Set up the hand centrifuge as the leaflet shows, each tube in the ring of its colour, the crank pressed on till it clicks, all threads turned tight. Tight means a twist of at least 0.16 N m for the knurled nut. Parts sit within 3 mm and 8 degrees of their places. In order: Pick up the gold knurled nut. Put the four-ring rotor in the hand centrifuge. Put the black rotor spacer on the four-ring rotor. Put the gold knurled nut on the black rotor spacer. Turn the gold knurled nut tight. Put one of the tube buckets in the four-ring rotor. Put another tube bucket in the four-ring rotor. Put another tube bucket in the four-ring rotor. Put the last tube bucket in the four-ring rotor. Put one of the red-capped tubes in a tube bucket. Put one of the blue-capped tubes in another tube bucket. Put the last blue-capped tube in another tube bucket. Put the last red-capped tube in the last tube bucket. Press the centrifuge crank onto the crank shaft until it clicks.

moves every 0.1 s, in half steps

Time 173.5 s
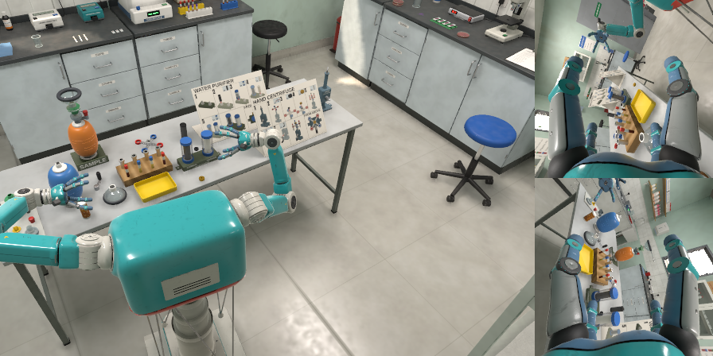C543 R464774593401515504499463593126t500427623i572500623m500572623r428500623e531833566 L337800540593511535530534411126t500573623i573500623m500427623r427500623e291772453

R501498499 L501498499
R501492499 L501492499
R501482499e510482495 L501480499e500494497
R500468497e514464491 L500466497e500484494
R501456496e514452491 L500456497e501472496
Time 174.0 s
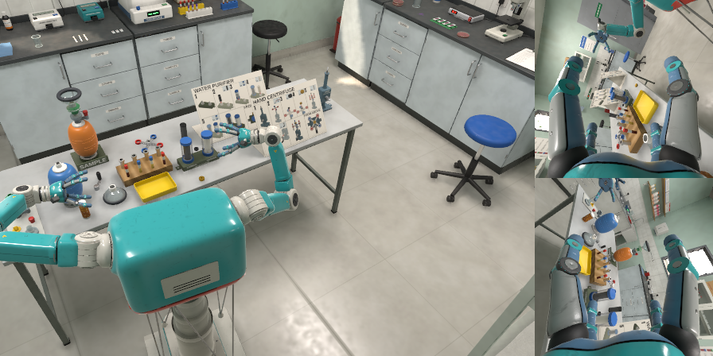C543 R464769593401515504499463593126t500427623i572500623m500572623r428500623e533828565 L337795540593511535530534411126t500573623i573500623m500427623r427500623e291770452

R503446497e514446496 L501448499e501466496
R501444499e511446499 L500446500e501464496
R500452500e508452497 L500452500e500466497
R500456500e507454495 L501454499e500466497
R500458500e505458494 L501456499e501466499
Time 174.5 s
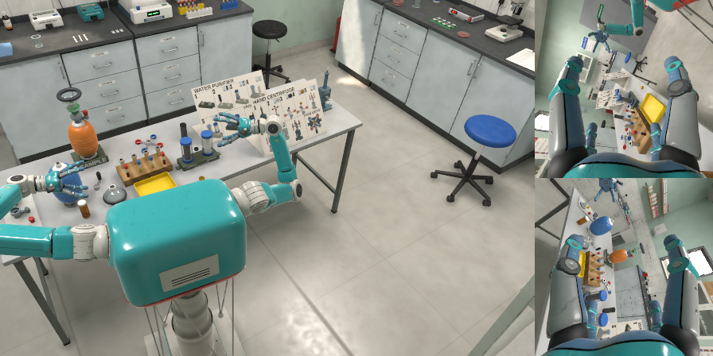C543 R464757593401515504498463593126t500427623i572500623m500572623r428500623e536814564 L337783540593511535530534411126t500573623i573500623m500427623r427500623e291760451

R501456499e505456494 L501456499e501466499
R501456499e505456494 L500458500e501466499
R501456499e507456495 L499456499e501464499
R500460500e507458495 L500460497e501468499
R499464499e507462493 L501464499e500472500
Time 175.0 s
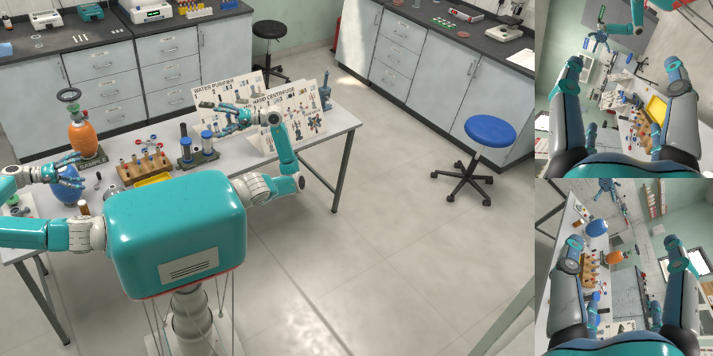C543 R464745593401515504499463593126t500427623i572500623m500572623r428500623e537802563 L337771540593511535529533410126t500573623i573500623m500427623r427500623e291751451

R500470497e506466487 L500470500e500474500
R501484499e506480490 L500484500
hold
hold
hold
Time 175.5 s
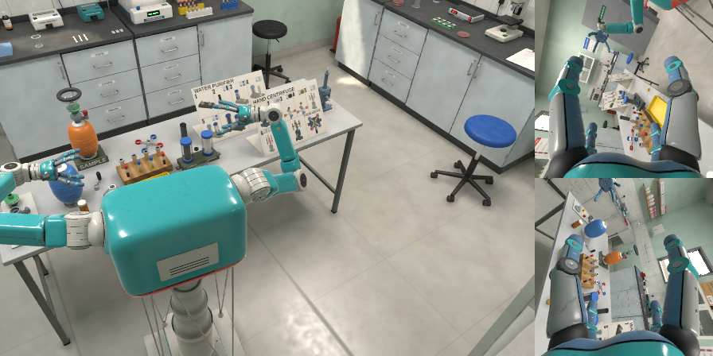C543 R464743593401515504499463593126t500427623i572500623m500572623r428500623e539798561 L337768540593511535530533410126t500573623i573500623m500427623r427500623e291748451

hold
R497506503497500495500t500502500i499500500m500499500r501500500
R493518507491502489500t500505501i493500502m500493502r507500502
R487528512489504482500t500516504i476500505m500476505r524500505
R484538515487506475500t500504499i496500499m500496499r504500499
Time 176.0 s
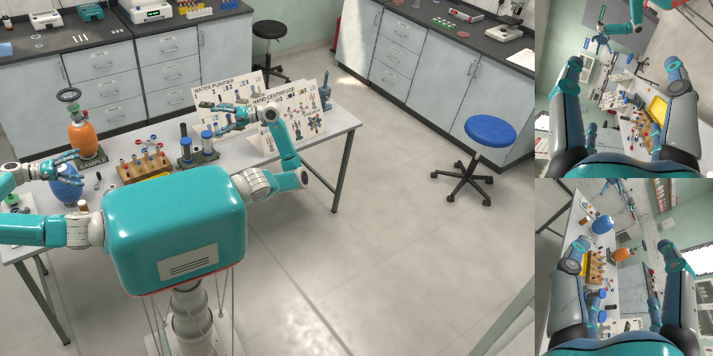C543 R461748595403525505497469595109t500437626i560500627m500560627r440500627e540795562 L337768540593511535530533411126t500573623i573500623m500427623r427500623e291748451

R484542518486506471500i502500498m500502498r498500498
R483546519484508470500t500497498i506500497m500506497r494500497
R481546518487510470500t500501499i500500498m500500498r500500498
R480546517488512468500t500507501i491500501m500491501r509500501
R483546517490512469500t500520501i473500501m500473501r527500501
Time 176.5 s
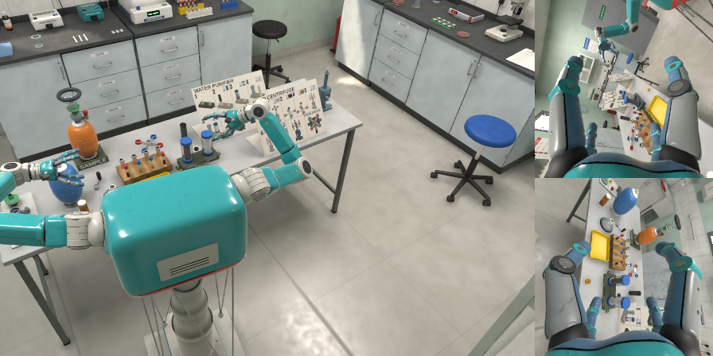C543 R456762601415552508499483599106t500440624i559500624m500559624r441500624e542787566 L337768540593511535530533411126t500573623i573500623m500427623r427500623e291748451

R483546517490512469500t500505500i497500500m500497500r503500500
R480546517491514471500i503500498m500503498r497500498
R480546517493516472500t500495499i506500498m500506498r494500498
R481546515493516472500t500500499
R481548515495518472500t500506500i490500500m500490500r510500500
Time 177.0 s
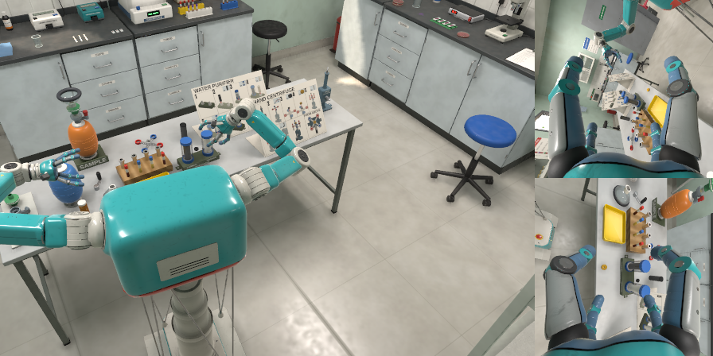C543 R451776606434574513509490599096t500445623i554500623m500554623r446500623e540780572 L337768540593511535530533411126t500573623i573500623m500427623r427500623e291748451

R480548514497518473500t500518499i475500497m500475497r525500497
R480548514498518475500t500506500i495500500m500495500r505500500
R480548514501520477500t500514498i486500498m500486498r514500498
R480548514502520480500t500498500i508500501m500508501r492500501
R479548511503520481500
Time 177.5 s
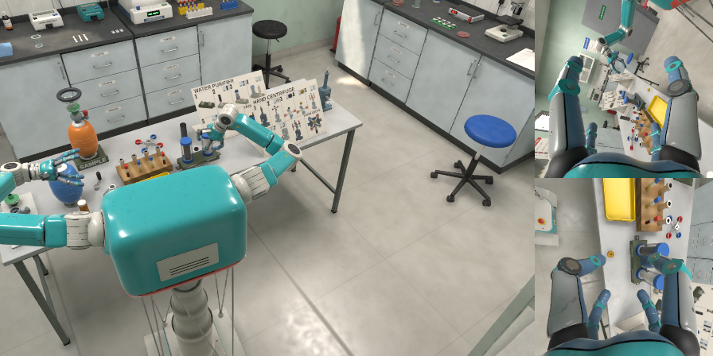C543 R446790610455586523525487596069t500458623i540500623m500540623r460500623e532778577 L337768540593511535530533411126t500573623i573500623m500427623r427500623e291748451

R481548512503518484500t500497501i506500501m500506501r494500501e465518509
R481550512502518489500i501500500m500501500r499500500
R481552512498518493500t500504500i496500500m500496500r504500500
R482550511496516496500t500506499i490500499m500490499r510500499
R482550511493516499500t500503500i497500500m500497500r503500500
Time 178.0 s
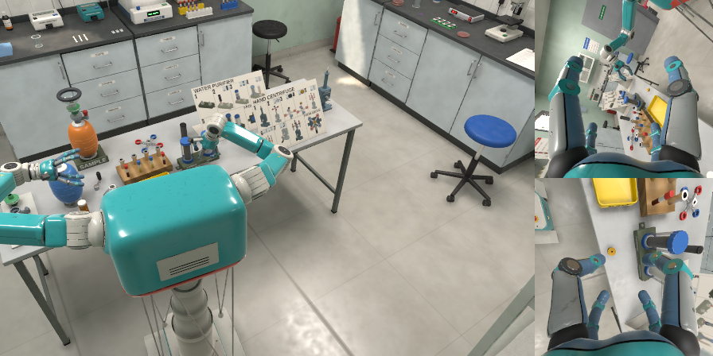C543 R441805614467590528539486591065t500460623i539500623m500539623r461500623e523783579 L337768540593511535530533411126t500573623i573500623m500427623r427500623e291747451

R482552511490516499500t500505499i493500499m500493499r507500499
R484552512489516498500t500513498i483500496m500483496r517500496
R485550511488516495500t500501500i498500500m500498500r502500500
R485550511487516494500t500508499i488500498m500488498r512500498
R485552511485516492500t500499501i504500502m500504502r496500502
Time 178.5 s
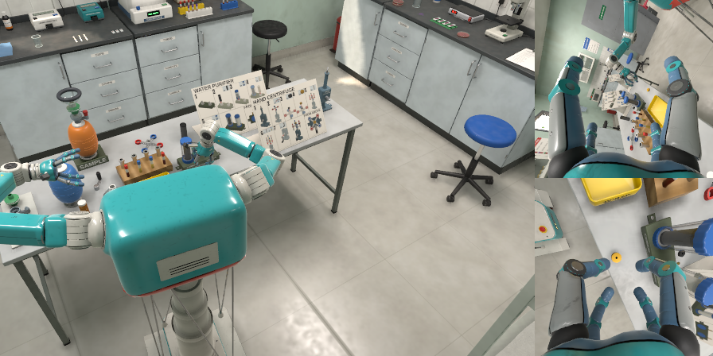C543 R436820618474594521553495585046t500468622i528500622m500528622r472500622e516788579 L337768540593511535530533411126t500573623i573500623m500427623r427500623e291747451

R485554508484516491500t500502501i500500501m500500501r500500501e457520500
R488552508485516487500t500501500i499500500m500499500r501500500e453516501
R489552506483516483500t500507498i489500497m500489497r511500497e449508503
R492548506483516480500t500501500i499500500m500498500r501500500e448502505
R495546503485514481500t500509497i488500496m500488496r512500496
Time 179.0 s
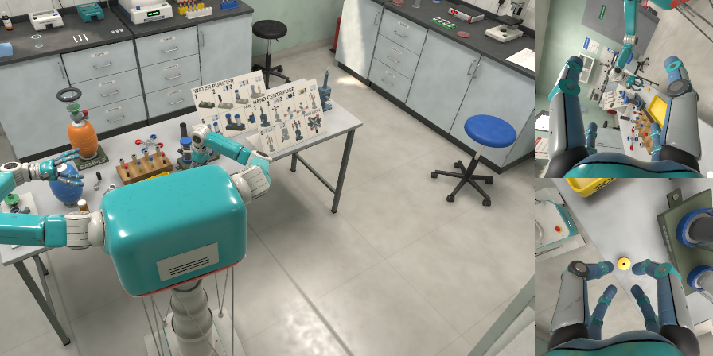C543 R433834620489599510563499577038t500472622i524500621m500524621r476500621e502791580 L337768540593511535530534411126t500573623i573500623m500427623r427500623e291747451

R497538500486510482500t500500501i504500502m500504502r496500502
R499528499486506485500t500504500i494500499m500495499r506500499
R500516500491502492500t500497502i507500502m500507502r493500502
hold
R501498499i506500502r494500502
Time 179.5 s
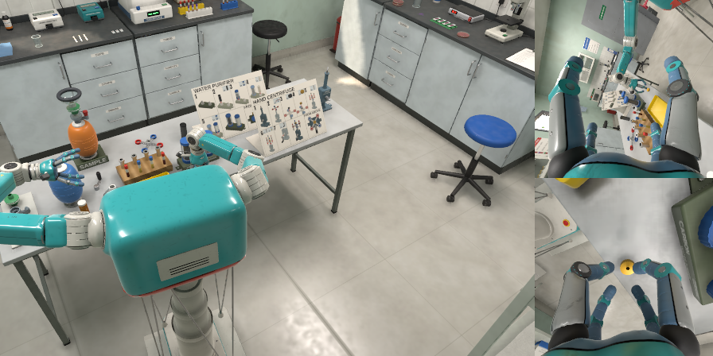C543 R433841620500600500567500574039t500473623i526500622m500526622r474500622e494791580 L337768540593511535530533411126t500573623i573500623m500427623r427500623e291748451

Rm500503501
R501498499
hold
hold
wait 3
R501494499
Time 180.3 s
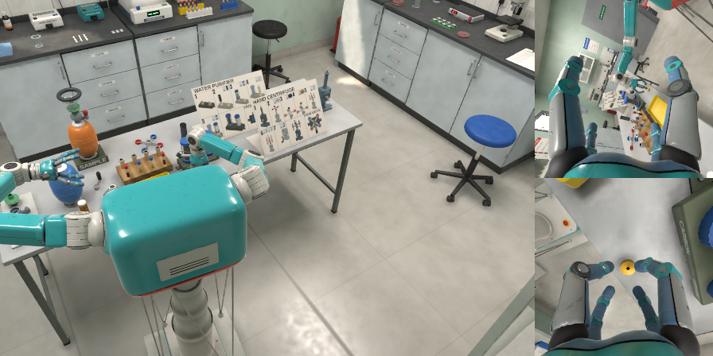C543 R433841620500600500567500574042t500473623i528500623m500528623r472500623e495791580 L337768540593511535530533411126t500573623i573500623m500427623r427500623e291748451

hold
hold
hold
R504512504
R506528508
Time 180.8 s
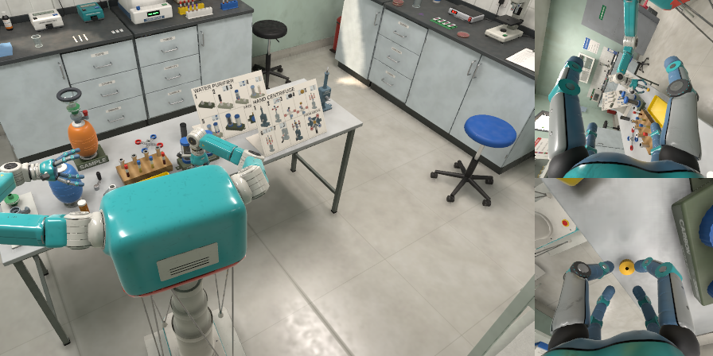C543 R434843621500600500567500574042t500473623i528500623m500528623r472500623e495791580 L337768540593511535530533411126t500573623i573500623m500427623r427500623e291748451

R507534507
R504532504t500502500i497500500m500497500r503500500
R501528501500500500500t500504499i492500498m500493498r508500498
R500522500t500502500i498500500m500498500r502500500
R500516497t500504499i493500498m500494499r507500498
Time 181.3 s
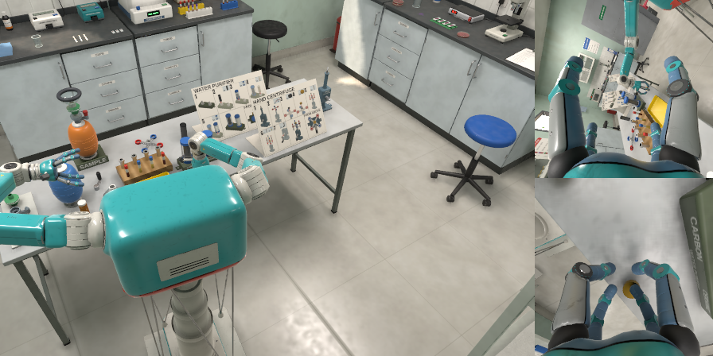C543 R434850622500600501567500574032t500476623i524500623m500521620r476500623e493793579 L337768540593511535530534411126t500573623i573500623m500427623r427500623e291747451

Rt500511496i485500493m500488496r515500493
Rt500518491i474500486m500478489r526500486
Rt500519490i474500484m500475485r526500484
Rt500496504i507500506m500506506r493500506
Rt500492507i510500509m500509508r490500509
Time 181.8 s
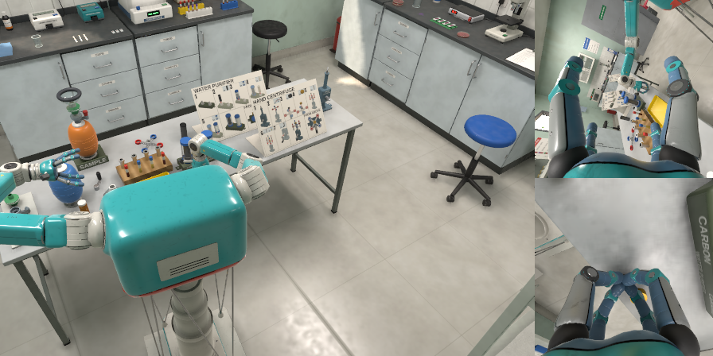C543 R434851622500600500567500574009t500488619i509500618m500510619r491500618e493793579 L337768540593511535530533411126t500573623i573500623m500427623r427500623e291748451

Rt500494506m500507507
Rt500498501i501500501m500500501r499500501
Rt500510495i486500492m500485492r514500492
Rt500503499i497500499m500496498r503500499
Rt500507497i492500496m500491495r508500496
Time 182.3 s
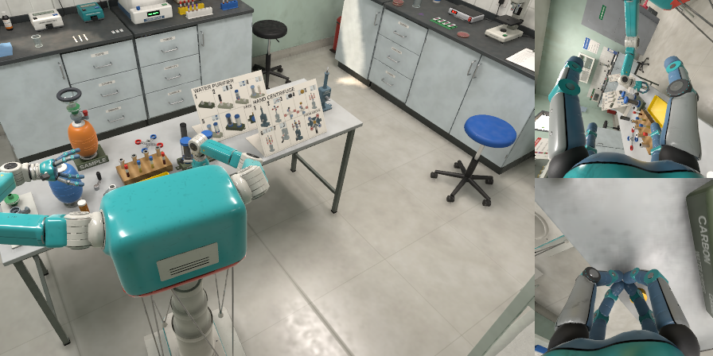C543 R434851622500600500567500574006t500489620i508500619m500509620r492500619e493793579 L337768540593511535530533411126t500573623i573500623m500427623r427500623e291748451

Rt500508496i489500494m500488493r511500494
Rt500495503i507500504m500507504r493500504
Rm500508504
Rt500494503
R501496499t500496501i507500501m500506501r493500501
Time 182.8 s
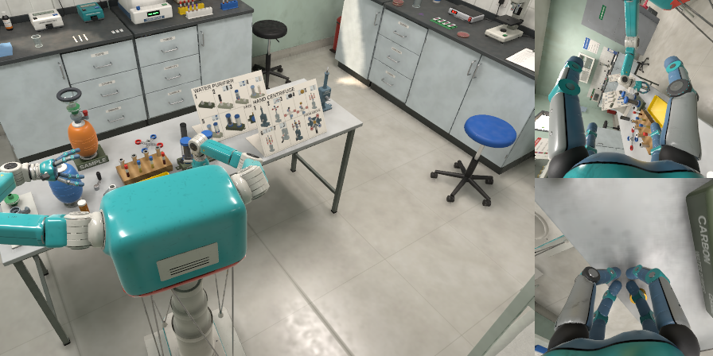C543 R434851622500600500567500574016t500485623i514500623m500514623r486500623e493793579 L337768540593511535530533411126t500573623i573500623m500427623r427500623e291748451

R501484499
R501470499t500496500i505500500m500504500r495500500
R500468500m500503500
R500474500501500501500t500496500i504500500m500504500r496500500
R503472500507500504500t500497500i503500500m500504500r497500500e518504497
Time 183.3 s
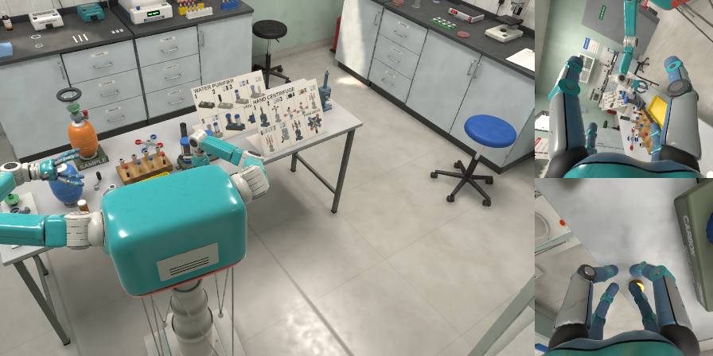C543 R434845622499600501567500574027t500480623i520500623m500520623r480500623e495791580 L337768540593511535530533411126t500573623i573500623m500427623r427500623e291748451

R507468501516500509500t500496500i504500500m500505500r496500500
R514472505522500511500t500496500i504500500r496500500
R519478509522500511500t500496500i505500500m500504500r495500500
R522490511515500508500t500496500m500504500
R525500514504500501500
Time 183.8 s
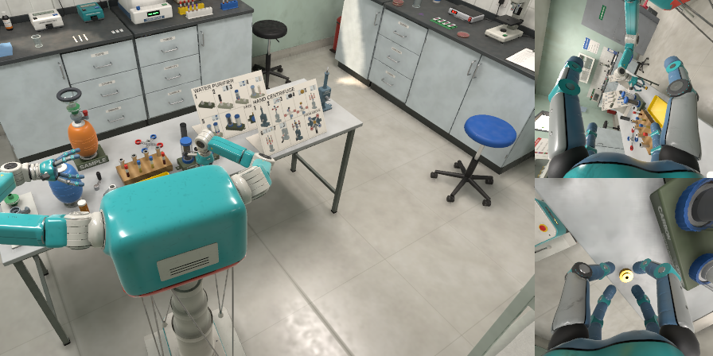C543 R439840625491598517568493573038t500474623i526500623m500526623r474500623e506793578 L337768540593511535530533411126t500573623i573500623m500427623r427500623e291748451

R524510516490500494500t500499500
R518512513480500490500
R512508508478500489500
R509504505482500490500
R504500501488500495500
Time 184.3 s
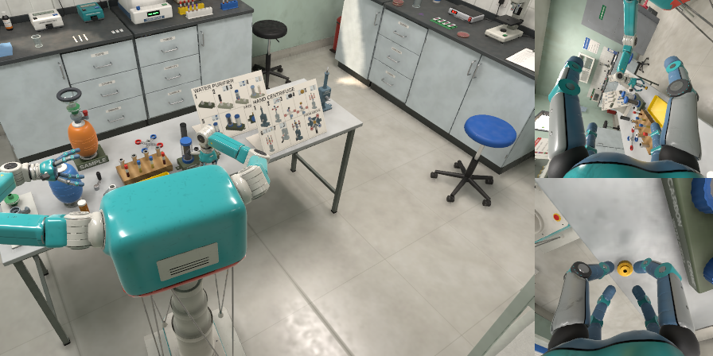C543 R443843627499600501567500574040t500473623i526500623m500527623r474500623e500790581 L337768540593511535530533411126t500573623i573500623m500427623r427500623e291748451

hold
hold
hold
hold
R506512502
R507526504
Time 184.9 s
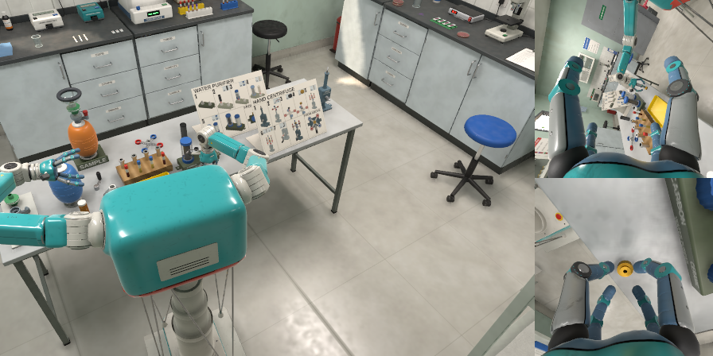C543 R443845627499600500567500574040t500473623i526500623m500527623r474500623e500790581 L337768540593511535530533411126t500573623i573500623m500427623r427500623e291748451

R506530502
R503524503
R503522500
R501518499
R501510499
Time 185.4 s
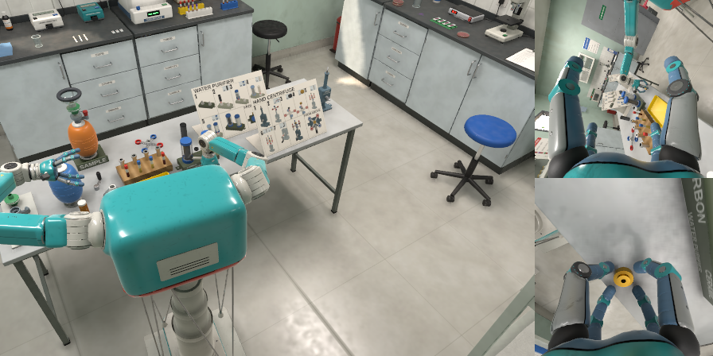C543 R444852628499600500567500574040t500473623i526500623m500527623r474500623e498792580 L337768540593511535530533411126t500573623i573500623m500427623r427500623e291748451

hold
hold
Rt500508500i492500500m500493500r508500500
Rt500511500i489500500m500489500r511500500
Rt500508500i492500500m500491500r508500500
Rt500504499i494500498m500494498r506500498
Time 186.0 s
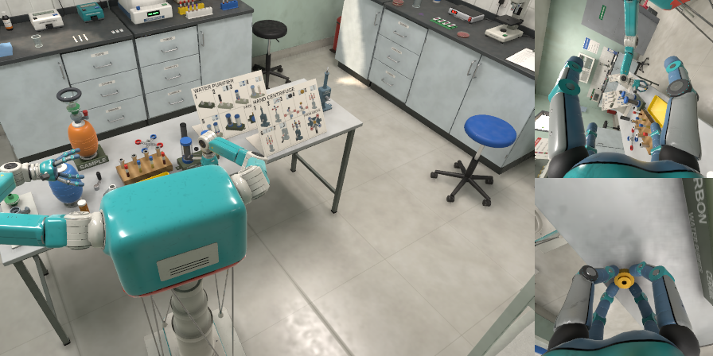C543 R444852628499600500567500574025t500482623i519500623m500520623r481500623e498792579 L337768540593511535530533411126t500573623i573500623m500427623r427500623e291748451

Rt500508496i488500494m500488494r512500494
Rt500511494i484500492m500484492r516500492
Rm500486493
hold
Rt500509495m500486493
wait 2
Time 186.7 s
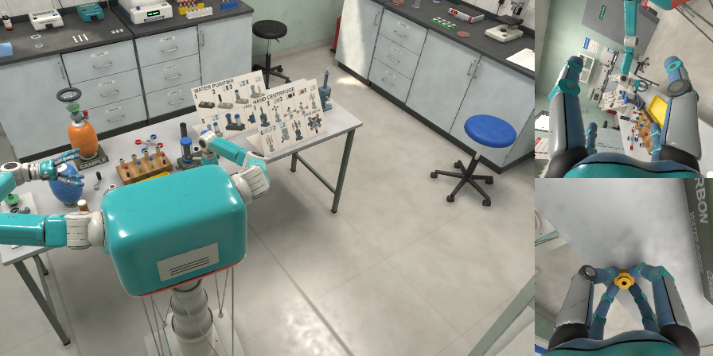C543 R444852628499600500567500574022t500483622i518500622m500518622r482500622e498792579 L337768540593511535530533411126t500573623i573500623m500427623r427500623e291748451

R499476499 L501498501503500500500t500499500i499500500m500501500r501500500
R497454497497500503500 L503502508504500501500t500497500i497500500m500503500r503500500
R493432496492500515500e517488505 L504504514507500501500t500494502i491500503m500509503r509500503
R487420491489500525500 L507506519509500502500t500497500i497500500m500503500r503500500
R484416488488500529500 L509508524511500502500t500495501i492500502m500508502r508500502
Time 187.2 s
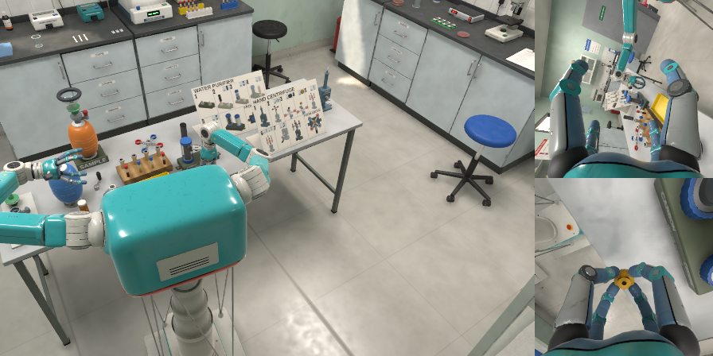C543 R441837627487599494566513574022t500483622i518500622m500518622r482500622e502789581 L338770544593510535529539413121t500568624i567500624m500433624r433500624e291750454

R478418486486500531500 L511510526513500503500t500486502i479500503m500521503r521500503
R473422482485500532500 L512512529513500503500t500498499i499500499m500501499r501500499
R470426479485500532500 L513512530513500503500t500499500i498500500m500502500r502500500
R467434476485500532500 L516510530513500503500t500489500i483500499m500517499r517500499
R465436477485500532500e493510496 L516510530513498503500t500498499i502500498m500498498r498500498
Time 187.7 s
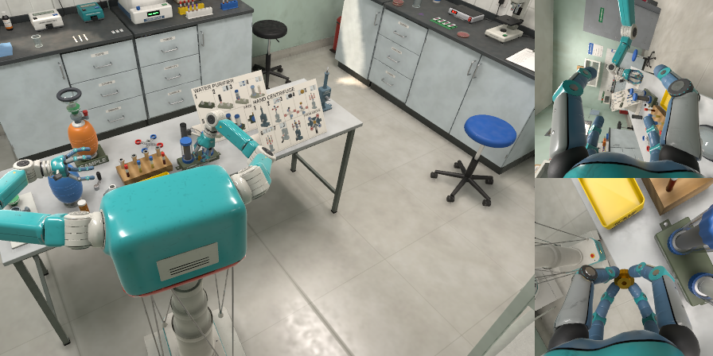C543 R433818621458589481558542570022t500483622i518500622m500518622r482500622e505787581 L341773553593509536527550418092t500556625i550500626m500450626r450500626e291755461

R462442474483500531500 L516510530513498503500t500500498i504500497m500496497r496500497
R459444474485500532500 L516510530513500503500t500496499i499500499m500501499r501500499
R457448473485502532500 L517510532513500503500t500485500i481500499m500519499r519500499
R456452471485502532500 L519510530513500503500t500498499i501500499m500499499r499500499
R454456470485500532500 L520510529513500503500t500496499i495500499m500505499r505500499
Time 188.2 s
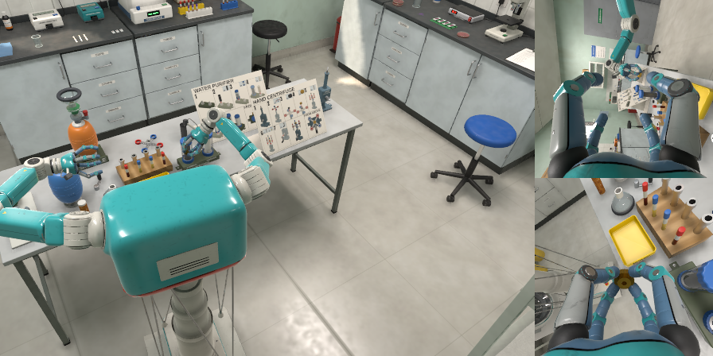C543 R421803614434569470542566562022t500483622i518500622m500518622r482500622e502791580 L346777561593507537526561425084t500550623i548500624m500452624r452500624e293761470

R453458469485500532500 L522508530513498503500t500503499i506500499m500494499r494500499
R453460469485500532500 L522508530513498503500
R453464469486500533500 L523508528513500503500t500499500i501500499m500499499r499500499
R450468469488500532500 L523508528513500503500t500497500i494500499m500506499r506500499
R447468469486500531500 L524508527513498503500t500496500i497500500m500503500r503500500
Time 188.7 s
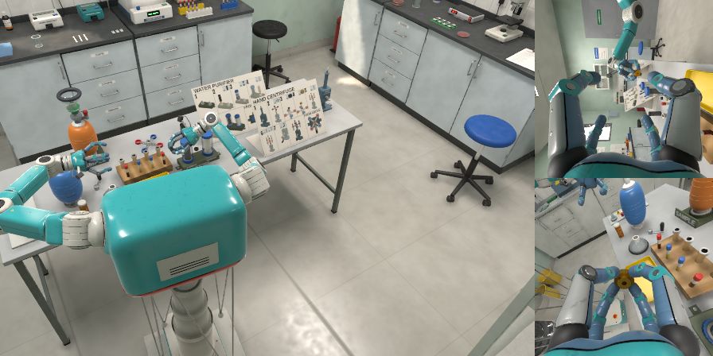C543 R407793606418542462519583552022t500483622i518500622m500518622r482500622e497798576 L352780570592505538524570433082t500548623i547500623m500453623r453500623e296766478

R447470469485500532500e462532474 L524506527513498503500t500494500i492500500m500508500r508500500
R448474468485500532500e458534468 L524506527513500503500t500485499i481500498m500519498r519500498
R447476469485500532500 L524506527513500503500t500498500i497500500m500503500r503500500
R447478472486500531500 L526506525513498503500t500491499i487500498m500513498r513500498
R455482476489502528500 L525506523513498503500t500502501i505500501m500495501r495500501
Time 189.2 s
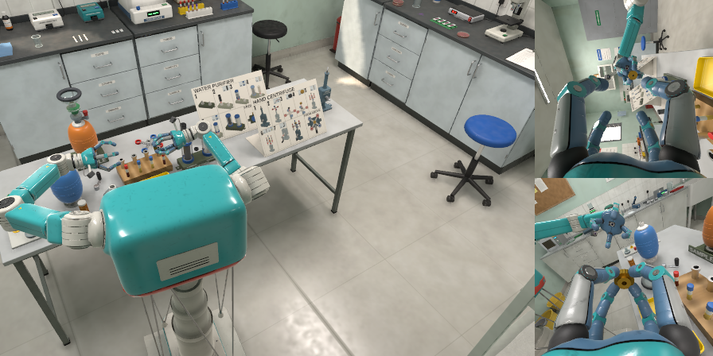C543 R392787598410511458493591540022t500483622i518500622m500518622r482500622e486805569 L358783578592503540522579442058t500538623i534500622m500466622r466500622e299771485

R465484479491502522500 L525504523513500503500t500498501i502500501m500498501r498500501
R476488484492500515500 L527504521513500503500i504500501m500496501r496500501
R485494490495500509500 L527504521512498505500t500496500i498500500m500502500r502500500
R491496495499500504500 L527502521512498505500t500495499i492500499m500508499r508500499
R497496497500500503500 L528500520513498503500i497500500m500503500r503500500
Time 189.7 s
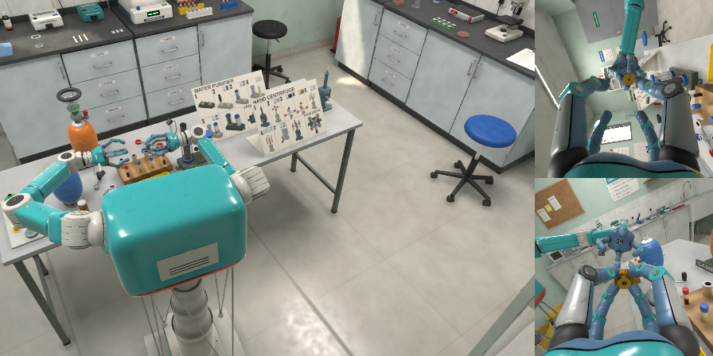C543 R387785596409500458484592536022t500483622i518500622m500518622r482500622e480808565 L365784584591502541519586452054t500534623i533500623m500467623r467500623e304774491

L527502518513500503500t500494499i493500499m500507499r507500499
L526502515513500503500t500487497i483500495m500517495r517500495
L526498515513498503500t500499500i498500500m500502500r502500500
L525498514513498503500t500493498i489500497m500511497r511500497
L522498509510498504500t500503502i505500503m500495503r495500503
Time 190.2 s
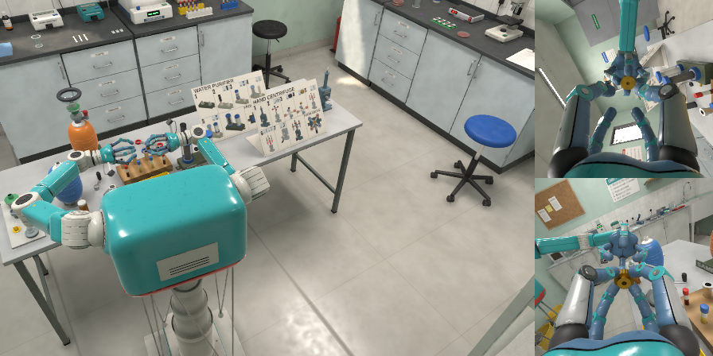C543 R387785596409500458483592536022t500483622i518500622m500518622r482500622e480808565 L372785589591500541517591463035t500525621i523500621m500477621r477500621e308778496

L516498506507498504500t500503502i504500502m500496502r496500502
L511498502504500501500t500503502i505500502m500495502r495500502
hold
L503498500501500501500t500499500
hold
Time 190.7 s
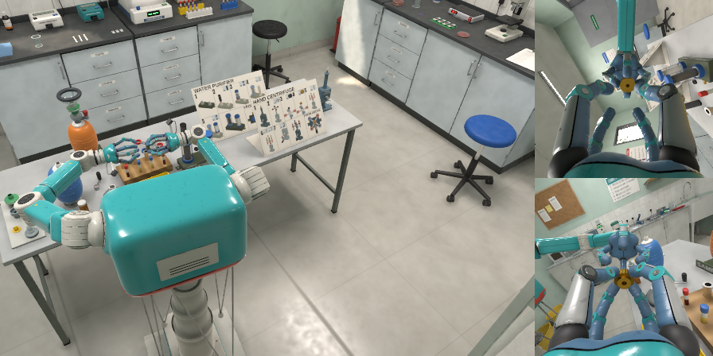C543 R387785596409500458483592536022t500483622i518500622m500518622r482500622e480808565 L374785590591500542516593466042t500528623i527500623m500473623r473500623e309779498

hold
hold
Rt500508496i485499492r515499492
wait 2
Ri485499493r515499493
hold
L501494496
Ri485499493r515499493
Ri485499493r515499493
Ri485499493r515499493 L501496499
Ri485499493r515499493
Ri485499493r515499493 L504498498
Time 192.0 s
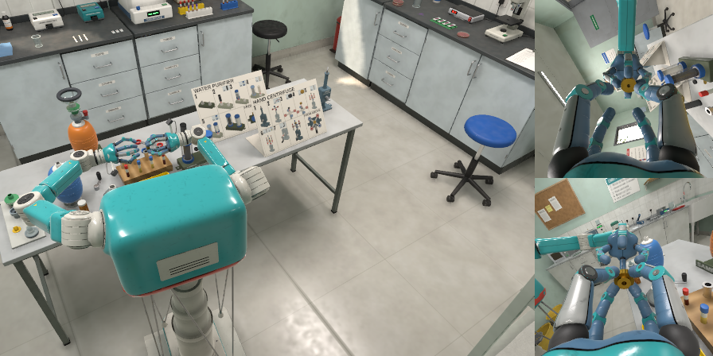C543 R387785596409500458483592536022t500483622i518500622m500518622r482500622e480808565 L374785590591500542515593466042t500528623i527500623m500473623r473500623e309778497

Ri485499493r515499493 L517504505
Ri485499493r515499493 L533510511
Ri485499493r515499493 L538508515
Ri485499493r515499493 L533502514
Ri485498493r515498493 L528498511
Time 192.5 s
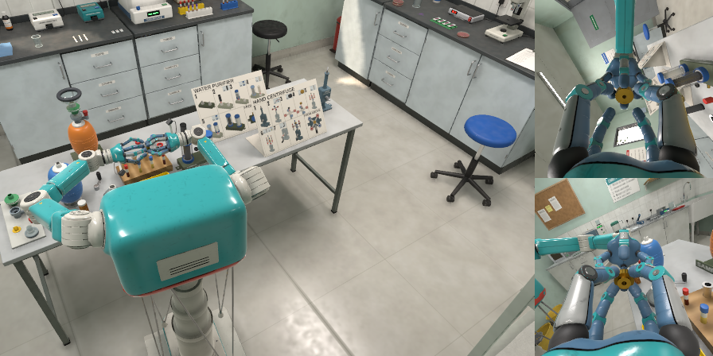C543 R387785596409500458483592536022t500483622i518500622m500518622r482500622e480808565 L381787593591500542515593466042t500528623i527500623m500473623r473500623e313780502

Ri485498493r515498493 L523498507
Ri485498493r515498493 L516498503
Ri485498493r515498493
Ri485498493r515498493
Ri485498493r515498493 Lt500495500i496500500m500504500r504500500
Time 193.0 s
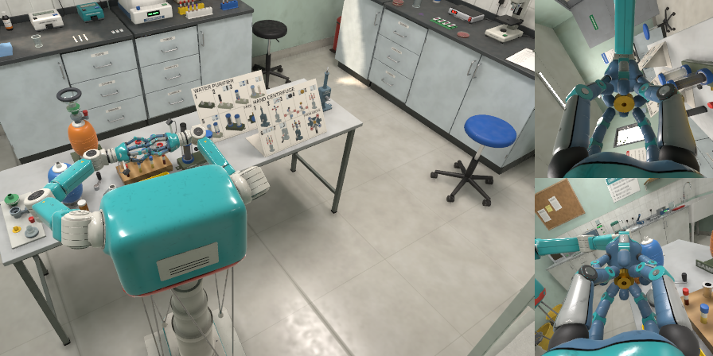C543 R387785596409500458483592536022t500483622i518500622m500518622r482500622e480808565 L384787594591500542515593466041t500528623i527500623m500473623r473500623e315780503

Ri485498492r515498492 Lt500487500i489500500m500511500r511500500
Ri485498492r515498492 Lt500490500i491500500m500509500r509500500
Ri485498493r515498493 Lt500493497i490500497m500510497r510500497
Ri485498493r514498493 Lt500488492i482500490m500518490r518500490
Ri485498493r514498493 Lt500481488i473500483m500527483r527500483
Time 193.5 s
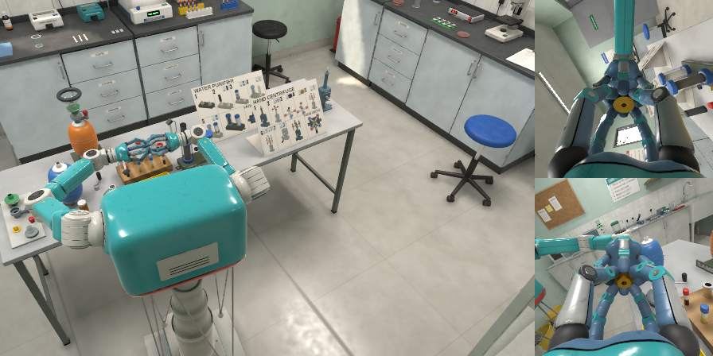C543 R387785595409500458483592536022t500483622i518500622m500518622r482500622e480808565 L385787594591500542515593466022t500518622i518500622m500482622r482500622e315780503

Ri485498493r515498493 Lt500480488i473500482m500527482r527500482
Ri485498493r515498493 Lt500481489m500527483r527500483
Ri485498493r515498493 Li474500483
Ri485498492r515498492
Ri485498492r515498492
Rt500506498i488498495m500490496r511498495
Rt500502499i496499498m500496498r504499498
Rt500499500i501500500m500501500r499500500
Rt500498500i502500500m500502500r498500500
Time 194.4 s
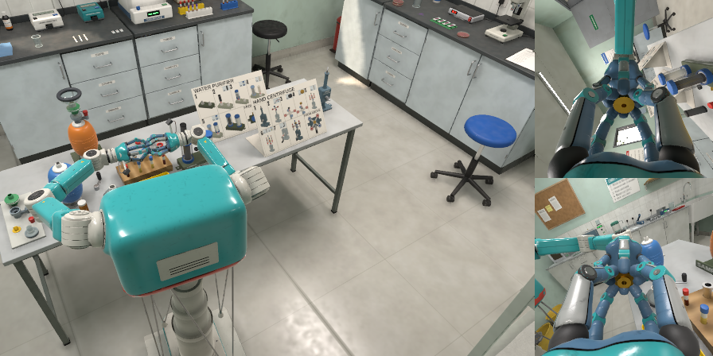C543 R387785596409500458483592536025t500481623i519500623m500519622r481500623e480808565 L384787594591500542515593466021t500517622i517500621m500483621r483500622e315780503

Rt500497500i503500500m500503500r497500500
Rt500496500i504500500m500504500r496500500
Rt500494500i506500500m500506500r493500500
Rt500495500i506500500
Rt500496500
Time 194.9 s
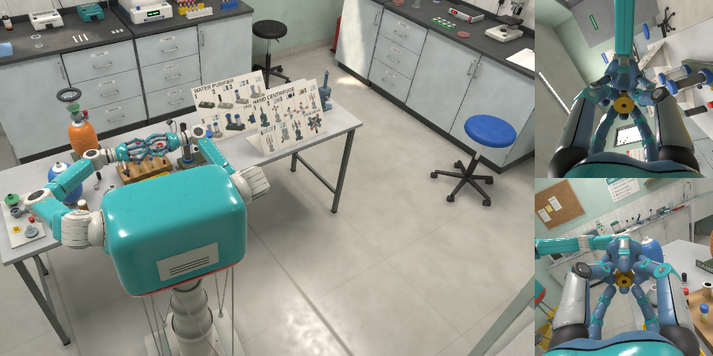C543 R387785596409500458483592536038t500474623i526500623m500526622r474500623e480808565 L384787594591500542515593466021t500517622i517500621m500483621r483500622e315780503

Rm500502501
R503498497r499500501
R511498502
R523496507 L500496497501500501500
R538496515 L491494495503500508500
R547498520 L480492493505498515500
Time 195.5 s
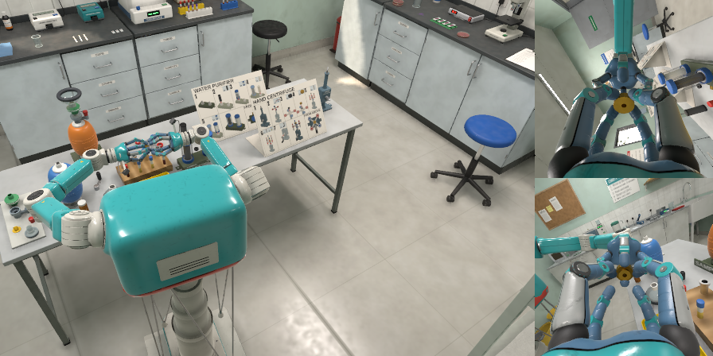C543 R392785598409500459483592536041t500473623i527500623m500527623r473500623e483808565 L383787594591502542513594467021t500517622i517500621m500483621r483500622e314779503

R545496519501500499500 L470490489509498524500
R544496517502500494500 L462490485510498531500
R548496521508500485500 L455488484512498535500i474501483r527501483
R554496527511502478500e537480525 L455486484514498536500i474501483r527501483
R561496533515504471500e541472529 L456486483514500536500i474501483r527501483
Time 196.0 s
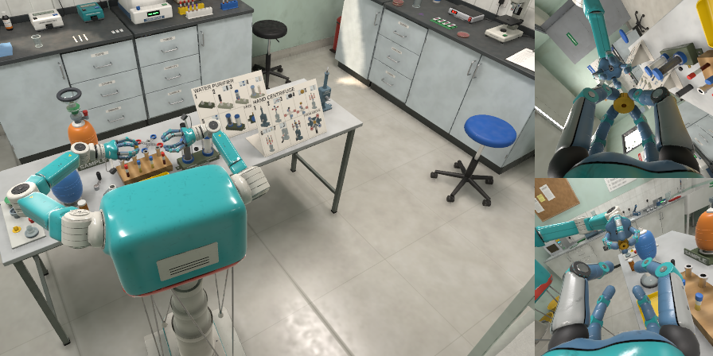C543 R405785604409511460493591540041t500473623i527500623m500527623r473500623e492805569 L373785591586523545487596477021t500517622i517500621m500483621r483500622e306767498

R567498536515504468500 L456488480512500535500i474501483r527501483
R569498537516504466500 L456488480512502535500i474501483r527501483
R569500537518504468500 L456488477511502536500i474502483r527502483
R570498535518504468500 L456488477511504536500i474502483r527502483
R571500534516504466500 L457488476511504536500i474502483r527502483e486462474
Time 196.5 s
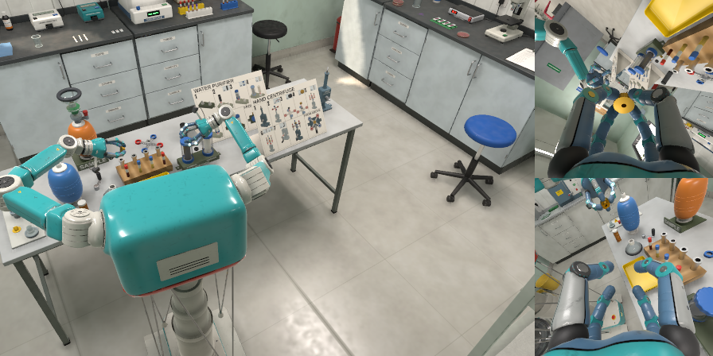C543 R421786614415540467519583553041t500473623i527500623m500527623r473500623e505795577 L361784586577543547459590486021t500517622i517500621m500483621r483500622e300753491

R571500534518504468500 L459488477509504535500i474502483r527502483e487462475
R571500531517504469500 L459486477509506535500i474502483r527502482
R572500527517504469500 L459488474509506535500i474502483r527502482
R574500525518506468500 L460488473509506535500i474502483r527502483
R575500521518506468500 L461488471508508536500i474502483r527502483
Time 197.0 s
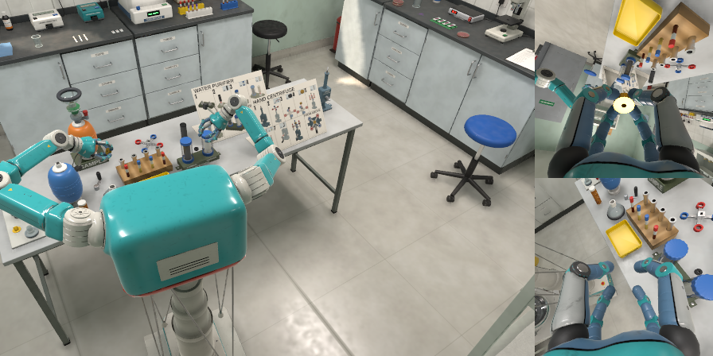C543 R443788623432571481546562564041t500473623i527500623m500527623r473500623e517784581 L348782579560563549429570498021t500517622i517500621m500483621r483500621e297742484

R576502519518504468500 L461488471507508538500i474502483r527502483
R576502517518504468500 L461488471505508537500i474502483r527502483
R576502514518506468500e552462493 L463488470504510535500i474502483r527502483
R577502510519506469500 L464488468505510534500i474502483r527502483
R578502505519506469500 L464488468504510535500t500482490i474502483r527502483
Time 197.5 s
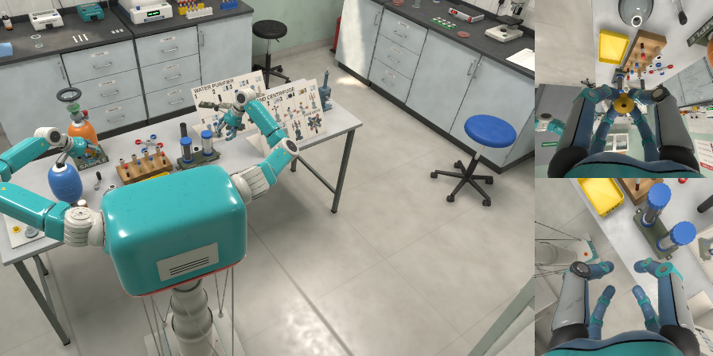C543 R464790629456590498564533569041t500473623i527500623m500527623r473500623e530774579 L337780571541578548410542508021t500517622i517500621m500483621r483500622e296733476

R578504500519506469500e555466480 L464488465502510537500i474502483r527502483
R578504494518506471500e559460475 L465488467504510535500i474502483r527502483
R579504490518506471500 L467488465504512535500i474502483r527502483
R577504485519506469500 L468488464501512535500i474502483r527502483
R574504483519506469500 L468490464498512536500i474502483r527502483
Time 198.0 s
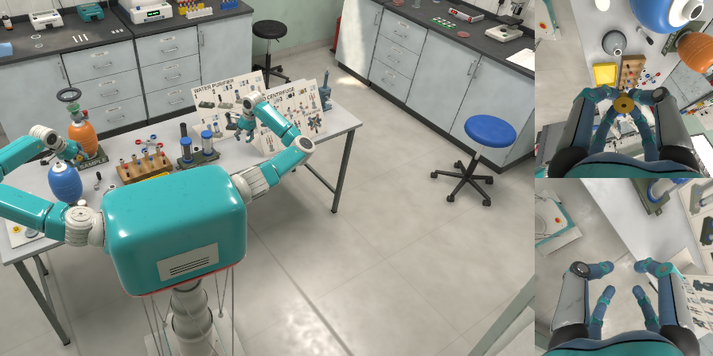C543 R486792628484597517574500568041t500473623i527500623m500527623r473500623e545766572 L326777562518587547402510518021t500517622i517500621m500483621r483500622e296727469

R572504479519506469500 L470490465498512536500i474503483r527503483
R572506473519506469500 L469488462498512536500i474503483r527503483
R572506467521506470500 L471488461498512536500i474503483r527503483
R566504465520504472500 L474490461496512534500i474503483r527503483
R559504464517504475500 L475488462496512534500i474503483r527503483
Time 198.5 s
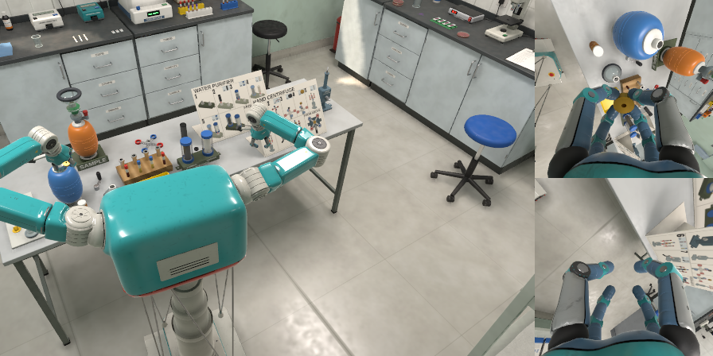C543 R506794621512593536573467560041t500473623i527500623m500527623r473500623e558757560 L318775552493590544407479530021t500517622i517500621m500483621r483500622e296724461

R543504469513504479500 L475490465495510533500i474503483r527503483
R530502478510504485500 L477490466493510532500i474503483r527503483
R515500489505502491500 L484492473494508524500i474503483r527503483
L490494481495506517500i474503483r527503483
L495496490i474503483r527503483
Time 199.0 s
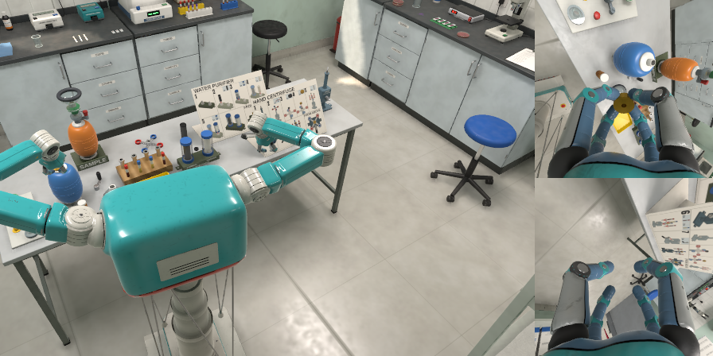C543 R513795616524587542569454555041t500473623i527500623m500527623r473500623e562751555 L312774544475588541418458539021t500517622i517500621m500483621r483500622e296723457

Li474503483r527503483
L501498499500500500500i474503483r527503483
L501498499i474503483r527503483
Li474503483r527503482
Li474503483r527503482 B503500506
Li474503483r527503482 B509500516
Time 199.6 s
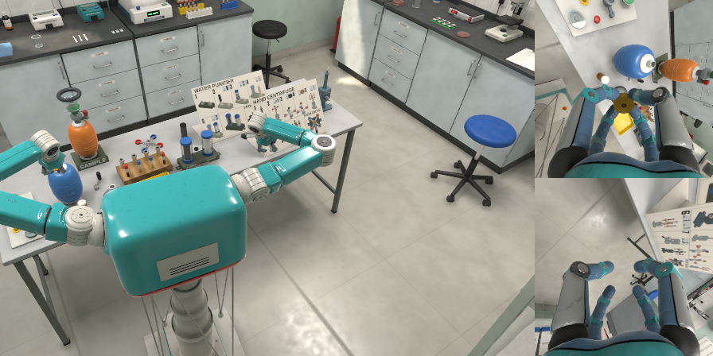C543 R513795617524587542569454556041t500473623i527500623m500527623r473500623e561751556 L311773544474588541419457539021t500517622i517500621m500483621r483500621e296723457

Li474503483r527503483 B515501530
L497500500i474503483r527503483 B521501543
R496498502 Li474503483r527503482 B527502551
L499498499i474503483r527503482 B532503558
Li474503483r527503482 B536505564
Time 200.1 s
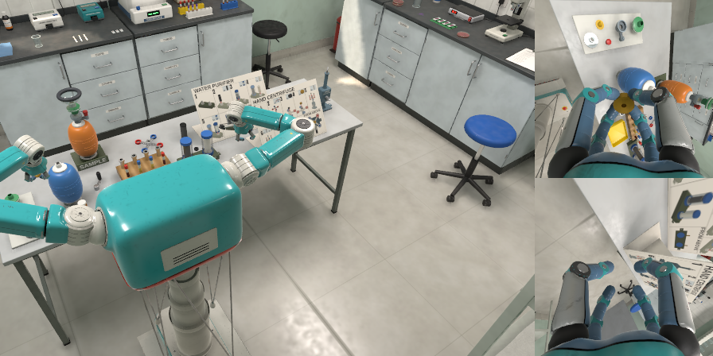C543 R482795639517588545559454567041t500473623i527500623m500527623r473500623e541752588 L296773533467588536413457525021t500517622i517500621m500483621r483500621e296723444

Li474503483r527503482 B539506566
Li474503483r527503482 B541508564
Li474503483r527503482 B542510560
Li473503483m500526483r527503482 B542511557
Li473504483r527503482 B541513555
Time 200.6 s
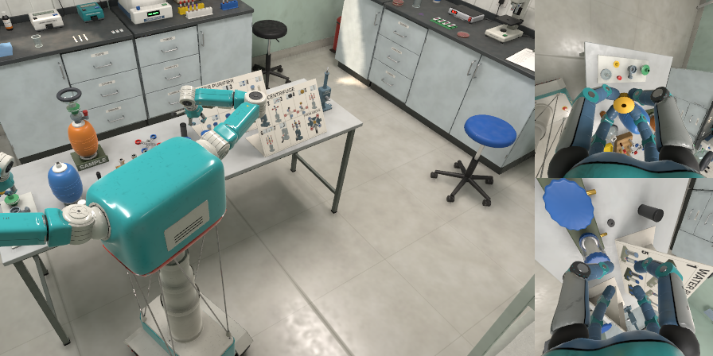C543 R421795666502588548536454581041t500473623i527500623m500527623r473500623e492752634 L275773509458588524410457498021t500517622i517500621m500483621r483500621e301723424

Li473504483r527504482 B538514550
Li473504483r527504482 B535516543
Li473504483r527504482 B532518533
R501498499 Li473504483r527504482 B528519524
L500498500i473504483r527504483 B523520515
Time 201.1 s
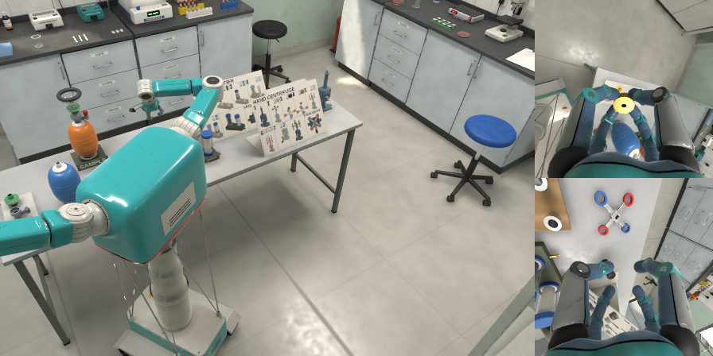C543 R370795674492588548517454587041t500473623i527500623m500527623r473500623e447752659 L264774488454588514412458478021t500517622i517500621m500483621r483500621e308723411

R504496498 Li473504483r527504483 B517521504
Li473504483r527504483 B511522492
R507496498 L506494500i473504483r527504482
Li473504483r527504483
Li473504483r527504483
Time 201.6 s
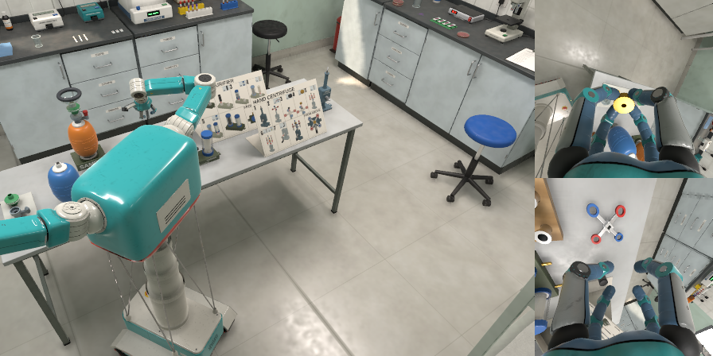C543 R365795675491587548516454587041t500473623i527500623m500527623r473500623e442751661 L260774489454588514413458477021t500517622i517500621m500483621r483500621e305723412

Li473504483r527504483
Li473504483r527504483
Li473504483r527504482
Li473504483r527504482
L501498499i473504483r527504482
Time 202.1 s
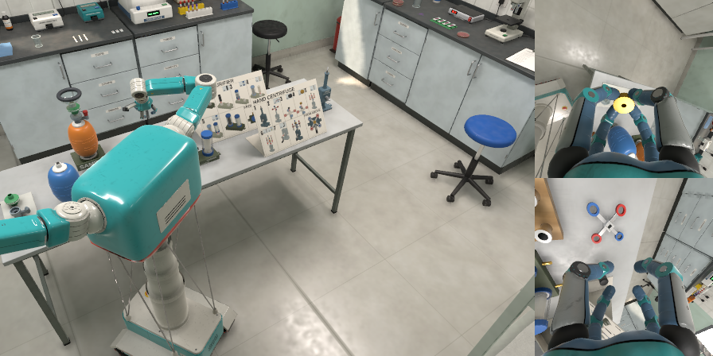C543 R365795675491587548516454587041t500473623i527500623m500527623r473500623e442751661 L260774489454588514412457477021t500517622i517500621m500483621r483500621e305723413

Li473504483r527504482
Li473504483r527504482 B500500500
R500506503497500500500 Li473504483r527504482
R498518506492500501500 Li473504483m500526484r527504482
R491538513484502497500 Li473504483r527504482
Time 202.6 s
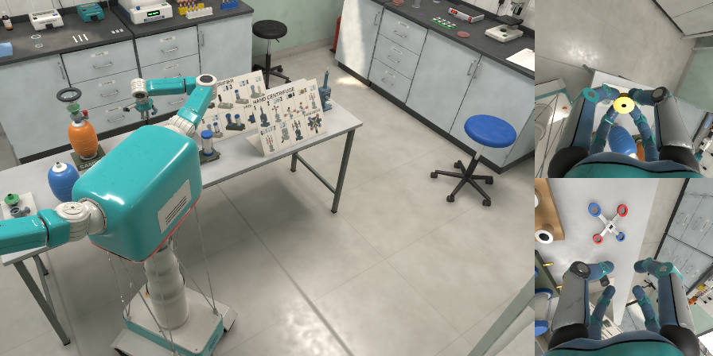C543 R366797676491589545517457589041t500473623i527500623m500527623r473500623e442752661 L261774489454588514412457477021t500517622i517500621m500483621r483500621e305723412

R484558521477502496500 Li473504483r527504482
R483574525474502496500 Li473504483r527504482
R483582528471502496500 Lt500481490i473504483r527504482
R482586527470502495500 Li473504483r527504482
R482588527470502495500 Li473504483r527504482
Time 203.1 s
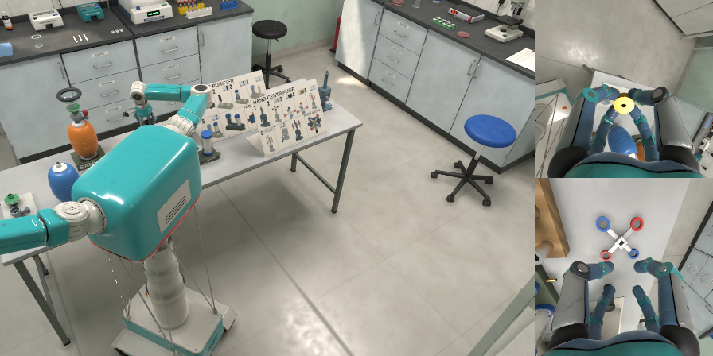C543 R360818682496598521517480596041t500473623i527500623m500527623r473500623e435766661 L260774489454588514412457477021t500517622i517500621m500483621r483500621e305723412

R484584524471504496500 Li473504482r527504482
R488576519474504496500 Li473504483r527504482
R494558513481502497500 Lt500481489i473504483r527504482
R498542506490500499500 Li473504483r527504482
R500524503496500499500 Li473504483r527504482
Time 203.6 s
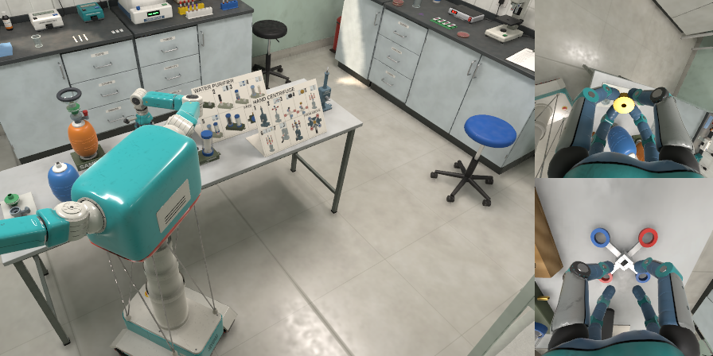C543 R357837686500600501518500598041t500473623i527500623m500527623r473500623e425777660 L260774489454588514412458477021t500517622i517500621m500483621r483500621e305723413

R503508500 Li473504483r527504482
R501500499 Li473504483r527504482
Li473504483r527504482
Li473504483r527504482
Li473504482r527504482
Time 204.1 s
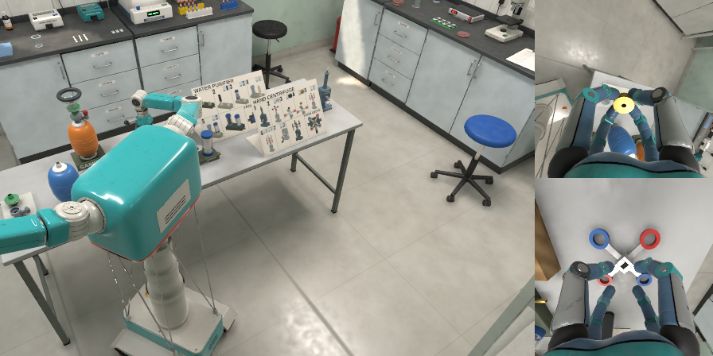C543 R357839686500600500518500598041t500473623i527500623m500527623r473500623e425778660 L260774489454588514412458477021t500517622i517500621m500483621r483500621e305723413

Li473504482m500525484r527504482
Li473504483r527504482
Li473505483r527504482
R501508501 Li473505482r527504482
R501524501 Li473505482r527505482
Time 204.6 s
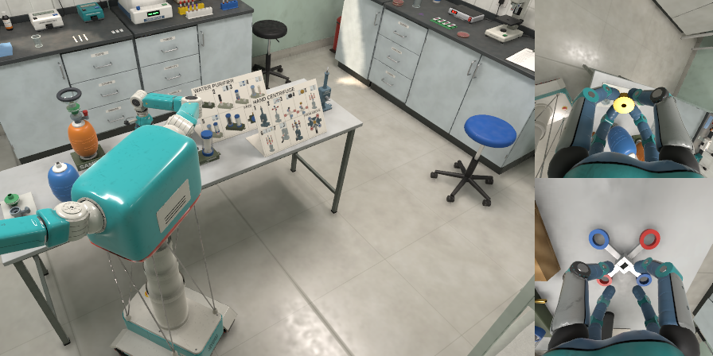C543 R357839686500600500518500598041t500473623i527500623m500527623r473500623e424778659 L260774489454588514412458477021t500517622i517500621m500483621r483500621e305723413

R503536500 Li473505483r527505482
R503536500m500499500r502500500 Li473505483r527505482
R503532500t500501500i497500500m500496499r505500499 Li473505482r527505482
R501528501t500508497i488500496m500487495r513500495 Li473505482r527505482
R500518500t500502499i496500499m500495498r505500498e498516493 Li473505482r527505482
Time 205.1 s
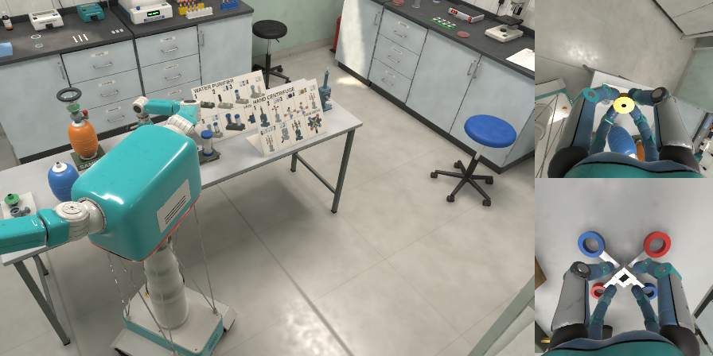C543 R357849687501600500518500598034t500475622i524500622m500523622r478500622e423782658 L260774489454588514412458477021t500517622i517500621m500483621r483500621e305723412

Rt500508498i489500496m500488496r511500496 Li473505483r527505482
R501498499t500497502i505500502m500506502r493500502 Li473505483r527505482
Ri504500503m500506503r494500503 Li473505482r527505482
Rt500503502 Li473505482r527505482
Rt500504499i496500499m500496499r504500499 Li473505482r527505482
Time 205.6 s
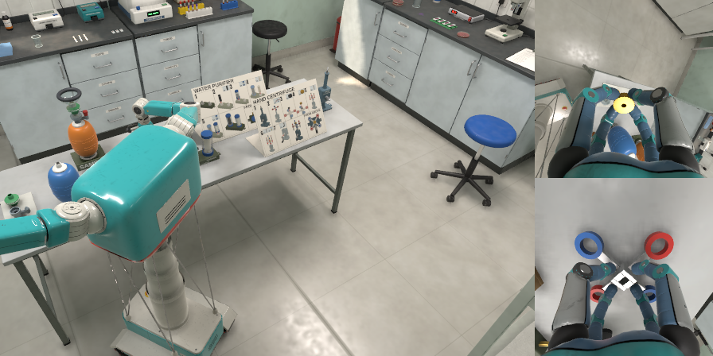C543 R357850686500600500518500598033t500476623i523500623m500523623r477500623e423784658 L260774489454588514412458477021t500517622i517500621m500483621r483500621e305723412

Rt500512495i481500492m500481492r519500492 Li473505482r527505482
Rt500504500i495500500m500496500r505500500 Li473505482r527505482
Rt500497502i503500502m500503502r497500502 Li473505482r527505482
Rt500506498i491500496m500491496r509500496 Li473505482r527505482
Rt500515491i478500487m500478487r522500487 Li473505482r527505482
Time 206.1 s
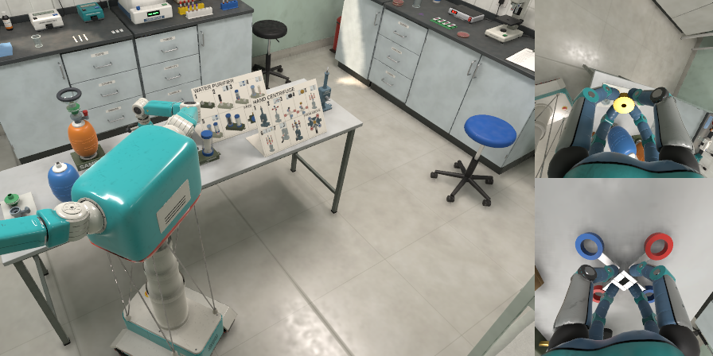C543 R357850686500600500518500598024t500481623i519500622m500518622r482500622e423784658 L260774489454588514412458477021t500517622i517500621m500483621r483500621e305723412

Rt500519488i472500482m500473482r527500482 Li473505482r527505482
Ri474500483m500475484 Li473505482r527505482
Rt500517490r525500484 Li473505482r527505482
Li473505482r527505482
Li473505482r527505482
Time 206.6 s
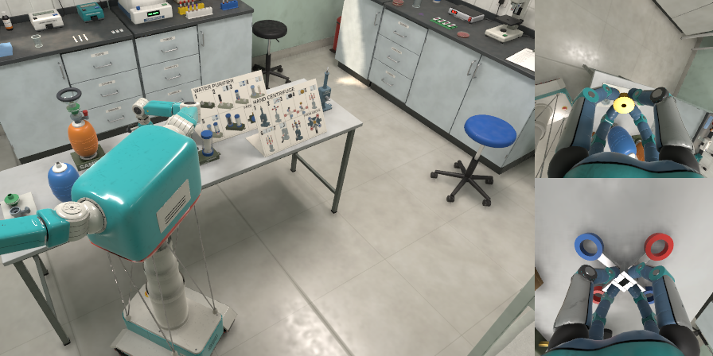C543 R357850687500600500518500598020t500483621i517500621m500517621r484500621e423784657 L260774489454588514412458477021t500517622i517500621m500483621r483500621e305723412

Li473505482r527505482
R501482499506502502500 Li473505482r527505482
R501462499513506503500 Li473505483r527505482
R503436497520514504500 Li473505483r527505482
R505414494522524506500 Li473505483r527505482
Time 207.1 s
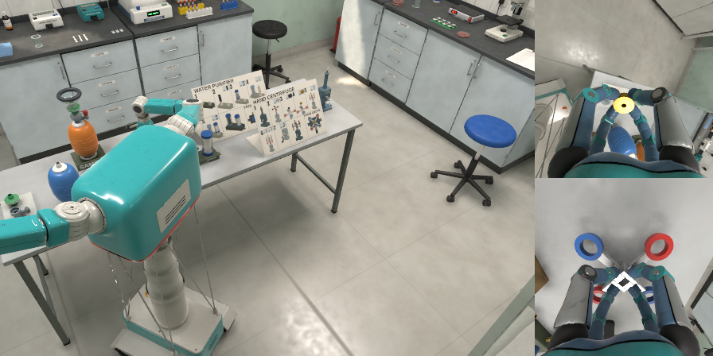C543 R357843686499600509524492597020t500483621i517500621m500517621r484500621e427780659 L260774489454588514412458477021t500517622i517500621m500483621r483500621e305723412

R508402494520530507500 Li473505482r527505482
R512398492519532506500e530458508 Li473505482r527505482
R514396491517532507500 Li473505483m500525485r527505482
R515394489516532509500 Li473505483r527505482
R516394491518532510500 Li473505483r527505482
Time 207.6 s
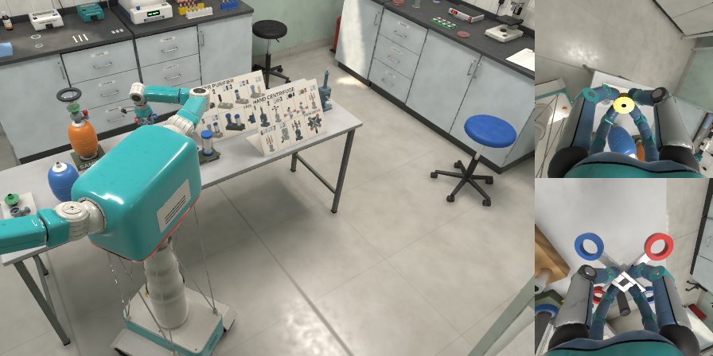C543 R360816685497596527552478583020t500483621i517500621m500517621r484500621e434767661 L260774489454588514412458477021t500517622i517500621m500483621r483500621e305723412

R516396491516530512500 Lt500480488i473505482r527505482
R518398489515530513500 Li473505482r527505482
R519396488515530513500 Li473505482r527505482
R518396486515530513500 Li473505483r527505482
R518396486515530513500e512430495 Li473505483r527505482
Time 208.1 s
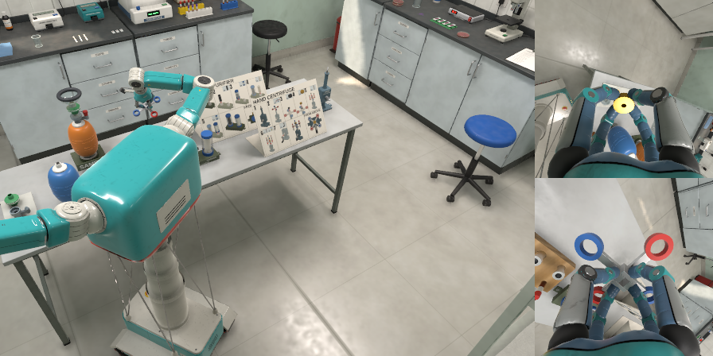C543 R365788682496590542575475561020t500483621i517500621m500517621r484500621e439753662 L260774489454588514412458477021t500517622i517500621m500483622r483500621e305723412

R520398486511530515500e515416489 Li473505482r527505482
R522396487506530514500e513428488 Li473505482r527505482
R522396487502530513500e504446490 Li473505482r527505482
R522398487499530513500e501454490 Li473505483r527505482
R523402486499528513500e498458490 Li473505483r527505482
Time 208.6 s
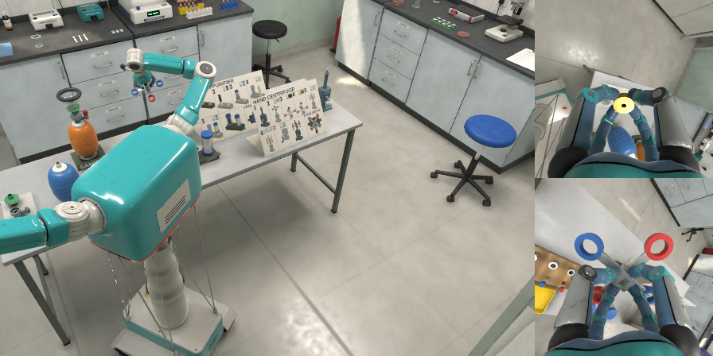C543 R370763679497588548591482538020t500483621i517500621m500517621r484500621e442735659 L260774489454588514412457477021t500517622i517500621m500483622r483500621e305723412

R523404483498528511500e493466493 Li473505482r527505482
R519420485498524509500e491470495 Li473505482r527505482
R515444489500518506500e497470492 Li473505482r527505482
R512460492499512504500e505470488 Li473505483r527505482
R511478494499510504500e508480491 Li473505483r527505482
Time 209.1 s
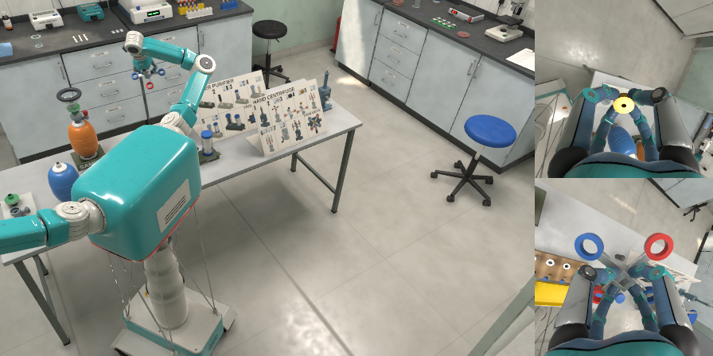C543 R376742675500588547598491517020t500483621i517500621m500517621r484500621e441726656 L260774489454588514412458477021t500517622i517500621m500483622r483500621e305723412

R508496494500508503500 Li473505482r527505482
R505506497 Li473505482r527505482
Li473505483r527505482
Li473505483r527505482
Li473505482r527505482
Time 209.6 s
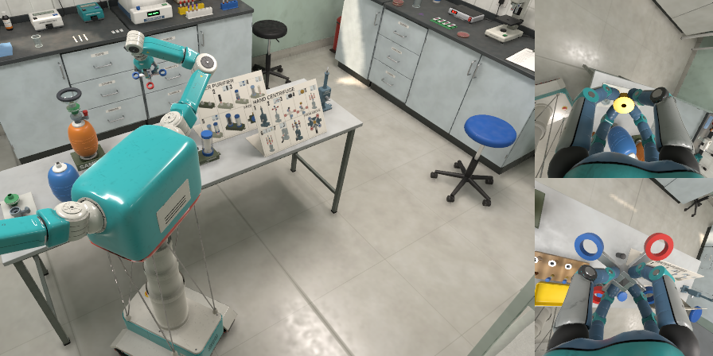C543 R377743674501588547599492514020t500483621i517500621m500517621r484500621e442725656 L260774489454588514412458477021t500517622i517500621m500483622r483500621e305723412

Li473506482r527505482
Li473506483r527505482 B500500504
Li473506483r527505482 B500500513
Li473506483r527506482 B499500524
R500496497 Li473506482r527506482 B499501536
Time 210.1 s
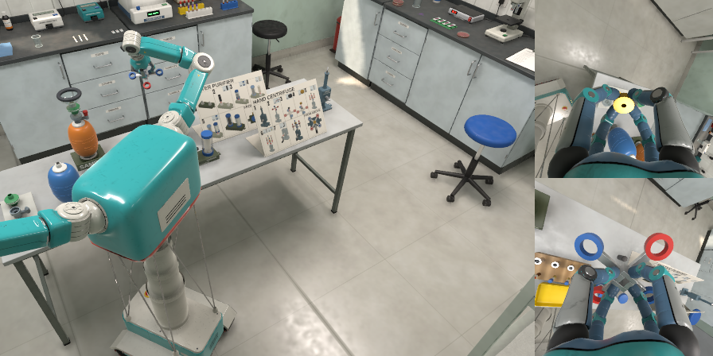C543 R373743674500588547598492516020t500483621i517500621m500517621r484500621e438725657 L261774486454588513413458475021t500517622i517500621m500483622r483500621e309723410

L503496497i473506482r527506482 B499502545
L500498497i473506483r527506482 B499503553
Li473506483r527506482 B499503562
R501498499 Li473506483r527506482 B498505569
Li473506482r527506482 B498507573
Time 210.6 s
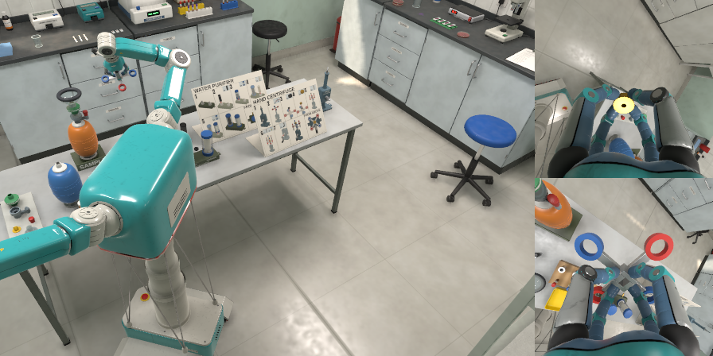C543 R342743666490588546593492536020t500483621i517500621m500517621r484500621e410725664 L272774459452588503420457457021t500517622i517500621m500483622r483500621e334723395

L501498499i473506482r527506482 B498509579
R499496499 Li473506482r527506482 B498511581
Li473506482r527506482 B499513580
Li473506482r527506482 B499515580
Li473506482r527506482 B498517574
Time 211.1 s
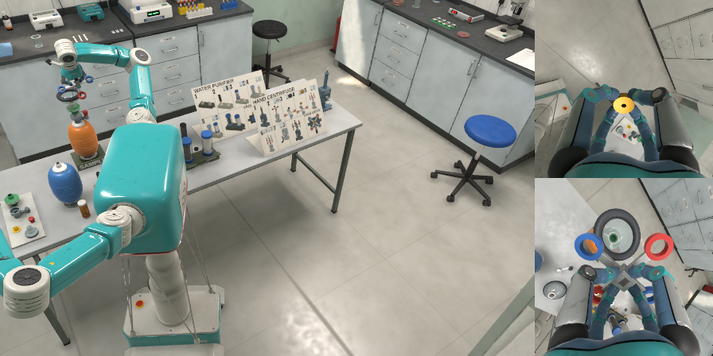C543 R301742644477588541578492562020t500483621i517500621m500517621r484500621e366725662 L296774425453588489436457436021t500517622i517500621m500483622r483500621e374723383

Li473506482r527506482 B497520567
R504498501499500501500 Li473506482r527506482 B497522563
Li473506482r527506482 B498524557
Li473506482r527506482 B497526548
Li473506482r527506482 B497527537
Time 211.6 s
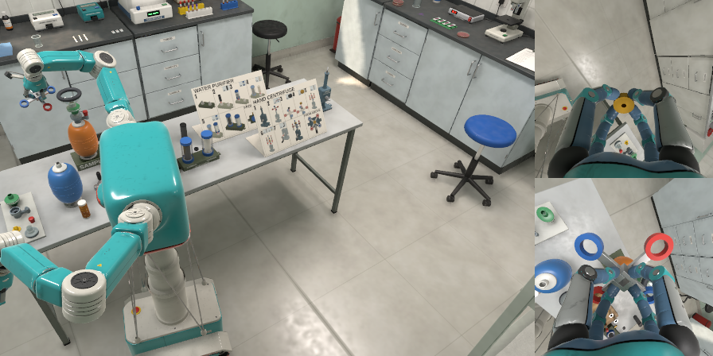C543 R274743619468588534562492578020t500483621i517500621m500517621r484500621e334725652 L319774405457588478453458423021t500517622i517500621m500483622r483500621e405723382

R503496505 L500496503i473506482r527506482 B497529528
L500496500i473506482m500524485r527506482 B496530518
Li473506482r527506482
Li473506482r527506482 B494532506
R506496502 L503496503i473506482r527506482 B489532504
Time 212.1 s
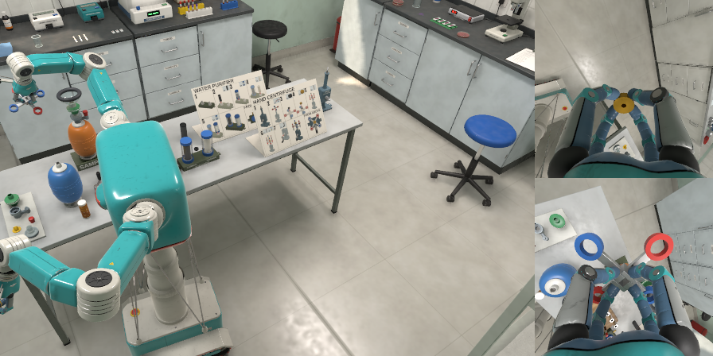C543 R269743614466588532558492581020t500483621i517500621m500517621r484500621e328725649 L324774402458588476457458420021t500517622i517500621m500483622r483500621e411723383

R506496502 Li473506482r527506482 B482531505
L506494502i473506482r527506482 B476530518
Li473506482r527506482 B470528522
Li473506482r527506482 B464528522
Li473506482r527506482 B459527522
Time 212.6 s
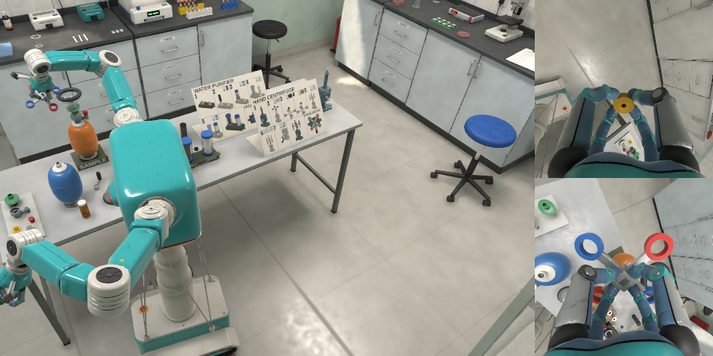C543 R283743622467588533560492580020t500483621i517500621m500517621r484500621e343725655 L332774408458588477454458422021t500517622i517500621m500483622r483500621e418723386

Li473506482r527506482 B454526522
R504496501 Li473506482r527506482 B449525522
Li473506482r527506482 B444524522
Li473506482r527506482 B439523522
L504496501i473506482r527506482 B435522522
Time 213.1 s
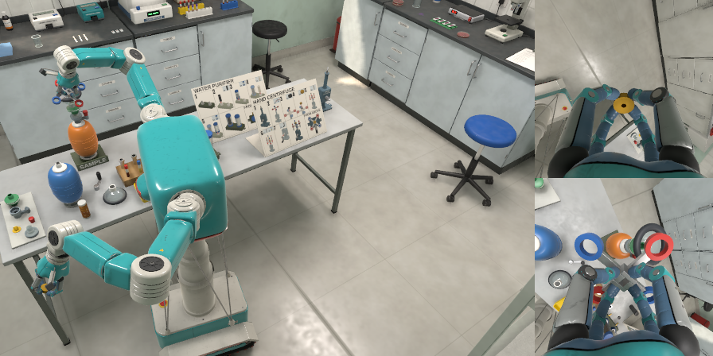C543 R308743631467588533560492579020t500483621i517500621m500517621r484500621e368725664 L356774417458588477454458422021t500517622i517500621m500483622r483500621e442723395

Li473506482r527506482 B432521523
Li473506482r527506482 B429520522
Li473506482r527506482 B427519522
Li473506482r527506482 B425517522
Li473506482r527506482 B423516522
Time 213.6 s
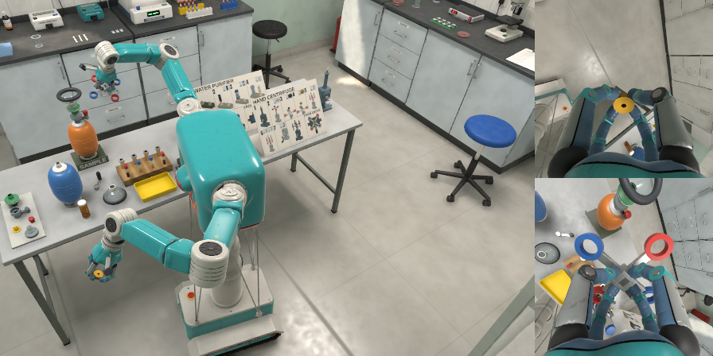C543 R342743643467588533561492579020t500483621i517500621m500517621r484500621e402725677 L390774429458588477454458422021t500517622i517500621m500483622r483500621e476723407

Li473506482r527506482 B423515522
Li473506482r527506482 B423514522
Li473506482r527506482 B422512522
Li473506482r527506482 B423511522
Li473506482r527506482 B425510522
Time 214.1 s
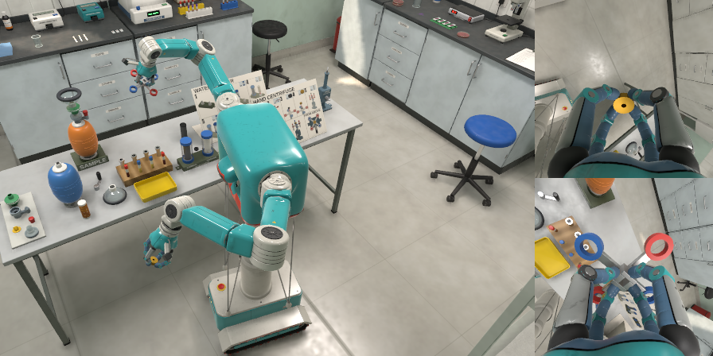C543 R381742657467588533561493579020t500483621i517500621m500517621r484500621e440725690 L428774443457588477454457422021t500517622i517500621m500483622r483500621e514723421

Li473506482r527506482 B427509522
Li473506482r527506482 B428508521
Li473506482r527506482 B431507521
Li473506482r527506482 B435505522
Li473506482r527506482 B438504522
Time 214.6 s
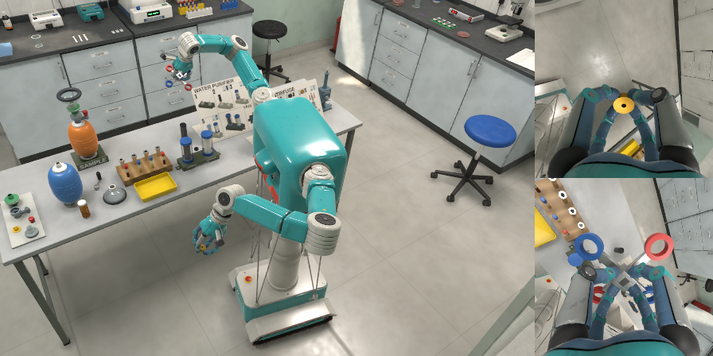C543 R416742670467588533561493579020t500483621i517500621m500517621r484500621e475725703 L463773456457588477454457422021t500517622i517500621m500483622r483500621e548723433

Li473506482r527506482 B442503522
Li473506482r527506482 B447503521
Li473506482r527506482 B452502520
Li473506482r527506482 B457502519
R500498503 L499498501i473506482r527506482 B462502518
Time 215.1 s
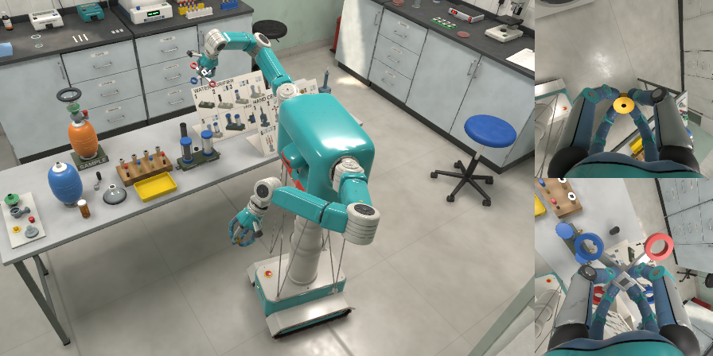C543 R441742678467588533560493579020t500483621i517500621m500517621r484500621e500725712 L489774464457588477454457422021t500517622i517500621m500483622r483500621e575723442

Li473506482r527506482 B468501517
R500498500 Li473506482r527506482 B474501517
Li473506482r527506482 B480501515
Li473506482r527506482 B486501514
Li473506482r527506482 B492501511
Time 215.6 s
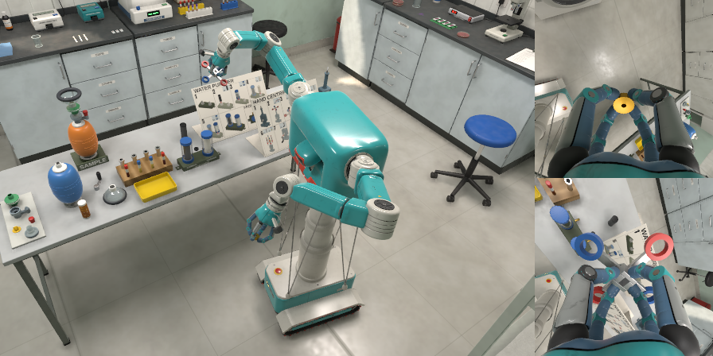C543 R451743681467588533559493580020t500483621i517500621m500517621r484500621e511725715 L503774468458588477455457421021t500517622i517500621m500483622r483500621e589723447

Li473506482r527506482 B497501507
Li473506482r527506482 B499502498
Li473506482r527506482 B499502485
Li473506482r527506482 B500502470
R504496504500502500500 L502496504i473506482r527506482 B500501459
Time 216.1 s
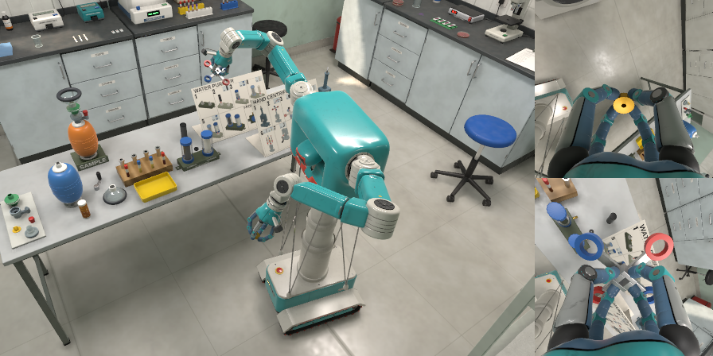C543 R455742684467588534561493579020t500483621i517500621m500517621r484500621e515725717 L501773470457588478454457422021t500517622i517500621m500483622r483500621e587723447

R502498504 Li473506482r527506482 B499501449
Li473506482r527506482 B499500442
R504496501 L500498500i473506482r527506482 B499498437
Li473506482r527506482 B499496432
Li473506482r527506482 B499495427
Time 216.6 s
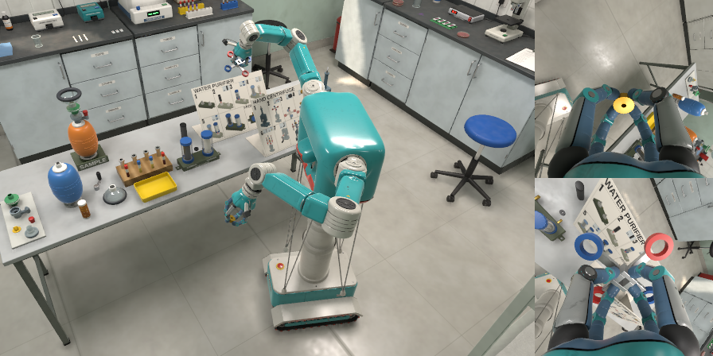C543 R479742708476588540577492564020t500483621i517500621m500517621r484500621e545725727 L479774488454588487438458434021t500517622i517500621m500483622r483500621e557723448

L501496501i473506482r527506482 B499493422
Li473506482r527506482 B499491419
R501498501 Li473507482r527506482 B499489418
L500498503i473507482r527506482 B498487420
L500498500i473507482r527506482 B498484421
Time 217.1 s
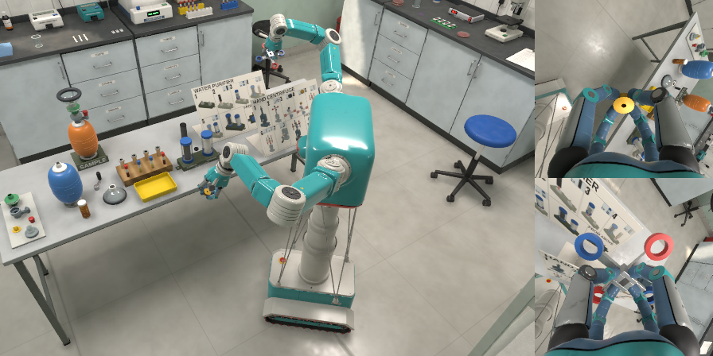C543 R518743730488588545592492539020t500483621i517500621m500517621r484500621e586725729 L455774520452588501422458454021t500517622i517500621m500483622r483500621e519723458

Li473507482r527507482 B500482419
Li473507482r527507482 B501480426
Li473507482r527507482 B500479436
Li473507482r527507482 B500477444
Li473507482r527507482 B499474453
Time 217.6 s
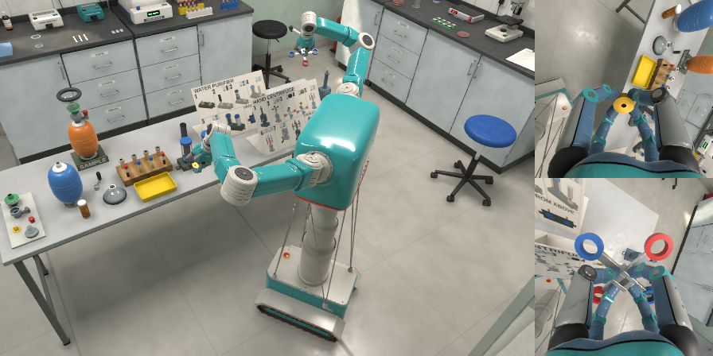C543 R558742740501588547599492513020t500483621i517500621m500517621r484500621e623725721 L441774554454588514412458477021t500517622i517500621m500483622r483500621e485723478

R499498501 Li473507482r527507482 B499473461
L501498499i473507482r527507482 B498471465
Li473507482r527507482 B499470475
R500496497 Li473507482r527507482 B498469484
R500496500 Li473507482r527507482
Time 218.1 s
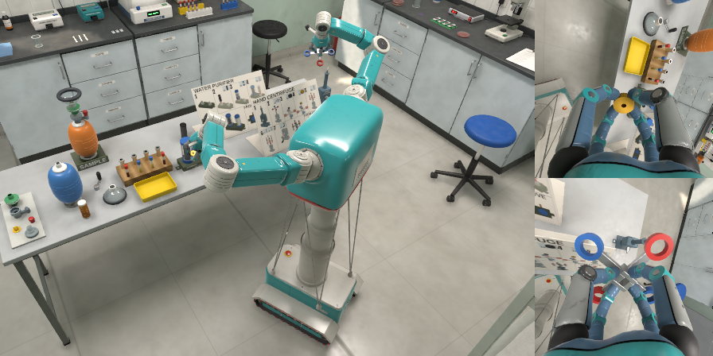C543 R574742741506588546600492502020t500483621i517500621m500517621r484500621e637725715 L437774570456588519410458487021t500517622i517500621m500483622r483500621e473723489

Li473507483r527507482
L503496497i473507483r527507482
Li473507482r527507482
Li473507482r527507482
Li473507482r527507482
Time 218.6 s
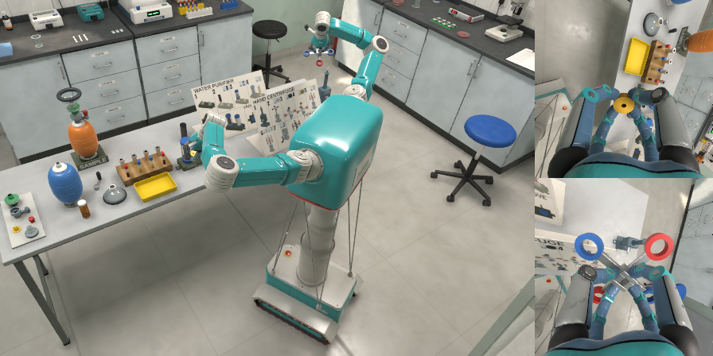C543 R573742741506588546600492502020t500483621i517500621m500517621r484500621e637725715 L437774569456588519410458487021t500517622i517500621m500483622r483500621e473723488

Li473507482r527507482
Li473507482r527507482
Li473507482r527507482
Li473507482r527507482
R501494501 Li473507482r527507482 B500500500
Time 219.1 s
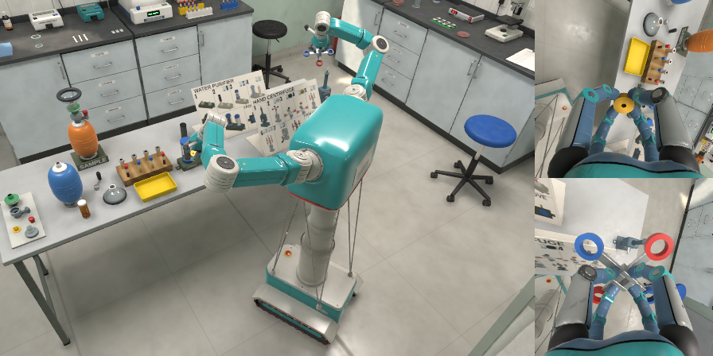C543 R573742741506588546600492502020t500483621i517500621m500517621r484500621e637725715 L437774569456588519410458487021t500517622i517500621m500483622r483500621e473723488

R503484505500502500500 Li473507482r527507482
R501476514501504499500e494486498 Li473507482r527507482
R514478529503506497500e500484494 L501496501i473507482r527507482
R528486549504510496500 L506494500i473507482r527507482
R528510568500512494500 Li473507482r527507482
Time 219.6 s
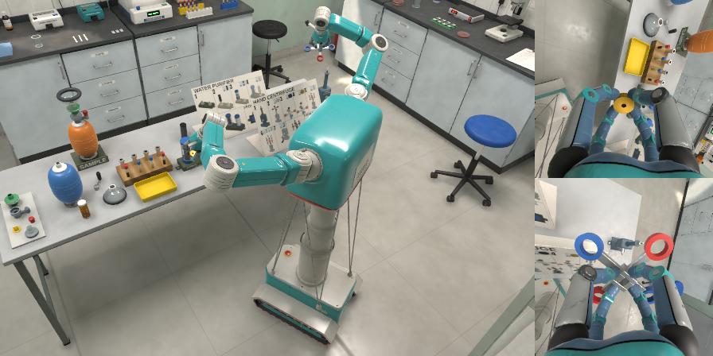C543 R575739746509588547600491498020t500483621i517500621m500517621r484500621e635723715 L437774569456588519411458486021t500517622i517500621m500483622r483500621e473723489

R526528582495512493500 Li473507482r527507482
R531538583493510496500 Li473507482r527507482
R537542576490510499500 L503496497i473507482r527507482
R543546573486512504500 L505496494i473507482r527507482
R540552570479512508500 Li473507482r527507482
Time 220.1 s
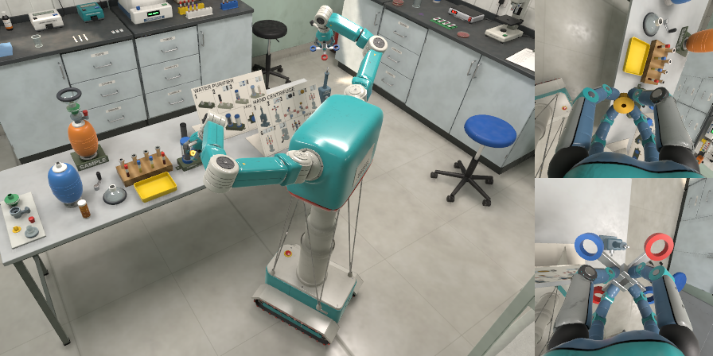C543 R585750769516591537598488487020t500483621i517500621m500517621r484500621e635726716 L437773569456588519410457487021t500517622i517500621m500483622r483500621e473723489

R539558567474510511500 Li473507482r527507482
R541562563472510513500 Li473507482r527507482
R538564550471510514500 Lt500481489i473507482r527507482
R531562538473510516500 Li473507482r527507482
R520552523475508516500 Li473507482r527507482
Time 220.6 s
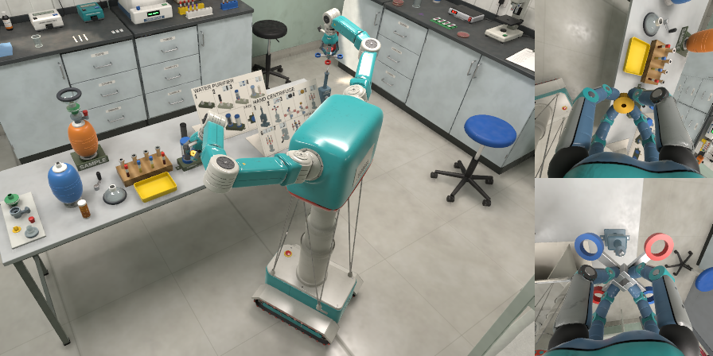C543 R594768784507599510598495480020t500483621i517500621m500517621r484500621e629730719 L437774570456588519410457487021t500517622i517500621m500483622r483500621e473723489

R509538511481504512500 Lt500480488i473507482r527507482
R503520503489502509500 Li473507482r527507482
R501506499 Li473507482r527507482
Lt500481489i473507482r527507482
Li473507482r527507482
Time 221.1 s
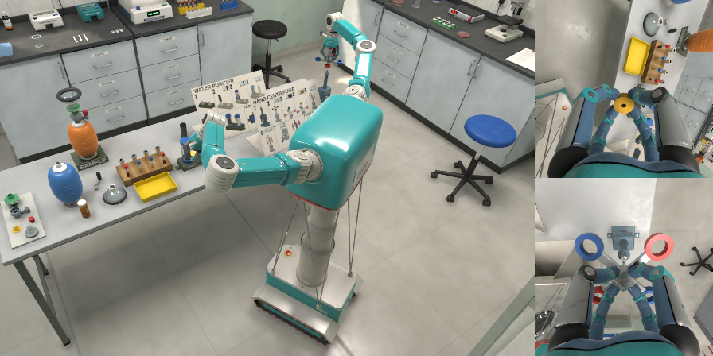C543 R595774785500600500598500478020t500483621i517500621m500517621r484500621e627733721 L437774570456588519410458487021t500517622i517500621m500483622r483500621e473723489

Li473507482r527507482
Lt500480488i473507482r527507482
Li473507482r527507482
Li473507482r527507482
R501498499 Lt500481489i473507482r527507482
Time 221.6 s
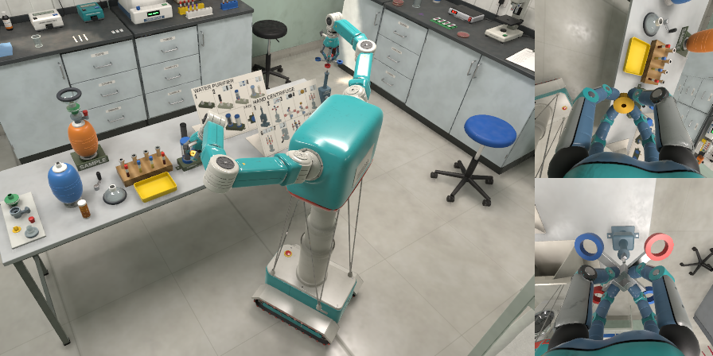C543 R595774785500600501598500478020t500483621i517500621m500517621r484500621e627733721 L437774570456588519410458487021t500517622i517500621m500483622r483500621e473723489

R501510499499498501500t500516491i474501483m500475484r525501484 Li473507482r527507482
R503526500i474501483r525501484 Li473507482r527507482
R501534501497498500500i474501483r525501484 L501496499t500480488i473507482r527507482
R501534501i474501483r525501484 Li473507482r527507482
R501530501i474501483r525501485 Lt500481489i473507482r527507482
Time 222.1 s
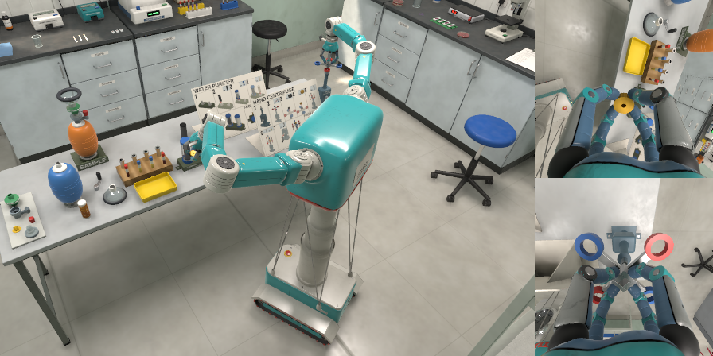C543 R595781786500600499598500480020t500483621i517500621m500516621r484500621e627735721 L437774570456588519410458487021t500517622i517500621m500483622r483500621e473723489

R501524499i474501483r525501485 Li473507482r527507482
R501518499i474501483r525501484 Li473507482r527507482
R501512499 Lt500480488i473507482r527507482
R501508499 L501498499i473507482r527507482
R503508500i474501483r525501484 Lt500481489i473507482r527507482
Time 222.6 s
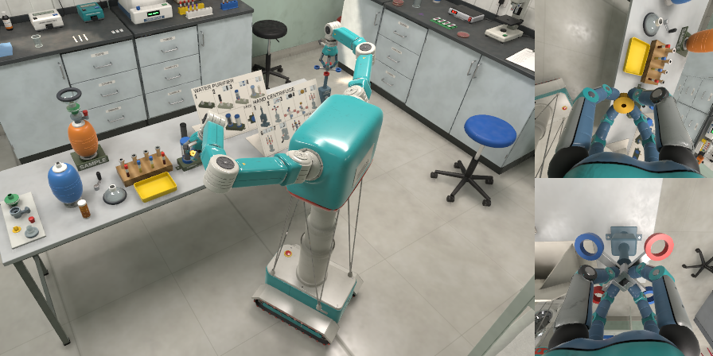C543 R595786786500600499598500480020t500483621i517500621m500516621r484500621e628736721 L437773569456588519410458487021t500517622i517500621m500483622r483500621e473723489

R503510500 Li473507482r527507482
R501512499 Li473507482r527507482
R501514499 Li473507482r527507482
R501516499 Li473507482r527507482
R501510499 Li473507482r527507482
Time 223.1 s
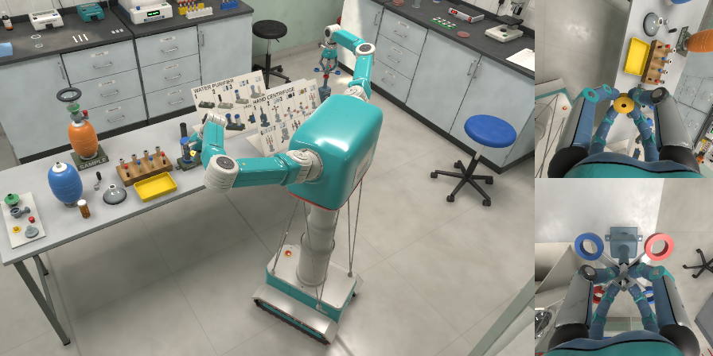C543 R595791786500600499598500480020t500483621i517500621m500516621r484500621e628737721 L437774569456588519410458487021t500517622i517500621m500483622r483500621e473723488

Li473507482r527507482
R501498499 Li473507482r527507482
Li473507482r527507482
Li473507482r527507482
R501498499 Li473507482r527507482
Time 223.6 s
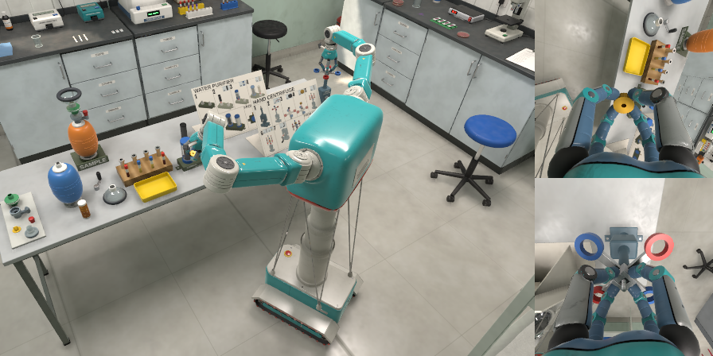C543 R595791786500600499598500480020t500483621i517500621m500516621r484500621e628738721 L437774569456588519410458487021t500517622i517500621m500483622r483500621e473723488

R501500499t500514492i477501486m500478487r521501487 Li473507482r527507482
Rt500506497i490500495m500490495r510500495 Li473507482r527507482
Rt500499500i501500500m500501500r499500500 Li473507482r527507482
R501498499t500498500i502500500m500502500r498500500 Li473508482r527507481
Rt500498500m500502500r498500500 Li473508482r527507481
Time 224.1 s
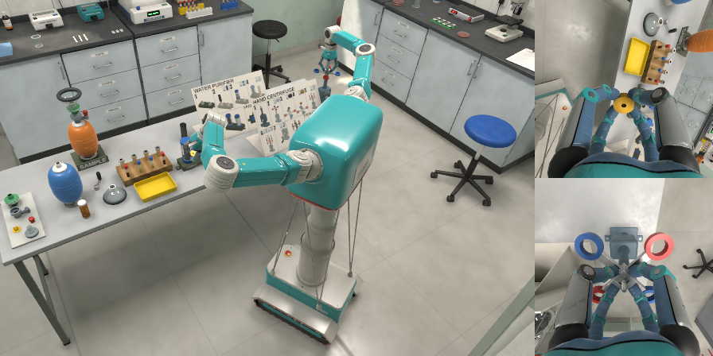C543 R595792786499600499598500480023t500481622i519500622m500518621r482500621e628738721 L437774569456588519410458487021t500517622i517500621m500483622r483500621e473723488

Li473508482m500523485r527508482
Rt500498500i501500500m500502500r498500500 Li473508482r527508482
R501482499i502500500 Li473508482r527508482
R501464499501502501500 Lt500480488i473508482r527508482
R500454500506510500500m500501500r498500500 Li473508482r527508482
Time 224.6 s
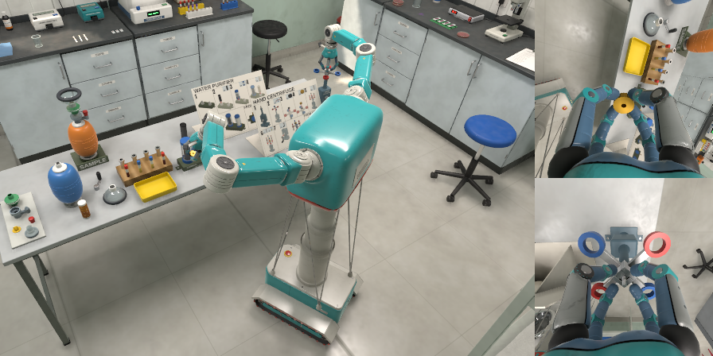C543 R595788785499600499598501479028t500479622i521500622m500521621r480500621e629737721 L437774569456588519410458487021t500517622i517500621m500482621r483500621e473723488

R499454499510518498500t500498501i503500501m500503501r497500501 Li473508482r527508482
R493452496511526499500t500497501i503500501m500504501r496500501 Lt500481489i473508482r527508482
R487446494511532502500t500497501i503500501 Li473508482r527508482
R480444490513534503500i502500501m500503501r497500501 Li473508482m500523486r527508483
R474448487512534505500t500498501 Li473508482r526508482
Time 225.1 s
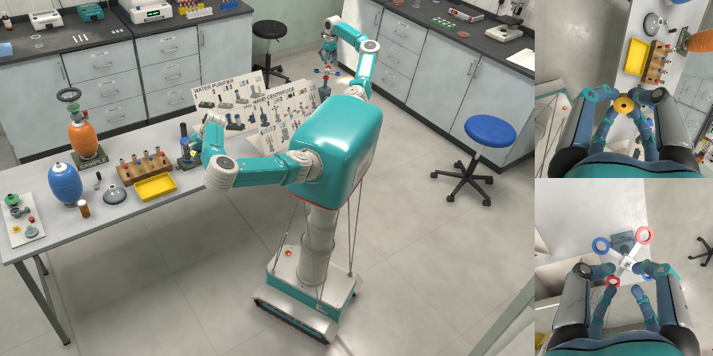C543 R593777785500600508591504458035t500476623i524500623m500524622r476500622e631732719 L437774569456588519410457487021t500517622i517500621m500482621r483500621e473723488

R468452485510534506500 Lt500480488i473508482r527508482
R461458481510532506500t500499500i501500500 Li473508482r527508482
R455466479510532509500 Li473508482r526508483
R452472476510534509500 Lt500481489i473508482r526508482
R452478473509534511500 Li473508482r527508482
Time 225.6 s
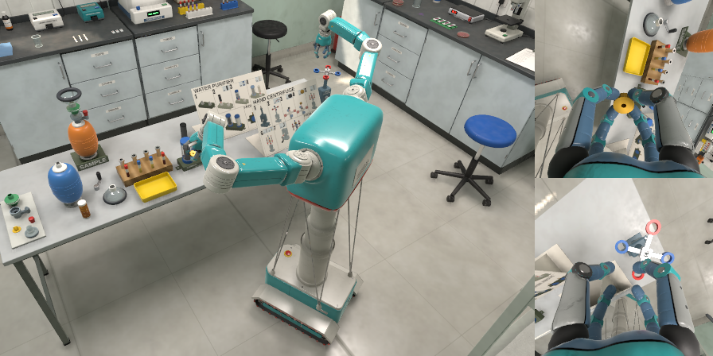C543 R581765779497598519571515431038t500474623i526500623m500525623r475500623e631730718 L437774569456588519410458487021t500517622i517500621m500482621r483500621e473723488

R450482472511534512500 Li473508482r526508483
R451486470511534512500e500492497 Lt500480488i473508482r526508482
R451490468509532514500e496490499 Li473508482r526508482
R450492466511532515500 Li473508482r526508483
R451496465509532516500 Lt500481489i473508482r526508483
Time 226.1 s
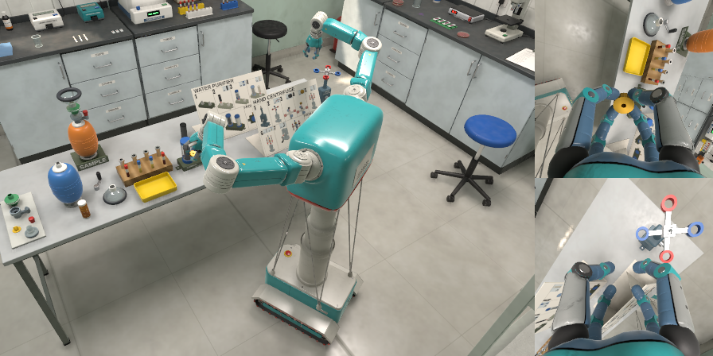C543 R567762771494595530544530415038t500474623i526500623m500525623r475500623e631728718 L437774569456588519410458487021t500517622i517500621m500482621r483500621e473723488

R454498465509532516500 Li473508482r526508483
R455500463508532518500 Li473508482r526508483
R454500462507532519500 Lt500480488i473508481r526508482
R455504460503530521500 Li473508481r526508482
R458506460501530523500 Li473508482r526508483
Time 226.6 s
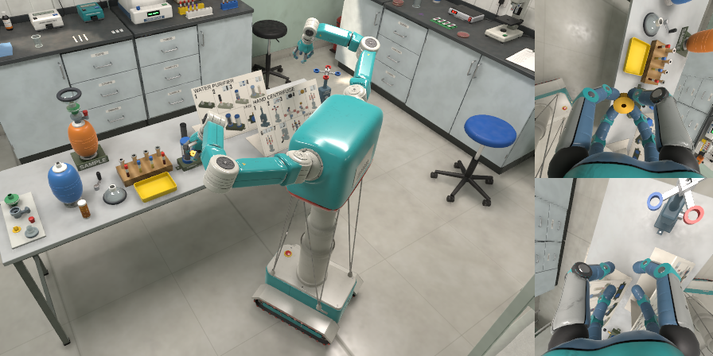C543 R555762763489592539514540409038t500474623i526500623m500525623r475500623e628728719 L437774569456588519410458487021t500517622i517500621m500482621r483500621e473723488

R459506459499530523500 Lt500481489i473508482r527508483
R459508459499530523500 Li473508482r527508482
R461510457497530524500 Li473508482r527508482
R462510456497528524500 Lt500480488i473508482r527508482
R465510455494528524500 Li473508482r527508482
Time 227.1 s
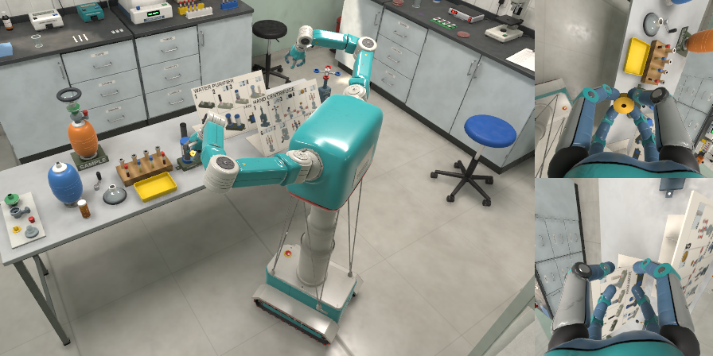C543 R542765750479588542477537410038t500474623i526500623m500525623r475500623e625730720 L437774569456588519410458487021t500517622i517500621m500482621r483500621e473723488

R466512454494528524500 Li473508482r527508482
R468514455492528525500 Lt500481489i473508482r527508482
R468514455489528525500 Li473508482r527508482
R469514454487528523500 Li473508482r527508482
R473514455486526522500 Lt500480488i473508482r527508482
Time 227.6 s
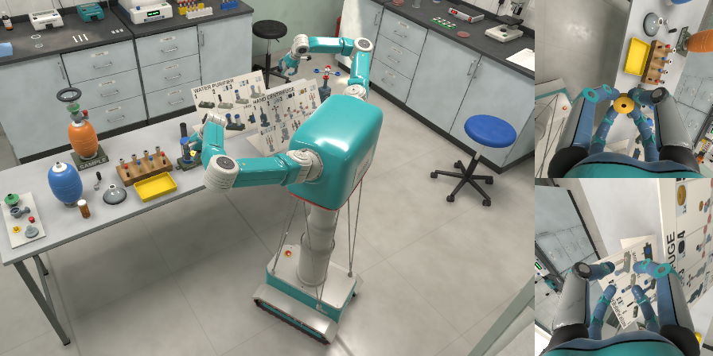C543 R533770738471586541447521418038t500474623i526500623m500525623r475500623e621732722 L437774569456588519410458487021t500517622i517500621m500482621r483500621e473723488

R476514458483524522500 Li473508482r527508482
R482512466486520519500e492498501 Li473508482r527508482
R489508477489514512500 Lt500481489i473508482r527508482
R495502488495508506500 Li473508482r527508482
Li473508482r527508482
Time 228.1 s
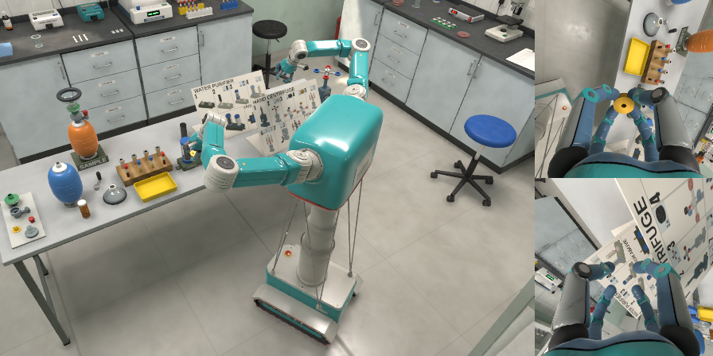C543 R528773730465586537433504426038t500474623i526500623m500525623r475500623e619732722 L437774569456588519410458487021t500517622i517500621m500482621r483500621e473723488

R501498499 Lt500480488i473508482r527508482
Li473508482r527508482
Li473508482r527508482
Lt500481489i473508482r527508482 B500500503
Li473508482r527508482 B500500510
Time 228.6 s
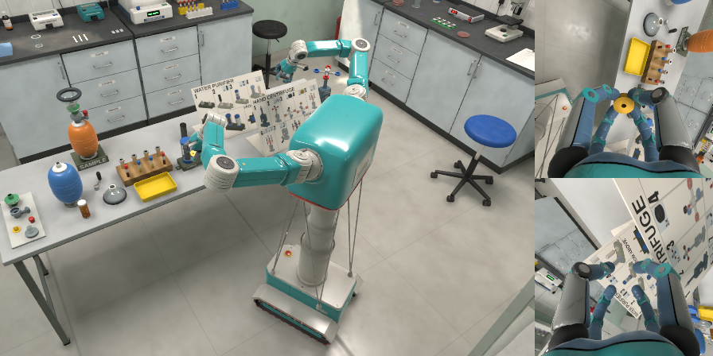C543 R528773730465586536433504426038t500474623i526500623m500525623r475500623e618732722 L437774569456588519410458486021t500517622i517500621m500482621r483500621e474723488

Li473508482r527508482 B499500520
R503496497 Lt500480488i473508482r527508482 B499500529
L504496496i473508482r527508482 B499501536
R499498499 Li473508482r527508482 B499502544
L499498499t500481489i473508482r527508483 B498503552
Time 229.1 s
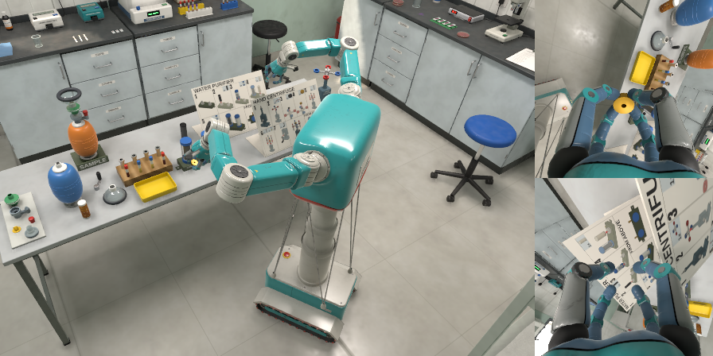C543 R512773724461586532442504419038t500474623i526500623m500525623r475500623e603732727 L441774554454588514413457476021t500517622i517500621m500482621r483500621e486723477

Li473508482r527508483 B498504559
R501496499 L503496497i473508482r527508482 B499506564
Lt500480488i473508482r527508482 B499508570
Li473508482r527508482 B498510576
R500498500 Li473508482r527508482 B498512580
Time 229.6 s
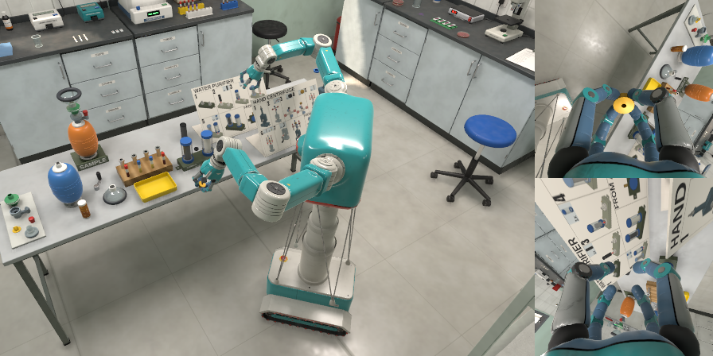C543 R482773705454586522463504407038t500474623i526500623m500525623r475500623e569732730 L453774523452588502421458456021t500517622i517500621m500482621r483500621e516723460

Lt500481489i473508482r527508482 B498514582
R499498499 Li473508482r527508482 B498517582
Li473508482r527508482 B498519583
R501498499 L501498499t500480488i473508482m500522487r527508482 B498522580
Li473508482r527508482 B498525575
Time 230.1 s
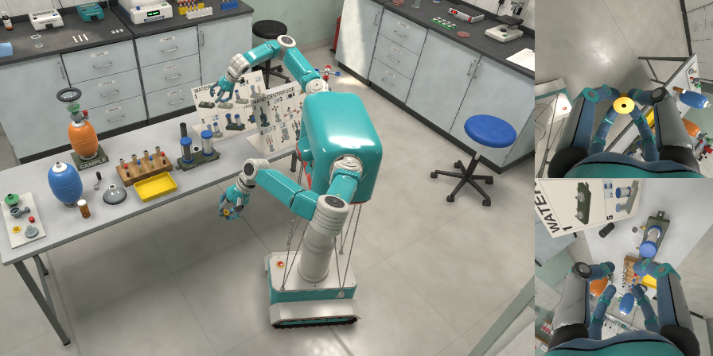C543 R450773672450586507493504400038t500474623i526500623m500525623r475500623e525732722 L478774489453588488438458434021t500517622i517500621m500482621r483500621e557723448

Li473508482r527508482 B498527574
Li473508482r527508482 B497530567
Li473508482r527508482 B496532561
Li473508482r527508482 B497535560
Li473508482r527508482 B497537555
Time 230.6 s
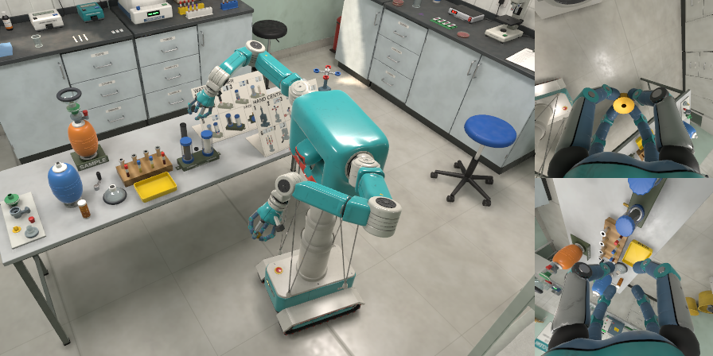C543 R431773636450586493520504402038t500474623i526500623m500525623r475500623e489732704 L507773468458587475458457420021t500517622i517500621m500482621r483500621e593723449

R500498497 Lt500481489i473508482r527508482 B496539544
Li473508482r527508482 B495540537
Li473508482r527508482 B495542535
Lt500480488i473508482r527508482 B496543529
L497498497i473508482r527508482 B496544520
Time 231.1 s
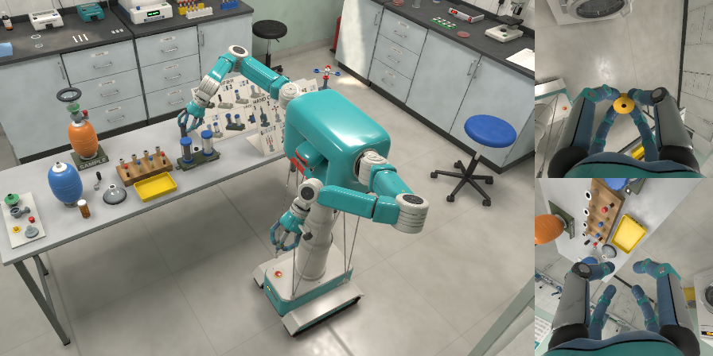C543 R424773614451586486534504406038t500474623i526500623m500525623r475500623e472732691 L523774459462588470470457415021t500517622i517500621m500482621r483500621e612723453

R499498501 Li473508482r527508482 B496545507
Lt500481489i473508482r527508482 B498545502
R506496505 Li473508482r527508482 B506545504
Li473508482r527508482 B516546496
R494502495 L491504495t500480488i473508482r527508482 B526544483
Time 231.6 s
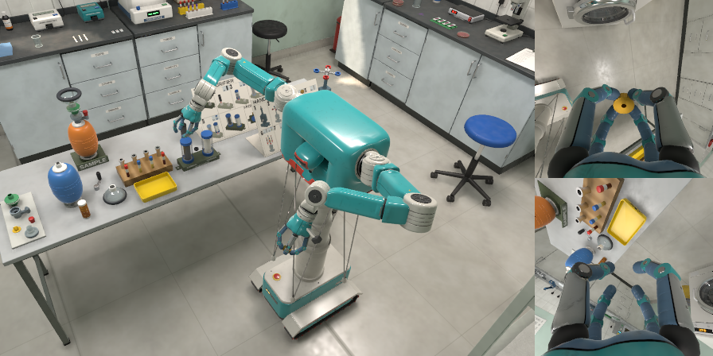C543 R422772606451586484538504408038t500474623i526500623m500525623r475500623e464732684 L528773455463587468474457414021t500517622i517500621m500482621r483500621e614723452

Li473508482r527508482 B536543480
Li473508482r527508482 B544543479
Lt500481489i473508482r527508482 B551542479
Li473508482r527508482 B558541478
Li473508482r527508482 B564540478
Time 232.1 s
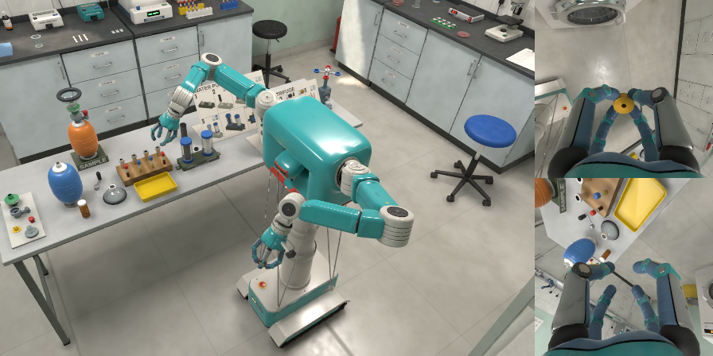C543 R399773591452586484538504408038t500474623i526500623m500525623r475500623e443732669 L505773440464588468474457413021t500517622i517500621m500482621r483500621e593723439

Lt500480488i473508482r527508482 B567538478
R500498500 Li473508482r527508482 B568537478
Li473508482r527508482 B569536478
Lt500481489i473508482r527508482 B568535478
Li473508482r527508482 B565534478
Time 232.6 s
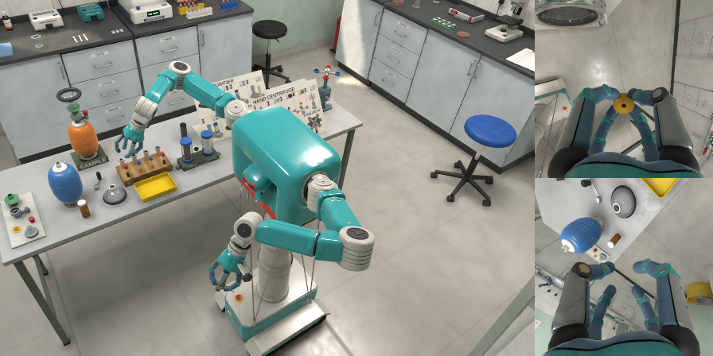C543 R368773570452586484539504408038t500474623i526500623m500525623r475500623e413732649 L474773420464588468474458413021t500517622i517500621m500482621r483500621e563723418

L501498501i473508482r527508482 B561533478
Lt500480488i473508482r527508482 B556532477
L503496503i473508482r527508482 B549531477
Li473508482r527508482 B541531477
R503496503 Lt500481489i473508482r527508482 B532530477
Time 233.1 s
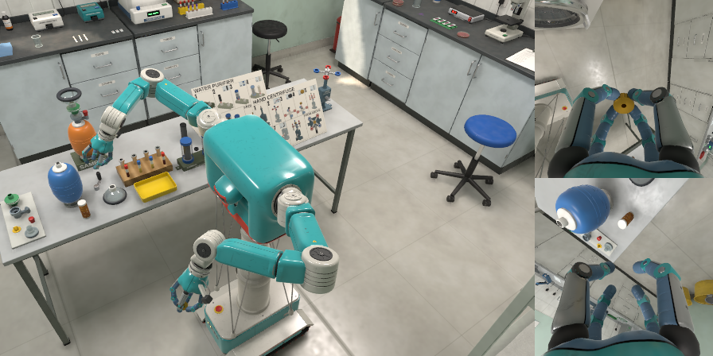C543 R344773554452586484539504408038t500474623i526500623m500525623r475500623e389732633 L451774404464588468474458413021t500517622i517500621m500482621r483500621e540723403

Li473508482r527508482 B523530477
Li473508482r527508482 B513530477
Lt500480488i473508482r527508482 B505530475
Li473508482r527508482 B501530473
Li473508482r527508482 B499528477
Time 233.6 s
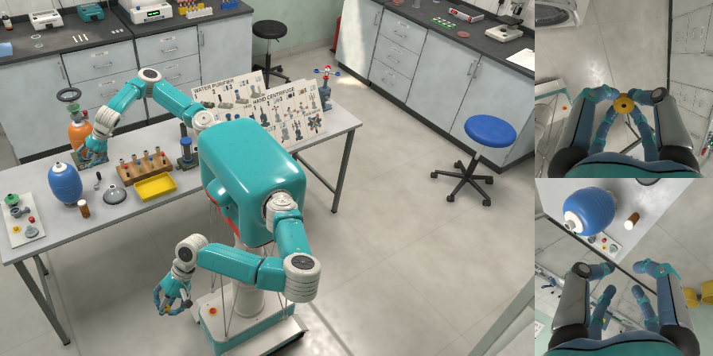C543 R340773558451586486534504406038t500474623i526500623m500525623r475500623e389732635 L440773403463588470470458415021t500517622i517500621m500482621r483500621e528723397

Lt500481489i473508482r527508482 B498527475
R500498500 Li473508482r527508482 B498526469
Li473508482r527508482 B498525463
Lt500480488i473508482r527508482 B497524454
L499498501i473508482r527508482 B497523444
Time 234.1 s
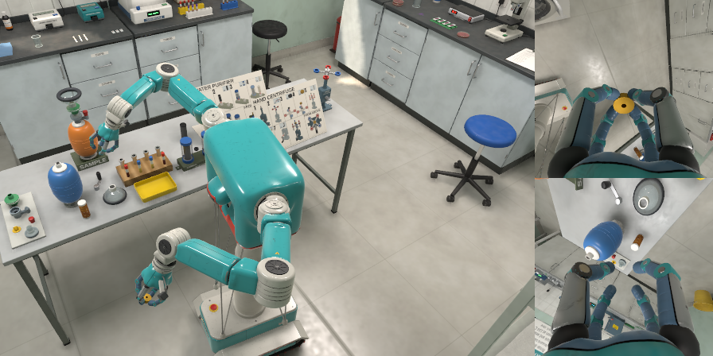C543 R347773579450586493520504402038t500474623i526500623m500525623r475500623e406732648 L423774411459588475458458420021t500517622i517500621m500482621r483500621e510723393

R502498504 Li473508482r527508482 B496521441
Lt500481489i473508482r527508482 B496519434
L501496501i473508482r527508482 B496517429
Li473508482r527508482 B495515424
R500498503 L500498503t500480488i473508482r527508482 B495513420
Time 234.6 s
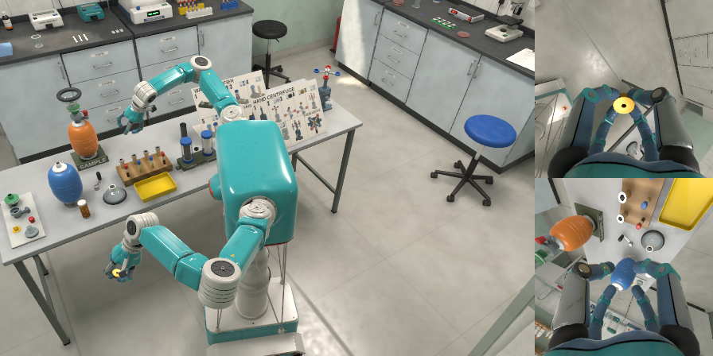C543 R366773614450586506495504400038t500474623i526500623m500525623r475500623e441732665 L397774432454588487439458433021t500517622i517500621m500482621r483500621e476723392

Li473508482r527508482 B496510421
L499498501i473508482r527508481 B495508421
Lt500481489i473508482r527508482 B495505420
Li473508482r527508482 B496503424
Li473508482r527508482 B496500429
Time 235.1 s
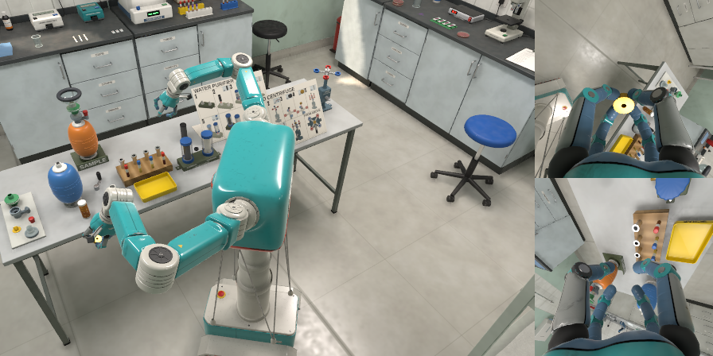C543 R397773646453586520466504406038t500474623i526500623m500525623r475500623e484732674 L374773463452588500422457453021t500517622i517500621m500482621r483500621e438723402

Lt500480488i473508482r527508482 B497498430
Li473508482r527508482 B499496435
R499498501 Li473508482r527508482 B499494441
Lt500481489i473508482r527508482 B500492447
L501498499i473508482r527508482 B500490455
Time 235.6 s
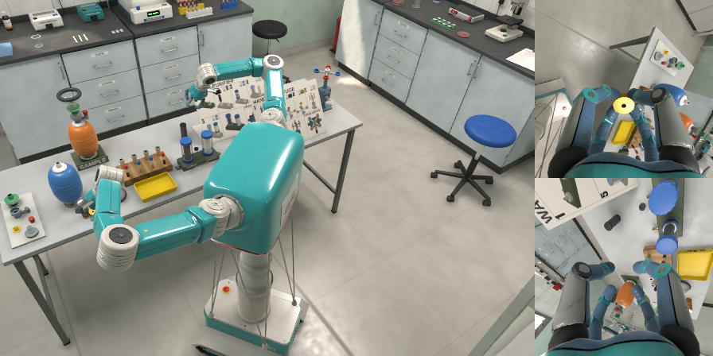C543 R427773665459586530446504416038t500474623i526500623m500525623r475500623e517732672 L363773492453588511414458472021t500517622i517500621m500482621r483500621e411723418

L501498499i473508482r527508482 B500489465
R499498499 Lt500480488i473509482r527508482 B499487474
L501498499i473509482r527508482 B499486484
R498496496 L502496494i473509482r527508481
Li473509482r527508481
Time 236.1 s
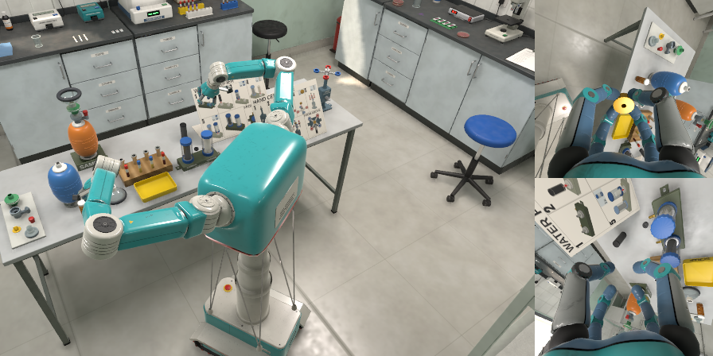C543 R437773670462586534439504421038t500474623i526500623m500525623r475500623e528732669 L359774503454588515412458480021t500517622i517500621m500482621r483500621e401723425

Lt500481489i473509482r527508482
Li473509482r527508482
Li473509482r527508482
Lt500480488i473509482r527508482
Li473509482r527508482
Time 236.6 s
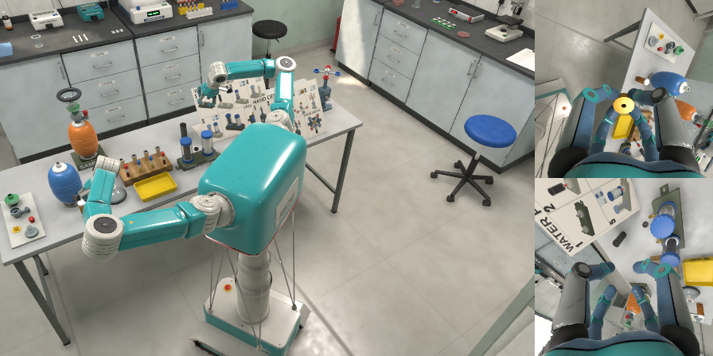C543 R437773670462586534439504421038t500474623i526500623m500525623r475500623e528732669 L359774503454588515412458480021t500517622i517500621m500482621r483500621e402723425

Li473509482r527508482
Lt500481489i473509482r527509482
Li473509482r527509482
Rt500503500i498500500m500498500r502500500 Li473509482r527509482 B500500500
R501490499501496499500t500504499i493500498m500494498r506500498 Lt500480488i473509482r527509482
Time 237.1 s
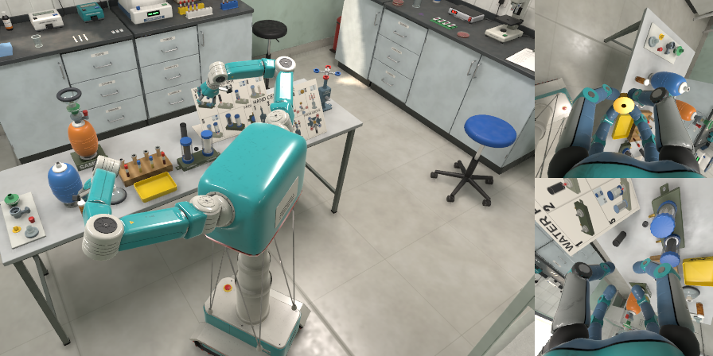C543 R437773670462586534439504421037t500475623i525500623m500525623r475500623e528732669 L359773502454588515412457480021t500517622i517500621m500482621r483500621e401723425

R500484500502492494500t500502500i498500500m500498500r502500500 Li473509482r527509482
R503472500505486494500t500505499i493500498m500493498r507500498 L503496500i473509482r527509482
R503464500510480495500t500500501i501500501m500501501r499500501 Lt500481489i473509482r527509482
R499458501511474494500i502500501 Li473509482r527509482
R496454504512472489500 Li473509482r527509482
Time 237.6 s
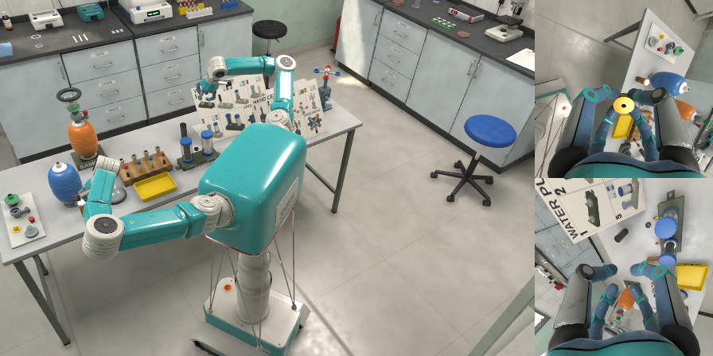C543 R437766670461586533452512413030t500478623i521500623m500521622r479500622e527730669 L359773502454588515412457480021t500517622i517500621m500482621r483500621e402723425

R491452508513472488500 L500498500t500480488i473509482r527509482
R485454508513470488500t500499500 Li473509482r527509482
R477468511512470489500 Li473509482r527509482
R471486517512470489500 Li473509482r527509482
R471508517512470489500 Lt500481489i473509482r527509482
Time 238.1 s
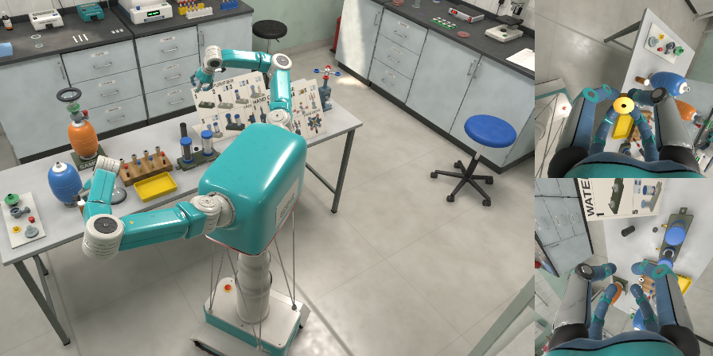C543 R432757672461586533477525406032t500477623i523500623m500523623r477500623e521729669 L359774502454588515412457480021t500517622i517500621m500482621r483500621e402723425

R475526513512470489500 Li473509482r527509482
R479536511512470489500 Li473509482r527509482
R482542508513470488500 Lt500480488i473509482r527509482
R486544506513470488500 Li473509482r527509482
R489544506511470488500 Li473509482r527509482
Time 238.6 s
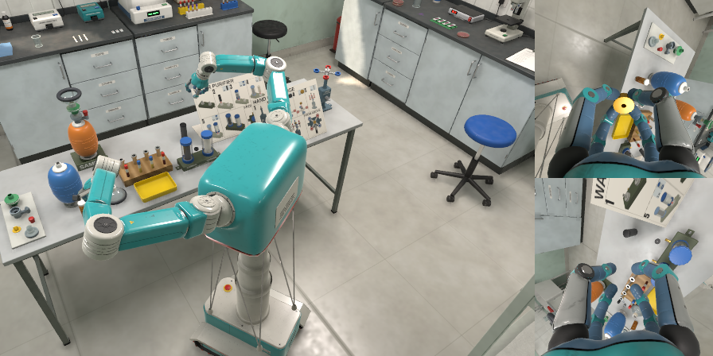C543 R426767676462587532511539408032t500477623i523500623m500523623r477500623e517733670 L359774503454588515412458480021t500517622i517500621m500482621r483500621e402723425

R490544505511470488500 Li473509482r527509482
R492546503511468488500 Li473509482r527509482
R493546502511468488500 Li473509482r527509482
R492546503511470488500e489510501 L503496497i473509482r527509482
R492546503511470488500 Li473509482r527509482
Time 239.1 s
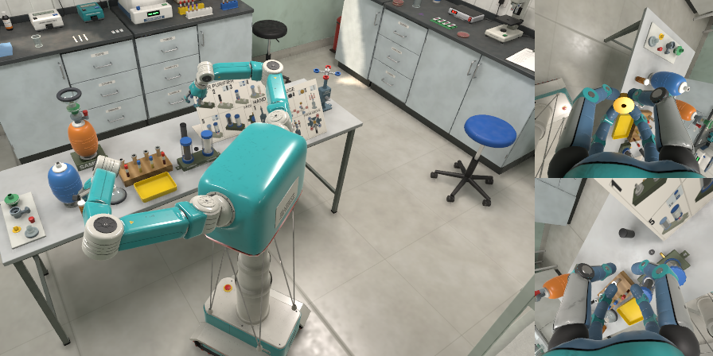C543 R423780677463588530541544420032t500477623i523500623m500523623r477500623e514737670 L359774503454588515412458480021t500517622i517500621m500482621r483500621e402723425

R495546503509470487500 Li473509482r527509482
R496548502506468484500 Li473509482r527509482
R496546502505468483500 Li473509482r527509482
R496546502505470483500 Li473509482r527509482
R497546500503470481500 Li473509482r527509482
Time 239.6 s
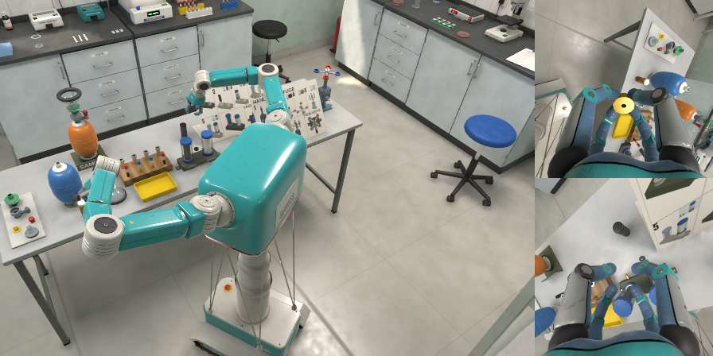C543 R421794678469591526568541439032t500477623i523500623m500523623r477500623e510742670 L359773502454588515412458480021t500517622i517500621m500482621r483500621e402723425

R499548501503468481500 Li473509482r527509482
R499548501502466483500 Li473509482r527509482
R499548501499466483500 Li473509482r527509482
R499546501499468483500 Li473509482r527509482
R499546501499468483500 Li473509482r527509482
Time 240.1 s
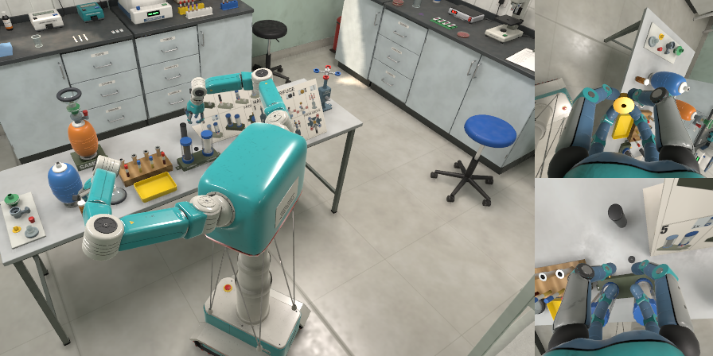C543 R420808678478596518589528464032t500477623i523500623m500523623r477500623e504748670 L359773502454588515412458480021t500517622i517500621m500482621r483500621e402723425

R499548501498466485500 Li473509482r527509482
R499548501499466486500 Li473509482r527509482
R500548500499466486500 Li473509482r527509482
R500546500496466486500 Li473509482r527509482
R500548500496466486500 Li473509482r527509482
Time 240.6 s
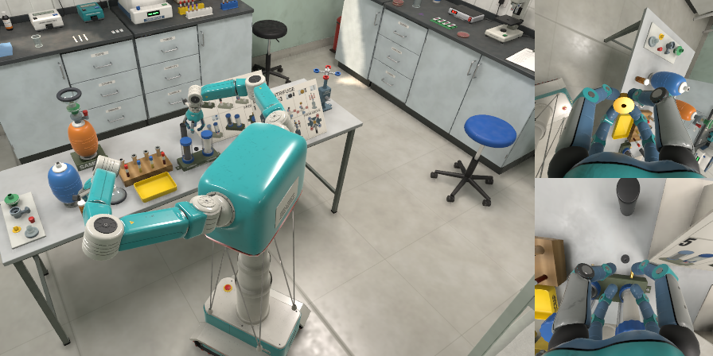C543 R420822679487599511599513495032t500477623i523500623m500523623r477500623e498755668 L359773502454588515412458480021t500517622i517500621m500482621r483500621e402723425

R500548500494466486500 Li473509482r527509482
R500546500492466485500 Li473509482r527509482
R500546500491472486500 Li473509482r527509482
R500546500491480486500 Li473509482r527509482
R501540501494488492500 Li473509482r527509482
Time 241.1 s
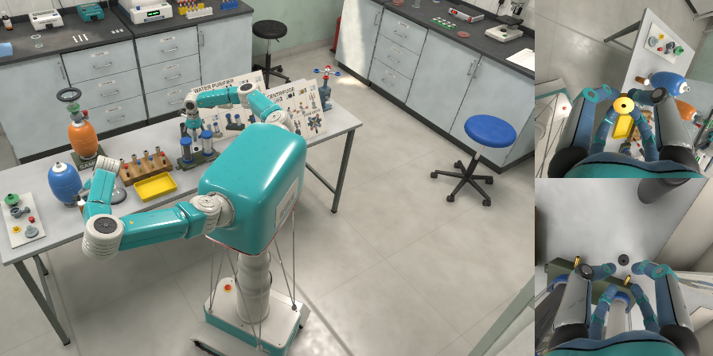C543 R419836679499600501598501521032t500477623i523500623m500523623r477500623e489763663 L359773502454588515412458480021t500517622i517500621m500482621r483500621e402723425

R503530500 Li473509482r527509482
R503516500500500500500 Li473509482r527509482
R501504499 Li473509482r527509482
Li473509482r527509482
R501498499 Li473509482r527509482
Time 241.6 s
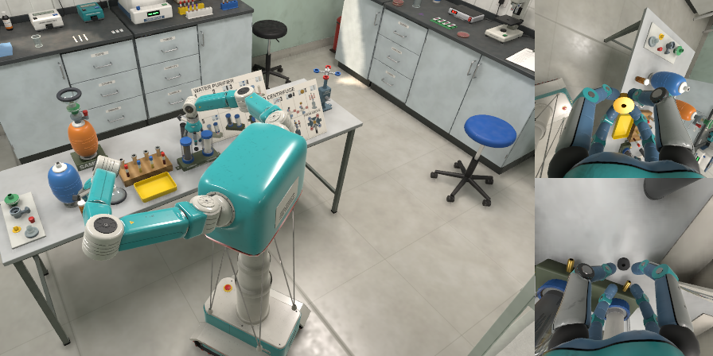C543 R419840679500600500597500523032t500477623i523500623m500523623r477500623e487766662 L359773502454588515412458480021t500517622i517500621m500482621r483500621e402723425

Li473509482r527509482
Li473509482r527509482
Li473509482r527509482
Li473509482r527509482
R500500500 Li473509482r527509482
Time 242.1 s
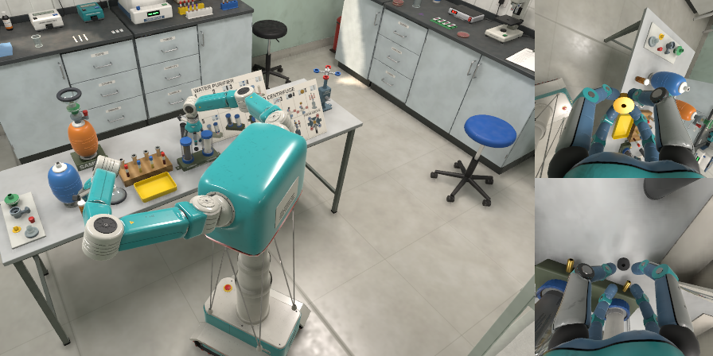C543 R420841679500600500597500523032t500477623i523500623m500523623r477500623e487766662 L359773502454588515412458480021t500517622i517500621m500482621r483500621e402723425

R501514499 Li473509482r527509482
R503530497 Li473509482r527509482
R504536498 Li473509482r527509482
R504534498 Li473509482r527509482
R503530497 Li473509482r527509482
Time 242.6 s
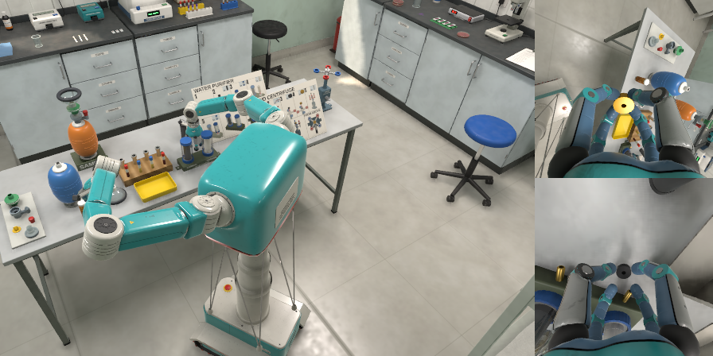C543 R420847679500600500597500523032t500477623i523500623m500523623r477500623e486770660 L359773502454588515412458480021t500517622i517500621m500482621r483500621e402723425

R503524500 Li473509482r527509482
R501514501 Li473509482r527509482
Li473509482r527509482
Li473509482r527509482
Rt500503500i497500500m500497500r503500500 Li473509482r527509482
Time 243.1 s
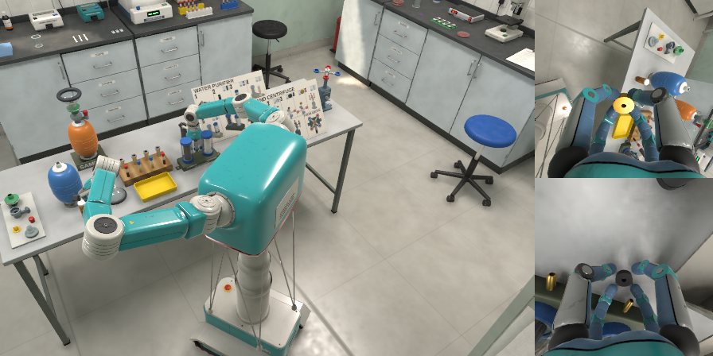C543 R420852679500600500597500523032t500477623i523500623m500523623r477500623e485773659 L359773502454588515412458480021t500517622i517500621m500482621r483500621e402723425

Rt500505500i495500500m500491500r509500500 Li473509482r527509482
Rt500505500i495500500m500496500r505500500 Li473509482r527509482
Rt500505500i495500500m500495500r505500500 Li473509482r527509482
Rt500505500i495500500m500496500r504500500 Li473509482r527509482
Rt500501500m500497500r502500500 Li473509482r527509482
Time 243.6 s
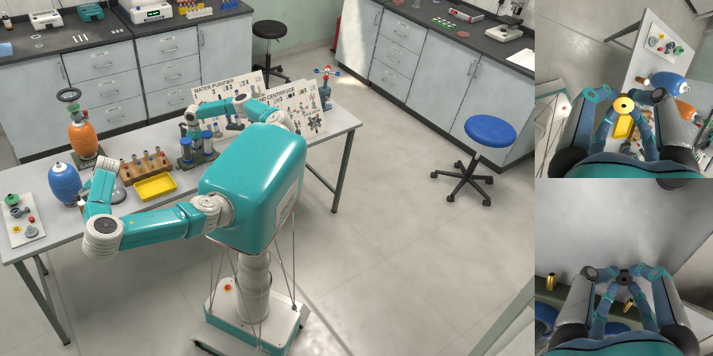C543 R420852679500600500597500523021t500483624i518500624m500517624r483500624e485772659 L359773502454588515412458480021t500517622i517500621m500482621r483500621e402723425

Rt500503498i494500497m500494497r506500497 Li473509482r527509482
Rt500507496i490500494m500489494r511500494 Li473509482r527509482
Rt500510495i487500493m500487493r513500493 Li473509482r527509482
Li473509482r527509482
Li473509482r527509482
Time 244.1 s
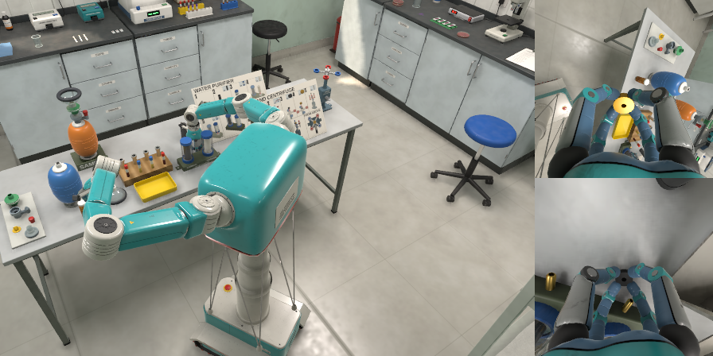C543 R420852679500600500597500523018t500484623i517500623m500515623r485500623e485773659 L359773502454588515412458480021t500517622i517500621m500482621r483500621e402723425

Rt500508496 Li473509482r527509482
Li473509482r527509482
R501496499 Li473509482r527509482
R501480499 Li473509482r527509482
R501460499 Li473509482r527509482
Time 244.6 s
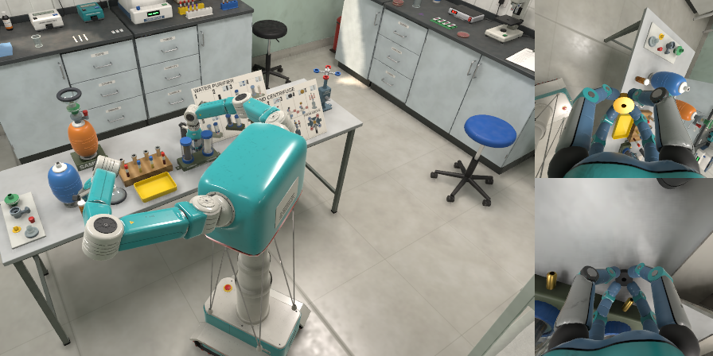C543 R420851678500600500597500523018t500484623i517500623m500515623r485500623e485772659 L359773502454588515412458480021t500517622i517500621m500482621r483500621e402723425

R500438500501500501500 Li473509482r527509482
R500420500503498503500 Li473509482r527509482
R501406499505496507500 Li473509482r527509482
R503396497506496508500 Li473509482r527509482
R503390497508496509500 Li473509482r527509482
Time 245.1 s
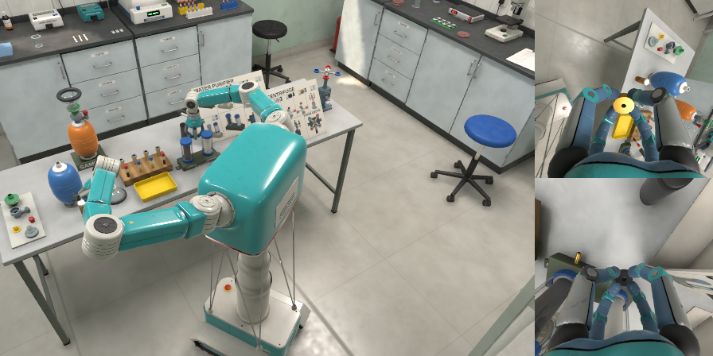C543 R420829678496600504597503525018t500484623i517500623m500515623r485500623e492759665 L359773502454588515412458480021t500517622i517500621m500482621r483500621e402723425

R503390497509496511500 Li473509482r527509482
R505392497509496511500e533440514 Li473509482r527509482
R507392495508496509500e530440508 Li473509482r527509482
R507392495508496509500 Li473509482r527509482
R507394495509496511500 Li473509482r527509482
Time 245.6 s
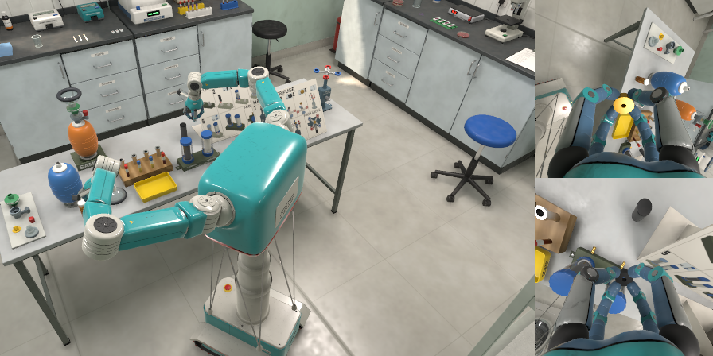C543 R421800678486598512595510529018t500484623i517500623m500515623r485500623e501743669 L359773502454588515412458480021t500517622i517500621m500482621r483500621e402723425

R508392494510494509500 Li473509482r527509482
R512392492509494508500 Li473509482r527509482
R512392489508496509500 Li473509482r527509482
R514394491509496511500 Li473509482r527509482
R516392488510496509500 Li473509482r527509482
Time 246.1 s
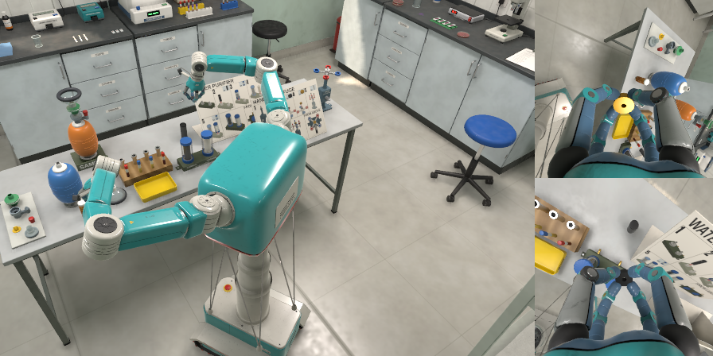C543 R424771676476595520592516535018t500484623i517500623m500515623r485500623e509732668 L359773502454588515412458480021t500517622i517500621m500482621r483500621e402723425

R520396486510496509500 Li473509482r527509482
R524410482509496508500 Li473509482r527509482
R527430481507496507500 Li473509482r527509482
R527464481506498505500 Li473509482r527509482
R524496482504498504500 Li473509482r527509482
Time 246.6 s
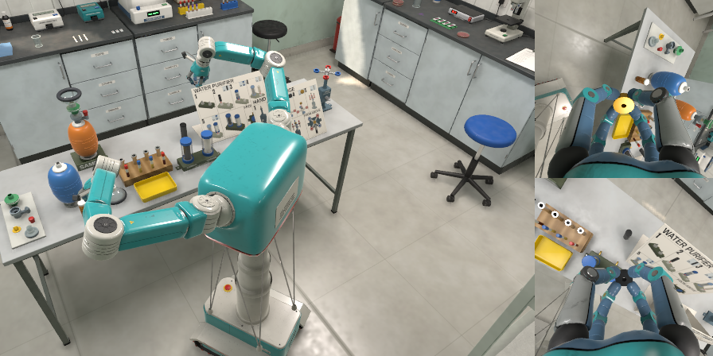C543 R430751671468591527590520539018t500484623i517500623m500515623r485500623e515725667 L359773502454588515412458480021t500517622i517500621m500482621r483500621e402723425

R522534485506498505500 Li473509482r527509482
R519562488507496507500 Li473509482r527509482
R514572491507496507500 Li473509482r527509482
R507568495506498505500 Li473509482r527509482
R503552497503498505500e517508502 Li473509482r526509482
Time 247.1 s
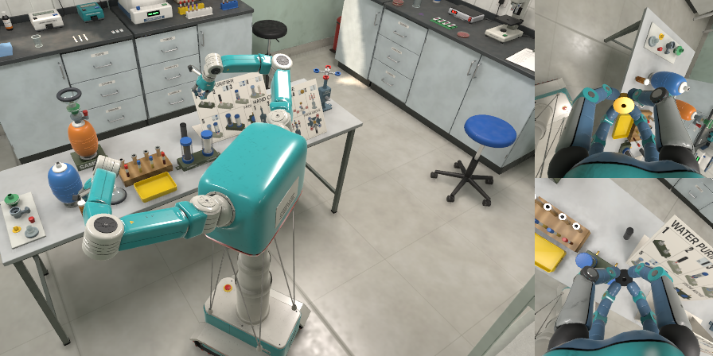C543 R434766669463587532588522543018t500484623i517500623m500515623r485500623e523729669 L359773502454588515412458480021t500517622i517500621m500482621r483500621e402723425

R504534498502498504500 Li473509482r526509482
R504514498503498503500 Li473509482r527509482
Li473509482r527509482
R500498500500500500500 Li473509482r527509482
Li473509482r527509482
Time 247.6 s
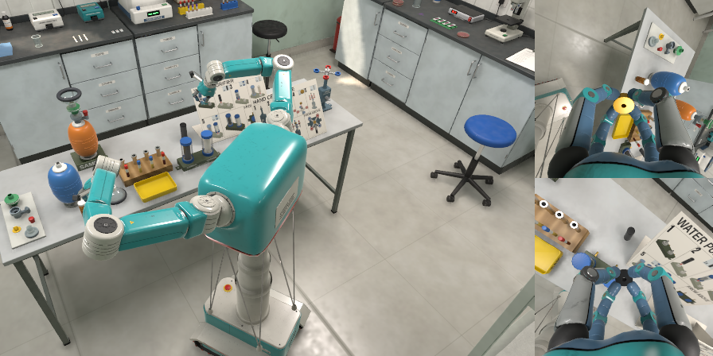C543 R434771669461586532587523544018t500484623i517500623m500515623r485500623e525730669 L359773502454588515412458480021t500517622i517500621m500482621r483500621e402723425

Li473509482r527509482
Li473509482r527509482 B500500497
Li473509482r526509482 B500500492
Li473509482r526509482 B499500484
R504496498 Li473509482r527509482 B499500477
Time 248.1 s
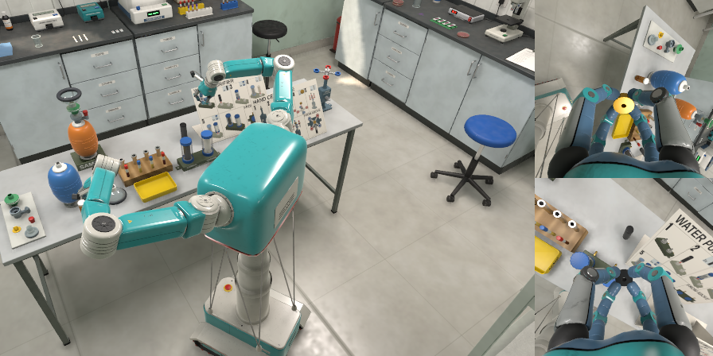C543 R436771670462586533588523543018t500484623i517500623m500515623r485500623e528730668 L358774505455588516411458481021t500517622i517500621m500482621r483500621e400723426

R507496498 L504496501i473509482r527509482 B499499471
Li473509482r527509482 B498498466
R501498501 Li473509482r526509482 B498497460
Ri488499495r512499494 Li473509482r526509482 B498496453
Li473509482r526509482 B498495449
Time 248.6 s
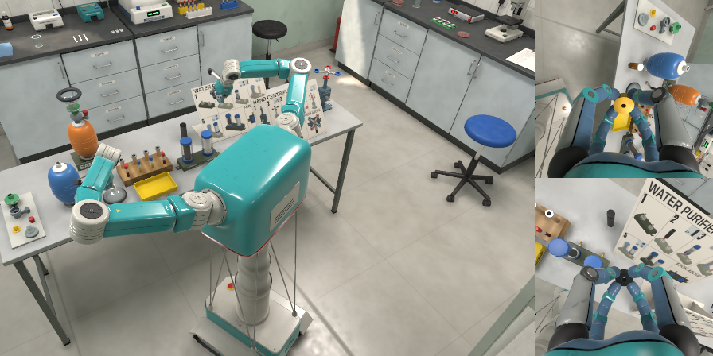C543 R456771675466586538592523531018t500484623i517500623m500515623r485500623e546730662 L357773522457588522410458493021t500517622i517500621m500482621r483500621e387723439

Li473509482r527509482 B497493444
R501498501 L501498501i473509482r526509482 B497492439
Li473509482r526509482 B497490433
Li473509482r526509482 B496489430
Li473509482r526509482 B495486428
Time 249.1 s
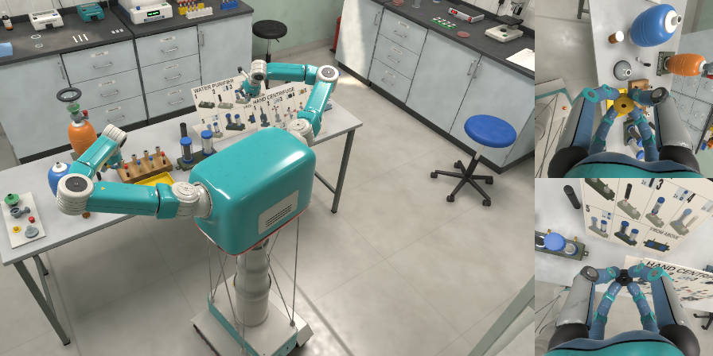C543 R486771680474586544597523511018t500484623i517500623m500515623r485500623e575730646 L359774550462588530410458512021t500517622i517500621m500482621r483500621e369723465

Li473509482r526509482 B494484425
R503498500 Li473509482r526509482 B493481421
L501496501i473509482r526509483 B493479418
Ri488499494r512499494 Li473509482r526509483 B494477413
L501498501i473509482r526509483 B494474411
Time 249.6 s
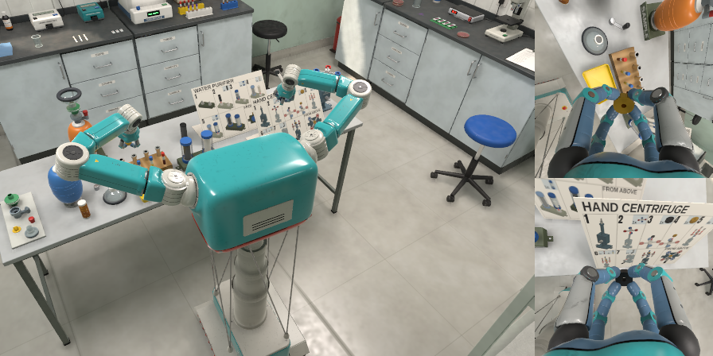C543 R533771673489586550596523481018t500484623i517500623m500515623r485500623e605730617 L371773589473588540418458538021t500517622i517500621m500482621r483500621e356723502

Li473509482r526509482 B495472412
Ri488499494r512499494 Li473509482r526509482 B496469409
Ri488499494r512499494 Li473509482r526509483 B497466408
R501498499i488499495r512499494 Li473509482r526509483 B499464407
Ri488499495r512499494 Li473509482r526509483 B501462406
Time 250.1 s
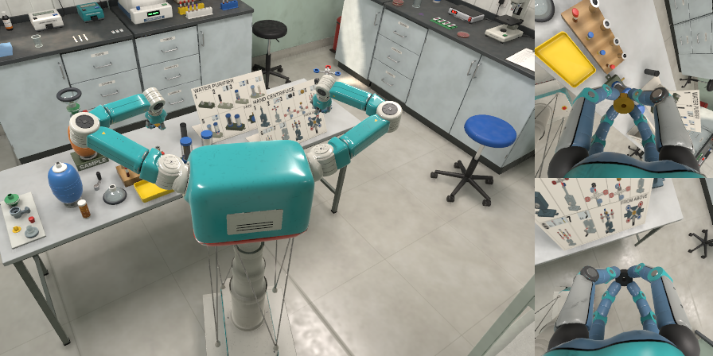C543 R575771653505586551585523453018t500484623i517500623m500515623r485500623e626730577 L396774622487588546434458562021t500517622i517500621m500482621r483500621e355723544

R503498500500502500500i488499495r512499494 Li473509482r526509483 B503459415
Ri488499494r512499494 Li473509482r526509483 B504457434
Ri488499494r512499494 Li473509482r526509483 B503455444
R496494499i488499494r512499494 Li473509482r526509483 B502452446
Ri488499494r512499494 L500496497i473509482r526509483 B501450444
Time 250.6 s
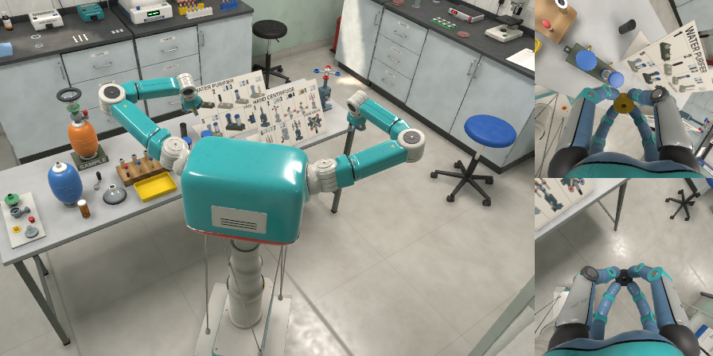C543 R610771624521586547566523428018t500484623i517500623m500515623r485500623e635730536 L430774650502588548456458579021t500517622i517500621m500482621r483500621e367723589

Ri488499494r512499494 Li473509482r526509483 B500449444
Ri488499494r512499494 Li473509482r526509483 B500447447
Ri488499494r512499494 Li473509482r526509483 B500445449
Ri488498494r512499494 Li473509482r526509483 B501443458
Ri488498494r512498494 L500498500i473509482r526509483 B501441470
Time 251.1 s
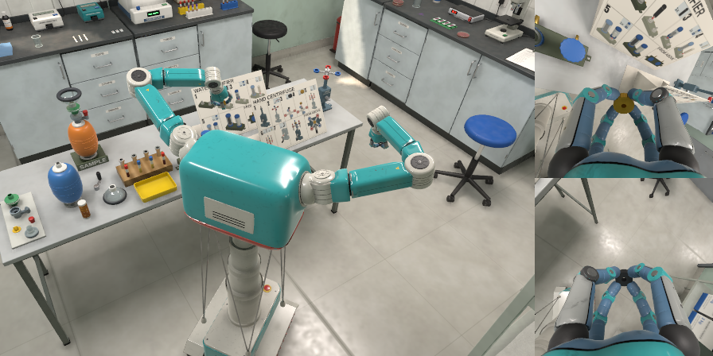C543 R629771598530586541548523416018t500484623i517500623m500515623r485500623e633730504 L459773663513588547475457587021t500517622i517500621m500482621r483500621e385723619

Ri488498494r512498494 Li473509482r526509483 B500440478
Ri488498494r512498494 Li473509482r526509483 B499438483
R497496497i488498494r512498494 L497496495i473509482r526509483 B498437480
Ri488498494r512498494 Li473509482r526509483 B498437477
Ri488498494r512498494 Li473509482r526509483 B498436479
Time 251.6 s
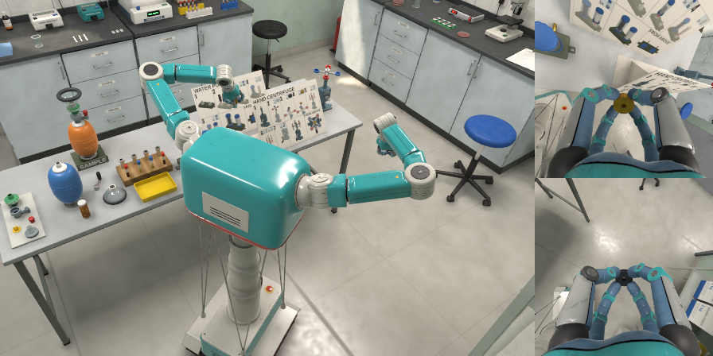C543 R636771583535586537538523410018t500484623i517500623m500515623r485500623e630730492 L475773668518588545485457589021t500517622i517500621m500482621r483500621e395723631

Ri488498494r512498494 Li473509482r526509483 B499435494
R497498503500498500500i488498494r512498494 Li473509482r526509483 B499434507
R496494499i488498494r512498494 L494496498i473509482r526509483 B502434508
Ri488498494r512498494 Li473509482r526509483 B509434506
Ri488498494r512498494 Li473509482r526509483 B519434515
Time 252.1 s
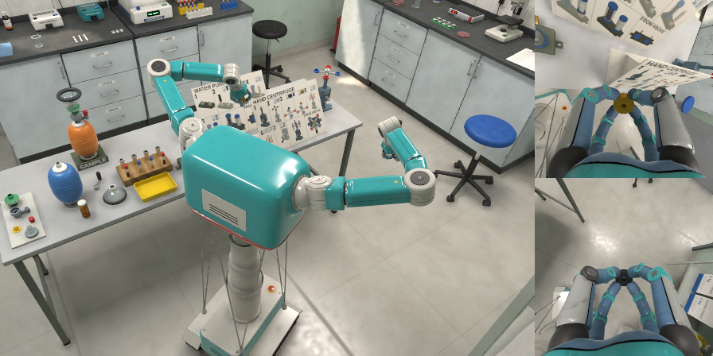C543 R639770578537586536535523409018t500484623i517500623m500515623r485500623e630730488 L481773670520587544489457590021t500517622i517500621m500482621r483500621e401723638

R505504510i488498494r512498494 Li473509482r526509483 B528435520
Ri488498494r512498494 Li473509482r526509483 B536436521
Ri488498494r512498494 Li473509482r526509483 B543437521
Ri488498494r512498494 L498496496i473509482r526509483 B550437522
Ri488498494r512498494 Li473509482r526509483 B555439522
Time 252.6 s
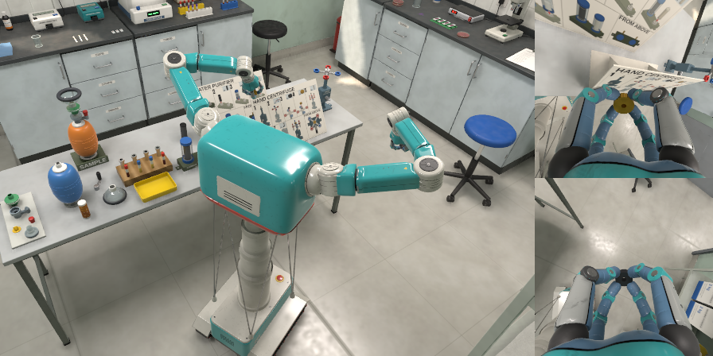C543 R652771597537586536534523409018t500484623i517500623m500515623r485500623e642730506 L496773689521587544490457590021t500517622i517500621m500482621r483500621e414723657

Ri488498494r512498494 Li473509482r526509483 B560440523
Ri488498494r512498494 Li473509482r526509483 B564441523
Ri488498494r512498494 Li473509482r526509483 B567442523
Ri488498494r512498494 L500496500i473509482r526509483 B567443523
R499498501i488498494r512498494 Li473509482r526509483 B567444523
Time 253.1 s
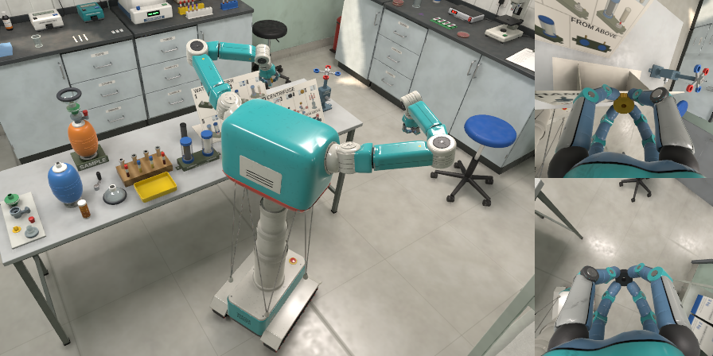C543 R672771627537586535534523409018t500484623i517500623m500515623r485500623e662730536 L516774720520588544490458590021t500517622i517500621m500482621r483500621e433723687

Ri488498494r512498494 Li473509482r526509483 B566446523
Ri488498494r512498494 Li473509482r526509483 B562447523
Ri488498494r512498494 Li473509482r526509483 B558448524
Ri488498494r512498494 Li473509482r526509483 B552449524
Ri488498494r512498494 Li473509482r526509483 B546449524
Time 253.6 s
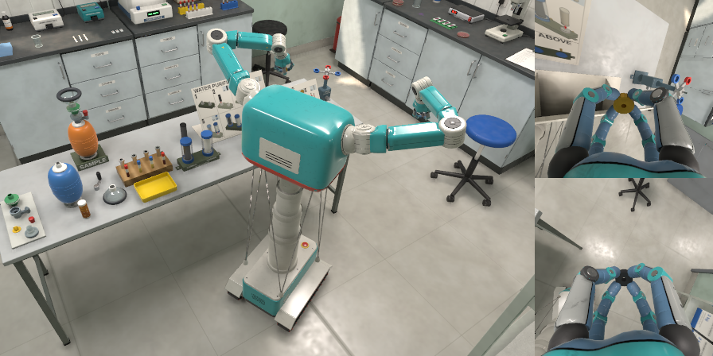C543 R691771655537586535534523409018t500484623i517500623m500515623r485500623e680730564 L534774748520588544490458590021t500517622i517500621m500482621r483500621e452723715

Ri488498494r512498494 Li473509482r526509483 B539450524
Ri488498494r512498494 Li473509482r526509483 B530450524
Ri488498494r512498494 L496496496i473509482r526509483 B521451524
Ri488498494r512498494 Li473509482r526509483 B512451524
Ri488498494r512498494 Li473509482r526509483 B504451526
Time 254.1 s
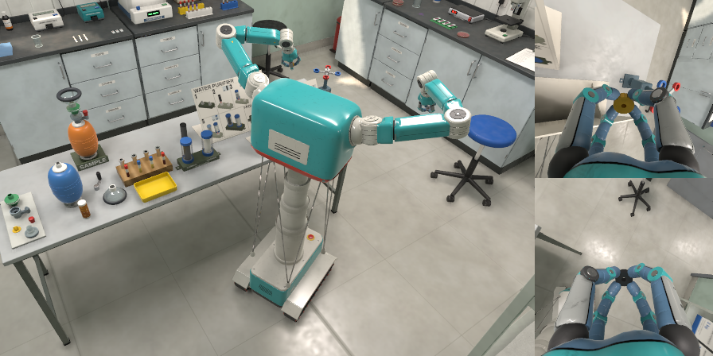C543 R699771668537586535534523409018t500484623i517500623m500515623r485500623e688730576 L542774761520588544490458590021t500517622i517500621m500482621r483500621e460723727

Ri488498494r512498494 Li473509482r526509483 B499451531
Ri488498494r512498494 Li473509482r526509483 B496452530
Ri488498494r512498494 Li473509482r526509483 B495454517
Ri488498494r512498494 Li473509482r526509483 B495456517
Ri488498494r512498494 Li473509482r526509483 B496456535
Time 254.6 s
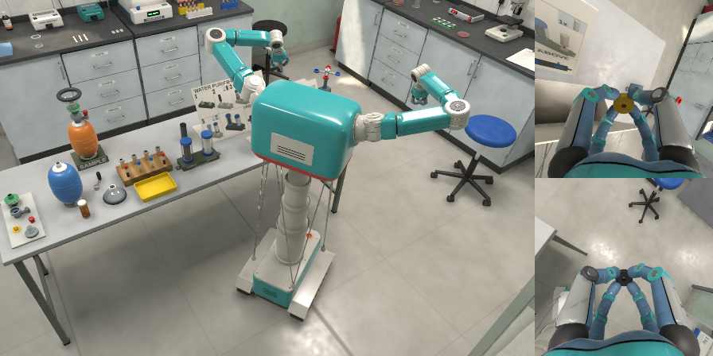C543 R692771684532586540545523414018t500484623i517500623m500515623r485500623e693730593 L525774756515588546479458588021t500517622i517500621m500482621r483500621e447723713

R494496500i488498494r512498494 Li473509482r526509483 B495458544
Ri488498494r512498494 L496498499i473509482r526509483 B494460549
Ri488498494r512498494 Li473509482r526509483 B495462551
R501498499i488498494r512498494 Li473509482r526509483 B495465554
Ri488498494r512498494 Li473509482r526509483 B495466565
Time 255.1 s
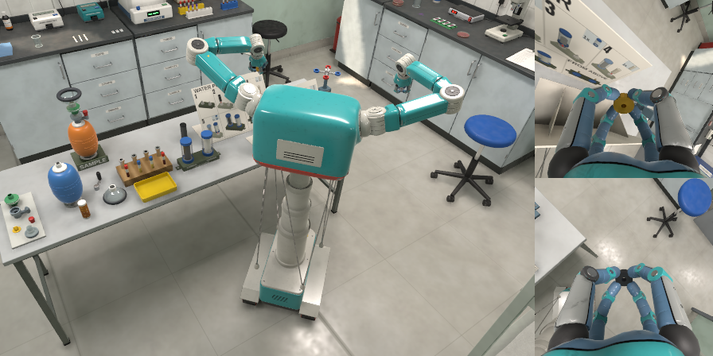C543 R674771711522586546564523427018t500484623i517500623m500515623r485500623e696730623 L494773743504588548459457581021t500517622i517500621m500482621r483500621e429723683

R494498500i488498494r512498494 L496498499i473509482r526509483 B495468567
Ri488498494r512498494 Li473509482r526509483 B495472563
Ri488498494r512498494 Li473509482r526509483 B496475562
Ri488498494r512498494 L500496500i473509482r526509483 B498477566
Ri488498494r512498494 L497498500i473509482r526509483 B498479571
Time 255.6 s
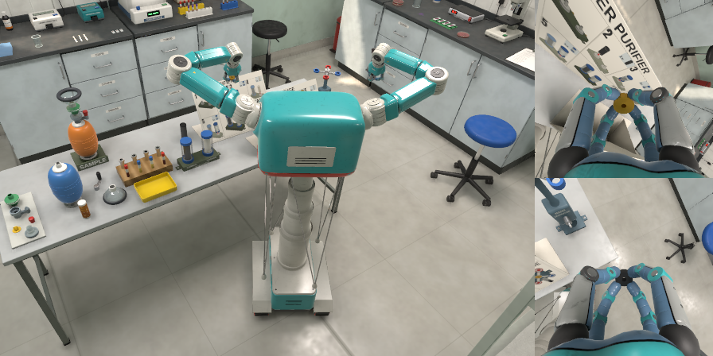C543 R644771737508586550581523447018t500484623i517500623m500515623r485500623e690730658 L463773718491588547438457566021t500517622i517500621m500482621r483500621e416723642

Ri489498494r512498494 Li473509482r526509483 B498480572
Ri489498494r512498494 Li473509482r526509483 B499483563
Ri488498495r512498494 Li473509482r526509483 B500486557
Ri488498495r512498494 Li473509482r526509483 B501487557
Ri488498495r512498494 Li473509482r526509483 B501488551
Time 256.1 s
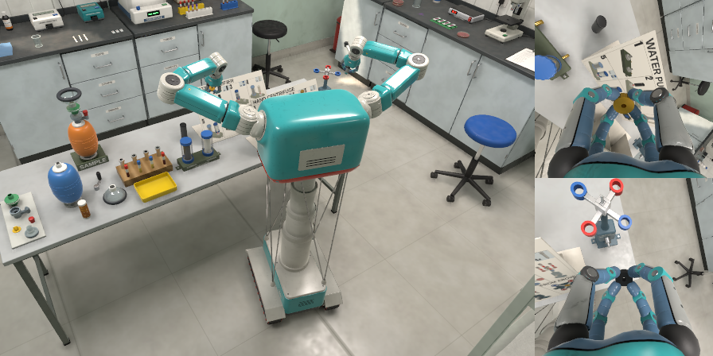C543 R613771752496586551592523468018t500484623i517500623m500515623r485500623e677730687 L442774691479588544424458550021t500517622i517500621m500482621r483500621e415723606

Ri488498494r512498494 Li473509482r526509483 B502490542
Ri488498494r512498494 Li473509482r526509483 B503492531
Ri488498494r512498494 Li473509482r526509483 B503493525
R501498499i488498495r512498494 L499498501i473509482r526509483 B503493516
Ri489498495r512498494 L500496500i473509482r526509483
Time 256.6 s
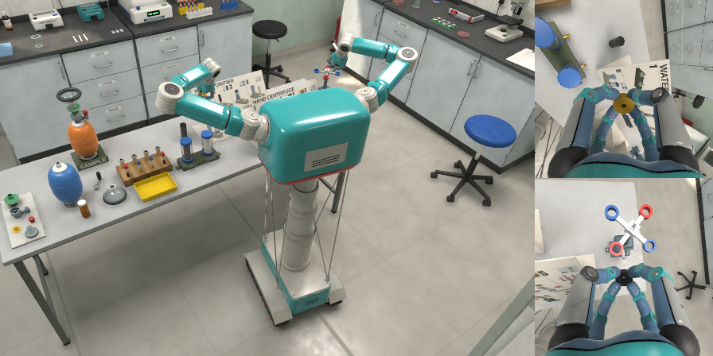C543 R599771757491586550595523477018t500484623i517500623m500515623r485500623e669730698 L435774679475588541420458542021t500517622i517500621m500482621r483500621e417723592

Ri489498495r512498494 Li473509482r526509483
R503496497i488498494r512498494 Li473509482r526509483
Ri488498494r512498494 Li473509482r526509483
Ri488498494r512498494 L501498499i473509482r526509483
Ri488498495r512498494 Li473509482r526509483
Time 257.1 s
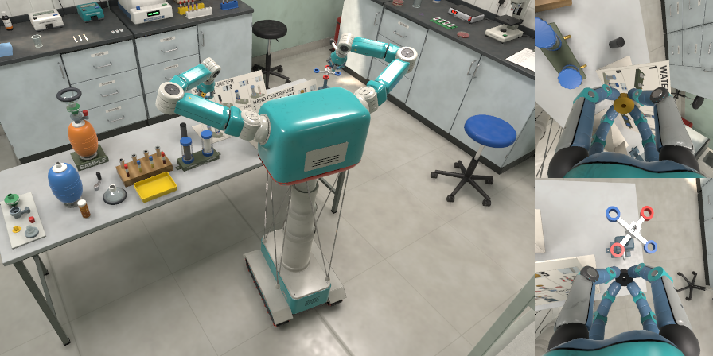C543 R599771758491586550595523478018t500484623i517500623m500515623r485500623e669730699 L435773679475588541419458541021t500517622i517500621m500482621r483500621e417723592

Ri489498495r512498494 Li473509482r526509483
Ri489498495r512498494 Li473509482r526509483
Ri488498494r512498494 Li473509482r526509483
Ri488497494r512498494 Li473509482r526509483
Ri488497494r512498494 Li473509482r526509483 B504500501
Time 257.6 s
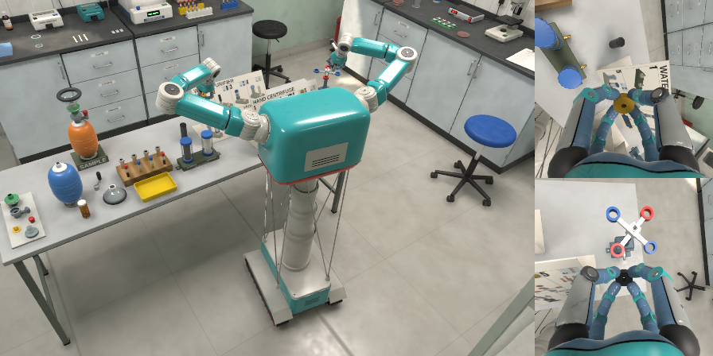C543 R599771758491586550595523478018t500484623i517500623m500515623r485500623e669730699 L435774679475588541419458541021t500517622i517500621m500482621r483500621e417723592

Ri488497495r512497494 Li473509482r526509483 B516500504
Ri489497495r512497494 Li473509482r526509483 B527500508
Ri489497495r512497494 Li473509482r526509483 B530501513
Ri488497494r512497494 Li473509482r526509483 B523501515
Ri488497494r512497494 Li473509482r526509483
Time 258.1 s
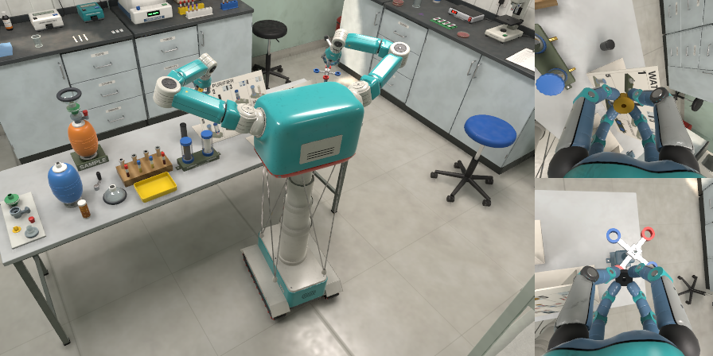C543 R591772771490586549595523479018t500484623i517500623m500515623r485500623e663730712 L429774689475588540419458540021t500517622i517500621m500482621r483500621e413723600

Ri488497494r512497494 Li473509482r526509483
Ri489497495r512497494 Li473509482r526509483
Ri489497495r512497494 Li473509482r526509483
Ri489497495r512497494 Li473509482r526509483
Rt500509496i489497495r512497494 Li473509482r526509483
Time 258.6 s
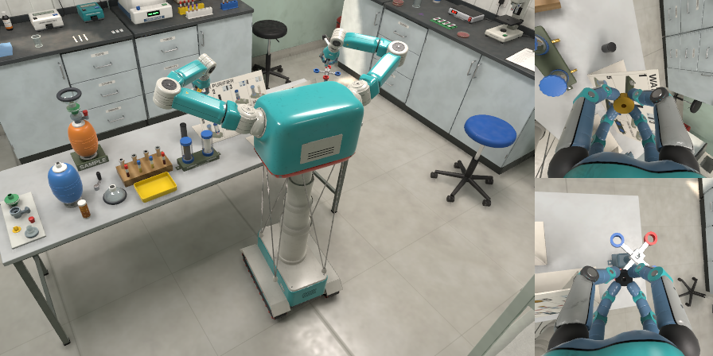C543 R590771771490586550595523480018t500484623i517500623m500515623r485500623e662730713 L428774688474588540418458539021t500517622i517500621m500482621r483500621e413723600

Ri489497495r512497494 Li473509482r526509483
Ri489497495r512497494 Li473509482r526509483
Ri489497495r512497494 Li473509482r526509483
Ri489497495r512497494 Li473509482r526509483
R501490499i489497495r512497494 Li473509482r526509483 B500500500
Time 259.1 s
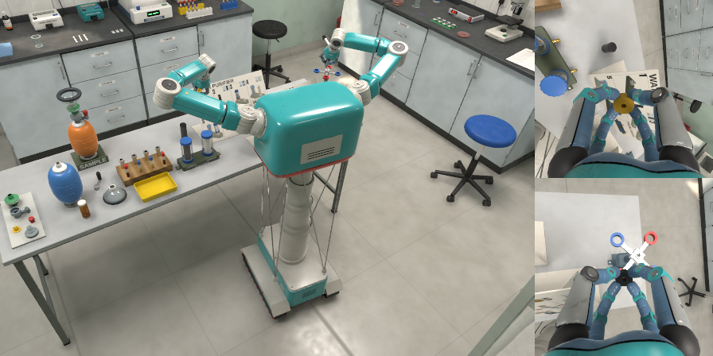C543 R590771770490586550595523480018t500484623i517500623m500515623r485500623e662730713 L428774687474588541418458539021t500517622i517500621m500482621r483500621e413723600

R501478499i489497495r512497494 Li473509482r526509483
R500460500501500499500i489497495r512497494 Li473509482r526509483
R500442500501498499500i489497495r512497494 Li473509482r526509483
R502430504499498499500i489497495r512497494 Li473509482r526509483
R502426510497498497500i489497495r512497494 Li473509482r526509483
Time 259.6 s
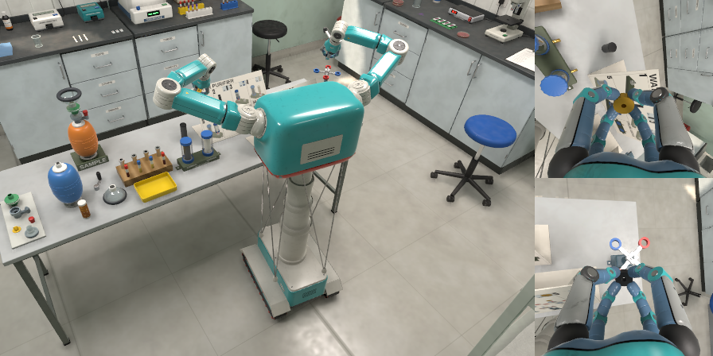C543 R591760771490586550596522481018t500484623i517500623m500515623r485500623e661727713 L429774687474588541418458539021t500517622i517500621m500482621r483500621e413723600

R502436515494498498500i489497495r512497494 Li473509482r526509483
R504460522494500498500i489497495r512497494 Li473509482r526509483
R506490529491500495500i489497495r512497494 Li473509482r526509483
R508520534481498494500i489497495r512497494 Li473509482r526509483
R508546536473498495500i489497495r512497494 Li473509482r526509483
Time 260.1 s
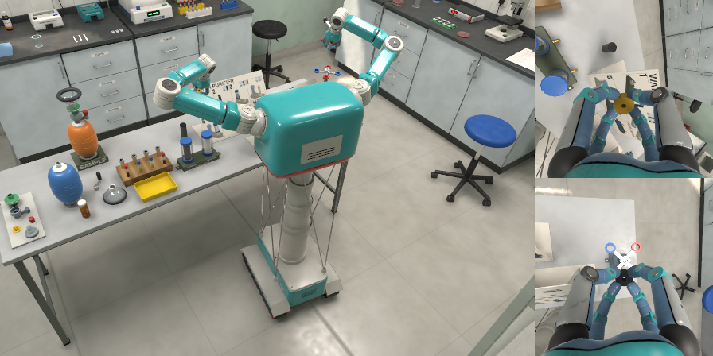C543 R592753777492591541597517481018t500484623i517500623m500515623r485500623e654726718 L429773687474588541418457539021t500517622i517500621m500482621r483500621e413723600

R509570538467498492500i489497495r512497494 Li473509482r526509483
R509580535465498491500i489497495r512497494 Li473509482r526509483
R507576528464498492500i489497495r512497494 Li473509482r526509483
R504562520468498493500i489497495r512497494 Li473509482r526509483
R502546510473500495500i489497495r512497494 Li473509482r526509483
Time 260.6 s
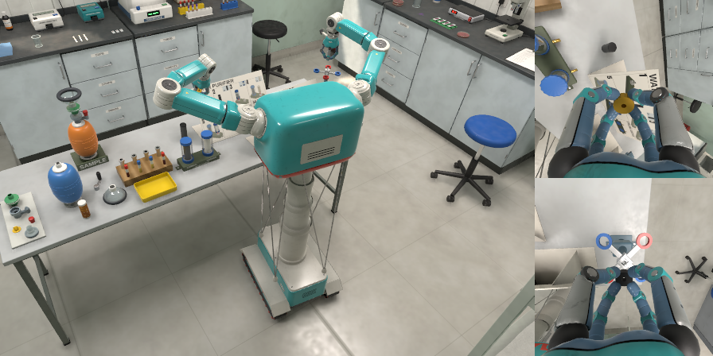C543 R594773785498600510598504480018t500484623i517500623m500515623r485500623e642734727 L429774687474588541418458539021t500517622i517500621m500482621r483500621e413723600

R501528501481500497500i489497495r512497494 Li473509482r526509483
R503512500491500498500i489497495r512497494 Li473509482r526509483
R501502499i489497495r512497494 Li473509482r526509483
R501498499500500500500i489497495r512497494 Li473509482r526509483
Ri489497495r512497494 Li473509482r526509483
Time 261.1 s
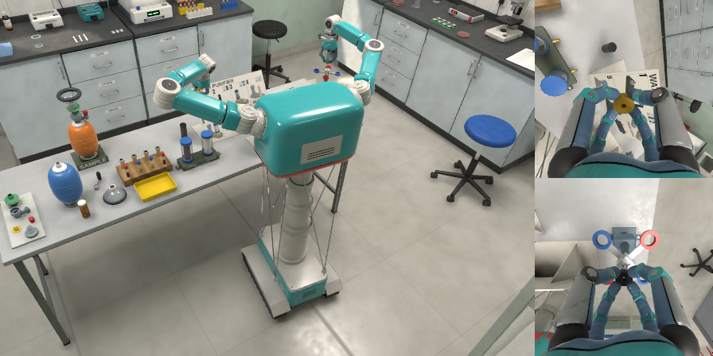C543 R594777786500600500598500479018t500484623i517500623m500515623r485500623e638736729 L429774687474588541418458539021t500517622i517500621m500482621r483500621e413723600

Ri489497495r512497494 Li473509482r526509483
Ri489497495r512497494 Li473509482r526509483
Ri489497495r512497494 Li473509482r526509483
Ri489497495r512497494 Li473509482r526509483
R501504499i489497495r512497494 Li473509482r526509483
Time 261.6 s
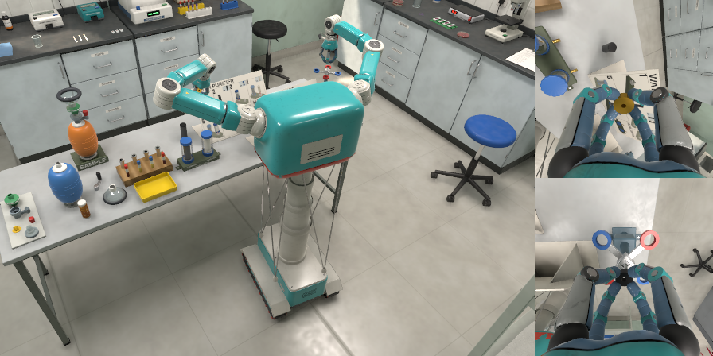C543 R594777786500600500598500479018t500484623i517500623m500515623r485500623e638736729 L429774687474588541418458539021t500517622i517500621m500482621r483500621e413723600

R505518497i489497495r512497494 Li473509482r526509483
R508528497500500503500i489497495r512497494 Li473509482r526509483
R508526497i489497495r512497494 Li473509482r526509483
R505520497i489497495r512497494 Li473509482r526509483
R500516497i489497495r512497494 Li473509482r526509483
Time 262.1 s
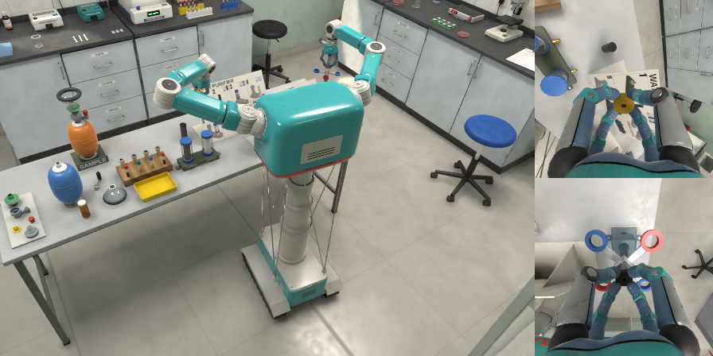C543 R595784786499600500598501479018t500484623i517500623m500515623r485500623e640738728 L429774687474588541418458539021t500517622i517500621m500482621r483500621e413723600

R500514497i489497495r512497494 Li473509482r526509483
R501514499i489497495r512497494 Li473509482r526509483
R501510499i489497495r512497494 Li473509482r526509483
Ri489497495r512497494 Li473509482r526509483
Ri489497495r512497494 Li473509482r526509483
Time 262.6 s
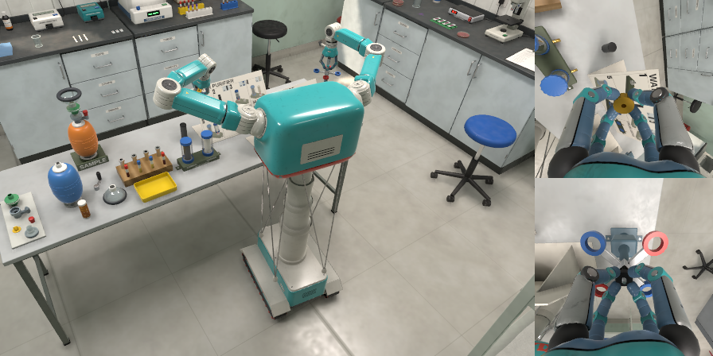C543 R595787786499600500598501479018t500484623i517500623m500515623r485500623e641740728 L429774687474588541418458539021t500517622i517500621m500482621r483500621e413723600

Ri489497495r512497494 Li473509482r526509483
Ri489497495r512497494 Li473509482r526509483
R501498499i489497495r512497494 Li473509482r526509483
Ri489497495r512497494 Li473509482r526509483
R501500499t500505497i493498497m500493496r507498496 Li473509482r526509483
Rt500501500i499500500m500499500r501500500 Li473509482r526509483
Rt500499500i501500500m500501500r499500500 Li473509482r526509483
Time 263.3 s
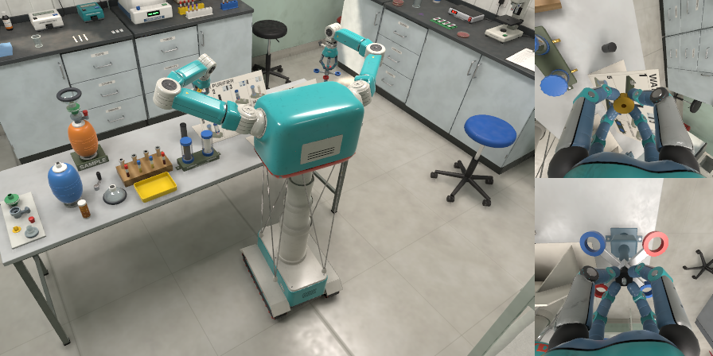C543 R595788786499600500598501479019t500483623i517500623m500516623r484500623e641740728 L429774687474588541418458539021t500517622i517500621m500482621r483500621e413723600

Rt500498500i502500500m500502500r498500500 Li473509482r526509483
Rt500496500i503500500m500503500r497500500 Li473509482r526509483
Ri503500500m500503500r497500500 Li473509482r526509483
Rm500503500r496500500 Li473509482r526509483
Rt500499500m500503500 Li473509482r526509483
Rt500499500i501500500 Li473509482r526509483
Ri501500500 Li473509482r526509483
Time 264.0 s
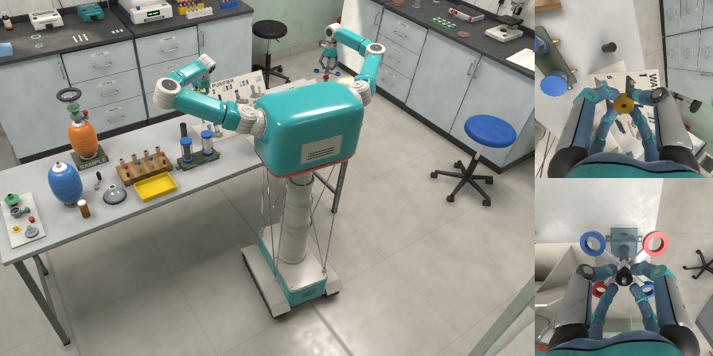C543 R595788786499600500598501479029t500479623i521500623m500521623r479500623e641740728 L429774687474588541418458539021t500517622i517500621m500482621r483500621e413723600

R500490497r499500500 Li473509482r526509483
R500472497e496480499 Li473509482r526509483
R500450497506500500500e504472493 Li473509482r526509483
R501430493517500502500 Li473509482r526509483
R505424483527500503500 Li473509482r526509483
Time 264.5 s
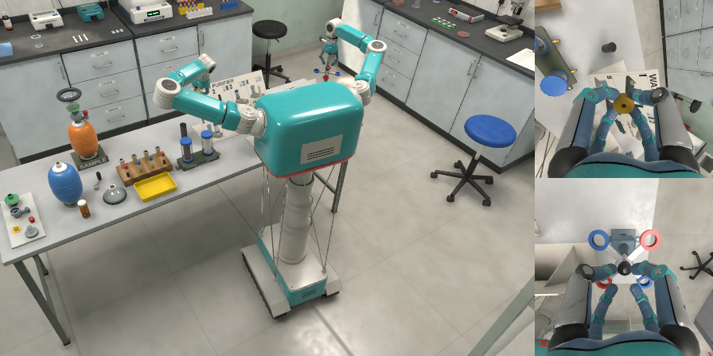C543 R595779785499600506598503480030t500478623i522500623m500522623r478500623e642735727 L428774687474588541418458539021t500517622i517500621m500482621r483500621e413723600

R506430466530500502500 Li473509482r526509483
R507448450529500504500 Li473509482r526509483
R509472436529500504500 Li473509482r526509483
R513500426529500504500 Li473509482r526509483
R513520426529500504500 Li473509482r526509483
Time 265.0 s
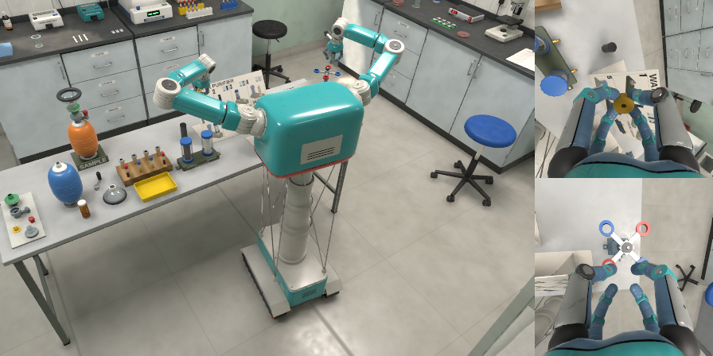C543 R597768772496594534598511481030t500478623i522500623m500522623r478500623e660729715 L429774687474588540418458539021t500517622i517500621m500482621r483500621e413723600

R510528434526500504500 Li473509482r526509483
R506524451519498503500 Li473509482r526509483
R502516470513498501500 Li473509482r526509483
R501508487 Li473509482r526509484
Li473509482r526509484
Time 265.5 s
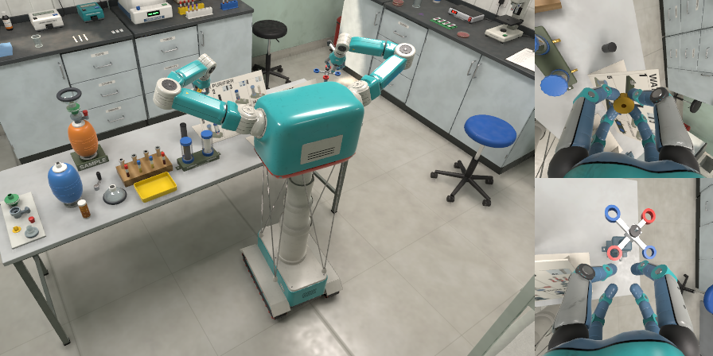C543 R599774761494587549597516484030t500478623i522500623m500522623r478500623e669729707 L429774687474588541418458539021t500517622i517500621m500482621r483500621e413723600

Li473509482r526509483
Li473509482r526509483
Li473509482r526509483 B500500499
Li473509482r526509483 B500500495
Li473509482r526509483 B499500488
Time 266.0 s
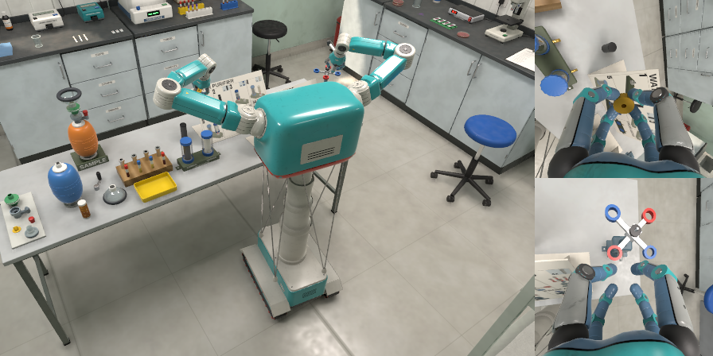C543 R599774761494587548597516484030t500478623i522500623m500522623r478500623e669729706 L429774687474588541419458539021t500517622i517500621m500482621r483500621e413723600

Li473509482r526509483 B499500480
R504496496 L503496497i473509482r526509483 B498499473
Li473509482r526509483 B498498466
Li473509482r526509483 B498498460
R500498500 L501498501i473509482r526509483 B497497454
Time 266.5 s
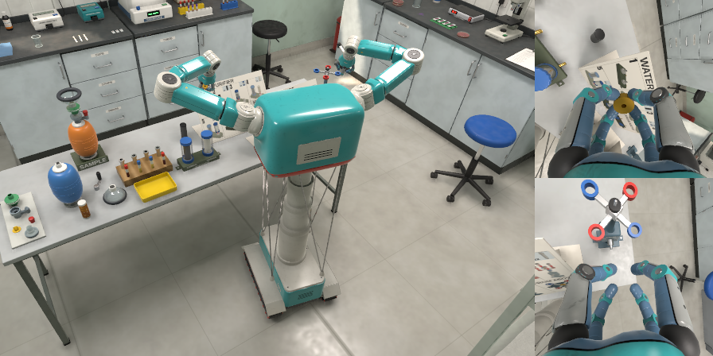C543 R613774755499587549595516474030t500478623i522500623m500522623r478500623e676729693 L436773698478588543423457548021t500517622i517500621m500482621r483500621e411723613

R501498499 Li473509482r526509483 B496496448
L501496499i473509482r526509483 B497494442
R501498499500502500500 Li473509482r526509483 B497492436
Li473509482r526509483 B496491431
L501498499i473509482r526509483 B496490425
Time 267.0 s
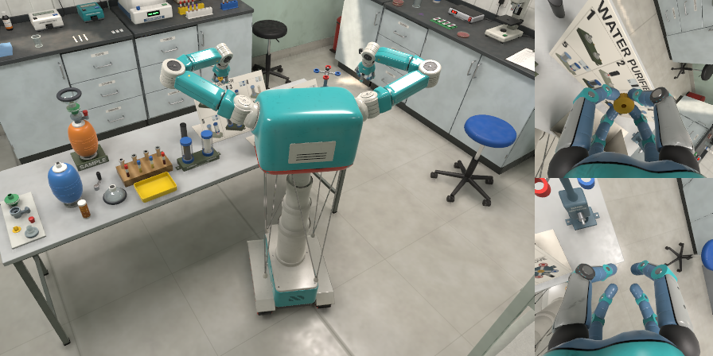C543 R638774738510587548587515454030t500478623i522500623m500522623r478500623e688729664 L454774719487588546434458562021t500517622i517500621m500482621r483500621e412723640

R501496496 Li473509482r526509483 B496488420
Li473509482r526509483 B496486415
L501496501i473509482r526509483 B497484410
L501496501i473509482r526509483 B498482408
Li473509482r526509483 B498480411
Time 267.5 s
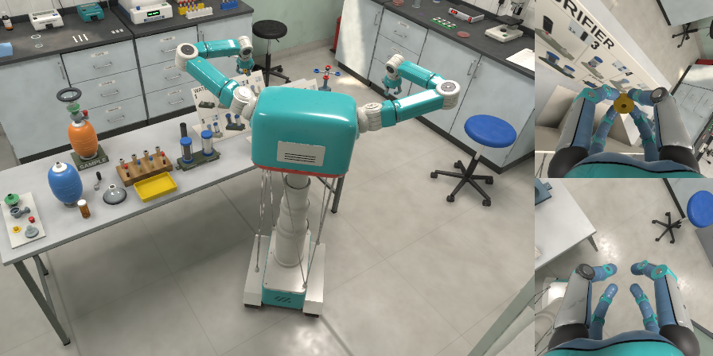C543 R668774705523587543571516431030t500478623i522500623m500522623r478500623e694729620 L486773740501588548455458579021t500517622i517500621m500482621r483500621e423723678

Li473509482r526509483 B497478413
L499498499i473509482r526509483 B497475413
Li473509482r526509483 B497472414
Li473509482r526509483 B496470417
Li473509482r526509483 B496468419
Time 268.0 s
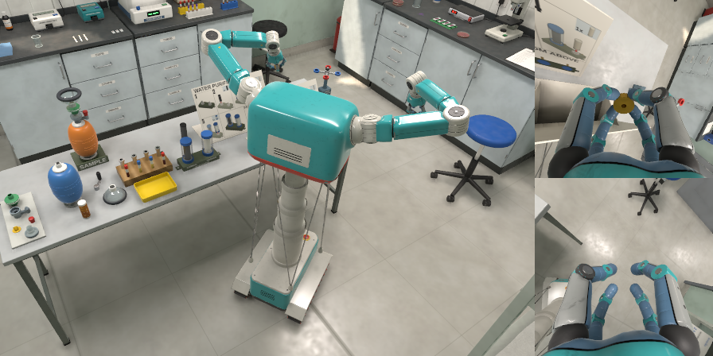C543 R688774664535587534546516412030t500478623i522500623m500522623r478500623e687729576 L526774755516588545482458589021t500517622i517500621m500482621r483500621e447723714

R499496499 Li473509482r526509483 B496466420
Li473509482r526509483 B496463426
L501498499i473509482r526509483 B495461434
Li473509482r526509483 B495459435
Li473509482r526509483 B495457435
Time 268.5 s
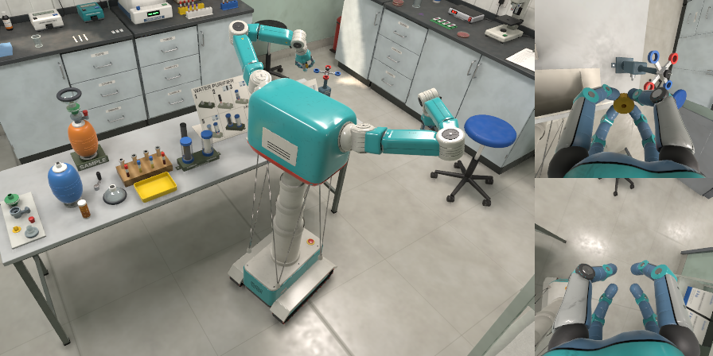C543 R695774624543587522519515403030t500478623i522500623m500522623r478500623e669729540 L565774757529588539507458590021t500517622i517500621m500482621r483500621e478723740

Li473509482r526509483 B495454443
Li473509482r526509483 B495452453
R497496503 Li473509482r526509483 B495451455
Li473509482r526509483 B495449461
L500498500i473509482r526509483 B494447468
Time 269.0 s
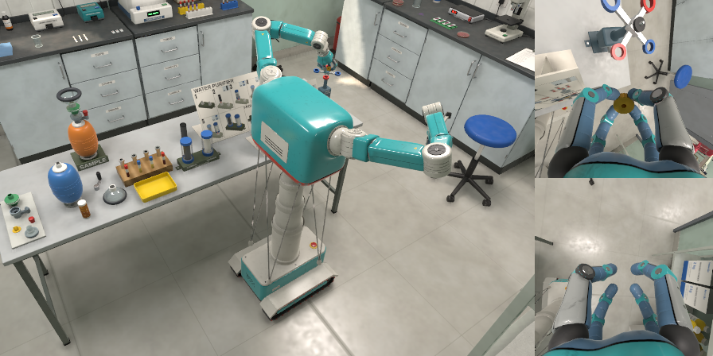C543 R694774597547587514500516401030t500478623i522500623m500522623r478500623e651729519 L592774752536588533525457587021t500517622i517500621m500482621r483500621e504723753

Li473509482r526509483 B494446471
Li473509482r526509483 B494446466
Li473509482r526509483 B495445470
Li473509482r526509483 B497443480
Li473509482r526509483
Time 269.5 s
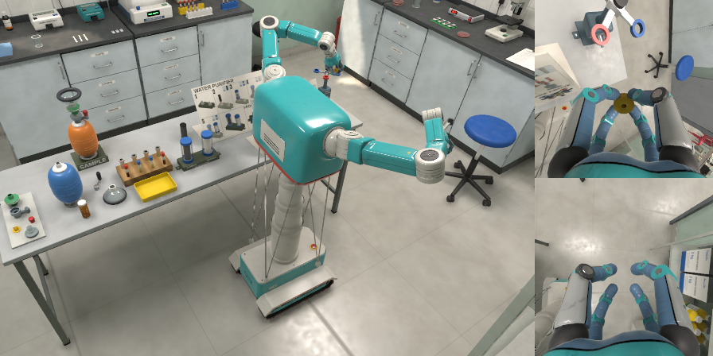C543 R691774586548587510492516402030t500478623i522500623m500522623r478500623e643729512 L601774749538588530531458585021t500517622i517500621m500482621r483500621e513723756

R497496500 L496496499i473509482r526509483
Li474509482r526509483
Li474509482r526509483
Li474509482r526509483
Li474509482r526509483
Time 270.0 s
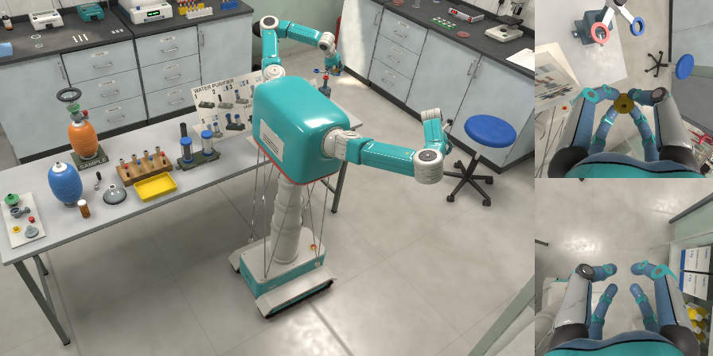C543 R690774586548587510492516402030t500478623i522500623m500522623r478500623e642729512 L600773748538588530531457585021t500517622i517500621m500482621r483500621e512723756

R501498501500498500500 Li474509482r526509483
R500498500 Li474509482r526509483
Li474509482r526509483
Li474509482r526509483
L499494499i474509483r527509483 B500500500
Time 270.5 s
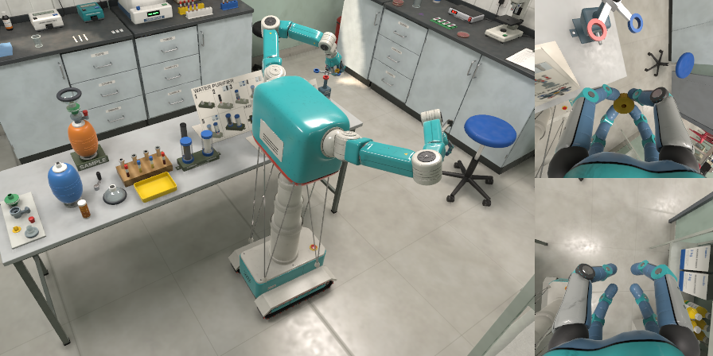C543 R690774585548587510492516402030t500478623i522500623m500522623r478500623e641729511 L601773748538588530532457585021t500517622i517500621m500482621r483500621e513723756

L500482500i474509483r527509483
L498464496500498497500i474509482r526509483
R501498508500498500500 L491444510498492496500i474509482r526509483
R502498513 L491432516499492499500i474509483r527509483
R499496501 L494424522500492500500i474509483r527509483
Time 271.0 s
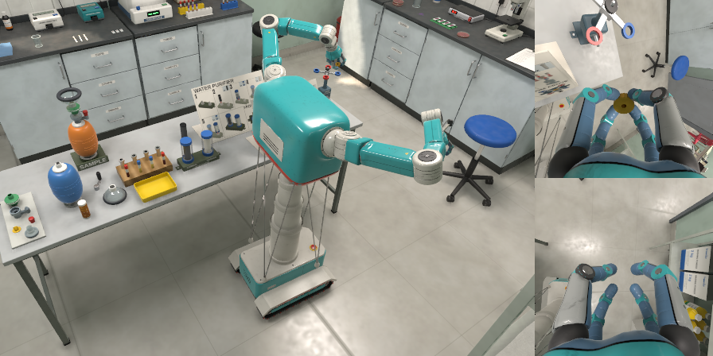C543 R690774586547587510493515401030t500478623i522500623m500522623r478500623e642729511 L601763750538587530528458586021t500517622i517500621m500482621r483500621e511721755

R495496490 L498430530500494500500i474509483r527509483
R497496492 L501456547499494501500i474509482r527509482
R497498497 L500486564496492507500i474509482r527509482
R499498499500502500500 L494516573490492515500i474509483r527509483
L488536577484492521500i474509483r527509483
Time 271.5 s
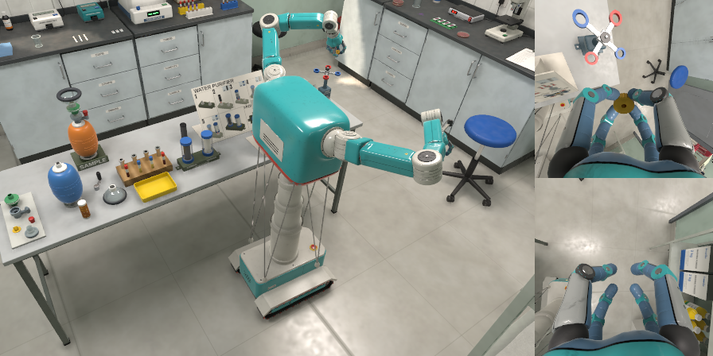C543 R690774585548587510492515402030t500478623i522500623m500522623r478500623e641729511 L600755764531591529525463590021t500517622i517500621m500482621r483500621e513720755

L485552577480490525500i474509483r527509483e524512506
L483558573477490525500i474509482r527509482
L484558566476490524500i474509482r527509482
L485556556474492523500i474509483r527509483
L487544542477494520500i474509483r527509483
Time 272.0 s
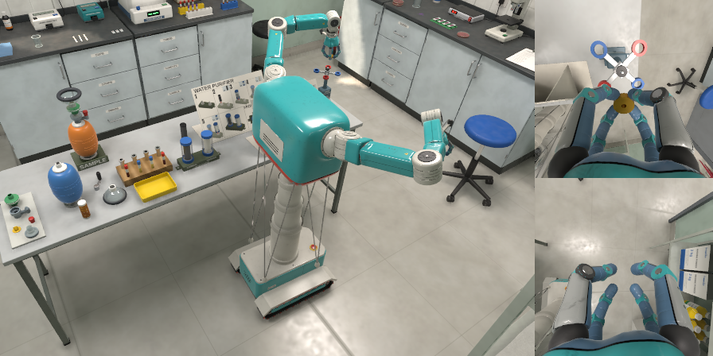C543 R690774585548587510492516402030t500478623i522500623m500522623r478500623e641729511 L595771782507599509522490597021t500517622i517500621m500482621r483500621e523725757

L489530528481486515500i474509483r527509483
L494514513489450506500i474509482r527509482
L497502503496414502500i474509482r527509482
L499496499500398500500i474509483r527509483
L499494499500396500500i474509483r527509483
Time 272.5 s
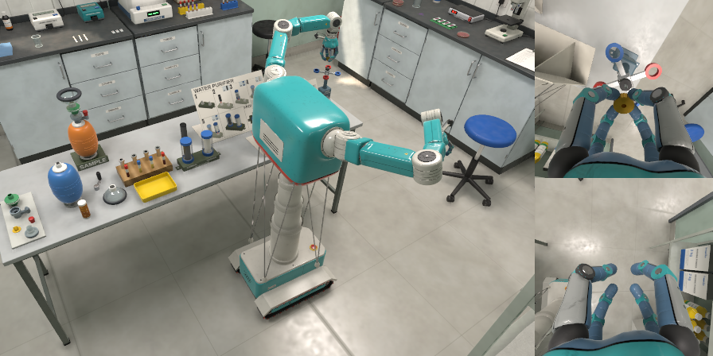C543 R690774585548587510492515402030t500478623i522500623m500522623r478500623e641729511 L594776786500600500468500595021t500517622i517500621m500482621r483500621e528727757

L499496499500396500500i474509483r527509482e500490497
L499496499500396500500i474509483r527509482
L499496499500396500500i474509483r527509482
L499498499499404499500i474509483r527509482
L500502500499444499500i474509483r527509482
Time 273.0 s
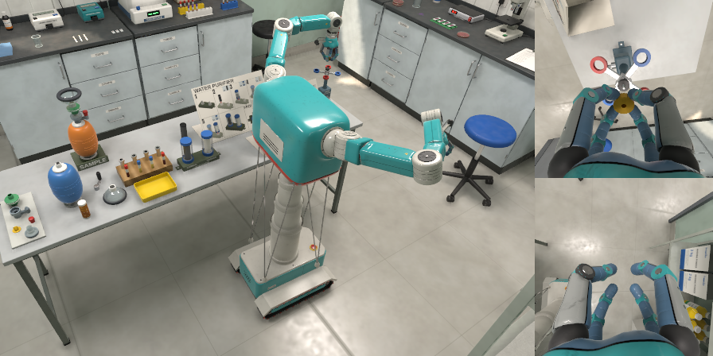C543 R690774585548587510492516402030t500478623i522500623m500522623r478500623e641729511 L594776786500600500404500529021t500517622i517500621m500482621r483500621e528726757

L497506500500482500500i474509483r527509482
L499504499i474509483r527509482
L499500499i474509483r527509482
Li474509483r527509482
Li474509483r527509482
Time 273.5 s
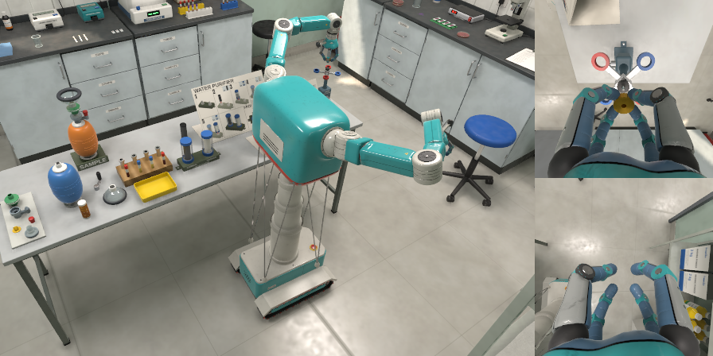C543 R690774585548587510492515402030t500478623i522500623m500522623r478500623e641729511 L594777786500600500402500521021t500517622i517500621m500482621r483500621e528726757

Li474509483r527509482
Li474509483r527509482
Li474509483r527509482
Li474509483r527509482
L499502499i474509483r527509482
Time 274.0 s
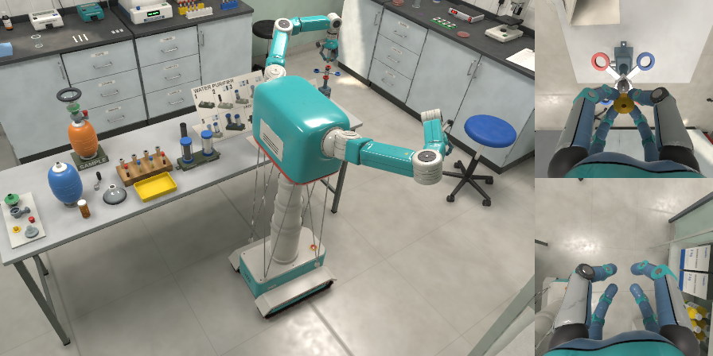C543 R690774585548587510492515402030t500478623i522500623m500522623r478500623e641729511 L594777786500600500402500521021t500517622i517500621m500482621r483500621e528726757

L501518501i474509483r527509482
L503532503503498500500i474509483r527509482
L504536501i474509483r527509482
L503532500i474509483r527509482
L500524500i474509483r527509482
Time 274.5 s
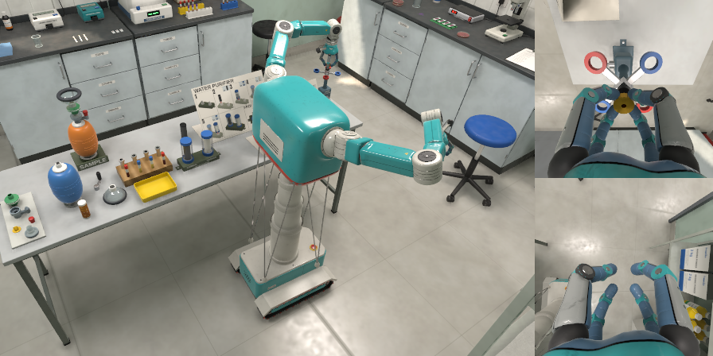C543 R690774585548587510492515402030t500478623i522500623m500522623r478500623e641729511 L595786786499600501402499520021t500517622i517500621m500482621r483500621e529729758

L499516499i474509483r527509482
Li474509483r527509482
Lt500482489i474509483m499522487r527509482
L500500500t500481489i474509483m499522487r527509482
Li474509483m499522487r527509482
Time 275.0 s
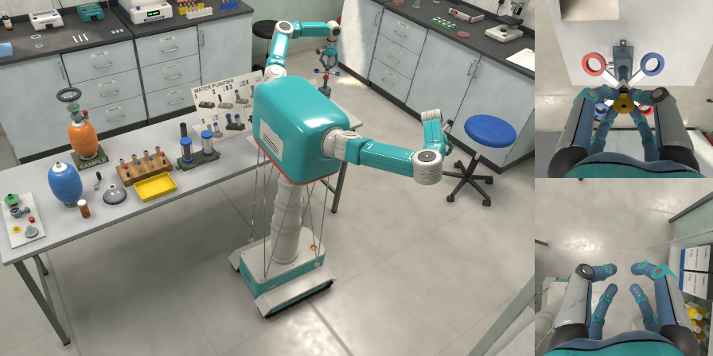C543 R690774585548587510492516402030t500478623i522500623m500522623r478500623e641729511 L595787786500600501402499520021t500517622i517500621m500482621r483500621e529730758

L500500500500510500500i474509483m499522487r527509482
L500500500500548500500i474509483m499522487r527509482
L500500500501586501500t500482489i474509483m499522487r527509482
L500500500501604501500i474509483m499522487r527509482e500500500
L500500500500608503500t500481489i474509483m499522487r527509482
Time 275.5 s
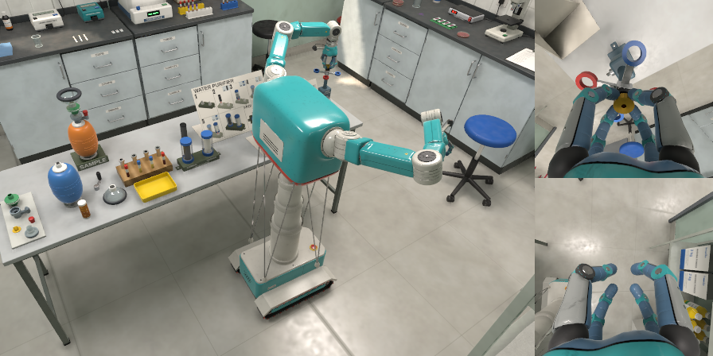C543 R690774585548587510492516402030t500478623i522500623m500522623r478500623e641729511 L595787786499600501433499574021t500517622i517500621m500482621r483500621e529730758

L499500499500608503500i474509483m499522487r527509482
L499500499500606500500i474509483m499522487r527509482
L499500499500606500500i474509483m499522487r527509482
L499500499501606501500i474509483m499522487r527509482
L499500499501606501500i474509483m499522487r527509482
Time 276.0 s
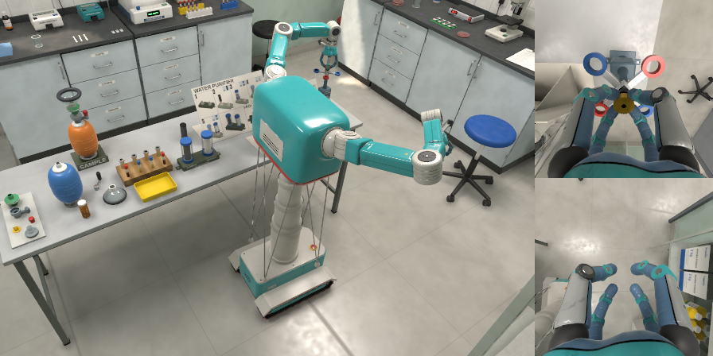C543 R690774585548587510492516402030t500478623i522500623m500522623r478500623e641729511 L595787786500600502526498597021t500517622i517500621m500482621r483500621e528732758

L499500499500606503500i474509483m499522487r527509482
L499500499500606503500i474509483m499522487r527509482
L499500499501606501500i474509483m499522487r527509482e500500500
L499500499501606501500i474509483m499522487r527509482
L499500499500606503500i474509483m499522487r527509482
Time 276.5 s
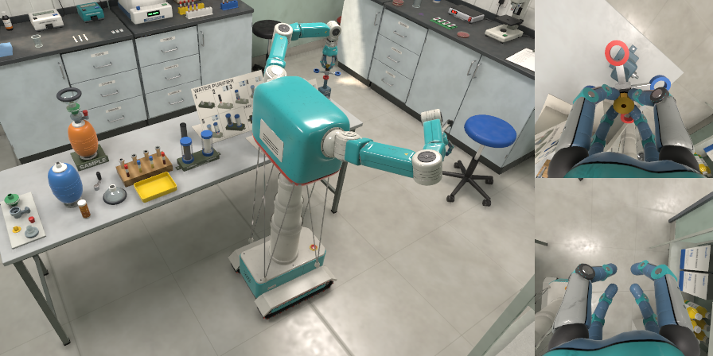C543 R690774585548587510492515402030t500478623i522500623m500522623r478500623e641730511 L595787786500600501595500531021t500517622i517500621m500482621r483500621e528733759

L499500499500606503500i474509483m499522487r527509482
L499500499500606500500i474509483m499522487r527509483
L497500500500606500500i474509483m499522487r527509483
L497500500501606501500i474509483m499522487r527509483
L499500499500606503500i474509483m499522487r527509482
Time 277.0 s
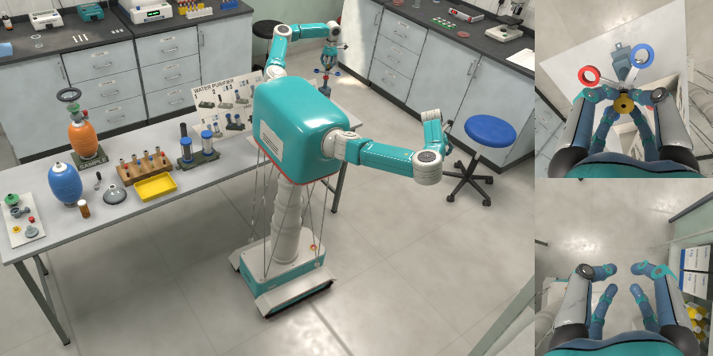C543 R690774585548587510492516402030t500478623i522500623m500522623r478500623e641729511 L595787786500600501579501438021t500517622i517500621m500482621r483500621e528734759

L497500500500606503500i474509483m499522487r527509482e503500500
L497500500501606501500i474509483m499522487r527509483
L497500500501606501500i474509483m499522487r527509482
L497500500501606501500i474509483m499522487r527509483
L497500500501606501500i474509483m499522487r527509483
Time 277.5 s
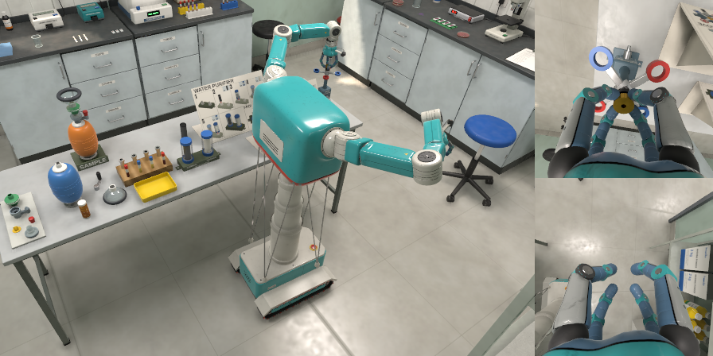C543 R690774585548587510492516402030t500478623i522500623m500522623r478500623e641729511 L595787786500600501491501400021t500517622i517500621m500482621r483500621e528735759

L497500500501606501500i474509483m499522487r527509482
L500500500500606503500i474509483m499522487r527509482
L500500500500604503500i474509483m499522487r527509483
L500500500501596501500i474509483m499522487r527509482e500498500
L500500500500558500500i474509483m499522487r527509482
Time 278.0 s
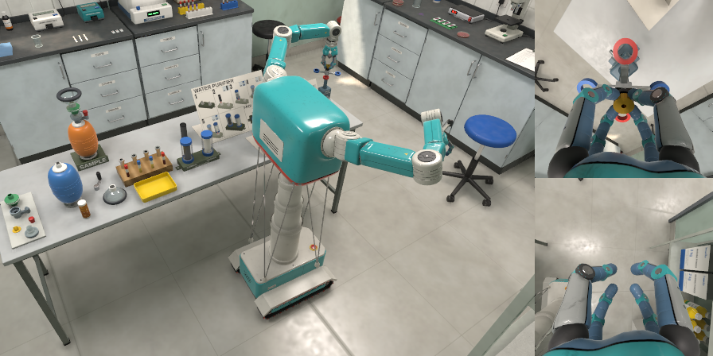C543 R690774585548587510492516402030t500478623i522500623m500522623r478500623e641729511 L595787786499600501416500447021t500517622i517500621m500482621r483500621e528736759

L500500500500520500500i474509483m499522487r527509482
Lt500482490i474509483m499522487r527509483
Li474509483m499522487r527509483
Lt500487493i480506489m500516491r521506488
Lt500496498i494502497m500505498r506502497
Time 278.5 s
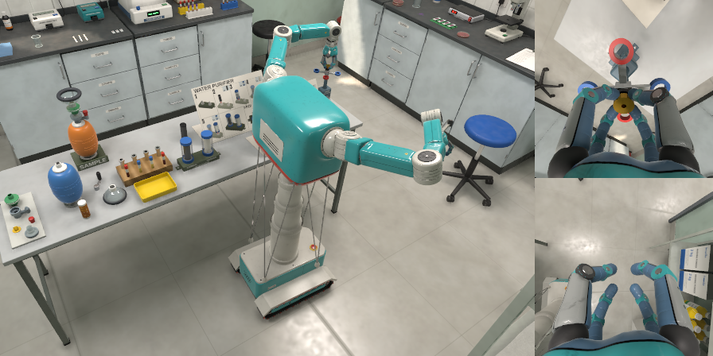C543 R690774585548587510492516402030t500478623i522500623m500522623r478500623e641729511 L595787786499600501414500450022t500517622i517500621m500482621r483500621e528736759

Lt500501500i501500500m500499500r499500500
Lt500502500i502500500m500498500r498500500
Lt500502500i502500500m500498500r498500500
hold
L499498499500488500500t500504500i504500500m500496500r496500500
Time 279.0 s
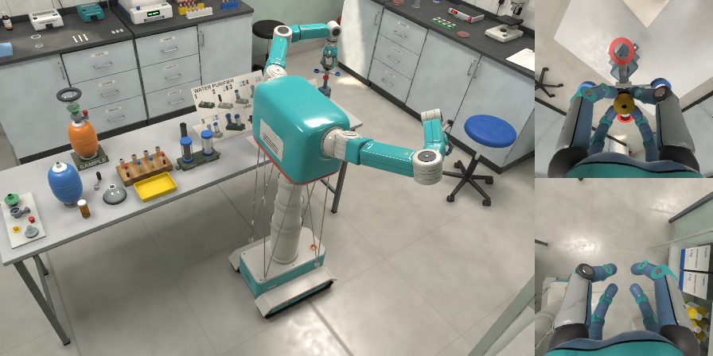C543 R690774585548587510492515402030t500478623i522500623m500522623r478500623e641729511 L595788786499600501414500449028t500521622i520500622m500479622r479500622e528736759

L499498499500450500500t500506501i505500501m500496501r495500501
L499498499499410499500i505500501m500495501
L497496500500394497500r497500501
L497496500500392497500i502500501r498500501
L499496499499390499500
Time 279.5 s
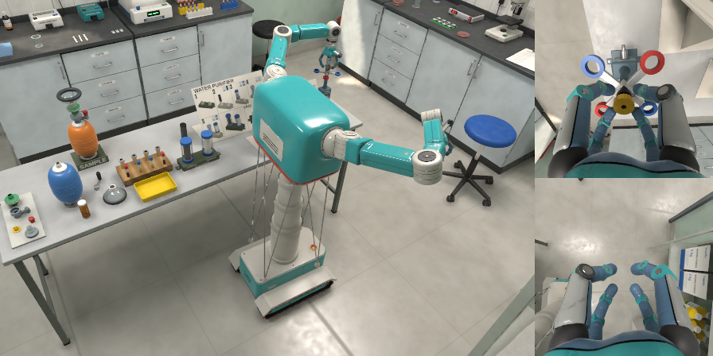C543 R690774585548587510492515402030t500478623i522500623m500522623r478500623e641729511 L595788786500600501482501402038t500526623i526500623m500474622r474500623e528736759

L499496499499390499500m500499501
L499496499500390500500i501500500r499500500e500490497
L499496499501390499500
L499496499500390497500
L497498500500390497500
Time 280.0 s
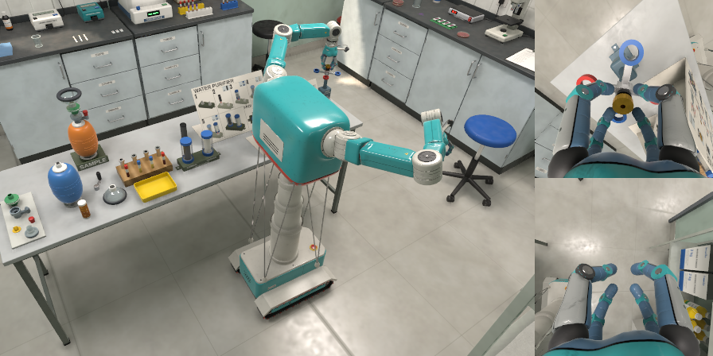C543 R690774585548587510492515402030t500478623i522500623m500522623r478500623e641729511 L595788786500600501575501434039t500526623i527500623m500473623r473500623e528734759

L499498501499390499500
L500496500499390499500
L499496499499390499500
L499496499501390499500e500490497
L499496499501390499500
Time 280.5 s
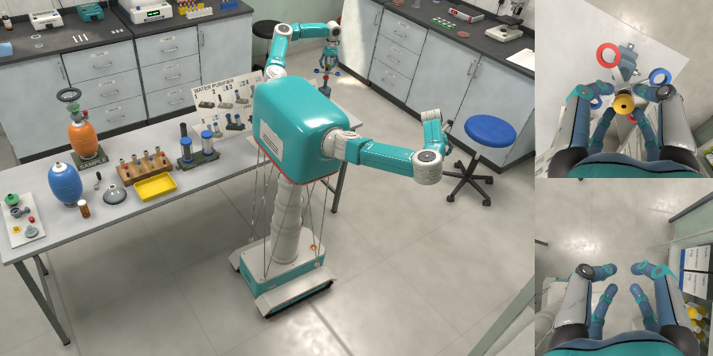C543 R690774585548587510492515402030t500478623i522500623m500522623r478500623e641729511 L595787786500600501595500531039t500526623i527500623m500473623r473500623e528733759

L499496499499390499500
L497498500499390499500
L497498500500390497500
L499496499500392497500
L499496499499390499500e503488497
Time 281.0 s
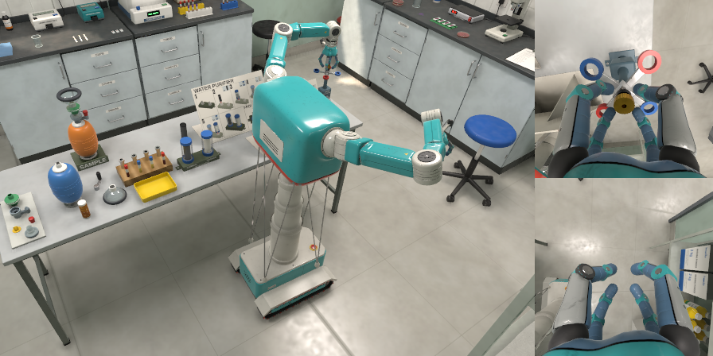C543 R690774585548587510492515402030t500478623i522500623m500522623r478500623e641729511 L595787786500600501523499597039t500526623i527500623m500473623r473500623e528732759

L499498499499390499500
R499498499 L499496499500390500500
L499496499500390500500
L500496500500390497500
L500498500500390497500
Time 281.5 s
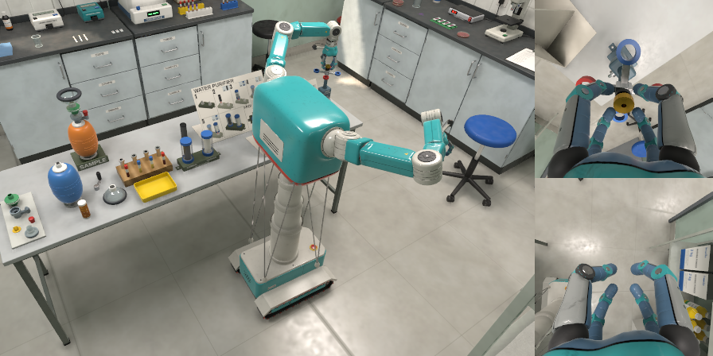C543 R690774585548587510492515402030t500478623i522500623m500522623r478500623e641729511 L595787786500600502428499569039t500526623i527500623m500473623r473500623e528730758

L499498499499390499500t500499500m500501500
L499496499499392499500t500495498i494500498m500507497r507500498
L499496499499402499500t500498500i497500500m500502500r502500500
L499496499500440500500t500495499i493500498m500508498r507500498
Lt500502501i502500501m500498501r499500501
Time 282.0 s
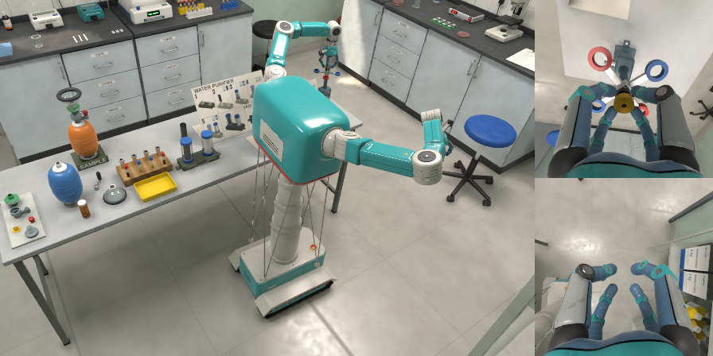C543 R690774585548587510492515402030t500478623i522500623m500522623r478500623e641729511 L595787786499600501400499499030t500522622i522500622m500479622r478500622e529730758

Lt500502501i501500501m500498501
L497498500501500499500t500497501i498500501m500502501r502500501
Lr504500500
Lt500494500i495500500m500505500r505500500
Lt500495500i495500500m500505500r505500500
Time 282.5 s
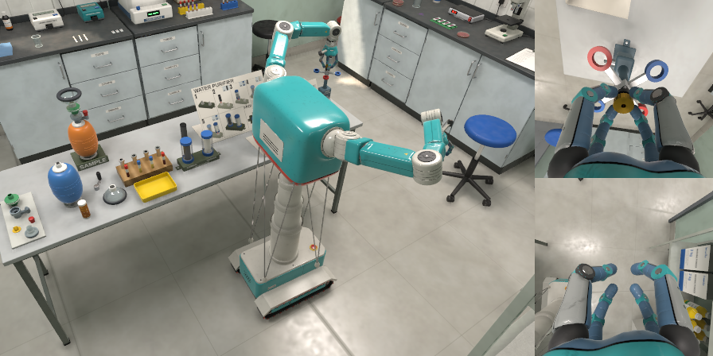C543 R690774585548587510492515402030t500478623i522500623m500522623r478500623e641729511 L595787786500600502400500499025t500519624i520500623m500480623r480500623e528729758

Li495500500m500501500r505500500
Lt500494497i494500497m500508497r507500497
Lt500487492i483500490m500519489r518500490
Lt500481489i475500485m500527484r525500484
L499496499500510500500t500483491i477500487m500525486r523500487
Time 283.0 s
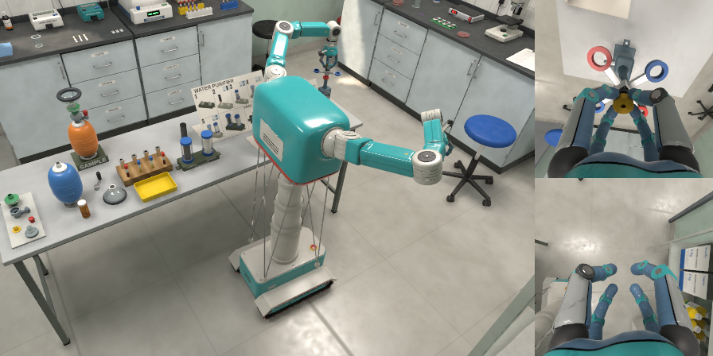C543 R690774585548587510492515402030t500478623i522500623m500522623r478500623e641729511 L595787786499600501400499499021t500517623i518500622m500482623r483500622e528730758

L499496499500550500500t500481488i473500483m500528482r526500483
L499496499499590501500t500480488i472500482m500529481r528500482e503500500
L499496499500606503500
L500496497501610501500t500480488m500530480r528500481
L500496497501612501500
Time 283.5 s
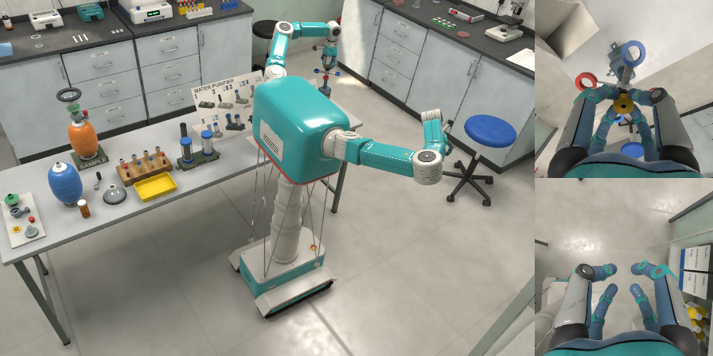C543 R690774585548587510492515402030t500478623i522500623m500522623r478500623e641729511 L595787786499600501435499576021t500516622i517500622m500482622r483500622e529730758

L499496499501610501500
L499496499501610501500
L499496499501610501500
L497496497500610503500
L497496497500610503500e500500500
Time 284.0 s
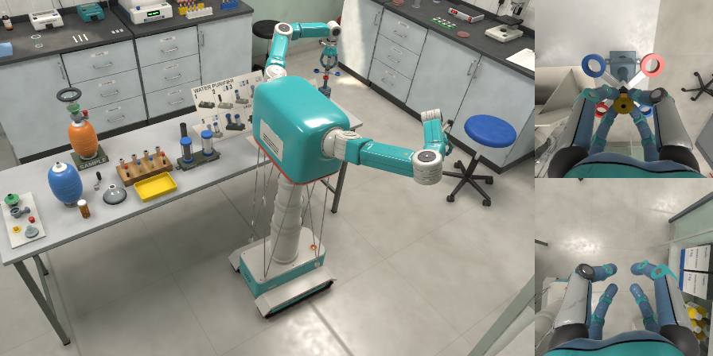C543 R690774585548587510492515402030t500478623i522500623m500522623r478500623e641729511 L595787786499600501531499595021t500516623i517500622m500482622r483500622e528732758

L497496497500610500500
L497496497500610500500
L497496497501610501500
L497496497501610501500
L496496499501610501500
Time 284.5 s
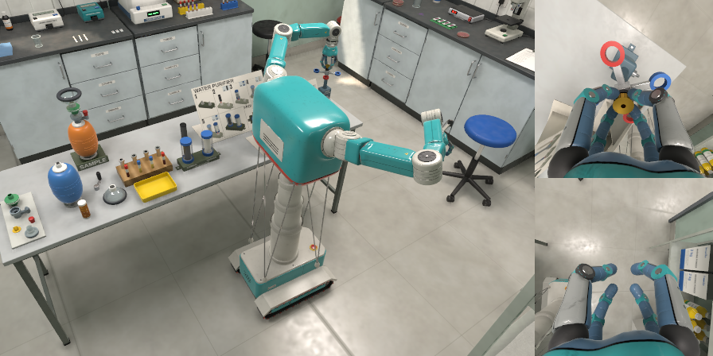C543 R690774585548587510492515402030t500478623i522500623m500522623r478500623e641729511 L595787786500600501598500522021t500516623i518500622m500482622r483500622e528733759

L497496500501610501500
L497496500501610501500e503498500
L497496500501610501500
L497496500501610501500
L497496500501610501500
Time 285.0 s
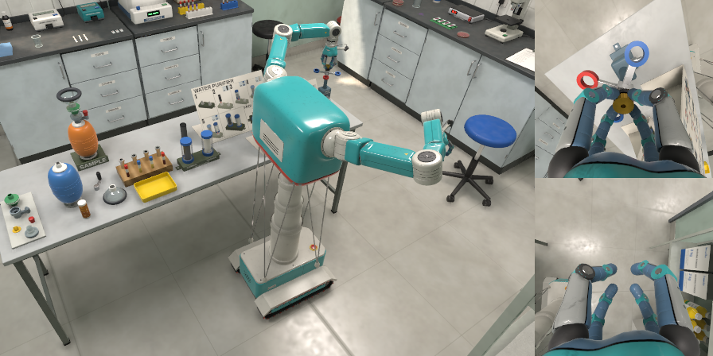C543 R690774585548587510492515402030t500478623i522500623m500522623r478500623e641729511 L595788786500600501569501428021t500516623i517500622m500482622r483500622e528734759

L497496500501610501500
L497496500501610501500
L497496500501610501500
L497496500500610503500
L499496501500610503500
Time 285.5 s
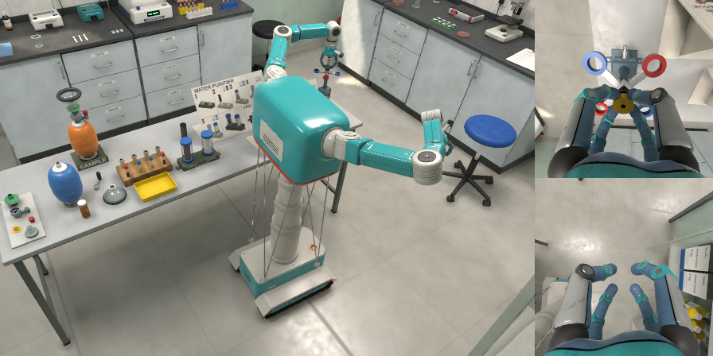C543 R690774585548587510492515402030t500478623i522500623m500522623r478500623e641729511 L595788786499600501473501404021t500516623i518500622m500482622r483500622e528736759

L500496500500610500500e500500500
L499496499500610500500
L500496500501600501500
L500496500501560501500
hold
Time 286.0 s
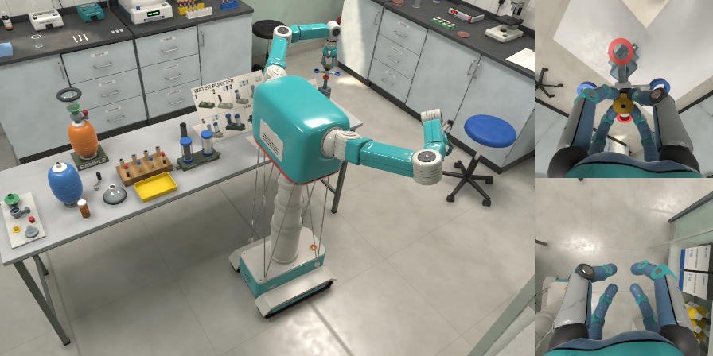C543 R690774585548587510492516402030t500478623i522500623m500522623r478500623e641729511 L595788786499600501413500450021t500516622i517500622m500482622r483500622e528736759

hold
Lm500528482r527500482
Lt500490495i486500493m500515493r514500493
Lt500501500i500500501m500500501r500500501
Lt500502500i501500500m500499500r499500500
Lt500502500i502500500m500497500r498500500
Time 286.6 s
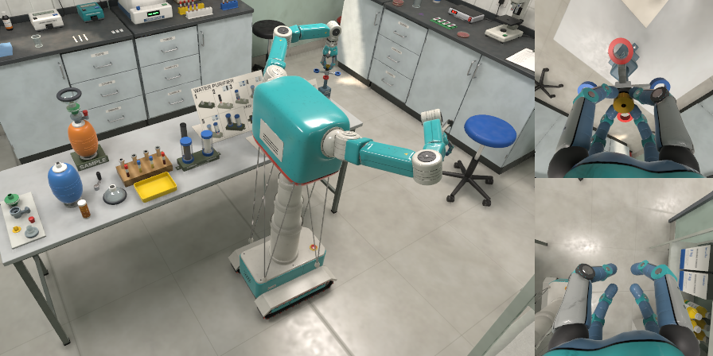C543 R690774585548587510492516402030t500478623i522500623m500522623r478500623e641729511 L595787786499600501413500450025t500519623i520500623m500480623r481500623e528736759

L499498499t500503499i503500499m500497499r497500499
Li503500499m500497499r497500499
Lt500502500
Li501500500m500499500r498500500
L499498499500472500500t500504501i504500501m500496501r496500501
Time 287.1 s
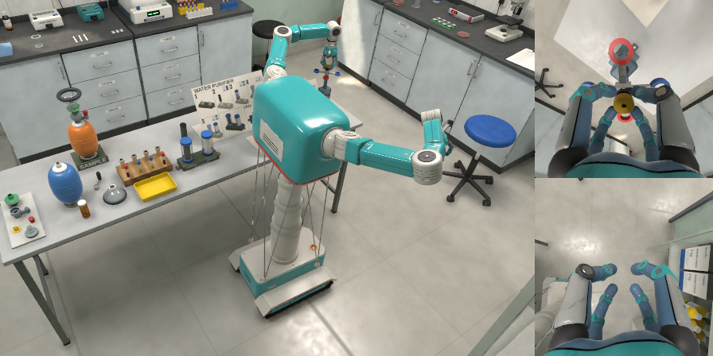C543 R690774585548587510492515402030t500478623i522500623m500522623r478500623e641729511 L595787786499600501414500448031t500522623i522500622m500477622r478500622e528736759

L499498499499428499500t500504501i504500501r496500501
L499498499500400497500r496500501
L497496500500390497500t500502500m500498500e499490499
L497496500499390499500
L499496499499390499500i501500500
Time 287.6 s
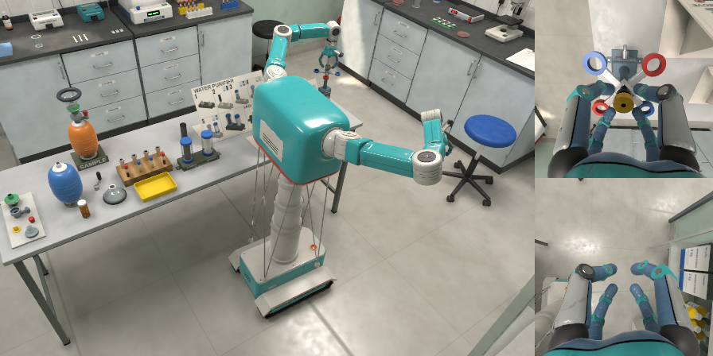C543 R690774585548587510492515402030t500478623i522500623m500522623r478500623e641729511 L595787786500600501492501400039t500526623i526500623m500474623r474500623e528735759

L499498499500390500500
L499498499501390499500
L499496499500390497500
L497496500500390497500
L499496501499390499500e500490497
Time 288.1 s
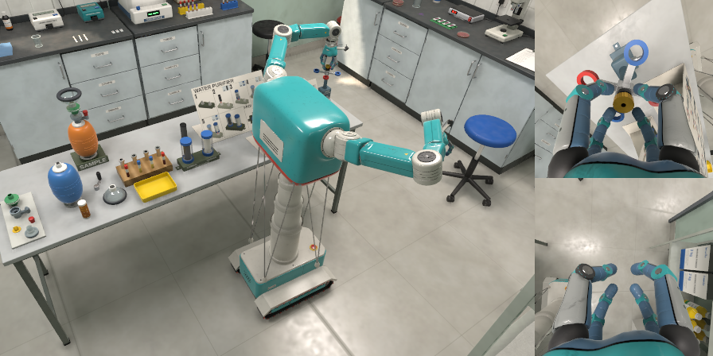C543 R690774585548587510492516402030t500478623i522500623m500522623r478500623e641729511 L595787786500600501575501434040t500527623i527500623m500473623r474500623e528735759

L500498500499390499500
L500496497500390497500
L497498497501390499500
L497496500499390499500
L500496500499390499500
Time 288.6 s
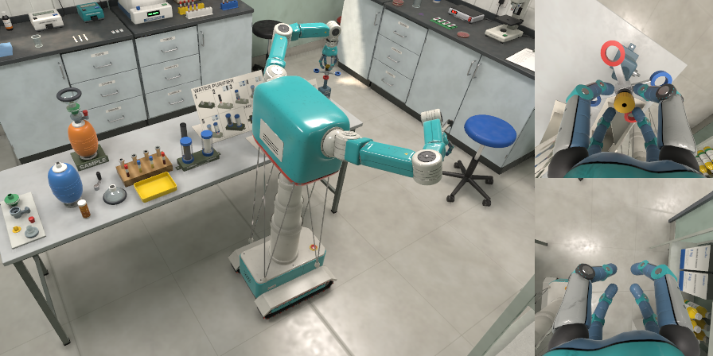C543 R690774585548587510492515402030t500478623i522500623m500522623r478500623e641729511 L595787786500600501592500540040t500527623i527500623m500473623r474500623e528733759

L500498500500390500500
L499498499501390499500
L499496499500390497500e497490497
L497496500500390497500
L499496499499390499500
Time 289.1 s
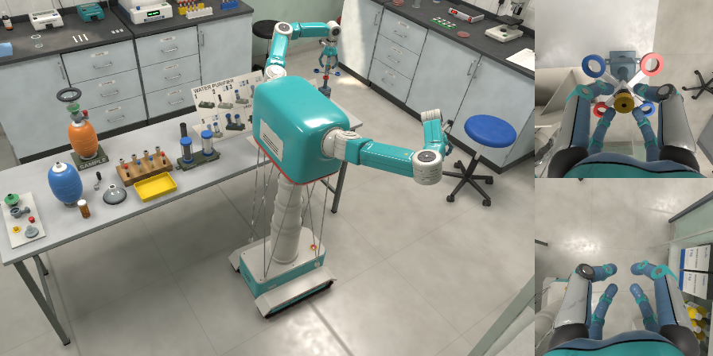C543 R690774585548587510492515402030t500478623i522500623m500522623r478500623e641729511 L595787786500600502513499599040t500527623i527500623m500473623r474500623e528731758

L499498499499390499500
L499498499499392499500
L499498499499392499500
L499496499500390500500
L499496499501390499500t500499500r501500500e503488497
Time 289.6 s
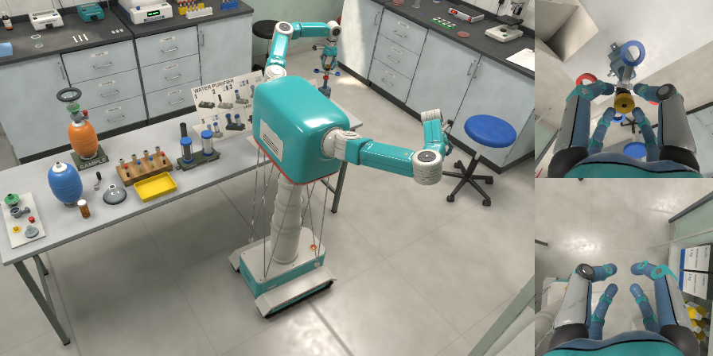C543 R690774585548587510492515402030t500478623i522500623m500522623r478500623e641729511 L595787786499600501422498563040t500527623i527500623m500473623r474500623e529731758

L499498499500390497500t500497499i497500499m500503499r504500499
L499498499500390497500t500492497i489500496m500511496r512500496
L499498501499418499500t500497499i496500499m500504499r504500499
L499496501500462500500t500493498i490500497m500510497r510500497
Lt500503502i504500502m500496502r495500502
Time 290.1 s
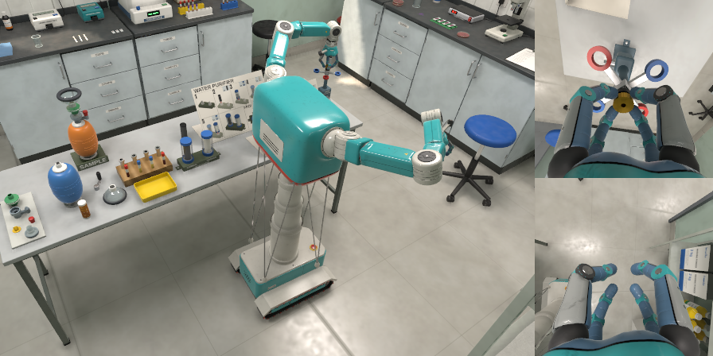C543 R690774585548587510492515402030t500478623i522500623m500522623r478500623e641729511 L595787786499600501400499499027t500520621i520500621m500480621r481500621e529729758

Li505500502m500495502r496500502
Lt500499500i498500500m500502500r503500499
L499498499t500488495i483500493m500517493r518500492
Lt500480490i472500485m500528485r528500484
Lt500502501i502500501m500497501r498500501
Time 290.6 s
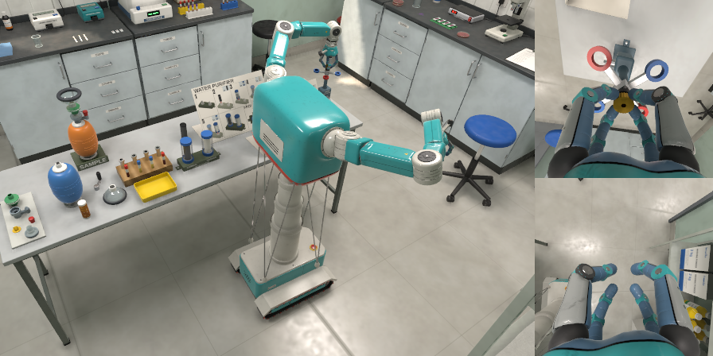C543 R690774585548587510492515402030t500478623i522500623m500522623r478500623e641729511 L595787786499600501400499499022t500517621i518500621m500482621r483500621e529729758

Lt500496499i491500497m500508497r509500497
Lt500488494i480500489m500520489r520500489
Lt500482490i473500483m500528483r528500482
hold
L499498499500528500500t500483490m500526484
L499496499500574500500
L499496499499602501500
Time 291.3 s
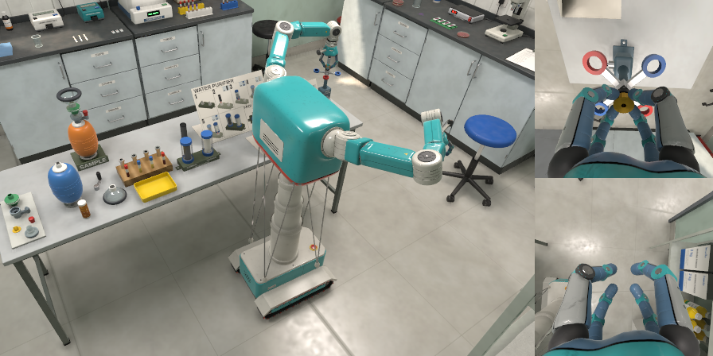C543 R690774585548587510492515402030t500478623i522500623m500522623r478500623e641729511 L595787786499600501401499515021t500517621i517500621m500483621r483500621e529730758

L499498499500608503500
L499498499501610501500
L497496497500610500500
L497498497501610501500e497498500
L499498499501610501500
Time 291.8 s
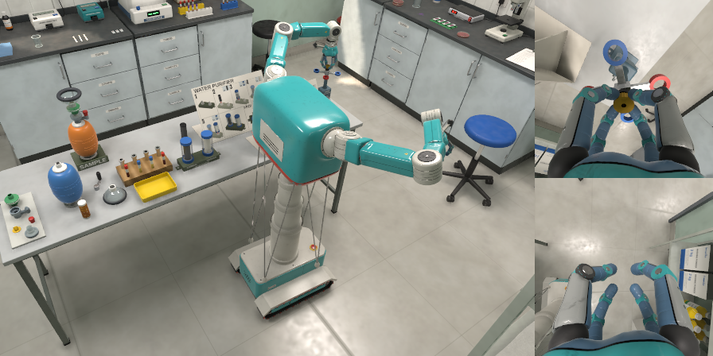C543 R690774585548587510492515402030t500478623i522500623m500522623r478500623e641729511 L595787786500600501470499596021t500517621i517500621m500483621r483500621e528731758

L499496499501610501500
L499498499501610501500
L496498499501610501500
L497496500500610503500
L497498500500610503500
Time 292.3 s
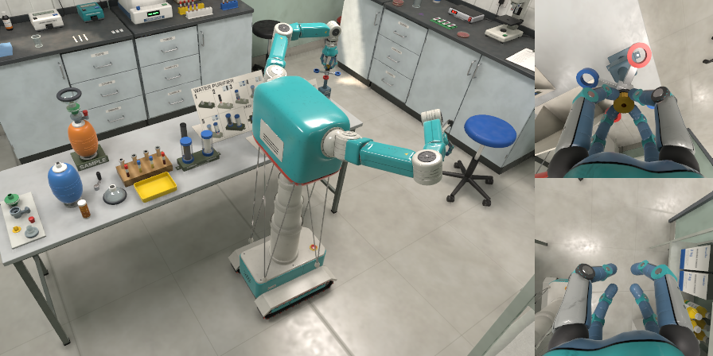C543 R690774585548587510492515402030t500478623i522500623m500522623r478500623e641729511 L595787786500600501567499574021t500517621i517500621m500483621r483500621e528733759

L497498500501610501500
L497496500501610501500
L497498500501610501500e500498500
L497498500500612500500
L497496500501610501500
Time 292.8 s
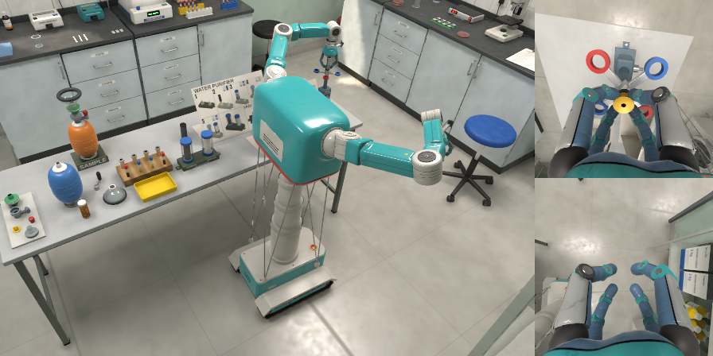C543 R690774585548587510492515402030t500478623i522500623m500522623r478500623e641729511 L595787786500600501598500481021t500517621i518500621m500483621r483500621e528733759

L497498500501610501500
L499498499501610501500
L497496500500610503500
L499498499500610503500
L499498499500610500500
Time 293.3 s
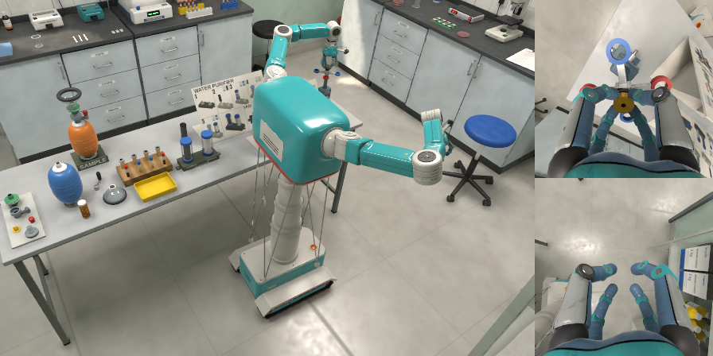C543 R690774585548587510492515402030t500478623i522500623m500522623r478500623e641729511 L595787786499600501534501406021t500517621i517500621m500483621r483500621e528735759

L499498499500610500500e497500500
L499498499501610501500
L499498499501612501500
L499496499501612501500
L499498499500610503500
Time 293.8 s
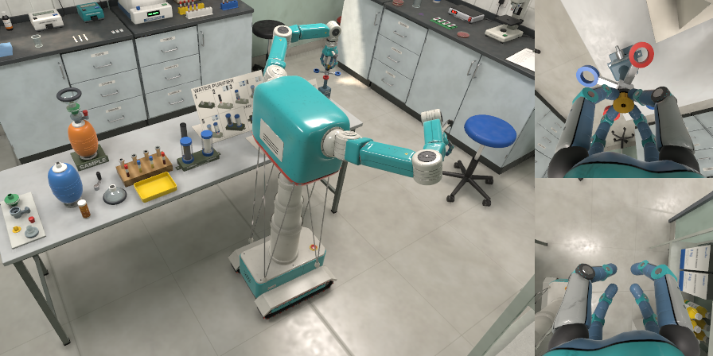C543 R690774585548587510492515402030t500478623i522500623m500522623r478500623e641729511 L595787786500600501437501423021t500517621i518500621m500483621r483500621e528736759

L499498499499582501500
L499498499500538500500
hold
hold
Lt500488494i481500490m500519490r520500489
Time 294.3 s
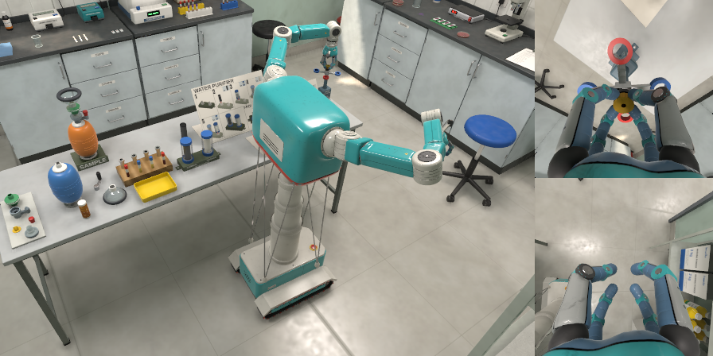C543 R690774585548587510492515402030t500478623i522500623m500522623r478500623e641729511 L595788786499600501413500451021t500517621i518500621m500483621r483500621e528737759

Lt500496499i494500498m500506498r506500498
Lt500501500i501500500m500499500r499500500
Lt500502500i502500500m500498500r498500500
L499498499
hold
L499498499500490500500t500503500i503500500m500498500r498500500
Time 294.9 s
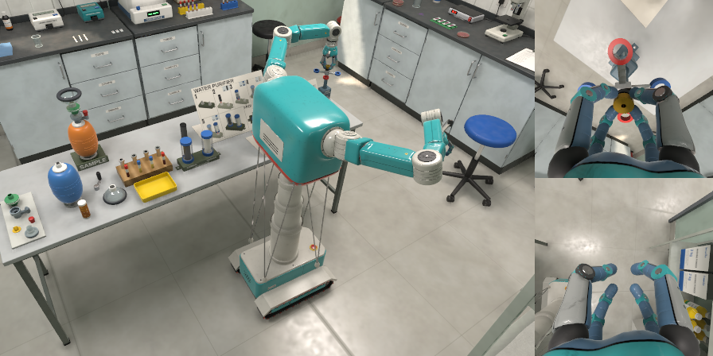C543 R690774585548587510492515402030t500478623i522500623m500522623r478500623e641729511 L595788786499600501413500450026t500520622i520500622m500480622r480500622e528737759

L497498500500450500500m500497500r497500500
L497496500500410497500t500502500i502500500e499490499
L500496500500392497500t500502500i502500500m500497500r497500500
L499496499499390499500t500503501i503500501m500497501r497500501
L499498499499390499500t500503501i503500501m500497501r497500501
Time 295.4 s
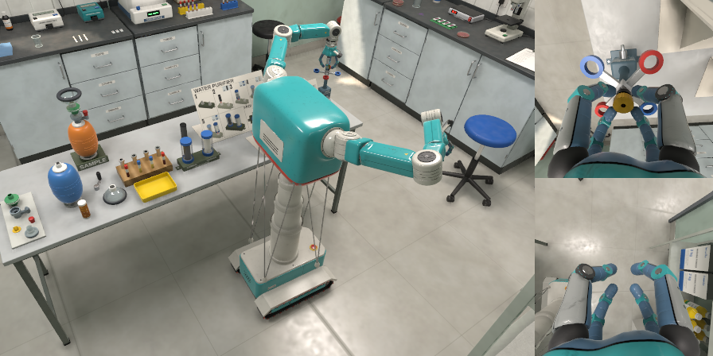C543 R690774585548587510492515402030t500478623i522500623m500522623r478500623e641729511 L595788786499600501481500402035t500524622i524500622m500476622r476500622e528735759

L499498499500390497500t500503501i503500501r497500501
L499496499501390499500
L497496500499390499500m500499500
L497498500499390499500
L497498500499390499500e501490499
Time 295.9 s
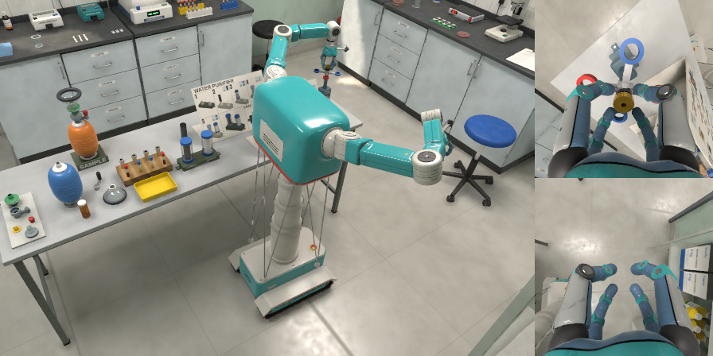C543 R690774585548587510492515402030t500478623i522500623m500522623r478500623e641729511 L595788786499600501575501433039t500526623i526500623m500474623r474500623e528735759

L500496500501390499500
L501496499501390499500
L499498499499390499500
L499498499500390497500
L499496499500390497500
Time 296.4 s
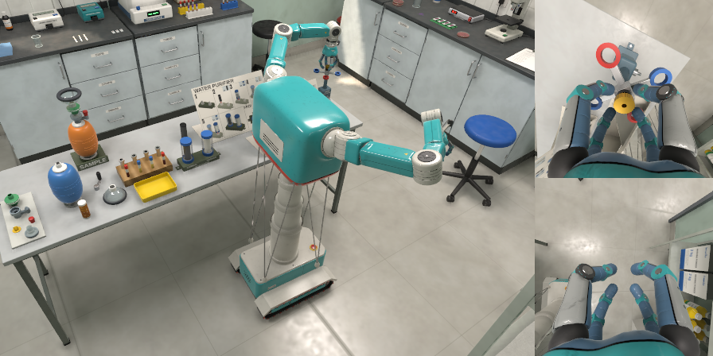C543 R690774585548587510492515402030t500478623i522500623m500522623r478500623e641729511 L595788786500600501598500520039t500526623i526500623m500474623r474500623e528733759

L499496499499390499500
L497496500499390499500
L499498499500390500500e500492497
L499498499501390499500
L500496497500390497500
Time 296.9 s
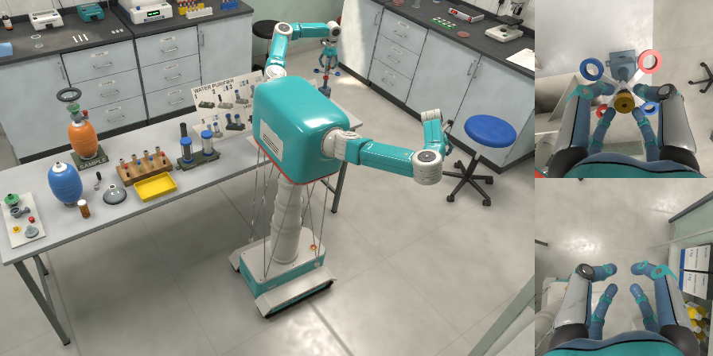C543 R690774585548587510492516402030t500478623i522500623m500522623r478500623e641729511 L595788786500600502523498597039t500526623i526500623m500474623r474500623e528732758

L499496499499390499500
L499498501499390499500
L500498500499390499500
L499498499499390499500e503490497
L499498499500390500500
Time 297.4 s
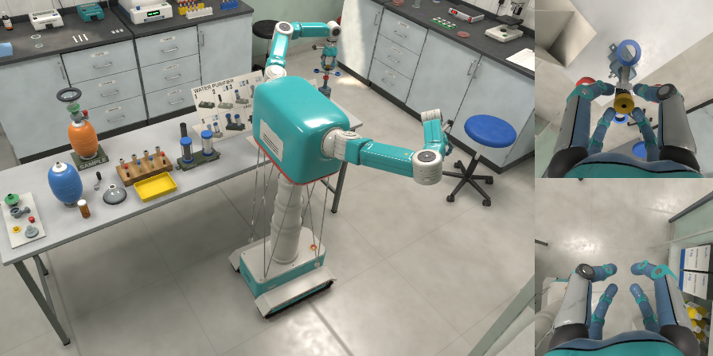C543 R690774585548587510492515402030t500478623i522500623m500522623r478500623e641729511 L595788786499600501428499570039t500526623i526500623m500474623r474500623e528731758

L499496499501390499500
L497498500500390497500t500495499i493500498m500508498r508500498
L497496500500400497500t500498500i498500500m500502500r502500500
L499496499500440500500t500494498i490500497m500509497r510500497
L499496499500480500500t500501501i501500501m500499501r500500501
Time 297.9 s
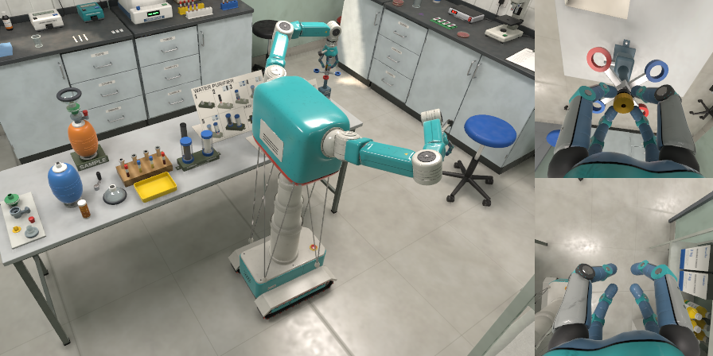C543 R690774585548587510492515402030t500478623i522500623m500522623r478500623e641729511 L595787786499600501400499499029t500522622i520500621m500480621r480500622e529729758

Li503500501m500498501r497500501
Lt500498502i499500502m500501502r496500502
L499498499m500503501r498500501
Lt500495500m500504500
Lt500494500i495500500m500505500
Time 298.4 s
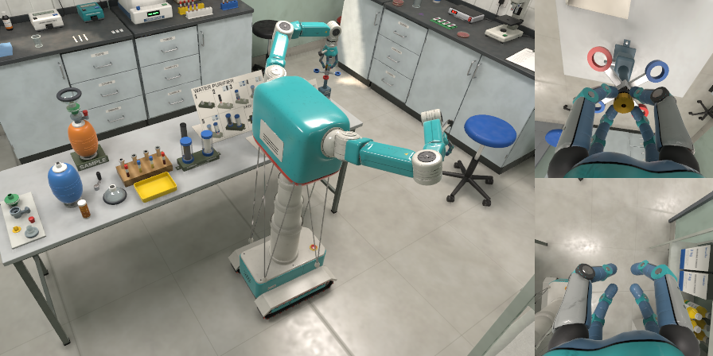C543 R690774585548587510492515402030t500478623i522500623m500522623r478500623e641729511 L595787786499600501400500499026t500519624i519500623m500480623r476500623e529729758

Lt500496498i495500498m500505498r506500498
Lt500490495i486500493m500514493r515500494
Lt500485491i479500488m500522487r522500489
Li479500488m500523487r519500490
L497496500500510500500m500521488r517500491
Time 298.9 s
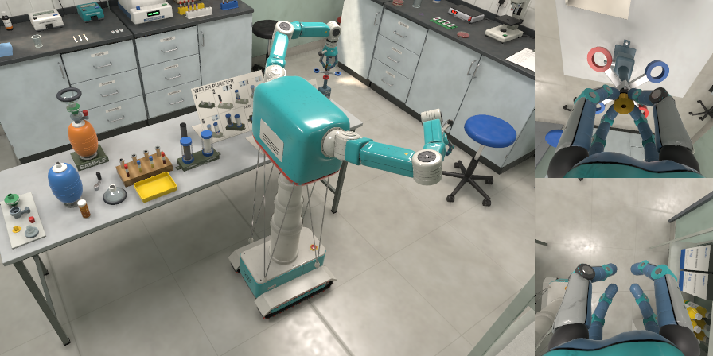C543 R690774585548587510492515402030t500478623i522500623m500522623r478500623e641729511 L595788786499600501400499500021t500517622i517500622m500482622r482500621e529730758

L499496499500550500500r517500491
L500496500501590501500
L500496500501606501500
L499496499501610501500e501500501
L499496499500610503500
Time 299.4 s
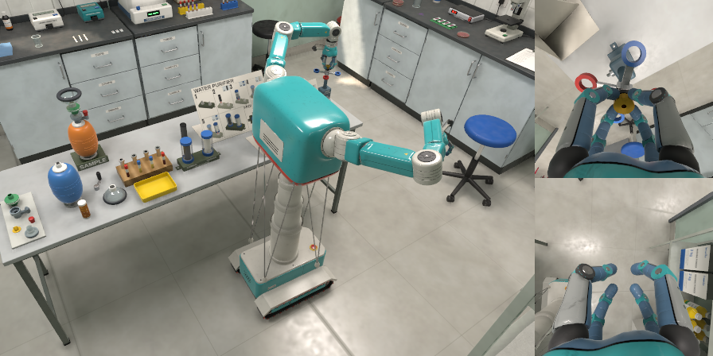C543 R690774585548587510492515402030t500478623i522500623m500522623r478500623e641729511 L595788786499600502435498576021t500517622i517500622m500482622r482500621e528730758

L499496499500610503500
L499496499500610500500
L499496499500610500500
L499496499501610501500
L499496499501610501500
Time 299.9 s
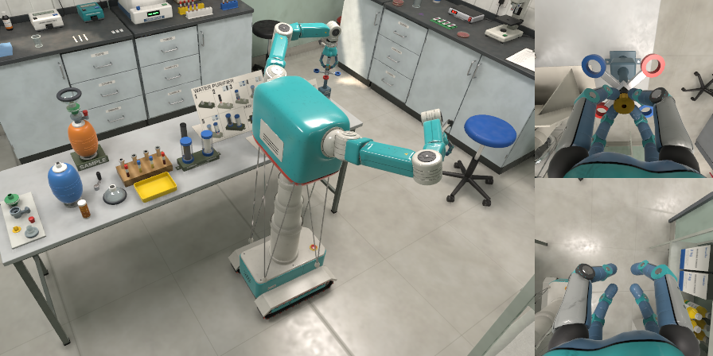C543 R690774585548587510492515402030t500478623i522500623m500522623r478500623e641729511 L595788786500600501531499595021t500517623i517500622m500482622r482500621e528732759

L499496499501610501500
L499496499501610501500e500498500
L497496497501612501500
L497496497501610501500
L497496497500610503500t500485491i479500487m501522487r519500490
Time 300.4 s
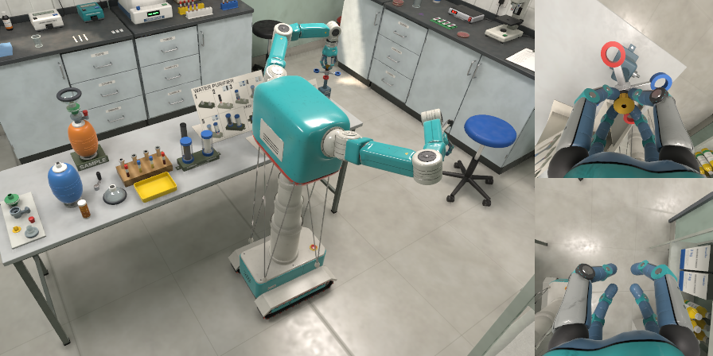C543 R690774585548587510492515402030t500478623i522500623m500522623r478500623e641729511 L595788786500600501595500532021t500517623i517500622m500482622r482500621e528733759

L497496497500610503500t500483490i476500485m501525485r521500488
L497496497501610501500t500481489i473500483m501527483r524500486
L496496499501610501500t500480488i472500481m501529481r525500484
L496496499500610503500m501529481r525500485
L496496499500610503500m501528481
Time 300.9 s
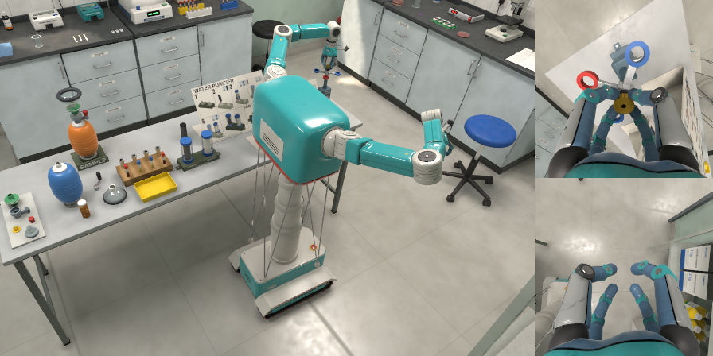C543 R690774585548587510492515402030t500478623i522500623m500522623r478500623e641729511 L595788786499600501569501428021t500517622i517500622m500483622r483500621e528735759

L496496499500610500500m501528481e500496500
L496496499500610500500m501528481
L496496499501610501500m501528481
L497496500501610501500m502528481
L497496500501610501500m502529481
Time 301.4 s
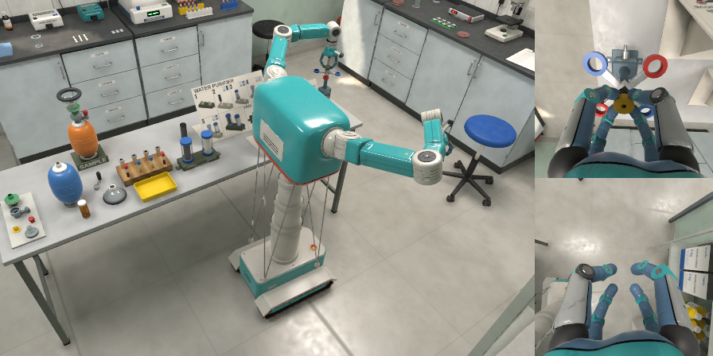C543 R690774585548587510492515402030t500478623i522500623m500522623r478500623e641729511 L595788786500600501474501404021t500517622i517500622m500483622r483500621e528735759

L497496500501610501500t500483490i476500485m502525485r521500488
L497496500500612503500t500485492i479500488m502522488r518500491
L497496500500600503500t500486493i480500489m502521489r516500492
L497496500501558501500t500485492i478500487m502522487r518500490
L497496500501520499500t500483490i476500485m502525484r521500488
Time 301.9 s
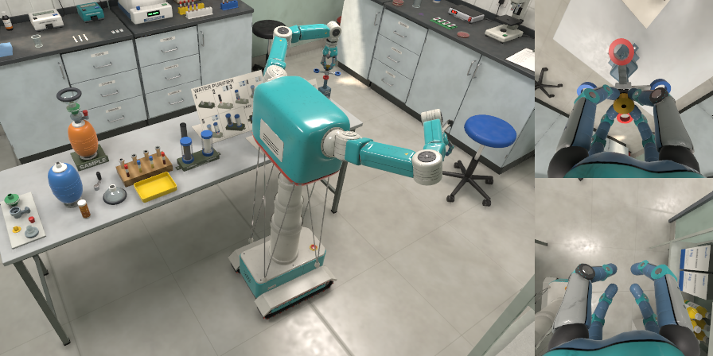C543 R690774585548587510492515402030t500478623i522500623m500522623r478500623e641729511 L595788786499600501413500450021t500517622i517500622m500482622r482500621e528737759

Lt500481489i473500483m502528482r524500486
L497496500500500500500t500480488i472500481m502529481r525500485
Lt500486492i479500488m502522488r518500490
Lt500496498i493500497m501507497r506500498
Lt500501500i501500500m500499500r499500500
Lt500502500i502500500m500498500r498500500
Lt500503500i503500500m500497500r497500500
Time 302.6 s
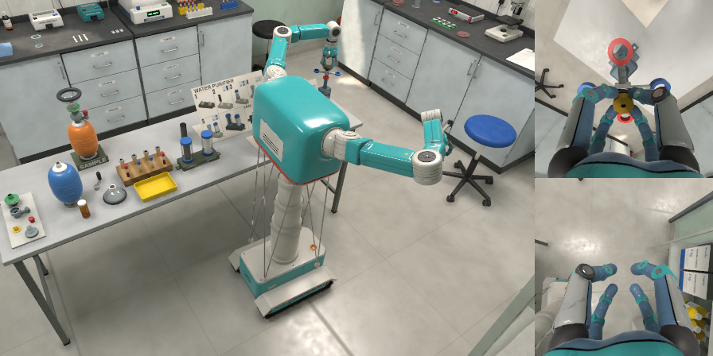C543 R690774585548587510492515402030t500478623i522500623m500522623r478500623e641729511 L595788786499600501413500451026t500519623i520500623m500480623r480500622e528737759

Lt500503500r497500500
Lr498500500
Lr501500500
L499498499500490500500t500504500i504500500m500496500r497500500
L499498499500456500500t500504500i505500500m500496500r496500501
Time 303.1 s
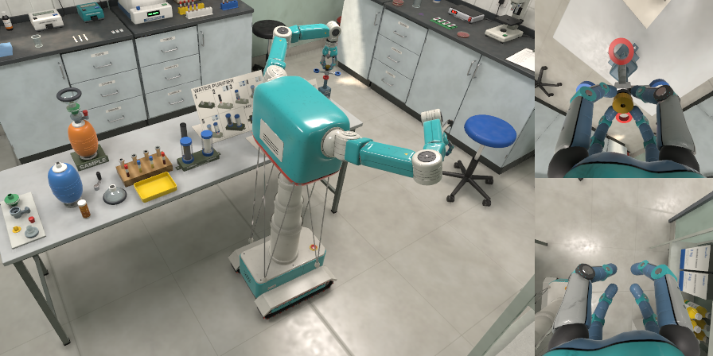C543 R690774585548587510492515402030t500478623i522500623m500522623r478500623e641729511 L595788786499600501415500448031t500522623i522500623m500478623r479500622e528737759

L499498499499420499500t500504500m500496500
L500496500500404497500r497500501e501490499
L500496500500402497500
L499496499499402499500i501500500
L497498497499402499500
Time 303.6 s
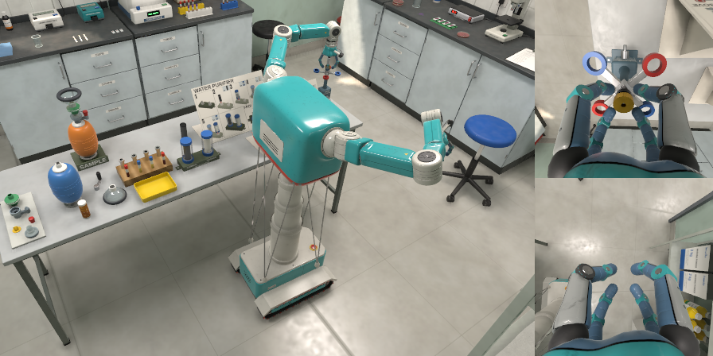C543 R690774585548587510492515402030t500478623i522500623m500522623r478500623e641729511 L595788786500600501491501400039t500526623i526500623m500474623r474500623e528735759

L499498499500402500500r499500500
L499498499500402500500
L499496499500402497500
L499496499500402497500
L497498500499402499500
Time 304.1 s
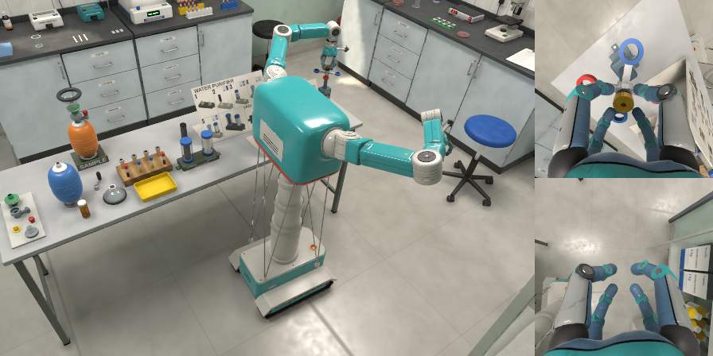C543 R690774585548587510492515402030t500478623i522500623m500522623r478500623e641729511 L595788786500600501574501432039t500526623i527500623m500474623r473500623e528735759

L499498499499402499500e501490499
L500496500501402499500
L499496499501402499500
L499498499499402499500t500495498i491500497m500509497r509500497
L499498499499410499500t500498500i498500500m500502500r502500500
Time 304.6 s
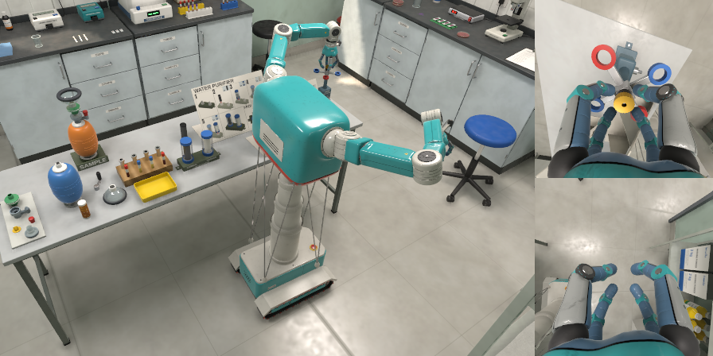C543 R690774585548587510492515402030t500478623i522500623m500522623r478500623e641729511 L595788786500600501599500517033t500524622i523500622m500477622r477500622e528733759

L499498499500446500500t500493498i490500497m500510497r510500497
Lt500501502i502500502m500498502r498500502
Lt500496499i493500498m500507498r508500498
Lt500499502i504500502m500501502r501500502
Lt500497501m500502501r503500501
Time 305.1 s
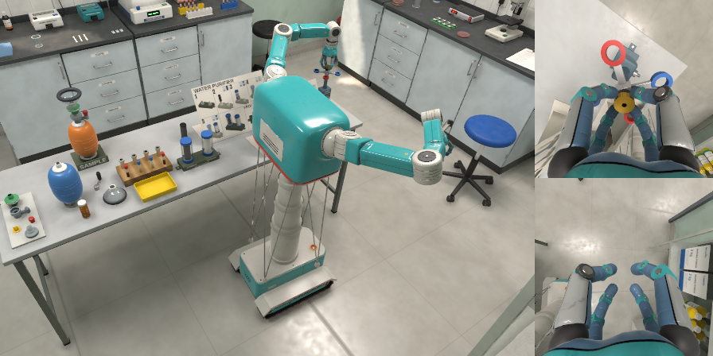C543 R690774585548587510492515402030t500478623i522500623m500522623r478500623e641729511 L595788786499600501595500532026t500521623i521500622m500481622r480500623e528733759

Lt500498499i496500499m500503499r504500499
Lt500490495i483500493m500515492r515500492
L499496501500508500500t500490494i482500492m500516491r516500491
L499496501500544500500t500488494i482500491m500517490r518500490
L499496501500580500500t500487493i480500489m500519489r520500488
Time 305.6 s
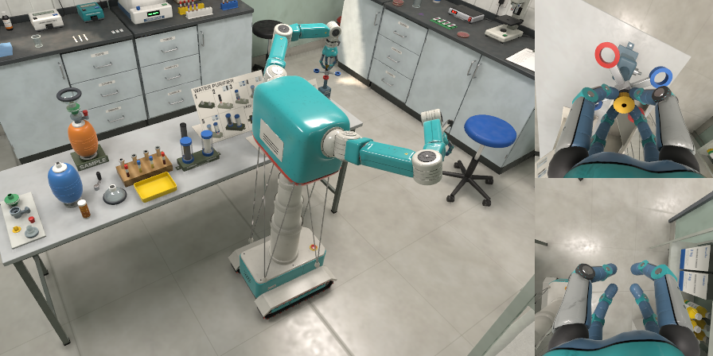C543 R690774585548587510492515402030t500478623i522500623m500522623r478500623e641729511 L595788786499600501599500510022t500519622i518500622m500483621r482500622e528734759

L500496500500596500500t500485492i478500487m500522487r523500486
L500496500501598501500t500483490i476500485m500524484r526500483
L499494499501600501500t500482489i474500484m500525483r527500482
L499494499500600500500t500482490e500498500
L499494499500598500500t500489495i483500492m499517491r518500490
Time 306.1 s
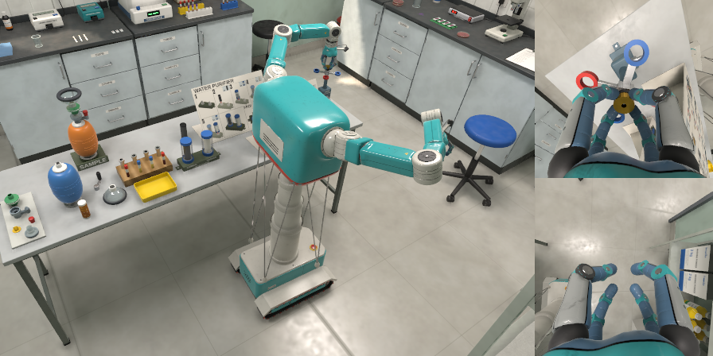C543 R690774585548587510492515402030t500478623i522500623m500522623r478500623e641729511 L595788786500600501568501427021t500518621i518500621m500483621r483500621e528735759

L499494499501598501500
L499494499501598501500i483500491m499518490
L499496499501598501500t500488494m499518490
L500496497501598501500
L500496497500600503500
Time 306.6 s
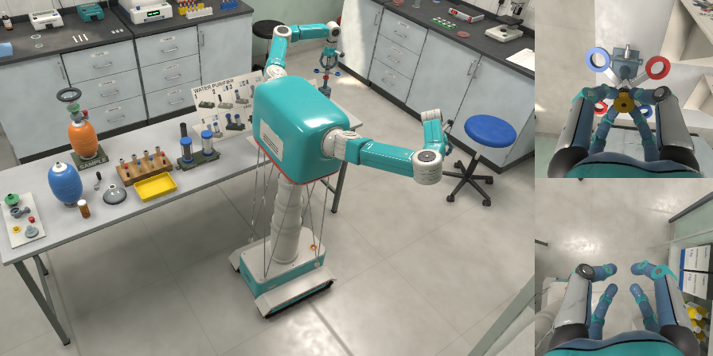C543 R690774585548587510492515402030t500478623i522500623m500522623r478500623e641729511 L595788787500600501483501401022t500519622i518500622m500483621r483500621e528736759

L498496496500600503500t500487493i480500489m499519489r519500489
L497496497499598501500t500486492i478500487m499522487r522500486e499498499
L497496497499600501500t500484491i475500485m499525484r525500484
L497496497501590501500t500483490i474500484m499526483r526500483
L497496497501556501500m499526483
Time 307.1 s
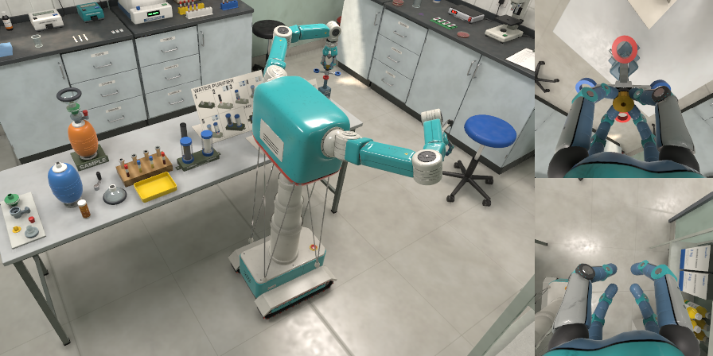C543 R690774585548587510492515402030t500478623i522500623m500522623r478500623e641729511 L595788787500600501415500447021t500518621i519500622m500483621r485500621e528736759

L497496495i472500482m499525483r523500484
L498496496500504500500
hold
Lt500488494i480500489m499519489r518500490
Lt500496499i494500498m500506498r506500498
Lt500501500i501500500m500499500r499500500
Lt500502500i502500500m500498500r499500500
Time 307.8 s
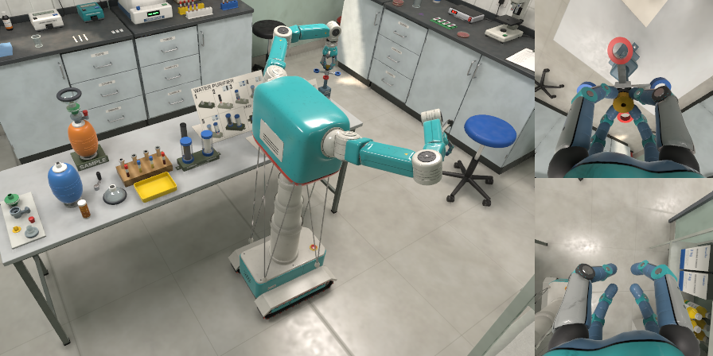C543 R690774585548587510492515402030t500478623i522500623m500522623r478500623e641729511 L595788786499600501413500451024t500519622i520500622m500482622r483500622e528736759

hold
hold
L499498499500492500500t500502500i503500500m500498500r498500500
L499498499500464500500r498500499
L499496499500438500500i502500500r498500499
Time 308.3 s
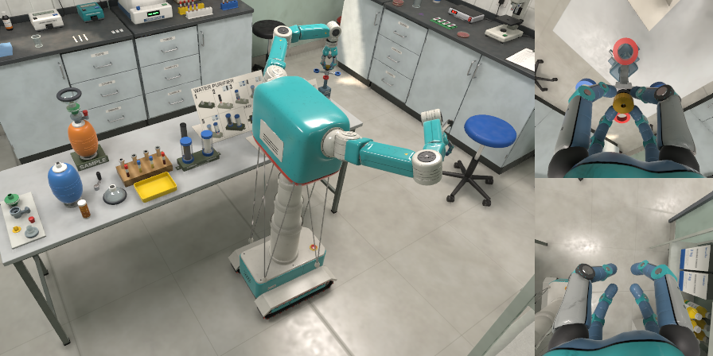C543 R690774585548587510492515402030t500478623i522500623m500522623r478500623e641729511 L595788786499600501423500436029t500522621i523500622m500479622r480500621e528736759

L499496499499426499500
L499498499500422497500t500503502i501500501m500499501r497500502
L499498499501422499500t500499500i496500499m500504499r502500500
L499496499500430500500t500502501i501500501m500499501r497500502
L499496499499458499500m500497501
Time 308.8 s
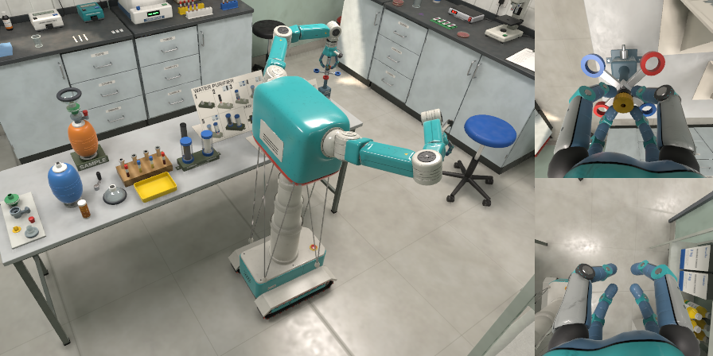C543 R690774585548587510492515402030t500478623i522500623m500522623r478500623e641729511 L595788786499600501479501402031t500523622i522500622m500479622r478500622e528736759

hold
hold
Lt500496500i496500500m500505500r504500500
Lm500505500
Lt500496500i495500500m500505500r505500500
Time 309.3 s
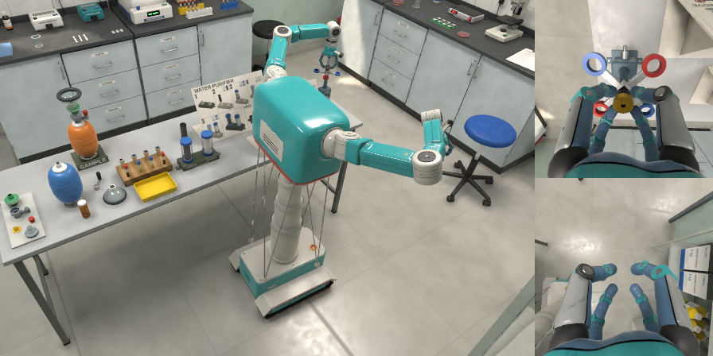C543 R690774585548587510492515402030t500478623i522500623m500522623r478500623e641729511 L595788786500600501481501402028t500521623i521500623m500480623r479500623e528736759

Lt500496500i495500500m500505500r505500500
Lt500496500i495500500m500500499r505500500
Lt500496501i500500499m500500499r501500500
Lt500493497i487500494m500514494r513500494
Lt500485491i476500486m500526486r524500486
L499498499501506501500t500482487i471500481m500530481r529500481
L499498499501534501500t500483489i473500483m500528483r526500483
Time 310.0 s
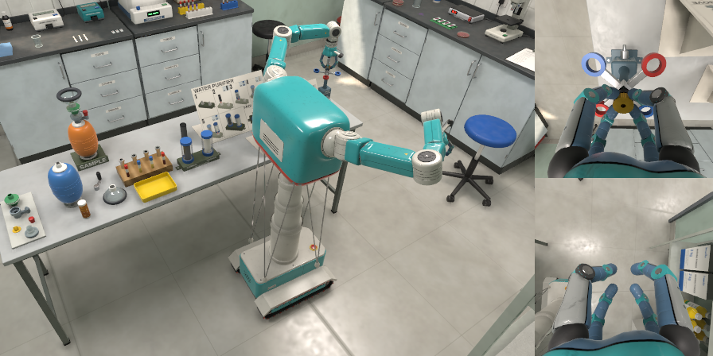C543 R690774585548587510492515402030t500478623i522500623m500522623r478500623e641729511 L595788786499600501477501403021t500517622i518500622m500482622r483500623e528736759

L499496499500564500500t500482489i472500482m500529482r528500482e500498500
L499496499500578500500t500481489i471500481m500530481r529500481
L500496500500580500500i470500480m500531480
L499496499501578501500
L499496499501570501500
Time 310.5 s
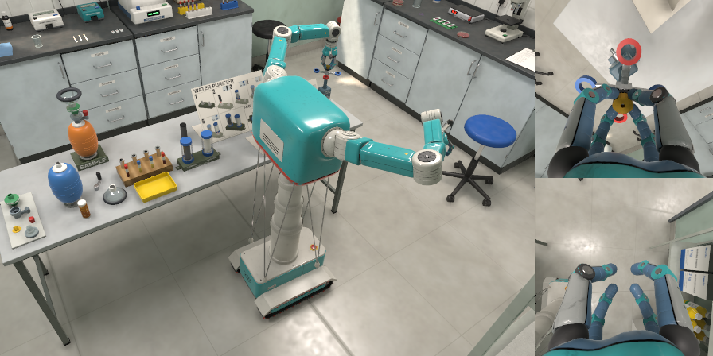C543 R690774585548587510492515402030t500478623i522500623m500522623r478500623e641729511 L594788786499600501420500440021t500516621i519500623m500481623r484500622e528736759

L500496497500544500500
L503496497500518500500
Lt500483490i468499479m500532479r527499482
hold
Lt500487493i477499487m501524487r520499488
Lt500496498i493500497m500507497r507500497
Lt500501500i501500500m500499500r499500500
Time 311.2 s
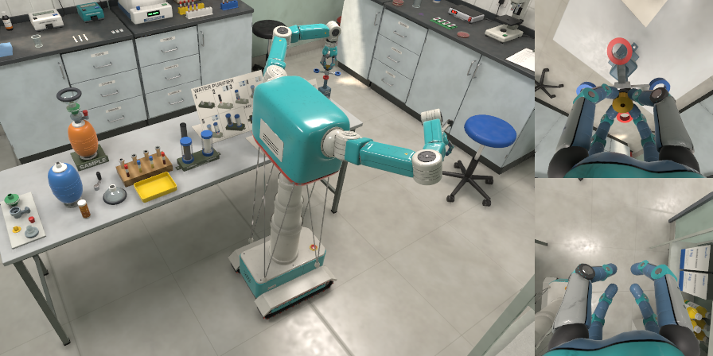C543 R690774585548587510492515402030t500478623i522500623m500522623r478500623e641729511 L595788786499600501413500451023t500517622i519500623m500481623r483500623e528737759

L500498497t500502500i502500500m500498500r499500500
Lt500503500i503500500m500497500r498500500
Lt500503500i504500500m500497500r498500500
Li503500500r499500499
Lr499500499
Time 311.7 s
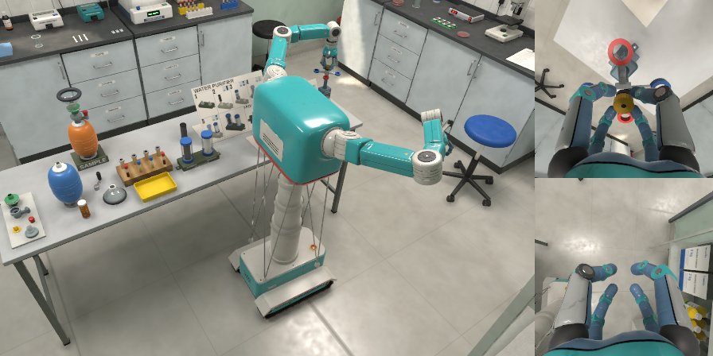C543 R690774585548587510492515402030t500478623i522500623m500522623r478500623e641729511 L595788786499600501413500451030t500521622i523500623m500477624r480500623e528737759

L499496499500492500500t500503500i503500500m500496500r495500500
L499496499499458499500t500504500i503500500
L497498500499424499500t500504501r495500501
L497498500500410500500t500503501e501494499
L497498500500408500500r498500500
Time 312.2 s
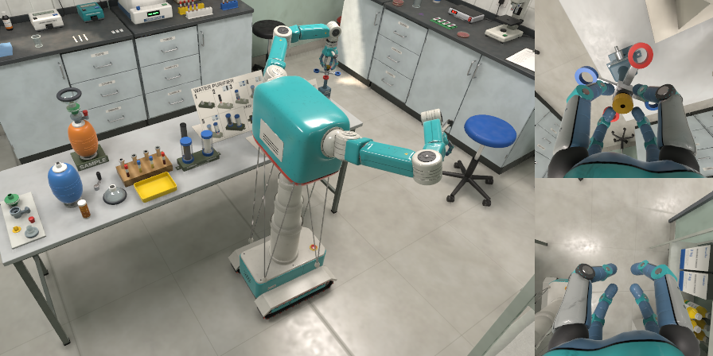C543 R690774585548587510492515402030t500478623i522500623m500522623r478500623e641729511 L595788786499600501452500412039t500526623i526500623m500473624r474500623e528736759

L500496500500408497500
L500496500500406497500t500501500
L499496499499406499500
L499498499499408499500e501492499
L499498499500408500500
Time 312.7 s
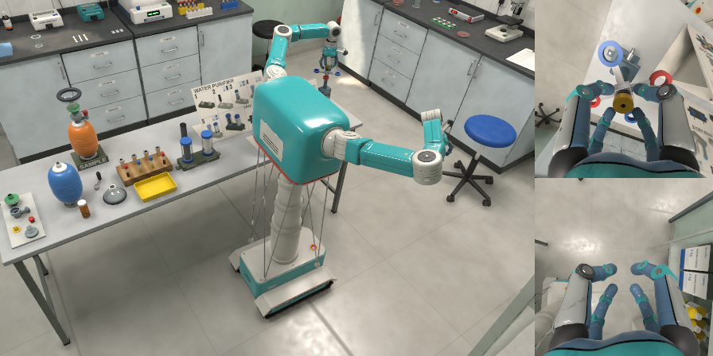C543 R690774585548587510492515402030t500478623i522500623m500522623r478500623e641729511 L595788786499600501536501407040t500527623i526500623m500473624r473500623e528735759

L499496499501408499500t500499500i499500500m500502499r501500500
L499496499500408497500t500495499i492500498m500509497r508500498
L497496500500416497500t500499500i499500500m500502500r501500500
L497498500500448500500t500494498i491500497m500510497r509500497
Lt500500501i502500501m500498501r499500501
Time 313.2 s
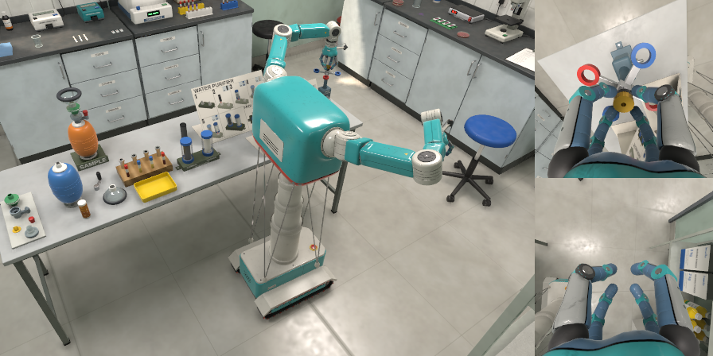C543 R690774585548587510492515402030t500478623i522500623m500522623r478500623e641729511 L595788786500600501586501449028t500522622i521500622m500480622r479500622e528734759

Lt500501501m500497501r498500501
Lt500498501m500502502r501500502
Lt500495500m500503501r503500501
Lm500505500r505500500
Lt500495500m500505500r506500500
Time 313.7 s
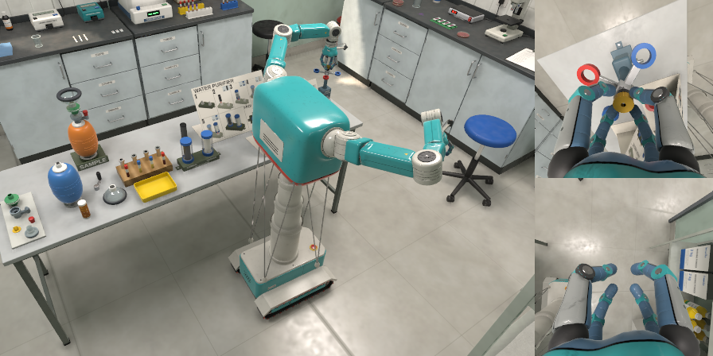C543 R690774585548587510492515402030t500478623i522500623m500522623r478500623e641729511 L595788786499600501586501448025t500519623i524500623m500481624r481500623e528734759

Lt500495497i492500497m500509496r508500496
Lt500487493i480500491m500520489r518500490
Lt500480487i471500483m500530479r527500481
L500496500t500482490i478500488m500526483r524500485
L500494500500508500500
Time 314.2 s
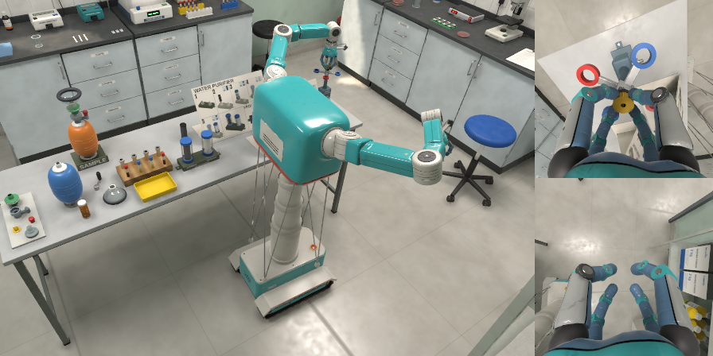C543 R690774585548587510492515402030t500478623i522500623m500522623r478500623e641729511 L595788786499600501585501448021t500518622i519500621m500483622r484500622e528734759

L500494500500542500500t500481489i476500486m500528481r526500483
L500494500500576500500t500480488i475500485m500529480r527500482
L500494500500590500500
L500496500501594501500
L503496500501596501500i473500484m500528481r524500484e501496499
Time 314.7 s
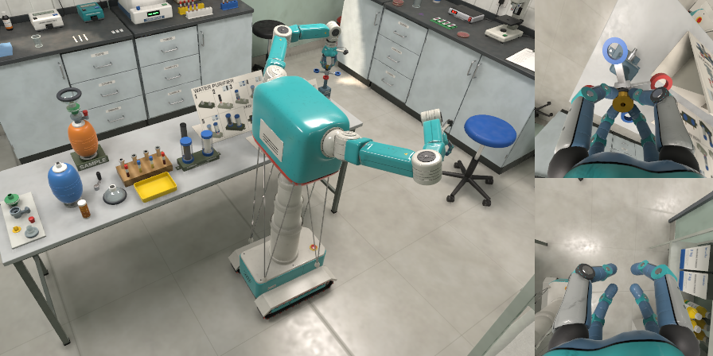C543 R690774585548587510492516402030t500478623i522500623m500522623r478500623e641729511 L594788786499600501530501405021t500518622i519500621m500483622r485500622e528736759

L501496499500596500500
L501496499500596500500
L504496496500596500500
L503498497501596501500
L501498496500596500500
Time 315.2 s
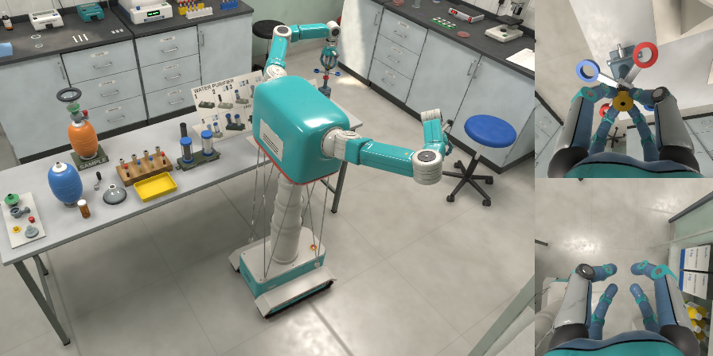C543 R690774585548587510492515402030t500478623i522500623m500522623r478500623e641729511 L594788787500600501446501416021t500518622i520500622m500484622r486500621e528736759

L501498493499596501500
L501498496500586503500
L501498493501554501500i472501482r524501485
L499496492500520500500
Lr522501486
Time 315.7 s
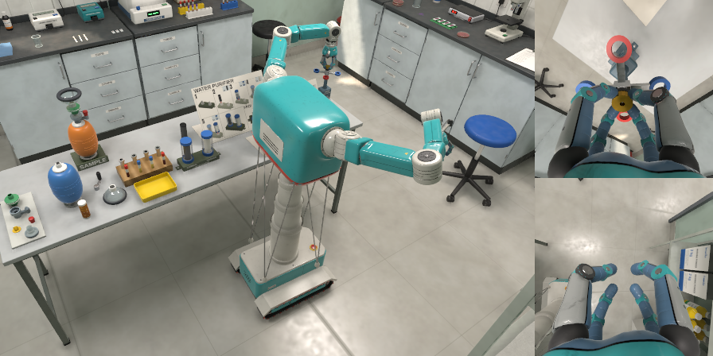C543 R690774585548587510492515402030t500478623i522500623m500522623r478500623e641729511 L595788787500600501413500451021t500517622i520500622m500483622r486500621e528737760

hold
Lt500486492i479501488m500521488r516501491
Lt500496498i493500497m500507497r505500498
Lt500501500i501500500m500499500r499500500
Lt500502500i502500500m500498500r499500500
Lt500503500i504500500m500498500r499500499
L500498497i503500500
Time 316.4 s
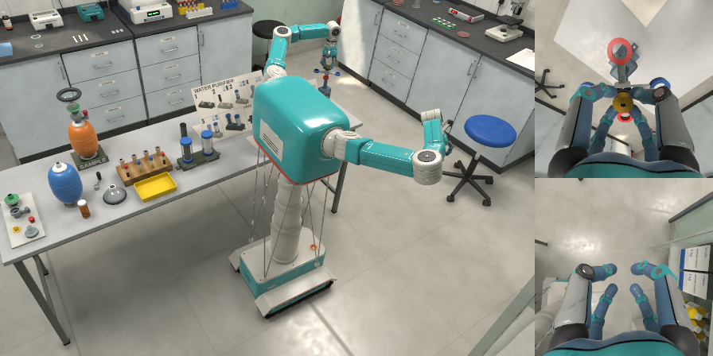C543 R690774585548587510492515402030t500478623i522500623m500522623r478500623e641729511 L595788786500600501413500452027t500520622i522500622m500480623r481500622e528737759

Li500500501m500500499
Li499500500
L499494499t500501500i499500500m500498500r500500499
L499476499i501500500
L499450499503496500500t500501500i501500500m500499500
L494426500510486501500
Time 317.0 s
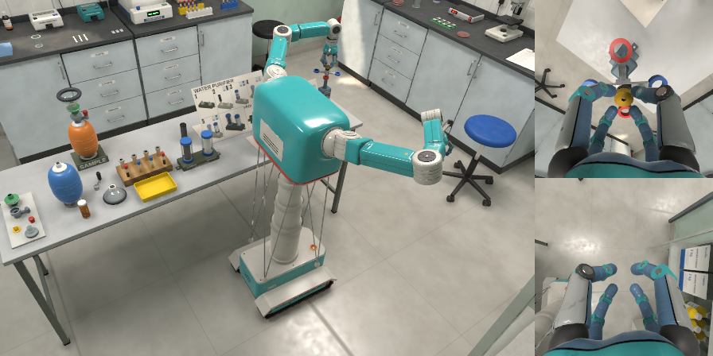C543 R690774585548587510492515402030t500478623i522500623m500522623r478500623e641729511 L595783786499600502413500451030t500522622i523500622m500478622r481500621e528735759

L489410501517478499500t500502500i501500500m500497500r496500501
L480400504521474497500t500503501i502500501m500497501r495500502
L472398507521472497500m500497501r495500502e478456489
L464402511521472494500e474460490
L456406514521472494500i501500500r498500501e468466491
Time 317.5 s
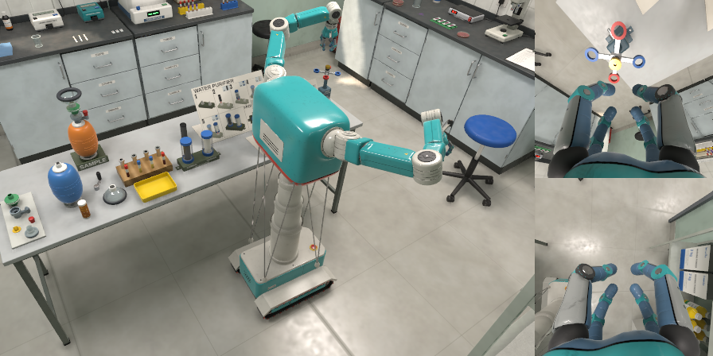C543 R690774585548587510492515402030t500478623i522500623m500522623r478500623e641729511 L589757788500598520427513433036t500525623i525500623m500475623r476500623e523724757

L444412518521472494500t500501500m500499500
L436418518524474494500
L427430519524474494500r499500500
L417444518522472496500
L408466517523472499500
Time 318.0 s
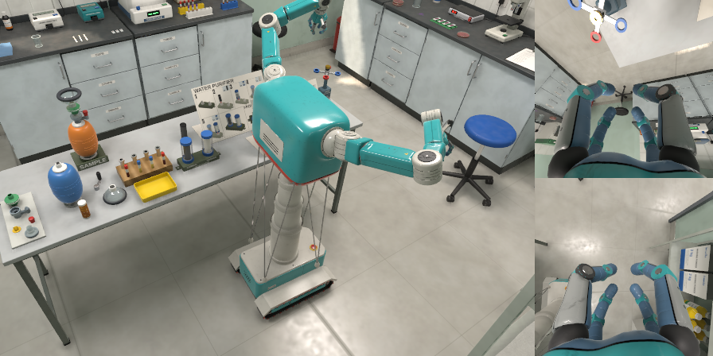C543 R690774585548587510492515402030t500478623i522500623m500522623r478500623e641729511 L571738794497592540448532421038t500526623i526500623m500474623r475500623e510719755

L406492516521472500500
L413526511516472503500
L424554507509472502500
L444576503503472500500
L459588501500474497500
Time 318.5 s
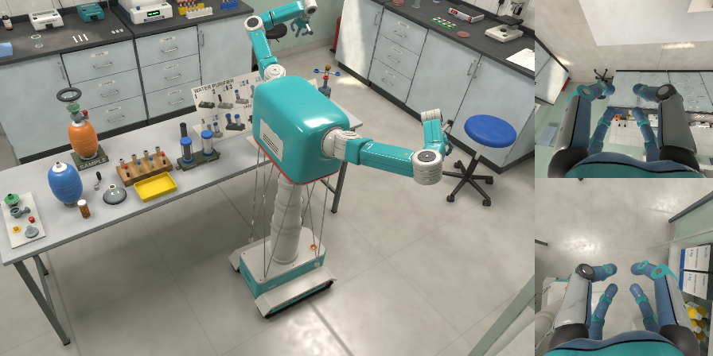C543 R690774585548587510492515402030t500478623i522500623m500522623r478500623e641729511 L549747797484586549469542415038t500526623i526500623m500474623r474500623e492723752

L473592500502476494500
L482588500502478491500
L490574499502482491500
L494558500501486493500
L499538499501490496500
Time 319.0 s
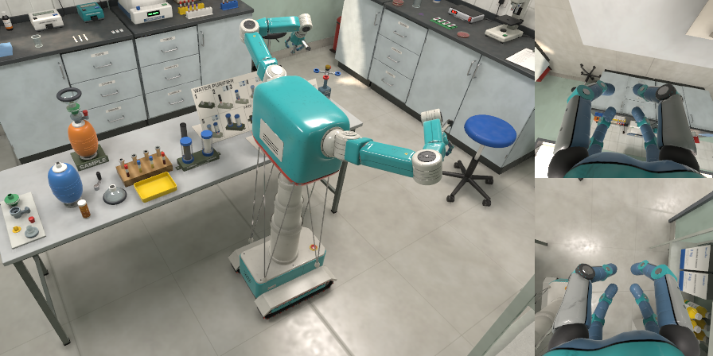C543 R690774585548587510492515402030t500478623i522500623m500522623r478500623e641729511 L545769797480586547488546412038t500526623i526500623m500474623r474500623e487726751

L499522499500494497500
hold
L500500500
hold
hold
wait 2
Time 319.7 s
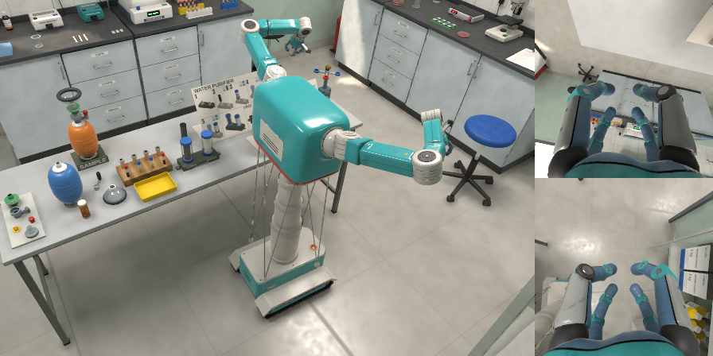C543 R690774585548587510492515402030t500478623i522500623m500522623r478500623e641729511 L545772797480586546491546411038t500526623i526500623m500474623r474500623e487726751

B499500502
B497500508
B494500518
B490500528
R496496499 L491496498 B487501537
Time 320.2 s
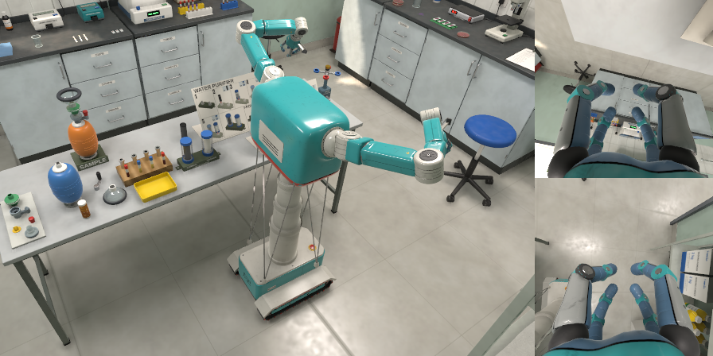C543 R689774589547587512496515401030t500478623i522500623m500522623r478500623e643729513 L537772795478586546494546411038t500526623i526500623m500474623r474500623e480726747

R497496500 B485502546
B482502556
R500498503500498500500 L499498499 B479503566
B477503576
B474504586
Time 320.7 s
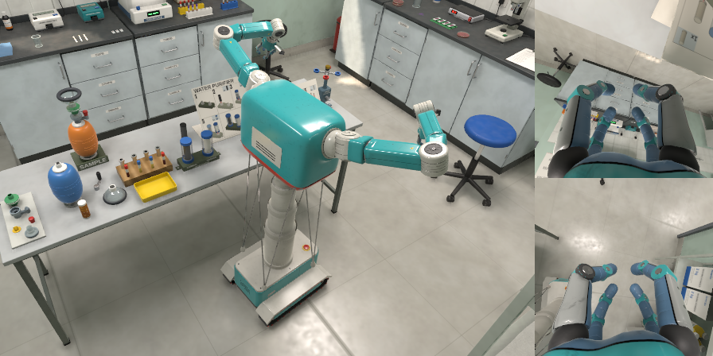C543 R684774605545587519512516402030t500478623i522500623m500522623r478500623e651729523 L501772785471586542508546411038t500526623i526500623m500474623r474500623e453726728

R499498501 L497498500500498500500 B472505594
L497498500 B472506602
R500498500 B471507608
L499498499 B470508611
R500498500 B471509613
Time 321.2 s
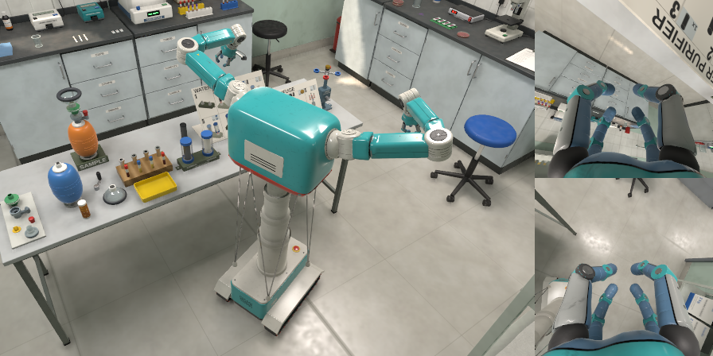C543 R671774632538587530537516409030t500478623i522500623m500522623r478500623e661729544 L446772756461586532532546417038t500526623i526500623m500474623r474500623e415726689

B471511613
B472512612
B473513611
B474515608
R500498500 B475516605
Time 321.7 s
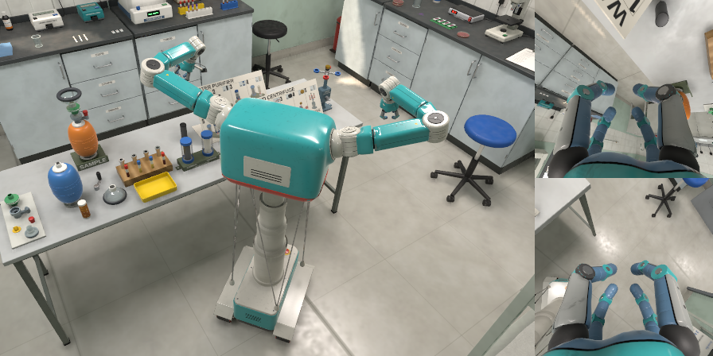C543 R649774659528587540562516423030t500478623i522500623m500522623r478500623e665729571 L398772712453586520555546430038t500526623i526500623m500474623r474500623e388726639

B476517601
B478518595
B479519589
L500498503 B481520583
R501498499 B484522576
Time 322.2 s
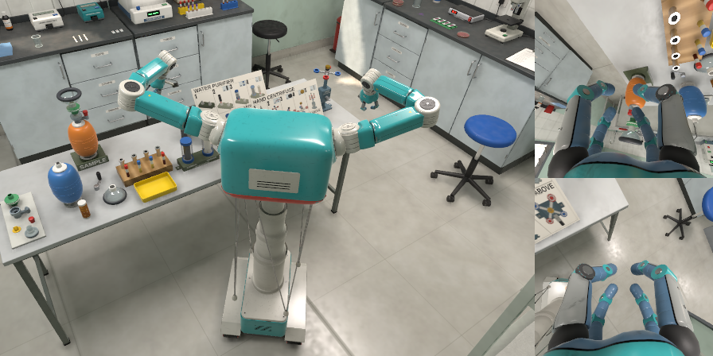C543 R628774675518587545578516440030t500478623i522500623m500522623r478500623e663729594 L371772669450586508569546444038t500526623i526500623m500474623r474500623e378726596

L501498501 B486523568
B488524560
R501498499 B491524552
L500498500 B495525538
L502500504
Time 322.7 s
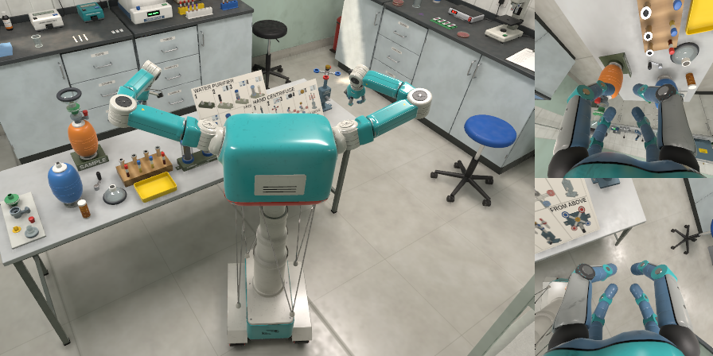C543 R614774684512587548585516450030t500478623i522500623m500522623r478500623e659729610 L360772645449586502576546454038t500526623i526500623m500474623r474500623e376726572

R500500500 L500498506500502500500
R504498498500502500500 L503496503
hold
R500496497
hold
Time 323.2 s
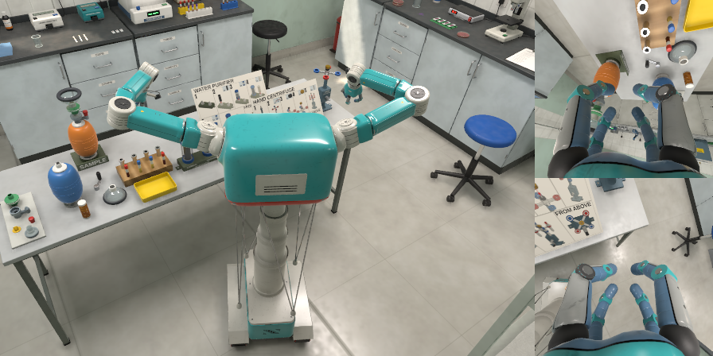C543 R611774687511587548586515452030t500478623i522500623m500522623r478500623e659729612 L358772642449586501577546455038t500526623i526500623m500474623r474500623e376726570

L501498501
hold
hold
hold
L497486495500498500500 B500500500
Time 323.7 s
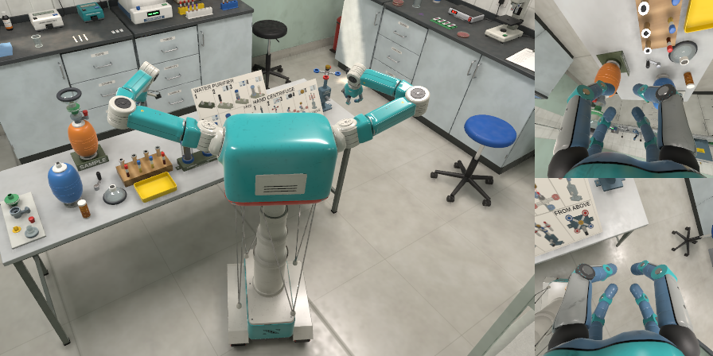C543 R612774686511587548586515452030t500478623i522500623m500522623r478500623e659729611 L359772643449586501577546455038t500526623i526500623m500474623r474500623e376726571

L493478493500496500500
L485494492497494500500
R497496500 L476516476496492502500
R496496499 L467542465494490500500
L464564468496488496500
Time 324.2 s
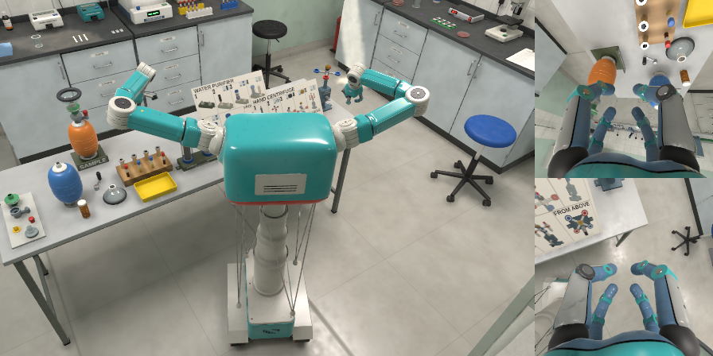C543 R612774686511587547586515451030t500478623i522500623m500522623r478500623e659729612 L355773640449586497579545458038t500526623i526500623m500474623r474500623e376727570

L464576471499488492500
L467582471503490484500
R501496496 L468584469506490478500
R501496496 L470586473510490474500
R503498497 L473588479511490470500
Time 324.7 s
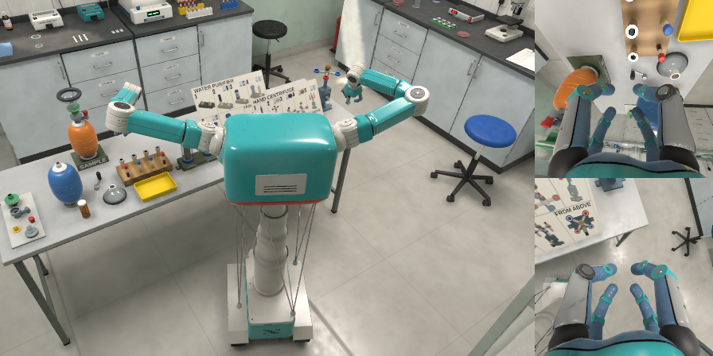C543 R611774687511587548586515452030t500478623i522500623m500522623r478500623e659729612 L345798631464593493589532469038t500526623i526500623m500474623r474500623e376728566

L476588479509488465500
R503498497 L481582483506490466500
L485574487508492467500
L491556492508494473500
L496538496506496478500
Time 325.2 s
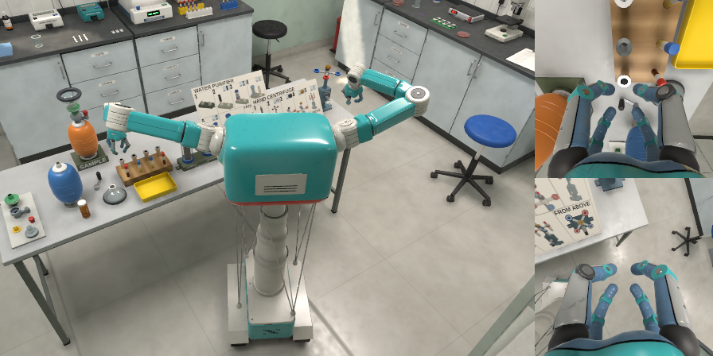C543 R612774686511587548586515452030t500478623i522500623m500522623r478500623e659729611 L341818627492600498597507478038t500526623i526500623m500474623r474500623e375733571

L500518497503498487500
L501506499
hold
hold
hold
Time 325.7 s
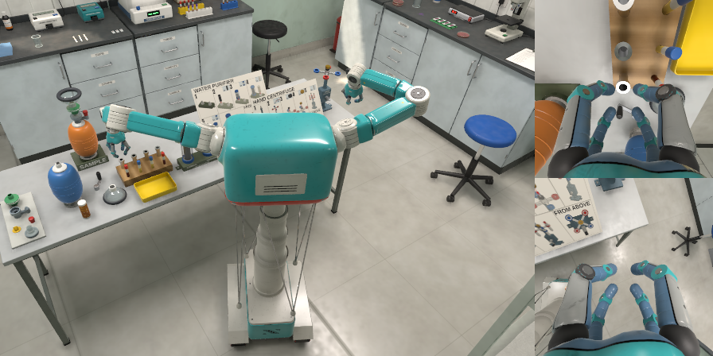C543 R612774686511587548586515452030t500478623i522500623m500522623r478500623e659729611 L341822627500600500598500480038t500526623i526500623m500474623r474500623e374734573

L499516499
L499532499
L499540499
L500538500
L500532500t500496499i494500498m500506498r506500498
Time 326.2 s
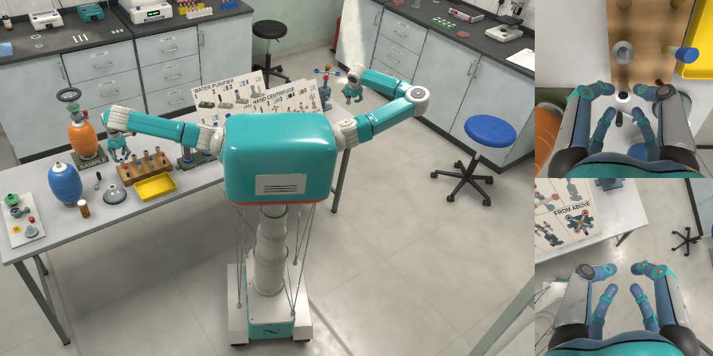C543 R612774686511587548586515452030t500478623i522500623m500522623r478500623e659729611 L341830627500600500598500480038t500526623i526500623m500474623r474500623e374737576

L501524499t500498500i498500500m500502500r502500500e500508516
L501512499t500497499i496500499m500504499r504500499e501502508
L500502500t500501501i501500501m500499501r498500501e500500506
Lt500500501r499500501
Lt500497501i498500501m500502501r502500501
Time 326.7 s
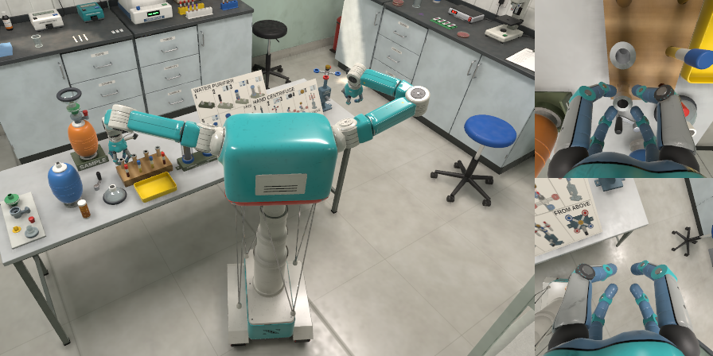C543 R612774686511587548586515452030t500478623i522500623m500522623r478500623e659729611 L341834627500600500598500480033t500524623i523500623m500477623r477500623e374738578

Lt500495500i496500500m500504500r504500500
Lt500494500i495500500m500505500r505500500
Lt500494500i495500500m500505500r505500500
Lt500495500i495500500m500505500r505500500
Lt500498499i498500499m500503499r502500499
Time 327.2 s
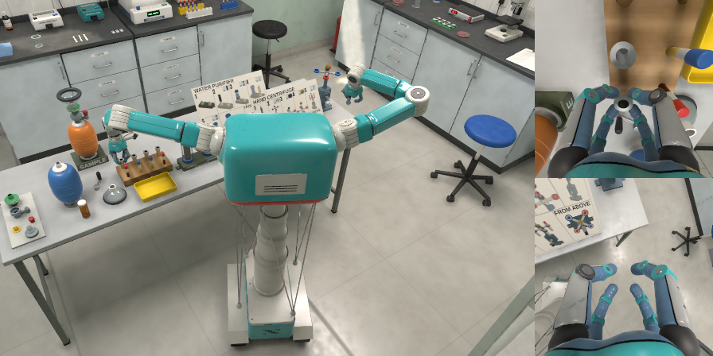C543 R612774686511587548586515452030t500478623i522500623m500522623r478500623e659729611 L341834627500600500598500480023t500517624i518500624m500481624r482500624e374738578

Lt500495497i493500496m500508496r507500496
Lt500492495i488500494m500513493r511500494
Lt500490495i487500494m500514493r513500494
Lr512500495
Lt500491496m500513494
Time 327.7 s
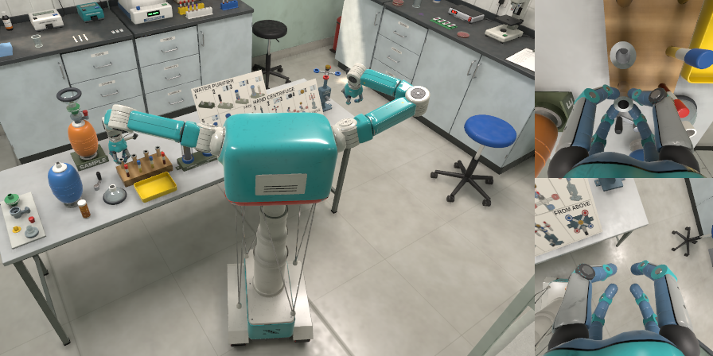C543 R612774686511587548586515452030t500478623i522500623m500522623r478500623e659729611 L341834627500600500598500480021t500516623i517500623m500482623r483500622e374738578

Lr511500495
hold
L500494500
L500478500
L500458500
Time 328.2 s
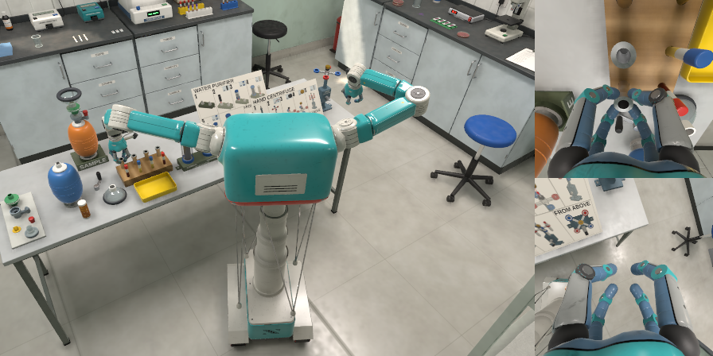C543 R612774686511587547586515452030t500478623i522500623m500522623r478500623e659729611 L340832627500600500598500480021t500516623i517500623m500482623r483500623e374738577

L501440499
L503426503501500501500
L512414516505500507500
L525410533508498512500
L537414549507496519500
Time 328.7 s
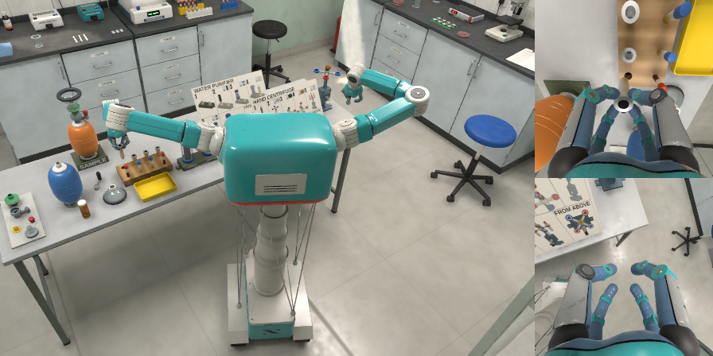C543 R612774686511587548586515452030t500478623i522500623m500522623r478500623e659729611 L343812631495600504598506480021t500516623i517500623m500482623r483500623e375731569

L546424557506498524500
L552432562507498525500
L558436565509498526500
L563442564511498526500
L566446564514498526500
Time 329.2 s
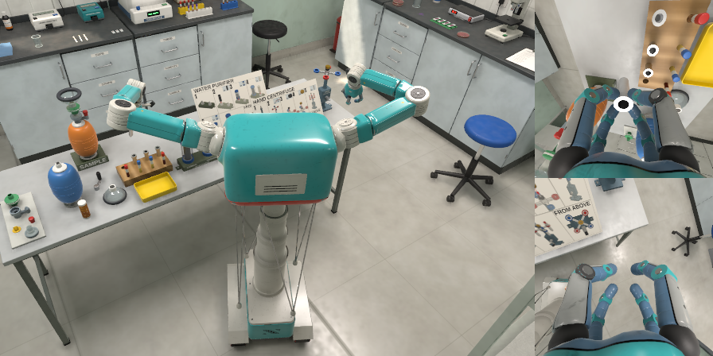C543 R612774686511587548586515452030t500478623i522500623m500522623r478500623e659729611 L357794648471595511594531484020t500516623i517500623m500482623r483500623e376729572

L569450561516498525500
L573452559518498519500
L577452555522500511500
L580454552523502501500
L579456549522504493500e508490531
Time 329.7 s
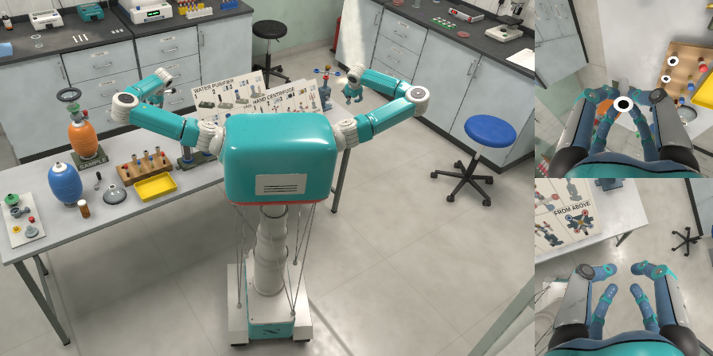C543 R612774686511587548586515452030t500478623i522500623m500522623r478500623e659729611 L377782665457586527588546492020t500516623i517500623m500482623r483500623e377729582

L582458546520506486500
L585458543519506482500
L586460539519506479500
L589460536517506478500
L593462531514506475500
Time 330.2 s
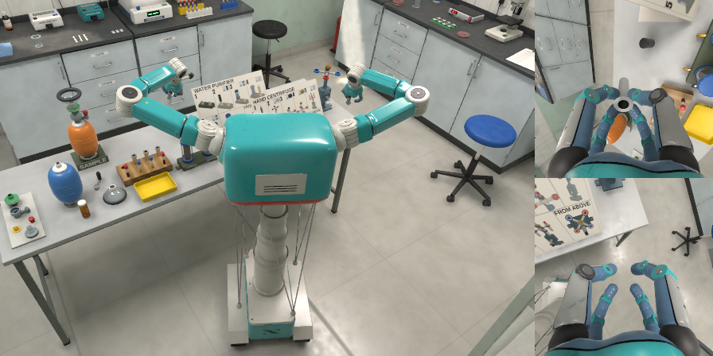C543 R612774686511587548586515452030t500478623i522500623m500522623r478500623e659729611 L400771677474586544594532494020t500516623i517500623m500482623r483500623e379727591

L589464526509504478500
L582468522507504483500e516490539
L568474517505502488500e516488533
L549482508502502491500
L526490501
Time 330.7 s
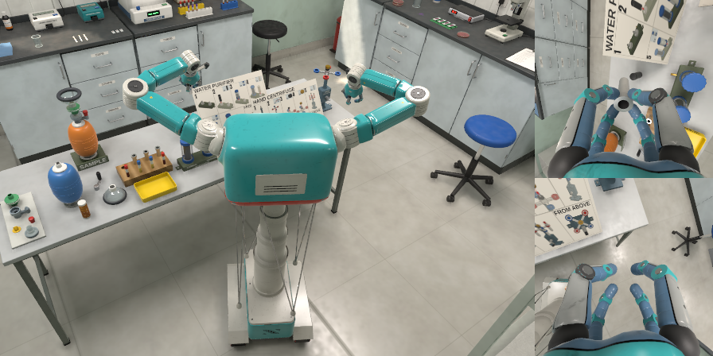C543 R612774686511587547586515452030t500478623i522500623m500522623r478500623e659729611 L420764683487586550598519493020t500516623i517500623m500482623r483500623e383724600

R499496499 L508494499
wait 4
L499498499
L499498499
L499498499
hold
hold
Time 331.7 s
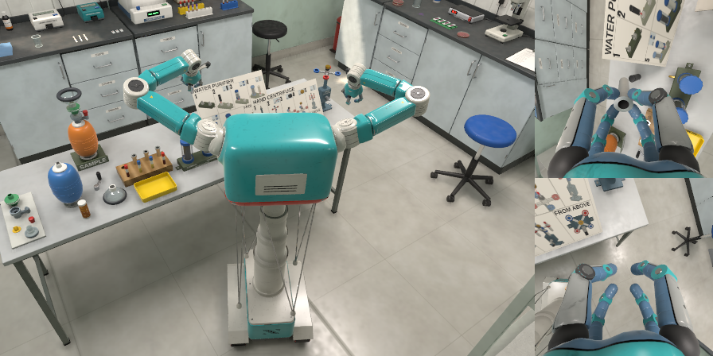C543 R612774687511587548586515452030t500478623i522500623m500522623r478500623e659729611 L421764683488586550598518493020t500516623i517500623m500482623r483500623e383724600

B500500497
B500500488
B500500473
L503496497 B499500458
R504496496 L504496498 B499498448
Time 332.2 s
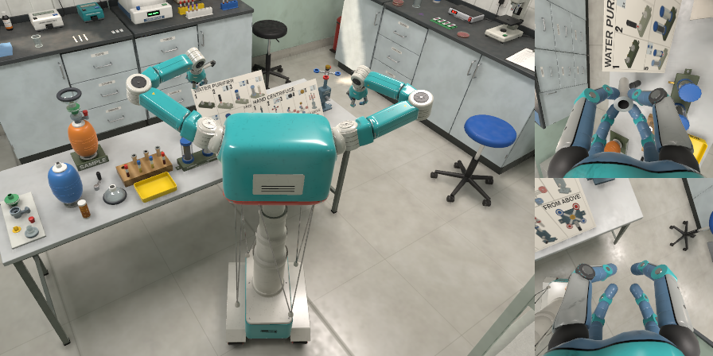C543 R619774680514587547583515446030t500478623i522500623m500522623r478500623e661729601 L429764690491586551597518486020t500516623i517500623m500482623r483500623e385724610

B499497439
B499496431
R501498499 L501498501 B500494426
B500491426
B499490429
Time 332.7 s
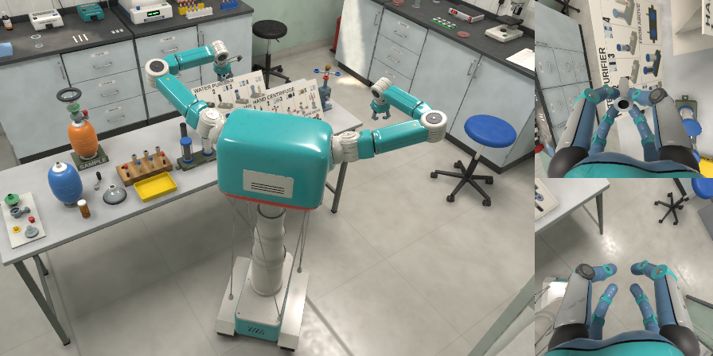C543 R642774651525587542567515427030t500478623i522500623m500522623r478500623e663729565 L461764709504586551591518462020t500516623i517500623m500482623r483500623e398724642

L499498499 B499488433
B500485441
B500483453
R501500501 L500498500 B499482466
B499481479
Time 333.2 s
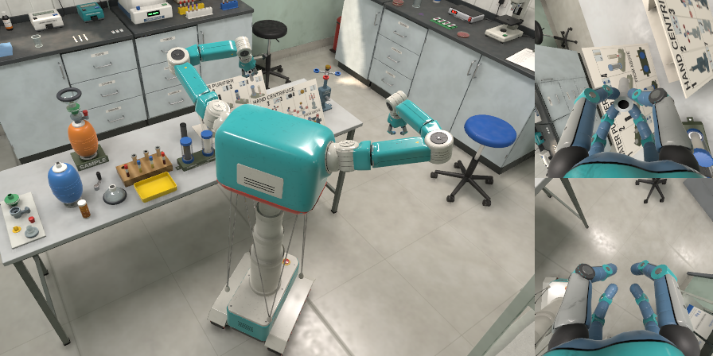C543 R655774627533587536551516416030t500478623i522500623m500522623r478500623e658729537 L488764718514586549582518446020t500516623i517500623m500482623r483500623e414724666

R496496499 B500480488
B506479492
L499498499m501514493 B517478484
B531478481
L505502507 B543479475
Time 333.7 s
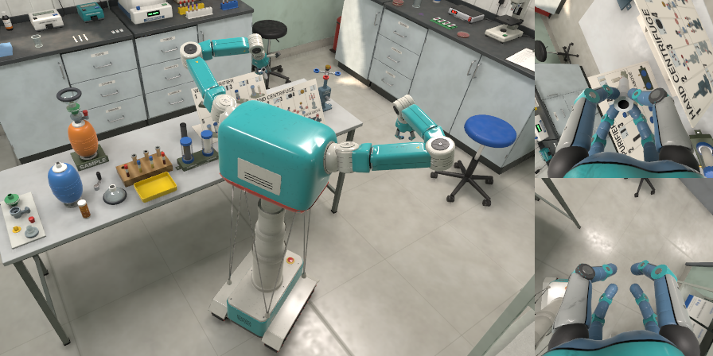C543 R665774618537587532541516410030t500478623i522500623m500522623r478500623e659729530 L509763727520586548575518437020t500516623i517500623m500483623r483500623e429724684

B551479466
L501498501 B557479459
B560478458
B559477458
B555477461
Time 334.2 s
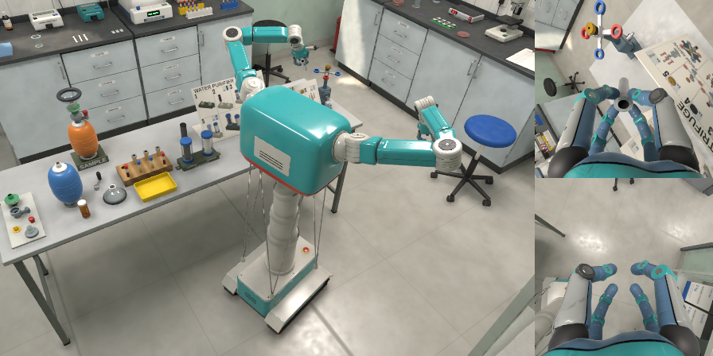C543 R689774613543587523521515403030t500478623i522500623m500522623r478500623e664729528 L561764754529586542559518422020t500517623i517500623m500483623r483500623e474724728

B547476472
B536474485
L494494495 B523473498
B510472511
R493492496 L490492494
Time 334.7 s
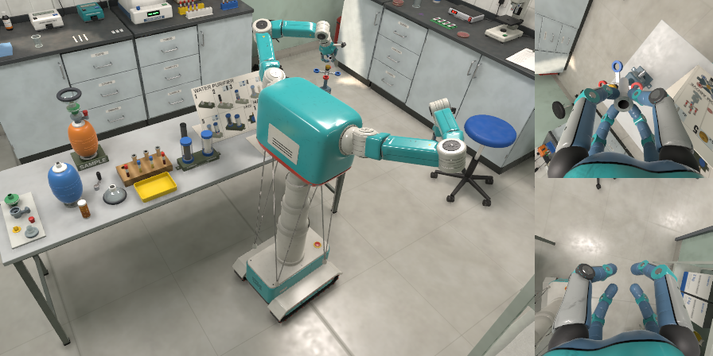C543 R703775609545587518509515402030t500478623i522500623m500522623r478500623e667729527 L592764764534586538550518415020t500517623i517500623m500483623r483500623e502724748

hold
L497498500
L503500500
hold
hold
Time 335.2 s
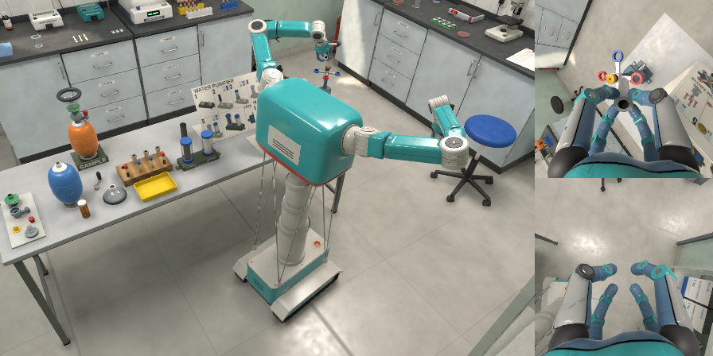C543 R703774614545587519512515402030t500478623i522500623m500522623r478500623e670729531 L586764765533586539553518417020t500517623i517500623m500483623r483500623e497724746

R499498499
hold
hold
L499480499 B500500500
L499462499
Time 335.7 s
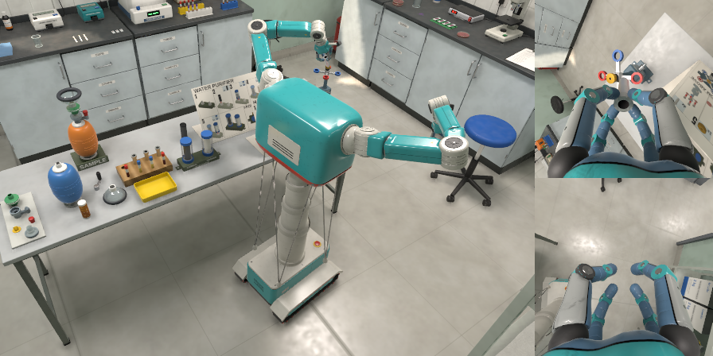C543 R703774615545587520513516402030t500478623i522500623m500522623r478500623e671729532 L586762765533586540553518417020t500517623i517500623m500483623r483500623e497724746

L500442503499498501500
R497496495 L501422499496498502500
R494494489 L501414496496498502500
L504424504496498502500
R502500504 L508448512495498503500
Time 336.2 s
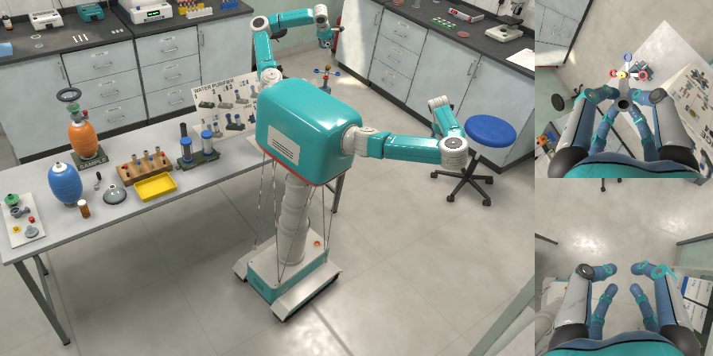C543 R702774613545587520513516402030t500478623i522500623m500522623r478500623e670729531 L587744765531587537554516417020t500517623i517500623m500483623r483500623e502719745

L509472514495498503500
L508506515489498509500
R497496500 L507536517482498514500
L510566519477498520500m501513493r510500495
L512584519472496523500m501513493
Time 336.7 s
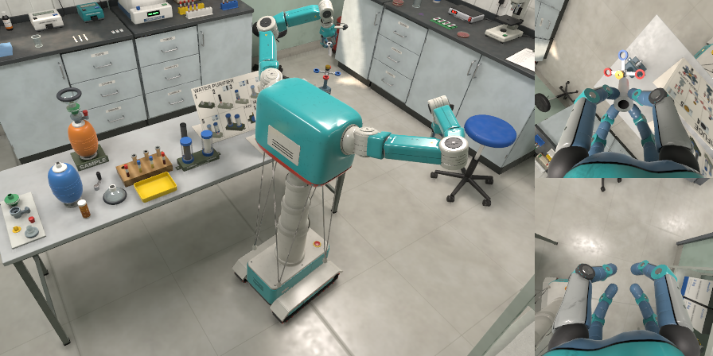C543 R702774614545587519512515402030t500478623i522500623m500522623r478500623e670729531 L590749770521595525554510416020t500517623i517500623m500483623r483500623e511720747

L511586515470496524500m501513493e550526510
L506580508472498523500m501513494r510500496e547526507
L502562504477498520500m501513494
L500544503482498514500
L500520500491500508500m501513493
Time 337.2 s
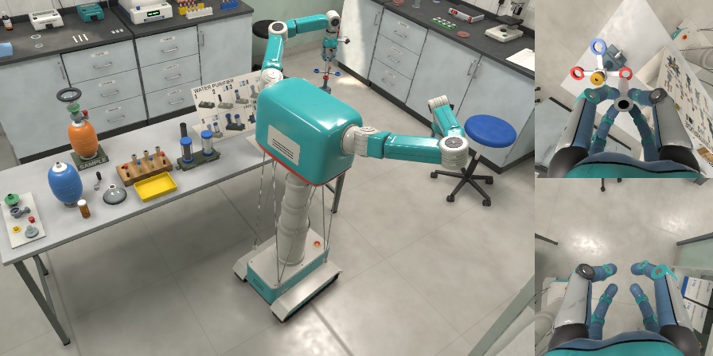C543 R703774614545587519512515402030t500478623i522500623m500522623r478500623e670729531 L591769772501600502555501416020t500517623i517500623m500483622r483500623e523727748

Lm501513493
L497498497m501513493
Lm501513494
hold
hold
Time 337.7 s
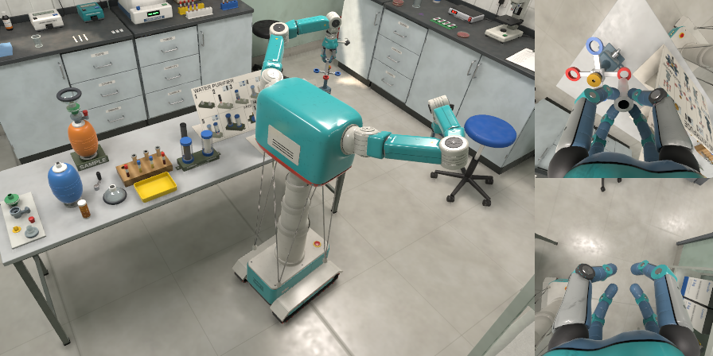C543 R703774614545587519512515402030t500478623i522500623m500522623r478500623e670729531 L591770772500600500555500416020t500517623i517500623m500483622r483500623e524728749

hold
hold
L500496497
hold
hold
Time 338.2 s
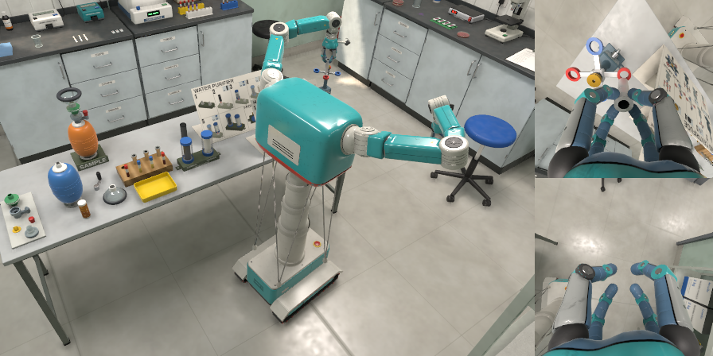C543 R703774614545587519512515402030t500478623i522500623m500522623r478500623e670729531 L591770772500600500555500416020t500517623i517500623m500482622r483500623e524728749

L499496499
hold
hold
L501514499496500499500
L503530497
L501534499496500499500
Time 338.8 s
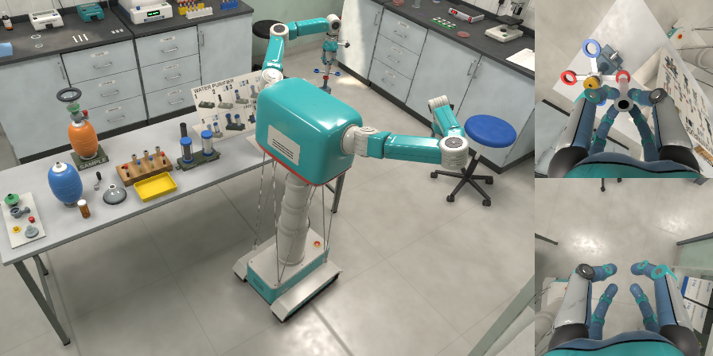C543 R703774614545587519512515402030t500478623i522500623m500522623r478500623e670729531 L592774771500600498555498416020t500517623i517500623m500482622r483500623e524729749

L499532499
L499538499
L499548499
L499556499
L499554499m501513494
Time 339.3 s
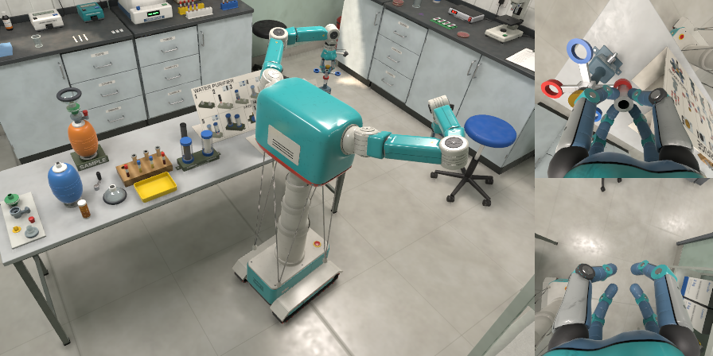C543 R703774614545587519512515402030t500478623i522500623m500522623r478500623e670729531 L592788771501600497555498416020t500517623i517500623m500482622r483500623e523735750

L499540499
L499526499t500493497i491500496m501510496r508500497
L499512499t500498499i497500499m500503499r503500499
Lt500501500i501500500m500499500r499500500
Lt500502500i502500500m500498500r498500500
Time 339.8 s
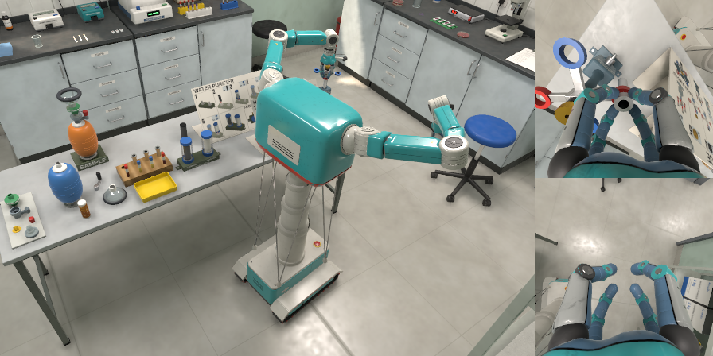C543 R703774614545587519512515402030t500478623i522500623m500522623r478500623e670729531 L592793771501600498555498416023t500518623i518500623m500481623r481500623e522738751

Lt500503500i503500500m500497500r497500500
Lt500504500i504500500m500497500r496500500
Li503500500m500497500r497500500
hold
Lt500501500i501500500r499500500
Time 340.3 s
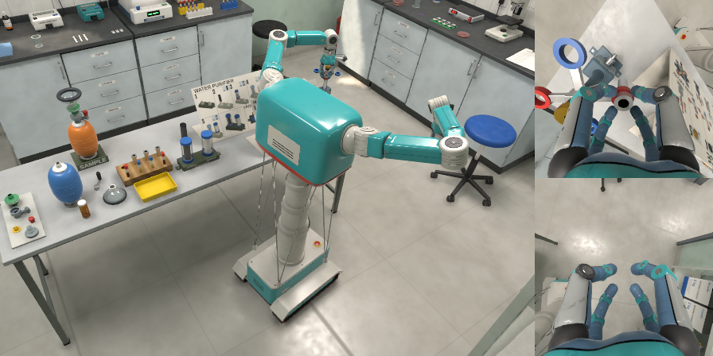C543 R703774614545587519512515402030t500478623i522500623m500522623r478500623e670729531 L592793771501600497555497416031t500522623i522500623m500478623r478500623e522738751

Lt500501500i501500500r499500500
hold
Lm500499501
hold
L499494499t500503500i503500500m500497500r497500500
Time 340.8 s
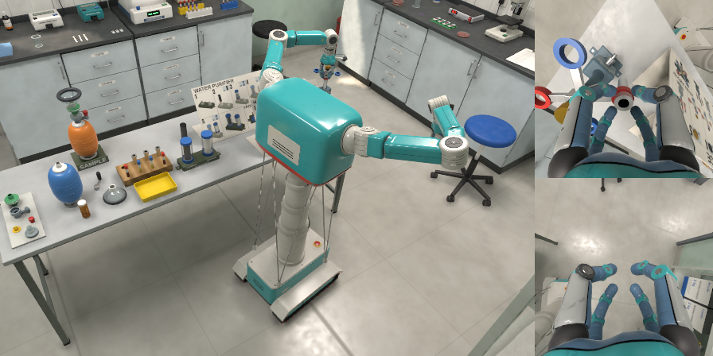C543 R703774614545587519512515402030t500478623i522500623m500522623r478500623e670729531 L592793771501600497555497416033t500523623i523500623m500476623r477500623e522738751

L499476499501500501500m500498500
L497452500504500501500
L483430507511502502500
L465420515520502502500
R497496497 L442428526524502500500
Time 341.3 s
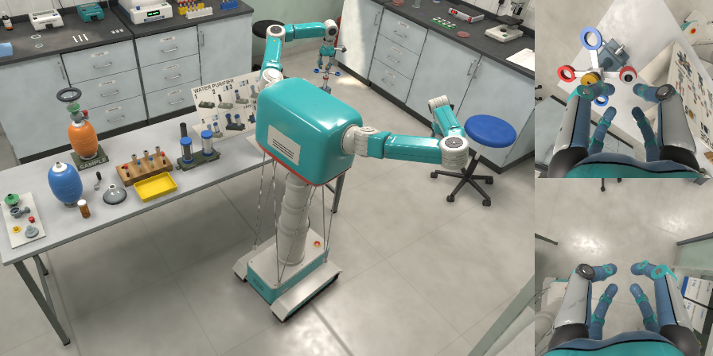C543 R703774614545587519512515402030t500478623i522500623m500522623r478500623e670729531 L587778774500600508554507416038t500526623i526500623m500475623r474500623e519731750

L420444536527504500500e423464490
L407460538530504500500e411474488
L402470536530504502500e407486484
L397480532530502505500
L395488528527502508500
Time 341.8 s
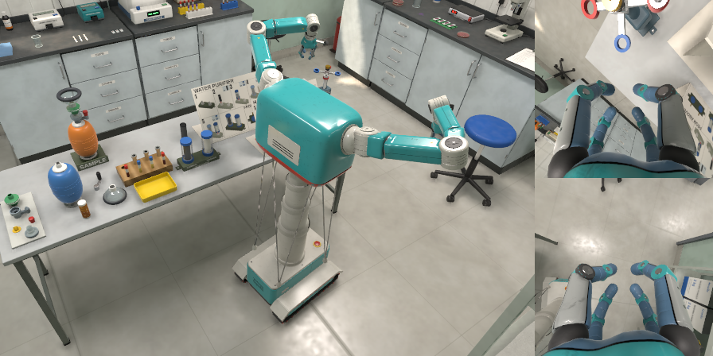C543 R702774614545587519512515402030t500478623i522500623m500522623r478500623e670729531 L561770784498594535551531419038t500526623i526500623m500475623r474500623e495726746

L395496522521502513500
L393500518515500519500
L395502513510498522500
L394506508504498522500
L397508502501498523500
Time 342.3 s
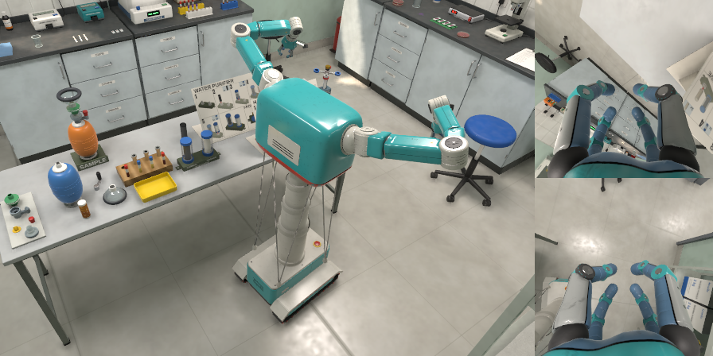C543 R702774614545587519512515402030t500478623i522500623m500522623r478500623e670729531 L535770788484588544544547423038t500526623i526500623m500475623r474500623e476726738

L404510500498498520500
L425508497495498517500
L447506496494498513500
L473502497496498507500
L489500498
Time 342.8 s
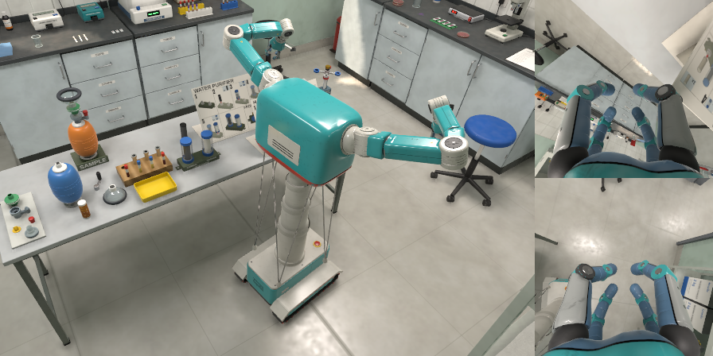C543 R702774614545587519513515402030t500478623i522500623m500522623r478500623e670729531 L516773788471586541538550422038t500526623i526500623m500475623r474500623e468726733

hold
hold
hold
hold
L503498500
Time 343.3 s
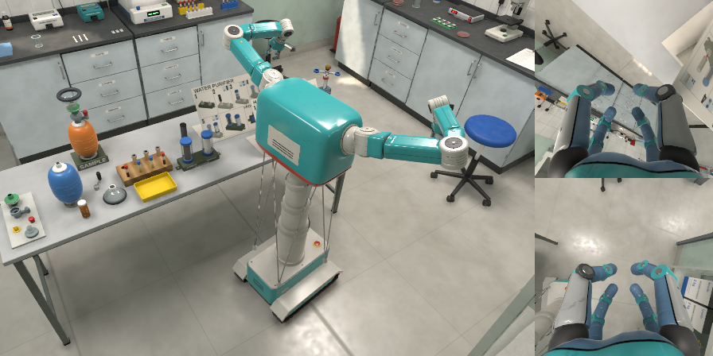C543 R702774614545587519513515402030t500478623i522500623m500522623r478500623e670729531 L516773787471586541539550422038t500526623i526500623m500475623r474500623e468726733

hold
hold
hold
B499500502
B497500509
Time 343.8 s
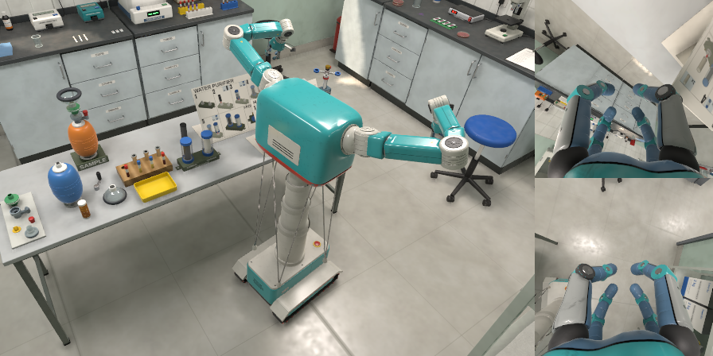C543 R703774614545587520513515402030t500478623i522500623m500522623r478500623e670729531 L516773787471586541539550423038t500526623i526500623m500475623r474500623e468726733

B495500519
B491500528
R497496500 L496498499 B488501536
L496498499 B486502544
R500498503 B484503555
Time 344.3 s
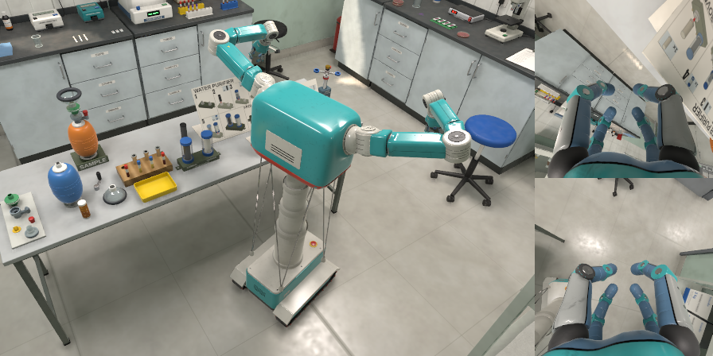C543 R698774628542587525525515404030t500478623i522500623m500522623r478500623e676730541 L491773776466586537548550428038t500526623i526500623m500475623r474500623e452726718

L499498499 B481503565
L497496497 B479505573
R499496499 B478506581
L500498500 B477507594
B476507605
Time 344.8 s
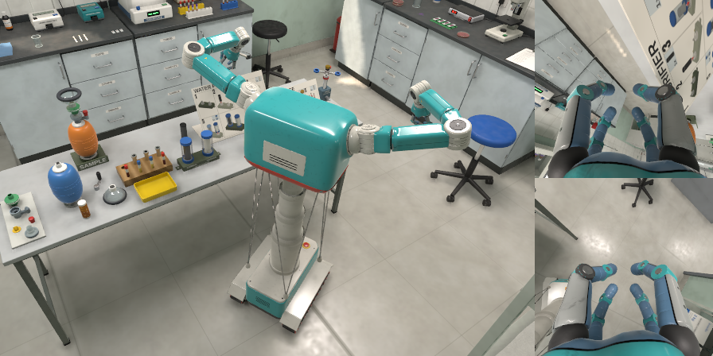C543 R685774651535587534546515412030t500478623i522500623m500522623r478500623e682730559 L450773749459586528563550440038t500526623i526500623m500475623r474500623e427726685

R497498500500498500500 L497498497 B476508610
R499498499 B477510608
L500498500 B478512607
B479512606
L500496500500498500500 B481513603
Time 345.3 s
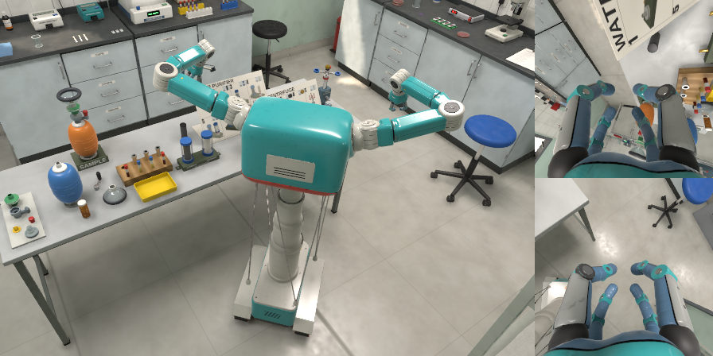C543 R662774676524587542569515429030t500478623i522500623m500522623r478500623e686730588 L409773704452586516577550461038t500526623i526500623m500475623r474500623e405726636

B482515597
L501498501 B483516590
R500498500 B485517583
B487519575
R501498499 B489520563
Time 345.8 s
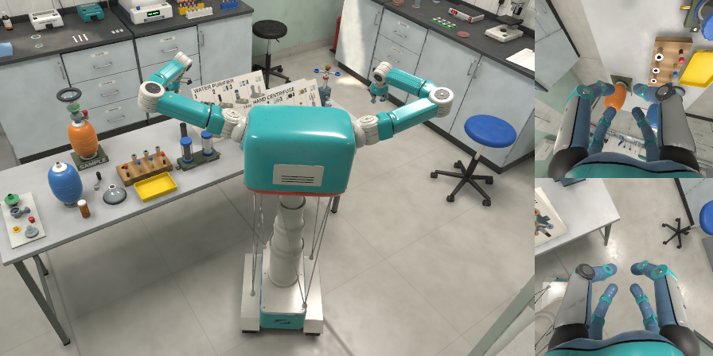C543 R642774692515587546582515445030t500478623i522500623m500522623r478500623e683730611 L389773668450586505584550478038t500526623i526500623m500475623r474500623e398726598

L503498503 B492521550
R501498499 B495522536
R501498501500502500500 L500498503500502500500
R503500500 L500498503
R503498497 L501498501
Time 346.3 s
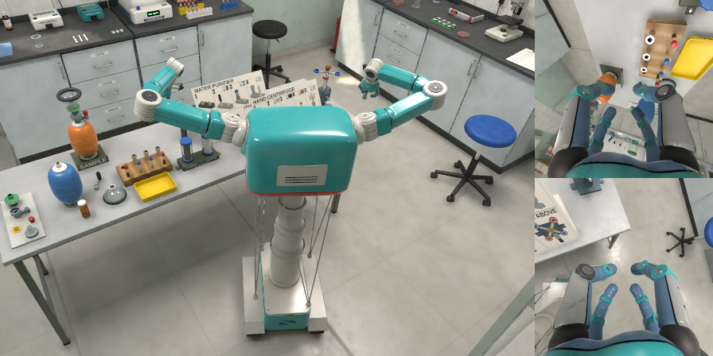C543 R634774699512587547586515451030t500478623i522500623m500522623r478500623e680730623 L383773656450586502585550484038t500526623i526500623m500475623r474500623e398726583

hold
hold
hold
hold
hold
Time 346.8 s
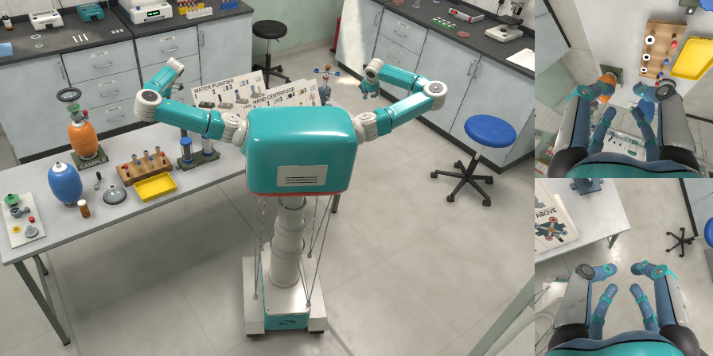C543 R634774699512587547586515451030t500478623i522500623m500522623r478500623e680730623 L383773656450586502585550484038t500526623i526500623m500475623r474500623e398726584

L494488495 B500500500
L487482494497500500500
L477498490492498501500
L465520479489498501500
R498496496 L451546470487498499500
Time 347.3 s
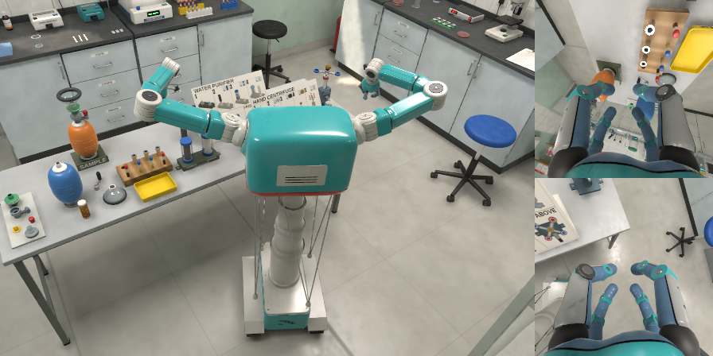C543 R634774698512587547585515450030t500478623i522500623m500522623r478500623e680730623 L377775653450586496585549482038t500526623i526500623m500475623r474500623e397726584

L447566469487498497500
R499498501 L446576468491498492500
L448578465495500488500
L451580462502502480500
L452582463505502473500
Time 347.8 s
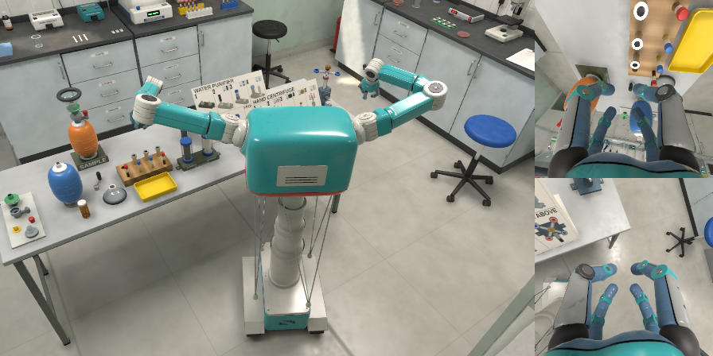C543 R634774699512587547586515451030t500478623i522500623m500522623r478500623e680730623 L363796643461592491591536480038t500526623i526500623m500475623r474500623e397728580

L453582466507502468500
L456582469506502466500
R501498499 L463578472505502464500
L472568475506502466500
L481552483507502471500
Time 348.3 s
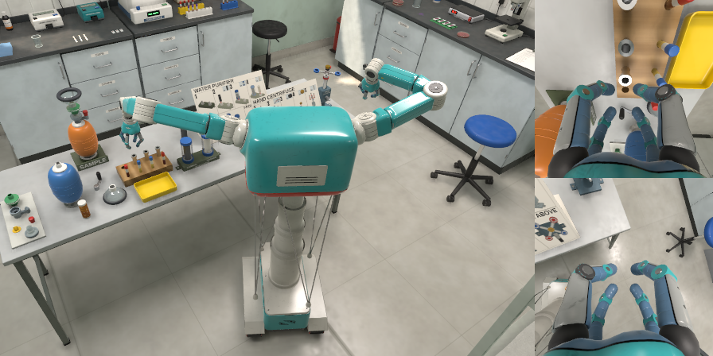C543 R634774699512587547586515451030t500478623i522500623m500522623r478500623e680730623 L354816636489599496597510480038t500526623i526500623m500475623r474500623e396732583

L491536492507502480500
L499520499505500488500
R501498499 L500506497502500494500
hold
hold
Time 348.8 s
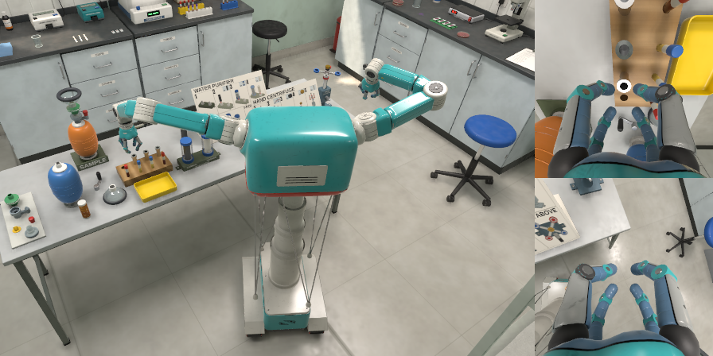C543 R634774699512587547586515451030t500478623i522500623m500522623r478500623e680730623 L353822635500600500598500479038t500526623i526500623m500475623r474500623e395735587

hold
hold
L503516500
L503534500
L503540500
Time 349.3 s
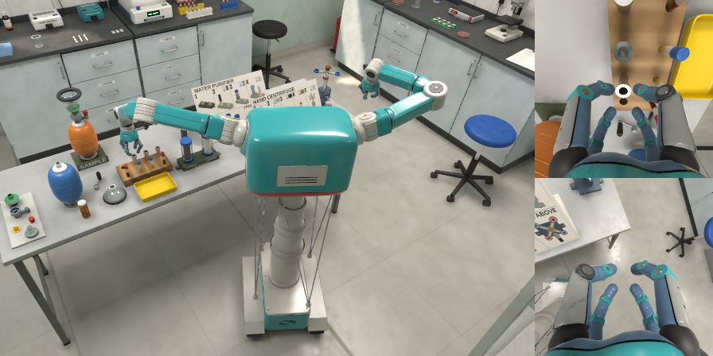C543 R634774699512587547586515451030t500478623i522500623m500522623r478500623e680730623 L353825635500600500598500480038t500526623i526500623m500475623r474500623e395736588

L500538500t500499500m500501500r501500500
L501532499t500495498i495500498m500506498r506500498
L501526499t500498500i498500500m500501500r502500500e500508518
L500514497t500497499i496500499m500504499r504500499
Lt500501501i501500501m500498501r499500501
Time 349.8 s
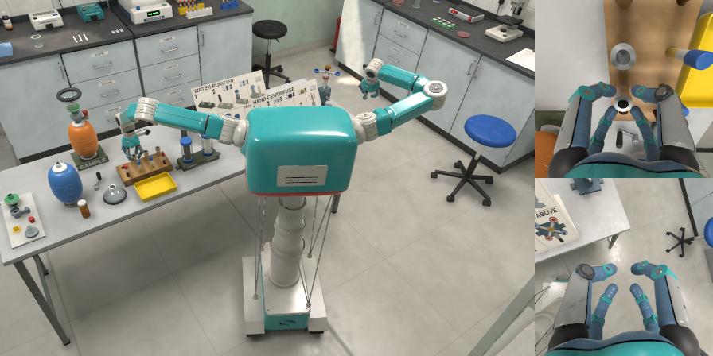C543 R634774699512587547586515451030t500478623i522500623m500522623r478500623e680729623 L354834635500600500598500479031t500523623i523500622m500478622r478500622e395739592

Li501500501
Lt500497501i498500501m500503501r503500501
Lt500495500i491500500r505500500
Lt500494500i495500500m500505500r505500500
Lt500494500i495500500m500506500r506500500
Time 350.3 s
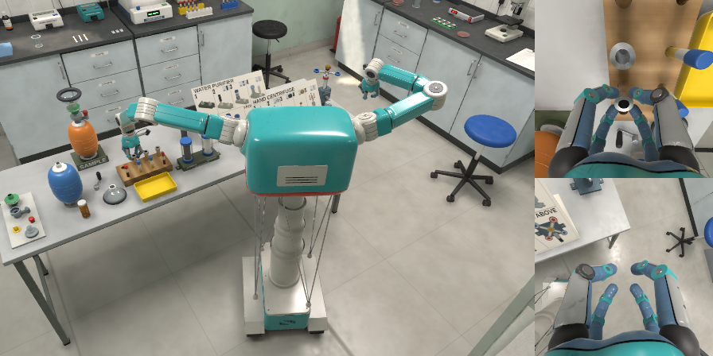C543 R634774699512587547586515451030t500478623i522500623m500522623r478500623e680729623 L353834635500600500598500479024t500518623i518500623m500481624r481500623e395739592

Lt500499499i498500499m500502499r502500499
Lt500496498i493500497m500507497r507500497
L500498500t500493496i488500494m500512494r511500494
Lt500491495i487500493m500513493r513500493
Lt500492496i487500494
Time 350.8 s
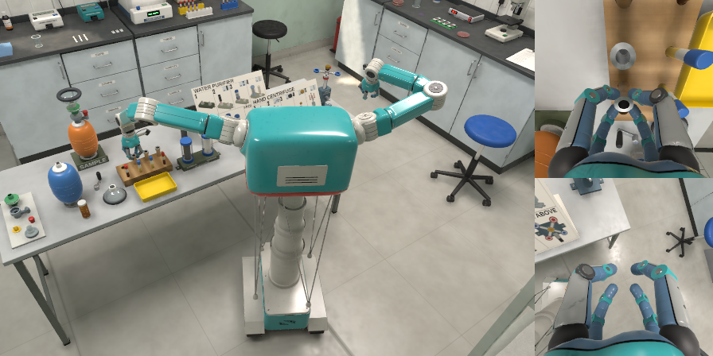C543 R634774699512587547586515451030t500478623i522500623m500522623r478500623e680729623 L353834635500600500598500479021t500517622i517500622m500483623r483500622e395739592

Lm500512494r512500494
hold
hold
L500478500
L500456500
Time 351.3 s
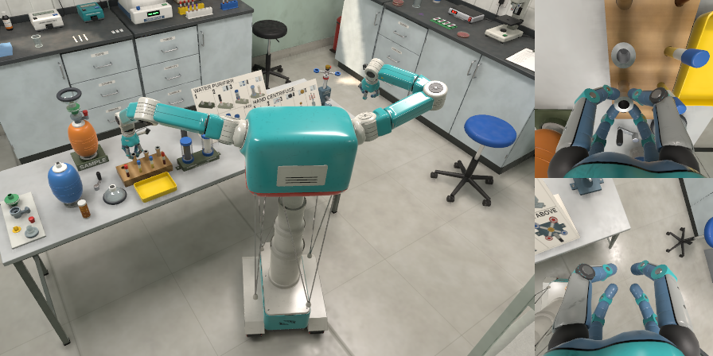C543 R634774699512587547586515451030t500478623i522500623m500522623r478500623e680729623 L353831635500600500598500479021t500517622i517500622m500483622r483500622e395739591

L501436499
L503424503501500501500
L512414519506500508500
L525408535506498514500
L535412547504498520500
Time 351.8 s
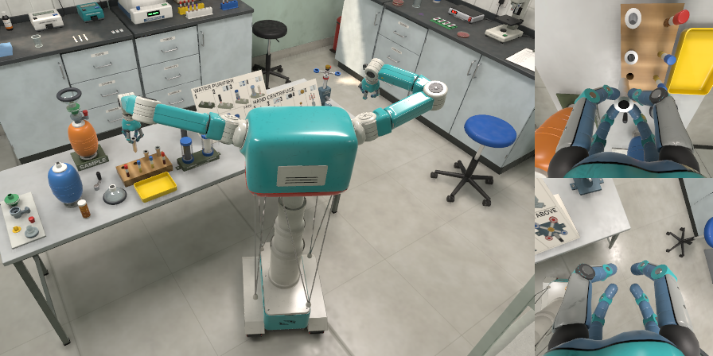C543 R634774699512587547586515451030t500478623i522500623m500522623r478500623e680729623 L357809641492600504598508480021t500517622i517500622m500483622r483500622e396731582

L543420557503498524500
L551428564503498527500
L555434565503498527500
L559438566506498527500
L563440564507498528500
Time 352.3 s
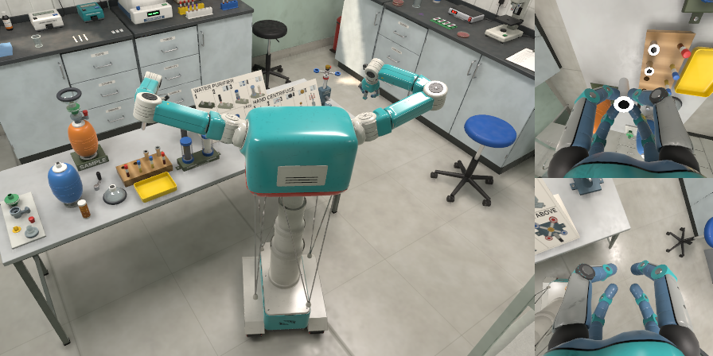C543 R634774699512587547586515451030t500478623i522500623m500522623r478500623e680729623 L371791658467594507593533483021t500517622i517500622m500483622r483500622e397728583

L568444563510500525500
L572446561513500522500
L574448558515500516500
L577450555519502509500
L577452552521504500500
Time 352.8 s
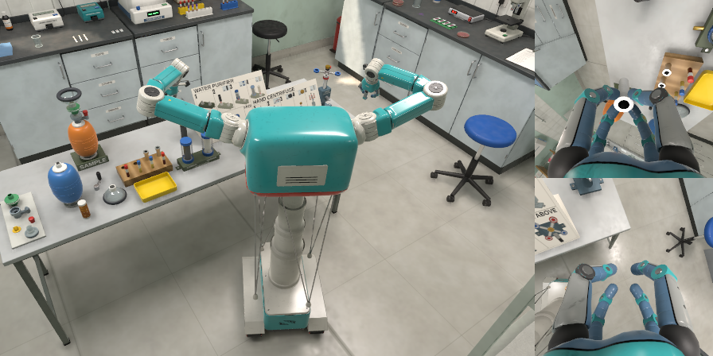C543 R634774699512587547586515451030t500478623i522500623m500522623r478500623e680729623 L390777675453586520586549488021t500517622i517500622m500483622r483500622e397728593

L579452549522506493500
L582452543522506487500e509486526
L585452540520506483500
L587454537520506480500
L587458534519506479500
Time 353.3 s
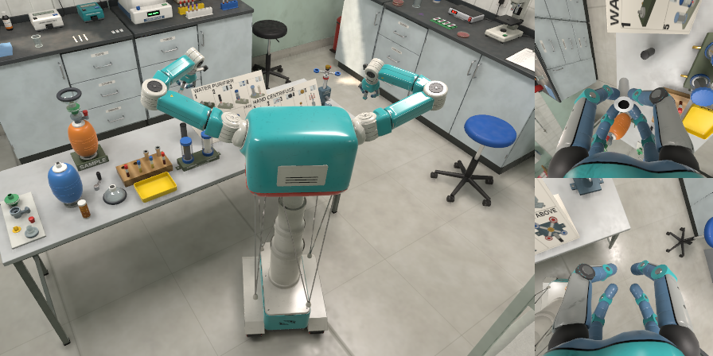C543 R634774699512587547586515451030t500478623i522500623m500522623r478500623e680729623 L413765687467586539592539492021t500517622i517500622m500483622r483500622e400725601

L585460530516506479500
L582460525513506479500
L568468517509506481500
L549478511505504486500
L524488506
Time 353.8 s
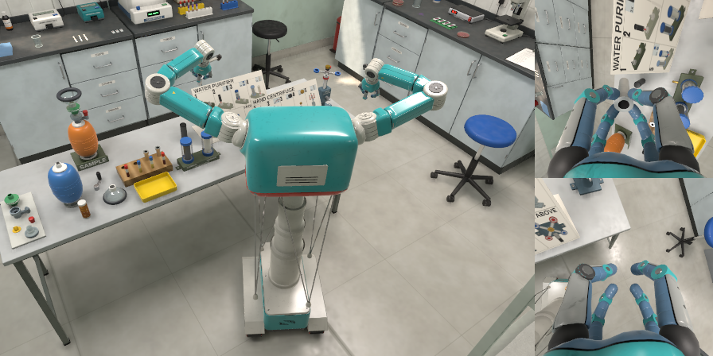C543 R634774699512587547586515451030t500478623i522500623m500522623r478500623e680729623 L431758693482586548596525491021t500517622i517500622m500483622r483500622e402724608

hold
L500496497
hold
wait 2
B501500498
B503500491
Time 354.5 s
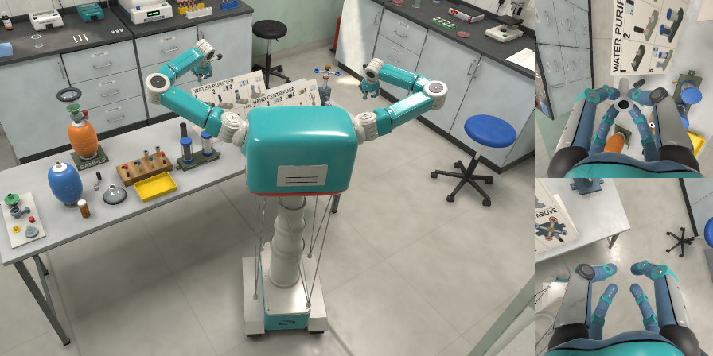C543 R634774699512587547586515451030t500478623i522500623m500522623r478500623e680729623 L432758693482586548596525491021t500517622i517500622m500483622r483500622e402724609

L500498500 B506500479
R501498499 B510499467
L503498500 B513498457
R503500500 L503498503 B516497449
L503498503 B520496442
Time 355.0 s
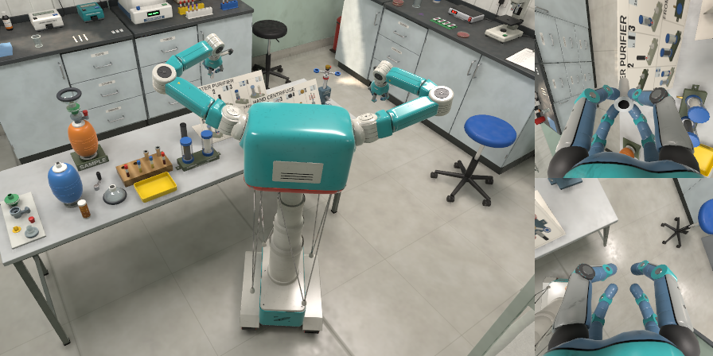C543 R647774692518587546579515440030t500478623i522500623m500522623r478500623e684729611 L446758712489586550595525479021t500517622i517500622m500483622r483500622e406724632

B522495438
B524493438
B525491438
Li487501494r511501495 B526489441
B527487442
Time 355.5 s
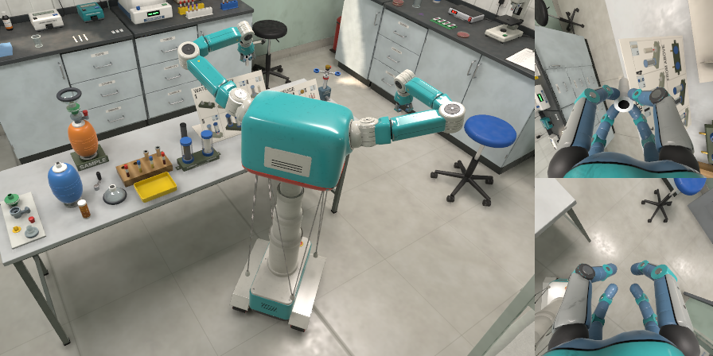C543 R674774670530587539558515420030t500478623i522500623m500522623r478500623e685729582 L488758748503586551584525453021t500517622i517500622m500483622r483500622e426724683

B527485442
R503498500 B527483443
B526482445
B524480450
B522478456
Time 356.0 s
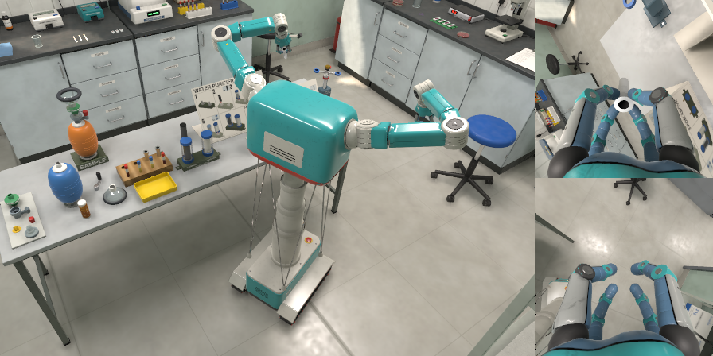C543 R694774645539587529533515407030t500478623i522500623m500522623r478500623e680729557 L536758772518586548568525431021t500517622i517500622m500483622r483500622e459724727

B519476463
B516474470
Li487501494r512501495 B513472480
R499498501 Li487501494r512501495 B509471490
L496498499i487501494r512501495 B505470499
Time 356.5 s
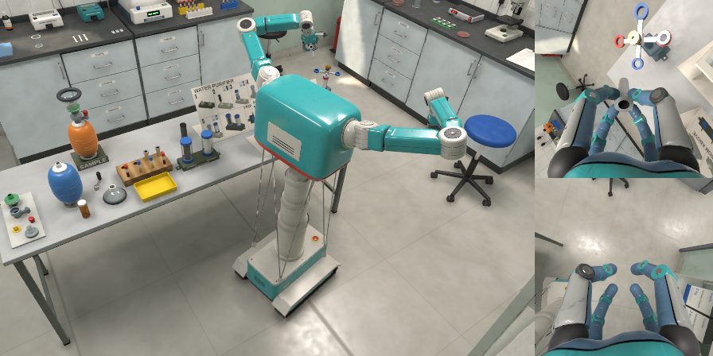C543 R702774628544587521517515403030t500478623i522500623m500522623r478500623e673729544 L570758781525586544555525420021t500517622i517500622m500483622r482500623e486724750

Li487501494r512501495 B501469510
Li487501494r512501495
Li487501494r512501495
R499496499 Li487501494r512501494
Li487501494r512501494
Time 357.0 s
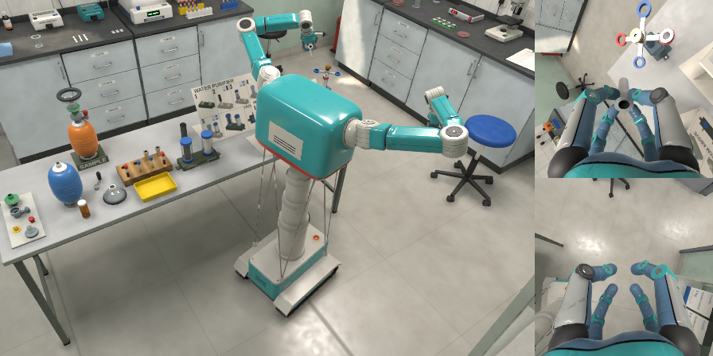C543 R703774632543587522518515403030t500478623i522500623m500522623r478500623e676729547 L567758782525586545556525421021t500517622i516500622m500483622r482500623e484724749

Li487501494m501511495r512501494
Li487501494r512501495
Li487501494r512501495
Li487501494r512501495
Li487501494r512501495
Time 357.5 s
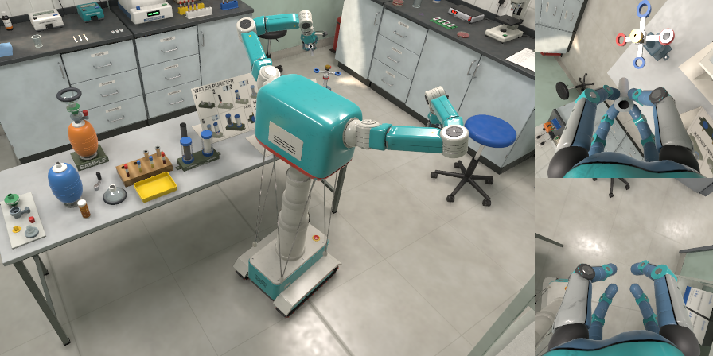C543 R703774632543587522518515403030t500478623i522500623m500522623r478500623e676729547 L567758782525586545556525421021t500517622i517500622m500482622r482500623e484724749

Li487501494r512501494 B500500500
L499488499i487501494r512502494
L500474503i487502494r512502494
R498496490 L503450497i487502494r512502495
R495494485 L504428493i487502494r512502495
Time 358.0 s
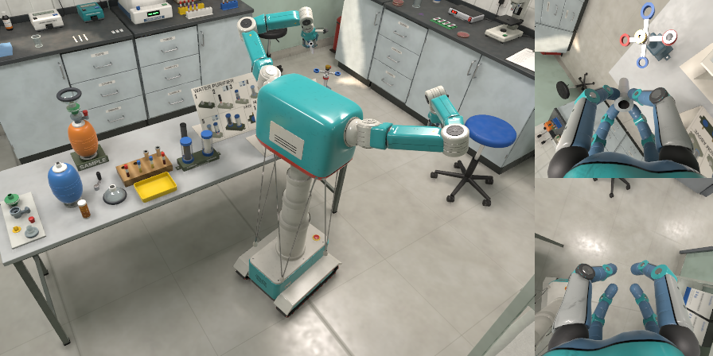C543 R704774632543587522519515403030t500478623i522500623m500522623r478500623e676729548 L568752782525586545557525421021t500517622i517500622m500482622r483500623e485723749

R498498496 L507426501499500499500i487502494r512502495
R502500504 L508434509i487502494r512502494
R500498503 L512456511496500502500i487502494r512502494
R497496500 L513482509493500502500t500493497i487502494r512502494
L518514513488498505500i487502494r512502495
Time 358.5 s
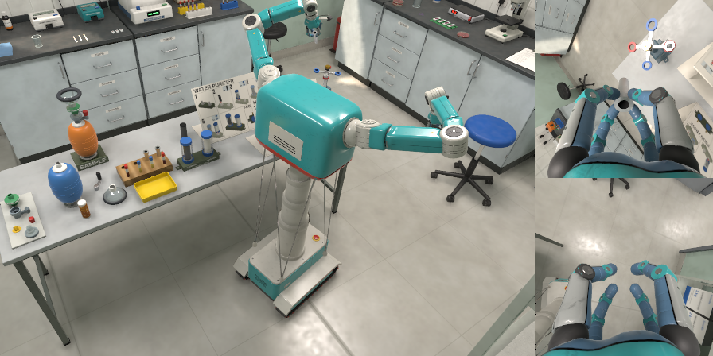C543 R703774631543587522518515403030t500478623i522500623m500522623r478500623e675729547 L571739784525588541556522420021t500517622i517500622m500483622r483500623e492719750

L521546519479498511500i487502494r512502495
R500498503 L525570520473500516500i487502493r512502494
L527584518470500519500i487502493r512502494
L524588516470498519500i487502493r512502494
L519582514468498517500i487502494r512502494
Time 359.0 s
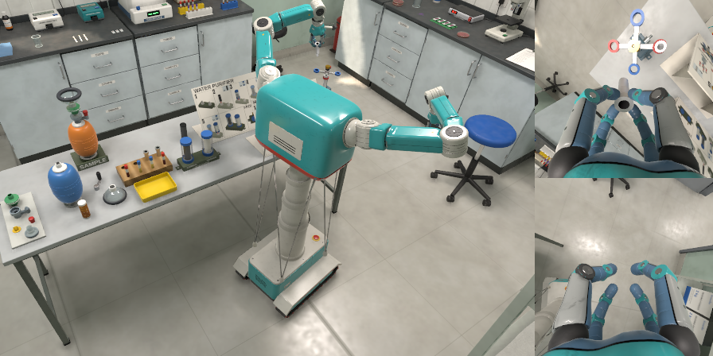C543 R703774632543587522518515403030t500478623i522500623m500522623r478500623e676729547 L577756788512597521555511417021t500517623i516500622m500483622r482500623e506725754

L513566509473500516500i487502494r512502494
L507548504478500513500i487502494r512502494e544514504
L500526500486500509500i487502493r512502494
L499508499493500505500i487502493r512502494
Li487502494r512502495
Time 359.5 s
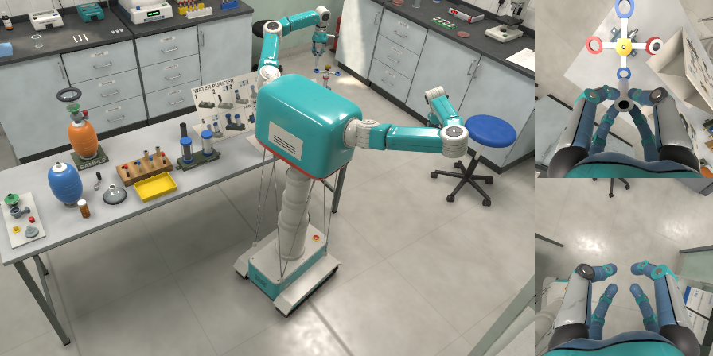C543 R703774632543587522518515403030t500478623i522500623m500522623r478500623e676729547 L579770789500600500555500416021t500517623i516500622m500483622r482500622e516729756

Li487502494r512502494
Li487502494r512502494
Li487502493r512502494
Li487502494r512502495
Li487502494r512502495
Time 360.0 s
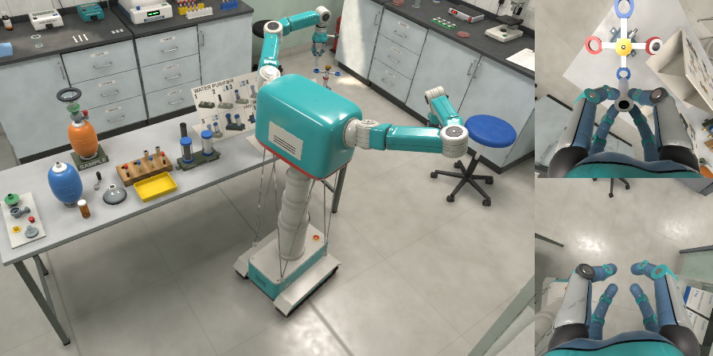C543 R703774632543587522518515403030t500478623i522500623m500522623r478500623e676729547 L579770789500600500555500416021t500517623i516500622m500483622r483500622e517729756

Li487502494r512502495
Li487502493r512502494
Li487502494r512502494
L496496499i487502494r512502494
Li487502494r512502494
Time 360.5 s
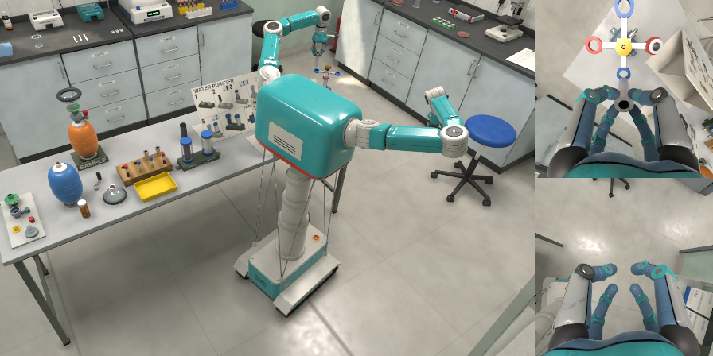C543 R703774632543587522518515403030t500478623i522500623m500522623r478500623e676729547 L579770789500600500555500416021t500517623i516500622m500483622r483500622e516729756

Li487502493r512502494
Li487502493r512502494
Li487502494r512502495
L500500497t500492496i487502494r512502494
L505514497i487502494r512502494
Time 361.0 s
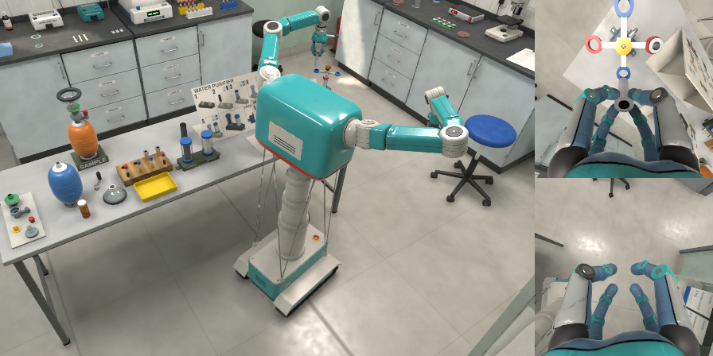C543 R703774632543587522518515403030t500478623i522500623m500522623r478500623e676729547 L579770789500600500555500416021t500517622i516500622m500483622r482500622e516729756

L510528498i487502494r512502494
L507532498i487502494r512502495
L501532499i487502494r512502495
L499540499i487502494r512502495
L499550499i487502493r512502494
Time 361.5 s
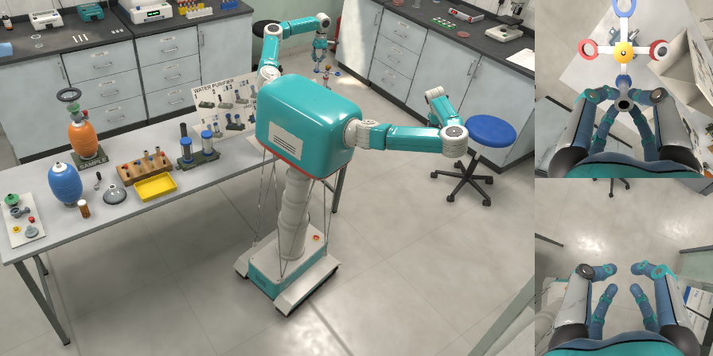C543 R703774632543587522518515403030t500478623i522500623m500522623r478500623e676729547 L580780789500600500555500416021t500517622i516500622m500482622r482500623e516733757

L499556499499500499500i487502493r512502494
L499552499i487502493r512502494
L499538499i487502494r512502494
L499524499t500495498i491502496m500508497r509502496
L499510499t500498499i497500499m500502499r503500499
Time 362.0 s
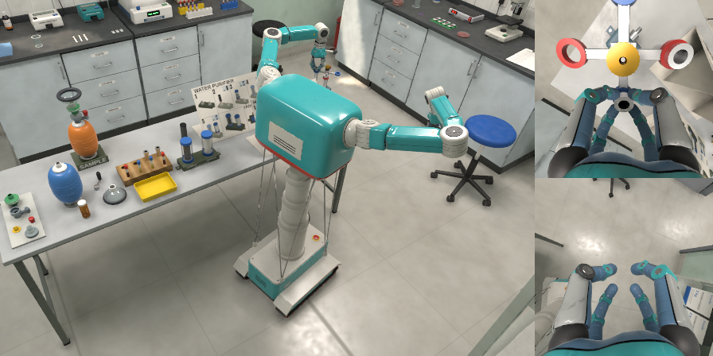C543 R703774632543587522518515403030t500478623i522500623m500522623r478500623e676729547 L580792789500600499555499416021t500517622i517500622m500482623r482500622e515739758

Lt500501500i501500500m500499500r499500500
Lt500502500i502500500m500498500r498500500
Lt500503500i503500500m500497500r497500500
Lt500503500m500497500r497500500
Li502500500m500498500
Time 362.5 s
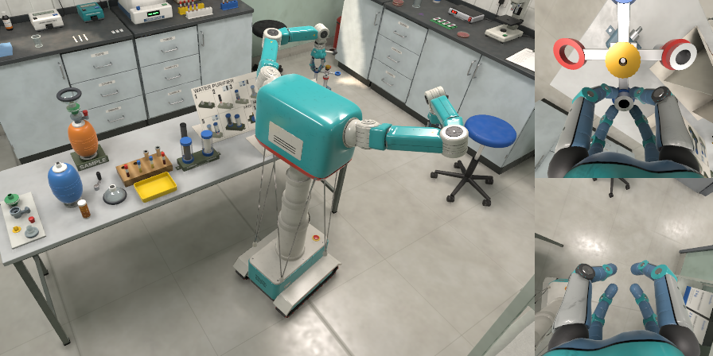C543 R703774632543587522518515403030t500478623i522500623m500522623r478500623e676729547 L580793789500600499555499416027t500520623i519500623m500480623r480500623e515739758

Lt500502500i502500500m500498500
Lt500502500i502500500r499500500
Li502500500r499500500
hold
hold
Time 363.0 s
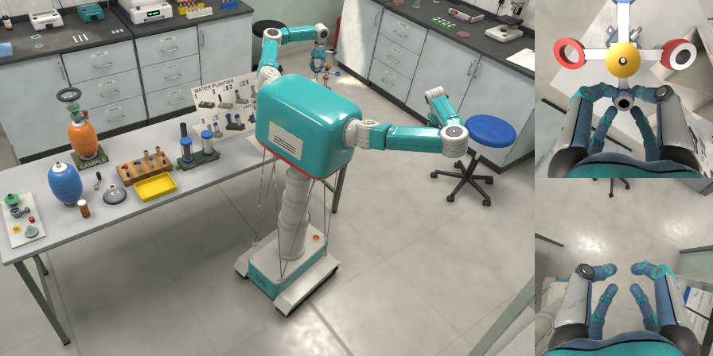C543 R703774632543587522518515403030t500478623i522500623m500522623r478500623e676729547 L580793789500600499555499416032t500523623i522500623m500477623r477500623e515739758

L499478499t500503500i503500500m500497500r497500500
L496458499501500501500
L483448504510500501500
L462448509518502500500
R499496499 L434454517526502501500
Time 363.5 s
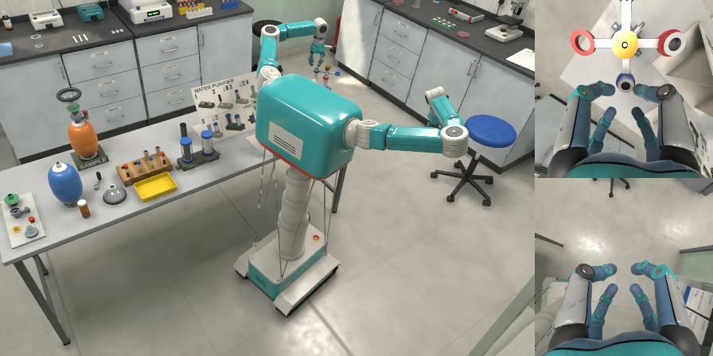C543 R703774632543587522518515403030t500478623i522500623m500522623r478500623e676729547 L576784790500600506554506416037t500526623i525500623m500475623r475500623e511734757

L416460522530502502500
L406468521531504504500
L402476517530504505500
L400482513529502507500
L399484509526502510500
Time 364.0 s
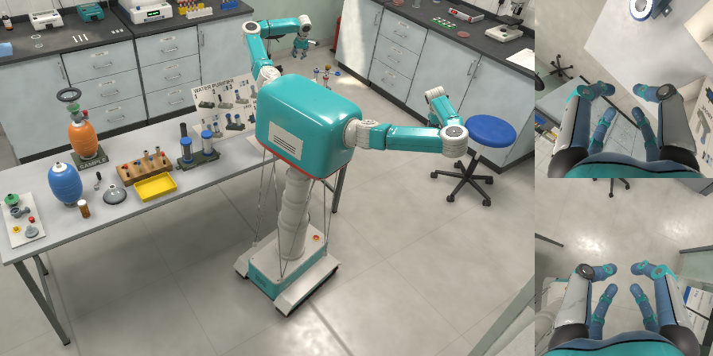C543 R703774632543587522518515403030t500478623i522500623m500522623r478500623e676729547 L551776796496594534551531420038t500526623i525500623m500474623r474500623e486729752

L400484505519500514500
L400486502512500519500
L399490496507498522500
L398492492503498521500
L404492487498498520500
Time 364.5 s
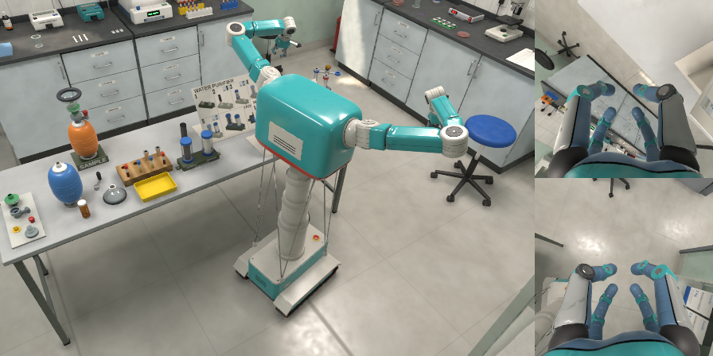C543 R703774632543587522518515403030t500478623i522500623m500522623r478500623e676729547 L524773796481588544544548424038t500526623i525500623m500474623r474500623e468727742

L413492487496498520500
L431496487494498516500
L451498489492498512500
L474496493
L491496498
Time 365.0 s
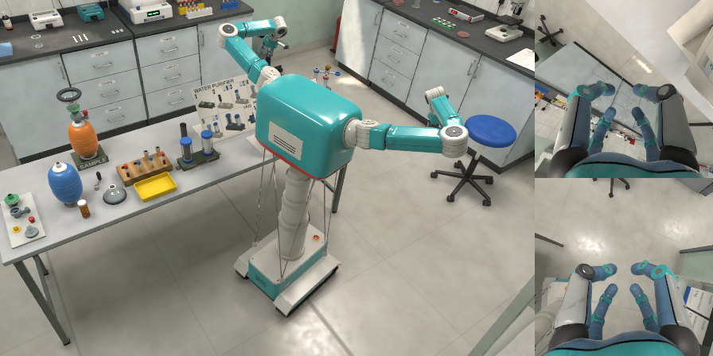C543 R703774632543587522518515403030t500478623i522500623m500522623r478500623e676729547 L507773793470587540539549422038t500526623i525500623m500474623r474500623e461726736

hold
hold
hold
hold
L500498500
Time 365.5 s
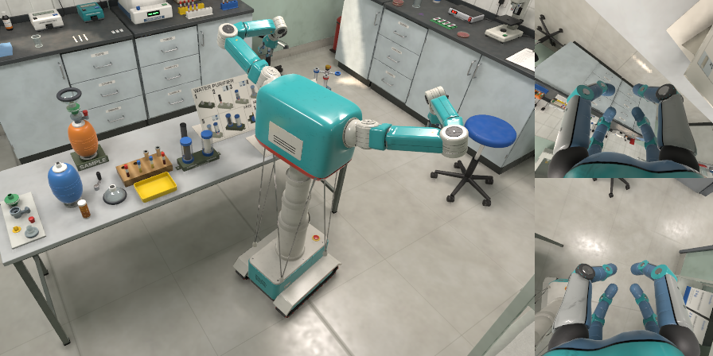C543 R703774632543587522518515403030t500478623i522500623m500522623r478500623e676729547 L507773793470587540539549422038t500526623i525500623m500474623r474500623e461726736

hold
hold
L500498500
hold
hold
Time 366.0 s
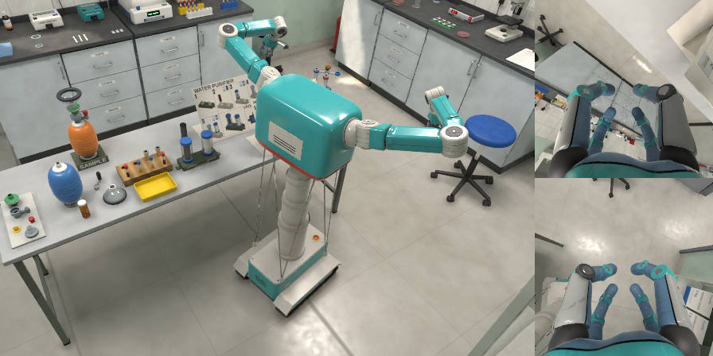C543 R703774632543587522518515403030t500478623i522500623m500522623r478500623e676729547 L507773793470587540539549422038t500526623i525500623m500474623r474500623e461726736

B498499505
B495499514
B492500523
R494496498 L493496496 B489500531
B486501540
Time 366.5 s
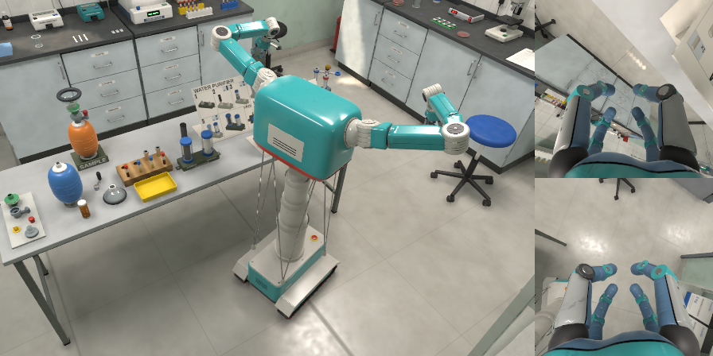C543 R701774638542587524524515404030t500478623i522500623m500522623r478500623e679729553 L497773788468587538543549424038t500526623i525500623m500474623r474500623e452726726

R499498501 L497498500500498500500 B483502549
B480503557
R500498500 B478504567
L498498496 B477505577
R499498501 B475506587
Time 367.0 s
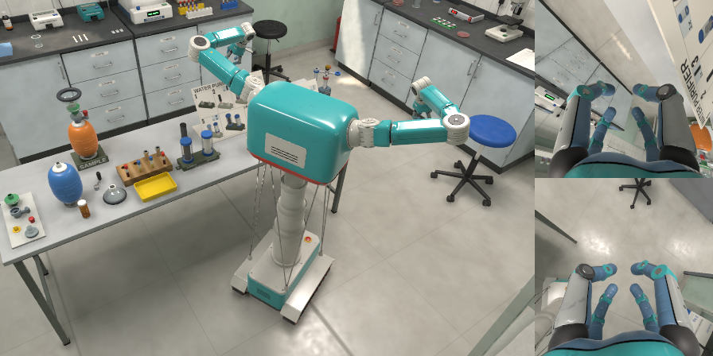C543 R689774657536587532542515411030t500478623i522500623m500522623r478500623e684730569 L459773763460587530558549435038t500526623i525500623m500474623r474500623e429726696

L497498500 B474506597
B473507606
R499496499 L497498497 B474508609
R500498500 L500498497 B475510609
R500498503500498500500 B476511608
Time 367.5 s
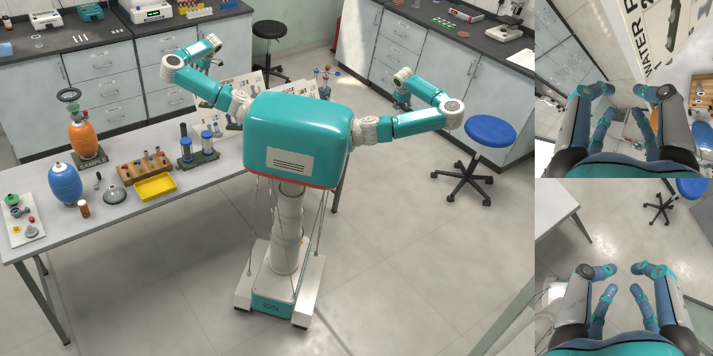C543 R668774680527587541564516425030t500478623i522500623m500522623r478500623e687730594 L417773721454587519573549453038t500526623i525500623m500474623r474500623e407726648

B476512606
B478514600
B480515593
B482516587
L500498503 B484517581
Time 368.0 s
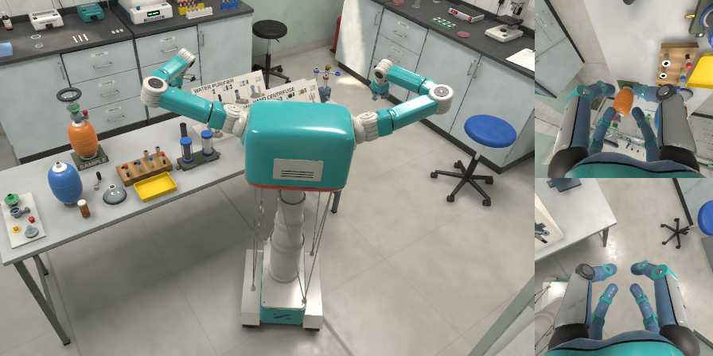C543 R644774698516587546581515444030t500478623i522500623m500522623r478500623e684730618 L391773676451587507582549472038t500526623i525500623m500474623r474500623e399726603

R503498497 B486518571
L501498501 B488520559
B492521547
R501498499500502500500 L500498503 B495522532
R503500500 L502498504
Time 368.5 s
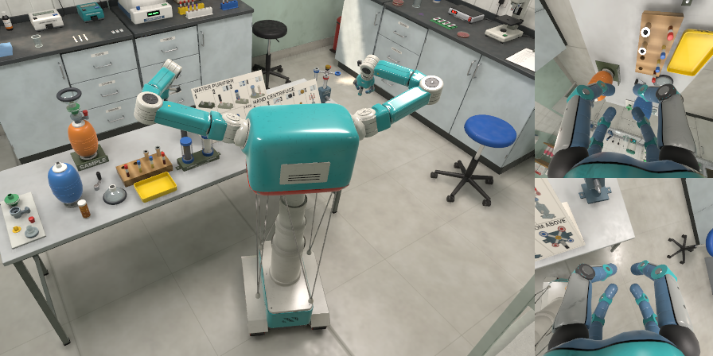C543 R628774707509587548588515456030t500478623i522500623m500522623r478500623e679730635 L381773650450587500586549485038t500526623i525500623m500474623r474500623e399726578

L504498504
hold
L500496497
R500496497
hold
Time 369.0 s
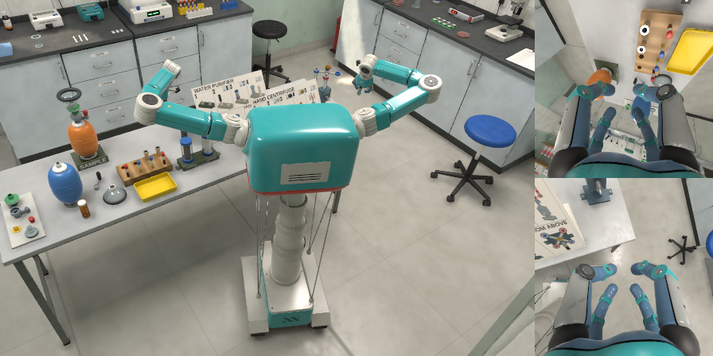C543 R627774708509587548589515456030t500478623i522500623m500522623r478500623e679730636 L381773649450587499586549485038t500526623i525500623m500474623r474500623e399726578

hold
hold
L497484497 B500500500
L494474498499500501500
L486486498496500502500
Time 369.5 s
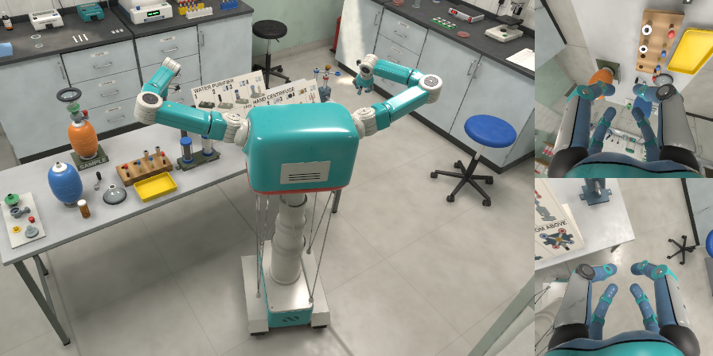C543 R628774709509587548588515456030t500478623i522500623m500522623r478500623e679729636 L380770650450586499586549485038t500526623i525500623m500474623r474500623e399726579

R500496497 L479506487493500502500
R498496496 L472534480492500501500
L468556488493500499500
L467574489494500495500
L469584486496502486500
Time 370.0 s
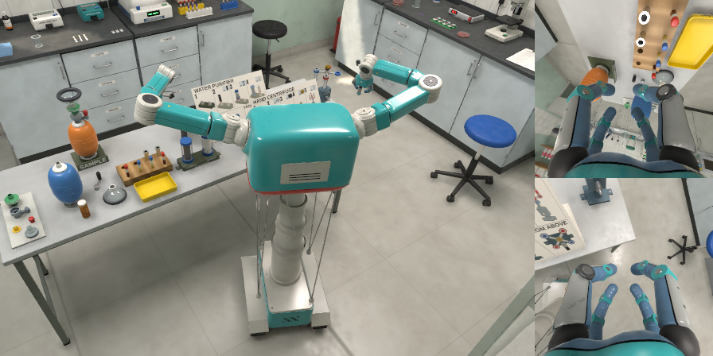C543 R627774709509587548589515456030t500478623i522500623m500522623r478500623e679730636 L373781646451587493586547482038t500526623i525500623m500474623r474500623e399727578

L474588485499502477500
R501496496 L475590489503502473500
L478592494504504469500
R501498499 L481590494505504464500
L487586494506502463500
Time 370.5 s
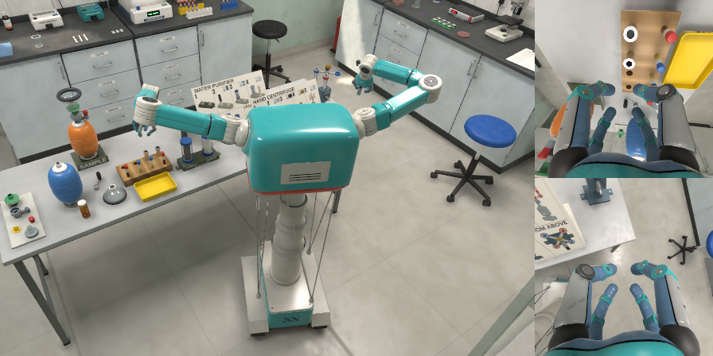C543 R627774708508587548589515456030t500478623i522500623m500522623r478500623e679730636 L367807644476597495595523480038t500526623i525500623m500474623r474500623e397731581

L491576495506502466500
L496556496507502471500
L497536497506502478500
L499518499503500487500
L501506499
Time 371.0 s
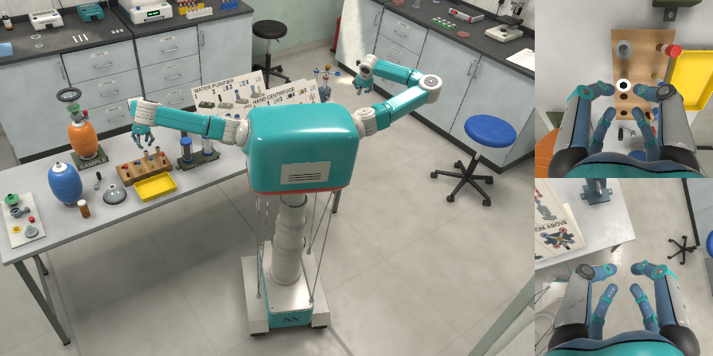C543 R627774708508587548589515456030t500478623i522500623m500522623r478500623e679730636 L366821643499600500598501480038t500526623i525500623m500474623r474500623e396736585

L501500499
hold
hold
L501516499
L500534500
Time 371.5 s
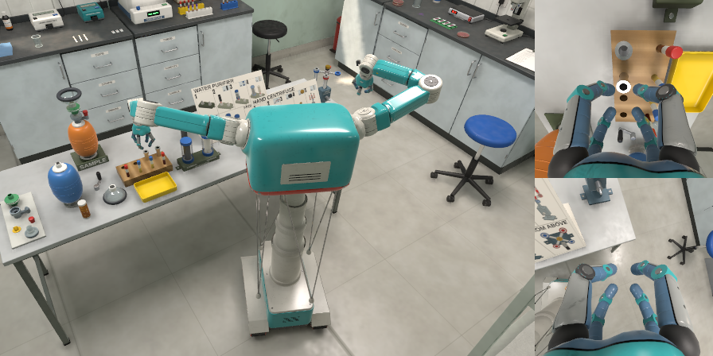C543 R628774708508587548589515456030t500478623i522500623m500522623r478500623e679729636 L366823643500600500598501480038t500526623i525500623m500474623r474500623e396737586

L500542500
L500538500t500498500i499500500m500502500r502500500e498512520
L501532499t500497499i496500499m500504499r505500499
L501524501t500498500i499500500m500502500r502500500
L500516497t500498500i497500499m500504499r504500499
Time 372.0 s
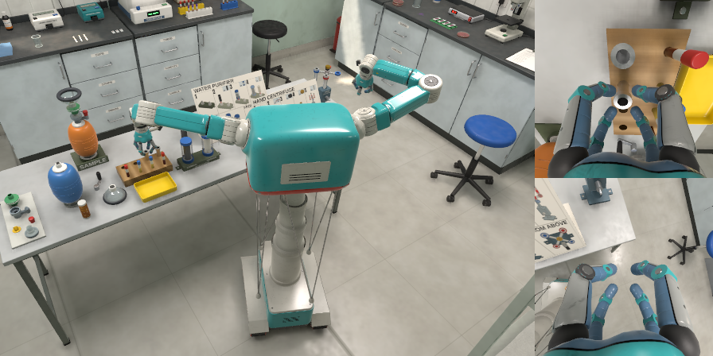C543 R628774708508587548589515456030t500478623i522500623m500522623r478500623e679729636 L366833643500600500598500480033t500523622i523500622m500477622r477500623e396740590

Lt500502501i502500501m500499501r499500501
Lt500501501i501500501
Lt500497501i498500501m500502501r503500501
Lt500490500i490500500m500505500r505500500
Lt500494500i495500500r506500500
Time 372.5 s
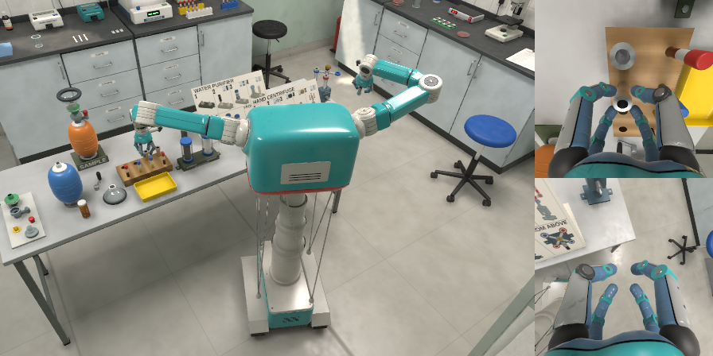C543 R627774708508587548589515456030t500478623i522500623m500522623r478500623e679729636 L366834643499600500598501480028t500520624i521500623m500479623r479500624e396741590

Lt500494500i495500500m500505500r506500500
Lt500498499i498500499m500502499r502500499
Lt500495497i492500497m500507497r506500497
Lt500492495i487500494m500512494r511500494
Lt500490495i486500493m500514493r513500493
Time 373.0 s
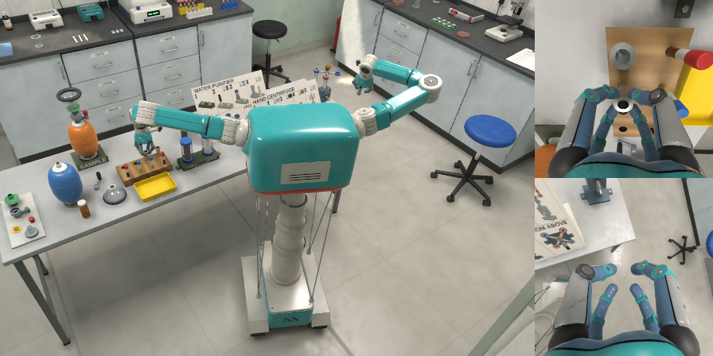C543 R627774708508587548589515456030t500478623i522500623m500522623r478500623e679729636 L366834643499600500598501480021t500516623i517500623m500481623r482500623e396741590

Lt500491496m500513494
hold
hold
L500478500
L500458500
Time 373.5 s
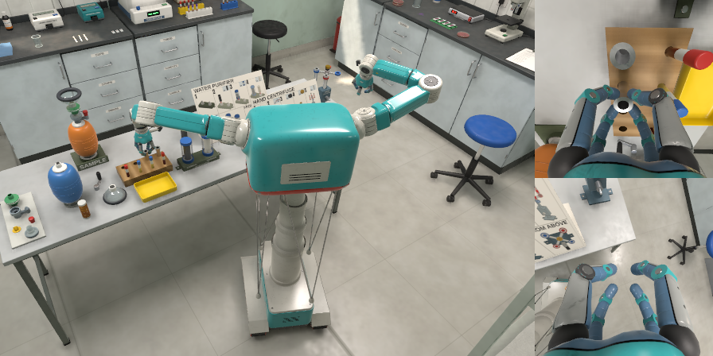C543 R627774708508587548589515456030t500478623i522500623m500522623r478500623e679729636 L366832643500600500598500480021t500516623i517500623m500482623r483500623e396740590

L500440500
L503428500503500500500
L511418515506500505500
L523414531506498514500
L537418546507498519500
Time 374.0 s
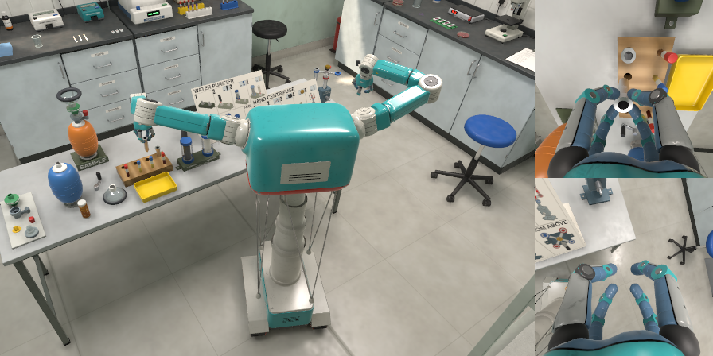C543 R627774708509587548589515456030t500478623i522500623m500522623r478500623e679729636 L368813647495600504598506480021t500516623i517500623m500482623r483500623e397733583

L547424555509498524500
L553434561510498525500
L558440562511498526500
L563444561516498527500
L569448561519498527500
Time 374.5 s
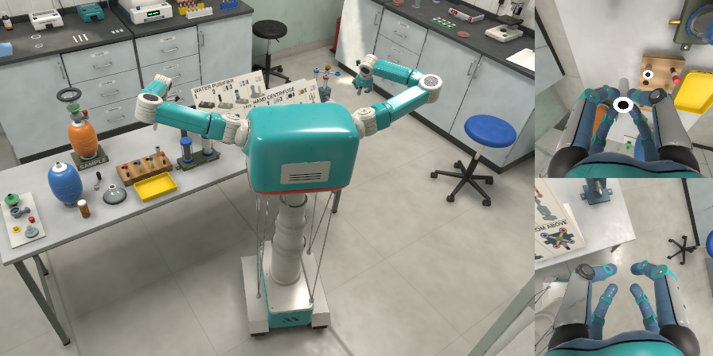C543 R627774708509587548589515456030t500478623i522500623m500522623r478500623e679729636 L382796663471595513594531484021t500516623i517500623m500482623r483500622e398730586

L570450560521500521500
L573454557521502516500
L574456552522502506500
L577456549523502499500e508492536
L579458546521504489500
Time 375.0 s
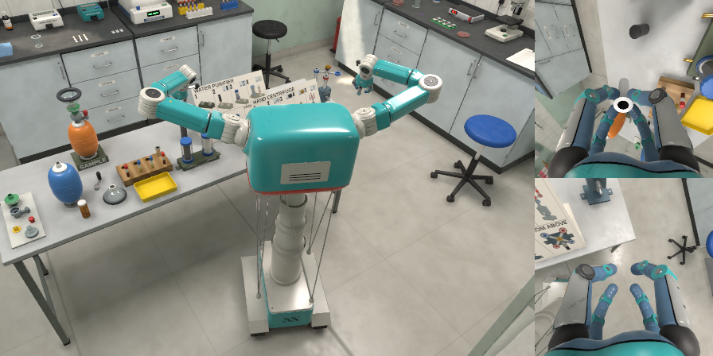C543 R627774708508587548589515456030t500478623i522500623m500522623r478500623e679729636 L400785678460587530589544490021t500516623i517500623m500482623r483500622e399730595

L582458546519506482500
L583462542519506479500
L584462537516506479500
L588462533510506480500
L590462531509506481500
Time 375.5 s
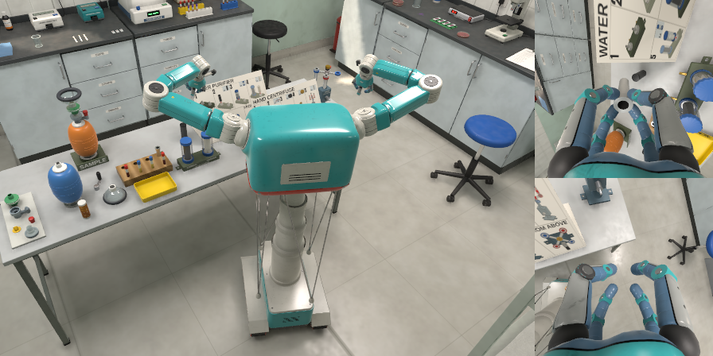C543 R627774708508587548589515456030t500478623i522500623m500522623r478500623e679729636 L425774691478586546595529492021t500516623i517500623m500482623r483500622e401729605

L591466527506504484500e518490548
L592466523505502486500e523488552
L592468517503502487500e524490551
L586472512502502489500e525490547
L567476509501502490500
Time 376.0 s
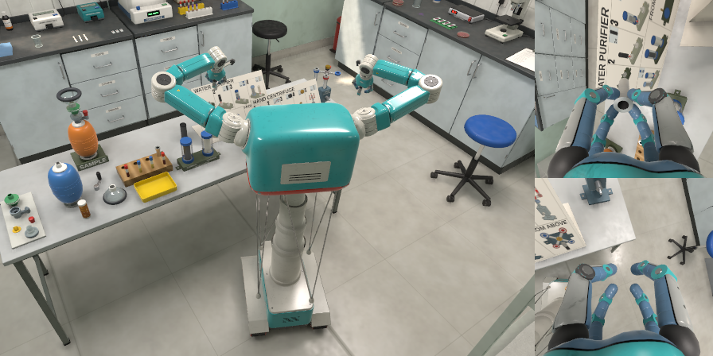C543 R628774708509587548589515456030t500478623i522500623m500522623r478500623e679730636 L450766698490586550598517491021t500516623i517500623m500482623r483500622e407726618

L547482504501500493500
L526490501501500496500
hold
hold
hold
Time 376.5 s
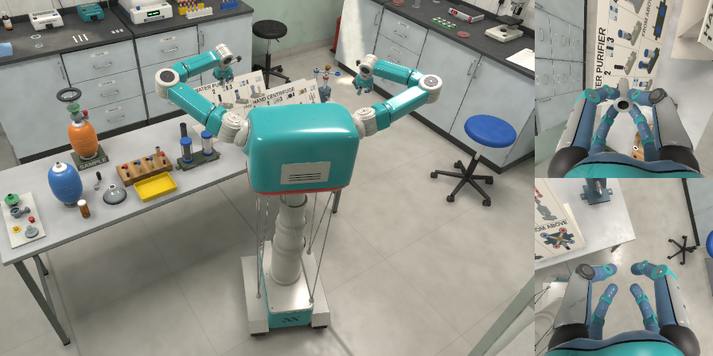C543 R627774708508587548589515456030t500478623i522500623m500522623r478500623e679730636 L457764699493586551599513491021t500516623i517500623m500482623r483500622e409725622

B500500497
B500500487
B500500473
R503496497 L503496497 B499499459
R504498496 B499498448
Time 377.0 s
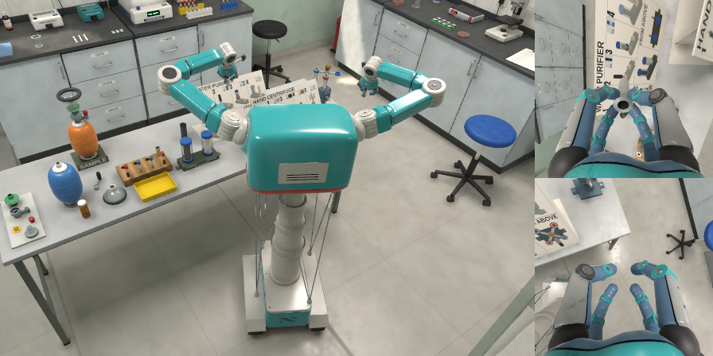C543 R635774702512587547585515450030t500478623i522500623m500522623r478500623e681730626 L464764704497586551598513484021t500516623i517500623m500482623r483500622e411725631

L503496500 B499497439
L501498501 B499496431
R501496499 B499494426
L501498499 B500491426
B500489428
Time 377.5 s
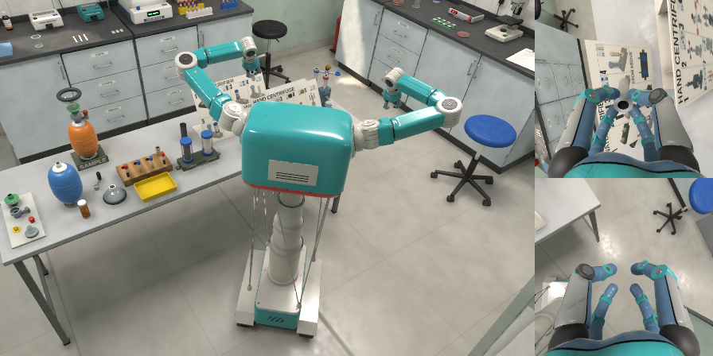C543 R660774674523587543570515431030t500478623i522500623m500522623r478500623e685729589 L495764720510586550591513460021t500516623i517500623m500482623r483500622e425725662

R501500501 Lm501513494r511500495 B499487434
B499485440
B500482448
B500480461
R500498503 L500498500 B500479477
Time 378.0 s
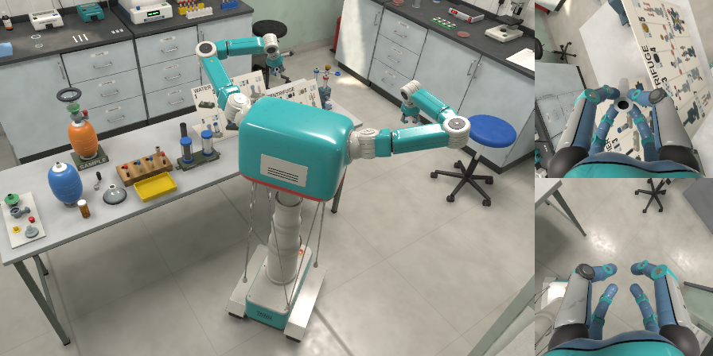C543 R675774648532587537554516417030t500478623i522500623m500522623r478500623e682729560 L523764727520586547580513442021t500516623i517500623m500482623r483500623e443725686

B500478491
L494496498 B505477494
B516476485
B529476485
B541477481
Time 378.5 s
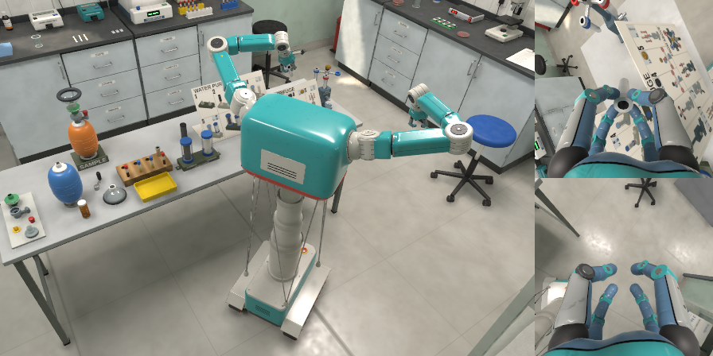C543 R684774641535587534546516412030t500478623i522500623m500522623r478500623e682729553 L540763735525586545574514434021t500516623i517500623m500482623r483500623e457725702

B550478472
L500498500 B556477465
B559477465
B558476465
B552476469
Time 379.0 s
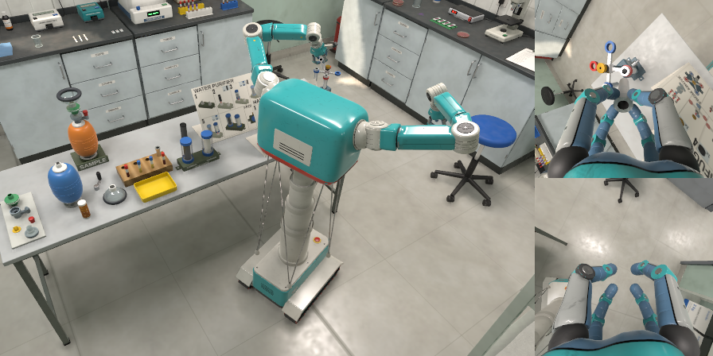C543 R708774640541587526527515405030t500478623i522500623m500522623r478500623e688730554 L585764760533586539560513421021t500516623i517500623m500482623r483500623e496726743

B543475480
B532474493
R496496496 L494494495 B518473506
hold
R493494496 L490492494
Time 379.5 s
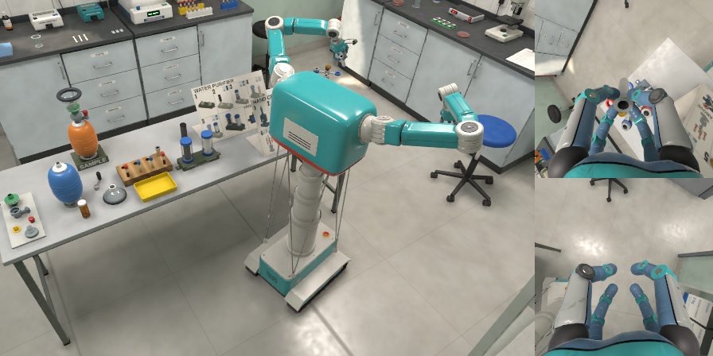C543 R719774642543587523520516403031t500478623i522500623m500522623r478500623e693729556 L606764770535586536553513417021t500516623i517500623m500482623r483500623e516725760

hold
hold
hold
R497496497
hold
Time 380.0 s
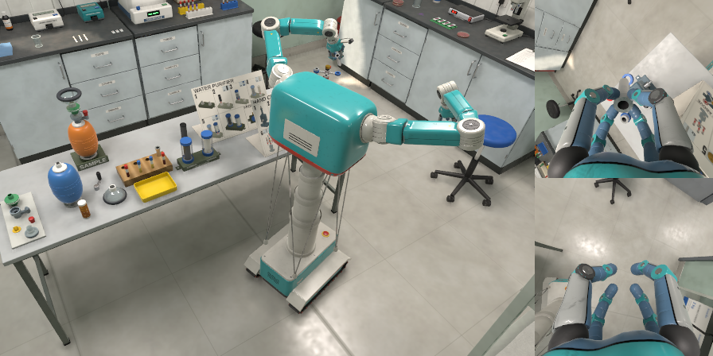C543 R719774645542587524522515404031t500478623i522500623m500522623r478500623e695730559 L603764771535586537555513418021t500516623i517500623m500482623r483500623e513725759

hold
hold
hold
L499482499 B500500500
L499464499
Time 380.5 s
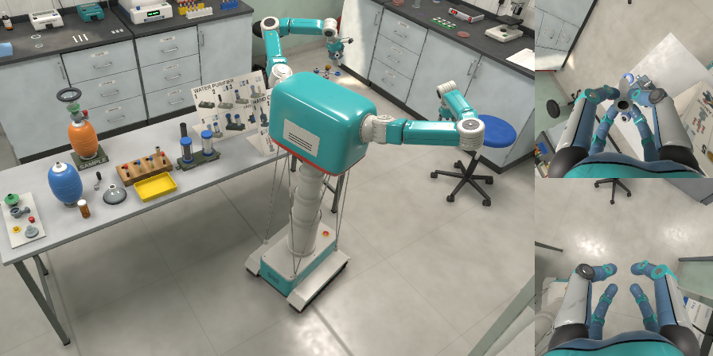C543 R719774645543587524523516404030t500478623i522500623m500522623r478500623e696730560 L602762771535586538556513418021t500516623i517500623m500482623r483500623e513725759

L502446504499500501500
R498496490 L503430500496500504500t500492496m501513494
R495494485 L504420496496500504500m501513494
R498498496 L507432507496498504500m501513494
L508458521496498504500m501513494
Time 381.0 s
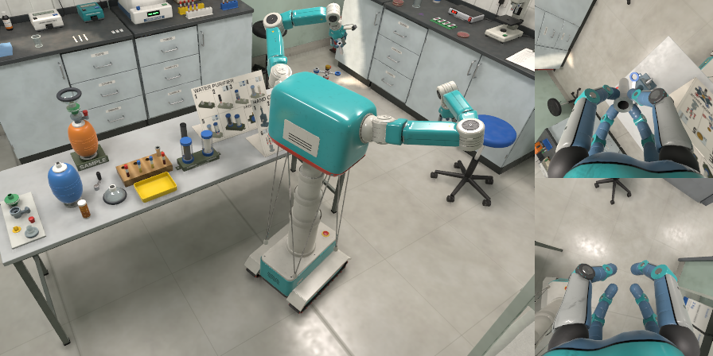C543 R718774644543587524522516404031t500478623i522500623m500522623r478500623e694729559 L604746772532588535555513418021t500516623i517500623m500482623r483500623e518719757

R500498503 L509484524493500505500m501513494
R497496500 L509514524488500511500m501513494
R496496502 L507542528483498517500m501513494
L512568532479498521500m501513494
L513580533474498523500m501513494
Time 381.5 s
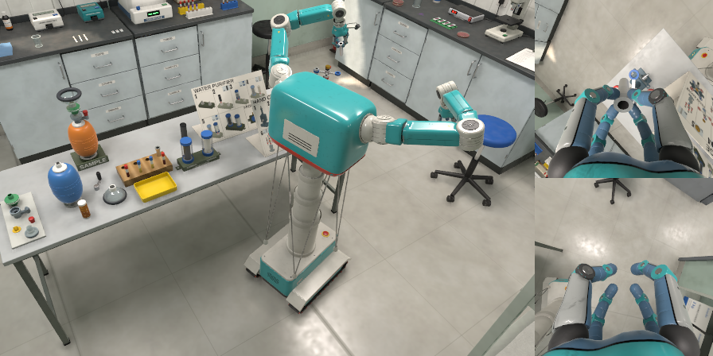C543 R718774644543587524522515404031t500478623i522500623m500522623r478500623e694730559 L607753779521595522554508417021t500516623i517500623m500482623r483500623e527722759

L511576526473498524500m501513494
R500496497 L507566517476498524500m501513494
L503548508480500520500m501513494
L503532503485500514500m501513494
L500516500492500506500m501513494
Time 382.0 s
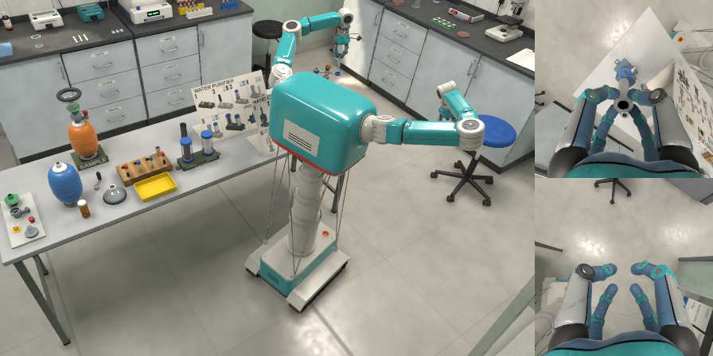C543 R719774644543587524522515404031t500478623i522500623m500522623r478500623e694730559 L609769783501600502555501416021t500516623i517500623m500482623r483500623e541729759

L499504499497500503500i486500493m501513494
Lm501513493
Lm501513493
Lm501513494
Lm501513494
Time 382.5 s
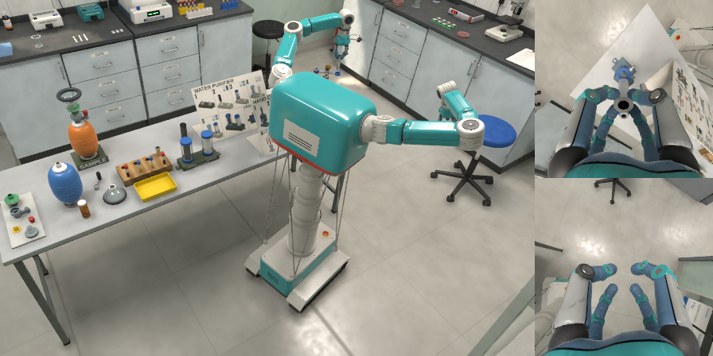C543 R719774644543587524522515404031t500478623i522500623m500522623r478500623e694730559 L609770783500600500554500416020t500516623i517500623m500482622r483500623e542730759

Lm501513494
Lm501513494
Lm501513494
Lm501513494
Lm501513494
L497496497m501512494
Lm501512494
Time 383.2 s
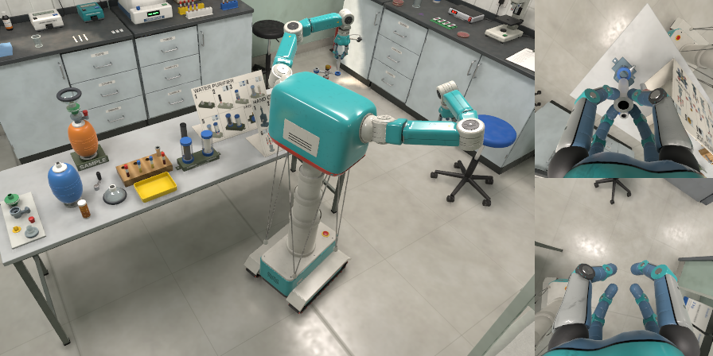C543 R719774644543587524522515404031t500478623i522500623m500522623r478500623e694730559 L608770783500600500555500416020t500516623i517500623m500482622r483500623e542730759

Lm501512494
Lm501513494
Lm501512494
L501506499499500499500m501512494
L505522497498500496500m501512494
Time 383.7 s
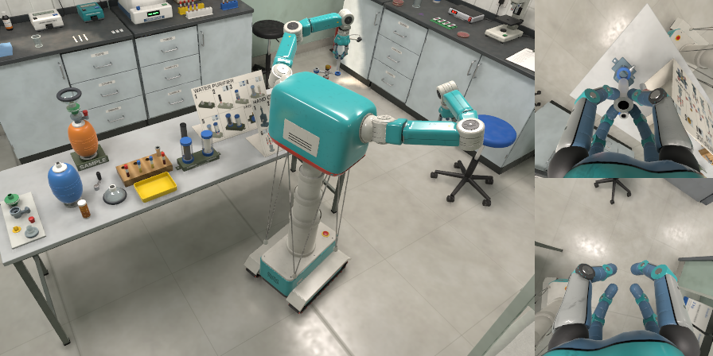C543 R718774644543587524522515404031t500478623i522500623m500522623r478500623e694730559 L609771783500600500555500416020t500516623i517500623m500482622r483500623e541730759

L505530497m501512495
L501530499m502512495
L500534497m502512495
L499542499m502513494
L499552499m502513494
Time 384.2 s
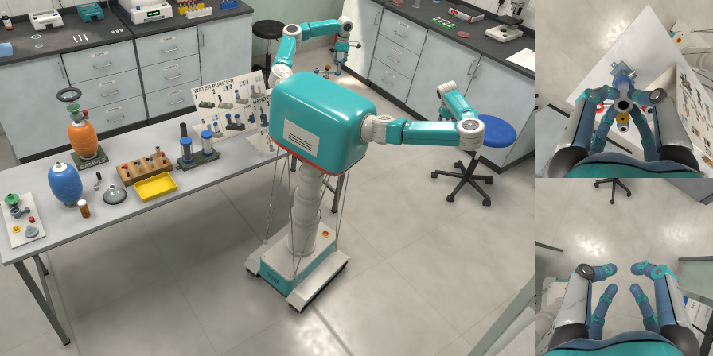C543 R719774644543587524522515404031t500478623i522500623m500522623r478500623e694730559 L610779783502600500555499416021t500516623i517500623m500482622r483500623e540735761

L499556499m502513494e493520505
L499548499m502513494
L499532499m502513494
L499520499t500496498i493500497m501506498r506500498
L499506499t500499500i499500500m500501500r501500500
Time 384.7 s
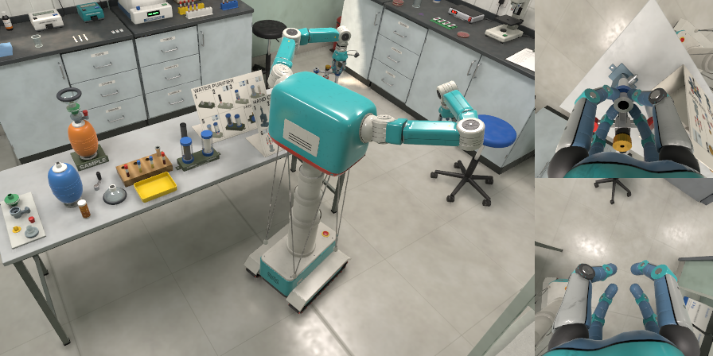C543 R719774644543587524522515404031t500478623i522500623m500522623r478500623e694729559 L609793783502600500555499416021t500516623i517500623m500482622r482500623e540740762

Lt500501500i501500500m500499500r499500500
Lt500503500i503500500m500497500r497500500
Lt500504499i504500499m500496499r496500499
Li503500500
Lt500503500i503500500m500499500r498500500
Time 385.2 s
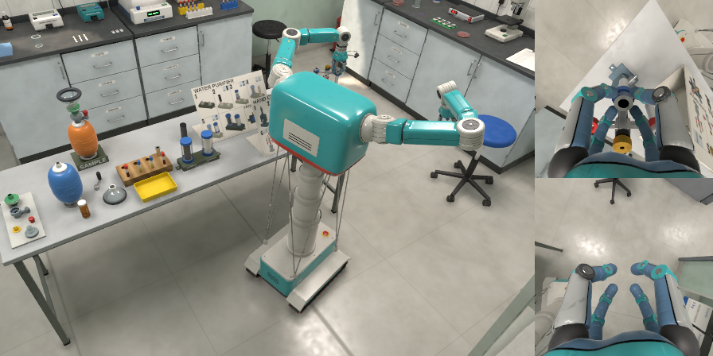C543 R719774644543587524522515404031t500478623i522500623m500522623r478500623e694729559 L609793783502600500555499416029t500520622i521500622m500478622r479500622e539740762

hold
Lt500502501m500500501r499500501
hold
hold
L499476499t500503500i503500500m500497500r497500500
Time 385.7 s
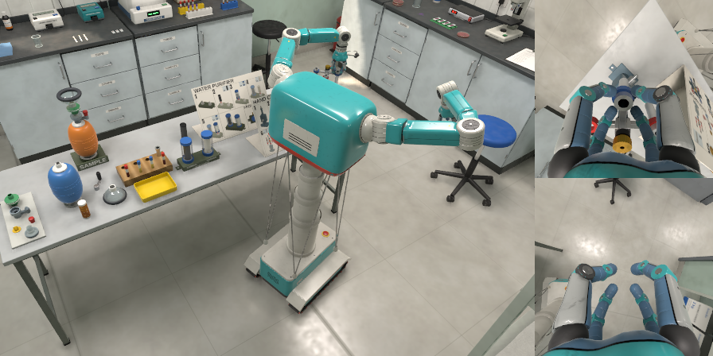C543 R719774644543587524522515404031t500478623i522500623m500522623r478500623e694729559 L609793783502600500555499416032t500523623i522500623m500477623r477500623e539740762

L497454500
L486434506508498499500
L468428515517496499500
L446432527524496497500
L427444537525496496500
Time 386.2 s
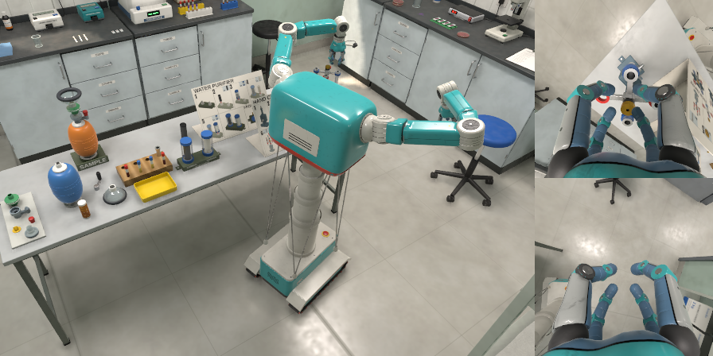C543 R719774644543587524522515404031t500478623i522500623m500522623r478500623e694729559 L605779786502600508556505417038t500526623i525500623m500474623r474500623e532732761

L413460541527496494500
L408470541527496494500
L403478537527496494500
L403484531527496494500
L401490527525494498500
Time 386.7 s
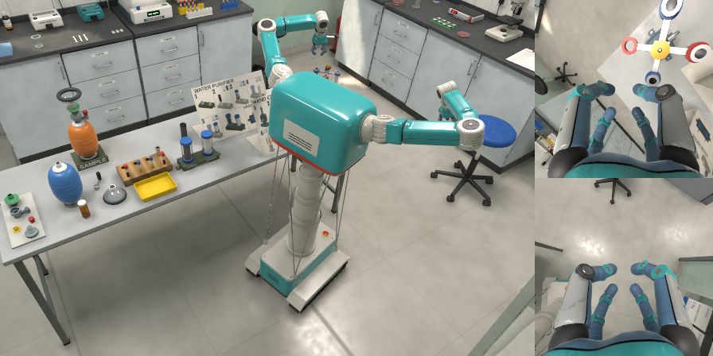C543 R719774644542587524522515404031t500478623i522500623m500522623r478500623e694729559 L578770798507593535560524424038t500526623i525500623m500474623r474500623e506728758

L401492524526494504500
R499498499 L399496520519492512500
L398498516511492518500
L397502513506490521500
L399504509500490521500
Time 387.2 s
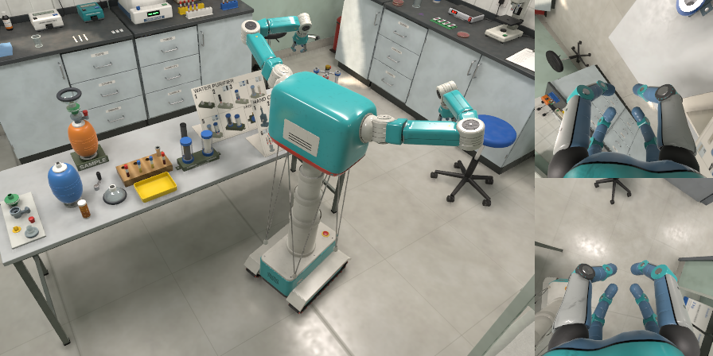C543 R718774644543587524522515404031t500478623i522500623m500522623r478500623e694729559 L550770803494587549561542433038t500526623i525500623m500474623r474500623e487727750

L398504503496490523500
L398506498496490523500
L403508494494490522500
L412508491491490519500
L429506490492492515500
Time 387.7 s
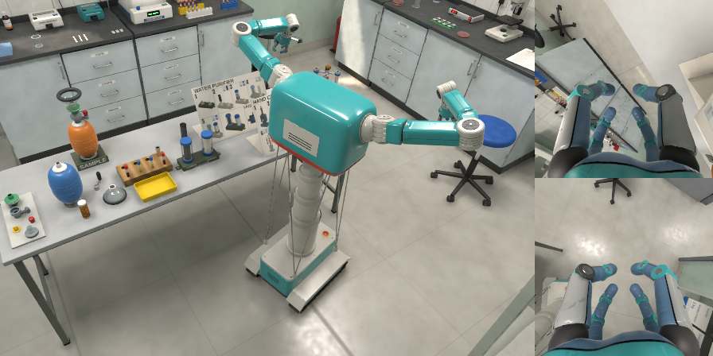C543 R718774644543587524522515404031t500478623i522500623m500522623r478500623e694729559 L523772802473586543558550436038t500526623i525500623m500474623r474500623e476727743

L449504492494494510500
L473502495495496506500
hold
hold
hold
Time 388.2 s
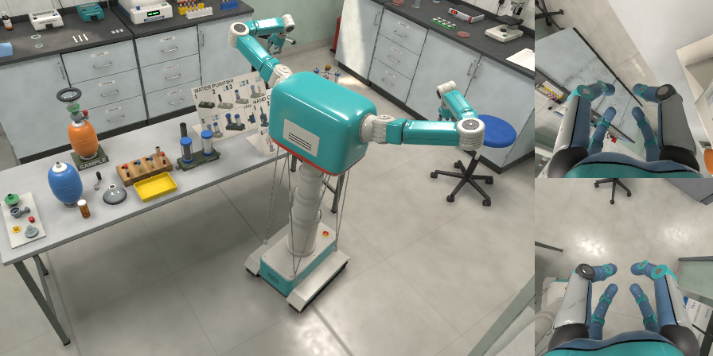C543 R718774644543587524522515404031t500478623i522500623m500522623r478500623e694729559 L517773801467586539557551436038t500526623i525500623m500474623r474500623e474726740

hold
hold
hold
L501498499
hold
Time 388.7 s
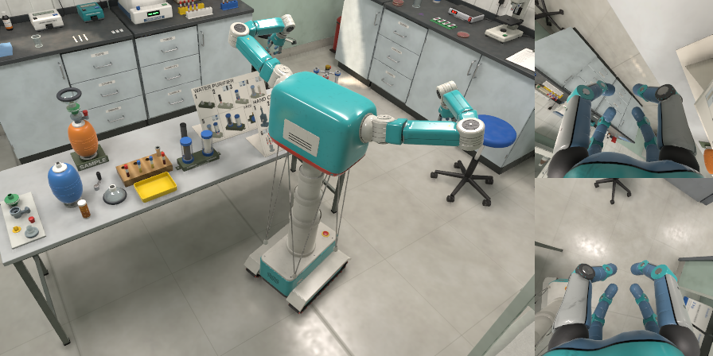C543 R718774644543587524522515404031t500478623i522500623m500522623r478500623e694729559 L517773801467586539557551436038t500526623i525500623m500474623r474500623e474726741

hold
hold
B499500502
B495499509
B490499520
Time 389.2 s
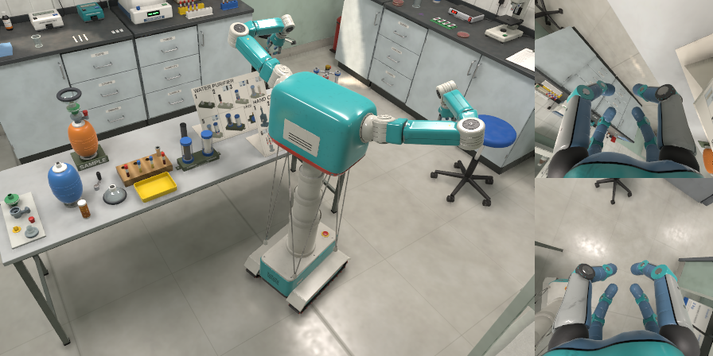C543 R718774646542587524524515404031t500478623i522500623m500522623r478500623e695729560 L514773800466586538558551437038t500526623i525500623m500474623r474500623e472727738

R494494498 L491496495 B486500528
B481501536
B477502547
L499498499 B473503558
R499498499 L497496497 B470503568
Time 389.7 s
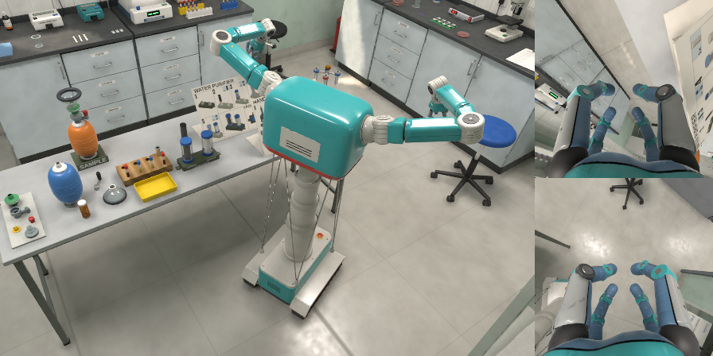C543 R708774658538587530537515408031t500478623i522500623m500522623r478500623e698729569 L484773781461586533567551446038t500526623i525500623m500474623r474500623e452726714

R499498499 B467504579
R499498501 L497498497 B465505588
L499500499500498500500 B463505599
L497498497 B463506607
R499496499 B464507607
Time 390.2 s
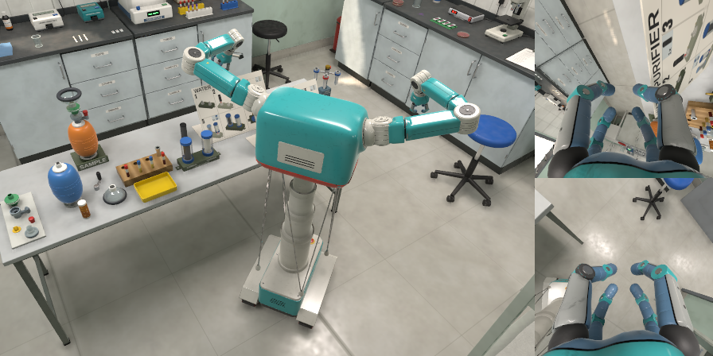C543 R690774672531587537555515418031t500478623i522500623m500522623r478500623e700730586 L446773744455586524577551461038t500526623i525500623m500474623r474500623e426726667

L500496500 B465508607
B467509605
B469510601
B471511594
B475513585
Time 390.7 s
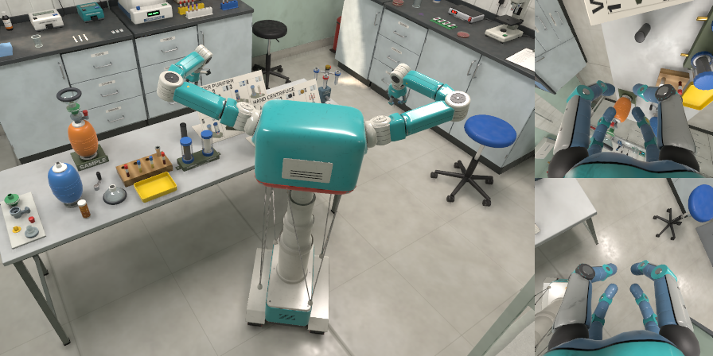C543 R663774688519587545576515437031t500478623i522500623m500522623r478500623e697730607 L408773688450586511585551485038t500526623i525500623m500474623r474500623e412726615

B478514577
R501500501 L502500504 B482514568
B487515558
R501498499 B492516543
R500498500 L499500504
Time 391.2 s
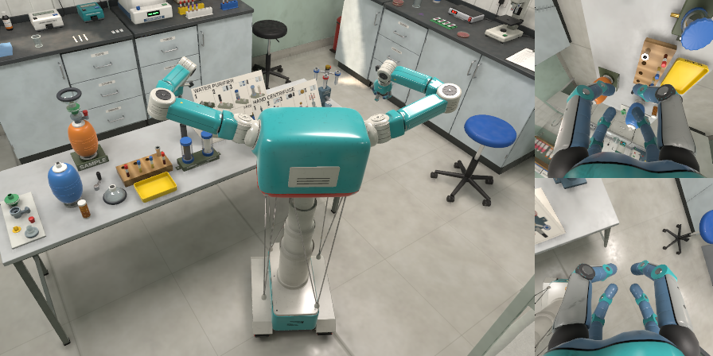C543 R647774697512587547585515450031t500478623i522500623m500522623r478500623e692730621 L394773657449586503586551498038t500526623i525500623m500474623r474500623e409726585

L500498506500502500500
R504498498 L503496503
hold
hold
L500498500
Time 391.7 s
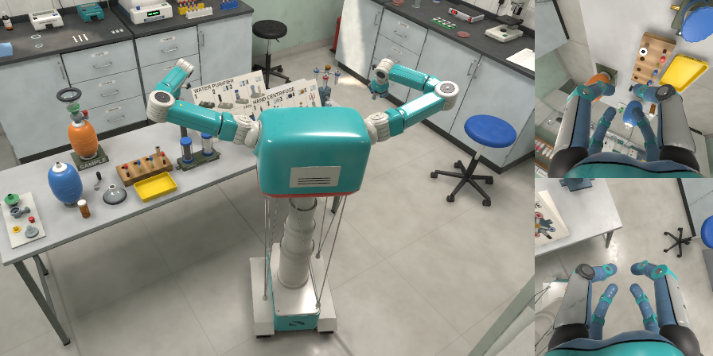C543 R645774698511587548586515452031t500478623i522500623m500522623r478500623e692729624 L393773655449586502586551499038t500526623i525500623m500474623r474500623e409726583

hold
hold
hold
L497484497 B500500500
L494474498499498501500
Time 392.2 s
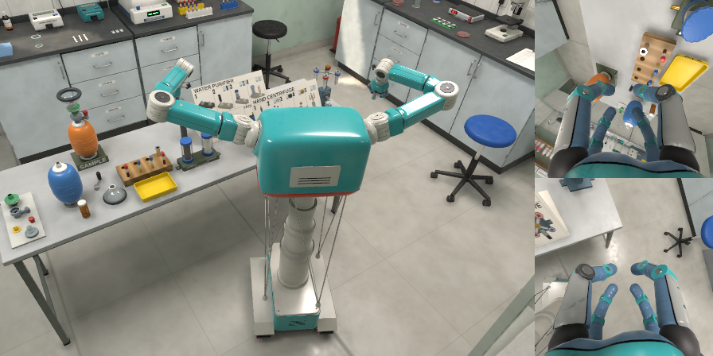C543 R645774699511587548586515452031t500478623i522500623m500522623r478500623e692729624 L393772655449586502586551499038t500526623i525500623m500474623r474500623e409726583

L486486498
L480508493497498500500
L472534489494496500500
L471556493494496500500
L470574495497498495500
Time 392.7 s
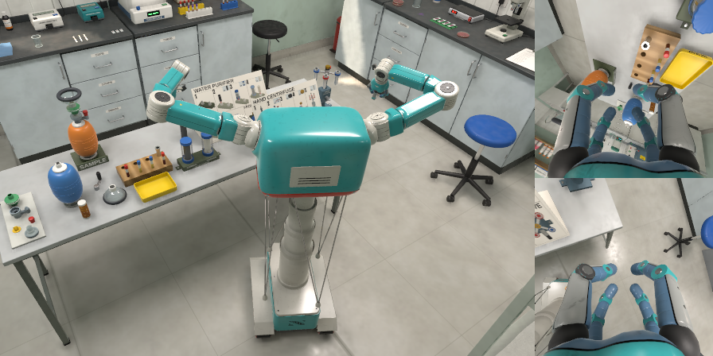C543 R645774699511587548586515452031t500478623i522500623m500522623r478500623e692729624 L387777654449586497586551500038t500526623i525500623m500474623r474500623e409727584

L470584492499498486500
L472588489500496479500
L475590492503496473500
L477592493504498466500
L481592494503498463500
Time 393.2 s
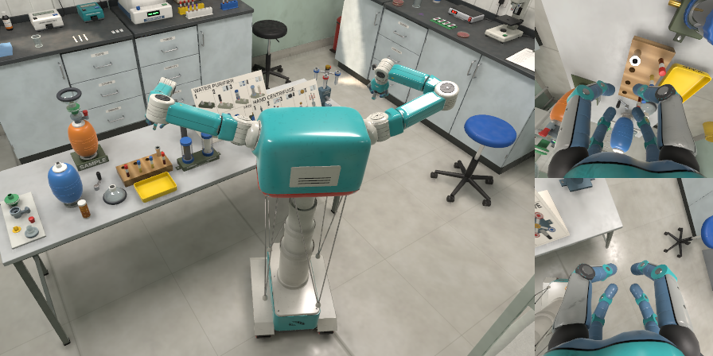C543 R645774699511587547586515452031t500478623i522500623m500522623r478500623e692729624 L380802652469595496595531503038t500526623i525500623m500474623r474500623e408731585

L486584495505496464500
L490574496505496464500
L494556498505498470500
L499538499503500479500
L500520497501502487500
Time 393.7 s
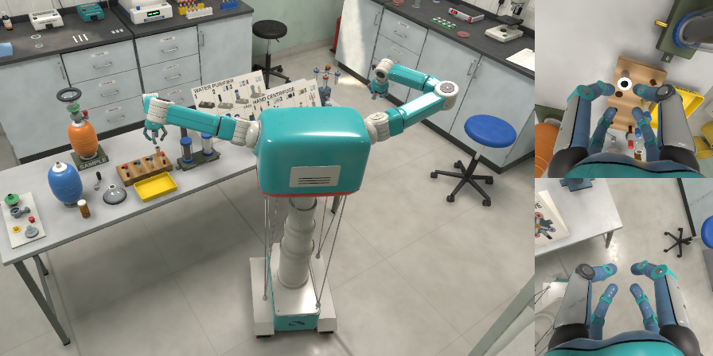C543 R645774699511587547586515452031t500478623i522500623m500522623r478500623e692729624 L378821651497600500600503506038t500526623i525500623m500474623r474500623e407738591

hold
L501498499501500499500
hold
L500498500
hold
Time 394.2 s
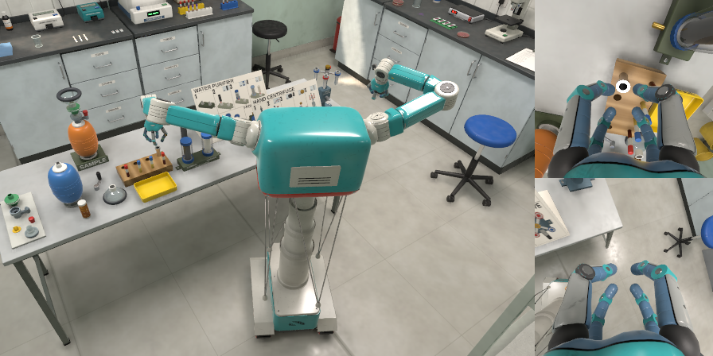C543 R645774699511587548586515452031t500478623i522500623m500522623r478500623e692729624 L378822651500600500600500506038t500526623i525500623m500474623r474500623e407738592

hold
hold
L501516499
L500534500
L500540500e501512517
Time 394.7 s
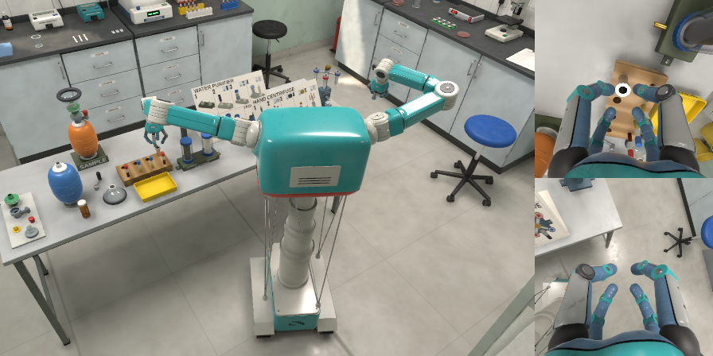C543 R645774699511587548586515452031t500478623i522500623m500522623r478500623e692729624 L379826651500600500600500505038t500526623i525500623m500474623r474500623e407740593

L499536499t500499500r501500500
L500530500t500496498i495500498m500506498r506500498
L500526497t500498500i498500500m500502500r502500500
L501514499t500497499i496500499m500504499r505500499
Lt500495498i493500498m500508497r508500497
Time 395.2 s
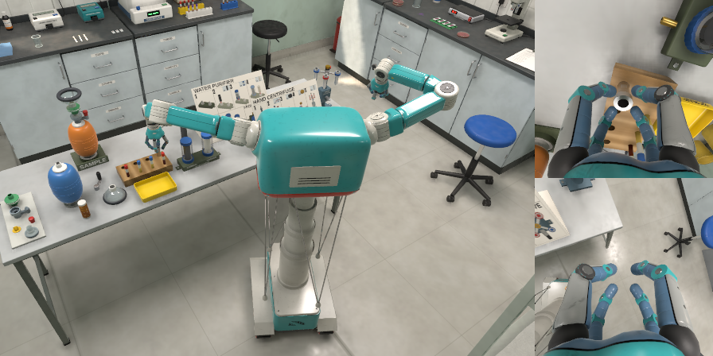C543 R645774699511587547586515452031t500478623i522500623m500522623r478500623e692730624 L378833651500600500600500506032t500523623i523500622m500477622r477500623e407743596

Lt500501501i501500501m500499501r499500501
L499498499t500499501i500500501m500500501r501500501
L499498499t500498502i504500502m500501502r497500502
Lm500503501
Lt500495500m500504500r498500500
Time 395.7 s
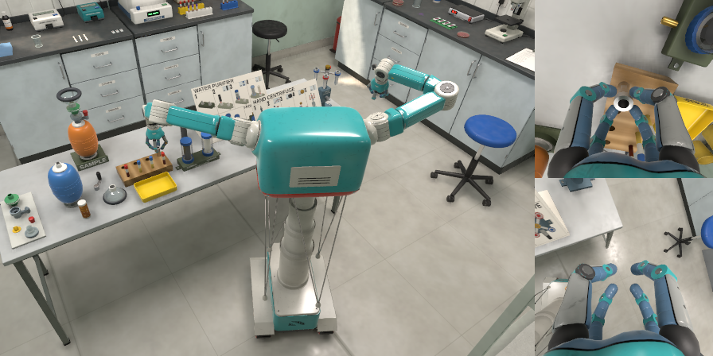C543 R645774699511587547586515452031t500478623i522500623m500522623r478500623e692730624 L378834651500600500600500505026t500519623i523500623m500480623r479500623e407743596

Lt500495500m500505500
Lt500497498i495500498m500504498r505500498
Lt500494496i490500496m500510495r511500496
Lt500491495i486500494m500515492r515500494
Lm500513494r511500496
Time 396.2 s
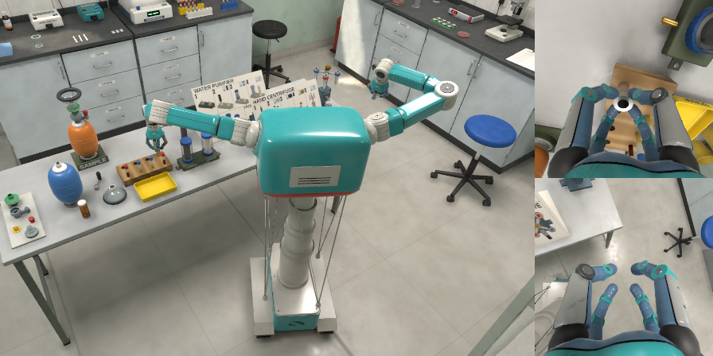C543 R645774699511587547586515452031t500478623i522500623m500522623r478500623e692730624 L378834651500600500600500506022t500517623i519500622m500482623r483500622e407743596

Li491500496m500513494r509500496
hold
hold
L500478500
L500456500
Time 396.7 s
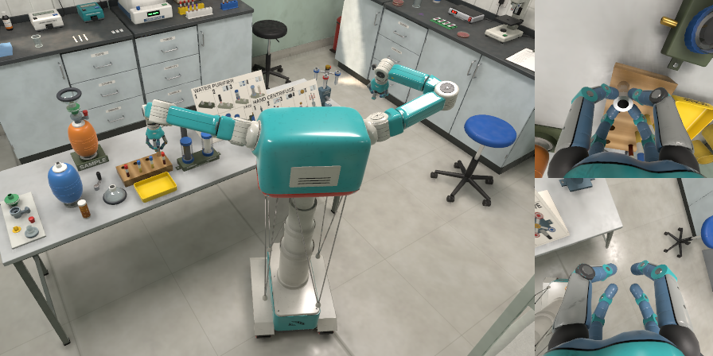C543 R645774699511587547586515452031t500478623i522500623m500522623r478500623e692730624 L378832651500600500600500505021t500517623i519500621m500482623r483500622e407743596

L501436499501500501500
L506426502503500503500
L519418514506500511500
L534412528510502519500
L547410534510502525500
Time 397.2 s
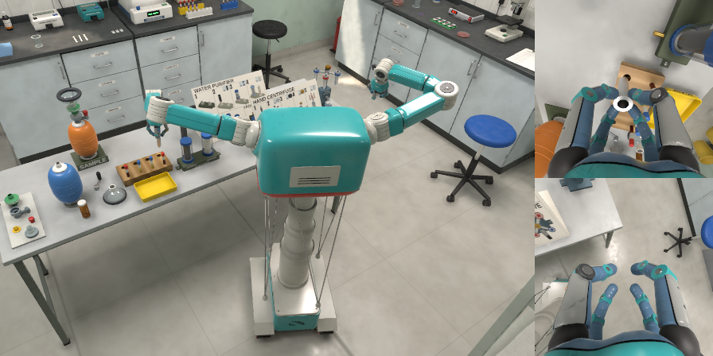C543 R645774699511587547586515452031t500478623i522500623m500522623r478500623e692730624 L382813655492600505600508505021t500517623i519500621m500482623r483500622e408734588

L555414538510500528500
L561416540510500531500
L563418540512500532500
L566418537513502528500
L566420534514502523500
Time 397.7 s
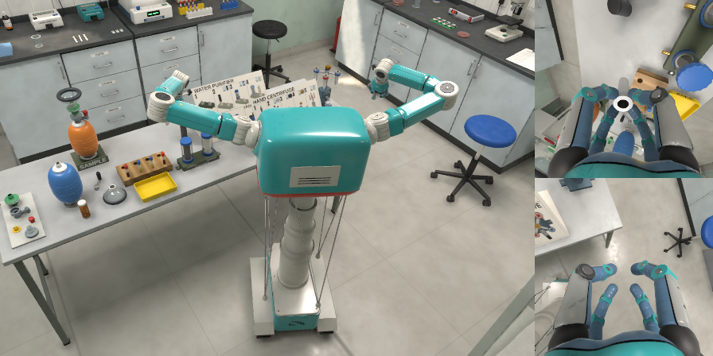C543 R645774699511587547586515452031t500478623i522500623m500522623r478500623e692730624 L398790666465592515594534506021t500517623i519500621m500482623r483500622e409729587

L567422533515502516500
L570424533516504506500
L571422528516504500500
L571422525515504495500
L569426524514506491500e509482524
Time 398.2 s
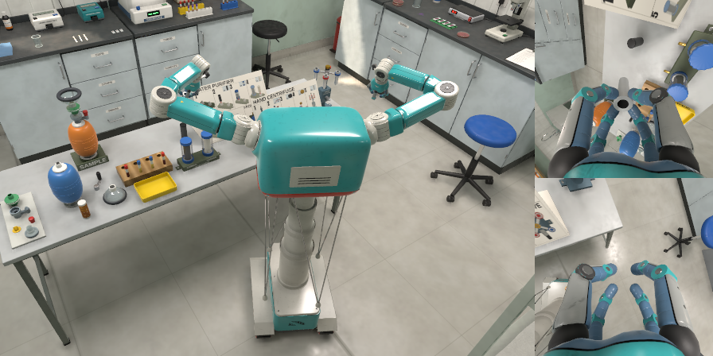C543 R645774699511587547586515452031t500478623i522500623m500522623r478500623e692730624 L417769675460587530592539509021t500517623i519500621m500482623r483500622e410727593

L565432520512506489500
L553444512511506491500
L539460508507504493500
L520478504
L506492500501500499500
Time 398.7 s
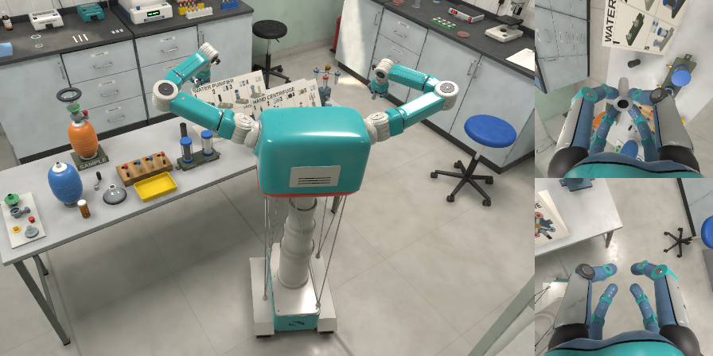C543 R645774699511587547586515452031t500478623i522500623m500522623r478500623e692729624 L429757679468587538594532508021t500517623i519500621m500482623r483500622e411724597

hold
hold
hold
hold
B501500498
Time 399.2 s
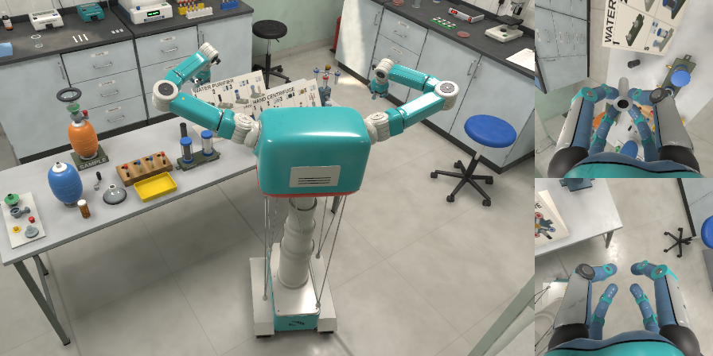C543 R645774699511587547586515452031t500478623i522500623m500522623r478500623e692729624 L429757679468587538595531508021t500517623i519500621m500482623r483500622e411724597

B503500492
B506500481
Li490499496m501513494 B510499470
R503498497 L501498501i490499496m501513494 B514499460
L503498505i491499496m501513494 B517498454
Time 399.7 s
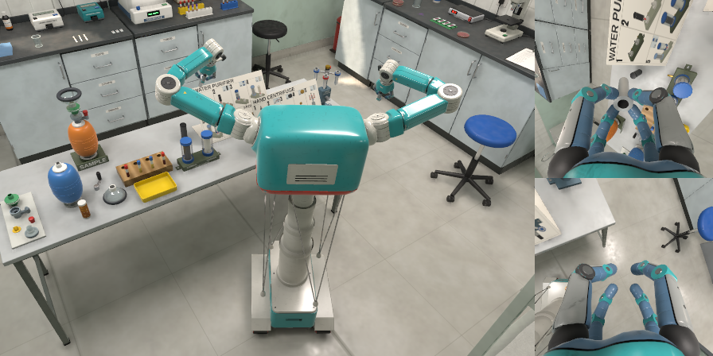C543 R653774695515587547582515445031t500478623i522500623m500522623r478500623e694729617 L436757692471587541595531501021t500517623i518500621m500482623r483500622e412724612

Li491499496m501513494r510499495 B520497446
R501498499 Lt500492496i491499496m501513494r510499495 B523495441
Li491499496m501513494r510499495 B525493440
Lt500492497i491499496m501513494r509499496 B527492442
Li491499496m502513494r509499496 B529490443
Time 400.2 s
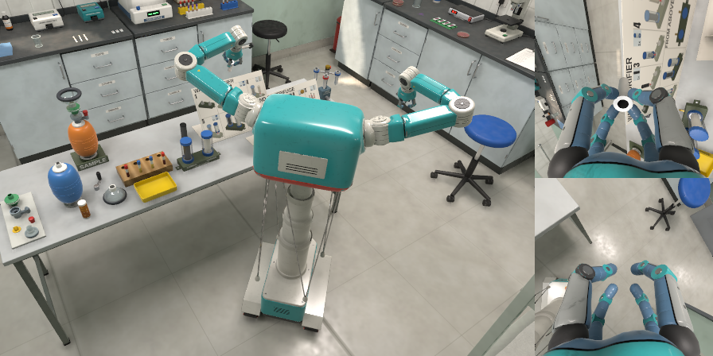C543 R679774679526587541565515426031t500478623i522500623m500522623r478500623e698729592 L469757732482587547592531476021t500517623i519500621m500482623r483500621e425724661

Li491499496m502513494r509499496 B530488442
Li491499496m502513494r509499495 B531486440
Li491499496m502513494r509499495 B531485438
R501498499 Li491499496m502512494r510499495 B531483439
L501498499i491499496m502512494r509499496 B530481441
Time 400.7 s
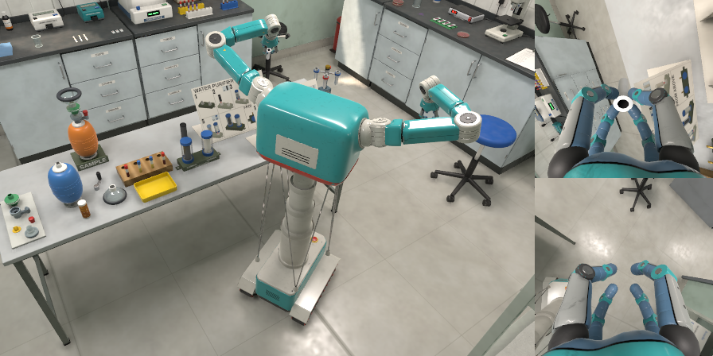C543 R702774656537587532541515410031t500478623i522500623m500522623r478500623e695729567 L516757768497587550581531451021t500517623i519500621m500482623r483500621e454724713

Li491499496m502512494r509499496 B529479445
Li491499496m502512494r509499496 B527477449
L499496499i491499496m502512494r509499496 B524475454
Li491499496m502512495r509499496 B522473460
Li491499496m502512495r509499496 B519471468
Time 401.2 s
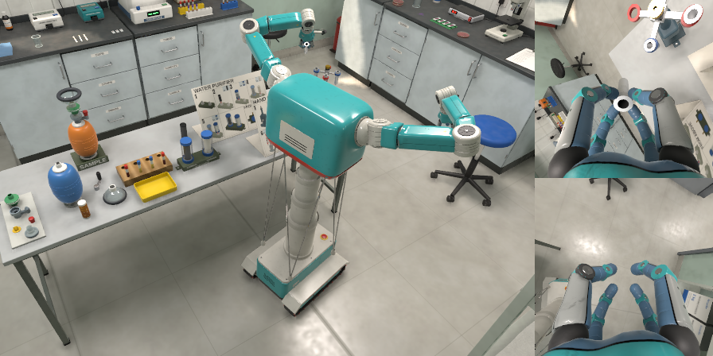C543 R716774631544587521516516403031t500478623i522500623m500522623r478500623e687729548 L566757788510587549566531431021t500517623i518500621m500482622r483500621e491724751

R501498501 Li490499496m502512495r509499496 B516470475
Li490499496m502513494r509499496 B512469483
L496498499i490499496m502513494r509499496 B508467492
Li490499496m502513494r509499496 B504466502
L494496498i490499496m502513494r509499496 B500465511
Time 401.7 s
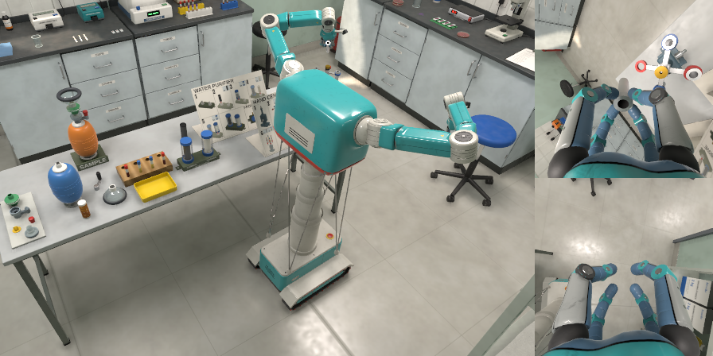C543 R721774619546587515504515401030t500478623i522500623m500522623r478500623e681729540 L592757793516587547557531424021t500517623i518500622m500482623r483500621e513724765

R496496499 Li490499496m502513494r509499496
Li490499496m502513494r509499496
Li490499495m502513494r509499496
Li490499495m502513494r509499496
Li490499495m502513494r509499496
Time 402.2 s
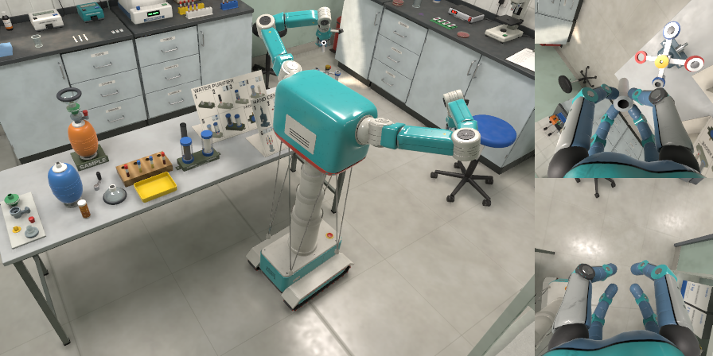C543 R721774624546587517507515401031t500478623i522500623m500522623r478500623e685729543 L586757793514587548559531426021t500517623i518500622m500482623r483500621e508724763

Li491499496m502513494r509499496
Li491499496m502513494r509499496
Li491499496m502513494r509499496
Li491499496m502513494r509499496
Li491499496m502512494r509499496 B500500500
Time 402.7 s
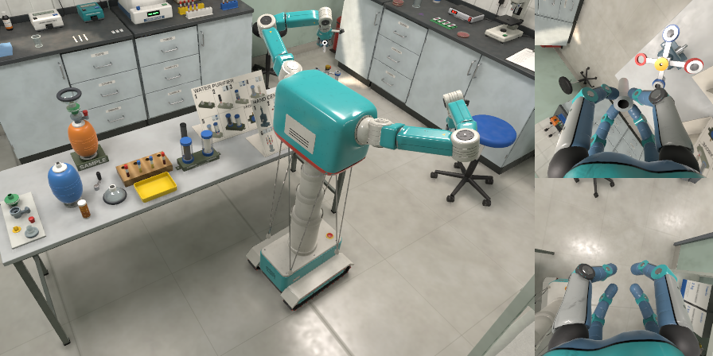C543 R721774623546587517506515401031t500478623i522500623m500522623r478500623e684729543 L587757793515587548559531425021t500517623i518500621m500482623r483500621e509724763

L500488500i491499496m502512494r509499496
L500472500i491499496m502512494r509499496
R495496493 L498450496500500500500t500492496i491499496m502512495r509499496
L498430496i490499496m502512495r509499496
R499498499 L503428503i490499496m502512495r509499496
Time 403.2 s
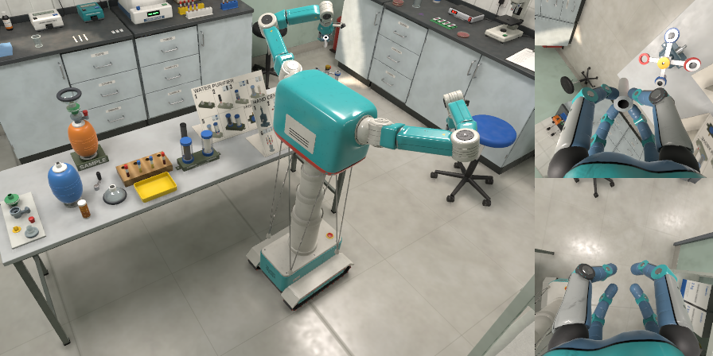C543 R721774622546587517506516401031t500478623i522500623m500522623r478500623e684729542 L587747793515587548558531425021t500517623i518500622m500482623r483500621e511722764

R502500504 L508434509i490499496m502513494r509499496
R500498503 L511454512497500500500i490499495m502513494r509499496
L511484512494502500500i490499495m502513494r509499496
L514516515487502502500i490499495m502513494r509499496
L521544519479500506500i490499495m502513494r509499496
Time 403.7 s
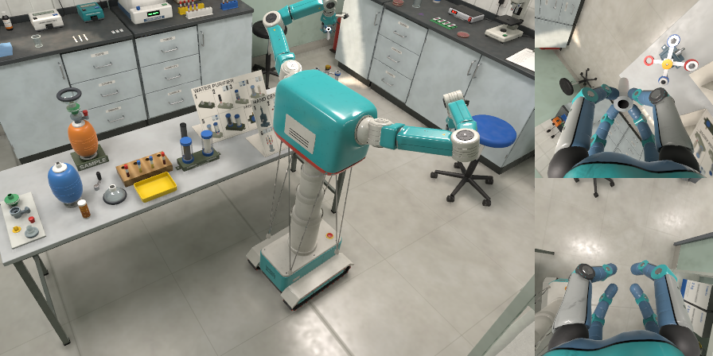C543 R721774623546587517506515401031t500478623i522500623m500522623r478500623e684729542 L590739796515588544558529423021t500517623i518500621m500482623r483500621e518721765

L524568521472500510500i490499496m502513494r509499496
L522584520467502511500i491499496m502513494r509499496
L518588519465502512500i491499496m502513494r509499496
L514584515465500512500i490499495m502513494r509499496
L510566509469500510500i490499495m502513494r509499496e539520510
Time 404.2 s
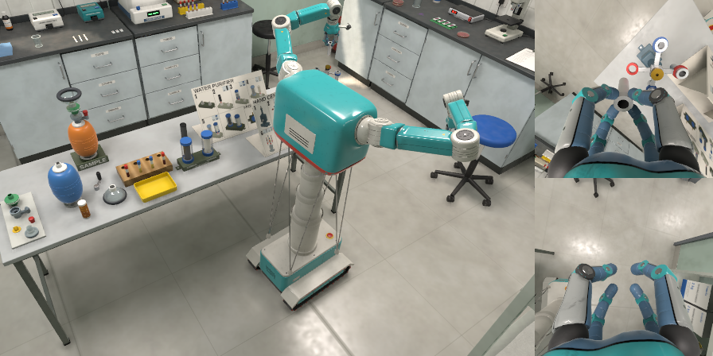C543 R721774623546587517506515401031t500478623i522500623m500522623r478500623e684729542 L596762801505599513555509417021t500517623i518500622m500482623r483500621e528728769

L506548505475500510500i490498495m502513494r509498496e530514505
L501526501485500505500i490498496m502513494r509498496
L499510499493500502500i491498496m502513494r510498496
Li491498496m502513494r510498496
Li490498495m502513494r510498495
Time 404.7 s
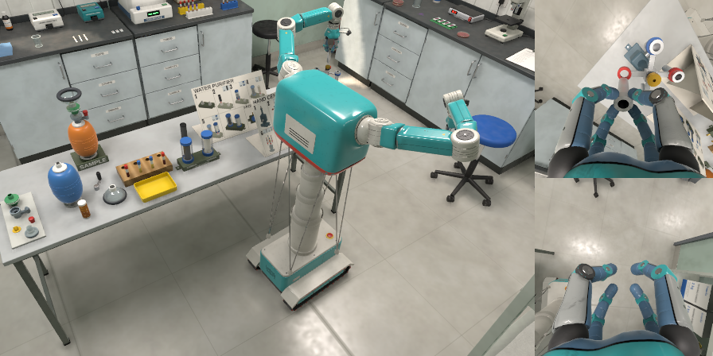C543 R721774623546587517506515401031t500478623i522500623m500522623r478500623e684729542 L597770801500600500555500416021t500517623i518500621m500482623r483500622e533730770

Li490498495m502513494r510498495
L497496500500500500500i490498495m502513494r510498495
Li490498496m502513494r509498496
Li490498496m502513494r509498496
Li490498496m502513494r509498496
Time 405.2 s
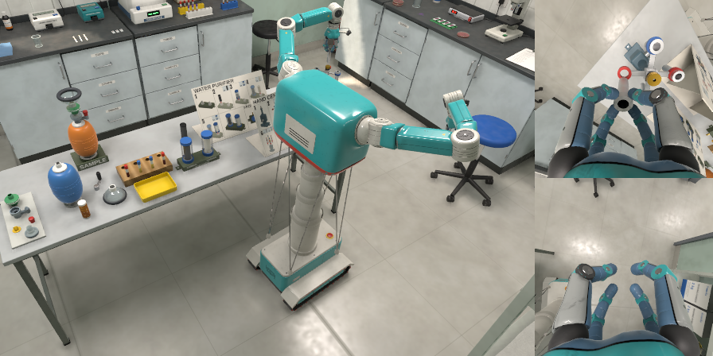C543 R721774623546587517506515401031t500478623i522500623m500522623r478500623e684729542 L597770801500600500555500416021t500517623i518500622m500482623r483500622e533730770

Li490498495m502513494r509498496
Li490498495m502513494r509498496
Li490498495m502513494r509498496
Li490498495m502513494r509498495
Li490498495m502513494r509498495
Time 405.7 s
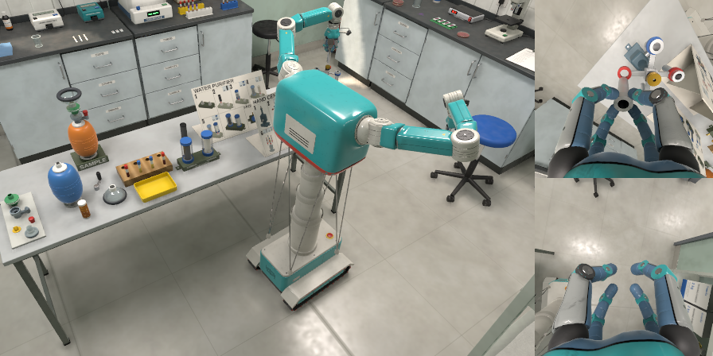C543 R721774623546587517506515401031t500478623i522500623m500522623r478500623e684729542 L597770801500600500555500416021t500517623i518500621m500482623r483500622e533730770

Li490498496m502513494r510498496
Li490498496m502513494r510498496
L499502499i490498496m502513494r510498496
L503516497499500501500i490498495m502513494r510498495
L505530494i490498495m502513494r509498495
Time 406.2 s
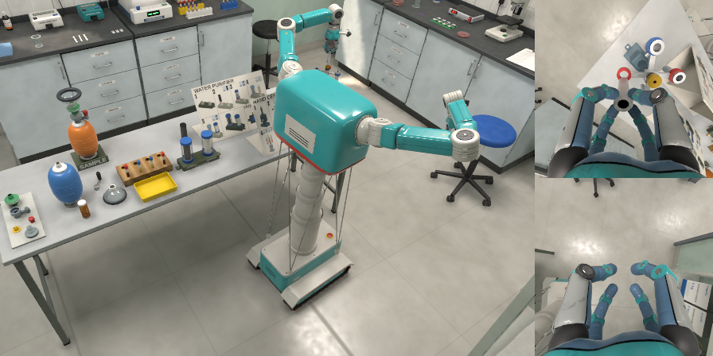C543 R721774623546587517506515401031t500478623i522500623m500522623r478500623e684729542 L597772801499600499555500416021t500517623i518500621m500482623r483500622e533731771

L504534496i490498495m502513494r509498495
L501532499i490498496m502513494r509498496
L499540499i490498496m502513494r509498496
L499550499i490498496m502513494r509498496
L499556499i490498495m502513494r510498496
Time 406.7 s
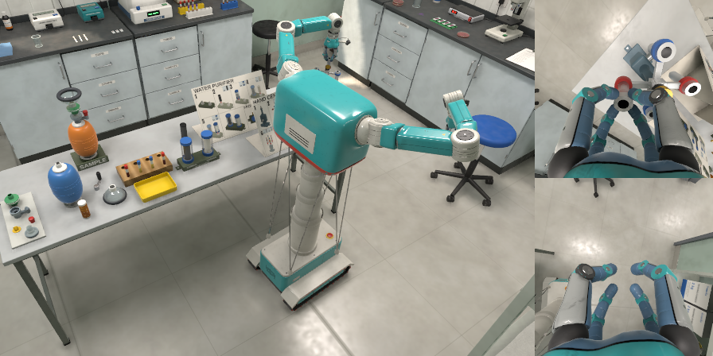C543 R721774623546587517506515401031t500478623i522500623m500522623r478500623e684729542 L598785801499600500555500416021t500517623i518500622m500482623r483500621e533735772

L499554499i490498495m502513494r510498496
L499540499i490498495m502513494r510498496
L499524499i490498496m502513494r510498496
L499510499i491498496m502513494r510498496
Li491498496m501513494r510498496
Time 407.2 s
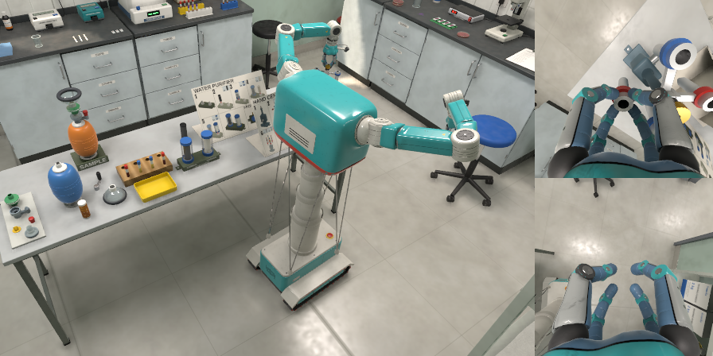C543 R721774623546587517506515401031t500478623i522500623m500522623r478500623e684729542 L598793800499600500555500416021t500517623i518500621m500482623r483500622e532739772

Li490498495m501513494r510498495
Li490498495m501513494r510498495
L500498500i490498495m501513494r510498495
Li490498495m501513494r510498495
Li490498495m501513494r510498495
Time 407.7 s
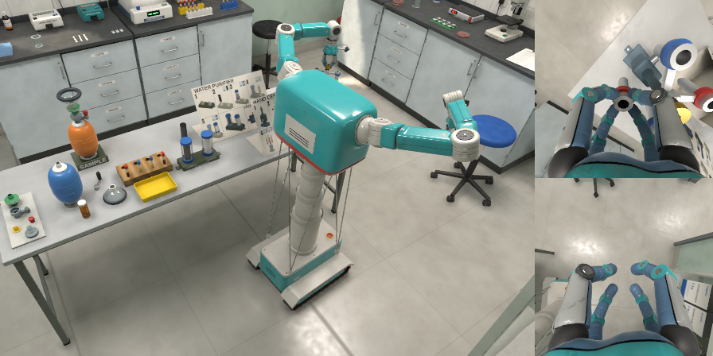C543 R721774623546587517506515401031t500478623i522500623m500522623r478500623e684729542 L598793801499600500555500416021t500517623i518500621m500482623r483500622e532739772

Li491498496m501513494r510498495
Lt500495498i493498497m501509496r507498497
Lt500498499i498500499m500503499r502500499
Lt500501500i501500500m500499500r499500500
Lt500502500i502500500m500498500r498500500
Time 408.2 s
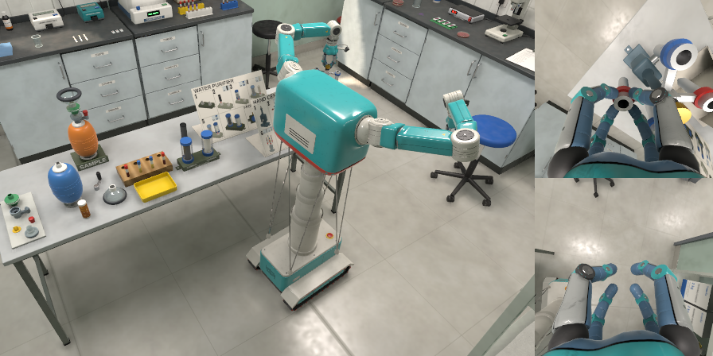C543 R721774623546587517506515401031t500478623i522500623m500522623r478500623e684729542 L598793801499600500555500416024t500518623i520500622m500481623r482500622e532739772

Lt500503500i503500500m500497500r497500500
hold
Li501500500r499500500
Lt500502500i500500501m500498500r499500501
L499492499t500501500i499500501m500499500
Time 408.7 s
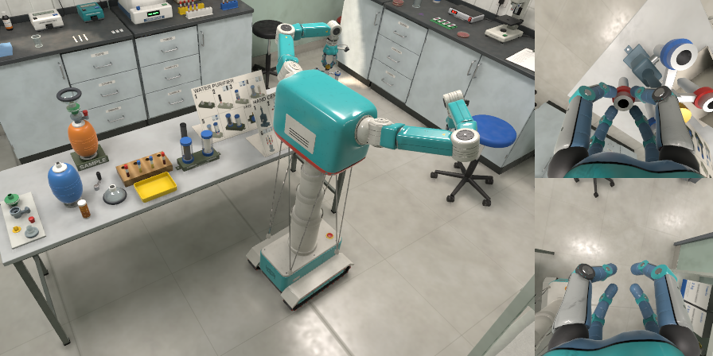C543 R721774623546587517506515401031t500478623i522500623m500522623r478500623e684729542 L598793801499600500555500416029t500521623i522500622m500478623r479500622e532739772

L499476499m500501500
L496456499503502500500i500500501m500501500
L482442500513502503500
L462434501524504506500
L439438502529504507500
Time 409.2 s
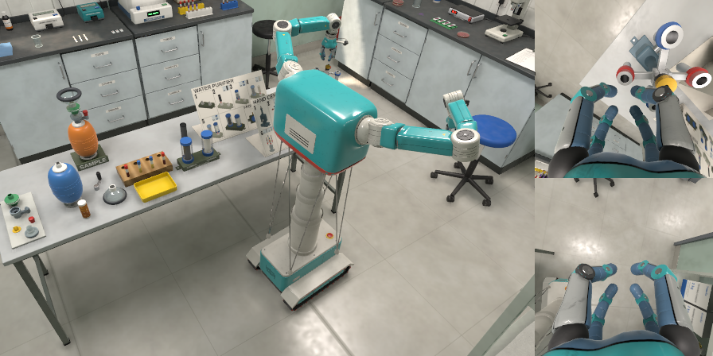C543 R721774623546587517506515401031t500478623i522500623m500522623r478500623e684729542 L592780801497599512552512416030t500522623i522500623m500479623r479500623e528734771

L421446502530504508500
L408458501532506509500
L408466498533506508500
L413474492530504508500
L423480490526504507500
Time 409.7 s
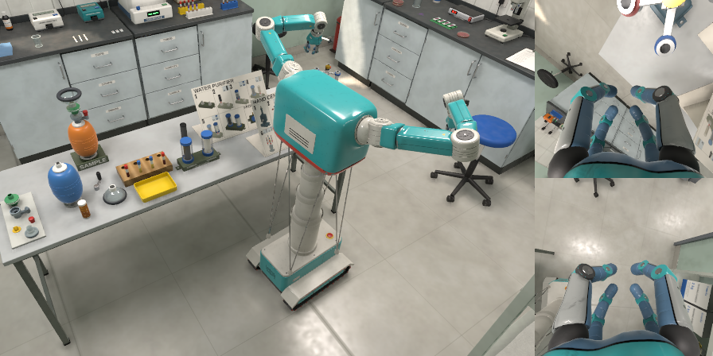C543 R721774623546587517506515401031t500478623i522500623m500522623r478500623e684729542 L569771801491591540547540421030t500522623i522500623m500479623r479500623e506728763

L440488492519504506500
L460492494513502506500
L481496497507500504500
hold
hold
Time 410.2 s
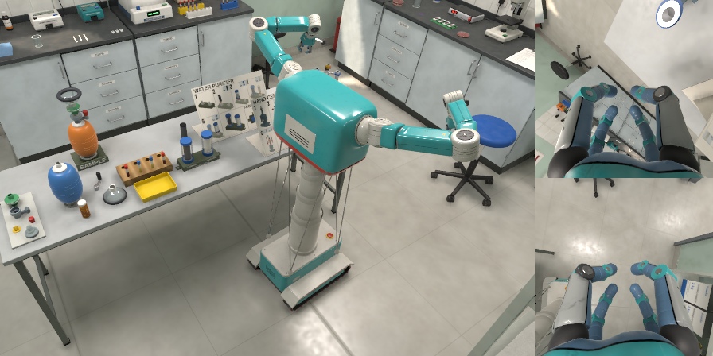C543 R721774623546587517506515401031t500478623i522500623m500522623r478500623e684729542 L562770800489587548544548424030t500522623i522500623m500479623r479500623e498726758

hold
hold
B499500505
B497500512
B495500520
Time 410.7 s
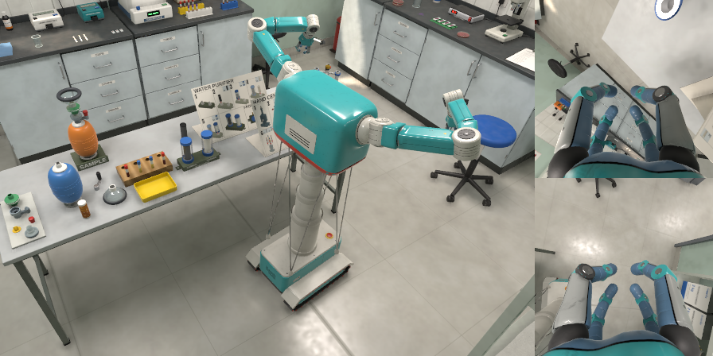C543 R721774626545587518509515402031t500478623i522500623m500522623r478500623e685729544 L557770800487587547546548425030t500522623i522500623m500479623r479500623e495726757

R496496499 L493496496 B493501528
B491501536
B489502543
B488503551
R500498500 B486504559
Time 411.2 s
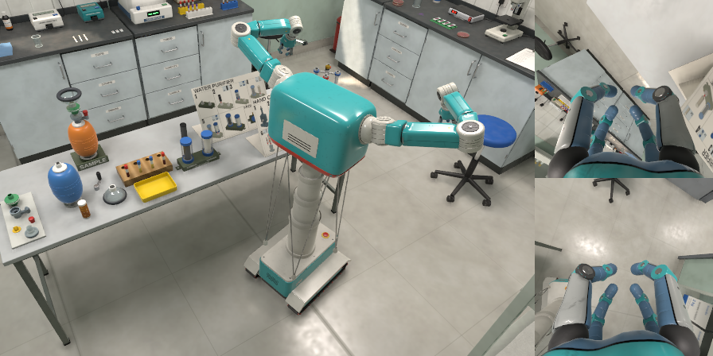C543 R717774643542587524523515404031t500478623i522500623m500522623r478500623e693730555 L530770791481587545556548433030t500522623i522500623m500479623r479500623e477726741

L497496500 B484505568
R499496501 L496498499 B483506577
B482507587
L499498499 B481508596
B481509604
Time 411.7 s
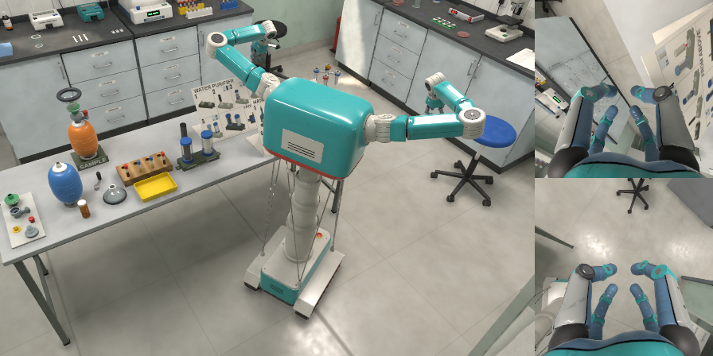C543 R708774664537587532541515410031t500478623i522500623m500522623r478500623e702730576 L495770772472587540569548445030t500522623i522500623m500479623r479500623e450726710

R499498499 B481511609
B482512611
L499498501 B482513614
B482514614
R500498500 B483516612
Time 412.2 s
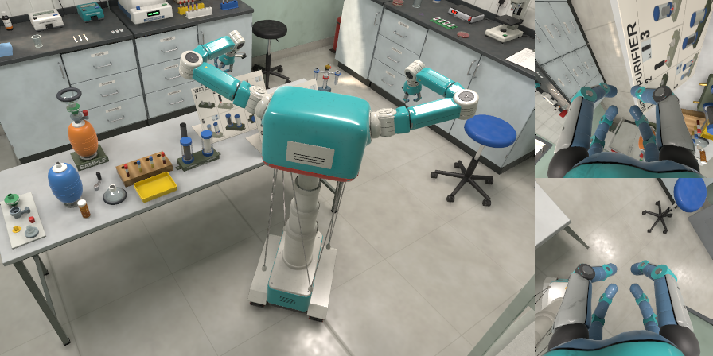C543 R684774697525587542568515428031t500478623i522500623m500522623r478500623e707730609 L447769730461587529583548470030t500522623i522500623m500479623r479500623e427726662

B483518609
B483519607
B484521603
B485523598
B485524593
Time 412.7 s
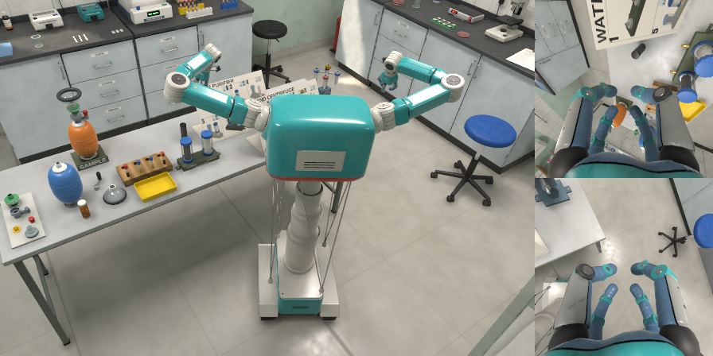C543 R658774719513587547584515448031t500478623i522500623m500522623r478500623e703730640 L421770689454587518588548493030t500522623i522500623m500479623r479500623e419726616

B486526588
R501498499 B487527581
R501498499 B489529572
L501498501 B490530562
R500498500 B492531549
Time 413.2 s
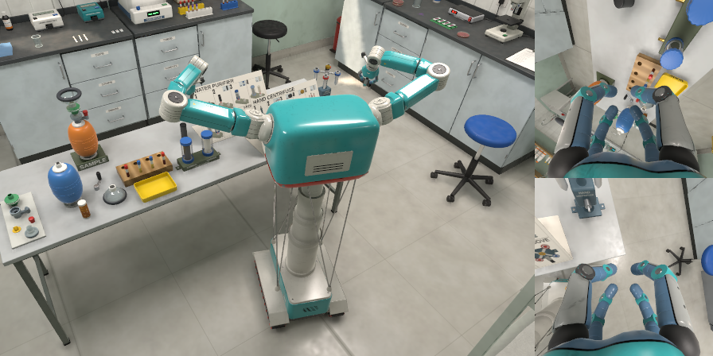C543 R636774730504587549592515465031t500478623i522500623m500522623r478500623e695730663 L409770657452587509588547509030t500522623i522500623m500479623r479500623e421726583

R504498498 L503498503 B493532536
B495534522
L500498503
R501498499 L499498501
hold
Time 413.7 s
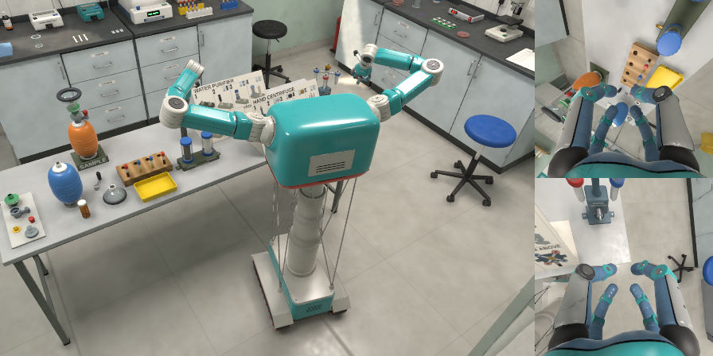C543 R629774735501587549594515471031t500478623i522500623m500522623r478500623e691730671 L406770648451587506587548514030t500522623i522500623m500479623r479500623e423726573

hold
hold
hold
L497486497 B500500500
L493478493497500500500
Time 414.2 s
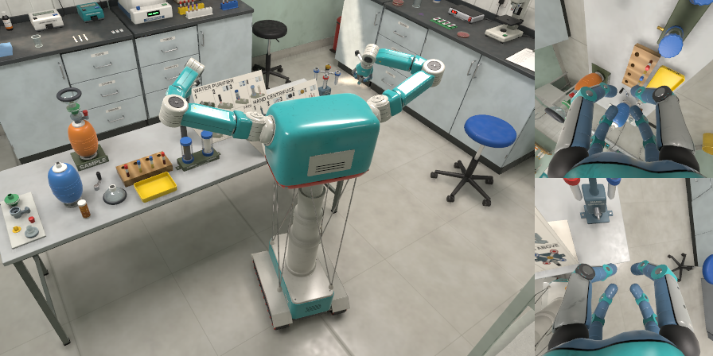C543 R631774734502587549594515469031t500478623i522500623m500522623r478500623e692730670 L407768652451587507587548513030t500522623i522500623m500479623r479500623e423726576

R500498503 L485494492494500500500
R494496500500498500500 L476514479493498502500
R494494495 L468538469492498503500
L466558478490500499500
R503500500500502500500 L467574486490502494500
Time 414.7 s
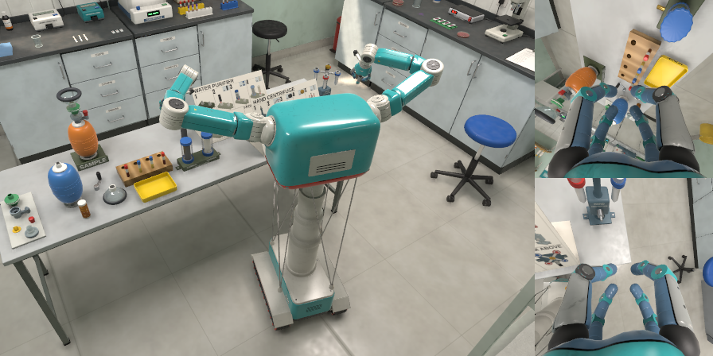C543 R628774735500587549595516472031t500478623i522500623m500522623r478500623e691730672 L399778644451587499587548511030t500522623i522500623m500479623r479500623e423727573

R504498498 L465582485492504488500
L466586481496504480500
R504496496 L468586479498502475500
L471588482500502470500
L474588485501504466500
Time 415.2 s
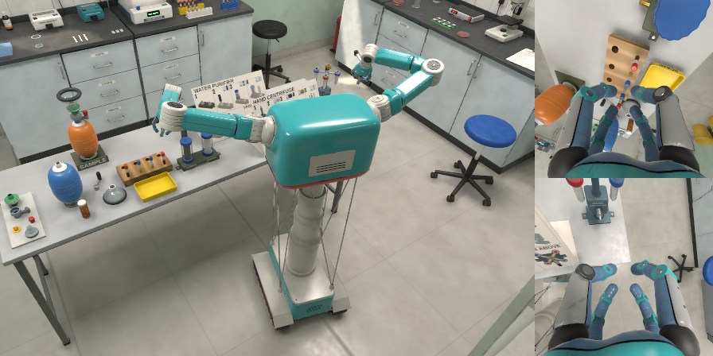C543 R629774735501587549594516471031t500478623i522500623m500522623r478500623e691730671 L390802639472596497596528507030t500522623i522500623m500479623r479500623e422730573

L478580486501504463500
L484572488502504464500
L490556494504502471500
L496536499506500478500
L501518499503500487500
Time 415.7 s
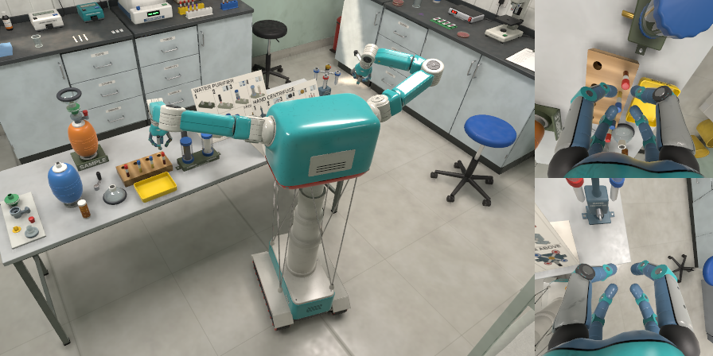C543 R629774735501587549594515471031t500478623i522500623m500522623r478500623e691730671 L388818637499600500600501506030t500522623i522500623m500479623r479500623e420736578

hold
L501498499
hold
L499498499
hold
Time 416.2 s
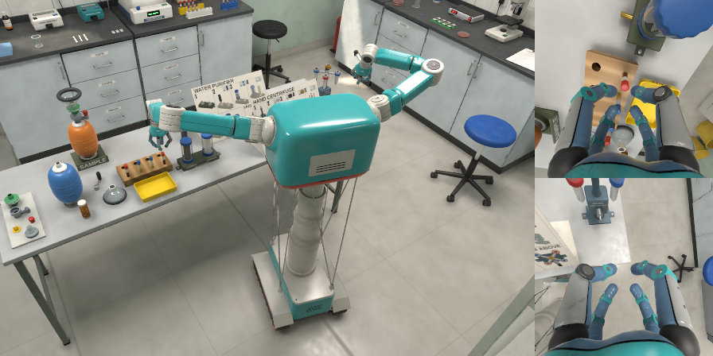C543 R629774735501587549594515471031t500478623i522500623m500522623r478500623e691730671 L388818637500600500600500506030t500522623i522500623m500479623r479500623e420737579

hold
hold
L501516499
L504534498
L503540497
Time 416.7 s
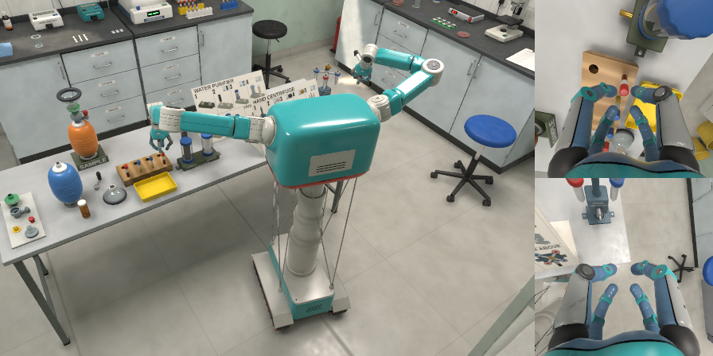C543 R629774735501587549594515471031t500478623i522500623m500522623r478500623e691730671 L388823637500600500600500506030t500522623i522500623m500479623r479500623e420738580

L501536499t500499500i499500500
L501532499t500496498i494500498m500505498r505500498e498506514
L501526499t500497500i498500500m500502500r502500500e497508516
L500512500t500497499i496500499m500504499r504500499
Lt500495498i492500497m500508497r508500497
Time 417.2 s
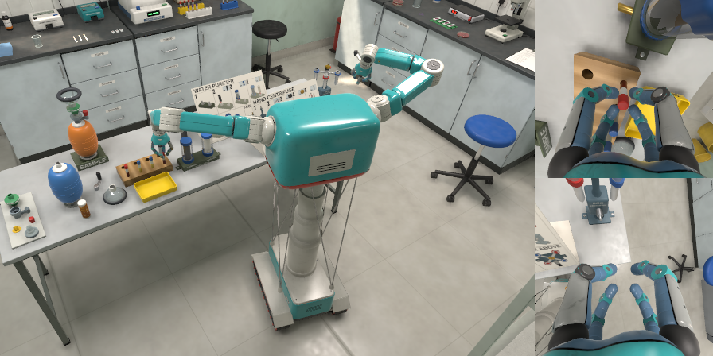C543 R629774735501587549594515471031t500478623i522500623m500522623r478500623e691730671 L388831637500600500600500506023t500518622i518500622m500482622r482500622e419741582

Lt500499500i498500500m500501500r501500500
Lt500499501i499500501m500501501r500500501
R501498499 Lt500493502i499500502m500505502r505500502
Lt500497501i497500501m500502501r502500501
Lt500495500i496500500m500504500r504500500
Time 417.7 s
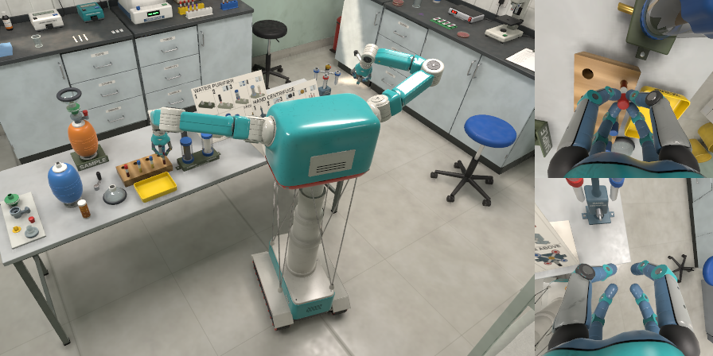C543 R629774735501587549594516471031t500478623i522500623m500522623r478500623e691730671 L388830637499600500600501506014t500513624i514500623m500486623r487500623e419741582

Lt500500499m500499500r504500500
Lt500495498i495500498m500506498r505500498
Lt500492496i491500495m500511495r510500495
Lt500490495i487500492m500515492r513500492
Lr512500493
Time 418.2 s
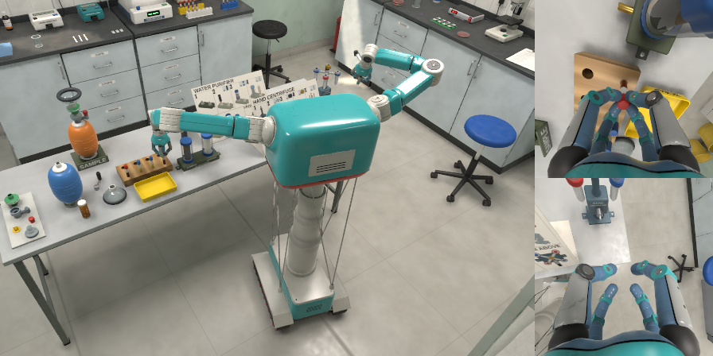C543 R629774735501587549594515471031t500478623i522500623m500522623r478500623e691730671 L388830636499600500600501506011t500512623i513500623m500487623r488500623e419741582

hold
Li488500494m500513493
hold
hold
L500480500
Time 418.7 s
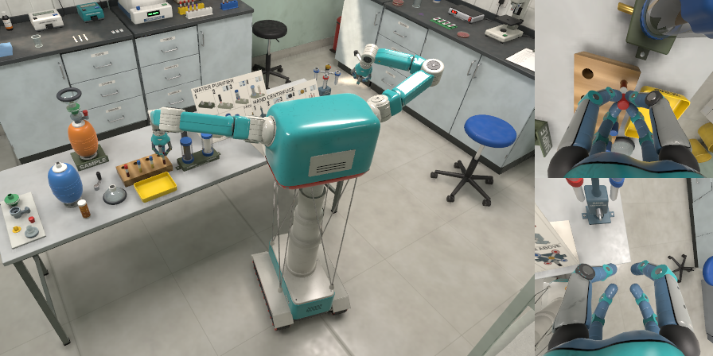C543 R629774735501587549594515471031t500478623i522500623m500522623r478500623e691730671 L388830636500600500600500506011t500512623i513500623m500488623r488500623e419741582

L500460500
L500442500
L503434503501500501500
L511428515506500508500
L520424529508500518500
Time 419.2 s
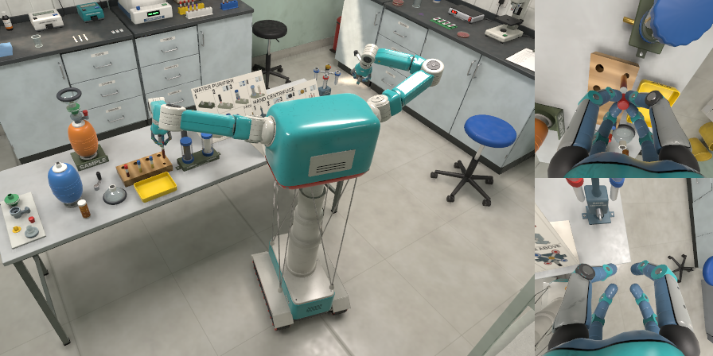C543 R629774735501587549594515471031t500478623i522500623m500522623r478500623e691730671 L389814639495600503600505506011t500512623i513500623m500488623r488500623e420735577

L528420544509498524500
L536422553509498526500
L540426557510498528500
L543428557512498529500
L547430558513500528500
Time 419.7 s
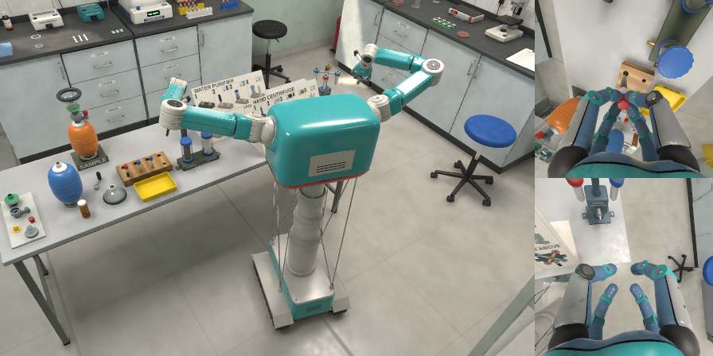C543 R629774735501587549594515471031t500478623i522500623m500522623r478500623e691730671 L399794654469594512595530509011t500512623i513500623m500488623r488500623e422731577

L550430558514500526500
L552432556514500520500
L554434553516500515500
L556434552519502506500
L557434550518504497500e502488531
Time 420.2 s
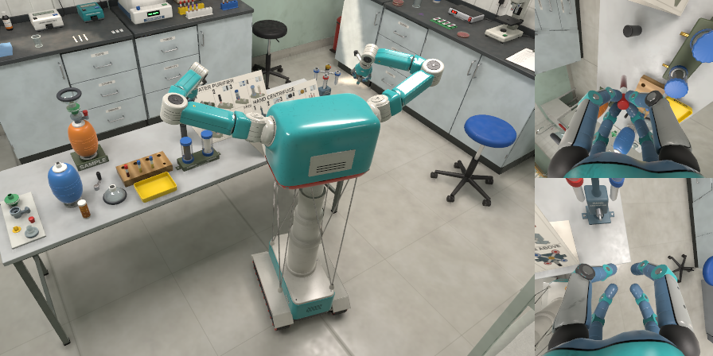C543 R629774735501587549594515471031t500478623i522500623m500522623r478500623e691730671 L413776670457586526590541514011t500512623i513500623m500488623r488500623e421730585

L561436549518504492500e503486532
L561438549518504489500e503488532
L559440545516506485500
L556444536513506485500
L546456527511504488500
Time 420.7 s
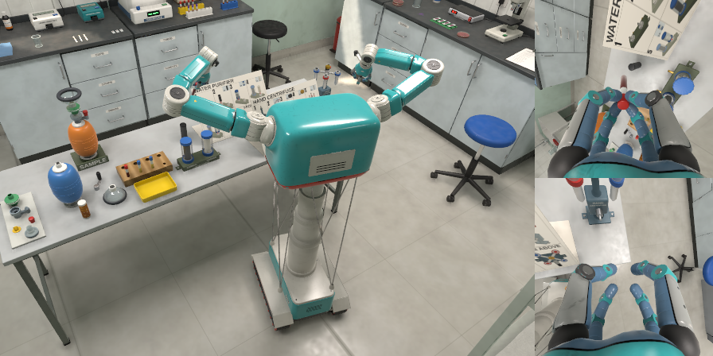C543 R629774735501587549594515471031t500478623i522500623m500522623r478500623e691729671 L429761682468586540595528515011t500512623i513500623m500488623r488500623e422727593

L534468519508502491500
L518482510
hold
hold
hold
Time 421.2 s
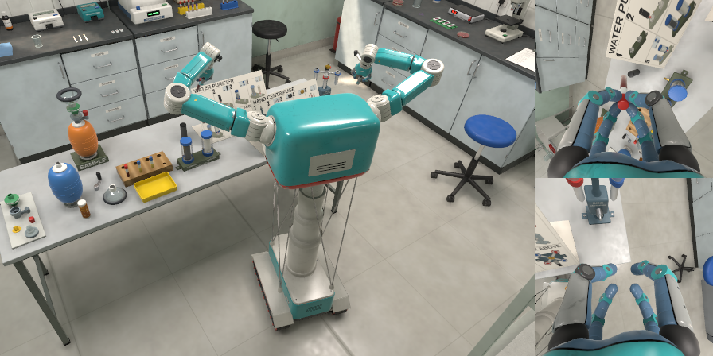C543 R629774735501587549594515471031t500478623i522500623m500522623r478500623e691730671 L432758685471586542596525515011t500512623i513500623m500488623r488500623e423726596

L501498499 B500501498
B501501492
B503501483
B505500473
R504496496 L503496500 B506500463
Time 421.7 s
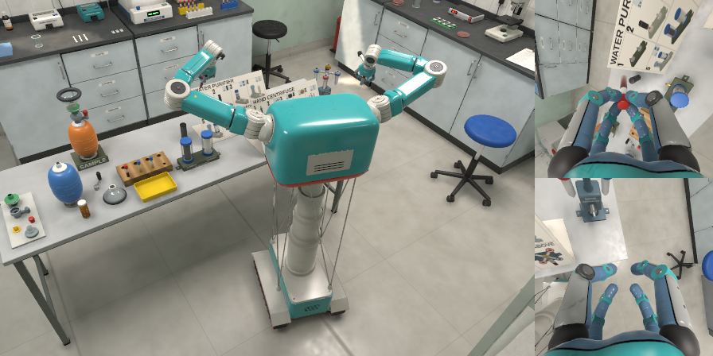C543 R634774733503587549593515467031t500478623i522500623m500522623r478500623e693730668 L435758691473586544596525511011t500512623i513500623m500488623r488500623e422726603

R504498498 B507498456
B509497449
B511496442
R501498499 L501498501 B512494437
B513493433
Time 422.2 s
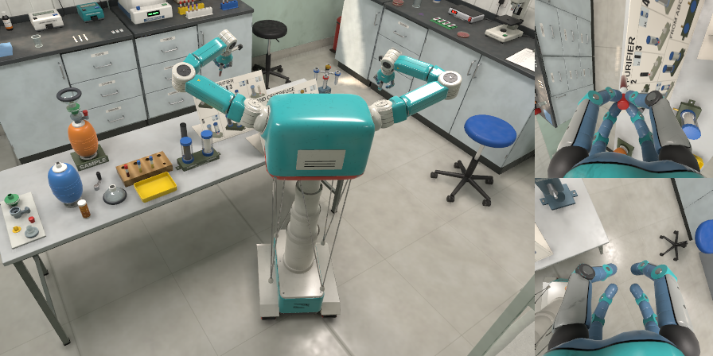C543 R657774721512587547585515449031t500478623i522500623m500522623r478500623e702729645 L454758720482586548596525492011t500512623i513500623m500488623r488500623e423726636

B514491433
B515488434
B516486437
R500498500 B516484439
B517482439
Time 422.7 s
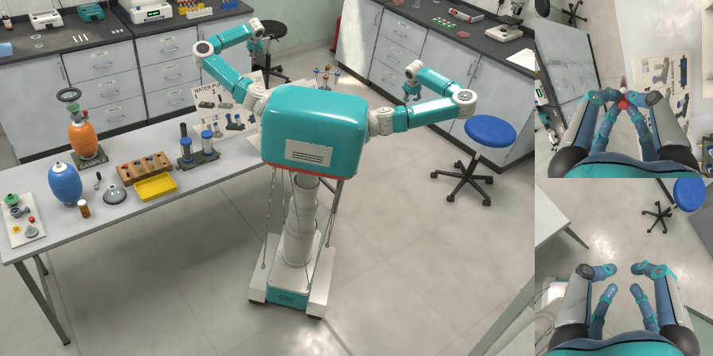C543 R686774695526587541565516426031t500478623i522500623m500522623r478500623e706729609 L493758756497586551589525463011t500512623i513500623m500488623r488500623e438726687

B517479440
L503498500 B516478439
R501498499 B516476440
B515473445
B514471449
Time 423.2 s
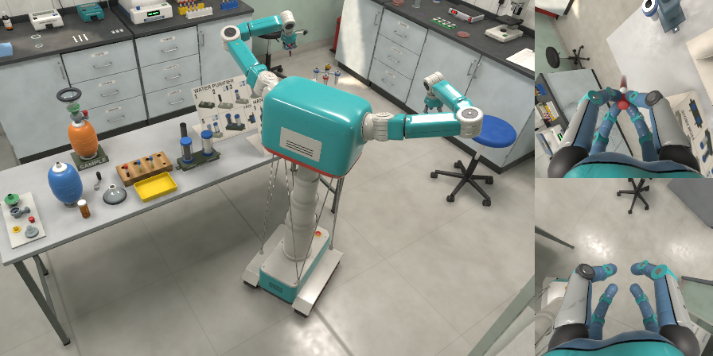C543 R708774663538587531539516409031t500478623i522500623m500522623r478500623e700729577 L543758782514586549573525436011t500512623i513500623m500488623r488500623e466726729

R500498500 B513469453
B512467459
L499498499 B510465466
B508463473
B506462480
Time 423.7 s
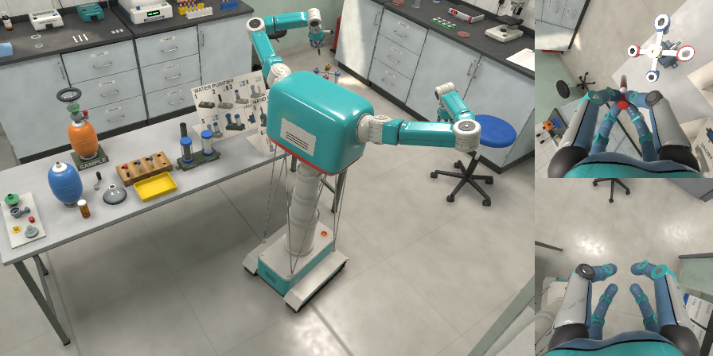C543 R716774639543587522519516403031t500478623i522500623m500522623r478500623e690729556 L580758790524586546558525423011t500512623i513500623m500488623r488500623e495726756

B504460488
L497498500 B502459496
R499498501 B500458504
R497496500 B498457511
hold
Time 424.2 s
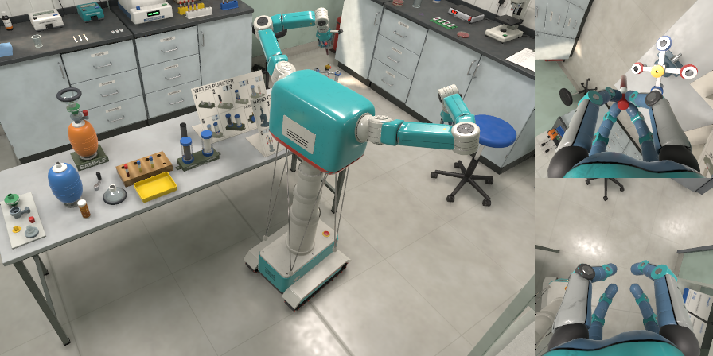C543 R718774636544587521515515402031t500478623i522500623m500522623r478500623e687729552 L588758792525586545555525420011t500512623i513500623m500488623r488500623e504726763

R499496499
hold
hold
hold
hold
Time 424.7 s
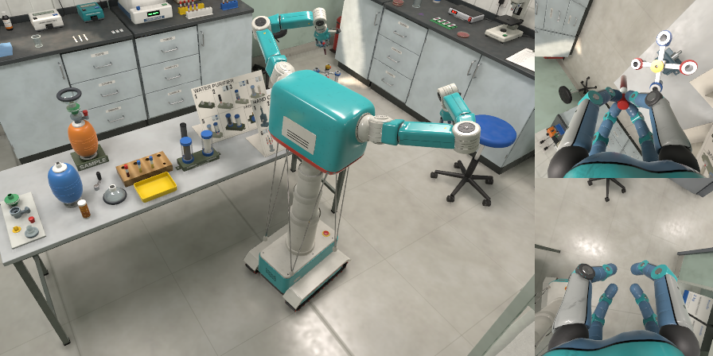C543 R718774638544587521516515403031t500478623i522500623m500522623r478500623e689729554 L586758792525586545556525421011t500512623i513500623m500488623r488500623e502726761

L499482499 B500500500
L499464499499500499500
L500446503496500499500
R498498490500502500500 L508432499496500502500
L508420497496500502500
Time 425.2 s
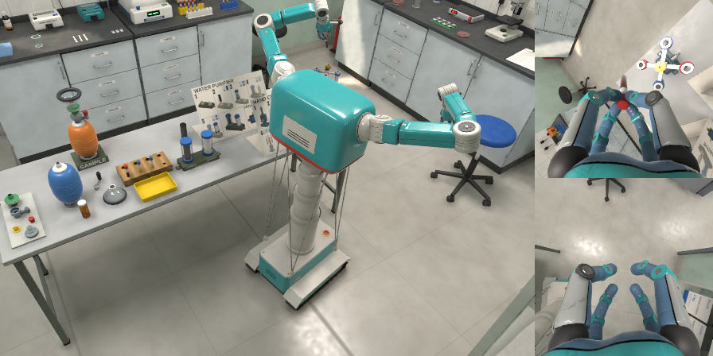C543 R719774638544587521515515402031t500478623i522500623m500522623r478500623e689729555 L587745792525587543556523420011t500512623i513500623m500488623r488500622e505724762

R498496496 L509430505495500503500
R500498506500498500500 L512456516495500503500
R502498504 L518484519492498503500
L518514519486498506500
R499496499 L521540519479498511500
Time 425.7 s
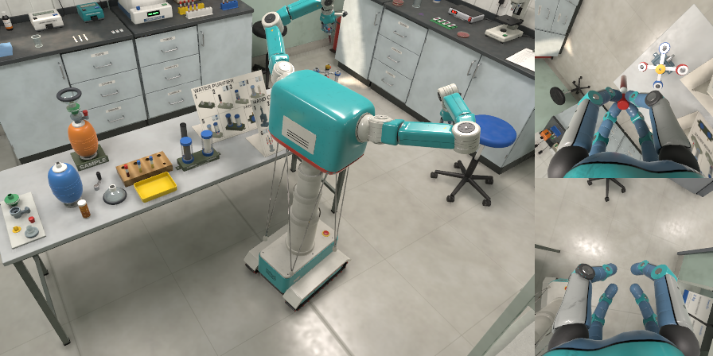C543 R718774637544587521516515403031t500478623i522500623m500522623r478500623e689729554 L591741796521592534556517419011t500512623i513500623m500488623r488500622e516721763

L523566523473498516500
R500498503 L527582524470500519500
L522578520470500519500
L515566513471498517500
L506548505477498514500
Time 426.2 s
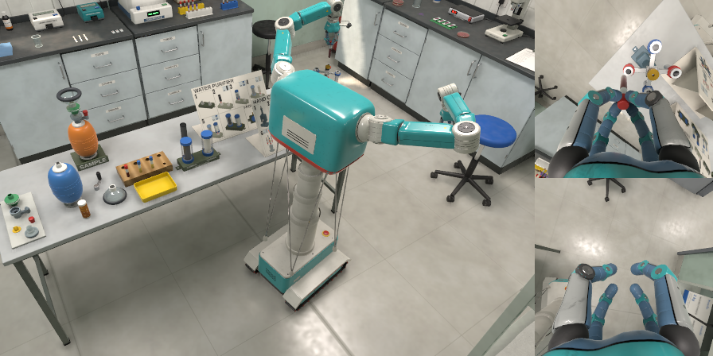C543 R718774638544587521516515403031t500478623i522500623m500522623r478500623e689730554 L597761801504600507555503417011t500512623i513500623m500488623r488500622e531728766

L501532501482500511500
L500516500489500506500
hold
hold
hold
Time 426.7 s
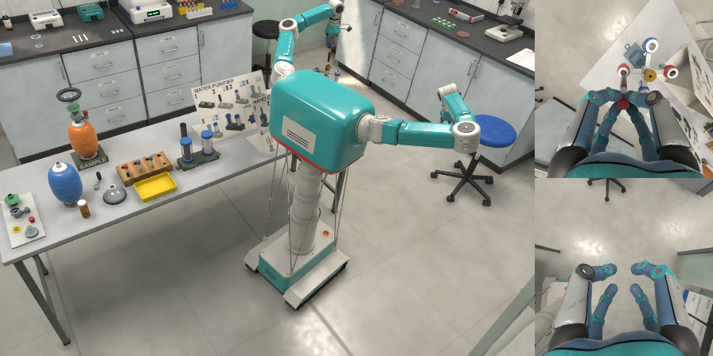C543 R718774638544587521516515403031t500478623i522500623m500522623r478500623e689729554 L597764801500600500555500416011t500512623i513500623m500488623r488500622e536730767

hold
L503512500
L507528498
L504534498
L501532499
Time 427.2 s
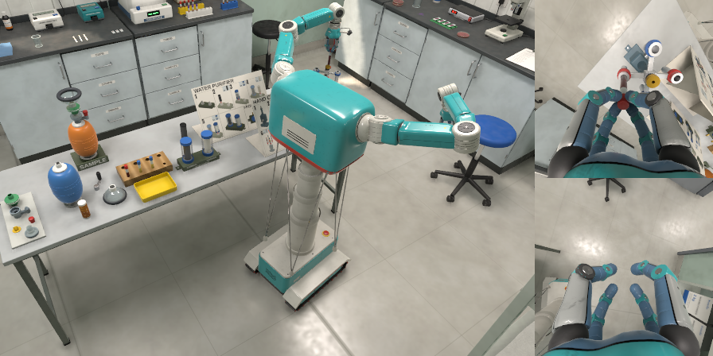C543 R719774638544587521516515402031t500478623i522500623m500522623r478500623e689729554 L598770801500600500555500416011t500512623i513500623m500488623r488500622e536732767

L499540499
L499550499
L499554499
L499548499
L499534499
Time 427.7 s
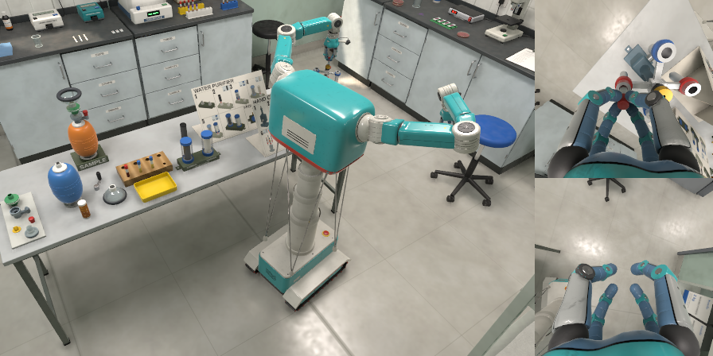C543 R718774638544587521516515402031t500478623i522500623m500522623r478500623e689729554 L598784801500600500555500416011t500512623i513500623m500488623r488500622e534738768

L499520499
L499508499
L499502499
Lt500492496m501514492r513500492
hold
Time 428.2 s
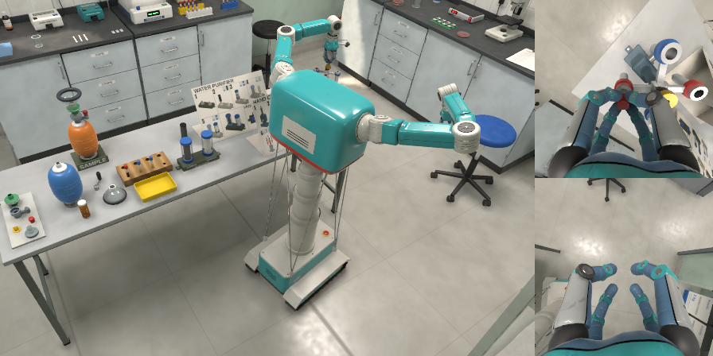C543 R718774638544587521516515403031t500478623i522500623m500522623r478500623e689729554 L598786801500600500555500416011t500512623i513500623m500488623r489500622e533740769

hold
hold
L497496497t500494497i491500496m501510495r509500495
Lt500498499i497500498m500504498r503500498
Lt500501500i501500500m500499500r499500500
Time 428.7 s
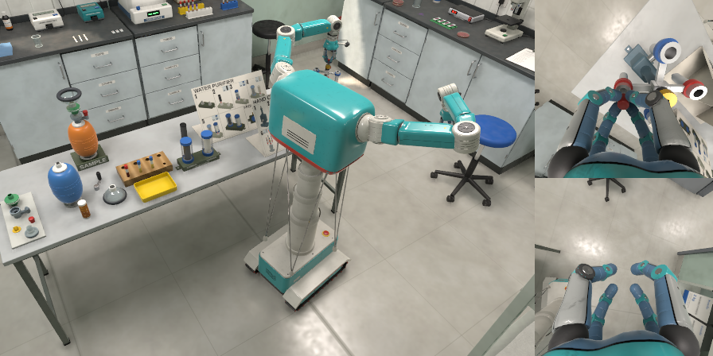C543 R718774638544587521516515403031t500478623i522500623m500522623r478500623e689729554 L598786801500600500555500416012t500512623i514500623m500487623r488500622e533740769

Lt500502500i502500500m500498500r498500500
Lt500503500i503500500m500497500r497500500
Lt500503500i503500500m500497500r497500500
Lt500503500
Lm500498500r498500500
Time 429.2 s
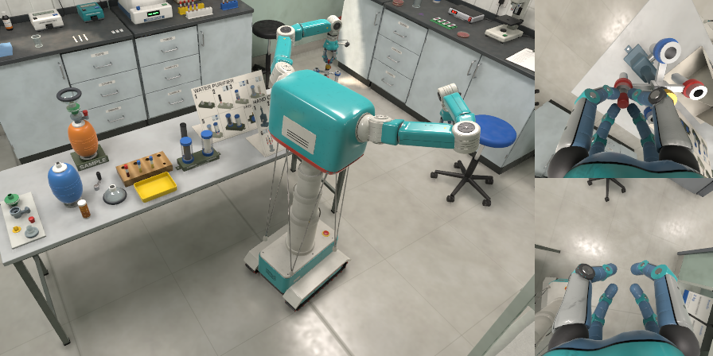C543 R718774638544587521516515403031t500478623i522500623m500522623r478500623e689729554 L598786801500600500555500416020t500517623i517500623m500483623r484500623e533740769

L499494499t500504500i503500500m500497500r496500500
L499478499t500503500m500497500
L497460500503502500500t500504500i504500500m500496500r495500501e503474497
L483452504510502501500e483470495
L464452511518504500500
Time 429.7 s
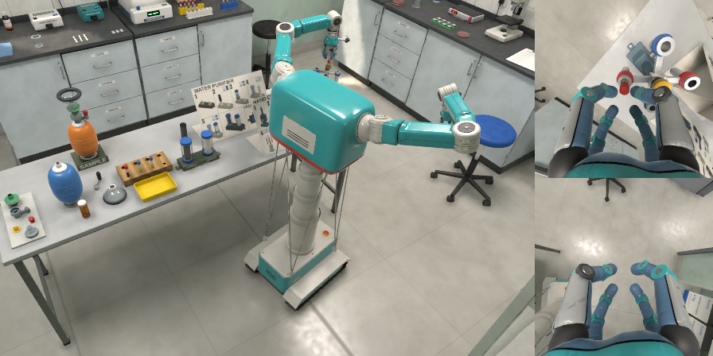C543 R719774638544587521516515403031t500478623i522500623m500522623r478500623e689729554 L595778801500600505554505416029t500521623i521500623m500479623r479500623e532735768

L439458518526506501500
L419464522530506502500
L408472523530506505500
L403480519529506507500
L403486516529506510500
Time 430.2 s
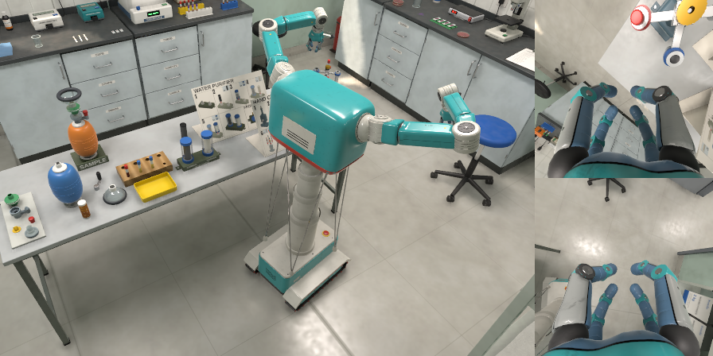C543 R718774638544587521516515403031t500478623i522500623m500522623r478500623e689730554 L572771808497595532548530417030t500522623i522500623m500479623r478500623e510730765

L400488513526504513500
L401490509519504514500
L400494505512504519500
L401496500507502522500
L402496496503500524500
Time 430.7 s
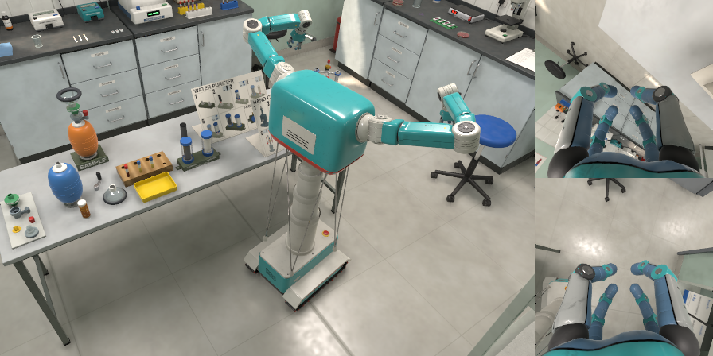C543 R718774638544587521516515402031t500478623i522500623m500522623r478500623e689730554 L545769809483588545538548421030t500522623i522500623m500479623r478500623e490728757

L407498493499500523500
L414498491496500520500
L431500490494500516500
L453500490492500512500
L476498494493500507500
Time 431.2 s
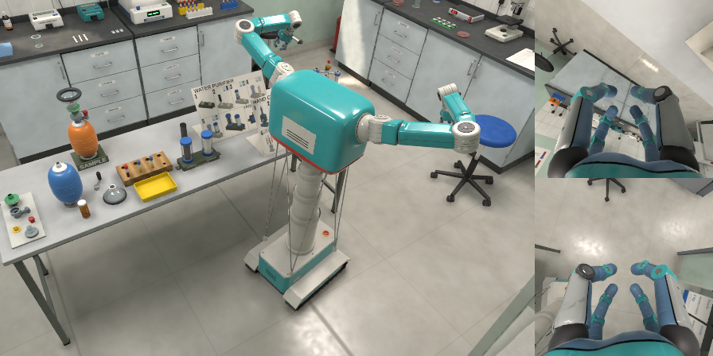C543 R718774638544587521516515403031t500478623i522500623m500522623r478500623e689730554 L527770807470586541530549419030t500522623i522500623m500479623r478500623e481726750

L491498498
hold
hold
R497498500 L499496501
B499499505
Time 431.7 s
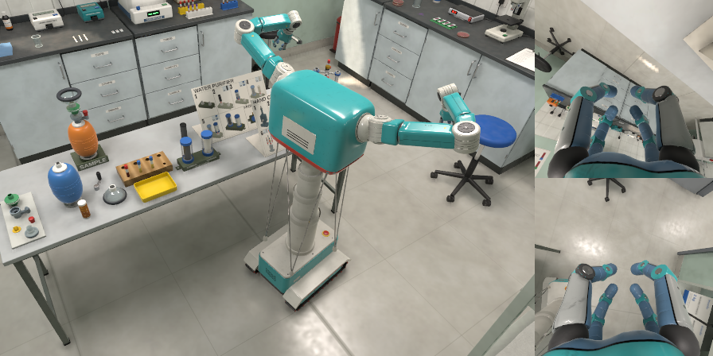C543 R718774638544587521516515403031t500478623i522500623m500522623r478500623e689730554 L526770807469586540530549418030t500522623i522500623m500479623r478500623e480726749

L500498500 B496499513
B493499521
R496494496 L494496495 B491500528
B488501536
L499498501 B486502545
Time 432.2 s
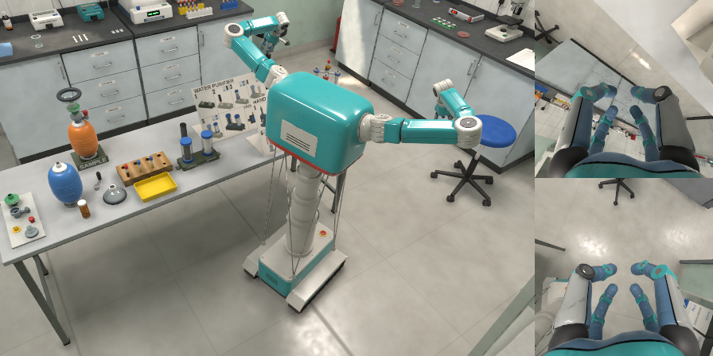C543 R714774650541587526526515405031t500478623i522500623m500522623r478500623e693730562 L505770797465586537539549422030t500522623i522500623m500479623r478500623e468726737

R499498501 L497498500 B484502553
L497498497 B482503562
B480505569
R500498500 L499498499 B479506578
B478507590
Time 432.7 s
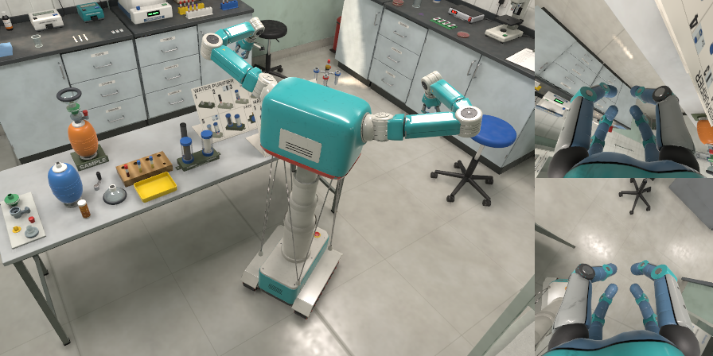C543 R703774670536587533545515412031t500478623i522500623m500522623r478500623e700730579 L468770772459586529553549431030t500522623i522500623m500479623r478500623e445726707

R499498501500498500500 B477507600
L497498497 B476508608
B476510611
B477512611
B477513611
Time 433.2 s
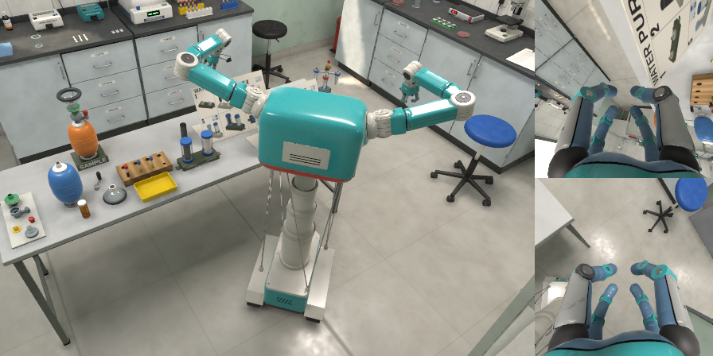C543 R680774695524587542568515428031t500478623i522500623m500522623r478500623e703730606 L427770728452586517571549449030t500522623i522500623m500479623r478500623e423726659

R499498501 L499498501500498500500 B478513610
B479515606
B480517601
B481518596
L503498500 B482519590
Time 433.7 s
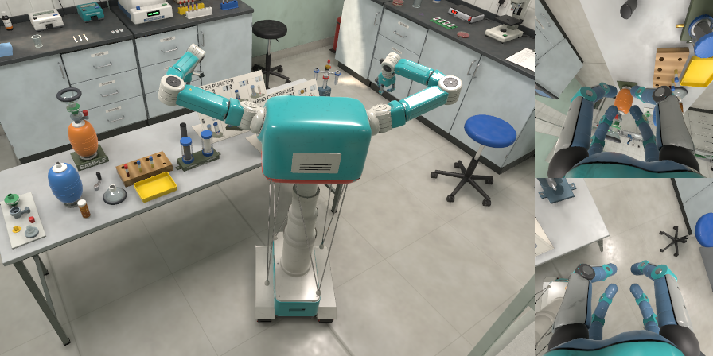C543 R654774714513587547584515449031t500478623i522500623m500522623r478500623e699730635 L401770680450586503582549470030t500522623i522500623m500479623r478500623e415726611

B484521583
B486522575
R501498501 L500498503 B487523566
B490524554
R503498497 L501496501 B492526542
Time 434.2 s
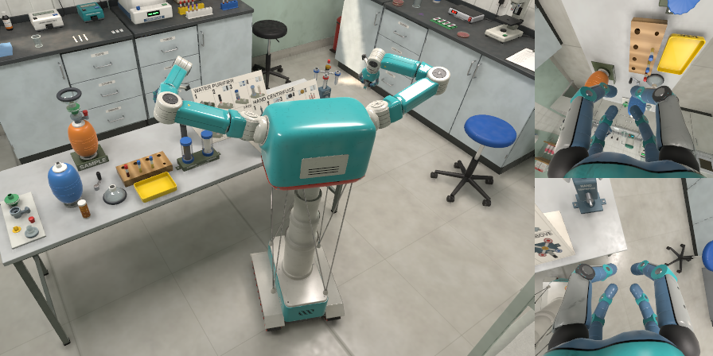C543 R635774724504587549592516464031t500478623i522500623m500522623r478500623e692730654 L391769647450586495586549484030t500522623i522500623m500479623r478500623e417726581

L497498503500502500500 B495527524
R503498500500502500500 L502498504
R503498497
L501498501
hold
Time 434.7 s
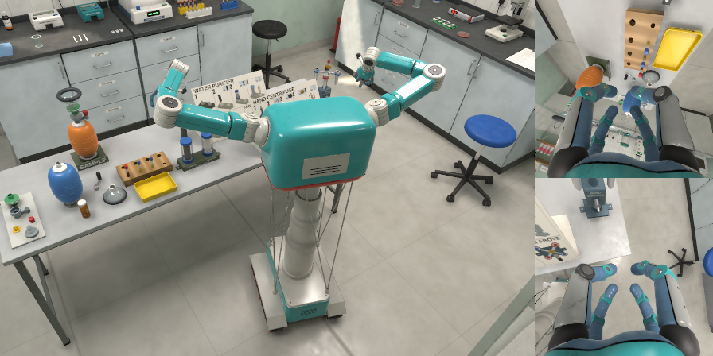C543 R631774727503587549593515466031t500478623i522500623m500522623r478500623e690730660 L390770642450586493586549486030t500522623i522500623m500479623r478500623e418726574

L500498500
hold
hold
hold
hold
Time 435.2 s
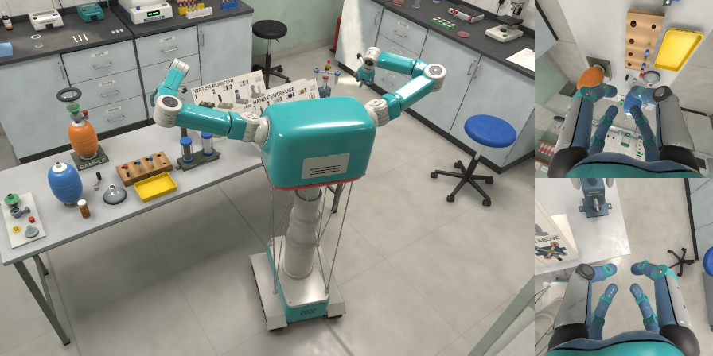C543 R632774726503587549593515466031t500478623i522500623m500522623r478500623e690730660 L390770643450586494586549486030t500522623i522500623m500479623r478500623e417726575

L498486496 B500500500
L494478495497500500500
L488494495494500500500
R497496497 L480514474493500499500
R495494493 L474538461491498498500
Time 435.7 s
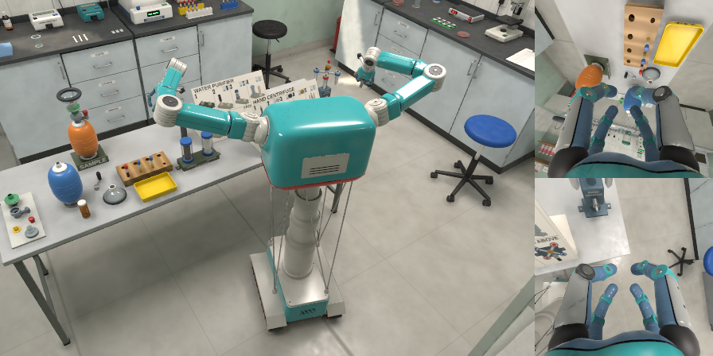C543 R632774726504587549593515465031t500478623i522500623m500522623r478500623e690730660 L386770641450586490586548483030t500522623i522500623m500479623r478500623e418726575

L473558468490500496500
L472574478493502493500
L472582475496502486500
R502496494 L474584472501502477500
R505496494 L476586473505504473500
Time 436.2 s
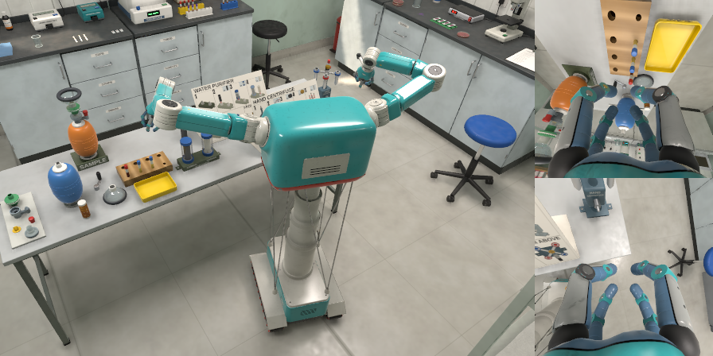C543 R631774726503587549593515466031t500478623i522500623m500522623r478500623e690730660 L379792633462592487592535481030t500522623i522500623m500479623r478500623e418728572

L477588477508506470500
L480588480509504465500
L483582483511504464500
R500496497 L488572487511504467500
L493554493511502472500
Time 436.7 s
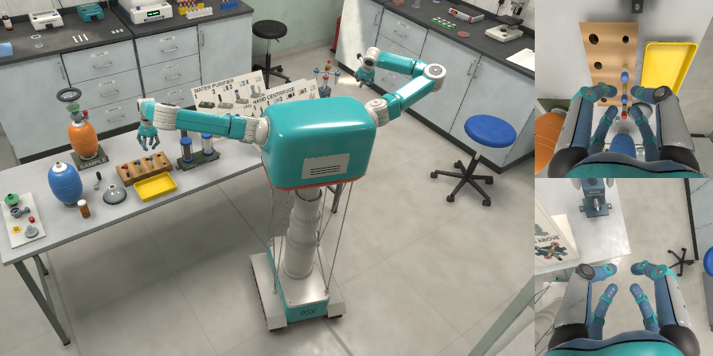C543 R632774726503587549593515466031t500478623i522500623m500522623r478500623e690730660 L375814628492600497598507479030t500522623i522500623m500479623r478500623e416732574

L497536497509500478500
L500518497505500488500
hold
L501498499
R501498499
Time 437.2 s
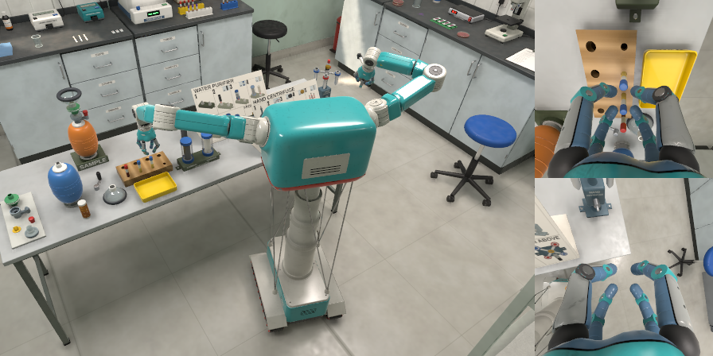C543 R632774726503587549593515466031t500478623i522500623m500522623r478500623e690730660 L375818628499600500598500480030t500522623i522500623m500479623r478500623e415734576

hold
hold
L500516500
L501534501501500499500
L503540500
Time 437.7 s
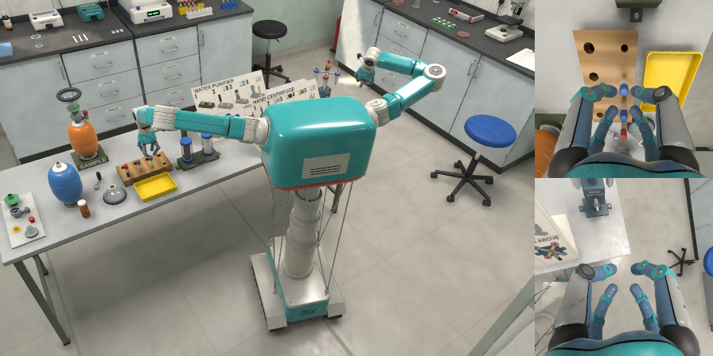C543 R632774726503587549593515466031t500478623i522500623m500522623r478500623e690730660 L376823629500600500598500480030t500522623i522500623m500479623r478500623e415736578

L501538499t500498500i498500500m500502500r502500500
L501532499t500496499i495500499m500505499r506500498
L501526499t500498500i498500500m500502500r502500500
L500514500t500497499i496500499m500504499r505500499
Lt500500501i500500501m500499501r499500501
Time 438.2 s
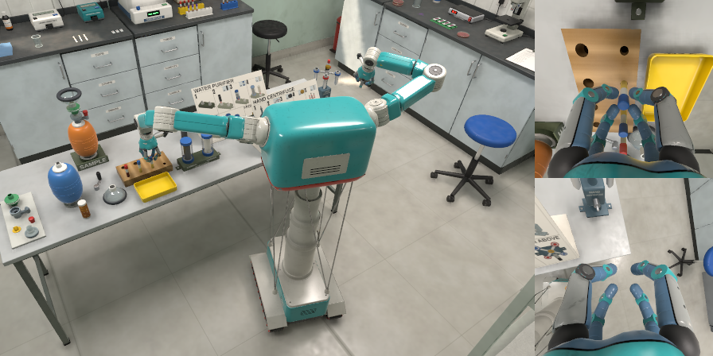C543 R632774726503587549593515466031t500478623i522500623m500522623r478500623e690730660 L376830629500600500598500480022t500518623i518500622m500482622r483500623e414739580

hold
Lt500497501i498500501m500503501r503500501
Lt500495500i495500500m500505500r505500500
Lt500494500i494500500m500506500r506500500
Lt500494500i494500500m500506500r506500500
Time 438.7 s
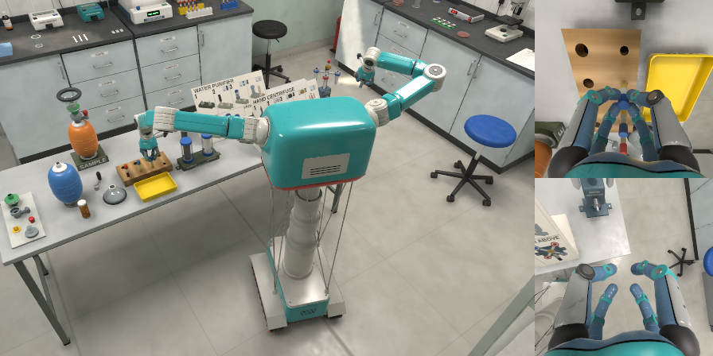C543 R632774726503587549593515466031t500478623i522500623m500522623r478500623e690730660 L376830629500600500598500480014t500513624i514500624m500486624r486500624e414739580

Lt500496499r504500499
Lt500496498i494500497m500506497r506500497
Lt500493495i489500493m500511493r511500493
Lt500491494i487500491m500514491r513500492
Li488500493
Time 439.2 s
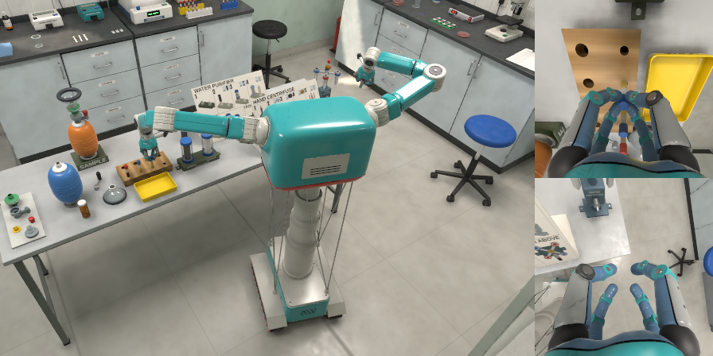C543 R632774726503587549593515466031t500478623i522500623m500522623r478500623e690730660 L376830629500600500598500480011t500512623i512500622m500488623r488500623e414739580

Lt500492496m500512494
Lm500512494
hold
hold
L501478499
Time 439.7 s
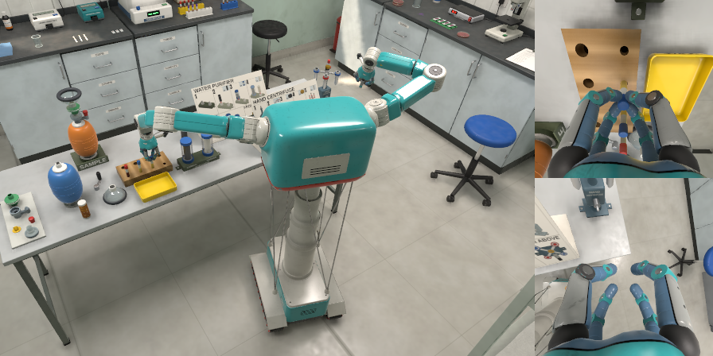C543 R632774726503587549593515466031t500478623i522500623m500522623r478500623e690730660 L376830629500600500598500480011t500512623i512500622m500488623r488500623e414739580

L500458500
L500442500
L503436503501500501500
L511434518502498507500
L521434537502496515500
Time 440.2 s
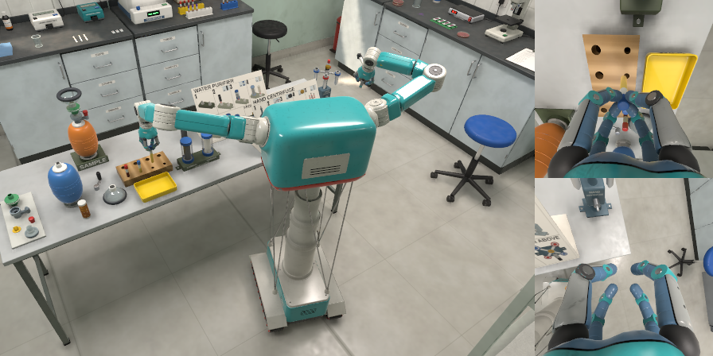C543 R632774726503587549593515466031t500478623i522500623m500522623r478500623e690730660 L377815632496600501598504481011t500512623i512500622m500488623r488500623e415733576

L532432555504496522500
L539432564504496525500
L547436568506494527500
L551440569509494526500
L554442569512496529500
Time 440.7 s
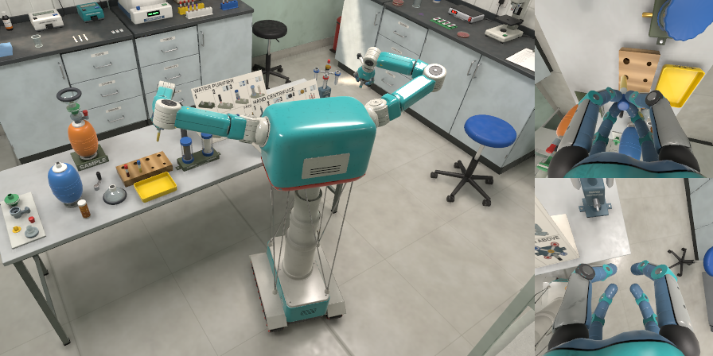C543 R632774726503587549593515466031t500478623i522500623m500522623r478500623e690730660 L388798650471596506595529486011t500512623i512500622m500488623r488500623e416731577

L558442567513496528500
L561444564516496525500e499492534
L562446563518496519500e499494537
L566444561522498511500
L567450557523500501500
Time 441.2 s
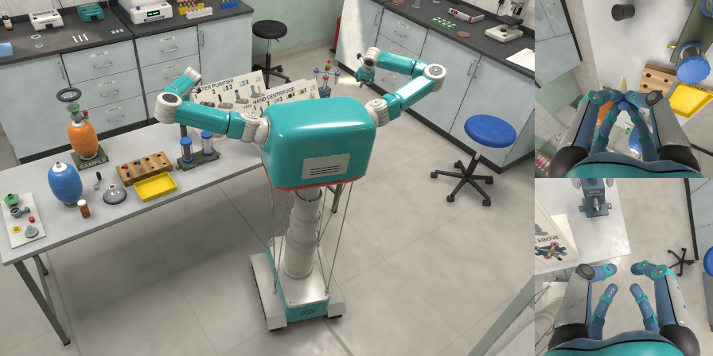C543 R632774726503587549593515466031t500478623i522500623m500522623r478500623e690730660 L405783668455587521588547495011t500512623i512500622m500488623r488500623e416730585

L569448555524502494500
L571448552522502487500
L574446549520502483500
L575448545520502480500
L578448542519504479500
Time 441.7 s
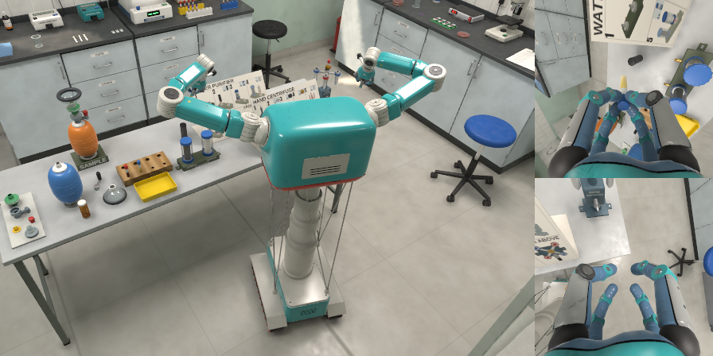C543 R632774726503587549593515466031t500478623i522500623m500522623r478500623e690730660 L425770682467586539594535502011t500512623i512500622m500488623r488500623e416729594

L579448541516504479500
L577452536512502481500
L573456530509500484500e511486542
L561464522505500488500e511488536
L545472513504500493500e510490528
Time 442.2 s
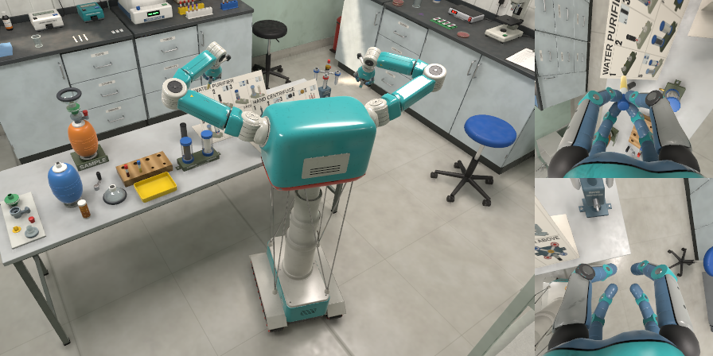C543 R632774726503587549593515466031t500478623i522500623m500522623r478500623e690729660 L444759691480586546598521504011t500512623i512500622m500488623r488500623e419726604

L523486507
hold
hold
L500498497
hold
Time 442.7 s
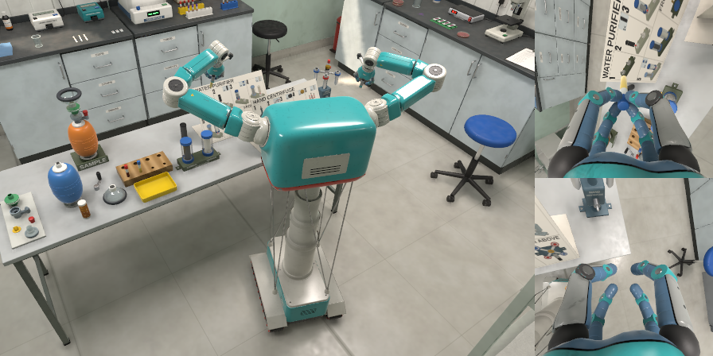C543 R632774726503587549593515466031t500478623i522500623m500522623r478500623e690730660 L445758692480586547598520504011t500512623i512500622m500488623r488500623e419726606

B501501496
B502501488
B504501477
R504498498 L504496498 B506500468
R504498498 B507499459
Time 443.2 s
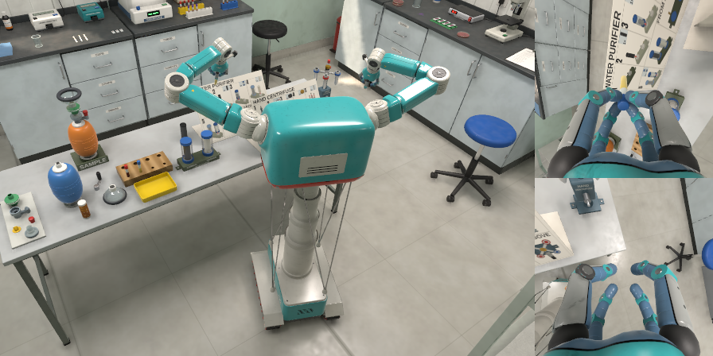C543 R640774723507587548590515460031t500478623i522500623m500522623r478500623e693730654 L451758701484586548598520497011t500512623i512500622m500488623r488500623e419726615

L501498501 B508498452
R501498499 B510497445
L501498501 B512495439
B514493434
B515491432
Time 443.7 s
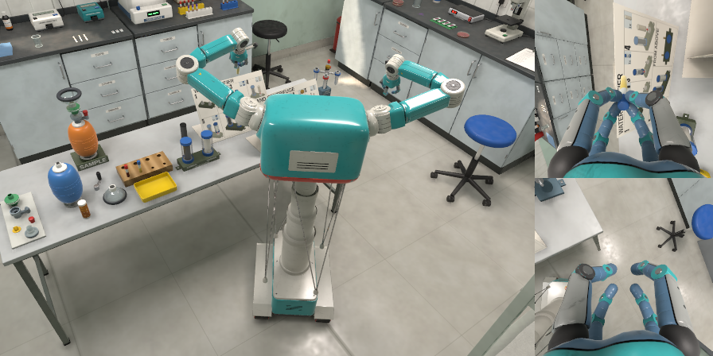C543 R665774707518587545578515440031t500478623i522500623m500522623r478500623e700730629 L477758730495586551595520474011t500512623i512500622m500488623r488500623e425726652

B515490434
B516487438
Li489500495m500513493 B516484441
B517482440
B517480438
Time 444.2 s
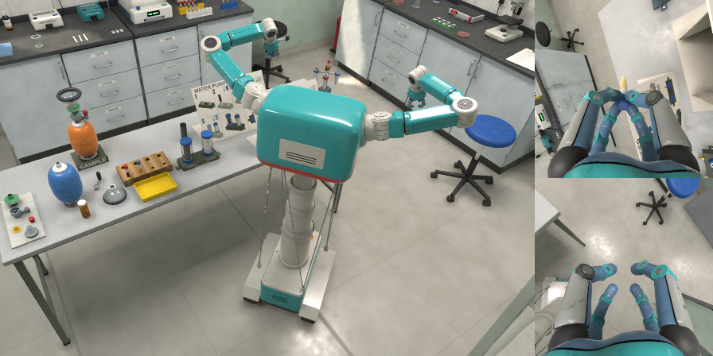C543 R691774679531587538556515419031t500478623i522500623m500522623r478500623e701730594 L519758758511586550582520447011t500512623i513500623m500488623r488500623e446726699

B517478439
B517476441
B516473444
R501498499 L501498499 B515471447
B513469452
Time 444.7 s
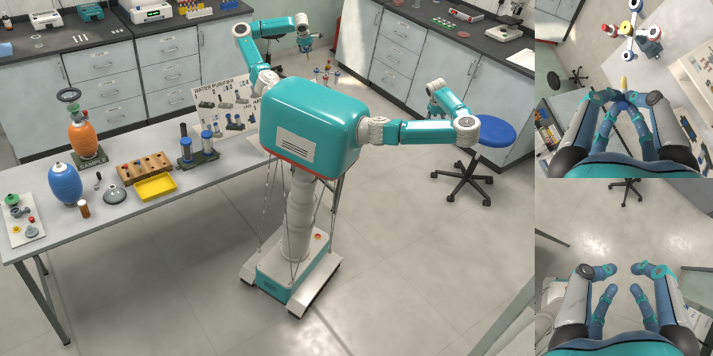C543 R708774648540587528531515406031t500478623i522500623m500522623r478500623e692730564 L565758773524586544564520426011t500512623i513500623m500488623r488500623e479726738

B512467459
B511465465
R501498501 B508463471
B506462477
L496496499 B505460486
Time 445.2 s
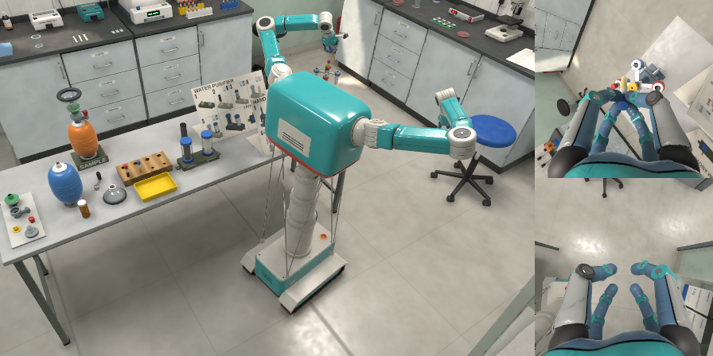C543 R714774627545587519512515402031t500478623i522500623m500522623r478500623e682730545 L598758776532586539549520415011t500512623i513500623m500488623r488500623e508726759

B503459495
Li488501494r511501494 B500458503
R497496500 B498457510
L493496496
hold
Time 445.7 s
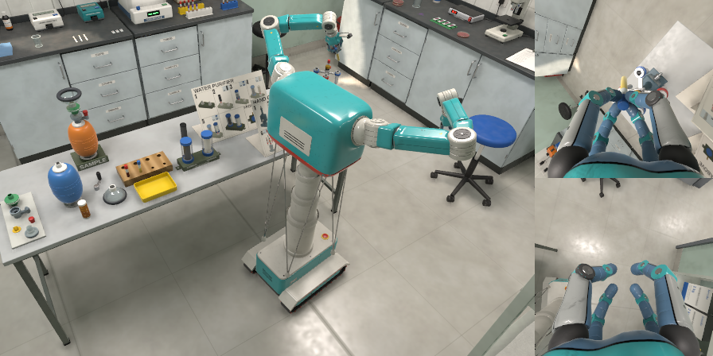C543 R716774627545587519512515402031t500478623i522500623m500522623r478500623e682730544 L600758778533586539548520415011t500512623i512500623m500488623r488500623e513725763

hold
R499498499
hold
hold
L500496500 B500500500
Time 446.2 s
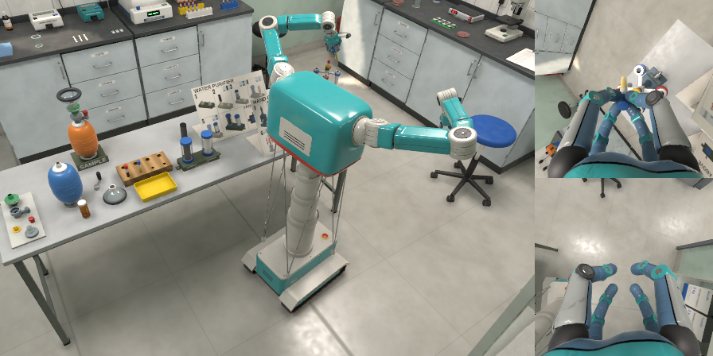C543 R715774628545587519512515402031t500478623i522500623m500522623r478500623e683730545 L600758778533586539548520415011t500512623i512500623m500488623r488500623e511726762

L499480499
L500464503499498499500
R496496489 L504440496
L502420491499498499500
L504418501496496502500
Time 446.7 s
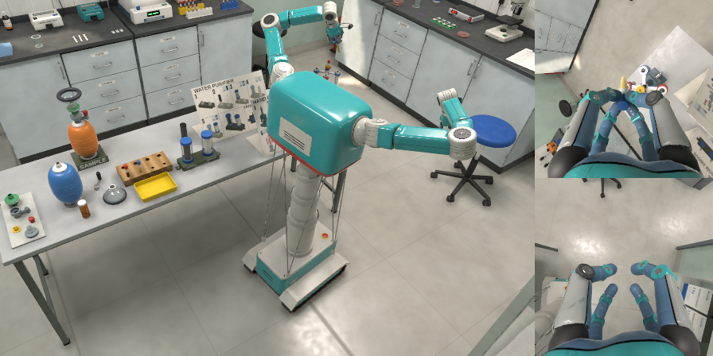C543 R715774627545587519512516402031t500478623i522500623m500522623r478500623e682729545 L600744778532587538550519415011t500512623i512500623m500488623r488500623e515722762

R502500507 L508426509493494502500
L513448509493496502500
R499496499 L513472509495498503500
L515506510489498509500
R499496501 L518538513481496515500
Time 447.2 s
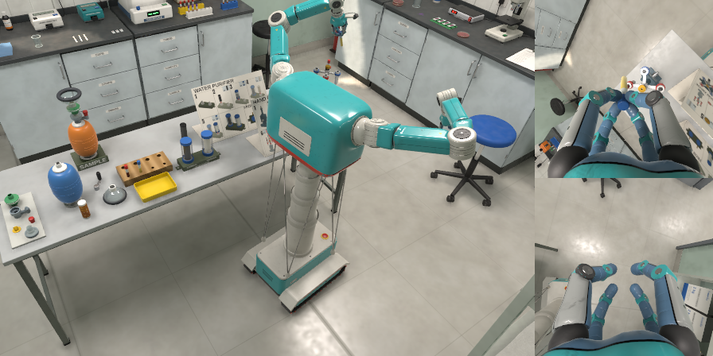C543 R715774627545587519512515402031t500478623i522500623m500522623r478500623e682730545 L604737780526591531552513415011t500512623i512500623m500488623r488500623e524719761

L522568517476494518500
L522584514473494521500
L515586510472494523500
L510580506472496523500
L504562504477496520500
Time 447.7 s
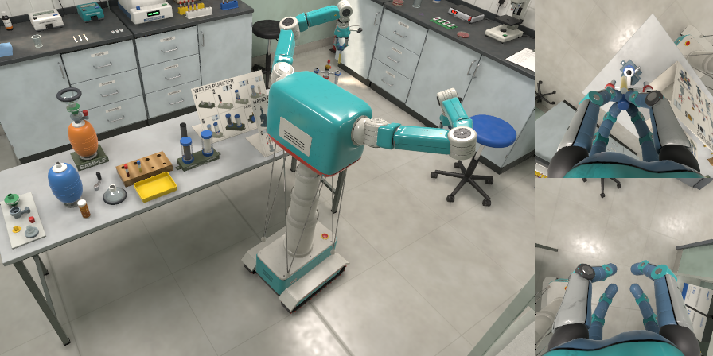C543 R715774628545587519512515402031t500478623i522500623m500522623r478500623e682730545 L608760783505600506554502416011t500512623i512500623m500488623r488500623e537726763

L501542501482498514500
L499520499491500508500
L499506499
hold
L499496499500500500500
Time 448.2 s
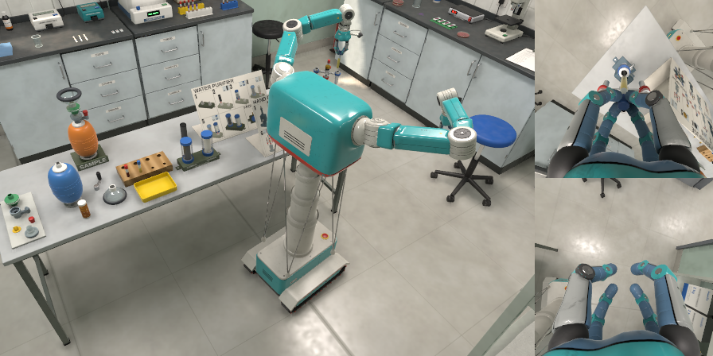C543 R715774628545587519512515402031t500478623i522500623m500522623r478500623e682730545 L608764783500600500554500416011t500512623i512500623m500488623r488500623e541729764

hold
hold
L501514499500500497500
L505530497
L503534497500500497500
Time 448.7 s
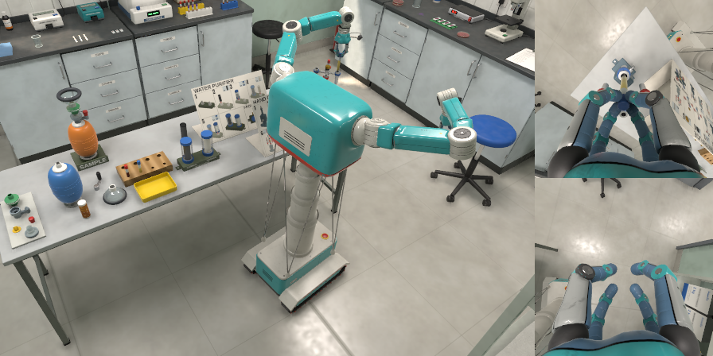C543 R715774628545587519512515402031t500478623i522500623m500522623r478500623e682730545 L609768783501600500554499416011t500512623i512500623m500488623r488500623e541731764

L501532499e492508503
L499540499
L499550499
L499554499
L499550499
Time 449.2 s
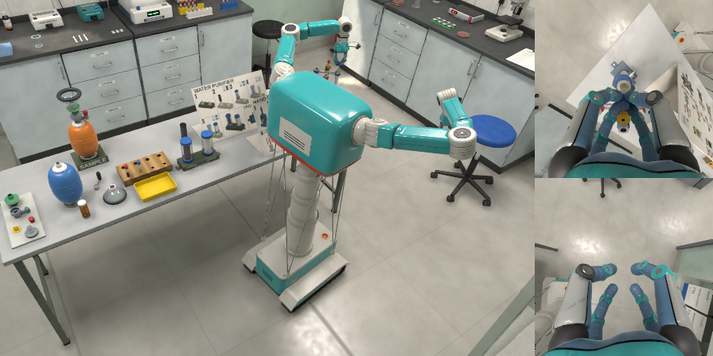C543 R715774628545587519512515402031t500478623i522500623m500522623r478500623e682730545 L609782783502600500554499416011t500512623i512500623m500488623r488500623e539735765

L499536499
L499520499
L499508499
L499502499i488501494m501513493r511501495
hold
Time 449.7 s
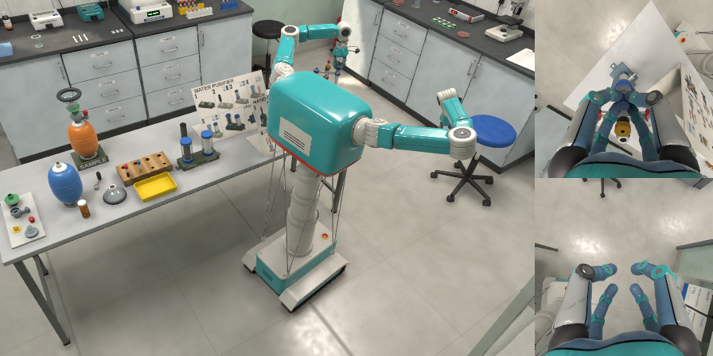C543 R715774628545587519512515402031t500478623i522500623m500522623r478500623e682730545 L609786783502600500554499416011t500512623i512500623m500488623r488500623e538738766

hold
Li488501494m501513493r511501494
hold
hold
hold
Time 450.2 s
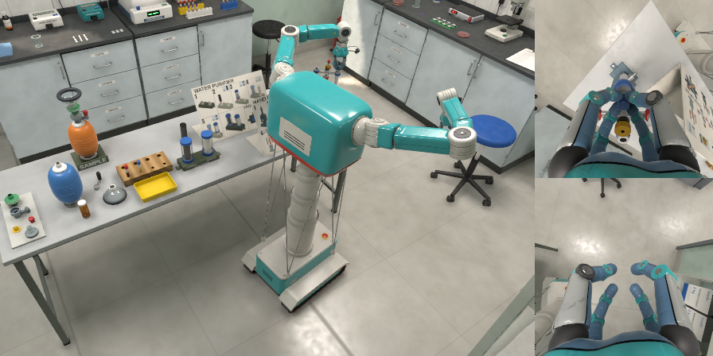C543 R715774628545587519512515402031t500478623i522500623m500522623r478500623e682730545 L609786783502600500554499416011t500512623i512500623m500488623r488500623e538738766

L500498500t500494497i491501496m500510495r508501496
Lt500498499i497500499m500503499r503500499
Lt500501500i501500500m500499500r499500500
Lt500502500i502500500m500498500r498500500
Lt500503500i503500500m500497500r497500500
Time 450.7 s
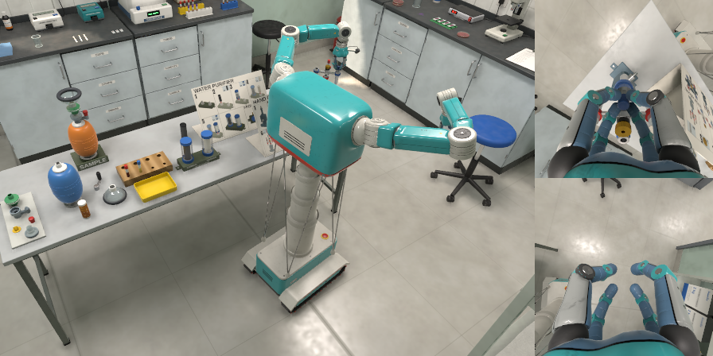C543 R715774628545587519512515402031t500478623i522500623m500522623r478500623e682730545 L609787783502600500554499416015t500514623i514500623m500485623r486500623e538738766

Lt500504500i503500500m500497500r497500500
Lr497500500
Li502500500m500498500
L499494499t500503500i503500500m500497500r496500500
L499478499i503500500m500497500
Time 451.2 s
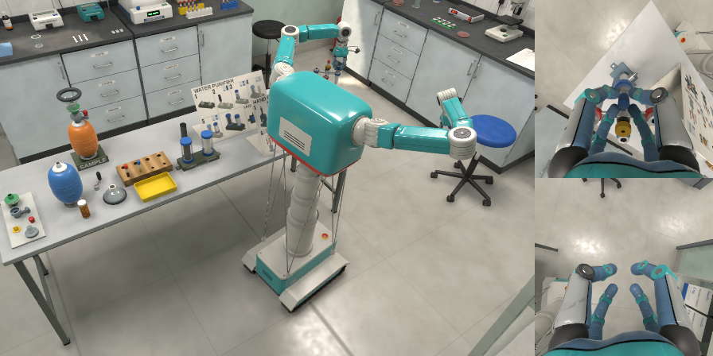C543 R715774628545587519512515402031t500478623i522500623m500522623r478500623e682730545 L609786783502600500554499416023t500519623i518500623m500482623r482500623e538738766

L496460502503500500500t500504500i504500500m500496500r496500500
L484452509510500498500
L468452517518502497500
L447458530524504497500
L427464540527506497500
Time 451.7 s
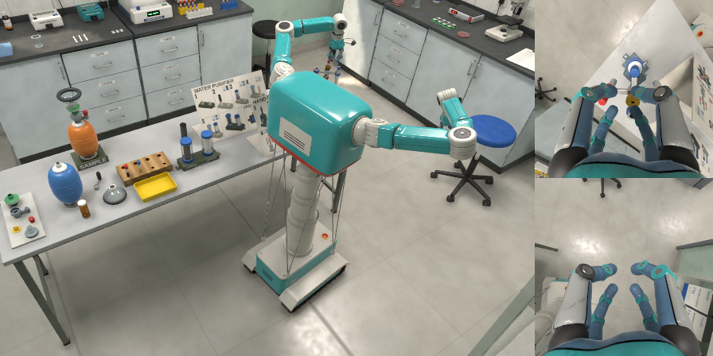C543 R715774628545587519512515402031t500478623i522500623m500522623r478500623e682730545 L601775789504599514553510416030t500522623i521500623m500479623r479500623e531733766

L416474543527506497500
L412480542528504498500
L410484538530504502500
L407486535529504507500
L406490531525502511500
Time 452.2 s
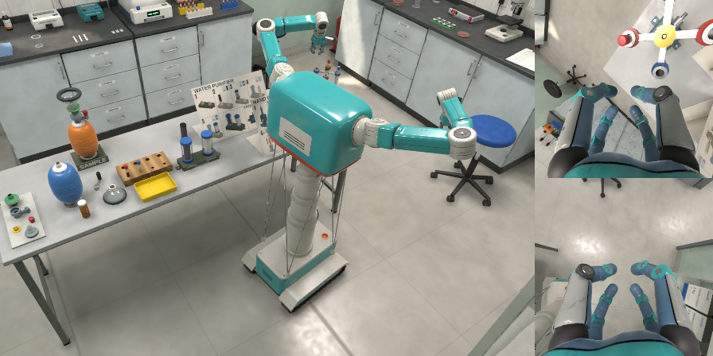C543 R715774628545587519512515402031t500478623i522500623m500522623r478500623e682730545 L576770800503592540548533419030t500522623i521500623m500479623r479500623e507730762

L404492527519502514500
L405494523512502519500
L403494519507500522500
L403496516503498524500
L402496512500498524500
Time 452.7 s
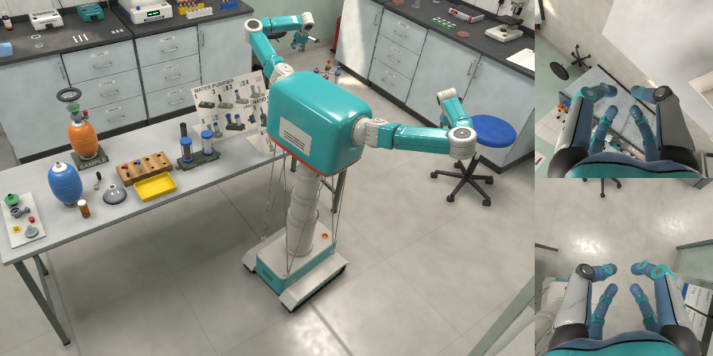C543 R715774628545587519512515402031t500478623i522500623m500522623r478500623e682730545 L550770806486587547540548422030t500522623i521500623m500479623r479500623e491728756

L406498507497498524500
L414498504494498522500
L432498501493498517500
R500498500 L450498499492498515500
L474498499
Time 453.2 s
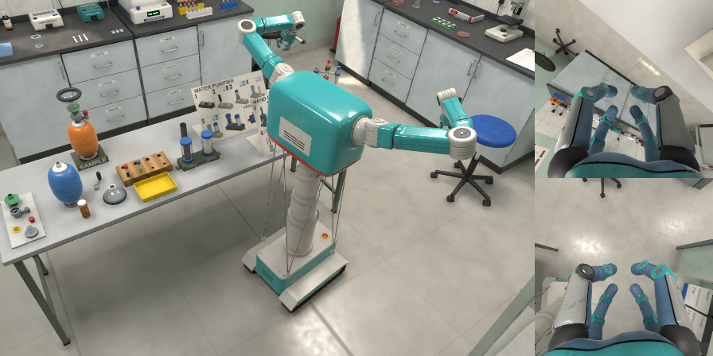C543 R715774628545587519512515402031t500478623i522500623m500522623r478500623e682730545 L531769806471586542532550420030t500522623i521500623m500479623r479500623e483726750

hold
hold
hold
hold
hold
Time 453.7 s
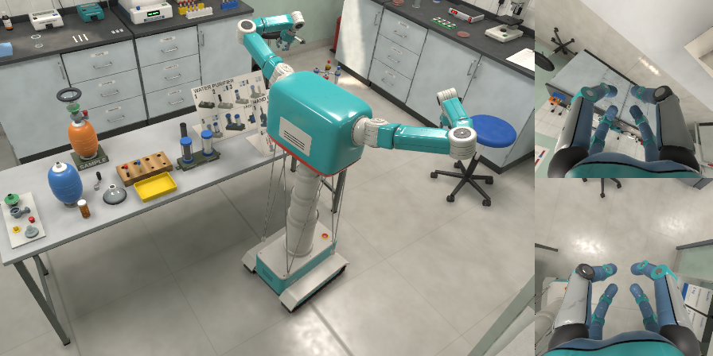C543 R715774628545587519512515402031t500478623i522500623m500522623r478500623e682730545 L531769806471586542533550420030t500522623i521500623m500479623r479500623e483726750

L501498499
hold
L500498500
hold
hold
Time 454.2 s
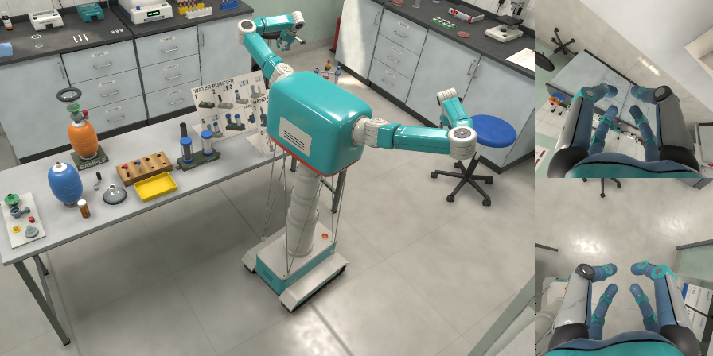C543 R715774628545587519512515402031t500478623i522500623m500522623r478500623e682730545 L531770806471586542533550420030t500522623i521500623m500479623r479500623e483727750

R497498500 L497498500 B499499502
B497499508
B494499517
B490500525
B487500532
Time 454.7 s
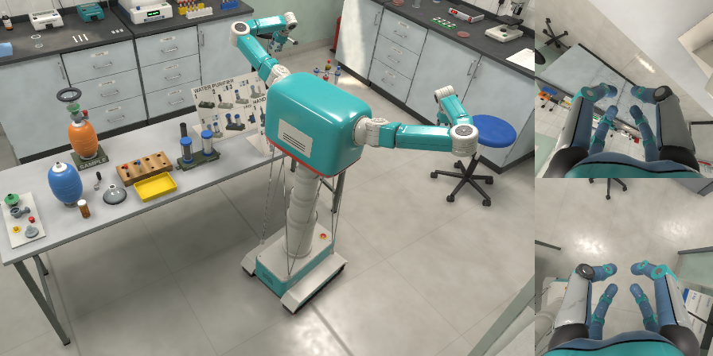C543 R713774635543587522518515403031t500478623i522500623m500522623r478500623e685730550 L517770801468586540538550422030t500522623i521500623m500479623r479500623e475726743

R500496500 L497498497 B484501540
R500498503 B482502549
B479503558
L497496497 B476504568
R499496499 L497496497 B475505577
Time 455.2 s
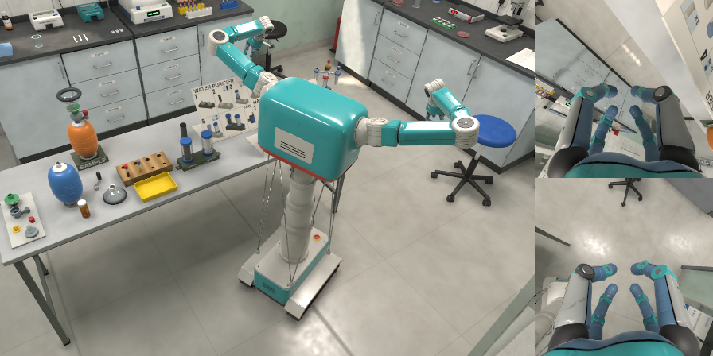C543 R703774651539587529535515408031t500478623i522500623m500522623r478500623e691730562 L482769780462586534551550430030t500522623i521500623m500479623r479500623e451726717

B474506588
R500498503 L499500501 B472506599
R499498501 L496498499 B471507609
B471508611
B472510609
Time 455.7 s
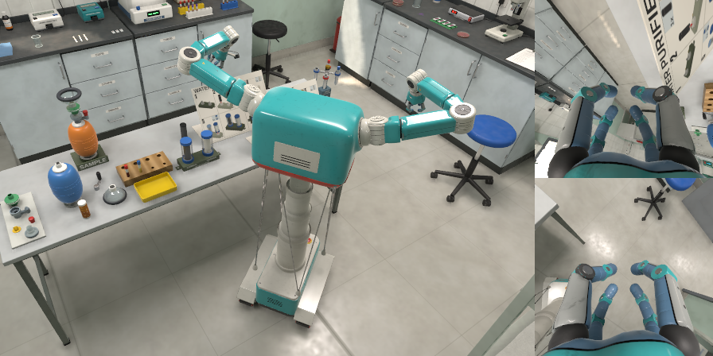C543 R684774675530587539558516420031t500478623i522500623m500522623r478500623e696730585 L436769740454586523567550446030t500522623i521500623m500479623r479500623e424726672

R500498503500498500500 B472511610
B473512610
L500496497 B474513606
B476515601
R500500500 B477516597
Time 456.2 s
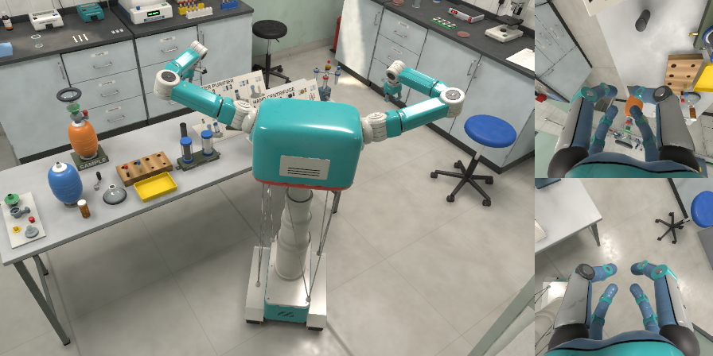C543 R658774695518587545578515440031t500478623i522500623m500522623r478500623e694730612 L402770690450586509580550466030t500522623i521500623m500479623r479500623e409726621

B478517591
B480518583
L501498501 B483520575
R500498500 B486521568
L500498503 B488521558
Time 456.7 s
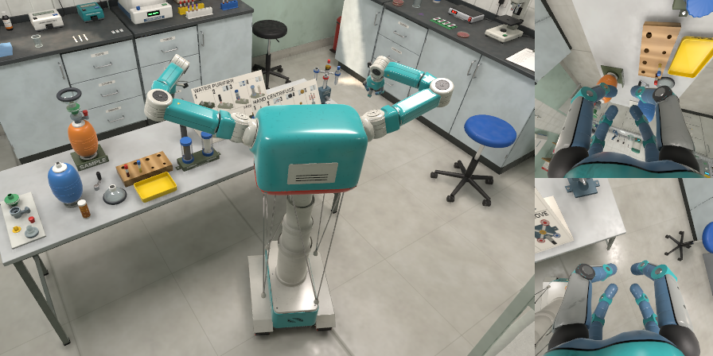C543 R639774705509587548588515455031t500478623i522500623m500522623r478500623e689730630 L387770654449586500584550481030t500522623i521500623m500479623r479500623e407726585

R503498500500502500500 L501496501 B491522545
L503496503 B495523531
R500498500
R500498500 L499500504
L504496501
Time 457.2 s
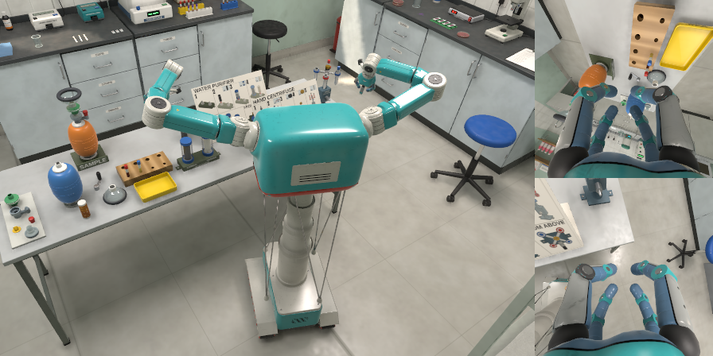C543 R631774711506587548590515460031t500478623i522500623m500522623r478500623e685730641 L383770643449586496586550487030t500522623i521500623m500479623r479500623e408726572

hold
hold
hold
hold
R503498497
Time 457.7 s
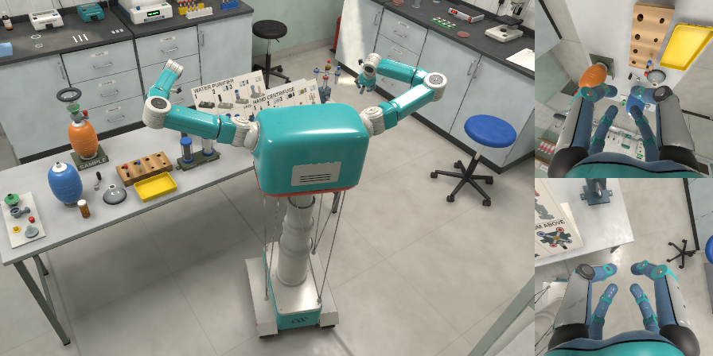C543 R631774711506587548590515460031t500478623i522500623m500522623r478500623e685730641 L383770643449586496586550487030t500522623i521500623m500479623r479500623e408727573

hold
B500500500
L498490496
L493480496497500500500
R496496499 L483486480494500500500
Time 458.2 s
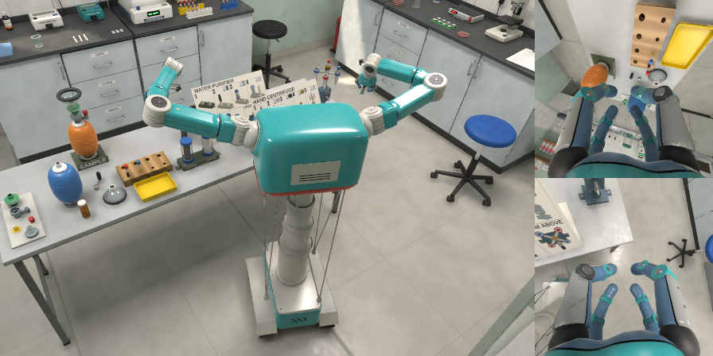C543 R632774711507587548590515460031t500478623i522500623m500522623r478500623e685730640 L382767644449586496585550486030t500522623i521500623m500479623r479500623e408726574

L475508467492498501500
R497496500 L467536465489498498500
L460556464486500495500
L459568461490502491500
R501496496 L464576460495502488500
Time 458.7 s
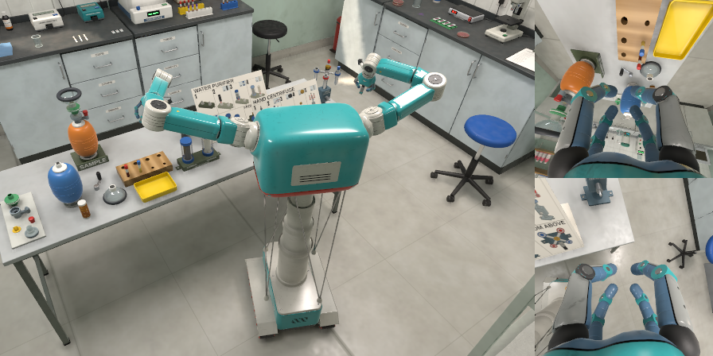C543 R630774711506587548590515460031t500478623i522500623m500522623r478500623e685730641 L373781632454588487588544482030t500522623i521500623m500479623r479500623e408727569

R504496496 L465580461500502482500
R505498497 L467584465504504474500
L468586466508506470500
L470586465509504465500
L477584469509504465500
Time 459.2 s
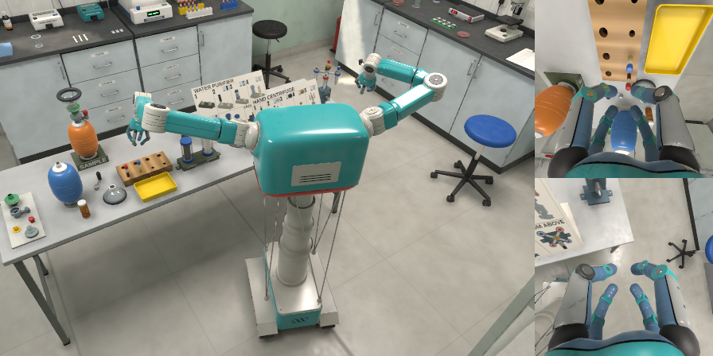C543 R631774710506587548591515460031t500478623i522500623m500522623r478500623e685730640 L365805623478597492596520481030t500522623i521500623m500478623r479500623e408728566

L483578477509504465500
L488562487510502471500
L493544493510502477500
L498524496506502484500
L501510499
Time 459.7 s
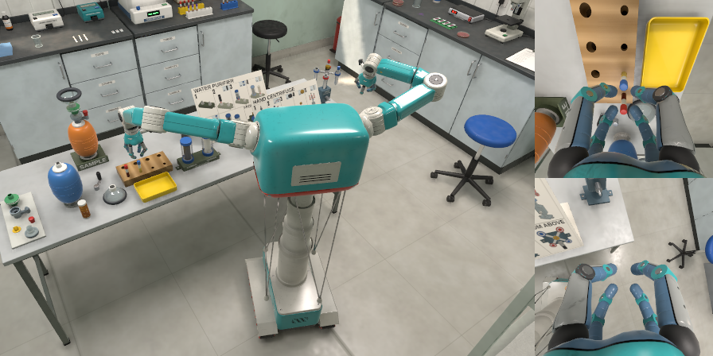C543 R631774710506587548591515460031t500478623i522500623m500522623r478500623e685730640 L363818620500600500598500479030t500522623i521500623m500478623r479500623e406733571

hold
hold
hold
L501516499
L501534499
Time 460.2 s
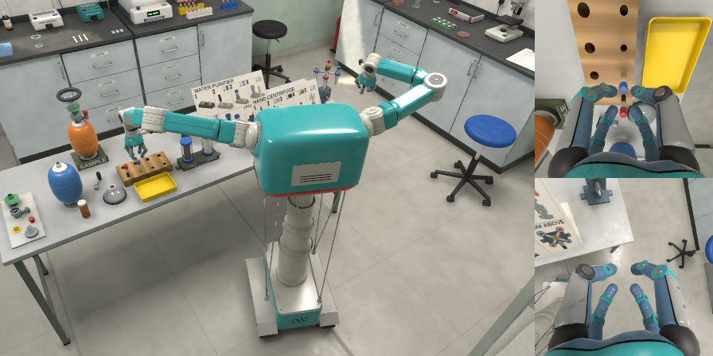C543 R631774710506587548590515460031t500478623i522500623m500522623r478500623e685730640 L363821620500600500598500479030t500522623i521500623m500478623r479500623e406734572

L500540500
L500538500t500497500i498500500m500502500r502500500
L501532499t500496499i494500498m500505498r505500498
L501526499t500498500i498500500m500502500r502500500
L500512500t500497499i495500498m500505498r505500498
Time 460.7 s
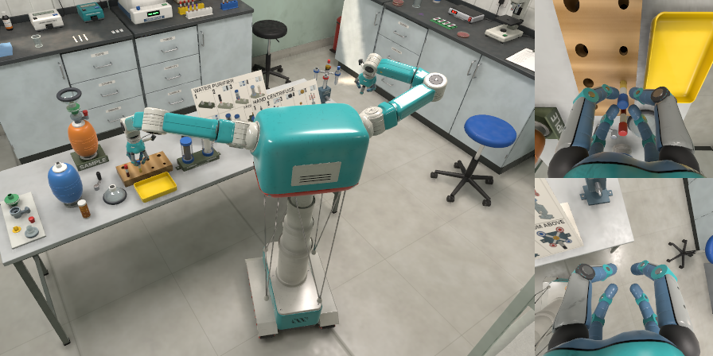C543 R631774710506587548591515460031t500478623i522500623m500522623r478500623e685730640 L363830621500600500598500479024t500519623i518500623m500481622r482500622e405738575

L500502500t500501501i501500501m500499501r498500501
Lr499500501
Lt500497500i498500501m500502501r502500501
Lt500495500i496500500m500509500r509500500
Lt500495500i495500500m500505500r505500500
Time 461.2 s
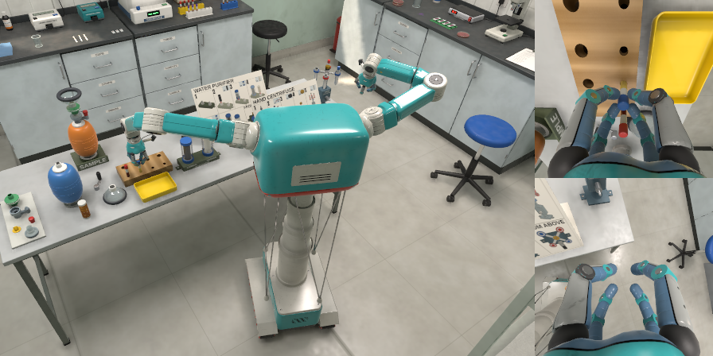C543 R631774710506587548591515460031t500478623i522500623m500522623r478500623e685730640 L363830621500600500598500479016t500515623i516500623m500486623r486500623e405738576

Lt500495500i495500500m500505500r505500500
Lt500495500i495500500m500504500r504500500
Lt500498499i497500499m500503499r503500499
Lt500495497i492500495m500509495r508500495
Lt500492495i488500492m500513492r513500492
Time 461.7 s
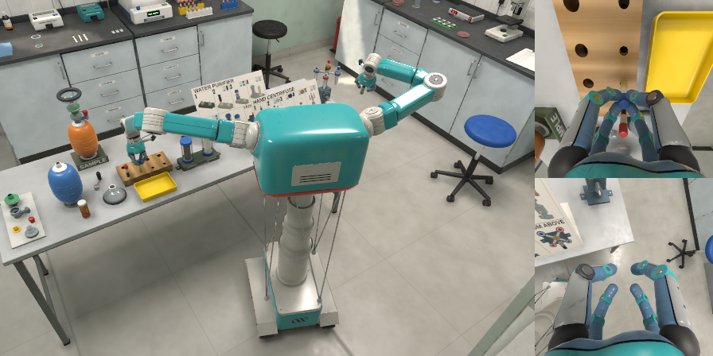C543 R631774710506587548591515460031t500478623i522500623m500522623r478500623e685730640 L363830621500600500598500479012t500513623i513500623m500488623r488500623e405738576

Lt500491495i487500492m500514492r513500492
Li488500493m500513493r512500493
Li488500494
hold
hold
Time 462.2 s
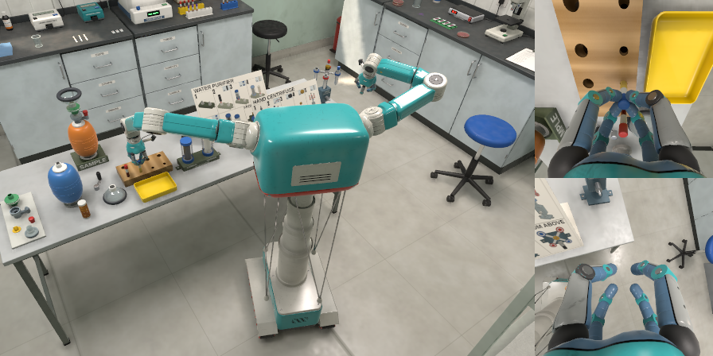C543 R631774711506587548591515460031t500478623i522500623m500522623r478500623e685730640 L363830621500600500598500479011t500513623i513500622m500488623r488500622e405738576

L501480499
L501458499
L500442500
L502434504501500501500
L511432521503498508500
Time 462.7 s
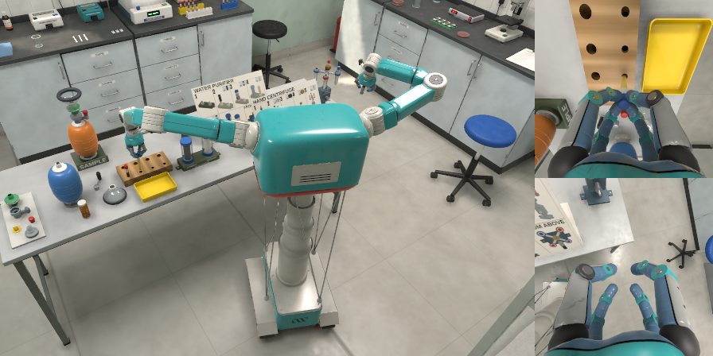C543 R631774710506587548591515460031t500478623i522500623m500522623r478500623e685730640 L364818621498600501598502480011t500513623i513500623m500488623r488500622e406734572

L522434538504498514500
L532434555503498521500
L539434567503496524500
L547436571503496527500
L551438572505498528500
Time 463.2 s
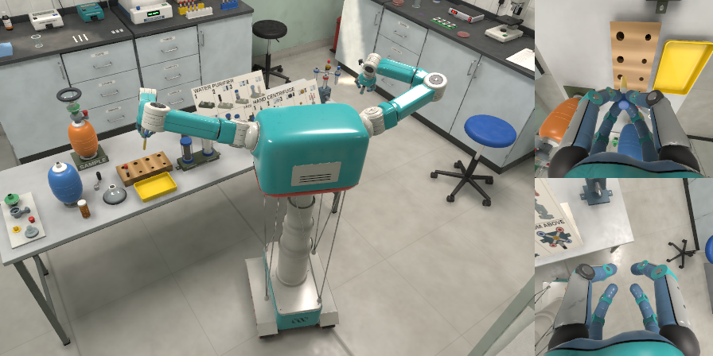C543 R631774711506587548591515460031t500478623i522500623m500522623r478500623e685730640 L373801638477597503596523482011t500513623i513500623m500488623r488500622e407730570

L555440570507498528500
L558444570510498528500
L561446567513498525500e498498536
L563446564514498520500
L566444561518500516500
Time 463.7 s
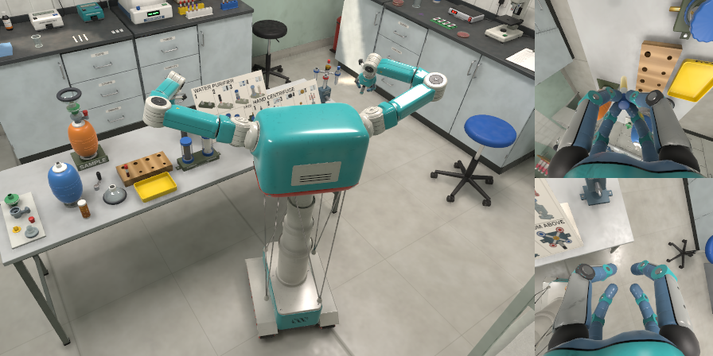C543 R631774711506587548590515460031t500478623i522500623m500522623r478500623e685730640 L389786657455588513588547488011t500513623i513500623m500488623r488500622e407729578

L569448558520502507500
L571448555523504499500
L573448554522504493500
L575448551522504487500
L578448548520506483500
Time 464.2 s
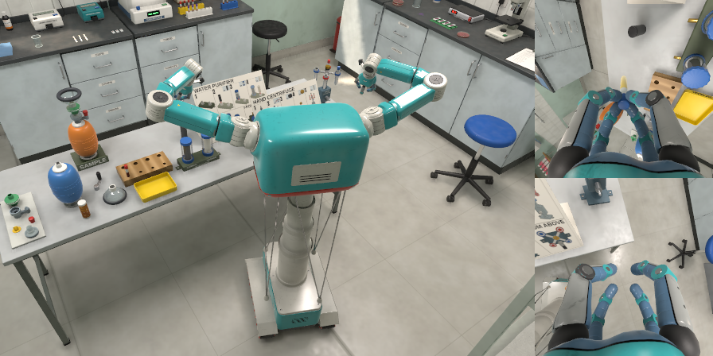C543 R631774711506587548591515460031t500478623i522500623m500522623r478500623e685730640 L409772673459586532589544495011t500513623i513500623m500488623r488500622e407729587

L579448543519506482500e508488531
L577450539517504481500
L577452536516504479500
L574456531513504479500
L561462522509504484500
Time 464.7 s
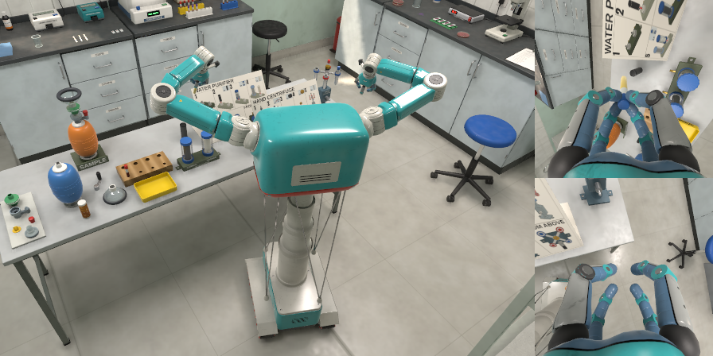C543 R631774711506587548591515460031t500478623i522500623m500522623r478500623e685730640 L430760684476586546596528496011t500513623i513500623m500488623r488500622e409727596

L543472514504502490500
L523484507
L509494502501500499500
L501498499
hold
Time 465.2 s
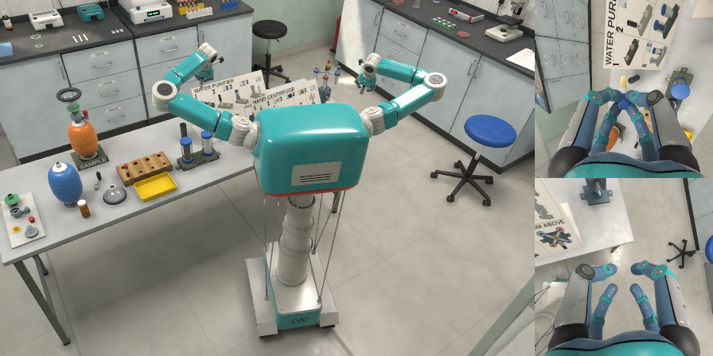C543 R631774711506587548591515460031t500478623i522500623m500522623r478500623e685730640 L434758685479586547597525496011t500513623i513500623m500488623r488500622e410726599

hold
hold
B501500498
B503500491
B505500480
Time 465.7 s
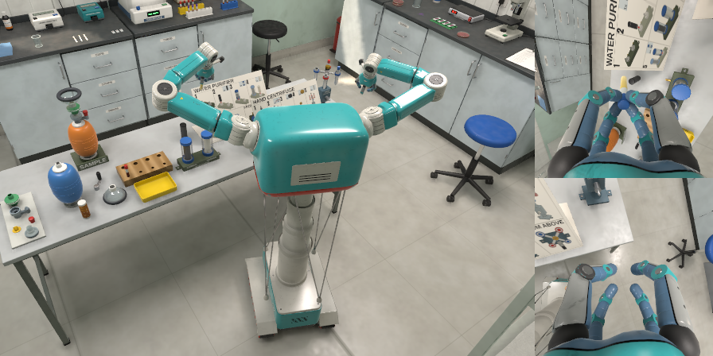C543 R632774710507587548590515459031t500478623i522500623m500522623r478500623e685730640 L435758688480586547597525495011t500513623i513500623m500488623r488500622e410726600

R501498499 L501498501 B508500469
B511499459
B513498451
R501500501 Lr511500494 B516497443
R501498499 L501498501 B519495438
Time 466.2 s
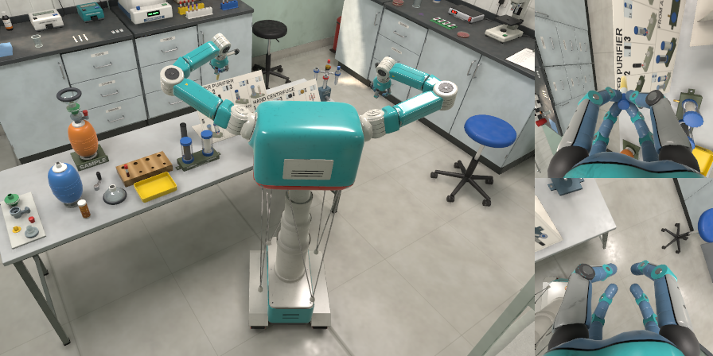C543 R652774700516587546581515444031t500478623i522500623m500522623r478500623e691730624 L454758714489586550594525478011t500513623i513500623m500488623r488500622e413726629

R501498499 B521493435
B522491435
R501498499 B523489438
B523487442
B524485443
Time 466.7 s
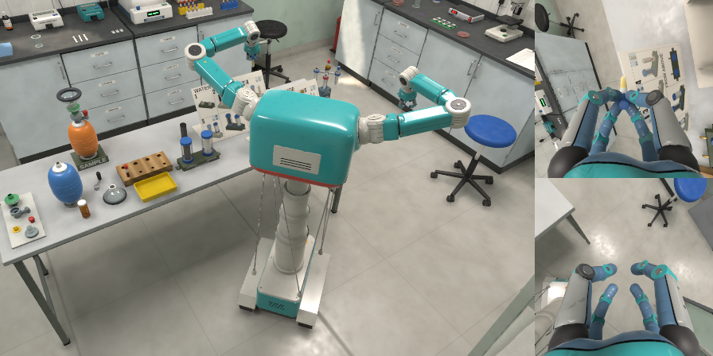C543 R680774678529587540561515422031t500478623i522500623m500522623r478500623e694730593 L495758750504586551583525450011t500513623i513500623m500488623r488500622e430726681

B524483441
L503498500 B524481441
B523479444
R500498500 B522477450
B520475454
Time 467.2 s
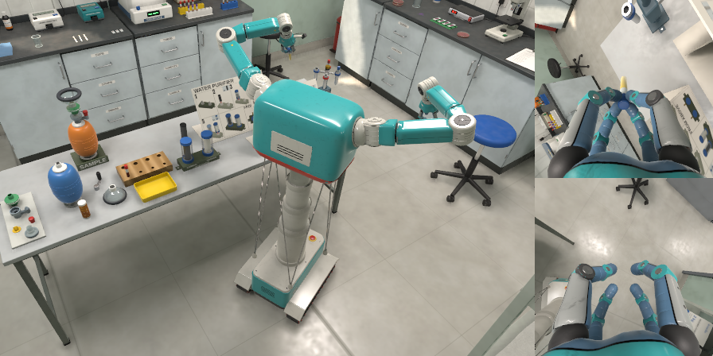C543 R699774652538587530537515408031t500478623i522500623m500522623r478500623e689730566 L542758773518586548566525429011t500513623i513500623m500488623r488500622e461726725

B517473461
L497496497 B515472469
R499496499 B512470477
B509468485
R500498500 L499498499 B506467495
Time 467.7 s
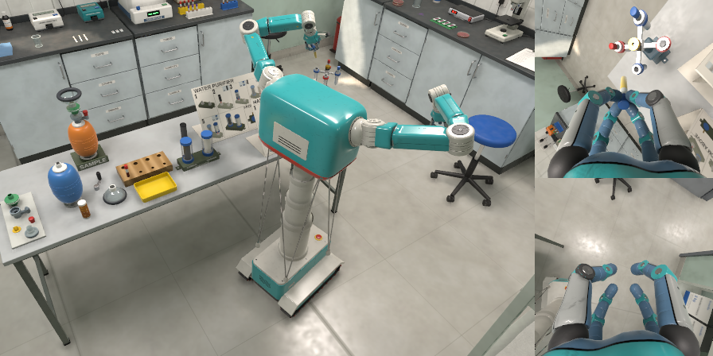C543 R708774635543587523520515403031t500478623i522500623m500522623r478500623e682730551 L573758781526586544553525419011t500513623i513500623m500488623r488500622e487726749

B503466505
R497496500
hold
L494496498
hold
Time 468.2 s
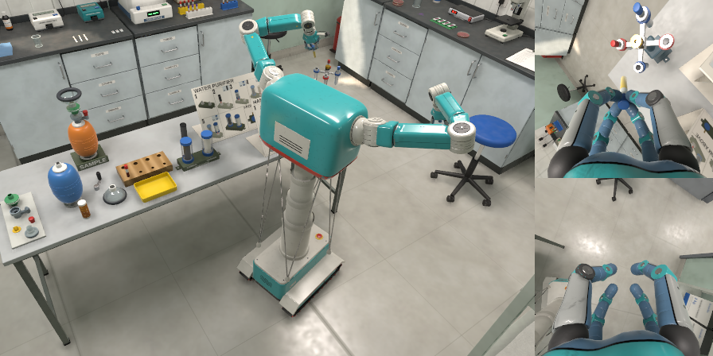C543 R708774639542587524522515404031t500478623i522500623m500522623r478500623e685730554 L570758782525586545555525420011t500513623i513500623m500488623r488500622e487726749

R500498497
hold
L500498500
hold
Lt500491495i489499495r511499495
hold
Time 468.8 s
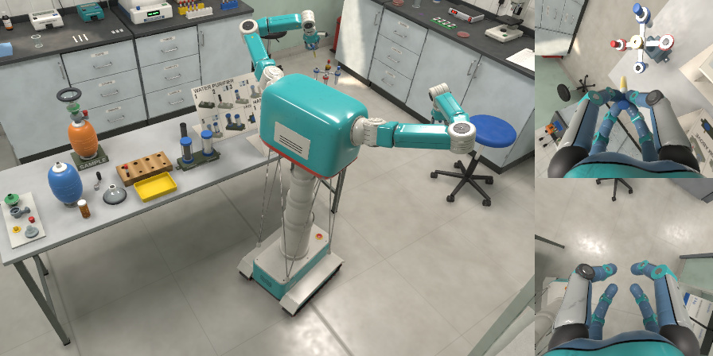C543 R708774639542587524522515404031t500478623i522500623m500522623r478500623e685730554 L571758782525586545555525420011t500513623i513500623m500488623r488500622e487726749

L499494499 B500500500
L499482499
L500464503
R497496492 L503440497
R495494488 L502420494499500499500
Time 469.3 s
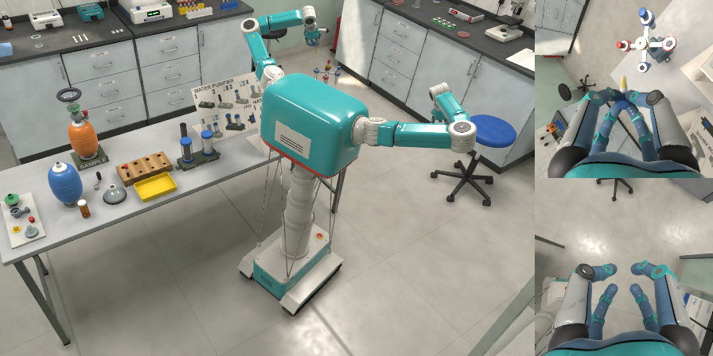C543 R709774639542587524522515404031t500478623i522500623m500522623r478500623e685730554 L571751782525586544555525420011t500513623i513500623m500488623r488500623e489724750

L503418503494498500500
R502500504 L506426511495498503500
R502500504 L512448513495498503500
L513472512495498503500
R497496500 L512506516486498506500
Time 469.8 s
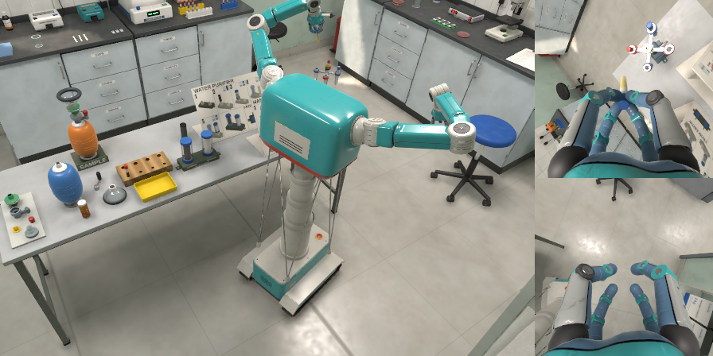C543 R709774639542587524522515404031t500478623i522500623m500522623r478500623e684730553 L574735784523589540555522420011t500513623i513500623m500488623r488500623e498720751

L515538519479498511500
L521568521473498516500
L521584519468498517500
L514586515468498517500
L508580509468498517500
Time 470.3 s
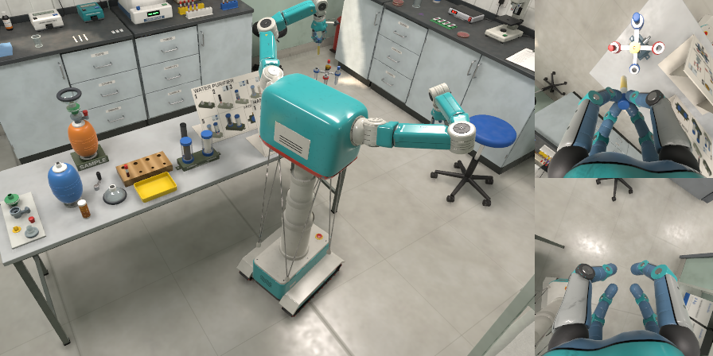C543 R708774639542587524522515404031t500478623i522500623m500522623r478500623e684730554 L578753789509598516555508417011t500513623i513500623m500488623r488500623e511725754

L504562504474500514500
L501542501482500511500
L499520499491500508500
L499504499
hold
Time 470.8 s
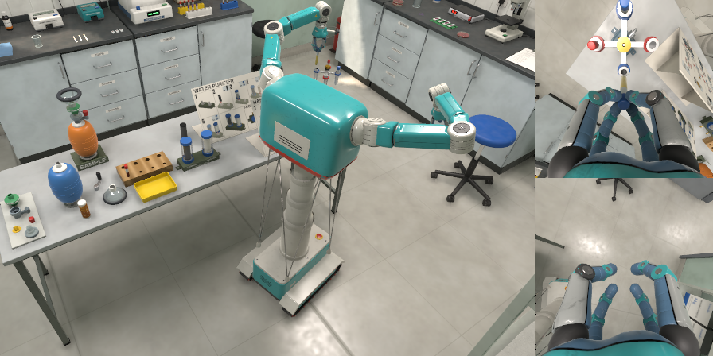C543 R708774639542587524522515404031t500478623i522500623m500522623r478500623e684730554 L579764789500600501555500416011t500513623i513500623m500488623r488500623e518730756

L499498499500500500500
hold
hold
L499496499
hold
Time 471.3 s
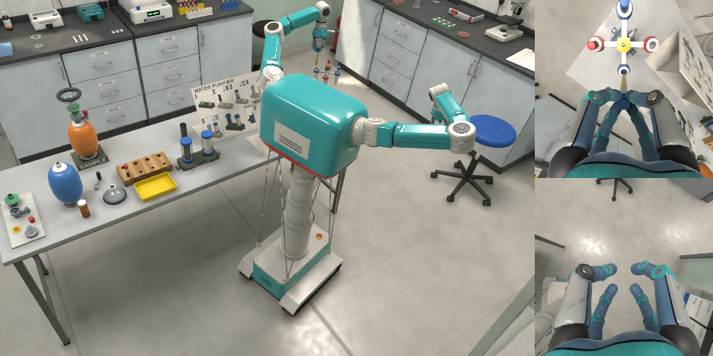C543 R708774639542587524522515404031t500478623i522500623m500522623r478500623e684730554 L579764789500600500555500416011t500513623i513500623m500488623r488500623e518730756

hold
hold
hold
hold
L497496497
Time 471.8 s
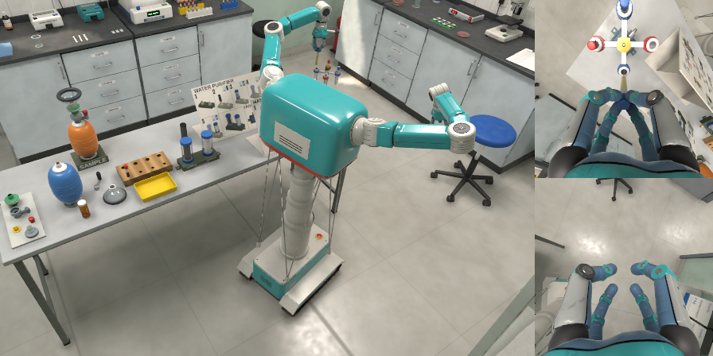C543 R708774639542587524522515404031t500478623i522500623m500522623r478500623e684730554 L579764789500600500555500416011t500513623i513500623m500488623r488500623e518730756

hold
L499496499
hold
L501506499499500499500
L507520498
L508530497i489499494m500513492r511499494
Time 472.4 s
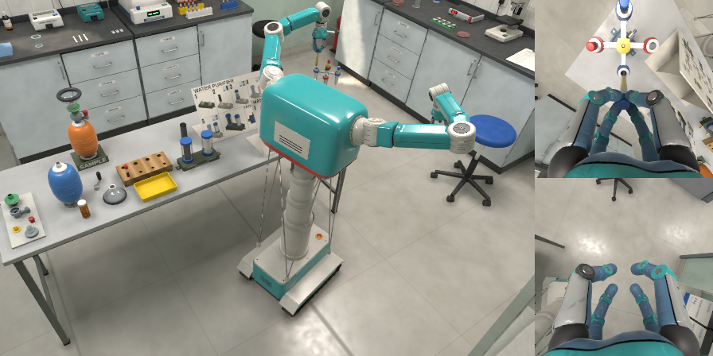C543 R708774639542587524522515404031t500478623i522500623m500522623r478500623e684730554 L579766789500600500555500416011t500513623i513500623m500488623r488500623e518731756

L505532497
L500536497
L497546500499500499500
L497552500e489518504
L499552499
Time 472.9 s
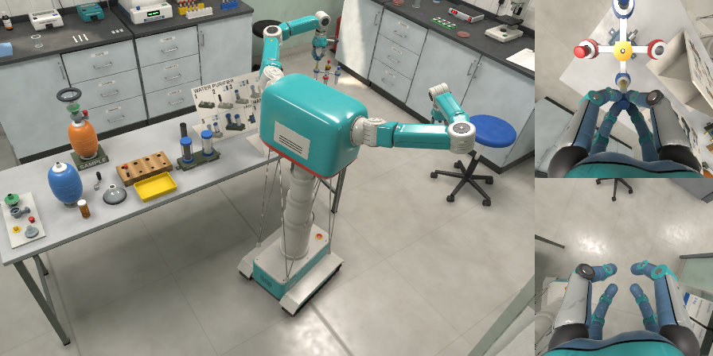C543 R708774639542587524522515404031t500478623i522500623m500522623r478500623e684730554 L580778789501600499554499416011t500513623i513500623m500488622r488500623e516736757

L500542497
L499530499
L499516499
hold
L499498499
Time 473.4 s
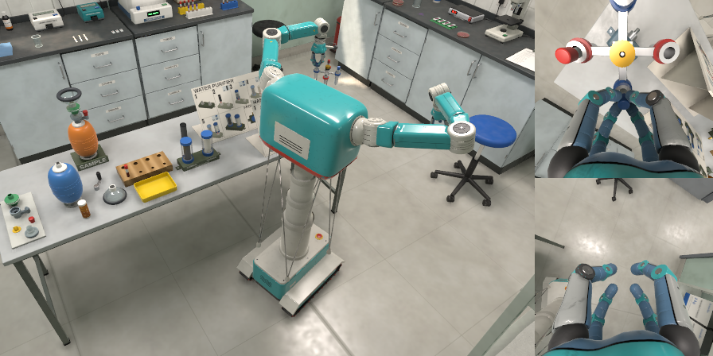C543 R708774639542587524522515404031t500478623i522500623m500522623r478500623e684730554 L580786789501600499555499416011t500513623i513500623m500488622r488500623e515739757

hold
Li489499495m499513493r512499494
hold
hold
L500496500
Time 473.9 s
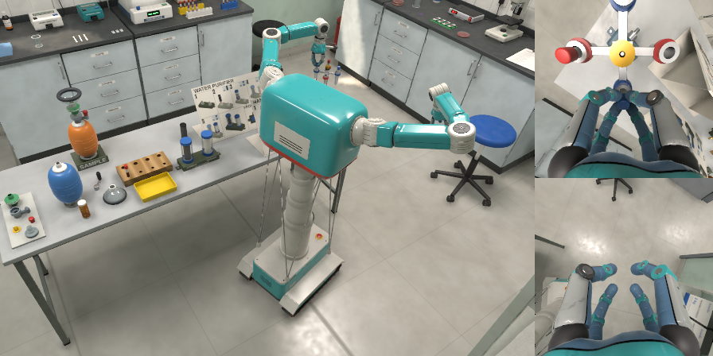C543 R708774639542587524522515404031t500478623i522500623m500522623r478500623e684730554 L580786789501600499554499416011t500513623i513500623m500488622r488500623e515739757

Lt500493496i491499496m500510495r509499495
L501498499t500498499i497500499m500503499r503500499
Lt500501500i501500500m500499500r499500500
Lt500502500i502500500m500498500r498500500
Lt500503500i503500500m500497500r497500500
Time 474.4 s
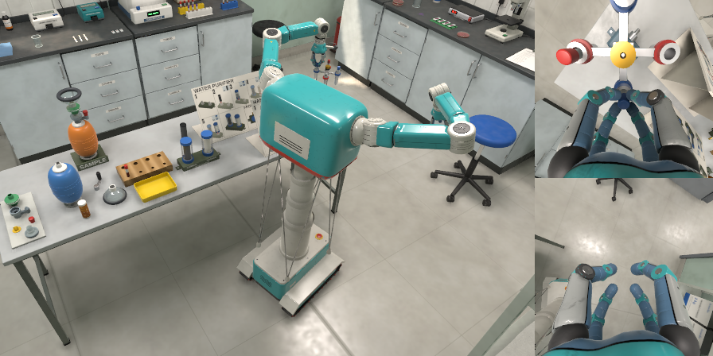C543 R708774639542587524522515404031t500478623i522500623m500522623r478500623e684730554 L580786789501600499554499416014t500514623i514500623m500487623r487500623e515739757

Lt500503500i503500500m500497500r497500500
Lr497500500
Lm500497500r497500500
L499494499t500503500i503500500m500496500r496500500
L499476499
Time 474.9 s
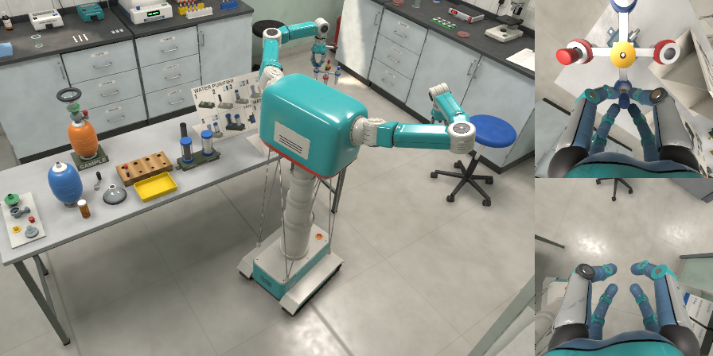C543 R708774639542587524522515404031t500478623i522500623m500522623r478500623e684730554 L580786789501600499554499416022t500518623i518500623m500483623r483500623e515739757

L494458500503498500500t500504500i504500500m500496500r496500500
L481450507510496501500
L462452512519494503500
L436458518524492503500
L414466525527490503500
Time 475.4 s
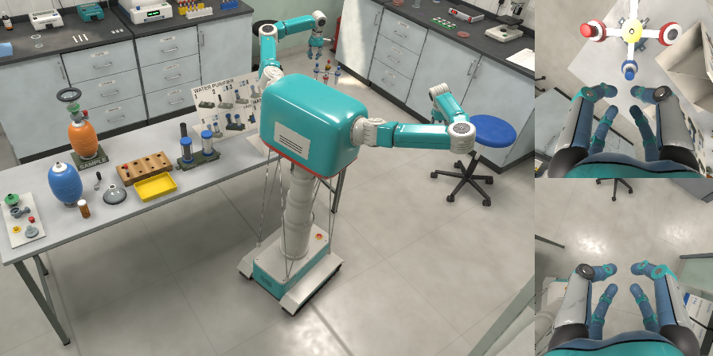C543 R709774639542587524522515404031t500478623i522500623m500522623r478500623e684730554 L572775792499599511558510419029t500522623i521500623m500479623r479500623e508733756

L404474527530490502500
L402480523531490504500
L399486517529490507500
L397490513525490508500
L399492509519488512500
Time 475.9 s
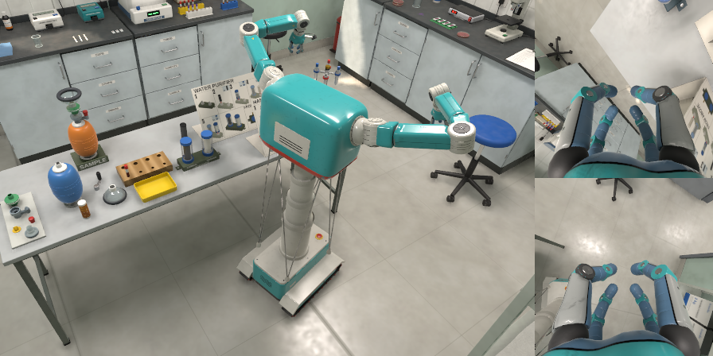C543 R708774639542587524522515404031t500478623i522500623m500522623r478500623e684730554 L545770798492593537564533431030t500522623i522500623m500479623r479500623e484729749

L398494506515488513500
L397494502511488515500
L396496496505486515500
L403498492502486515500
L410498490501488514500
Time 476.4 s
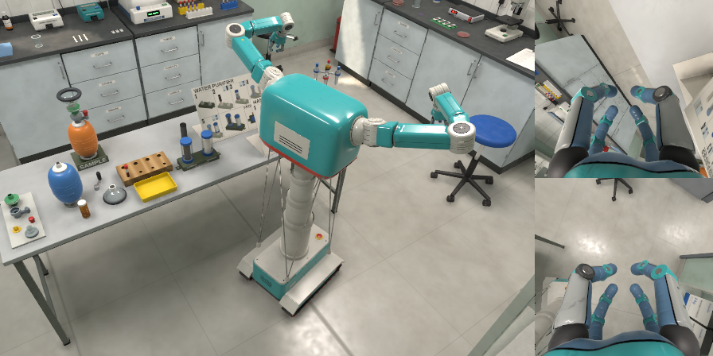C543 R708774639542587524522515404031t500478623i522500623m500522623r478500623e684730554 L520769799477587543566546441030t500522623i522500623m500479623r479500623e469727739

L429500490498490511500
L450500490495492509500
L474498493
L491498498497498503500
hold
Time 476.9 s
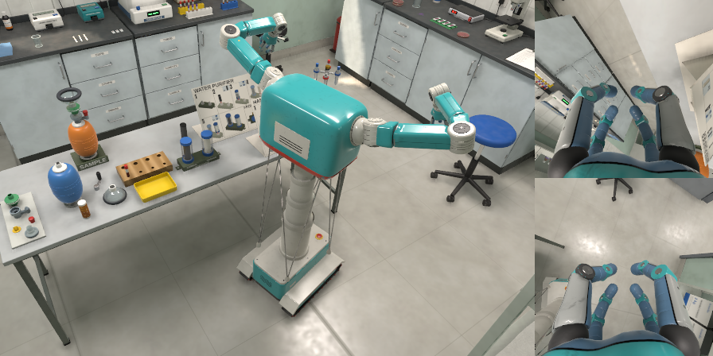C543 R708774639542587524522515404031t500478623i522500623m500522623r478500623e684730554 L506769797467586539566551444030t500522623i522500623m500479623r479500623e464726735

L500498500
hold
hold
B499499502
B496499509
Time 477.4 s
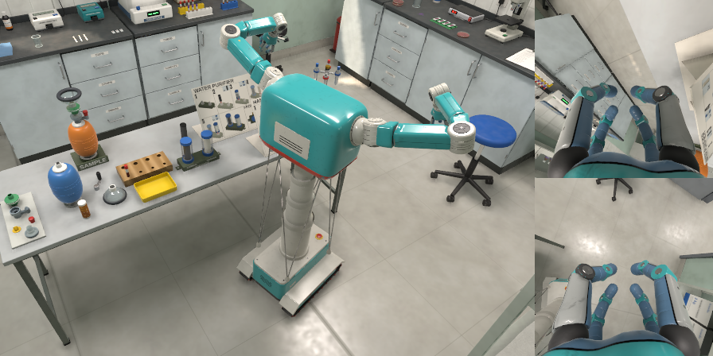C543 R708774639542587524523515404031t500478623i522500623m500522623r478500623e684730554 L505770797466586539566551444030t500522623i522500623m500479623r479500623e464726735

B492500518
L496496496501500499500 B489500526
L496496496 B485501535
R499498501 L496498499 B481502544
B477503554
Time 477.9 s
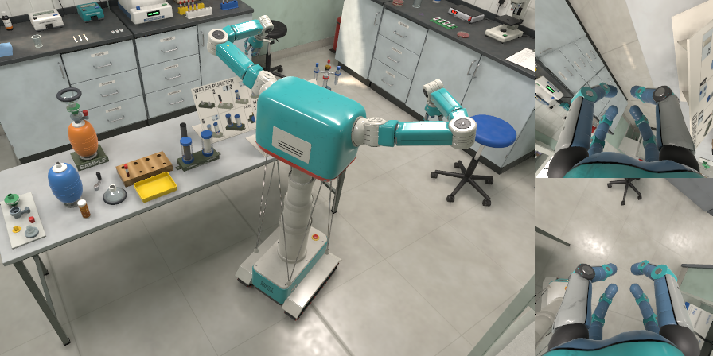C543 R702774650539587528533515407031t500478623i522500623m500522623r478500623e688730562 L483770783463586535572551452030t500522623i522500623m500479623r479500623e448726717

R497496500 B475503564
R499496499 L497496497 B473504575
R499498501 B471505585
L499498499 B469506595
R500498500 L497496497500498500500 B468506605
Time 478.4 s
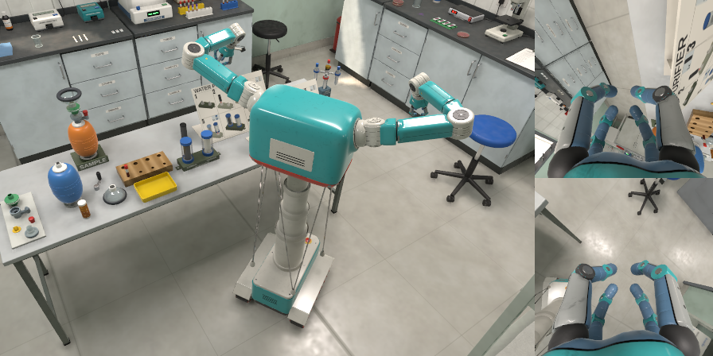C543 R686774666533587536552515416031t500478623i522500623m500522623r478500623e691730578 L444770751456586526580551468030t500522623i522500623m500479623r479500623e424726679

R500498500 B468507608
R499498501500498500500 L499498499 B468509610
B469509610
B470511607
B472512602
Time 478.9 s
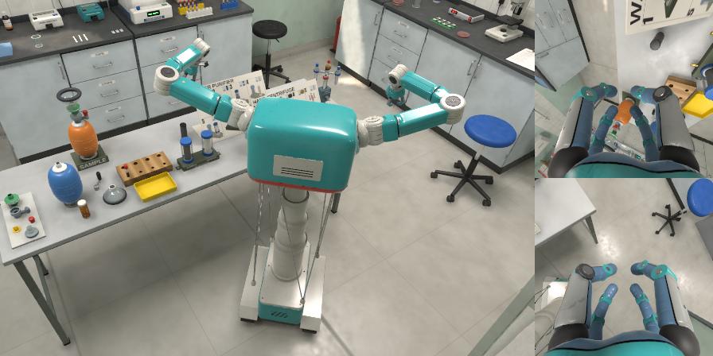C543 R661774686521587544574515434031t500478623i522500623m500522623r478500623e691730602 L404769698451586513586550493030t500522623i522500623m500479623r479500623e406726624

B474514598
B476515592
R503498500 L501498501 B478516584
B481517575
R501498499 L501498501 B485518567
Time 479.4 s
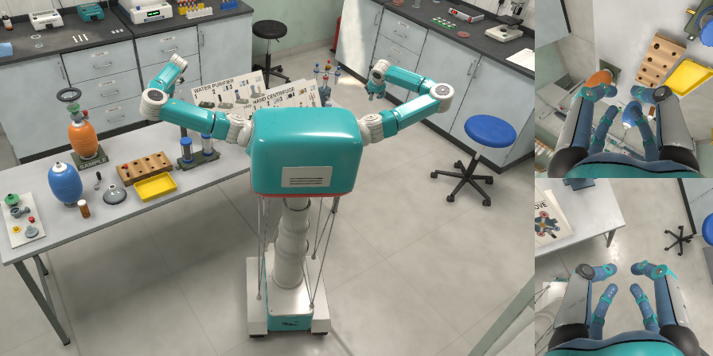C543 R639774696511587547586515451031t500478623i522500623m500522623r478500623e685730621 L386769655449586502586550511030t500522623i522500623m500479623r479500623e403726583

L500498503 B488519557
R500498500500502500500 B492520540
L503498503
L500498503
R501500501 L500498506500502500500
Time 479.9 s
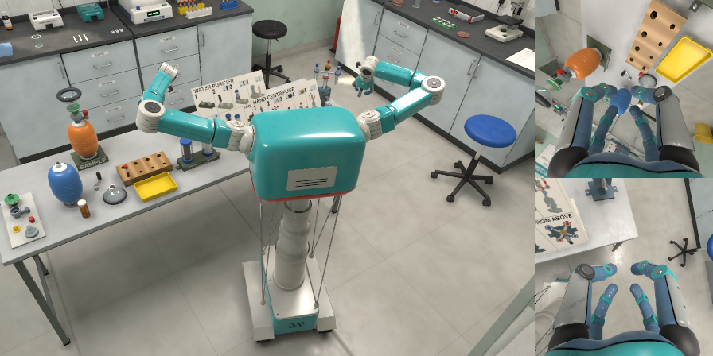C543 R627774704506587548590515460031t500478623i522500623m500522623r478500623e681730634 L379770636449586497584550520030t500522623i522500623m500479623r479500623e404726566

R504498496 L503496500
hold
hold
hold
L487500491497498500500 B500500500
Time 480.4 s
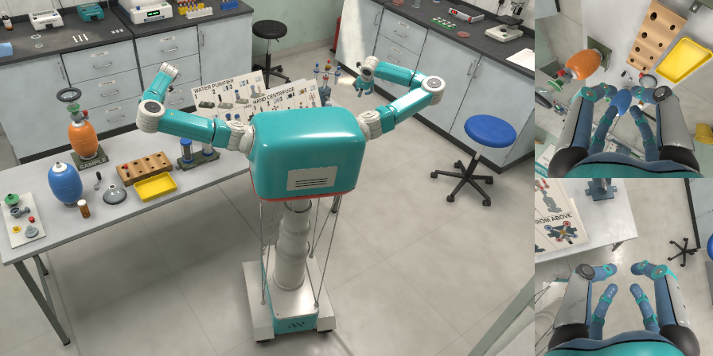C543 R627774704506587548590515460031t500478623i522500623m500522623r478500623e681730633 L379770637449586497584551519030t500522623i522500623m500479623r479500623e403726566

L472504480492496501500
L456516474489494498500
R500496497 L445524459491494495500
L437532447494492492500
R499496499 L436544446495494490500
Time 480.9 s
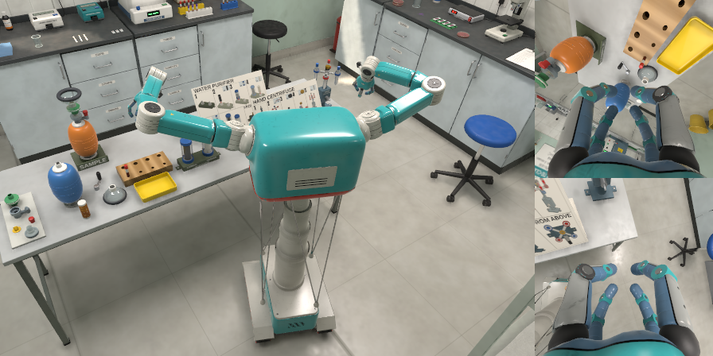C543 R627774703507587548590516460031t500478623i522500623m500522623r478500623e681730633 L367775628453587488585549520030t500522623i522500623m500479623r479500623e404727564

R497498503 L440556450498494490500
L446564452502494489500
L455572457505496483500
R504498496 L464578463509496478500
L473584473510496474500
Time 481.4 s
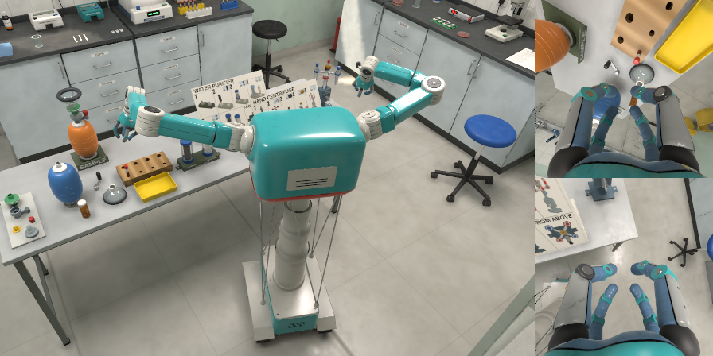C543 R627774704506587548590516460031t500478623i522500623m500522623r478500623e681730633 L354794616467593488590536525030t500522623i522500623m500479623r479500623e404728560

R501498499 L479586481511496470500
L485586487512496468500
L491578489512496468500
L495558493511498472500
L497538497510500480500
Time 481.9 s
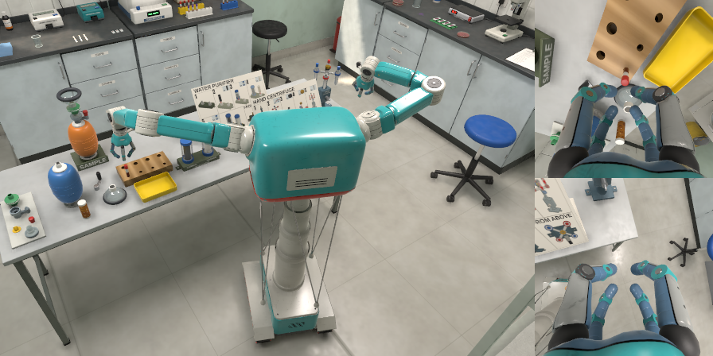C543 R627774704506587548590515460031t500478623i522500623m500522623r478500623e681730633 L351816612495600497595506531030t500522623i522500623m500479623r479500623e401735567

L500518500505500488500
L501506499
L501500499501500499500
hold
hold
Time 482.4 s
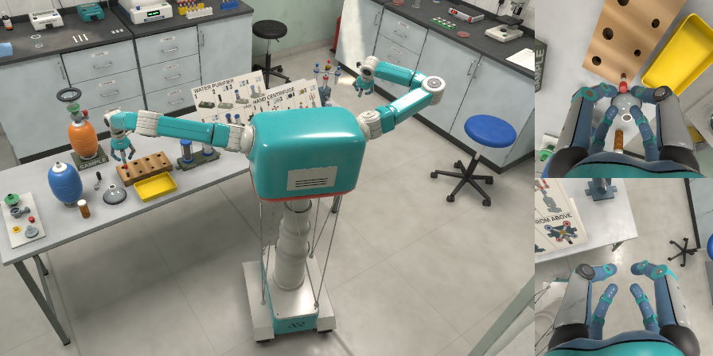C543 R627774704506587548590515460031t500478623i522500623m500522623r478500623e681730633 L351819613500600500595500531030t500522623i522500623m500479623r479500623e401737569

L500514497
L500532497
L500538500
L500536500t500499500i499500500
L501532499t500496499i494500498m500505498r505500498
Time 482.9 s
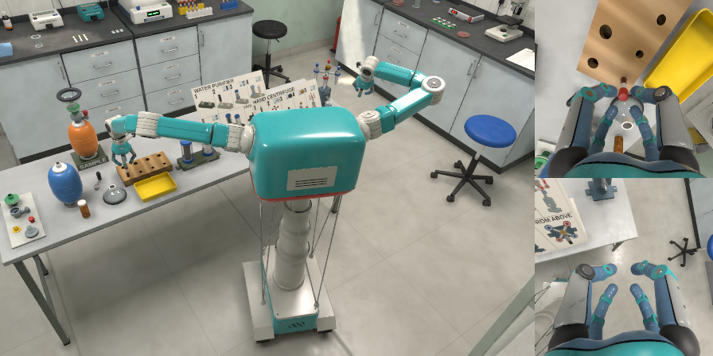C543 R627774704506587548590515460031t500478623i522500623m500522623r478500623e681730633 L350826612500600500595500531029t500522623i521500623m500479623r479500623e400740571

L501524499t500498500i498500500m500502500r502500500e498508514
L499512499t500497499i495500498m500504499r505500499
Lt500500501i501500501m500500501r500500501
L501498499t500497499i496500499m500503499r503500499
Lt500497501i498500501m500502501r502500501
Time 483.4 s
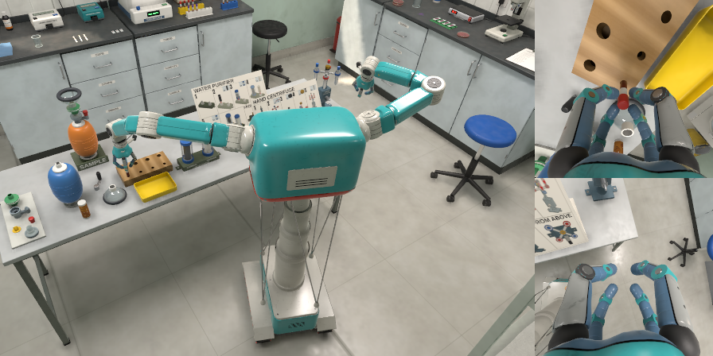C543 R627774704506587548590515460031t500478623i522500623m500522623r478500623e681730633 L350830612500600500595500531023t500518623i518500623m500482622r482500622e400741573

Lt500496501i496500501m500509501r504500501
Lt500496501i497500501m500503501
Lt500495500i495500500m500505500r505500500
hold
Lt500496497i494500497m500508496r506500497
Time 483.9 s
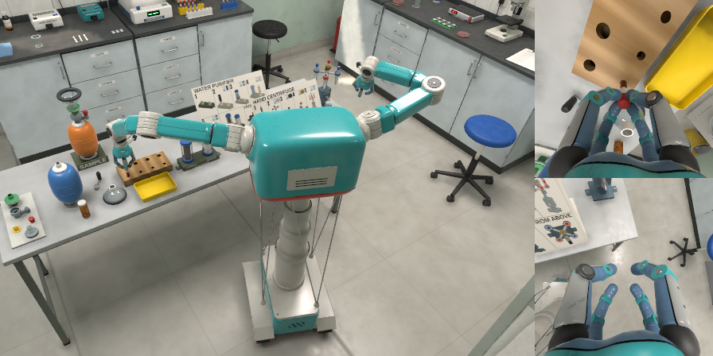C543 R627774704506587548590515460031t500478623i522500623m500522623r478500623e681730633 L351830612500600500595500531013t500513624i514500624m500487624r487500624e400741573

Lt500493495i489500494m500513493r510500494
Lt500492495i488500493m500514492r511500493
Li489500494m500513493r510500494
Lt500494497i491500495m500510495r508500496
Li492500495r507500496
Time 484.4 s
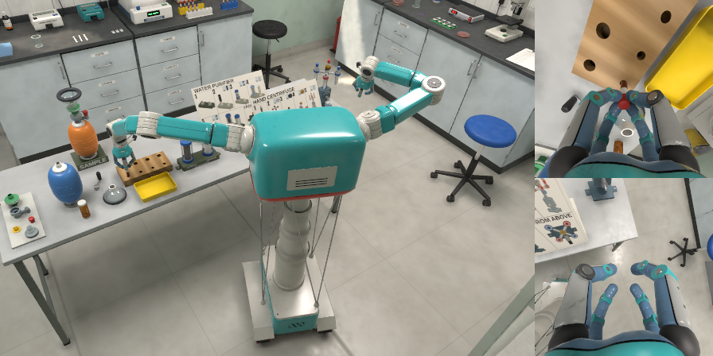C543 R627774704506587548590515460031t500478623i522500623m500522623r478500623e681730633 L350830612500600500595500531011t500513623i512500623m500488623r488500622e400741573

hold
Li492500496
hold
hold
L500498500
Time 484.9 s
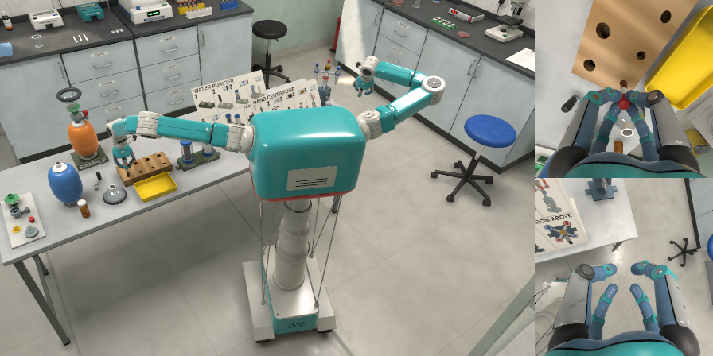C543 R627774704506587548590515460031t500478623i522500623m500522623r478500623e681730633 L351830612500600500595500531011t500513623i513500622m500488623r488500622e400741573

hold
L500498500
hold
hold
L500480500
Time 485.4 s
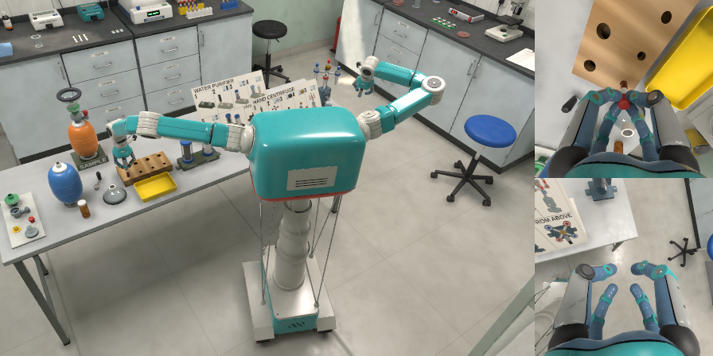C543 R627774704506587548590515460031t500478623i522500623m500522623r478500623e681730633 L350830613500600500595500531011t500513623i513500623m500488623r488500622e400741573

L500460500
L501444499
L503436503501500501500
L511436518501502508500
L519438536500502516500
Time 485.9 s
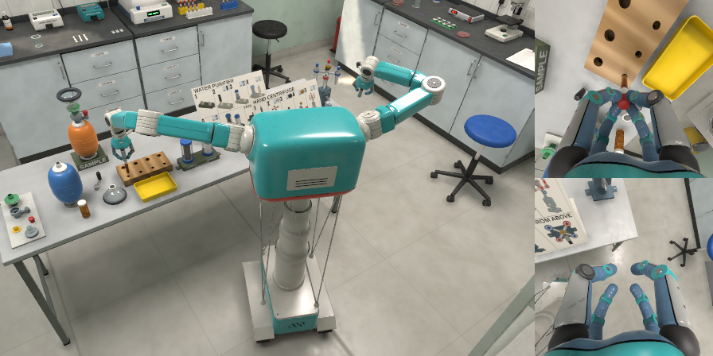C543 R627774704506587548590515460031t500478623i522500623m500522623r478500623e681730633 L351817614497600500595502530011t500513623i513500623m500488623r488500622e401735568

L531438552500502521500r507499497
L541438566500504524500
L547440571499504526500
L551442572500504527500
L555446570502504528500
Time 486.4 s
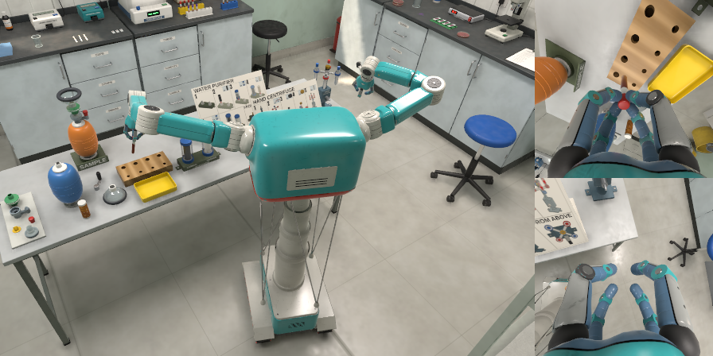C543 R627774704506587548590515460031t500478623i522500623m500522623r478500623e681730633 L362801632475597500593524527011t500513623i513500623m500488623r488500622e402731567

L558448567505504528500
L561450567506504527500
L563450564509504524500
L566452561512506519500
L567452560515508513500
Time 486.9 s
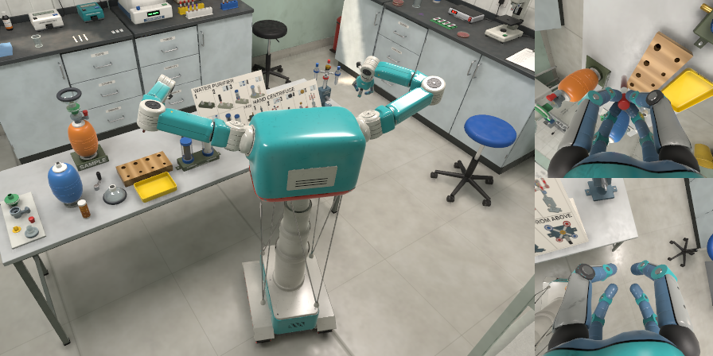C543 R627774704506587548590515460031t500478623i522500623m500522623r478500623e681730633 L378788650453588508586544526011t500513623i513500623m500488623r488500622e402730574

L570452557516508506500
L571452552518508500500
L574452549519510493500
L576452546519510488500e506486521
L578452545519510488500
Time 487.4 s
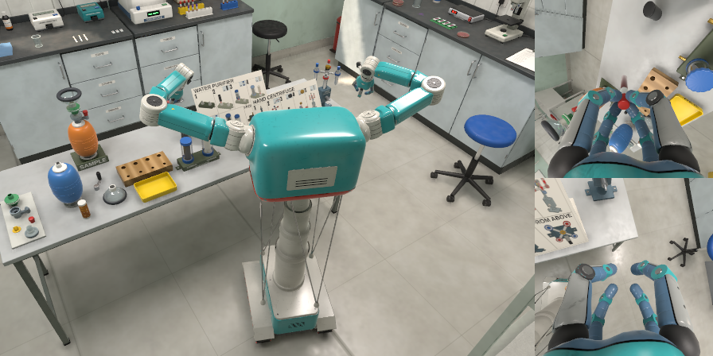C543 R627774704506587548590515460031t500478623i522500623m500522623r478500623e681730633 L398775665456585527589538526011t500513623i513500622m500488623r488500622e403729581

L579452541518512486500
L582452538516512482500
L581454535514510481500
L578456529513510482500i492499496m500511494r507499497
L575458524509510484500
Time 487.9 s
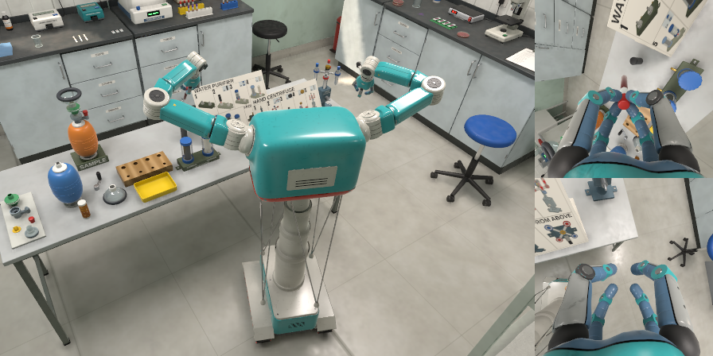C543 R627774704506587548590515460031t500478623i522500623m500522623r478500623e681730633 L420763676472586543596521521011t500513623i513500622m500488623r488500622e405727589

L562466518506508487500
L543476512504504493500
L523486504503502497500
hold
hold
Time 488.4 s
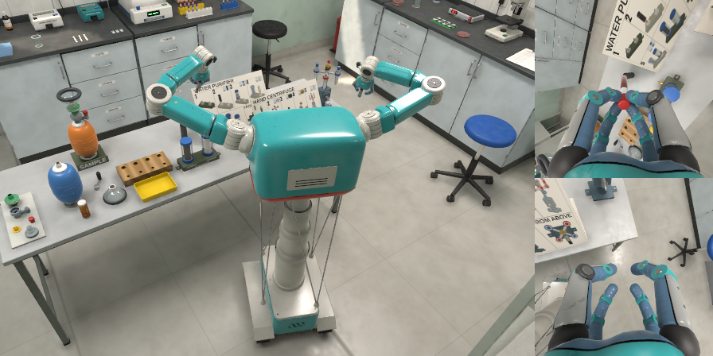C543 R627774704506587548590515460031t500478623i522500623m500522623r478500623e681730633 L430758679479586547597514518011t500513623i513500622m500488623r488500622e406726593

L499498499
hold
B501500495
B502500487
Li492499496r507499497 B504500477
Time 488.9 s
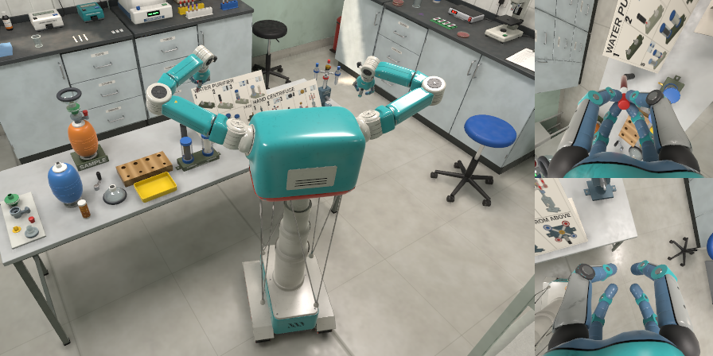C543 R628774703507587548590515459031t500478623i522500623m500522623r478500623e682730632 L431758682480586547598514516011t500513623i513500622m500488623r488500622e406726595

L503496497i492499496r506499497 B505499468
R503498497 L503496500i492499496r507499497 B506498460
Li492499496r507499497 B508497453
L501498501i492499496r507499497 B510496446
R501498499 Li492499496r507499497 B511495440
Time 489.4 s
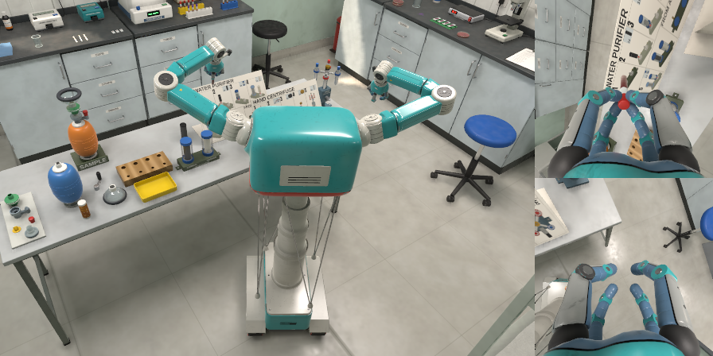C543 R644774694514587547583516447031t500478623i522500623m500522623r478500623e687730613 L445758700487586550599514503011t500513623i513500622m500488623r488500623e409726622

R501498499 Li492499496m501511494r507499497 B512493438
Li492499496m501511494r507499497 B513491437
L501498501i492499496m501511494r507499497 B513489438
Li492499496m501511494r507499497 B514487437
Li492499496m501511494r507499497 B515484437
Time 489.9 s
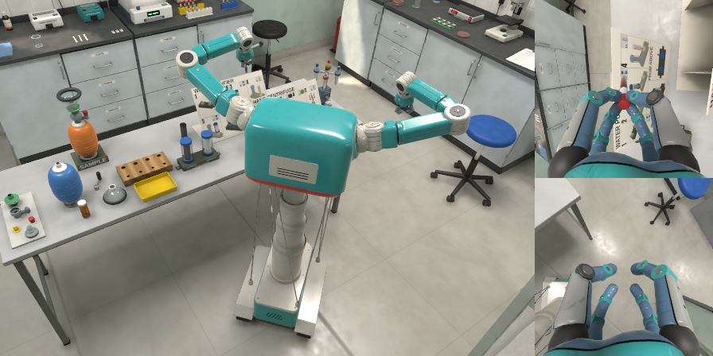C543 R673774665528587540563515424031t500478623i522500623m500522623r478500623e689730578 L487758734503586551595514472011t500513623i513500622m500488623r488500623e426726668

R503498500 Li492499496m501511494r507499497 B515482438
Li492499496m501511494r507499496 B515480438
Li492499496m501511494r507499496 B515478440
Li492499496m501511494r507499497 B514475444
Li492499496m501511494r506499497 B513473447
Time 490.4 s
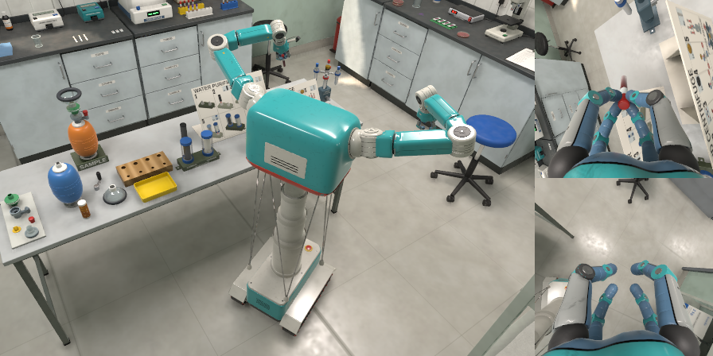C543 R692774634538587530537516409031t500478623i522500623m500522623r478500623e682730546 L534758754518586548582514445011t500513623i513500622m500488623r488500622e457726709

Li492499496m501511494r506499497 B512471450
Li492499496m501511494r507499497 B511469456
L499498499i492499496m501511494r507499497 B509467463
Li492499496m501511494r507499497 B507465470
Li492499496m501511494r507499497 B506463478
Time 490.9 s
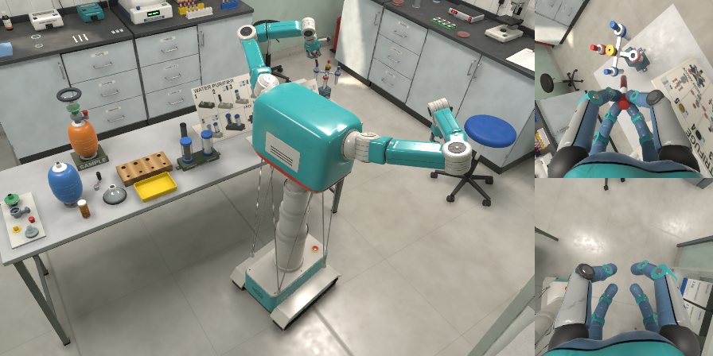C543 R700774607544587521515516402031t500478623i522500623m500522623r478500623e670730524 L574758760528586543568514428011t500513623i513500622m500488623r488500623e488726734

R499498501 Li492499496m501511494r507499497 B504462486
L497498500i492499496m501512494r507499497 B502460494
Li492499496m501512494r507499497 B500459503
Li492499496m501512494r507499497 B497458512
R496496499 Li492499496m501512494r507499497
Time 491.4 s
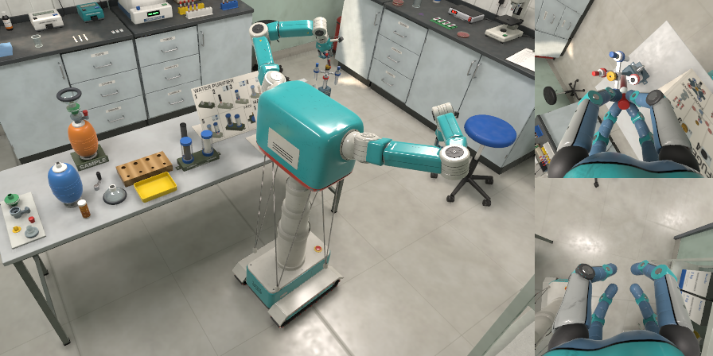C543 R703774602545587518510516402031t500478623i522500623m500522623r478500623e668730520 L584758762530586541564514424011t500513623i513500622m500488623r488500623e497726740

Lt500495498i492499496m501512494r507499497
Li492499497m501512494r507499497
Li492499497m501512494r507499497
Lt500494497i492499496m501511494r507499497
Li492499496m501511494r507499497
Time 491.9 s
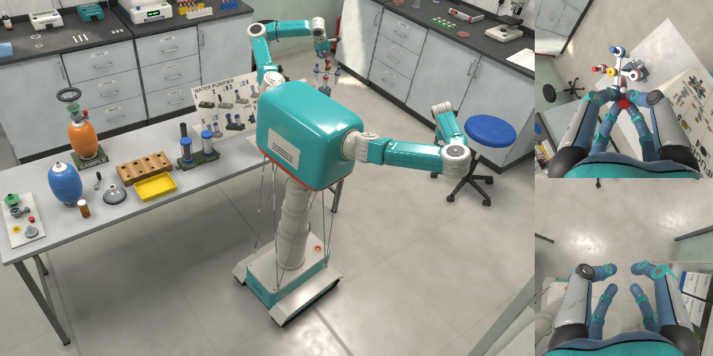C543 R702774602545587518510515402031t500478623i522500623m500522623r478500623e668730520 L584758762531586541564514424011t500513623i513500623m500488623r488500623e497726740

R497496497 Li492499496m501511494r507499497
Li492499496m501511494r507499496
Li492499496m501511494r507499496
Li492499496m501511494r507499496 B500500500
L499484499i492499496m501511494r507499497
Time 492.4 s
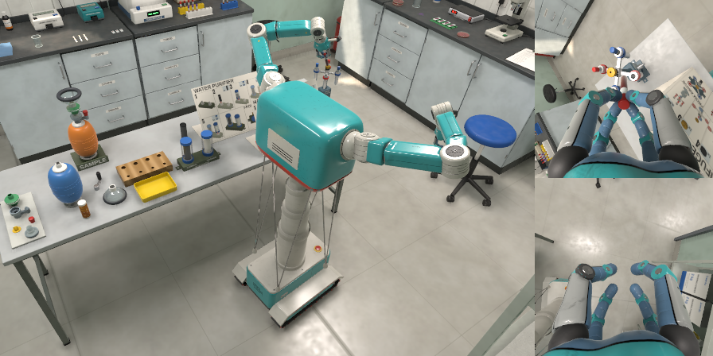C543 R702774602545587518510515402031t500478623i522500623m500522623r478500623e669730522 L584758762531586541564514424011t500513623i513500623m500488623r488500623e497726740

L500470503i492499496m501511494r507499497
R497496492 L503448497500502500500i492499496m501511494r507499497
R494494486 L501424493501504501500i492499496m501511494r507499497
R498498496 L500420503499504504500i492499496m501511494r507499497
R503500505 L505422512496502504500i492499496m501511494r507499497
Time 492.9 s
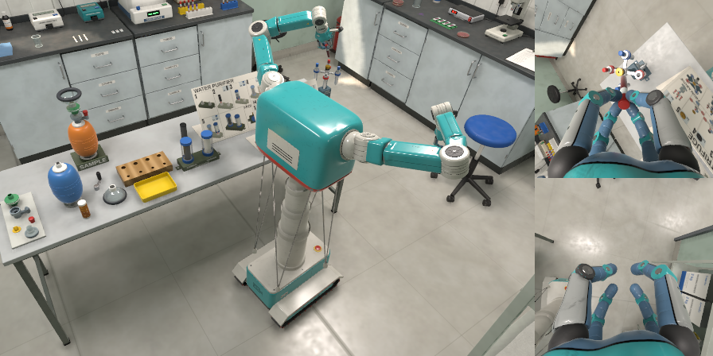C543 R702774601545587518510516402031t500478623i522500623m500522623r478500623e667730520 L584744762530586540562514423011t500513623i513500623m500488623r487500623e501722740

L508438515496502504500i492499496m501511494r507499497
L509462516496502504500i492499496m501511494r507499497
L510496519492502509500i492499496m501511494r507499497
R499496501 L513528525484502515500i492499496m501511494r507499497
R500498503 L517560526477502520500i492499496m501511494r507499497
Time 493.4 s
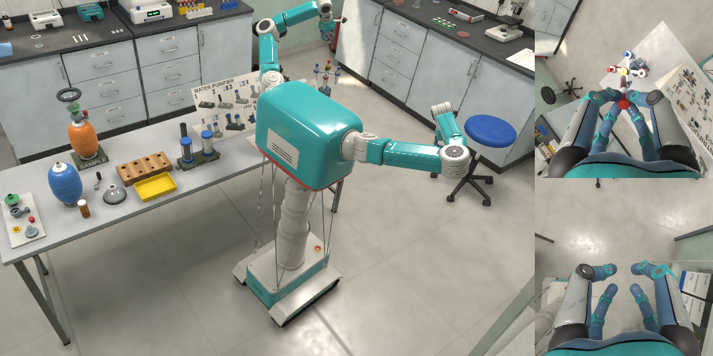C543 R702774602545587518510516402031t500478623i522500623m500522623r478500623e667730520 L587738767524592532559512420011t500513623i513500623m500488623r487500623e511720740

L516580525473502521500i492499496m501511494r507499496
L511586521472504523500i492499496m501511494r507499496
L506584514472504523500i492499496m501511494r507499497
L505570507474502520500i492499496m501511494r507499497
L503548503481502515500i492499496m501511494r507499497
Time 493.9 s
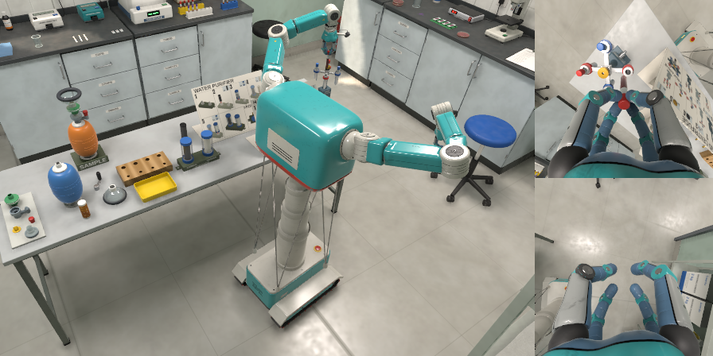C543 R702774602545587518510515402031t500478623i522500623m500522623r478500623e667730520 L590760771504600506555502417011t500513623i513500623m500488623r487500623e524728742

L500524500489502509500i492499496m501511494r507499497
L499508499495500503500i492499496m501511494r507499497
Li492499496m501511494r507499497
L497498500i492499496m501511494r507499497
Li492499496m501511494r507499497
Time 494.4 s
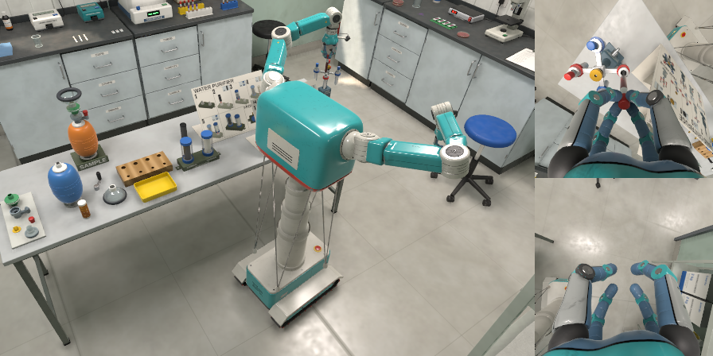C543 R702774602545587518510515402031t500478623i522500623m500522623r478500623e667730520 L590764771500600500555500416011t500513623i513500623m500488623r487500623e527730742

Li492499496m501511494r507499496
Li492499496m501511494r507499496
Li492499496m501511494r507499497
Li492499496m501511494r507499497
hold
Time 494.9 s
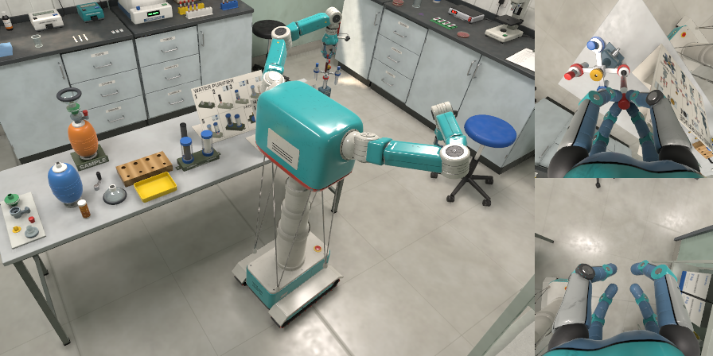C543 R702774602545587518510515402031t500478623i522500623m500522623r478500623e667730520 L590764771500600500555500416011t500513623i513500623m500488623r487500623e527730742

hold
L497496497
hold
hold
L503514500499500499500
L506530500497500497500
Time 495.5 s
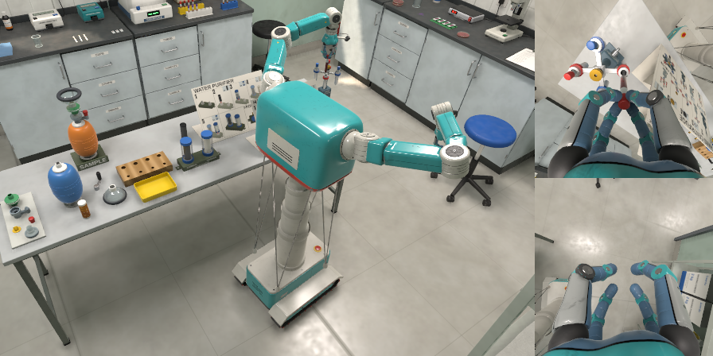C543 R702774602545587518510516402031t500478623i522500623m500522623r478500623e667730520 L590765771501600500555499416011t500513623i513500623m500488623r487500623e527730743

L504534498
L501532499
L499540499
L497550500
L497552500e490518505
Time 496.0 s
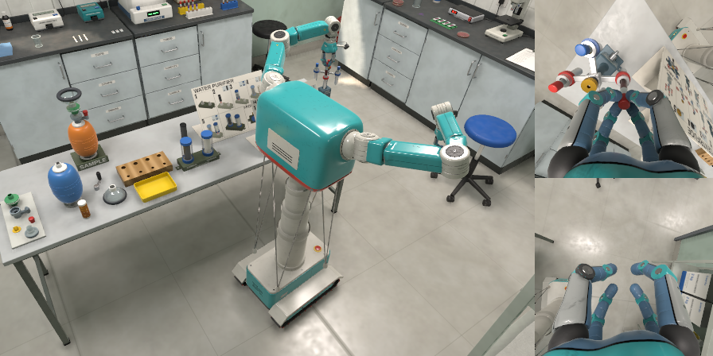C543 R702774602545587518510515402031t500478623i522500623m500522623r478500623e667730520 L591777771501600499555498416011t500513623i513500623m500488623r487500623e525736744

L499548499e496514504
L500534497
L499522499
L499510499
hold
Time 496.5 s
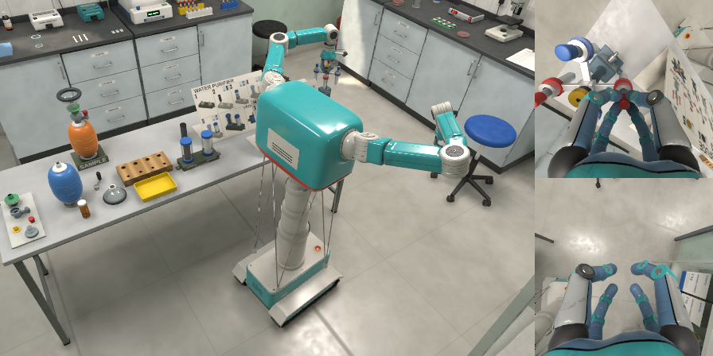C543 R702774602545587518510515402031t500478623i522500623m500522623r478500623e667730520 L591786771501600499555498416011t500513623i513500623m500488623r487500623e524739745

hold
hold
hold
L500498500
Lt500495498i494499497m501508496r505499498
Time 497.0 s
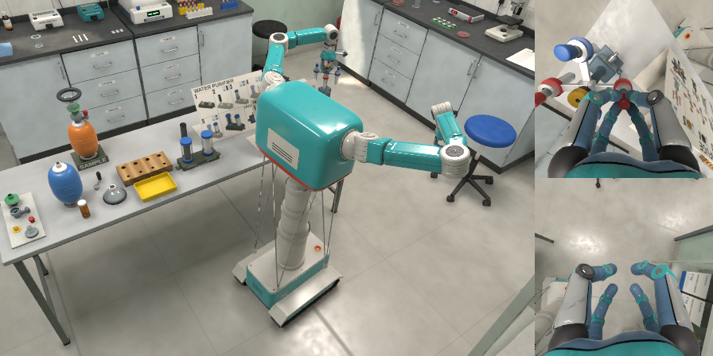C543 R702774602545587518510515402031t500478623i522500623m500522623r478500623e667730520 L591786771501600499555498416011t500513623i513500623m500488623r487500623e524739745

L500498500t500498499i498500499m500503499r502500499
Lt500501500i501500500m500499500r499500500
Lt500502500i502500500m500498500r498500500
Lt500503500i503500500m500497500r497500500
Lt500503500i503500500m500497500r496500500
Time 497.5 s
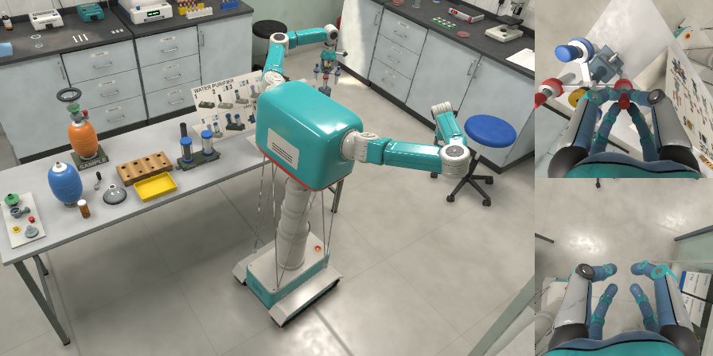C543 R702774602545587518510515402031t500478623i522500623m500522623r478500623e667730520 L591786771501600499555498416016t500515623i515500623m500486623r485500623e524739745

Lm500496500r497500500
L499496499i502500500
L499492499t500503500i504500500m500495500r496500500
L499478499t500503500
L497460500t500504500i504500500m500496500r496500500
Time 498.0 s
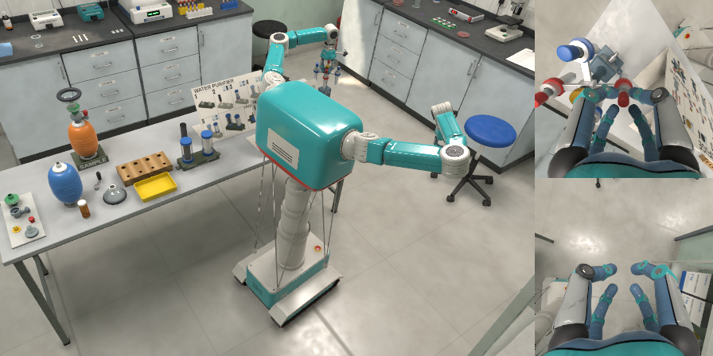C543 R702774602545587518510515402031t500478623i522500623m500522623r478500623e667730520 L591786771501600499555498416024t500519623i519500623m500481623r481500623e524738744

L483452507508502499500t500504500i504500500m500496500r496500500
L467452513518506500500t500504500i504500500m500496500r496500500
L442458521526508501500t500504500i505500500m500496500r496500500
L422464527530508502500
L411474531531508504500i502500500
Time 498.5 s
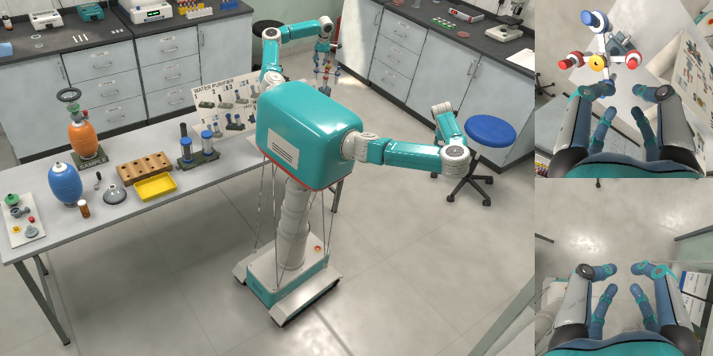C543 R702774602545587518510515402031t500478623i522500623m500522623r478500623e667730520 L580774776501599516550514415036t500525623i525500623m500475623r476500623e512732744

L408482528532508507500
L407488524529508510500
L404490521526506513500
L402492517521506516500
L403494513515506519500
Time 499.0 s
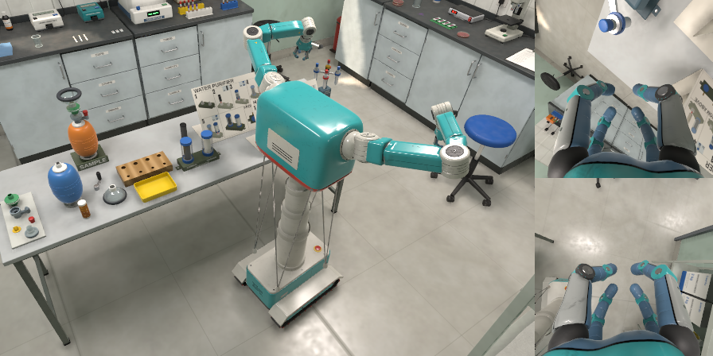C543 R702774602545587518510515402031t500478623i522500623m500522623r478500623e667730520 L554771784494591541541540418037t500525623i526500623m500475623r475500623e489729739

L403496510511504521500
L403498507506502524500
L408498501501502523500
L416500498498502520500
L432500496495502517500
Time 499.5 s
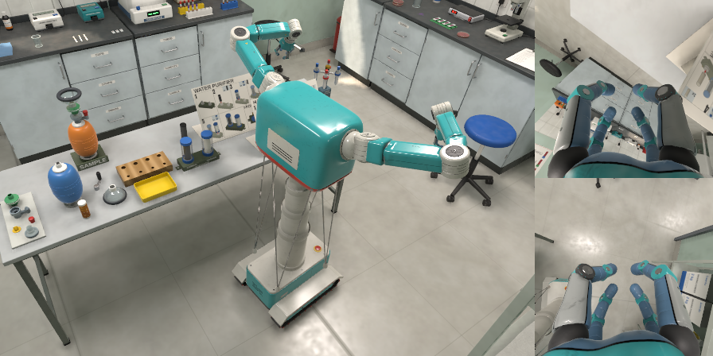C543 R702774602545587518510515402031t500478623i522500623m500522623r478500623e667730520 L528771785478586546530551419037t500525623i526500623m500475623r475500623e475727731

L450500496494500513500
L476500497496500507500
L493498499
hold
hold
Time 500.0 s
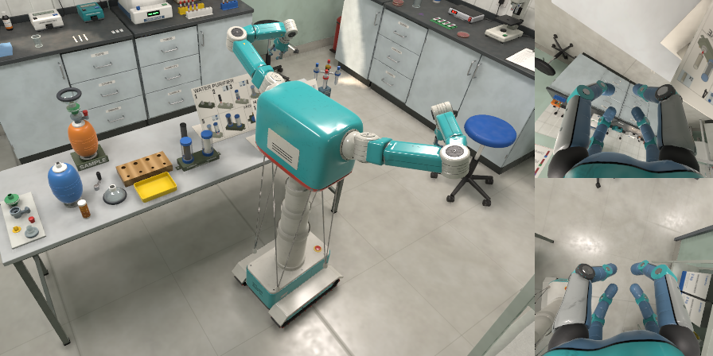C543 R702774602545587518510515402031t500478623i522500623m500522623r478500623e667730520 L522771784472586543526550417037t500525623i526500623m500475623r475500623e472726729

B498499501
L499498501 B493499505
R496496499 B486499509
B478500511
B470501513
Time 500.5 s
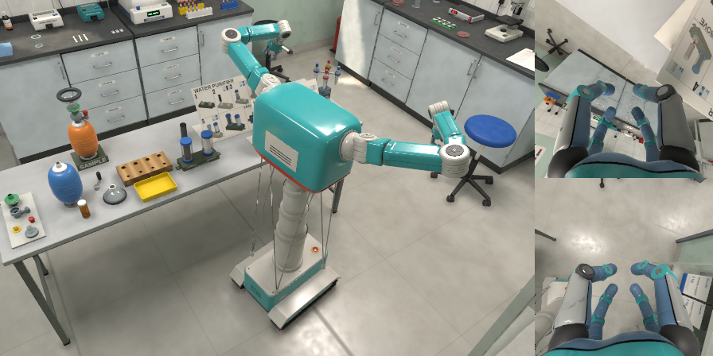C543 R698774604544587520514515402031t500478623i522500623m500522623r478500623e666730520 L511771779471586542529550418037t500525623i526500623m500475623r475500623e463726721

L498496496 B463501518
B457501526
L496496496 B451502533
B445502540
R497496497 L496496496 B440502547
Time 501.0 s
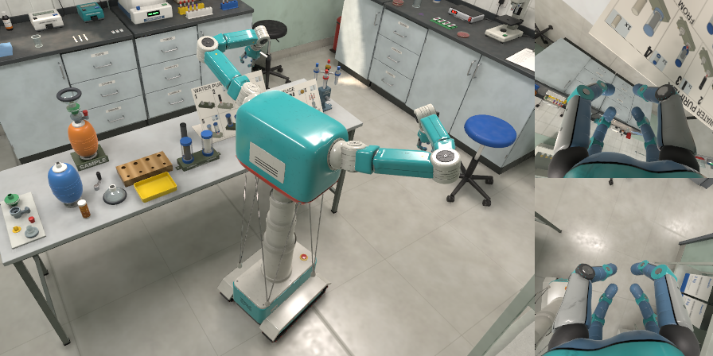C543 R681774598543587524522515404031t500478623i522500623m500522623r478500623e656730513 L479771757467586540536550421037t500525623i526500623m500475623r475500623e437726696

R497498500 B437502552
L499498499 B434502557
B431502563
B429501568
R499496499 L498496496 B429501572
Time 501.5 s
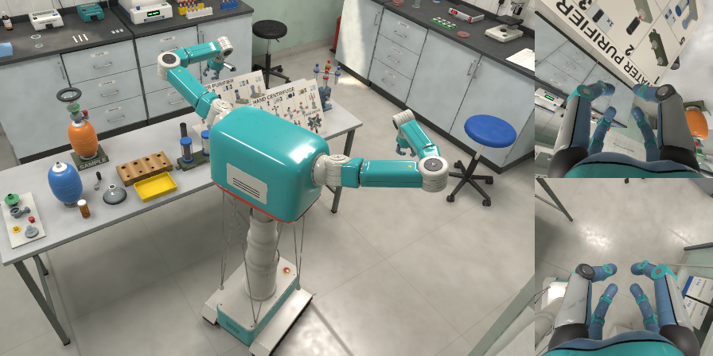C543 R655774590539587529535515407031t500478623i522500623m500522623r478500623e643730502 L434771719462586535546550427037t500525623i526500623m500475623r475500623e400726653

B430500573
B431500575
L499496499 B434499572
B436500570
B440500567
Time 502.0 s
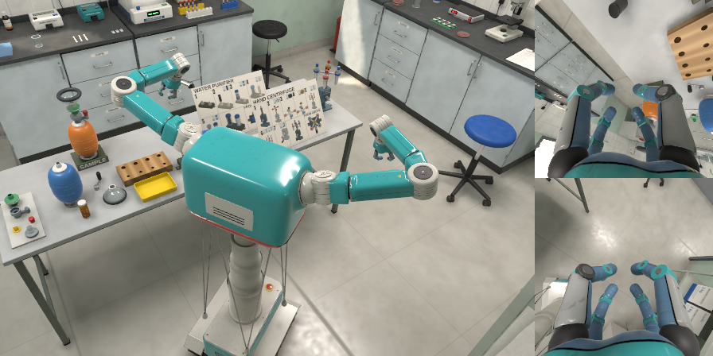C543 R629774581534587535550516415031t500478623i522500623m500522623r478500623e632730493 L389771672457586528558550436037t500525623i526500623m500475623r475500623e368726601

B445499565
R501498501 B450499561
B455499555
L504498501 B461500549
B469500544
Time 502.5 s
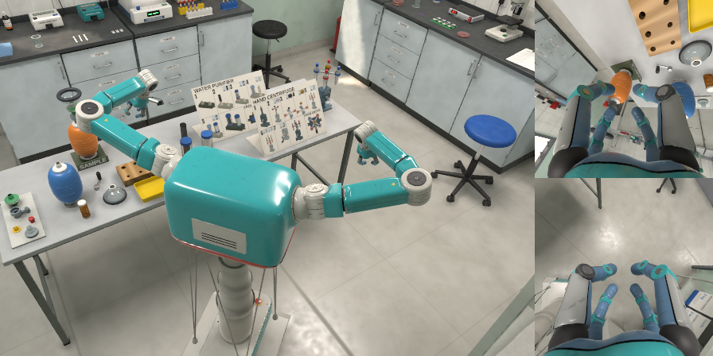C543 R612774574529587539560516422031t500478623i522500623m500522623r478500623e626730487 L362771634454586523566550444037t500525623i526500623m500475623r475500623e350726560

R501500501 B476500540
B483500533
B491500524
L503498503
R501500501 L502500507
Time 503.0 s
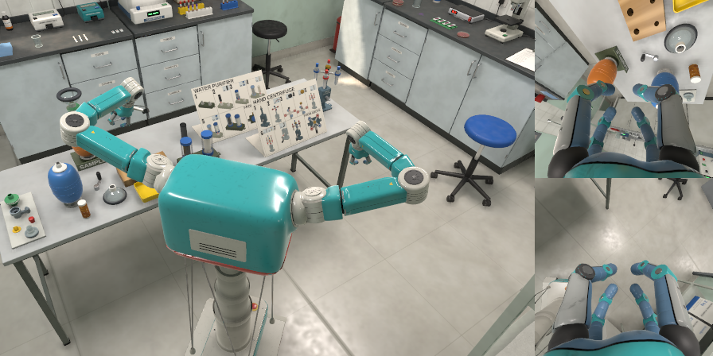C543 R604774576526587541566516426031t500478623i522500623m500522623r478500623e624730490 L351771618452586519569550448037t500525623i526500623m500475623r475500623e344726544

R501498499
hold
hold
hold
L501498501
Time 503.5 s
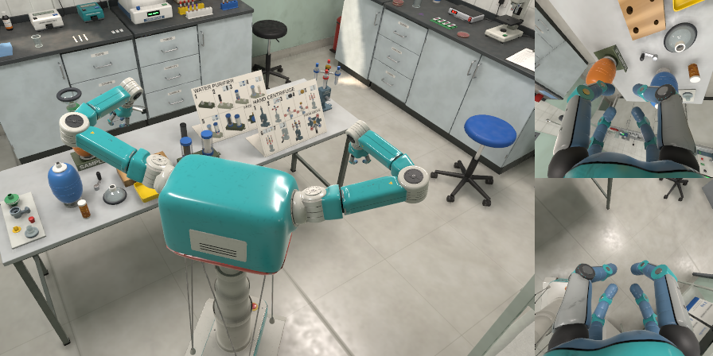C543 R604774576526587541566515426031t500478623i522500623m500522623r478500623e624730490 L351771618452586519570550449037t500525623i526500623m500475623r475500623e344726543

hold
hold
L497500497t500499500m500501500 B500500500
L493516496499500499500t500497499i497500499m500504499r503500499
L484534491498500496500t500494498i491500497m500509497r508500497
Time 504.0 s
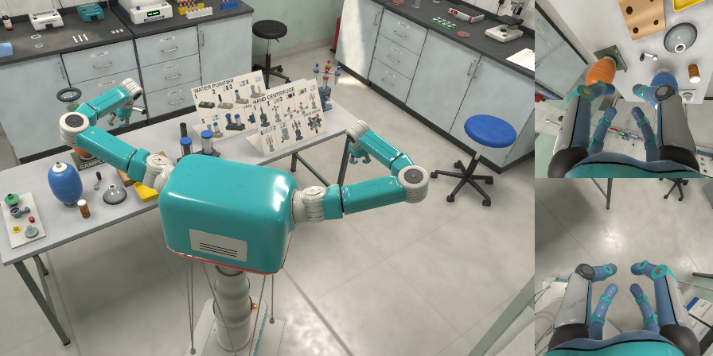C543 R604774577526587541566515426031t500478623i522500623m500522623r478500623e624730490 L350772617452586518570550449035t500524623i525500623m500476623r475500623e343727543

L474554487498500493500t500498500i498500500m500502500r502500500
L464570484497502492500t500496499i495500499m500505498r505500499
L459578483495502488500t500502501i503500502m500497502r497500502
L458582481492502485500m500497501
L458582481492502482500i503500501
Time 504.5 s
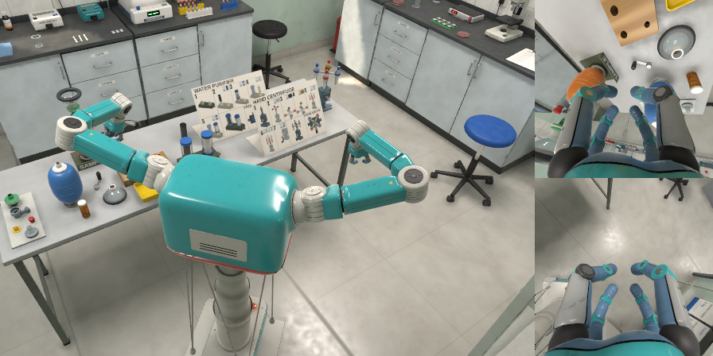C543 R604774577526587541566516426031t500478623i522500623m500522623r478500623e624730490 L341792613461591515574540446030t500522623i522500623m500479623r478500623e342727538

L455582481493502481500
L453582480493502481500
L453582480492504479500
L456580480490504478500
L456580480490502478500
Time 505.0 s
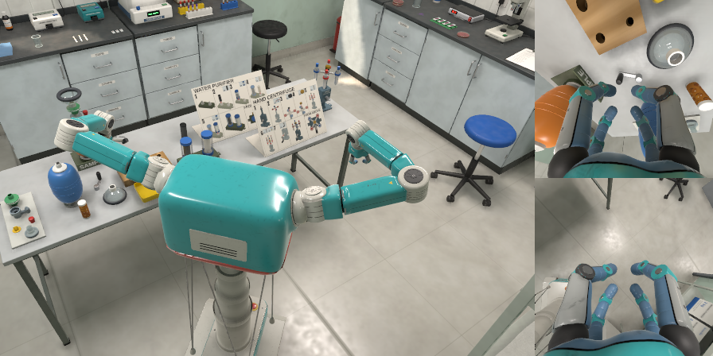C543 R604774577526587541566516426031t500478623i522500623m500522623r478500623e624730490 L329815608480598508578521441032t500523623i523500623m500477623r477500623e341730539

L458578478492502479500
L462572480492504479500
L468562482493504481500
L475552483493502483500
L481540486
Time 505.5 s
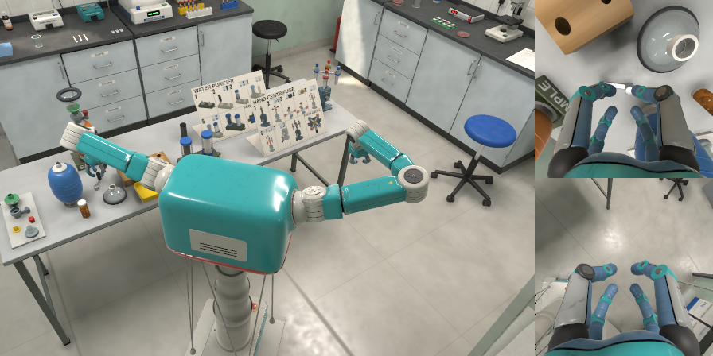C543 R604774577526587541566516426031t500478623i522500623m500522623r478500623e624730490 L320834603499600501579501439032t500523623i523500623m500477623r477500623e342739547

L487530488
L492516491500500500500
hold
hold
L500498500
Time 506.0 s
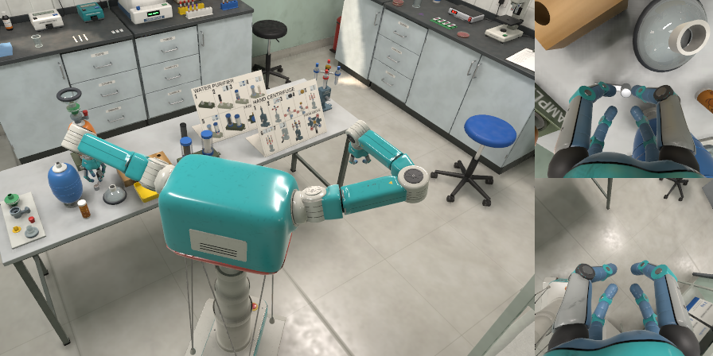C543 R604774577526587541566515426031t500478623i522500623m500522623r478500623e624730490 L318838601500600500579500439032t500523623i523500623m500477623r477500623e342741548

hold
hold
hold
L496512496e505502510
L491528495
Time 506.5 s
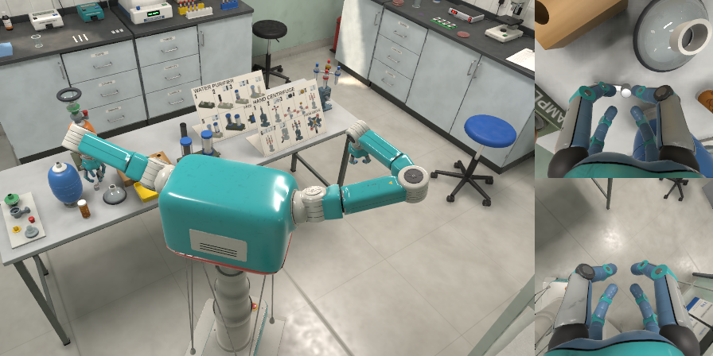C543 R604774576526587541566516426031t500478623i522500623m500522623r478500623e624730490 L318839601500600500579500439032t500523623i523500623m500477623r477500623e342742549

L490534496
L488536492500502500500
L491532492
L496526496
L497522497
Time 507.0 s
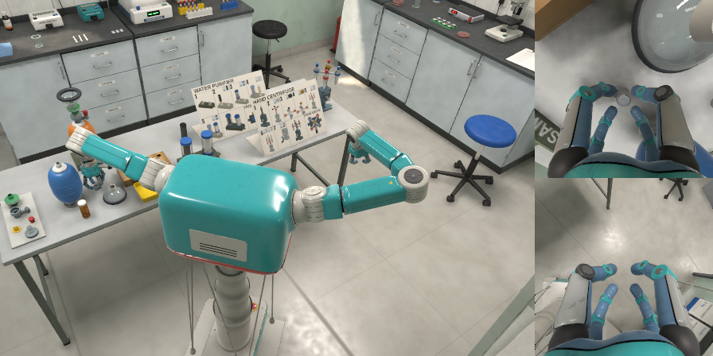C543 R604774577526587541566516426031t500478623i522500623m500522623r478500623e624730490 L315849600500600500579500438032t500523623i523500623m500477623r477500623e343748552

L497518497
L500510497
hold
hold
Lt500496500i496500500m500504500r504500500
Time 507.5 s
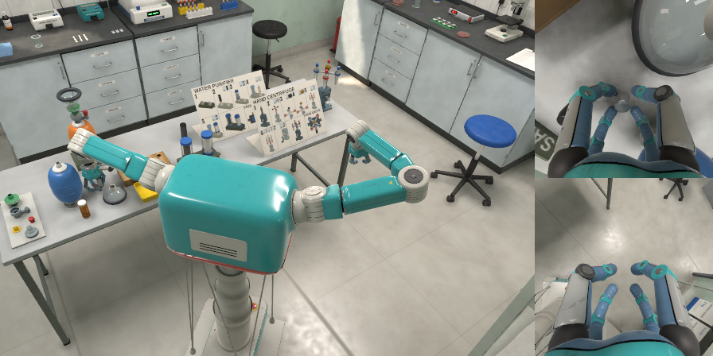C543 R604774577526587541566515426031t500478623i522500623m500522623r478500623e624730490 L315851599500600500579500438032t500523623i523500623m500477623r477500623e343750553

Lt500488500i488500500m500512500r512500500
Lr512500500
Lt500493497i489500495m500511495r512500495
Lt500484490i477500485m500524484r524500484
Lt500476482i467500473m500535472r534500472
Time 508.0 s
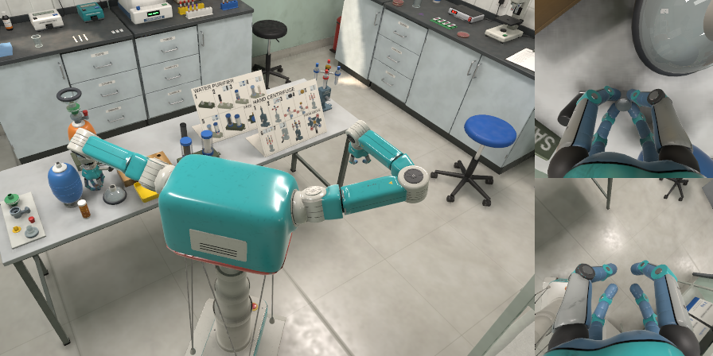C543 R604774577526587541566515426031t500478623i522500623m500522623r478500623e624730490 L315851599500600500579500438016t500514622i515500622m500485623r485500623e343750553

Lt500482489i474500483m500527482r527500482
Lt500482488i474500482m500527481r527500481
Lm500528481
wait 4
L500498500
hold
hold
L500496500
hold
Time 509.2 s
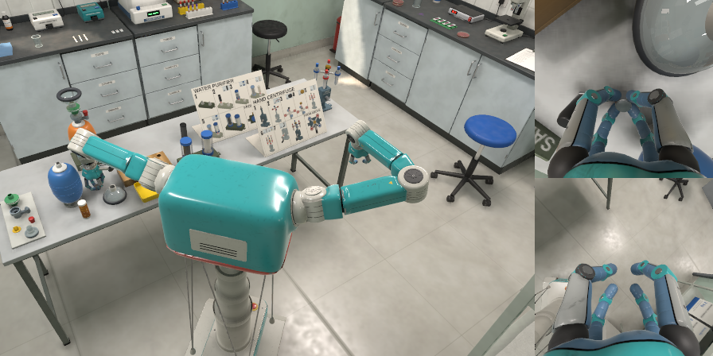C543 R604774577526587541566515426031t500478623i522500623m500522623r478500623e624730490 L315851600500600500579500438015t500514622i514500622m500485622r486500622e343750553

L500494500
L504482504
L510464509
L516448515
L519436517500502500500
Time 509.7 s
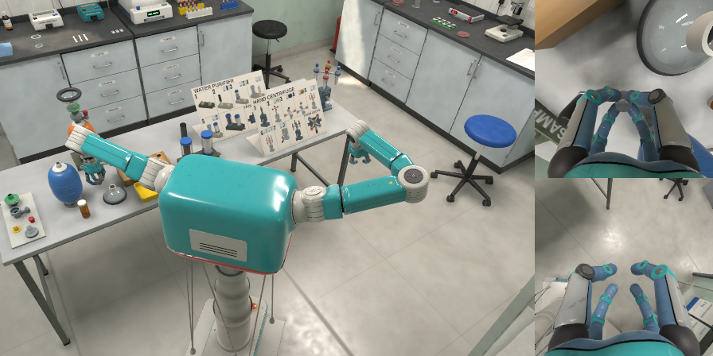C543 R604774577526587541566515426031t500478623i522500623m500522623r478500623e624730490 L318843602500600500578500438015t500513622i514500622m500485622r486500622e343746552

L525424523502512507500t500481487i472500480m500530478r529500479
L530414524505522515500t500478485i469500476m500533474r532500475
L534406525505526518500t500476482i466500472m500535470r535500471
L537404525505528518500t500475481i465500470m500537468r536500469
L538404523504530520500
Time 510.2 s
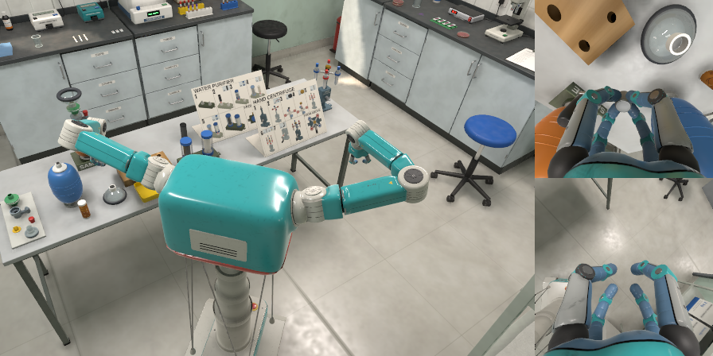C543 R604774577526587541566515426031t500478623i522500623m500522623r478500623e624730490 L326820609486599506562513423014t500513621i514500622m500485622r486500622e342733544

L540406522501530523500t500475482
L540406522500528521500
L542406522500528521500
L545408519499528523500
L546408517499528523500
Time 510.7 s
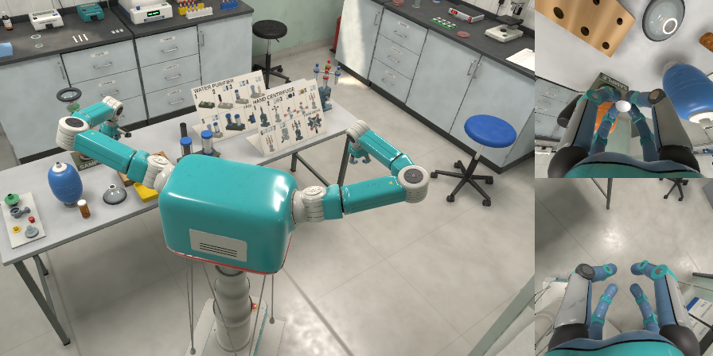C543 R604774577526587541566515426031t500478623i522500623m500522623r478500623e624730490 L337797615470595511538523410014t500513621i514500622m500485622r486500622e342728540

L548408516499528523500
L550410513497526521500
L553412512497526521500
L556412509497528519500
L557414505498528511500
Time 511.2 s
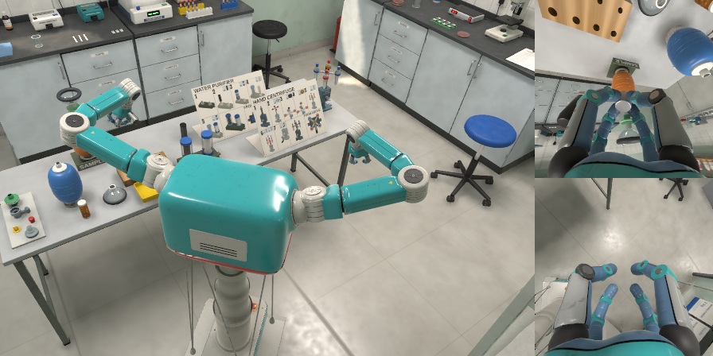C543 R604774577526587541566515426031t500478623i522500623m500522623r478500623e624730490 L352771619455587520506525403014t500513621i514500622m500485622r486500622e343727543

L561420501499528507500
L562436496501526501500
L559458494500524497500
L548492491500520497500
L536522492499518499500
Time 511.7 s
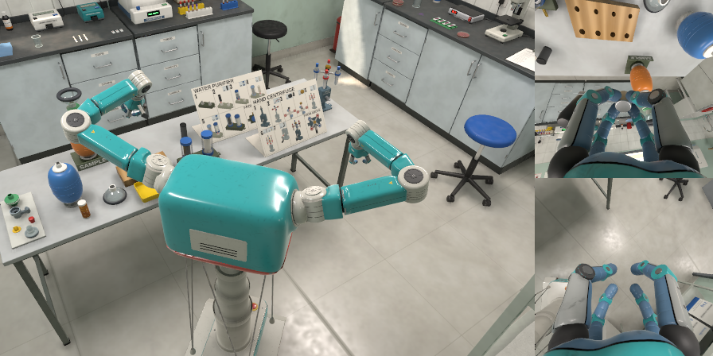C543 R604774577526587541566515426031t500478623i522500623m500522623r478500623e624730490 L367761618460587530484525405014t500513621i514500622m500485622r486500622e345725546

L522544493497518500500
L512552495496516502500
L505544497496512502500
L503530497496508502500
L500514497
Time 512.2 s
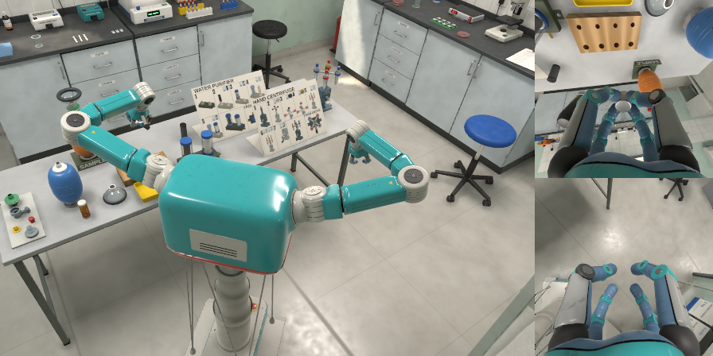C543 R604774577526587541566515426031t500478623i522500623m500522623r478500623e624730490 L369772617462587531472521406014t500513621i514500622m500485622r486500622e344727545

L500502497500502500500
hold
hold
B501500498
B506500493
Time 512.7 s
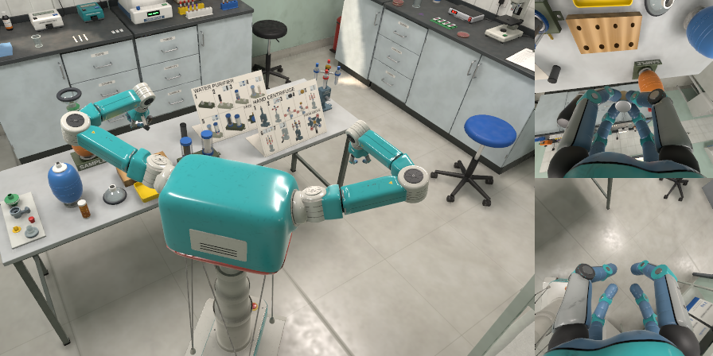C543 R604774577526587541566516426031t500478623i522500623m500522623r478500623e624730490 L370772618462587531472521406014t500513621i514500622m500485622r486500622e344727545

B512500483
B518499472
R503500500 L504498504 B525499464
L503498503 B531498458
B536497450
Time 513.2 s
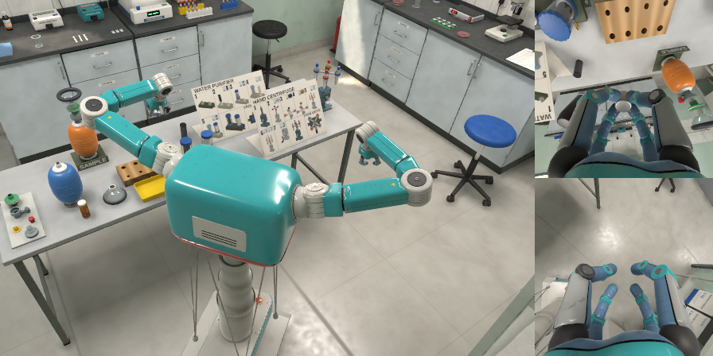C543 R617774574531587538557515419031t500478623i522500623m500522623r478500623e626730487 L389773643466587535461521410014t500513621i514500622m500485622r486500622e353727569

B542496444
B547495442
R503498500 L503498503 B551494440
R501498499 B555492437
B558491437
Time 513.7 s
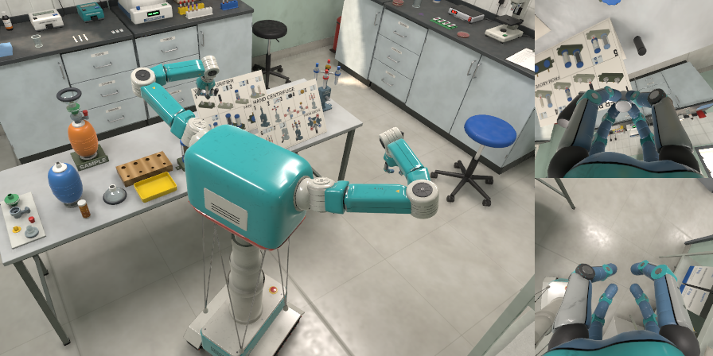C543 R639774562539587530536515408031t500478623i522500623m500522623r478500623e628730474 L434773683476587542441521422014t500513621i514500622m500485622r486500622e385727625

B560490437
B560489437
B561487438
B561485439
B560484439
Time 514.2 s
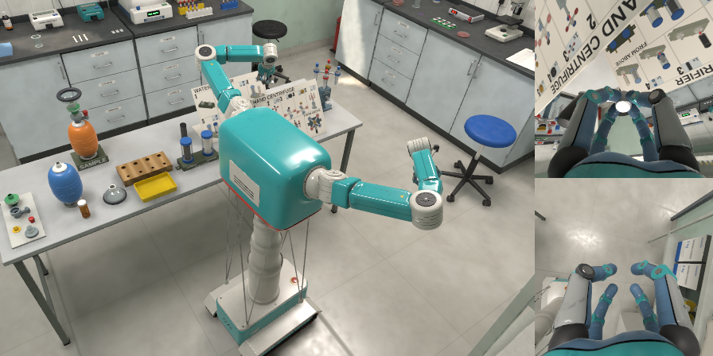C543 R667774541546587515504515401031t500478623i522500623m500522623r478500623e627730463 L514773723491587548419521446014t500513621i514500622m500485622r486500622e441727679

L500496497 B559482439
B557481444
B554480448
B551478452
B548477458
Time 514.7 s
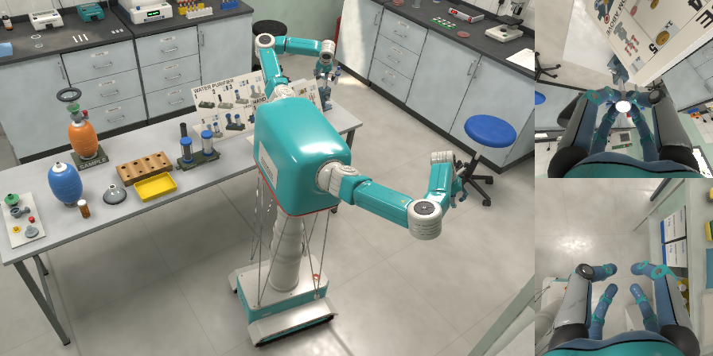C543 R683774518549587502476515404031t500478623i522500623m500522623r478500623e623730453 L586773735504587549407521471014t500513621i514500622m500485622r486500622e506727714

B544475464
B541474470
R499496499 L496496499t500476483i466500472m500537467 B537473476
B532472484
L496498499 B527472492
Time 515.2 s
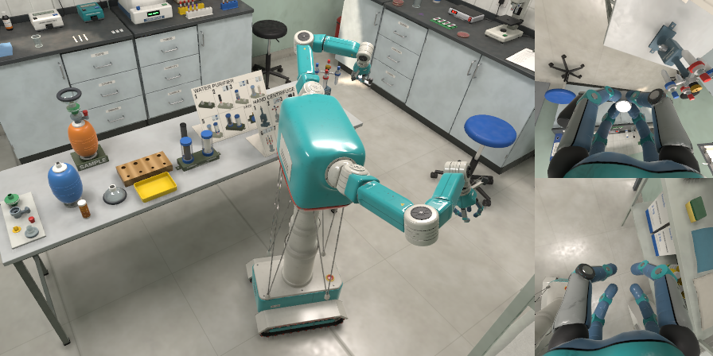C543 R690774501548587494460515410031t500478623i522500623m500522623r478500623e619730448 L631773732513587547403521487014t500513621i514500622m500485622r486500622e552727725

R497496500 B522471500
R496496502 L494496500 B515470508
R496496502
hold
L493496499
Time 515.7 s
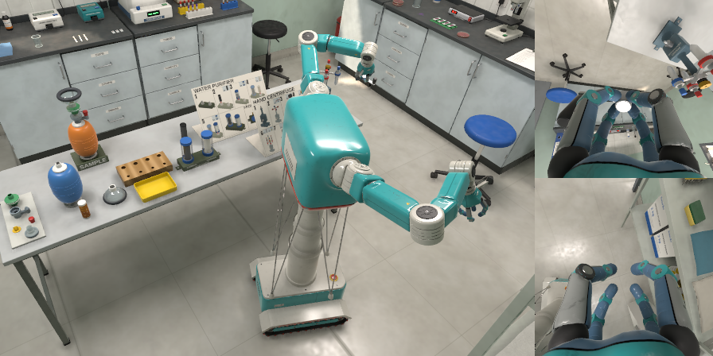C543 R694774503548587494461516409031t500478623i522500623m500522623r478500623e624730449 L633773733513587547403521487014t500513621i514500622m500485622r486500622e557727726

hold
hold
hold
hold
L500496500
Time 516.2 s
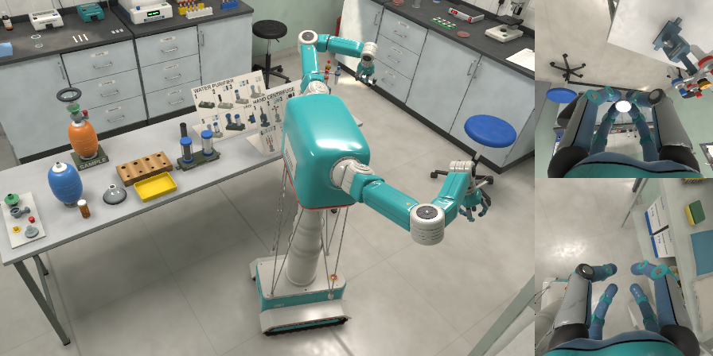C543 R694774503548587494461515409031t500478623i522500623m500522623r478500623e624730449 L634773733512587547403521487014t500513621i514500622m500485622r486500622e557727726

R499498499
hold
L497498500501500501500 B500500500
L496506502505500507500
L493514502511500512500
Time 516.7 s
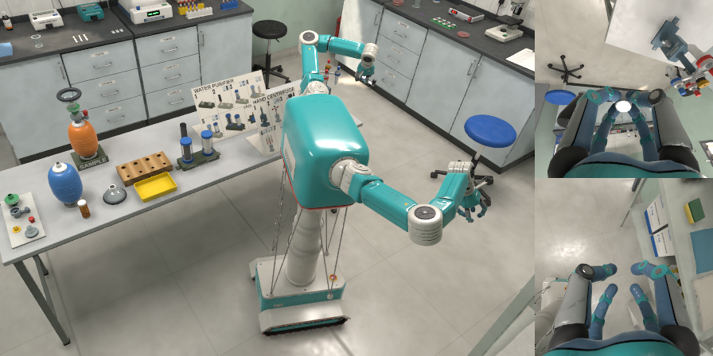C543 R693774502548587494460515410031t500478623i522500623m500522623r478500623e622730448 L633773733511587549403519487014t500513621i514500622m500485622r486500622e558727726

R500498503 L495524509517496520500
R506500505 L495534512520496526500
L489538512521496527500
L487536512521496527500
R496496496 L489538512523498528500
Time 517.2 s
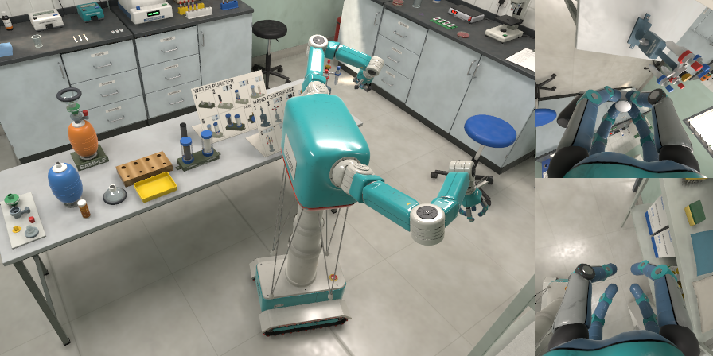C543 R694774503548587494461516409031t500478623i522500623m500522623r478500623e624730449 L631783737488575565401496485014t500513621i514500622m500485622r486500622e569732728

R498498496 L494544513522498530500
R499498499 L491546513522498530500
L487546515522496530500e542526497
L484546515520496529500e546522493
L487548515520498529500e550514488
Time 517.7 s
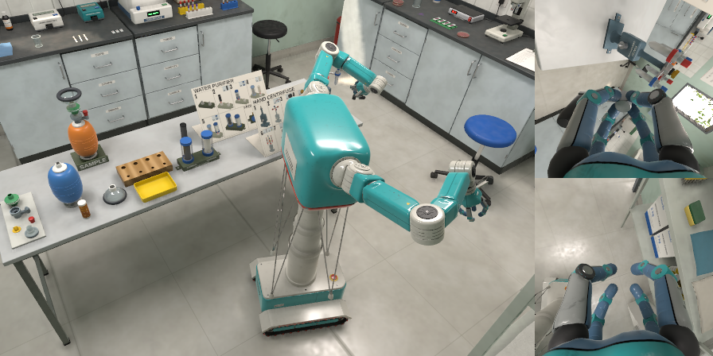C543 R694774503548587494461516409031t500478623i522500623m500522623r478500623e624730449 L627796742467554577406472480014t500513621i514500622m500485622r486500622e582740727

L485552516522498530500e552518487
L484552518519496530500e554522484
L480556520519496530500t500479486i469500476m501535471r533500474e554524481
L480560520519496530500t500482489i473500482m501531477r528500480e553534480
L476564521517496532500t500483490i475500483m501529478r527500481e557544475
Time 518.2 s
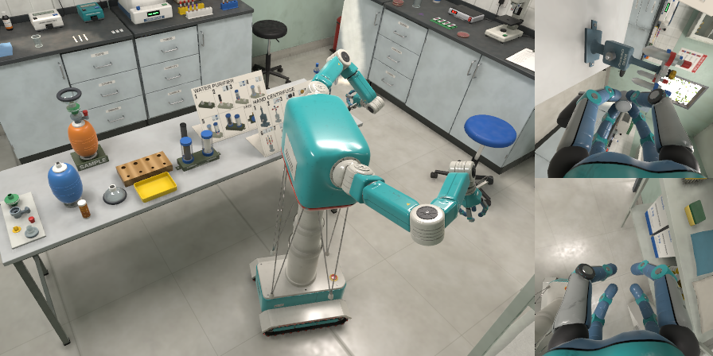C543 R694774503548587494461515409031t500478623i522500623m500522623r478500623e624730449 L622811747452527584418451469015t500513622i514500622m500485622r486500622e597747722

L473570524517496532500t500480488i471500480m501532475r530500478e560550468
L469578529515496532500t500478485i468500476m501535471r533500474e555564466
L466580532513496530500t500475482i465500472m501537467r536500470e535578470
L464574532509498526500m501537467e514580478
L465562530504498520500m501537467
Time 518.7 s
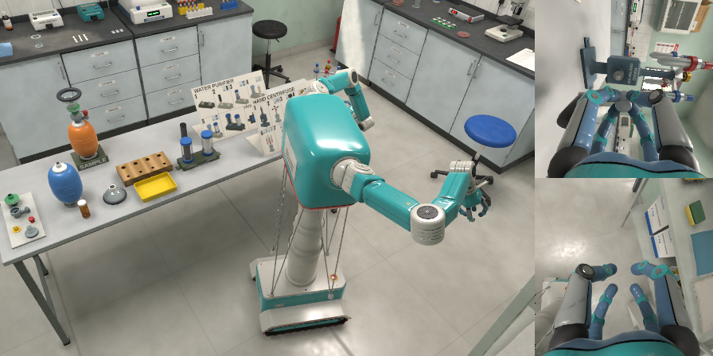C543 R694774503548587494461515409031t500478623i522500623m500522623r478500623e624730449 L614831756446502584436435460014t500513622i514500622m500486622r486500622e608765714

L469538532501500511500m501537467
L475516531499500504500
L478502531499500501500
L480500525
L488498513
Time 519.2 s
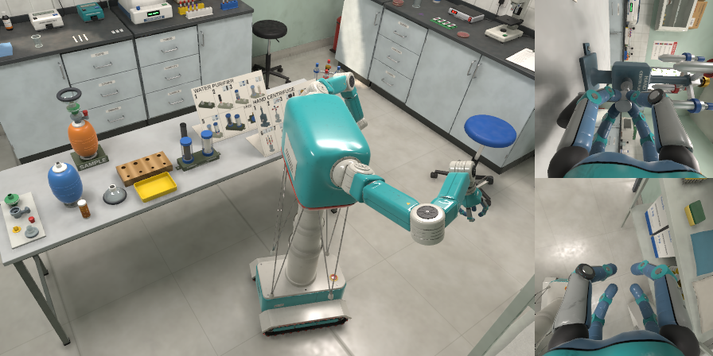C543 R694774503548587494461515409031t500478623i522500623m500522623r478500623e624730449 L608835763445500584439432460014t500513622i514500622m500486622r486500622e605770715

L496496504
hold
hold
hold
L494492516499502499500
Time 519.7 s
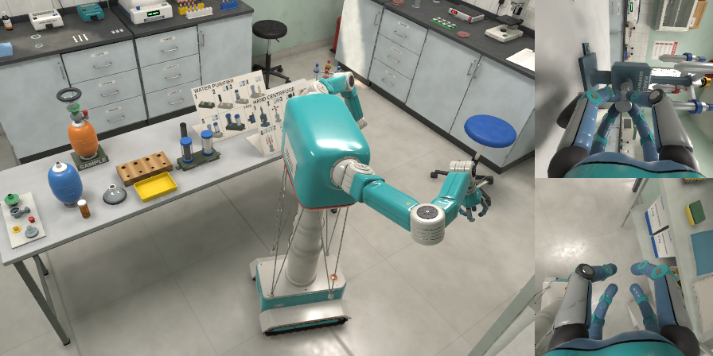C543 R694774503548587494461515409031t500478623i522500623m500522623r478500623e624730449 L608835764446500584438432460014t500513622i514500622m500486622r486500622e605770715

L489488530
L488490532499502499500
L489492525
L490494518
L491496513
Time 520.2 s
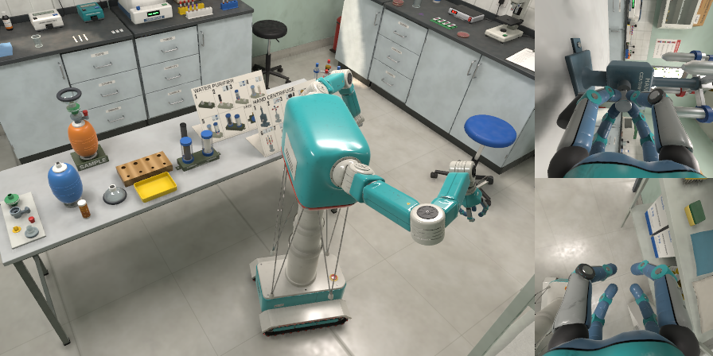C543 R694774503548587494461515409031t500478623i522500623m500522623r478500623e624730449 L605834771447502584438432462014t500513622i514500622m500486622r486500622e603768717

hold
L496496504
hold
hold
L496496504
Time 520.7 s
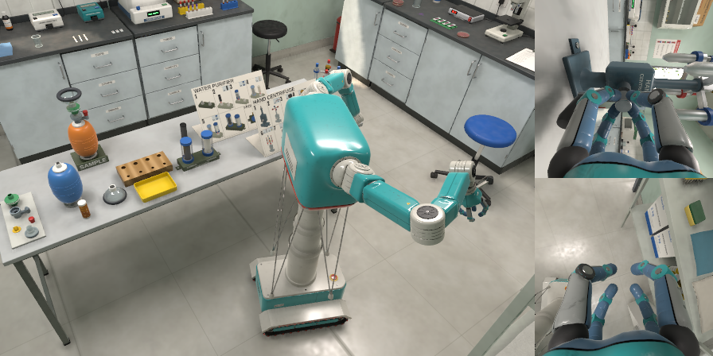C543 R694774503548587494461515409031t500478623i522500623m500522623r478500623e624730449 L604833772447502584438432462014t500513622i514500622m500486622r486500622e602768718

L495496509
L494498510
L494496510
L495496509
L494496510
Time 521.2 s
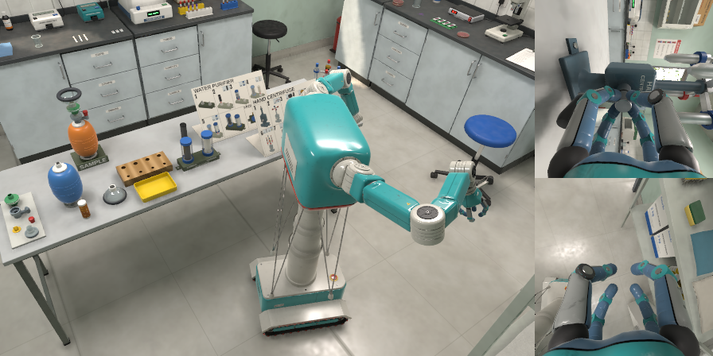C543 R694774503548587494461516409031t500478623i522500623m500522623r478500623e624730449 L603834773447502584437432462014t500513622i514500622m500486622r486500622e601768718

L491496513
L490496515
hold
L490496515
hold
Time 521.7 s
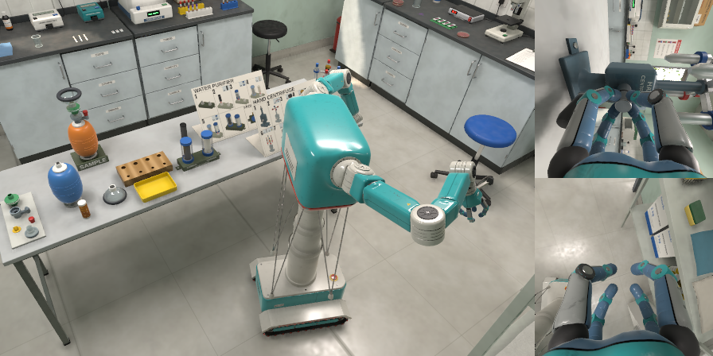C543 R695774503548587494461516409031t500478623i522500623m500522623r478500623e624730449 L603834773447502585437432462014t500513622i514500622m500486622r486500622e601768718

hold
L494496510
L496496504
L500496500
L501496496
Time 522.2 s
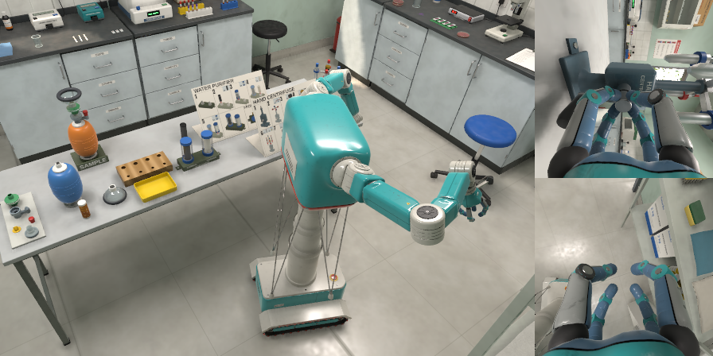C543 R694774503548587494461515409031t500478623i522500623m500522623r478500623e624730449 L603834773446502584438432462014t500513622i514500622m500486622r486500622e601768718

L502496494
hold
hold
hold
L504496493
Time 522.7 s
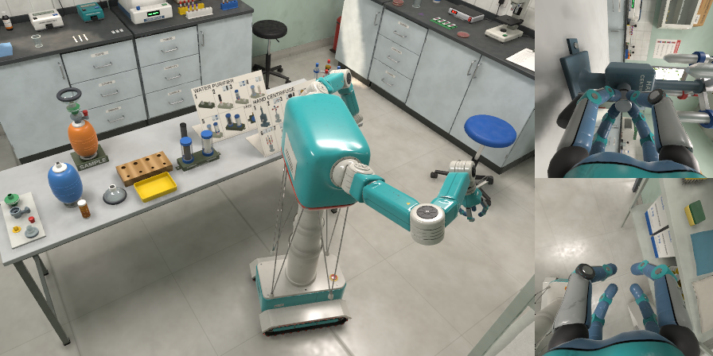C543 R694774503548587494461515409031t500478623i522500623m500522623r478500623e624730449 L604833773447501584438432462014t500513622i514500622m500486622r486500622e602768718

L506496490
L505496491
hold
hold
Li466501472m501537467r535501470
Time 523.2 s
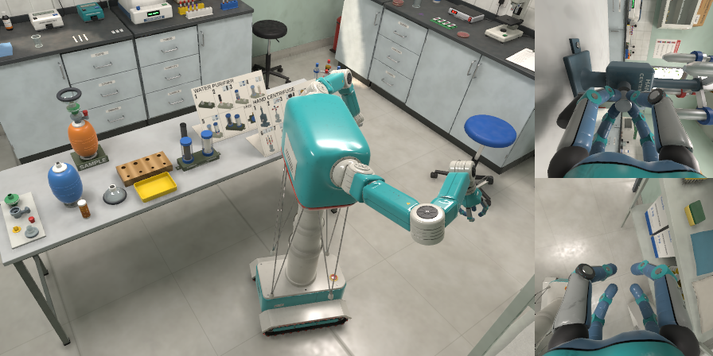C543 R694774503548587494461515409031t500478623i522500623m500522623r478500623e624730449 L605833771447502584437432462014t500513622i514500622m500486622r486500622e602768718

Li466501472m501537467r535501470
L496498504i466501472m501537467r535501470
L495498509i466501472m501537467r535501470
L492496512i466501472m501537467r535501470
L492496512i466501472m501537467r535501470
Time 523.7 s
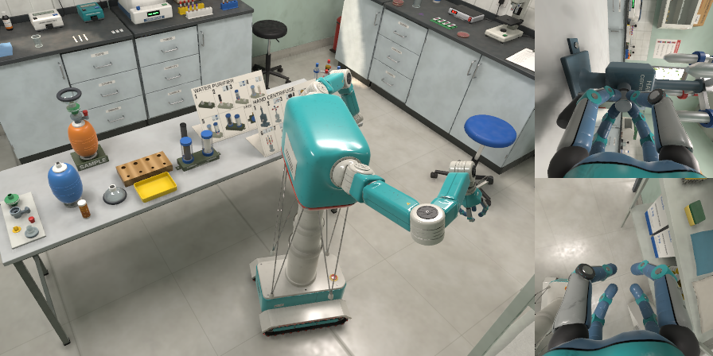C543 R694774503548587494461515409031t500478623i522500623m500522623r478500623e624730449 L604834773447502584437432462014t500513622i514500622m500486622r486500622e602768718

L494496510i466501472m501537467r535501470
L495496509i466501472m501537467r535501470
L492496512i466501472m501537467r535501470
L490496515i466501472m501537467r535501470
L487496518i466501472m501537467r535501470
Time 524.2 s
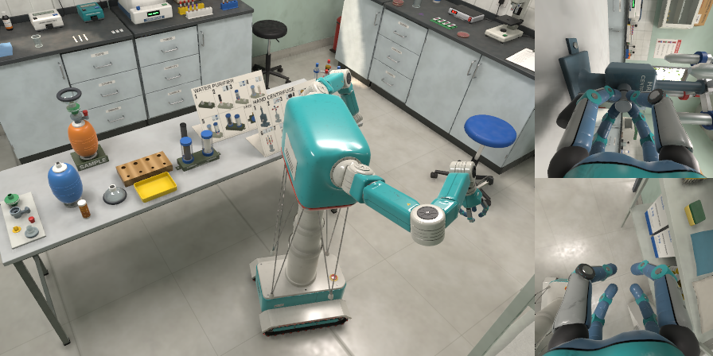C543 R695774503548587494461516409031t500478623i522500623m500522623r478500623e624730449 L603834773447502585437432462014t500513622i514500621m500486622r486500622e601768718

L487496521i466501473m501537468r535501471
Lt500475481i465500470m500536470r536500469
L488496519
hold
hold
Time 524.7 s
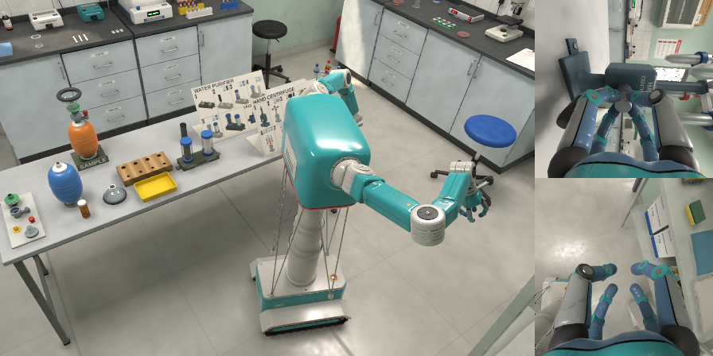C543 R694774503548587494461516409031t500478623i522500623m500522623r478500623e624730449 L603834774447502585437432462014t500513621i514500621m500486622r486500622e601768718

L491496513
L496496507
L500496500
L504496496
L504496496
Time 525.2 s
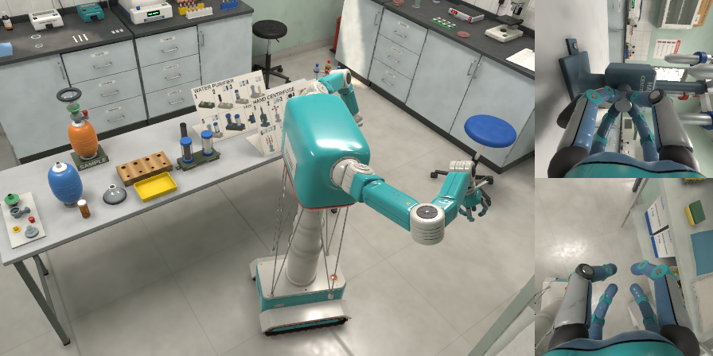C543 R694774503548587494461515409031t500478623i522500623m500522623r478500623e624730449 L603834773446501584438432462014t500513621i514500621m500486622r486500622e601768718

hold
hold
L501496499
L499496501t500480487i471500479m500530478r529500478
Lt500493497i489500495m500511495r511500495
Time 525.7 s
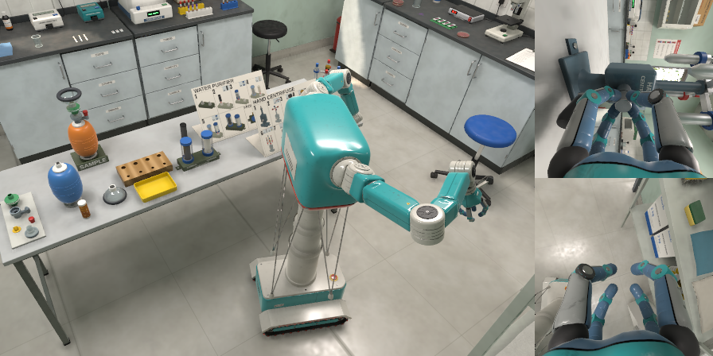C543 R694774503548587494461515409031t500478623i522500623m500522623r478500623e624730449 L603834773447502585437432462015t500513621i514500622m500485622r486500622e601768718

Lt500501500i501500500m500499500r499500500
Lt500502500i502500500m500498500r498500500
Lt500503500i502500500m500497500r497500500
hold
hold
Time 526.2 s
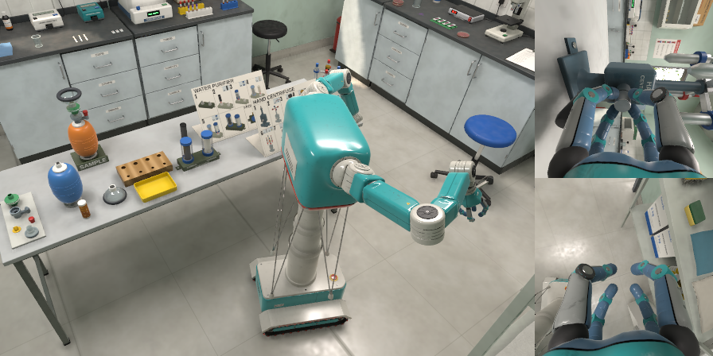C543 R694774503548587494461515409031t500478623i522500623m500522623r478500623e624730449 L603833774447501585437432462022t500517622i518500622m500482622r483500622e601768718

Li500500499
L500498497
L510498482499500499500
L522496466496500499500
L531488453488500492500
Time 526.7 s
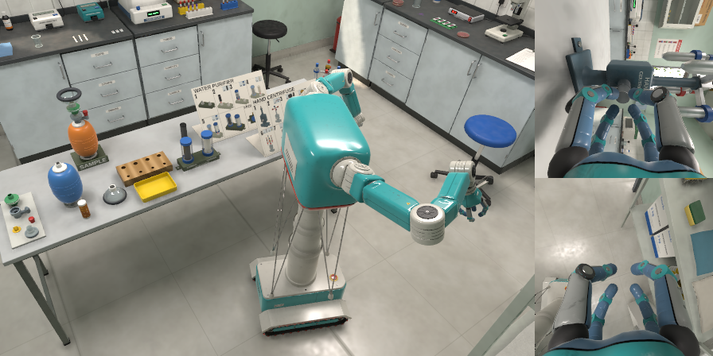C543 R694774503548587494461515409031t500478623i522500623m500522623r478500623e624730449 L607833769447504585437432463023t500518622i518500622m500481623r482500622e603767718

L536478444479500487500t500501500i501500501m500499500r498500500
L539460441474500485500t500502500i502500501m500498500r497500500
L539446444471500482500t500503501i502500501
L532438451472500480500i502500501r498500501
L525438460475500483500m500499501
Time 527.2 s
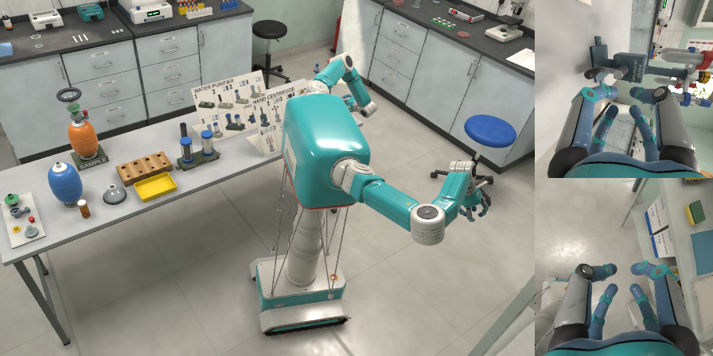C543 R694774503548587494461515409031t500478623i522500623m500522623r478500623e624730449 L617822754450534580426436480027t500520623i520500623m500480623r479500623e600749721

L514448472479500487500
L506462484485500492500t500501500
L501480493493498496500
hold
hold
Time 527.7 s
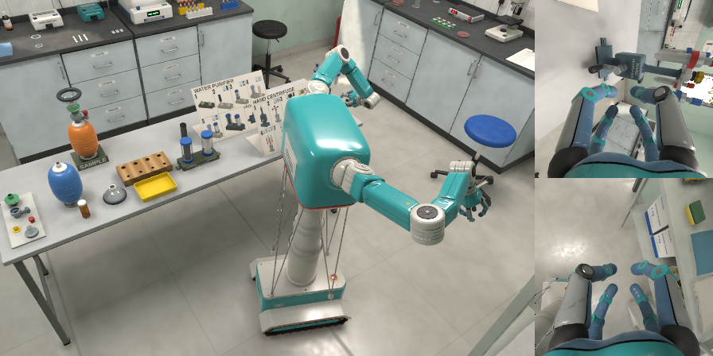C543 R694774503548587494461515409031t500478623i522500623m500522623r478500623e624730449 L618816751452544576422439486029t500521623i521500623m500479623r479500623e595741723

hold
hold
hold
hold
hold
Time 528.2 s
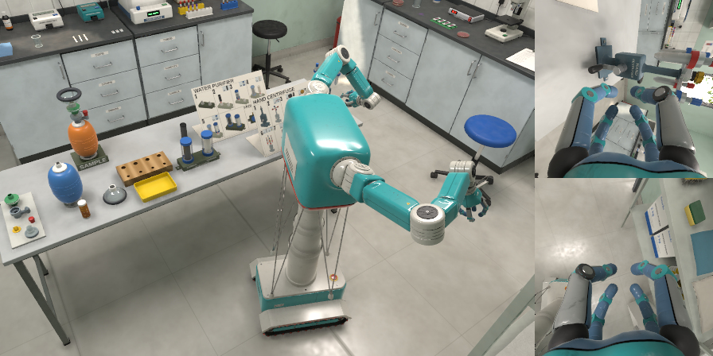C543 R694774503548587494461515409031t500478623i522500623m500522623r478500623e624730449 L618816751452543576422439486029t500521623i521500623m500479623r479500623e595741723

hold
hold
hold
hold
hold
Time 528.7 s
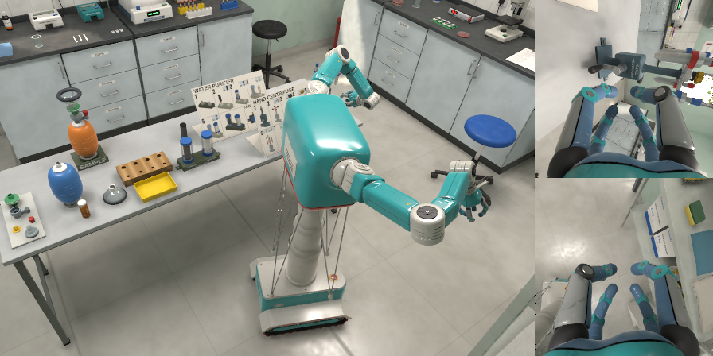C543 R694774503548587494461515409031t500478623i522500623m500522623r478500623e624730449 L618816751452543576422439486029t500521623i521500623m500479623r479500623e595741723

hold
hold
hold
hold
hold
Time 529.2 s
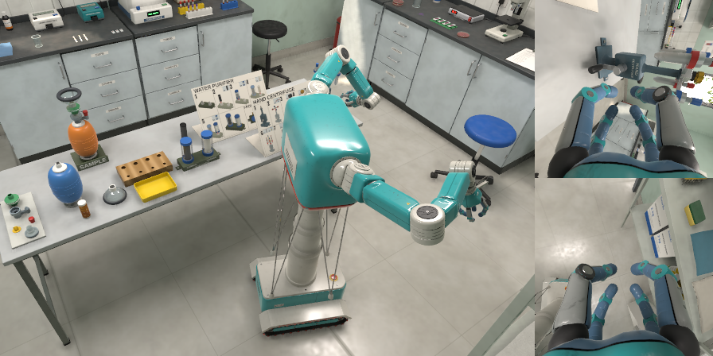C543 R694774503548587494461515409031t500478623i522500623m500522623r478500623e624730449 L618816751452543576422439486029t500521623i521500623m500479623r479500623e595741723

hold
hold
hold
hold
hold
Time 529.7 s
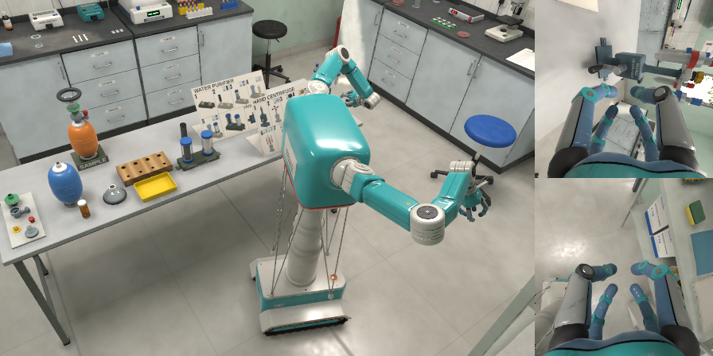C543 R694774503548587494461515409031t500478623i522500623m500522623r478500623e624730449 L618816751452543576422439486029t500521623i521500623m500479623r479500623e595741723

done
